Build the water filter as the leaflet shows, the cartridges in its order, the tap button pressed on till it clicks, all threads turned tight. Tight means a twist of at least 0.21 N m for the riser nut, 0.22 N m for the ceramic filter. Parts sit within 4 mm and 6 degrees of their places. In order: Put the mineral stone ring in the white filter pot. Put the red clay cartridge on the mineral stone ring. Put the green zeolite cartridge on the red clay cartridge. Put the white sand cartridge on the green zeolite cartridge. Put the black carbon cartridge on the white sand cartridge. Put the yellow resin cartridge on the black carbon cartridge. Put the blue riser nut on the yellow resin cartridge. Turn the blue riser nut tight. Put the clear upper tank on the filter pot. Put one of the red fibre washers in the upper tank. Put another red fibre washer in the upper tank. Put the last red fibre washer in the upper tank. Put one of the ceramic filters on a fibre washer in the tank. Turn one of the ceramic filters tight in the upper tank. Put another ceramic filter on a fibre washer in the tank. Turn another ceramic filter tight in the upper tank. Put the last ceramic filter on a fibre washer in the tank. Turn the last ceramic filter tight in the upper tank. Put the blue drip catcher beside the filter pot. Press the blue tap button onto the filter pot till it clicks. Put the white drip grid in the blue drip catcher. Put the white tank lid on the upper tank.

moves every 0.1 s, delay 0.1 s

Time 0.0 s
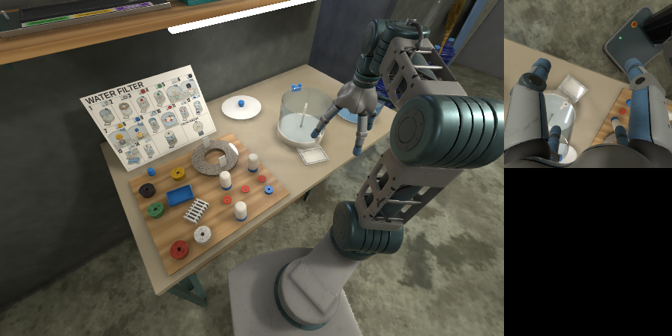C552 R573610373500600500402500480160t500407658i593500658m500593658r407500658e566549301 E489552

hold
R500497500
R500491500e500491500
R500483500e500482500
R500476500e500477500
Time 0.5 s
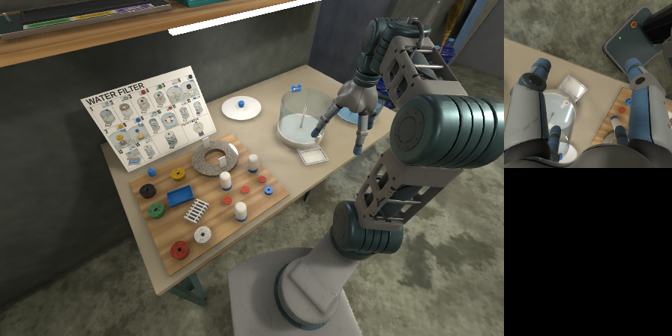C552 R573610373500600500402500480160t500407658i593500658m500593658r407500658e566550301 E489552

R500473500e500478500
R500475500e500479500
R500478500e500479500
R500480500e500479500
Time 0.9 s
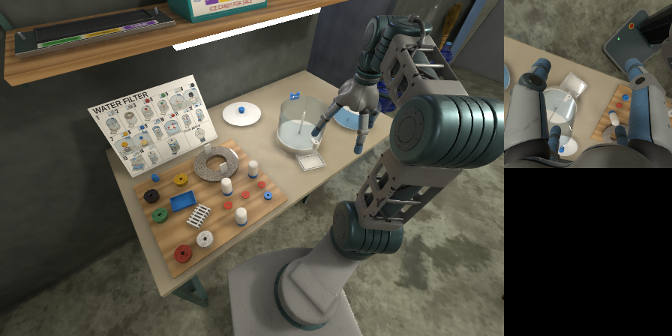C552 R573609373500600500402500480160t500407658i593500658m500593658r407500658e566550301 E489552

R500483500e500479500
R500491500e500484500
hold
R500500500
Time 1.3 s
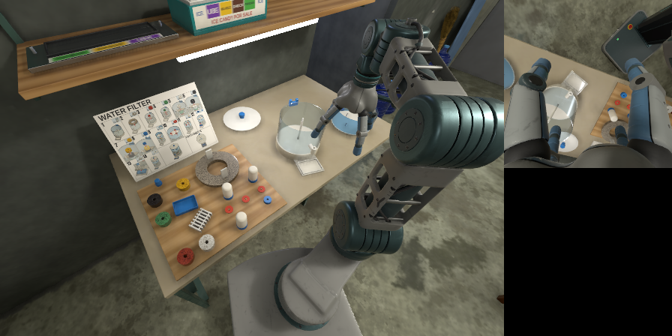C552 R573611373500600500402500480160t500407658i593500658m500593658r407500658e566549301 E489552

hold
hold
hold
B500500496
B500500487
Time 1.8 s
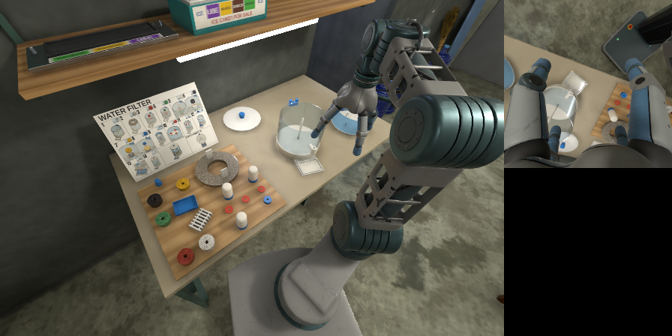C552 R573610373500600500402500480160t500407658i593500658m500593658r407500658e566549301 E489552

B500500475
B500500463
B500500453
R501500499 B500500444
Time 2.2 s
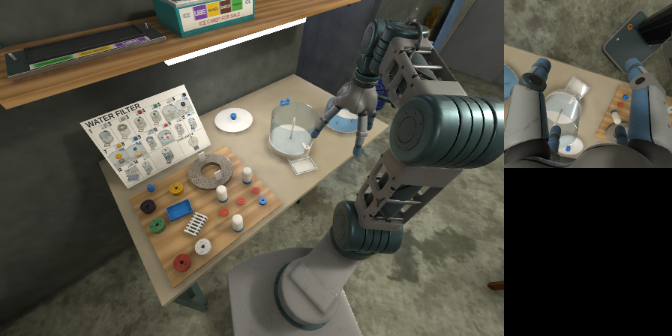C552 R573610373500600500402500480160t500407658i593500658m500593658r407500658e566549301 E489552

B500500436
B500500430
R501499500 B500500426
B500500423
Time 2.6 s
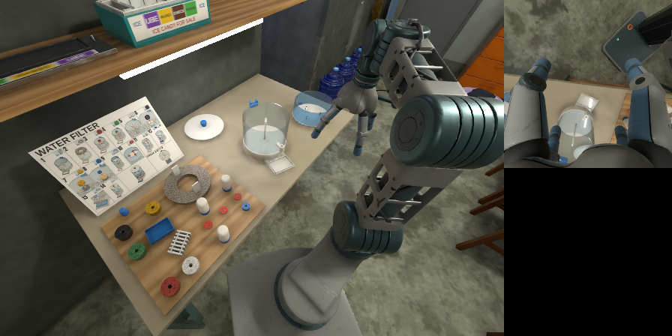C552 R573610372500600500402500480160t500407658i593500658m500593658r407500658e566549301 E489552

B500500422
B500500423
B500500426
B500500431
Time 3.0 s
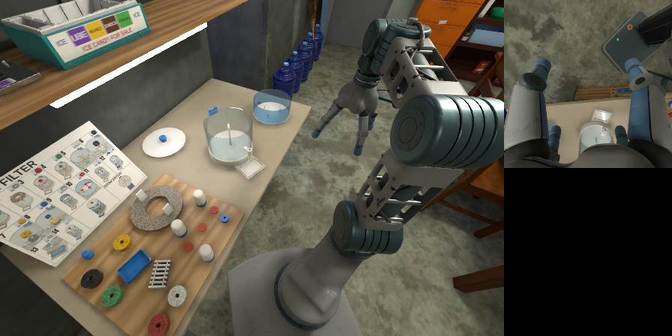C552 R574610372500600500402500480160t500407658i593500658m500593658r407500658e566549301 E489552

B500500437
B500500445
R499500500 B500500454
B500500464
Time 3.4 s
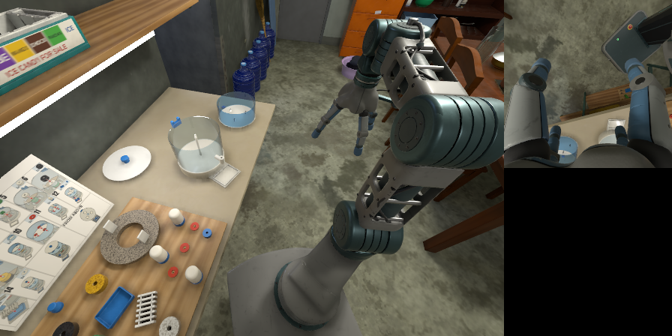C552 R574610372500600500402500480160t500407658i593500658m500593658r407500658e566549301 E489552

B500500475
R499500501 B500500487
R498500501 B503500497
B511500501
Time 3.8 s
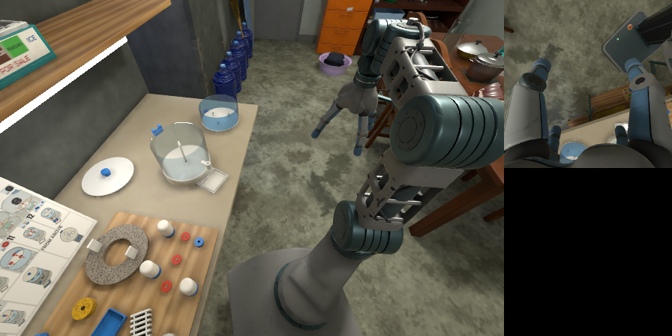C552 R573610373500600500402500480160t500407658i593500658m500593658r407500658e566549301 E489552

B522500501
B533500501
B543500501
B551500501
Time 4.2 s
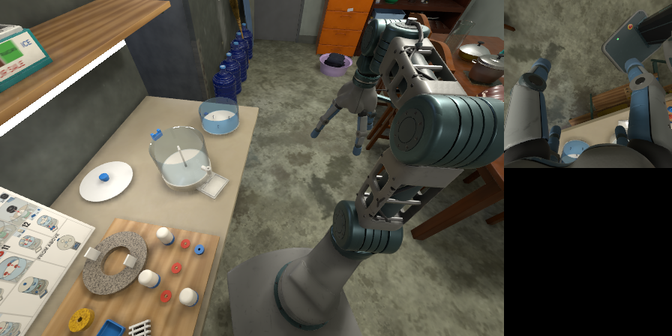C552 R573610373500600500402500480160t500407658i593500658m500593658r407500658e566549301 E489552

B558500500
B563500500
B565500500
B565500500
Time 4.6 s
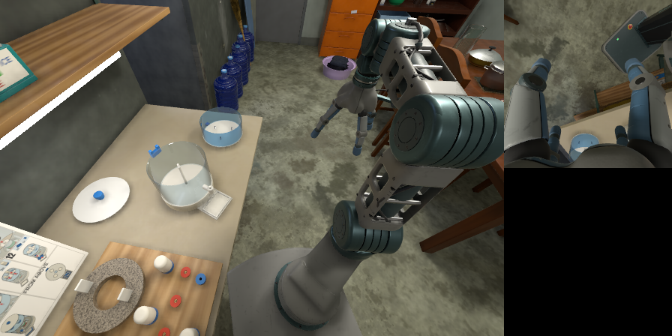C552 R573610373500600500402500480160t500407658i593500658m500593658r407500658e566549301 E489552

B563500500
B558500501
B551500501
B543500500
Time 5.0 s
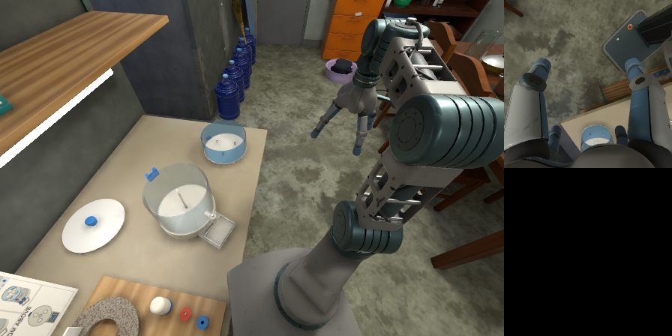C552 R573610373500600500402500480160t500407658i593500658m500593658r407500658e566549301 E489552

B534500500
B523500500
B511500500
B503500503
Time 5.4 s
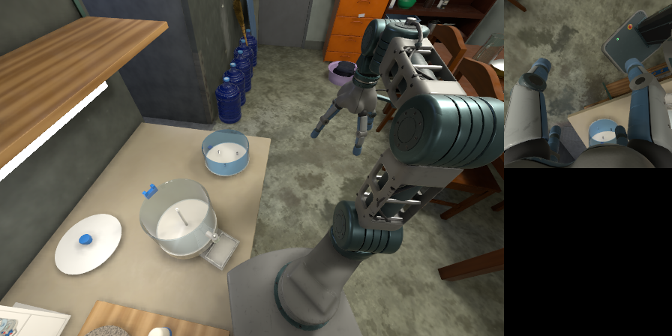C552 R573610373500600500402500480160t500407658i593500658m500593658r407500658e566549300 E489552

B500500509
R500500500 B499500519
B499500528
B500500536
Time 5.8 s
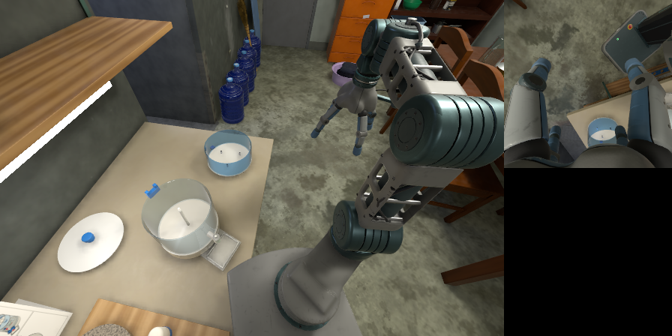C552 R573610373500600500402500480160t500407658i593500658m500593658r407500658e566549301 E489552

R499500500 B500500543
B500500550
B500500557
B500500563
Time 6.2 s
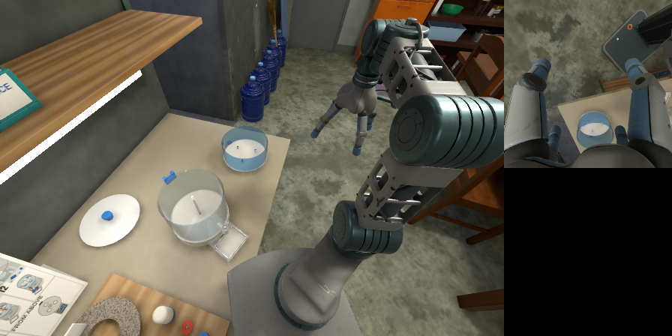C552 R573610373500600500402500480160t500407658i593500658m500593658r407500658e566549301 E489552

R499500501 B500500568
B500500573
B500500577
B500500579
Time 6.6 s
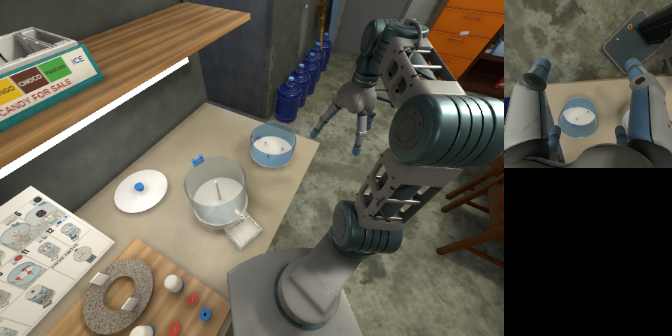C552 R573610373500600500402500480160t500407658i593500658m500593658r407500658e566549301 E489552

B500500581
B500500582
B500500582
B500500581
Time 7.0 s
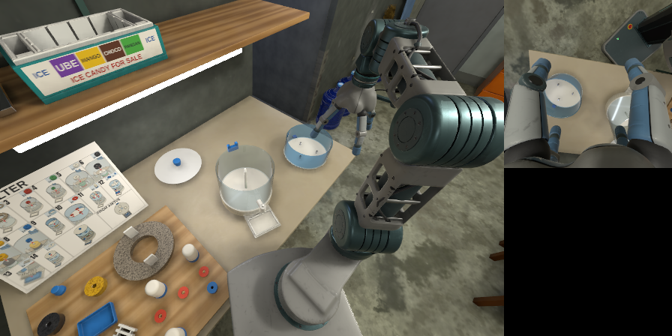C552 R573610373500600500402500480160t500407658i593500658m500593658r407500658e566549301 E489552

B500500580
B500500577
B500500573
B500500568
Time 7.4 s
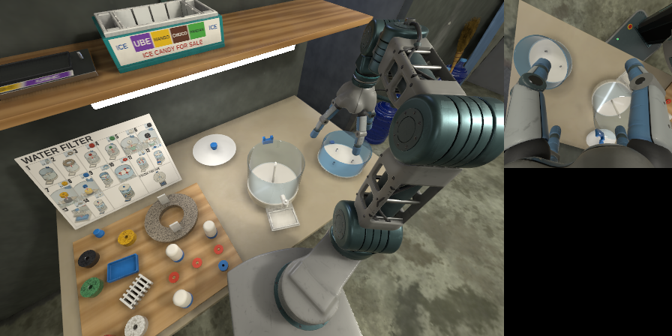C552 R573610373500600500402500480160t500407658i593500658m500593658r407500658e566549301 E489552

B500500563
B500500556
B500500550
B500500542
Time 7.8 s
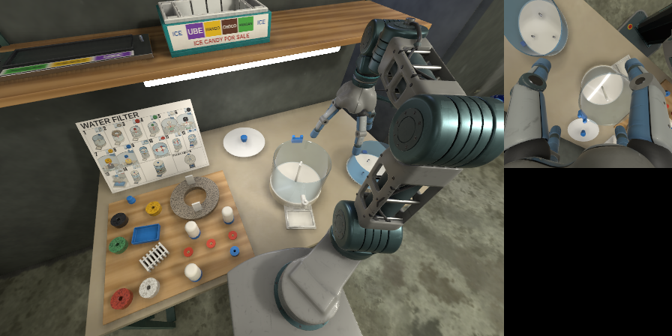C552 R573610373500600500402500480160t500407658i593500658m500593658r407500658e566549301 E489552

R501500499 B500500535
B500500526
B500500518
R501500500 B500500509
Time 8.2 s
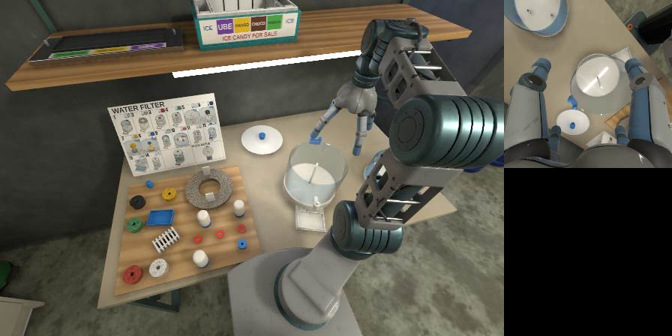C552 R573610373500600500402500480160t500407658i593500658m500593658r407500658e566549301 E489552

hold
hold
hold
hold
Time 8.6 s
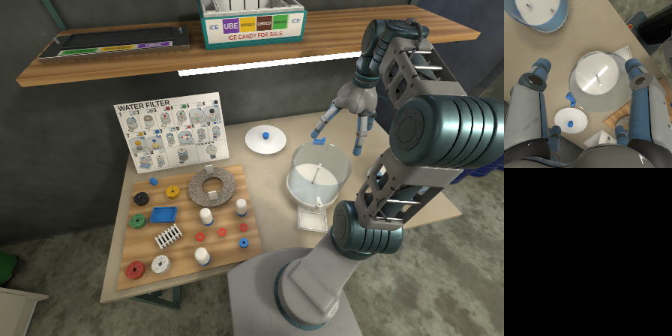C552 R573610373500600500402500480160t500407658i593500658m500593658r407500658e566549301 E489552

R487505499500497500500t500505500i495500500m500495500r505500500 B500500500
R472511498500493500500
R455516498500488500500t500504500
R445520497500483500500t500506502i490500503m500490503r510500503
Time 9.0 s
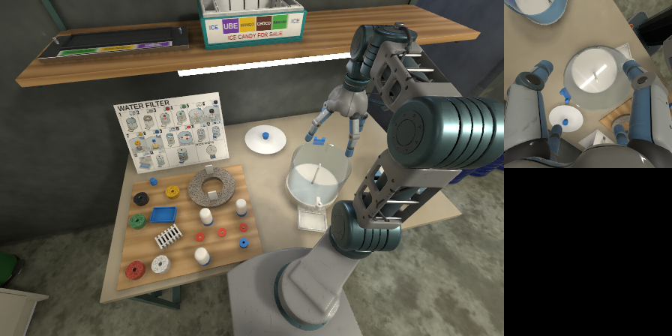C552 R565613372500600500403500474158t500411658i589500658m500589658r411500658e565548300 E489552

R440523497500478500500t500501500i499500500m500499500r501500500
R438523496500475500500t500506501i490500502m500490502r510500502
R438522496500474500500t500511502i483500503m500483503r517500503
R438521496500473501500t500497499i504500498m500504498r496500498
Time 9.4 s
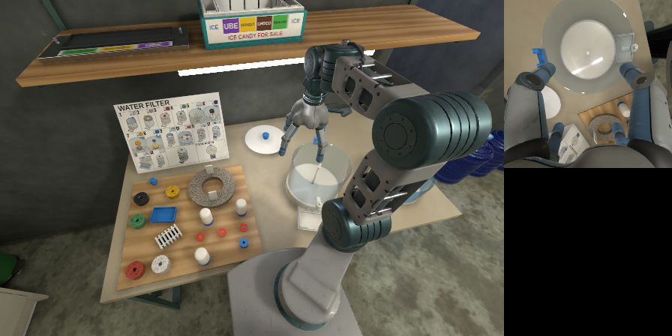C552 R540623371501600500417501444145t500417659i581500660m500581660r419500660e560548301 E489552

R439521496500471501500t500493498i510500497m500510497r490500497
R440522496500470501500
R440523496500470501500
R440524496500471501500
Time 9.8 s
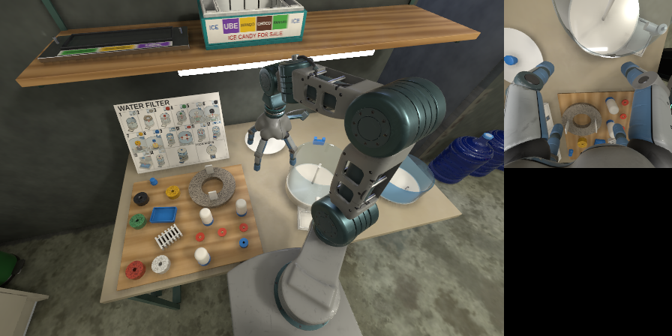C552 R514632369501600500448500415154t500413658i586500658m500586658r414500658e552549309 E489552

R441525496500471501500
R441527496500472501500
R441527497500473501500
R441528498501475500500
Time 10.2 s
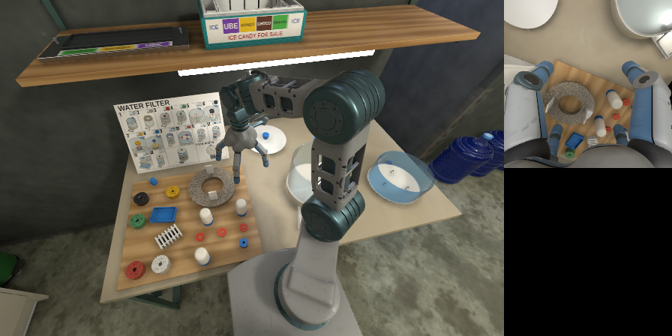C552 R489644368500600499488499401156t500413657i587500657m500587657r413500657e537551319 E489552

R441528498501478500500
R443527498501481501500
R455521499500487501500
R470514500500492501500
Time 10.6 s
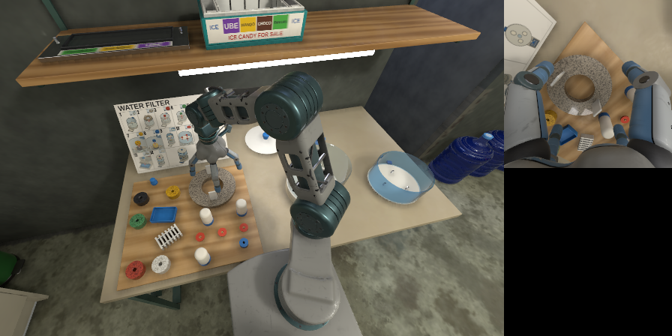C552 R464655366501600499519499402156t500413657i587500657m500587657r413500657e517557327 E489552

R485507501
R495502500501499501500
R500500500
hold
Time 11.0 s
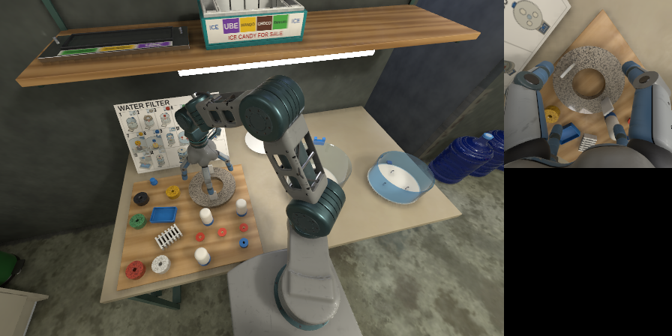C552 R458658366500600500524500403156t500413657i587500657m500587657r413500657e510559329 E489552

hold
hold
hold
R502509501500501500500
R503519502500502500500
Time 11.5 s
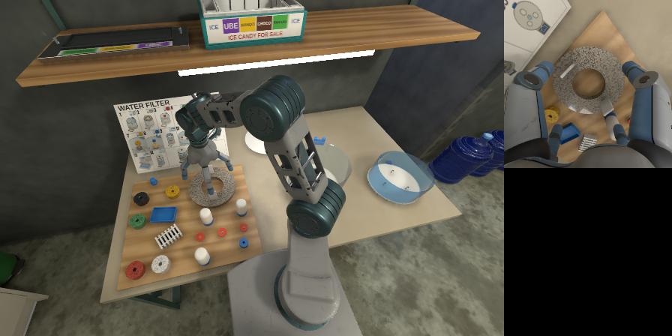C552 R458658367500600500524500403156t500413657i587500657m500587657r413500657e510559329 E489552

R502524502500502500500e496510507
R501523501
R500519500
R499514500
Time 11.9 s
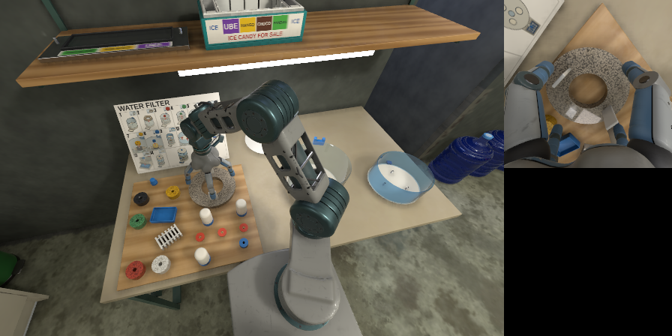C552 R459668367500600500522500402156t500413657i587500657m500587657r413500657e508563332 E489552

R500507500
R501502499
hold
Rt500506500i494500500m500494500r506500500
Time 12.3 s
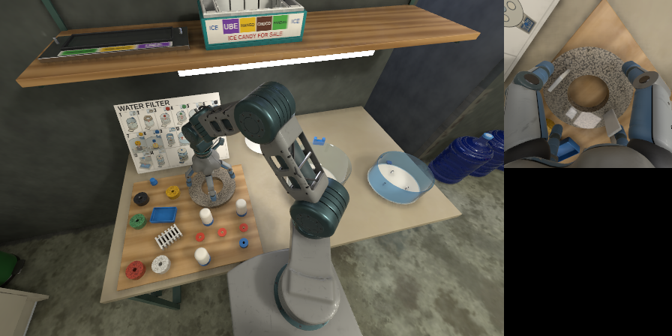C552 R459671367500600500522500402156t500413657i587500657m500587657r413500657e507564332 E489552

Rt500512500i488500500m500488500r512500500
Rt500512500i488500500m500488500r512500500
Rt500511500i489500500m500493500r511500500
Rt500504500i489500500m500503500r511500500
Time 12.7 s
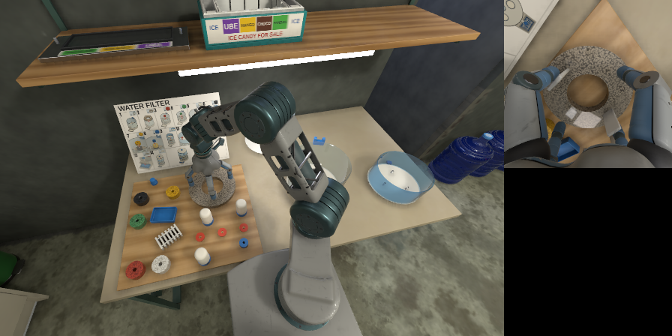C552 R459671367500600500522500402135t500424657i576500658m500578657r424500658e507564332 E489552

Rt500499500i488500500r512500500
Rt500498500i489500500r511500500
Rt500508501m500487502
R500500500t500523500i477500498m500466501r523500498
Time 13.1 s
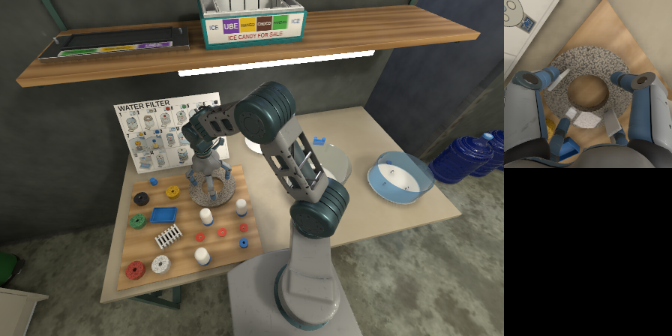C552 R459671367500600500522500402138t500424657i563500658m500581657r437500658e507564332 E489552

Rt500534497i461500492m500449496r539500492
Rt500537496i461500490m500446494r539500490
Rt500536497i476500493r524500493
Rt500534498i495500499m500448495r505500499
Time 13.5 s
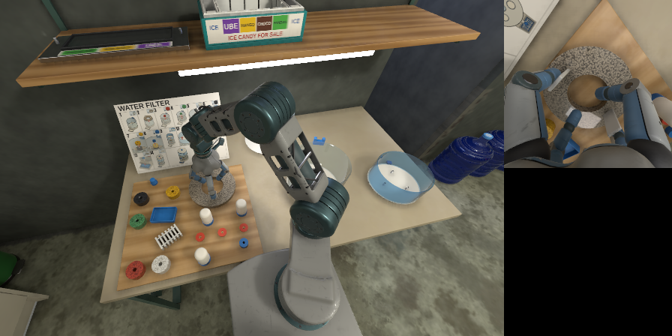C552 R459671367500600500522500402131t500427657i525500651m500577658r475500651e507564332 E489552

Rt500529499i510500505m500455498r490500505
Rt500524500i517500506m500463499r483500506
R500498500t500520501i519500506m500470501r481500506
R501490500500501500500t500518501i514500503m500472501r486500503
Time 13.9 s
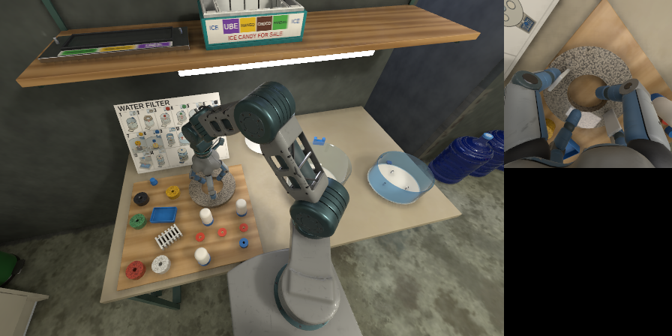C552 R459671367500600500522500402132t500427657i533500655m500578658r466500655e507564332 E489552

R504479501500504500500t500521500i504500500m500468500r496500500
R515465504500510500500t500529499i489500497m500457498r512500497
R528454506500516500500t500535497i480500493m500449495r520500493
R538450507500522501500i482500494m500448494r518500494
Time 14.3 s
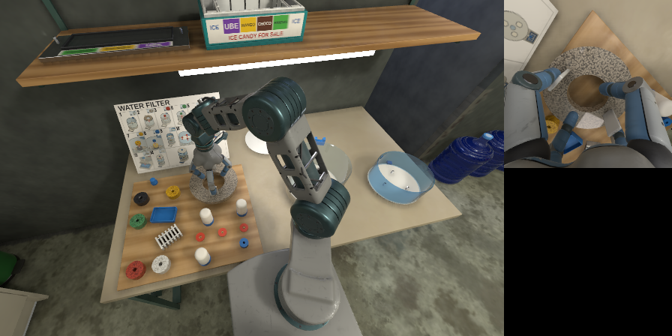C552 R464661368500600500512500401131t500427657i536500655m500577658r465500655e512561330 E489552

R542451507500526501500t500533498i493500498m500451496r506500498
R545454507500529500500t500529499i507500503m500457498r493500503
R546456505500531500500t500524500i514500505m500463499r486500505
R547458503499533500500t500521501i516500505m500468501r484500505
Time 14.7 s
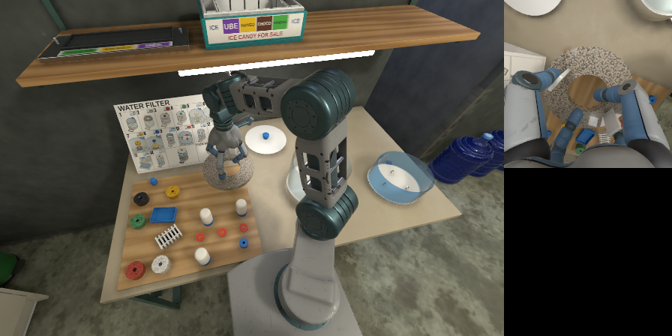C552 R481641371499600501473501404131t500427657i528500653m500578658r472500653e528553323 E489552

R549460501499534500500t500520501i512500503m500470501r488500503
R550463500499535499500t500521500i505500501m500468500r495500501
R551467498499535499500t500528499i492500497m500459498r508500497
R553472497499534500500t500533498i483500495m500451496r517500495
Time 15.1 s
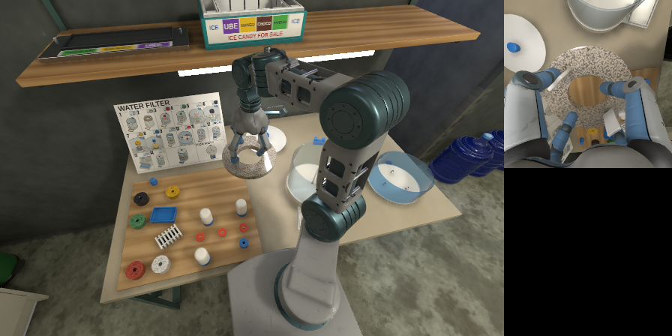C552 R502625371499600501430500429132t500427657i541500656m500578658r459500656e543549314 E489552

R555478497500533500500t500534498i484500495m500450496r516500495
R557484497500532499500t500532498i493500498m500452496r507500498
R559490496499532499500t500529499i504500502m500457498r496500502
R562494496499531500500t500525500i511500504m500463500r489500504
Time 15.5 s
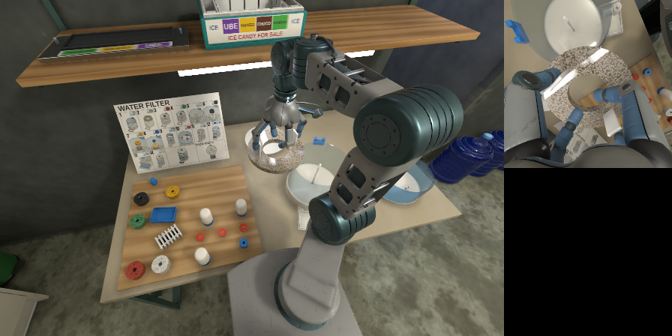C552 R525618369499600501405500469131t500427657i526500652m500578658r474500652e554548304 E489552

R564497495499529500500t500522500i514500504m500467500r486500504e518501484
R564498495499526499500t500520501i512500503m500469501r488500503e517501486
R561498494500522499500t500521500i506500501r494500501
R549498495500515499500t500525500i496500499m500463500r504500499
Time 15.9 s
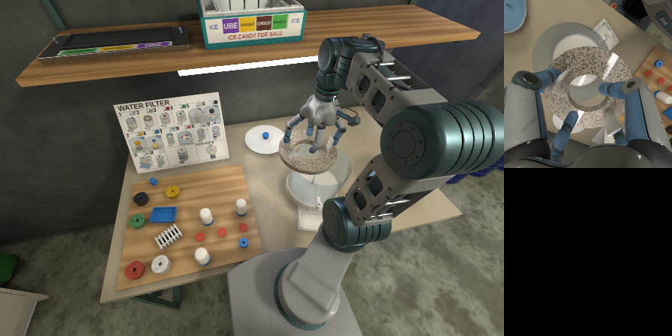C552 R552617367499600500401499511132t500427657i540500656m500578658r460500656e561548296 E489552

R534498496500509499500t500531499i487500496m500455498r513500496
R517499499t500533498i485500495m500452496r515500495
Rt500532498i491500497m500453497r509500497
R500498500t500529499i501500500m500456498r499500500
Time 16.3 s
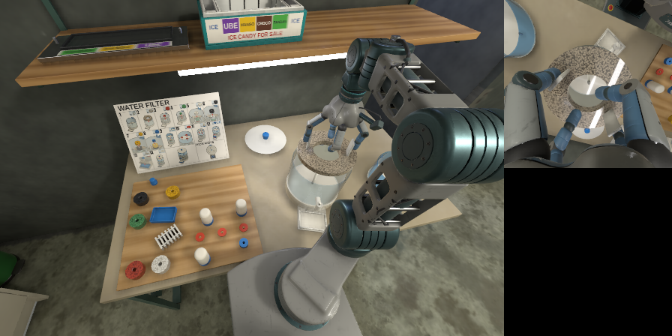C552 R565617366500600500403500522131t500427657i528500653m500578658r472500653e564548294 E489552

Rt500526500i508500503m500461499r492500503
Rt500523500i512500504m500465500r488500504
Rt500522500i511500503m500468500r489500503
Ri506500501m500467500r494500501
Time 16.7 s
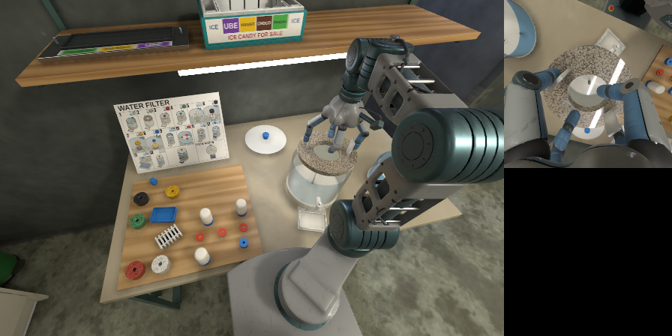C552 R565617366500600500402500522132t500427657i536500655m500578657r464500655e564548294 E489552

Rt500524500i499500499m500464500r501500499
Rt500527500i492500498m500459499r508500498
Rt500530499i489500497m500455498r511500497
R499500500
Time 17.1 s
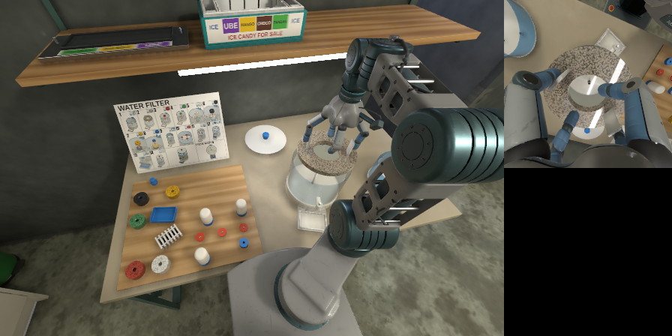C552 R565617366500600500402500522131t500427657i535500655m500578657r465500655e564548294 E489552

R498506500t500529499i498500499m500457498r502500499
R498513500t500526499i504500501m500460499r496500501
R498517500t500524500i508500503m500464500r492500503
R499517500t500523500i508500502m500466500r492500502
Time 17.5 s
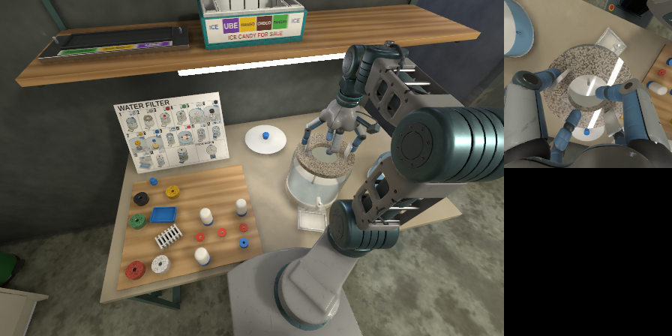C552 R564621366500600500402500522131t500427657i532500654m500578657r468500654e564548294 E489552

R499513499t500522500
R500509499t500523500i502500500m500465500r498500500
R500507499t500526499i496500499m500461499r504500499
R500506500t500528499i492500498m500457498r508500498
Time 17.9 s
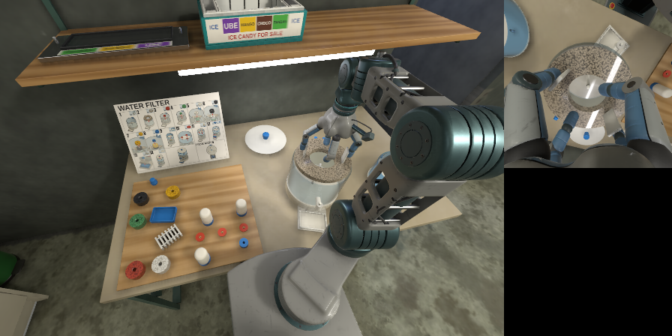C552 R564627366500600500402500522132t500427657i538500655m500578657r462500655e564548295 E489552

R500503500t500529499m500456498
Rt500528499i497500499m500458498r503500499
Rt500526500i502500501m500460499r498500501
Rt500524500i505500502m500463500r495500502
R500500500t500523500i507500502m500466500r493500502
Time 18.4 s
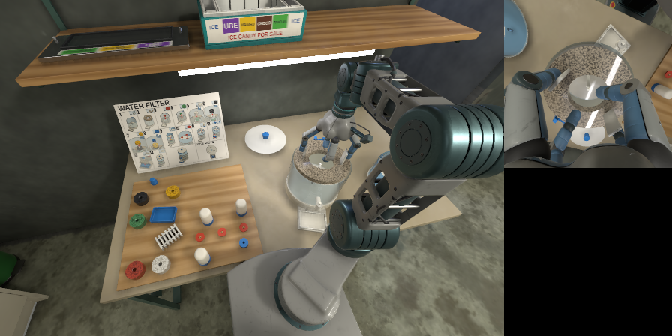C552 R564629366500600500402500522131t500427657i532500654m500578657r468500654e564548295 E489552

R500508501t500522500i506500501
R500518501
R500524501t500524500i499500500m500463500r501500500
R500525501t500527499i494500498m500460499r505500498
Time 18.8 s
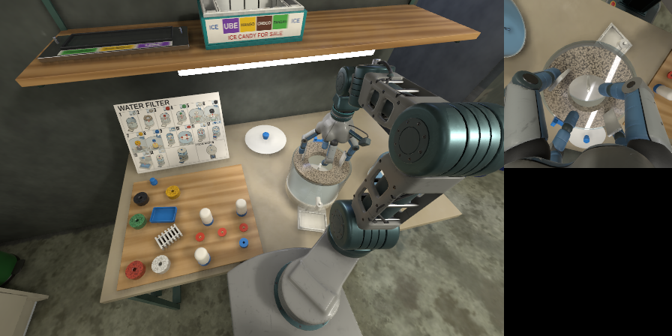C552 R564633366500600500402500522132t500427657i538500656m500578657r462500656e564548297 E489552

R500520500t500528499i492500498m500458498r507500498
R500516500i495500498
R500513500t500527499i499500500m500460499r501500500
R500511500t500525500i503500501m500462499r497500501
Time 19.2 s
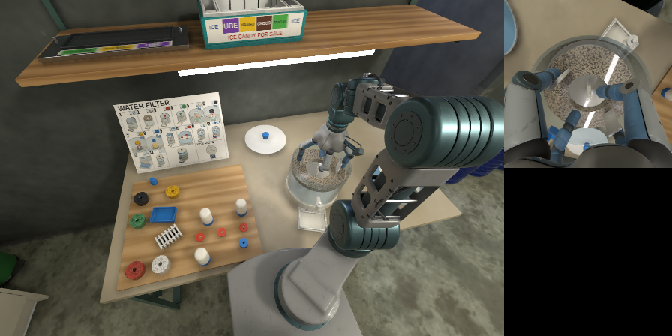C552 R564643367500600500402500522131t500427657i532500654m500578657r468500654e564548301 E489552

R500505500t500524500i505500502m500464500r495500502
R500500500t500523500i506500501m500465500r495500501
Ri504500501m500466500r496500501
Ri502500500m500465500r498500500
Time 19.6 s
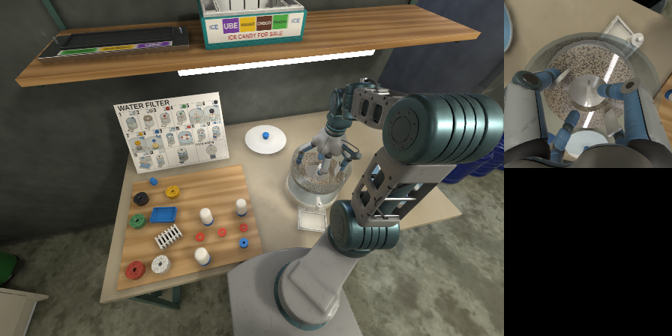C552 R564646367500600500402500522132t500427657i536500655m500578657r464500656e564549302 E489552

R500500500t500526500i496500499m500461499r504500499
R500507500t500527499i494500498m500459498r506500498
R500516500t500528499
R500521499t500527499i498500499r502500499
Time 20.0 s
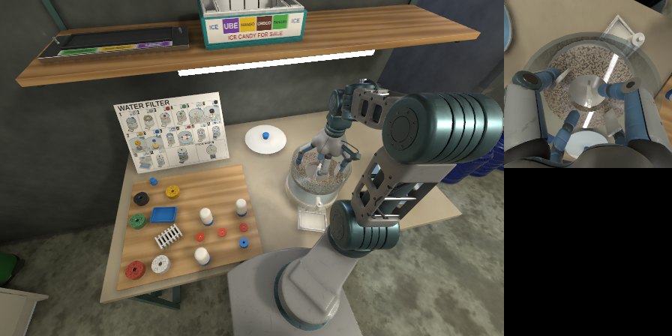C552 R564648367500600500402500522131t500427657i535500655m500578657r465500655e564549303 E489552

R500522499t500526500i501500501m500461500r498500501
R499520498t500525500i504500502m500463500r496500502
R499517498
R500513498t500524500i503500501m500465500r497500501
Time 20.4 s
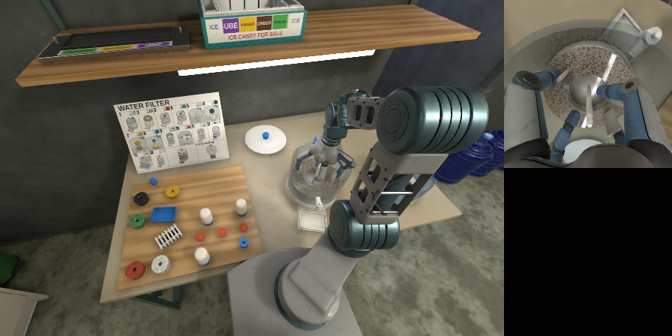C552 R564657366500600500402500522131t500427657i534500655m500578657r466500655e564550308 E489552

R500508499
R500503500
hold
hold
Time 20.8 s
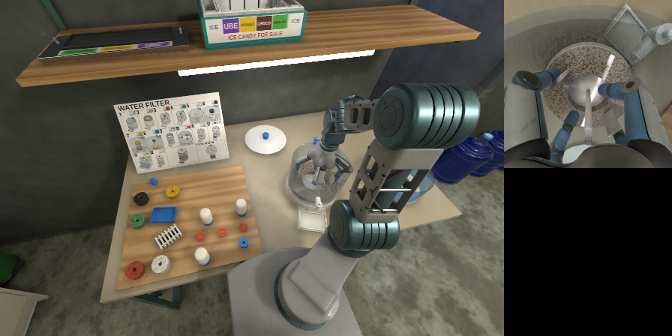C552 R564662366500600500402500522132t500427657i537500656m500578657r463500656e564550311 E489552

R500499500i499500500m500464500r501500500
hold
hold
hold
R500498500
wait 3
R500500500t500517501m500474502
Rt500505500m500493501
Rt500499500i501500500m500501500r499500500
Rt500497500i504500500m500503500r496500500
Rt500495500i507500500m500505500r493500500
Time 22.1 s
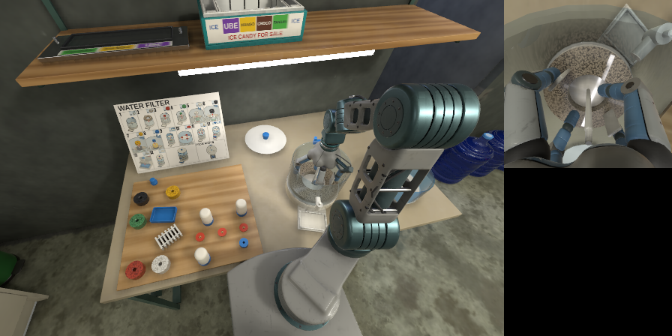C552 R564662366500600500402500522135t500425657i536500656m500580657r464500656e564550311 E489552

Rt500483500i532500502m500515500r468500502
Rt500487501i543500502m500513500r457500502
Rt500493500i536500501m500508500r464500501
Rt500503500i520500499m500499500r480500499
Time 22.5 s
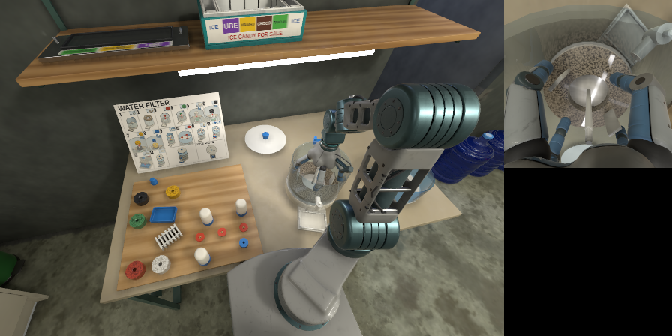C552 R564661366500600500402500522160t500410658i570500659m500593657r430500659e564550311 E489552

Rt500506500i508500499
Rm500498500r497500499
Rm500496500
Rm500494500
Rm500493500
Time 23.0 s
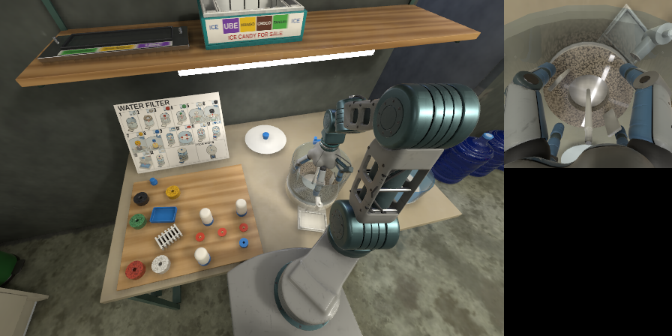C552 R564662366500600500402500522155t500416658i583500658m500590658r417500658e564550311 E489552

hold
hold
R500498500
R500489500
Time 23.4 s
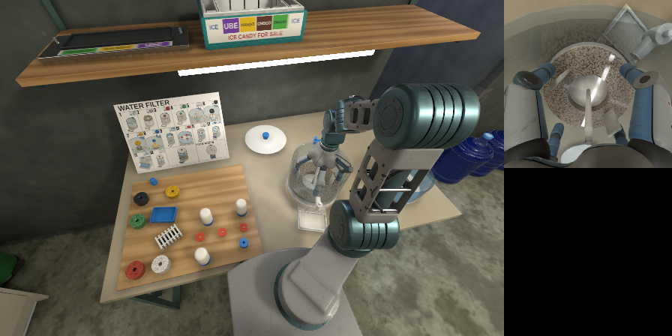C552 R564662366500600500402500522148t500416658i583500658m500584658r417500657e564550311 E489552

R500478500
R500469500
R500464500
R500462500
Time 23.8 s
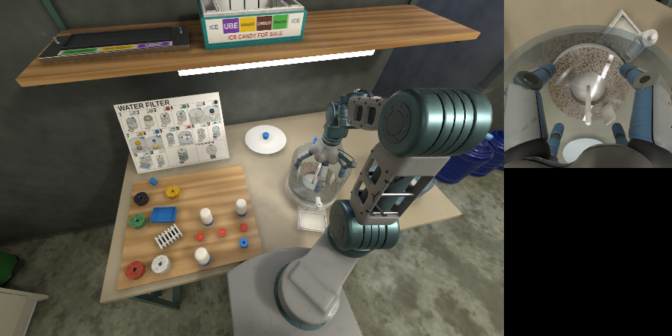C552 R564653366500600500402500522148t500416658i583500658m500583658r417500657e564549305 E489552

R499462500
R496469498
R490476495499498500500t500506500i495500500m500495500r506500500
R475482488499496500500t500512500i488500500m500489500r512500500
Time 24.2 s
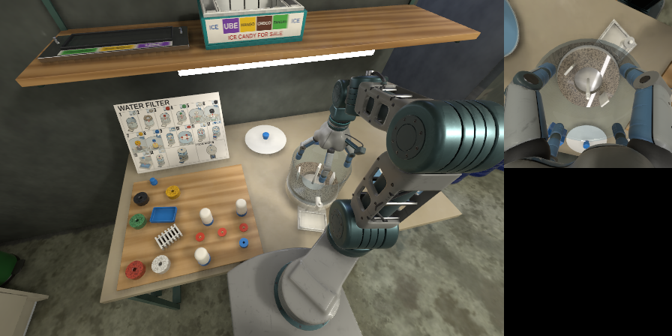C552 R563638366500600501402500522148t500416658i583500658m500583658r417500657e563548297 E489552

R460486480500494501500t500511500m500489500r512500500
R449490474500491501500t500511500i489500500m500489500r512500500
R445493472499489500500t500511500i489500500m500489500r512500500
R443497471499488500500t500511500i489500500m500489500r512500500
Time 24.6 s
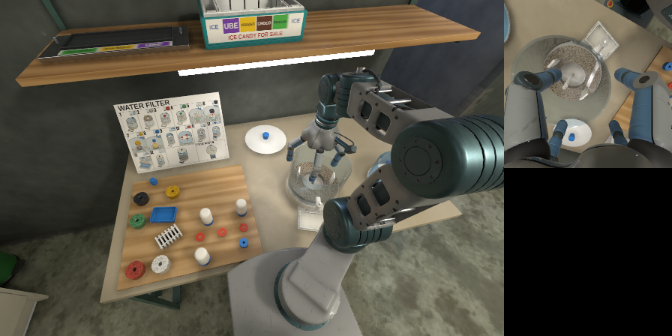C552 R548632358500600501401500513123t500429658i571500658m500572658r430500657e563549289 E489552

R441500471499487501500t500511500i489500500m500489500r512500500
R441503471499486501500t500512500i489500500m500489500r512500500
R441506473499485501500t500512500i488500500m500489500r512500500
R441509473499484501500t500512500i488500500m500488500r512500500
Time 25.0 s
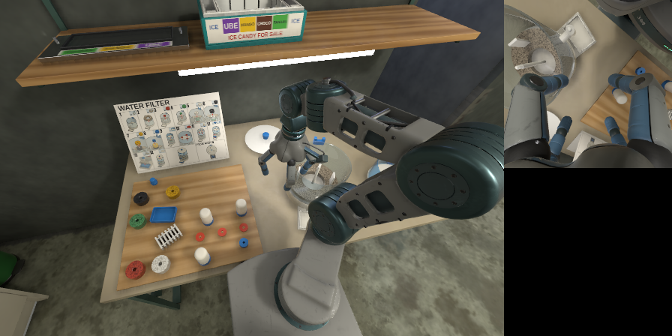C552 R524631346500600501400500495095t500444658i558500658m500559658r444500658e564551288 E489552

R441511472499483501500t500505500i489500500m500488500r505500500
R441513472500483501500t500504500i495500500m500494500r505500500
R441515473500483501500i498500499m500498499r502500499
R442516473499482501500t500507498i493500498m500493498r509500498
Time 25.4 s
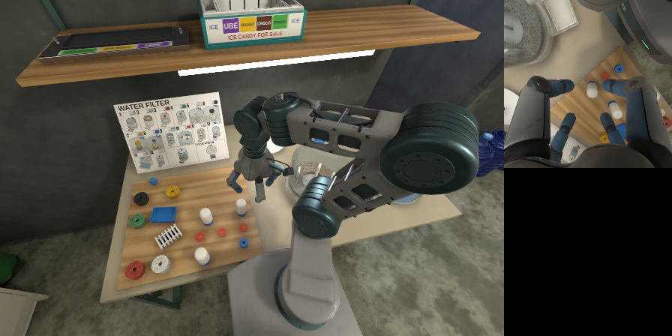C552 R499635334500600501404500472072t500454658i546500658m500546658r453500658e558551297 E489552

R442517473499482501500t500501500i499500500m500498500r501500500
R442518472500483501500i499500500r500500501
R442518472500483501500r498500501
R443519471500483501500
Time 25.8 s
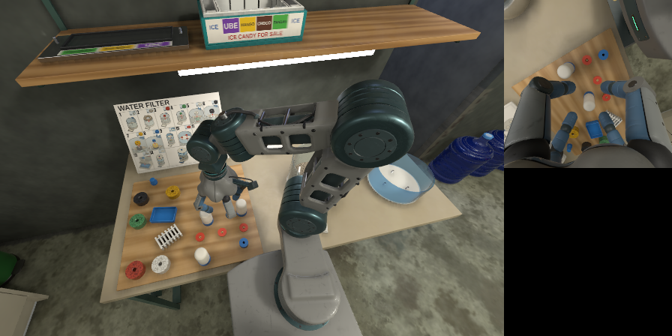C552 R475642323500600500414500448067t500457658i543500657m500543657r457500657e539549306 E489552

R443521471500483501500
R444522471500484501500
R444522471499485501500
R444522470499486501500
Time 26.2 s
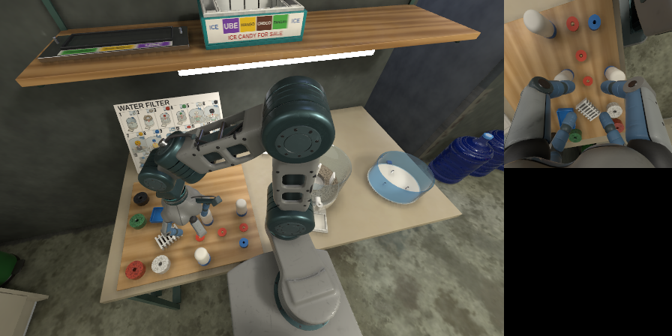C552 R451651311501600500429501429068t500457658i543500657m500544658r457500657e513549307 E489552

R445522470500487501500
R445522470500487501500e444519487
R445523470500489501500
R447523471500491501500
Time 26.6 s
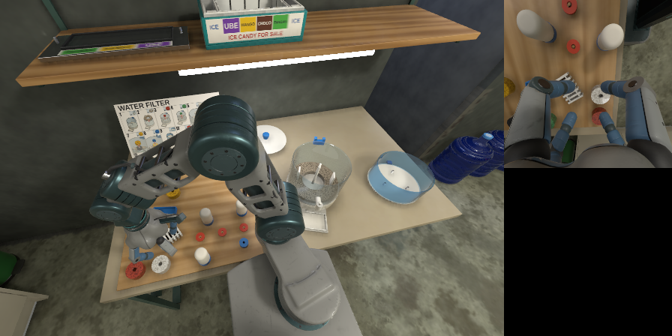C552 R428660298501600500445500417068t500456658i543500657m500544658r457500657e488555302 E489552

R450521472500493501500
R462516479500496501500
R476511487
R488506494
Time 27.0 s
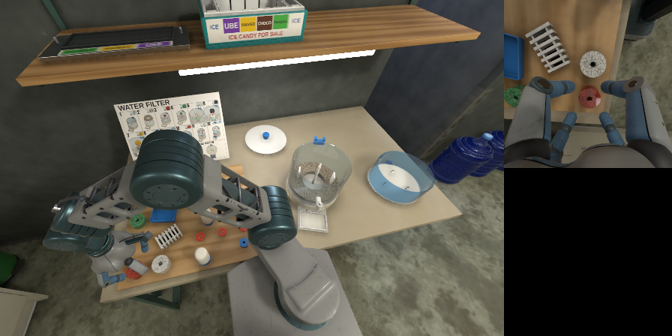C552 R409668287502600500454501411068t500456658i543500657m500544658r457500657e468564295 E489552

hold
hold
R500500501500500501500
hold
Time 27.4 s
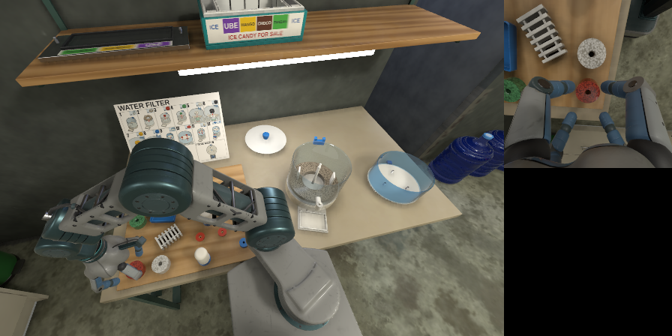C552 R405669285501600500454500411068t500456658i543500657m500544658r457500657e465565294 E489552

hold
hold
R502508501
R502515501
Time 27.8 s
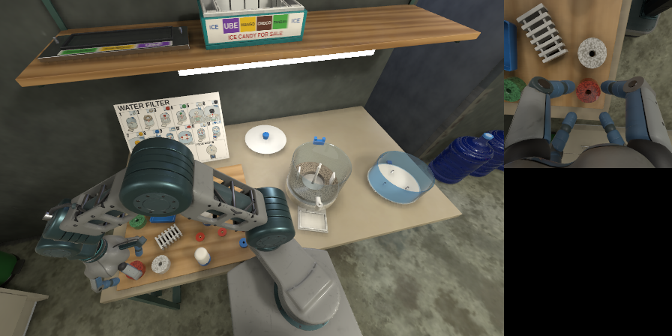C552 R405670286500600500454500411068t500456658i543500657m500544658r457500657e466565294 E489552

R502518501
R501517500
R500514500
R500511500
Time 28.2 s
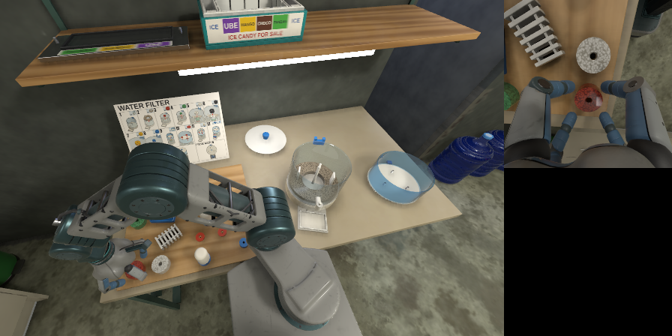C552 R406677286500600500454500411068t500456658i543500657m500544658r457500657e463568294 E489552

R500506500
hold
hold
Rt500506500i496500501m500494500r505500500
hold
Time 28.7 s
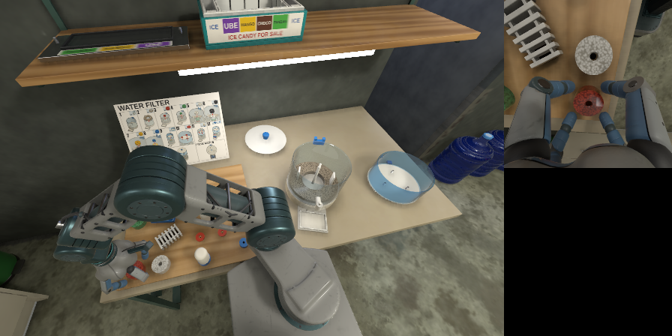C552 R406679286500600500454500411068t500457658i543500657m500544658r457500657e462569293 E489552

Rt500506500i495500500m500494500r505500500
Rt500506500i494500500m500494500r505500500
Rt500506500i494500500m500494500r505500500
Rt500506500i494500500m500494500r505500500
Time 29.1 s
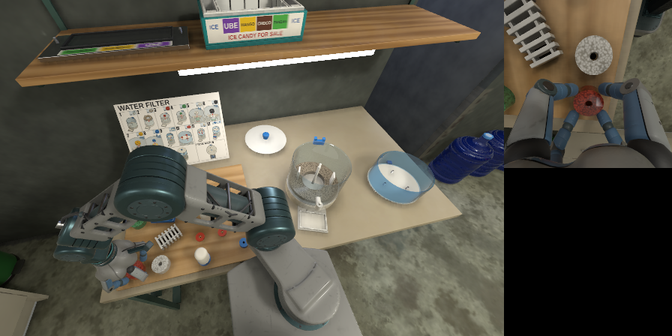C552 R406679286500600500454500411051t500465658i537500658m500536658r463500657e462569293 E489552

Rt500506500i494500500m500494500r505500500
Rt500501499i499500499m500499499r505500500
Rt500503499i497500499m500496499r501500500
Rt500513494i481500492m500480492r517500493
Rt500524489i466500483m500465483r532500484
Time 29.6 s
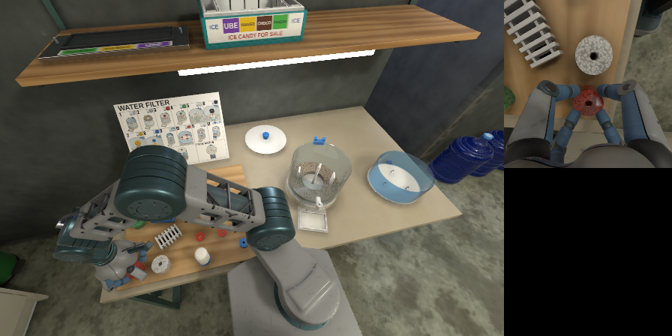C552 R406679286500600500454500411047t500468658i534500658m500534658r467500658e462569293 E489552

Rt500530484i457500475m500456473r541500475
Rt500529485i458500475
hold
Rm500457474
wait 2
R501489500500501500500
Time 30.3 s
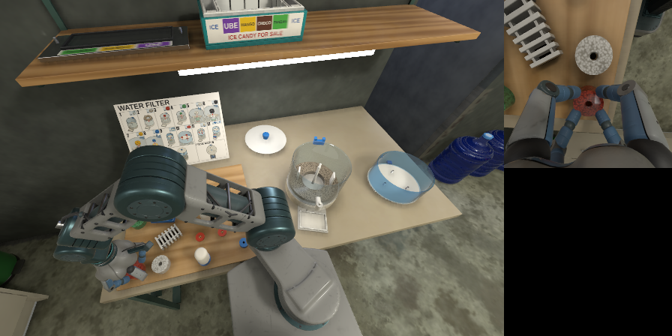C552 R406679286500600500454500411043t500470657i531500657m500532658r469500657e462569293 E489552

R503478501500502500500
R510470505500505500500
R518468510500507500500
R529467517500510500500
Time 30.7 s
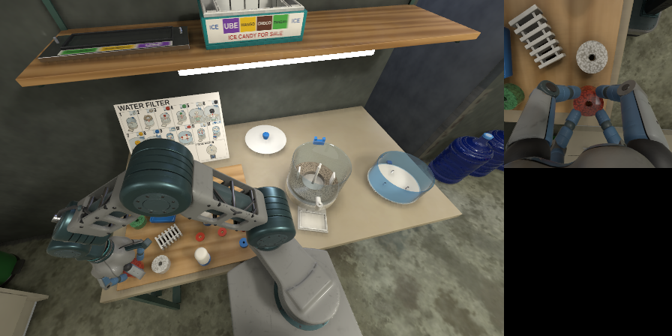C552 R408672287500600500451500413043t500470657i531500657m500532658r469500657e467565294 E489552

R539469522500513499500
R546472526500516499500
R551476528500518500500
R553478529500519500500
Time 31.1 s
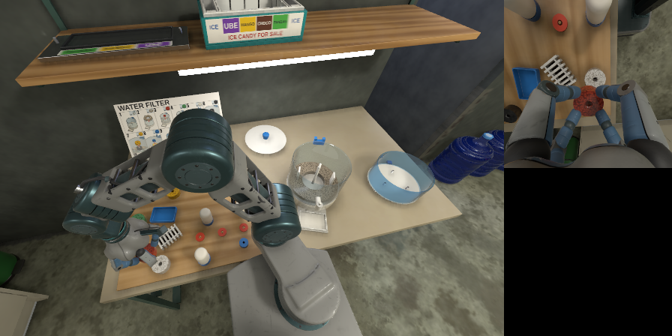C552 R423659295499600500435500424043t500470657i531500657m500532658r469500657e484556300 E489552

R554480529500520499500
R554482529499522499500
R555482529499523499500
R555483529500523499500
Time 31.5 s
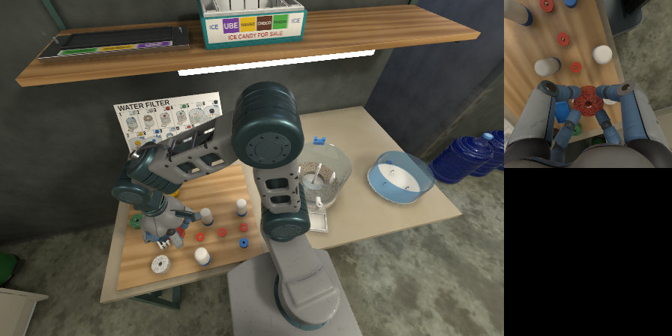C552 R445650307498600500416499446043t500470657i531500657m500532658r469500657e509549306 E489552

R555484528500524499500
R554484528499525499500
R555484529499525499500
R556485529500525499500
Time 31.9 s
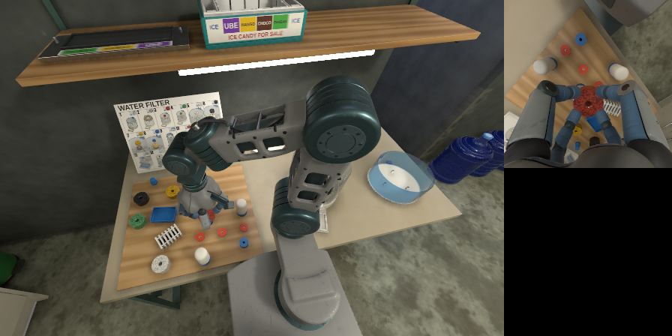C552 R468643319498600500402498478043t500470657i531500657m500532658r469500657e534549306 E489552

R556486528500525499500
R556486528500525498500
R555487528500525498500
R555487528500524499500e525502479
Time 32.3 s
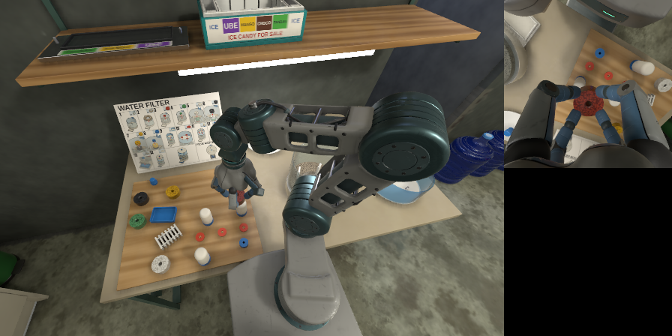C552 R492637331499600500401499514043t500470657i531500657m500532658r469500657e554551299 E489552

R556488528500524499500t500528486m500457473
R557488528500523499500
R556488528500522499500
R556489528500521499500
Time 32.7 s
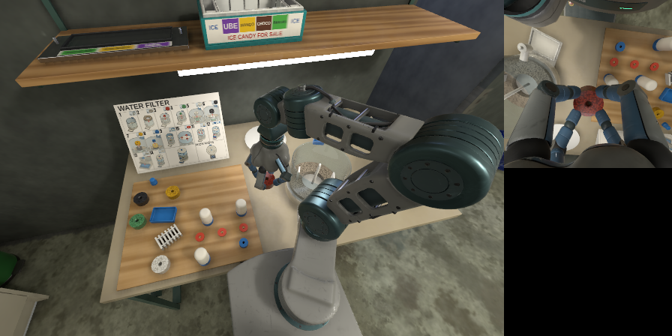C552 R515632343499600500412499548043t500470657i531500657m500532658r469500657e562552290 E489552

R557489528500521499500
R557489528500519499500
R557489528501517499500
R556489528501515499500
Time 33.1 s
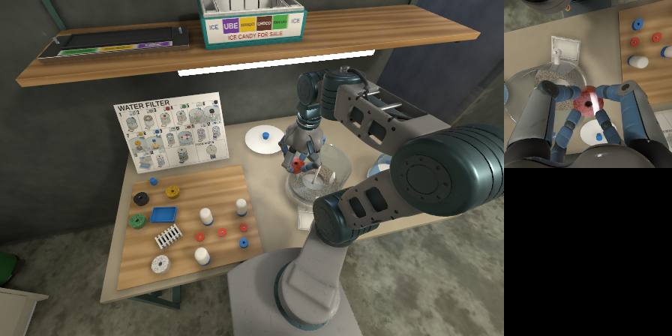C552 R540627354499600499430500571043t500470657i531500657m500532658r469500657e561550287 E489552

R552490526501513499500
R540493520500510499500
R526496513500506499500
R512498507
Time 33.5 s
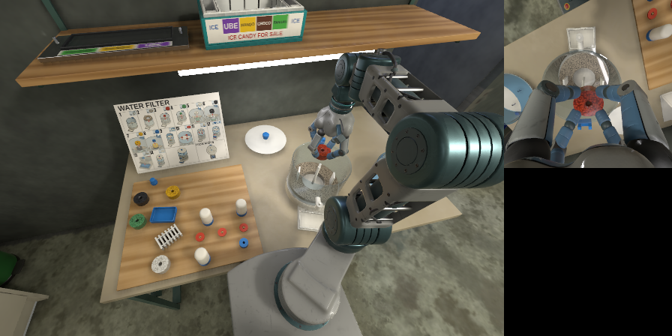C552 R561623364499600499445500583043t500470657i531500657m500532658r469500657e561548293 E489552

R504499503501501499500
hold
hold
R499500500
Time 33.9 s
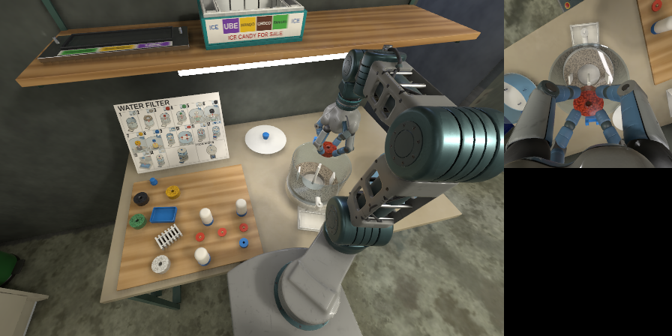C552 R564622366500600500447500585043t500470657i531500657m500532658r469500657e562548295 E489552

hold
hold
hold
R500513500
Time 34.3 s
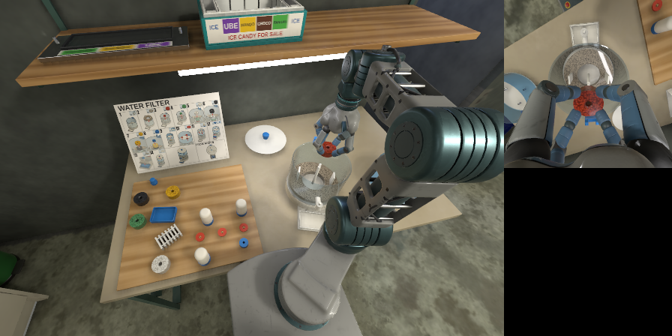C552 R564622366500600500447500585043t500470657i531500657m500532658r469500657e561548294 E489552

R499527499
R499533499
R500531499
R500523500t500527487i459501475m501457473r540501475
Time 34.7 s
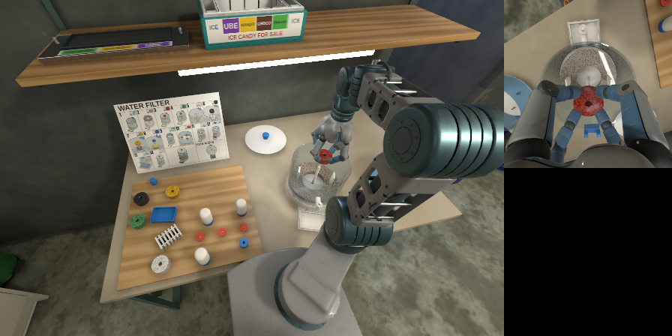C552 R564635366500600500447500585043t500470657i531500657m500532658r469500657e562548297 E489552

R500515500
R500510500
R500509499
R500505500
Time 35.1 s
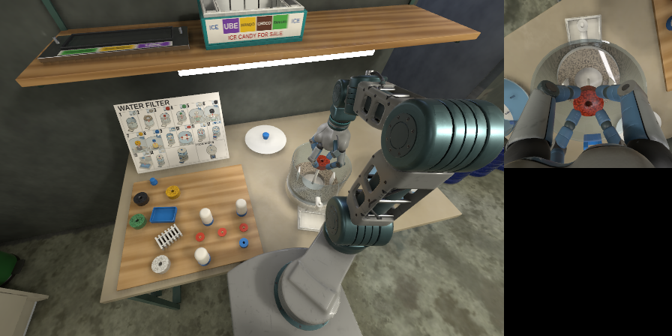C552 R564640366500600500447500585043t500470657i531500657m500532658r469500657e562548299 E489552

hold
hold
R500513500
R500527500
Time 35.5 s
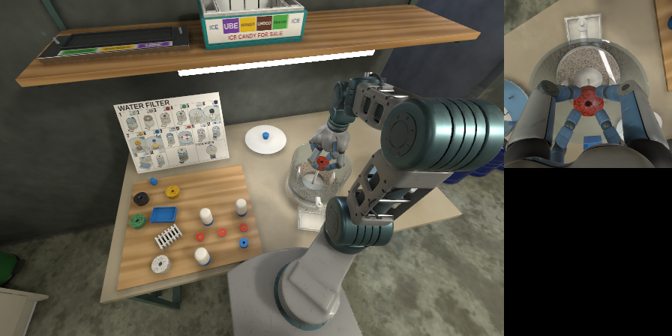C552 R564641366500600500447500585043t500470657i531500657m500532658r469500657e562548299 E489552

R500535500
R500537499
R500536499
R500533499
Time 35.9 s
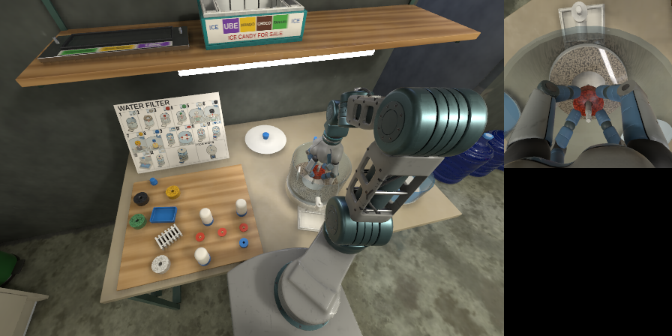C552 R564656366500600500447500585043t500470657i531500657m500532657r469500657e562549306 E489552

R500525499
R500516499
R500512499
R500510499
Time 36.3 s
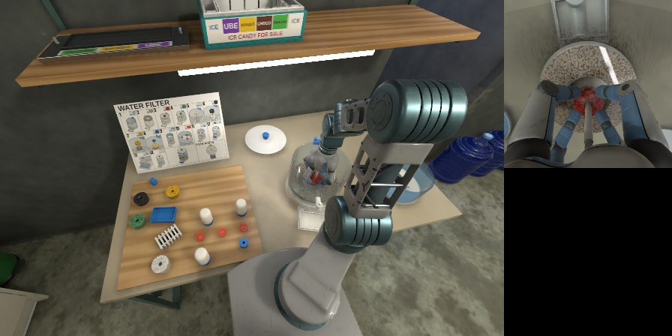C552 R564666366500600500447500585043t500470657i531500657m500532657r469500657e562550314 E489552

R500507499
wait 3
Rt500514494i477501490m501476489r522501490
Rt500501500i499500500m500501500r499500500
Rt500498500i502500500m500502500r498500500
Rt500496500i504500500m500504500r496500500
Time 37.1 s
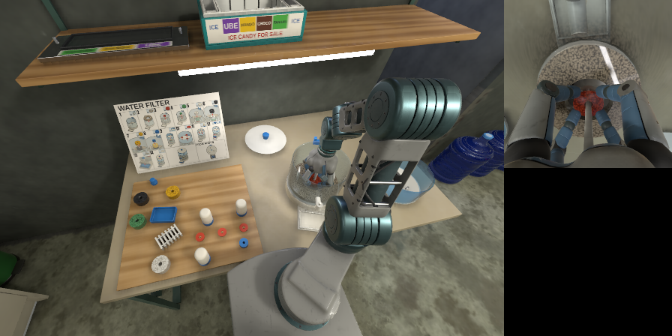C552 R564668366500600500447500585045t500469657i532500657m500533658r468500657e562551316 E489552

Rt500492500i507500500m500506500r493500500
Rt500492500i507500500m500506499r492500500
Ri504500500m500504500r495500500
Ri502500500m500501500r499500500
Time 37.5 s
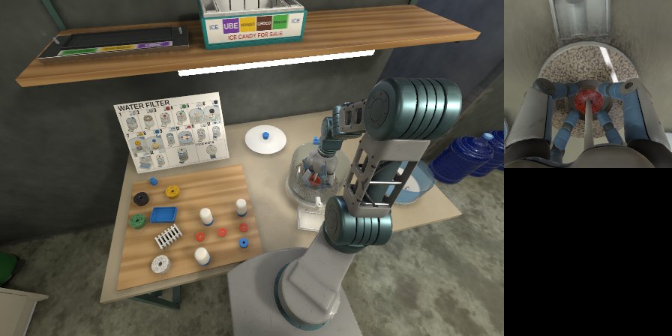C552 R564668366500600500447500585058t500462657i539500658m500539658r461500657e562551316 E489552

Rt500498501
hold
Rt500498501
hold
Rt500497501
R501494500
R501483500e504498486
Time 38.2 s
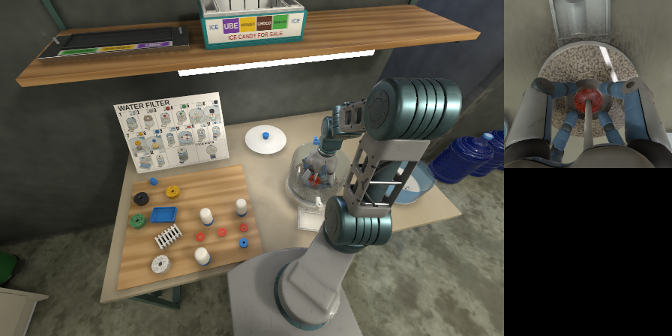C552 R564668366500600500447500585061t500460658i540500658m500541658r460500657e562551316 E489552

R500473500t500499500
R500466500t500501499
R499463501
R499461500
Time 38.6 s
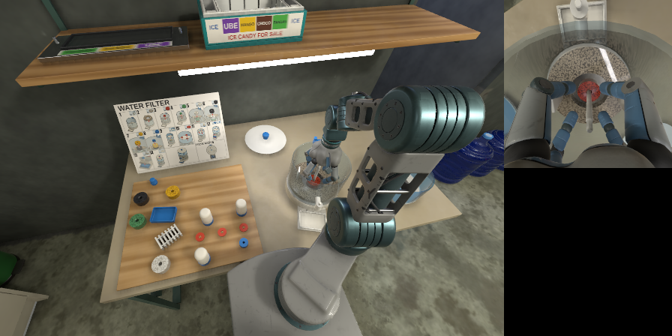C552 R564656366500600500447500585063t500459658i540500658m500540658r460500657e563549308 E489552

R500461500
R500462500
R496467500499498500500
R488473498499496500500
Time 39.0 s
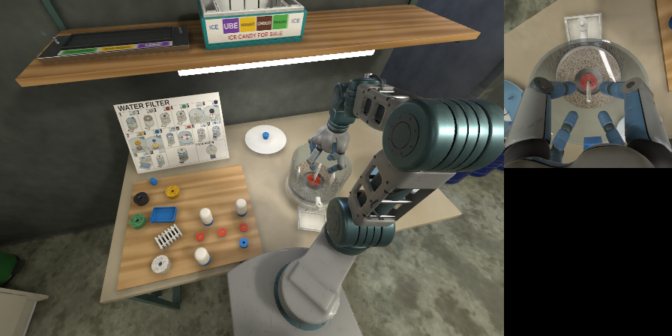C552 R564640366500600501446500584062t500459657i540500658m500540658r460500657e562548299 E489552

R475479496500493500500t500497500i503500500m500503500r497500500
R460483493500490500500
R449488490499487500500
R442493489499484500500
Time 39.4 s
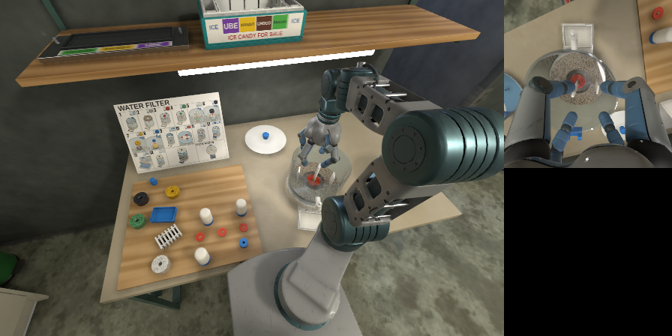C552 R551631363500600501437500578067t500457657i543500658m500543658r458500657e560549294 E489552

R439498488499481500500
R439502486499479501500
R439506486499478501500
R440509486500477501500
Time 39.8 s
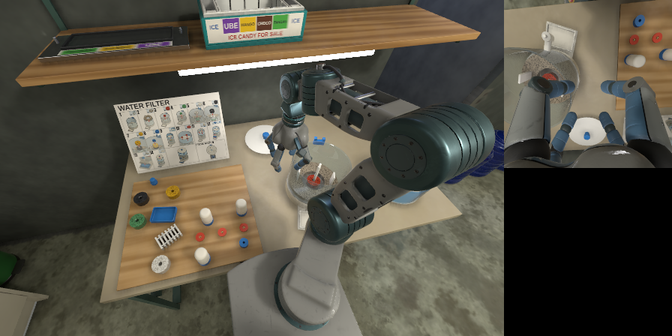C552 R526630358501600500418501557068t500456657i543500658m500543658r457500657e557549295 E489552

R440512486500476500500
R441514485499475500500
R441515485499474501500
R441516486499473501500
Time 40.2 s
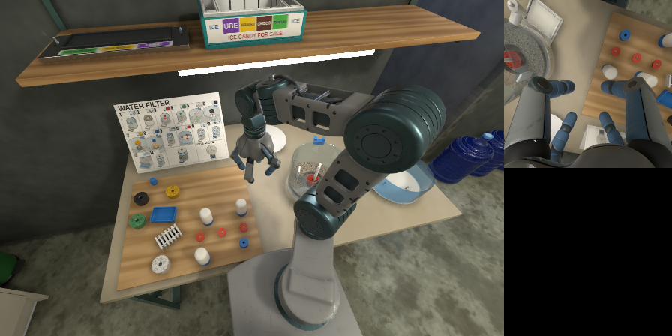C552 R500636352502600499403502524068t500456657i543500658m500543658r457500657e549549302 E489552

R441517487499473501500
R441518487500473501500
R442518487500474501500
R442518487500474501500
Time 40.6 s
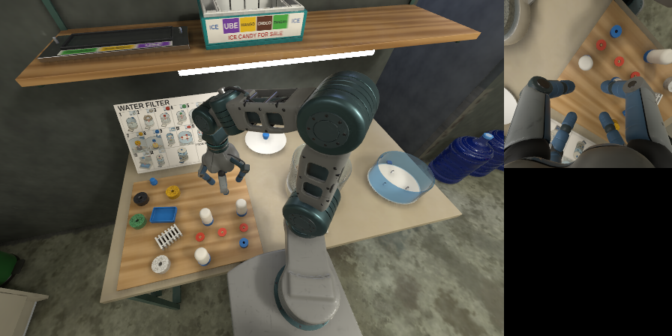C552 R475643346502600499401502484068t500456657i543500658m500543658r457500657e533549311 E489552

R442518487500474502500
R442519487500474502500
R442519487500475501500
R441519488500476501500
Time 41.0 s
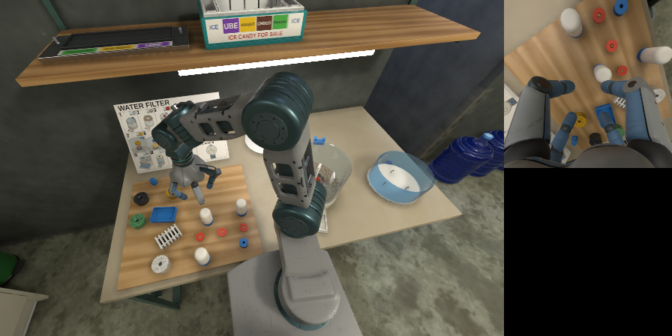C552 R450651340501600499414501448068t500456657i543500658m500543658r457500657e511552316 E489552

R441519488501478502500e450520503
R441519487501479502500e451523501
R441520487501480502500
R440520487500482501500
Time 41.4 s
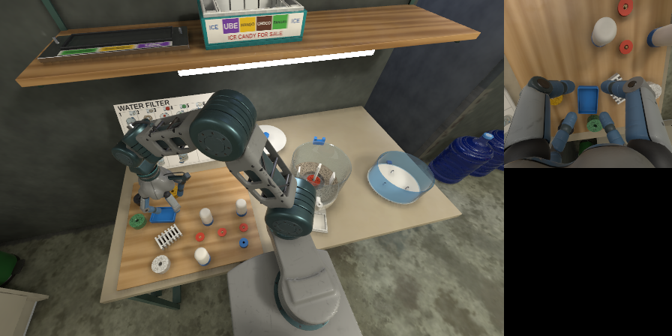C552 R425659334501600499436500423068t500456657i543500658m500543658r457500657e489560317 E489552

R441519488500484501500
R444518489501487502500
R453516490501491502500
R466511493
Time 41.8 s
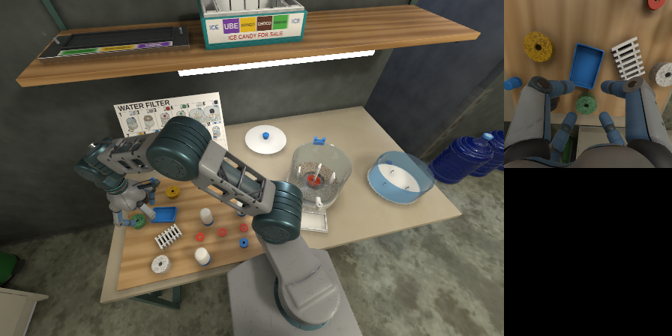C552 R401668329501600499454500411068t500456657i543500658m500543658r457500657e467572315 E489552

R481506498
R493502501
hold
hold
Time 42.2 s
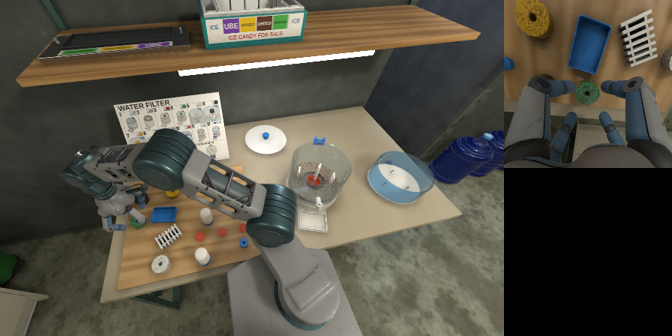C552 R394670327500600500456500410068t500456657i543500658m500543658r457500657e459578313 E489552

hold
hold
hold
hold
R500507501
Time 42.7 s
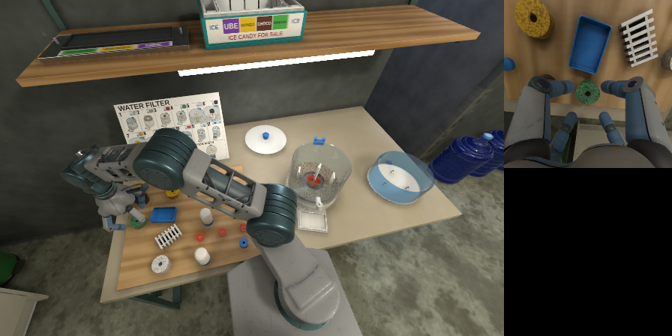C552 R394670327500600500456500410068t500456657i543500658m500543658r457500657e459578313 E489552

R499515502500499500500
R499519502
R500518501
R501514500
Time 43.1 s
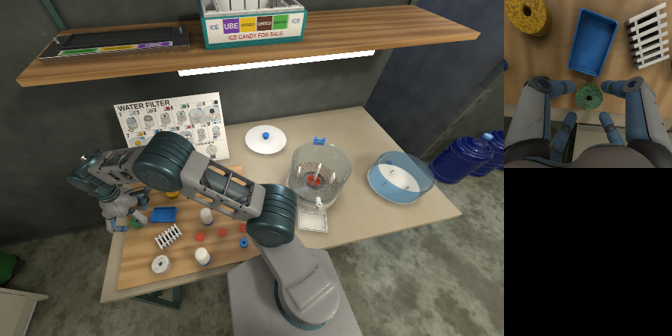C552 R393676328500600500456500410068t500456657i543500658m500543658r457500657e458580314 E489552

R500511500
R500506500
hold
hold
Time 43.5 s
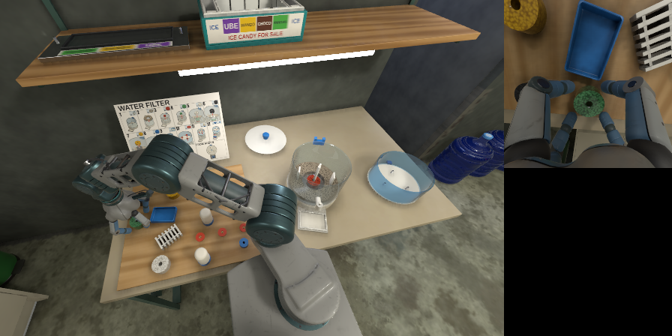C552 R393680328500600500456500410068t500456657i543500658m500543658r457500657e456582314 E489552

Rt500505500i495500500m500494500r504500500
hold
Rt500505500i495500500r504500500
Rt500505500i495500500m500494500r504500500
Rt500505500i495500500m500495500r504500500
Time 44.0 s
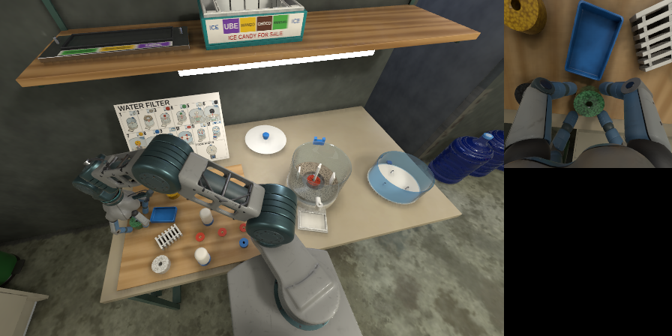C552 R393680328500600500456500410058t500461657i539500658m500538658r461500657e456582314 E489552

Rt500505500i495500500m500494500r504500500
Rt500499500i499500500m500499500r504500500
Rt500499500r504500501
Rt500501500i498500499m500497499r500500501
Rt500513496i481500493m500481493r516500494
Rt500523490i466500484m500466483r531500484
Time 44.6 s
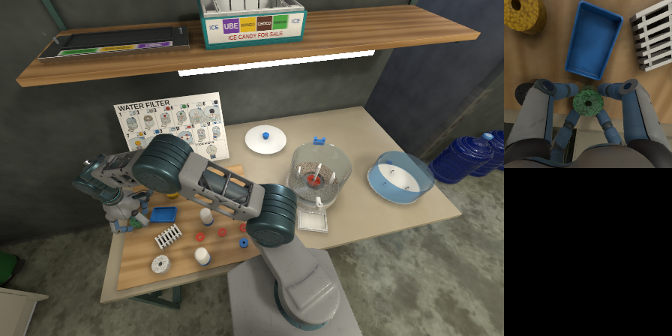C552 R393680328500600500456500410051t500465658i536500658m500535658r465500658e456582314 E489552

Rt500529485i457500475m500456474r541500475
Rr540500477
Rt500527487
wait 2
R501490500500501500500
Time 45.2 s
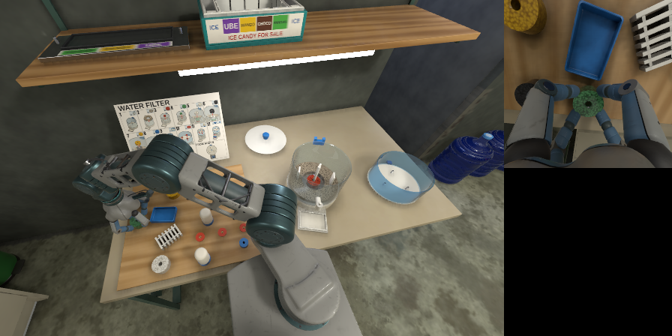C552 R393680328500600500456500410047t500467656i534500657m500533657r468500657e456582314 E489552

R504480501500502500500
R515473504500505500500
R527470508500508500500
R541471512500512500500
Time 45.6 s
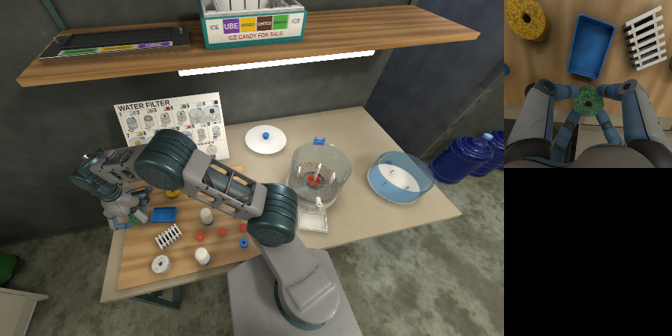C552 R396673329500600500453500412047t500467656i534500657m500533657r468500657e460578314 E489552

R552473514500515499500
R559476516499518499500
R561478517499520499500
R562479517499522499500
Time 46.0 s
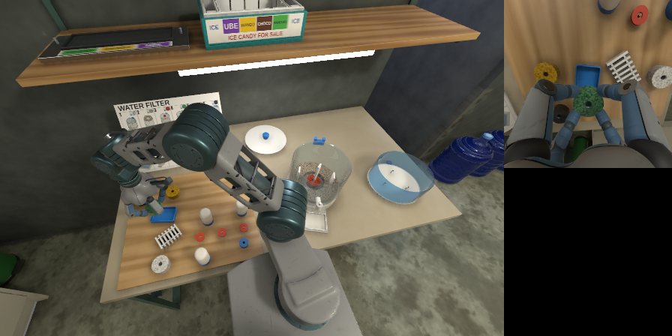C552 R416662334499600500435500424047t500467656i534500657m500533657r468500657e479564317 E489552

R562480516499523499500
R562480516499524499500
R563481516499525498500
R562481515499526498500
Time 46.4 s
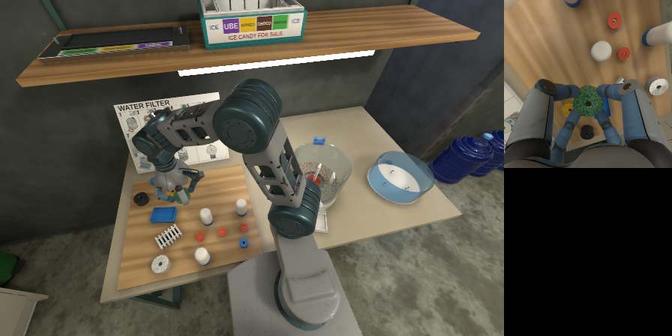C552 R442653341499600500414499449047t500467656i534500657m500533657r468500657e502554318 E489552

R562481515500526499500
R562481515500527499500
R562482515500527499500
R562482514499527499500
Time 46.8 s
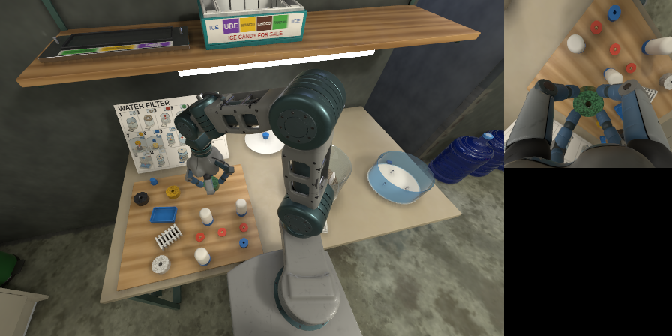C552 R469645348500600500401500485046t500467656i534500657m500533657r468500657e525549314 E489552

R563482514499527499500e545499484
R563483514500527499500
R564484514500526499500i458501475r538501478
R563484513500526499500
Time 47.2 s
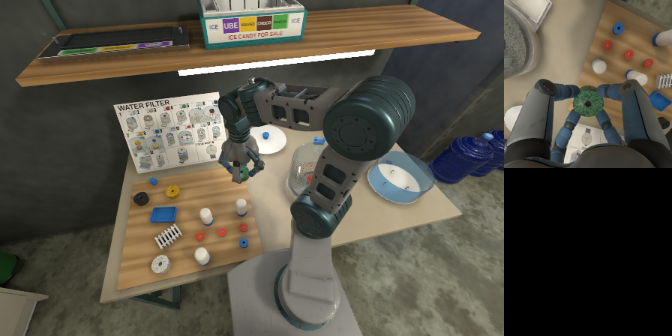C552 R495638353500600500403500525046t500467656i534500657m500533657r468500657e544548306 E489552

R564485513500525499500
R564486512500524499500
R564486512500522499500
R564486513500521500500
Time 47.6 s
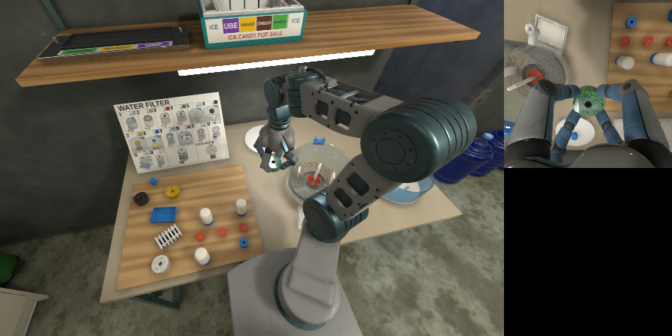C552 R522631359500600500418500558046t500467656i534500657m500533657r468500657e555549297 E489552

R565486513500519500500
R564487512500517499500
R559488511500515499500
R545490508500510499500
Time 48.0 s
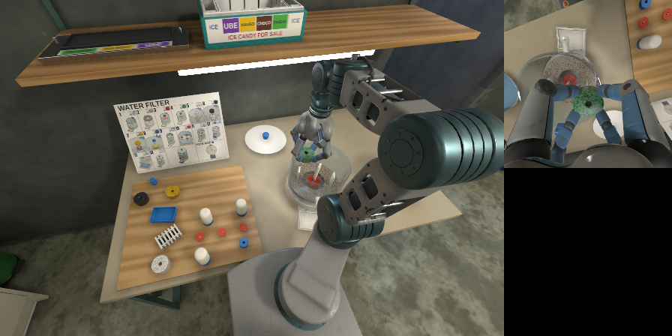C552 R549626364499600500438500578046t500467656i534500657m500533657r468500657e559549293 E489552

R530494506500506499500
R514497503
Ri458501475r538501478
Ri458501475m500457474r538501478
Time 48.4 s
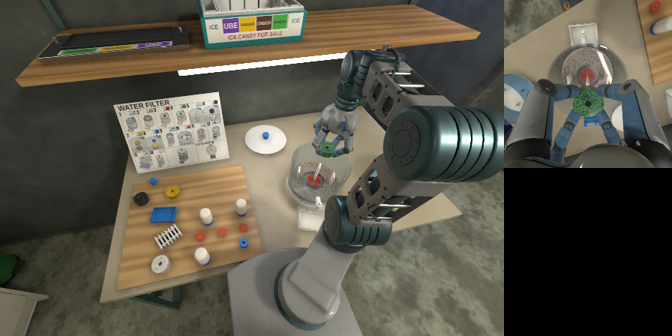C552 R564623366499600500447500585046t500467656i534500657m500533657r468500657e561548295 E489552

Ri458501475r538501478
R500500500i458501475r538501478
Ri458501475r538501478
Ri458501475r538501478
Ri458501475r538501478
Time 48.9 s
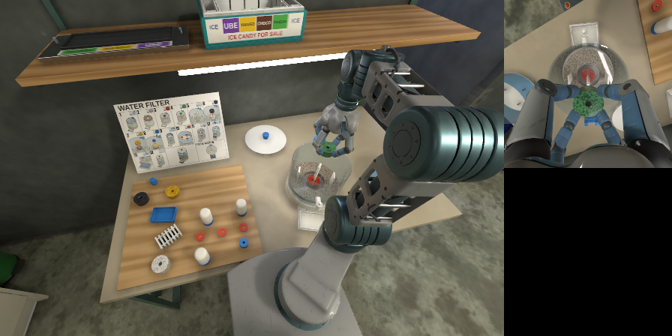C552 R564623366500600500446500584046t500467656i534500657m500533657r468500657e561548295 E489552

Ri458501475r538502479
Ri458501475r538502479
R500502500i458502475r538502479
R500513501i458502475r538502479
R500526501i458502475r538502479
R500533501t500526488i458502475r538502479
R500532500i458502475r538502479
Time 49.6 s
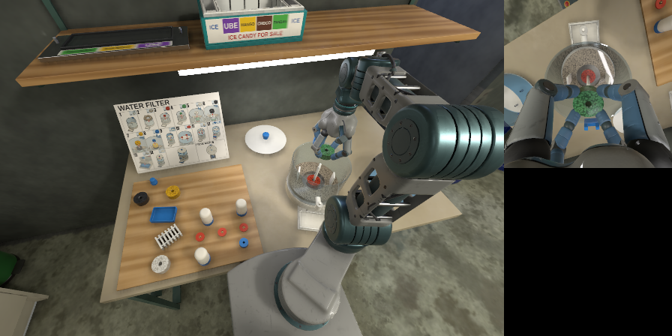C552 R564628366500600500446500584046t500467656i534500657m500533657r468500657e561548296 E489552

R500523499i458502475r538502479e504500506
R500515499i458502475r538502479
R500510500i458502475r538502479
R500509500i458502475r538502479
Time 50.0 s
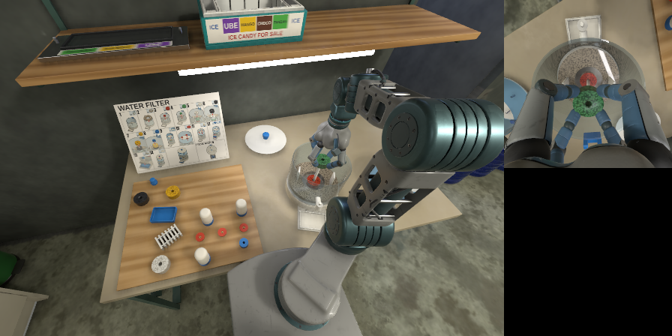C552 R564639366500600500446500584047t500467656i534500657m500533657r468500657e562548299 E489552

R500506500i458502475r538502479
Ri458502475r538502479
Ri458502475r538502479
Ri458502475r538502479
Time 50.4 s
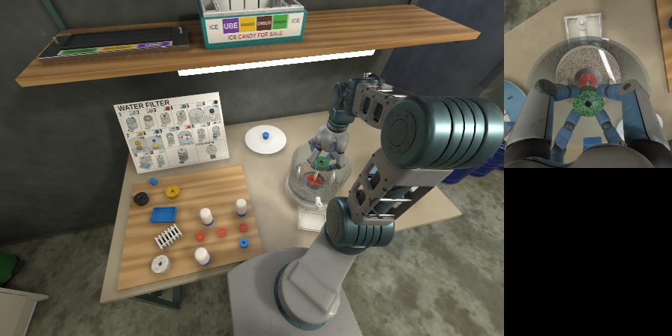C552 R564642366500600500446500584047t500467656i534500657m500533657r468500657e562548300 E489552

R500501500i458502475r538502479
R500511500i458502475r538502479
R500522500i458502475r538502479
R500530500i458502475r538502479
R500533500i458502475r538502479
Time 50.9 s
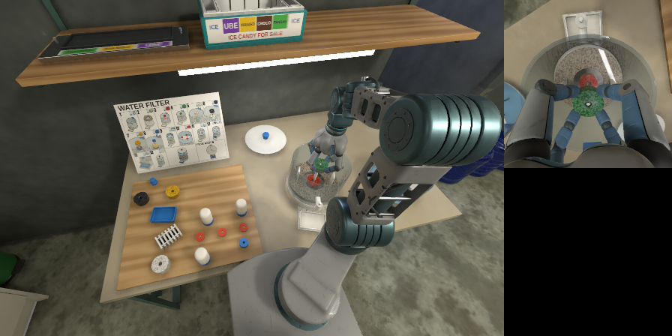C552 R564646366500600500446500584047t500467656i534500657m500533657r468500657e562548302 E489552

R500532500i457502475r538502479
R500528500i457502475r538502479
R500520500i457502475r538502479
R500514499i457502475r538502479
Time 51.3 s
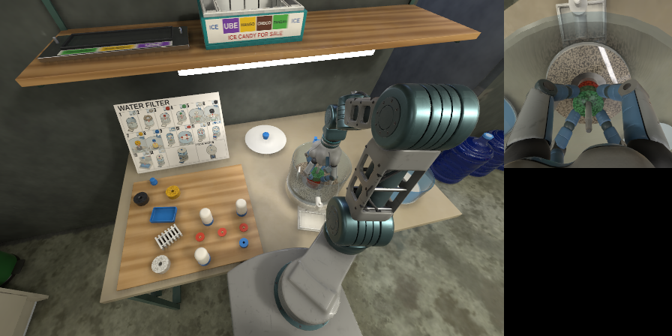C552 R564660366500600499446500584047t500467656i534500657m500533657r468500657e562550310 E489552

R500510499i457502475r538502479
R500509500i457502475r538502479
R500506500i457502475r538502479
Ri457502475r538502479
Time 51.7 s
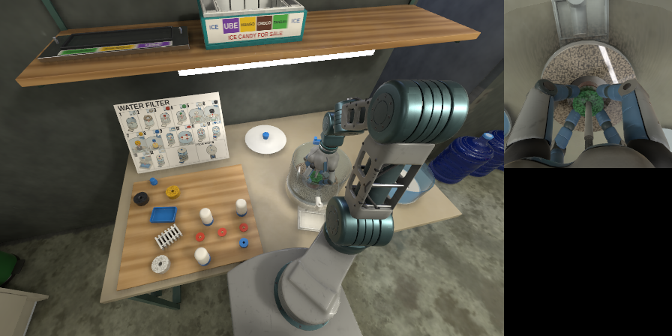C552 R564665366500600500446500584047t500467656i534500657m500533657r468500657e562550314 E489552

Ri457502475r538502479
Ri457502474m500457473r538502479
Rt500520492i466502483m500466482r530502486
Rt500507498i488501496m500488496r511501497
Rt500499500i501500500m500501500r499500500
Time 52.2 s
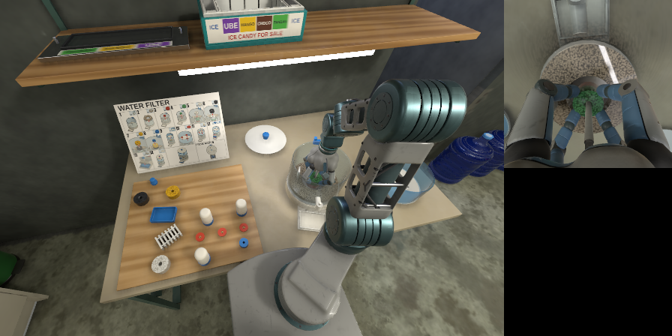C552 R564666366500600500446500584047t500467656i534500657m500533657r468500657e562550314 E489552

Rt500497500i503500500m500503500r497500500
Rt500496500i504500500m500504500r496500500
hold
Rt500499500m500503500r497500500
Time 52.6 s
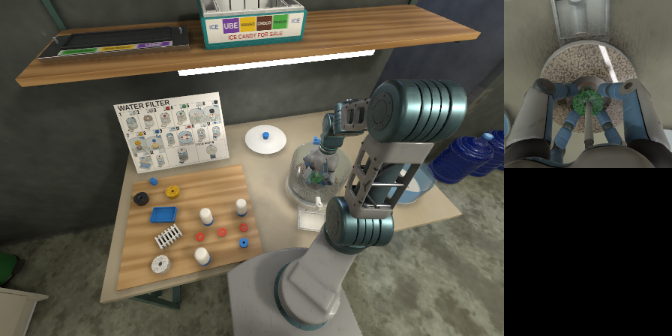C552 R564666366500600500446500584054t500463657i537500657m500536658r464500657e562550314 E489552

Rt500499500i502500500m500503500r497500500
Rt500498500
hold
Ri501500500r499500500
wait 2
R500488500
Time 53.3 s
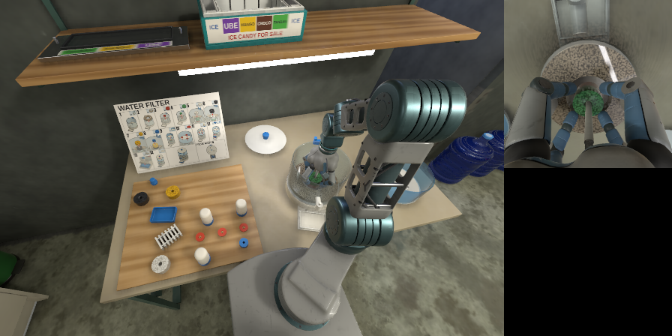C552 R564666366500600500446500584061t500460657i540500657m500540658r460500657e562550314 E489552

R500475500
R500466500
R500463500
R500461500
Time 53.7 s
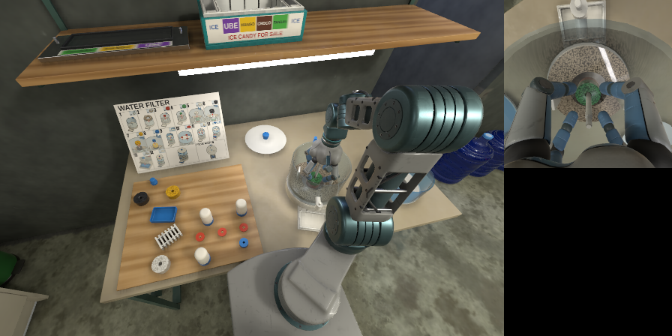C552 R564655366500600500446500584061t500460657i540500657m500540658r460500657e562549308 E489552

R499461500
R498464499
R495469497499498500500t500497501i503500500m500503500r497500500
R483474491500495500500
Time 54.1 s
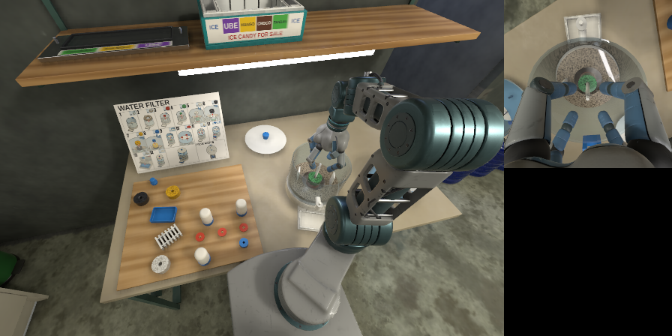C552 R563637366500600500446500584062t500459657i541500657m500541658r459500657e561548297 E489552

R470478484500492500500r497500500
R457484476499488500500e502503477
R449488472499485500500t500499500
R444493469499482501500
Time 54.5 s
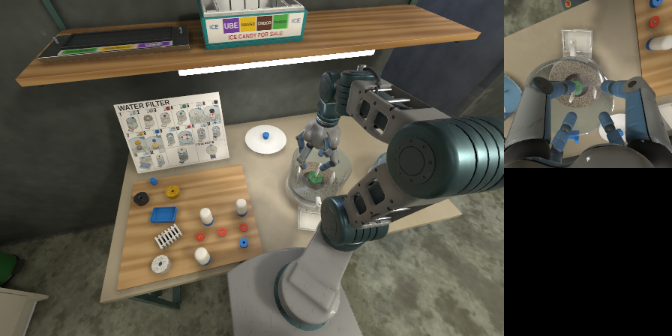C552 R549630358500600500435500576067t500457658i543500658m500543658r457500657e561549290 E489552

R442497469499480501500
R442501469499479501500
R442504470499477501500
R442507470499476501500
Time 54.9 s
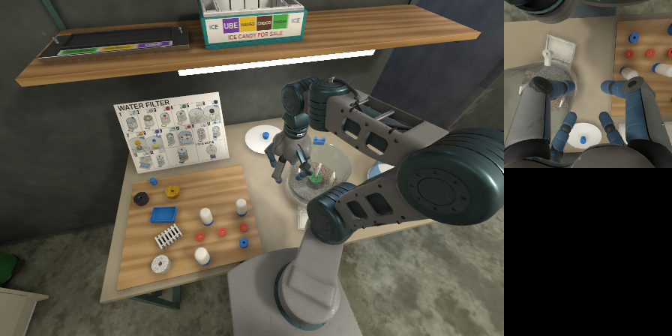C552 R525629345500600501416500554067t500456658i543500658m500543658r456500657e564552285 E489552

R441510470499475501500
R442512470499475501500
R442513470499474501500
R442514471499474501500
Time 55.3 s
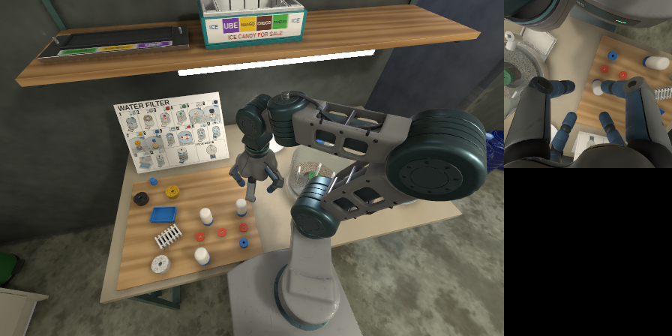C552 R501633333500600500402500521067t500456658i543500658m500543658r456500657e562553294 E489552

R442515471499474500500
R443517471499474500500
R444519470499475501500
R445522470499476501500
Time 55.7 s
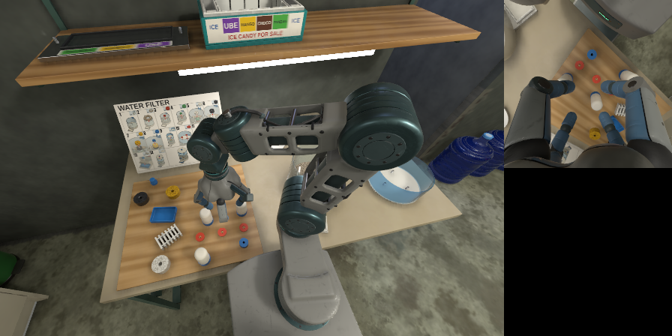C552 R477640321501600499401501483068t500456658i543500658m500543658r456500657e545550304 E489552

R446524470500476501500
R447527470500477501500
R448529469500478502500
R449532469500480502500
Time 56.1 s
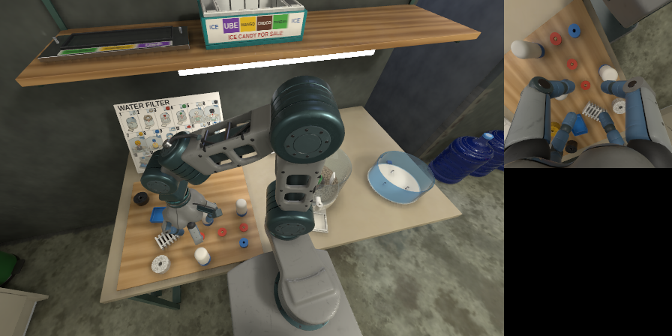C552 R454650308501600499413501451068t500456658i543500658m500543658r456500657e519548307 E489552

R450533469500482501500
R452533469500484501500
R455532471500486501500
R465525477500491502500
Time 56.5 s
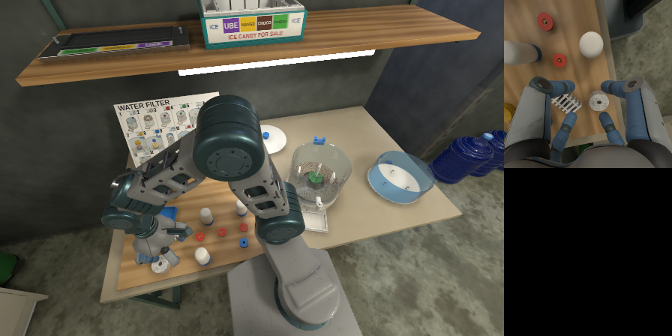C552 R434664295501600500428501431068t500456658i543500658m500543658r456500657e492553302 E489552

R477517485
R489508493500499501500
R496503498
hold
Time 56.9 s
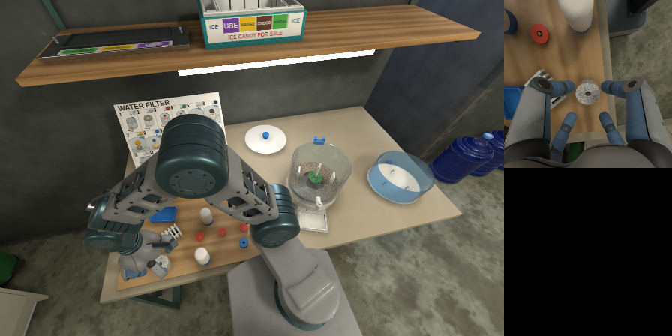C552 R425670290501600500432500427068t500456658i543500658m500543658r456500657e479557297 E489552

hold
hold
hold
hold
R500508501
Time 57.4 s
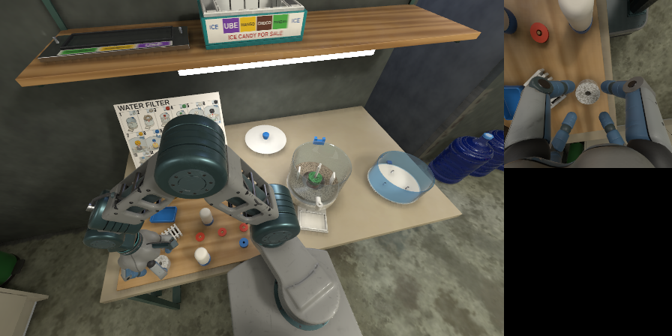C552 R425670290500600500432500427068t500456658i543500658m500543658r456500657e479558297 E489552

R500516501
R500519501
R500517500
R501514500
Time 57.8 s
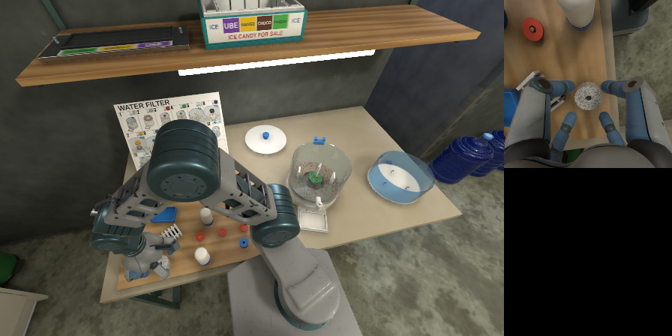C552 R425676290501600500432500427068t500456658i543500658m500543658r456500657e476560297 E489552

R501511500
R501506500
R500502500
hold
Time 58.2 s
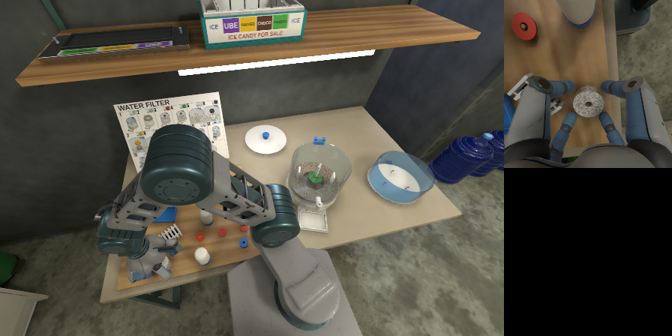C552 R425680290501600500432500427068t500456658i543500658m500543658r456500657e473561297 E489552

Rt500506500i495500500m500495500r505500500
hold
Rt500506500i495500500m500495500r505500500
Rt500506500i495500500m500495500r505500500
Rt500506500i495500500m500495500r505500500
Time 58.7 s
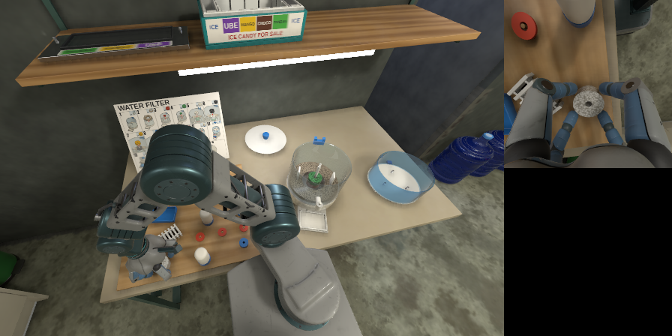C552 R425680290500600500432500427057t500462658i539500657m500539658r461500657e473561297 E489552

Rt500506500i495500500m500495500r505500500
Rt500501500i495500500m500495500r505500500
Ri499500500m500499500r505500500
Rt500507497i492500497m500491497r507500497
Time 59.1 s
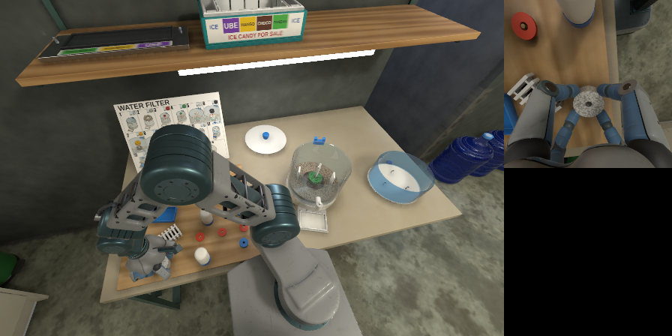C552 R425680290500600500432500427049t500467658i535500658m500535658r466500658e473561297 E489552

Rt500519492i475500489m500475489r523500490
Rt500528487i461500479m500461479r536500480
Rt500529485i458500476m500457475r540500477
hold
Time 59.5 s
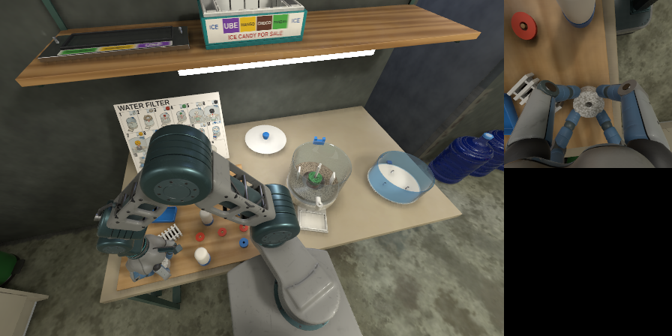C552 R425680290500600500432500427044t500469657i532500657m500533657r469500657e473562297 E489552

Rr539500477
hold
Rt500528486
hold
R500498500
R501489501500501500500
R503478502500503500500
R511468506500506501500
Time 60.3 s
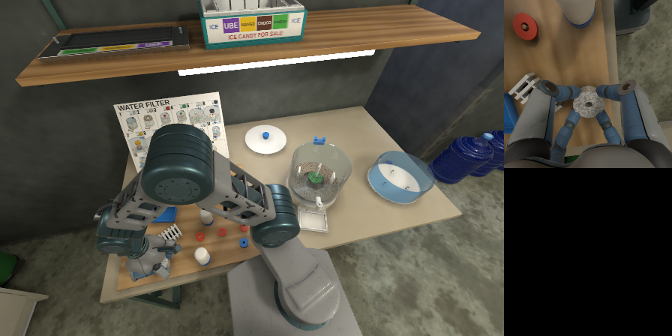C552 R426678290501600500432500427044t500470657i532500657m500533657r469500657e475561297 E489552

R520464510500508500500
R532464516500511500500
R541467521500514499500
R549470526500517499500
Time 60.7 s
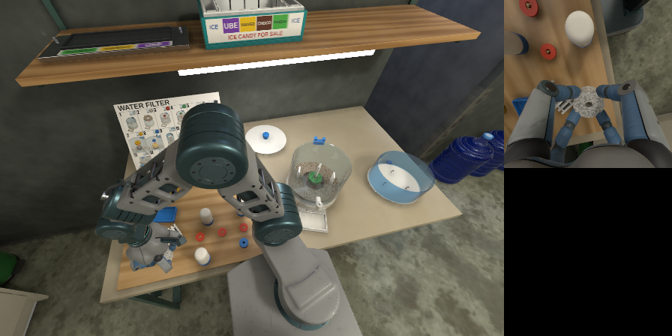C552 R433664294499600500424499435044t500470657i532500657m500533657r469500657e490553300 E489552

R553474529500518499500
R555477530500520499500
R556479531500522499500
R556480531500523499500
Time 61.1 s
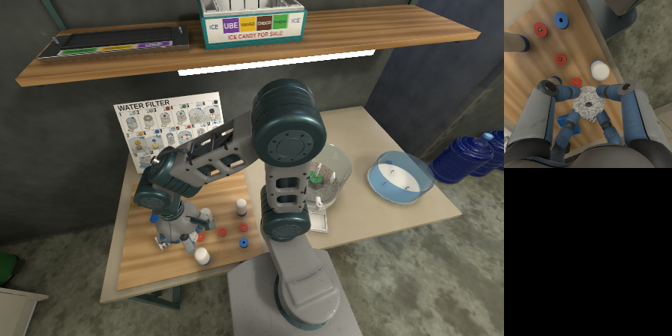C552 R455653306499600500409499458044t500470657i532500657m500533657r469500657e516548306 E489552

R556481532500524499500e561501502
R556482532500525499500e558501498
R557482532500525499500e554502491
R556483531500525499500e549504484
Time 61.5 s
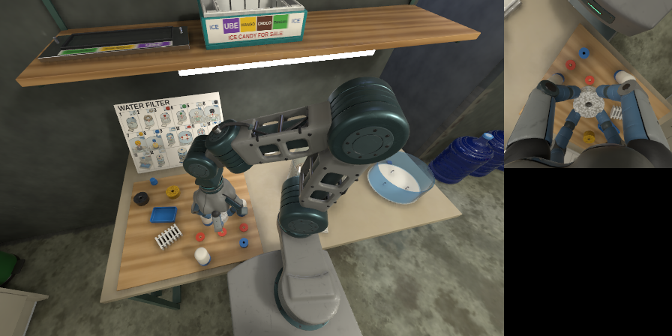C552 R479645319499600500400499492044t500470657i532500657m500533657r469500657e543549306 E489552

R556483530500525499500
R557483530500525499500
R557484530500525499500
R557485531500525499500
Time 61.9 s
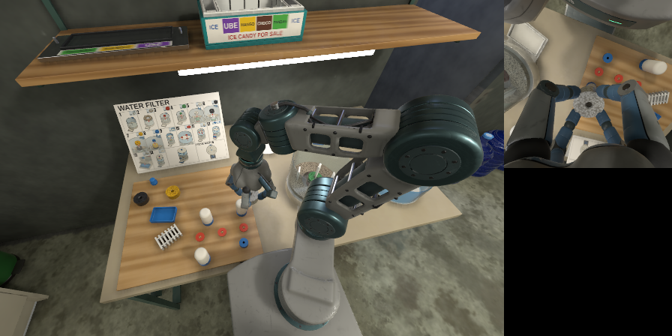C552 R503637332499600500404499528044t500470657i532500657m500533657r469500657e562551297 E489552

R557486531500524499500
R557486531500522499500
R557486532500521499500
R558487534500520499500
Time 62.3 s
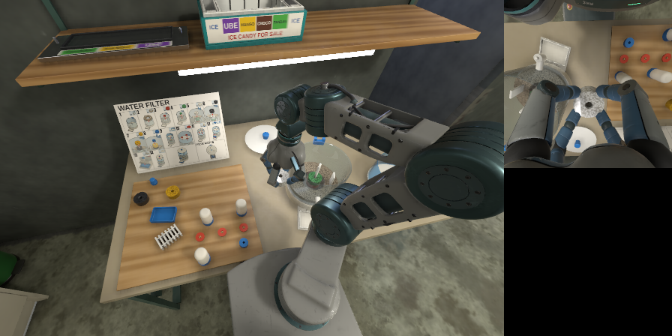C552 R527631345499600500419499559044t500470657i532500657m500533657r469500657e567551286 E489552

R558488534500519499500
R556489534501517499500
R553489532501514499500
R541492525501510499500
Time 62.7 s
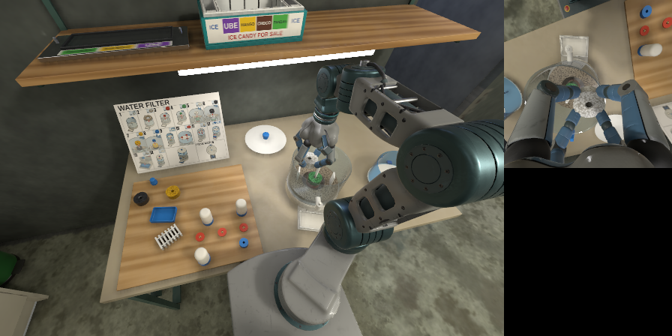C552 R551626358499600499438500579044t500470657i532500657m500533657r469500657e564549289 E489552

R528495517501506499500
R514497509501503499500
Rt500527487i459500476m501458475
hold
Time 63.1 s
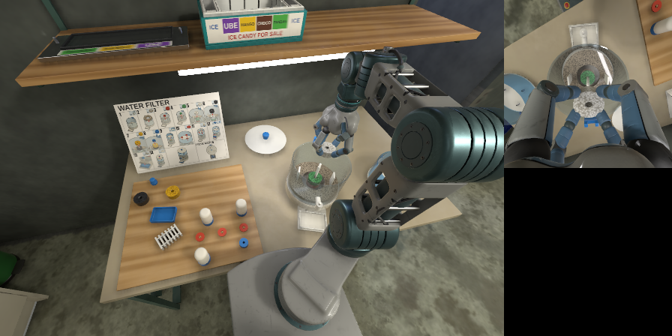C552 R564623366499600500447500585044t500470657i532500657m500533657r469500657e564548294 E489552

hold
hold
hold
hold
R500514500
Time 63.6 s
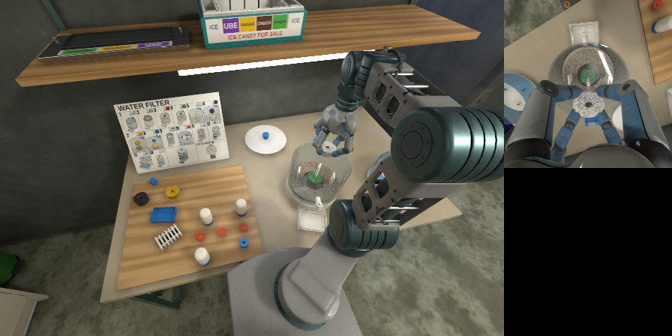C552 R564623366500600500447500585044t500470657i532500657m500533657r469500657e564548294 E489552

R500527500
R500533500i459500475m501458474
R500532500
R500524500
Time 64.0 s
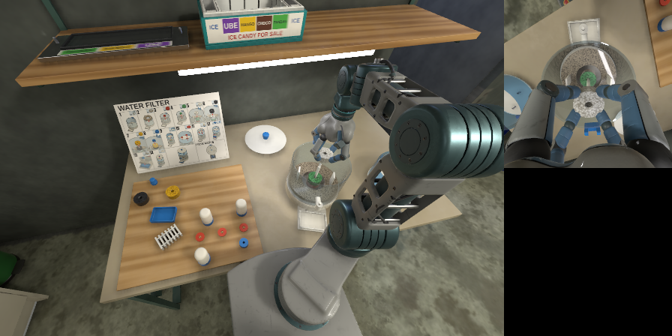C552 R564632366500600500447500585044t500470657i532500657m500533657r469500657e564548296 E489552

R500515500m501458474
R500510499m501458474
R500509499m501458474r539500476
R500505500m501458474
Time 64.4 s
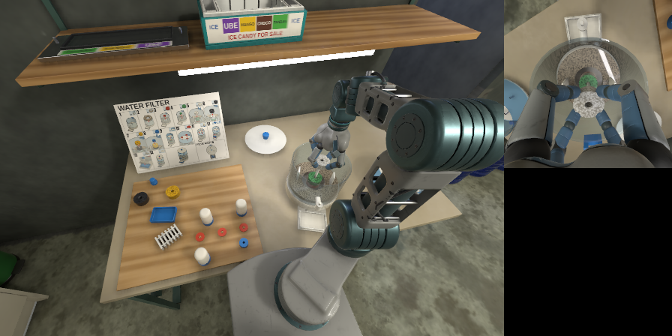C552 R564640366500600500447500585044t500470657i532500657m500533657r469500657e564548299 E489552

Rm501458474
Rm501458474
R500500500m501458474
R500502500m501458474
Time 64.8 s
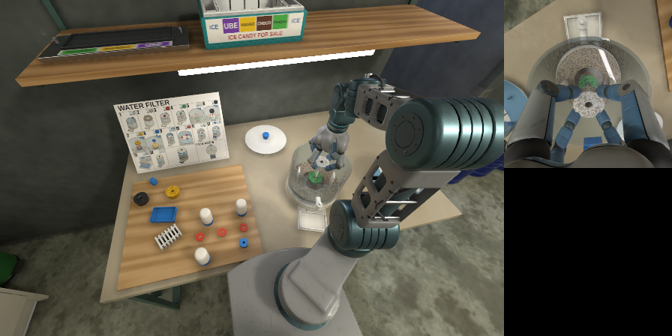C552 R564642366500600500447500585044t500470657i532500657m500533657r469500656e564548299 E489552

R500511500m501458474
R500522500m501458474
R500530500m501458474
R500531500m501458474e504503517
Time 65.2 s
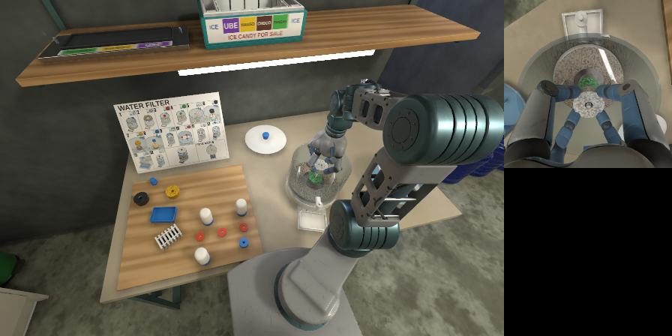C552 R564648366500600500447500585044t500470657i532500657m500533657r469500656e564549302 E489552

R500525500500500500500m502458474
R500517499m502458474
R500512499m502458474
R500510500m502458474
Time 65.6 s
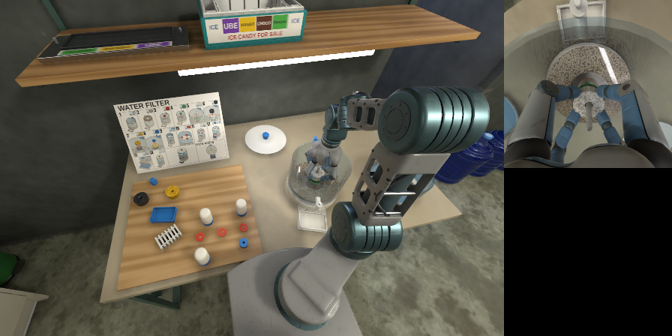C552 R564658366500600500447500585044t500470657i532500657m500533657r469500656e565550308 E489552

R501506500m502458474
R500502500m502458474
Rm502458474
Rm502458474
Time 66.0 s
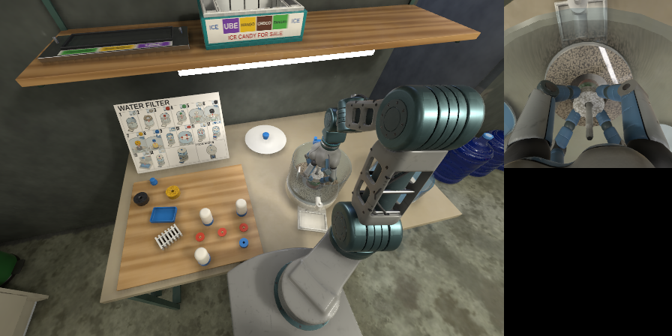C552 R564660366500600500447500585044t500470657i532500657m500533657r469500656e565550310 E489552

Rt500520492i468500483m501467483r531500484
Rt500507498i488500496m501488496r511500496
Rt500499500i501500500m500501500r499500500
Rt500497500i503500500m500503500r497500500
Rt500496500i505500500m500505500r496500500
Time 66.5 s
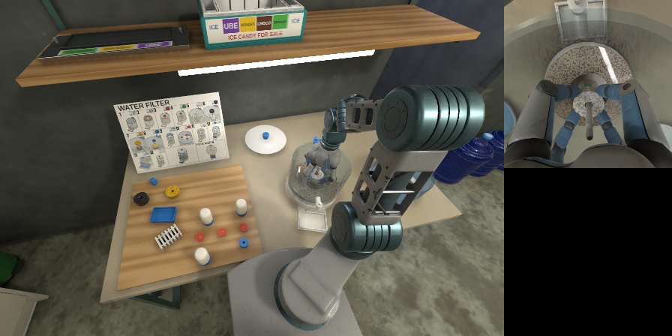C552 R564660366500600500447500585048t500468657i534500657m500535657r467500657e565550310 E489552

Rt500492500i507500500m500507500r493500500
Ri505500500m500505500
Rt500496500m500502500
hold
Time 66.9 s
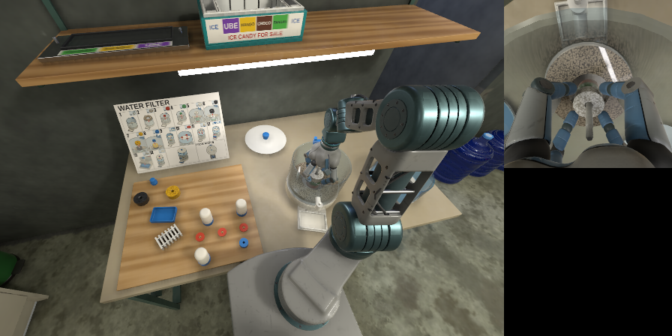C552 R564661366500600500447500585062t500460657i540500657m500541658r460500657e565550310 E489552

hold
R500488500
R500475500
R500466500
R500464500
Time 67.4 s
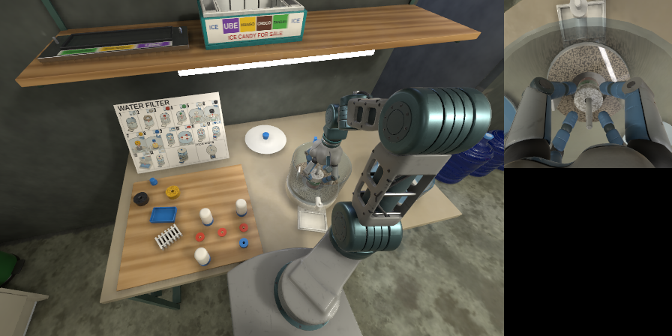C552 R564655366500600500447500585062t500459657i541500657m500541657r459500657e565549306 E489552

R500463500
R498464500
R492470500
R483477500499499500500t500497500i503500500m500503500r497500500
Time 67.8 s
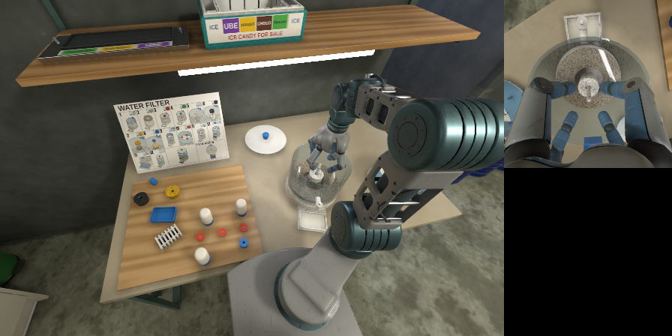C552 R564640366500600501447499585062t500459657i541500657m500541657r459500657e565548298 E489552

R468482498499496500500
R453486497500493500500
R443491496500491500500
R439495496499490500500
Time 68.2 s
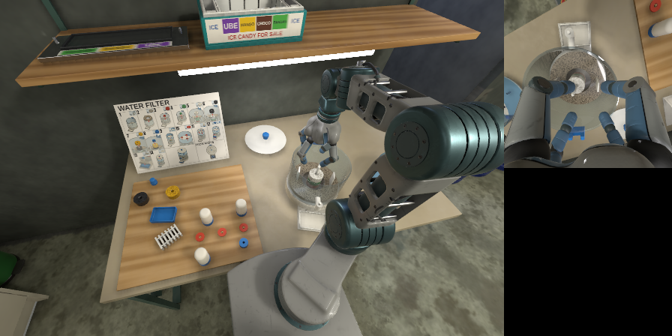C552 R551631365500600501443500582067t500457657i543500657m500543658r457500657e562548296 E489552

R438500496499488500500
R438504495500487500500
R438508494500486500500
R438510494500485501500
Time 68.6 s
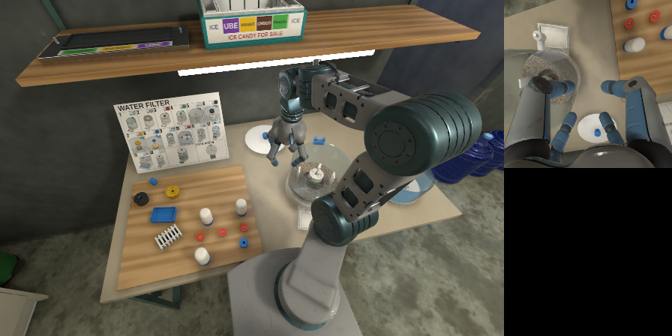C552 R525631363501600500430501571068t500457657i544500657m500544658r457500657e555548301 E489552

R438513494499485501500
R438515493500484501500
R438516493500484501500
R439516493500483501500
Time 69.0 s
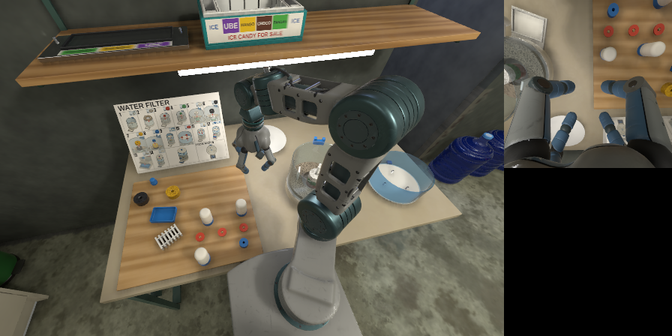C552 R499636361501600500416501554068t500457657i544500657m500544658r457500657e543548310 E489552

R440517494500483501500
R439518494500483502500
R439518494501483502500e457511517
R440518495501484501500
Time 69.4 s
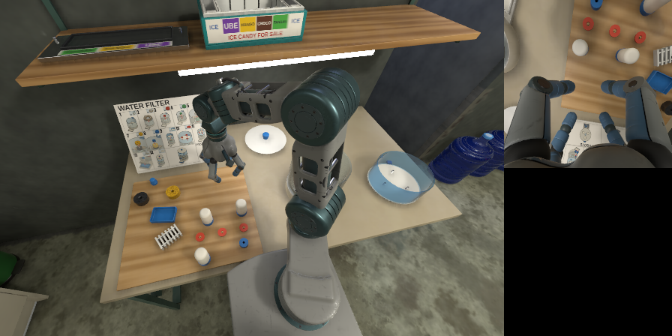C552 R472644358500600499405501531068t500457657i544500657m500544658r457500657e525550318 E489552

R440518495501484501500
R439519495500484501500
R439519496500485501500
R439519496501486501500
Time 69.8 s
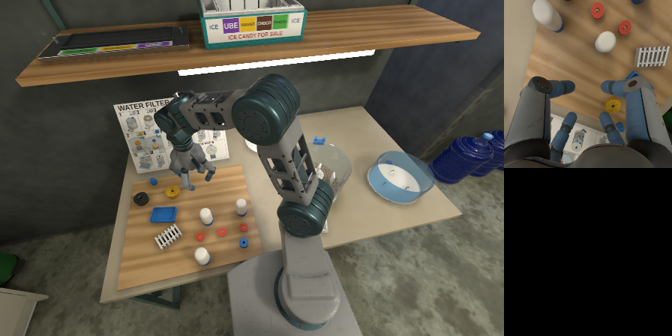C552 R447651355500600500400500508068t500457657i544500657m500544658r457500657e504557324 E489552

R439519496501487501500
R439520496501487501500
R439520498501489501500
R440519498500490501500
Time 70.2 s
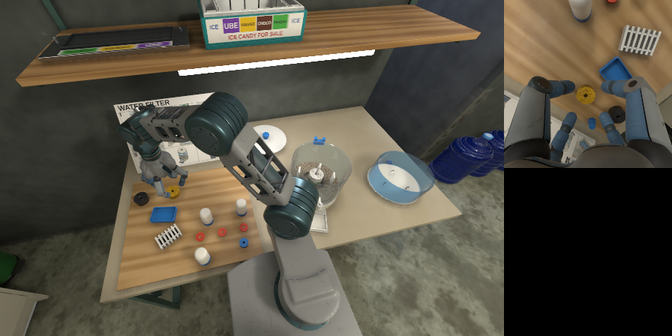C552 R420660353500600500401500487068t500457657i544500657m500544658r457500657e481568326 E489552

R442519498500493501500
R446518498501495501500
R459513498
R473508500
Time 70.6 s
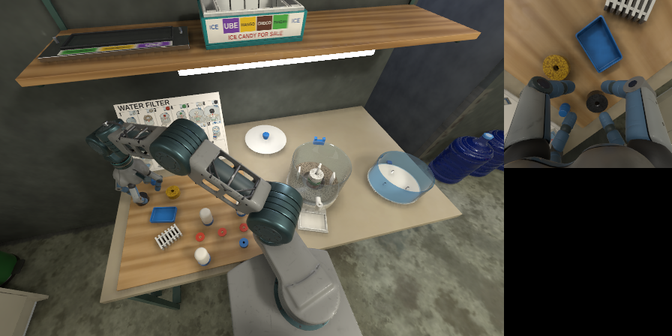C552 R396668352501600499403500476068t500457657i544500657m500544658r457500657e460584325 E489552

R488503502
hold
hold
hold
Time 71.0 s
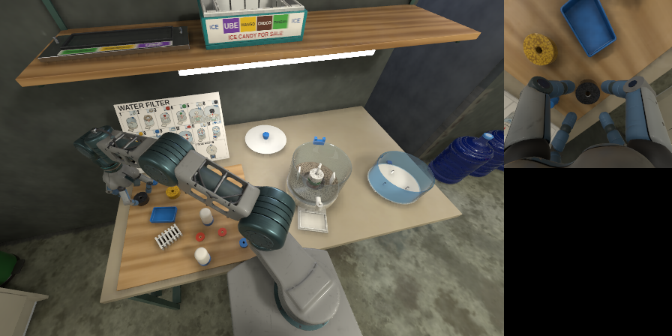C552 R389670352500600500403500476068t500457657i544500657m500544658r457500657e453590324 E489552

hold
hold
hold
R500508501
R500516501
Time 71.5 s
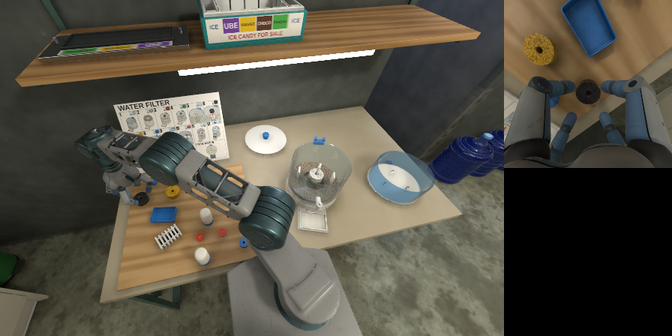C552 R389670352500600500403500476068t500457657i544500657m500544658r457500657e454589324 E489552

R500519501
R500516500500499500500
R500514500
R500511500
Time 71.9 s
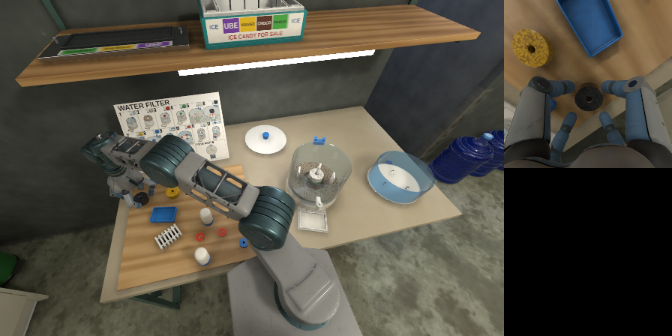C552 R389677352500600500403500475068t500457657i544500657m500544658r457500657e453593325 E489552

R500506500
hold
hold
Rt500505500i495500500m500495500r504500500
hold
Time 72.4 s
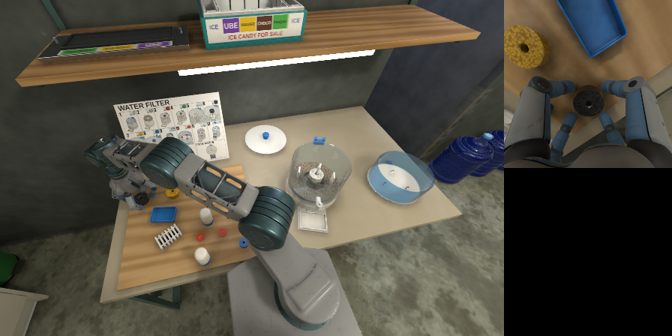C552 R389680352500600500403500475068t500457657i544500657m500544658r457500657e452594325 E489552

Rt500505500m500495500r504500500
Rt500505500i495500500m500495500r504500500
Rt500505500m500495500r504500500
Rt500505500i496500500m500495500r504500500
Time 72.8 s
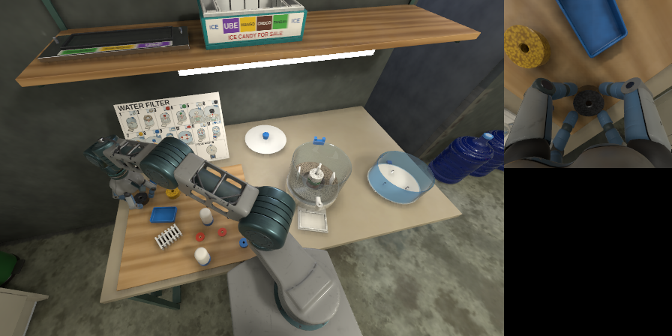C552 R389680352500600500403500475056t500463657i538500657m500538658r461500657e452594325 E489552

Rt500505500i496500500m500495500r504500500
Rt500505500i496500500m500495500r504500500
Rt500499500i501500500m500499500r504500500
Ri501500500r504500501
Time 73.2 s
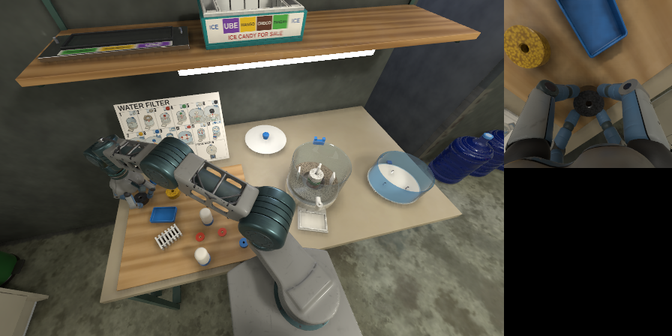C552 R389680352500600500403500475047t500468658i535500658m500534658r466500657e452594325 E489552

Rr504500501
Rt500502500i498500500m500497499r501500500
Rt500513496i482500494m500481493r516500493
Rt500523490i467500484m500466483r531500483
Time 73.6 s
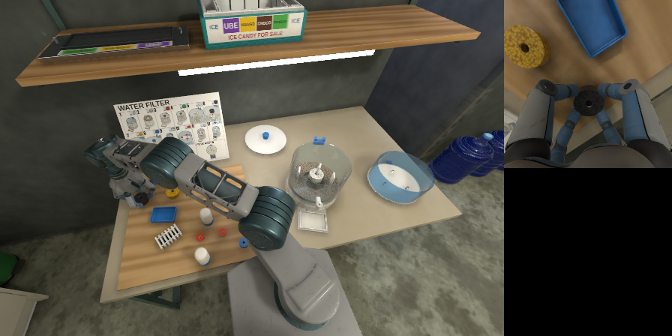C552 R389680352500600500403500475047t500467658i535500658m500533658r469500658e452594325 E489552

Rt500528485i458500475m500457474r540500475
Ri459500476
hold
hold
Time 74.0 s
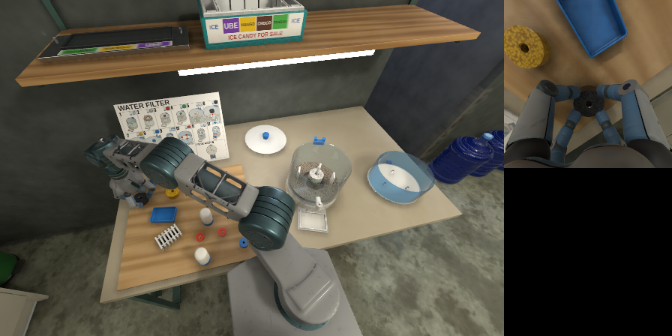C552 R389680352500600500403500475043t500470656i533500657m500531657r471500657e452594325 E489552

R502493500t500526487
R506486501500501500500
R519481503500503500500e519480504
R535479505500505500500e532471507
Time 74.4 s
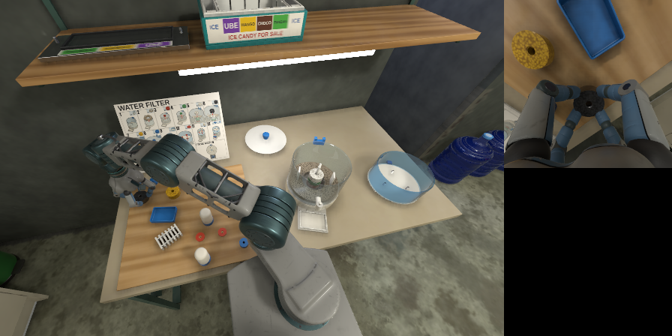C552 R390676352500600500403500476043t500469656i533500657m500531657r471500657e453592325 E489552

R550476508500507500500
R559475508499508500500
R562476508499510500500
R563478509499511500500
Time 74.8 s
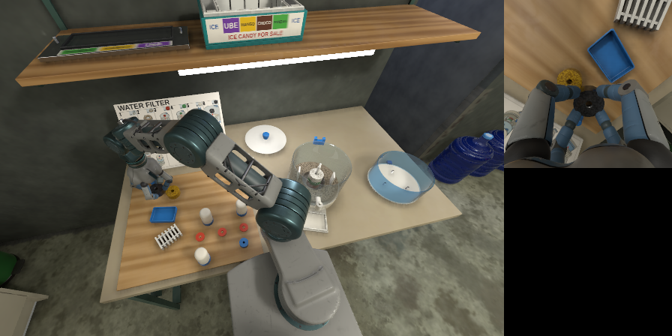C552 R412667355499600501401499486043t500469656i533500657m500531657r471500657e470577327 E489552

R564479509499512499500
R564479508499513499500
R564480508499513499500
R564480509499514500500r538500477
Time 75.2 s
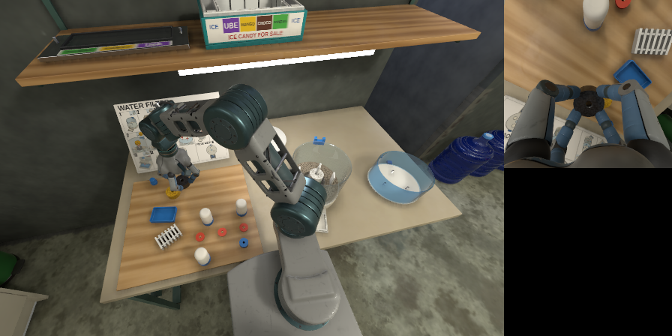C552 R438658359499600501400499504043t500469656i533500657m500531657r471500657e493563327 E489552

R564481509499515500500
R564481508499515499500
R564480507499515499500
R564479507499515499500
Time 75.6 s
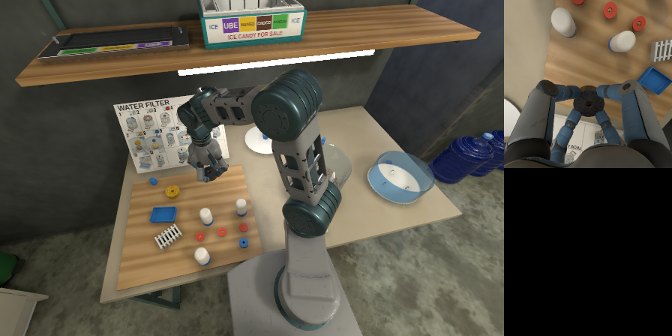C552 R465650362498600500403498525043t500469656i533500657m500531657r471500657e516554324 E489552

R564479507499515499500
R563479506499515499500
R563479505499515499500
R564479504499515499500
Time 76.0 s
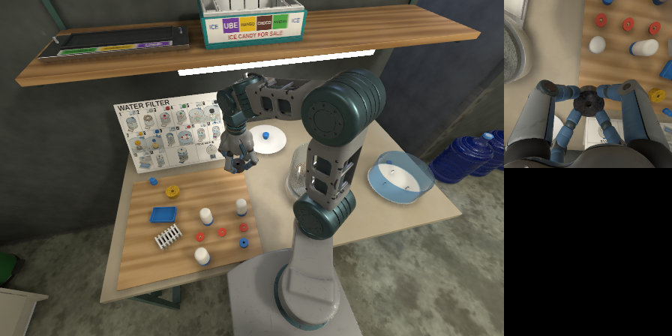C552 R492641365498600500411498546043t500469656i533500657m500531657r471500657e536550316 E489552

R564480504499514499500e538497478
R564481503500514499500
R565482502500513499500
R565484502500512499500
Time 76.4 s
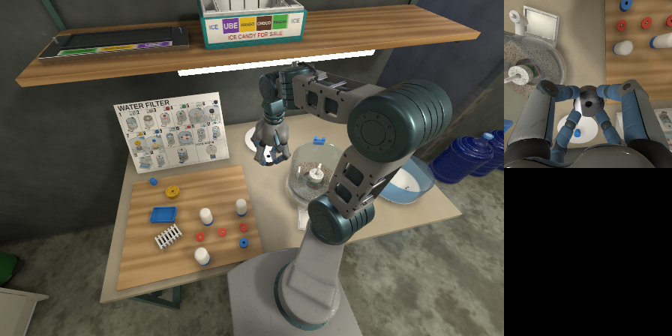C552 R519633366498600500423499563043t500469656i533500657m500531657r471500657e552548306 E489552

R565485502499512499500
R565486502499511499500
R563487501500509499500
R559488500500508499500
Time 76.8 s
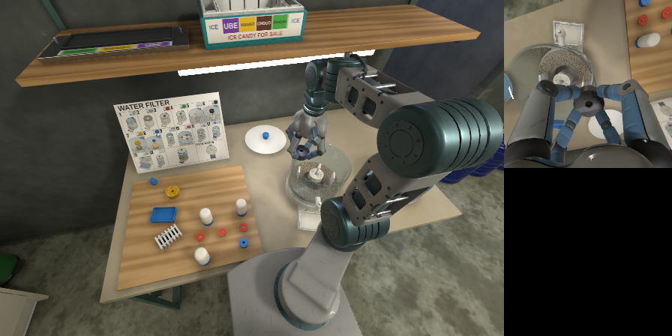C552 R546627366499600500434499575043t500469656i533500657m500531657r471500657e560548298 E489552

R546490500500506499500
R530494501500503499500
R514497501
R504499500500501499500
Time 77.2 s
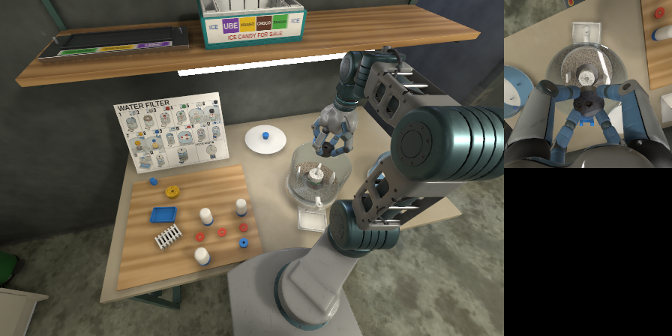C552 R564623366499600500439499579043t500469656i533500657m500531657r471500657e564548295 E489552

Ri459501476m499458474r537501478
hold
hold
hold
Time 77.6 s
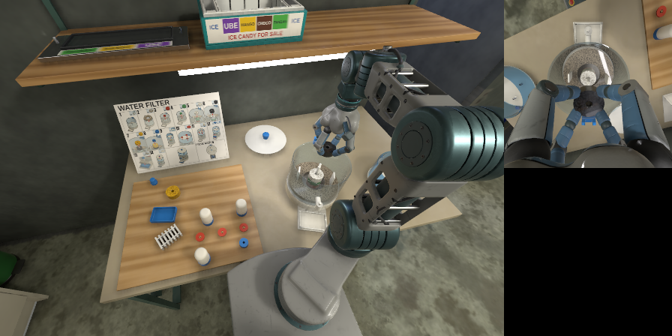C552 R564623366500600500440500580043t500469656i533500657m500531657r471500657e564548295 E489552

hold
R500514500
R500527500i459501476m499458474r537501478
R500534500i459501476m499458474r537501478
R500532500i459501476m499458474r537501478
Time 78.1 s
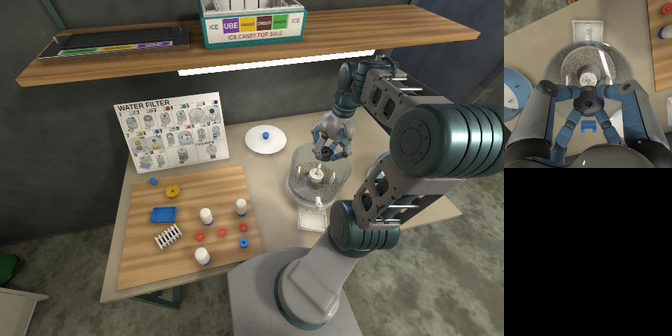C552 R564631366500600500440500580043t500469656i533500657m500531657r471500657e564548296 E489552

R500524499i459501476m499458474r537501478
R500514500i459501476m499458474r537501478
R500510500i459501476m499458474r537501478
R500509500i459501476m499458473r537501478
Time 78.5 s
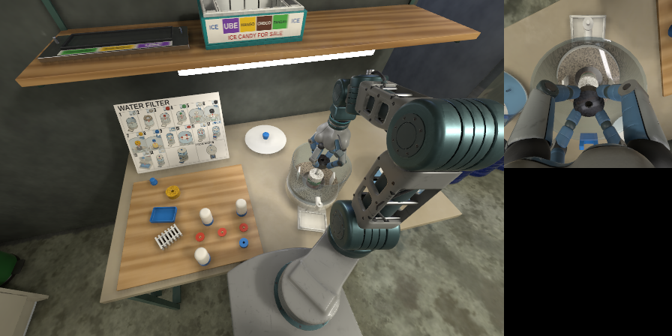C552 R564640366500600500440500580043t500469656i533500657m500531657r471500657e564548299 E489552

R500506500i459501476m499458473r537501478
Ri459501476m498458474r537501478
Ri459501476m498458474r537501478
Ri459501476m498458474r537502478
R500501500i459502475m498458473r537502478
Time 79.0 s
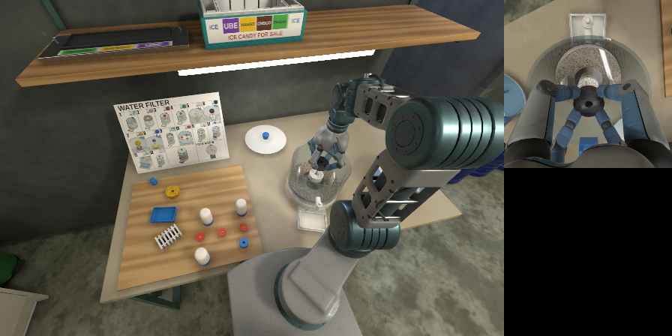C552 R564642366500600500440500580043t500469656i533500657m500531657r471500657e564548300 E489552

R500511500i459502475m498458473r537502478
R500522500i459502475m498458473r537502478
R500525500i459502475m498458473r537502478
R500522500i459502475m498458473r537502478
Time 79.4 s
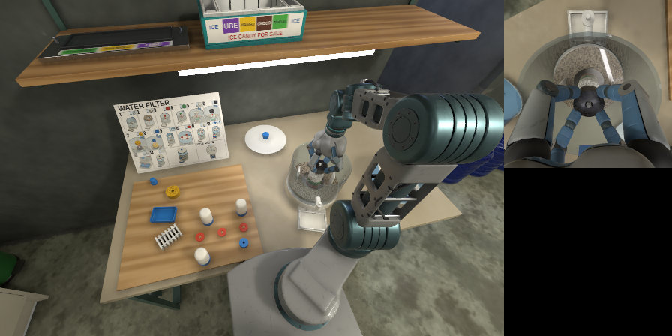C552 R564648366500600500440500580043t500469656i533500657m500531657r471500657e564549302 E489552

R500517499i459502475m498458473r537502478
R500512499i459502475m498458473r537502478
R500506500i459502475m498458473r537502478
Ri459502475m498458473r537502478
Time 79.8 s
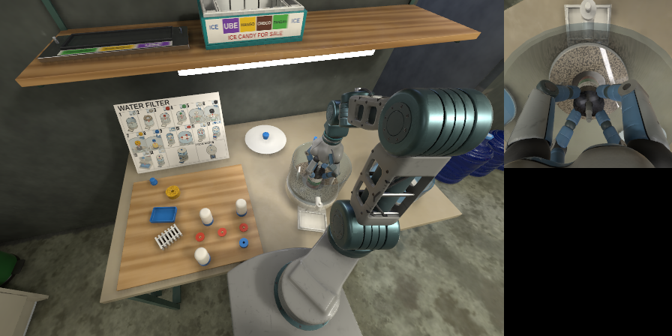C552 R564655366500600500440500580043t500469656i533500657m500531657r471500657e564549306 E489552

Ri459502476m498458474r537502478
Ri459502475m498458473r537502478
Rt500520491i468501483m498467482r529501485
Rt500507498i488501496m499488496r510501496
Rt500499500i501500500m500501500r499500500
Rt500497500i503500500m500503500r497500500
Rt500495500i505500500m500505500r495500500
Rt500493500i507500500m500507500r491500500
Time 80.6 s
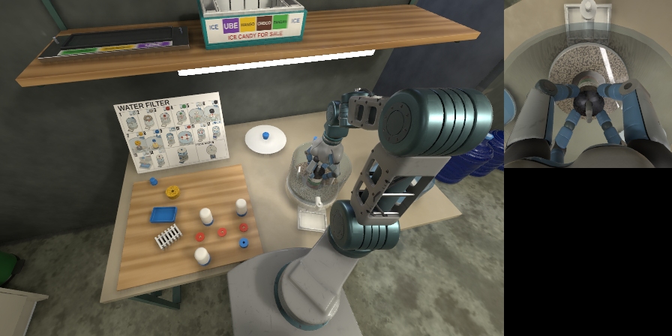C552 R564655366500600500440500580049t500466657i536500657m500534657r468500657e564549306 E489552

Ri505500500
Ri502500500
hold
hold
R500487500
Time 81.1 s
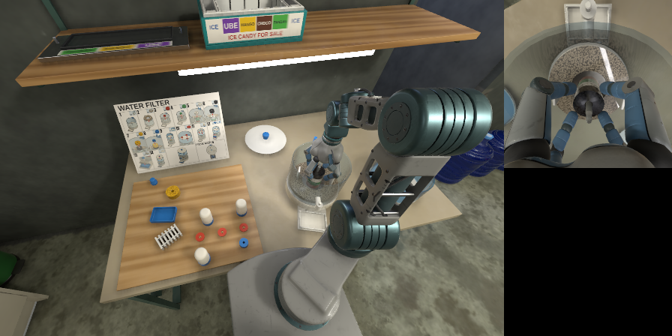C552 R564655366500600500440500580061t500460657i541500657m500540657r460500657e564549307 E489552

R500474500
R500466500e504498483
R499465500
R496469500499499500500
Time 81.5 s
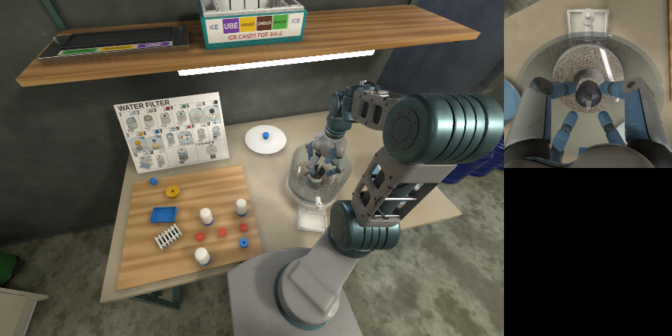C552 R564646366500600501440500580062t500460657i541500657m500541657r459500657e565549301 E489552

R489475500499497500500t500497500i503500500m500503500r497500500
R473479501500495500500
R458481501500492500500
R446486501500489500500
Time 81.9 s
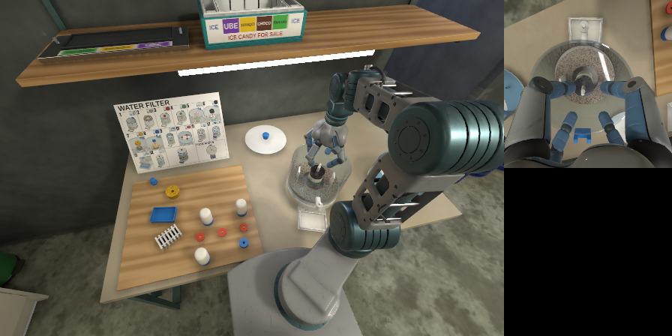C552 R558634366500600500437500577066t500458657i543500657m500543658r457500657e563548297 E489552

R441492500500487500500
R440499498500486501500
R439505498500485501500
R438510498500483501500
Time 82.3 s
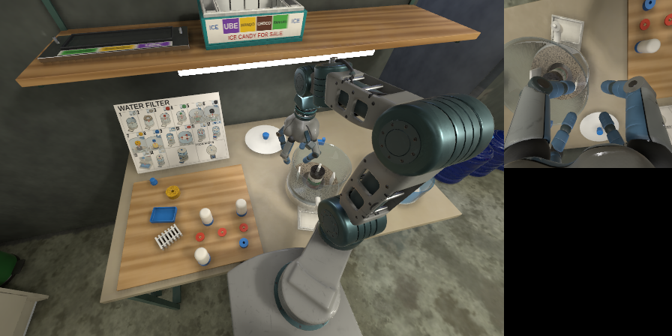C552 R535630366500600501424500565067t500457657i544500657m500544658r456500657e558548300 E489552

R438513498501482501500
R439516497501482501500
R440518497500481500500
R440521498500480500500
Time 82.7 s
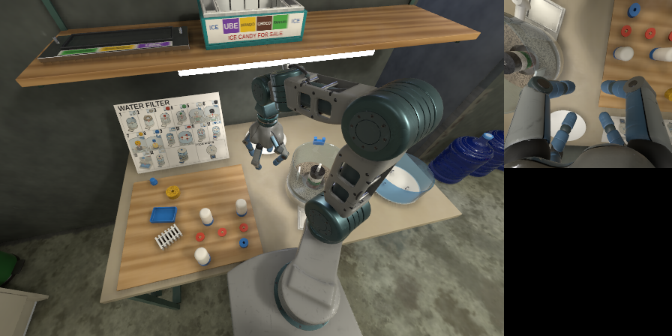C552 R508636365500600501410499544067t500457657i544500657m500544658r456500657e548548308 E489552

R440522498501480501500
R440522498501481501500
R440523498500481501500
R440524498500482500500
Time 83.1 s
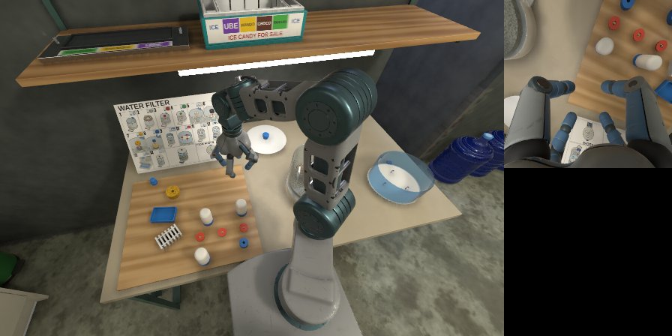C552 R483645364500600501401499516067t500457657i544500657m500544658r456500657e531551319 E489552

R441524497500483500500
R441523496500483501500e453519515
R441523496500484501500e453522513
R441523495500486500500
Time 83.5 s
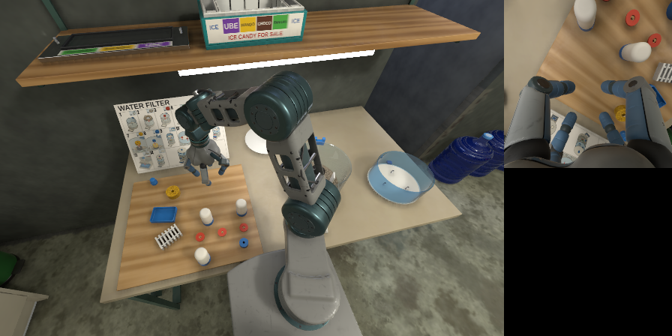C552 R457655363500600500401500490067t500457657i544500657m500544658r456500657e510557326 E489552

R441524495500489500500
R442524495501492501500
R446521496501495501500
R458516497501497501500
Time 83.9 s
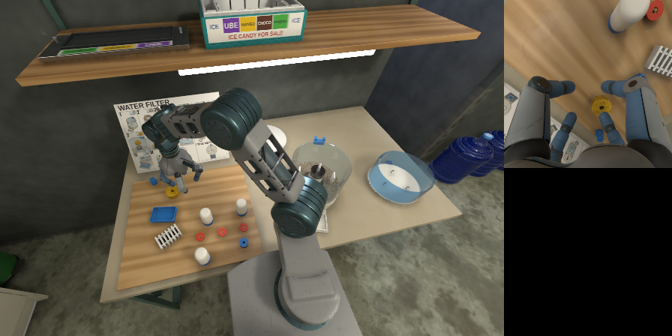C552 R432665360501600499404501473067t500457657i544500657m500544658r456500657e488567330 E489552

R472511499
R488505500
R497501501
hold
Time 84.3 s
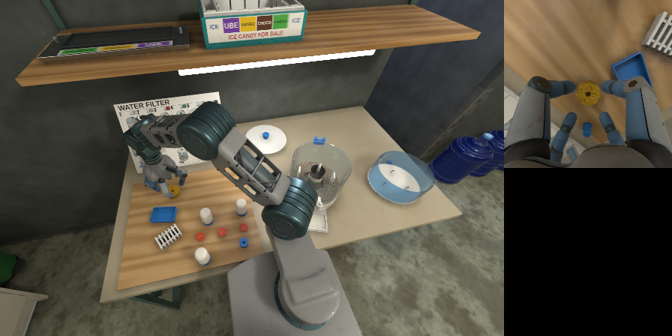C552 R419670359501600500405501470067t500457657i544500657m500544658r456500657e477574330 E489552

hold
hold
hold
hold
R500507500
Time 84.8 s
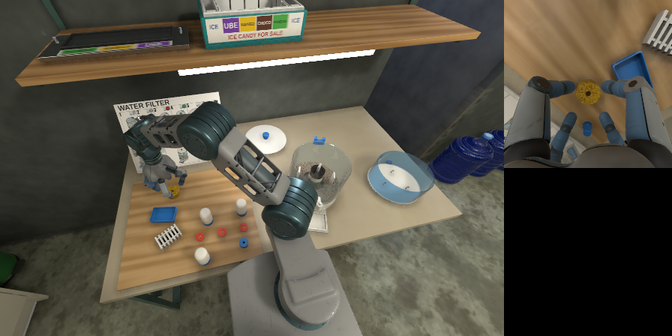C552 R419670360500600500405500470067t500457657i544500657m500544658r456500657e477574330 E489552

R501515500
R501519500
R500517500
R500513500
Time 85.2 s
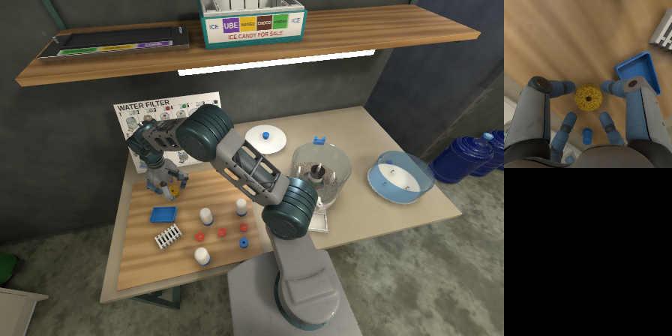C552 R419676360500600500405500470067t500457657i544500657m500544658r456500657e476576331 E489552

R500510500
R500506501
hold
R500500500
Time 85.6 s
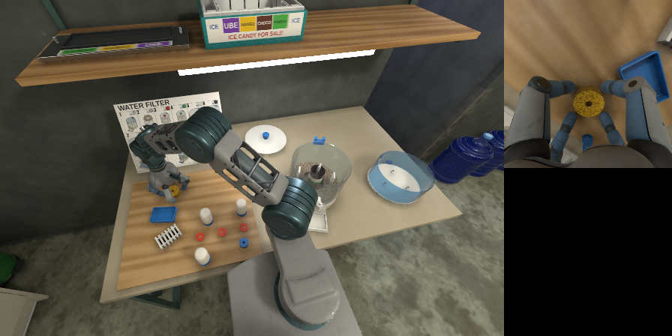C552 R419680360500600500405500470067t500457657i544500657m500544658r456500657e475578331 E489552

Rt500504500i496500500m500495500r504500500
hold
Ri496500500m500495500r504500500
Rt500504501i496500501m500495500r504500501
Ri496500500m500495500r504500500
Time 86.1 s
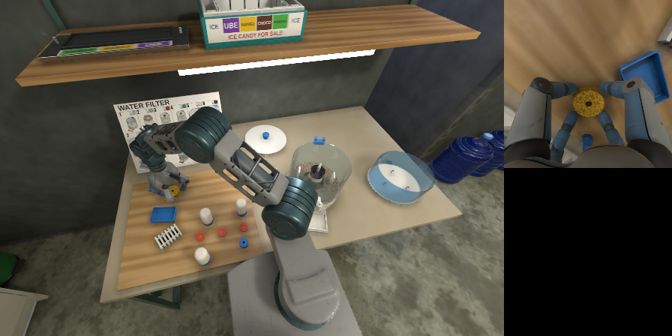C552 R419680360500600500405500470059t500461657i540500657m500539657r460500657e475578331 E489552

Rt500504500i495500500m500495500r505500500
Rt500505500i495500500m500495500r505500500
Rt500505500i495500500m500495500r505500500
Rt500505500i495500500m500495500r505500500
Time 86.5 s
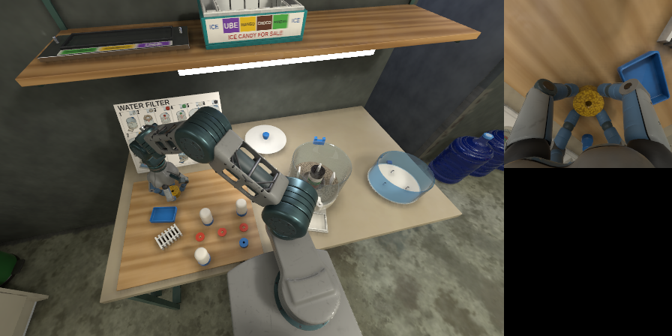C552 R419680360500600500405500470049t500465657i535500657m500534658r465500657e475578331 E489552

Rt500500499i500500499m500500499r505500500
Rt500506498i492500497m500491497r507500498
Rt500517493i475500489m500474489r523500490
Rt500527487i461500479m500461478r536500479
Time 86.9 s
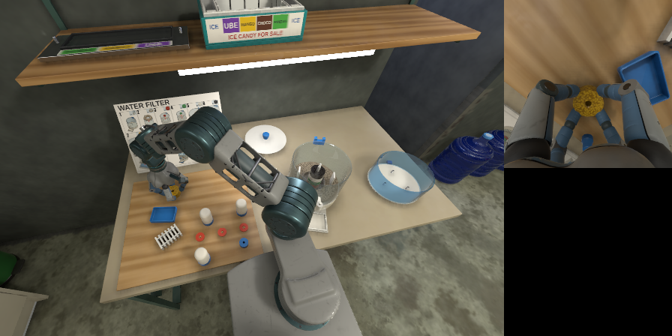C552 R419680360500600500405500470045t500468657i533500657m500532658r469500658e475578331 E489552

Rt500529485i458500475m500458474r540500475
hold
Rr539500476
Ri459500476
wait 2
R502493500
R506487500500501500500
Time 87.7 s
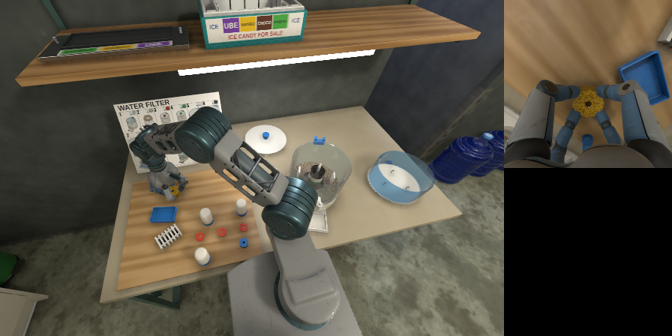C552 R419680360500600500405500470043t500469657i532500657m500531657r470500657e475578331 E489552

R519481500500503500500
R535479500499506500500
R549476502499509500500
R558475502499511499500
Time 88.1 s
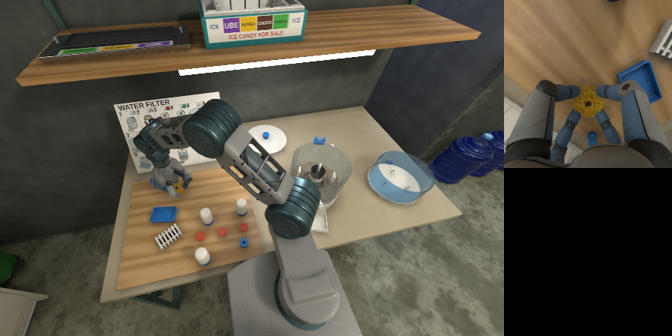C552 R427673360500600500403500475043t500469657i532500657m500531657r470500657e483571330 E489552

R561474501499513499500
R561474501499514499500
R561474502499515499500
R561474503499517498500
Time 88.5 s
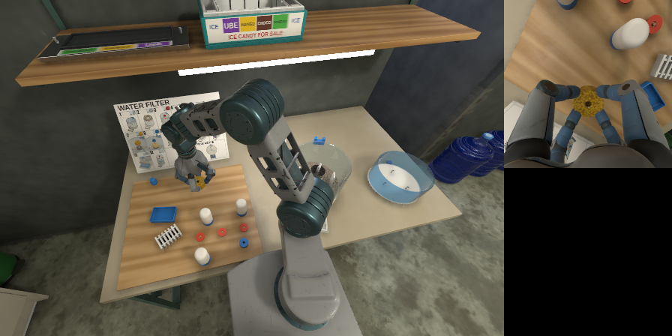C552 R451662360500600500400500492043t500469657i532500657m500531657r470500657e504559327 E489552

R561473504499518499500
R561472505500518499500e553487484
R561472505500518499500
R561473505500518500500
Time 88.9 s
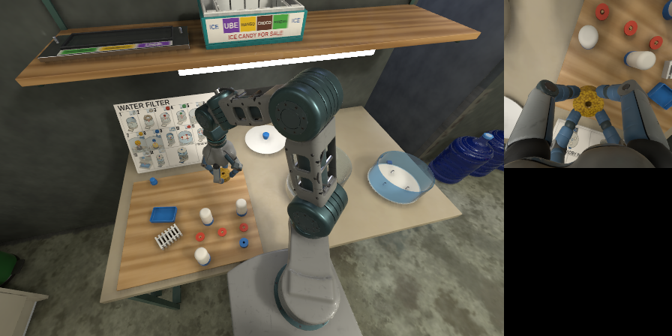C552 R477651362500600500402500518043t500469657i532500657m500531657r470500657e526552321 E489552

R560473506500518500500
R560473507500519500500
R561475507499519500500
R561477506499518499500
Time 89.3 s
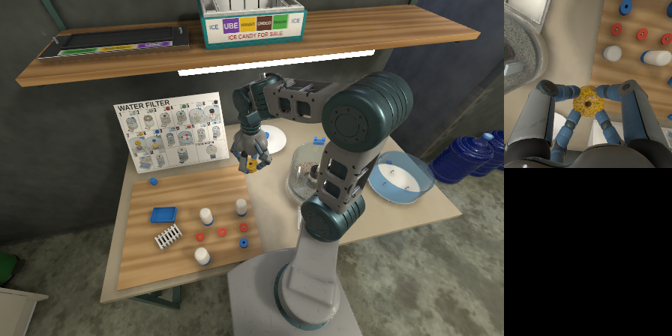C552 R503640364499600501410499543043t500469657i532500657m500531657r470500657e545549311 E489552

R562479505500516499500
R563480504500516499500
R564482502499515499500t500527487m501458475
R564484502499514499500
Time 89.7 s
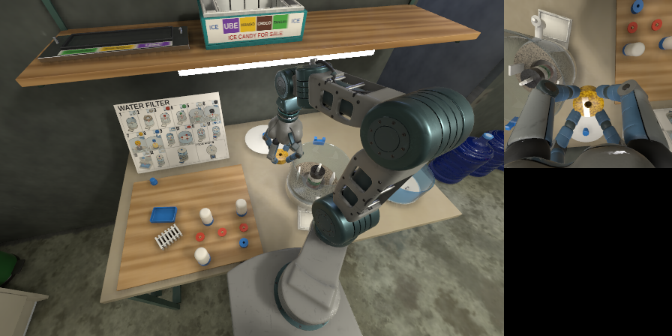C552 R529630366499600501423499564043t500469657i532500657m500531657r470500657e557548301 E489552

R563486501500512499500
R560488500500510499500m501458474
R547491500500507499500
R531494501500505499500
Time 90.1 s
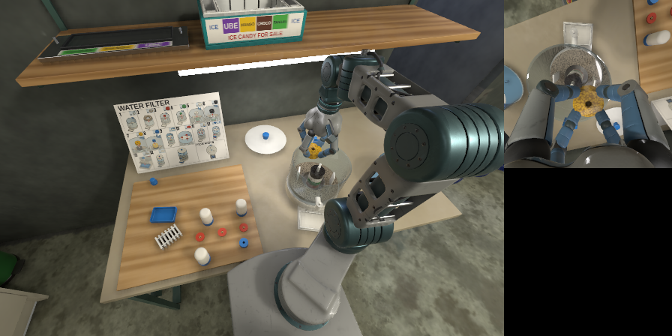C552 R555624366499600500436499577043t500469657i532500657m500531657r470500657e562548295 E489552

R515497501
hold
hold
hold
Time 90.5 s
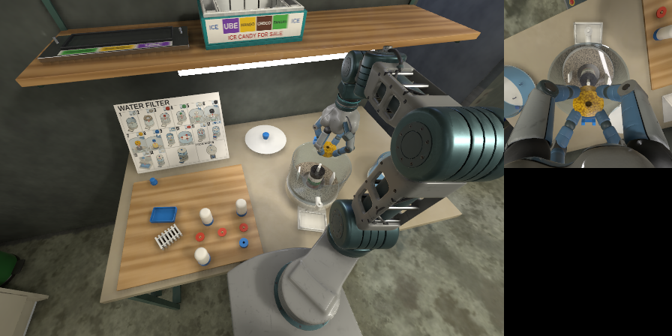C552 R564623366500600500439500579043t500469657i532500657m500531657r470500657e564548294 E489552

hold
Rm501458474r540500475
Rm501458474
Rm501458474
Rm501458474
Rm501458474
R500502500m501458474
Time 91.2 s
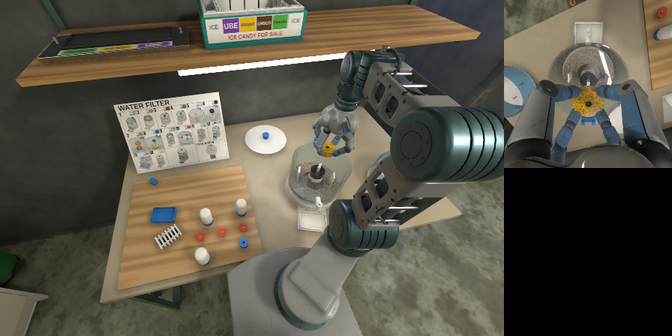C552 R564623366500600500439500579043t500469657i532500657m500531657r470500657e564548295 E489552

R500513500m501458474e504500503
R500526500m502458474
R500533500m502458474
R499532500m502458474
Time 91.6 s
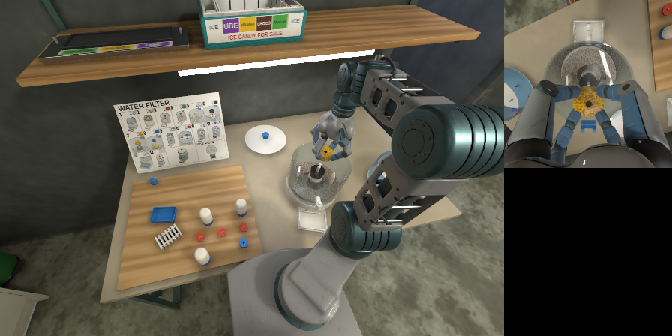C552 R564630366500600500439500579043t500469657i532500657m500531657r470500657e564548296 E489552

R500523500m502458474
R501514500m502458474
R500510499m502458474
R500509499m502458474
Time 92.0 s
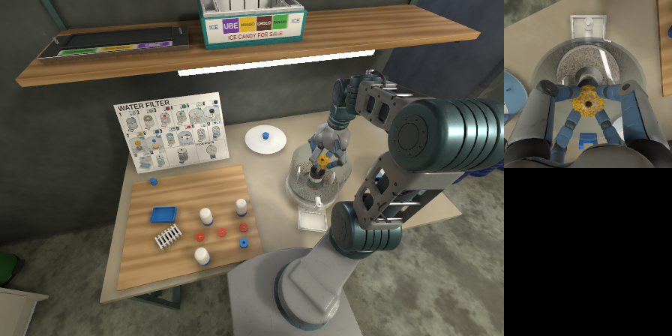C552 R564640366500600500439500579043t500469657i532500657m500531657r470500657e565548299 E489552

R500506500m502458474
Rm502458474
Rm502458474
Rm502458474
R500501500m502458474r540501475
R500509500m502458474r540501475
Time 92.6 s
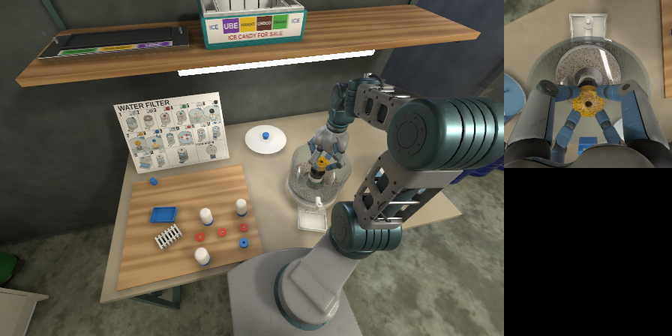C552 R564642366500600500439500579043t500469657i532500657m500531657r470500657e565548300 E489552

R500518500m502458474r540501475
R500518500m502458474r540501475
R500513500m502458474r540501475
R500506499m502458474r540501475
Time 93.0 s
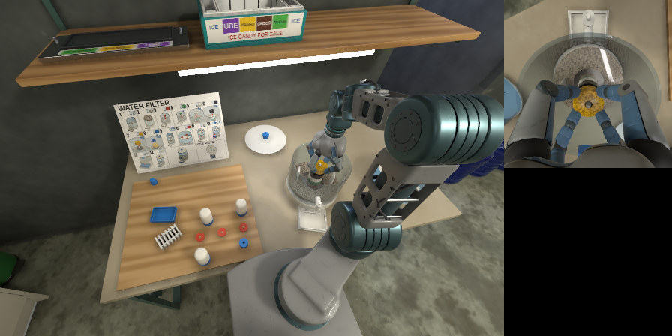C552 R564647366500600500439500579043t500469657i532500657m500531657r470500657e565549302 E489552

Rm502458474r540501475
R500500500m502458474r540501475
Rm502458474r540501475
Rt500520491i467501483m502467482r531501482
Rt500507498i488500496m501488496r511500496
Rt500499500i501500500m500501500r499500500
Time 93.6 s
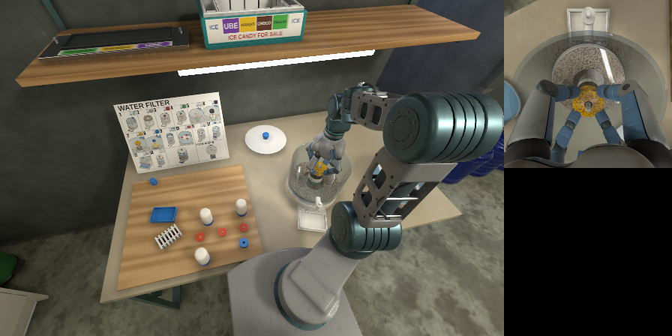C552 R564649366500600500439500579043t500469657i532500657m500531657r470500657e565549303 E489552

Rt500497500i503500500m500503500r497500500
Rt500496500i505500500m500505500r496500500
Rt500493500i507500500m500508500r492500500
Ri505500500
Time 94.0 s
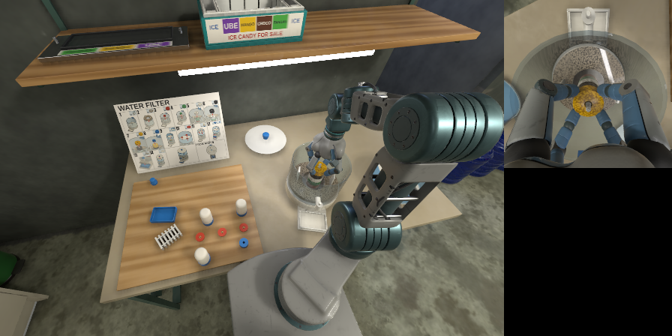C552 R564649366500600500439500579050t500465657i536500657m500534658r466500657e565549303 E489552

Rm500504500
hold
hold
R500489500
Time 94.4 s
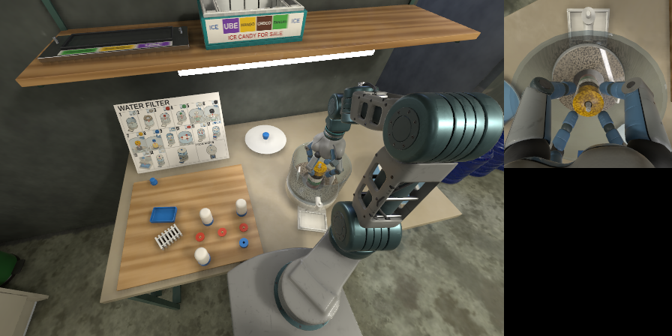C552 R564649366500600500439500579062t500459657i540500657m500541658r460500657e565549303 E489552

R500478500
R500470500
R500467500
R500470500
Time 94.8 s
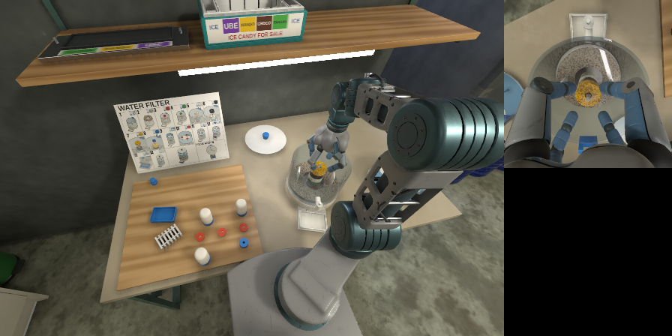C552 R564639366500600501439500579062t500459657i540500657m500541658r460500657e565548299 E489552

R500476500
R500486500
hold
hold
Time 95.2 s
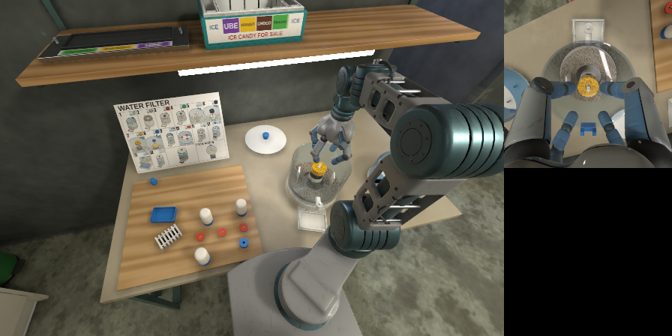C552 R564631366500600500439500579062t500459657i540500657m500541658r459500657e564548296 E489552

hold
B496500495
B486500481
B472501463
B462502449
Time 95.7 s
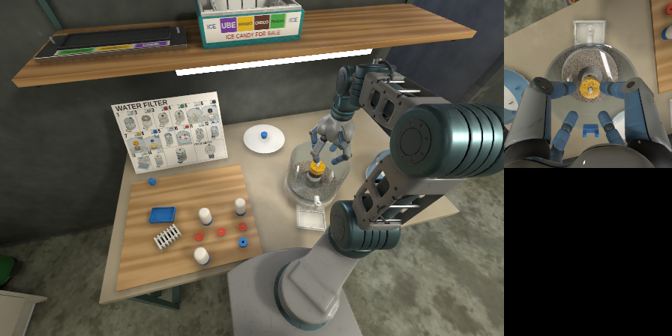C552 R564631366500600500439500579062t500459657i540500657m500541658r459500657e565548295 E489552

B459502445
R500500500 B463502451
B472501464
B486500483
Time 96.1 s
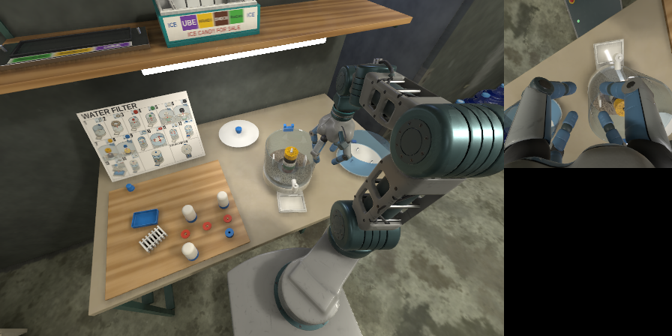C552 R564631366500600500439500579062t500459657i540500657m500541658r459500657e564548296 E489552

R498500502
R498501503499500500500
hold
hold
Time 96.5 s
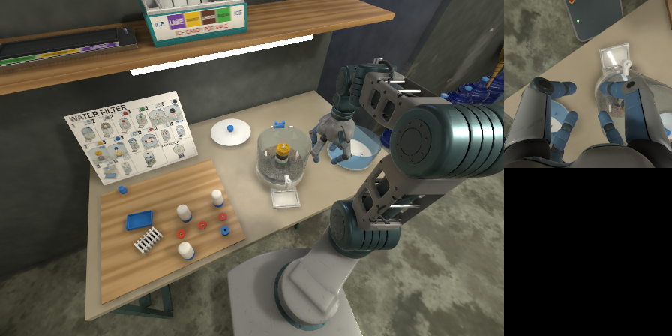C552 R564631366500600500439500579062t500459657i540500657m500541658r459500657e564548296 E489552

hold
hold
hold
R490501492500496500500t500503500i497500500m500496500r503500500
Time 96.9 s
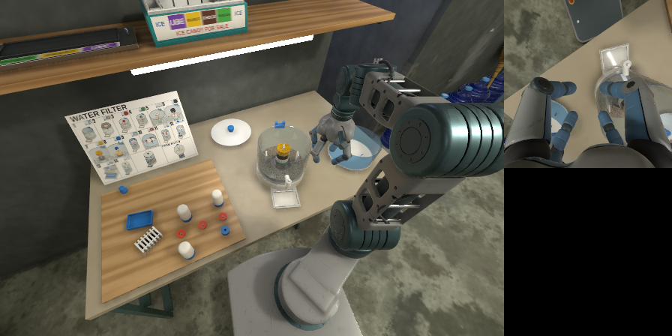C552 R564631366500600500439500579062t500459657i540500657m500541658r459500657e564548296 E489552

R478503484500491500500t500504500i495500500m500494500r505500500
R464504475500484500500t500504500
R456506469500477500500t500504500i495500500m500495500r505500500
R453509468500472500500t500504500i496500500r504500500
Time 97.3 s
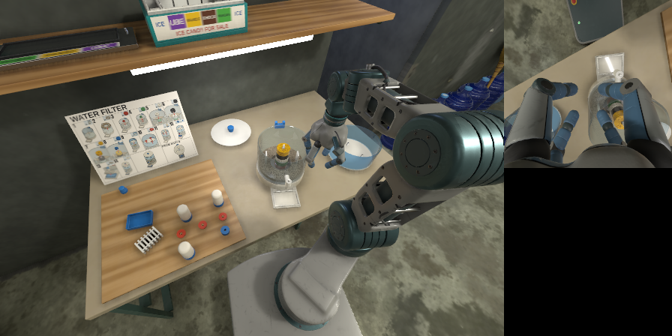C552 R555632360500600500430500571054t500463657i537500657m500536658r463500657e564549291 E489552

R453512469500469501500i495500499m500494499r505500499
R453515472499467501500t500510497i484500495m500483494r515500495
R453518474499465501500t500502500i495500499m500495499r504500499
R453521477499464500500t500498501i504500501m500505501r497500501e501497519
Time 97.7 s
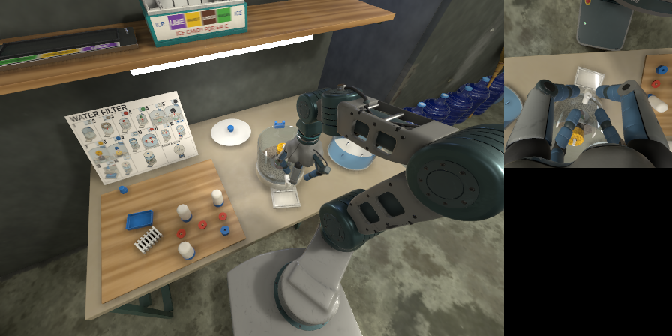C552 R535637348500600501406500534040t500469656i529500656m500528656r471500656e567550286 E489552

R455522478499464500500t500496502i508500503m500509503r493500503e495494526
R456524479499464501500e486494528
R455525479499463501500
R455527478499464501500
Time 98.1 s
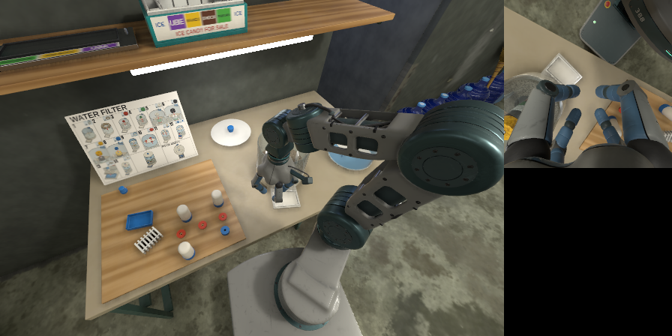C552 R516647338501600500402501482044t500468658i532500657m500531657r469500657e564549295 E489552

R454528479500465501500
R454529479500466501500
R455529478500467501500
R454530478500471501500
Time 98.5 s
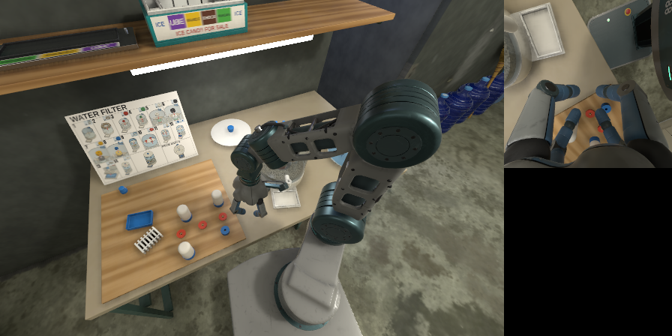C552 R497658329501600500424500436045t500468658i532500658m500532658r468500658e548548306 E489552

R456529479500475501500e448510509
R464524483500481501500
R475517488500488501500
R486508494
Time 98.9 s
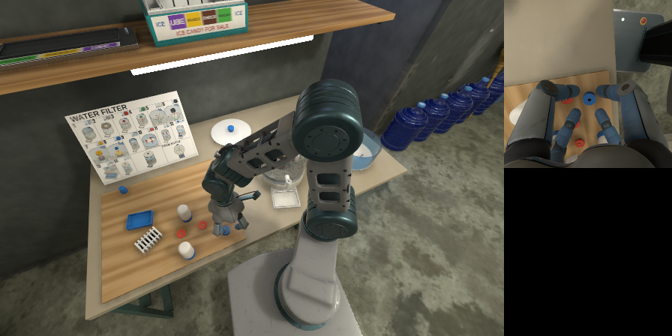C552 R480670320501600500452500412045t500468658i532500658m500532658r468500658e527552310 E489552

hold
hold
hold
hold
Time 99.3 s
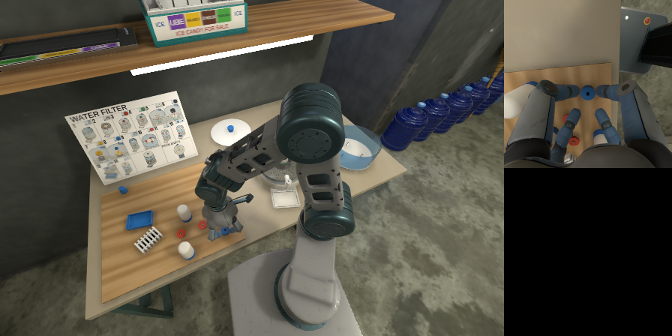C552 R476672319500600500456500410045t500468658i532500658m500532658r468500658e523553310 E489552

hold
hold
R500508501
R500515501
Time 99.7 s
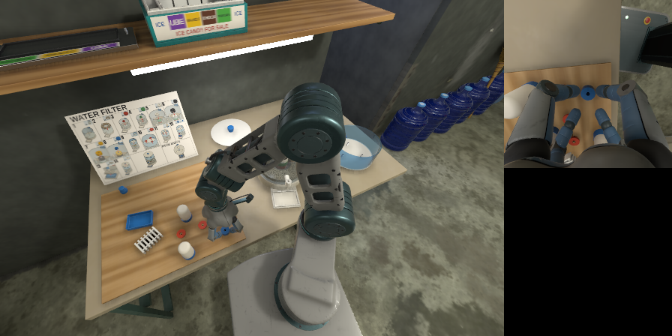C552 R476672319500600500456500410045t500468658i532500658m500532658r468500658e523553310 E489552

R500517500
R500515500
R500513500
R500510500
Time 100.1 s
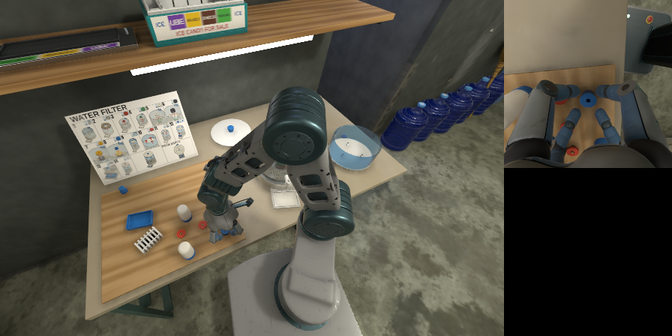C552 R476679319500600500456500410045t500468658i532500658m500532658r468500658e518555311 E489552

R500505500
hold
hold
Rt500505500i495500500m500495500r505500500
hold
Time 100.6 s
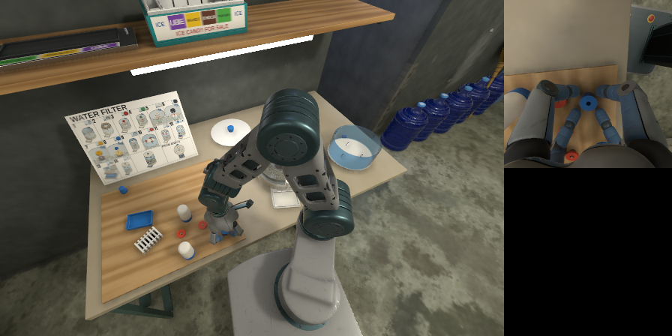C552 R476681319500600500456500410045t500468658i532500658m500532658r468500658e516556312 E489552

Rt500505500i494500500m500495500r505500500
Rt500505500i494500500m500495500r505500500
Rt500505500i494500500m500495500r505500500
Rt500505500i494500500m500495500r505500500
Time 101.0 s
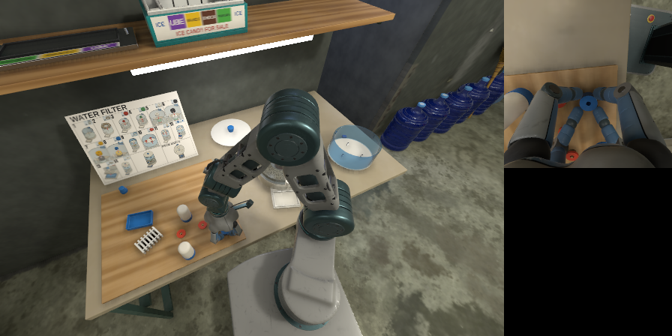C552 R476681319500600500456500410031t500475658i525500658m500526658r475500658e516556312 E489552

Rt500505500i494500500m500495500r505500500
Rt500501499i498500499m500498499r502500499
Rt500511494i483500491m500483491r517500491
R500501500t500521487i468500479m500468480r532500480
Rt500527484i460500471m500460472r540500472
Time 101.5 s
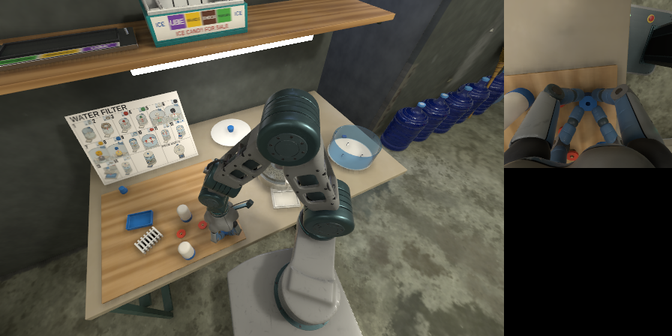C552 R476681319500600500456500410025t500478657i522500658m500522657r478500657e516556312 E489552

hold
Rt500525485
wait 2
R501490501
R502479502
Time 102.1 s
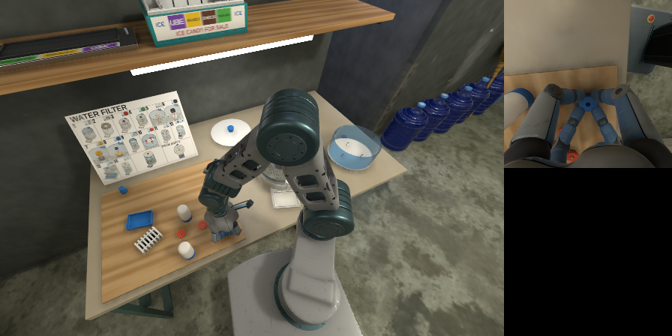C552 R476682319500600500456500410022t500480656i520500657m500521657r479500657e516556312 E489552

R508469509
R514463518500502500500
R521459526500503500500
R526458532499504500500
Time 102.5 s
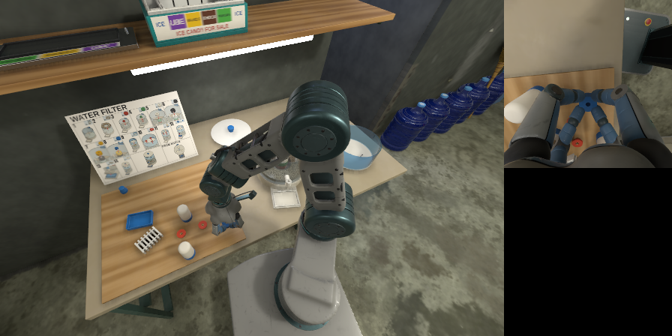C552 R479669323500600500455500411022t500480656i520500657m500521657r479500657e528552311 E489552

R529458536499504500500
R530460539500505499500
R531462540500505499500
R531464541500505499500
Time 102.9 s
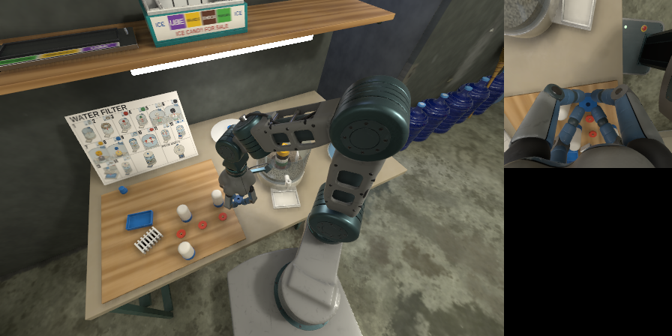C552 R491652337499600500450499414022t500480656i520500657m500521657r479500657e545549308 E489552

R532465543501506500500
R532467544501506500500
R533472544500505499500
R534476545500505499500
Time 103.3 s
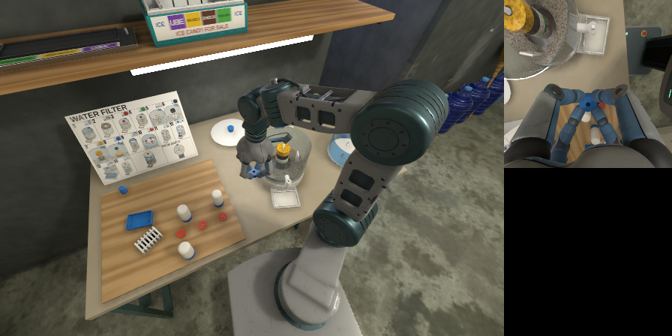C552 R504637355498600500443499418022t500480656i520500657m500521657r479500657e553549306 E489552

R536480547500505499500
R538483547500505499500
R538488547501505499500
R536491545501504499500
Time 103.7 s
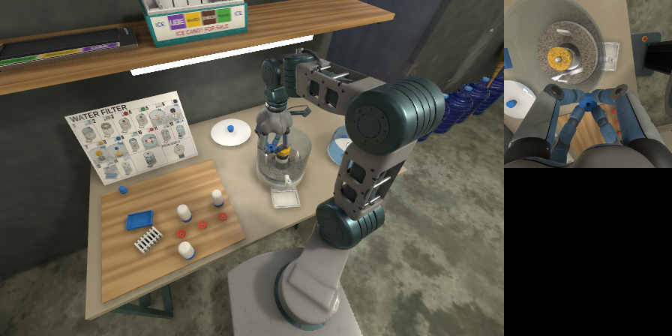C552 R519627374499600499437499422022t500480656i520500657m500521657r479500657e553549312 E489552

R530494536
R521497526500501499500
R510499514
R502500504501501500500
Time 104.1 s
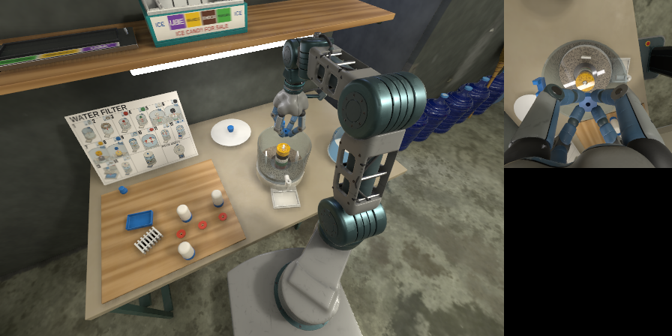C552 R532625390500600499434499425022t500480656i520500657m500521657r479500657e553552321 E489552

hold
hold
hold
Rt500524486m500461472
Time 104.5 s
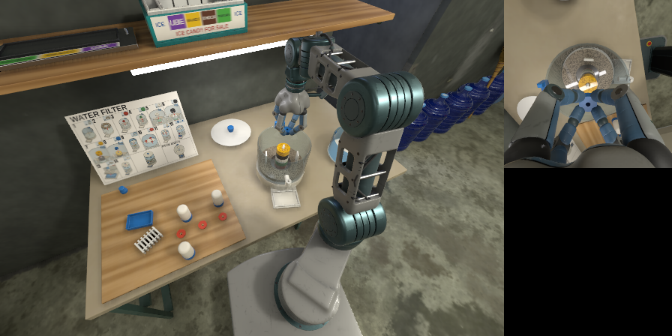C552 R533625391500600500433500425022t500480656i520500657m500521657r479500657e553552322 E489552

hold
hold
R500514500
R499529500e502505505
R500535500e502506507
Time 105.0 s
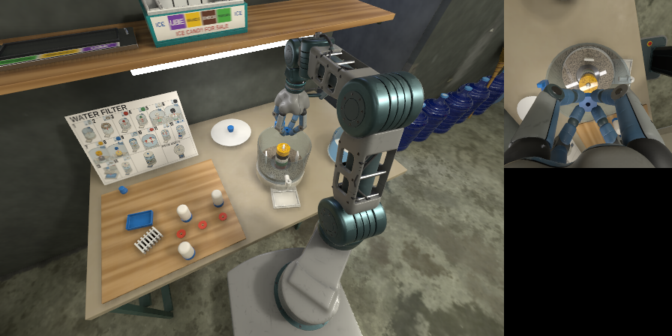C552 R533627391500600500433500425022t500480656i520500657m500521657r479500657e553552322 E489552

R500531500
R500523500
R500515500
R500511500
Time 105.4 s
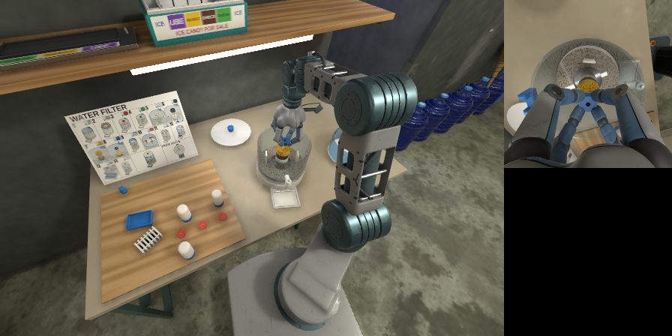C552 R533639391500600500433500425022t500480656i520500657m500521657r479500657e553554325 E489552

R500510499
R500507499
hold
hold
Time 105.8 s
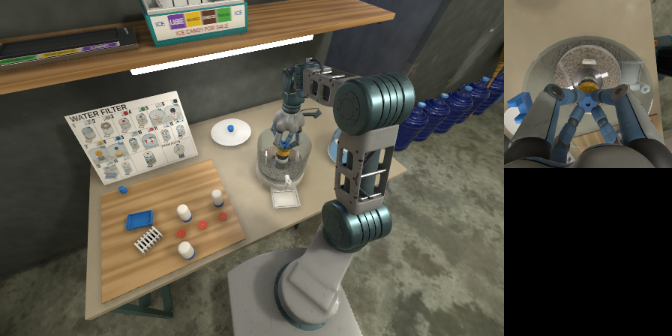C552 R533644391500600500433500425022t500480656i520500657m500521657r479500657e553555325 E489552

hold
R500500500500523500500
R500500499500547500500
R500500499500556499500
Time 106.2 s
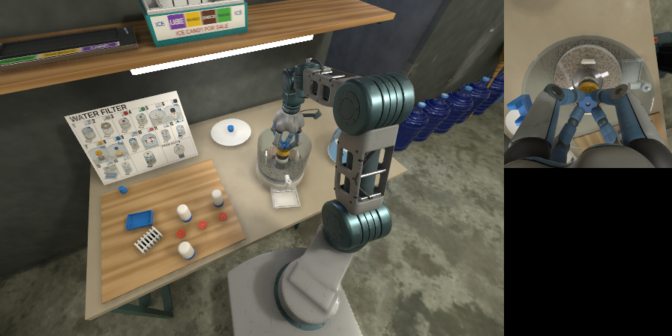C552 R533644391499600500425499434022t500480656i520500657m500521657r479500657e553555326 E489552

R500500499500557499500
R500500499500557500500
R500500499500557500500
R499500499500557500500e499499501
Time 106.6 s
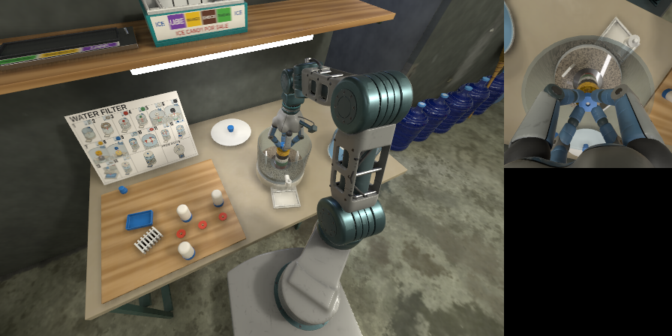C552 R533644391500600500401500511022t500480656i520500657m500521657r479500657e551553325 E489552

R499500499500558500500
R499500500500557500500
R499500500499557500500
R499500500499557500500
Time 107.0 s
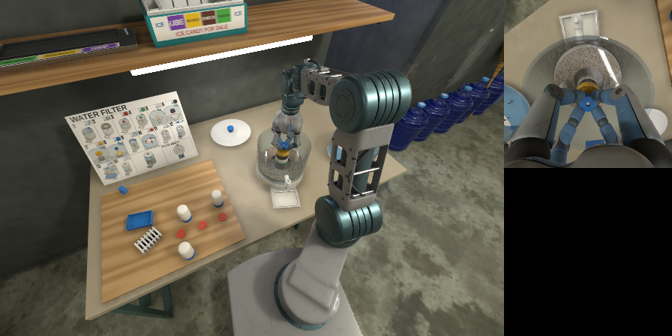C552 R532644391500600501442499582022t500480656i520500657m500521657r479500657e550553325 E489552

R499500500500557500500t500524487i461501472r539501472
R499500500500557500500
R499500500500557500500
R499500500500557500500
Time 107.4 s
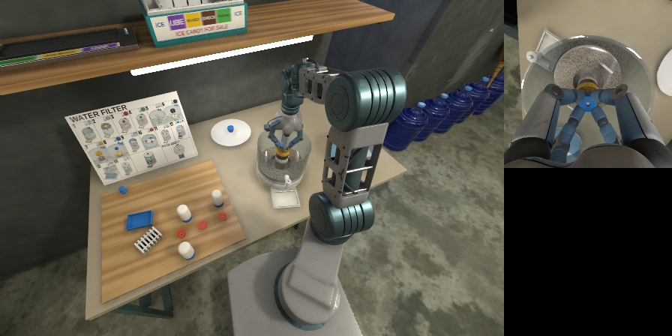C552 R532644391500600500522500597022t500480656i520500657m500521657r479500657e548552325 E489552

R499500501500557500500
R499500501500557500500e497500501
R499500501500557500500
R500500501500557501500
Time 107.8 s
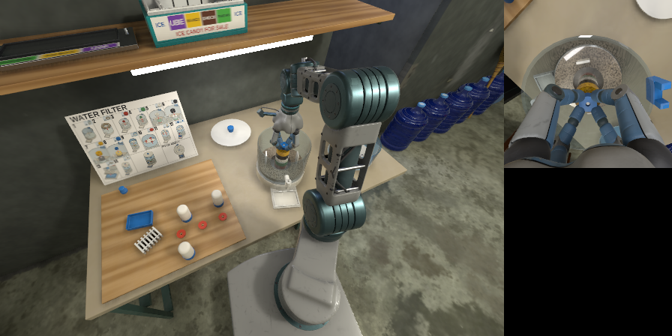C552 R532644391501600500588499548022t500480656i520500657m500521657r479500657e545552326 E489552

R500501501500557500500
R500501501501557500500
R500500501501557500500
R501500501500557500500
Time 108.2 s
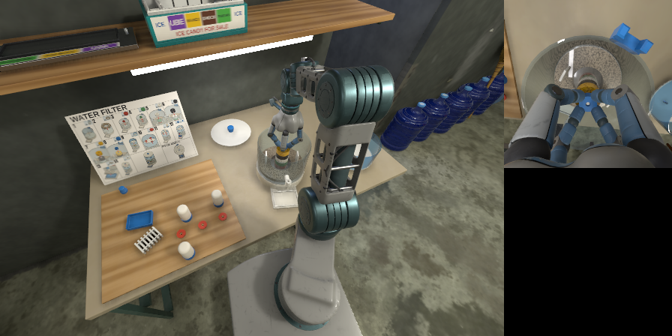C552 R532644391500600500594500467022t500480656i520500657m500521657r479500657e543551326 E489552

R501501500500554500500t500518490i469501480m500469480r531501480
R500501500500534500500t500506497i489500495m500489495r511500495
Rt500499500i501500500m500501500r499500500
R500501500500497500500t500497500i503500500m500503500r497500500
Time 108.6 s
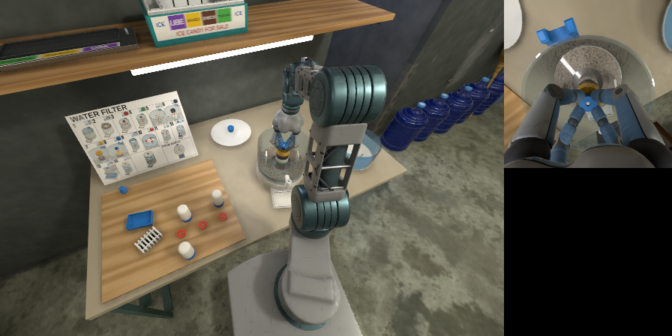C552 R533644391500600500550500414023t500479656i521500657m500522657r478500657e540551325 E489552

R500500500500488500500t500495500i505500500m500505500r495500500
R500500500500469500500t500492500i508500500m500507500r493500500
R500499500500450500500i507500500e510501499
R500499499500441500500t500497501i504500500
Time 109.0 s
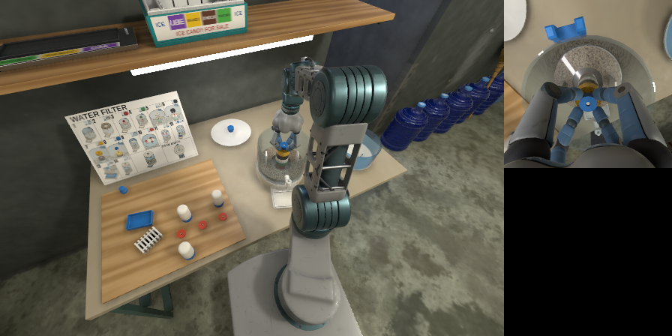C552 R533644391500600500567500425035t500473657i526500657m500527657r473500657e540551325 E489552

R501499499500440500500
R500499500500441500500
R499500500500441500500
R500500500500440501500
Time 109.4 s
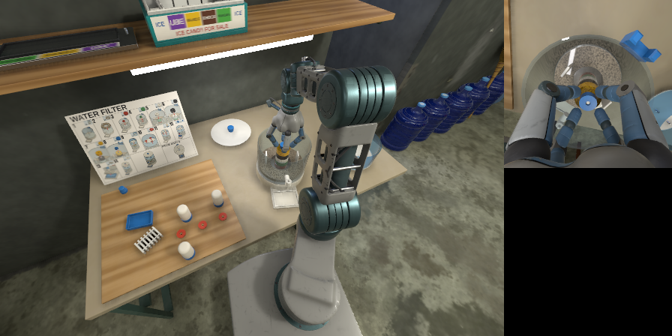C552 R533644391501600500600499503041t500470658i530500657m500531657r470500657e544551325 E489552

R500500500500440501500
R500500500500441500500
R500500500500441500500
R500500500500440500500
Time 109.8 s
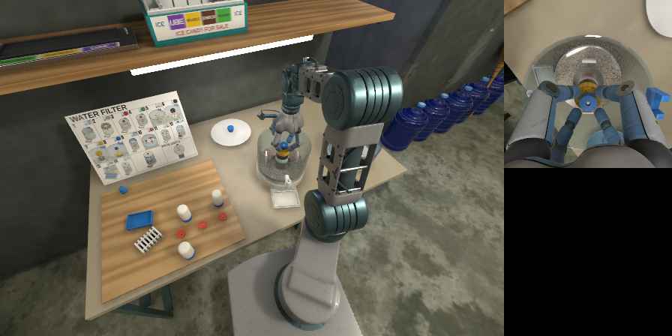C552 R532644391500600500562500579041t500470658i530500657m500531657r470500657e546552325 E489552

R501500500500440500500e508503501
R500500500500440500500
R500500500500441500500
R499500500500441500500
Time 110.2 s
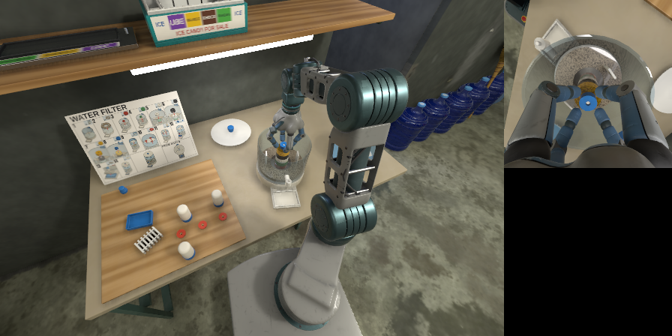C552 R533644391500600500478500598041t500470658i530500657m500531657r470500657e549553325 E489552

R500500500500440500500
R501500500500440500500
R500500500500441500500
R500500500500441500500
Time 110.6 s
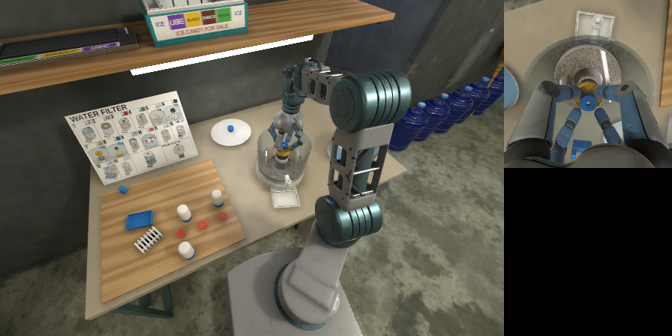C552 R533644391500600500411500546041t500470658i530500657m500531657r470500657e551553326 E489552

R499500500500440500500
R500500500501440500500
R500500500501441500500
R500500500500441500500
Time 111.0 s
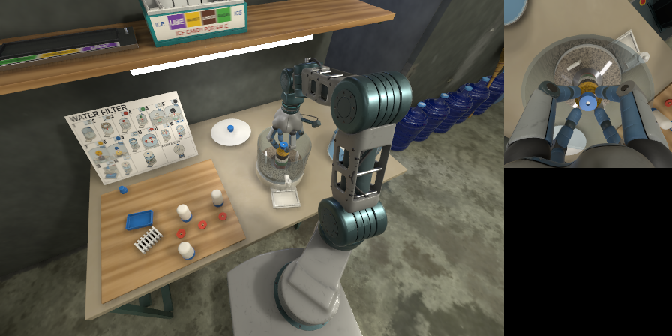C552 R533644391500600500408500461041t500470658i530500657m500531657r470500657e552554326 E489552

R500500500500444500500t500505500i495500500m500496500r505500500
R500500500500460500500
R500499500500480500500t500505500i495500500m500496500
R500499500500492500500t500505500i495500500m500496500r505500500
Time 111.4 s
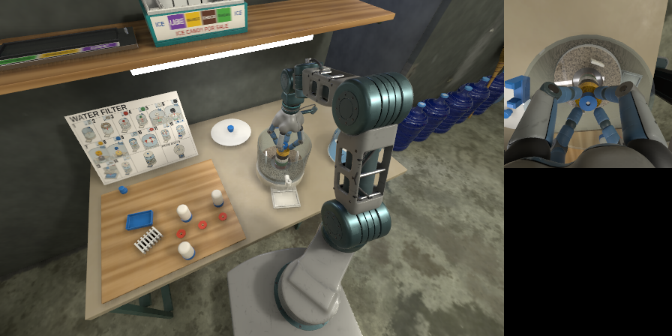C552 R533644391500600500460499408035t500474658i527500657m500528657r473500657e552555326 E489552

R500500500501497500500t500505500i495500500m500496500r505500500
R500500500501499500500t500506500i495500500m500496500r505500500
Rt500500499i500500499m500496500r499500500
Rt500506497i492500497m500493497r508500497
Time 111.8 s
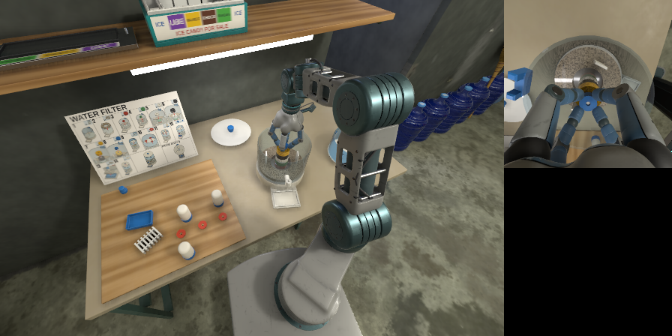C552 R533644391500600500468500405027t500478658i523500658m500524657r477500658e553555326 E489552

Rt500517491i476500487m500478488r524500487
R500500500500504500500t500526485i463500476m500465477r537500476
R500500499500523500500t500528483i460500472m500462473r540500472e502502500
R500500499500544500500
R500500499500555500500m500463474
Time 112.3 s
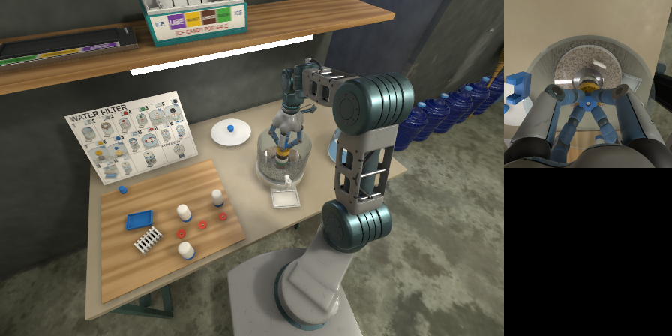C552 R533644391500600500455500411023t500480657i521500657m500522656r479500657e553555325 E489552

R500500499499558500500
R500500499499557500500
R500500499500557500500
R499500499500557500500
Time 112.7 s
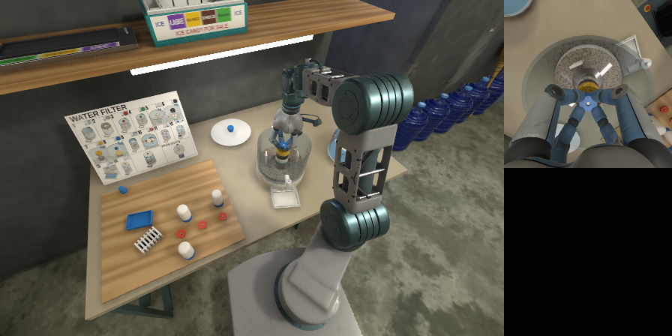C552 R533644391500600500404500472023t500480657i521500657m500522656r479500657e552554326 E489552

R499500500500557500500
R500500500500557500500
R500500500500558500500
R500500500500558500500e499499501
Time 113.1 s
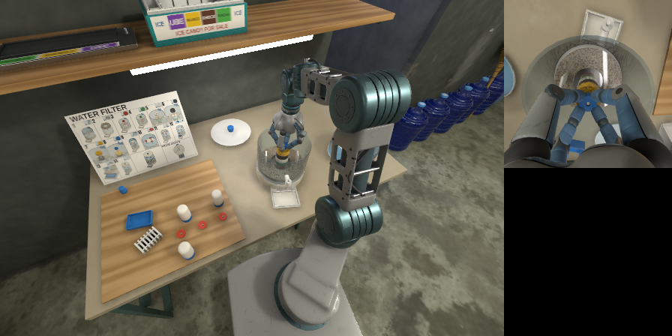C552 R533644391500600500415500553023t500480657i521500657m500522656r479500657e550553325 E489552

R500500500500557500500
R500500500500557501500
R500500500500557501500
R500500500500557500500
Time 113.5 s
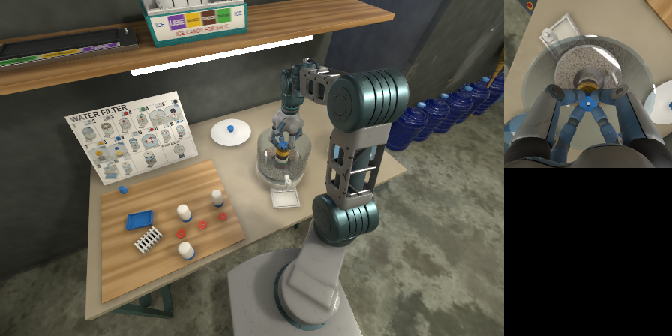C552 R533644391500600500483500599023t500480657i521500657m500522656r479500657e549553325 E489552

R500500500500557500500
R500500500500557500500
R500500500500557500500
R500500500500557500500
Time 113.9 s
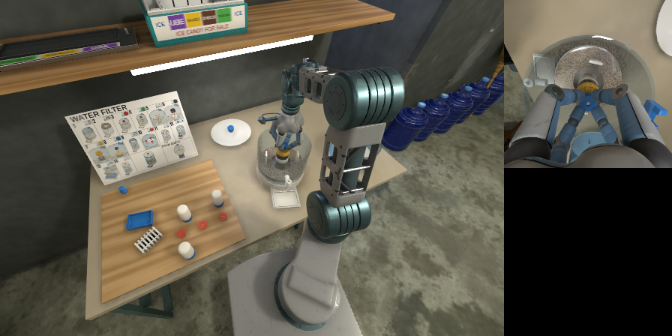C552 R532644391500600500562500579023t500480657i521500657m500522656r479500657e547552325 E489552

R500500500500557500500e496500500
R500500500500557500500
R500500500500557500500
R500500500500558500500
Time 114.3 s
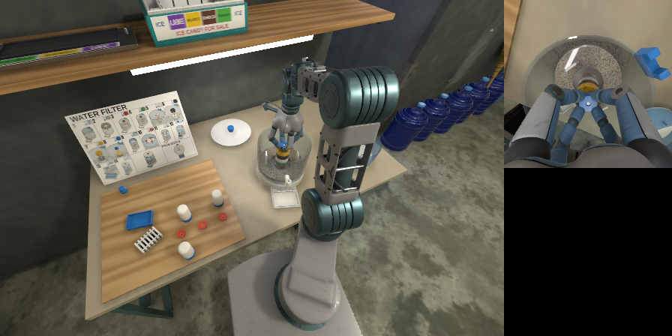C552 R532644391500600500600500507023t500480657i521500657m500522656r479500657e544551325 E489552

R500500500500558500500
R500500500500557500500
R500500499500553499500t500521489i469499481m500470482r531499481e495499499
R500500499500533499500t500507497i489500495m500489495r511500495
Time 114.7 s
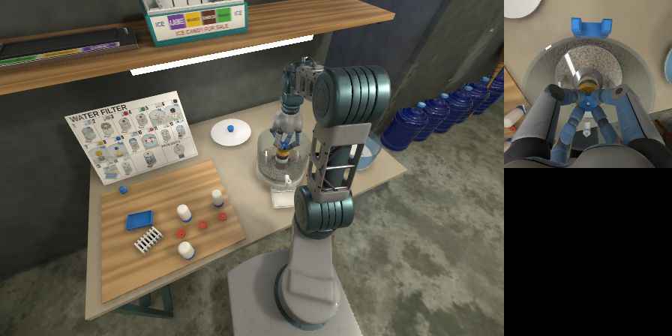C552 R532644391500600500571500430023t500480657i521500657m500522656r479500657e541551325 E489552

R500500499500511500500t500499500i501500500m500501500r499500500
R500500499500497500500t500497500i503500500m500503500r497500500
R500500499500488500500t500496500i504500500m500505500r495500500
R500500500500469500500t500492500i508500500m500508500r492500500
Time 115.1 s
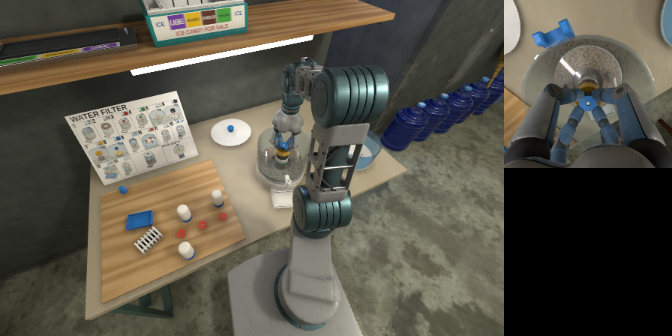C552 R532644391500600500549500413028t500477657i523500657m500524657r477500657e540551325 E489552

R500500500500451500500t500492500i508500500m500505500r494500500
R500500500500442500500t500496500i504500500
R501500500500440500500
R500500500500440500500
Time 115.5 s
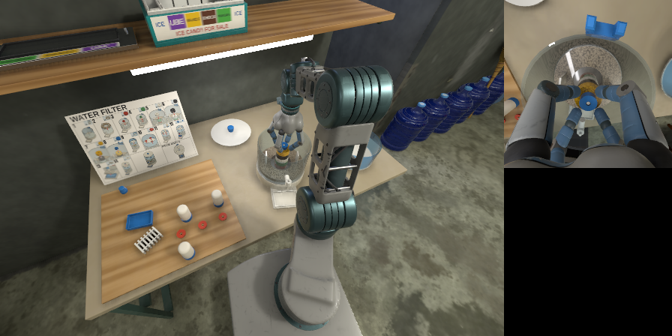C552 R532644391500600500591500458042t500469657i531500657m500530657r470500657e542551325 E489552

R500500500500440500500
R500500500500440500500
R500500500500441500500
R500500500500441500500e509503502
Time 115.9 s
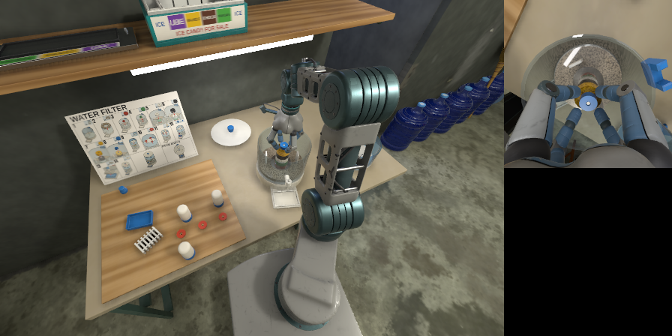C552 R533644391500600500590499544041t500470657i531500657m500530657r470500657e545551325 E489552

R500500500499440500500
R501500500499440500500
R499500500500441500500
R499500500500441500500
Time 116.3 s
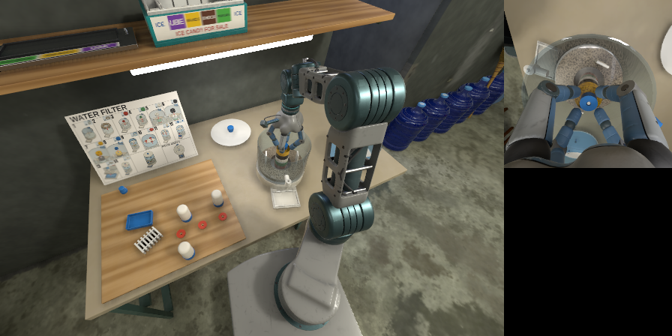C552 R533644391500600500524500597041t500470657i531500657m500530657r470500657e548552326 E489552

R501500500500440500500
R500500500500440500500
R500500500500441500500
R500500500500441500500
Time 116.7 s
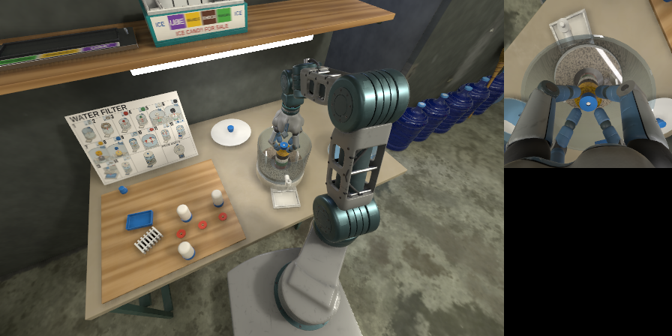C552 R532644391500600500440500580041t500470657i531500657m500530657r470500657e550553325 E489552

R500500500500440500500
R500499500500440500500
R500500500500441500500
R500500500500441500500
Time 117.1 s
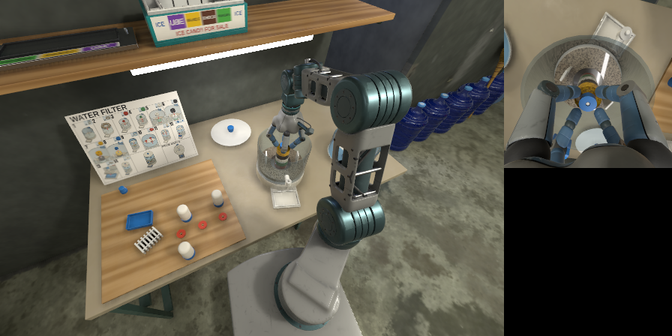C552 R533644391500600500400500506041t500470657i531500657m500530657r470500657e551554326 E489552

R500500500500440500500
R500500500500440500500e505504500
R500500500500444500500t500504500i495500500m500497500r504500500
R500500500500461500500
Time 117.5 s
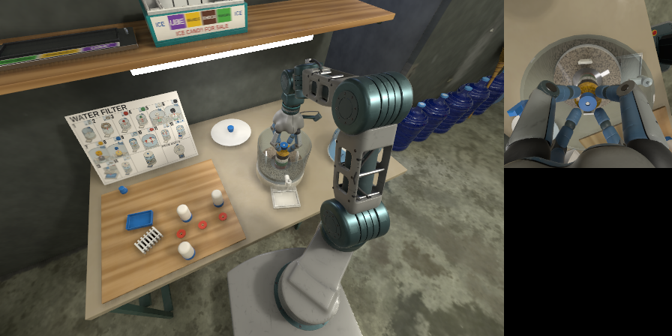C552 R533644391500600500432499427041t500470657i531500657m500530657r470500657e553555326 E489552

R499500500501480500500t500505500i495500500m500497501r504500500
R500500500501492500500t500505500i495500500m500497501r504500500
R501499500500497500500t500505500i495500500m500496500r504500500
Rt500505500i495500500m500495500r504500500
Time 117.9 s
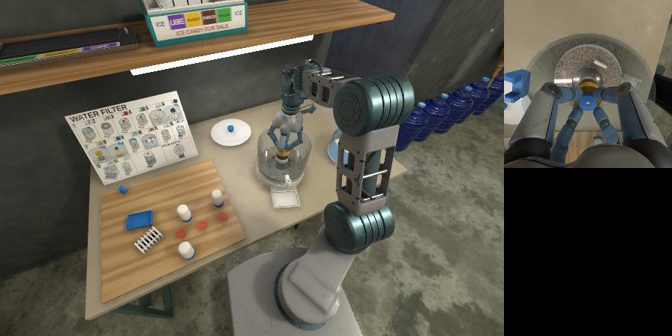C552 R533644391500600500465500406032t500475657i525500657m500527658r474500657e553555326 E489552

Rt500499500i495500500m500495500r504500500
R500500499500500500500t500501500i499500500m500499500r501500500
Rt500512495i484500492m500485493r515500493
R500501500500504500500t500523488i469500481m500471482r530500482
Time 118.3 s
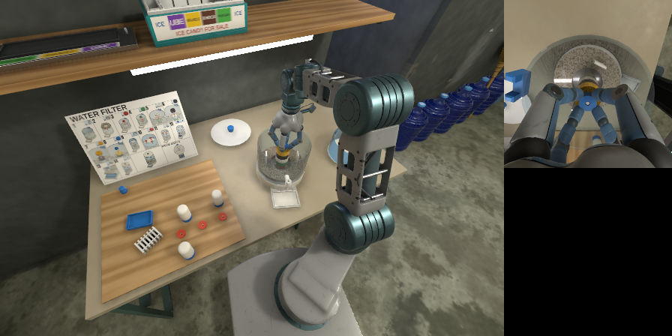C552 R533644391500600500466500406028t500476658i523500658m500523658r476500658e553555326 E489552

R500501500500523500500t500529482i459500470m500461472r540500472
R500500500500544500500t500527483i461500472m500462473
R499500500500555500500r538500473
R499500500500557500500
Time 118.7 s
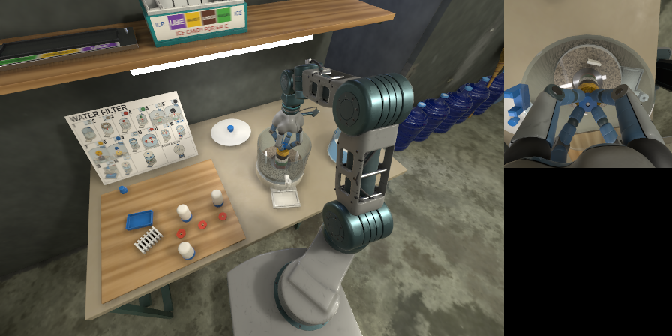C552 R533645391500600500438500422023t500479657i521500657m500521657r479500657e553555326 E489552

R499500500500557500500t500526484
R499500500500557500500
R500500500500556500500
R500500500500556500500e499500500
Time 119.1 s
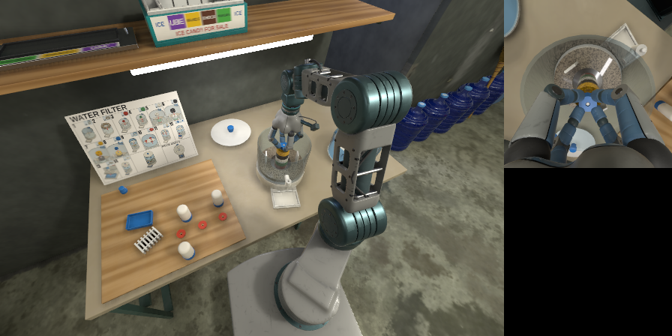C552 R532645391500600500400500494023t500479657i521500657m500521657r479500657e551554326 E489552

R500500500500557500500
R500500500500557500500
R500500500499557500500
R500500500499557500500
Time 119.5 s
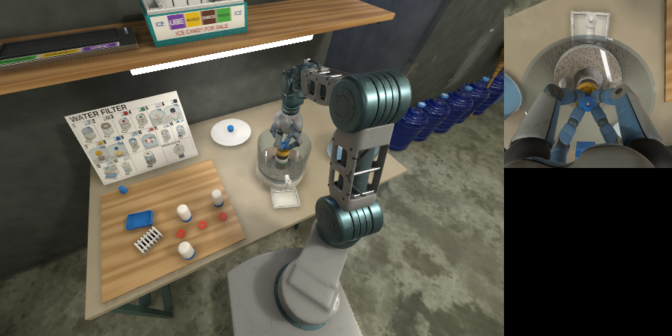C552 R532645391500600501428500570023t500479657i521500657m500521657r479500657e550553325 E489552

R500500500500557500500
R500500500500557500500
R500500500500557500500e498499500
R500500500500557500500
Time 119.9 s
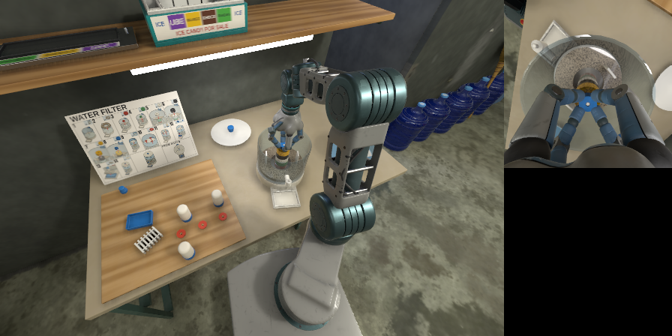C552 R532645391500600500504500600023t500479657i521500657m500521657r479500657e548552326 E489552

R500500500500556500500
R500500500500557500500
R500500500500557500500
R500500500500557500500
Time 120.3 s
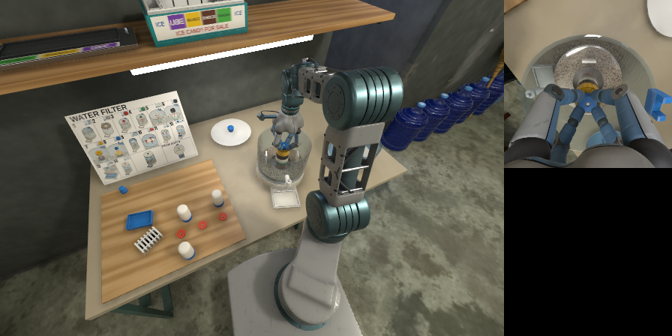C552 R533645391500600500577500564023t500479657i521500657m500521657r479500657e546552325 E489552

R500500500500556500500
R500500500500556500500
R500500499500557500500e496499499
R500500499500557500500
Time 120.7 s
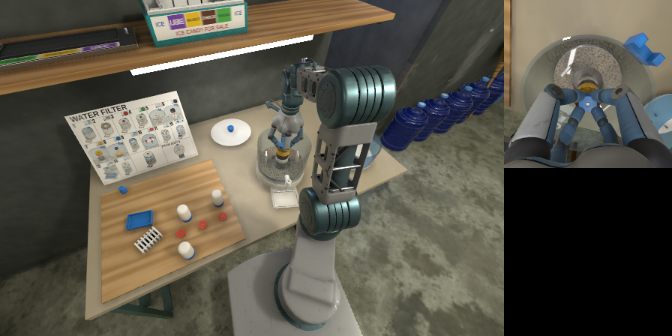C552 R533645391500600500599500486023t500479657i521500657m500521657r479500657e543551325 E489552

R500500499500557500500
R500500499500553500500t500520489i469499481m500471482r530499482
R500500499500533500500t500507497i489500495m500489495r511500495
R500500500500511500500t500499500i501500500m500501500r499500500
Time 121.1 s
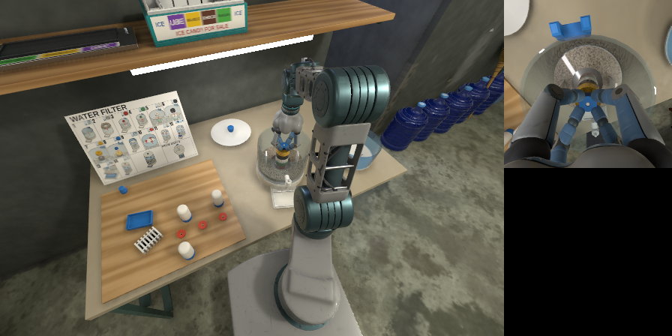C552 R533645391500600500558500418023t500479657i521500657m500521657r479500657e541551325 E489552

R500500500500497500500t500497500i503500500m500503500r497500500
R500500500500488500500t500496500i505500500m500505500r495500500
R500500500500469500500t500493500i508500500m500507500r493500500
R500500500500451500500
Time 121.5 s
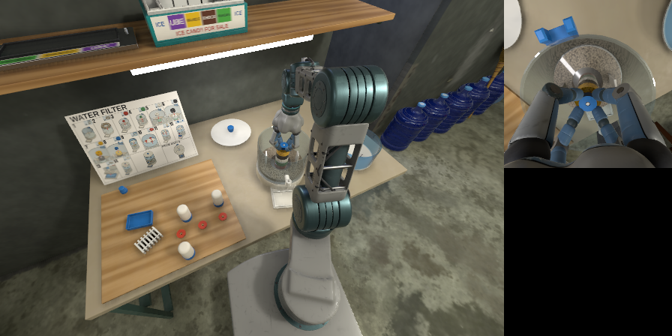C552 R533645391500600500555500417030t500475657i524500657m500524657r475500657e540551325 E489552

R500500500500442500500i504500500
R500500500500440500500e511502501
R500500500500440500500
R500500500500440500500
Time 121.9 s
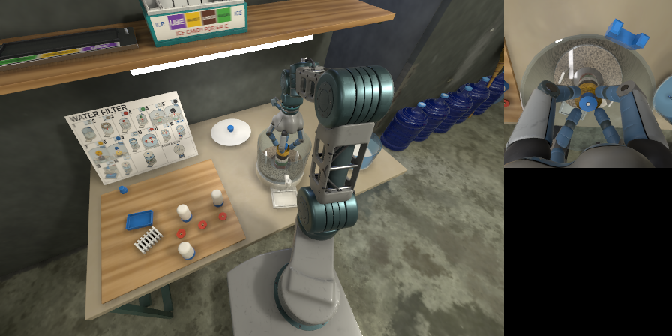C552 R533645391500600500598500481041t500470657i530500657m500530657r469500657e544551325 E489552

R499500500500441500500
R500500500500441500500
R501499500500440501500
R500499500500440501500
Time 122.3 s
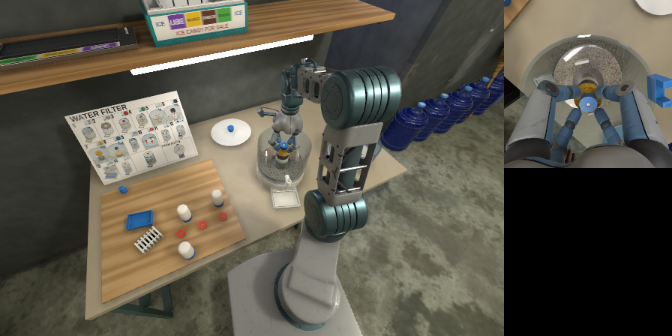C552 R533645391501600500578499563041t500470657i530500657m500530657r469500657e546552325 E489552

R500500500500441500500
R500501500500441499500
R500500500500440500500
R500500500500440500500
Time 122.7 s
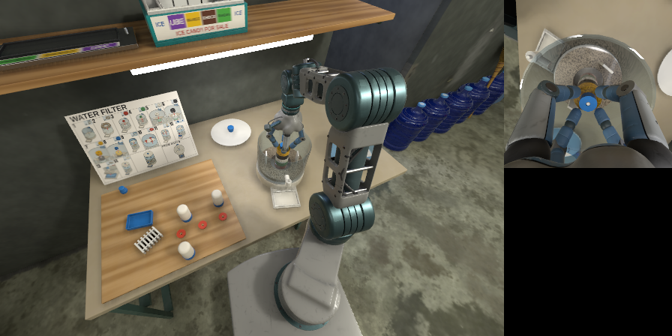C552 R533645391500600500501500600041t500470657i530500657m500530657r469500657e548552325 E489552

R500500500500441500500
R500500500500441500500
R500500500500440500500e506504501
R500500500500440499500
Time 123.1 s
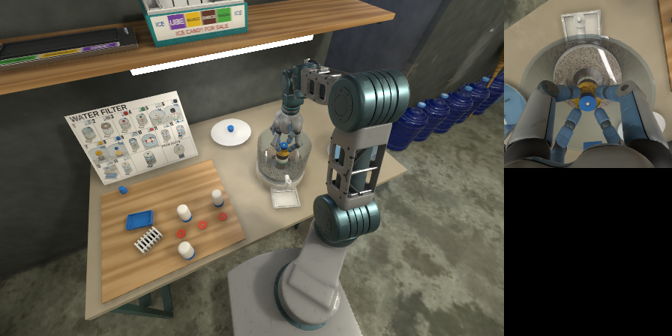C552 R532645391499600500424499565041t500470657i530500657m500530657r469500657e550553326 E489552

R500500500500441499500
R499500500500441500500
R500500500500440500500
R501500500500440500500
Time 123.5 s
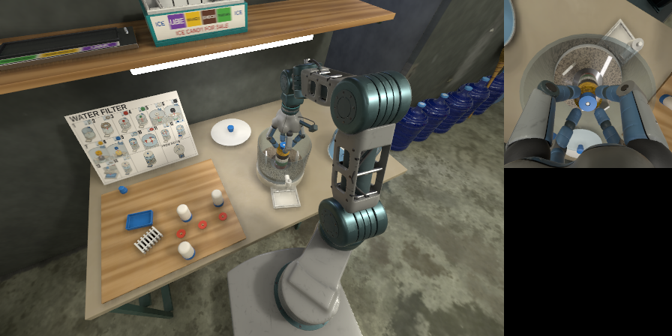C552 R532645391500600500402500483041t500470657i530500657m500530657r469500657e552554326 E489552

R500500500500441500500
R500499500500444500500t500504500i495500500m500496500r504500500
R500499499500461500500
R500500500500480500500t500504500i495500500m500496500r504500500
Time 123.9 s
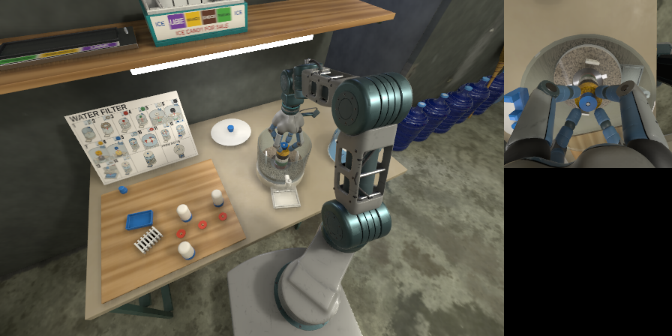C552 R533644391500600500449500414040t500470657i530500657m500530657r470500657e552555326 E489552

R500500500500492500500t500504500i495500500m500496500r504500500
R500500500500496500500t500504500i495500500m500496500r504500500
Rt500504500i495500500m500496500r504500500
Rt500499500i500500499m500496500r504500500
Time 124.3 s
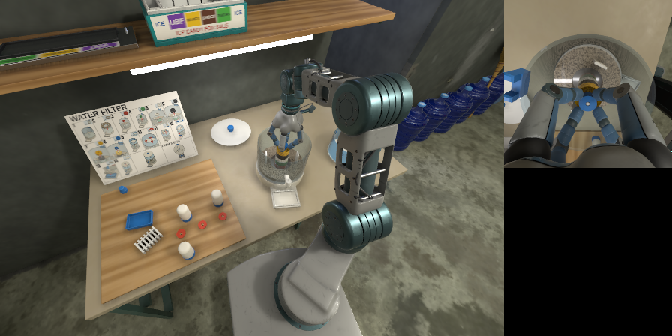C552 R533644391500600500467500405030t500476657i524500658m500524657r475500657e552555326 E489552

Rt500499500i500500499m500499500r499500500
Rt500511495i483500492m500486493r514500493
R500500500500504500500t500520490i471500484m500474485r526500485
R500500500501524500500t500520489i469500482m500472483r529500483
R500499500501545500500t500519490i470500483r528500484
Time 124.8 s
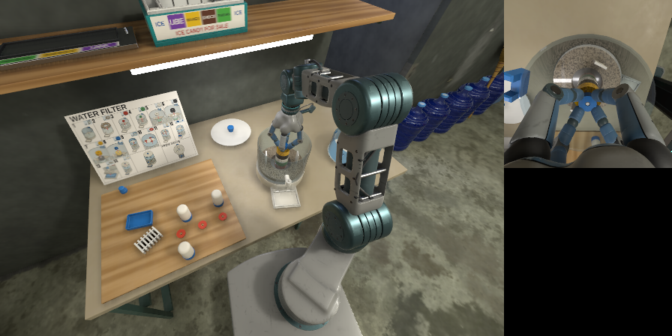C552 R533645391500600499466500406024t500478657i521500657m500521656r478500656e552555326 E489552

R500499500500555500500t500520490i469500481m500471482r529500483e501500500
R500499501500557500500t500522488i465500478m500468479r533500479
R500499500500557500500t500524486i462500474m500464476r536500476
R500499500500557500500t500526485i461500472m500463474r537500474
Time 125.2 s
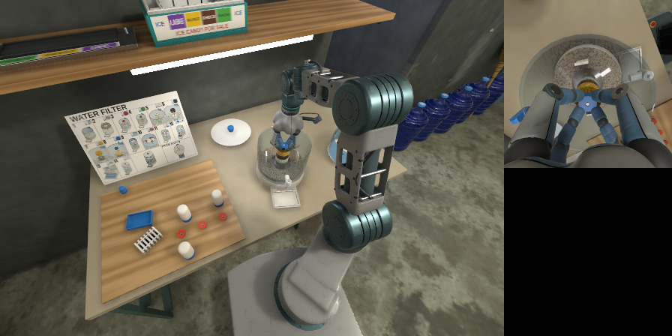C552 R532645391500600500412500453023t500478656i521500657m500521656r478500656e552555326 E489552

R500499500500557500500
R500499500500557500500
R500499500500557500500
R500499500500557500500
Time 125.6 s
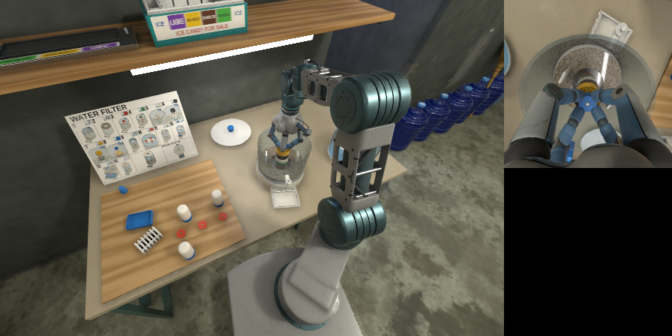C552 R532645391500600500406500534023t500478656i521500657m500521656r479500656e551554326 E489552

R500499500500558500500
R500499500500558500500
R500499500500557500500
R500499500500557500500e499499500
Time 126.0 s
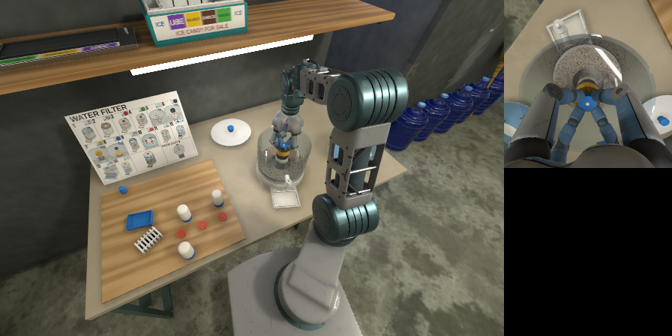C552 R532645391500600500463500593023t500478656i521500657m500521656r479500656e549553326 E489552

R500499500500557500500
R500499500500557500500
R500499500500557500500
R500499499500557500500
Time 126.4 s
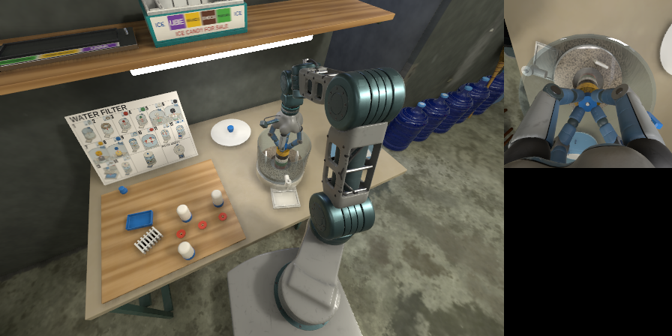C552 R532645391500600500545500589023t500478656i521500657m500521656r479500656e548552326 E489552

R500499499500557500500
R500499499500557500500
R500499499500557500500
R500499499500557500500
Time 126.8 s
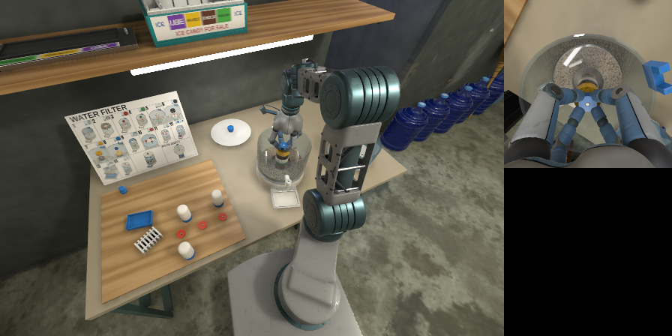C552 R533645391500600500596500527023t500478656i521500657m500521656r479500656e545552325 E489552

R500499500500557500500e496500500
R500499500500557500500
R499499500500557500500
R499499500500553500500t500519489i469501480m499471482r529501482
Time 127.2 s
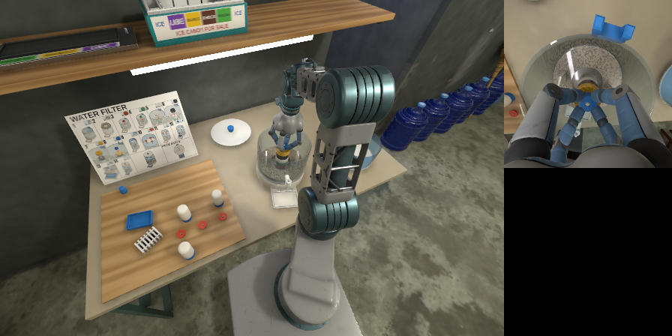C552 R533645391500600500584500446023t500478656i521500657m500520656r479500656e542551325 E489552

R499499500500533500500t500507497i489500495m500489495r511500495
Rt500499500i501500500m500501500r499500500
R500499500500497500500t500497500i503500500m500503500r497500500
R500499500500488500500t500495500i504500500m500504500r495500500
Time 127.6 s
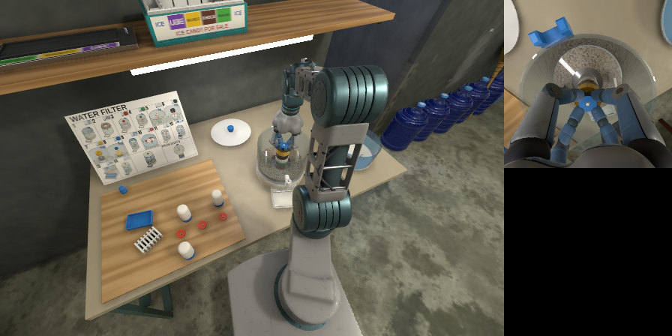C552 R533645391500600500547500412026t500477656i522500657m500522657r477500657e540551325 E489552

R500500500500469500500t500494500i507500500m500507500r494500500
R500500500500451500500t500495501
R500500500500442500500m500504501r497500501
R500500500500440500500r498500501e511502501
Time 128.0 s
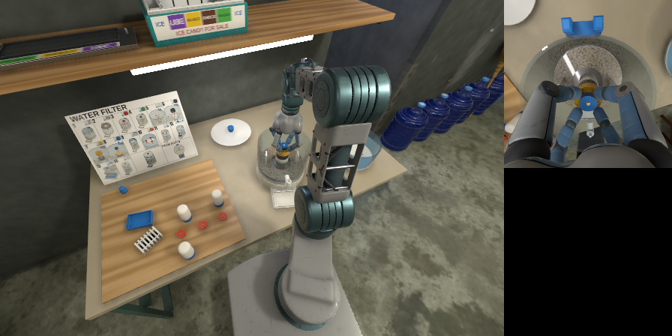C552 R533645391500600500579500439038t500471657i529500657m500528657r471500657e542551325 E489552

R500500500500440500500
R501500500500441500500
R500500500500440500500
R500500500500440500500
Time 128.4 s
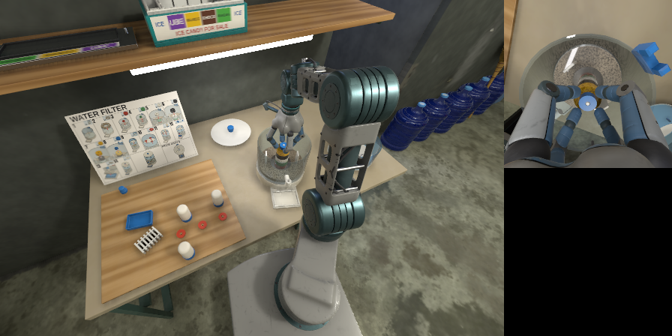C552 R532645391500600500597500522041t500470657i530500657m500530658r470500658e545552325 E489552

R500500500500441500500
R500500500499441500500
R500500500499440500500
R500500500500440500500
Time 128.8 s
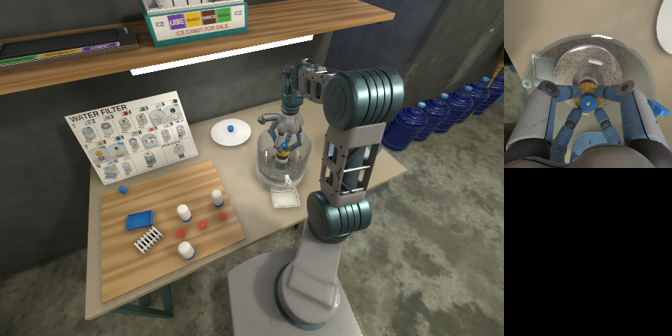C552 R533645391500600500545500589041t500470657i530500657m500530658r470500658e547552326 E489552

R500499500500441500500
R500500500500441500500
R500500500500440500500
R500500500500440500500
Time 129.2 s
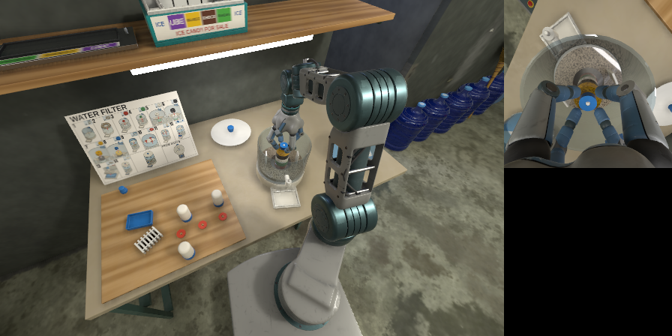C552 R532645391500600500460500592041t500470657i530500657m500530658r470500658e549553326 E489552

R500500500500440500500e507504501
R500500500500441500500
R501500500500441500500
R499500500500440500500
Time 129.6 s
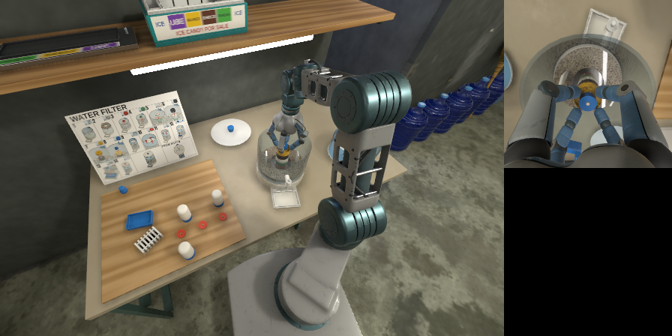C552 R533645391500600500404500527041t500470657i530500657m500530658r470500658e551554326 E489552

R500500500500440500500
R500500500500441500500
R500500500500441500500
R500500499500444500500t500505500i496500500m500495500r505500500
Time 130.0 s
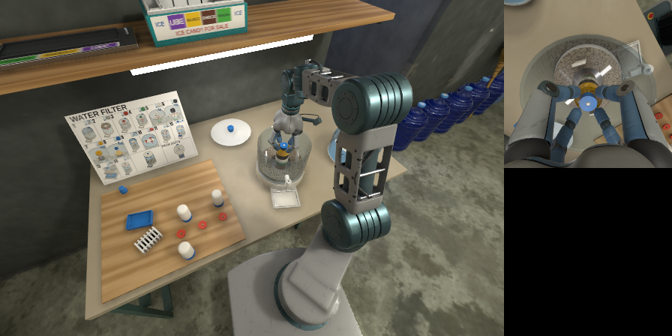C552 R533645391500600500417500444041t500470657i530500657m500530658r470500658e552555326 E489552

R500500499501461500500
R500500500501480500500t500505500i496500500m500495500r505500500
R500500500500492500500t500505500i495500500m500495500r505500500
R500500500500496500500t500505500m500495500r505500500
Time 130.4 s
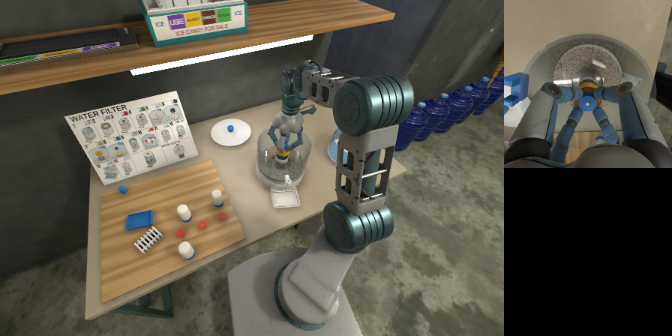C552 R532645391500600500463500407032t500475657i527500657m500526658r474500658e553555326 E489552

Rt500499500i495500500m500495500r505500500
Ri498500500m500500499r500500499
R500500500t500512495i485500493m500484492r516500492
Rt500522489i471500483m500470482r530500482
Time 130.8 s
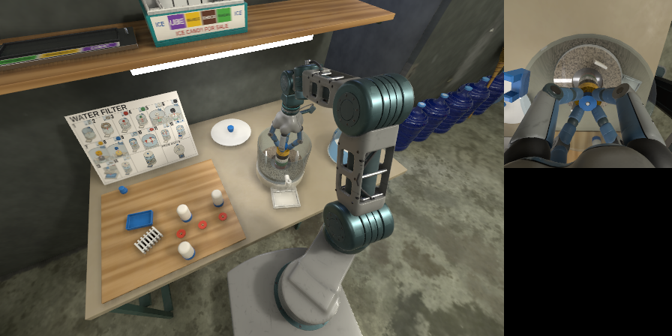C552 R533645391500600500466500406029t500475658i524500658m500523658r477500658e553555326 E489552

R500499500500504500500t500521489i471500482m500469482r531500482
R500499500500523500500i472500483r529500483
R500498500500543500500t500519490
R500498500500553500500t500520489i471500482m500469481r531500481
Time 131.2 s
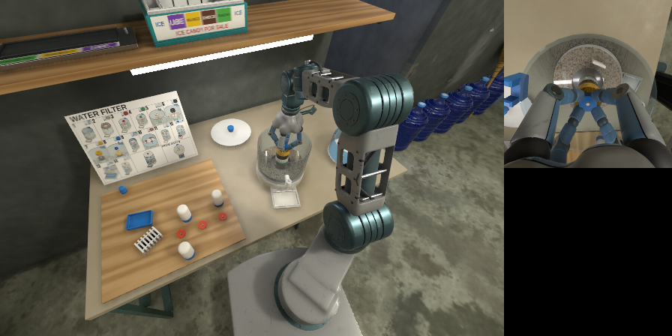C552 R532645391500600500454500411024t500478657i522500657m500521657r479500657e553555326 E489552

R500498501500555500500t500523487i467500478m500465477r534500477
R500498501500555500500t500525485i464500475m500462474r538500474e500500501
R500498501500555500500t500526484i462500473m500460471r539500472
R500498500500555500500m500461472
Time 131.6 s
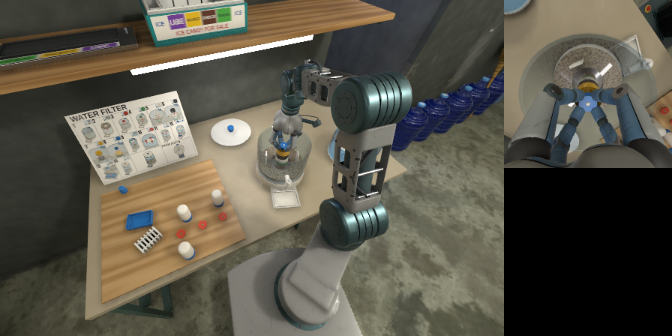C552 R533645391500600500404500470023t500479656i522500657m500521657r479500657e552554326 E489552

R500498501500555500500t500526485
R500498501500555500500
R500498501500555500500
R500498500500555500500
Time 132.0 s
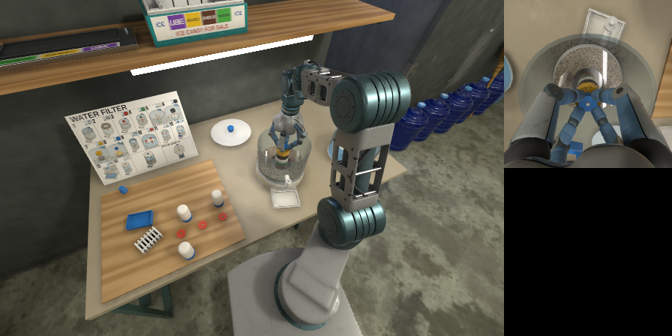C552 R533645391500600500413500549023t500479656i521500657m500521657r479500657e551554326 E489552

R501498500500555500500
R501498500500555500500
R501498500500555500500
R501498500500555500500e498500500
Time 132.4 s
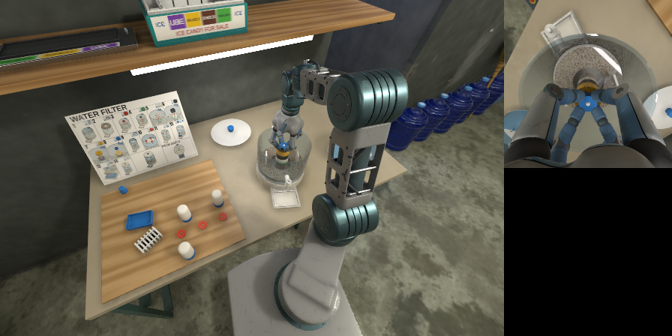C552 R533645391500600500475500597023t500479656i521500657m500521657r479500657e549553326 E489552

R501498500500554500500
R501498500500549500500
R500498500500543500500
R501498500500534500500
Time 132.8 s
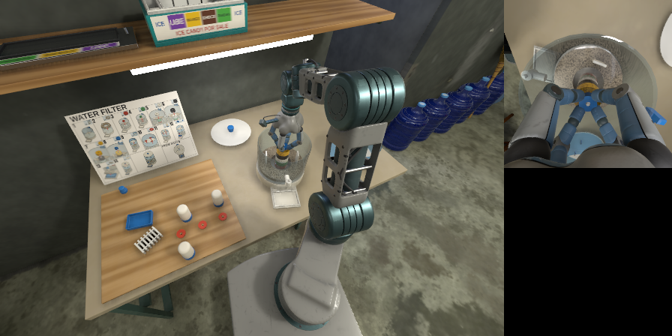C552 R533645391500600500550500587023t500479656i521500657m500521657r479500657e548552326 E489552

R501498500500527500500
R501498500500521500500
R501498500500515500500
R501498500500508500500i462501474r539501473
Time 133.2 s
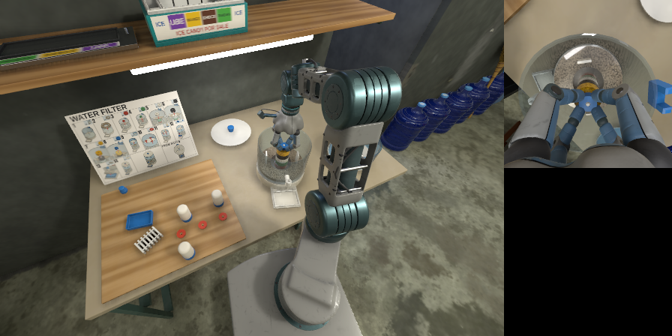C552 R533645391500600500581500558023t500479656i521500657m500521657r479500657e546552326 E489552

Ri462501474r539501473
Ri462501474r539501473
Ri462501474r539501473
R501498500500501500500i463501474r539501473
R501498500500508500500i463501474r539501473
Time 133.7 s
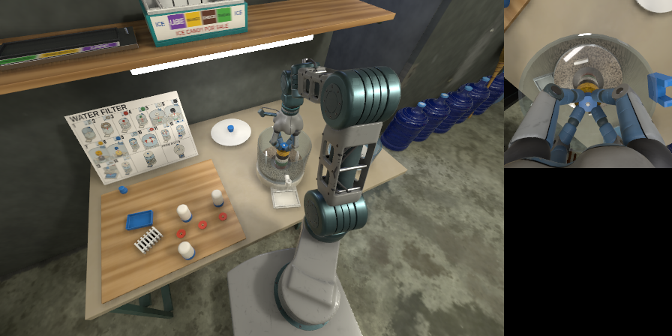C552 R533645391500600500585500552023t500479656i521500657m500521657r479500657e546552326 E489552

R501498500500515500500i463501474r539501473
R501498500500519500500i462501474r539501473
R501498500500520500500i463502474r539501473
R501498500500520500500i463502474r539502473
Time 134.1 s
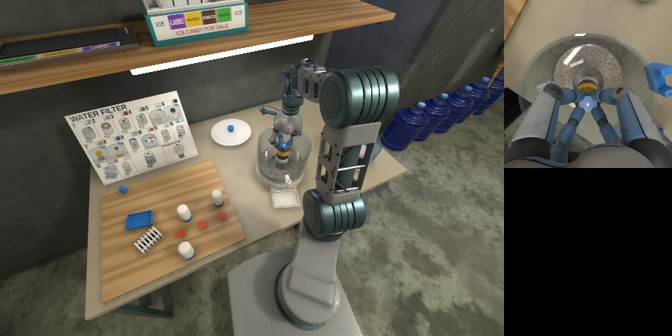C552 R533645391500600500593500536023t500479656i521500657m500521657r479500657e545552326 E489552

R501498500500520500500i463502474r539502473
R501498500501519500500i463502474r539502473e502499499
R501498500501519500500i463502474r539502473
R501498500500520500500i463502474r539502473
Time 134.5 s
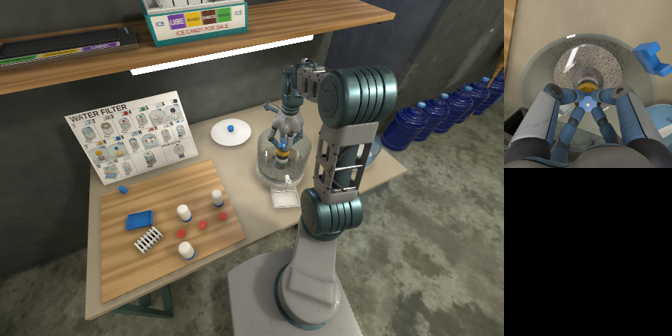C552 R533645391500600500600500508023t500479656i521500657m500521657r479500657e545551325 E489552

R500498500500520500500i463502474r539502473
R500498500500520500500i463502474r539502473
R500498500500520500500i463502474m500460471r539502472
R500498500500520500500i463502474r539502472
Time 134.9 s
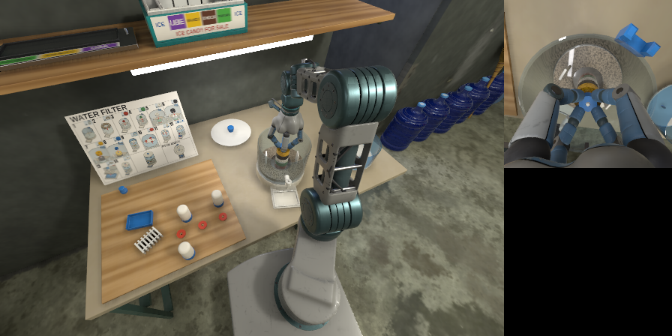C552 R533646391500600500598500479023t500479656i521500657m500521657r479500657e544551326 E489552

R500498500500519500500i463502474r539502472
R501498500500515500500i463502474r539502472
R500500500500493500500i463502474r539502472
Ri463502474r539502472
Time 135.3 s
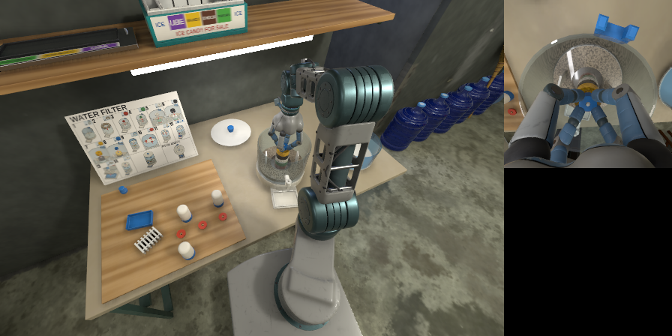C552 R533646391500600499590500455023t500479656i521500657m500521657r479500657e543551326 E489552

Ri463502474r539502472
Ri463502474r539502472
Ri463502474r539502472
R500499499500504500500i463502474r539502472
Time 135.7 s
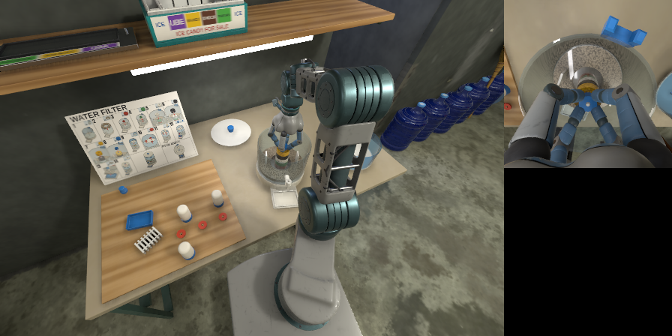C552 R533646391500600500594500465023t500479656i521500656m500521657r479500657e543551326 E489552

R501498499501510500500i463502474r539502472
R501497499501514500500t500524486i465503477m501463474r536502475
R501497499500516500500t500525486i464503476m501462473r537502474
R501498499500513500500t500526485i463503474m501460471r539502472
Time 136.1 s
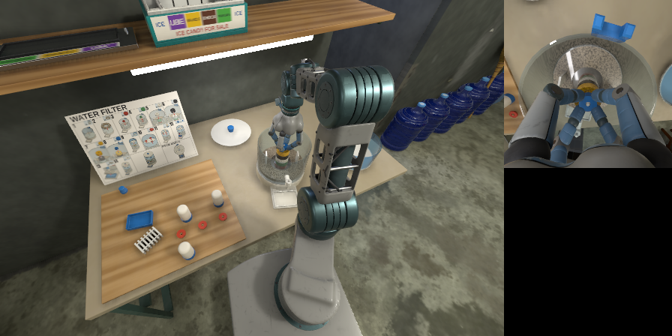C552 R533645390500600500588500452023t500479656i522500657m500521657r479500657e543551325 E489552

R501498499500507500500i463503474m501460471r539503472
Ri463503474m501460471r539503472
Ri463503474m501460471r539503473
Ri463503474m501460471r539503473
R500497499t500514493i479502489m500478488r521502488
Rt500501500i499500500m500501500r500500499
Rt500498500i502500500m500502500r498500500
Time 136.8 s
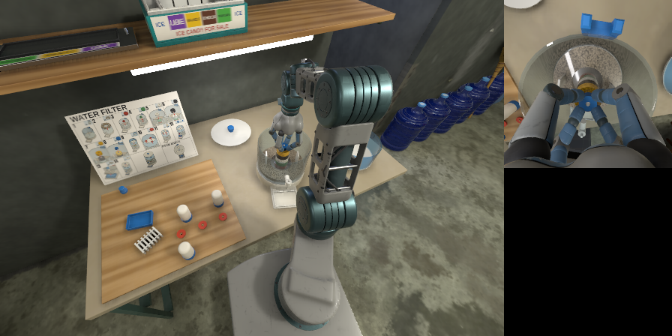C552 R533645390500600500584500445023t500478656i522500657m500521657r479500657e542551325 E489552

Rt500496500i504500500m500504500r496500500
Rt500494499i506500499m500507499r493500500
Rt500493500i506500500m500507500
Rt500496500i504500500m500505500
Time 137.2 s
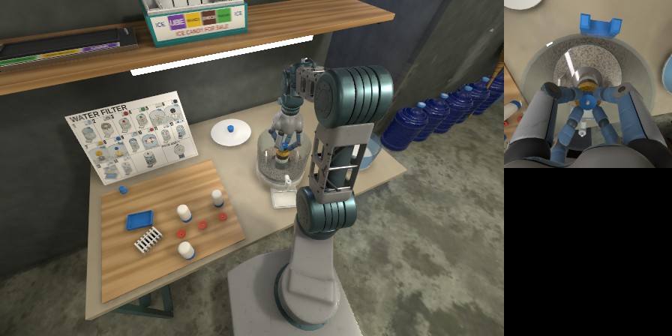C552 R533645390500600500583500444033t500473657i526500657m500526657r474500657e542551325 E489552

hold
hold
R500499500t500500501
hold
R500498500
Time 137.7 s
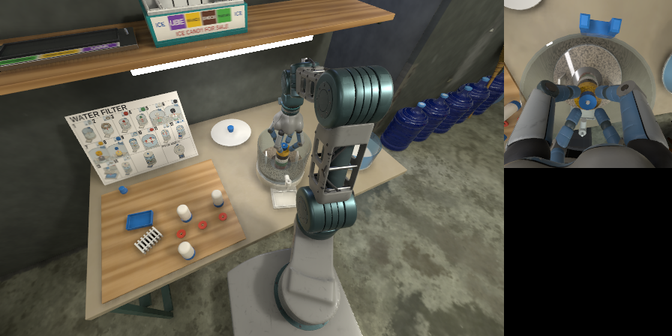C552 R533645390500600500583500444042t500469657i530500657m500531657r470500657e542551325 E489552

R500498500
R500498500
hold
hold
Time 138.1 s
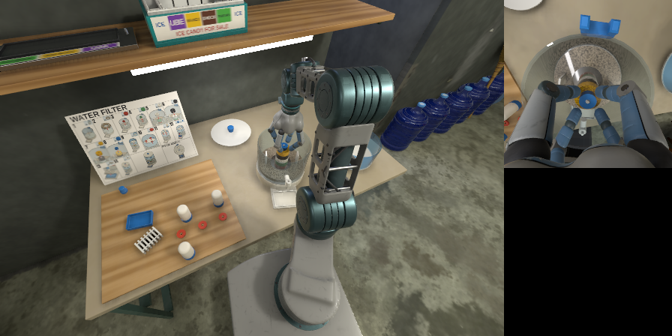C552 R533644390500600500583500444042t500469658i530500657m500531657r470500657e542551325 E489552

hold
R500489500
R501478500
R506477501500501500500
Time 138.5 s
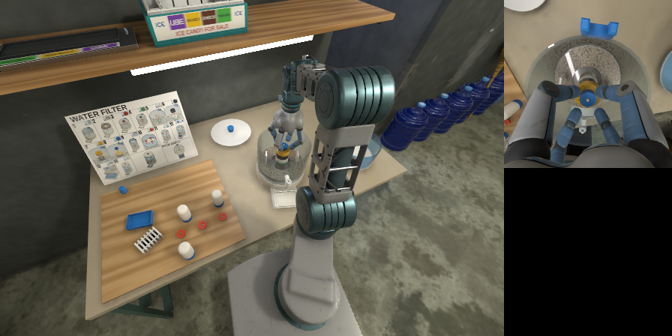C552 R533641390500600500583500444042t500469658i530500657m500531657r470500657e542551324 E489552

R513482503t500494499i506500500m500506500r494500500
R529484508499502500500t500483499i517500500m500517500r483500500
R543484511499503501500t500485500
R553488513499504501500i511500500r489500500
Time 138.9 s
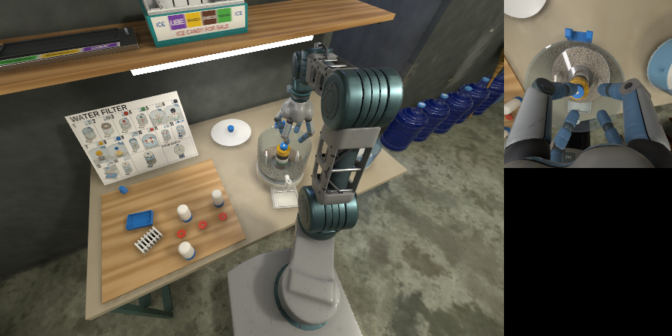C552 R542633393500600500582500442063t500458657i540500657m500540657r460500657e545550322 E489552

R556493514499504500500
R557500515499504500500t500499500e526508518
R557505515499505500500e528511519
R557511515500506500500
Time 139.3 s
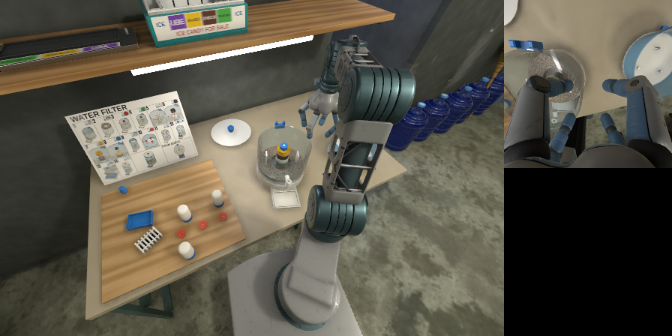C552 R565631399499600498578500438075t500453657i547500657m500547657r453500657e554553328 E489552

R555516515501506500500
R553521516501506500500
R553525517502506499500
R552528518502505499500
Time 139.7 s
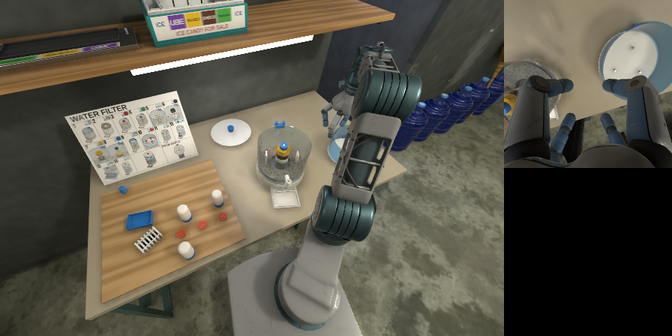C552 R588638405498600498572500431076t500453657i547500657m500548657r453500657e565559338 E489552

R551529519502505498500
R551529519501505498500
R548528519501504499500
R538523515
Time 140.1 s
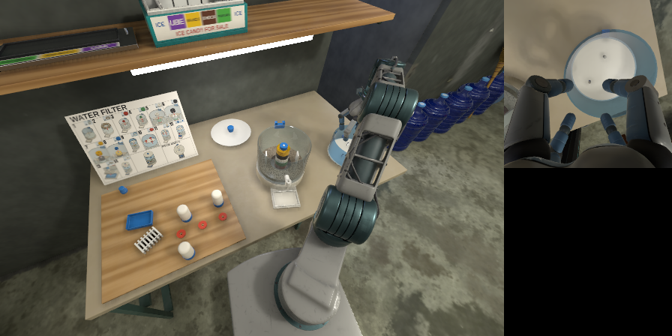C552 R610650413499600499567500426076t500453657i547500657m500548657r453500657e577572348 E489552

R527516511501502499500
R513507506
R503502503501500499500
hold
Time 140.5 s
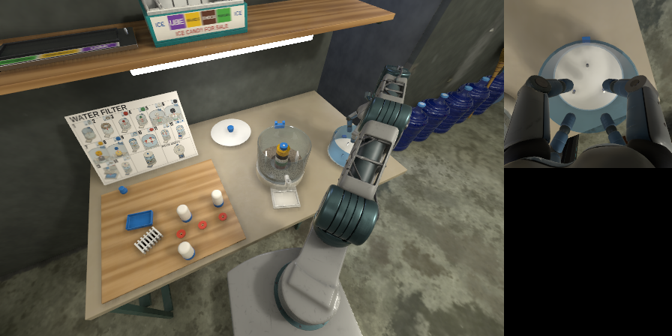C552 R620656416500600499565500424076t500453657i547500657m500548657r453500657e585585354 E489552

hold
hold
hold
hold
R500508500
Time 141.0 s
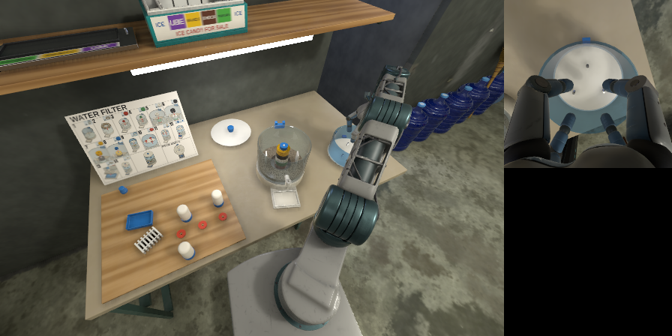C552 R620656416500600500566500424076t500453657i547500657m500548657r453500657e585585354 E489552

R500517500
R500521500
R500521500
R500519500
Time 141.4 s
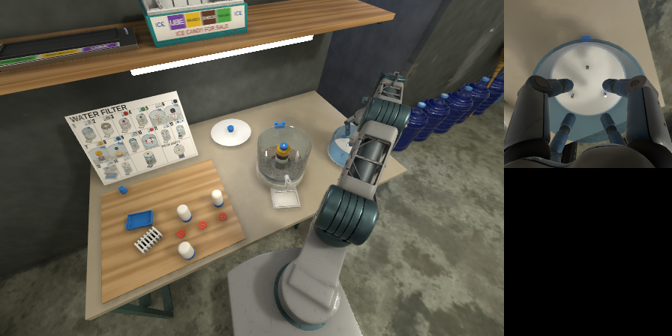C552 R620662416500600500566500424076t500453657i547500657m500548657r453500657e585586354 E489552

R500517500
R500514500
R499511500
R500506500
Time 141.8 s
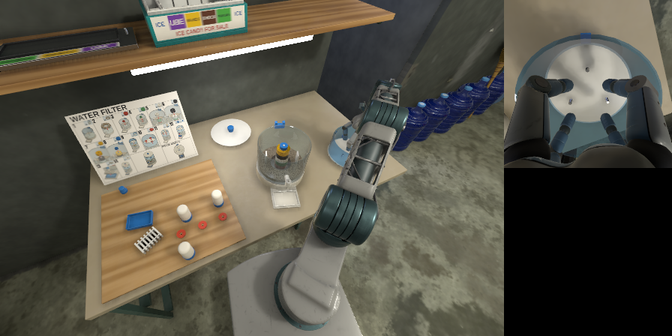C552 R620669416500600500566500424076t500453657i547500657m500548657r453500657e585588355 E489552

hold
hold
hold
Rt500499500i501500500r499500500
Rt500488502i512500502m500511502r488500502
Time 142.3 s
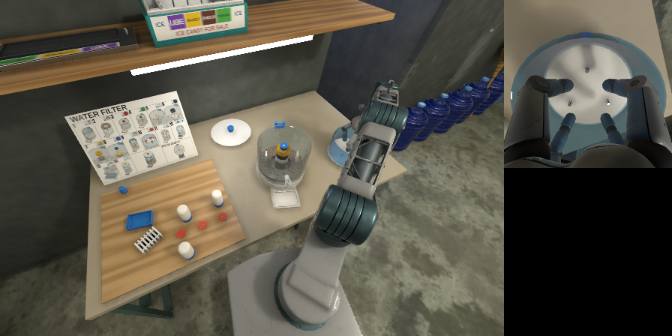C552 R620670416500600500566500424076t500453657i547500657m500548657r453500657e586588355 E489552

Rt500464500i537500500m500537500r463500500
Rt500446492i557500491m500557491r443500491
Rt500444481i556500483m500556483r444500483
Rt500464483i542500481m500542481r458500481
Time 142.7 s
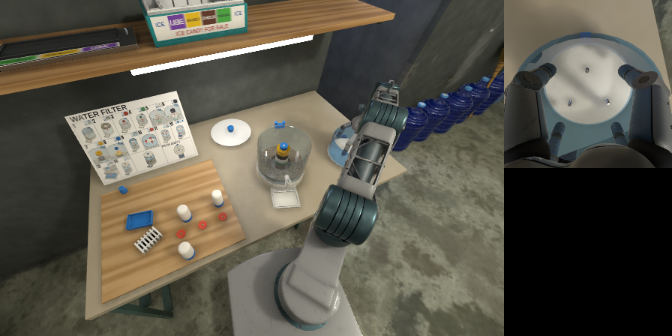C552 R620670416500600500565500424160t500408655i590500656m500590656r410500656e586588355 E489552

Rt500473485i530500483m500531483
Rt500468481i535500478m500536478r466500479
Rt500463475i540500472m500541472r461500473
Rt500458470i545500468m500546467r456500468
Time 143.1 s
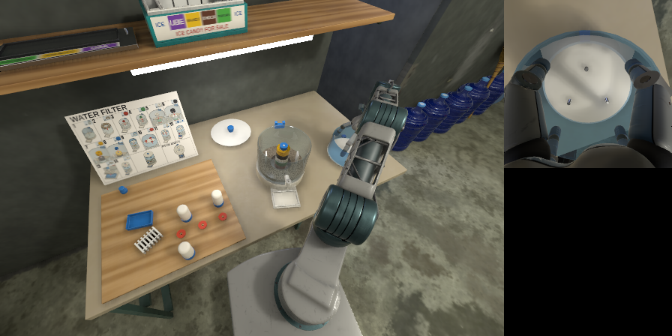C552 R620670416500600500566500424160t500406656i592500656m500591657r407500656e585589355 E489552

Rt500454464i549500461m500550460r452500462
Rt500451458i553500453m500554453r449500456
Rt500448453i556500447m500557446r445500449
Ri559500441m500560440r443500444
Ri559500440r442500441
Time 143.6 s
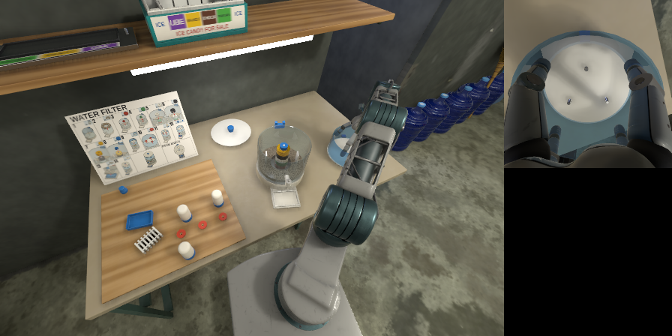C552 R620670416500600500566500424160t500406657i592500658m500591658r407500657e585588355 E489552

Rm500560440
hold
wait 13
R499491500
R498479499
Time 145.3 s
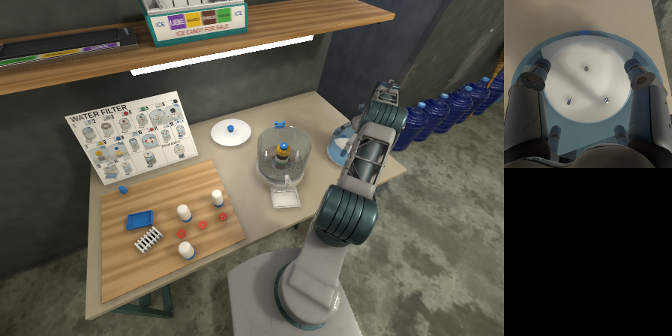C552 R620670416500600500566500424160t500407657i592500658m500591658r407500657e585588355 E489552

R492462497
R485452492501500499500e491467484
R477448488502499499500e485459479
R472448484e480459475
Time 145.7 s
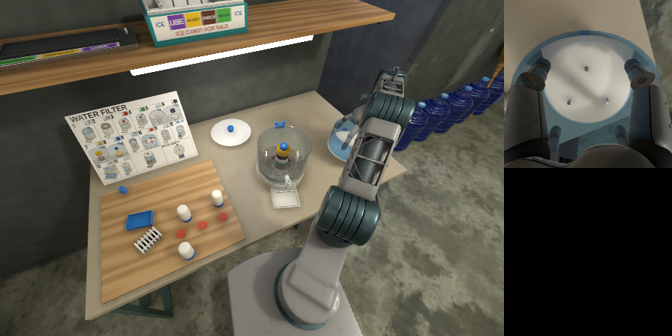C552 R615655414501600501566500425160t500407657i592500658m500591658r407500657e583580351 E489552

R467448483501499500500
R464449482502498500500t500448453
R464451481502498500500
R462453481501498500500
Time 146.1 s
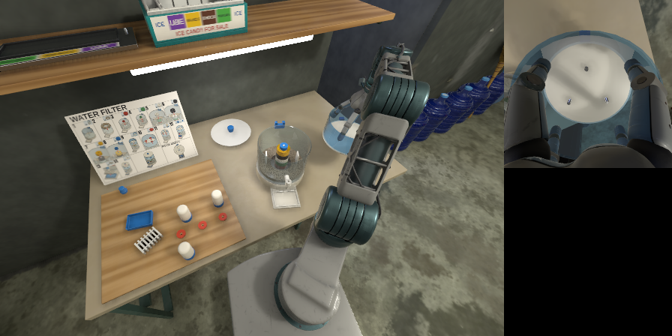C552 R602634407501600504567502426160t500407657i592500658m500591658r407500657e573564340 E489552

R460457482501498500500
R458463482500498500500
R456470483
R452477485499498501500
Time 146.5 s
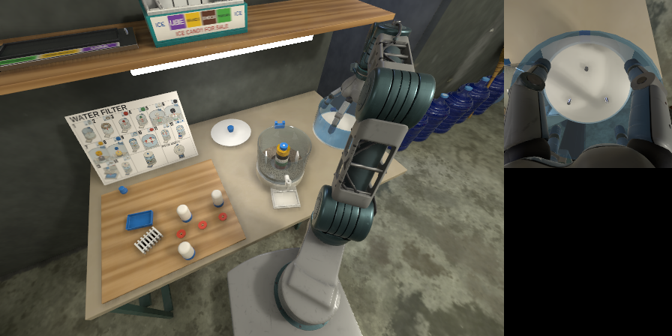C552 R585618400502600505569502428160t500407657i592500658m500591658r407500657e563554329 E489552

R448485487499498501500
R445492488498498501500
R441498490497498501500e481496490
R441502491e482497493
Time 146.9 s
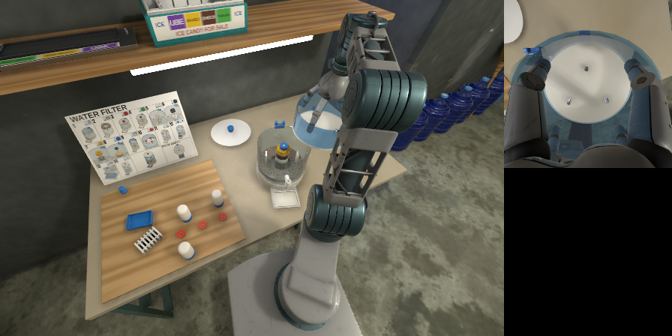C552 R563613394500600503571502429160t500407657i592500658m500591658r407500657e553550321 E489552

R442504492498498500500e481498495
R444505494
R455505496
R470503497499499501500
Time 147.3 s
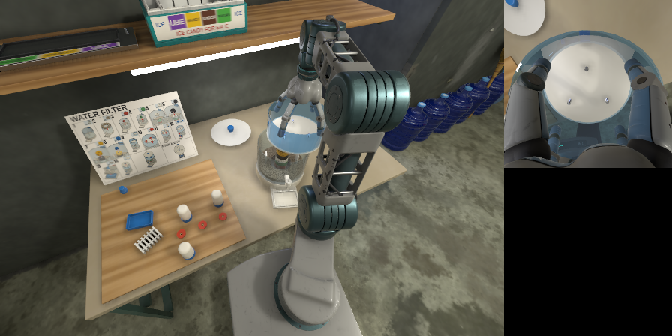C552 R539616391501600501572500430160t500407657i592500658m500591658r407500657e545549319 E489552

R486500498
R496499499
hold
hold
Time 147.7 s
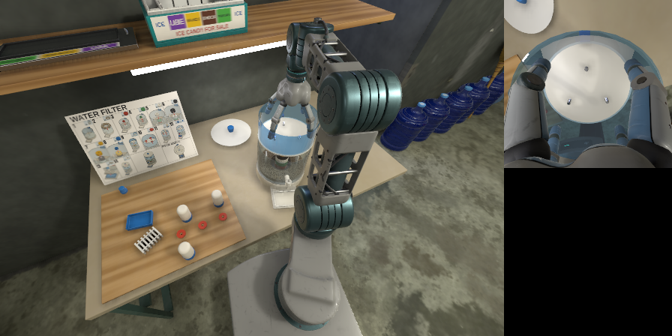C552 R533617391500600500572500431160t500407657i592500658m500591658r407500657e542549319 E489552

hold
hold
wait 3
R500505499
R500512499
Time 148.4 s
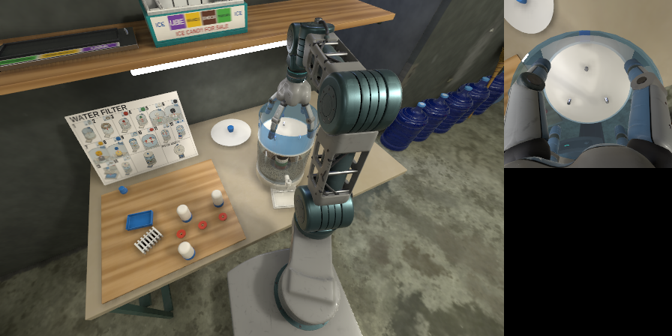C552 R533617391500600500572500431160t500407657i592500658m500591658r407500657e542549319 E489552

R500513499500499500500
R500510499
R500508499
R500507499
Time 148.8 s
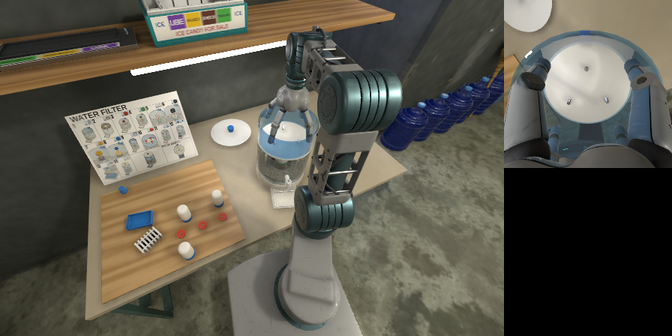C552 R533623390500600500573500431160t500407657i592500658m500591658r407500657e542549319 E489552

R500504499
hold
hold
hold
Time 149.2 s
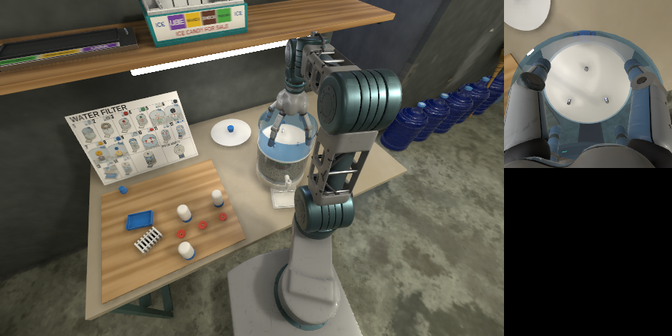C552 R533625390500600500573500431160t500407657i592500658m500591658r407500657e542549319 E489552

R500499500
R500501500
R500501500
hold
hold
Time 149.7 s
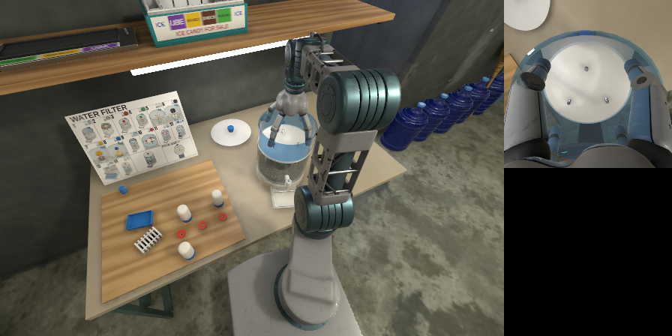C552 R533626390500600500573500432160t500407657i592500658m500591658r407500657e542550320 E489552

hold
Rt500472482i530500481m500530481r470500481
Rt500500498i503500497m500503497r498500497
Rt500505500i497500499m500497499r503500499
Rt500508502i494500501m500494501r506500501
Rt500509503i490500503m500490503r510500503
Rt500519504i472500506m500471505r529500506
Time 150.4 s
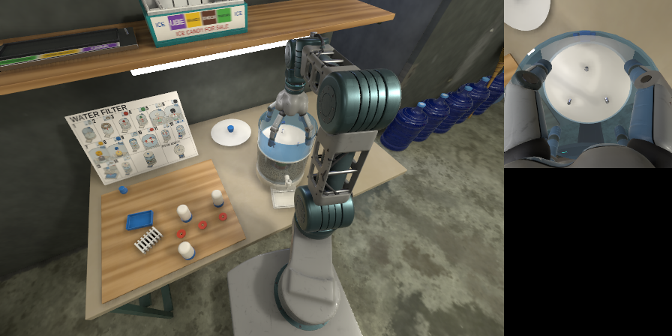C552 R533626390500600500573500432159t500411657i590500656m500589656r410500656e542550320 E489552

Rt500502500i498500500m500499500r503500500
Rt500504500i492500501m500492501r508500501
Rt500492498i511500497m500512497r489500497
hold
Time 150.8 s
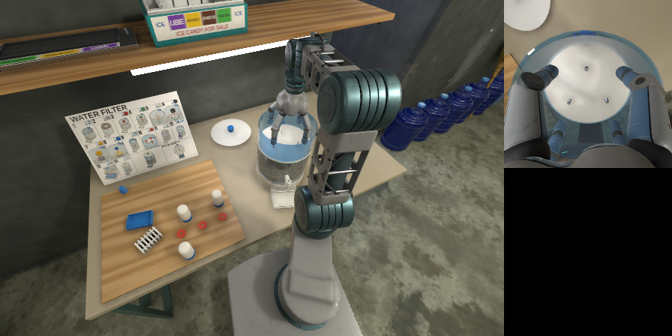C552 R533626390500600500573500431137t500420659i577500660m500576660r423500660e542550320 E489552

hold
hold
hold
R500487500
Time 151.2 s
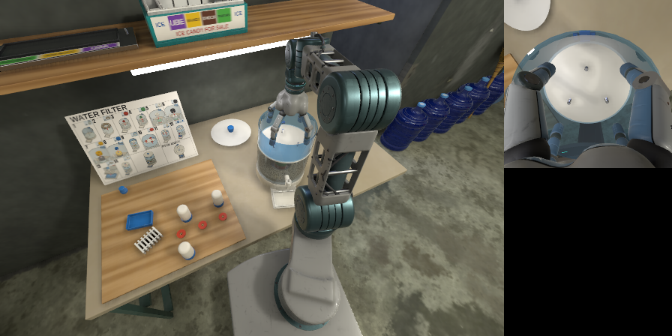C552 R533626390500600500573500431149t500415658i584500658m500584658r416500658e542550320 E489552

R500474500
R500464499500499500500
R500461499500496500500
R496457496500490500500
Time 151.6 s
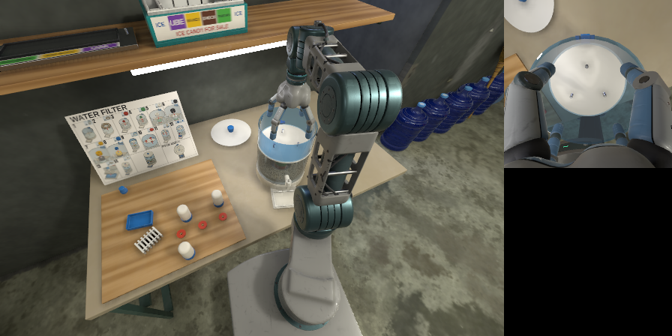C552 R533616390500600500573500432150t500415658i584500658m500584657r416500658e542549318 E489552

R492455490500484499500t500505500i495500500m500494500r505500500
R487459482499479499500t500511500i489500500m500488500r511500500
R483466476499476500500t500511500i489500500m500488500r511500500
R479475469499474500500t500511500i490500500m500488500r511500500e502498483
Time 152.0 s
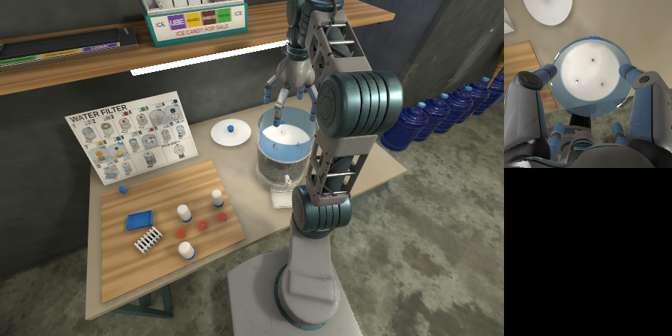C552 R530598386500600501586500449139t500421658i579500658m500579658r421500658e541549316 E489552

R477483462498472499500t500511500i489500500m500488500r511500500
R477493457498469499500t500511500i489500500m500488500r511500500
R475501456498466499500t500511500i489500500m500488500r511500500
R475508455497464499500t500511500i489500500m500488500r511500500
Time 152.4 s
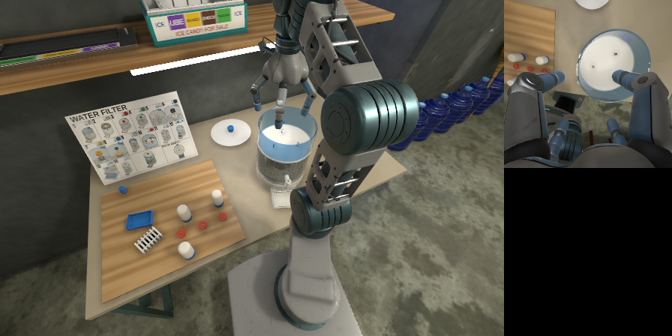C552 R521590371501600500599499488109t500435658i566500658m500564658r434500658e542548306 E489552

R476513456496462499500t500511500i489500500m500488500r511500500
R476518458496461500500t500512500i489500500m500488500r511500500
R476521459496461500500t500512500i488500500m500489500r512500500
R476525461496461500500t500506500i489500500m500495500r510500500e516505493
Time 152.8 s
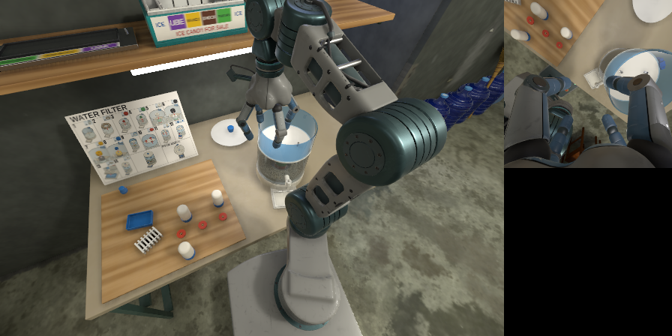C552 R510595353504600498591497541081t500450658i553500658m500550658r447500658e546550296 E489552

R476528465496461501500t500504500i494500500m500496500r506500500e515504499
R478530470496463501500t500503499i497500499m500496499r503500499
R480530474497466501500t500501500i498500500m500498500r502500500
R480533477498466501500i498500500e491510488
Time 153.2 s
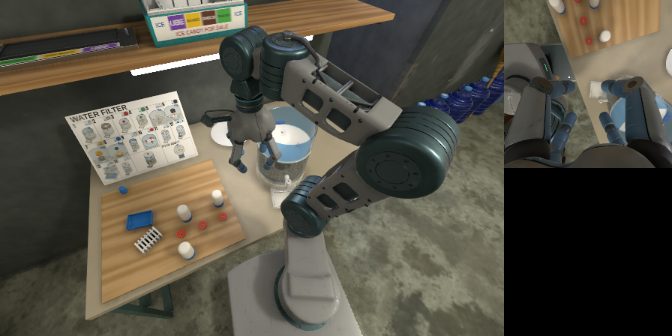C552 R500607338505600496555500584067t500457658i544500658m500543658r456500658e552552295 E489552

R479537480498464502500i499500500r501500500e486510486
R476542482498463502500
R478546485498463503500
R480550490499464503500
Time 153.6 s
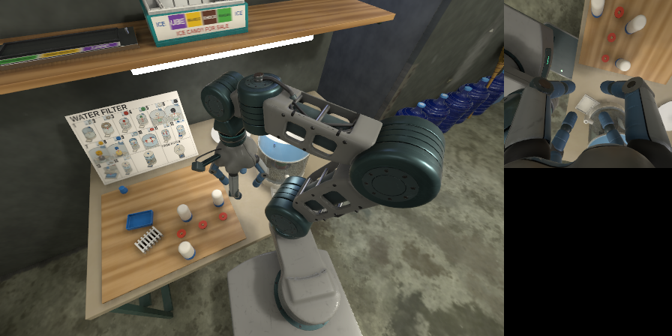C552 R492622329506600496506503600066t500457658i542500658m500543658r457500658e549554293 E489552

R479552493500466504500e484490520
R479554496500467504500e476487526
R481556499500469504500e467488529
R480557501501475504500e458494528
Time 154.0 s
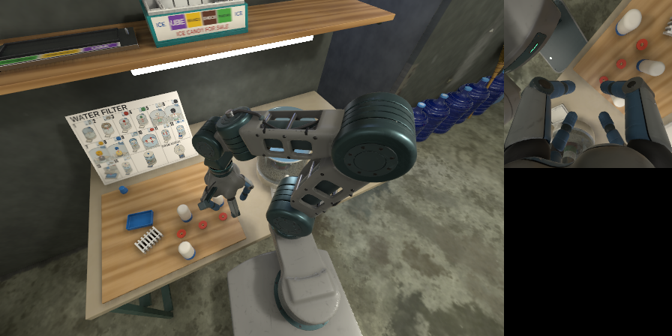C552 R482644326504600498457504590066t500457658i542500658m500543658r458500658e541550302 E489552

R480556502501483504500e453502524
R484548502501490503500e459509518
R489535501e471511512
R494520500e485507506
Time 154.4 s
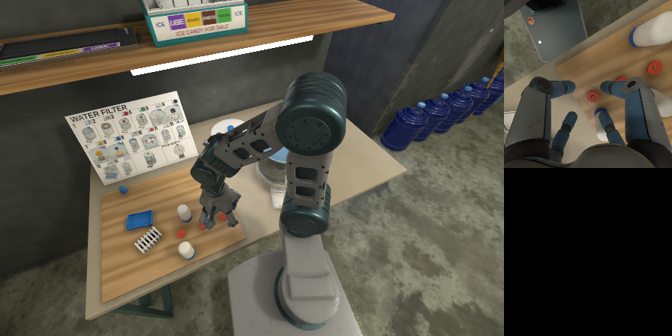C552 R474667326502600500433501574066t500457658i542500658m500543658r458500658e521550312 E489552

hold
R499501500
hold
hold
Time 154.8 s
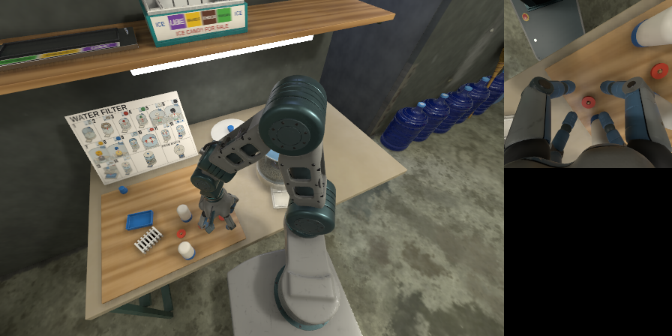C552 R473672326500600500433500574066t500457658i542500658m500543658r458500658e517552314 E489552

hold
hold
R500508500
R499516500
R500519500
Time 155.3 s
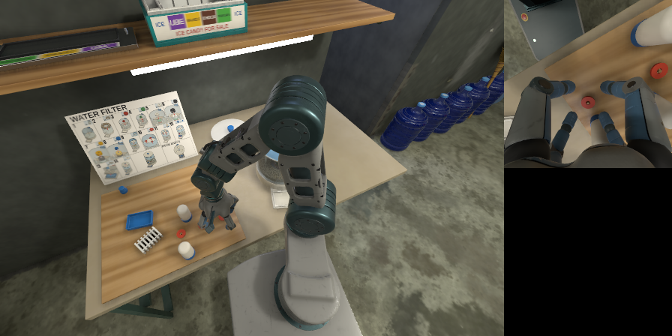C552 R472673327500600500433500574066t500457658i542500658m500543658r458500658e516552314 E489552

R500516500500499500500
R501513499
R500511499
R500506500
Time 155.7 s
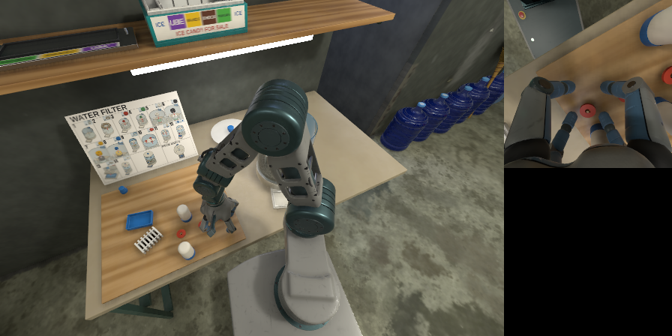C552 R472680326500600500432500574066t500457658i542500658m500543658r458500658e510555316 E489552

hold
hold
Rt500507500i494500500m500494500r506500500
Rt500503499i497500499m500497499r503500499
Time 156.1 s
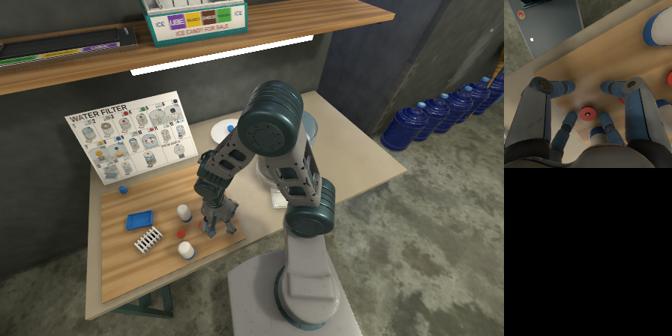C552 R472682326500600500432500574066t500457658i542500658m500542658r458500658e509555316 E489552

Rt500506498i492500498m500492498r508500498
R500501500t500508497i487500496m500487496r513500496
Rt500509498i487500497m500487497r513500497
hold
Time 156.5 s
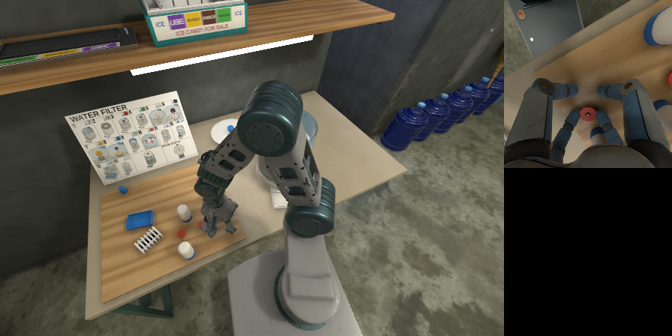C552 R472682326500600500432500574047t500466656i531500655m500532655r468500655e509555316 E489552

Rt500503500m500493498r507500498
hold
Rt500501500m500493498
hold
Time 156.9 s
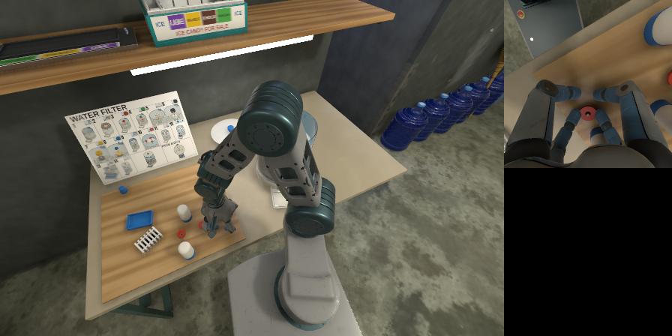C552 R472682326500600500432500574042t500471655i525500654m500532656r469500656e509555316 E489552

hold
R500491500
R501481499
R507469497
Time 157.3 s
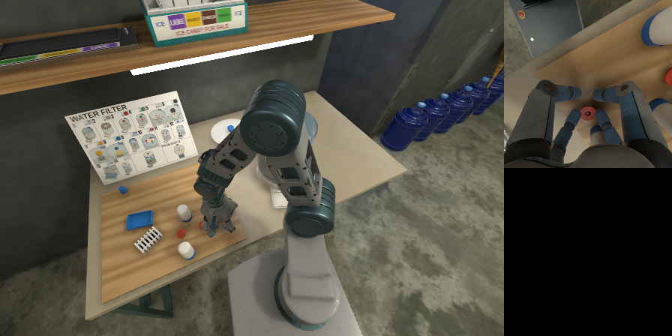C552 R473679326500600500432500574041t500471655i525500654m500531656r469500656e510555316 E489552

R513458495501499499500
R519450493
R524446492501499499500
R526444494501499498500
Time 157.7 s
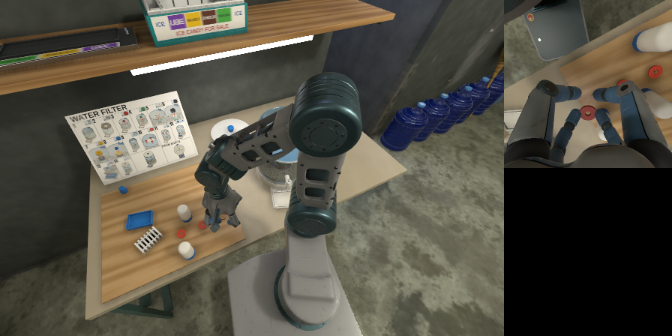C552 R479661324500600501432499573041t500471655i525500654m500531656r469500656e528549310 E489552

R526444498501499498500
R525446503500499497500
R525447507
R523448515499499498500
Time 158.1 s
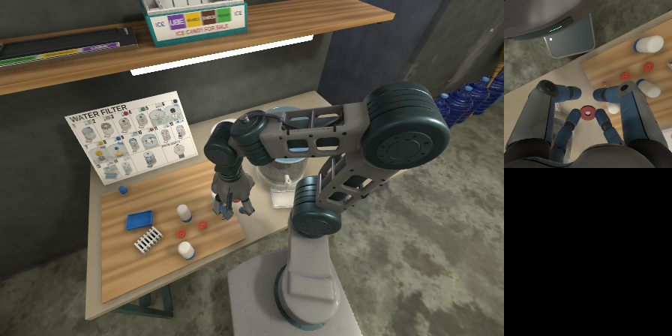C552 R489638324502600503430499572041t500471655i525500654m500531656r469500656e552549305 E489552

R521450521498498498500
R519453528497498498500
R517455534497499498500
R517458540497499499500
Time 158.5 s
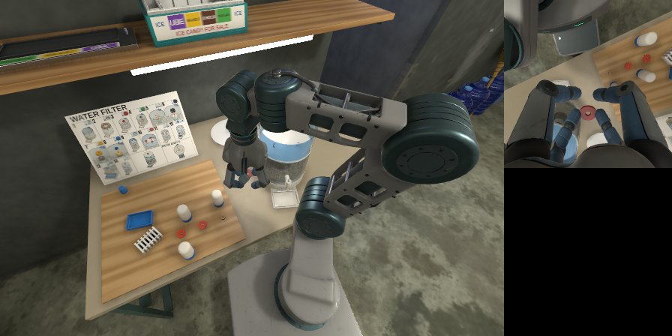C552 R498617333503600500428502570041t500471655i525500654m500531656r469500656e560551299 E489552

R518462543497499500500
R519469546497499500500
R521476547498498500500
R527482549500498500500
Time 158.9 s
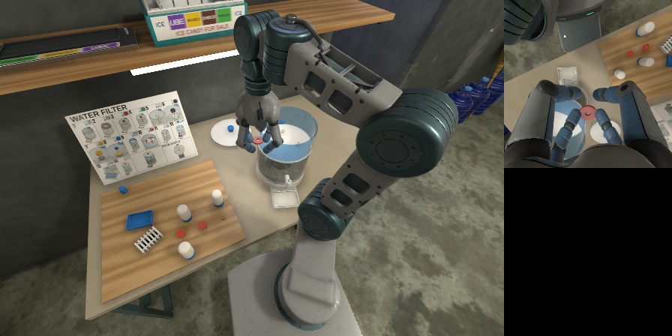C552 R506600351502600495427505568041t500471655i525500654m500531656r469500656e553549301 E489552

R530487549
R530494548502499501500
R530502548
R529511547503499500500
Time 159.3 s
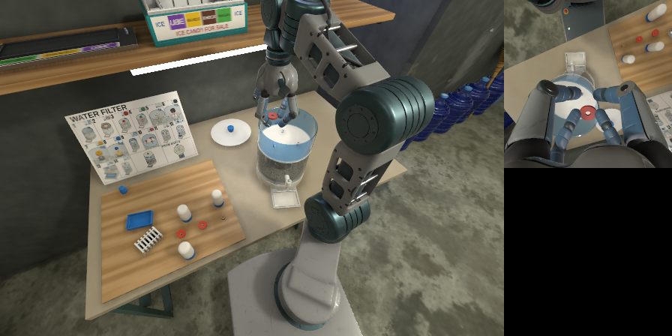C552 R518596371501600495425504566041t500471655i525500654m500531656r469500656e548549310 E489552

R527520546503499500500
R523527545503499501500
R519531543503499501500e504511527
R514528535503500500500e505512524
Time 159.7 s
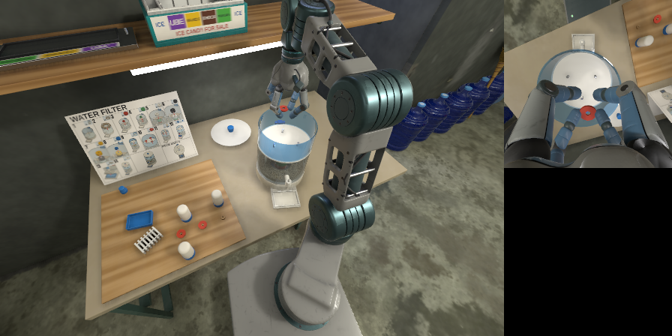C552 R529604390500600498424501565041t500471655i525500654m500531656r469500656e548551321 E489552

R511521524e506509516
R505511512e503505508
R502505504
hold
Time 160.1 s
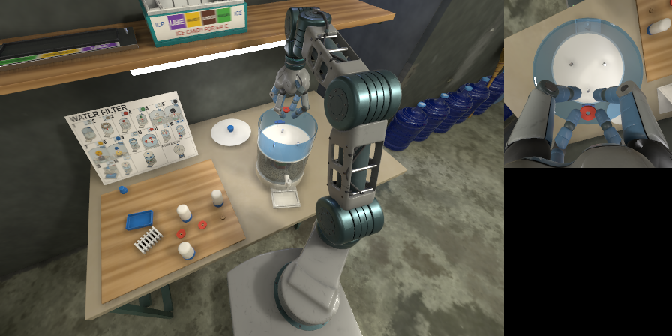C552 R532611398500600499424501566041t500471655i525500654m500531656r469500656e549555329 E489552

hold
hold
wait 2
R500511500e508504500
R499523499e510504499
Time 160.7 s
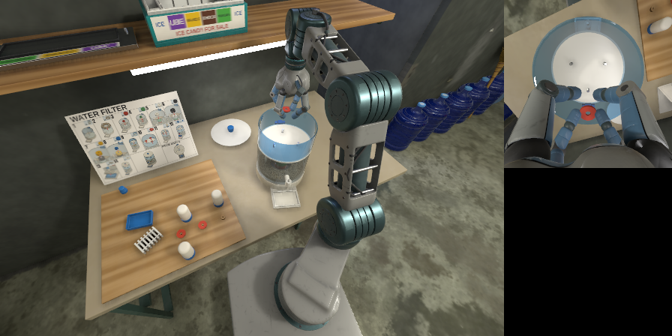C552 R532612398500600500424500566041t500471655i525500654m500531656r469500656e550555329 E489552

R500530498
R499532499
R500530500
R501525501
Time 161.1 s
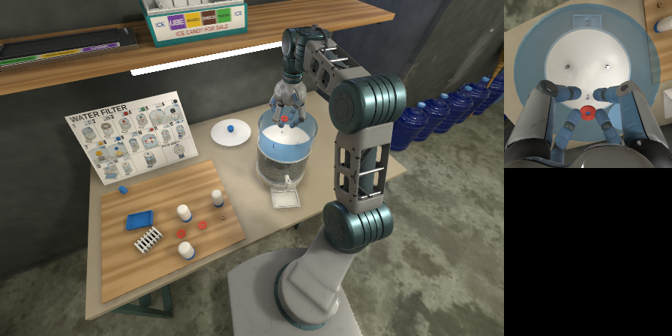C552 R532623398500600500424500566041t500471655i525500654m500531656r469500656e552557329 E489552

R500519501
R500514500
R500510500
R501509500
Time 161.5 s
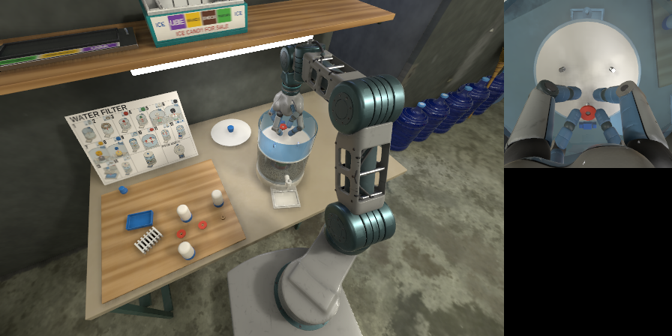C552 R532632398500600500424500566041t500471655i525500654m500531656r469500656e553558330 E489552

R500509500
R500509500
hold
hold
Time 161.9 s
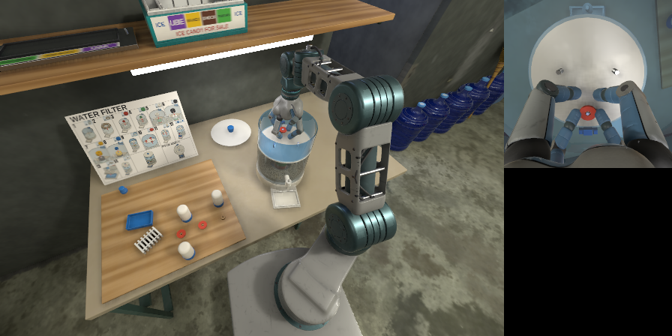C552 R532636398500600500424500566041t500471655i525500654m500531656r469500656e553558330 E489552

hold
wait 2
R500500499t500499500i501500500m500494498r506500498
R500500498t500496501i506500502m500499500r501500500
R500499498t500492502i511500503m500505501r495500501
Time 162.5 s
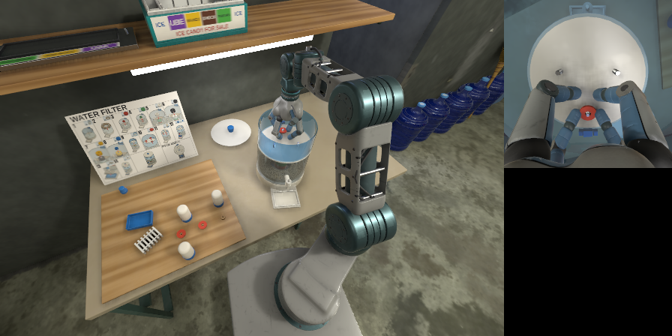C552 R532636398500600500424500566041t500471655i525500654m500531656r469500656e553558330 E489552

R500499497t500492502i512500503m500507501r493500501
R500499497m500506501r493500501
R500499497r496500501
hold
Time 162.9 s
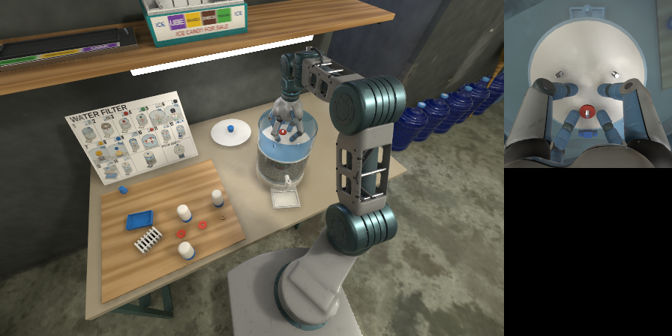C552 R532636397500600500424500565055t500463657i537500657m500537657r463500657e553558329 E489552

Rt500499500
hold
Rr501500500
R500497500
R500487500
R500475500
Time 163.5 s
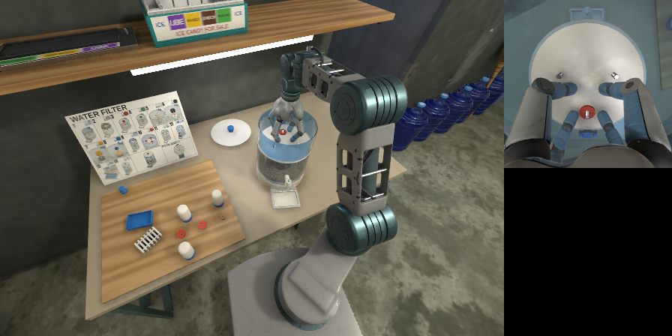C552 R532636396500600500424500566058t500461657i538500657m500539657r461500657e553557329 E489552

R500466500
R500462500
R500460500
R499460499
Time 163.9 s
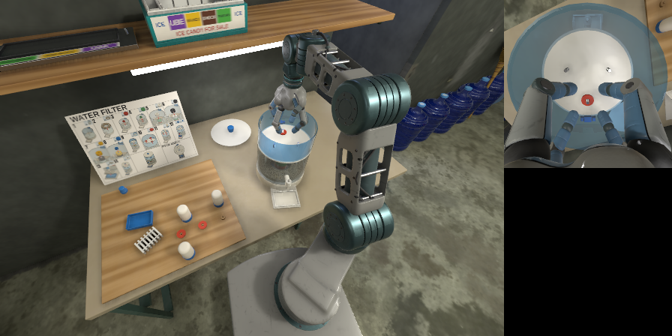C552 R532623397500600500425500566058t500461657i538500657m500539657r462500657e553556327 E489552

R495462496500498500500
R489465491499497500500t500496500i504500500m500504500r496500500
R479468481499495499500
R470472472499494499500m500503500
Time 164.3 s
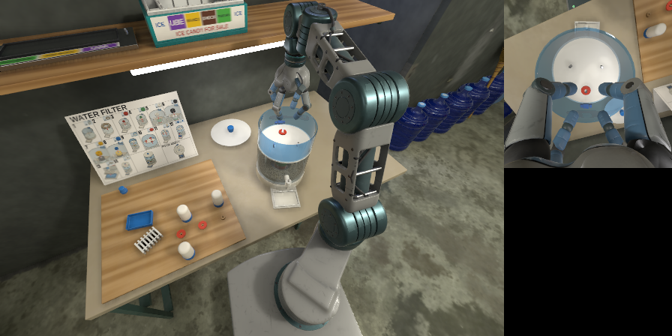C552 R530606395500600500423500564060t500460657i539500657m500540657r461500657e550554326 E489552

R465478464499493499500
R461486459499492500500
R461496457499491500500
R463505456499491500500
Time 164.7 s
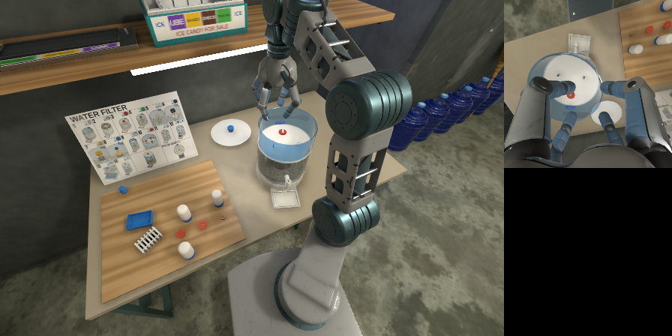C552 R516597381501600500417501556066t500457657i542500657m500542657r458500657e547551319 E489552

R465515456499490500500
R465524457499489500500
R466533458500489501500
R468540460501488501500
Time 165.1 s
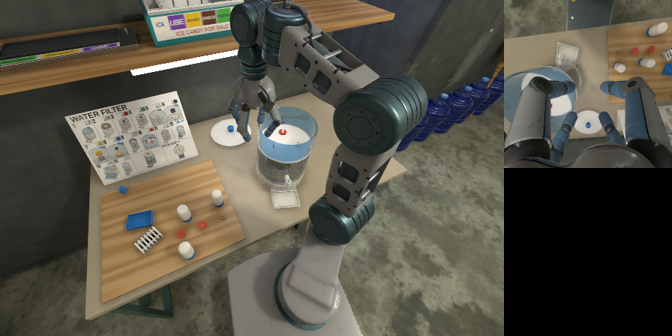C552 R501602362501600500410501543066t500457657i542500657m500542657r458500657e548549310 E489552

R469545461501488501500
R469546464501488501500
R470549467500489502500
R470551468500489502500
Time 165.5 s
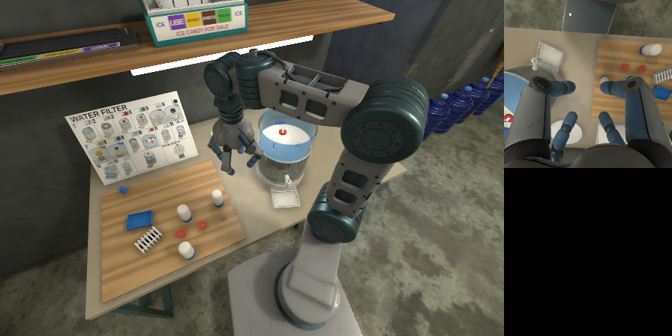C552 R487620346501600501404500527066t500457657i542500657m500542657r458500657e548548307 E489552

R470553470500490501500
R470554472500491501500e469508506
R470555474499492501500
R472556474498493500500
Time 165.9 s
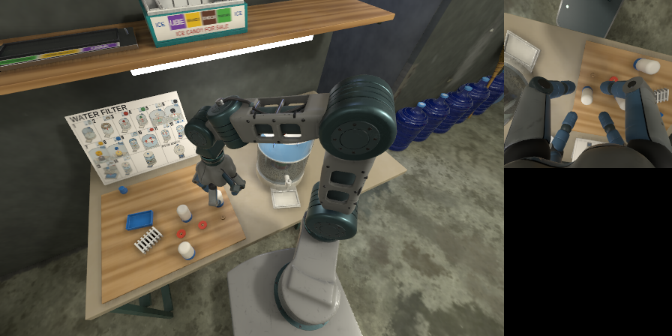C552 R474642333500600502401500512066t500457657i542500657m500543657r458500657e538550309 E489552

R471556476498495500500
R472553478498497500500
R480541482499499501500
R486528488
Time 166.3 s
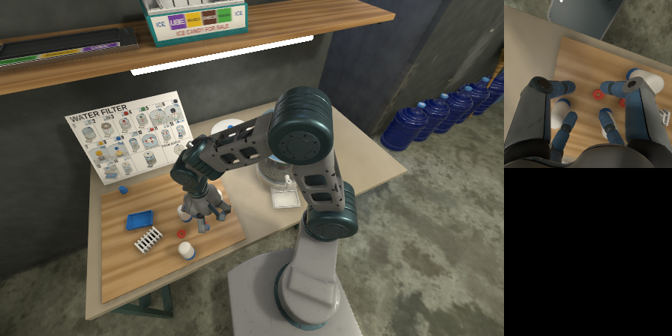C552 R462665323501600500400501503066t500457657i542500657m500543657r458500657e518556312 E489552

R493514494
hold
hold
hold
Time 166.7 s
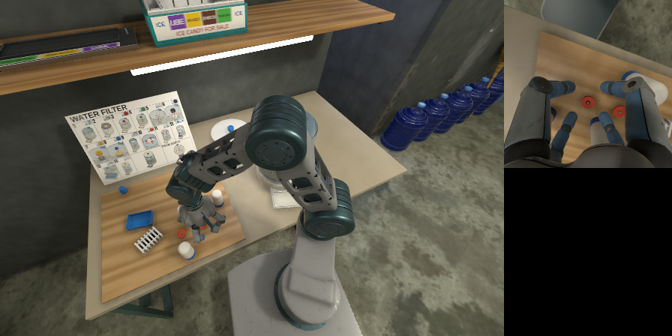C552 R459673320500600500400500503066t500457657i542500657m500543657r458500657e511559312 E489552

hold
hold
hold
R500508500
R500515499
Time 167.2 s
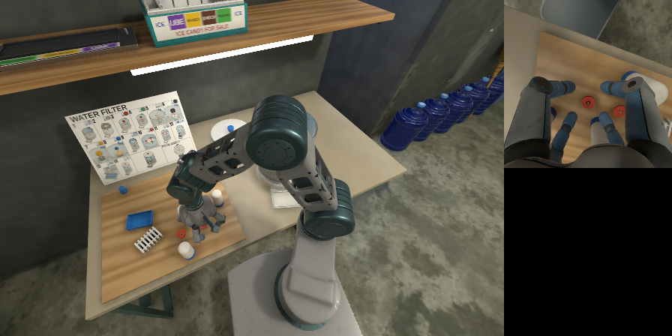C552 R458673320500600500400500504066t500457657i542500657m500543657r458500657e511559312 E489552

R500518499
R500516500
R500513500
R500510500
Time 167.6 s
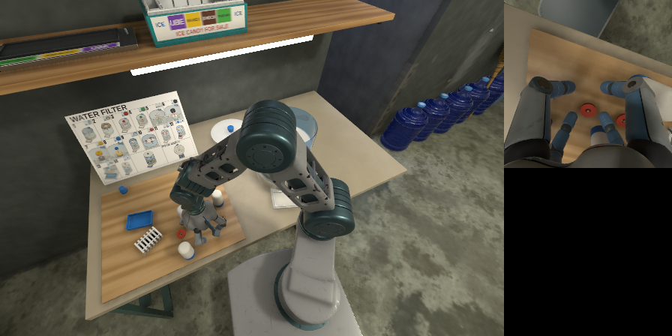C552 R459680320500600500400500504066t500457657i542500657m500543657r458500657e507562312 E489552

R500506500
hold
hold
Rt500506500i495500500m500495500r506500500
Rt500501500i499500500m500499500r502500500
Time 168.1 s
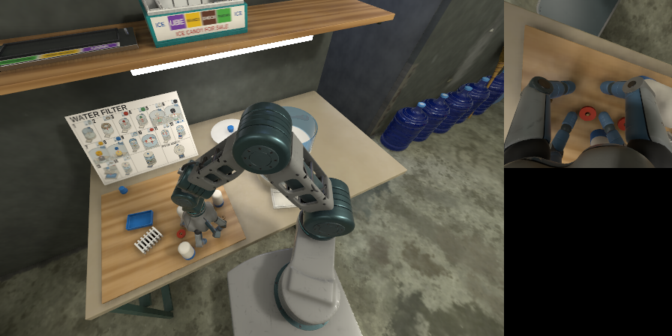C552 R458682320500600500400500504066t500457657i542500657m500542657r458500657e506563312 E489552

Rt500504499i493500499m500493499r507500499
Rt500507498i489500497m500488497r511500497
Rt500508498i487500497m500487497r513500497
Rt500507498i490500497m500490497r510500497
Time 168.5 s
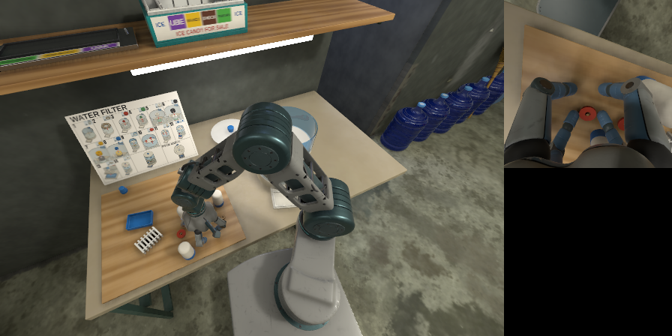C552 R458682320500600500400500504053t500463656i535500656m500536656r465500656e506563312 E489552

Rt500505499i493500498m500492498r508500498
Ri496500499m500492498
hold
hold
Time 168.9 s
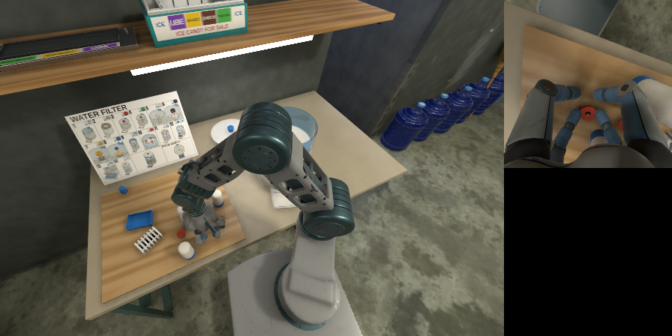C552 R458682320500600500400500504042t500471655i525500653m500532656r469500656e506563312 E489552

hold
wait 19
R500491500
R501481500
R507469500
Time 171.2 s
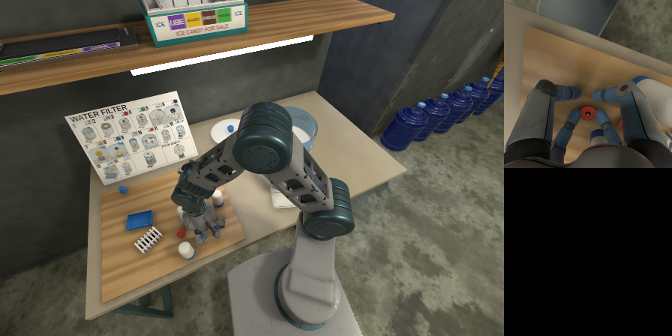C552 R459681320500600500400500504041t500471655i524500653m500531656r469500656e506562312 E489552

R514460500500501501500
R523454501499507502500
R531452502499514502500
R536453504499522502500
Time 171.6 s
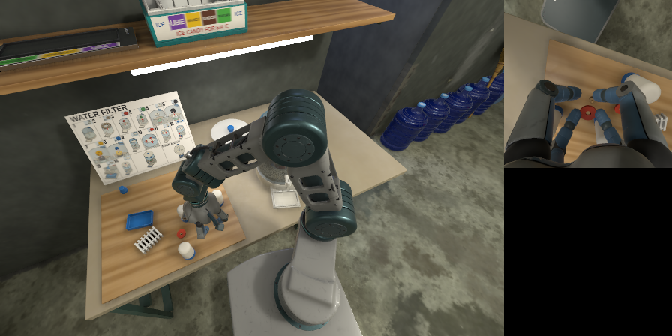C552 R464665320498600500400498507041t500471655i524500653m500531656r469500656e521555310 E489552

R539456506498528503500
R539459508498532503500
R539460511498534502500
R538462514498536501500
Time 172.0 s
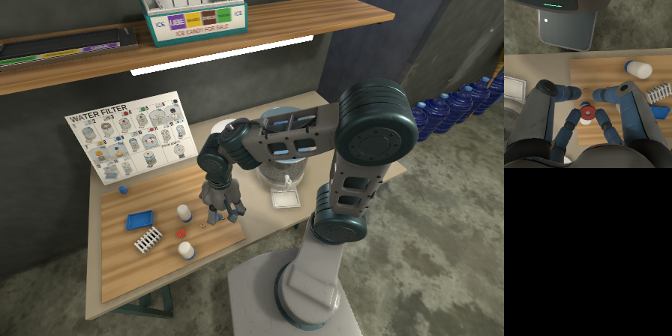C552 R480646322493600500410493544041t500471655i524500653m500531656r469500656e546549305 E489552

R537465517499538501500
R535466520499539500500
R533467522498539500500
R531469525498539500500
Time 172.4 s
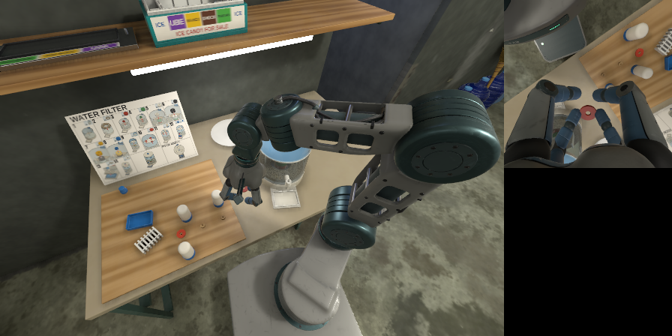C552 R495630329491600503446493584041t500471655i524500653m500531656r469500656e564549297 E489552

R530470527499539499500
R528471530499539499500
R526473533498539499500
R525476537498539499500
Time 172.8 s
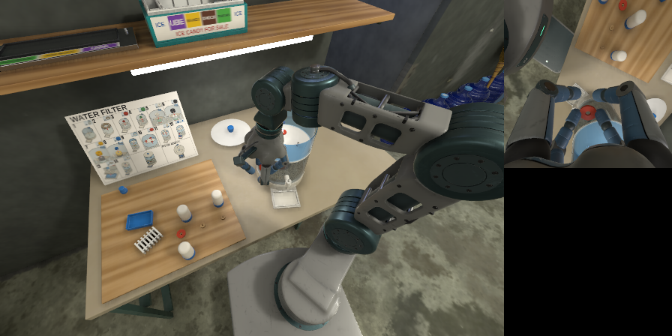C552 R508617340493600505500495600041t500471655i524500653m500531656r469500656e569549292 E489552

R525480539498538499500
R525485541498536498500
R526490544498535498500
R527497546497534499500
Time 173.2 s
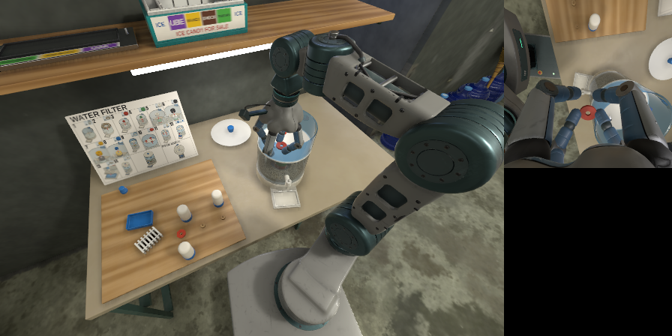C552 R519608356497600504553498585041t500471655i524500653m500531656r469500656e564548295 E489552

R529503548497533499500e489504533
R530508549498530499500e492507536
R529510547499527499500e494508535
R523509537500520500500
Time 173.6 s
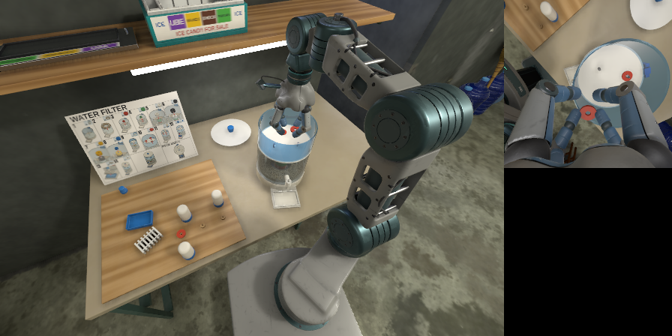C552 R532609376499600500586500551041t500471655i524500653m500531656r469500656e559550309 E489552

R516507526500512500500
R508504513501505500500
hold
hold
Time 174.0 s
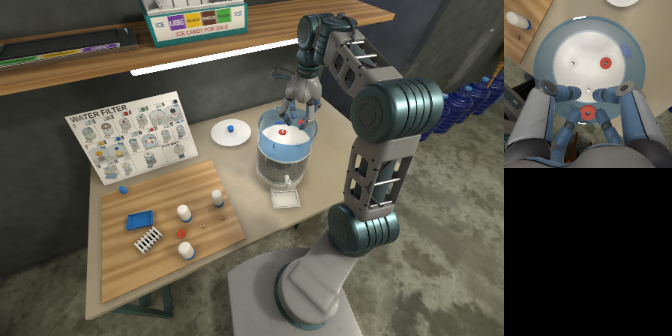C552 R539612387500600499594500533041t500471655i524500653m500531656r469500656e558552318 E489552

R500499500
hold
hold
hold
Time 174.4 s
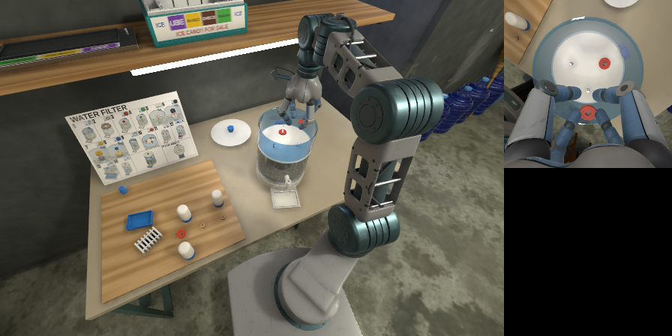C552 R539612387500600500594500533041t500471655i524500653m500531656r469500656e558552318 E489552

hold
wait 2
R499511500
R498523500
R499531500
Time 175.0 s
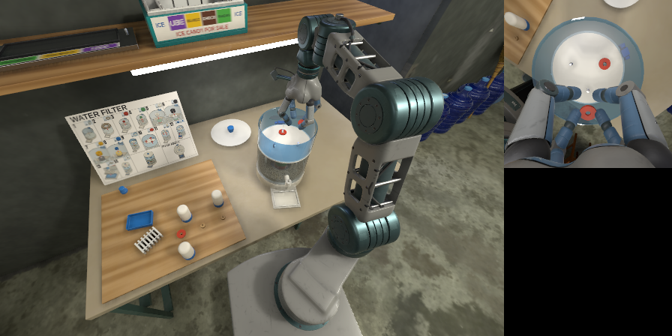C552 R539613388500600500594500533041t500471655i524500653m500531656r469500656e558552318 E489552

R500533500
R501530500
R501525500
R501519499
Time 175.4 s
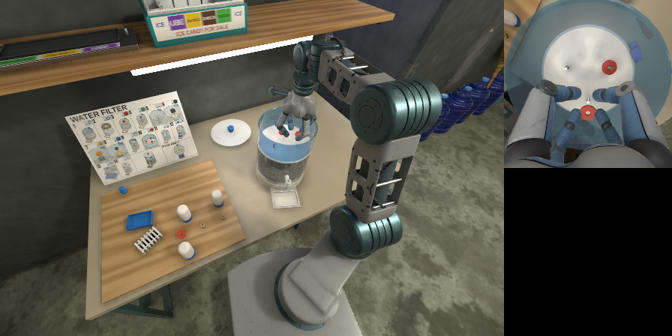C552 R539627388500600500594500533041t500471655i524500653m500531656r469500656e558553319 E489552

R501514499
R500511499
R500510500
R500509500
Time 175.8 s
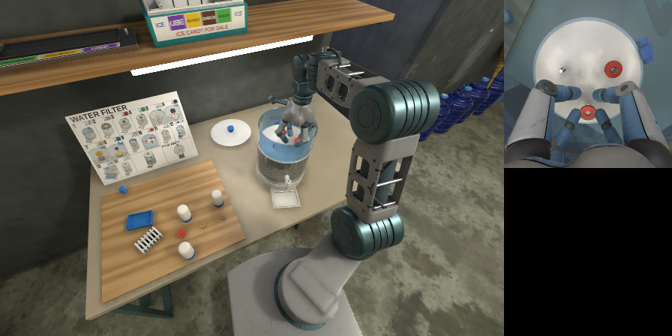C552 R539634387500600500594500533041t500471655i524500653m500531656r469500656e558554319 E489552

R500508500
R500505500
hold
hold
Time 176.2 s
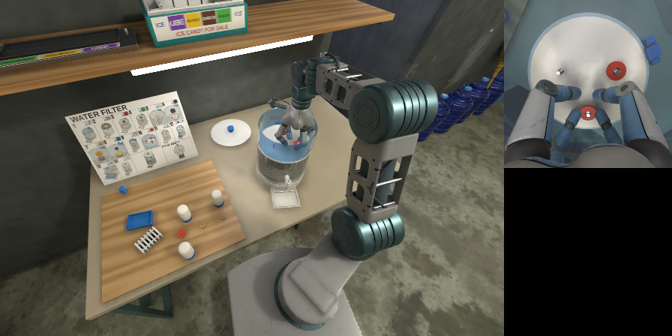C552 R539637387500600500594500533041t500471655i524500653m500531656r469500656e558554320 E489552

hold
hold
hold
R499500501i501500501
R498499501t500497501i505500502m500497499r503500499
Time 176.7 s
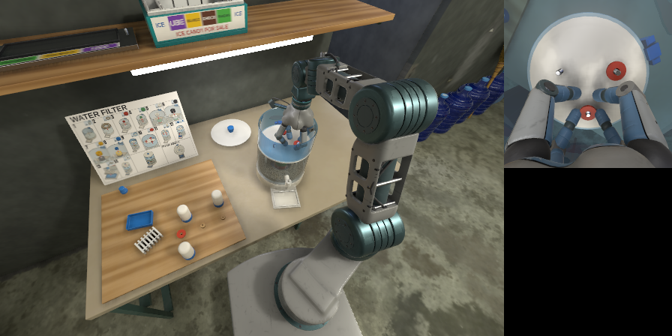C552 R539637387500600500594500533041t500471655i524500653m500531656r469500656e558554320 E489552

R497499501t500493502i511500503m500503501r496500501
R497499502t500491502i513500503m500507501r493500501
R497499502t500493502m500506501r493500501
R498499501t500497501
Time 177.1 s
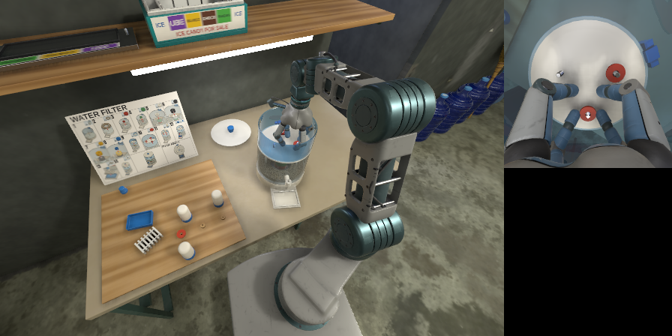C552 R538637388500600500594500533053t500463657i535500656m500536657r464500657e558554320 E489552

R499499500r498500501
hold
hold
hold
R500488500
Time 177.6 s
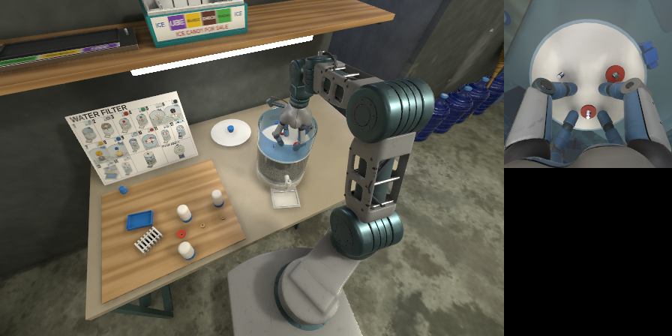C552 R538636388500600500594500533057t500462657i538500657m500538657r461500658e557554321 E489552

R500474500
R500465500
R500462500
R500460500
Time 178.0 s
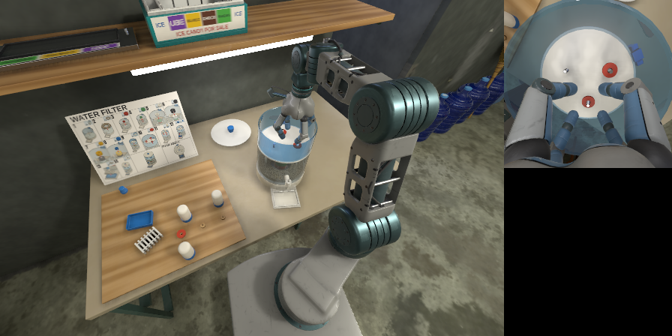C552 R538625388500600501594500533057t500462657i538500657m500538657r461500658e558553319 E489552

R499460499
R497459495
R493460490t500496500i504500500m500504500r496500499
R487464481499499500500
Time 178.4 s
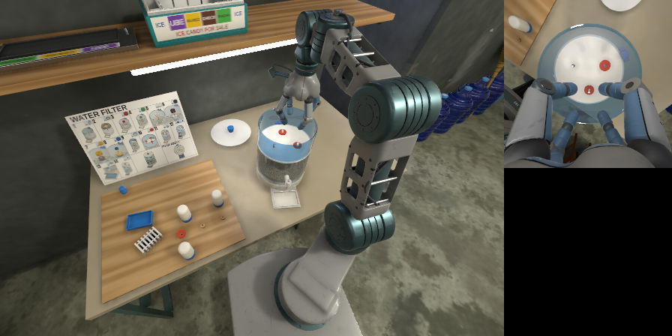C552 R537608387500600501594500533058t500462657i538500657m500539657r461500658e557552317 E489552

R481470472498498500500r497500500
R474477462498496499500
R469484456499495499500
R465493451499494500500
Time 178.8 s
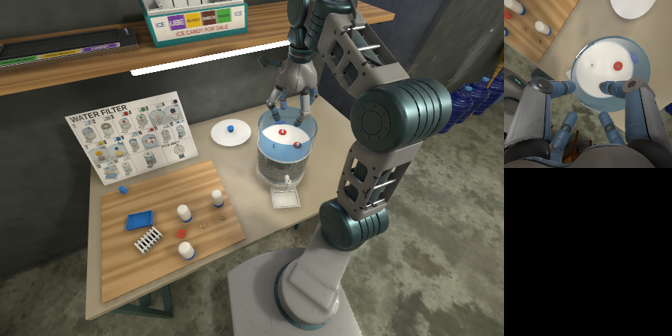C552 R528596374500600500593500537065t500458657i542500657m500542657r458500658e555549311 E489552

R462500449498493500500
R460506450499492500500
R458510451500492501500
R456516453500491501500
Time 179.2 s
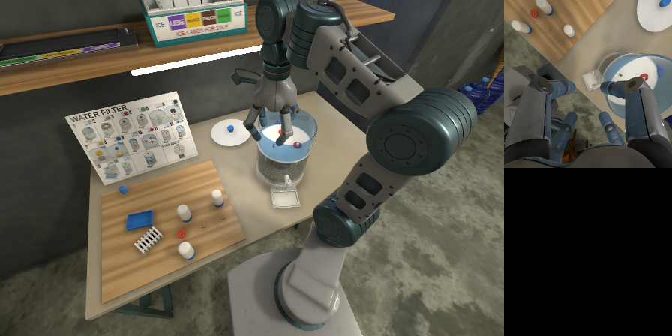C552 R512596353501600500589500546065t500458657i542500657m500542657r457500658e557548301 E489552

R455520456500491501500
R453523459501490501500
R452525461502490501500
R451526463502490501500
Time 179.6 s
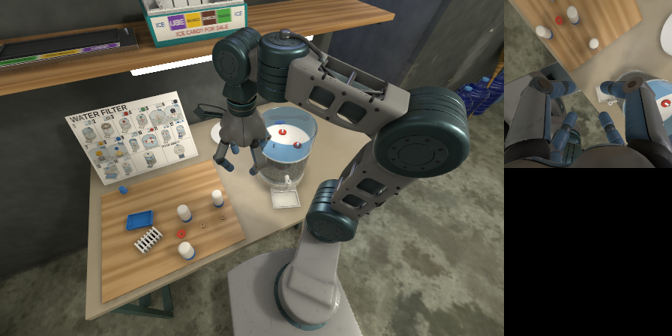C552 R493606335499600501582500558065t500458657i542500657m500542657r457500658e558549301 E489552

R449526466502490501500
R447526470502490501500
R445525473501491501500
R443525477501491501500e450504502
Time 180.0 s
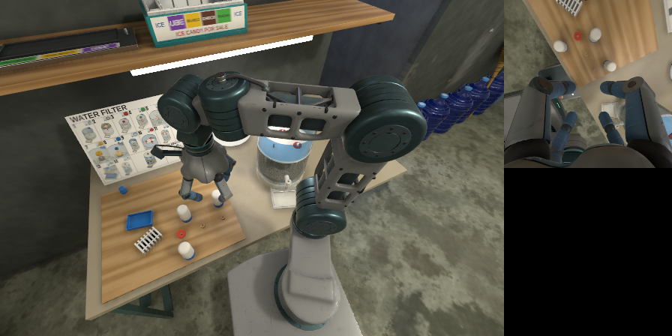C552 R471617321499600504572498570065t500458657i542500657m500542657r457500658e545548307 E489552

R444525482500491501500
R452527487499492501500
R457530493499493501500
R468539499499494500500
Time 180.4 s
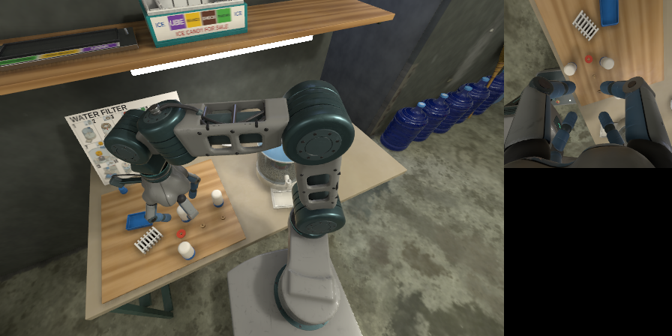C552 R449627314499600504562497578065t500458657i542500657m500542657r457500658e523551308 E489552

R479546502498494500500
R488555506498494501500
R495562508498494501500
R500564509498495500500
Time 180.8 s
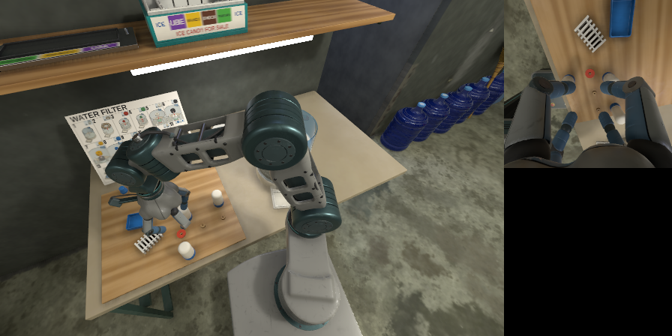C552 R441648314500600502554498584065t500458657i542500657m500542657r458500658e509555309 E489552

R503561509498496500500e479519507
R504548508498497501500e487519506
R504532506499498501500e493514504
R502515503e496505502
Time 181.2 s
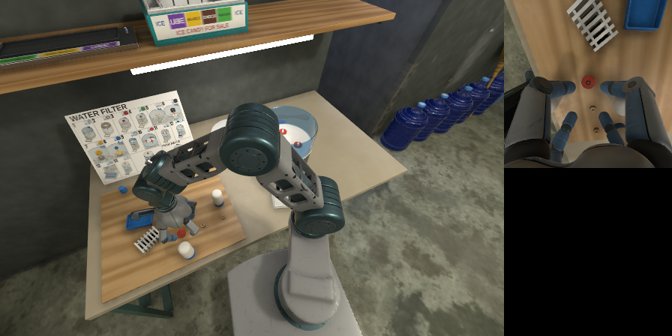C552 R442670317501600500549500587065t500458657i542500657m500542657r458500658e500563311 E489552

hold
hold
hold
hold
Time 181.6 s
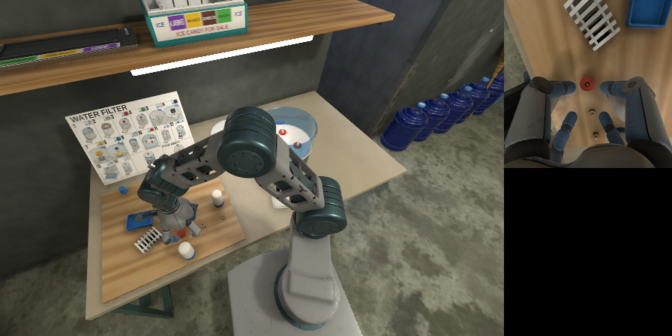C552 R442673318500600500549500587065t500458657i542500657m500542657r458500658e499564312 E489552

hold
hold
R501508500
R501515500
R501518500
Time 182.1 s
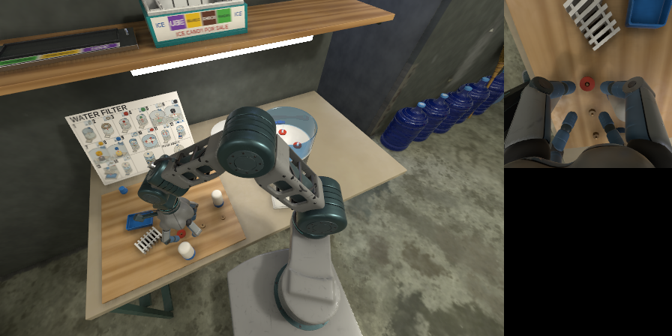C552 R442674318500600500549500587065t500458657i542500657m500542657r458500658e499565312 E489552

R501516500
R501513500
R500510500
R500506500
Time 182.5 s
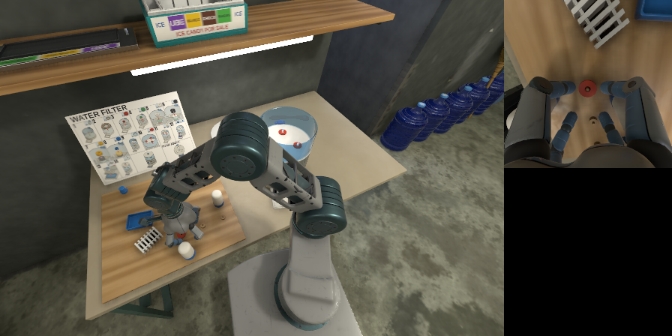C552 R442681318500600500549500587065t500458657i542500657m500542657r458500658e496568312 E489552

hold
hold
Rt500505500i495500500m500494500r506500500
Rt500501500i499500500m500498500r502500500
Rt500504499i494500499m500493499r508500498
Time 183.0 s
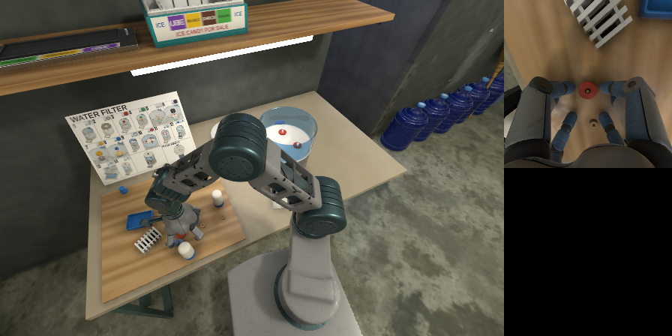C552 R442682318500600500549500587064t500459657i541500657m500541657r458500658e495568312 E489552

Rt500507498i489500497m500489497r513500497
Rt500508498i488500497m500488497r514500497
Rt500507498i490500497m500490497r510500497
Rt500506499i493500498m500493498r507500498
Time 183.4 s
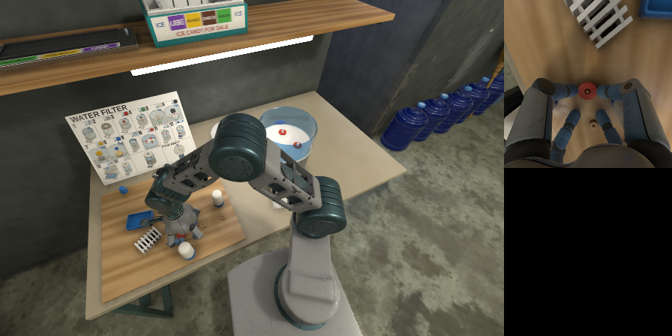C552 R442683318500600500549500587046t500466656i532500655m500531655r470500655e495568312 E489552

Ri493500499m500495499
Rt500505500r503500500
R500498500t500505499i493500498m500497500r503500500
R500490500t500506499i492500498
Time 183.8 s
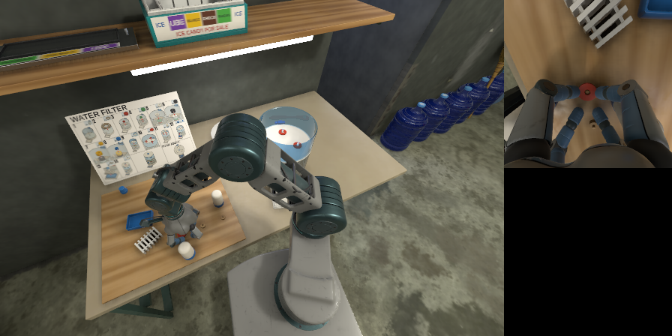C552 R442683318500600500549500587036t500469656i529500655m500524653r476500653e495568312 E489552

R500478500i491500498m500497500r503500500
R501462500500500501500t500506499
R502448499
R506439498501500502500t500505499i493500498m500502501r498500501
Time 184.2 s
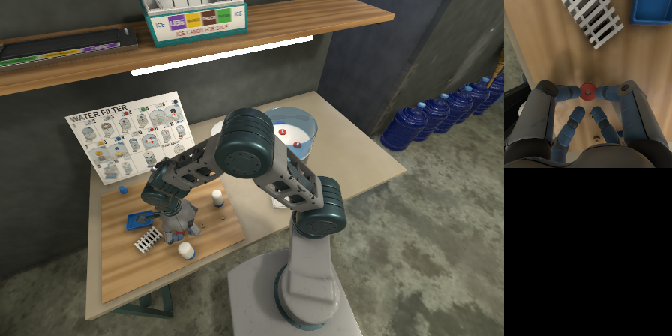C552 R442673318499600500549500587033t500469657i529500656m500521653r479500654e500564312 E489552

R508436496502500503500t500503499i496500498m500505502r495500502
R513436494502500503500t500502499i497500499m500506502r494500502
R517437493502500503500t500501500i498500499m500506502r494500502
R523441493502499502500i498500499m500505501r495500501
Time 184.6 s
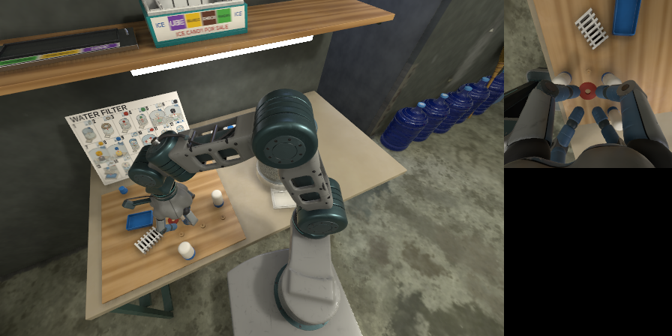C552 R445647316494600502549501587037t500468657i531500657m500525655r476500655e515554309 E489552

R528444492501498502500m500503501r497500501
R534447493500497501500t500502499i496500499m500501500r499500500
R540451495500497500500t500503498i494500498m500498499r502500499
R545455497499497499500
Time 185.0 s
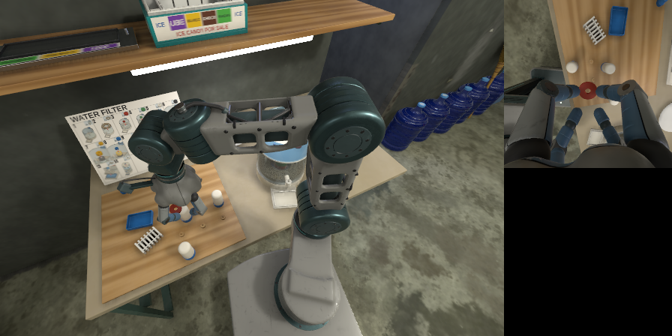C552 R457623313490599504547501589042t500468657i532500657m500529656r472500656e535549307 E489552

R549458499499496498500t500505498i492501497m500495498r505500498
R552461504498496497500t500507498i489501496m500494498r507500498
R554465508497496496500i489501496m500494498r506500498
R554469513497495495500i489501496
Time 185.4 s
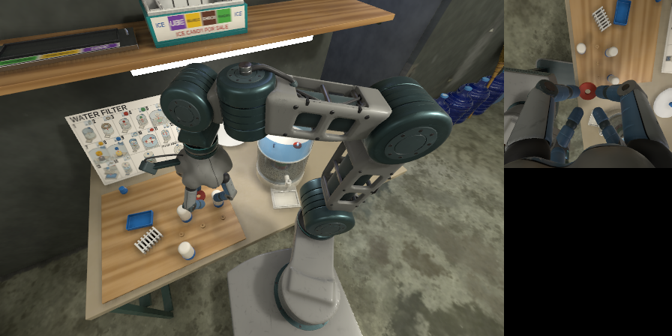C552 R477605313490600502542502591037t500469656i531500657m500524654r476500654e554549306 E489552

R554473518498495495500i490501497
R551478525498496495500t500505499i491501497m500501501r499500501
R548483531498496496500t500504499i492501497m500502501r497500501
R542490538499496496500i494501498m500503501
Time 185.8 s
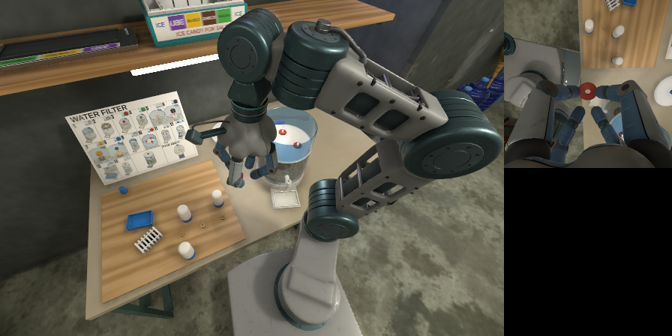C552 R500593320495600498536503593033t500469657i530500657m500521653r479500653e567551300 E489552

R537496544500496496500t500503499i495501498m500504501r496500501
R532502550500496496500t500502500i496501499m500505502r496500502
R527508555500495497500i496501499
R522513559501495498500t500504499i494501498m500501500r499500500
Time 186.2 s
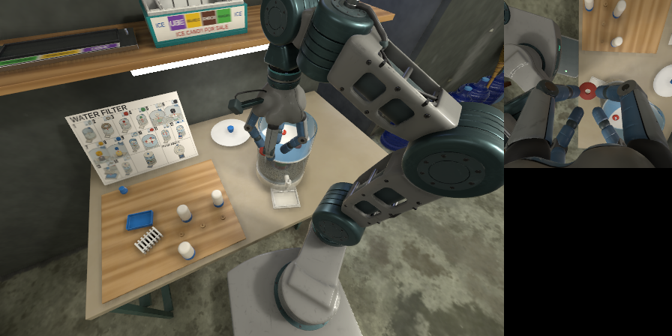C552 R516590338499600496530504595038t500468657i531500657m500525655r475500655e565549294 E489552

R518518561503496499500t500503499i495501499
R514523561503497499500t500502499i497501499m500501500r498500500
R510528559503497500500i497501499m500502501
R507532557503497500500i497501499
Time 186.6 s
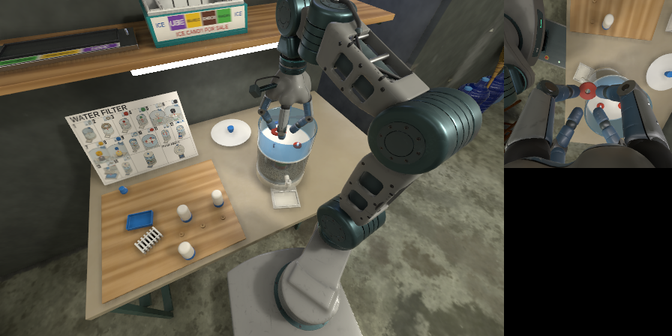C552 R524597362500600497524503597039t500468657i531500657m500526655r474500655e557548303 E489552

R505534553503497500500t500504499i493502498m500498500r502500500
R503529541t500505499i491502497m500496499r504500499
R501520528502499501500i491502497
R500510514i493502497m500499499r502500499
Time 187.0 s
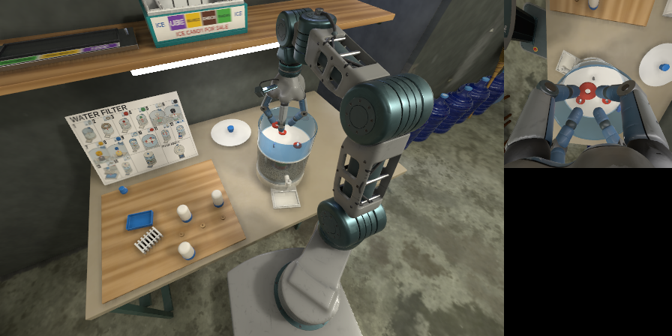C552 R526610383501600498521501598039t500468657i531500657m500526656r474500655e552551317 E489552

Rt500503499i496502499m500502501r498500501
Rt500501499i498501499m500504501r496500501
Ri498501499m500504501r495500501
Ri499501499m500504501r496500501
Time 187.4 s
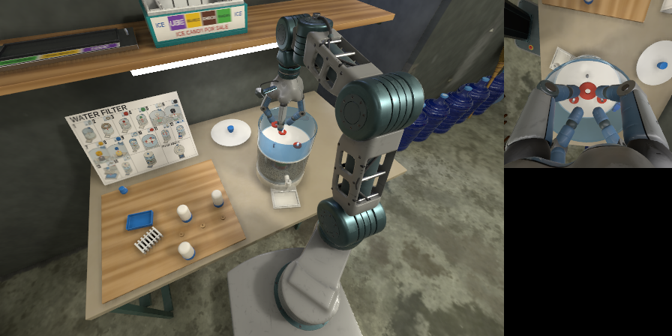C552 R526612387500600500520500598039t500468657i531500657m500526656r474500655e551552320 E489552

Rt500503499i495501498m500500499r501500500
Rt500506498i490502497m500494498r506500498
Rt500507498i488502496m500492497r509500497
Rt500508498i488502496m500493498
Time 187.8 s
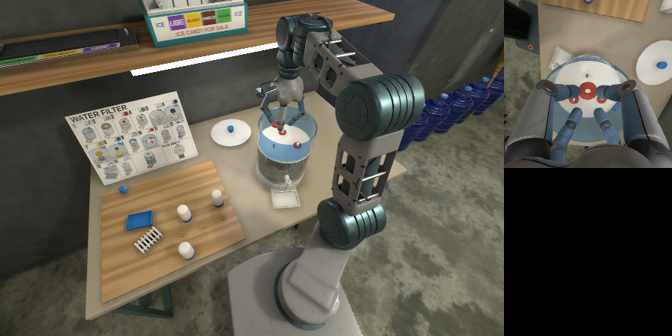C552 R526612387500600500520500598040t500468657i531500657m500527655r473500656e551551319 E489552

Ri490502497
R500502500t500505498i492502497m500501500r499500500
R501511500t500503499i494502498m500504502r496500502
R502521500t500502499i496502498m500506502r494500502
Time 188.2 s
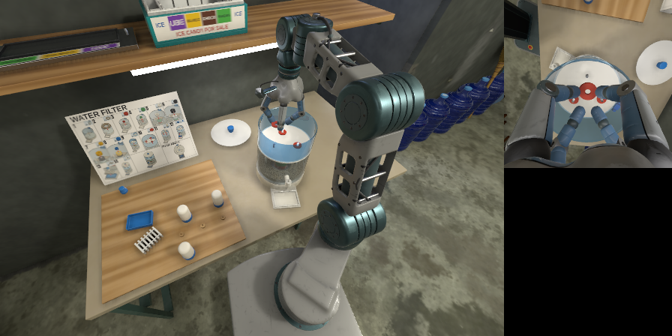C552 R526612387500600500520500598033t500469657i530500657m500521653r480500653e552551319 E489552

R502529500t500501500i497502499m500506502r494500502
R501532500i497502500
R500530499t500504499i494502498m500499500r500500501e503505503
R500525499t500505498i492502497m500497499r503500499
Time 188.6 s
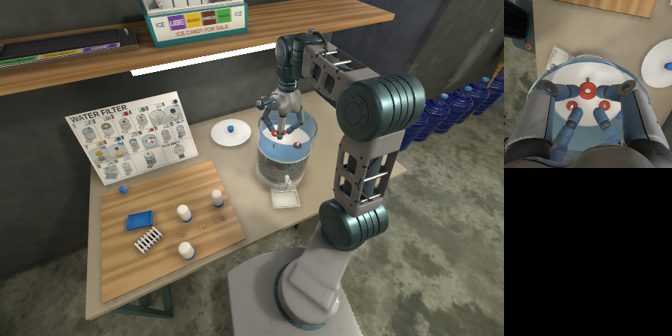C552 R527624387500600500520500598041t500467657i531500657m500527656r473500655e552552320 E489552

R500518499i492502497
R499514500t500504499i494502498m500499500r501500500
R499511500t500503499i495502498m500501500r499500500
R501509500i495502498
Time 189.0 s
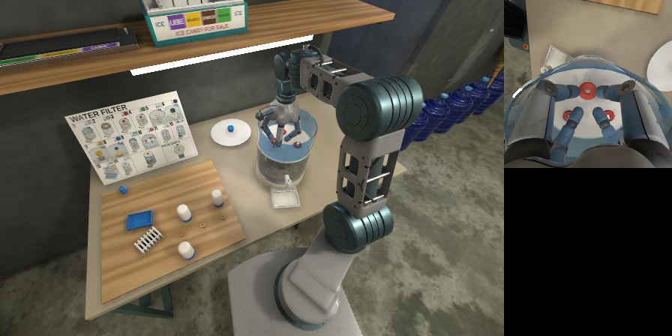C552 R526632387500600500520500598038t500468657i530500657m500525655r476500655e553553321 E489552

R500508500i495502498
R500509500i495502498
Rt500505498i492502497m500498499r502500499
R500502500t500506498i491502497m500496499r503500499
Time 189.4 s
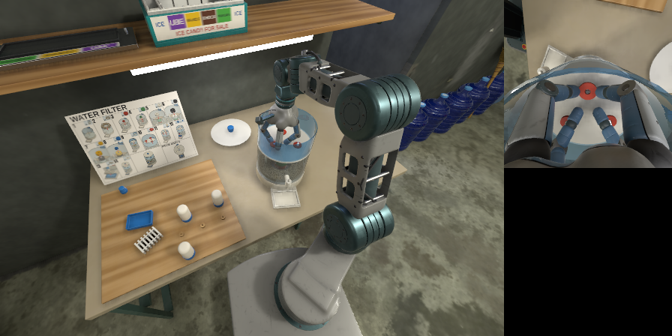C552 R527636387500600500520500598039t500468657i531500657m500526655r474500655e552553322 E489552

Ri490502497r504500499
Rt500506498i489502496m500496499r504500499
Ri491502497m500499500r502500500
Rt500505498i492502497m500501500r499500500
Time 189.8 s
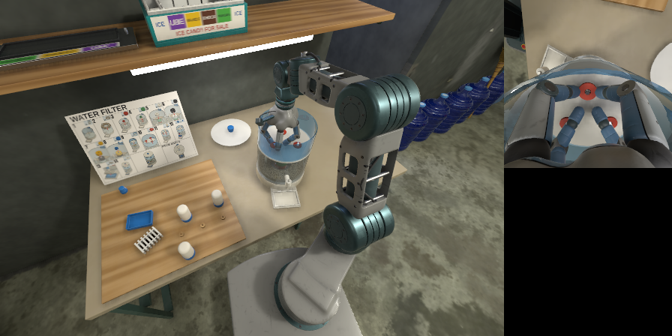C552 R526637387500600500520500598034t500468657i530500656m500522654r479500654e552553322 E489552

Rt500504499i494502498m500503501r497500501
Rt500503499i495502498m500504501r496500501
Rt500502500i496502499m500502501r498500501
R501499500t500501500i499501500m500499500r501500500
R502499501t500499500i501500500
R502499502t500497499i503500499m500501499r499500499
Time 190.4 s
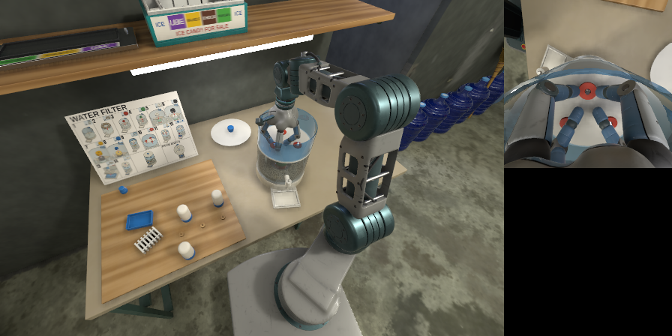C552 R527636387500600500520500598038t500467657i531500657m500525655r476500655e552553322 E489552

R502499502t500495500i504500500m500505500r495500500
R502499501t500494500i506500500m500511502r489500502
R502499501t500497501m500511503r489500503
Rm500509502r491500502
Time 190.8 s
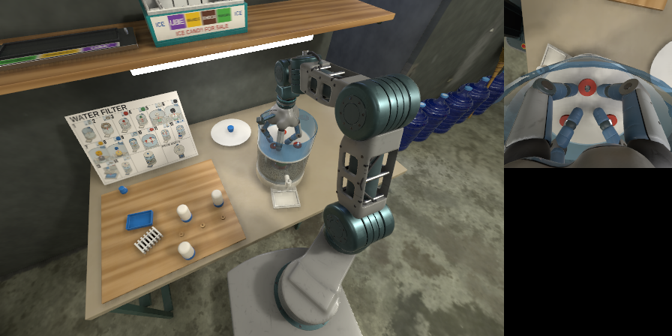C552 R527636387500600500520500598047t500462657i535500657m500528655r472500655e553554322 E489552

Rr494500501
R500500500m500503501
hold
R500498500
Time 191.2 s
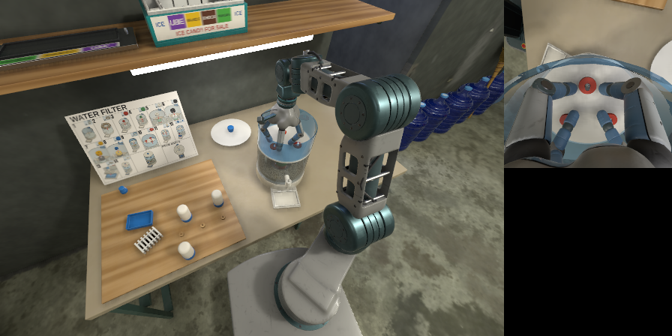C552 R528636388500600500520500598057t500461658i539500657m500537657r463500657e553554322 E489552

R500488500i500500501m500501500
R500476500
R500467500
R500463500
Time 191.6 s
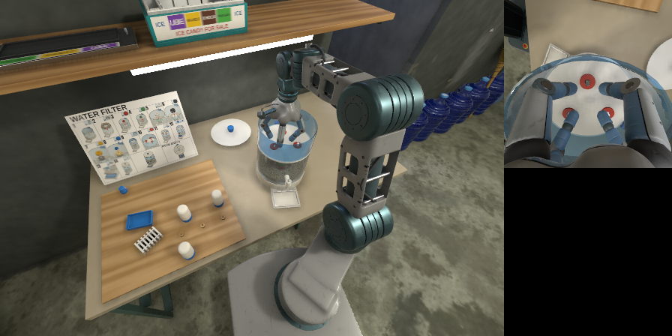C552 R528629388500600500520500598058t500461658i539500658m500538657r462500657e553553321 E489552

R500462500
R499463499499499500500
R497471496499497500500
R493481491500495500500
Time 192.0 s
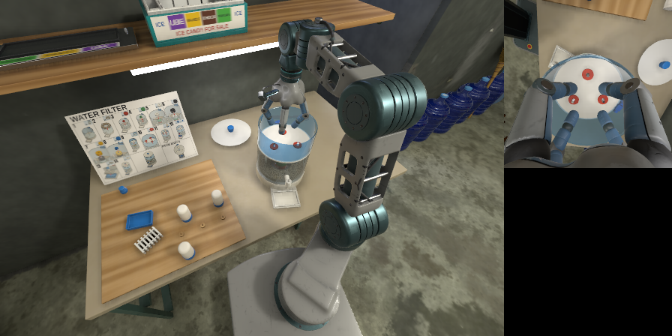C552 R528613387499600500519500598058t500461658i539500658m500539657r462500657e553552319 E489552

R483489478502488500500
R473494465503481501500
R466496457504475501500
R464497457504471502500
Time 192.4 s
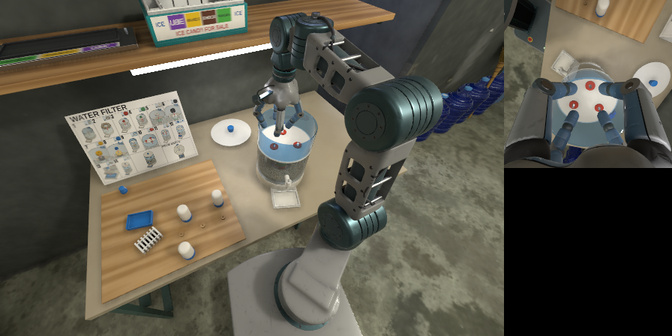C552 R519609377498600503499497600058t500461658i539500658m500539657r462500657e553550312 E489552

R464498463504470501500
R466500470503471501500
R466509477501471500500
R467520483500470499500
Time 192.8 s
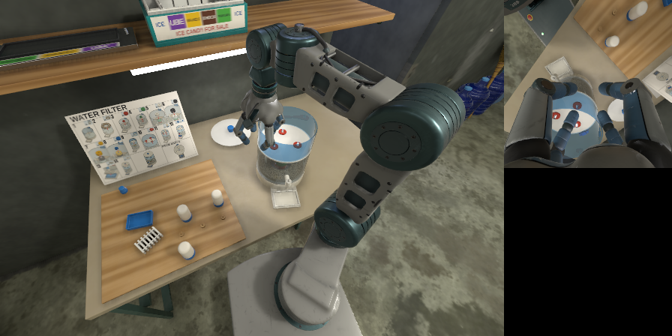C552 R504609362494600508457491590058t500461658i539500658m500539657r462500657e556548303 E489552

R467531486499467498500
R467538488498465498500
R468542489498463497500
R468544490498463497500
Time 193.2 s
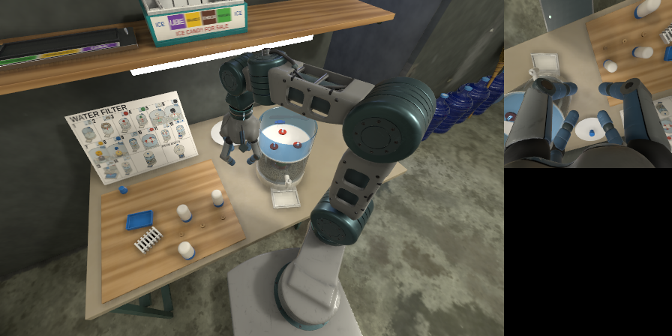C552 R490623356495600503419494558058t500461658i539500658m500539657r462500657e550549307 E489552

R468546491498464497500
R468548491498466498500
R468549490500469499500e465513516
R469548490501472499500
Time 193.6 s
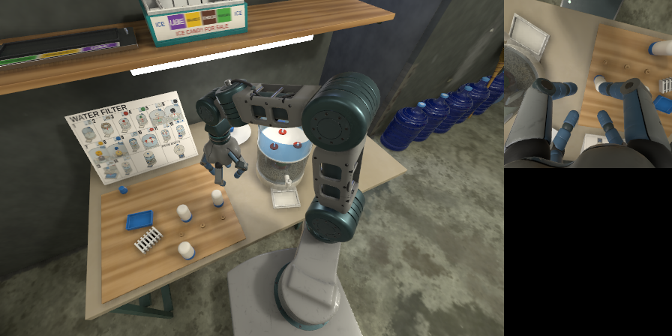C552 R476643352499600499400499510058t500461658i539500658m500539657r462500657e536551315 E489552

R476539492501480500500
R482527495501488500500
R491513498501495501500
R497504500
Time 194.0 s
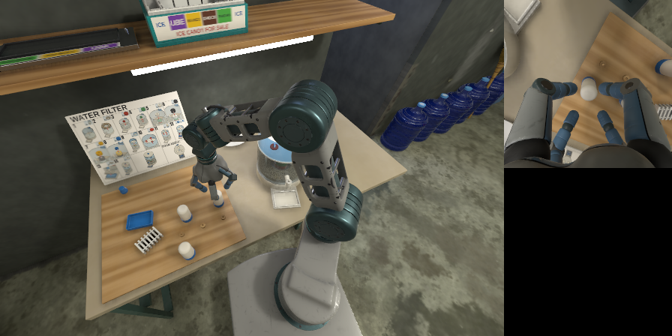C552 R467658348501600500401501483058t500461658i539500658m500539657r462500657e523556319 E489552

hold
R500500501500500500500
hold
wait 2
R501508500
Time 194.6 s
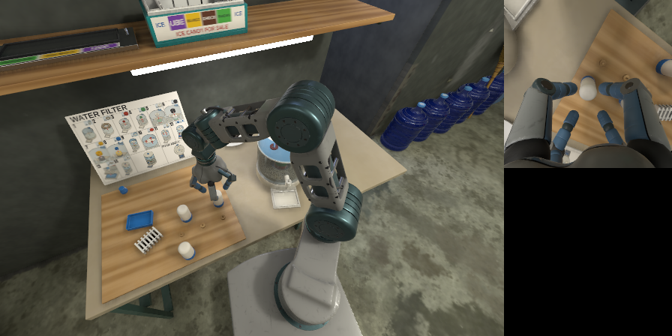C552 R467658349500600500402500483058t500461658i539500658m500539657r462500657e522557320 E489552

R501516500
R501519500
R500518500
R501515500500501500500
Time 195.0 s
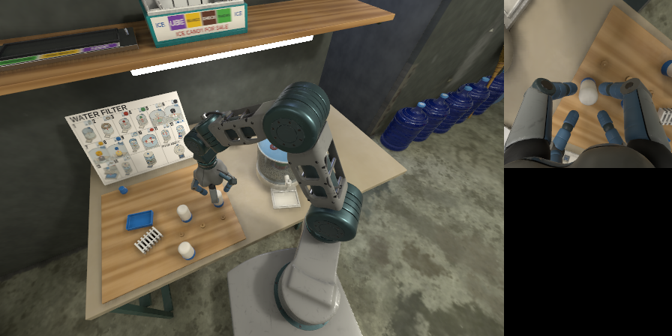C552 R467663349500600500402500483058t500461658i539500658m500539657r462500657e520558321 E489552

R500511500
R500506500
hold
hold
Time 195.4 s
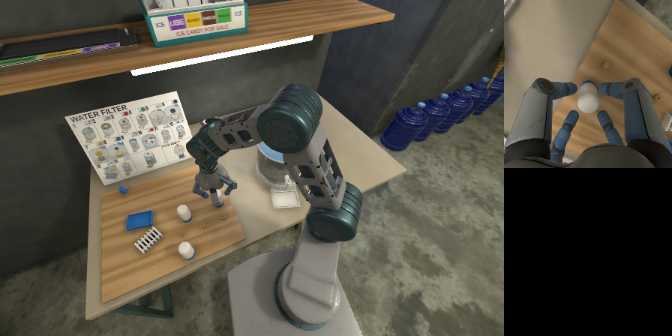C552 R467668349500600500401500484058t500461658i539500658m500539657r462500657e518560322 E489552

Rt500506500i494500500m500495500r504500501
hold
Rt500506500i494500500m500495500r504500500
Rt500506500i494500500m500495500r506500500
Rt500506500i494500500m500495500r506500500
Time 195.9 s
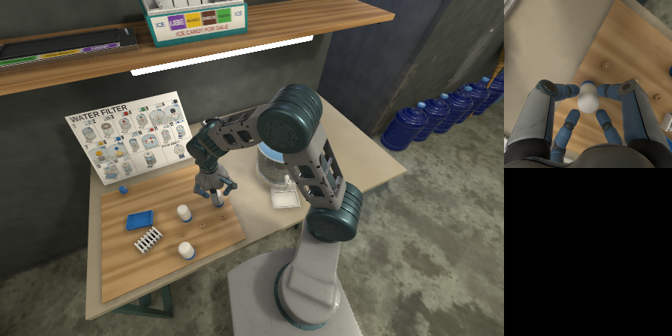C552 R467668349500600500401500484048t500467658i533500658m500534657r466500658e518560322 E489552

Rt500506500i494500500m500495500r505500500
Rt500506500i494500500m500495500r506500500
Rt500501500i499500500m500495500r506500500
Rt500500499i500500499m500500499r503500500
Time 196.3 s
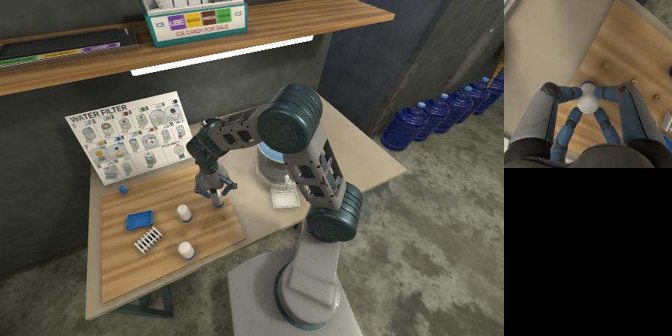C552 R467668349500600500401500484036t500474658i528500658m500529658r472500658e518560322 E489552

Rt500513494i481500492m500484493r515500493
Rt500522490i468500484m500472486r527500485
Rt500522489i467500482m500470484r530500483
Rm500470484
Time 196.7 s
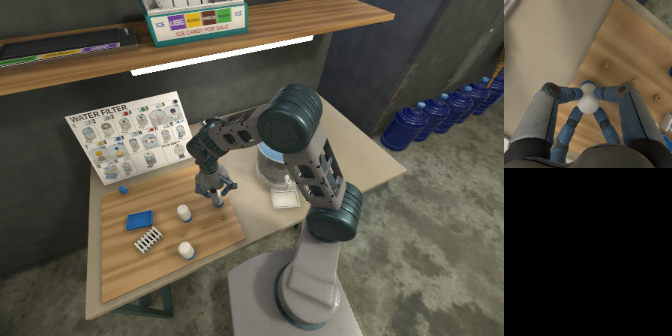C552 R467668349500600500401500484033t500475657i526500658m500527657r474500657e518560322 E489552

hold
Rt500520490
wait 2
R501489500
R504478500
R514466500500498500500
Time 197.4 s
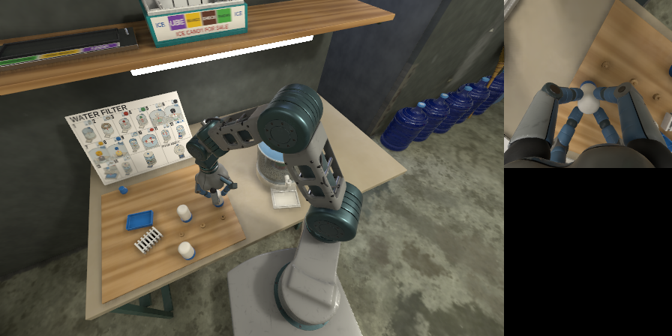C552 R467667349500600500401500484032t500476657i526500658m500527657r475500657e519559321 E489552

R524458501499497500500t500521490i466500481m501468483r531500482
R533453501499497500500t500524487i463500477m501465479r534500478
R539453501499496500500t500526486i460500474m501461476r538500475
R542453501499495500500t500528484i458500472m501460474r539500473
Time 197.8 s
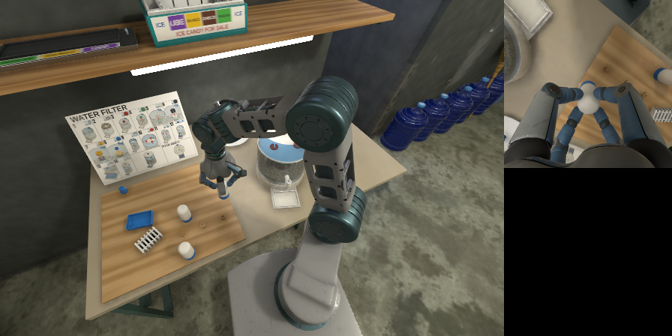C552 R476650349500600500402500480032t500476657i526500658m500527657r475500657e532553316 E489552

R544454502499495499500m501460474
R545455502499494499500m501460474
R544455502499494499500
R544454502500493499500
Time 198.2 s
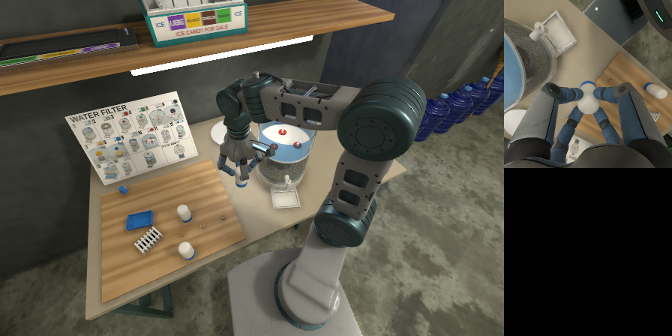C552 R494631350499600499404499473032t500476657i526500658m500527657r475500657e550549307 E489552

R543453503500493499500
R542453506500494499500
R540454509500494499500
R537456512500494499500
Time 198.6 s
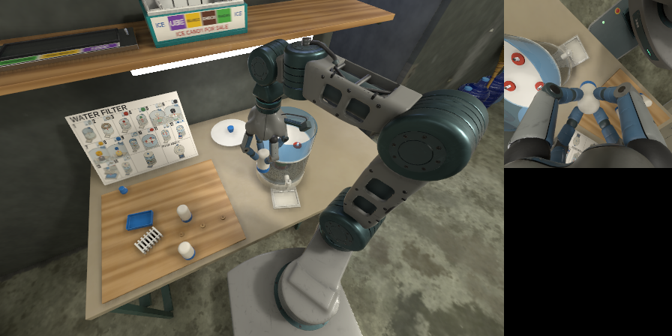C552 R512611351499600500407499464032t500476657i526500658m500527657r475500657e561548298 E489552

R534460516500494499500
R530469521500495499500
R529480527500496499500
R527492534500497499500
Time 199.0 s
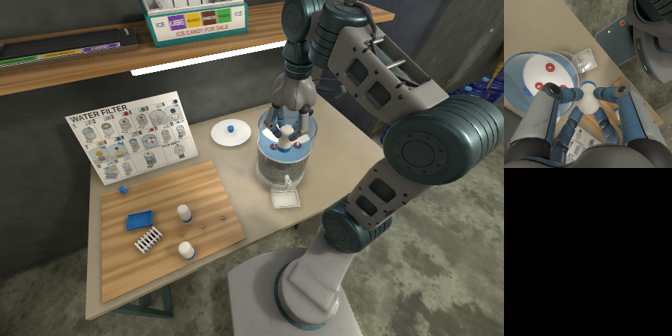C552 R527594358500600500410500456032t500476657i526500658m500527657r475500657e562548298 E489552

R526502540500497499500
R527512545500496500500e498506532
R526517547501496500500t500527485m501460474
R521516538m501460474
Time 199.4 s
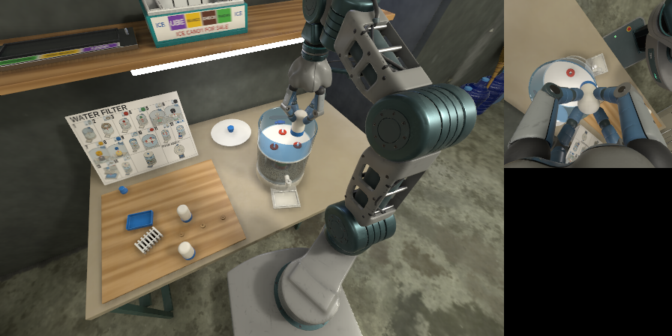C552 R538594373500600499413499452032t500476657i526500658m500527657r475500657e560549308 E489552

R513512527m501460474
R506507514m501460474
Rm501460474
R501500501m501460474
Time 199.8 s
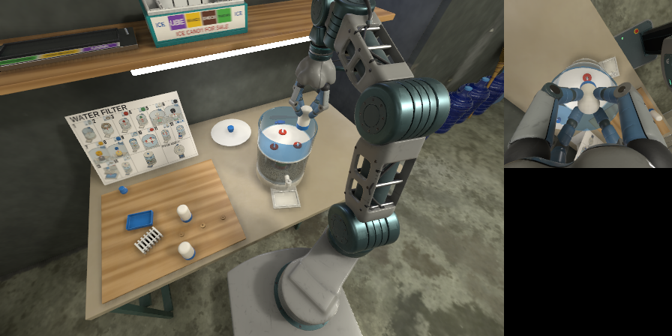C552 R544599385500600500414500450032t500476657i526500658m500527657r475500657e559552317 E489552

Rm502460474
Rm502460474
Rm502460474r539500473
Rm502460474
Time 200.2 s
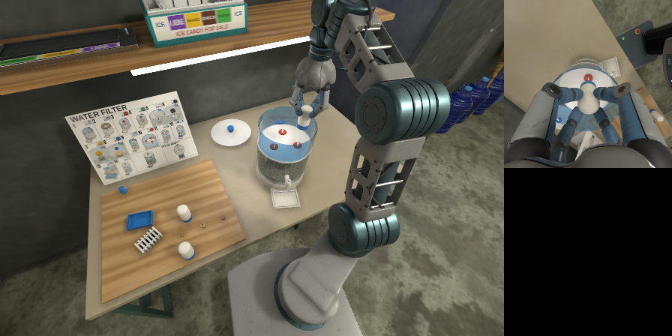C552 R545599385500600500413500450032t500476657i526500658m500527657r475500657e559552317 E489552

Rm502460474
Rm502460474
Rm502460474
R500502500m502460474
R499511499m502460474
R499522499m502460474
R500531499m502460474
R500534500m502460474
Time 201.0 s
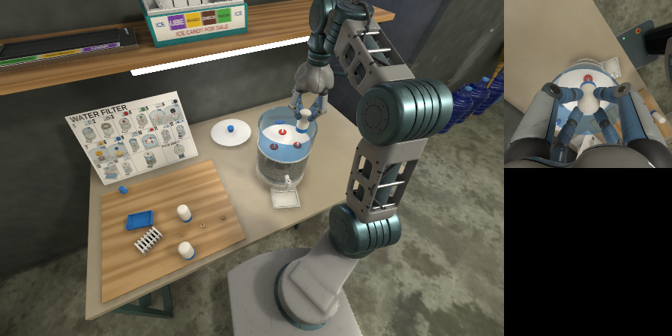C552 R544604385500600500413500450032t500476657i526500658m500527657r475500657e560552316 E489552

R500528500m502460474
R500519500500499500500t500526486m502460474
R501513500m502460474
R500510499m502460474
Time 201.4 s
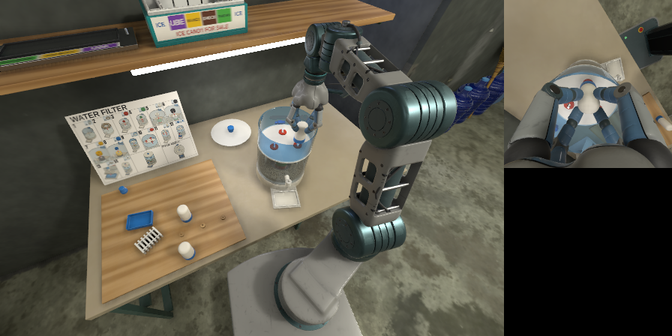C552 R544616385500600500414500450032t500476657i526500658m500527657r475500657e561552315 E489552

R499508499m502460474
R500507500m502460474
R501505500m502460474
R500502500m502460474
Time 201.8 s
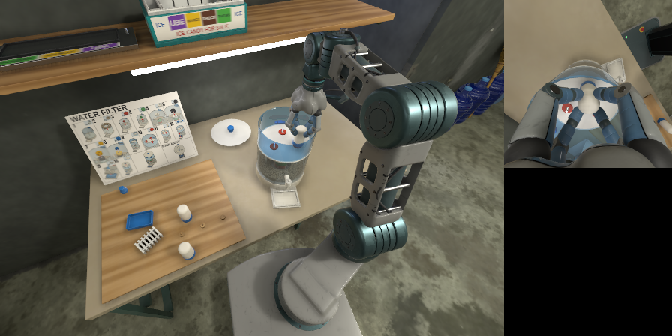C552 R544620385500600500414500449032t500476657i526500658m500527657r475500657e561552315 E489552

Rm502460474
Rm502460474
R500499500500504500500m502460474
R500500500500524500500m502460474
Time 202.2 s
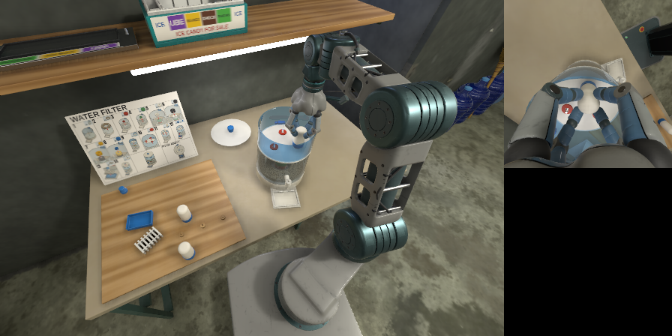C552 R544621385500600500414500450032t500476657i526500658m500527657r475500657e561552315 E489552

R500500499500546500500m503460474
R500500499501557499500m503460474
R500500499500559499500m503460474
R499500499500559500500m503460474
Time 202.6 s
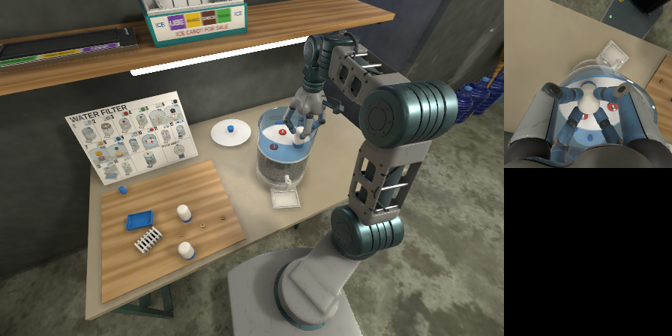C552 R544621385500600500401500513032t500476657i526500658m500527657r475500657e561552315 E489552

R499500499500559500500m503460474
R499500500500559500500m503460474
R499500500500559500500m503460474
R499500500500559500500m503460474
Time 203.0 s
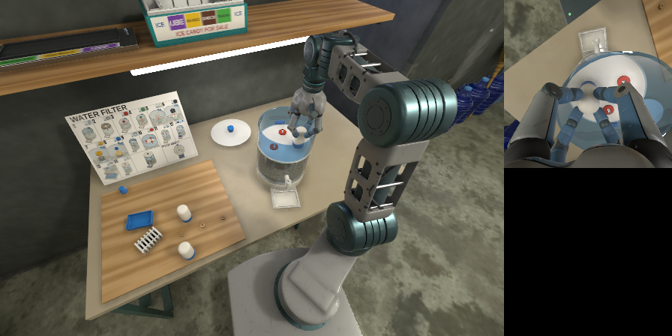C552 R544621385500600500446500584032t500476657i526500658m500527657r475500657e559551314 E489552

R499500500500559500500t501526486m503460473
R498500500500559500500t501526486m503460473
R499500500500560500500t501526486m503460473
R499500501500559500500t501526486m503460473
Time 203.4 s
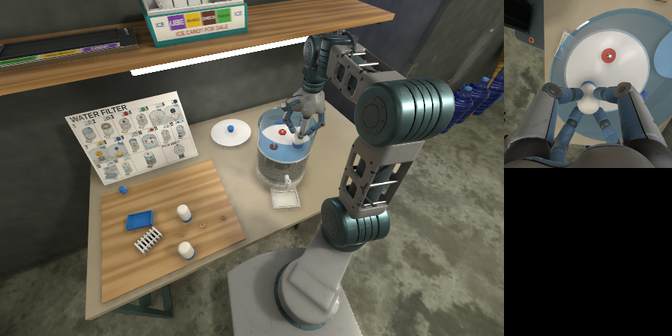C552 R544621385500600500530500595032t500476657i526500658m500527657r475500657e557550314 E489552

R499500501500559500500t501526486i458500471m503460473
R499500501500559500500t501526486m503460473
R499500501500559500500t501526486m503460473
R500500501500559500500t501526486m503460473e497500501
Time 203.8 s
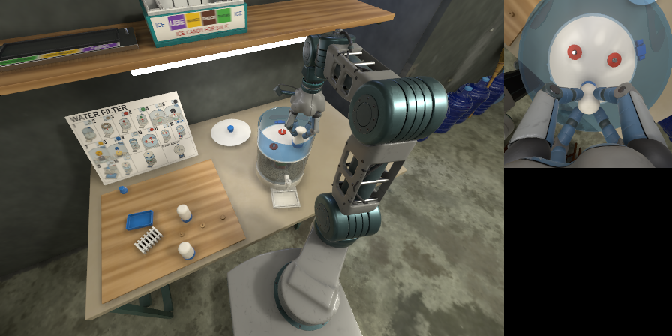C552 R544621385500600500592500539032t500476657i526500658m500527657r475500657e555549313 E489552

R500500501500559500500t501526486m503460473
R500500501500559500500t501526486m503460473
R500500501500559500500t501526486m503460473
R501500501500559500500t501526486m503460473
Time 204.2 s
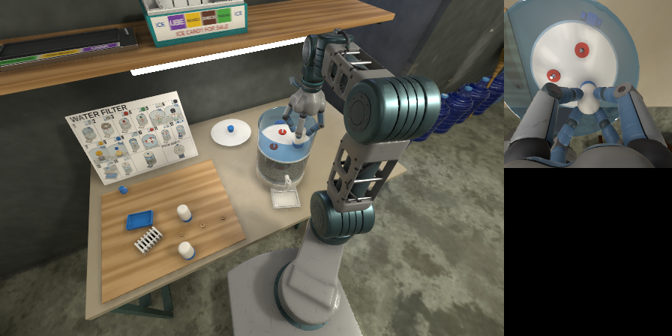C552 R544621385500600500589500455032t500476657i526500658m500527657r475500657e552549314 E489552

R501501501500556500500t500520490i466500480m503468482r531500481
R501500500500535500500t500507497i488500495m501488495r511500495
R500499500t500499500i501500500m500501500r499500500
R500498500500497500500t500497500i503500500m500503500r497500500
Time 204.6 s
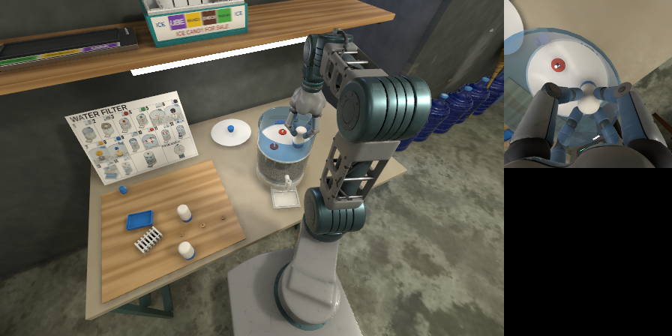C552 R544621385500600500545500411033t500475657i527500658m500527657r474500657e549549314 E489552

R501497499500488500500t500495500i505500500m500505500r496500500
R501496499500469500500t500494500i505500500m500505500r495500500
R500495499500451500500m500503500e511501499
R500497500500442500500t500498500i501500500m500500501
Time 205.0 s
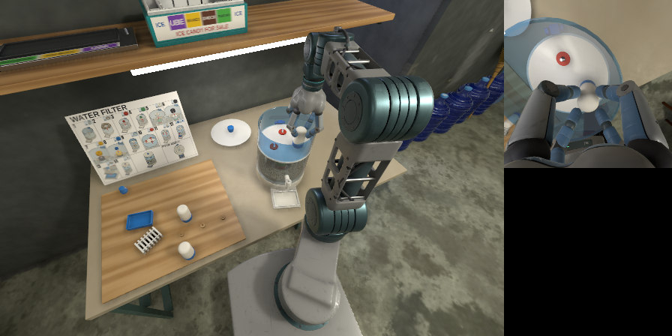C552 R544620385500600500570500429045t500469657i532500658m500533657r469500658e550549313 E489552

R501499500500440501500m500499500
R500500500500440501500
R500500500500440500500
R500500500500441500500
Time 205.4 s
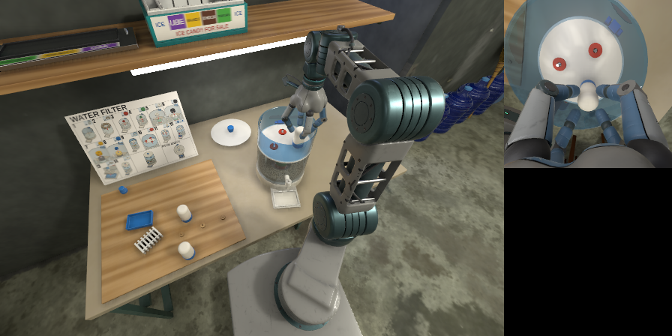C552 R544619385500600500600500509045t500468657i533500658m500532657r467500658e554549313 E489552

R500500500500441500500
R500500500500440500500
R500500500500440500500
R500500500500441500500
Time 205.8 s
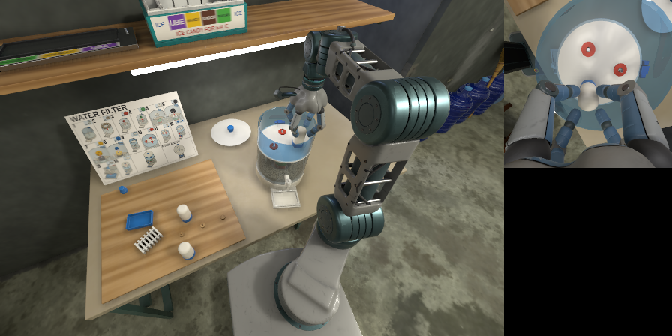C552 R544619385500600500557500582045t500468657i533500658m500532657r467500658e556550314 E489552

R500500500500441500500
R500500500500440500500e507502502
R500500500500440500500
R501500500500441500500
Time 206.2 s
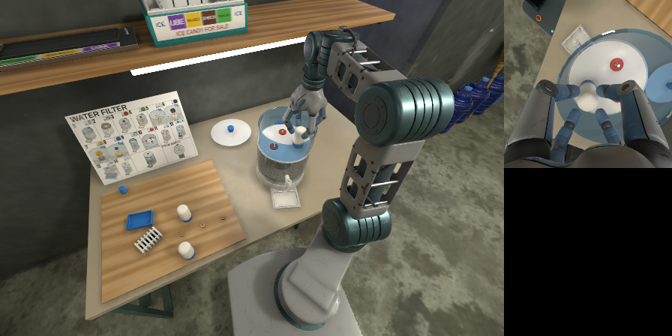C552 R544619385500600500473500596045t500468657i533500658m500532657r467500658e558550314 E489552

R500500500500441500500
R499500500500440500500
R500500500500440500500
R500500500500441500500
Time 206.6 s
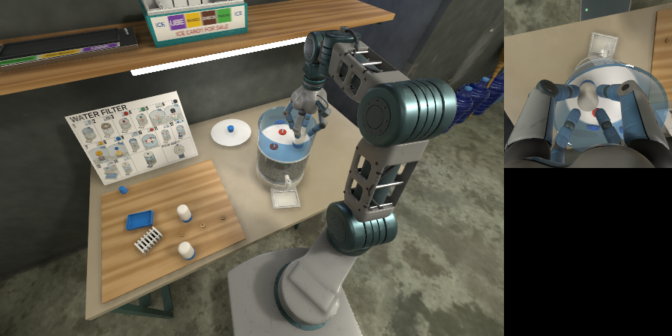C552 R544619385500600500409500540045t500468657i533500658m500532657r467500658e559551314 E489552

R500500500500441500500
R500500500500440500500
R500500500500440500500
R500501500501441500500
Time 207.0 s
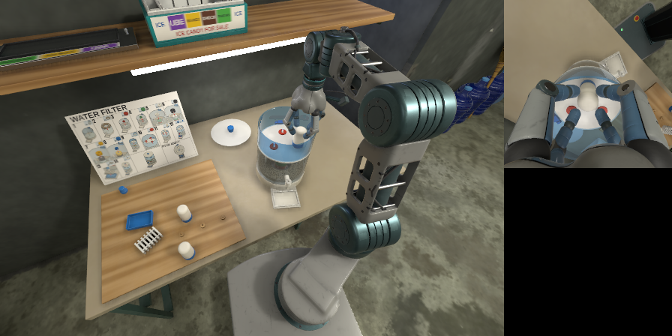C552 R544619385500600499411499455045t500468657i533500658m500532657r467500658e560551315 E489552

R500501500501444500500t500504500i494500499m500496500r505500500
R500502499500461500500
R500503500500480500500t500504500i494500500m500496500r505500500
R500503500500492500500t500505500i495500500m500496500r505500500
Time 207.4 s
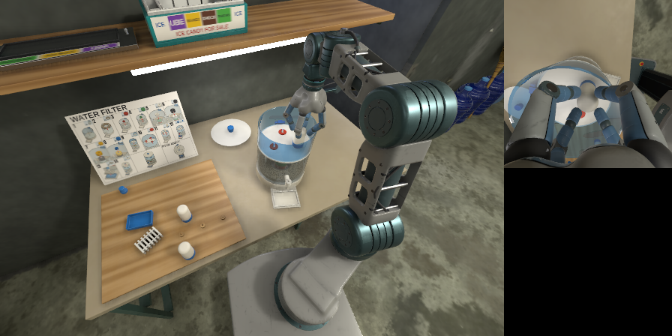C552 R544620385500600500458500409039t500471657i528500657m500529657r471500658e561552315 E489552

R500501500500496500500i501500500m500496500r501500500
Rt500504498i493500497m500494498r508500497
Rt500514493i476500488m500478489r524500488
Rt500523487i463500477m500464478r537500477
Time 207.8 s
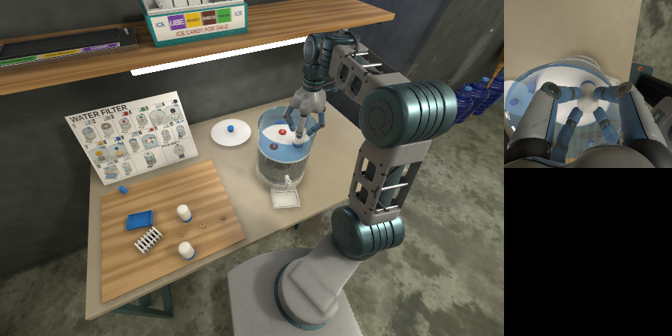C552 R544620385500600500463500407034t500473657i526500657m500527657r473500658e561552315 E489552

Rt500526485i460500473m500461474r541500473
R500500500500504500500
R500499500500523500500i461500474
R499499499500545499500e500501499
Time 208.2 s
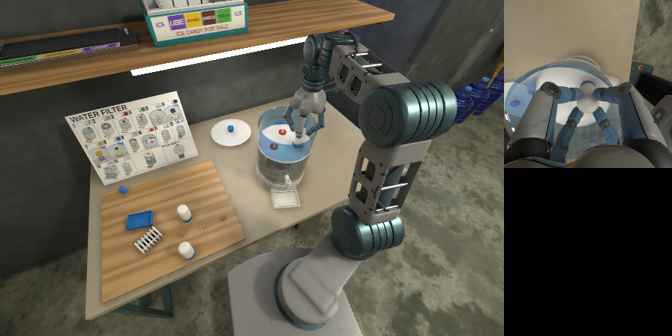C552 R544621385500600500458499409032t500475656i525500657m500526657r474500657e561552315 E489552

R499499499500555499500
R499499499501557500500
R500499500500558500500
R500499500500558500500
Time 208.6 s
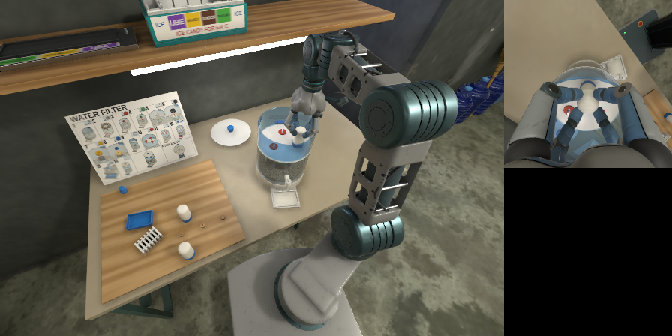C552 R544621385500600500406500467032t500475656i525500657m500526656r474500657e561552314 E489552

R500499501500557500500
R500499501500557500500
R499499500500557500500
R499499500500557500500
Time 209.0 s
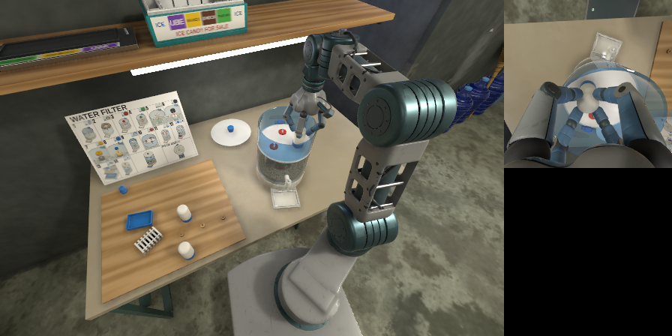C552 R544621385500600500413500549032t500475656i525500657m500526656r474500657e559551314 E489552

R499499500499557500500e499500502
R500499500499557500500
R500499500500557500500
R500499500500558500500
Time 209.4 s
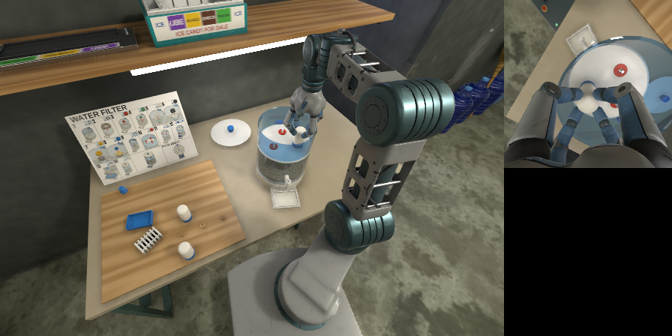C552 R544621385500600500478500597032t500475656i525500657m500526656r474500657e558551314 E489552

R500499500500557500500
R500499500500557500500
R500499500500557500500
R501499500500557500500
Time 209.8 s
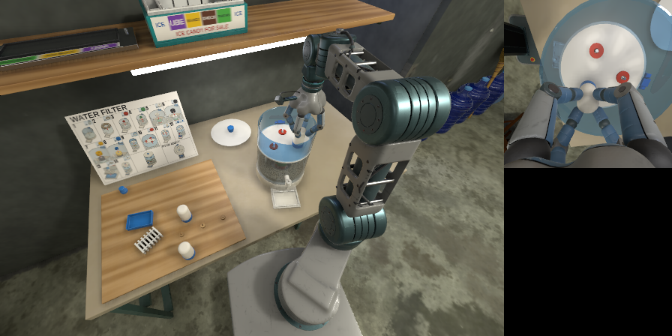C552 R544621385500600500558500581032t500475656i525500657m500526656r474500657e556550314 E489552

R501499500500557500500e498500501
R501499500500557501500
R501499500500557501500
R500499500500558500500
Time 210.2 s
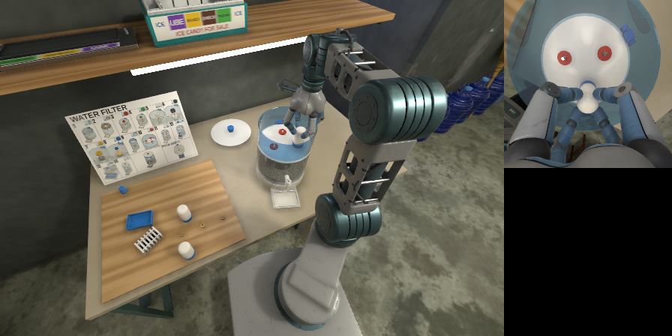C552 R544621385500600500599500511032t500475656i525500657m500526656r474500657e555549314 E489552

R499499500500558500500
R500499500500557500500
R500499500500557500500e495499499
R500499500500553500500t500519491i469500483m500469483r532500482
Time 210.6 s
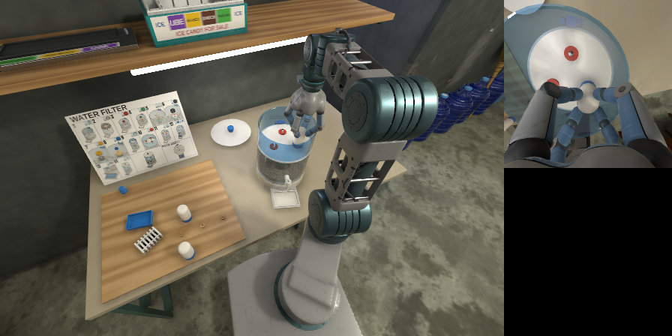C552 R544621385500600500574500433032t500475656i525500657m500526656r474500657e551549314 E489552

R500499500500533500500t500507497i489500495m500489495r511500495
R500498500t500499500i501500500m500501500r499500500
R500497500501497500500t500497500i503500500m500503500r497500500
R500496499501488500500t500497500i503500500m500503500r497500500
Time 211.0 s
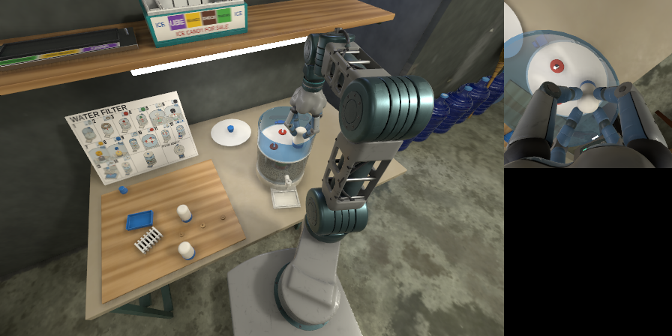C552 R544621385500600500543500410036t500473657i527500657m500528657r472500657e550549314 E489552

R499496499500469500500
R499498500500451500500i502500500r498500500
R500500501500442500500t500498500i503500500m500502500r498500500
R501500500500440500500t500498501r498500500
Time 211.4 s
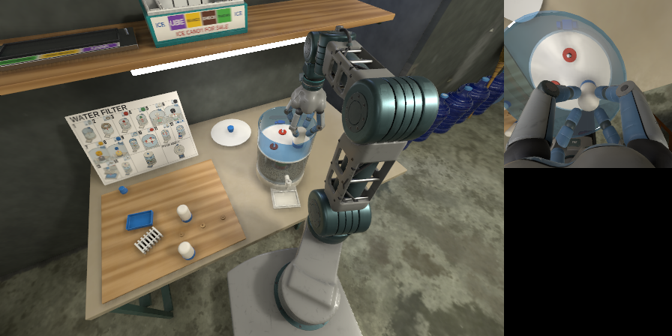C552 R544619385500600500582500443040t500471656i530500657m500530657r469500657e551549313 E489552

R501500499500440500500t500498501e510502501
R500500500500440500500i501500500m500501500
R500500500500441500500t500499500
R499500500500441500500
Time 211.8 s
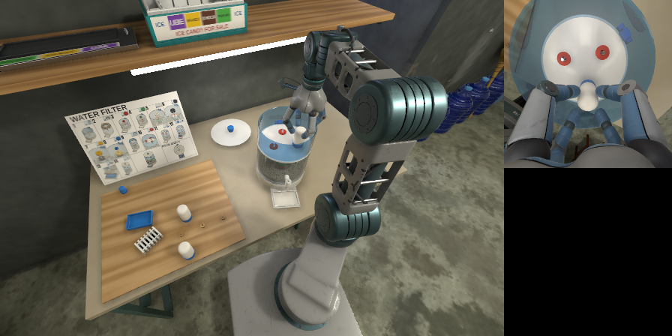C552 R544619385500600500596500528044t500468657i532500657m500532657r468500657e554549314 E489552

R500500500500440500500
R501500500500440500500
R500500500500441500500
R499500500500441500500
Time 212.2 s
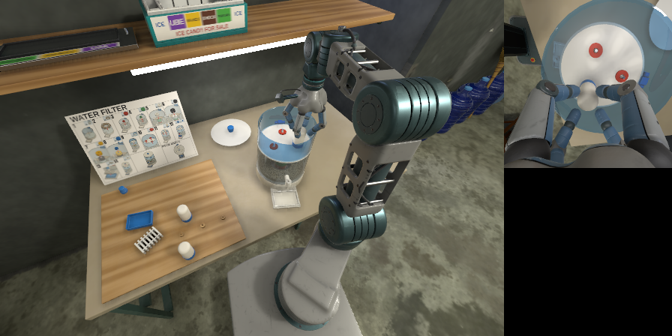C552 R544619385500600500540500592045t500468657i532500657m500532657r468500657e556550314 E489552

R500500500500440500500
R500500500500440500500
R500500500500441500500e506503502
R500500500500441499500
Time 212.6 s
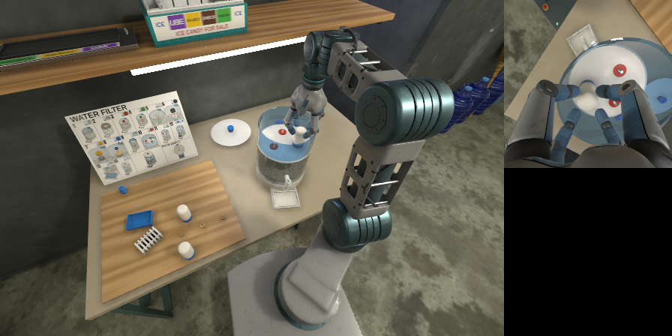C552 R544619385500600500455500589045t500468657i532500657m500532657r468500657e558550314 E489552

R501500500500440500500
R499500500500440500500
R500500500500441500500
R500500499500441500500
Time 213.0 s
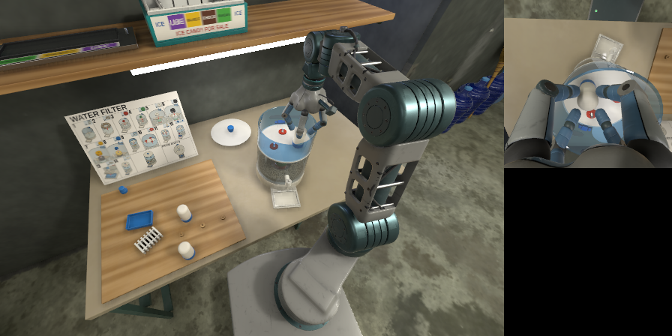C552 R544619385500600500403500522045t500468657i532500657m500532657r468500657e560551315 E489552

R500500500500440500500
R500500500500440500500
R500501500501441500500
R500502500501444500500t500504500i496500500m500496500r505500500
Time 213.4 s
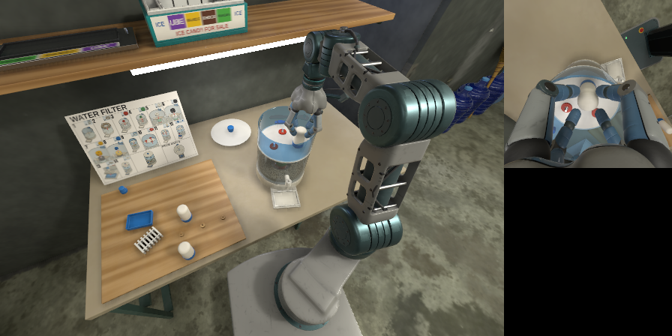C552 R544619385500600499421500439045t500468657i532500657m500532657r468500657e560552315 E489552

R500502500500461500500
R500503500500480500500t500505500i496500500r505500500
R500502500500492500500t500505500i496500500m500496500r505500500
R500501499500496500500t500505500i501500500m500496500r502500500
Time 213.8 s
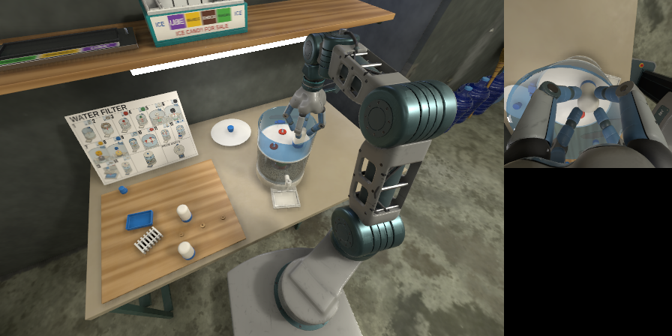C552 R544620385500600500459500409037t500472657i528500657m500528657r472500657e561552315 E489552

Rt500504498i494500498m500494498r507500497
Rt500515492i477500489m500478489r523500488
Rt500524487i464500479m500465479r536500478
R500500500t500527485i461500475m500462475r540500474
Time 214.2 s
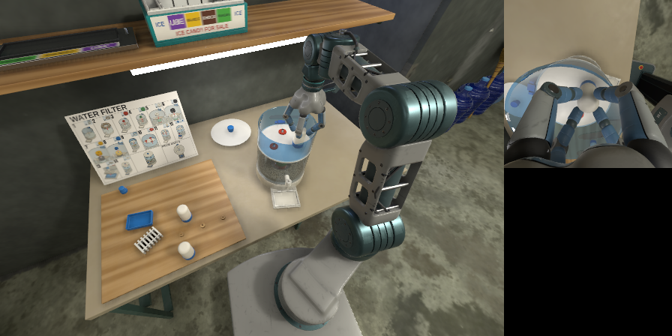C552 R544621385500600500461500408033t500474657i526500657m500526657r474500657e561552315 E489552

R500500500500504500500
R500499500500523500500
R500499500500544500500
R500499500500555500500e501500500
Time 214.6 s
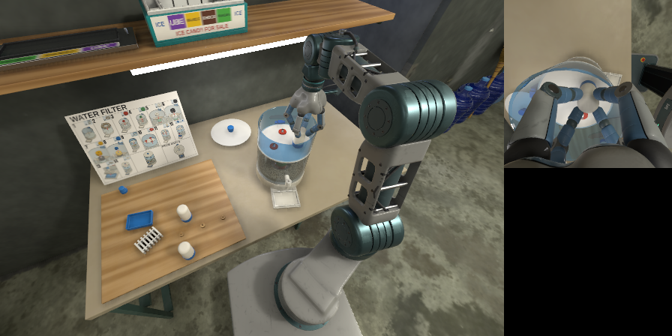C552 R544621385500600500441500419032t500475656i526500656m500526656r475500657e561552315 E489552

R500499500500557500500
R500499500500557500500
R500499500500557500500
R500499500500557500500
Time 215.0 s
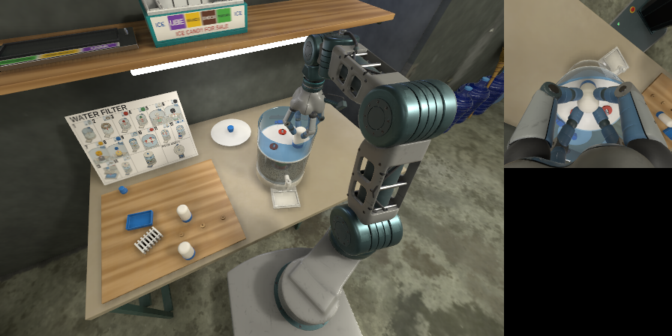C552 R544621385500600500401500489032t500475656i526500656m500526656r475500657e560552315 E489552

R500499500500557500500
R500499500500557500500
R500499500500557500500e499500501
R500499500499557500500
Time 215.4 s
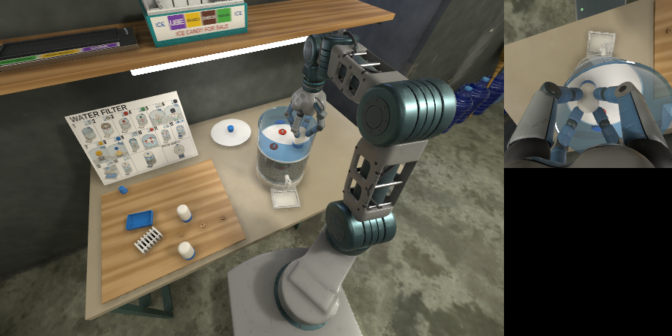C552 R544621385500600500426500567032t500475656i526500656m500526656r475500657e559551314 E489552

R500499500499557500500
R500499500500557500500
R500499500500557500500
R500499500500557500500
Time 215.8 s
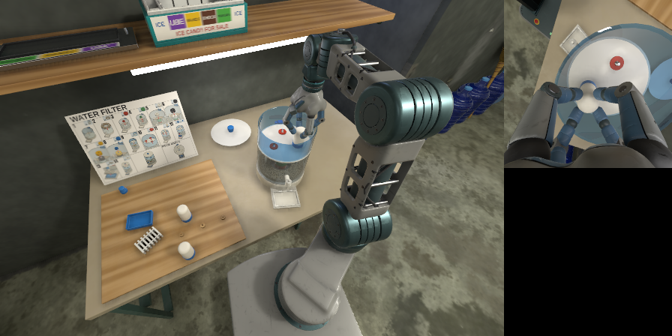C552 R544621385500600500500500600032t500475656i526500656m500526656r475500657e558550314 E489552

R500499500500557500500e499499500
R500499500500557500500
R501499500500557500500
R500499500500557500500
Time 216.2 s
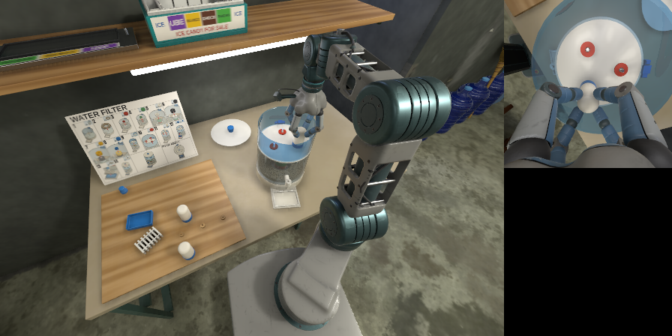C552 R544621385500600500574500567032t500475656i526500656m500526656r475500657e557550314 E489552

R500500499500557500500
R500499499500557500500
R500499499500557500500
R500500499500557500500e496500499
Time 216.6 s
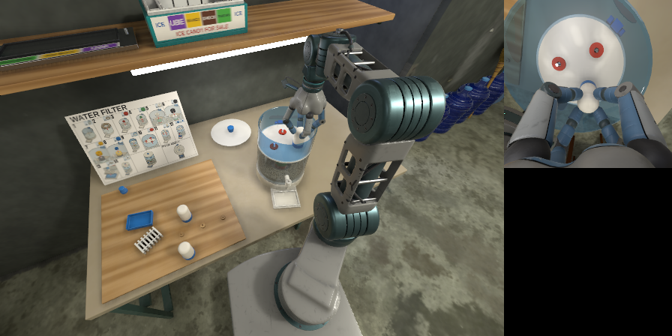C552 R544621385500600500599500489032t500475656i526500656m500526656r475500657e554549314 E489552

R500500499500557500500
R500499499500557500500
R500499500500553500500t500520490i470500483m500470483r530500483
R500499500500533500500t500507497i489500495m500489495r511500495
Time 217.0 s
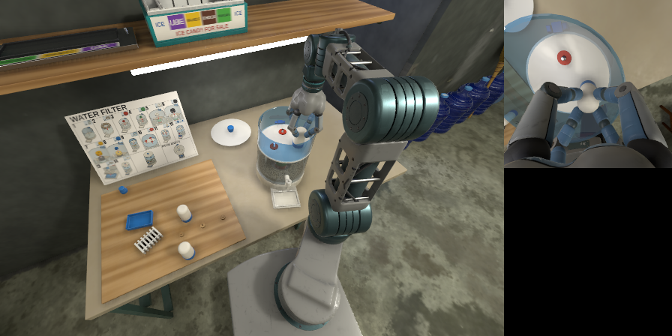C552 R544621385500600500559500419032t500475656i526500656m500526656r475500657e552549313 E489552

R500498500t500499500i501500500m500501500r499500500
R500497500500497500500t500497500i503500500m500503500r497500500
R500496500500488500500t500497500i503500500m500503500r497500500
R500496500500469500500
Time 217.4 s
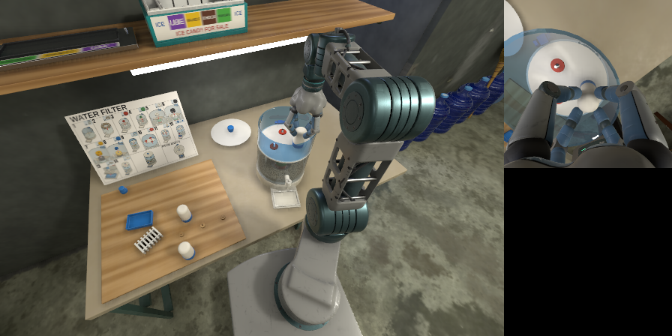C552 R544620385500600500546500411038t500472657i529500657m500529657r472500657e550549313 E489552

R500498500500451500500r498500500e509501500
R500500500500442500500t500498500i502500500m500502500r497500500
R501500500500440500500
R500500500500440500500t500498501i502500501m500502501
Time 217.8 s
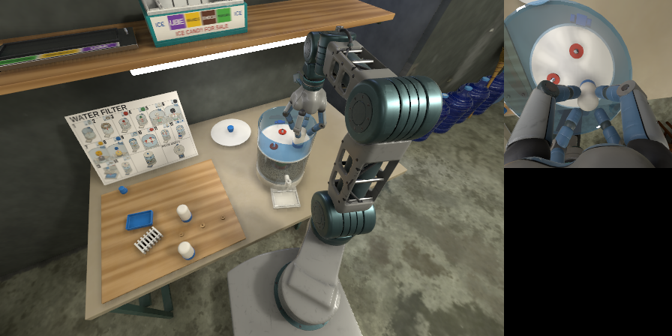C552 R544620385500600500593500463042t500470657i531500657m500530657r469500657e553549314 E489552

R500500500500440500500
R500500500500440500500
R500500500500440500500
R499500500500441500500
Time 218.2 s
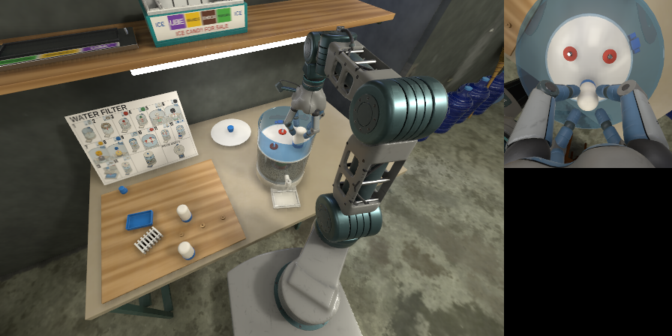C552 R544620385500600500588500548045t500468658i532500658m500532658r468500657e555549314 E489552

R500500500500441500500e508502502
R500500500499440500500
R501500500499440500500
R500500500500441500500
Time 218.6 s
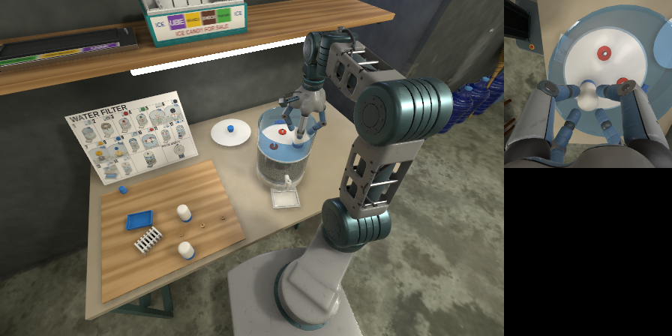C552 R544620385500600500519500598045t500468658i532500658m500532658r468500657e557550314 E489552

R499500500500441500500
R500500500500441500500
R500500500500440500500
R500500500500440500500
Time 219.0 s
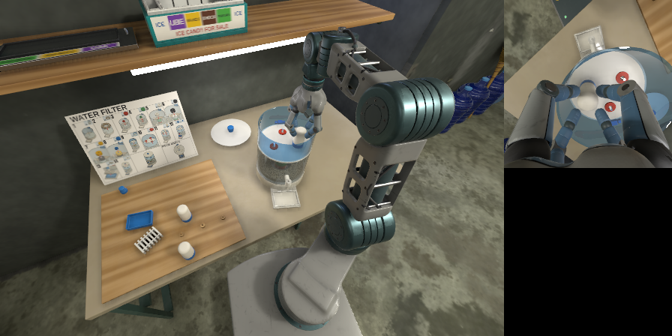C552 R544620385500600500437500578045t500468658i532500658m500532658r468500657e559551314 E489552

R500500500500440500500
R500500500500441500500
R500500500500441500500
R500500500500441500500
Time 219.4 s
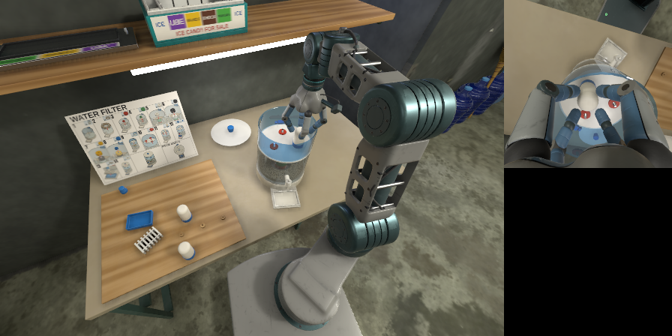C552 R544620385500600500400500501045t500468658i532500658m500532658r468500657e560551315 E489552

R500500500500440500500
R500501500500440500500e504503500
R500501500500444500500t500506500i494500500m500495500r504500501
R500502499500461500500
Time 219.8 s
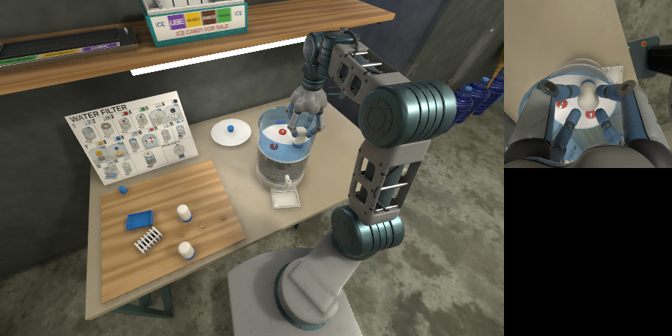C552 R544620385500600500435500424045t500468658i532500658m500532658r468500657e561552315 E489552

R500503500501480500500t500506500i494500500m500495500r504500500
R500502500501492500500t500501500i494500500m500495500r506500500
R500501500500497500500i500500499m500499500r506500500
Rt500512495i484500493m500484493r516500493
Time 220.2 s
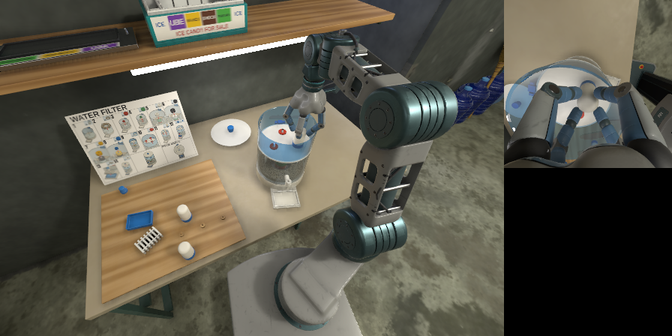C552 R544621385500600500460500408036t500472658i527500658m500528658r472500658e561552315 E489552

R500502500500500500500t500522489i469500483m500470483r530500483
R500501500t500529483i458500472m500459472r540500472
Rt500526486i462500476m500463477r536500477
R500500500500504500500t500524487i465500478m500466479r534500479
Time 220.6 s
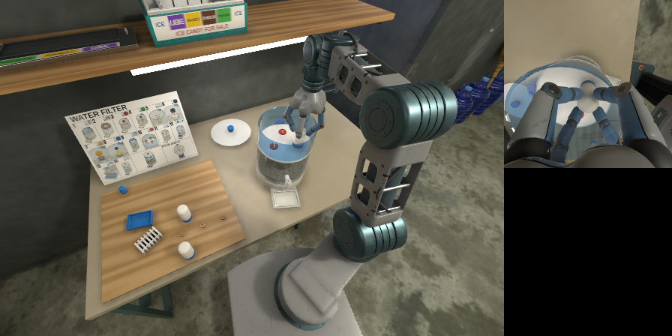C552 R544621385500600500460500408032t500475657i526500657m500526657r475500657e561552315 E489552

R500500500500523500500t500520490i470500483m500471484r528500484
R500501500500544500500
R500501500500555500500t500521489i468500482m500469482r530500482
R500501500500557500500t500524488i465500479m500465479r534500479
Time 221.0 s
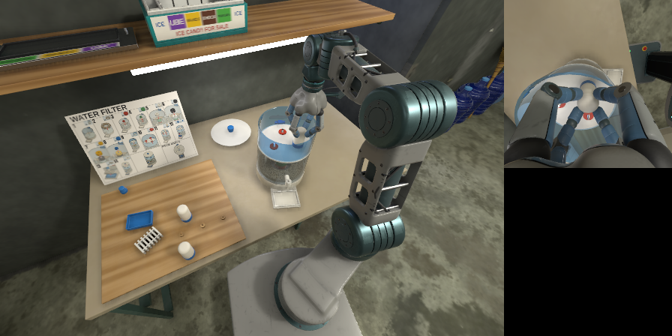C552 R544621385500600500426500433032t500475657i526500657m500526657r474500657e561552315 E489552

R500501500500557500500t500526485i461500475m500462475r538500475
R500501500500557500500t500528485i460500473m500460474r539500474e501500500
R500501500500557500500
R500501499500557500500t500527485
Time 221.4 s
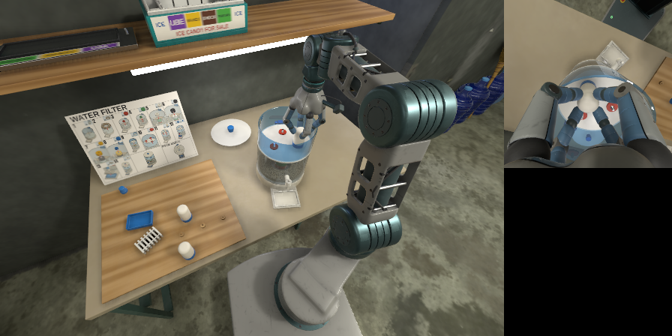C552 R544621385500600500401500510032t500475657i525500657m500526657r475500657e560552315 E489552

R500501500500557500500
R500501500500557500500
R500501499500557500500
R500501499500557500500
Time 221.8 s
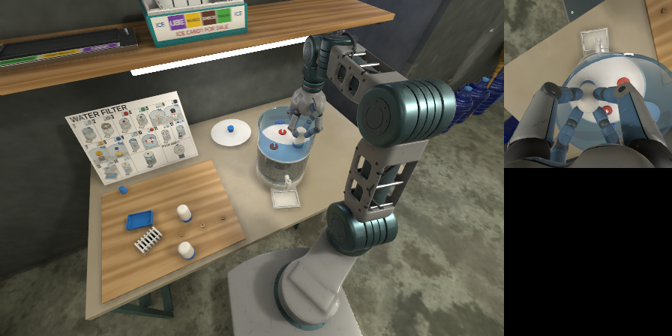C552 R544621385500600500441500581032t500475657i525500657m500526657r475500657e559551314 E489552

R500501499499557500500
R500501499500557500500
R500501499500557500500e500500499
R500501499500557500500
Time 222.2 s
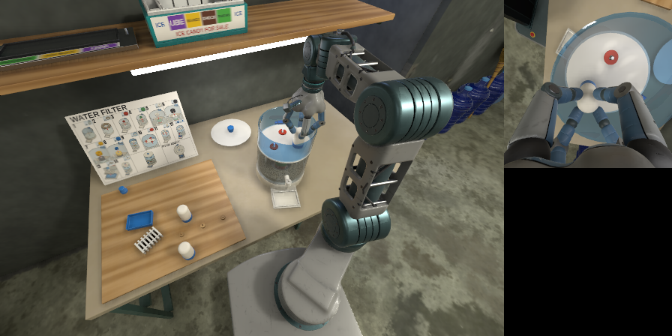C552 R544621385500600500521500598032t500475657i525500657m500526657r475500657e557550314 E489552

R500501500500557501500
R500501500500557500500
R500501500500557500500
R500501500500557500500
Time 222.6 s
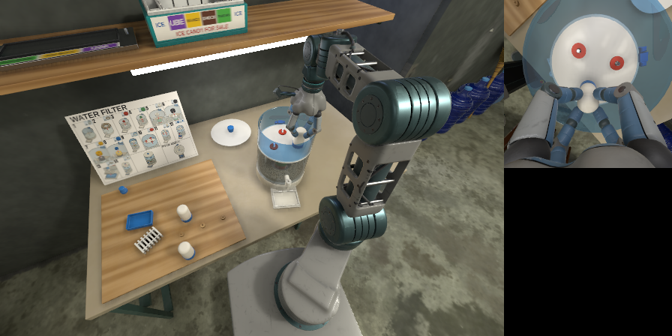C552 R544621385500600500587500550032t500475657i525500657m500526657r475500657e556550314 E489552

R500501500500557500500
R500501500500557500500
R500501500500557500500e497500499
R500501500500557500500
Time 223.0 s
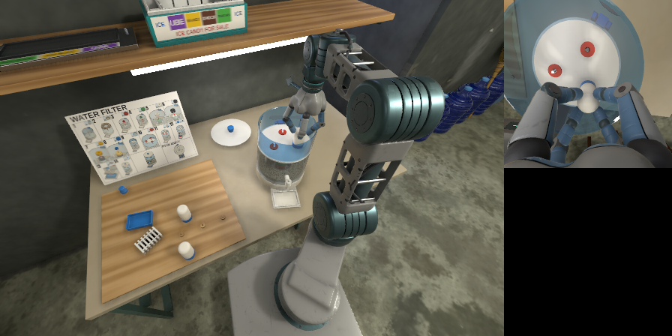C552 R544621385500600500595500468032t500475657i525500657m500526657r475500657e554549314 E489552

R500501500500557500500
R500501500500553500500t500521490i468500482m501469482r531500482
R500500500500533500500t500507497i489500495m500489495r511500495
R500499500t500499500i501500500m500501500r499500500
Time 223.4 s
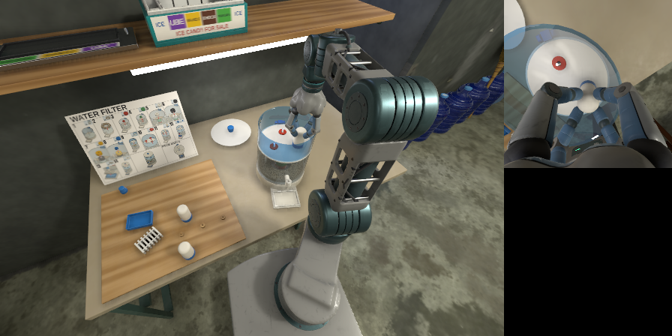C552 R544621385500600500546500411032t500475657i526500657m500526657r474500657e551549313 E489552

R500498500500497500500t500497500i503500500m500503500r497500500
R500497500500488500500t500496500i504500500m500504500r496500500
R500497500500469500500
R500498500500451500500i502500500r497500500
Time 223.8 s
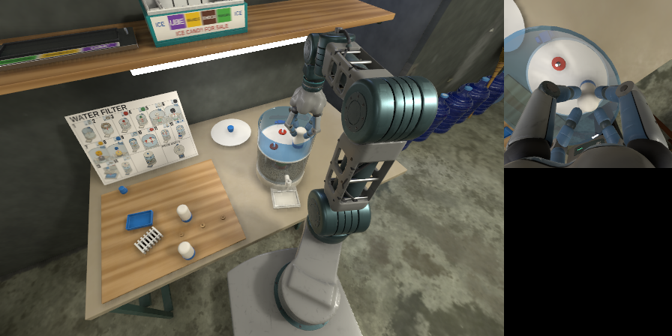C552 R544620385500600500553500415040t500470657i530500657m500530657r470500658e551549313 E489552

R500500500500442500500t500498500i502500500m500502500
R500500500500440500500e510501501
R500500500500440500500r499500500
R501500500500441501500
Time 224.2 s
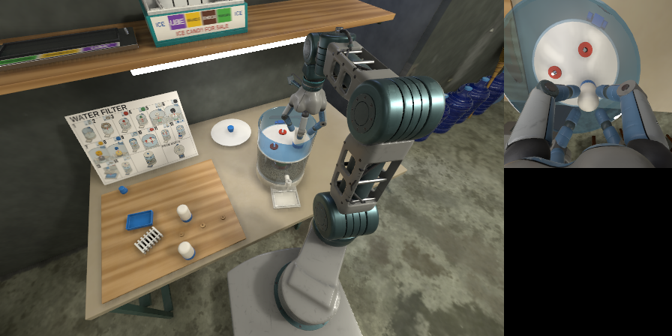C552 R544620385500600500599500484044t500468657i532500657m500532657r468500658e554549314 E489552

R500500500500441501500
R500500500500440500500
R500500500500440500500
R500500500500441500500
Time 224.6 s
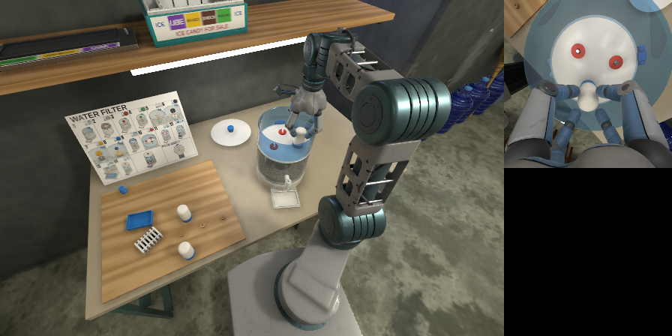C552 R544620385500600500576500565045t500468657i532500657m500532657r468500658e556550314 E489552

R500500500500441500500
R500500500500440500500
R500500500500440500500
R500500500500441500500
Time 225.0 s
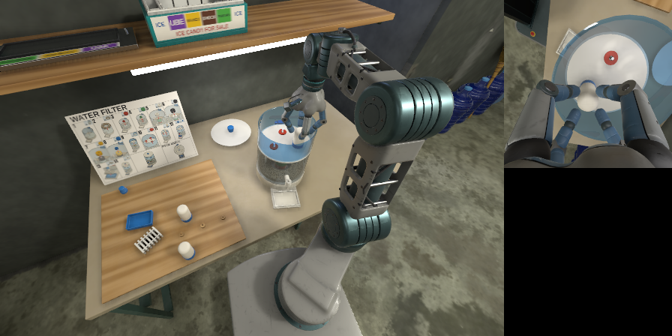C552 R544620385500600500498500600045t500468657i532500657m500532657r468500658e558550314 E489552

R500500500500441500500e506503501
R500500500500440500500
R500500500500440500500
R500500500500440500500
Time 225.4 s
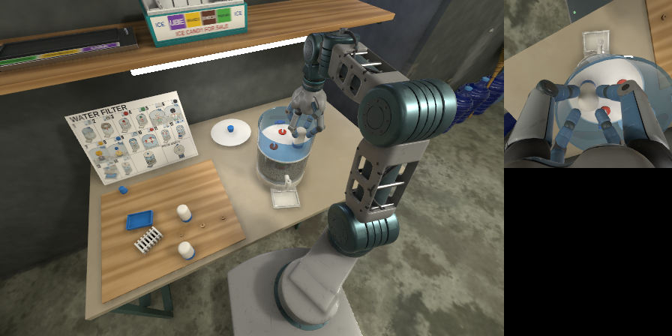C552 R544620385500600500422500562045t500468657i532500657m500532657r468500658e559551315 E489552

R500500500500441500500
R500500500500441500500
R500500500500440500500
R499500500501440500500
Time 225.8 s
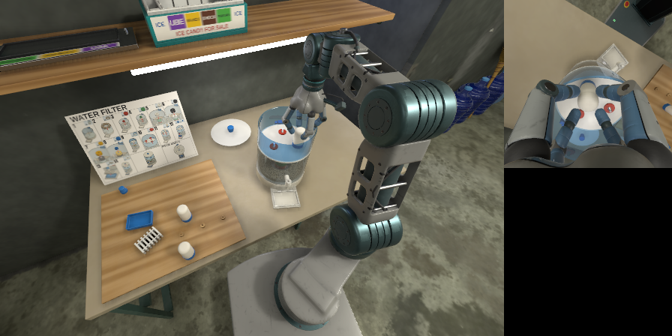C552 R544620385500600499402500480045t500468657i532500657m500532657r468500658e560552315 E489552

R500501500501441500500
R500502500500444500500t500504500i495500500m500495500r505500500
R500503500500461500500
R500503500500480500500t500504500i495500500r505500500
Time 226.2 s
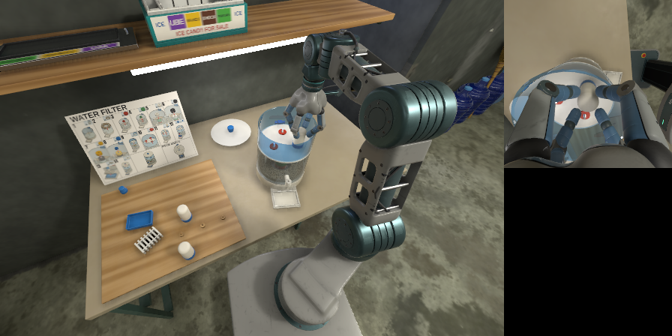C552 R544621385500600500449500414041t500470657i530500657m500530657r470500658e561552315 E489552

R500501499500492500500t500504500i498500500m500495500r505500500
R500501500500496500500t500499500m500499499r502500499
Rt500510496i483500493m500484493r517500492
Rt500520490i468500483m500469483r531500482
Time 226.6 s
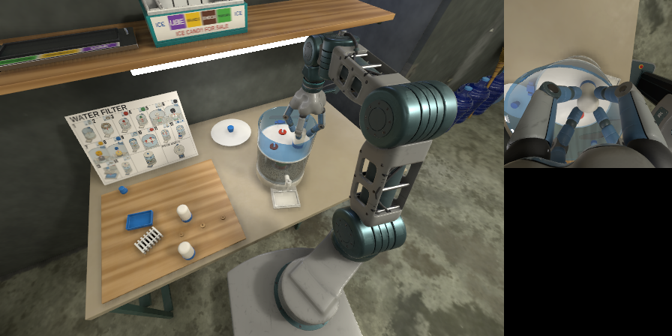C552 R544621385500600500460500408036t500472657i528500658m500528657r473500658e561552315 E489552

Rt500527485i460500473m500460474r541500473
Rr540500474
R500499500500504500500t500525486i461500474m500462475
R500499500500524500500
R500499500501545500500e501500499
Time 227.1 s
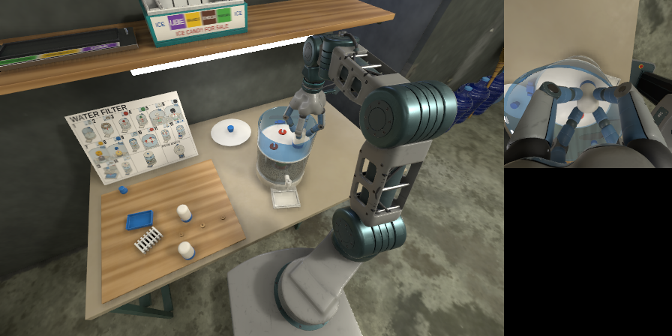C552 R544621385500600500458499409032t500474656i526500657m500525657r474500657e561552315 E489552

R500499500501556499500
R500499500500558500500
R500499501500558500500
R500499500500558500500
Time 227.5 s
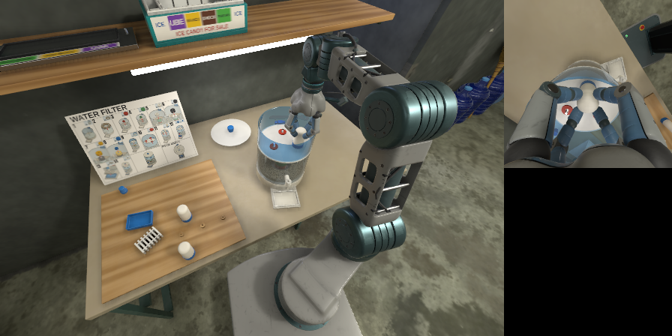C552 R544622385500600500408500461032t500474656i526500657m500525656r474500657e561552315 E489552

R500499500500558500500
R500499500500558500500
R500499500499558500500
R500499500499558500500e499500502
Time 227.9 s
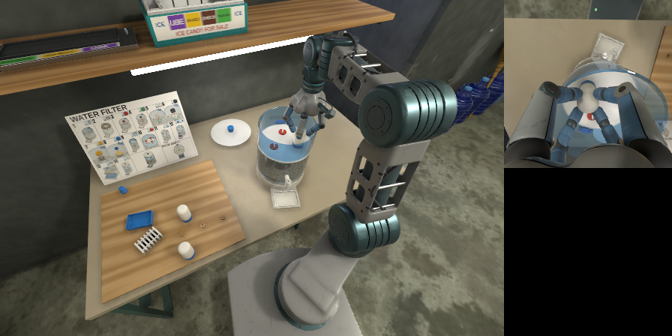C552 R544622385500600500410500544032t500474656i526500657m500525656r474500657e560551314 E489552

R500499500500558500500
R500499500500557500500
R500499500500557500500
R500499500499558500500
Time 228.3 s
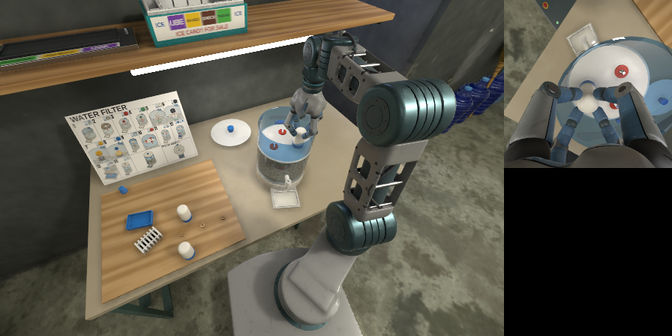C552 R544622385500600500473500596032t500474656i526500657m500525656r474500657e559551314 E489552

R500499500500558500500
R501499500500558500500e499500500
R501499499500558500500
R501499499500558500500
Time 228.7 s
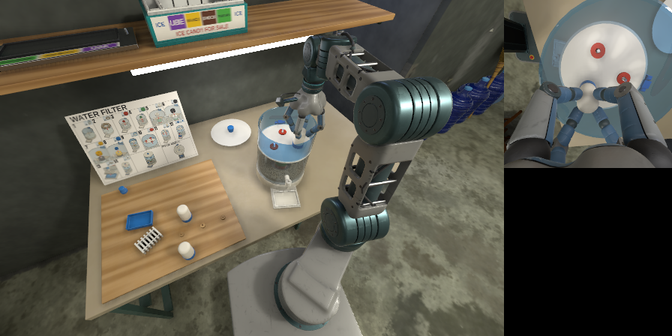C552 R544622385500600500555500583032t500474656i526500657m500525656r474500657e557550314 E489552

R500499500500558500500
R500499500500556501500
R500499500500550501500
R500499499500543500500
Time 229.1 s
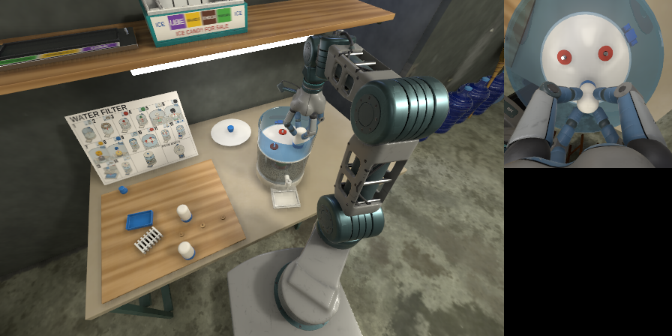C552 R544622385500600500599500514032t500474656i526500657m500525656r474500657e555550314 E489552

R500498499500535500500
R500498499500527500500e500500500
R500499500500520500500
R501498500500516500500
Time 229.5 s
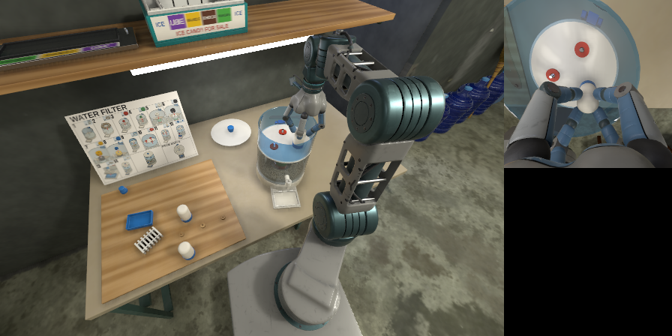C552 R544622385500600500593500462032t500474656i526500657m500525656r474500657e554549314 E489552

hold
hold
R501498500501502500500
hold
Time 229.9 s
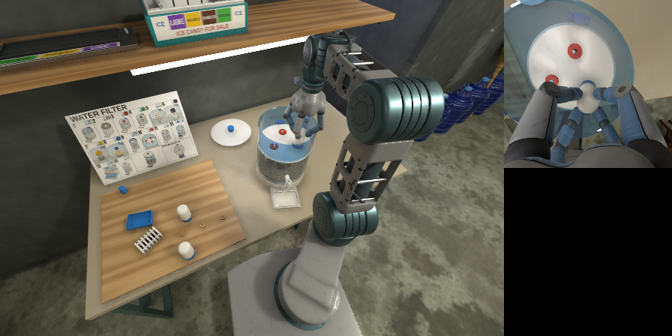C552 R544622385500600500587500451032t500474656i525500657m500525656r474500657e554549314 E489552

R500498500500501500500
hold
Rt500519491i469500482m500470483r531500482
Rt500507497i489500495m500489495r511500495
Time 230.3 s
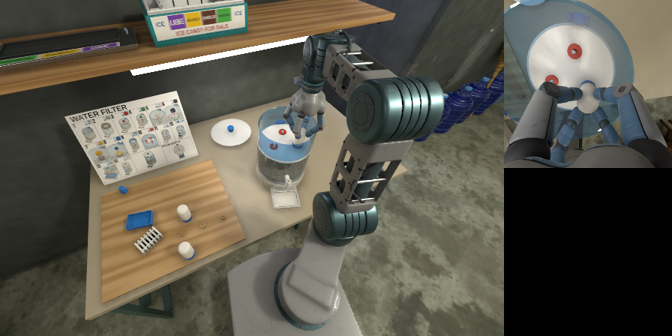C552 R544622385500600500587500450032t500474656i526500657m500526657r474500657e554549314 E489552

R501497499t500499500i501500500m500501500r499500500
R501496499t500497500i503500500m500503500r497500500
R500495499t500497500i503500500m500503500r497500500
R500496500
Ri502500500m500502500r498500500
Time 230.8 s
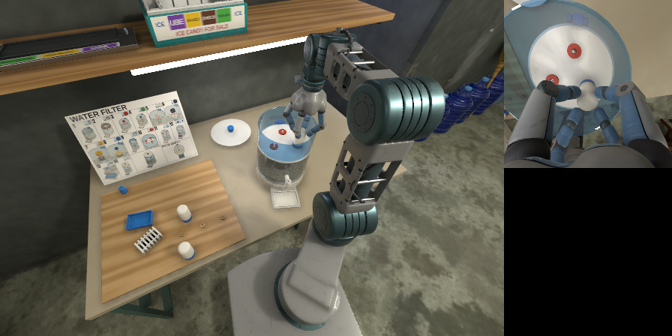C552 R544620385500600500586500449039t500470656i529500657m500529657r471500657e554549314 E489552

Ri502500500m500502500r498500500
Rt500499500i502500500m500502500r498500500
R500498500t500498501i502500500m500502501
R500487500
R499476499
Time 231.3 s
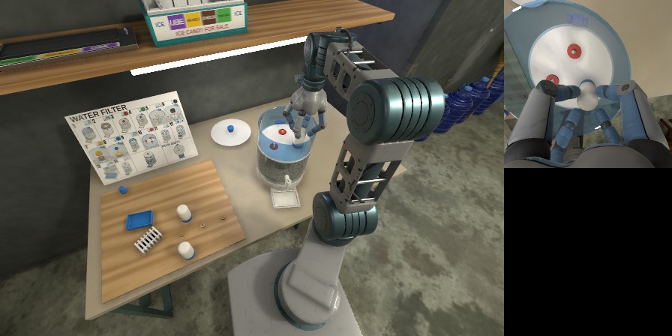C552 R544620385500600500586500449043t500469657i532500657m500531657r468500657e554549314 E489552

R495476497500498500500
R489483493500494500500t500494500i506500500m500506500r494500500
R475490484501485501500
R461492475502477501500r495500500
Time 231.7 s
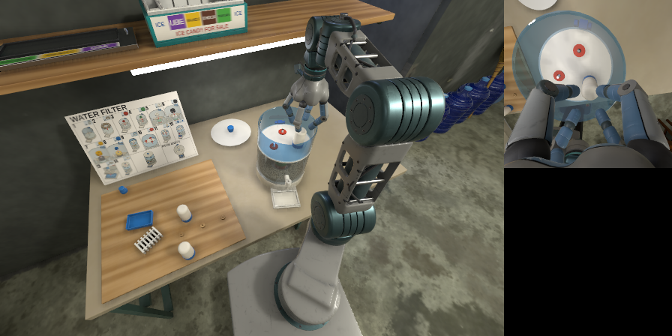C552 R542611383500600500588500453048t500466657i533500657m500533658r467500657e552549312 E489552

R452494470503470501500
R448496471504465501500m500501500
R449498474504461500500r499500500e502500488
R450499476503460500500
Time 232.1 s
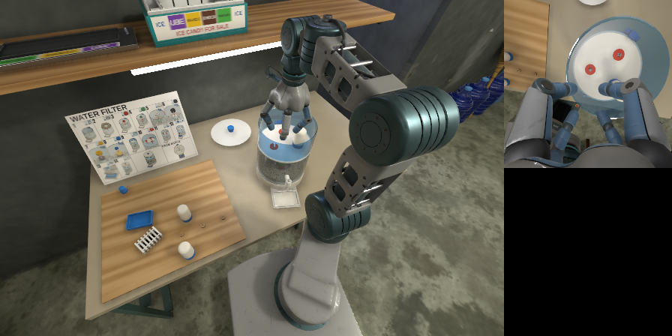C552 R524608372498600505600502492057t500462657i538500657m500538658r462500657e552548302 E489552

R451502479502459500500
R452505481501459500500
R455510482500459499500
R458515482500459499500
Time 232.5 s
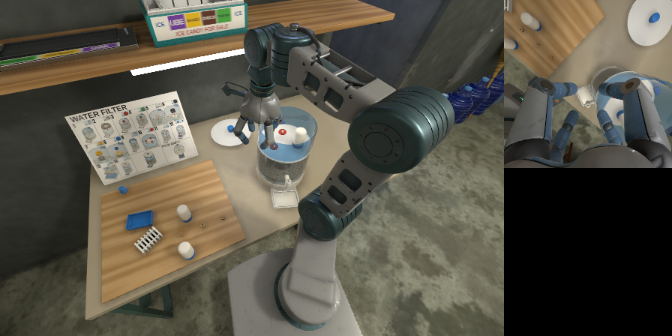C552 R503609363495600507587501550057t500462657i538500657m500538658r461500657e550548302 E489552

R460520482499458500500
R461523481499457500500
R463526481499457500500
R464528481499457499500
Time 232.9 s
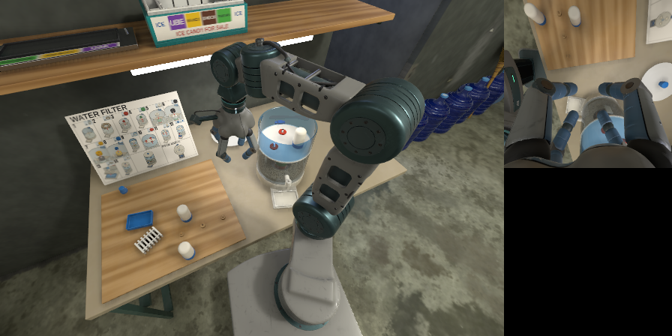C552 R485617355494600503541500591057t500462657i538500657m500538658r461500657e544548307 E489552

R464530482499458499500
R463531482499458500500
R463532482499458500500
R462533482500459499500
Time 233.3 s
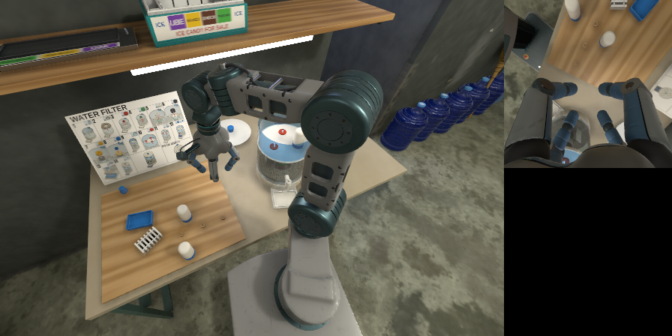C552 R470630347496600498479501598057t500462657i538500657m500538658r461500657e533549313 E489552

R460534482502460499500
R458535481503461500500
R458536481503464500500
R459536481502469500500
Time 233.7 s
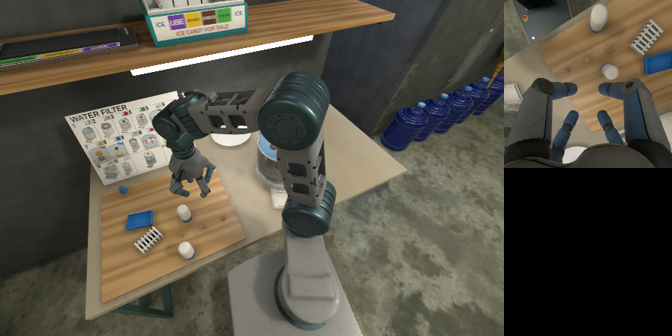C552 R453644340499600498427501569057t500462657i538500657m500538658r461500657e515552316 E489552

R466529485502477500500
R477520490501486501500
R489510495501493501500
hold
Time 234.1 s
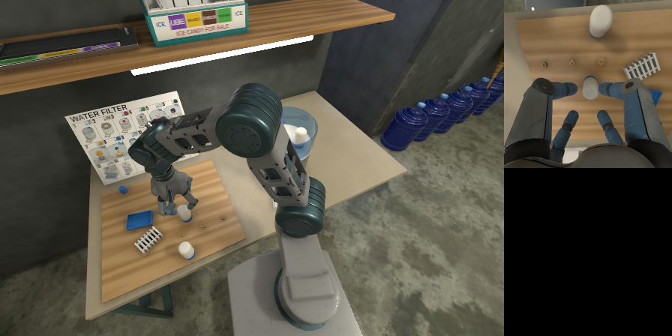C552 R439657333501600500408501539057t500462657i538500657m500538658r461500657e499557317 E489552

R499500500
hold
hold
hold
hold
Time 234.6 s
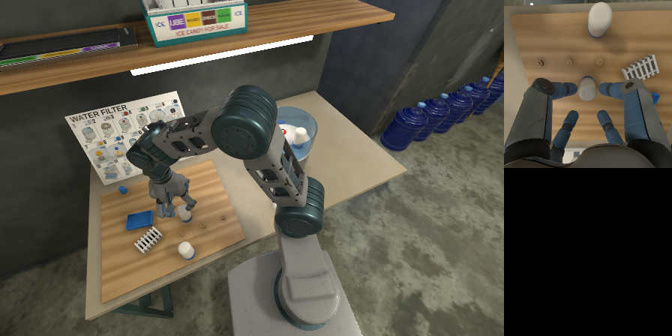C552 R437658333500600500407500537057t500462657i538500657m500538658r461500657e498557316 E489552

R501508500
R501516500500501500500e496508503
R501519500
R501518500
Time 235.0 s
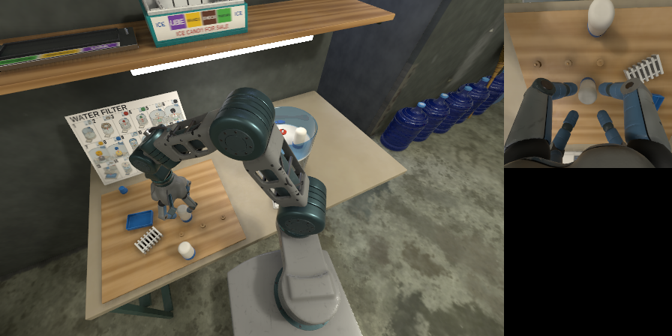C552 R438662333500600500408500538057t500462657i538500657m500538658r461500657e497559317 E489552

R501515500
R500511500
R500506500
R500502500
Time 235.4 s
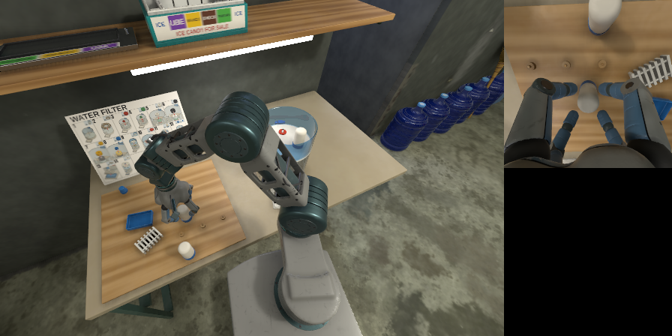C552 R438668333500600500407500538057t500462657i538500657m500538658r461500657e495561318 E489552

hold
Rt500505500i496500500m500494500r505500500
hold
Rt500505500i496500500m500494500
Rt500505500i496500500m500494500r505500500
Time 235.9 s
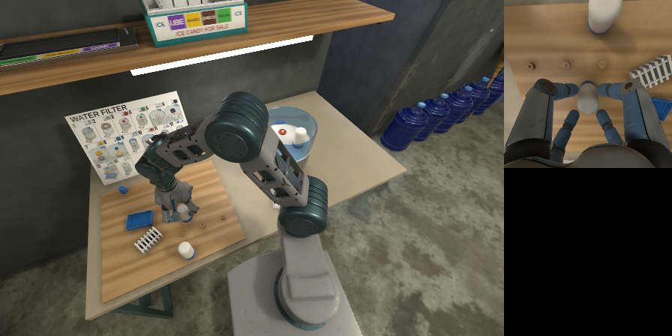C552 R438668333500600500407500538049t500466657i536500657m500534658r465500657e495561318 E489552

Rt500505500i496500500m500494500r505500500
Rt500505500i496500500m500494500r505500500
Rt500505500i496500500m500494500r505500500
Rt500505500i496500500m500499499r505500500
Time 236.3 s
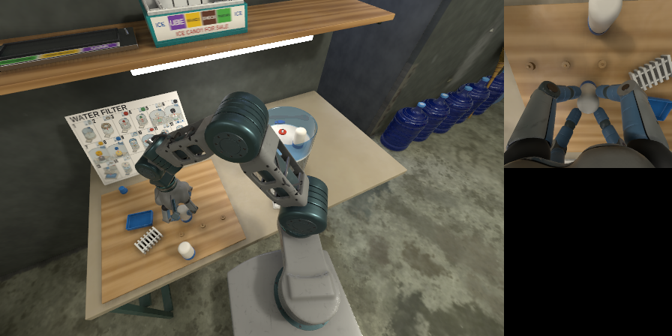C552 R438668333500600500407500538037t500471657i531500657m500528658r470500657e495561318 E489552

Rt500499500i496500500r505500500
Ri496500500m500499499r499500500
Rt500507497i493500497m500489496r508500496
Rt500519492i477500489m500473488r524500488
Rt500523489i470500483m500468482r531500483
Rt500521490i471500484
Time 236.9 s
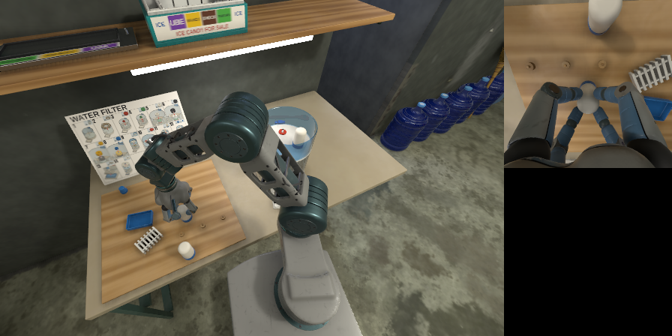C552 R438668333500600500407500538032t500474657i526500657m500526657r474500657e495561318 E489552

Rm500469483r529500484
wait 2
R501489501
R504478503500499500500
R512467508500497500500
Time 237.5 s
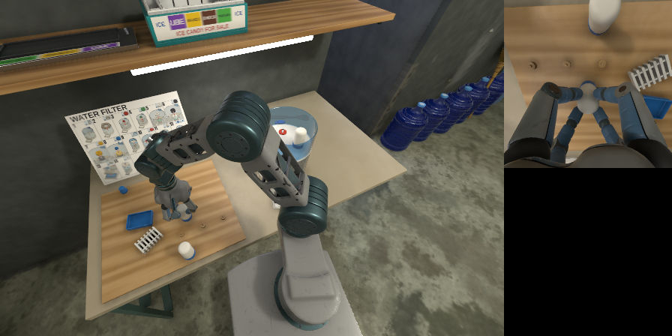C552 R438665333500600500407500538032t500475657i526500657m500526657r475500657e496561318 E489552

R520460515500495500500t500522489i470500483m500467481r531500483
R528457521500493500500t500524488i467500480m500463478r534500480
R534457525500491500500t500527485i463500476m500460474r538500476
R537457527500489500500t500528484i462500475m500459472r539500474
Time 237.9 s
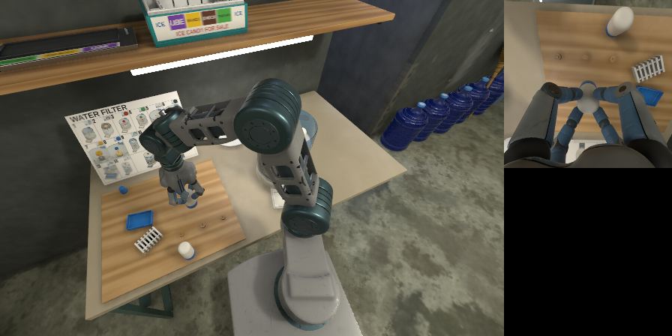C552 R447649340499600500405499530032t500475657i526500657m500526657r475500657e508555317 E489552

R538458528500488500500
R538458529499488499500
R538458529499487499500
R537458529499486499500
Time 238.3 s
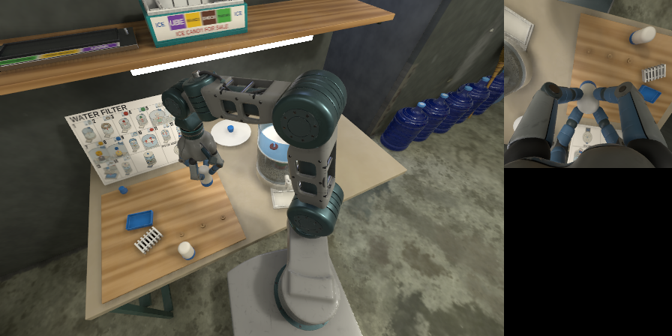C552 R463631352499600500401499513031t500475657i526500657m500526657r475500657e524551317 E489552

R537458529500486498500
R537458530500486498500
R535460529499486498500
R531467525499488498500
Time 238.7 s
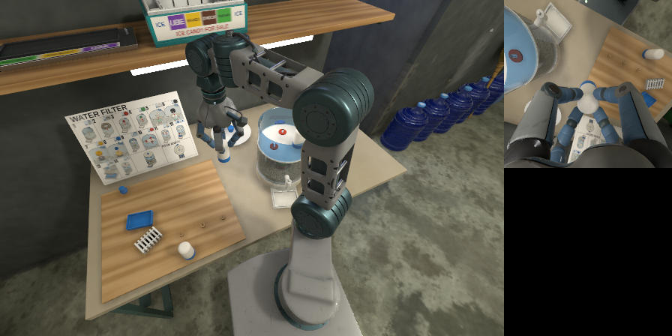C552 R479613364500600499400500492031t500475657i526500656m500526657r475500657e532550316 E489552

R524475520499491499500e494498498
R520478516500492499500e490497495
R520477516500491499500
R531473524500490499500
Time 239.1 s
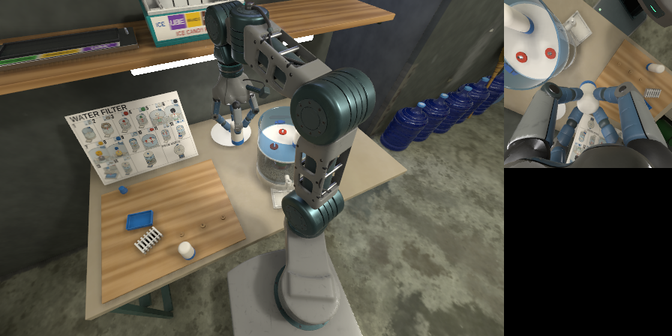C552 R490602372502600499403501478031t500475657i526500656m500526657r475500657e532549316 E489552

R540475530500490500500
R541482531500489500500
R541491532500490500500
R544500533501491501500
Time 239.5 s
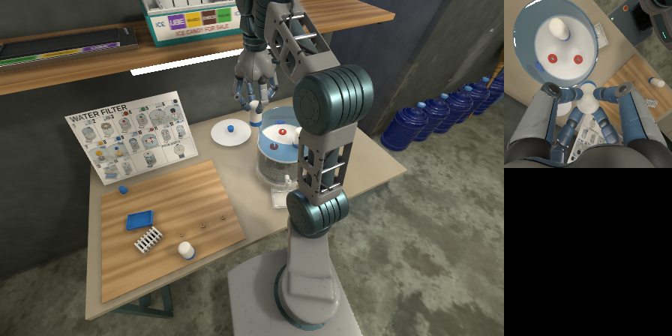C552 R506593384501600498407501463031t500475657i526500656m500526657r475500657e533550322 E489552

R545507534501491501500
R545512534501491501500
R541515531501493500500
R531513524
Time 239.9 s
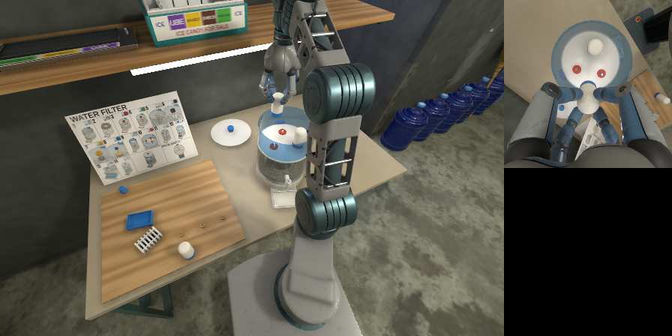C552 R525596398500600499413499451031t500475657i526500656m500526657r475500657e539553331 E489552

R519508515501499500500
R507504506
hold
R500499500501500499500
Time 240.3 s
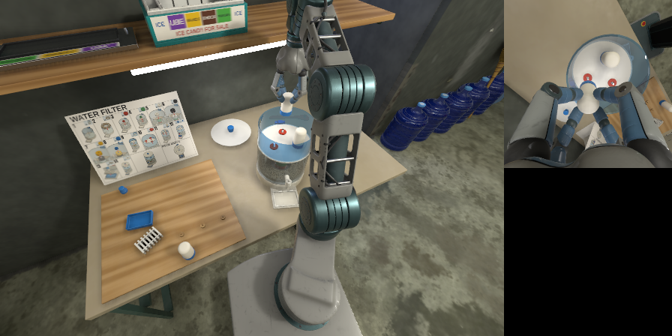C552 R532599404500600499414499449031t500475657i526500656m500526657r475500657e542556336 E489552

R500499500i462501476m501458472r539501475
hold
hold
Ri462501476r539501475
Rt500527485i462501476m501458472r539501475
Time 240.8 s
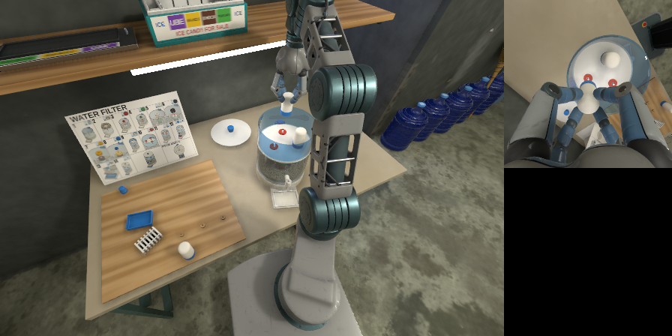C552 R532599404501600500414501449031t500475657i526500657m500526657r475500657e542555336 E489552

Ri462501476m501458472r539501475
Ri462501476m501458472r539501475
R500504500i462501476m501458471r539501475
R499515499i462501476m501458471r539501475
R499526499i462501476m501458471r539501475
R499533500i462501476m501458471r539501475
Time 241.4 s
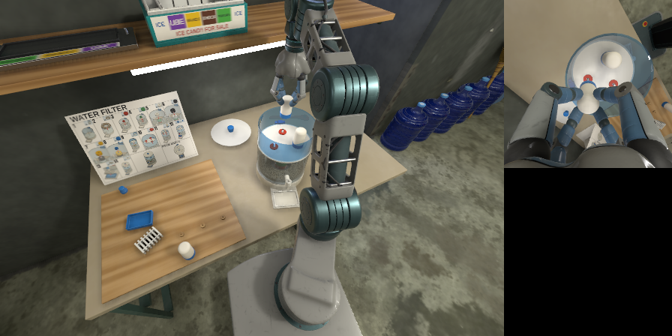C552 R532604404501600500414501449031t500475657i526500657m500526657r475500657e543555335 E489552

R500532500i462501476m501458471r539501475e499497494
R500525500i462501476m501458471r539501475e496497495
R499517499i462501476m501458471r539501475e498498497
R500512499i462502476m501458471r539502475e500500499
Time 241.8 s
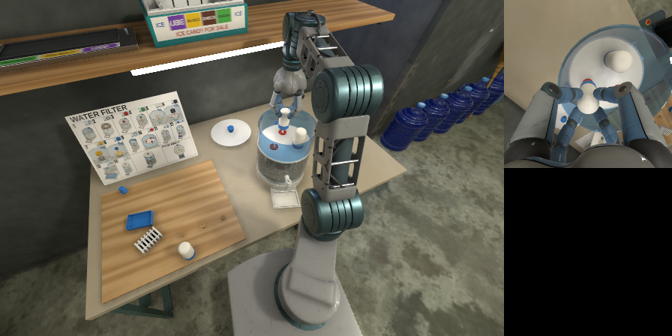C552 R532616404500600500414500449031t500475657i526500657m500526657r475500657e543554333 E489552

R501510500i462502476m501458471r539502475e501500499
R500509499i462502476m501458471r539502475e501500500
R500507500i462502476m501458471r538502475
R500503500i462502476m501458471r538502475
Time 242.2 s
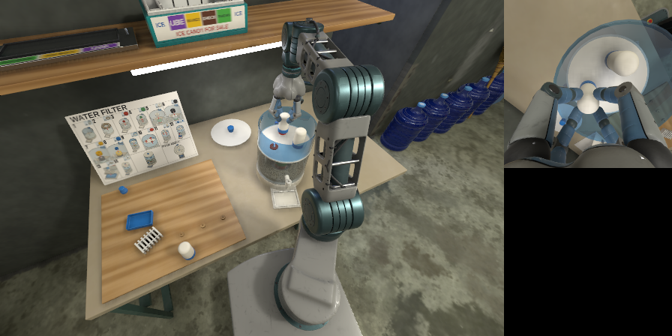C552 R532620404501600500414500449031t500475657i526500657m500526657r475500657e544554333 E489552

Ri462502476m501458471r539502475
Ri462502476m501458471r538502475
Ri462502476m501458471r538502475
R500500500500509500500i462502476m501458471r538502475
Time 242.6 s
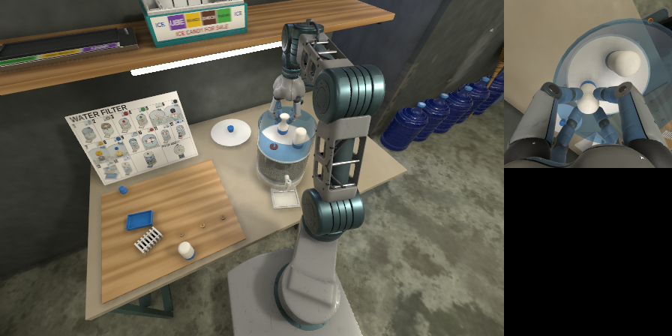C552 R532621404500600500414500449031t500475657i526500657m500526657r475500657e544554332 E489552

R500500500500532500500i462502476m501458471r538502475
R500501499500551500500i462502476m501458471r538502475
R500501499500559500500i462502476m501458471r538502475
R500501499500560500500i463502476m501458471r538502475
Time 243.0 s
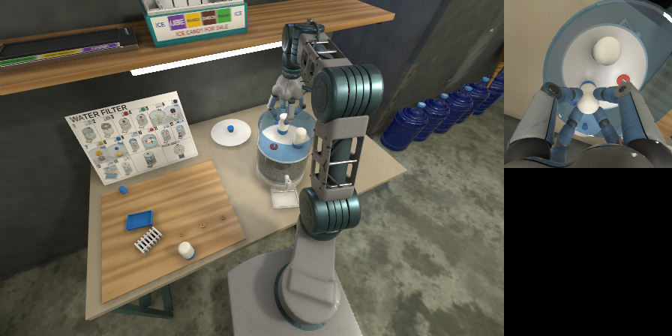C552 R532621404500600500400500499031t500475657i526500657m500526657r475500657e543554332 E489552

R499501499499560500500i463502476m501458471r539502475
R499501499499561500500i463502476m501458471r538502475
R499501499499561500500i463502476m501458471r538502475
R499501499500560500500i463502476m502458471r538502475
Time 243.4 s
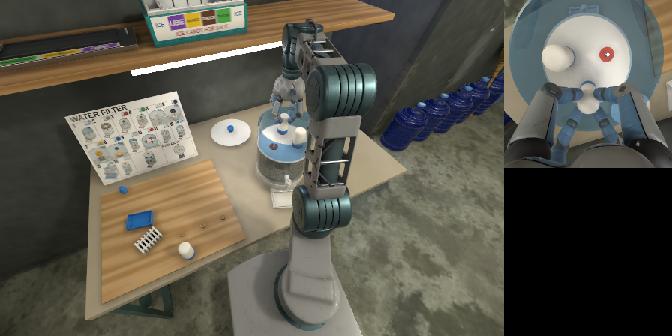C552 R532621404500600500436500577031t500475657i526500656m500526657r475500657e539553332 E489552

R499501500500560500500i463502476m502458471r538502475
R499501500500560500500i463502476m502458470r538502475
R499501500499560500500i463502476m502458470r538502475
R499501500500560500500i463502476m502458470r538502475
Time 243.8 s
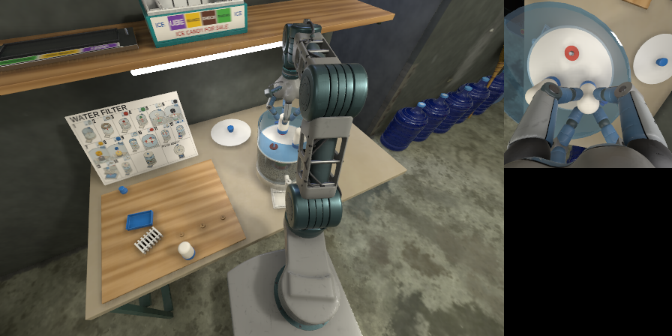C552 R532621404500600500519500598031t500475657i526500656m500526657r475500657e536553331 E489552

R499501500500560500500i463502476m502458471r538502475
R499501500500560500500i463502476m502458471r538502475
R499501500500560500500i463502476m502458471r538502475
R499501500500560500500i463502476m502458470r538502475
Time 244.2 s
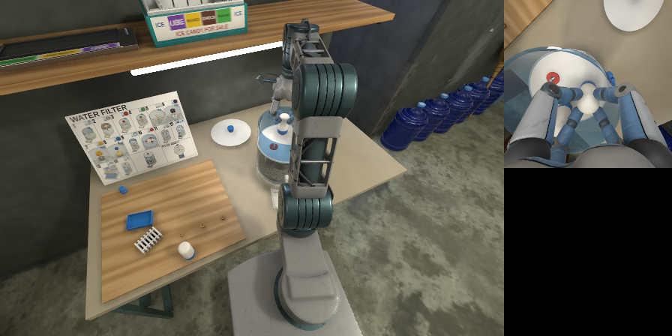C552 R531621404500600500588500547031t500475657i526500656m500526657r475500657e532553332 E489552

R499501500500560500500i463502476m502458470r538502475
R499501500500560500500i463502476m502458470r538502475
R499501500501560500500i463502476m502458470r538502475
R500501500501560500500i463502476m502458470r538502475
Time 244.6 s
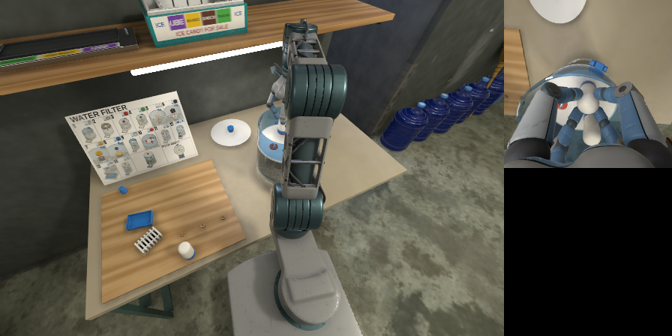C552 R531621404500600500592500462031t500475657i526500657m500526657r475500657e528553332 E489552

R500501500500560500500i463502476m502458470r538502475
R500501500500551500500t500517492i476502488m501472485r525502487
R500500500500528500500t500503499i496500498m500495498r504500498
R499499500500507500500t500498500i502500500m500502500r498500500
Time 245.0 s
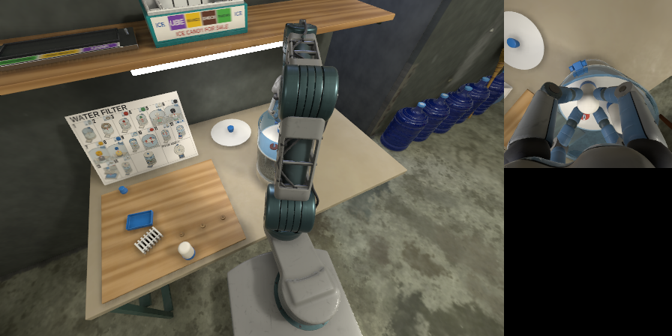C552 R532621404500600500539500408032t500475657i526500657m500526657r475500657e525553332 E489552

R500498500500495500500t500497500i503500500m500504500r496500500
R500497500500483500500t500496500i503500500m500504500r496500500
R500495500500463500500
R500496500500447500500
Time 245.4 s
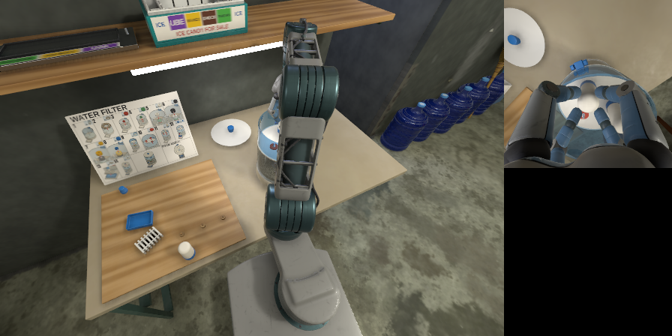C552 R531620404500600500553500415041t500470657i530500657m500530657r470500657e525553332 E489552

R501498500500441500500
R500499500500440500500t500499500i501500500m500501500r499500500
R500499500500440500500
R500500500500440500500t500499500i501500500m500501500r499500500
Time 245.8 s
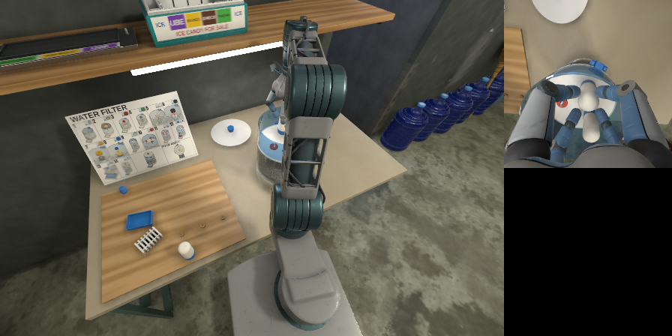C552 R531619404500600500599500485043t500469657i531500657m500532657r469500657e528553331 E489552

R500500500500440501500t500499500i501500500
R500500500500441501500r499500500
R501500500500441500500
R500500500500440500500e512501501
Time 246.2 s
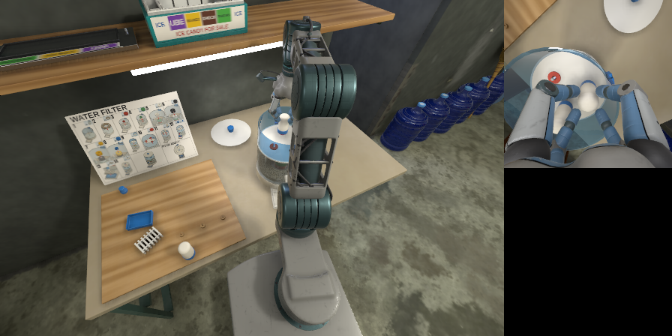C552 R531619404500600500575500566045t500468657i532500657m500532658r468500657e531553331 E489552

R500500500500440500500
R501500500500441500500
R500500500500441500500
R499500500499440500500
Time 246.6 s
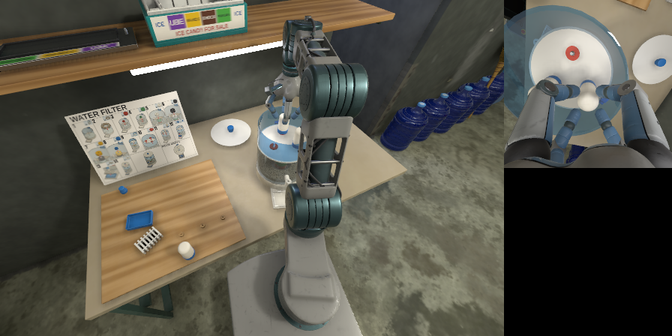C552 R531619404500600500497500600045t500468657i532500657m500532658r468500657e536553331 E489552

R500500500499440500500
R501500500500441500500
R500500500500441500500
R500500500500441500500
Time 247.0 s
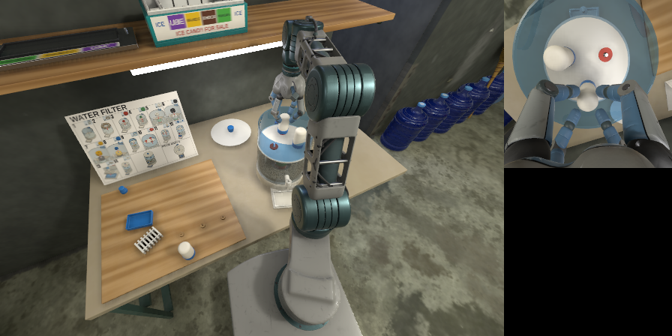C552 R532619404500600500421500561045t500468657i532500657m500532658r468500657e539553332 E489552

R500500500500440500500
R500500500500440500500
R500500500500441500500
R500500500500441500500
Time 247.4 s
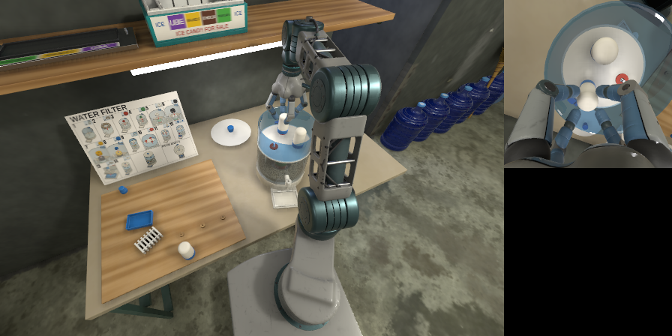C552 R531619404500600500405500468045t500468657i532500657m500532658r468500657e542554333 E489552

R500501500500440500500
R500502500500448500500t500504500i496500500m500495500r504500500
R500503500500467500500
R500503500500484501500t500504500i496500500m500495500r504500500
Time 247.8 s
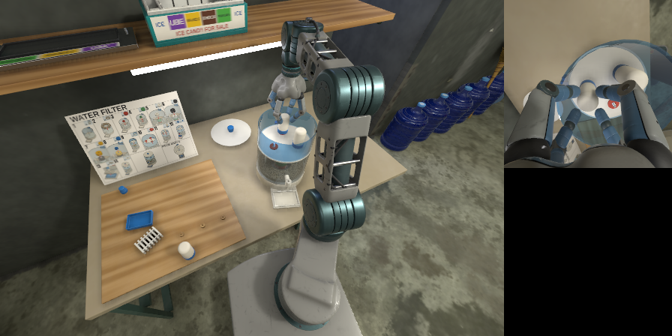C552 R531620404501600500447500415041t500470657i530500657m500530658r469500657e544555333 E489552

R500502500500494501500t500504500i496500500m500495500r504500500
R500500500500498500500t500499500i501500500m500495500r504500500
R500500500t500502499i497500499m500496498r503500499
Rt500513494i481500491m500480490r518500491
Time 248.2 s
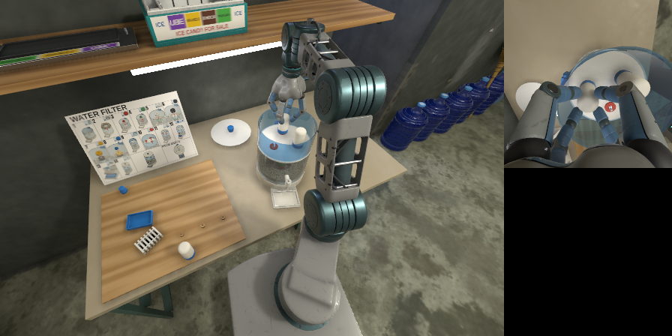C552 R531620404500600500455500411036t500471658i529500657m500527658r473500657e545555333 E489552

Rt500521490i469500484m500470483r529500484
R500500500
R500500500501508500500i472500485
R500499500501530500500
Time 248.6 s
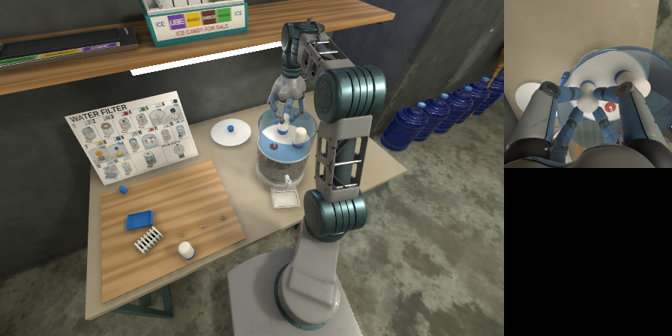C552 R531621404500600500454500411032t500474656i526500656m500525657r474500656e545555333 E489552

R500499500500548500500
R500499500500556500500t500521490i469500482m500467481r531500482
R500499500500557500500t500524488i465500479m500464477r534500479
R500499500500557500500t500526486i462500476m500461474r538500476
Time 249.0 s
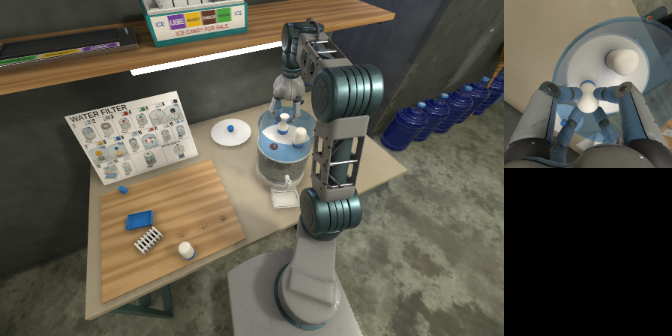C552 R531621404500600500408500461032t500474656i526500656m500525657r475500656e543554332 E489552

R500499500500557500500
R500499500500557500500
R500499500500557500500
R500499500500557500500e496499500
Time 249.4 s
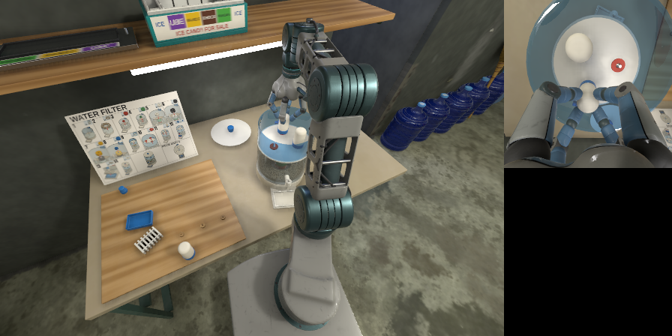C552 R531621404500600500409500542032t500474656i526500656m500525657r475500656e540553332 E489552

R500499500500557500500
R501499499500557500500
R501499499500557500500
R500499499499557500500
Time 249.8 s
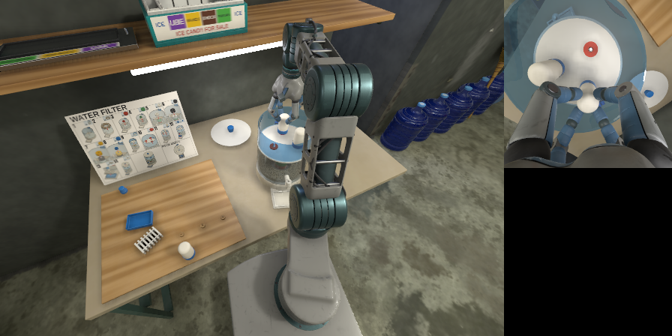C552 R532621404500600500471500596032t500474656i526500656m500525657r475500656e538553332 E489552

R500499500499557500500
R500499500500557500500
R500499499500556500500
R500499499500556500500
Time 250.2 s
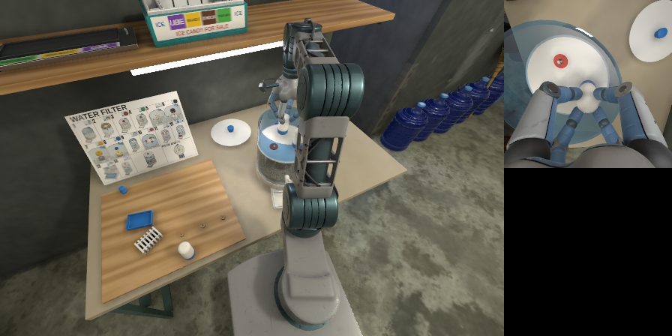C552 R532621404500600500552500585032t500474656i526500656m500525657r475500656e534553332 E489552

R500499500500557500500
R500499500500557500500
R500499500500557500500
R500499500500557500500
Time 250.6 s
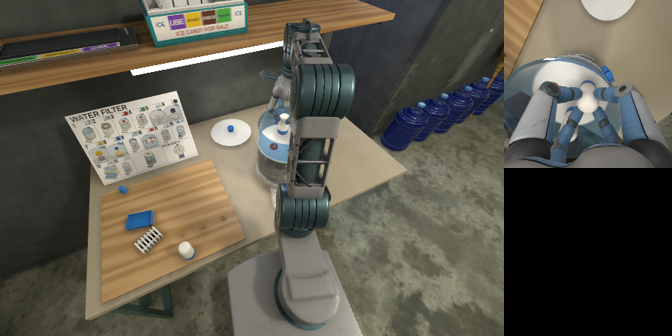C552 R532621404500600500598500519032t500474656i526500656m500525657r475500656e531553331 E489552

R499499500500557500500
R499499500500557500500
R500499500500557500500
R500499500500557500500
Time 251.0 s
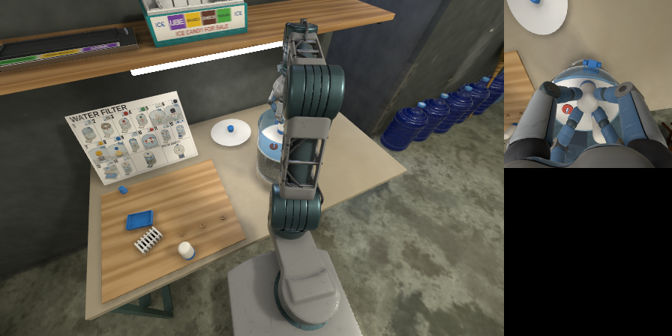C552 R532621404500600500580500440032t500474656i526500656m500525657r475500656e527553331 E489552

R500499500500548500500t500516492i475500487m500474486r524500487
R500498500500526500500t500503499i496500498m500495498r504500498
R500497500500506500500t500498500i502500500m500502500r498500500
R500497500500494500500t500497500i503500500m500503500r497500500
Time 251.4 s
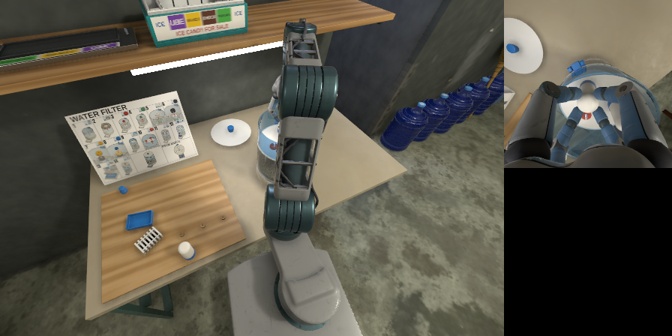C552 R532621403500600500537500407034t500473656i527500657m500526657r473500657e525554332 E489552

R500496500500483500500
R500497500500463500500
R500499500500447500500i501500500m500503500r498500500
R501500500500441500500t500499500i502500500m500504500r497500500
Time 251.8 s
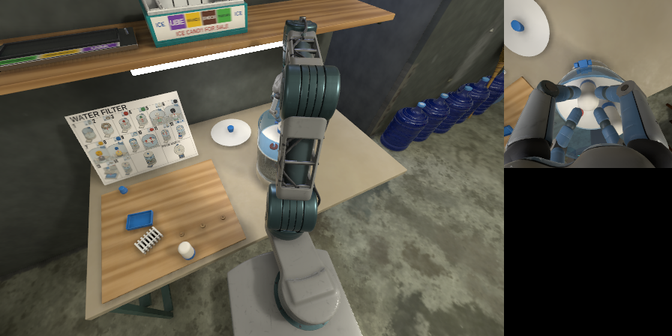C552 R532620404500600500569500428039t500470656i529500657m500528657r471500657e526553332 E489552

R500500500500440501500t500498501i502500501r497500501
R500500500500440501500t500498501i502500501
R500500500500441500500e512499500
R500500500500441500500i501500500
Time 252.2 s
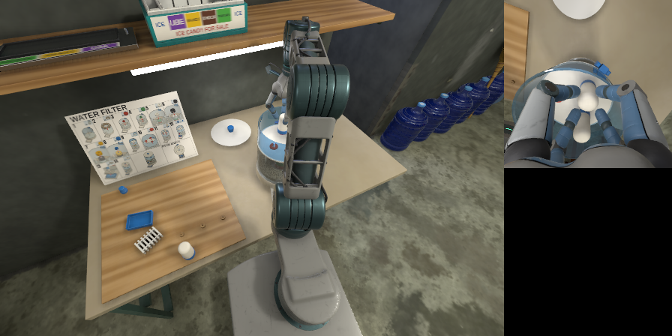C552 R532620404500600500600500507044t500468657i532500657m500532657r468500657e529553331 E489552

R501500500500440500500t500499500
R500500500500440500500
R500500500500441500500
R500500500499441500500
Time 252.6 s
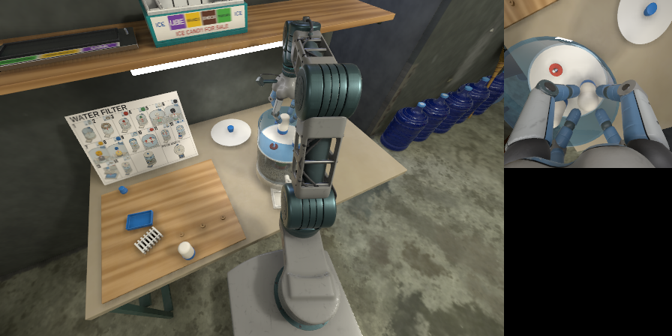C552 R532620404500600500558500581045t500468657i532500657m500532657r468500657e533553331 E489552

R500500500499440500500
R500500500500440500500
R500500500500441500500
R500500500500441500500
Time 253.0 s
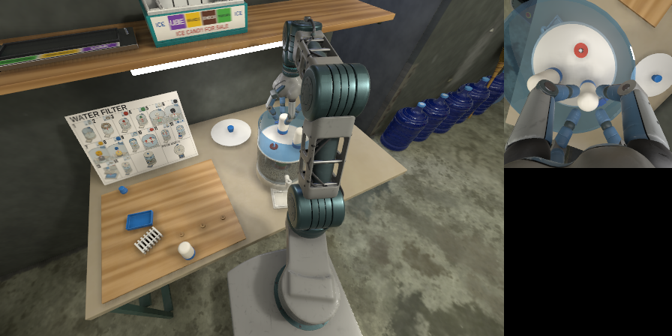C552 R532620404500600500475500597046t500467657i532500657m500532657r468500658e537553332 E489552

R500500500500440500500
R500499500500440500500
R500499500500441500500
R500500500500441500500
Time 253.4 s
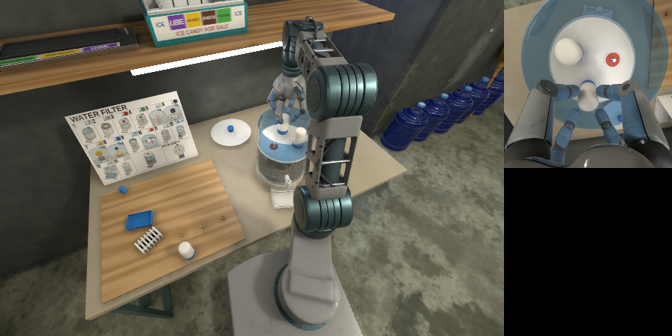C552 R531619404500600500409500542046t500467657i532500657m500532657r468500658e540553332 E489552

R500501499500440500500
R500500499500440500500
R500500500500441500500
R500501500500441500500
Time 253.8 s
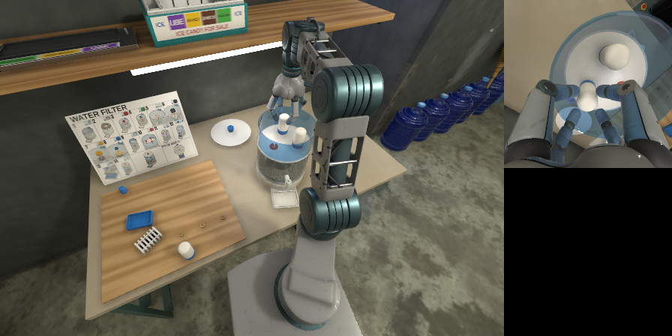C552 R532620404500600500410500457046t500467657i532500657m500532657r468500658e543554332 E489552

R500502500500448500500t500504500i495500500m500496500r505500500
R500503500500467500500
R500503500500484500500t500504500m500496500r505500500
R500501500500494500500t500504500i495500500m500496500r505500500
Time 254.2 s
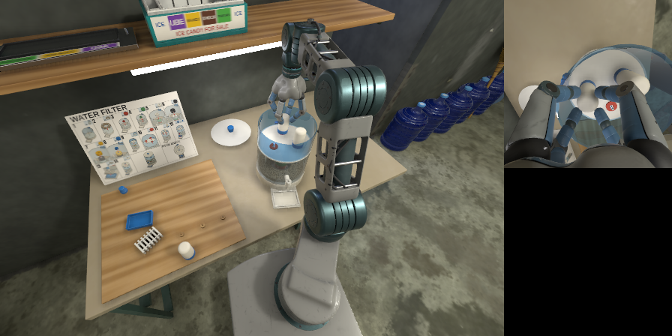C552 R531621404500600500452500412039t500471657i528500657m500529657r472500658e545555333 E489552

R500500500500498500500t500499500i501500500m500496500r500500499
Rt500499500i501500500m500495500r500500499
Rt500509496i487500494m500488495r515500494
Rt500520491i470500485m500473485r530500485
Rt500528485i459500474m500461473r541500474
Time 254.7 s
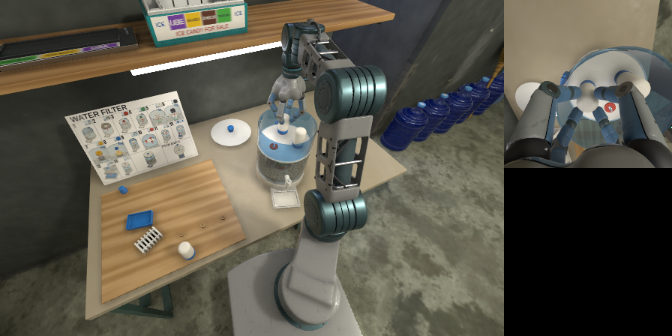C552 R531621404500600500455500411034t500472657i527500657m500525657r474500657e545555333 E489552

R501500500500508500500
R500500501500530500500r540500474
R500500501500549500500
R500500501500556500500
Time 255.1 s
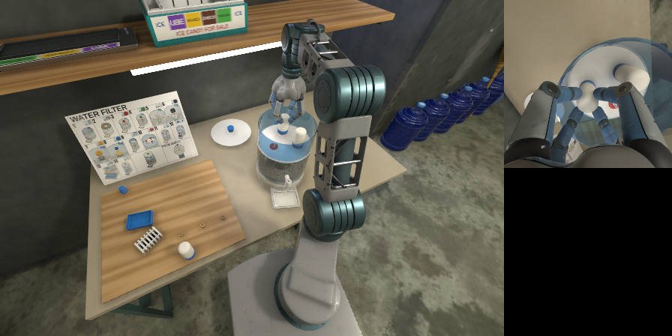C552 R531621404500600500432500427032t500473656i526500657m500524657r475500657e544554333 E489552

R500500501500557500500e497499500
R501500501500557500500
R501500501500557500500
R501500501500557500500
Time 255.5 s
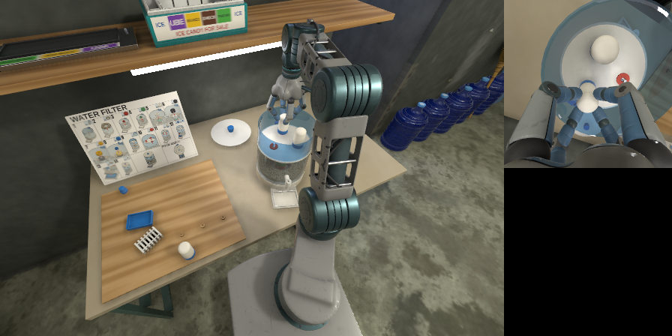C552 R531621404500600500400500502032t500473656i526500657m500524657r475500657e542554333 E489552

R501500501500557500500
R501500501500557500500
R501500501500557500500
R501500500500556500500
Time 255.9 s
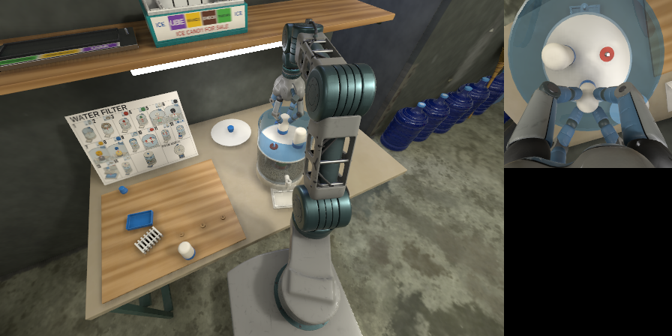C552 R532621404500600500434500576032t500473656i526500657m500524657r475500657e540553332 E489552

R501500500500556500500
R501500500499557500500
R501500500500557500500
R501500500500557500500
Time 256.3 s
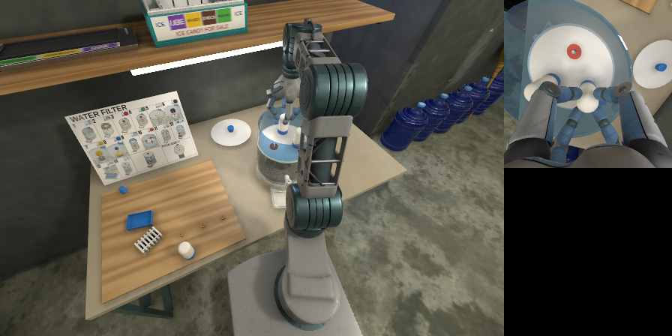C552 R532621404500600500512500599032t500473656i526500657m500524657r475500657e536553332 E489552

R501500500500557500500
R501500500500557500500
R501500500500557500500
R501500500500557500500
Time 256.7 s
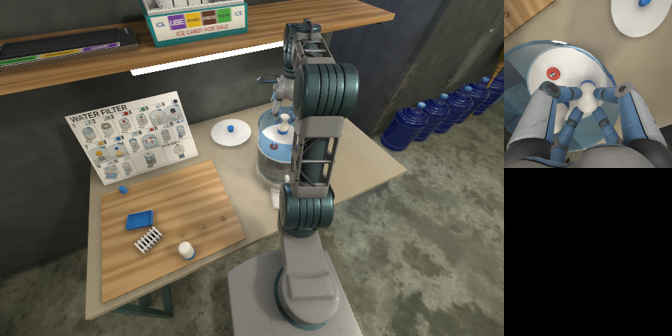C552 R532621404500600500582500558032t500473656i526500657m500524657r475500657e533553332 E489552

R500500500500557500500
R500500500500557500500
R500500500500556500500
R500500500500556499500
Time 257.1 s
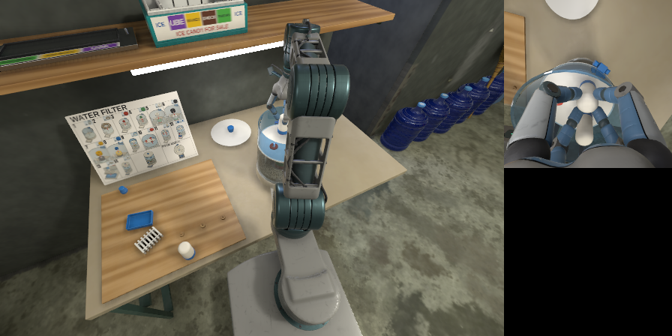C552 R532621404499600500598500478032t500473656i526500657m500524657r475500657e529553332 E489552

R500500500500557499500e495500499
R500500500500557500500
R500500500500548500500t500517492i475500487m500476487r526500486
R500499500500526500500t500503499i495500498m500496498r505500498
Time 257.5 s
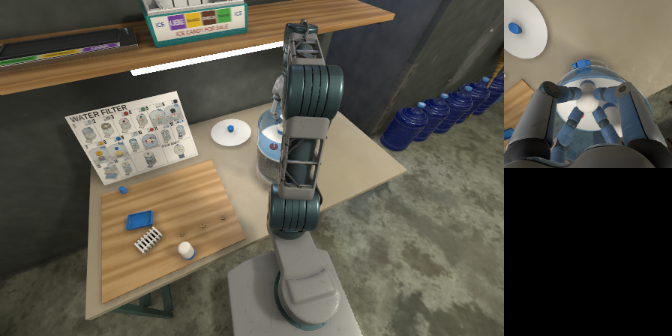C552 R532621404500600500550500414032t500473656i526500657m500524657r475500657e527553332 E489552

R500498501500506500500t500498500i502500500m500502500r498500500
R500497501500495500500t500496500i503500500m500503500r497500500
R500496501500483500500
R500497501500463500500t500499500
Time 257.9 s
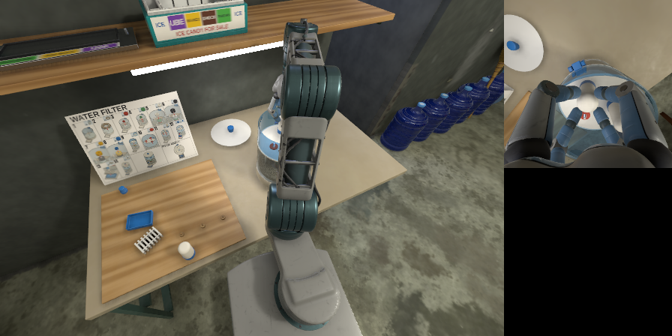C552 R532621404500600500543500410039t500470657i528500657m500528657r471500657e526553332 E489552

R500499500500447500500t500501500i501500500
R500500500500441500500t500501500i502500500m500503500r498500500
R500500500500440500500t500499500i502500500r497500500
R501500500500440500500i502500500m500503500
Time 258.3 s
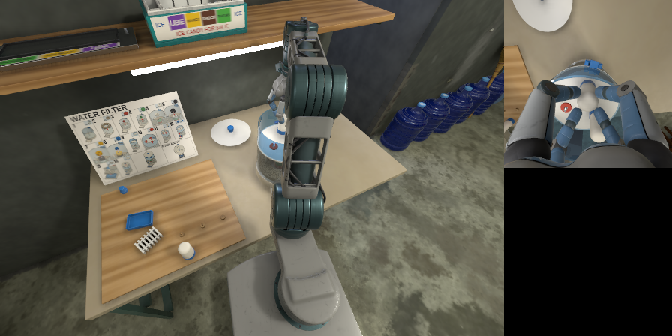C552 R532620404500600500597500475041t500470657i530500657m500530657r470500657e529553332 E489552

R501500500500440501500t500498501
R500500500500441501500
R500500500500441500500i501500501m500501501
R500500500500440500500
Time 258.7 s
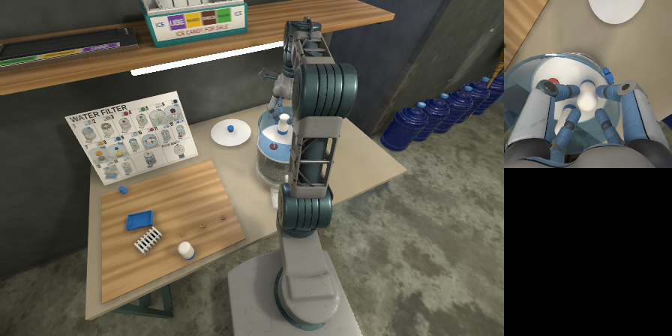C552 R532620404500600500587500549045t500468657i532500657m500532657r468500657e532553332 E489552

R500500500500440500500
R500500500500441500500
R500500500500441500500
R500500500500440500500
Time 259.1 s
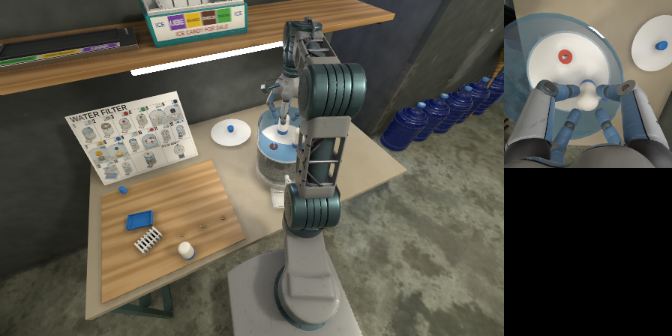C552 R532620404500600500518500598046t500468658i532500658m500532658r468500657e535553332 E489552

R500500500500440500500
R500500500500441500500
R500500500500441500500
R500500500500440500500
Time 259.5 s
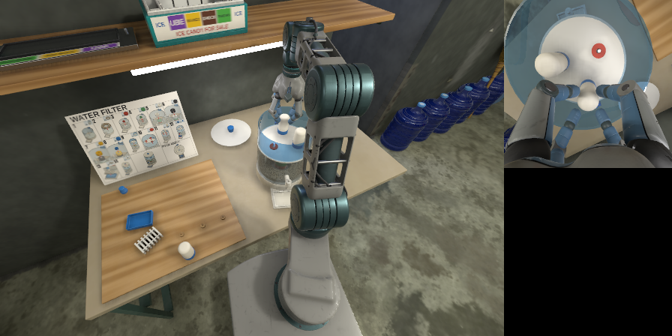C552 R532620404500600500436500577046t500468658i532500658m500532658r468500657e539553332 E489552

R500500500500440500500
R500500500500441499500
R500500500500441500500
R500500500500440500500
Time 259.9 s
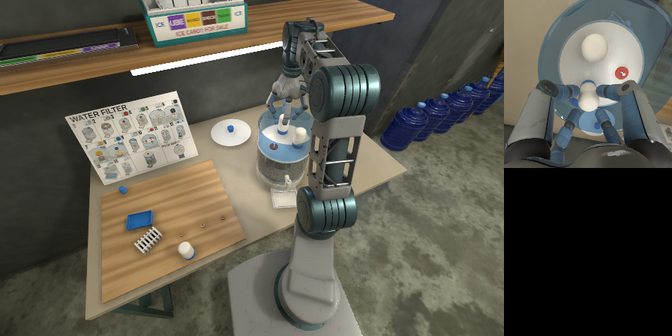C552 R532620404500600500400500499046t500468658i532500658m500532658r468500657e541554333 E489552

R501500500500440500500
R500501499500441500500
R500502499500449500500t500505500i494500500m500494500r504500501
R500503500500467500500
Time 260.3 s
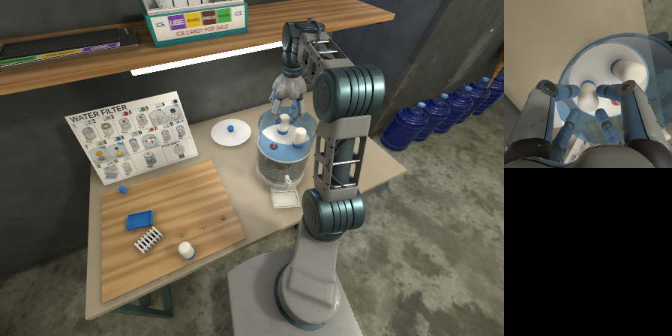C552 R532620404500600500436500423045t500468658i532500658m500532658r468500657e544555333 E489552

R500502500500484500500t500505500i494500500m500494500r504500500
R500501500501494500500t500505500i494500500m500499500r506500500
R500501500501497500500t500501500i499500500r503500500
R500501500500499500500t500509496i486500493m500485493r514500494
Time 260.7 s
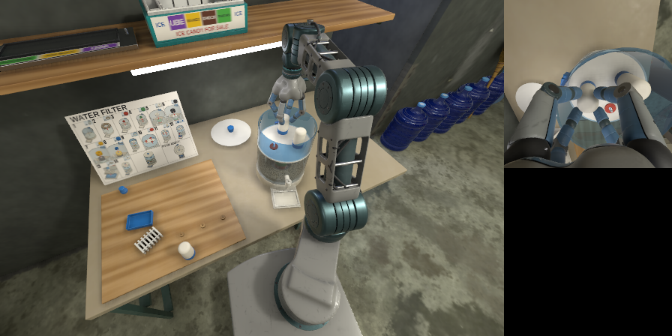C552 R532621404500600500455500411036t500473658i527500659m500528658r472500658e545555333 E489552

Rt500519490i471500483m500469483r529500484
Rt500525486i462500476m500461476r538500476
Rt500519490i470500483m500469483r530500483
R500499500500509500500t500518491
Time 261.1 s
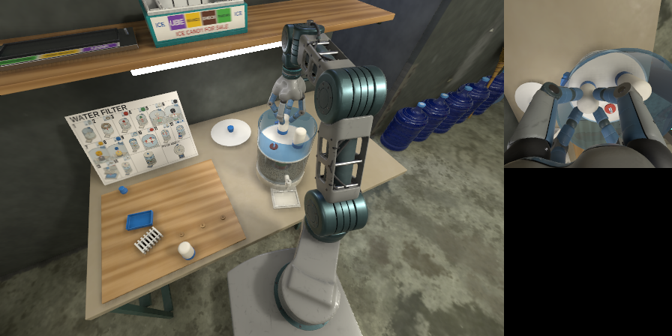C552 R532621404500600500456500410032t500475657i525500657m500526657r474500657e545555333 E489552

R500499500500530500500
R500499500500549500500
R500499500500556500500t500521489i467500480m500466480r533500480
R500499500500557500500t500523487i463500477m500462477r537500477e497499499
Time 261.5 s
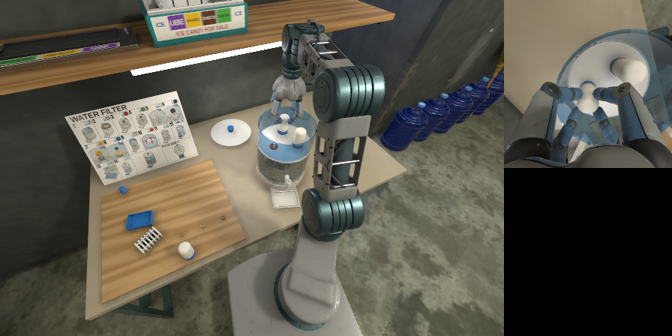C552 R532621404500600500418500442032t500475657i525500657m500526657r474500657e544554333 E489552

R500499500500557500500t500526485i460500473m500459473r540500473
R500499500500557500500
R499499500500558499500
R499499500500558499500
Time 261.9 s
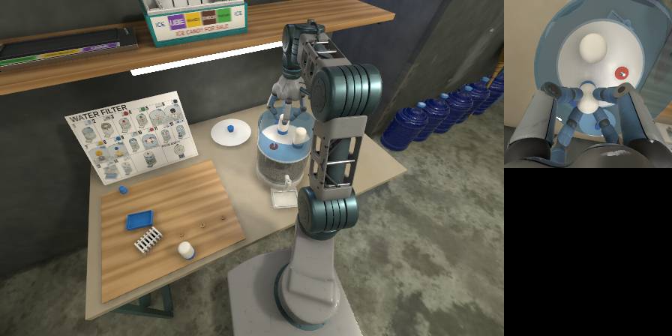C552 R532621404500600500402500522032t500475656i525500657m500526657r474500657e542554332 E489552

R499499500500557500500
R500499500500557500500
R500499500500557500500
R500499500500557500500
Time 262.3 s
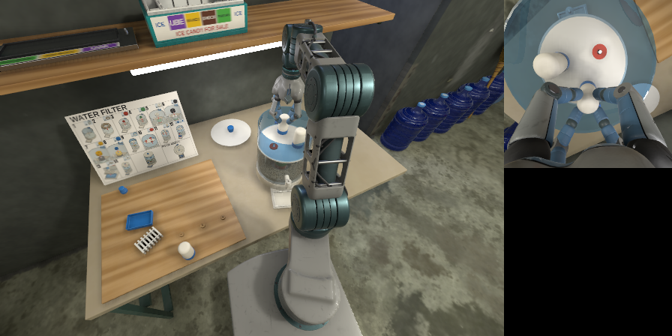C552 R531621404500600500452500588032t500475656i525500657m500526657r474500657e539553332 E489552

R500499501500557500500
R500499501500557500500
R500499500500557500500
R500499500500557500500
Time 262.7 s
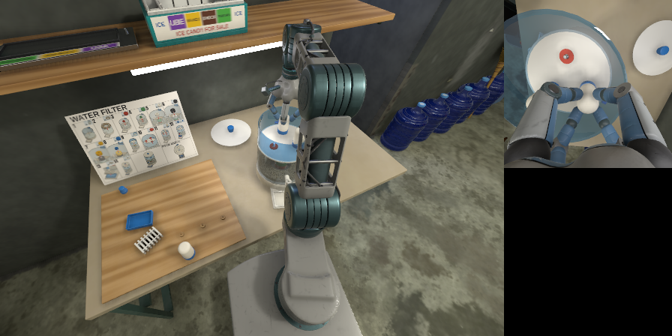C552 R531621404500600500533500594032t500475656i525500657m500526657r474500657e535553332 E489552

R500499500499557500500
R500499500500557500500
R500499500500557500500
R500499500500557500500e496500500
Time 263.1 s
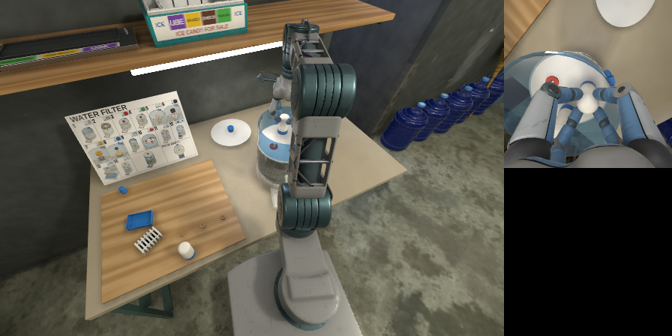C552 R531621404500600500592500538032t500475656i525500657m500526657r474500657e531553332 E489552

R501499500500557500500
R501499500500557500500
R501499500500558500500
R501499500500557500500
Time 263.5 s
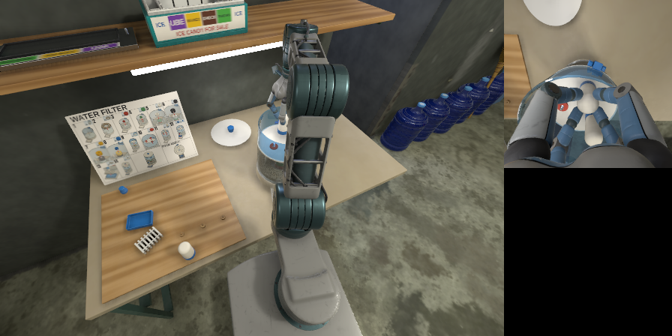C552 R532622404500600500590500457032t500475656i525500657m500526657r474500657e529553332 E489552

R500499499500557500500
R500499499500548500500t500516492i474500486m500474486r526500486
R500498499500526500500t500503499i495500498m500495498r505500498
R500497499500506500500t500498500i502500500m500502500r498500500
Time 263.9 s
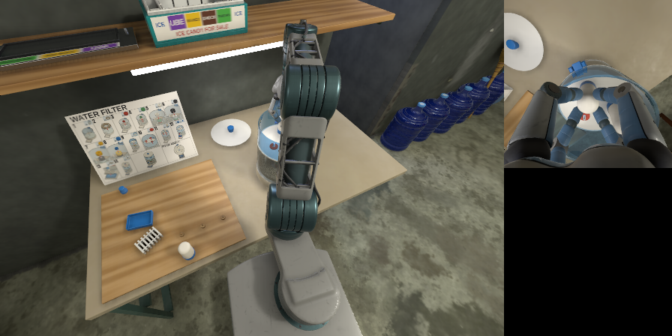C552 R532622404500600500538500407032t500474656i525500657m500526657r474500657e526554332 E489552

R500496499501495500500t500497500i504500500m500504500r496500500
R500496500501483500500t500497500i504500500m500504500r496500500
R500497500500463500500
R500499500499447500500t500498500i503500500
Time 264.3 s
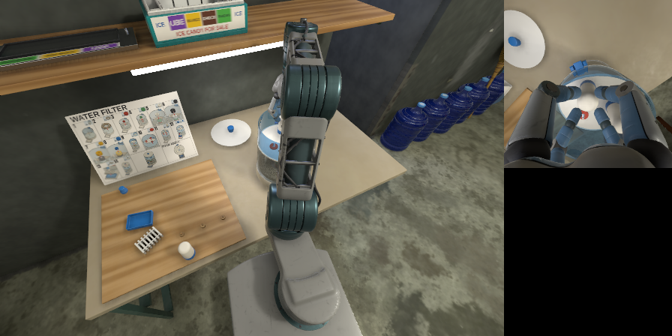C552 R532620404500600501552500415040t500471657i530500657m500530657r469500658e526553332 E489552

R500500500500441500500t500498500m500501500r499500500
R500500500500440500500m500501500
R500500500500441500500i501500500
R500500500500441500500t500499501
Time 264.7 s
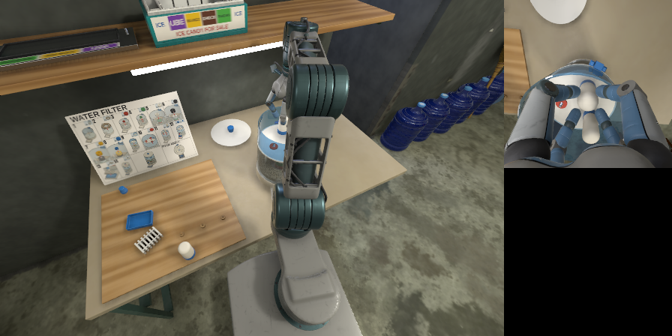C552 R532620404500600500599500484044t500469657i532500657m500532657r468500658e529553332 E489552

R500500499500440500500
R500500499500440500500
R500500500499440500500
R500500501499441500500
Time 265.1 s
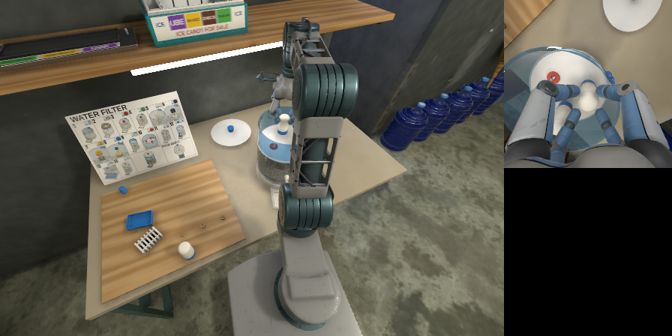C552 R532620404500600501576499565045t500468658i532500658m500532657r468500658e532553331 E489552

R500500501500441501500
R500500500500440501500
R501500499500440500500
R500500500500441500500e511502501
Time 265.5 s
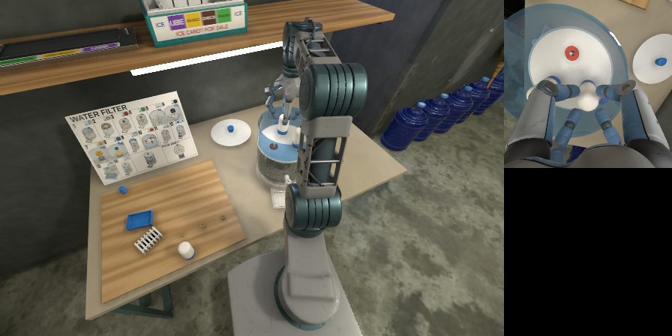C552 R532620404500600500498500600045t500468658i532500658m500532657r468500658e536553332 E489552

R500500500500441500500
R501500500500441500500
R500499500500440500500
R499499500500440500500
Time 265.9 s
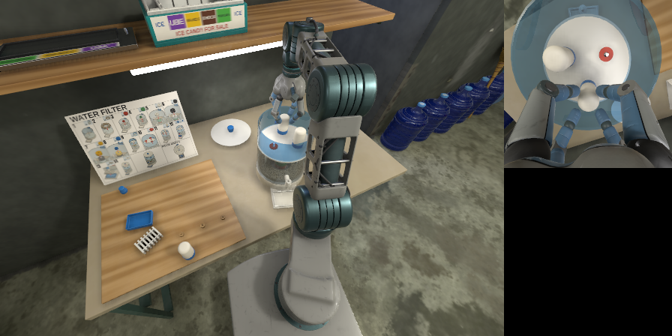C552 R532620404500600500422500562045t500468658i532500658m500532657r468500658e540553332 E489552

R500500500500441500500
R500500500500441500500
R500500500500440500500
R500500500500440500500
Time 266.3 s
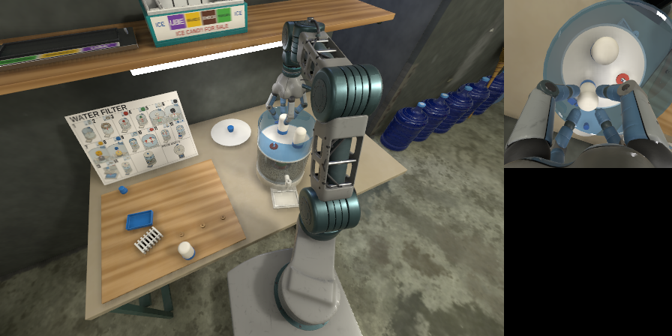C552 R532620404500600500402500480045t500468658i532500658m500532657r468500658e543554333 E489552

R500502500500441500500
R500502500500448500500t500506500i495500500m500495500r505500500
R500503500500467500500
R500503500501484500500t500506500i495500500m500495500r505500500
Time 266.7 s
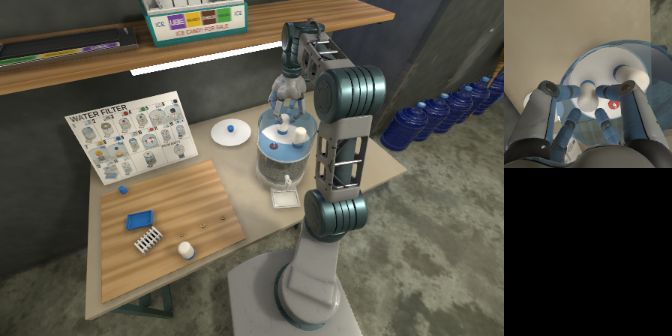C552 R532621404500600500446500416040t500471658i530500658m500530657r470500658e545555333 E489552

R500502500501494500500t500501500i495500500m500495500r505500500
R500500499500498500500t500504498i496500498m500496498r505500498
Rt500515493i480500490m500480490r521500490
R500501500t500525487i466500480m500466480r535500479
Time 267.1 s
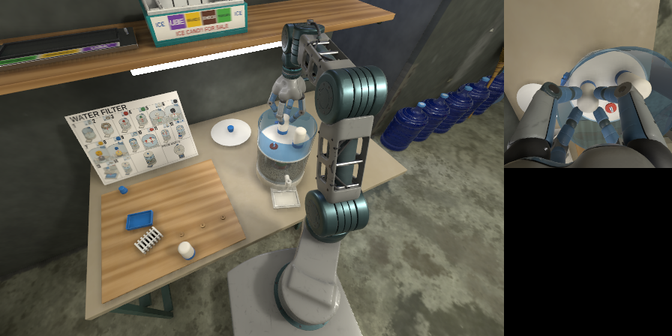C552 R532621404500600500454500411035t500473658i527500657m500527658r473500658e545555333 E489552

Rt500528484i461500474m500460474r540500473
hold
R500499500500508500500
R500499499500529500500i462500475
R500499499500548500500
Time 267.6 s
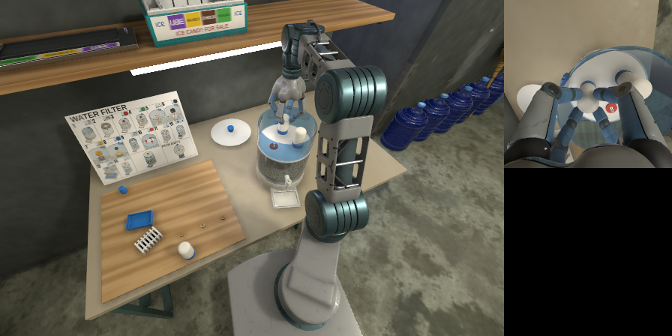C552 R532621404500600500450500414032t500475657i525500657m500526657r474500657e545555333 E489552

R500499499500556500500
R500499500500557500500
R500499500500557500500
R500499500500557500500
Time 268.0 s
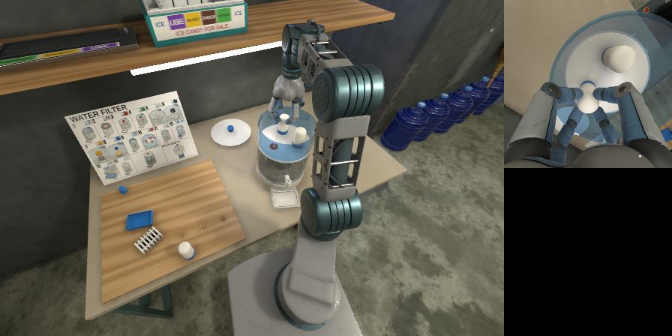C552 R532621404500600500404500472031t500475656i525500657m500526657r474500657e543554333 E489552

R500499500500557500500
R500499500500557500500
R499499500500557500500e495499500
R499499500500557500500
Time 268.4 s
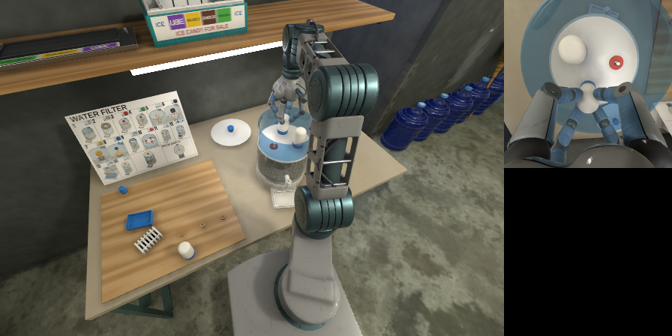C552 R532621404500600500415500552031t500475656i525500657m500526657r474500657e540553332 E489552

R500499500500557500500
R500499500499557500500
R500499500499557500500
R500499500500557500500
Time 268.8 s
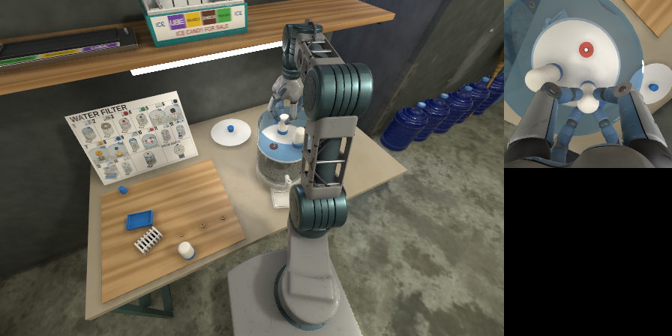C552 R532621404500600500482500598031t500475657i525500657m500526657r474500657e538553332 E489552

R500499500500557500500
R500499500500557500500
R500499500500557500500
R500499500500556500500
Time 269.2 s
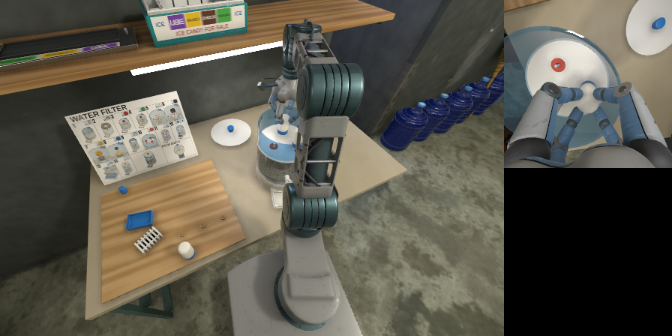C552 R531622404500600500561500579031t500475657i525500657m500526657r474500657e534553332 E489552

R500499500500556500500
R500499500500554500500
R500499500500548500500
R500499500500541500500
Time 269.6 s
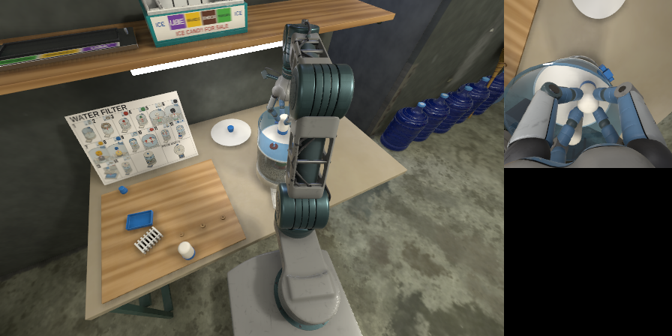C552 R532622404500600500600500509031t500475657i525500657m500526657r474500657e530553332 E489552

R500499500500532500500
R500499500500525500500
R500499500500519500500
R500499500500514500500
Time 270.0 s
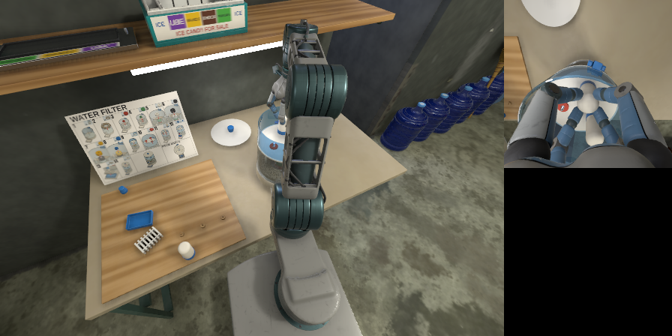C552 R531622404500600500592500461031t500475656i525500657m500526657r474500657e528553332 E489552

hold
hold
hold
hold
hold
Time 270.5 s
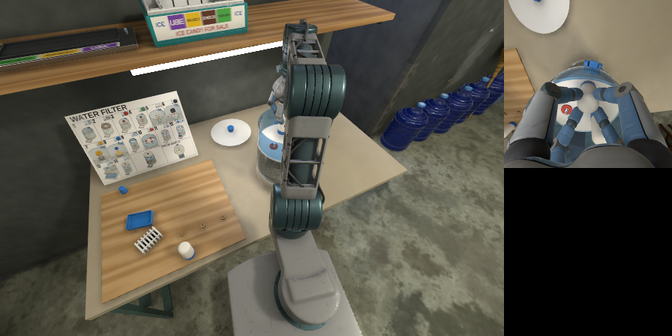C552 R532622404500600500587500451031t500475657i525500657m500526657r474500657e528553332 E489552

R500498499
Rt500526486m499461474
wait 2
R500497500t500524488i465500478m499464477r536500477
Rt500511495i483500492m500482492r518500492
R500495500t500499500i501500500m500501500r499500500
R500494500t500497500i503500500m500503500r497500500
Rt500496500i504500500m500504500r496500500
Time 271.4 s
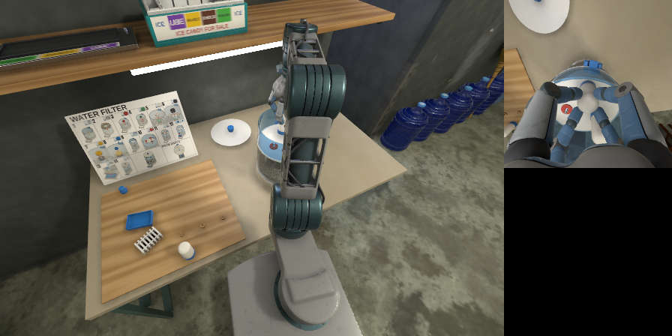C552 R532621404500600500587500451035t500473657i527500657m500528657r472500658e528553332 E489552

R500498499500501500500
R500500500t500497500i503500500r497500500
Rt500498500i502500500m500502500
R500498500i502500500
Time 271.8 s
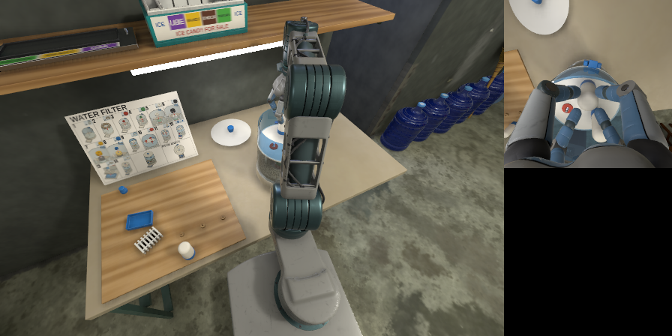C552 R532620404500600500586500450043t500469657i531500657m500531657r469500657e528553332 E489552

R500488500t500499500r499500500
R500478499m500501500
R498478496500498500500
R495484491500496500500t500493500i507500500m500506500r493500500e502496492
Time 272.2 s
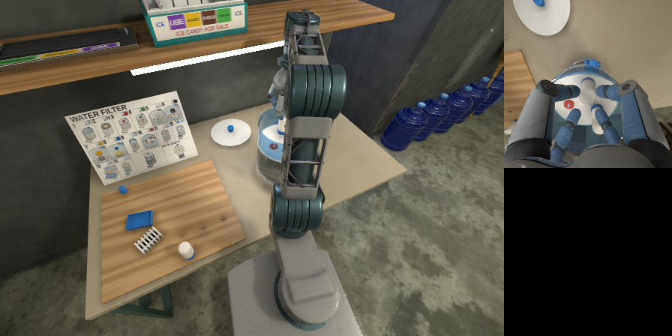C552 R531614404500600500587500450045t500468657i532500657m500532657r468500657e528553332 E489552

R486489478500489500500m500506500
R479491465501481500500r495500500
R471492456503473500500
R469493453503468499500
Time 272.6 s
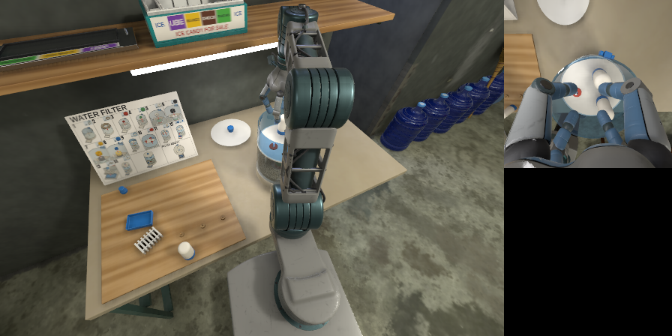C552 R525609393500600502595501469057t500462657i538500657m500538657r462500657e527550322 E489552

R469496454503465499500
R468498455502464499500
R467501458502463498500
R467503462501462498500
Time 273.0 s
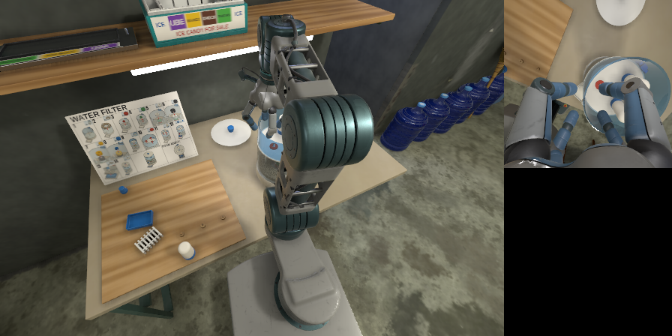C552 R511608374499600507598499520058t500461657i539500657m500538657r462500657e524549300 E489552

R466507465500461498500
R467510467499460498500
R466513468499460498500
R466515470499460498500
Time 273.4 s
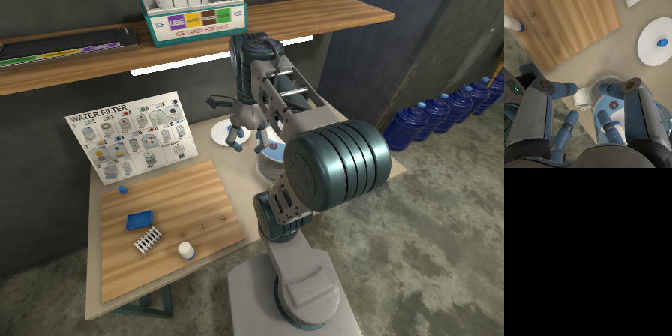C552 R497611359498600508571496570058t500461657i539500657m500538657r462500657e525551288 E489552

R468517471498459499500
R469519471498459499500
R470520471498459499500
R470521470497459500500
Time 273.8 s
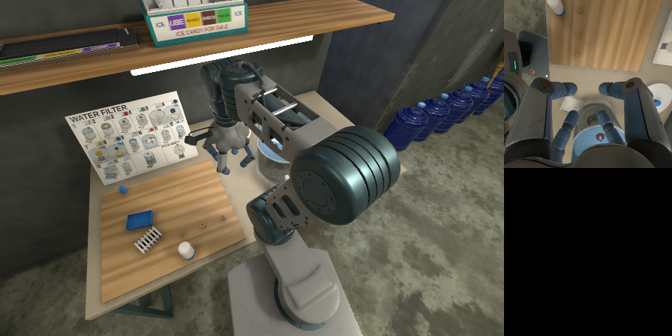C552 R483619346497600505518496598058t500461657i539500657m500538657r462500657e528552285 E489552

R471523470497460500500
R472524470498460500500
R473525468499460500500
R473526467499460500500
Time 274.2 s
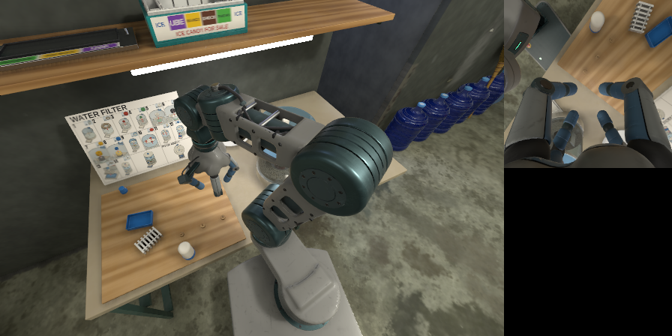C552 R471629333497600500459499591058t500461657i539500657m500538657r462500657e528551288 E489552

R473527467499461500500
R473528466500462500500
R474530464501463500500
R474531462501465500500
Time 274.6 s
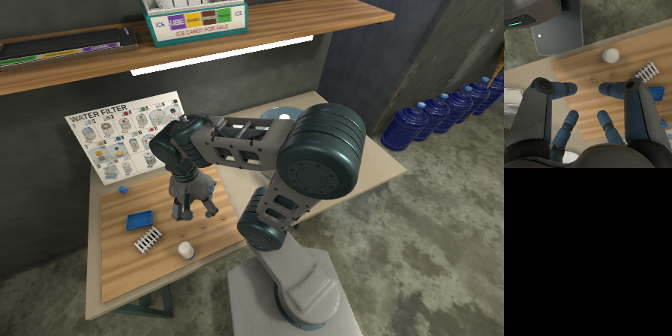C552 R459641319499600499416500554058t500461657i539500657m500538657r462500657e523550293 E489552

R474532461501468500500
R474531463501472500500
R480524470501480500500
R487516480500488500500
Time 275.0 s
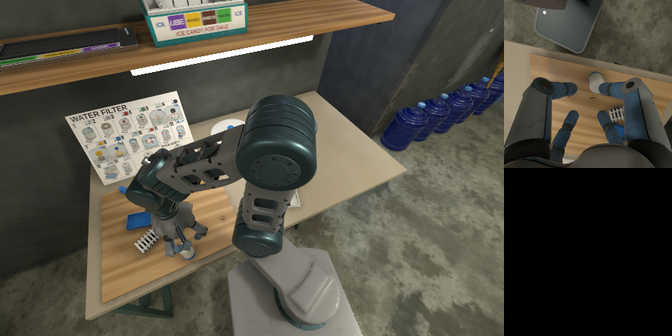C552 R448655303501600500401501511058t500461657i539500657m500538657r462500657e509548295 E489552

R494508491500494501500
hold
R500500500
hold
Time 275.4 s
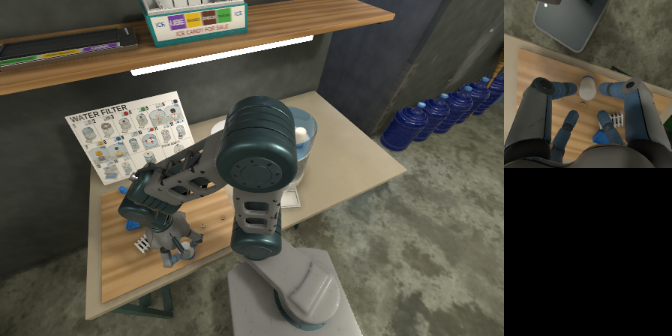C552 R446658299500600500400500503058t500461657i539500657m500538657r462500657e503548294 E489552

hold
hold
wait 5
R500509501500501500500e493501505
R500517501e486501509
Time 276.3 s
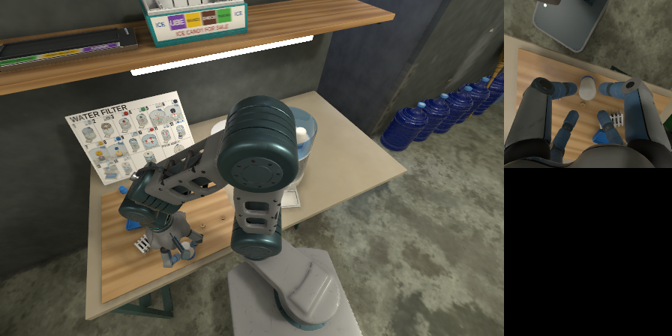C552 R446658299500600500400500504058t500461657i539500657m500538657r462500657e503548294 E489552

R500520501e484502508
R500518500e486503506
R500515499e489503505
R500511500
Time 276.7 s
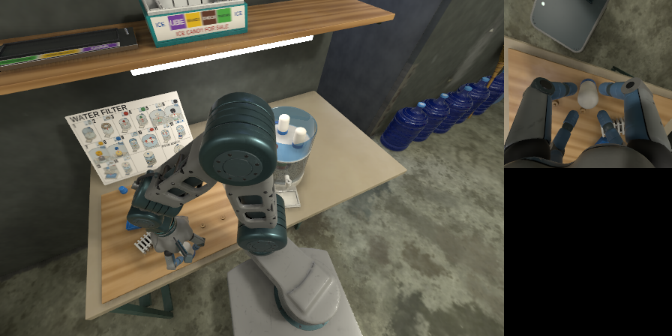C552 R446666299500600500400500504058t500461657i539500657m500538657r462500657e497549297 E489552

R500506500
R501502500
hold
Rt500504500i496500500m500495500r505500500
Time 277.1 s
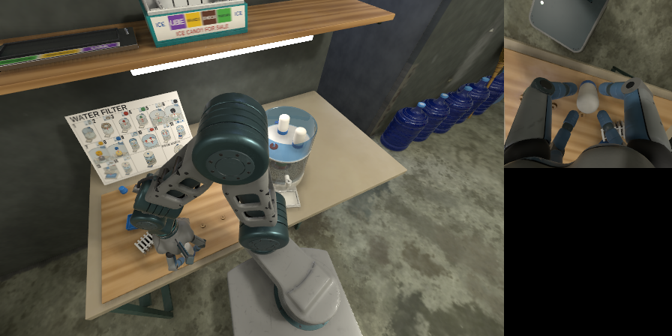C552 R446668299500600500400500504058t500461657i539500657m500538657r462500657e494550298 E489552

hold
Rm500495500r505500500
Rt500504500i496500500m500495500r505500500
Rm500495500r505500500
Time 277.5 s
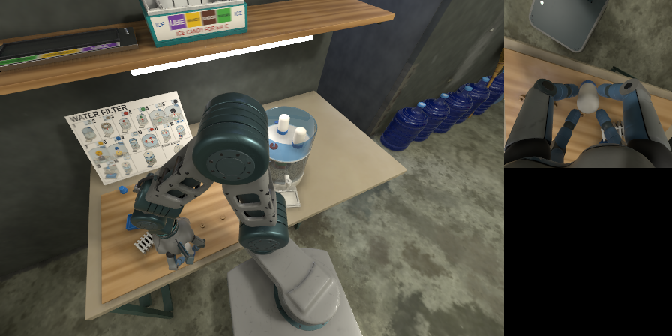C552 R446668299500600500400500504049t500465657i535500657m500533657r467500657e494550298 E489552

Rt500504500i496500500m500495500r505500500
Rt500504500i496500500m500495500r505500500
Rm500495500r505500500
Rt500504500i496500500m500495500r505500500
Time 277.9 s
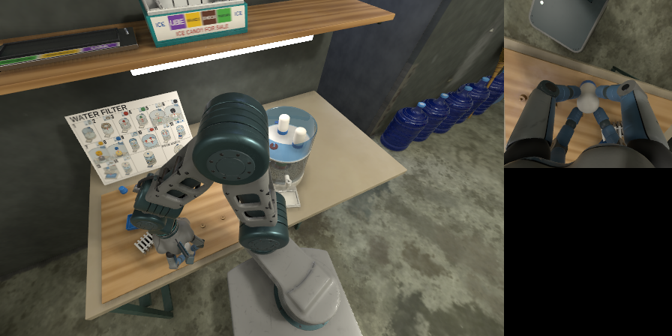C552 R446668299500600500400500504038t500470657i530500657m500527657r473500657e494550298 E489552

Rt500501501i496500501m500501500r501500500
Rt500499501i499500501m500501500
Rt500509496i486500494m500483493r517500493
Rt500518491i474500486m500470485r530500484
Rt500519490i471500484m500469483r531500482
Rt500518491
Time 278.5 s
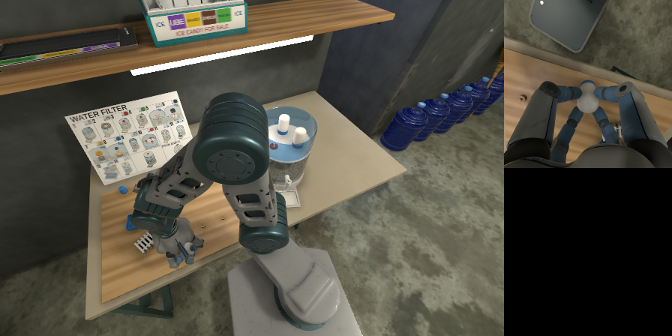C552 R446668299500600500400500504033t500473657i527500657m500525657r475500658e494550298 E489552

Rr530500483
hold
hold
R501490501
R503479504e521498507
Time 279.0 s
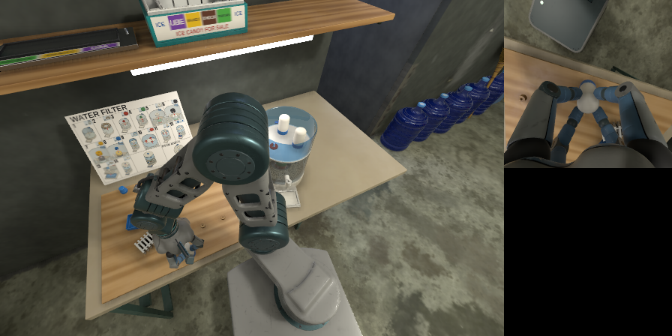C552 R446668299500600500400500504032t500473656i527500657m500525657r476500657e494550298 E489552

R509468512500498500500
R516462522499496499500t500519491i471500483m500468481r532500481
R522459530499494499500t500521489i467500480m500465478r535500478
R527458535500493499500t500524488i464500477m500462475r539500475
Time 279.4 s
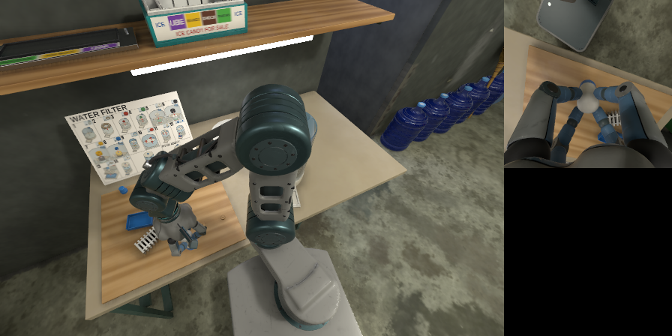C552 R451654306500600500400500501032t500473656i527500657m500525657r476500657e508548301 E489552

R531459538500492499500t500525487i462500476m500460473r540500473
R531459539499491499500
R531459539499490499500
R531459538500490499500
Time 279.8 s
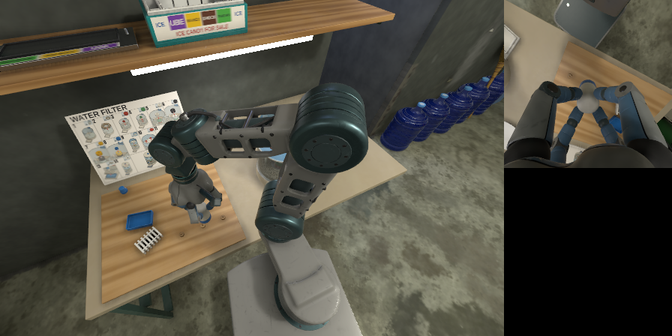C552 R463636322500600499401500488032t500474656i527500657m500524657r476500657e527549303 E489552

R532458536500490499500
R532457536500489498500
R532457535500489499500
R533457534500489499500
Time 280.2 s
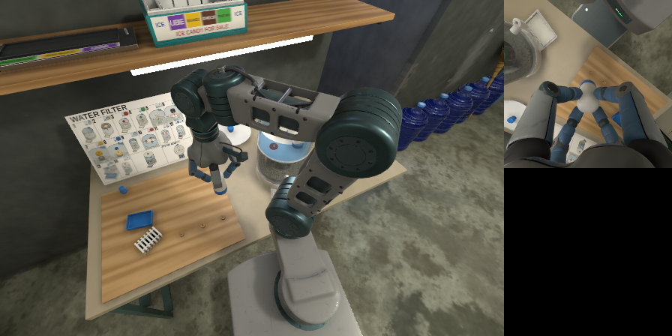C552 R477618337501600499404501473032t500474656i527500657m500524657r476500657e537549301 E489552

R534456533500489499500
R533457532500490500500
R533460532500490500500
R534463533500490500500
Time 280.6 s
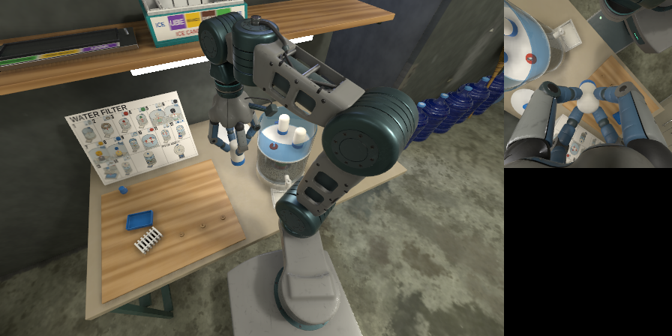C552 R491600350501600499409500459032t500474656i527500657m500524657r476500657e541549301 E489552

R535471535501491500500
R533481534501493500500
R532494535501494500500
R531506536501494500500
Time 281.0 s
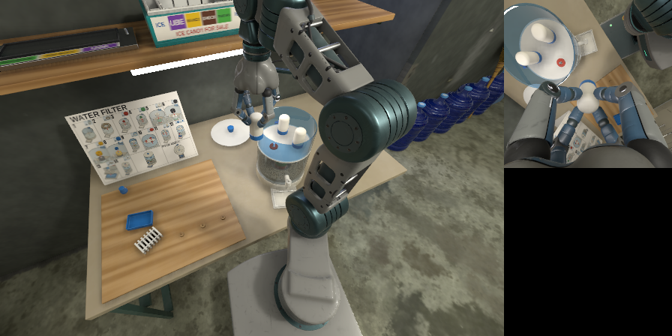C552 R505589364500600499414500448032t500474656i527500657m500524657r476500657e541548306 E489552

R532517538501494500500
R530523538501494500500
R524522531
R516517522501498499500
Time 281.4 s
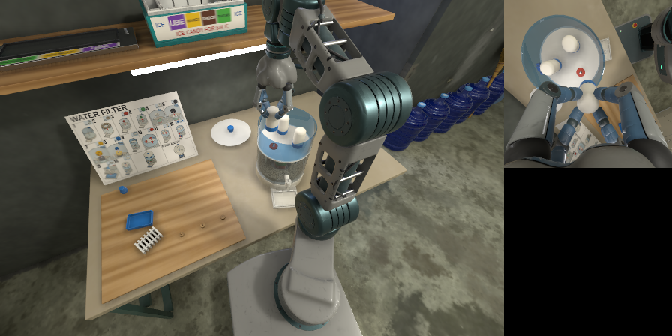C552 R518596380500600499419499441032t500474656i527500657m500524657r476500657e542549314 E489552

R508509511
Rt500524488i462499476m501460472r540499472
R501500500
hold
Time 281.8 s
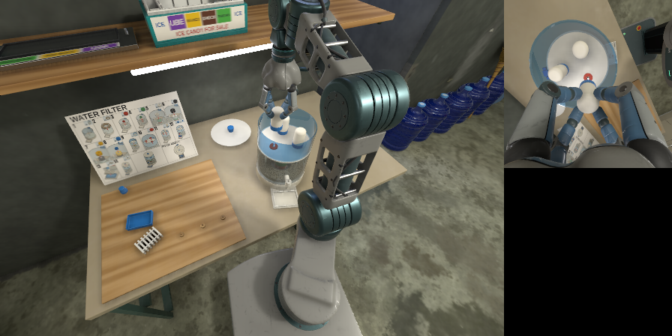C552 R521600384500600500420500440032t500473656i527500657m500524657r476500657e543549317 E489552

hold
hold
hold
R499511499
R499524499
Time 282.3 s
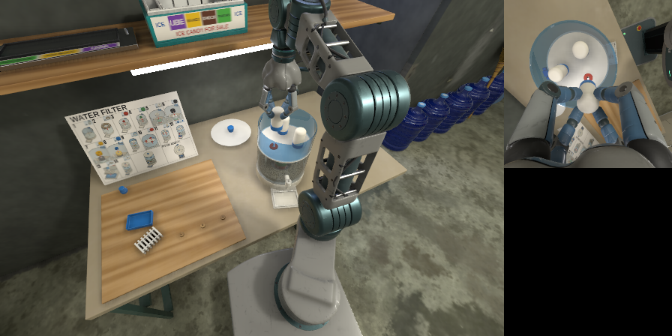C552 R521600384500600500420501440032t500473656i527500657m500524657r476500657e544549317 E489552

R500532499
R500534500
R500527499
R500519500
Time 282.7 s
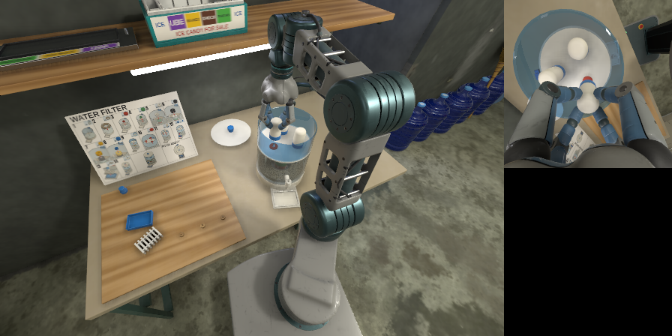C552 R521612384500600500420500440032t500473656i527500657m500524657r476500657e545549316 E489552

R501512500
R500509500
R500509500
R500508500
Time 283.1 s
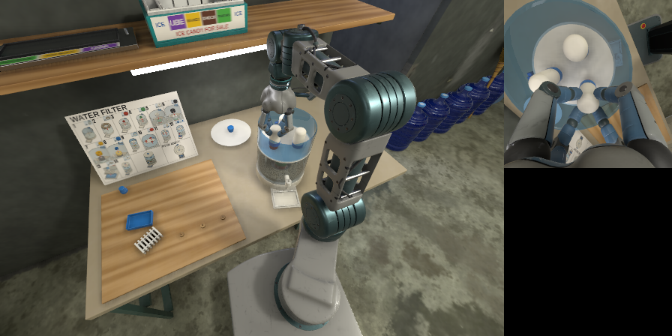C552 R521619384501600500420500440032t500473656i527500657m500524657r476500657e545549316 E489552

R500505499
hold
hold
R500500500500524500500
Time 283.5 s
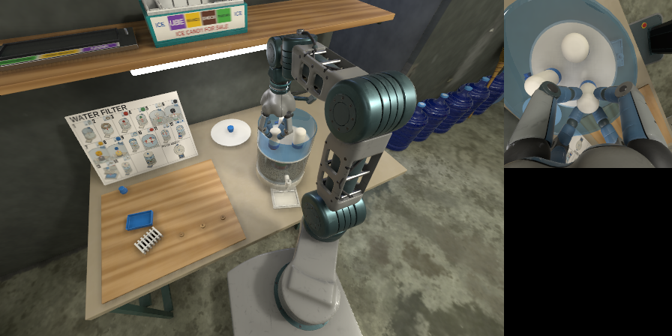C552 R521621384500600500420500440032t500473656i527500657m500524657r476500657e545549316 E489552

R500500500500548500500
R500500501500558500500t500524488i462499476m501460472r540499472
R500501501500559500500i462499476m501460472r541499472
R500501500500560500500i462499476m501460472r540499472
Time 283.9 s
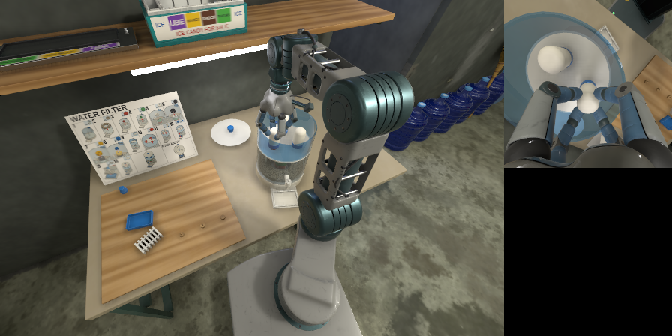C552 R521621384500600500400500491032t500473656i527500657m500524657r476500657e544549315 E489552

R500500500499560500500i462499476m501460472r540499472
R500500500499559500500i463499476m501460472r541499472e495500500
R500501500500559499500i462499476m501460472r541499472
R500501500500559500500i462499476m501460472r541499472
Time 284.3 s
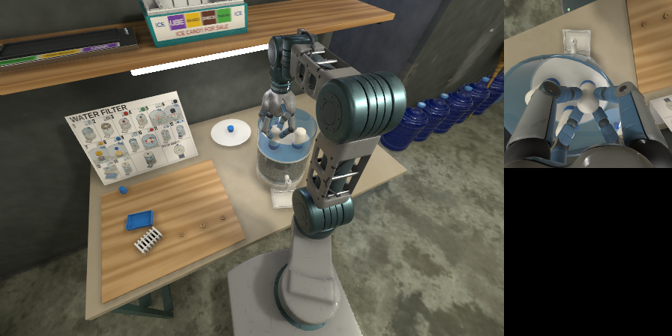C552 R521621384500600500430500571032t500473656i527500657m500524657r476500657e541549315 E489552

R500501500499559500500i462499476m501460472r541499472
R500501499499559500500i463499476m501460472r541499471
R500501499500559500500i463498476m501460472r541499472
R500501499500559500500i463498476m501460472r541499472
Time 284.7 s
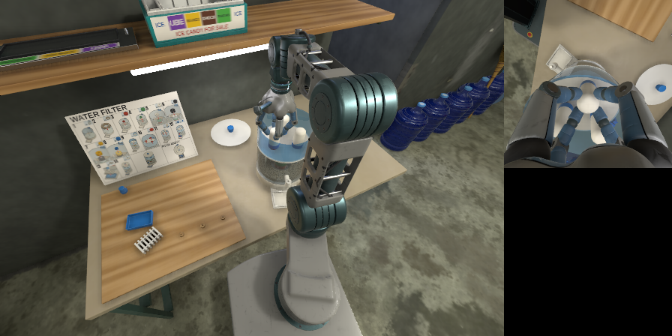C552 R522621384500600500509500600032t500473656i527500657m500524657r476500657e537549314 E489552

R500501499500559500500i462498476m501460472r541498471
R500501499500559500500i462498476m501460472r541498471
R499501499500559501500i462498476m501460472r541498472
R499501499500560501500i462498476m501460472r541498472
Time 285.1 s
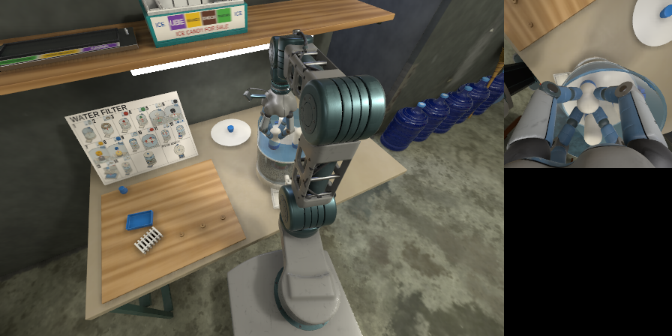C552 R522621383500600500582499557032t500473656i527500657m500524657r476500657e532548312 E489552

R499501499500559500500t500523488i462498475m501460471r541498471
R499501499500559500500i462498475m502460471r541498471
R499501500500559500500i462498476m502460472r541498472e491500499
R499500500500559500500i462498476m502460472r541498472
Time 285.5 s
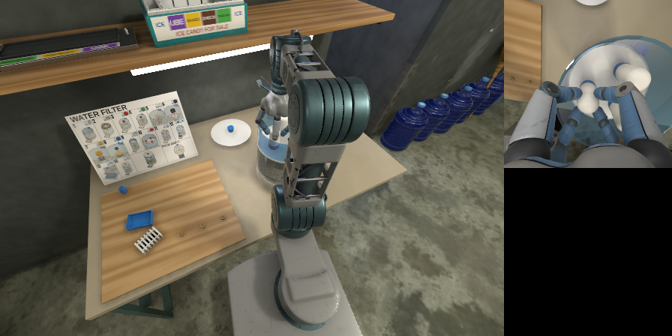C552 R522621383500600500597500474032t500473656i527500657m500524657r476500657e527548312 E489552

R499501500500555500500t500518492i470498484m501468481r532499481
R499500500500535500500t500506498i489499496m501488495r512499495
R499499500t500499500i501500500m500501500r499500500
R500498500500497500500t500497500i503500500m500503500r497500500
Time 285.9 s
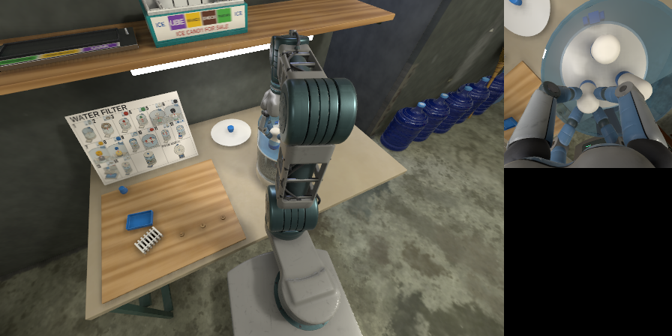C552 R521621383500600500555500416033t500473656i527500657m500525657r476500657e523548312 E489552

R500497500501487500500t500497500i503500500m500503500r497500500
R500496501501469500500
R500496501500451500500t500500499i501500499m500501499
R501497501500442500500i500500499
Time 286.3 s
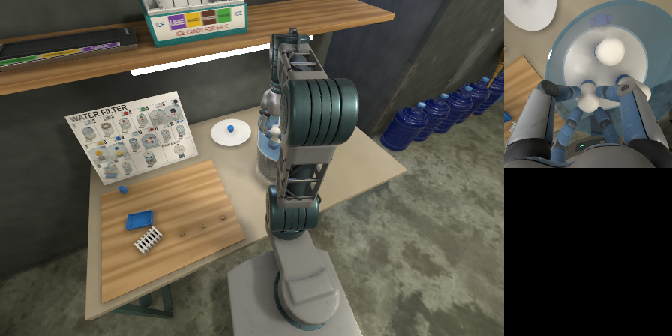C552 R521620383500600500571500429040t500469657i531500657m500528657r472500657e524548311 E489552

R500499501500440500500t500501500
R500499500500440500500m500502500r497500499
R500500500499441500500t500499501i500500501r497500500e515500503
R500500500499441500500r497500500
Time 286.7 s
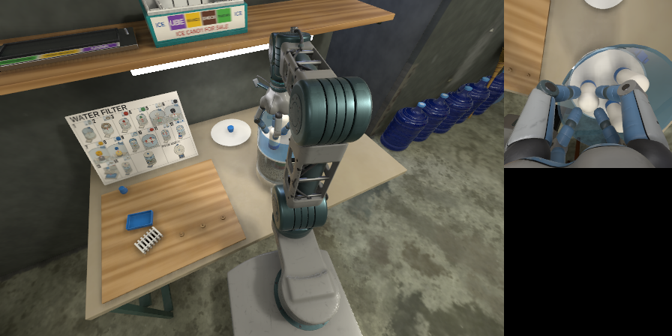C552 R521619383500600500600500508040t500470656i531500656m500529657r471500657e529548312 E489552

R501500501500440501500i501500501m500502501
R500500500500440501500t500499500
R500500500500441500500i501500500r499500500
R500500500500441500500t500499501m500501500
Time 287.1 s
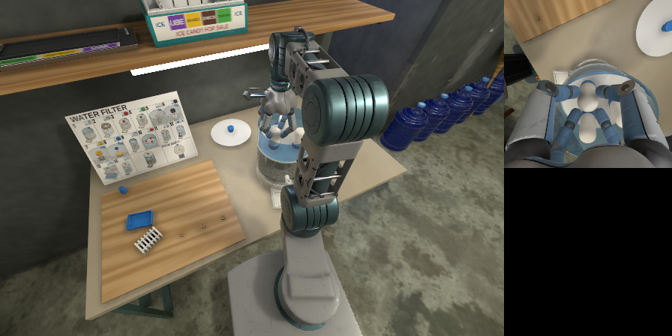C552 R521620383500600500557500582043t500469657i531500657m500531657r469500657e535548313 E489552

R500500500500440500500i501500500
R501500500500440500500
R501500500499441500500
R500500500499441500500
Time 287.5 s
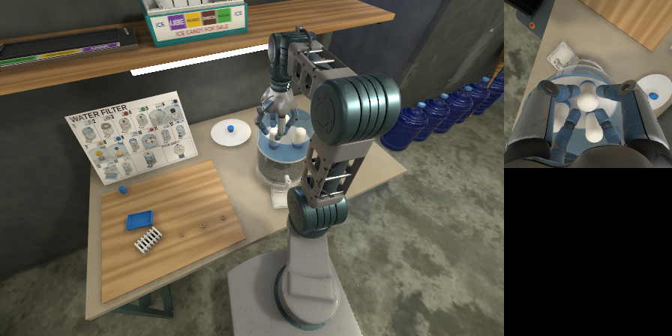C552 R521620384500600500474500596045t500468658i532500657m500532657r468500657e539549313 E489552

R499500500500441500500
R500500500500440500500
R500500500500440500500
R500500500500441500500
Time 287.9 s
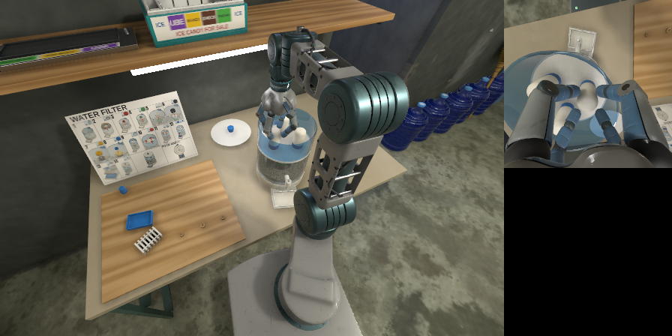C552 R521620384500600500409500541045t500468658i532500657m500532657r468500657e542549315 E489552

R500500500500441500500
R500500500500440500500
R500500500500440500500
R500501500500441500500
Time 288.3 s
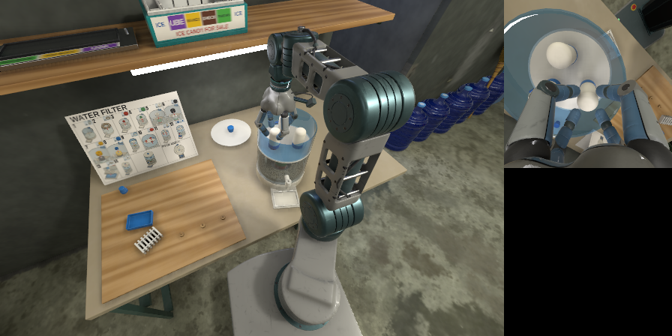C552 R521620384500600500410500456045t500468658i532500657m500532657r468500657e545549316 E489552

R500502500500444500500t500506500i495500500m500495500r505500500
R500503500500461500500
R500502500500480501500t500506500i495500500m500495500
R500502499500492500500t500501500i495500500m500495500r505500500
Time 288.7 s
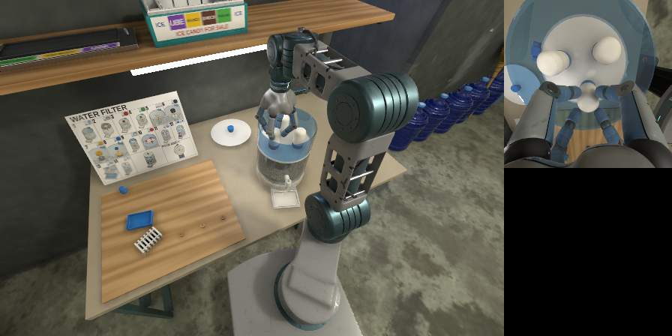C552 R521620384500600500465500406038t500472658i529500658m500529657r471500657e547550316 E489552

R500501500500497500500i500500499m500499500r505500500
R500501500500499500500t500508497i492500497m500492497r508500497
Rt500519491i475500488m500476488r523500488
Rt500528485i462500477m500463477r536500477
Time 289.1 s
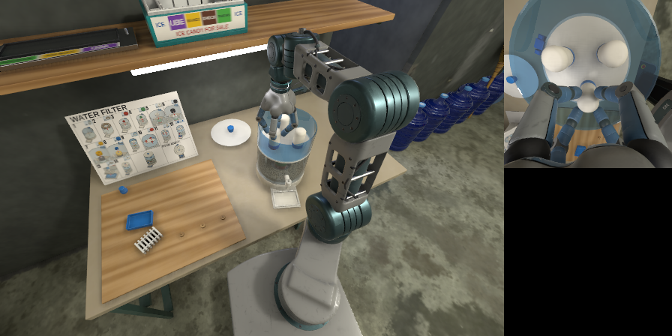C552 R521621384500600500472500404035t500473658i528500657m500527658r474500658e547550317 E489552

Rt500527485i462500476m500463476r536500476
R500500499500504500500t500525487i465500479m500466479r533500479
R500500499500523500500t500524487
R500500500500544500500t500526486i464500478m500464478r535500478
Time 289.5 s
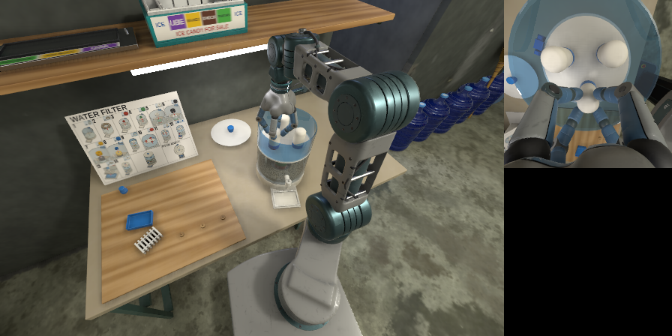C552 R521621384500600500470500405032t500475657i526500657m500526657r475500657e547550316 E489552

R500500499500555500500t500528484i461500474m500461474r538500474
R500500499500557500500
R500500499500557500500e498500499
R500500499500557500500
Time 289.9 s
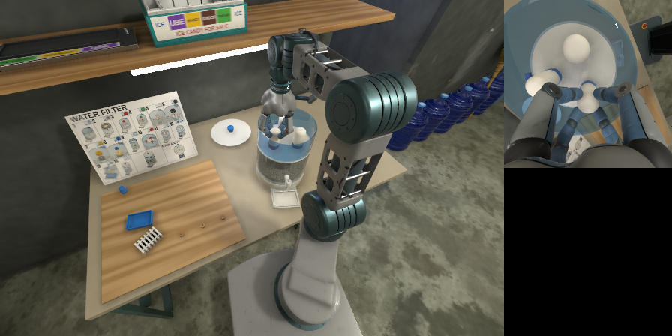C552 R521621384500600500415500448032t500475657i526500657m500526657r475500657e545549316 E489552

R500500499500557500500
R500500499500557500500
R500500499500557500500
R500500499500557500500
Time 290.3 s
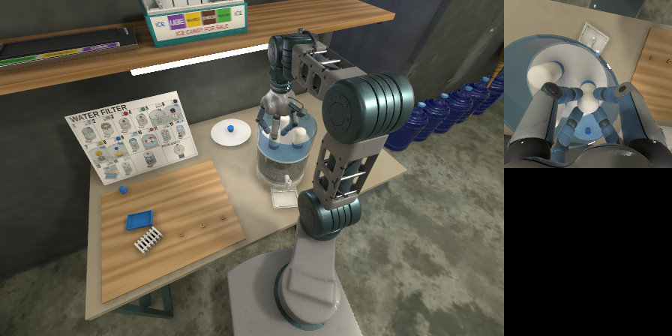C552 R521621383500600500404500529032t500475657i526500657m500526657r475500657e543549315 E489552

R500500499500557500500
R500500499500557500500
R500500499499557500500
R500500499499557500500
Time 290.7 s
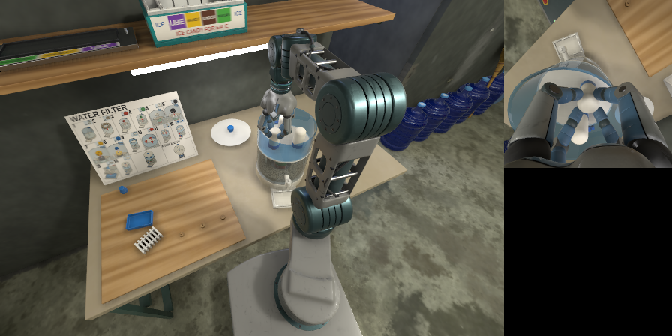C552 R521621383500600500458500591032t500475657i526500657m500526657r475500657e540549314 E489552

R499500499500557500500
R499500499500557500500
R499500499500556500500
R499500499500556500500
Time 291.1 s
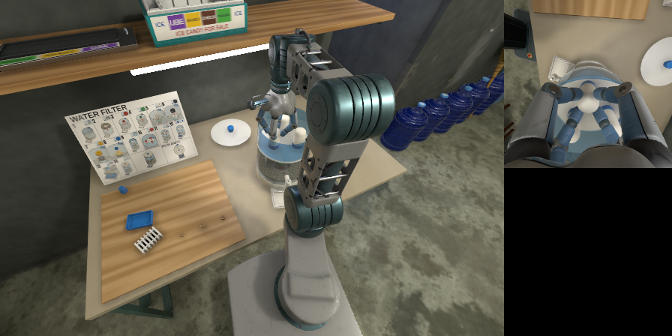C552 R521621383500600500539500592032t500475657i526500657m500526657r475500657e536548313 E489552

R499500499500557500500
R499500499500557500500
R499500499500557500500e492500499
R499500499500557500500
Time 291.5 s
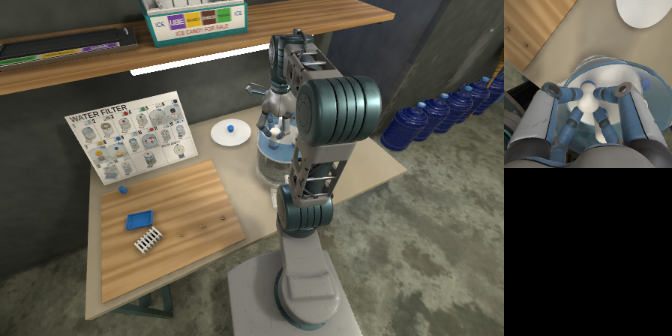C552 R521621383500600500595500533032t500475657i526500657m500526657r475500657e531548312 E489552

R499500500500557500500
R499500500500557500500
R499500500500557500500
R500500500500553500500t500521489i469500482m500469482r530500482
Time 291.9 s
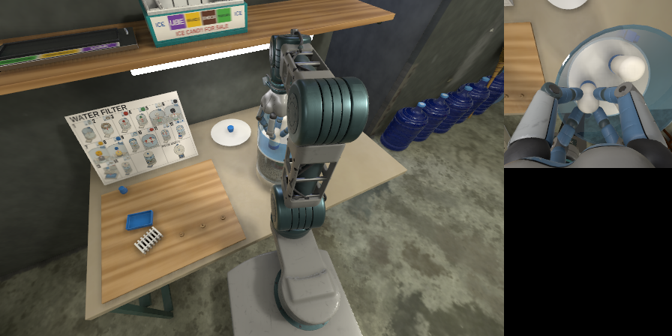C552 R521621383500600500587500451032t500475657i526500657m500526657r475500657e526548312 E489552

R500500500500533500500t500507497i489500495m500489495r511500495
R500499500500511500500t500499500i501500500m500501500r499500500
R500498499500497500500t500497500i503500500m500503500r497500500
R500497499500488500500t500496500i504500500m500504500r496500500
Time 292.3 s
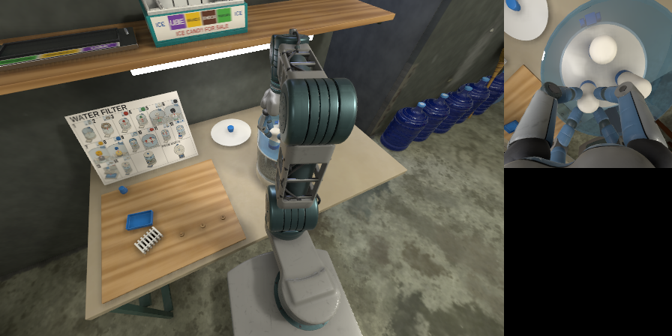C552 R521621383500600500553500415034t500473657i527500657m500527657r474500657e523548312 E489552

R500497500500469500500
R500498500500450500500
R501499501500442500500t500499500r498500500
R500500500500441500500t500499500i501500500m500501500
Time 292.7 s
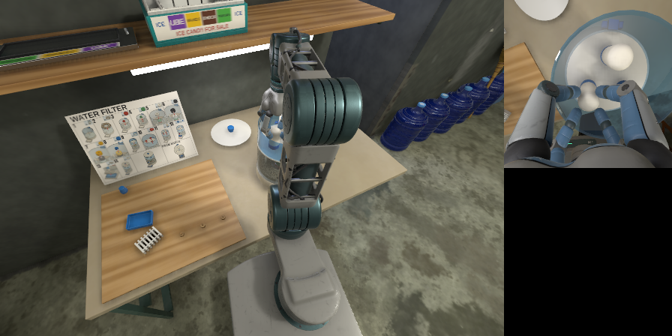C552 R521620383500600500583500445042t500470657i531500657m500531657r470500657e526548311 E489552

R500500500500440500500t500499500m500501500r498500500e515500502
R500500500500440500500t500499500m500501500
R501500500500440501500t500499500m500501500
R500500500499441501500
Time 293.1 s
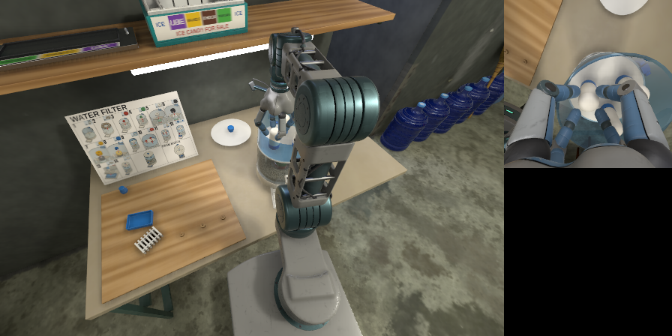C552 R521620383501600500596499529044t500468657i532500657m500532657r468500657e531548312 E489552

R500500500499441500500
R500500501500440500500
R500500500500440500500
R500500500500441500500
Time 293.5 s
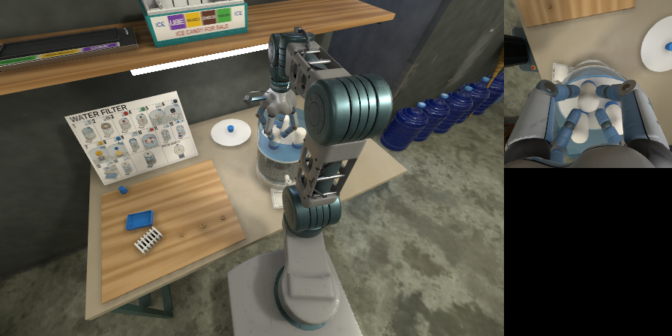C552 R521620383500600500538500592045t500468657i532500657m500532657r468500657e536548313 E489552

R500500500500441500500
R500500500500440500500
R501500500500440500500
R500500500500441500500
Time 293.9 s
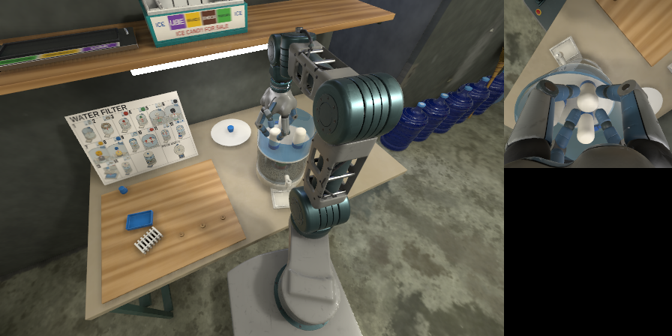C552 R521620383500600500453500589045t500468657i532500657m500532657r468500657e540549314 E489552

R500499500500441500500
R500500500500440500500
R500500500500440500500
R500500500500441500500
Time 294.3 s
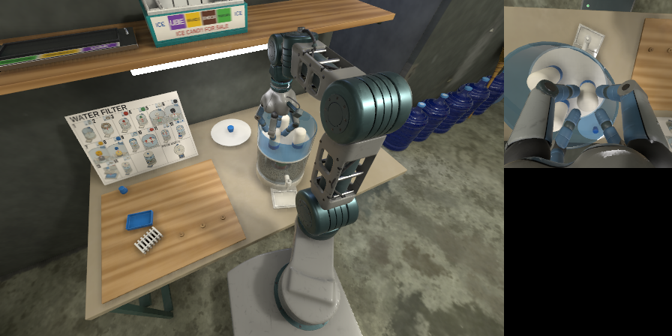C552 R521620383500600500402500521045t500468657i532500657m500532657r468500657e543549315 E489552

R500500500500441500500
R500500500500441500500
R500500500500441500500
R500502500500444500500t500505500i496500500m500496500r504500500
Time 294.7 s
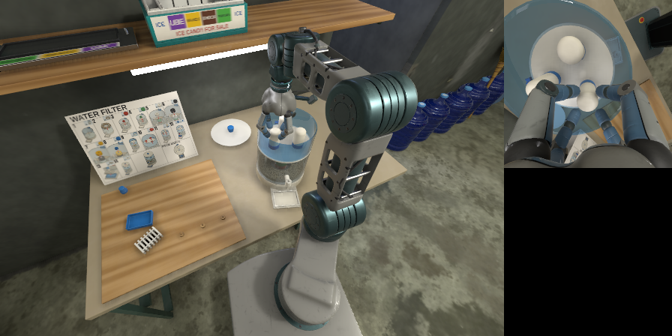C552 R521620383500600500421500438045t500468657i532500657m500532657r468500657e546549316 E489552

R500503500500461500500
R500503500500480500500t500505500i496500500m500496500r504500500
R500502500500492500500t500499500i496500500m500496500r504500500
R500501500500496500500t500499500i496500500m500496500r504500500
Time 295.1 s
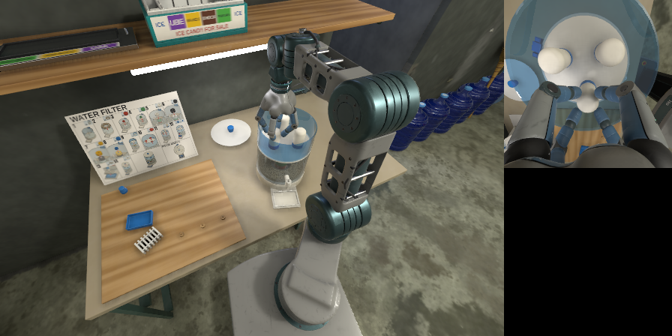C552 R521621383500600500469500405038t500472658i529500657m500529657r471500657e547550316 E489552

Ri501500500m500499500r499500500
Rt500512496i485500494m500486494r515500494
Rt500522490i470500484m500471484r530500484
Rt500528484i460500474m500461474r540500474
R500500500500504500500t500527485
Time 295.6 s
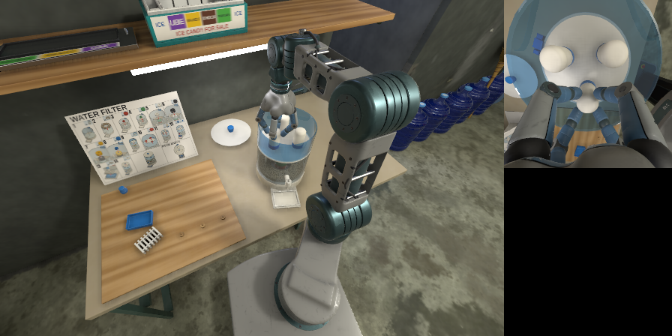C552 R521621383500600500472500404033t500473657i526500657m500525657r474500657e547550317 E489552

R500499500500523500500r538500475
R500499500501544500500
R500499500501555500500
R500499500500557500500e498499500
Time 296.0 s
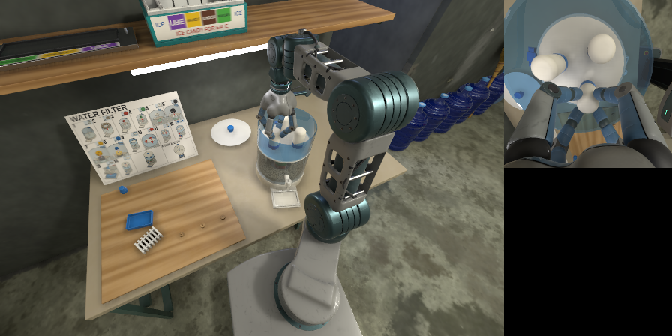C552 R521621383500600500443500418032t500474656i526500657m500525656r474500657e546549316 E489552

R500499500499557500500
R500499500500557500500
R500499500500557500500
R500499499500557500500
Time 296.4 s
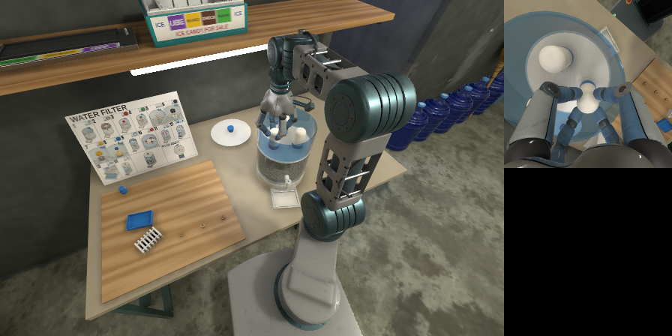C552 R521621383500600500401500487032t500474656i526500657m500525656r474500657e545549316 E489552

R500499499500557500500
R500499499500557500500
R500499500500557500500
R500499499499557500500
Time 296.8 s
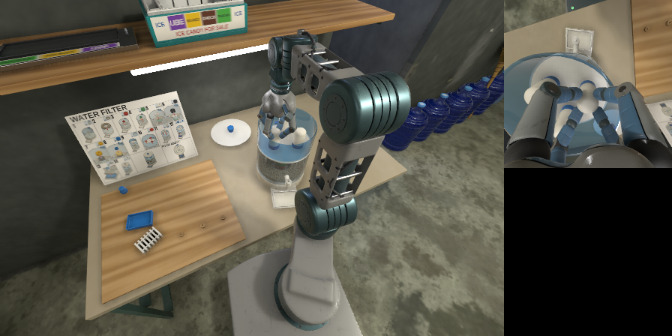C552 R521621383500600500424500565032t500474656i526500657m500525656r474500657e542549314 E489552

R500499499499557500500
R500499499500556500500
R500499499500556500500
R499499499500557500500
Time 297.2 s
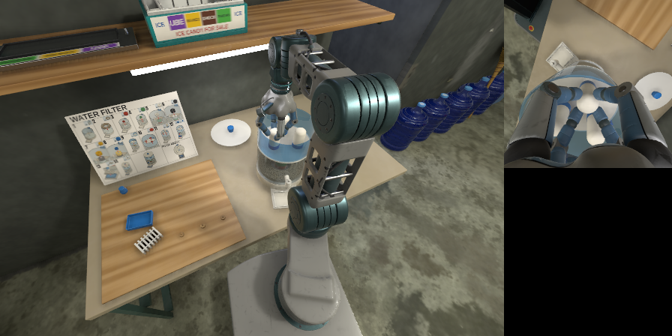C552 R521621383500600500498500600032t500474656i526500657m500525656r474500657e538549313 E489552

R499499499500557500500
R499499499500557500500e492500499
R499499499500557500500
R499499499500556500500
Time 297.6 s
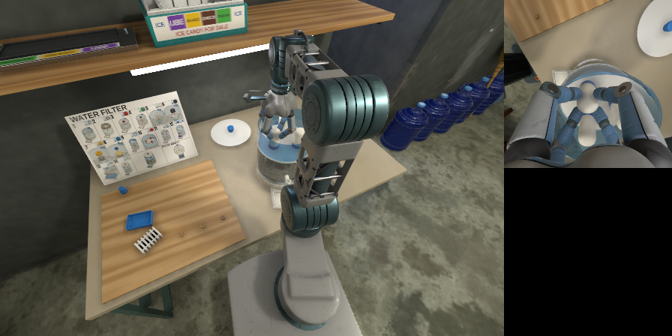C552 R521622383500600500573500568032t500474656i526500657m500525656r474500657e534548313 E489552

R499499499500556500500
R499499499500557500500
R499499499500557500500
R499499500500557500500
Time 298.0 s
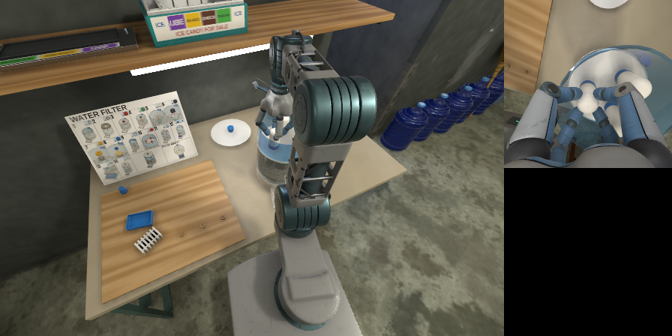C552 R521622383500600500600500492032t500474656i526500657m500525656r475500657e529548312 E489552

R499499500500556500500
R499499500500553500500t500520490i469501483m500470483r530501483
R499498500500533500500t500507497i489500495m500489495r511500495
Rt500499500i501500500m500501500r499500500
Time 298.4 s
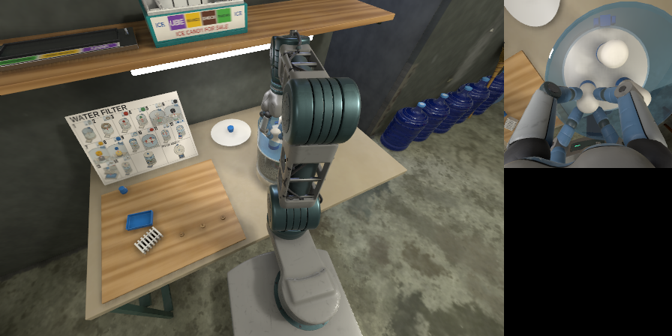C552 R521622383500600500562500422032t500474656i526500657m500525656r474500657e524548312 E489552

R499497500500497500500t500497500i503500500m500503500r497500500
R499496500500487500500t500497500i503500500m500503500r497500500
R500496500500469500500
R500498500500451500500e513500500
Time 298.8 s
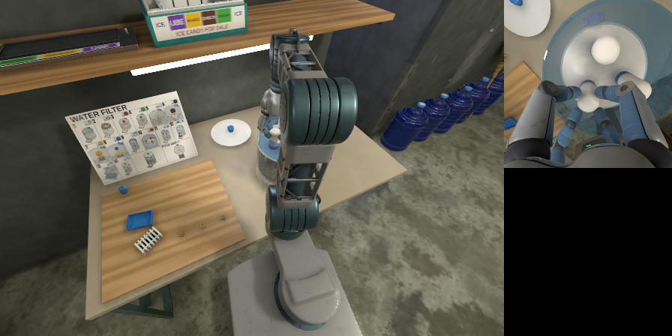C552 R521621383500600500560500420039t500470657i530500657m500528657r472500657e524548312 E489552

R501500501500442500500
R501500500500440501500i501500500m500502500r498500500
R500500500500440501500t500499500i502500500
R500500500500440500500m500503500r498500500
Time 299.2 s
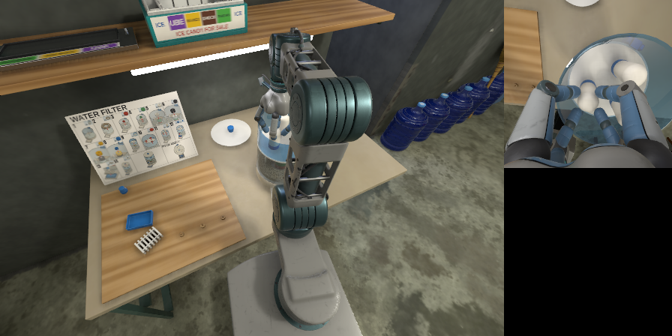C552 R521620383500600500599500486041t500469657i530500657m500530657r470500657e529548312 E489552

R500500500500441500500t500499501m500502501
R500500500500441500500t500499501
R500500500500440500500
R500500500499440500500
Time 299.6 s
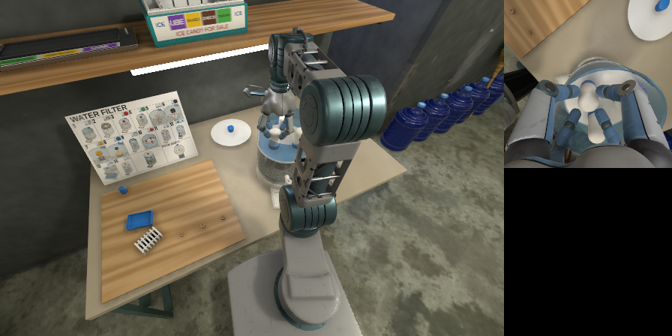C552 R521620383500600500574500567045t500468658i532500657m500532657r468500657e534548312 E489552

R500500500499441500500
R500500500500441501500
R500500500500441501500
R501500500500440500500
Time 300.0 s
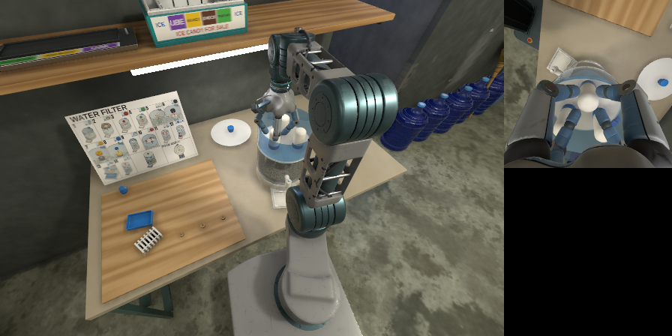C552 R521620383500600500495500600046t500468658i532500657m500532658r468500657e538549313 E489552

R500500500500440500500
R500499500500441500500
R500500500500441500500
R500500500500440500500
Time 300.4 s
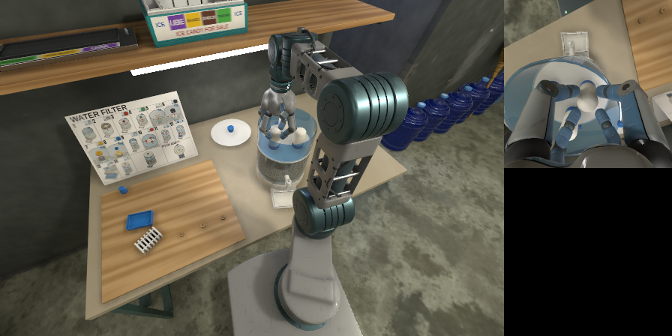C552 R521620383500600500420500560046t500468658i532500657m500532658r468500657e542549314 E489552

R500500500500440500500
R500500500500441500500
R500500500500441500500
R500500500500441500500
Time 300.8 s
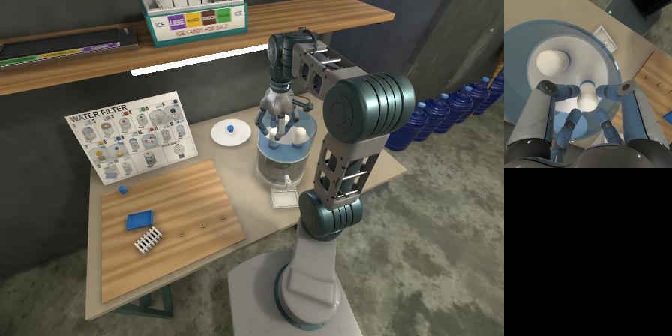C552 R521620383500600500403500477046t500468658i532500657m500532658r468500657e545549316 E489552

R500500500500440500500
R500502500500444500500t500506500i496500501m500494500r504500501
R500503500500461500500
R500503500501480500500t500506499i495500500m500494499r504500500
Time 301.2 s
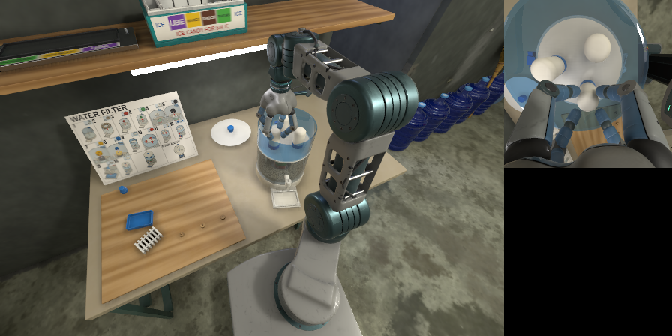C552 R521621383500600500454500411043t500469658i531500657m500531658r469500657e547550317 E489552

R500502500501492500500t500500499i494500500m500494500r506500500
R500501500500496500500i497500500m500499500
Rt500506498i492500497m500493497r507500497
R500501500t500518493i476500488m500477488r522500488
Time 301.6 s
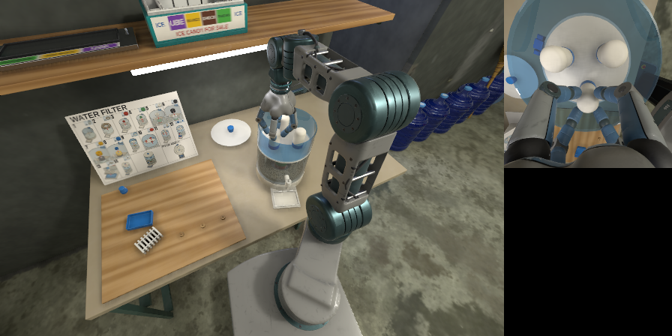C552 R521621384500600500473500404036t500471657i528500658m500527658r473500658e547550317 E489552

Rt500526487i463500476m500463477r536500477
Rt500528485i459500473m500460473r539500474
R500500500500504500500i460500473
R500500500500524500500t500527485
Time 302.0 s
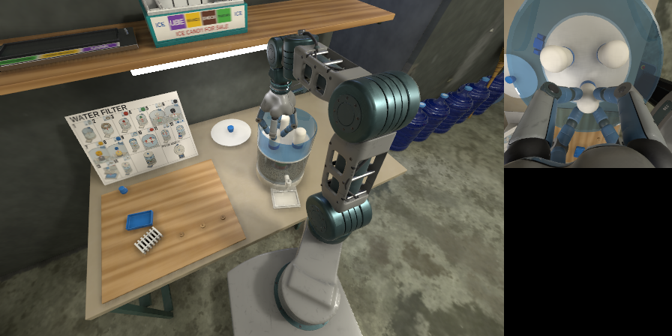C552 R521621383500600500473500404032t500474657i526500657m500525657r475500657e547550316 E489552

R500499500500545500500
R500499500500555500500e499500499
R500499500500557500500
R500499500500557500500
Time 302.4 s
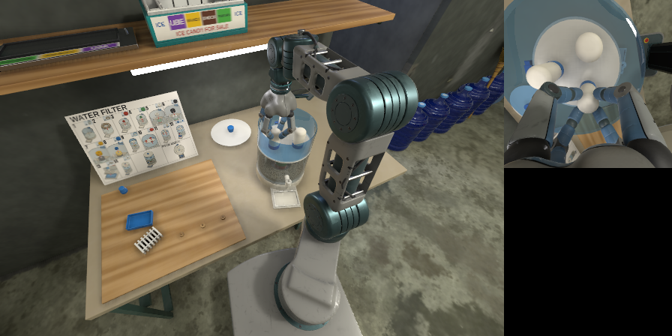C552 R521621383500600500427500431032t500474656i526500657m500525657r475500657e546549316 E489552

R500500500500557500500
R500500500500557500500
R500499500500557500500
R500499500500557500500
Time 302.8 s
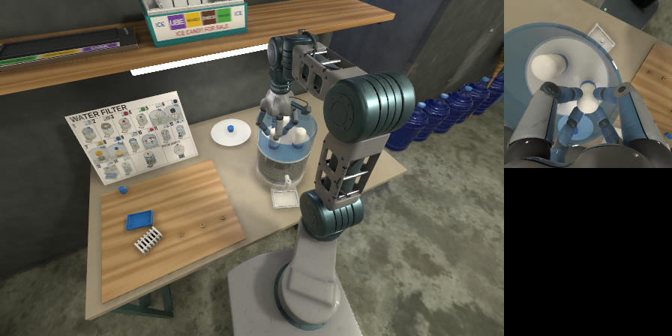C552 R521621384500600500400500508032t500474656i526500657m500525657r475500657e544549316 E489552

R500500500500557500500
R500500500500557500500
R500499500500557500500
R500499500500557500500
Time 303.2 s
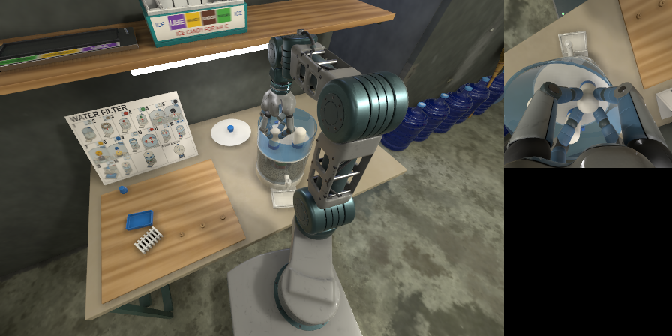C552 R521621384500600500440500580032t500474656i526500657m500525657r475500657e541549315 E489552

R500500500500557500500
R500500500500557500500
R500500500500557500500
R500500499500557500500e493500498
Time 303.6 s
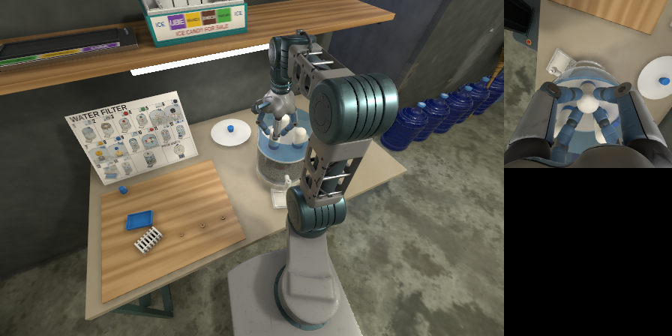C552 R521621384500600500519500598032t500474656i526500657m500525657r475500657e537549314 E489552

R500500499500557500500
R500500499500557500500
R500500499500558500500
R500500499500557500500
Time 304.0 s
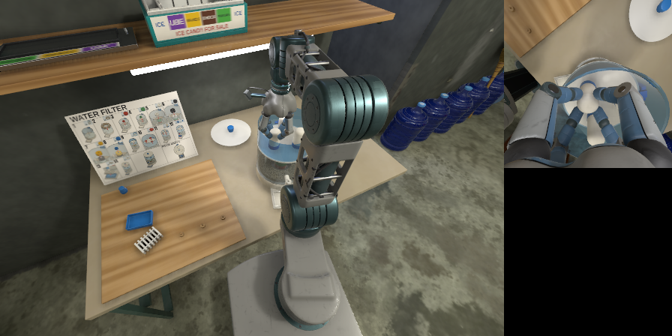C552 R522621383500600500586500551032t500474656i526500657m500525657r475500657e533548312 E489552

R500500499500557500500
R500500499499557500500
R500500499499557500500
R500500499500557500500
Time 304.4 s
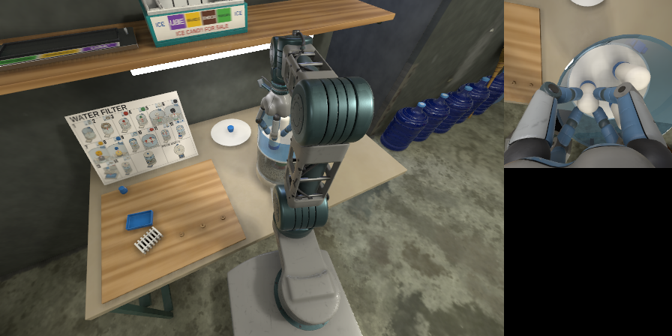C552 R522622383500600500595500470032t500474656i526500657m500525657r475500657e528548312 E489552

R499499499500553500500t500520490i468500481m500469482r530500482
R499499500500533500500t500507497i488500495m500489495r511500495
R500498500t500499500i501500500m500501500r499500500
R500497500500497500500t500497500i503500500m500503500r497500500
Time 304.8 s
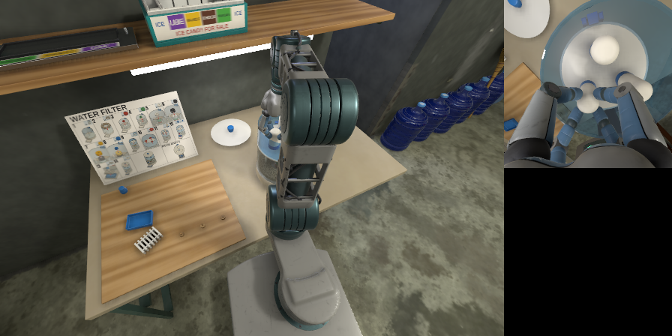C552 R521622383500600500554500416033t500474657i526500657m500526657r474500657e524548311 E489552

R500496500500488500500t500496500i504500500m500504500r496500500e506500500
R500497500500469500500e510499501
R501498500500451500500t500499500
R500500500500442500500t500499500i502500500m500502500r498500500
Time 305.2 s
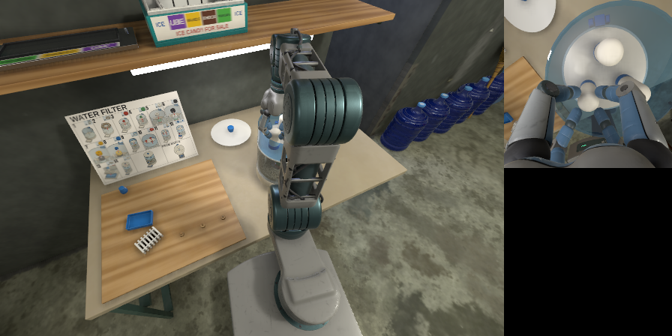C552 R521620383500600500570500428041t500470657i530500658m500530657r470500657e526548312 E489552

R500500500500440500500
R500500500500440500500t500499501
R501500500500441500500t500499501m500501500r499500500
R500500500500441500500
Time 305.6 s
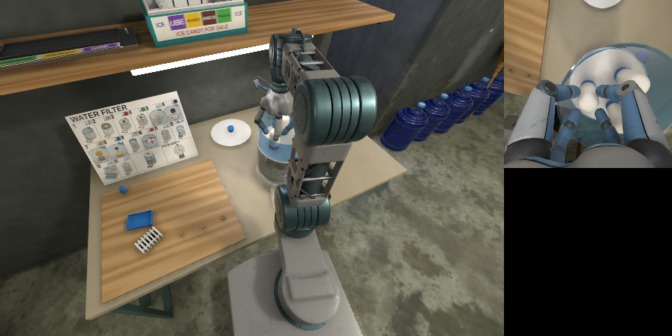C552 R521620383500600500600500507044t500469657i532500658m500531657r469500657e530548312 E489552

R500500500500440500500
R500500500499440500500
R500500500499440500500
R500500500500441500500
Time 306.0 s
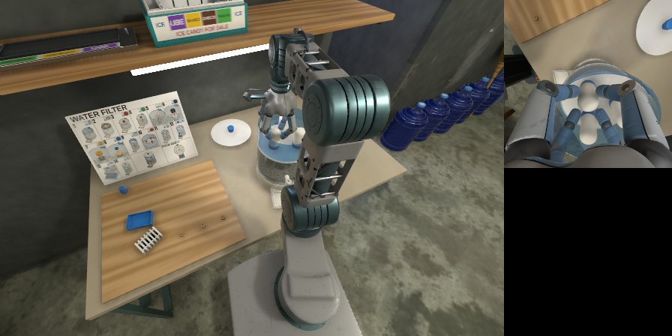C552 R521620383500600500559500581045t500468658i532500658m500532657r468500657e535548313 E489552

R500500500500441500500
R500500500500440500500e513501504
R500500500500440500500
R501500500500441500500
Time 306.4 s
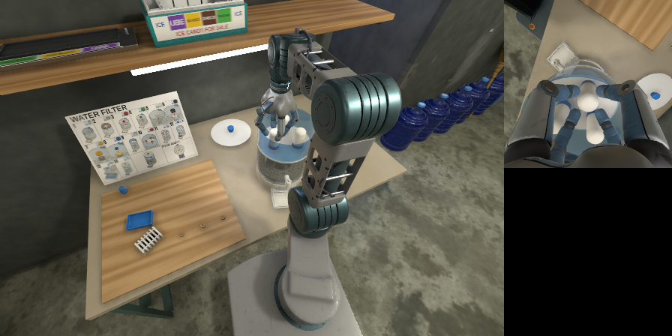C552 R521620383500600500475500597045t500468658i532500658m500532657r468500657e540549314 E489552

R500499500499441500500
R499500500499440500500
R500500500500440500500
R500500500500441500500
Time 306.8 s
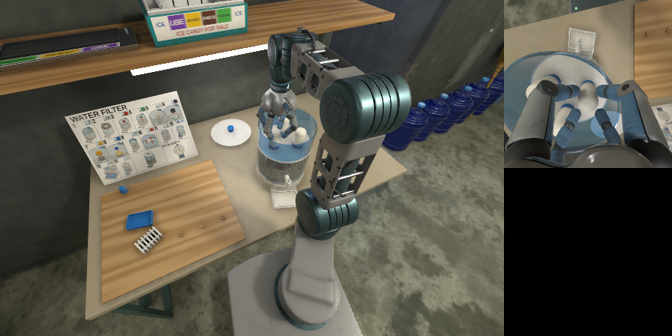C552 R521620383500600500409501542045t500468658i532500657m500532657r468500657e543549315 E489552

R500500500500441500500
R500500501500441500500
R500500500500440501500
R500501499500440500500
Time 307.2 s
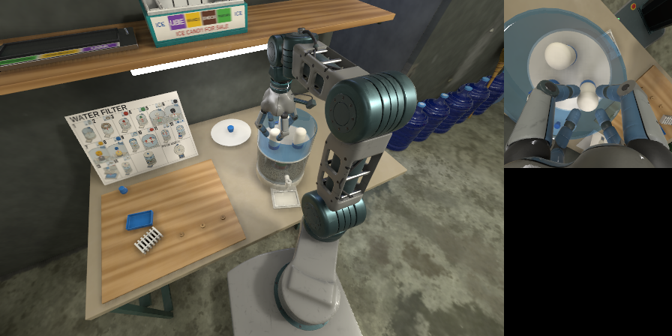C552 R521620384500600500409500458045t500468658i532500657m500532657r468500657e546549316 E489552

R501502500500444500500t500505500i495500500m500495500r504500500
R500502500500461500500
R500503500500480500500t500506500i495500500r504500500
R500502500500492500500t500503500i495500500m500495500r504500500
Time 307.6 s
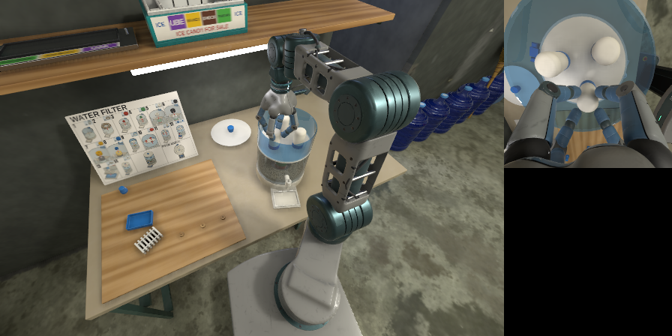C552 R521621383500600500464500407038t500471658i529500658m500529657r470500657e547550317 E489552

R500501500500497500500t500500499i499500500m500498500r504500500
Rt500507497i492500497m500492497r508500497
Rt500518492i476500488m500477488r523500489
Rt500527486i462500476m500463477r536500477
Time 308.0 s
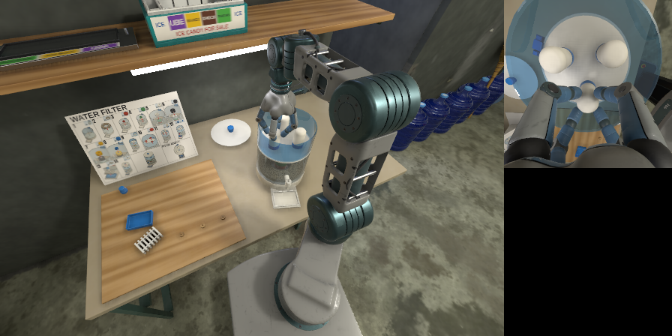C552 R521621383500600500471500404035t500473657i527500658m500527658r473500658e548550317 E489552

Rt500528484i460500473m500461474r539500474
R500500500500504500500
R500500500500523500500i461500474r538500475
R500500500500545500500t500527485
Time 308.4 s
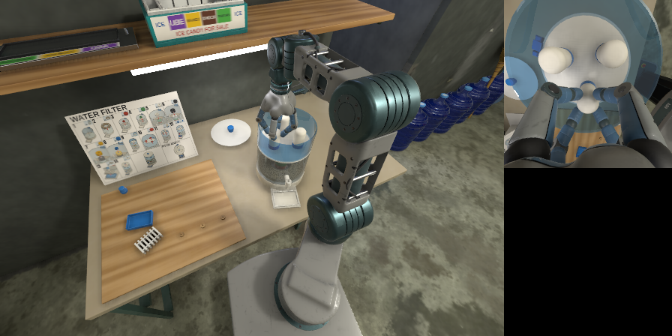C552 R521622383500600500469500405031t500475657i525500657m500525657r474500657e547550317 E489552

R499500500500556500500
R499500500500558500500
R499500500500558500500
R499500500500558500500
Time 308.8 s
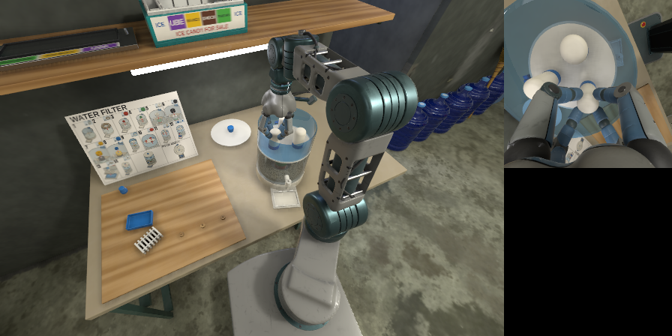C552 R521622383500600500413500450031t500475657i525500657m500525657r474500657e546549316 E489552

R500500500500558500500e497500499
R500500500500558500500
R500500500500558500500
R499500500500558500500
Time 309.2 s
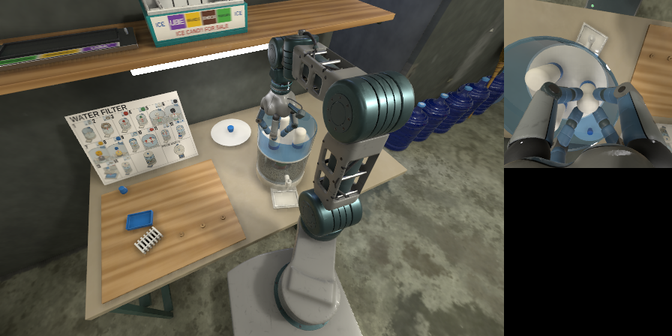C552 R521622383500600500406500533031t500475657i525500657m500526657r474500657e544549315 E489552

R500500500500558500500
R500500500500557500500
R500500500500558500500
R500500500500558500500
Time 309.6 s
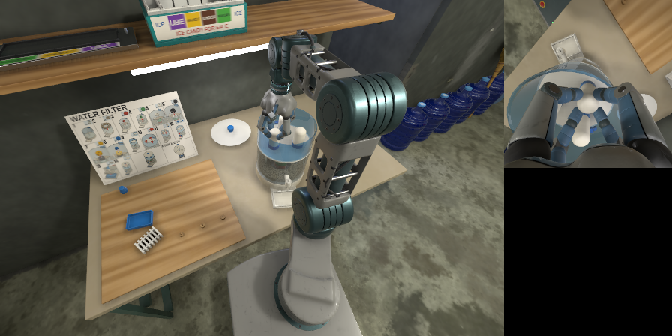C552 R521622383500600500462500593031t500475657i525500657m500525657r474500657e540549314 E489552

R500500500500558500500
R500500500500558500500
R500500500500558500500
R500500500500558500500e492500500
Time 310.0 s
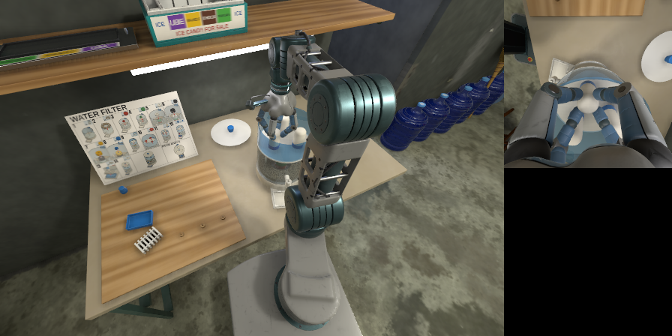C552 R521622384500600500545500589031t500475657i525500657m500525657r474500657e536548313 E489552

R500500500500558500500
R500500500500556500500
R500500500500550500500
R500500500500543500500
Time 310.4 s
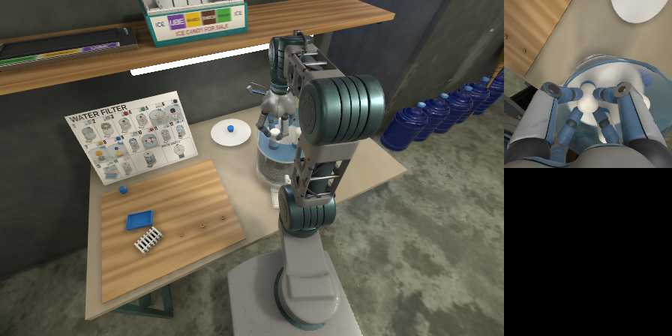C552 R521622384500600500597500525031t500475657i525500657m500525657r474500657e532548313 E489552

R500500500500535500500
R500500500500527500500
R500500500500520500500
R500500500500515500500
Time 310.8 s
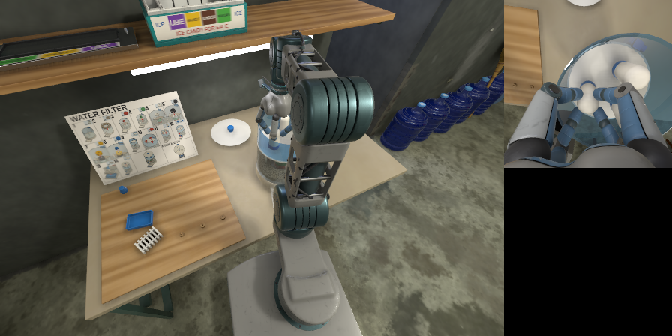C552 R521622384500600500596500473031t500475657i525500657m500525657r474500657e529548312 E489552

R500500500500509500500
hold
hold
R500499500t500520490i469500482m500469482r530500482
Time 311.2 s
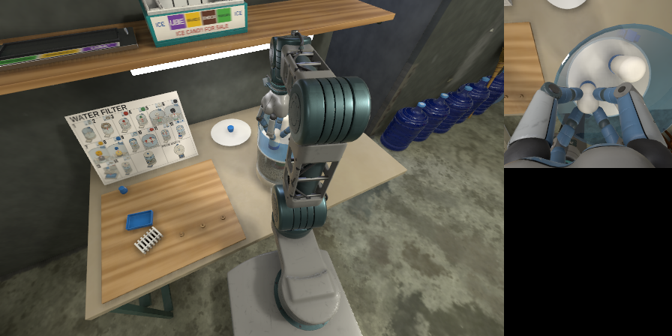C552 R521622384500600500592500461031t500475657i525500657m500525657r474500657e528548312 E489552

R500498500t500507497i489500495m500489495r511500495
R500497500t500499500i501500500m500501500r499500500
R500495500t500497500i503500500m500503500r497500500
Rt500496500i504500500m500504500r496500500
R500498500500501500500
Ri503500500
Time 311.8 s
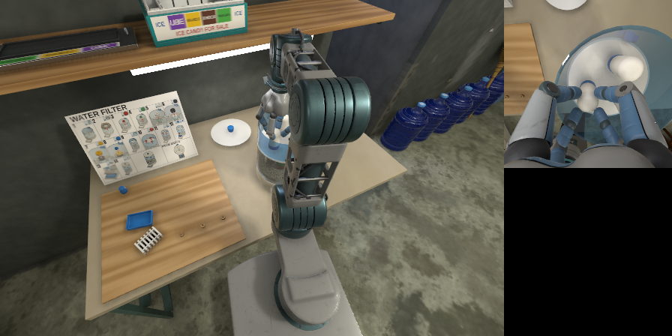C552 R521620384500600500592500460038t500471657i528500657m500529657r471500657e528548312 E489552

Rt500498500i502500500m500502500r499500500
R500497499i502500500r499500500
R500484499
R500470500
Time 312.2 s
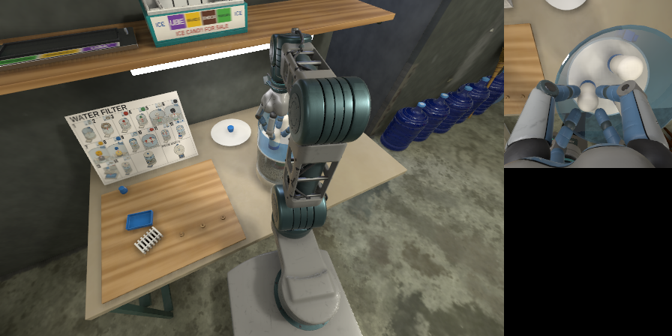C552 R521620384500600500591500459044t500468657i531500657m500531657r469500657e528548312 E489552

R500464500r499500500
R500467500
R500480500
R500493500
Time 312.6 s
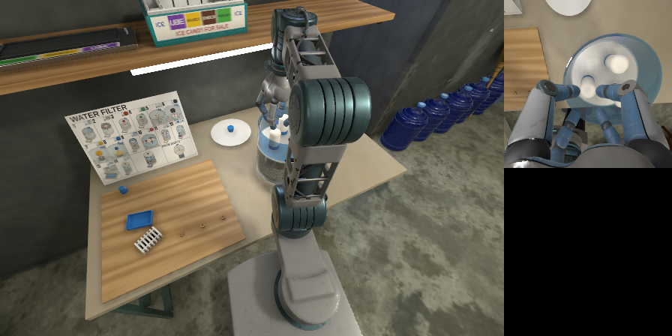C552 R521607384500600501591500459045t500468657i532500657m500532657r468500657e528548312 E489552

hold
hold
R500500500 B500500499
B500500494
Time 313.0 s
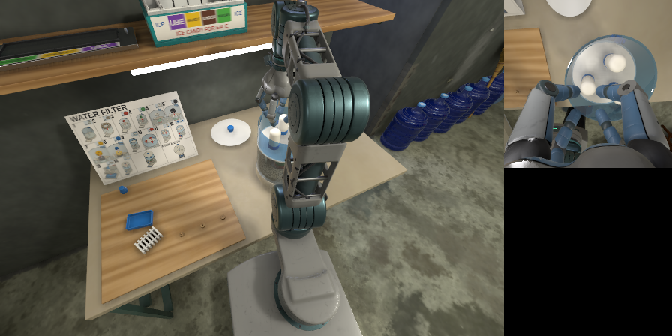C552 R521605383500600500591500459045t500468657i532500657m500532657r468500657e528548312 E489552

B500500487
B500500479
R501500500 B500500473
B500500467
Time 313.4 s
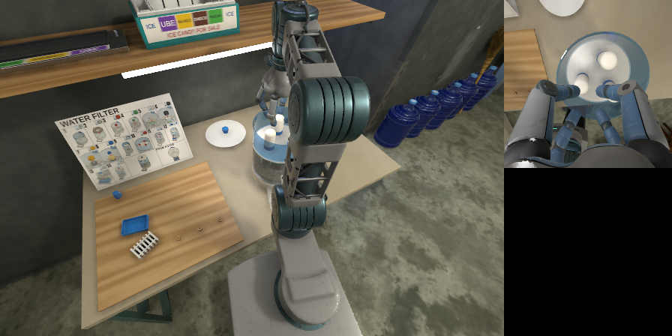C552 R521605384500600500591500459045t500468657i532500657m500532657r468500657e527548312 E489552

R501500500 B500500462
B500500456
B500500450
R501500500 B500500445
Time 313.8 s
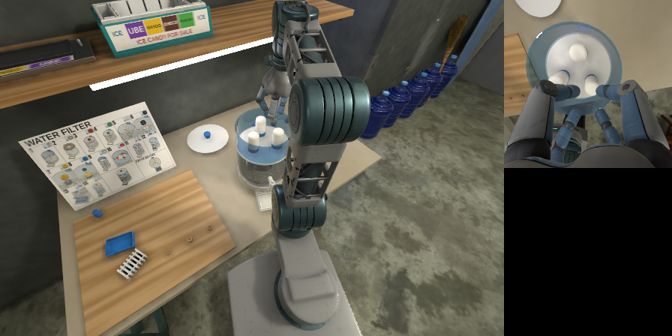C552 R522605384500600500591500459045t500468657i532500657m500532657r468500657e527548312 E489552

B500500440
B499500436
B499500432
B500500428
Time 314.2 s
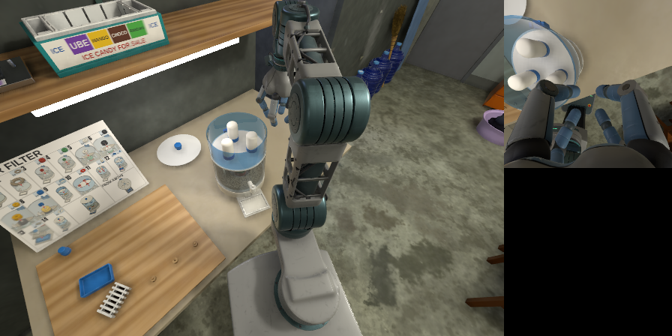C552 R522605383500600500591500459045t500468657i532500657m500532657r468500657e526548312 E489552

B500500424
B500500422
B500500419
R501500500 B500500417
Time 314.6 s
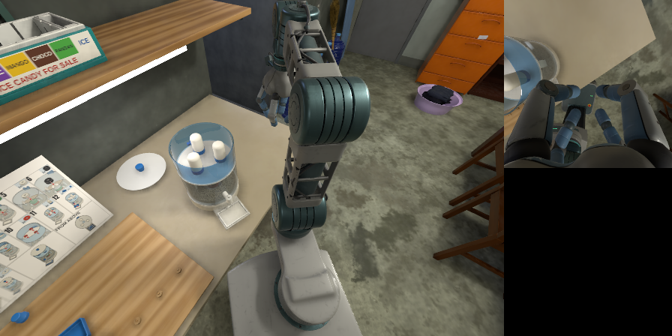C552 R522605384500600500591500459045t500468657i532500657m500532657r468500657e526548312 E489552

B499500416
B499500416
B500500415
B500500416
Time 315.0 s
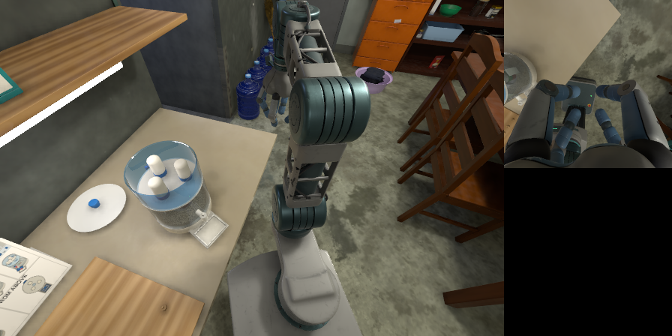C552 R522605384500600500591500459045t500468657i532500657m500532657r468500657e526548312 E489552

B500500417
B500500418
R500499500 B499500420
B499500423
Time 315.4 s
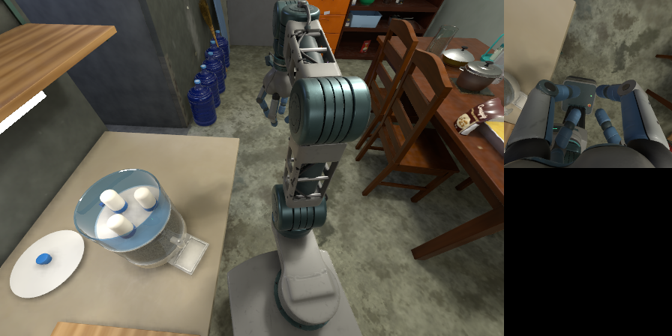C552 R522605384500600500591500459045t500468657i532500657m500532657r468500657e526548312 E489552

B500500425
B500500428
B500500433
B500500438
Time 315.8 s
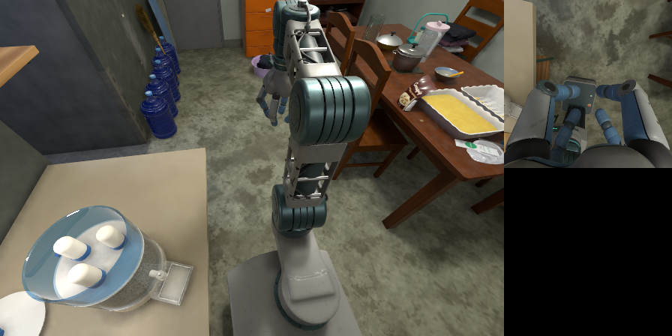C552 R522605384500600500591500459045t500468657i532500657m500532657r468500657e526548312 E489552

R499500500 B500500443
R499500500 B500500447
B500500453
B499500458
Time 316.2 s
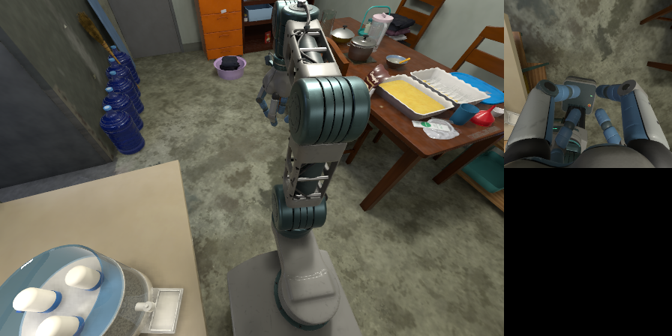C552 R522605384500600500591500459045t500468657i532500657m500532657r468500657e527548312 E489552

B499499465
R499500499 B500499471
B500499477
B500499483
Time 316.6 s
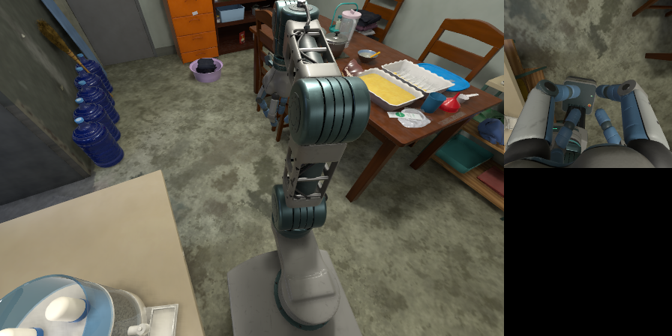C552 R522605383500600500591500459045t500468657i532500657m500532657r468500657e527548312 E489552

B500499490
R499500500 B499499497
B491499500
B478499501
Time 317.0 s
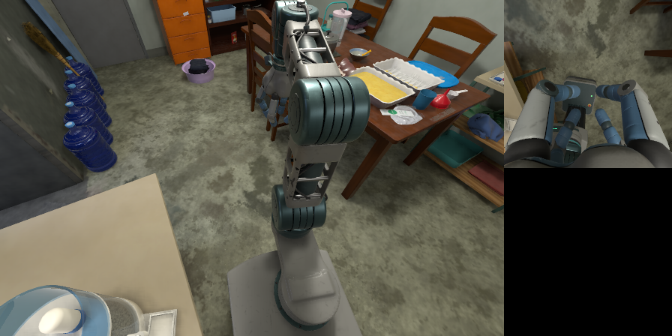C552 R522605383500600500591500459045t500468657i532500657m500532657r468500657e528548312 E489552

B464500498
B453500494
B445500495
B441500497
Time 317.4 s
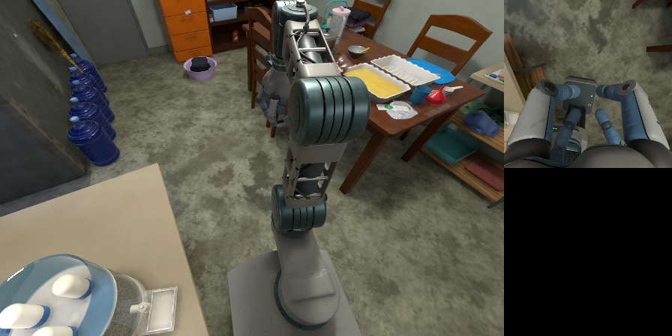C552 R521605383500600500591500459045t500468657i532500657m500532657r468500657e527548315 E489552

B442501496
B446501496
B454501498
B466501500
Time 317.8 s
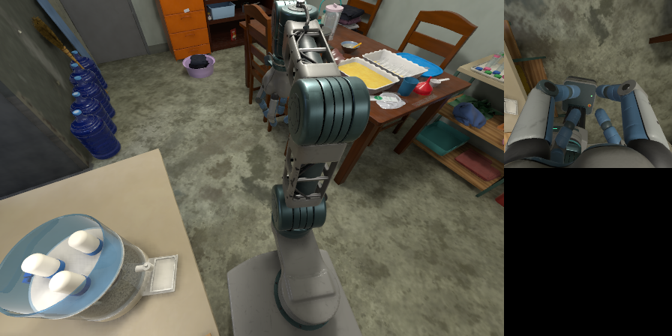C552 R521605384500600500591500459045t500468657i532500657m500532657r468500657e527548315 E489552

B480501500
B493501501
B500501507
B501501515
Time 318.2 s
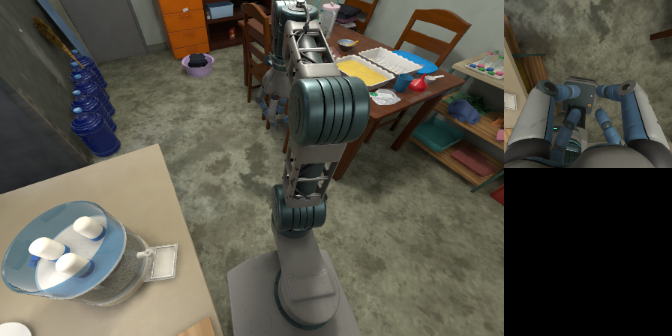C552 R521605384500600500591500459045t500468657i532500657m500532657r468500657e528548312 E489552

B500501523
B500501529
B500500535
R499500500 B500500541
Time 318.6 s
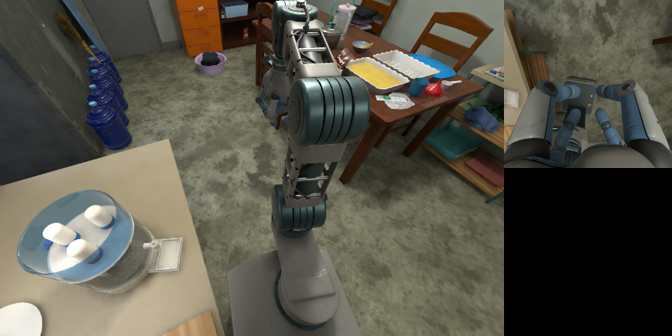C552 R521605384500600500591500459045t500468657i532500657m500532657r468500657e528548312 E489552

B500500546
B501500552
B501500557
B500500563
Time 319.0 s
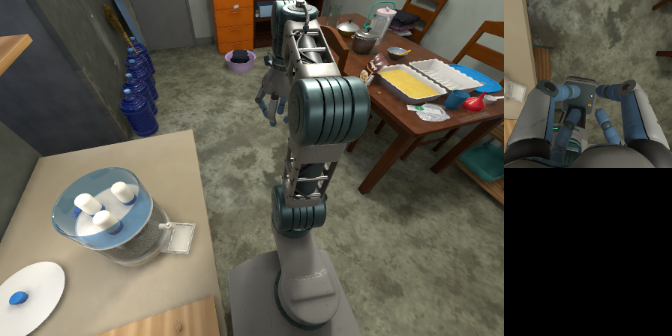C552 R521605383500600500591500459045t500468657i532500657m500532657r468500657e529548312 E489552

R499500500 B499500567
B500500571
B500500574
B500500578
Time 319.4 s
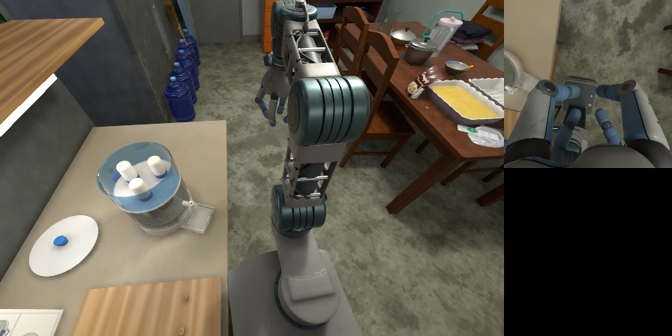C552 R521605384500600500591500459045t500468657i532500657m500532657r468500657e529548312 E489552

B500500580
B500500582
R500500500 B500500583
B500500585
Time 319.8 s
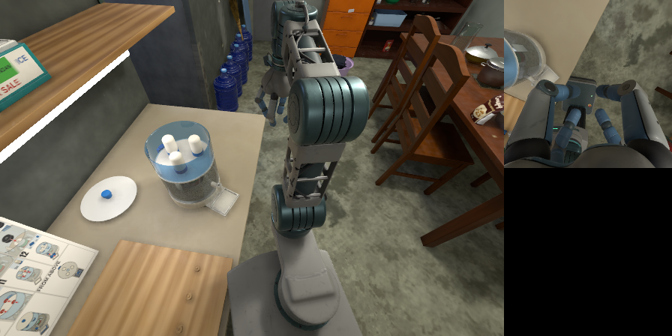C552 R521605384500600500591500459045t500468657i532500657m500532657r468500657e529548312 E489552

B500500584
B500500583
B500500582
B500500581
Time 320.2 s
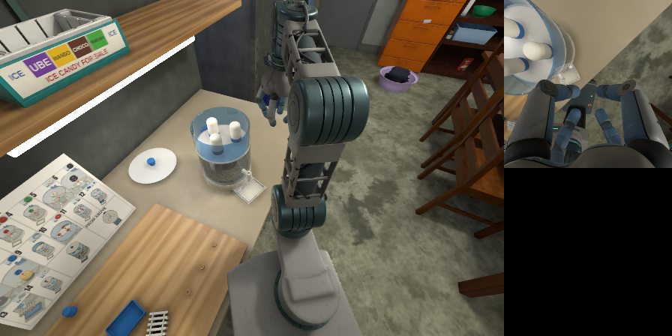C552 R521605383500600500591500459045t500468657i532500657m500532657r468500657e529548312 E489552

B500500578
B500500574
B500500570
B500500566
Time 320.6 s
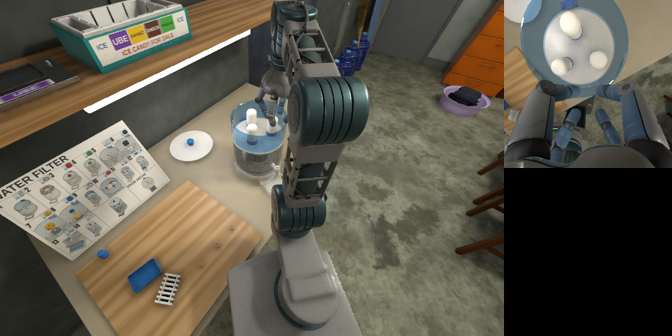C552 R521605383500600500591500459045t500468657i532500657m500532657r468500657e529548312 E489552

B500500561
B500500556
R501500500 B500500551
B500500545
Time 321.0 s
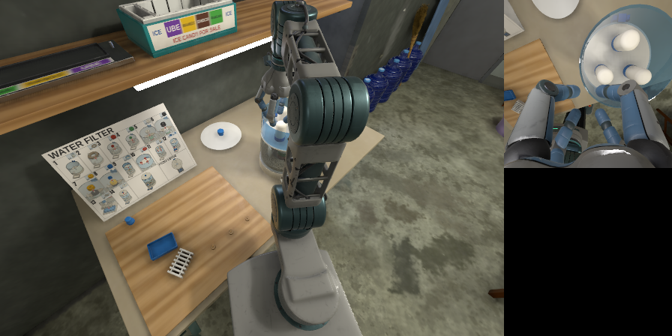C552 R521605383500600500591500459045t500468657i532500657m500532657r468500657e529548312 E489552

B500500538
B500500531
R501500500 B500500524
B500500518
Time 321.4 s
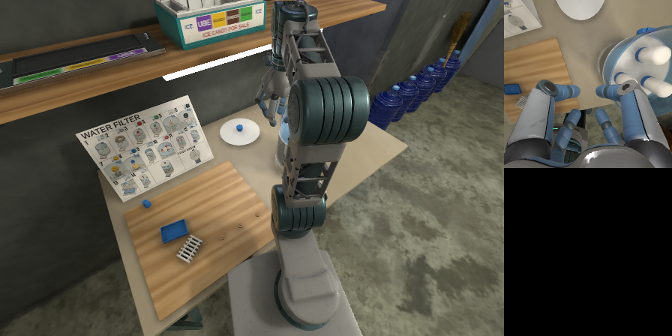C552 R521605383500600500591500459045t500468657i532500657m500532657r468500657e528548312 E489552

R502500500 B500500511
hold
hold
Rt500498500i502500500m500503500r498500500 B500500500
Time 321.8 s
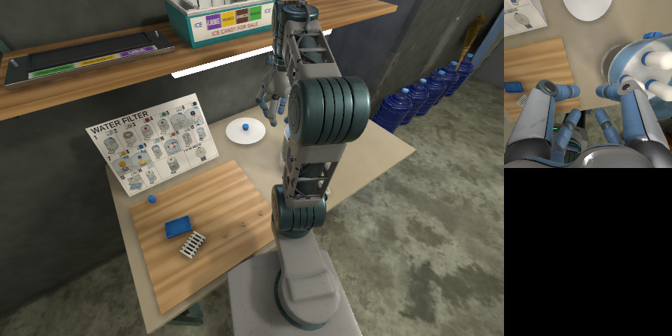C552 R522605383500600500591500459045t500468657i532500657m500532657r468500657e528548312 E489552

Rt500486500i514500500m500514500r486500500
Rt500474500i526500500m500526500r474500500
Rt500466500i534500500m500534500r466500500
Rt500465500i538500500m500538500r463500500
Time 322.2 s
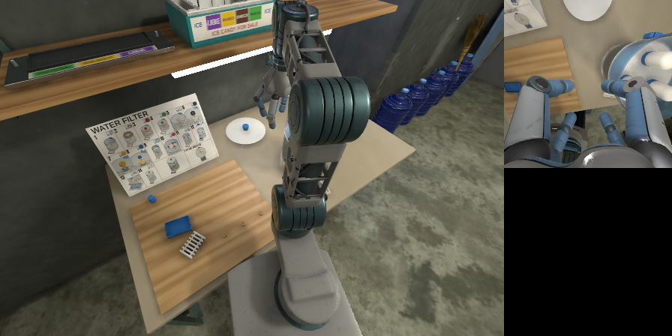C552 R522605383500600500591500459082t500448657i550500658m500550657r450500658e528548312 E489552

Rt500469500i533500500m500533500r467500500
Rt500482500
Rt500491500
Rt500498500
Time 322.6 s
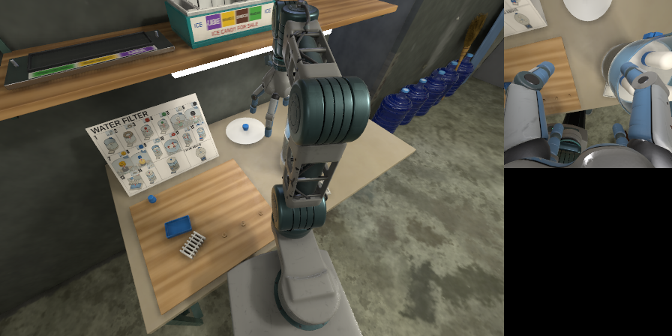C552 R522605383500600500591500459154t500413658i587500658m500586658r413500658e528548312 E489552

hold
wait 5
R496503501
R486508503
R471516505
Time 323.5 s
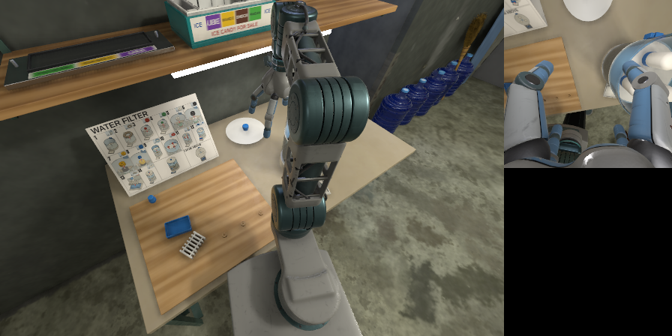C552 R520606384500600500591500459157t500412658i588500658m500588658r412500658e527548312 E489552

R457524506e478501508
R444532504e470502508
R432539499e465503507
R423545492501499500500e460504505
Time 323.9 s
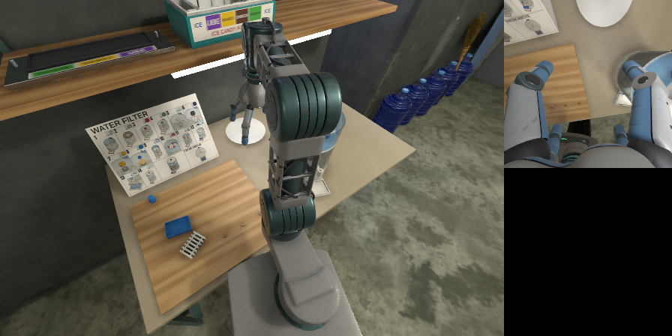C552 R501617386500600500591500459157t500412658i588500658m500588658r412500658e519549315 E489552

R417550482e455505502
R414554471e452506497
R416555460e450507492
R421554451501499501500e450508486
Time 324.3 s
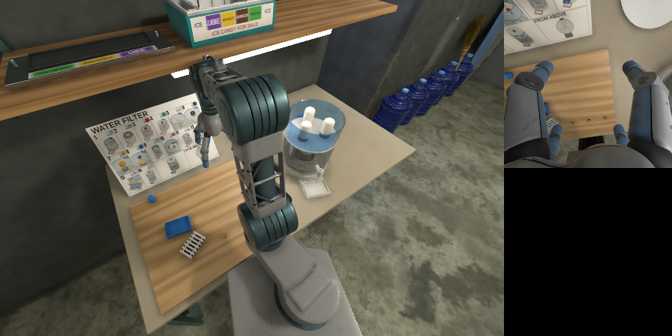C552 R466639377501600500592499460157t500412658i588500658m500588658r412500658e501551317 E489552

R430551444e453509482
R440547441e457509479
R452541442e463508478
R463535447500499501500e469507478
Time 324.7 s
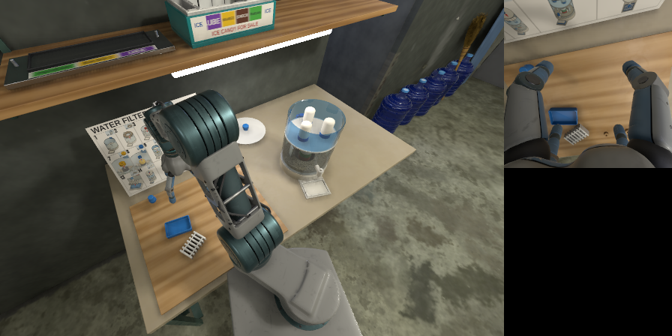C552 R438660354501600500592499461157t500412658i588500658m500588658r412500658e480555311 E489552

R473528456
R482520467
R491511480
R497504492
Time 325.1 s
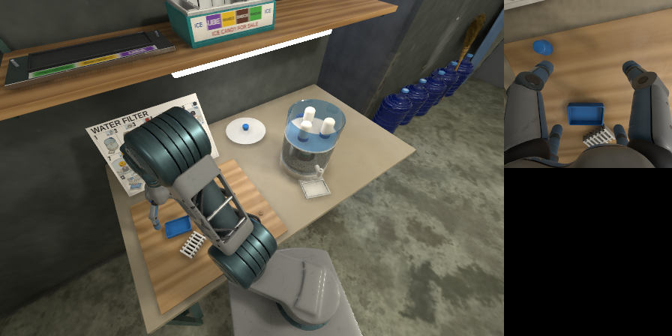C552 R427671337501600500592499461157t500412658i588500658m500588658r412500658e469558303 E489552

hold
hold
hold
hold
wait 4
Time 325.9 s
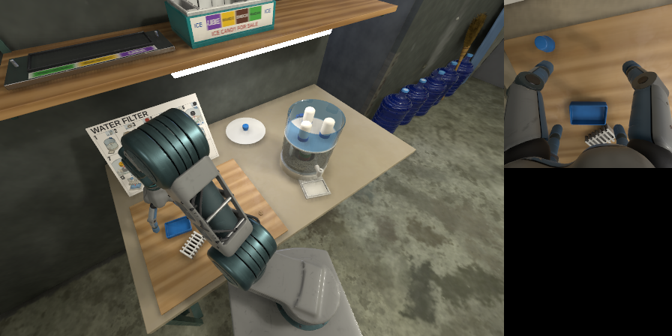C552 R427671336500600500592500461157t500412658i588500658m500588658r412500658e469558302 E489552

hold
R501508499
R502515498
R501518498500501500500
R500516499
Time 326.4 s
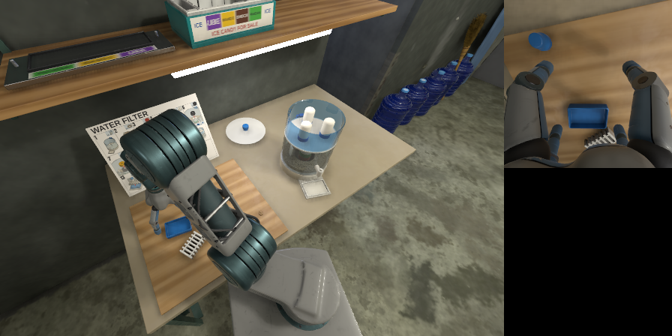C552 R427676335500600500592500461157t500412658i588500658m500588658r412500658e467559303 E489552

R500513500
R500510500
R500505500
R500502500
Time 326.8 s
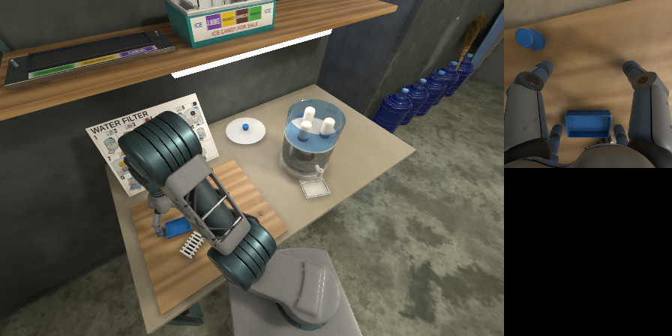C552 R427681335500600500592500461157t500412658i588500658m500588658r412500658e464562305 E489552

hold
Rt500511500i489500500m500488500r511500500
Rr512500500
Rt500511499i490500499m500489499r511500499
Rt500510499i490500499m500489499r510500499
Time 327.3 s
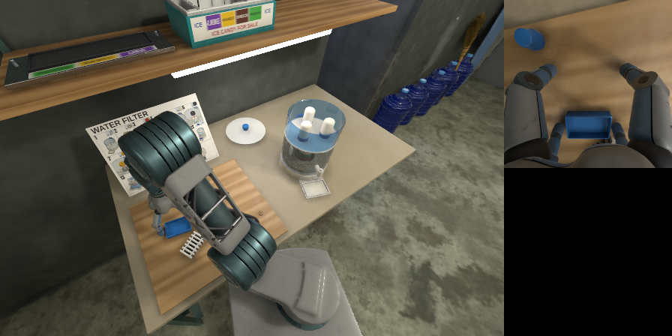C552 R427681335500600500592500461140t500421658i580500658m500579658r420500658e464562305 E489552

Rt500510500i489500500m500490500r510500500
Rt500505501i492500502m500490502r510500502
Rt500513501i477500501m500474501r527500501
Rt500523499i463500497m500457497r544500497
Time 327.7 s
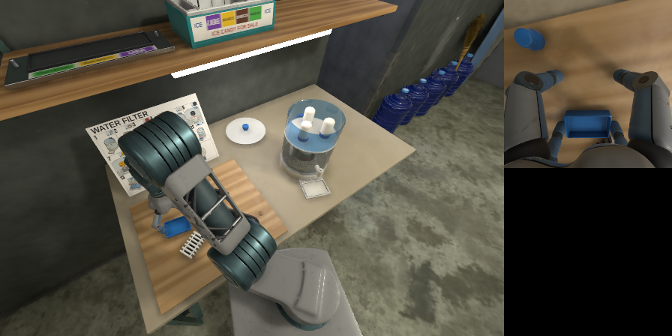C552 R427681335500600500592500461122t500432658i569500658m500573657r426500657e464562305 E489552

Rt500522498i465500495m500455495r545500495
Rt500490500i516500499m500495500r506500500
Rt500481500m500494499r507500499
Rm500493499r508500499
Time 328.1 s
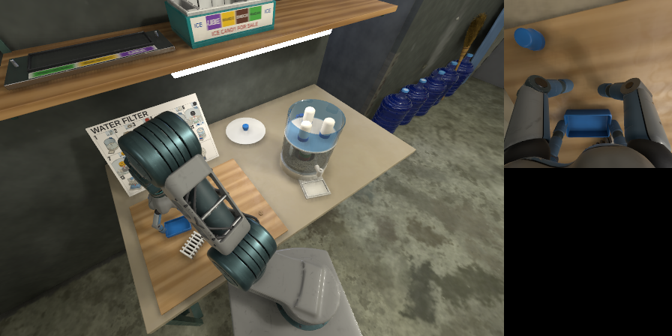C552 R427681335500600500592500461103t500450657i540500657m500572658r427500658e464562305 E489552

Rm500490499r510500499
Rm500489500r512500500
Rm500487501r513500501
Rm500486501r514500501
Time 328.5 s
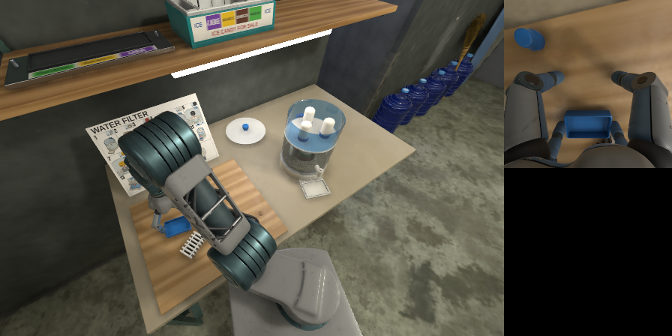C552 R427681335500600500592500461121t500433657i567500658m500573656r427500656e464562305 E489552

Rm500485501r515500501
Rm500484501r516500501
Rm500483501r517500501
R501494500500499500500m500482501r518500501
R501484500500497500500m500480501r520500501
R505474501500494500500m500479501r521500501
R513467503500490500500m500478501r522500501
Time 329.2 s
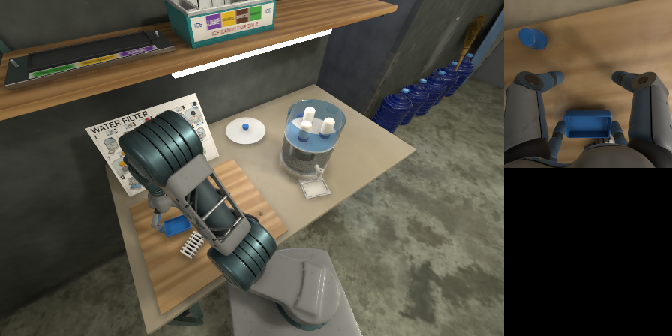C552 R427678335500600500593500462121t500433657i567500658m500573656r427500656e466560304 E489552

R524465505500485500500m500477501r523500501
R534467507500481500500m500476501r524500501
R543471508499477499500m500475501r525500501
R550475508499474499500m500474500r526500500
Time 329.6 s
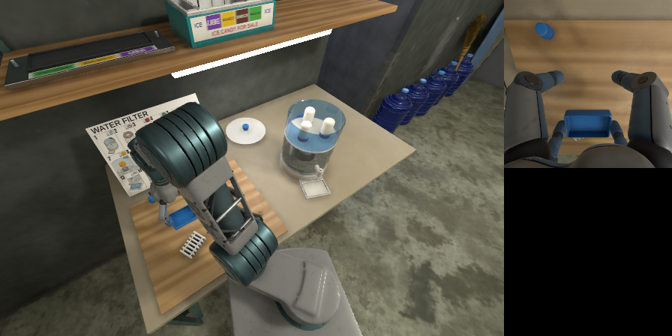C552 R436664337499600501598501482120t500433657i567500658m500572657r428500657e478553299 E489552

R554479507499471499500m500473500r527500500
R556481506499468499500m500472500r528500500
R556484504498466499500m500471499r529500499
R556486502498466499500m500470499r530500499
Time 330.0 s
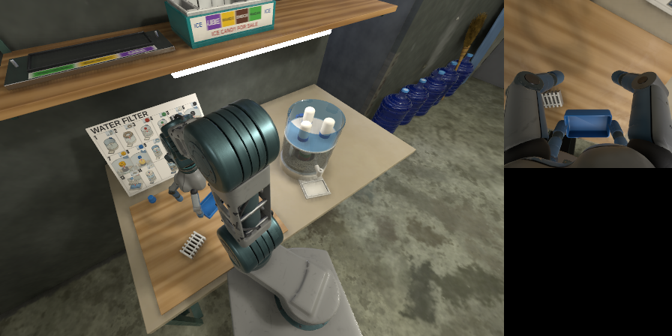C552 R458654340499600500597501524120t500433657i567500658m500572657r428500657e496549294 E489552

R556487500498465499500m500469499r531500499
R555488498498464499500m500468499
R549491496498468499500m500467498r533500498e523507479
R538494496498475499500e499505477
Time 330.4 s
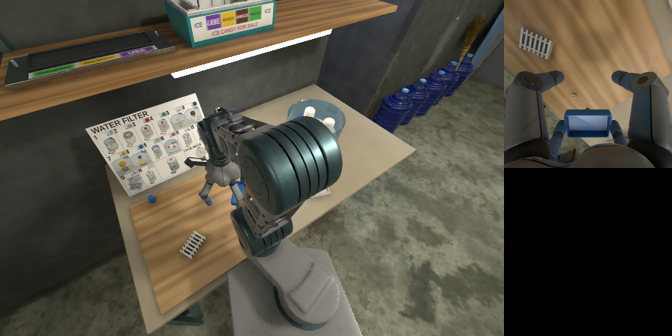C552 R482649340500600498572501569120t500433657i567500658m500572657r428500657e513550286 E489552

R529496496499480499500m500466498r534500498e480502478
R527497496499482499500m500465497r535500497e475501482
R534497495499479499500m500464497r536500497e474500486
R543497493499472500500m500463497r537500497e472500488
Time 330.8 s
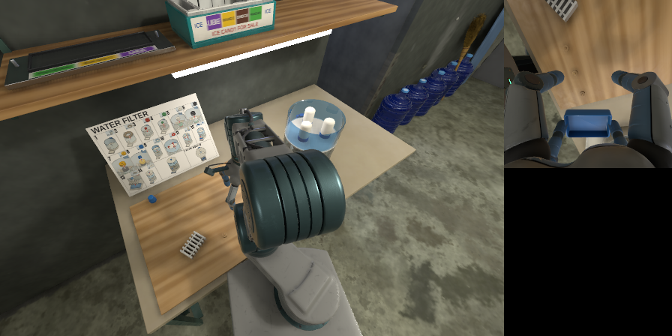C552 R496647338500600497546503589120t500433657i567500658m500572657r428500657e509551276 E489552

R550498490499467500500m500462496r538500496e472500494
R554500489499465500500m500461496r539500496e475500502
R556501490499465500500e481499512
R557503491500466500500m500460495r541500495e488496522
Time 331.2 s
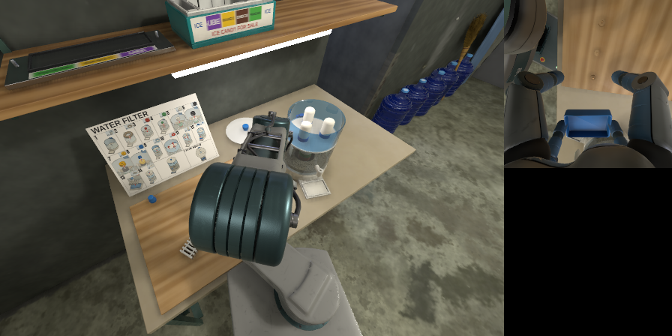C552 R516646335500600497502503600120t500433657i567500658m500572657r428500657e498552273 E489552

R557504493500467499500m500459495e498493530
R558506496501468499500m500458495r542500495e509492536
R558507501501470500500m500457494r543500494e523493539
R558509507501472500500e534495539
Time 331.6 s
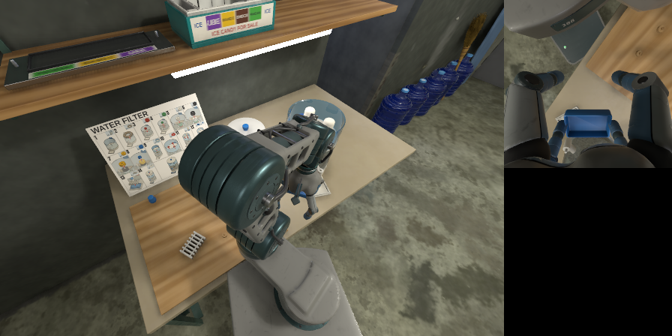C552 R539648332500600498454502589120t500433657i567500658m500572657r428500657e496550286 E489552

R557510513501474499500m500456494r544500494
R555511518501476499500
R549511520501481499500m500455494r545500494
R537509517501487499500
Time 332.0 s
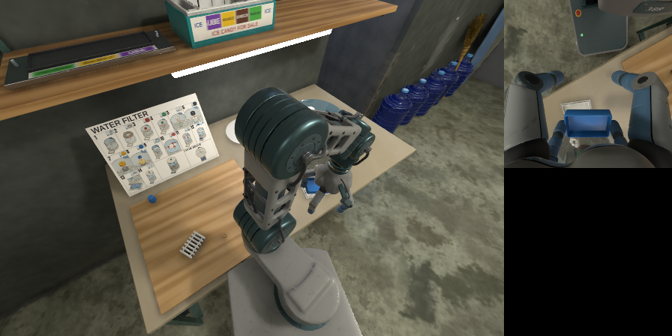C552 R563651336499600499424500565120t500433657i567500658m500572657r428500657e513548302 E489552

R522505510501493499500m500454494r546500494
R509502505501497499500
Rm500453493r547500493
hold
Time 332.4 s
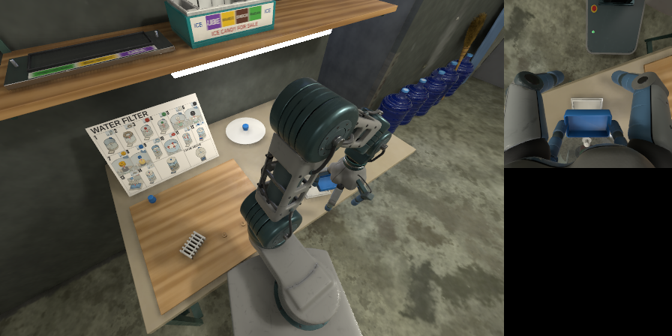C552 R573654341500600500416500554120t500433657i567500658m500572657r428500657e523550308 E489552

Rm500452493r548500493
hold
Rm500451493
Rr549500493
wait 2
R501512500
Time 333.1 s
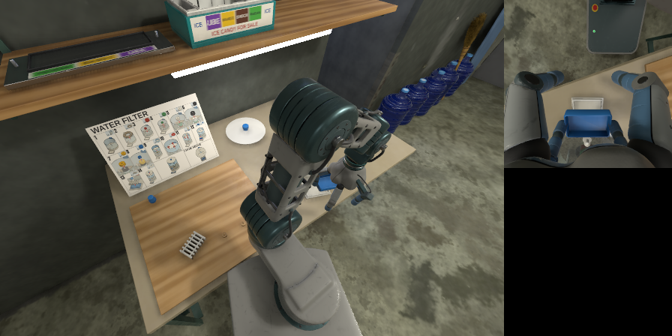C552 R573654341500600500416500554120t500433657i567500658m500572657r428500657e522550308 E489552

R501524501
R501532502
R500533504
R498530507
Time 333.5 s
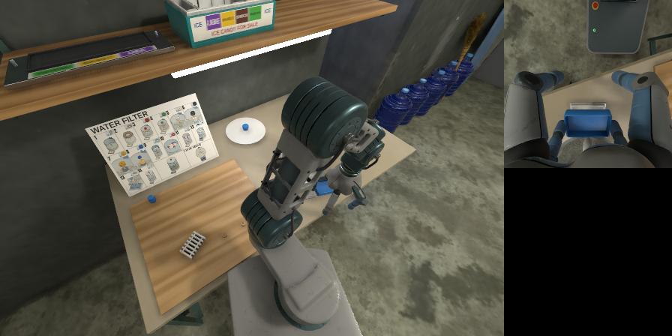C552 R574664342500600500416500554120t500433657i567500658m500572657r428500657e528551311 E489552

R498524510
R497518515e508511513
R496514519
R495511518
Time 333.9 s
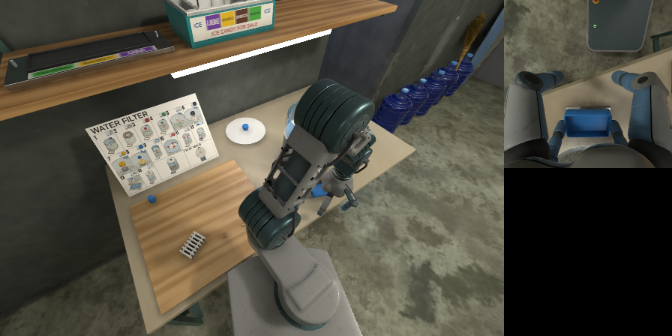C552 R573674347500600500416500554120t500433657i567500658m500572657r428500657e534555317 E489552

R497509515
R498508510
R499508505
R500508502
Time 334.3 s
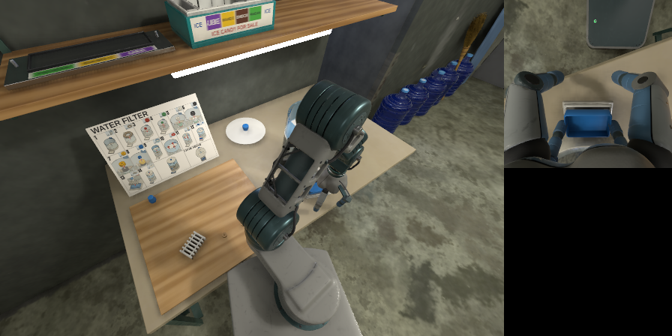C552 R571678353500600500416500554120t500433657i567500658m500572657r428500657e536558322 E489552

R500508501
R499505501
R499502502
hold
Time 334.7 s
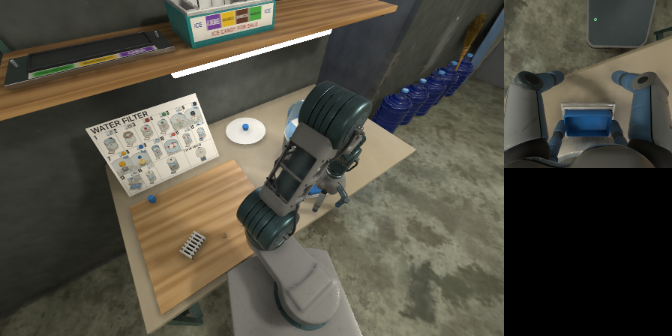C552 R571681353500600500416500554120t500433657i567500658m500572657r428500657e537559324 E489552

R500500501
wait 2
Rt500494501i506500500m500456496r545500496
Rt500482501i518500500m500467503r533500503
Rt500482500i521500499m500473506r527500506
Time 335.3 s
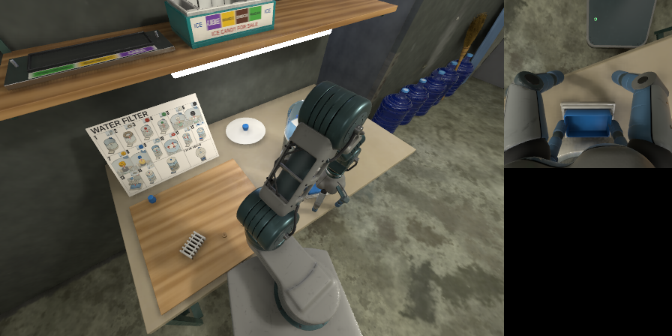C552 R571681354500600500416500554121t500431657i568500658m500572657r428500657e537559324 E489552

Rt500487499i515500499m500477506r523500506
Rm500479505r520500505
Rm500482504r517500504
Rt500499500i501500500m500485502r514500502
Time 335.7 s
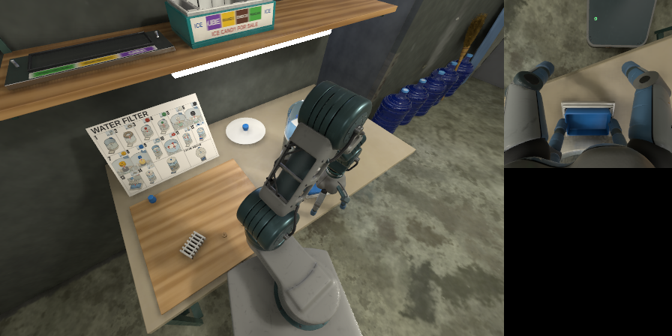C552 R571680354500600501416499554141t500413657i587500657m500573662r427500663e537559324 E489552

Rm500488501r511500501
R500503500m500491501r508500500
Rm500495500r505500500
R500502500m500497500r502500499
Rm500500499r500500499
R500501500m500502499r497500499
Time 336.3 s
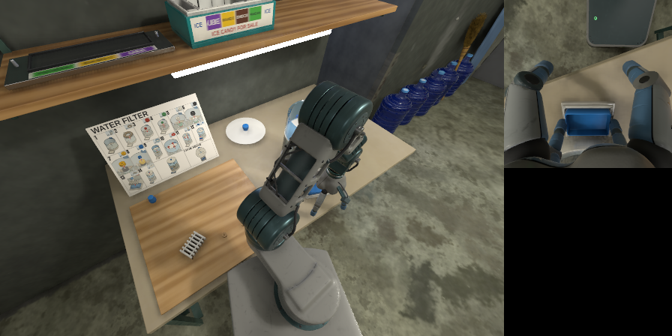C552 R571680353500600501416499554144t500411657i589500657m500575662r426500662e537559323 E489552

Rm500505498r495500498
R500500500m500507498r493500498
Rm500508497r491500497
Rm500509497r491500497
Rr493500498
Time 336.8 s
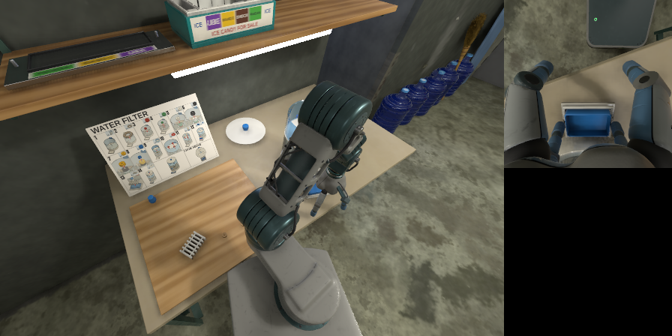C552 R571681353500600501416500554151t500411657i589500657m500582660r418500659e537559323 E489552

hold
hold
R501491497m500501500
R502484492m500501500
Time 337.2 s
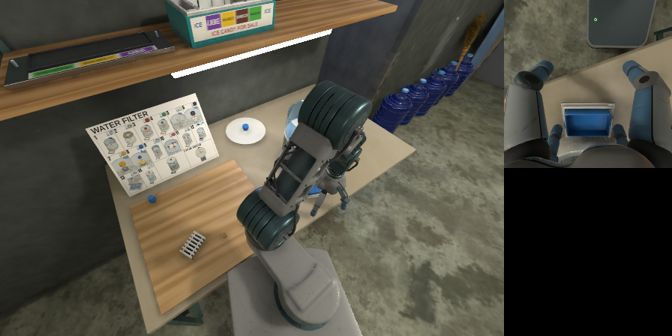C552 R571681353500600500416500554157t500411657i589500657m500587657r412500657e537559323 E489552

R503484484
R504488479
R503494484
R501498494
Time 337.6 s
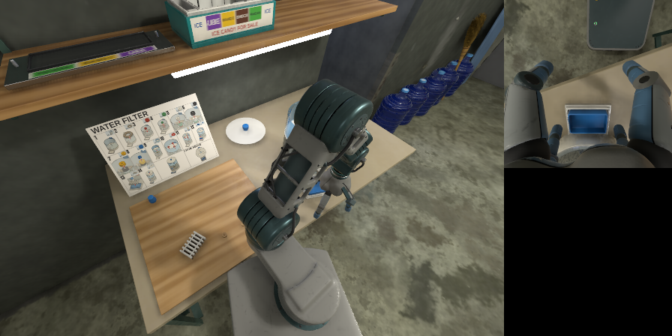C552 R573674347500600501416500554158t500411657i589500657m500589657r412500657e534555318 E489552

hold
hold
R493494494t500506500i493500500m500494500r506500500
R483487489t500512500i487500500m500488500r512500500
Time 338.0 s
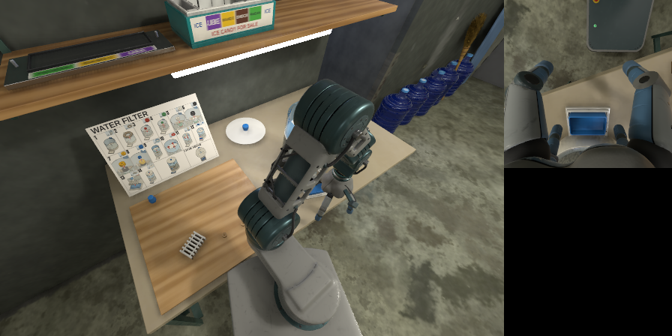C552 R573674346500600500416500554158t500411657i589500657m500589657r412500657e534555317 E489552

R470478482t500512500i488500500m500488500r512500500
R461474478499498501500t500512500i488500500m500489500r511500500
R454474478500495501500t500512500i488500500m500489500r511500500
R450478481500493502500t500512500i488500500m500488500r512500500
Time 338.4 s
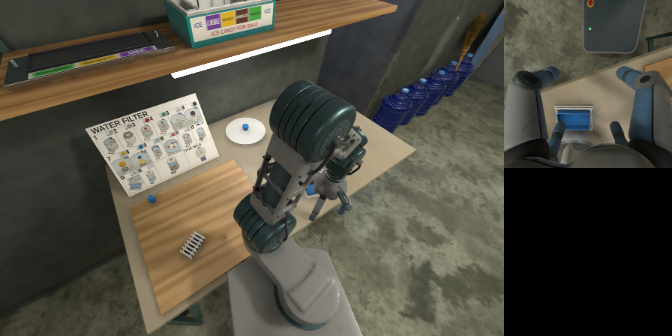C552 R562666339500600501415500553131t500426658i575500657m500576658r424500658e520550308 E489552

R447484486500491503500t500512500i488500500m500489500r511500500e461499460
R445489491500490504500t500512500i488500500m500489500r511500500e470501461
R441493494500488504500t500512500i488500500m500488500r512500500e477500465
R440497499500487504500t500512500i488500500m500488500r512500500e482499470
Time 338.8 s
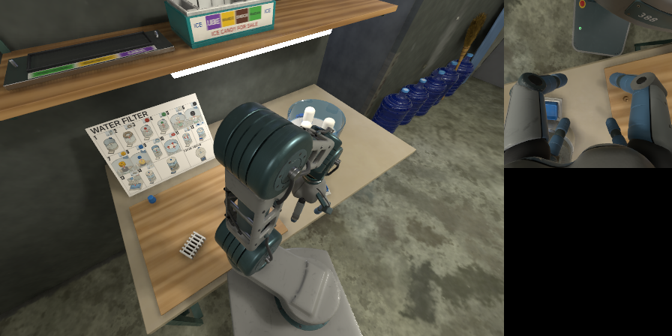C552 R540658333497600501410497542102t500441658i560500658m500562658r438500658e503549291 E489552

R439501502501486504500t500512500i488500500m500488500r512500500e488500476
R438502502502485504500t500512500i488500500m500488500r512500500e492501481
R438503505502485504500t500512500i488500500m500488500r512500500e495501487
R438505507502484504500t500505500i488500500m500487500r513500500
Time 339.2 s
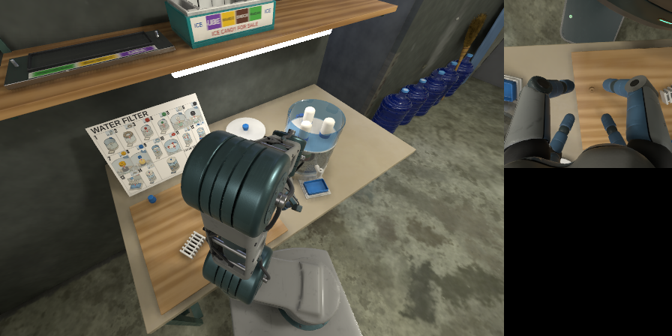C552 R514658333492600502403492523072t500457658i546500658m500548658r452500658e497549280 E489552

R438505507503484504500t500505500i494500500m500494500r506500500
R438505508504484505500i496500500m500494500r506500500
R438505508504483505500t500506499i493500498m500493498r507500498
R438506509504483504500t500501500i499500500m500498500r502500500
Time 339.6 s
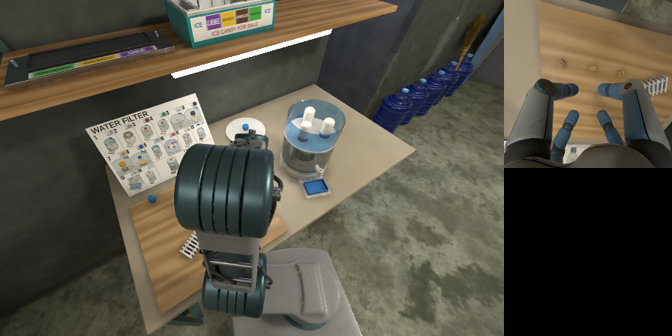C552 R487660336487599503401487500053t500465658i536500658m500537658r463500658e494549279 E489552

R438506510504484504500t500499500m500499500
R438506511504485504500r499500500
R439506512505485504500i501500500
R439507512505486504500
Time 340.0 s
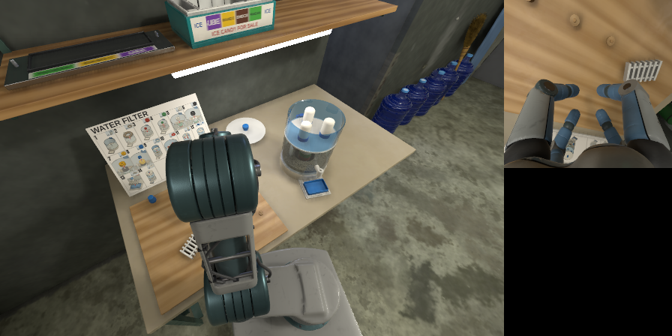C552 R460663340481598504405483476049t500466657i534500657m500534657r465500657e488552285 E489552

R439507512505487504500
R439507513505488504500
R439507514504489504500
R439507515504490504500e472521518
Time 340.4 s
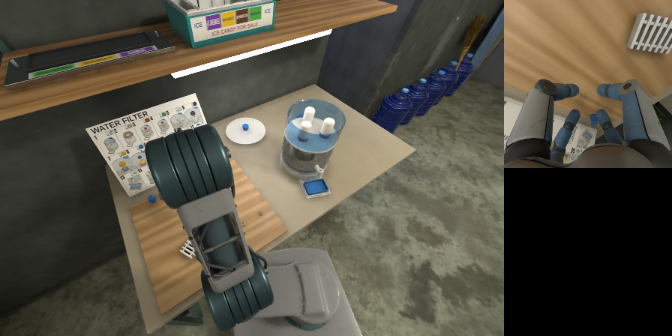C552 R434666344476597505412481456050t500465657i535500657m500534657r466500657e478557293 E489552

R441507515503493503500
R445507512503495502500
R459505511
R474503508
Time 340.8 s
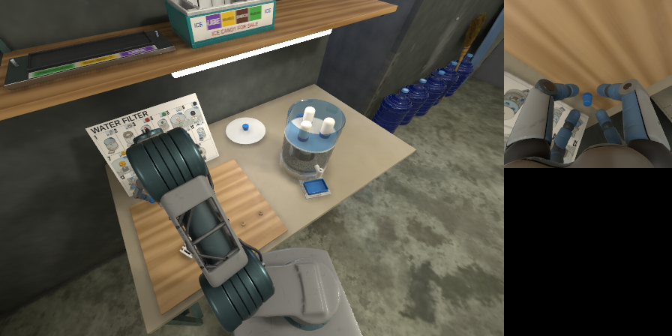C552 R409669349473596506418480446050t500465657i535500657m500534657r466500657e466566301 E489552

R488501506
hold
hold
hold
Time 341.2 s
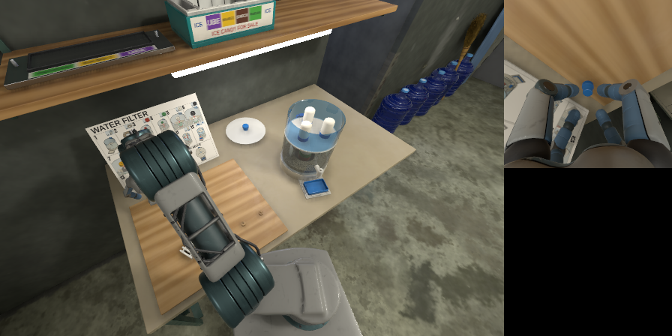C552 R401670351472596507419480445050t500465657i535500657m500534657r466500657e462569303 E489552

hold
hold
hold
R501507500
R501515500
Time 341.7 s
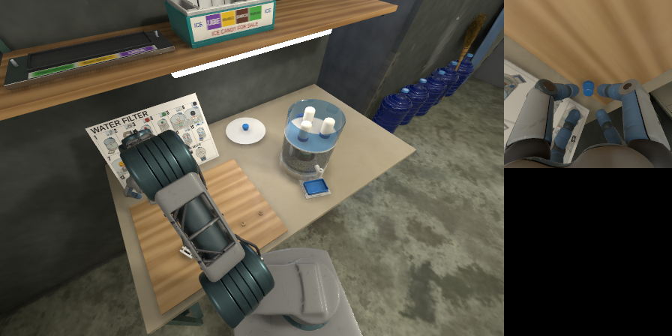C552 R401670351472596507419480445050t500465657i535500657m500534657r466500657e462569303 E489552

R501518500
R500516501
R500513500
R500510500
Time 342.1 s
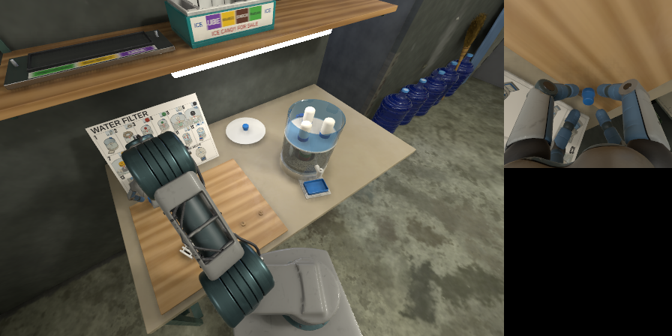C552 R402676351472596507419480445050t500465657i535500657m500534657r466500657e460572305 E489552

R501506500
hold
hold
Rt500505500i495500500m500495500r504500500
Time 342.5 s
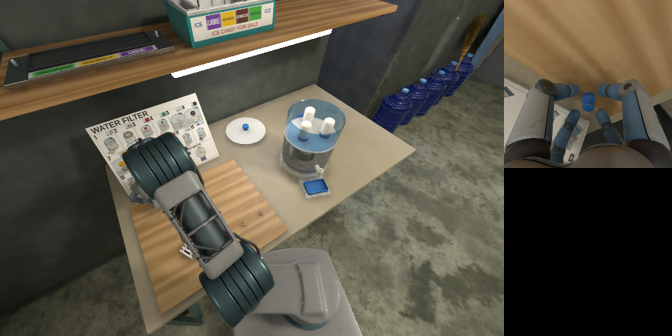C552 R402679351472596507419480445050t500465657i535500657m500534657r466500657e460573306 E489552

hold
Rt500505500m500495500
Rt500505500i495500500m500495500r504500500
Rt500505500i495500500m500495500r504500500
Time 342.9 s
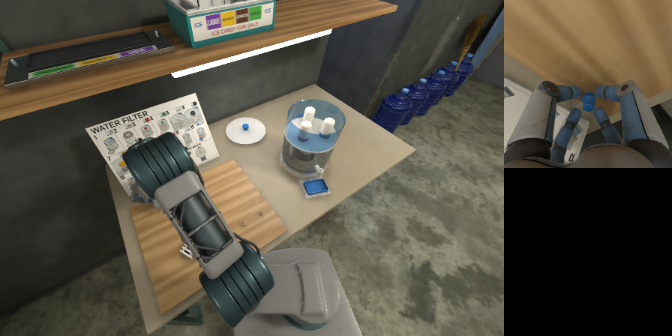C552 R402679351472596507419480445039t500471658i530500657m500529657r469500657e460573306 E489552

Rt500505500i495500500m500495500
Rt500505500i495500500m500495500r504500500
Rt500505500i495500500m500495500r504500500
Rt500505500i495500500m500495500r504500500
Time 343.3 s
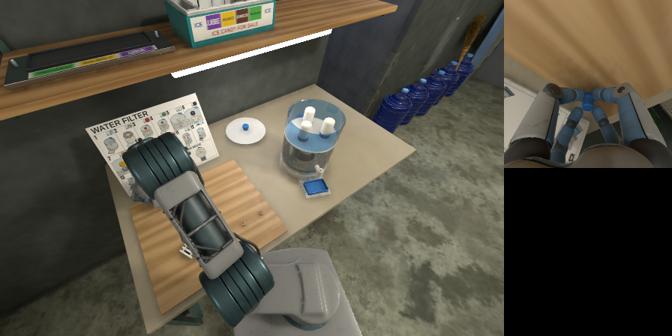C552 R402679351472596507419480445027t500477658i524500657m500523657r474500657e460573306 E489552

Rt500505500i495500500m500495500r504500500
Rt500505500i495500500m500499500r501500500
Rt500505500i495500500r499500500
Rt500501500i495500500
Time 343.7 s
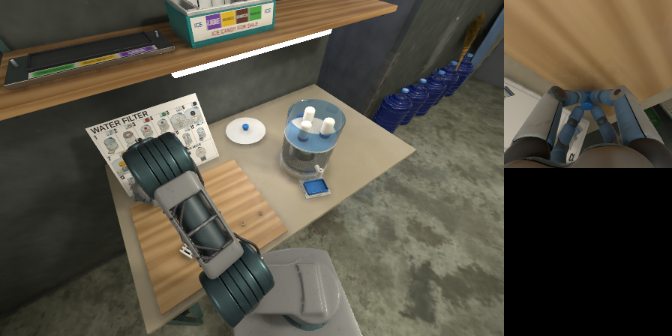C552 R402679351472596507419480445018t500483658i518500657m500521658r476500657e460573306 E489552

Ri495500500
Ri495500500m500499499
Ri497500500
Rt500509496i489500494m500486494r512500495
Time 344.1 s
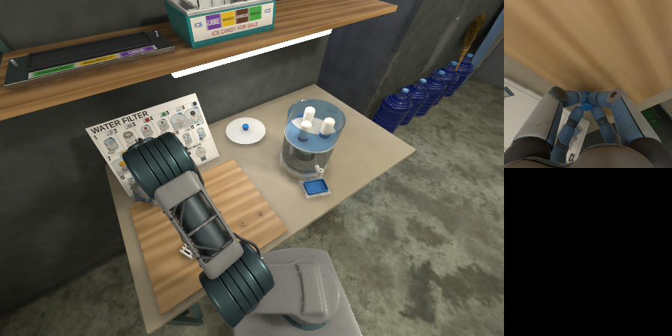C552 R402679351472596507419480445019t500483658i513500658m500521658r475500657e460573306 E489552

Rt500516491i479500486m500476487r524500488
Rt500520488i472500480m500470482r530500483
Ri474500481
Ri475500482
Rt500517490
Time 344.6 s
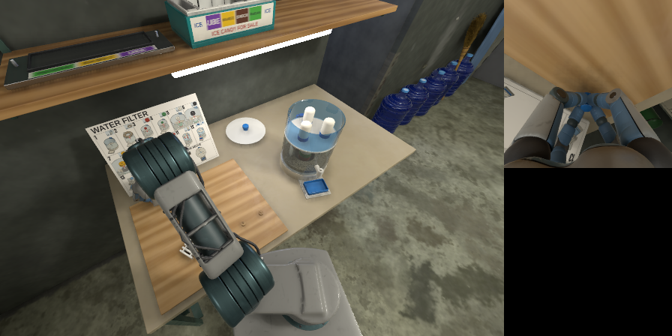C552 R402679351472596507419480445012t500487656i510500656m500518657r477500657e460573306 E489552

Ri475500483
R500499500
R501494500
R505488500499501500500
R519485499499503500500
R536485498499505500500
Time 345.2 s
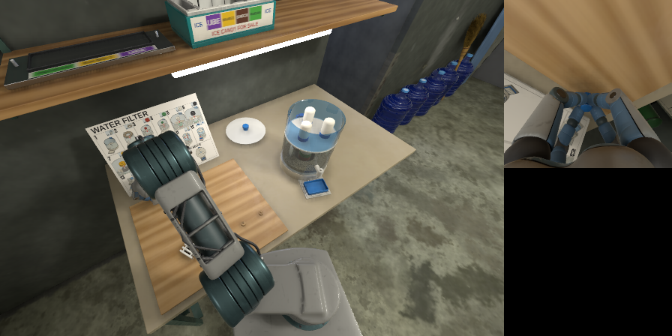C552 R403676351472596507418479446012t500487656i510500656m500518657r477500657e461571305 E489552

R550483497499507499500e528478484
R558483496499508498500t500518489i474500481m500469480r531500481e530478482
R562484495499510498500t500521487i471500478m500466477r535500478e531478481
R564485496498511498500t500523485i467500474m500463473r538500475e531480481
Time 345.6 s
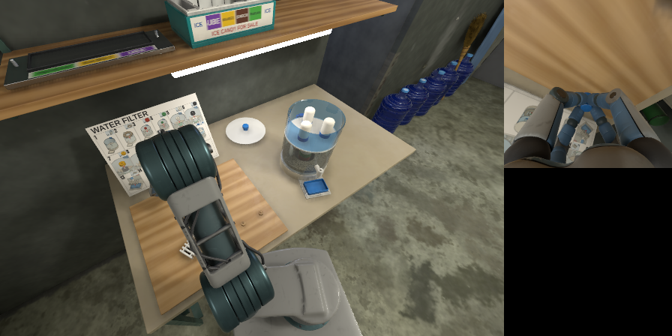C552 R425669350473596509413480456012t500487656i510500656m500518657r477500657e472562299 E489552

R565485496498513498500t500524484i466500472m500461471r539500473
R564485495498513498500i466500473
R563485495498514499500
R564486495498515499500
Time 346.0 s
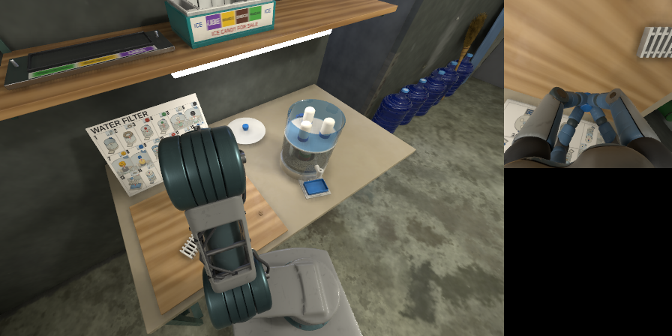C552 R452662348476597512406480473012t500487656i510500656m500518657r477500657e485554290 E489552

R564486495498515498500
R564486495498515498500
R564486495498515499500
R564487495498516499500
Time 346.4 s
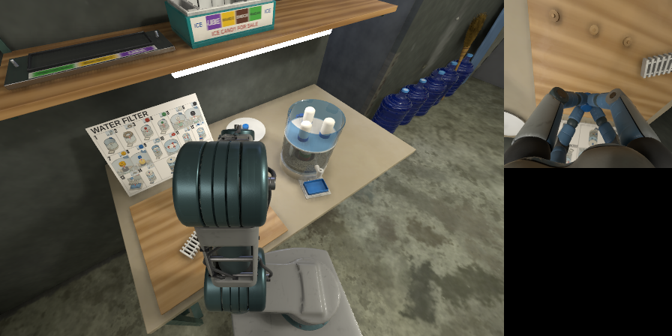C552 R479656346480597515402481495012t500487656i510500656m500518657r477500657e493549281 E489552

R564487495498516498500
R564487495499515498500
R565486496500515499500e503500500
R565487497500515499500
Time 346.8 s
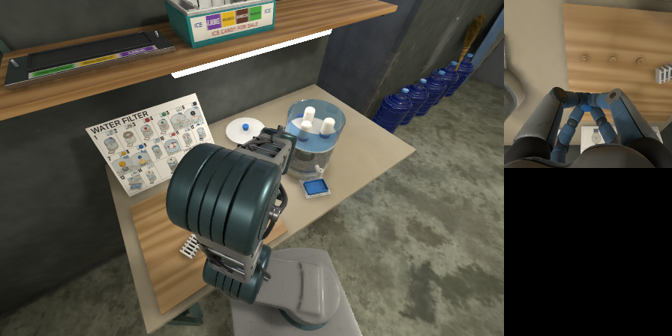C552 R506651343485597518403482517012t500487656i510500656m500518657r477500657e494548276 E489552

R564487499500514499500
R563487504500514498500
R560487509500512499500t500523485i467501474r540501472
R558487513501511499500
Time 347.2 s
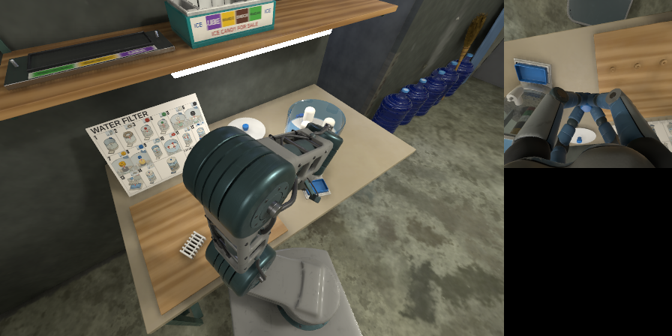C552 R532645344490597521409482536012t500487656i510500656m500518657r477500657e497548281 E489552

R555487521501510499500
R552488528501509499500t500519489i473501481m499467478r534501479
R548489533501508499500t500517490i476501483m499469480r531501481
R544489535501506499500i476501483
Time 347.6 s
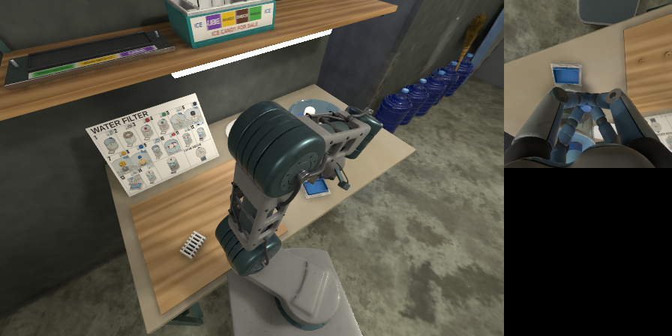C552 R555640353494597523414483549012t500487656i510500656m500518657r477500657e508549294 E489552

R533491529t500520488i472501480m499466476r535501477
R522494521t500522486i469501476m499462472r538501474
R511497510t500523485i467501474m499461470r540501472
R503499503t500519489i474501481m499467477r534501478
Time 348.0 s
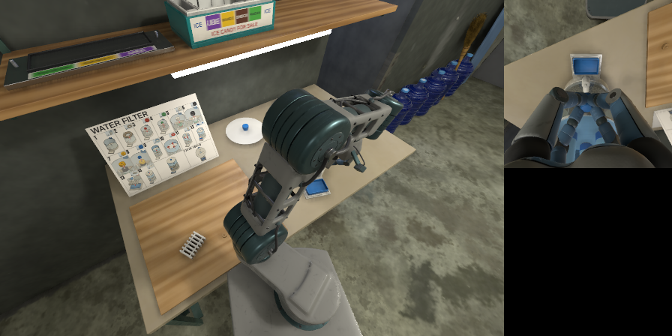C552 R568636364495597523416483552012t500487656i510500656m500518657r477500656e520552304 E489552

R499500500501500500500t500516491i478501485m499471481r530501482
R499500500501500500500i478501485m499471481r530501482
Ri478501485m499471481r530501482
hold
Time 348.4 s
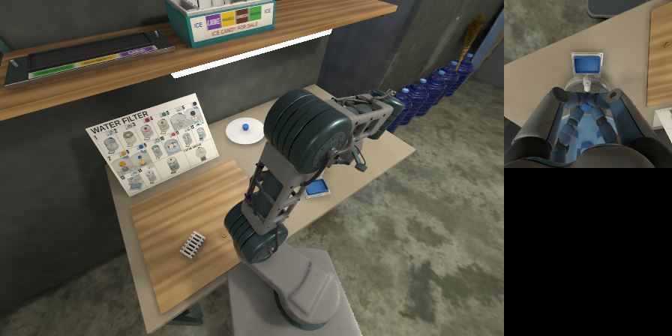C552 R568636365495597524416482552012t500487656i510500656m500518657r477500657e520552305 E489552

hold
R499509503
R499519505
R498524506
R499523505t500519489i474501482m499467477r534501478
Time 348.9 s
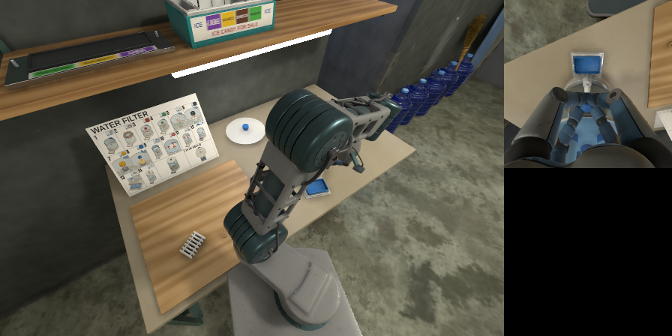C552 R568640366495597524416482552012t500487656i510500656m500518657r477500657e521552306 E489552

R499519503t500521487i471501479m499464474r537501475
R500515500t500523485i468501475m499461470r540501471
R500511499t500521487i470501478m499463473r538501474
R500508500t500516491i478501485m499470480r531501481
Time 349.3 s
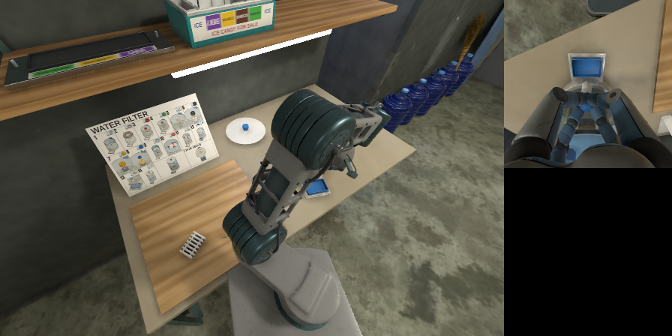C552 R567649367495597524416482552012t500487656i510500656m500518656r477500656e524554308 E489552

R500505500i478501486m499470481r530501482
Ri478501486m499470481r530501482
Rt500518489i475501482m499467477r534501478
Rt500516491i478501486m499470481r530501482
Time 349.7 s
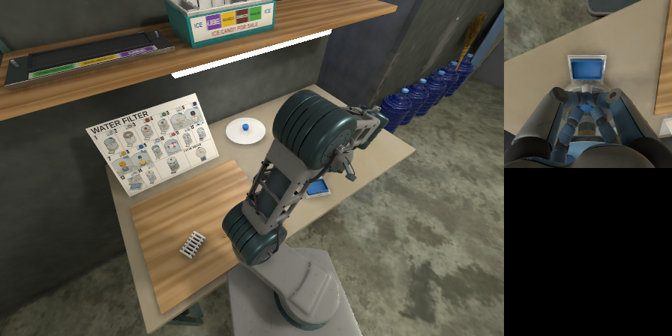C552 R568651367495597525416482552012t500487656i511500656m500518657r477500656e524554309 E489552

Ri478501486m499470481r530501482
R500501501i478501486m499470480r531501481
R500503501
R500503500
R500503500t500518489i475501483m499467477r534501478
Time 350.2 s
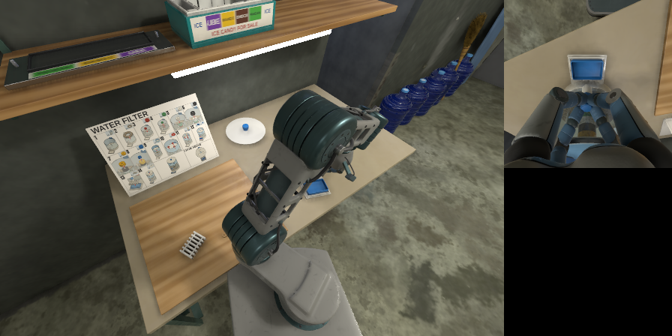C552 R568652367495597524416483552012t500487656i511500656m500518656r477500656e524555309 E489552

R500504500t500517491i476501485m499468479r532501480
Rt500520488i473501481m499465475r536501476
R500504501t500522486i470501477m499462471r539501472
Rt500523485i468501476m499461470r540501471
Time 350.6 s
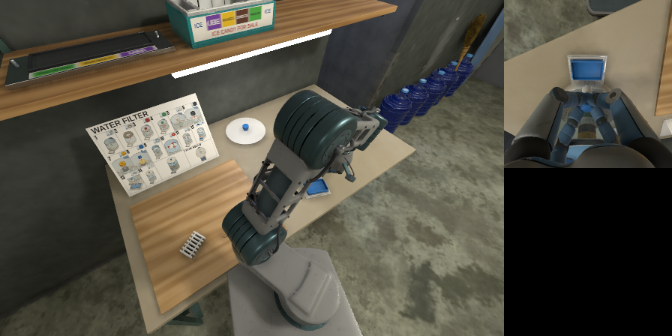C552 R568652367495597525416483552012t500487656i510500656m500518656r477500656e525555309 E489552

Ri468501476m499461470r540501471
Ri469501476m499461469r540501471
R500504501
R500506501
R500507501
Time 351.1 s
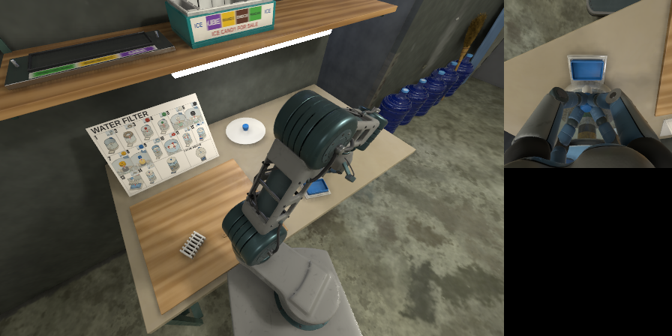C552 R568652367495597525416483552011t500487656i510500656m500518656r477500656e525555309 E489552

Ri469501477m499461470r540501471
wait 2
R500502501
R500499501
R500499501
Ri469501477m499460469r540501470
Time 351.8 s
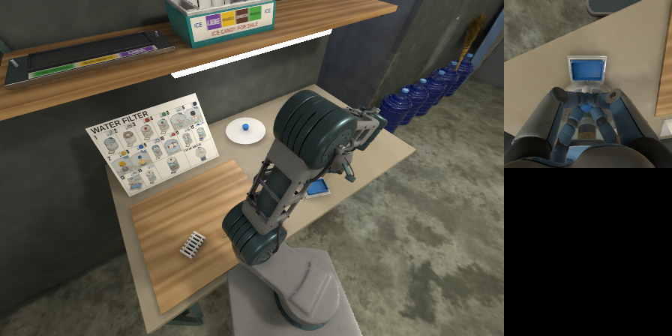C552 R568652367495597524416483552012t500487656i510500656m500518656r477500656e524555309 E489552

R500499501
hold
Rt500517490i476501484m499468479r532501480
Rt500506497i491500495m500488494r512500494
Rt500499500i501500500m500501500r499500500
Rt500497500i503500500m500503500r497500500
Rt500496500i505500500m500505500r496500500
Rt500489500i514500500m500508500r492500500
Rt500488501i514500501
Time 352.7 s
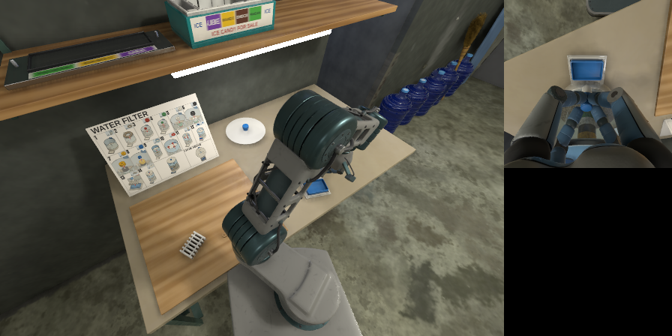C552 R568652367495597524416483552019t500483656i514500656m500522657r474500657e525555309 E489552

Rt500493501i509500501m500503501r499500501
Rr505500501
Rm500499500
Rr504500500
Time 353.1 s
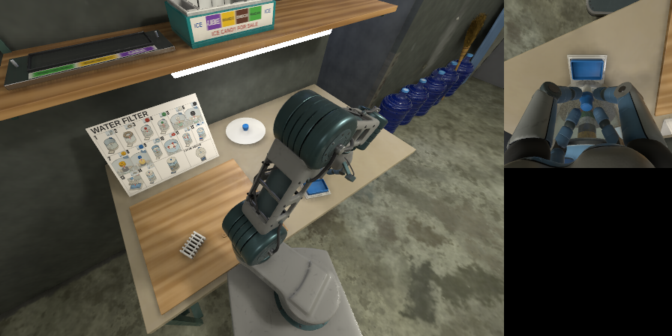C552 R568652367495597525416482552035t500473657i526500657m500527658r470500658e525555309 E489552

hold
hold
R501490497
R502482493
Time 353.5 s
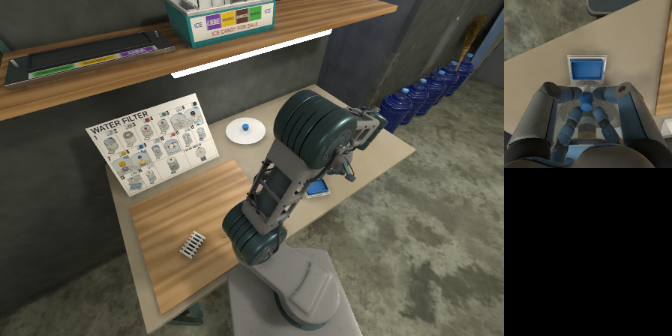C552 R568652367495597524416482552034t500473657i526500657m500526657r473500658e525555309 E489552

R503482486
R503488483
R503494488
hold
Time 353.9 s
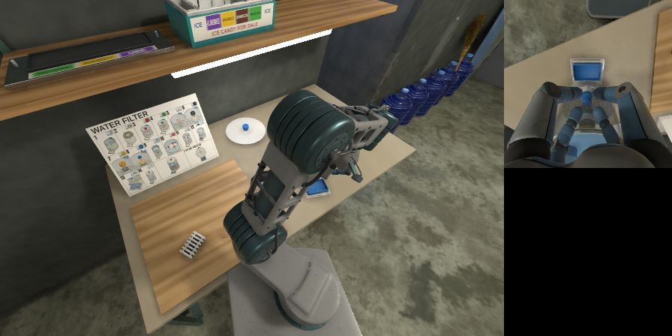C552 R569645361495597525416482552034t500473657i526500657m500526657r473500658e522552305 E489552

hold
hold
R490497494500499500500t500494500i507500500m500506500r494500500
R478494486499497499500t500482500i519500500m500518500r482500500
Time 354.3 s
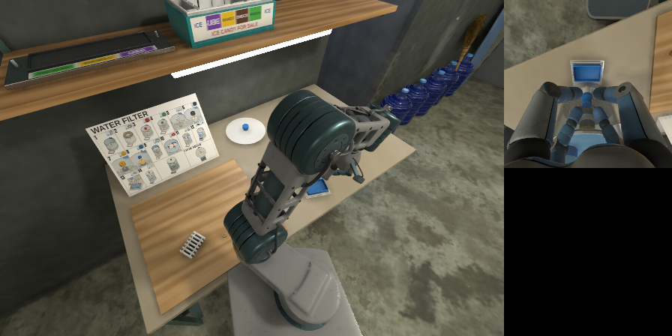C552 R569645361495597525416482552034t500473657i526500657m500527657r473500658e521552305 E489552

R464491477498495498500t500472500i529500500m500529500r471500500e468494472
R454491472498493498500t500466500i535500500m500536500r464500500
R449494469497491497500t500464500i538500500m500538500r462500500
R449498469496489497500t500473499i529500499m500529499r471500499
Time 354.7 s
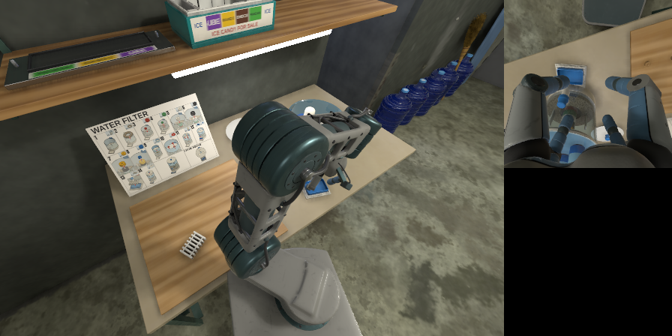C552 R553641351496597523412486545102t500439658i559500658m500559658r441500659e509550294 E489552

R449503469496488497500t500485499m500517499
R449508469496488497500
R448513470495487498500i503500500m500503500
R447517472495486498500
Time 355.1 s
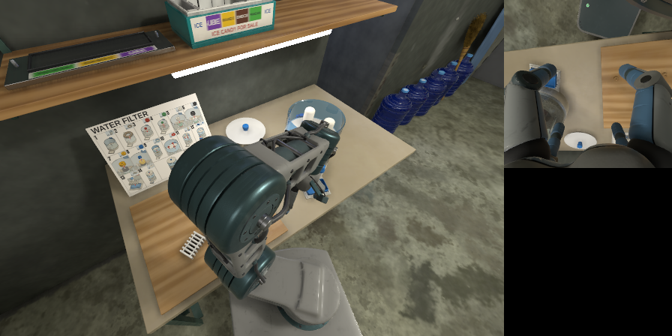C552 R531643338497598517405492529145t500418657i582500657m500582657r418500658e494548277 E489552

R447519473496485498500
R447519472496485498500e505500467
R447519473496485498500e514499472
R447519473496485498500e515500481
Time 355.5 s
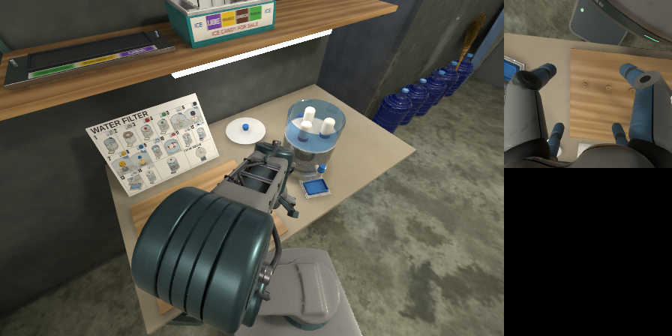C552 R508652325498599510400497509146t500418657i583500657m500583658r418500657e492548262 E489552

R447520473496485499500e511501489
R447521473496486499500e505502496
R448521472497487499500e497502501
R500500500500500500500
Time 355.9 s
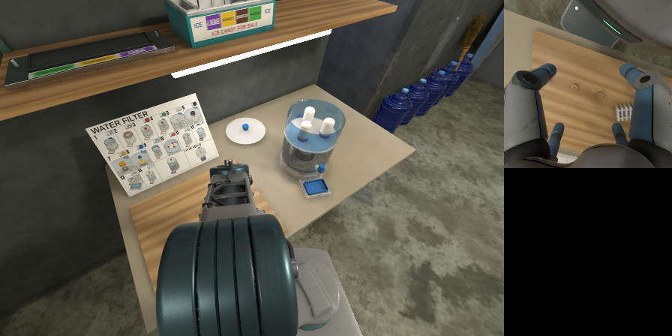C552 R486660314499600505401500488146t500418657i583500657m500583658r418500657e496549257 E489552

hold
hold
hold
hold
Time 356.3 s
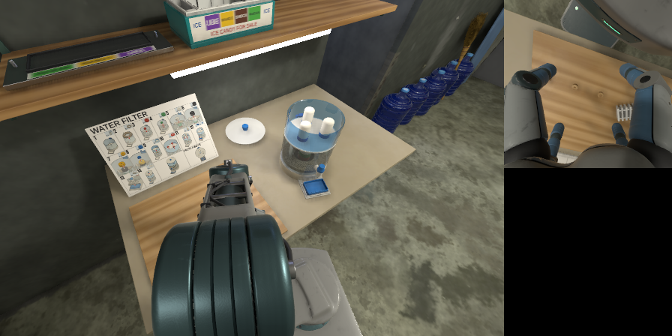C552 R488659315499600505401499490146t500417657i583500657m500583658r418500657e495549256 E489552

hold
hold
hold
hold
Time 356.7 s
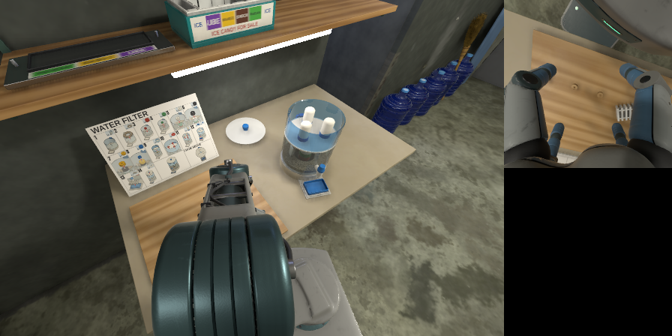C552 R488659315499600505400499490146t500417657i583500657m500583658r418500657e496549256 E489552

hold
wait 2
R499500501
R498499501500499500500
R496499501
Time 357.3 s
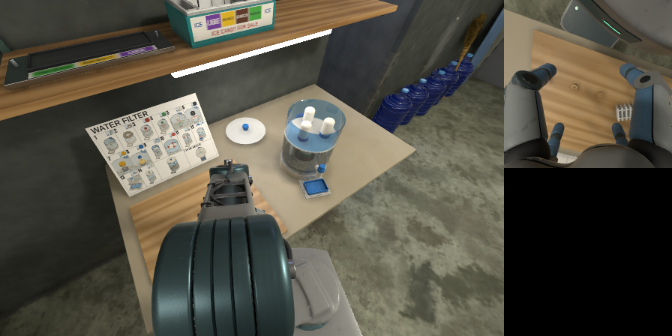C552 R488659316499600505400499490146t500417657i583500657m500583658r418500657e495549257 E489552

R494498501500498499500
R492498501500498499500
R490497502501498499500
R488496503501497499500
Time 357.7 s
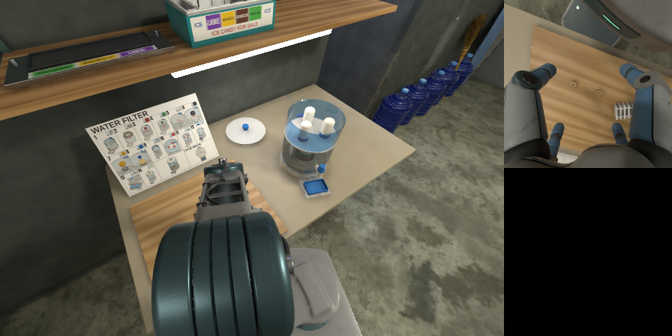C552 R486658316500600505401500488146t500417657i583500657m500583658r418500657e495549257 E489552

R486496502501496499500
R485496502501496499500
R484495502501496498500
R483494501501495498500
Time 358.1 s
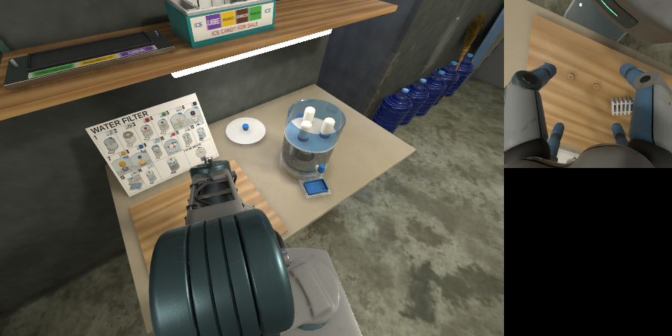C552 R480657317501600507402502483146t500417657i583500657m500583658r418500657e495549257 E489552

R481492500502495498500
R481491498503494499500
R480490496503494499500e503498497
R479489494503494498500e506498498
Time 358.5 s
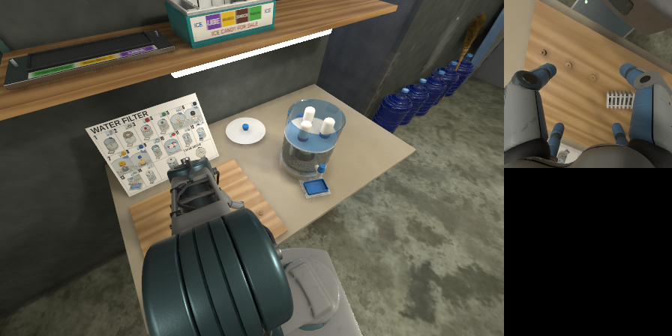C552 R472654317503599510403506475146t500417657i583500657m500583658r418500657e494549256 E489552

R479488495503494498500e510500498
R479486490503494499500e510501496
R480485488503493500500e512501496
R480486488503493500500e515502498
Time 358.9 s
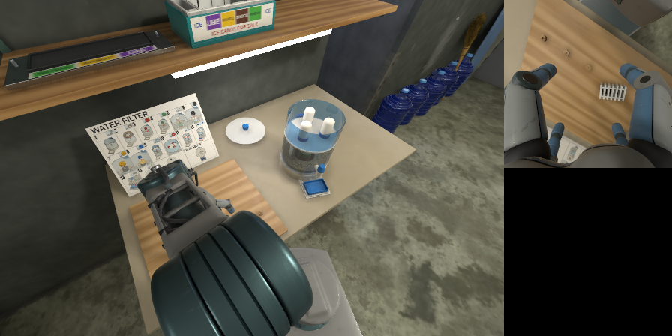C552 R463648314505599515406510468146t500417657i583500657m500583658r418500657e497548254 E489552

R481486487503494500500e517503501
R482485485503494501500e518504503
R483485484503492502500e520504505
R484486482503490503500e523505508
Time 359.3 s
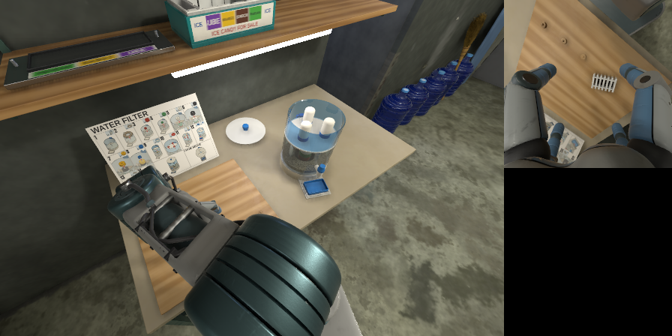C552 R455642308503598521409512459146t500417657i583500657m500583658r418500657e504550254 E489552

R484486481501487504500e525506513
R484487481498482504500e526508518
R486489484496477504500e526509524
R489493489495476503500e523508529
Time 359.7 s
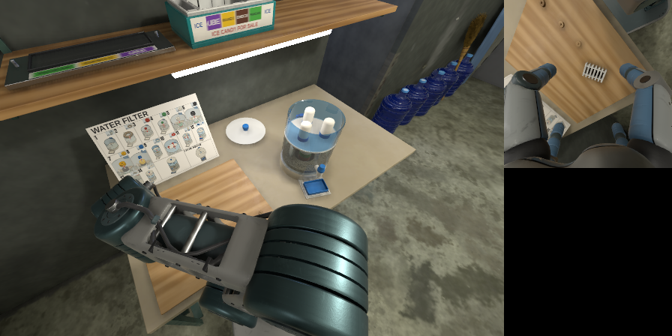C552 R448636301494597522419508443146t500417657i583500657m500583658r418500657e514552259 E489552

R494499495495479501500e515504533
R499506503495486499500e506499536
R504512510495495496500e497494537
R508516514496503493500e489491537
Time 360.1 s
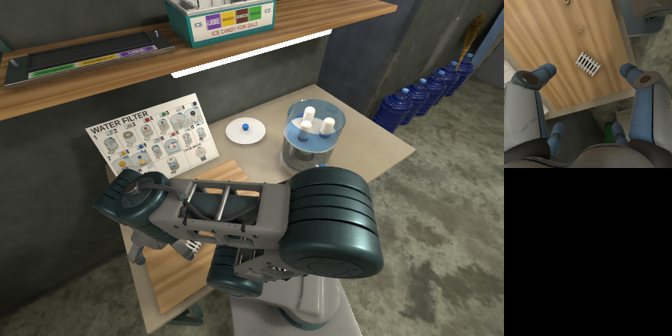C552 R445635298487598514438503421146t500417657i583500657m500583658r418500657e521554273 E489552

R510519515497507492500e486491535
R513520515498509492500e485492533
R516520515499509492500e486493530
R518519514500509492500e487494526
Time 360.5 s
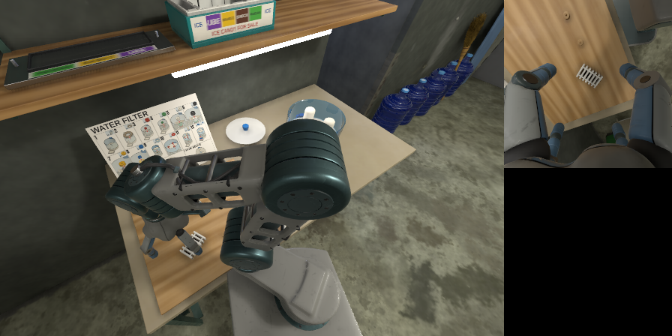C552 R449643304499600510433507426146t500417657i583500657m500583658r418500657e515550287 E489552

R519519512501508492500e488496523
R520519510502508493500e490498520
R521518508502508494500e492499517
R518517506502508495500e493500514
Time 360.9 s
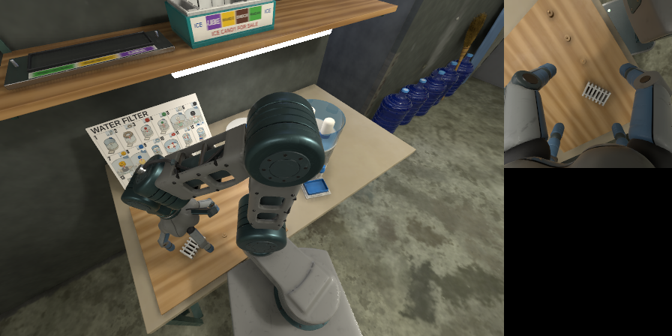C552 R458651309512599511425516436146t500417657i583500657m500583658r418500657e510548297 E489552

R515517504502508497500e494501512
R510517501502508500500e497502510
R506516498501508503500e499502508
R502515495499509505500e500503506
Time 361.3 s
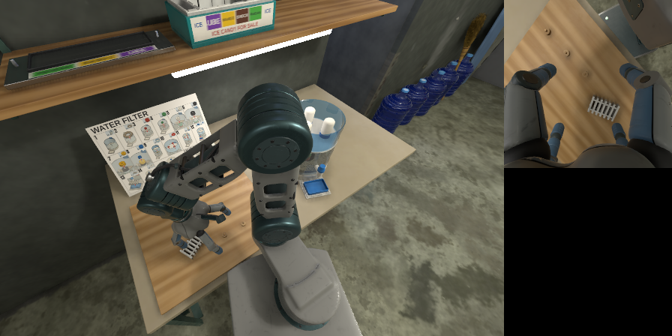C552 R464659311518598512419522446146t500417657i583500657m500583658r418500657e507549303 E489552

R498515493498509506500e500503505
R495514491498509507500e501504504
R495512488497509507500e502504503
R495511487496508507500e502502502
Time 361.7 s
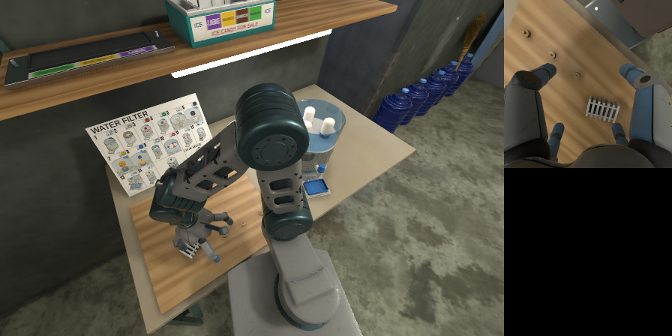C552 R464665308512599509411515457146t500417657i583500657m500583658r418500657e507550304 E489552

R495509488496507506500e503503502
R496507489496507505500
R497506490496506505500
R497504492497504504500
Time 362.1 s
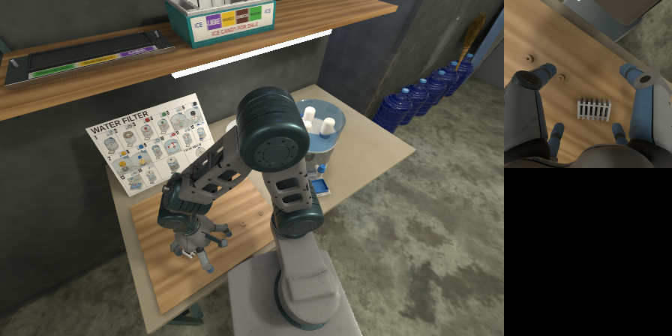C552 R461670302504600504406505467146t500417657i583500657m500583658r418500657e507552305 E489552

R498503495498503502500
R499501497
R500501499499500501500
hold
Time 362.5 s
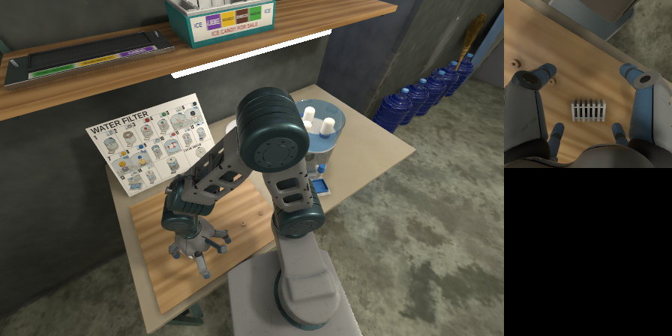C552 R460671300501600500404501472146t500417657i583500657m500583658r418500657e507552305 E489552

R501500500500500500500
hold
hold
hold
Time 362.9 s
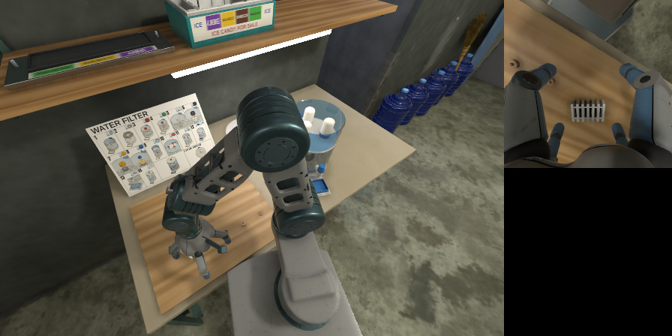C552 R460671300500600500404500472146t500417657i583500657m500583658r418500657e507552305 E489552

hold
hold
R500507500
R500515501
R499518501
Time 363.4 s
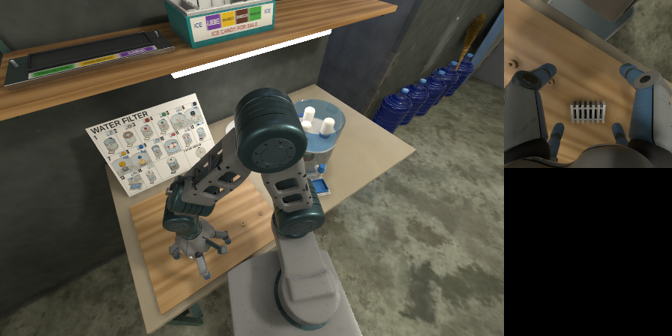C552 R460673300500600500404500472146t500417657i583500657m500583658r418500657e506552305 E489552

R499516500e489507500
R500513500
R501510500
R500505500
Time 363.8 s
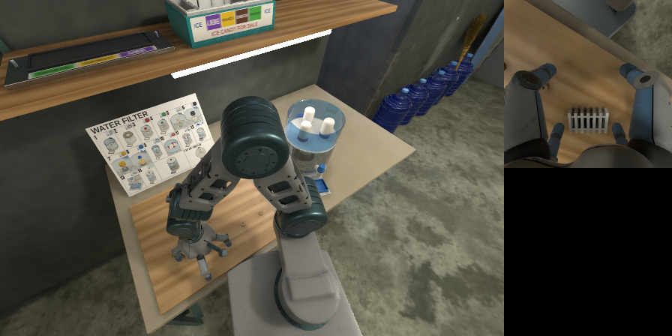C552 R460680300500600500404500472146t500417657i583500657m500583658r418500657e501555304 E489552

hold
hold
Rt500513500i488500500m500488500r512500500
hold
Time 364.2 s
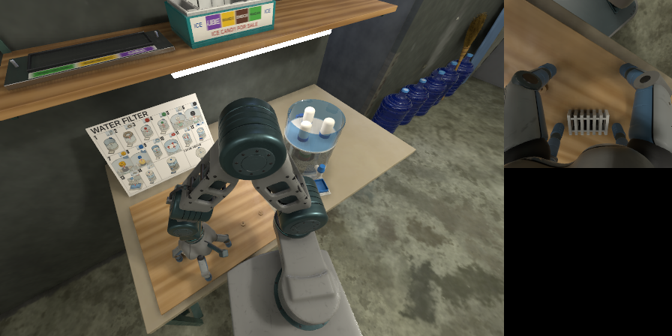C552 R460681300500600500404500472145t500418657i582500658m500582658r418500657e500555304 E489552

Rt500512500i489500500m500489500r512500500
Rt500512500i489500500m500489500r512500500
Rt500505500i489500500m500489500r511500500
Rt500505500i495500500m500501500r499500500
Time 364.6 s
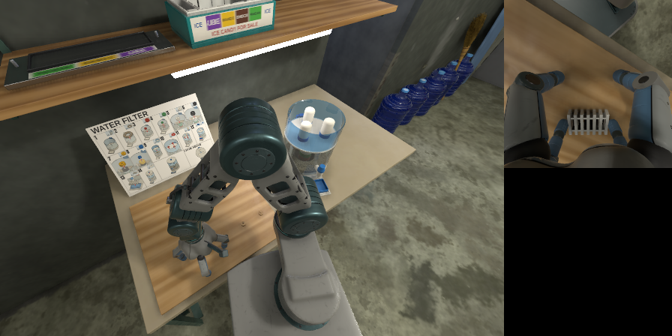C552 R460681300500600500404500472113t500436657i567500658m500568658r433500658e500555304 E489552

Rt500503500i495500500m500502500r498500500
Rt500504500i495500500m500493500r507500500
Rt500513499i480500498m500476499r524500499
Rt500523496i466500493m500461494r539500494
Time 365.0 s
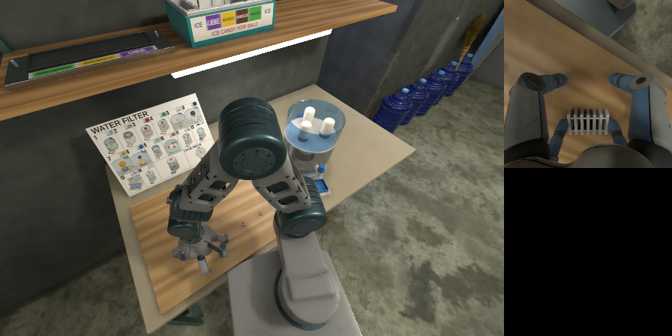C552 R460681300500600500404500472108t500440657i560500658m500568658r434500657e500555304 E489552

Rt500520496i469500493m500460494r539500493
Rt500488502i515500502m500493500r505500500
Rt500480503m500492500r505500500
Rm500491500r507500500
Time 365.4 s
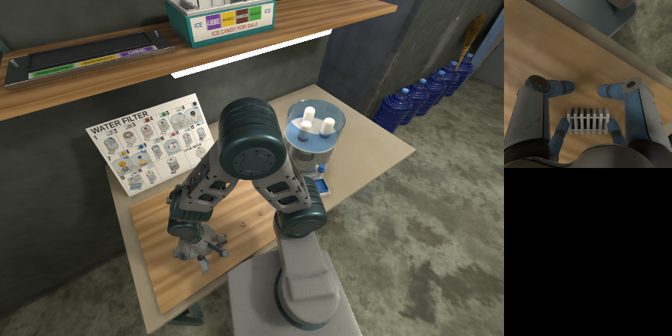C552 R460681300500600500404500472098t500450657i543500656m500567657r434500657e500555304 E489552

Ri511500500m500489500r509500500
Rm500488500r511500500
Rm500487500r512500500
Rm500486500r513500500
Rm500485499r514500499
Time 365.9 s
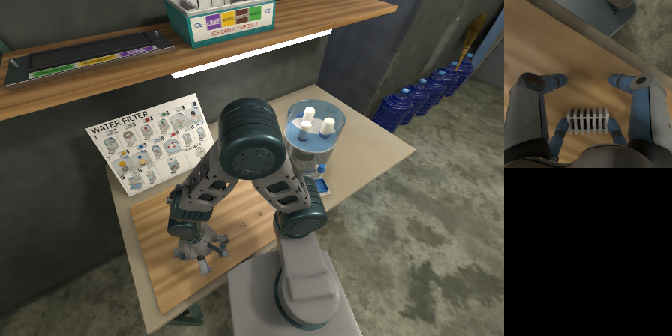C552 R460681300500600500404500472107t500440657i560500657m500566657r434500657e500555304 E489552

Rm500484499r515500499
Rm500483499r517500499
R501496500m500482499r518500499
R502488501m500481499r519500499
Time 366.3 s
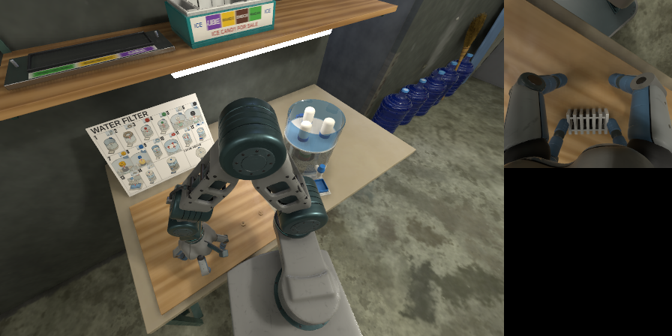C552 R460680300500600500404500472107t500440657i560500657m500566657r434500657e500555304 E489552

R509479505500502500500m500480499r520500499
R520474512500505500500r521500499
R533473520500507500500m500479498r522500499e554492508
R543474526500510500500m500478498r523500499e564494506
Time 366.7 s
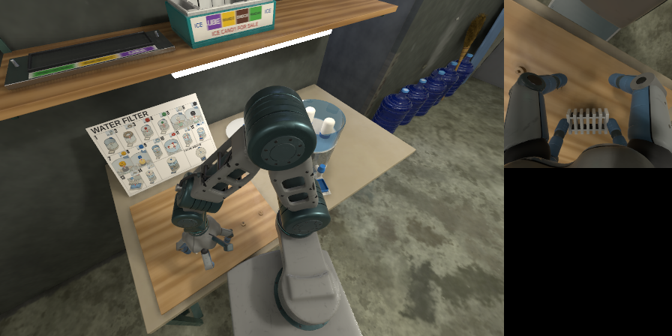C552 R466671303500600500403500476107t500440657i560500657m500566657r434500657e510552306 E489552

R551475527500512499500m500477498r524500498e567494501
R553478527500513499500m500476498r525500498e565495496
R555482526500514499500m500475498r526500498e562496489
R558485524500515499500m500474497r527500498e557497482
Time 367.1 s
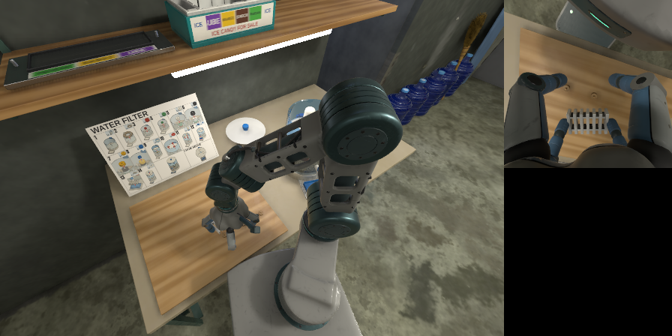C552 R487661315500600500400500494107t500439657i560500657m500565657r434500657e538549307 E489552

R560487521500516500500m500473497r528500497e552498475
R560490520500516500500m500472497r529500497e547499470
R561492518500516499500m500471497r530500497e540500468
R562494517500517499500m500470497e532500466
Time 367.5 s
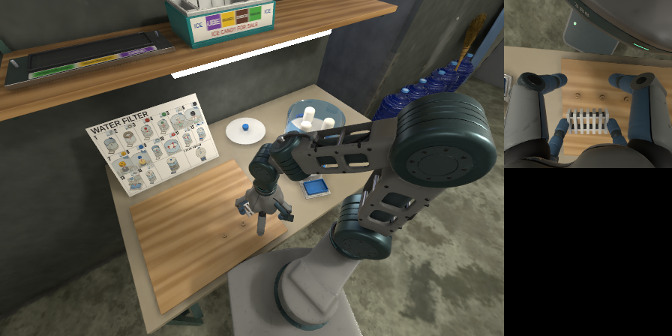C552 R513656324499600500401500516107t500439657i560500657m500565657r435500657e561548297 E489552

R563495516500517499500m500470496r531500496e524500465
R563495516500516500500m500469496r532500496e517500468
R563496517501514500500m500468496r533500496e512500475
R562496518501513499500m500467495r534500495
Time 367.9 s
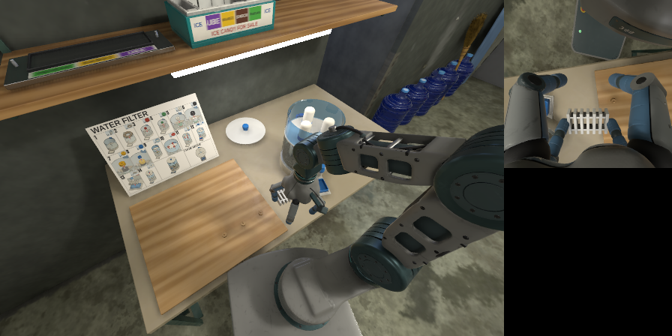C552 R539654331499600500408499539107t500439657i560500657m500565657r435500657e572548282 E489552

R561497519500512499500m500466495r535500495
R560497522500510499500m500465495
R552498521500507499500m500464495r536500495
R538498516r537500494
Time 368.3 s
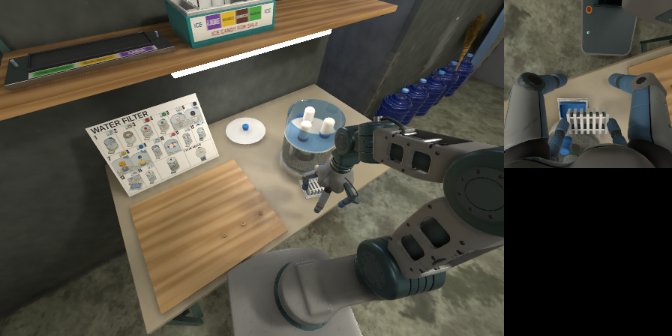C552 R565653339499600500415499553106t500439657i560500657m500565657r435500657e574548278 E489552

R522499510m500463494r538500494
R509500505m500462494r539500494
Rm500461493
R499500501501500499500m500460493r540500493
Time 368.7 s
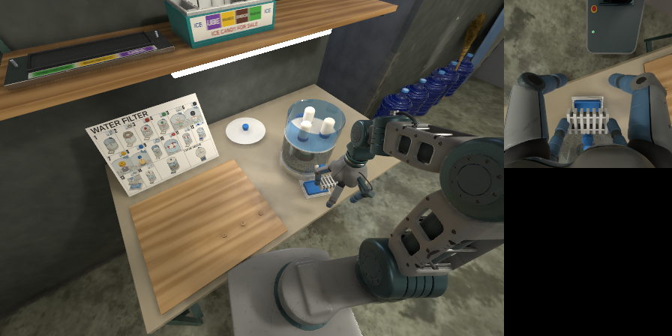C552 R574653342499600499416500554106t500439657i560500657m500565657r435500657e575549281 E489552

Rm500459493r541500493
hold
Rm500458492r542500492
Rm500457492r543500492
Rm500456491
Rm500455491r544500491
Rr545500490
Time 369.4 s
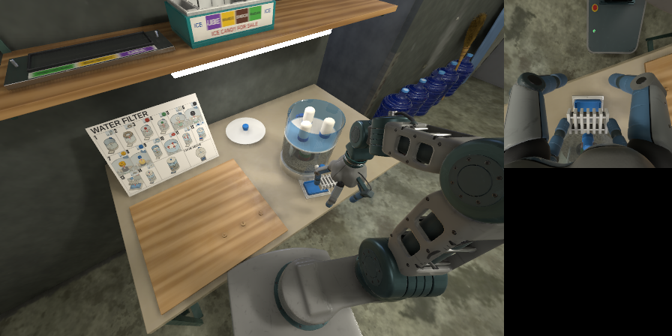C552 R573653342500600500416500554106t500439657i560500657m500565657r435500657e575549281 E489552

R500507501m500454490
R500520502r546500490
R500530503m500453490
R499533505m500452490r547500490
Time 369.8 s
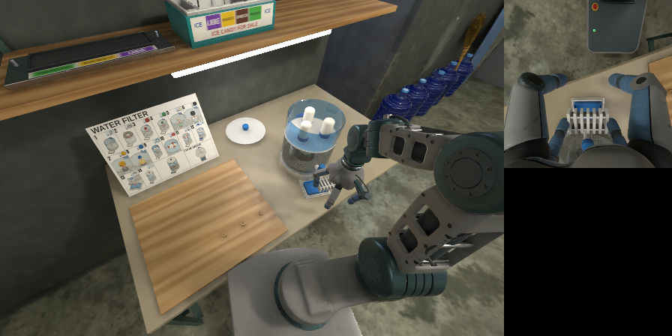C552 R573658343500600500416500554106t500439657i560500657m500565657r435500657e575549284 E489552

R498530509
R497524515
R496518519
R496513520
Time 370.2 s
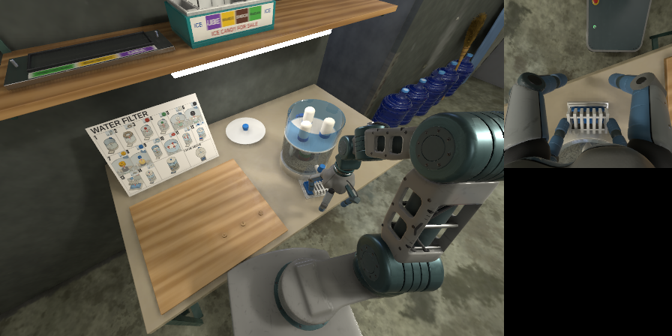C552 R572670348500600500416500554106t500439657i560500657m500565657r435500657e574552297 E489552

R496511517e498509519
R498510511e499508514
R499510506e499505510
R499509503e500505506
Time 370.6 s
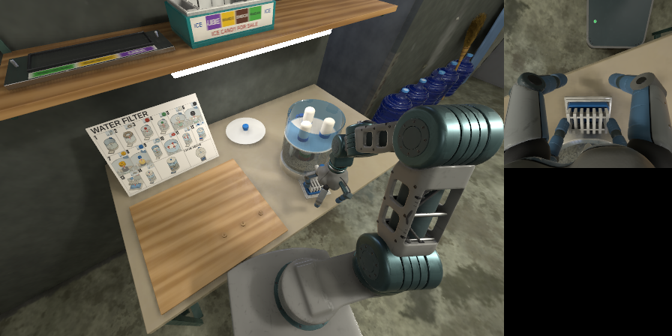C552 R571675354500600500416500554106t500439657i560500657m500565657r435500657e573555306 E489552

R499507501e500504503
R500503501e500502502
R500502502e499500504
Re500500501
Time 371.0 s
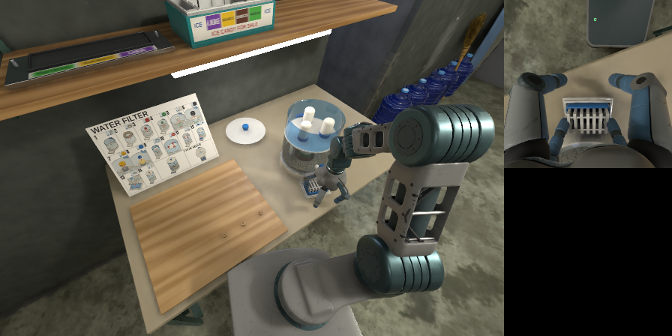C552 R571677355500600500416500554106t500439657i560500657m500565657r435500657e573557308 E489552

hold
hold
hold
hold
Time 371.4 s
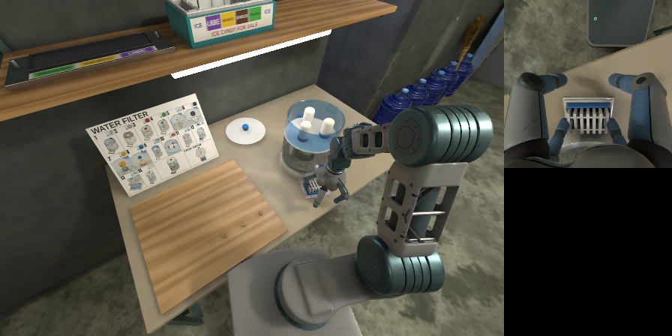C552 R571678355500600500416500554106t500439657i560500657m500565657r435500657e573557308 E489552

hold
Rt500494500i506500500m500457492r543500492
Rt500482500i518500500m500468499r531500499
Rt500482500i518500500m500472501r528500501
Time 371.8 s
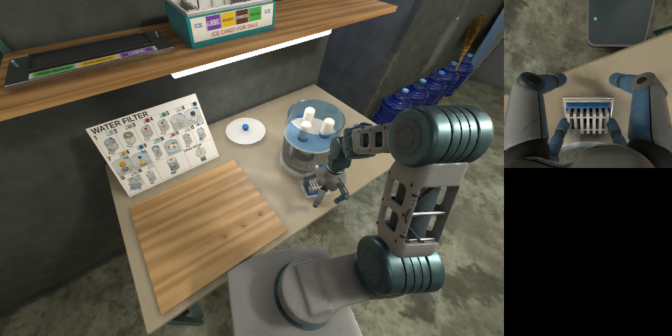C552 R571678355500600500416500555110t500436657i563500657m500565657r435500657e573557308 E489552

Rm500474501r525500501
Rm500477501r522500501
Rm500479501r520500501
Rm500482500r517500500
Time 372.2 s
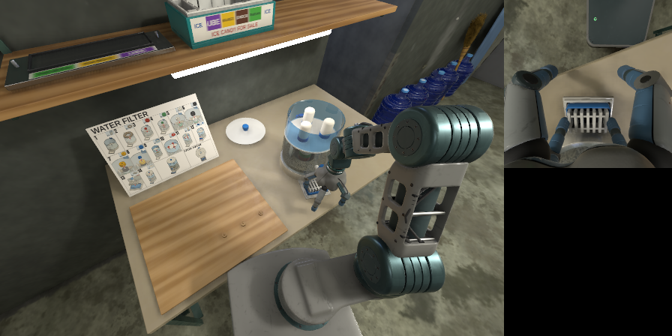C552 R571678355500600500416500555126t500420657i579500657m500566660r435500660e573557308 E489552

Rm500485500r514500500
Rm500487500r511500500
Rm500490500r509500500
Rm500493499r506500499
R499500500m500495499r504500499
Rm500498499r501500499
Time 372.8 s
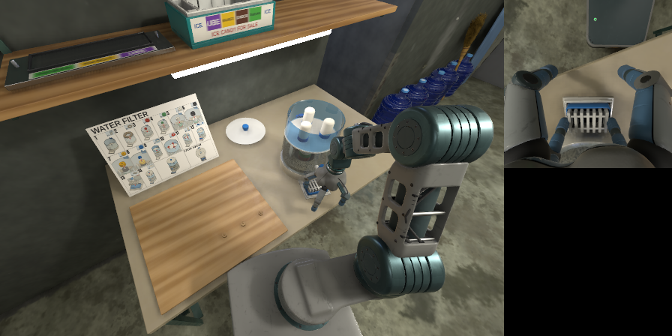C552 R571678355500600500416500555127t500420657i579500657m500567660r434500660e573557308 E489552

R500500500m500500499r499500499
Rm500502499r497500499
R500499499m500504499r495500499
Rm500505499r494500499
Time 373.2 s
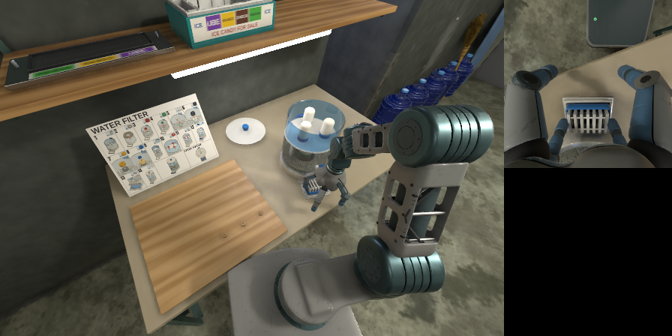C552 R571678355500600500416500554129t500420657i579500657m500568659r431500659e573557308 E489552

R500500499m500508499r492500499
Rm500508499r493500499
Rr495500499
Rm500504500
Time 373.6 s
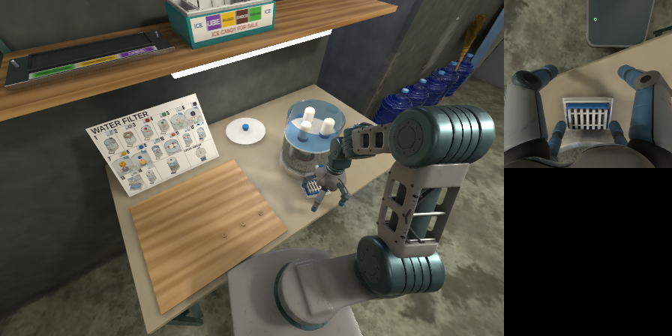C552 R571678355500600500416500554136t500420657i579500657m500576658r424500658e573557308 E489552

Rm500502500r498500500
hold
R500499500
R500493500
R500486498
R502485490
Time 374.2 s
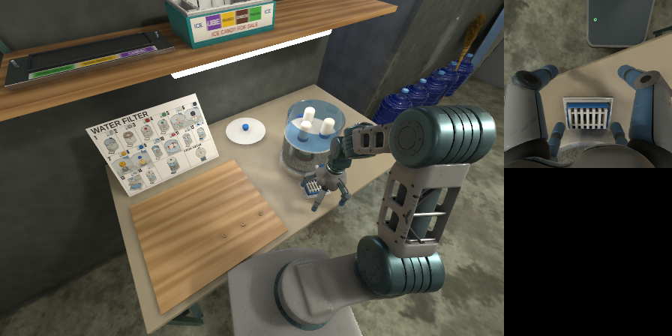C552 R571676354500600500416500554140t500420657i579500657m500579658r420500657e573557307 E489552

R504489481
R502492478
R496494479
R481495478
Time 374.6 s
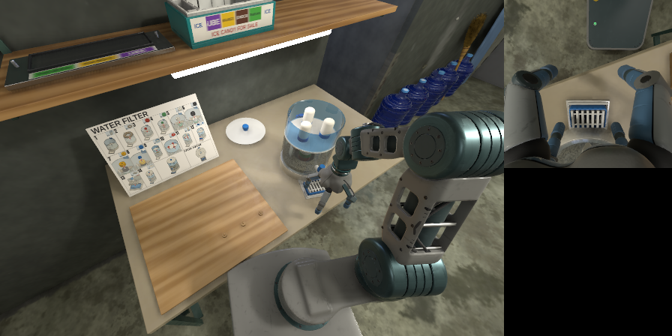C552 R572671348500600501416500554140t500420657i579500657m500579658r420500657e574553299 E489552

R466495476501500500500
R457495480e490496481
R455496487
R456500499
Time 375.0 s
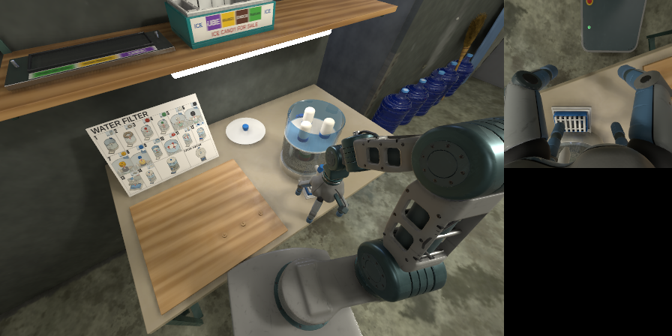C552 R560669339501600502416499555140t500420657i579500657m500579658r420500657e571551290 E489552

R457503513
R455504525498500501500
R454504532
R460504531
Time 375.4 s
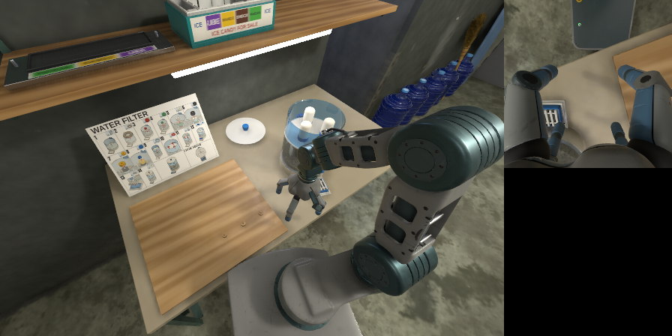C552 R541669343501600501416500555140t500420657i579500657m500579658r420500657e564552298 E489552

R471503524
R485501513
hold
R500500500
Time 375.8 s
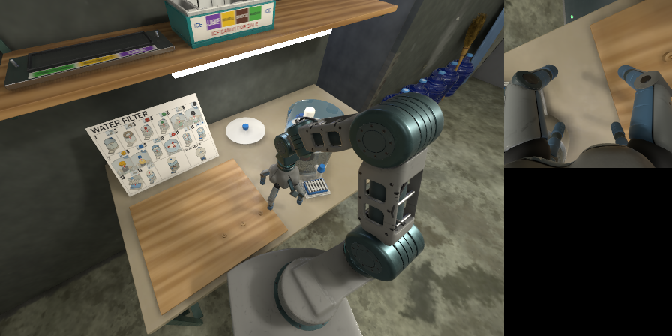C552 R528671353500600500416500555140t500420657i579500657m500579658r420500657e556555309 E489552

hold
hold
B504500508
R500500500 B510500523
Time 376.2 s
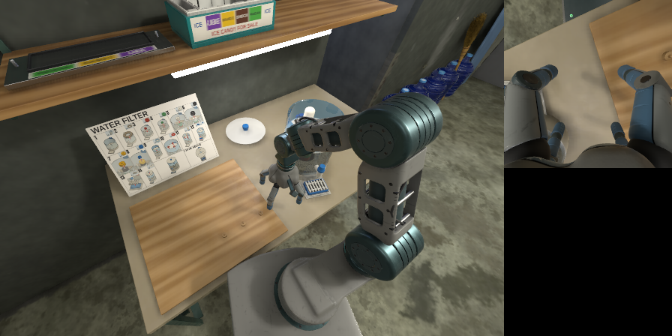C552 R528671353500600500416500555140t500420657i579500657m500579658r420500657e556555309 E489552

R498501501 B518501541
B524501555
B527502562
B528502565
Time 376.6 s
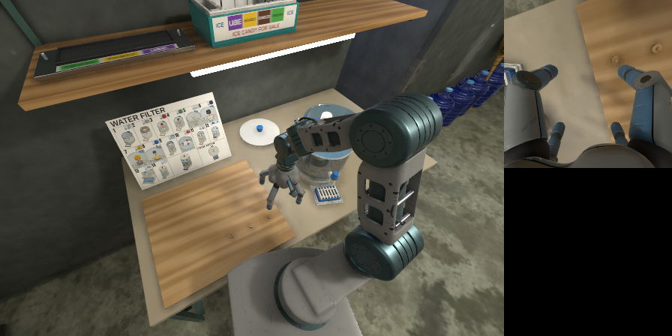C552 R528671353500600500416500555140t500420657i579500657m500579658r420500657e556555309 E489552

B528502563
B525501555
B520501543
B513501528
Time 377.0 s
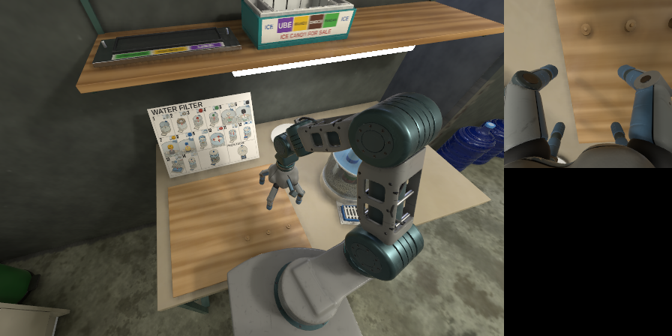C552 R528671353500600500416500555140t500420657i579500657m500579658r420500657e556555309 E489552

B506500512
R501499499500500500500
hold
R501500500
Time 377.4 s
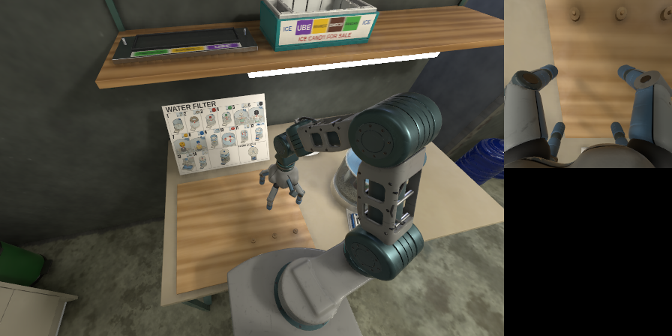C552 R528671353500600500416500555140t500420657i579500657m500579658r420500657e556555309 E489552

hold
hold
hold
E498500
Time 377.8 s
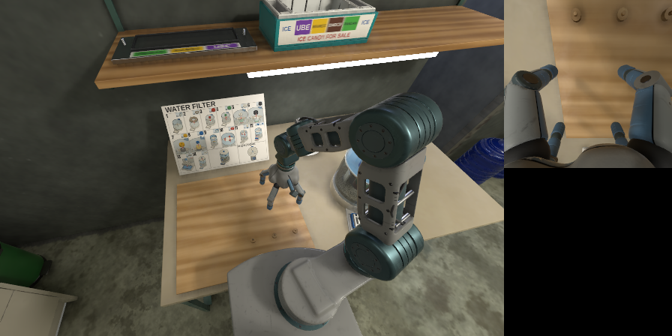C552 R528671353500600500416500555140t500420657i579500657m500579658r420500657e556555309 E489552

E481500
E451500
E420500
E403500
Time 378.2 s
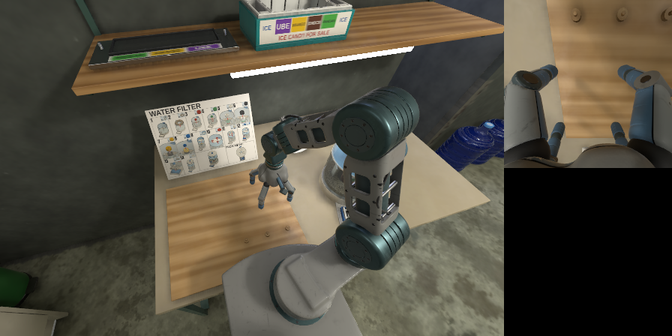C552 R513671355500600500410500545140t500420657i579500657m500579658r420500657e546555315 E482552

E407500
E432500
hold
hold
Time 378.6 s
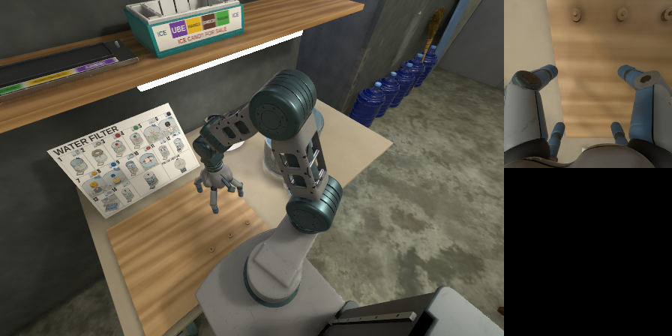C552 R467671352500600500400500509140t500420657i579500657m500579658r420500657e512555326 E461552

hold
hold
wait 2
R500500502t500502500i499500500m500499500r501500500
R499500513500502500500t500512500i488500500m500488500r512500500
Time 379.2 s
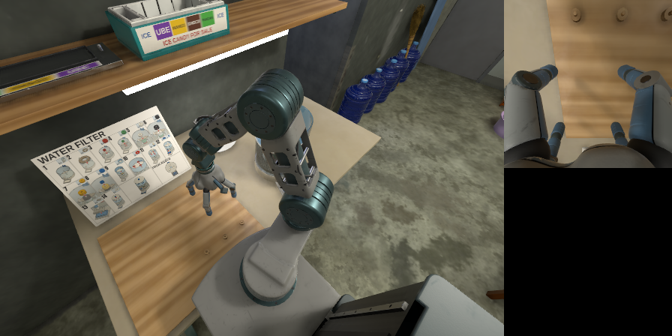C552 R463671351500600500400500506140t500420657i579500657m500579658r420500657e509555326 E459552

R497499528500504500500t500512500
R495498545500507500500t500512500i488500500m500489500r512500500
R494498556500510500500t500512500i488500500m500489500r512500500
R493499562500513500500t500512500i488500500m500489500r512500500
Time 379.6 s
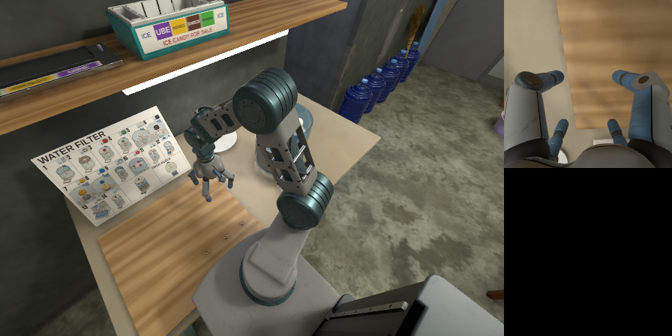C552 R462670365500600500401500514114t500434657i567500657m500567658r433500658e507557332 E459552

R493499564500515500500t500512500i488500500m500489500r512500500
R493498564501516500500t500512500i488500500m500488500r512500500
R493498564501516500500t500512500i488500500m500488500r512500500
R493498563501517500500t500512500i488500500m500488500r512500500e486525535
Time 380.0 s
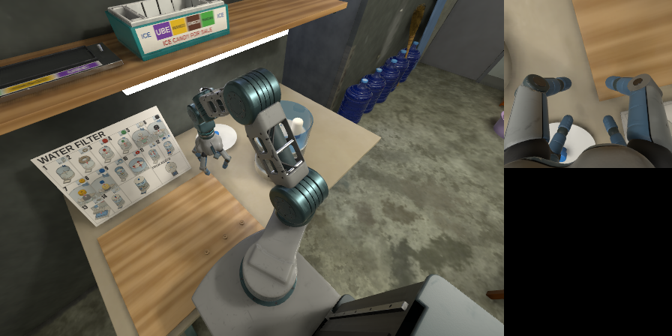C552 R459669392500600499406501535084t500450658i552500658m500554658r447500658e501564346 E459552

R493499564501517500500t500510500i488500500m500488500r512500500
R494499564501516500500t500505500i495500500m500493500r506500500
R494499564501515500500t500503500i495500500m500494500r506500500
R494499563502514501500t500502499i497500499m500496499r504500499
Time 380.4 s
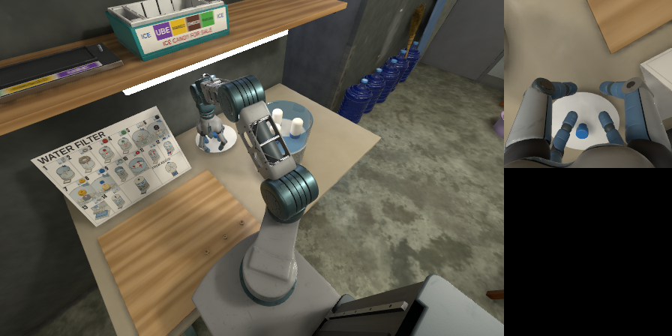C552 R456669419501600498418501556061t500461657i541500658m500542658r459500658e494575362 E459552

R494499560502512501500t500507498i489500497m500489497r511500497
R495499548501508500500t500503500i496500499m500495499r505500499
R495500534501504500500t500506499i491500498m500490498r509500498
R497500518502502500500t500496501i504500501m500504501r496500501
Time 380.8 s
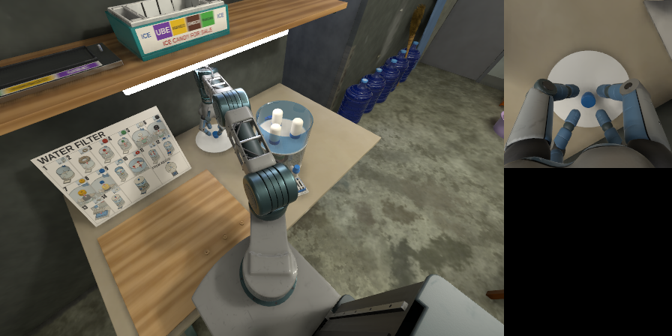C552 R455668441500600498427501568048t500466657i534500656m500534656r467500656e486592376 E459552

hold
Rr494500502
Rr497500501
Ri501500501
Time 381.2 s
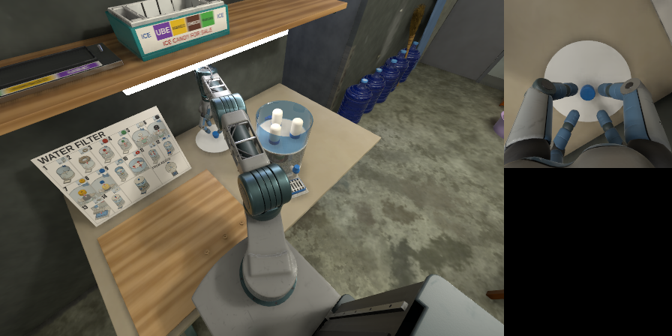C552 R454668444500600500428500569055t500463657i537500657m500537657r463500657e483597378 E459552

hold
R500499500
hold
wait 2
R500508499
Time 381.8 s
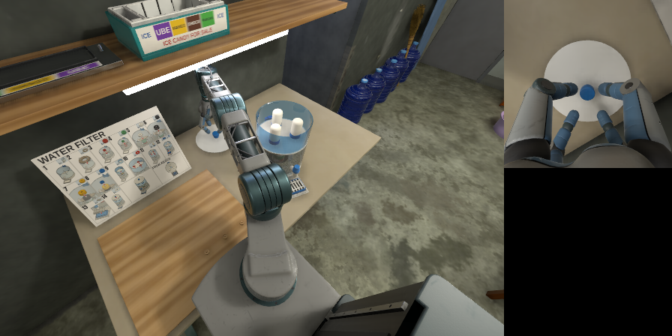C552 R454668444500600500428500569056t500463657i538500658m500538657r463500657e483597378 E459552

R501517499
R501520499
R500518500
R500515500
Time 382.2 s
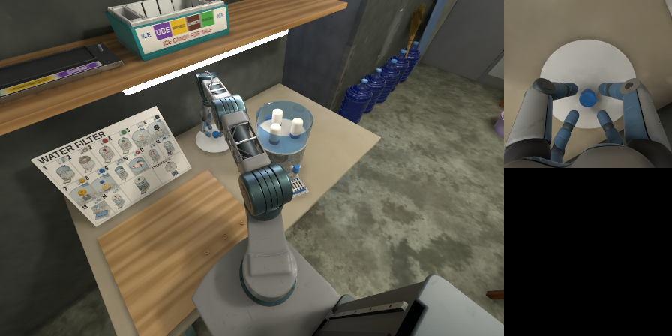C552 R454675444500600500428500569056t500463657i538500658m500538657r463500657e483599378 E459552

R500512500
R500506500
hold
R500500500
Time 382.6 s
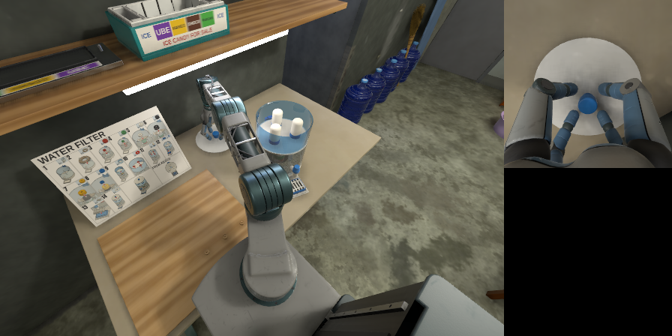C552 R454679444500600500428500569056t500463657i538500658m500538657r463500657e483601379 E459552

Rt500504500i495500500m500496500r505500500
hold
Rt500504500i495500500r505500500
Rt500504500i495500500m500496500r505500500
Rt500504500i495500500r505500500
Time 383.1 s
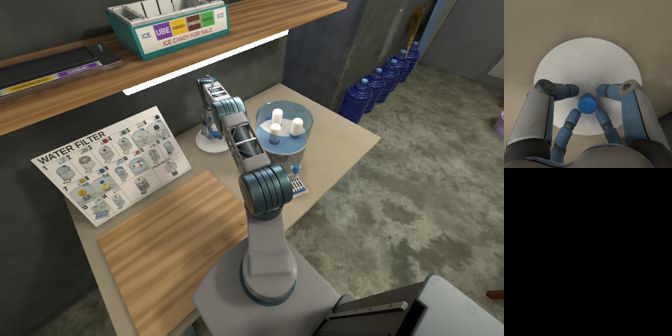C552 R454679444500600500428500569049t500466657i533500658m500534657r467500657e483600379 E459552

Rt500504500i495500500m500496500r505500500
Rt500504500i495500500m500496500r505500500
Rt500504500i495500500m500496500r505500500
Rt500504500i495500500m500496500r505500500
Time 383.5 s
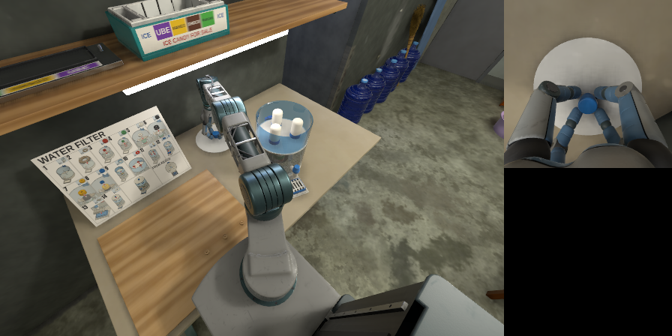C552 R454679444500600500428500569039t500471657i527500658m500530657r473500657e483600379 E459552

Rt500504500i495500500m500496500r501500500
Rt500504501i499500500m500496501r499500500
Rt500499500m500496500
Rt500501499i497500499m500501500r502500499
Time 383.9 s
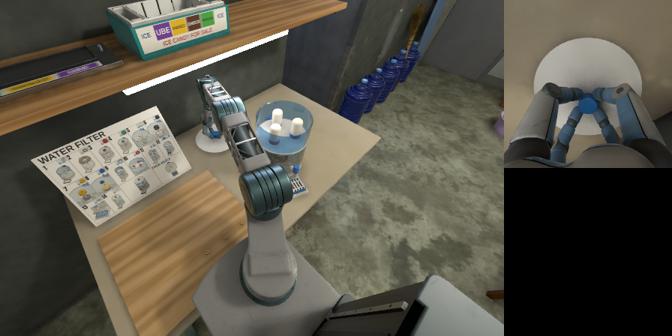C552 R454679444500600500428500569031t500475658i524500658m500526657r474500658e483600379 E459552

Rt500512494i481500491m500485492r518500492
Rt500522489i467500481m500470483r533500482
Rt500528484i459500471m500461474r541500472
Rt500525486i462500475m500465477r538500476
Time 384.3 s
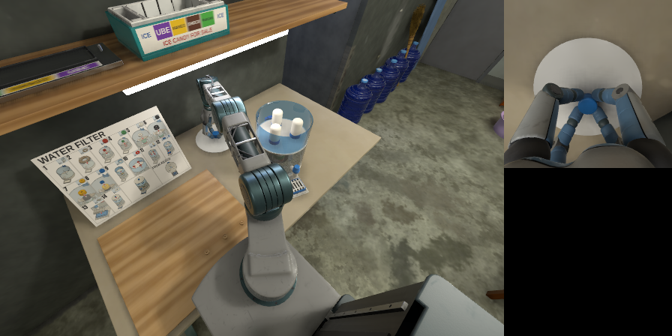C552 R454679444500600500428500569027t500477657i522500657m500523656r476500657e483600379 E459552

Rt500519490i470500482m500472484r530500483
Rr529500483
Rm500473484
hold
R500496499
R501490498e503496499
R504486490e510484494
R510485474500501501500
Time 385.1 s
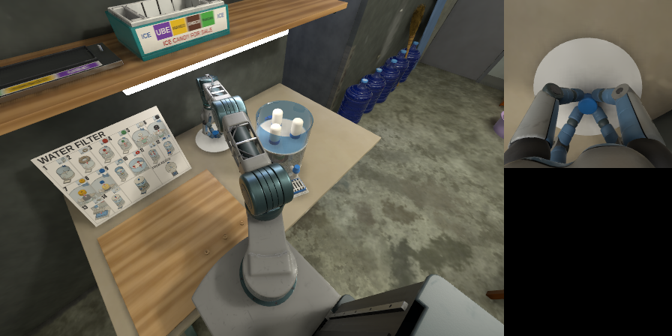C552 R455677444500600500428500569026t500477656i522500657m500523656r476500657e484599378 E459552

R516482459501502502500t500520490i468500481m500471483r531500482
R520479447502503503500t500523488i464500477m500467480r535500478
R519475443503503504500t500525486i461500473m500464476r538500474
R518471443503503505500t500526485i460500472m500462475r540500473
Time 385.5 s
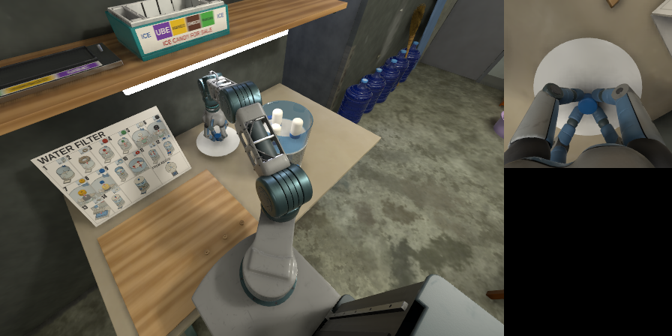C552 R460671429498600503430497571026t500478656i522500657m500523656r477500657e495580368 E459552

R515467447503503506500
R512463452503503505500
R509457458502504504500
R505451463501504503500
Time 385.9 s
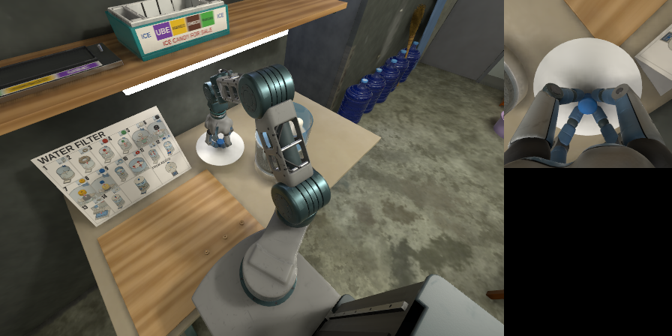C552 R466657406490599510434486574026t500478656i522500657m500523656r477500657e510561347 E459552

R504446468501504502500
R502442473500504501500
R503439478499505500500
R504438483498505499500
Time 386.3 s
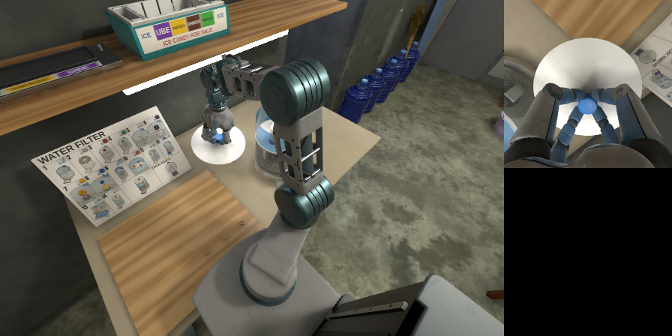C552 R468635393488598513439482577026t500478656i522500657m500523656r477500657e520552330 E459552

R508440487497504498500e508498490
R513443492497504497500e504500496
R521449497497504496500
R528455500496504496500
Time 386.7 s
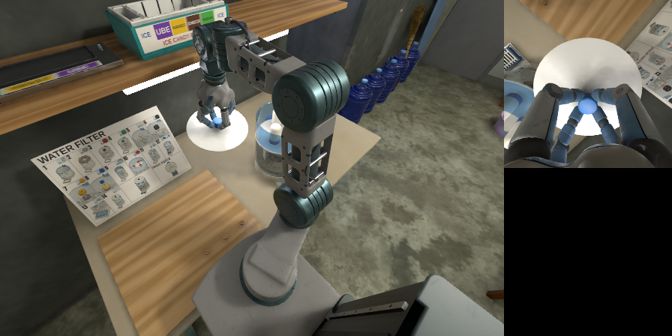C552 R472610386491599511444485581026t500478656i522500657m500523656r477500657e525549324 E459552

R535463504496504496500
R543472508496504497500
R549482512496504497500
R551492514496503497500
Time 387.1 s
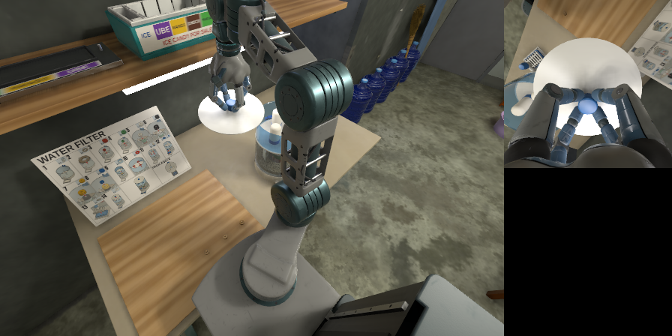C552 R487594387496600507448492585026t500478656i522500657m500523656r477500657e526549324 E459552

R554503517497503497500
R555513518497503498500
R555520518498503498500
R554525518499503499500
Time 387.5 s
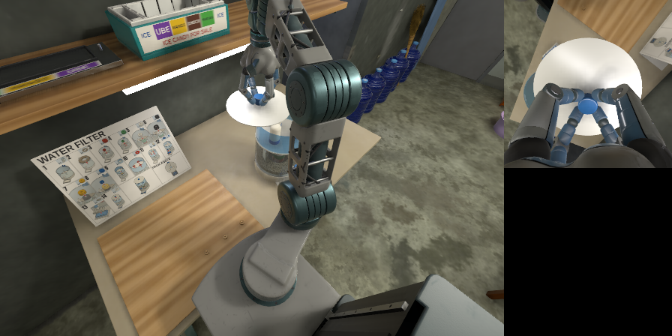C552 R509595393499600501452498588026t500478656i522500657m500523656r477500657e530550326 E459552

R546524515499503499500e518504507
R533518511
R519511507
R507504503
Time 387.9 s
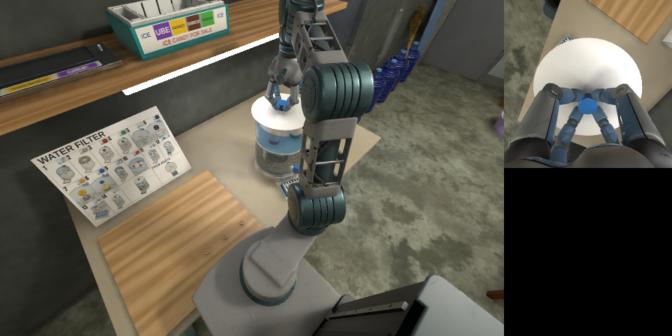C552 R528605400500600499455501589026t500478656i522500657m500523656r477500657e537552329 E459552

hold
hold
R500499500
R500500500
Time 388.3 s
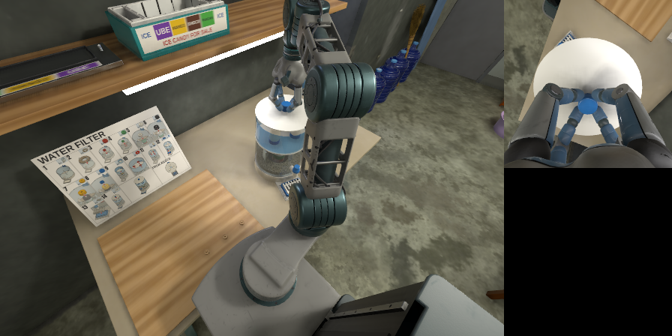C552 R530606400500600500455500589026t500478656i522500657m500523656r477500657e538552330 E459552

R500505500
R499511500
R499512500
R500510500
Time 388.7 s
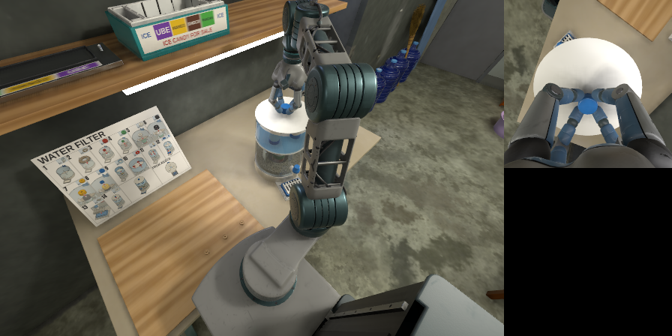C552 R530609401500600500455500589026t500478656i522500657m500523656r477500657e538552330 E459552

R500505499
hold
R500500500
hold
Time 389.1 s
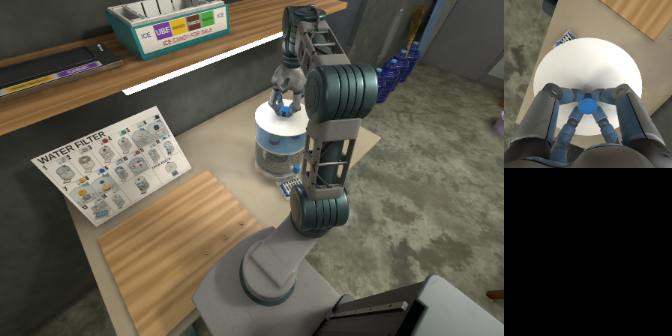C552 R530611400500600500455500589026t500478656i522500657m500523656r477500657e538552329 E459552

Rt500525486i460499472m501462474
hold
R500500500
R500502500
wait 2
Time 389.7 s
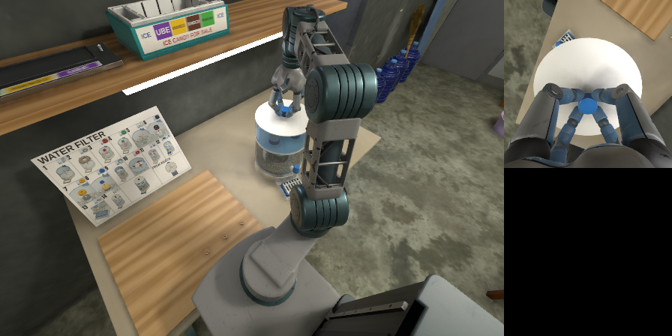C552 R530612401500600500455500589026t500478656i522500657m500523656r477500657e538552329 E459552

Rt500520490i468499480m501470482r532499481
Rt500507497i488500495m500489495r512500495
Rt500499500i501500500m500501500r499500500
Rt500497500i503500500m500503500r497500500
Rt500495500i505500500m500505500r495500500
Rt500490500i512500499m500510500r490500499
Ri510500500r492500500
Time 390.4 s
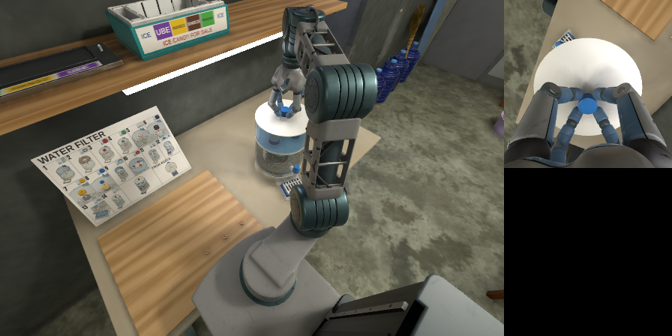C552 R530612401500600500455500589033t500474657i525500658m500526657r473500657e538552329 E459552

Ri506500500m500505501
hold
hold
R500487500t500500501
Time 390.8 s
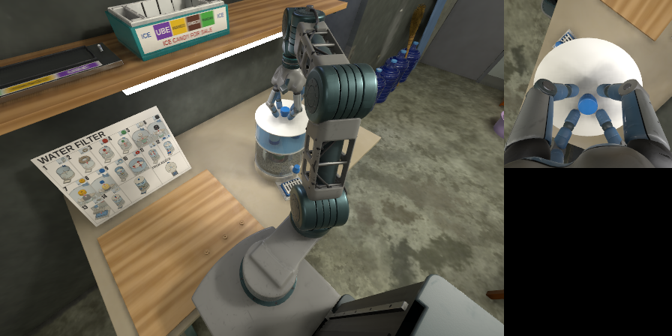C552 R530612401500600500455500589050t500465657i534500657m500534657r466500657e538552329 E459552

R500474500
R504469499500501500500
R510472498500502500500
R523477494498504500500
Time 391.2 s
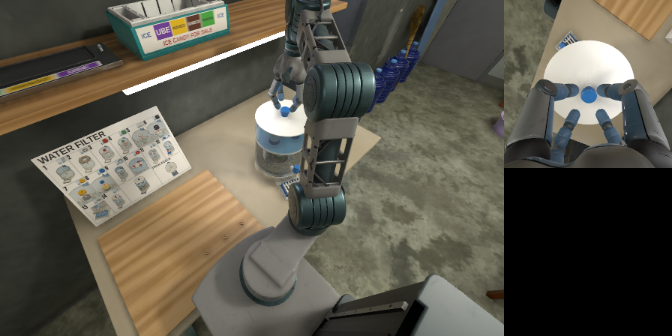C552 R532602400500600500456500590050t500465658i534500657m500534658r465500657e538552330 E459552

R534483491497507500500
R545491487496511500500
R551498484496513500500
R554506480497514500500
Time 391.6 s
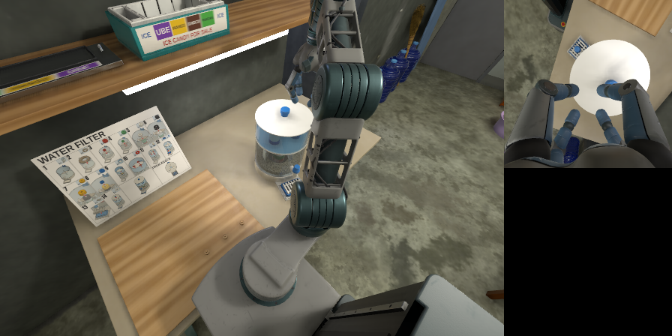C552 R547596396499600496467504594050t500465658i534500657m500534658r465500657e541552330 E459552

R553513478499515500500
R548520477502514499500
R542525479505513498500
R533525482504509498500
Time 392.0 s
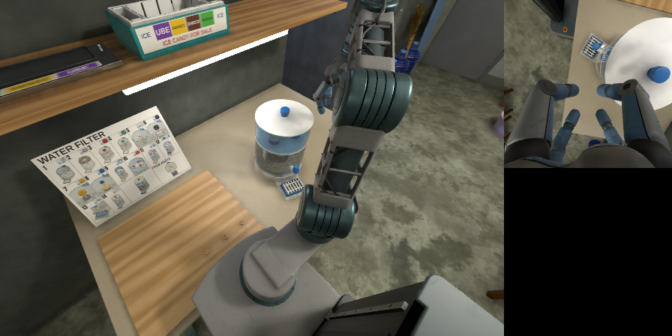C552 R568602387499600497487503599050t500465658i534500657m500534658r465500657e549551323 E459552

R524521487502506499500
R512513494
R504504498501501500500
hold
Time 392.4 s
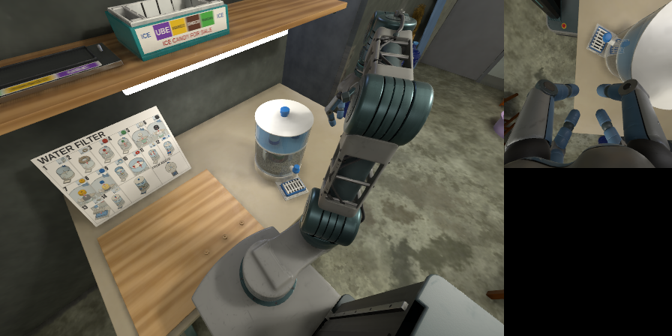C552 R577610382500600500495500600050t500465658i534500657m500534658r465500657e552550315 E459552

hold
hold
hold
hold
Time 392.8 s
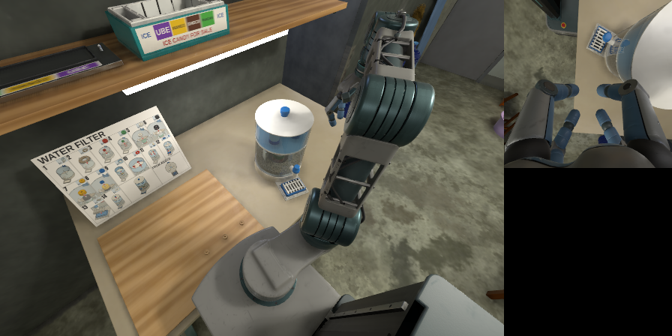C552 R577610382500600500495500600050t500465658i534500657m500534658r465500657e552550315 E459552

hold
hold
hold
hold
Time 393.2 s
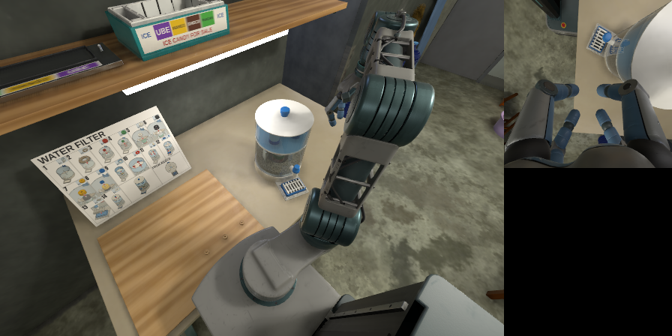C552 R577610382500600500495500600050t500465658i534500657m500534658r465500657e552550315 E459552

done
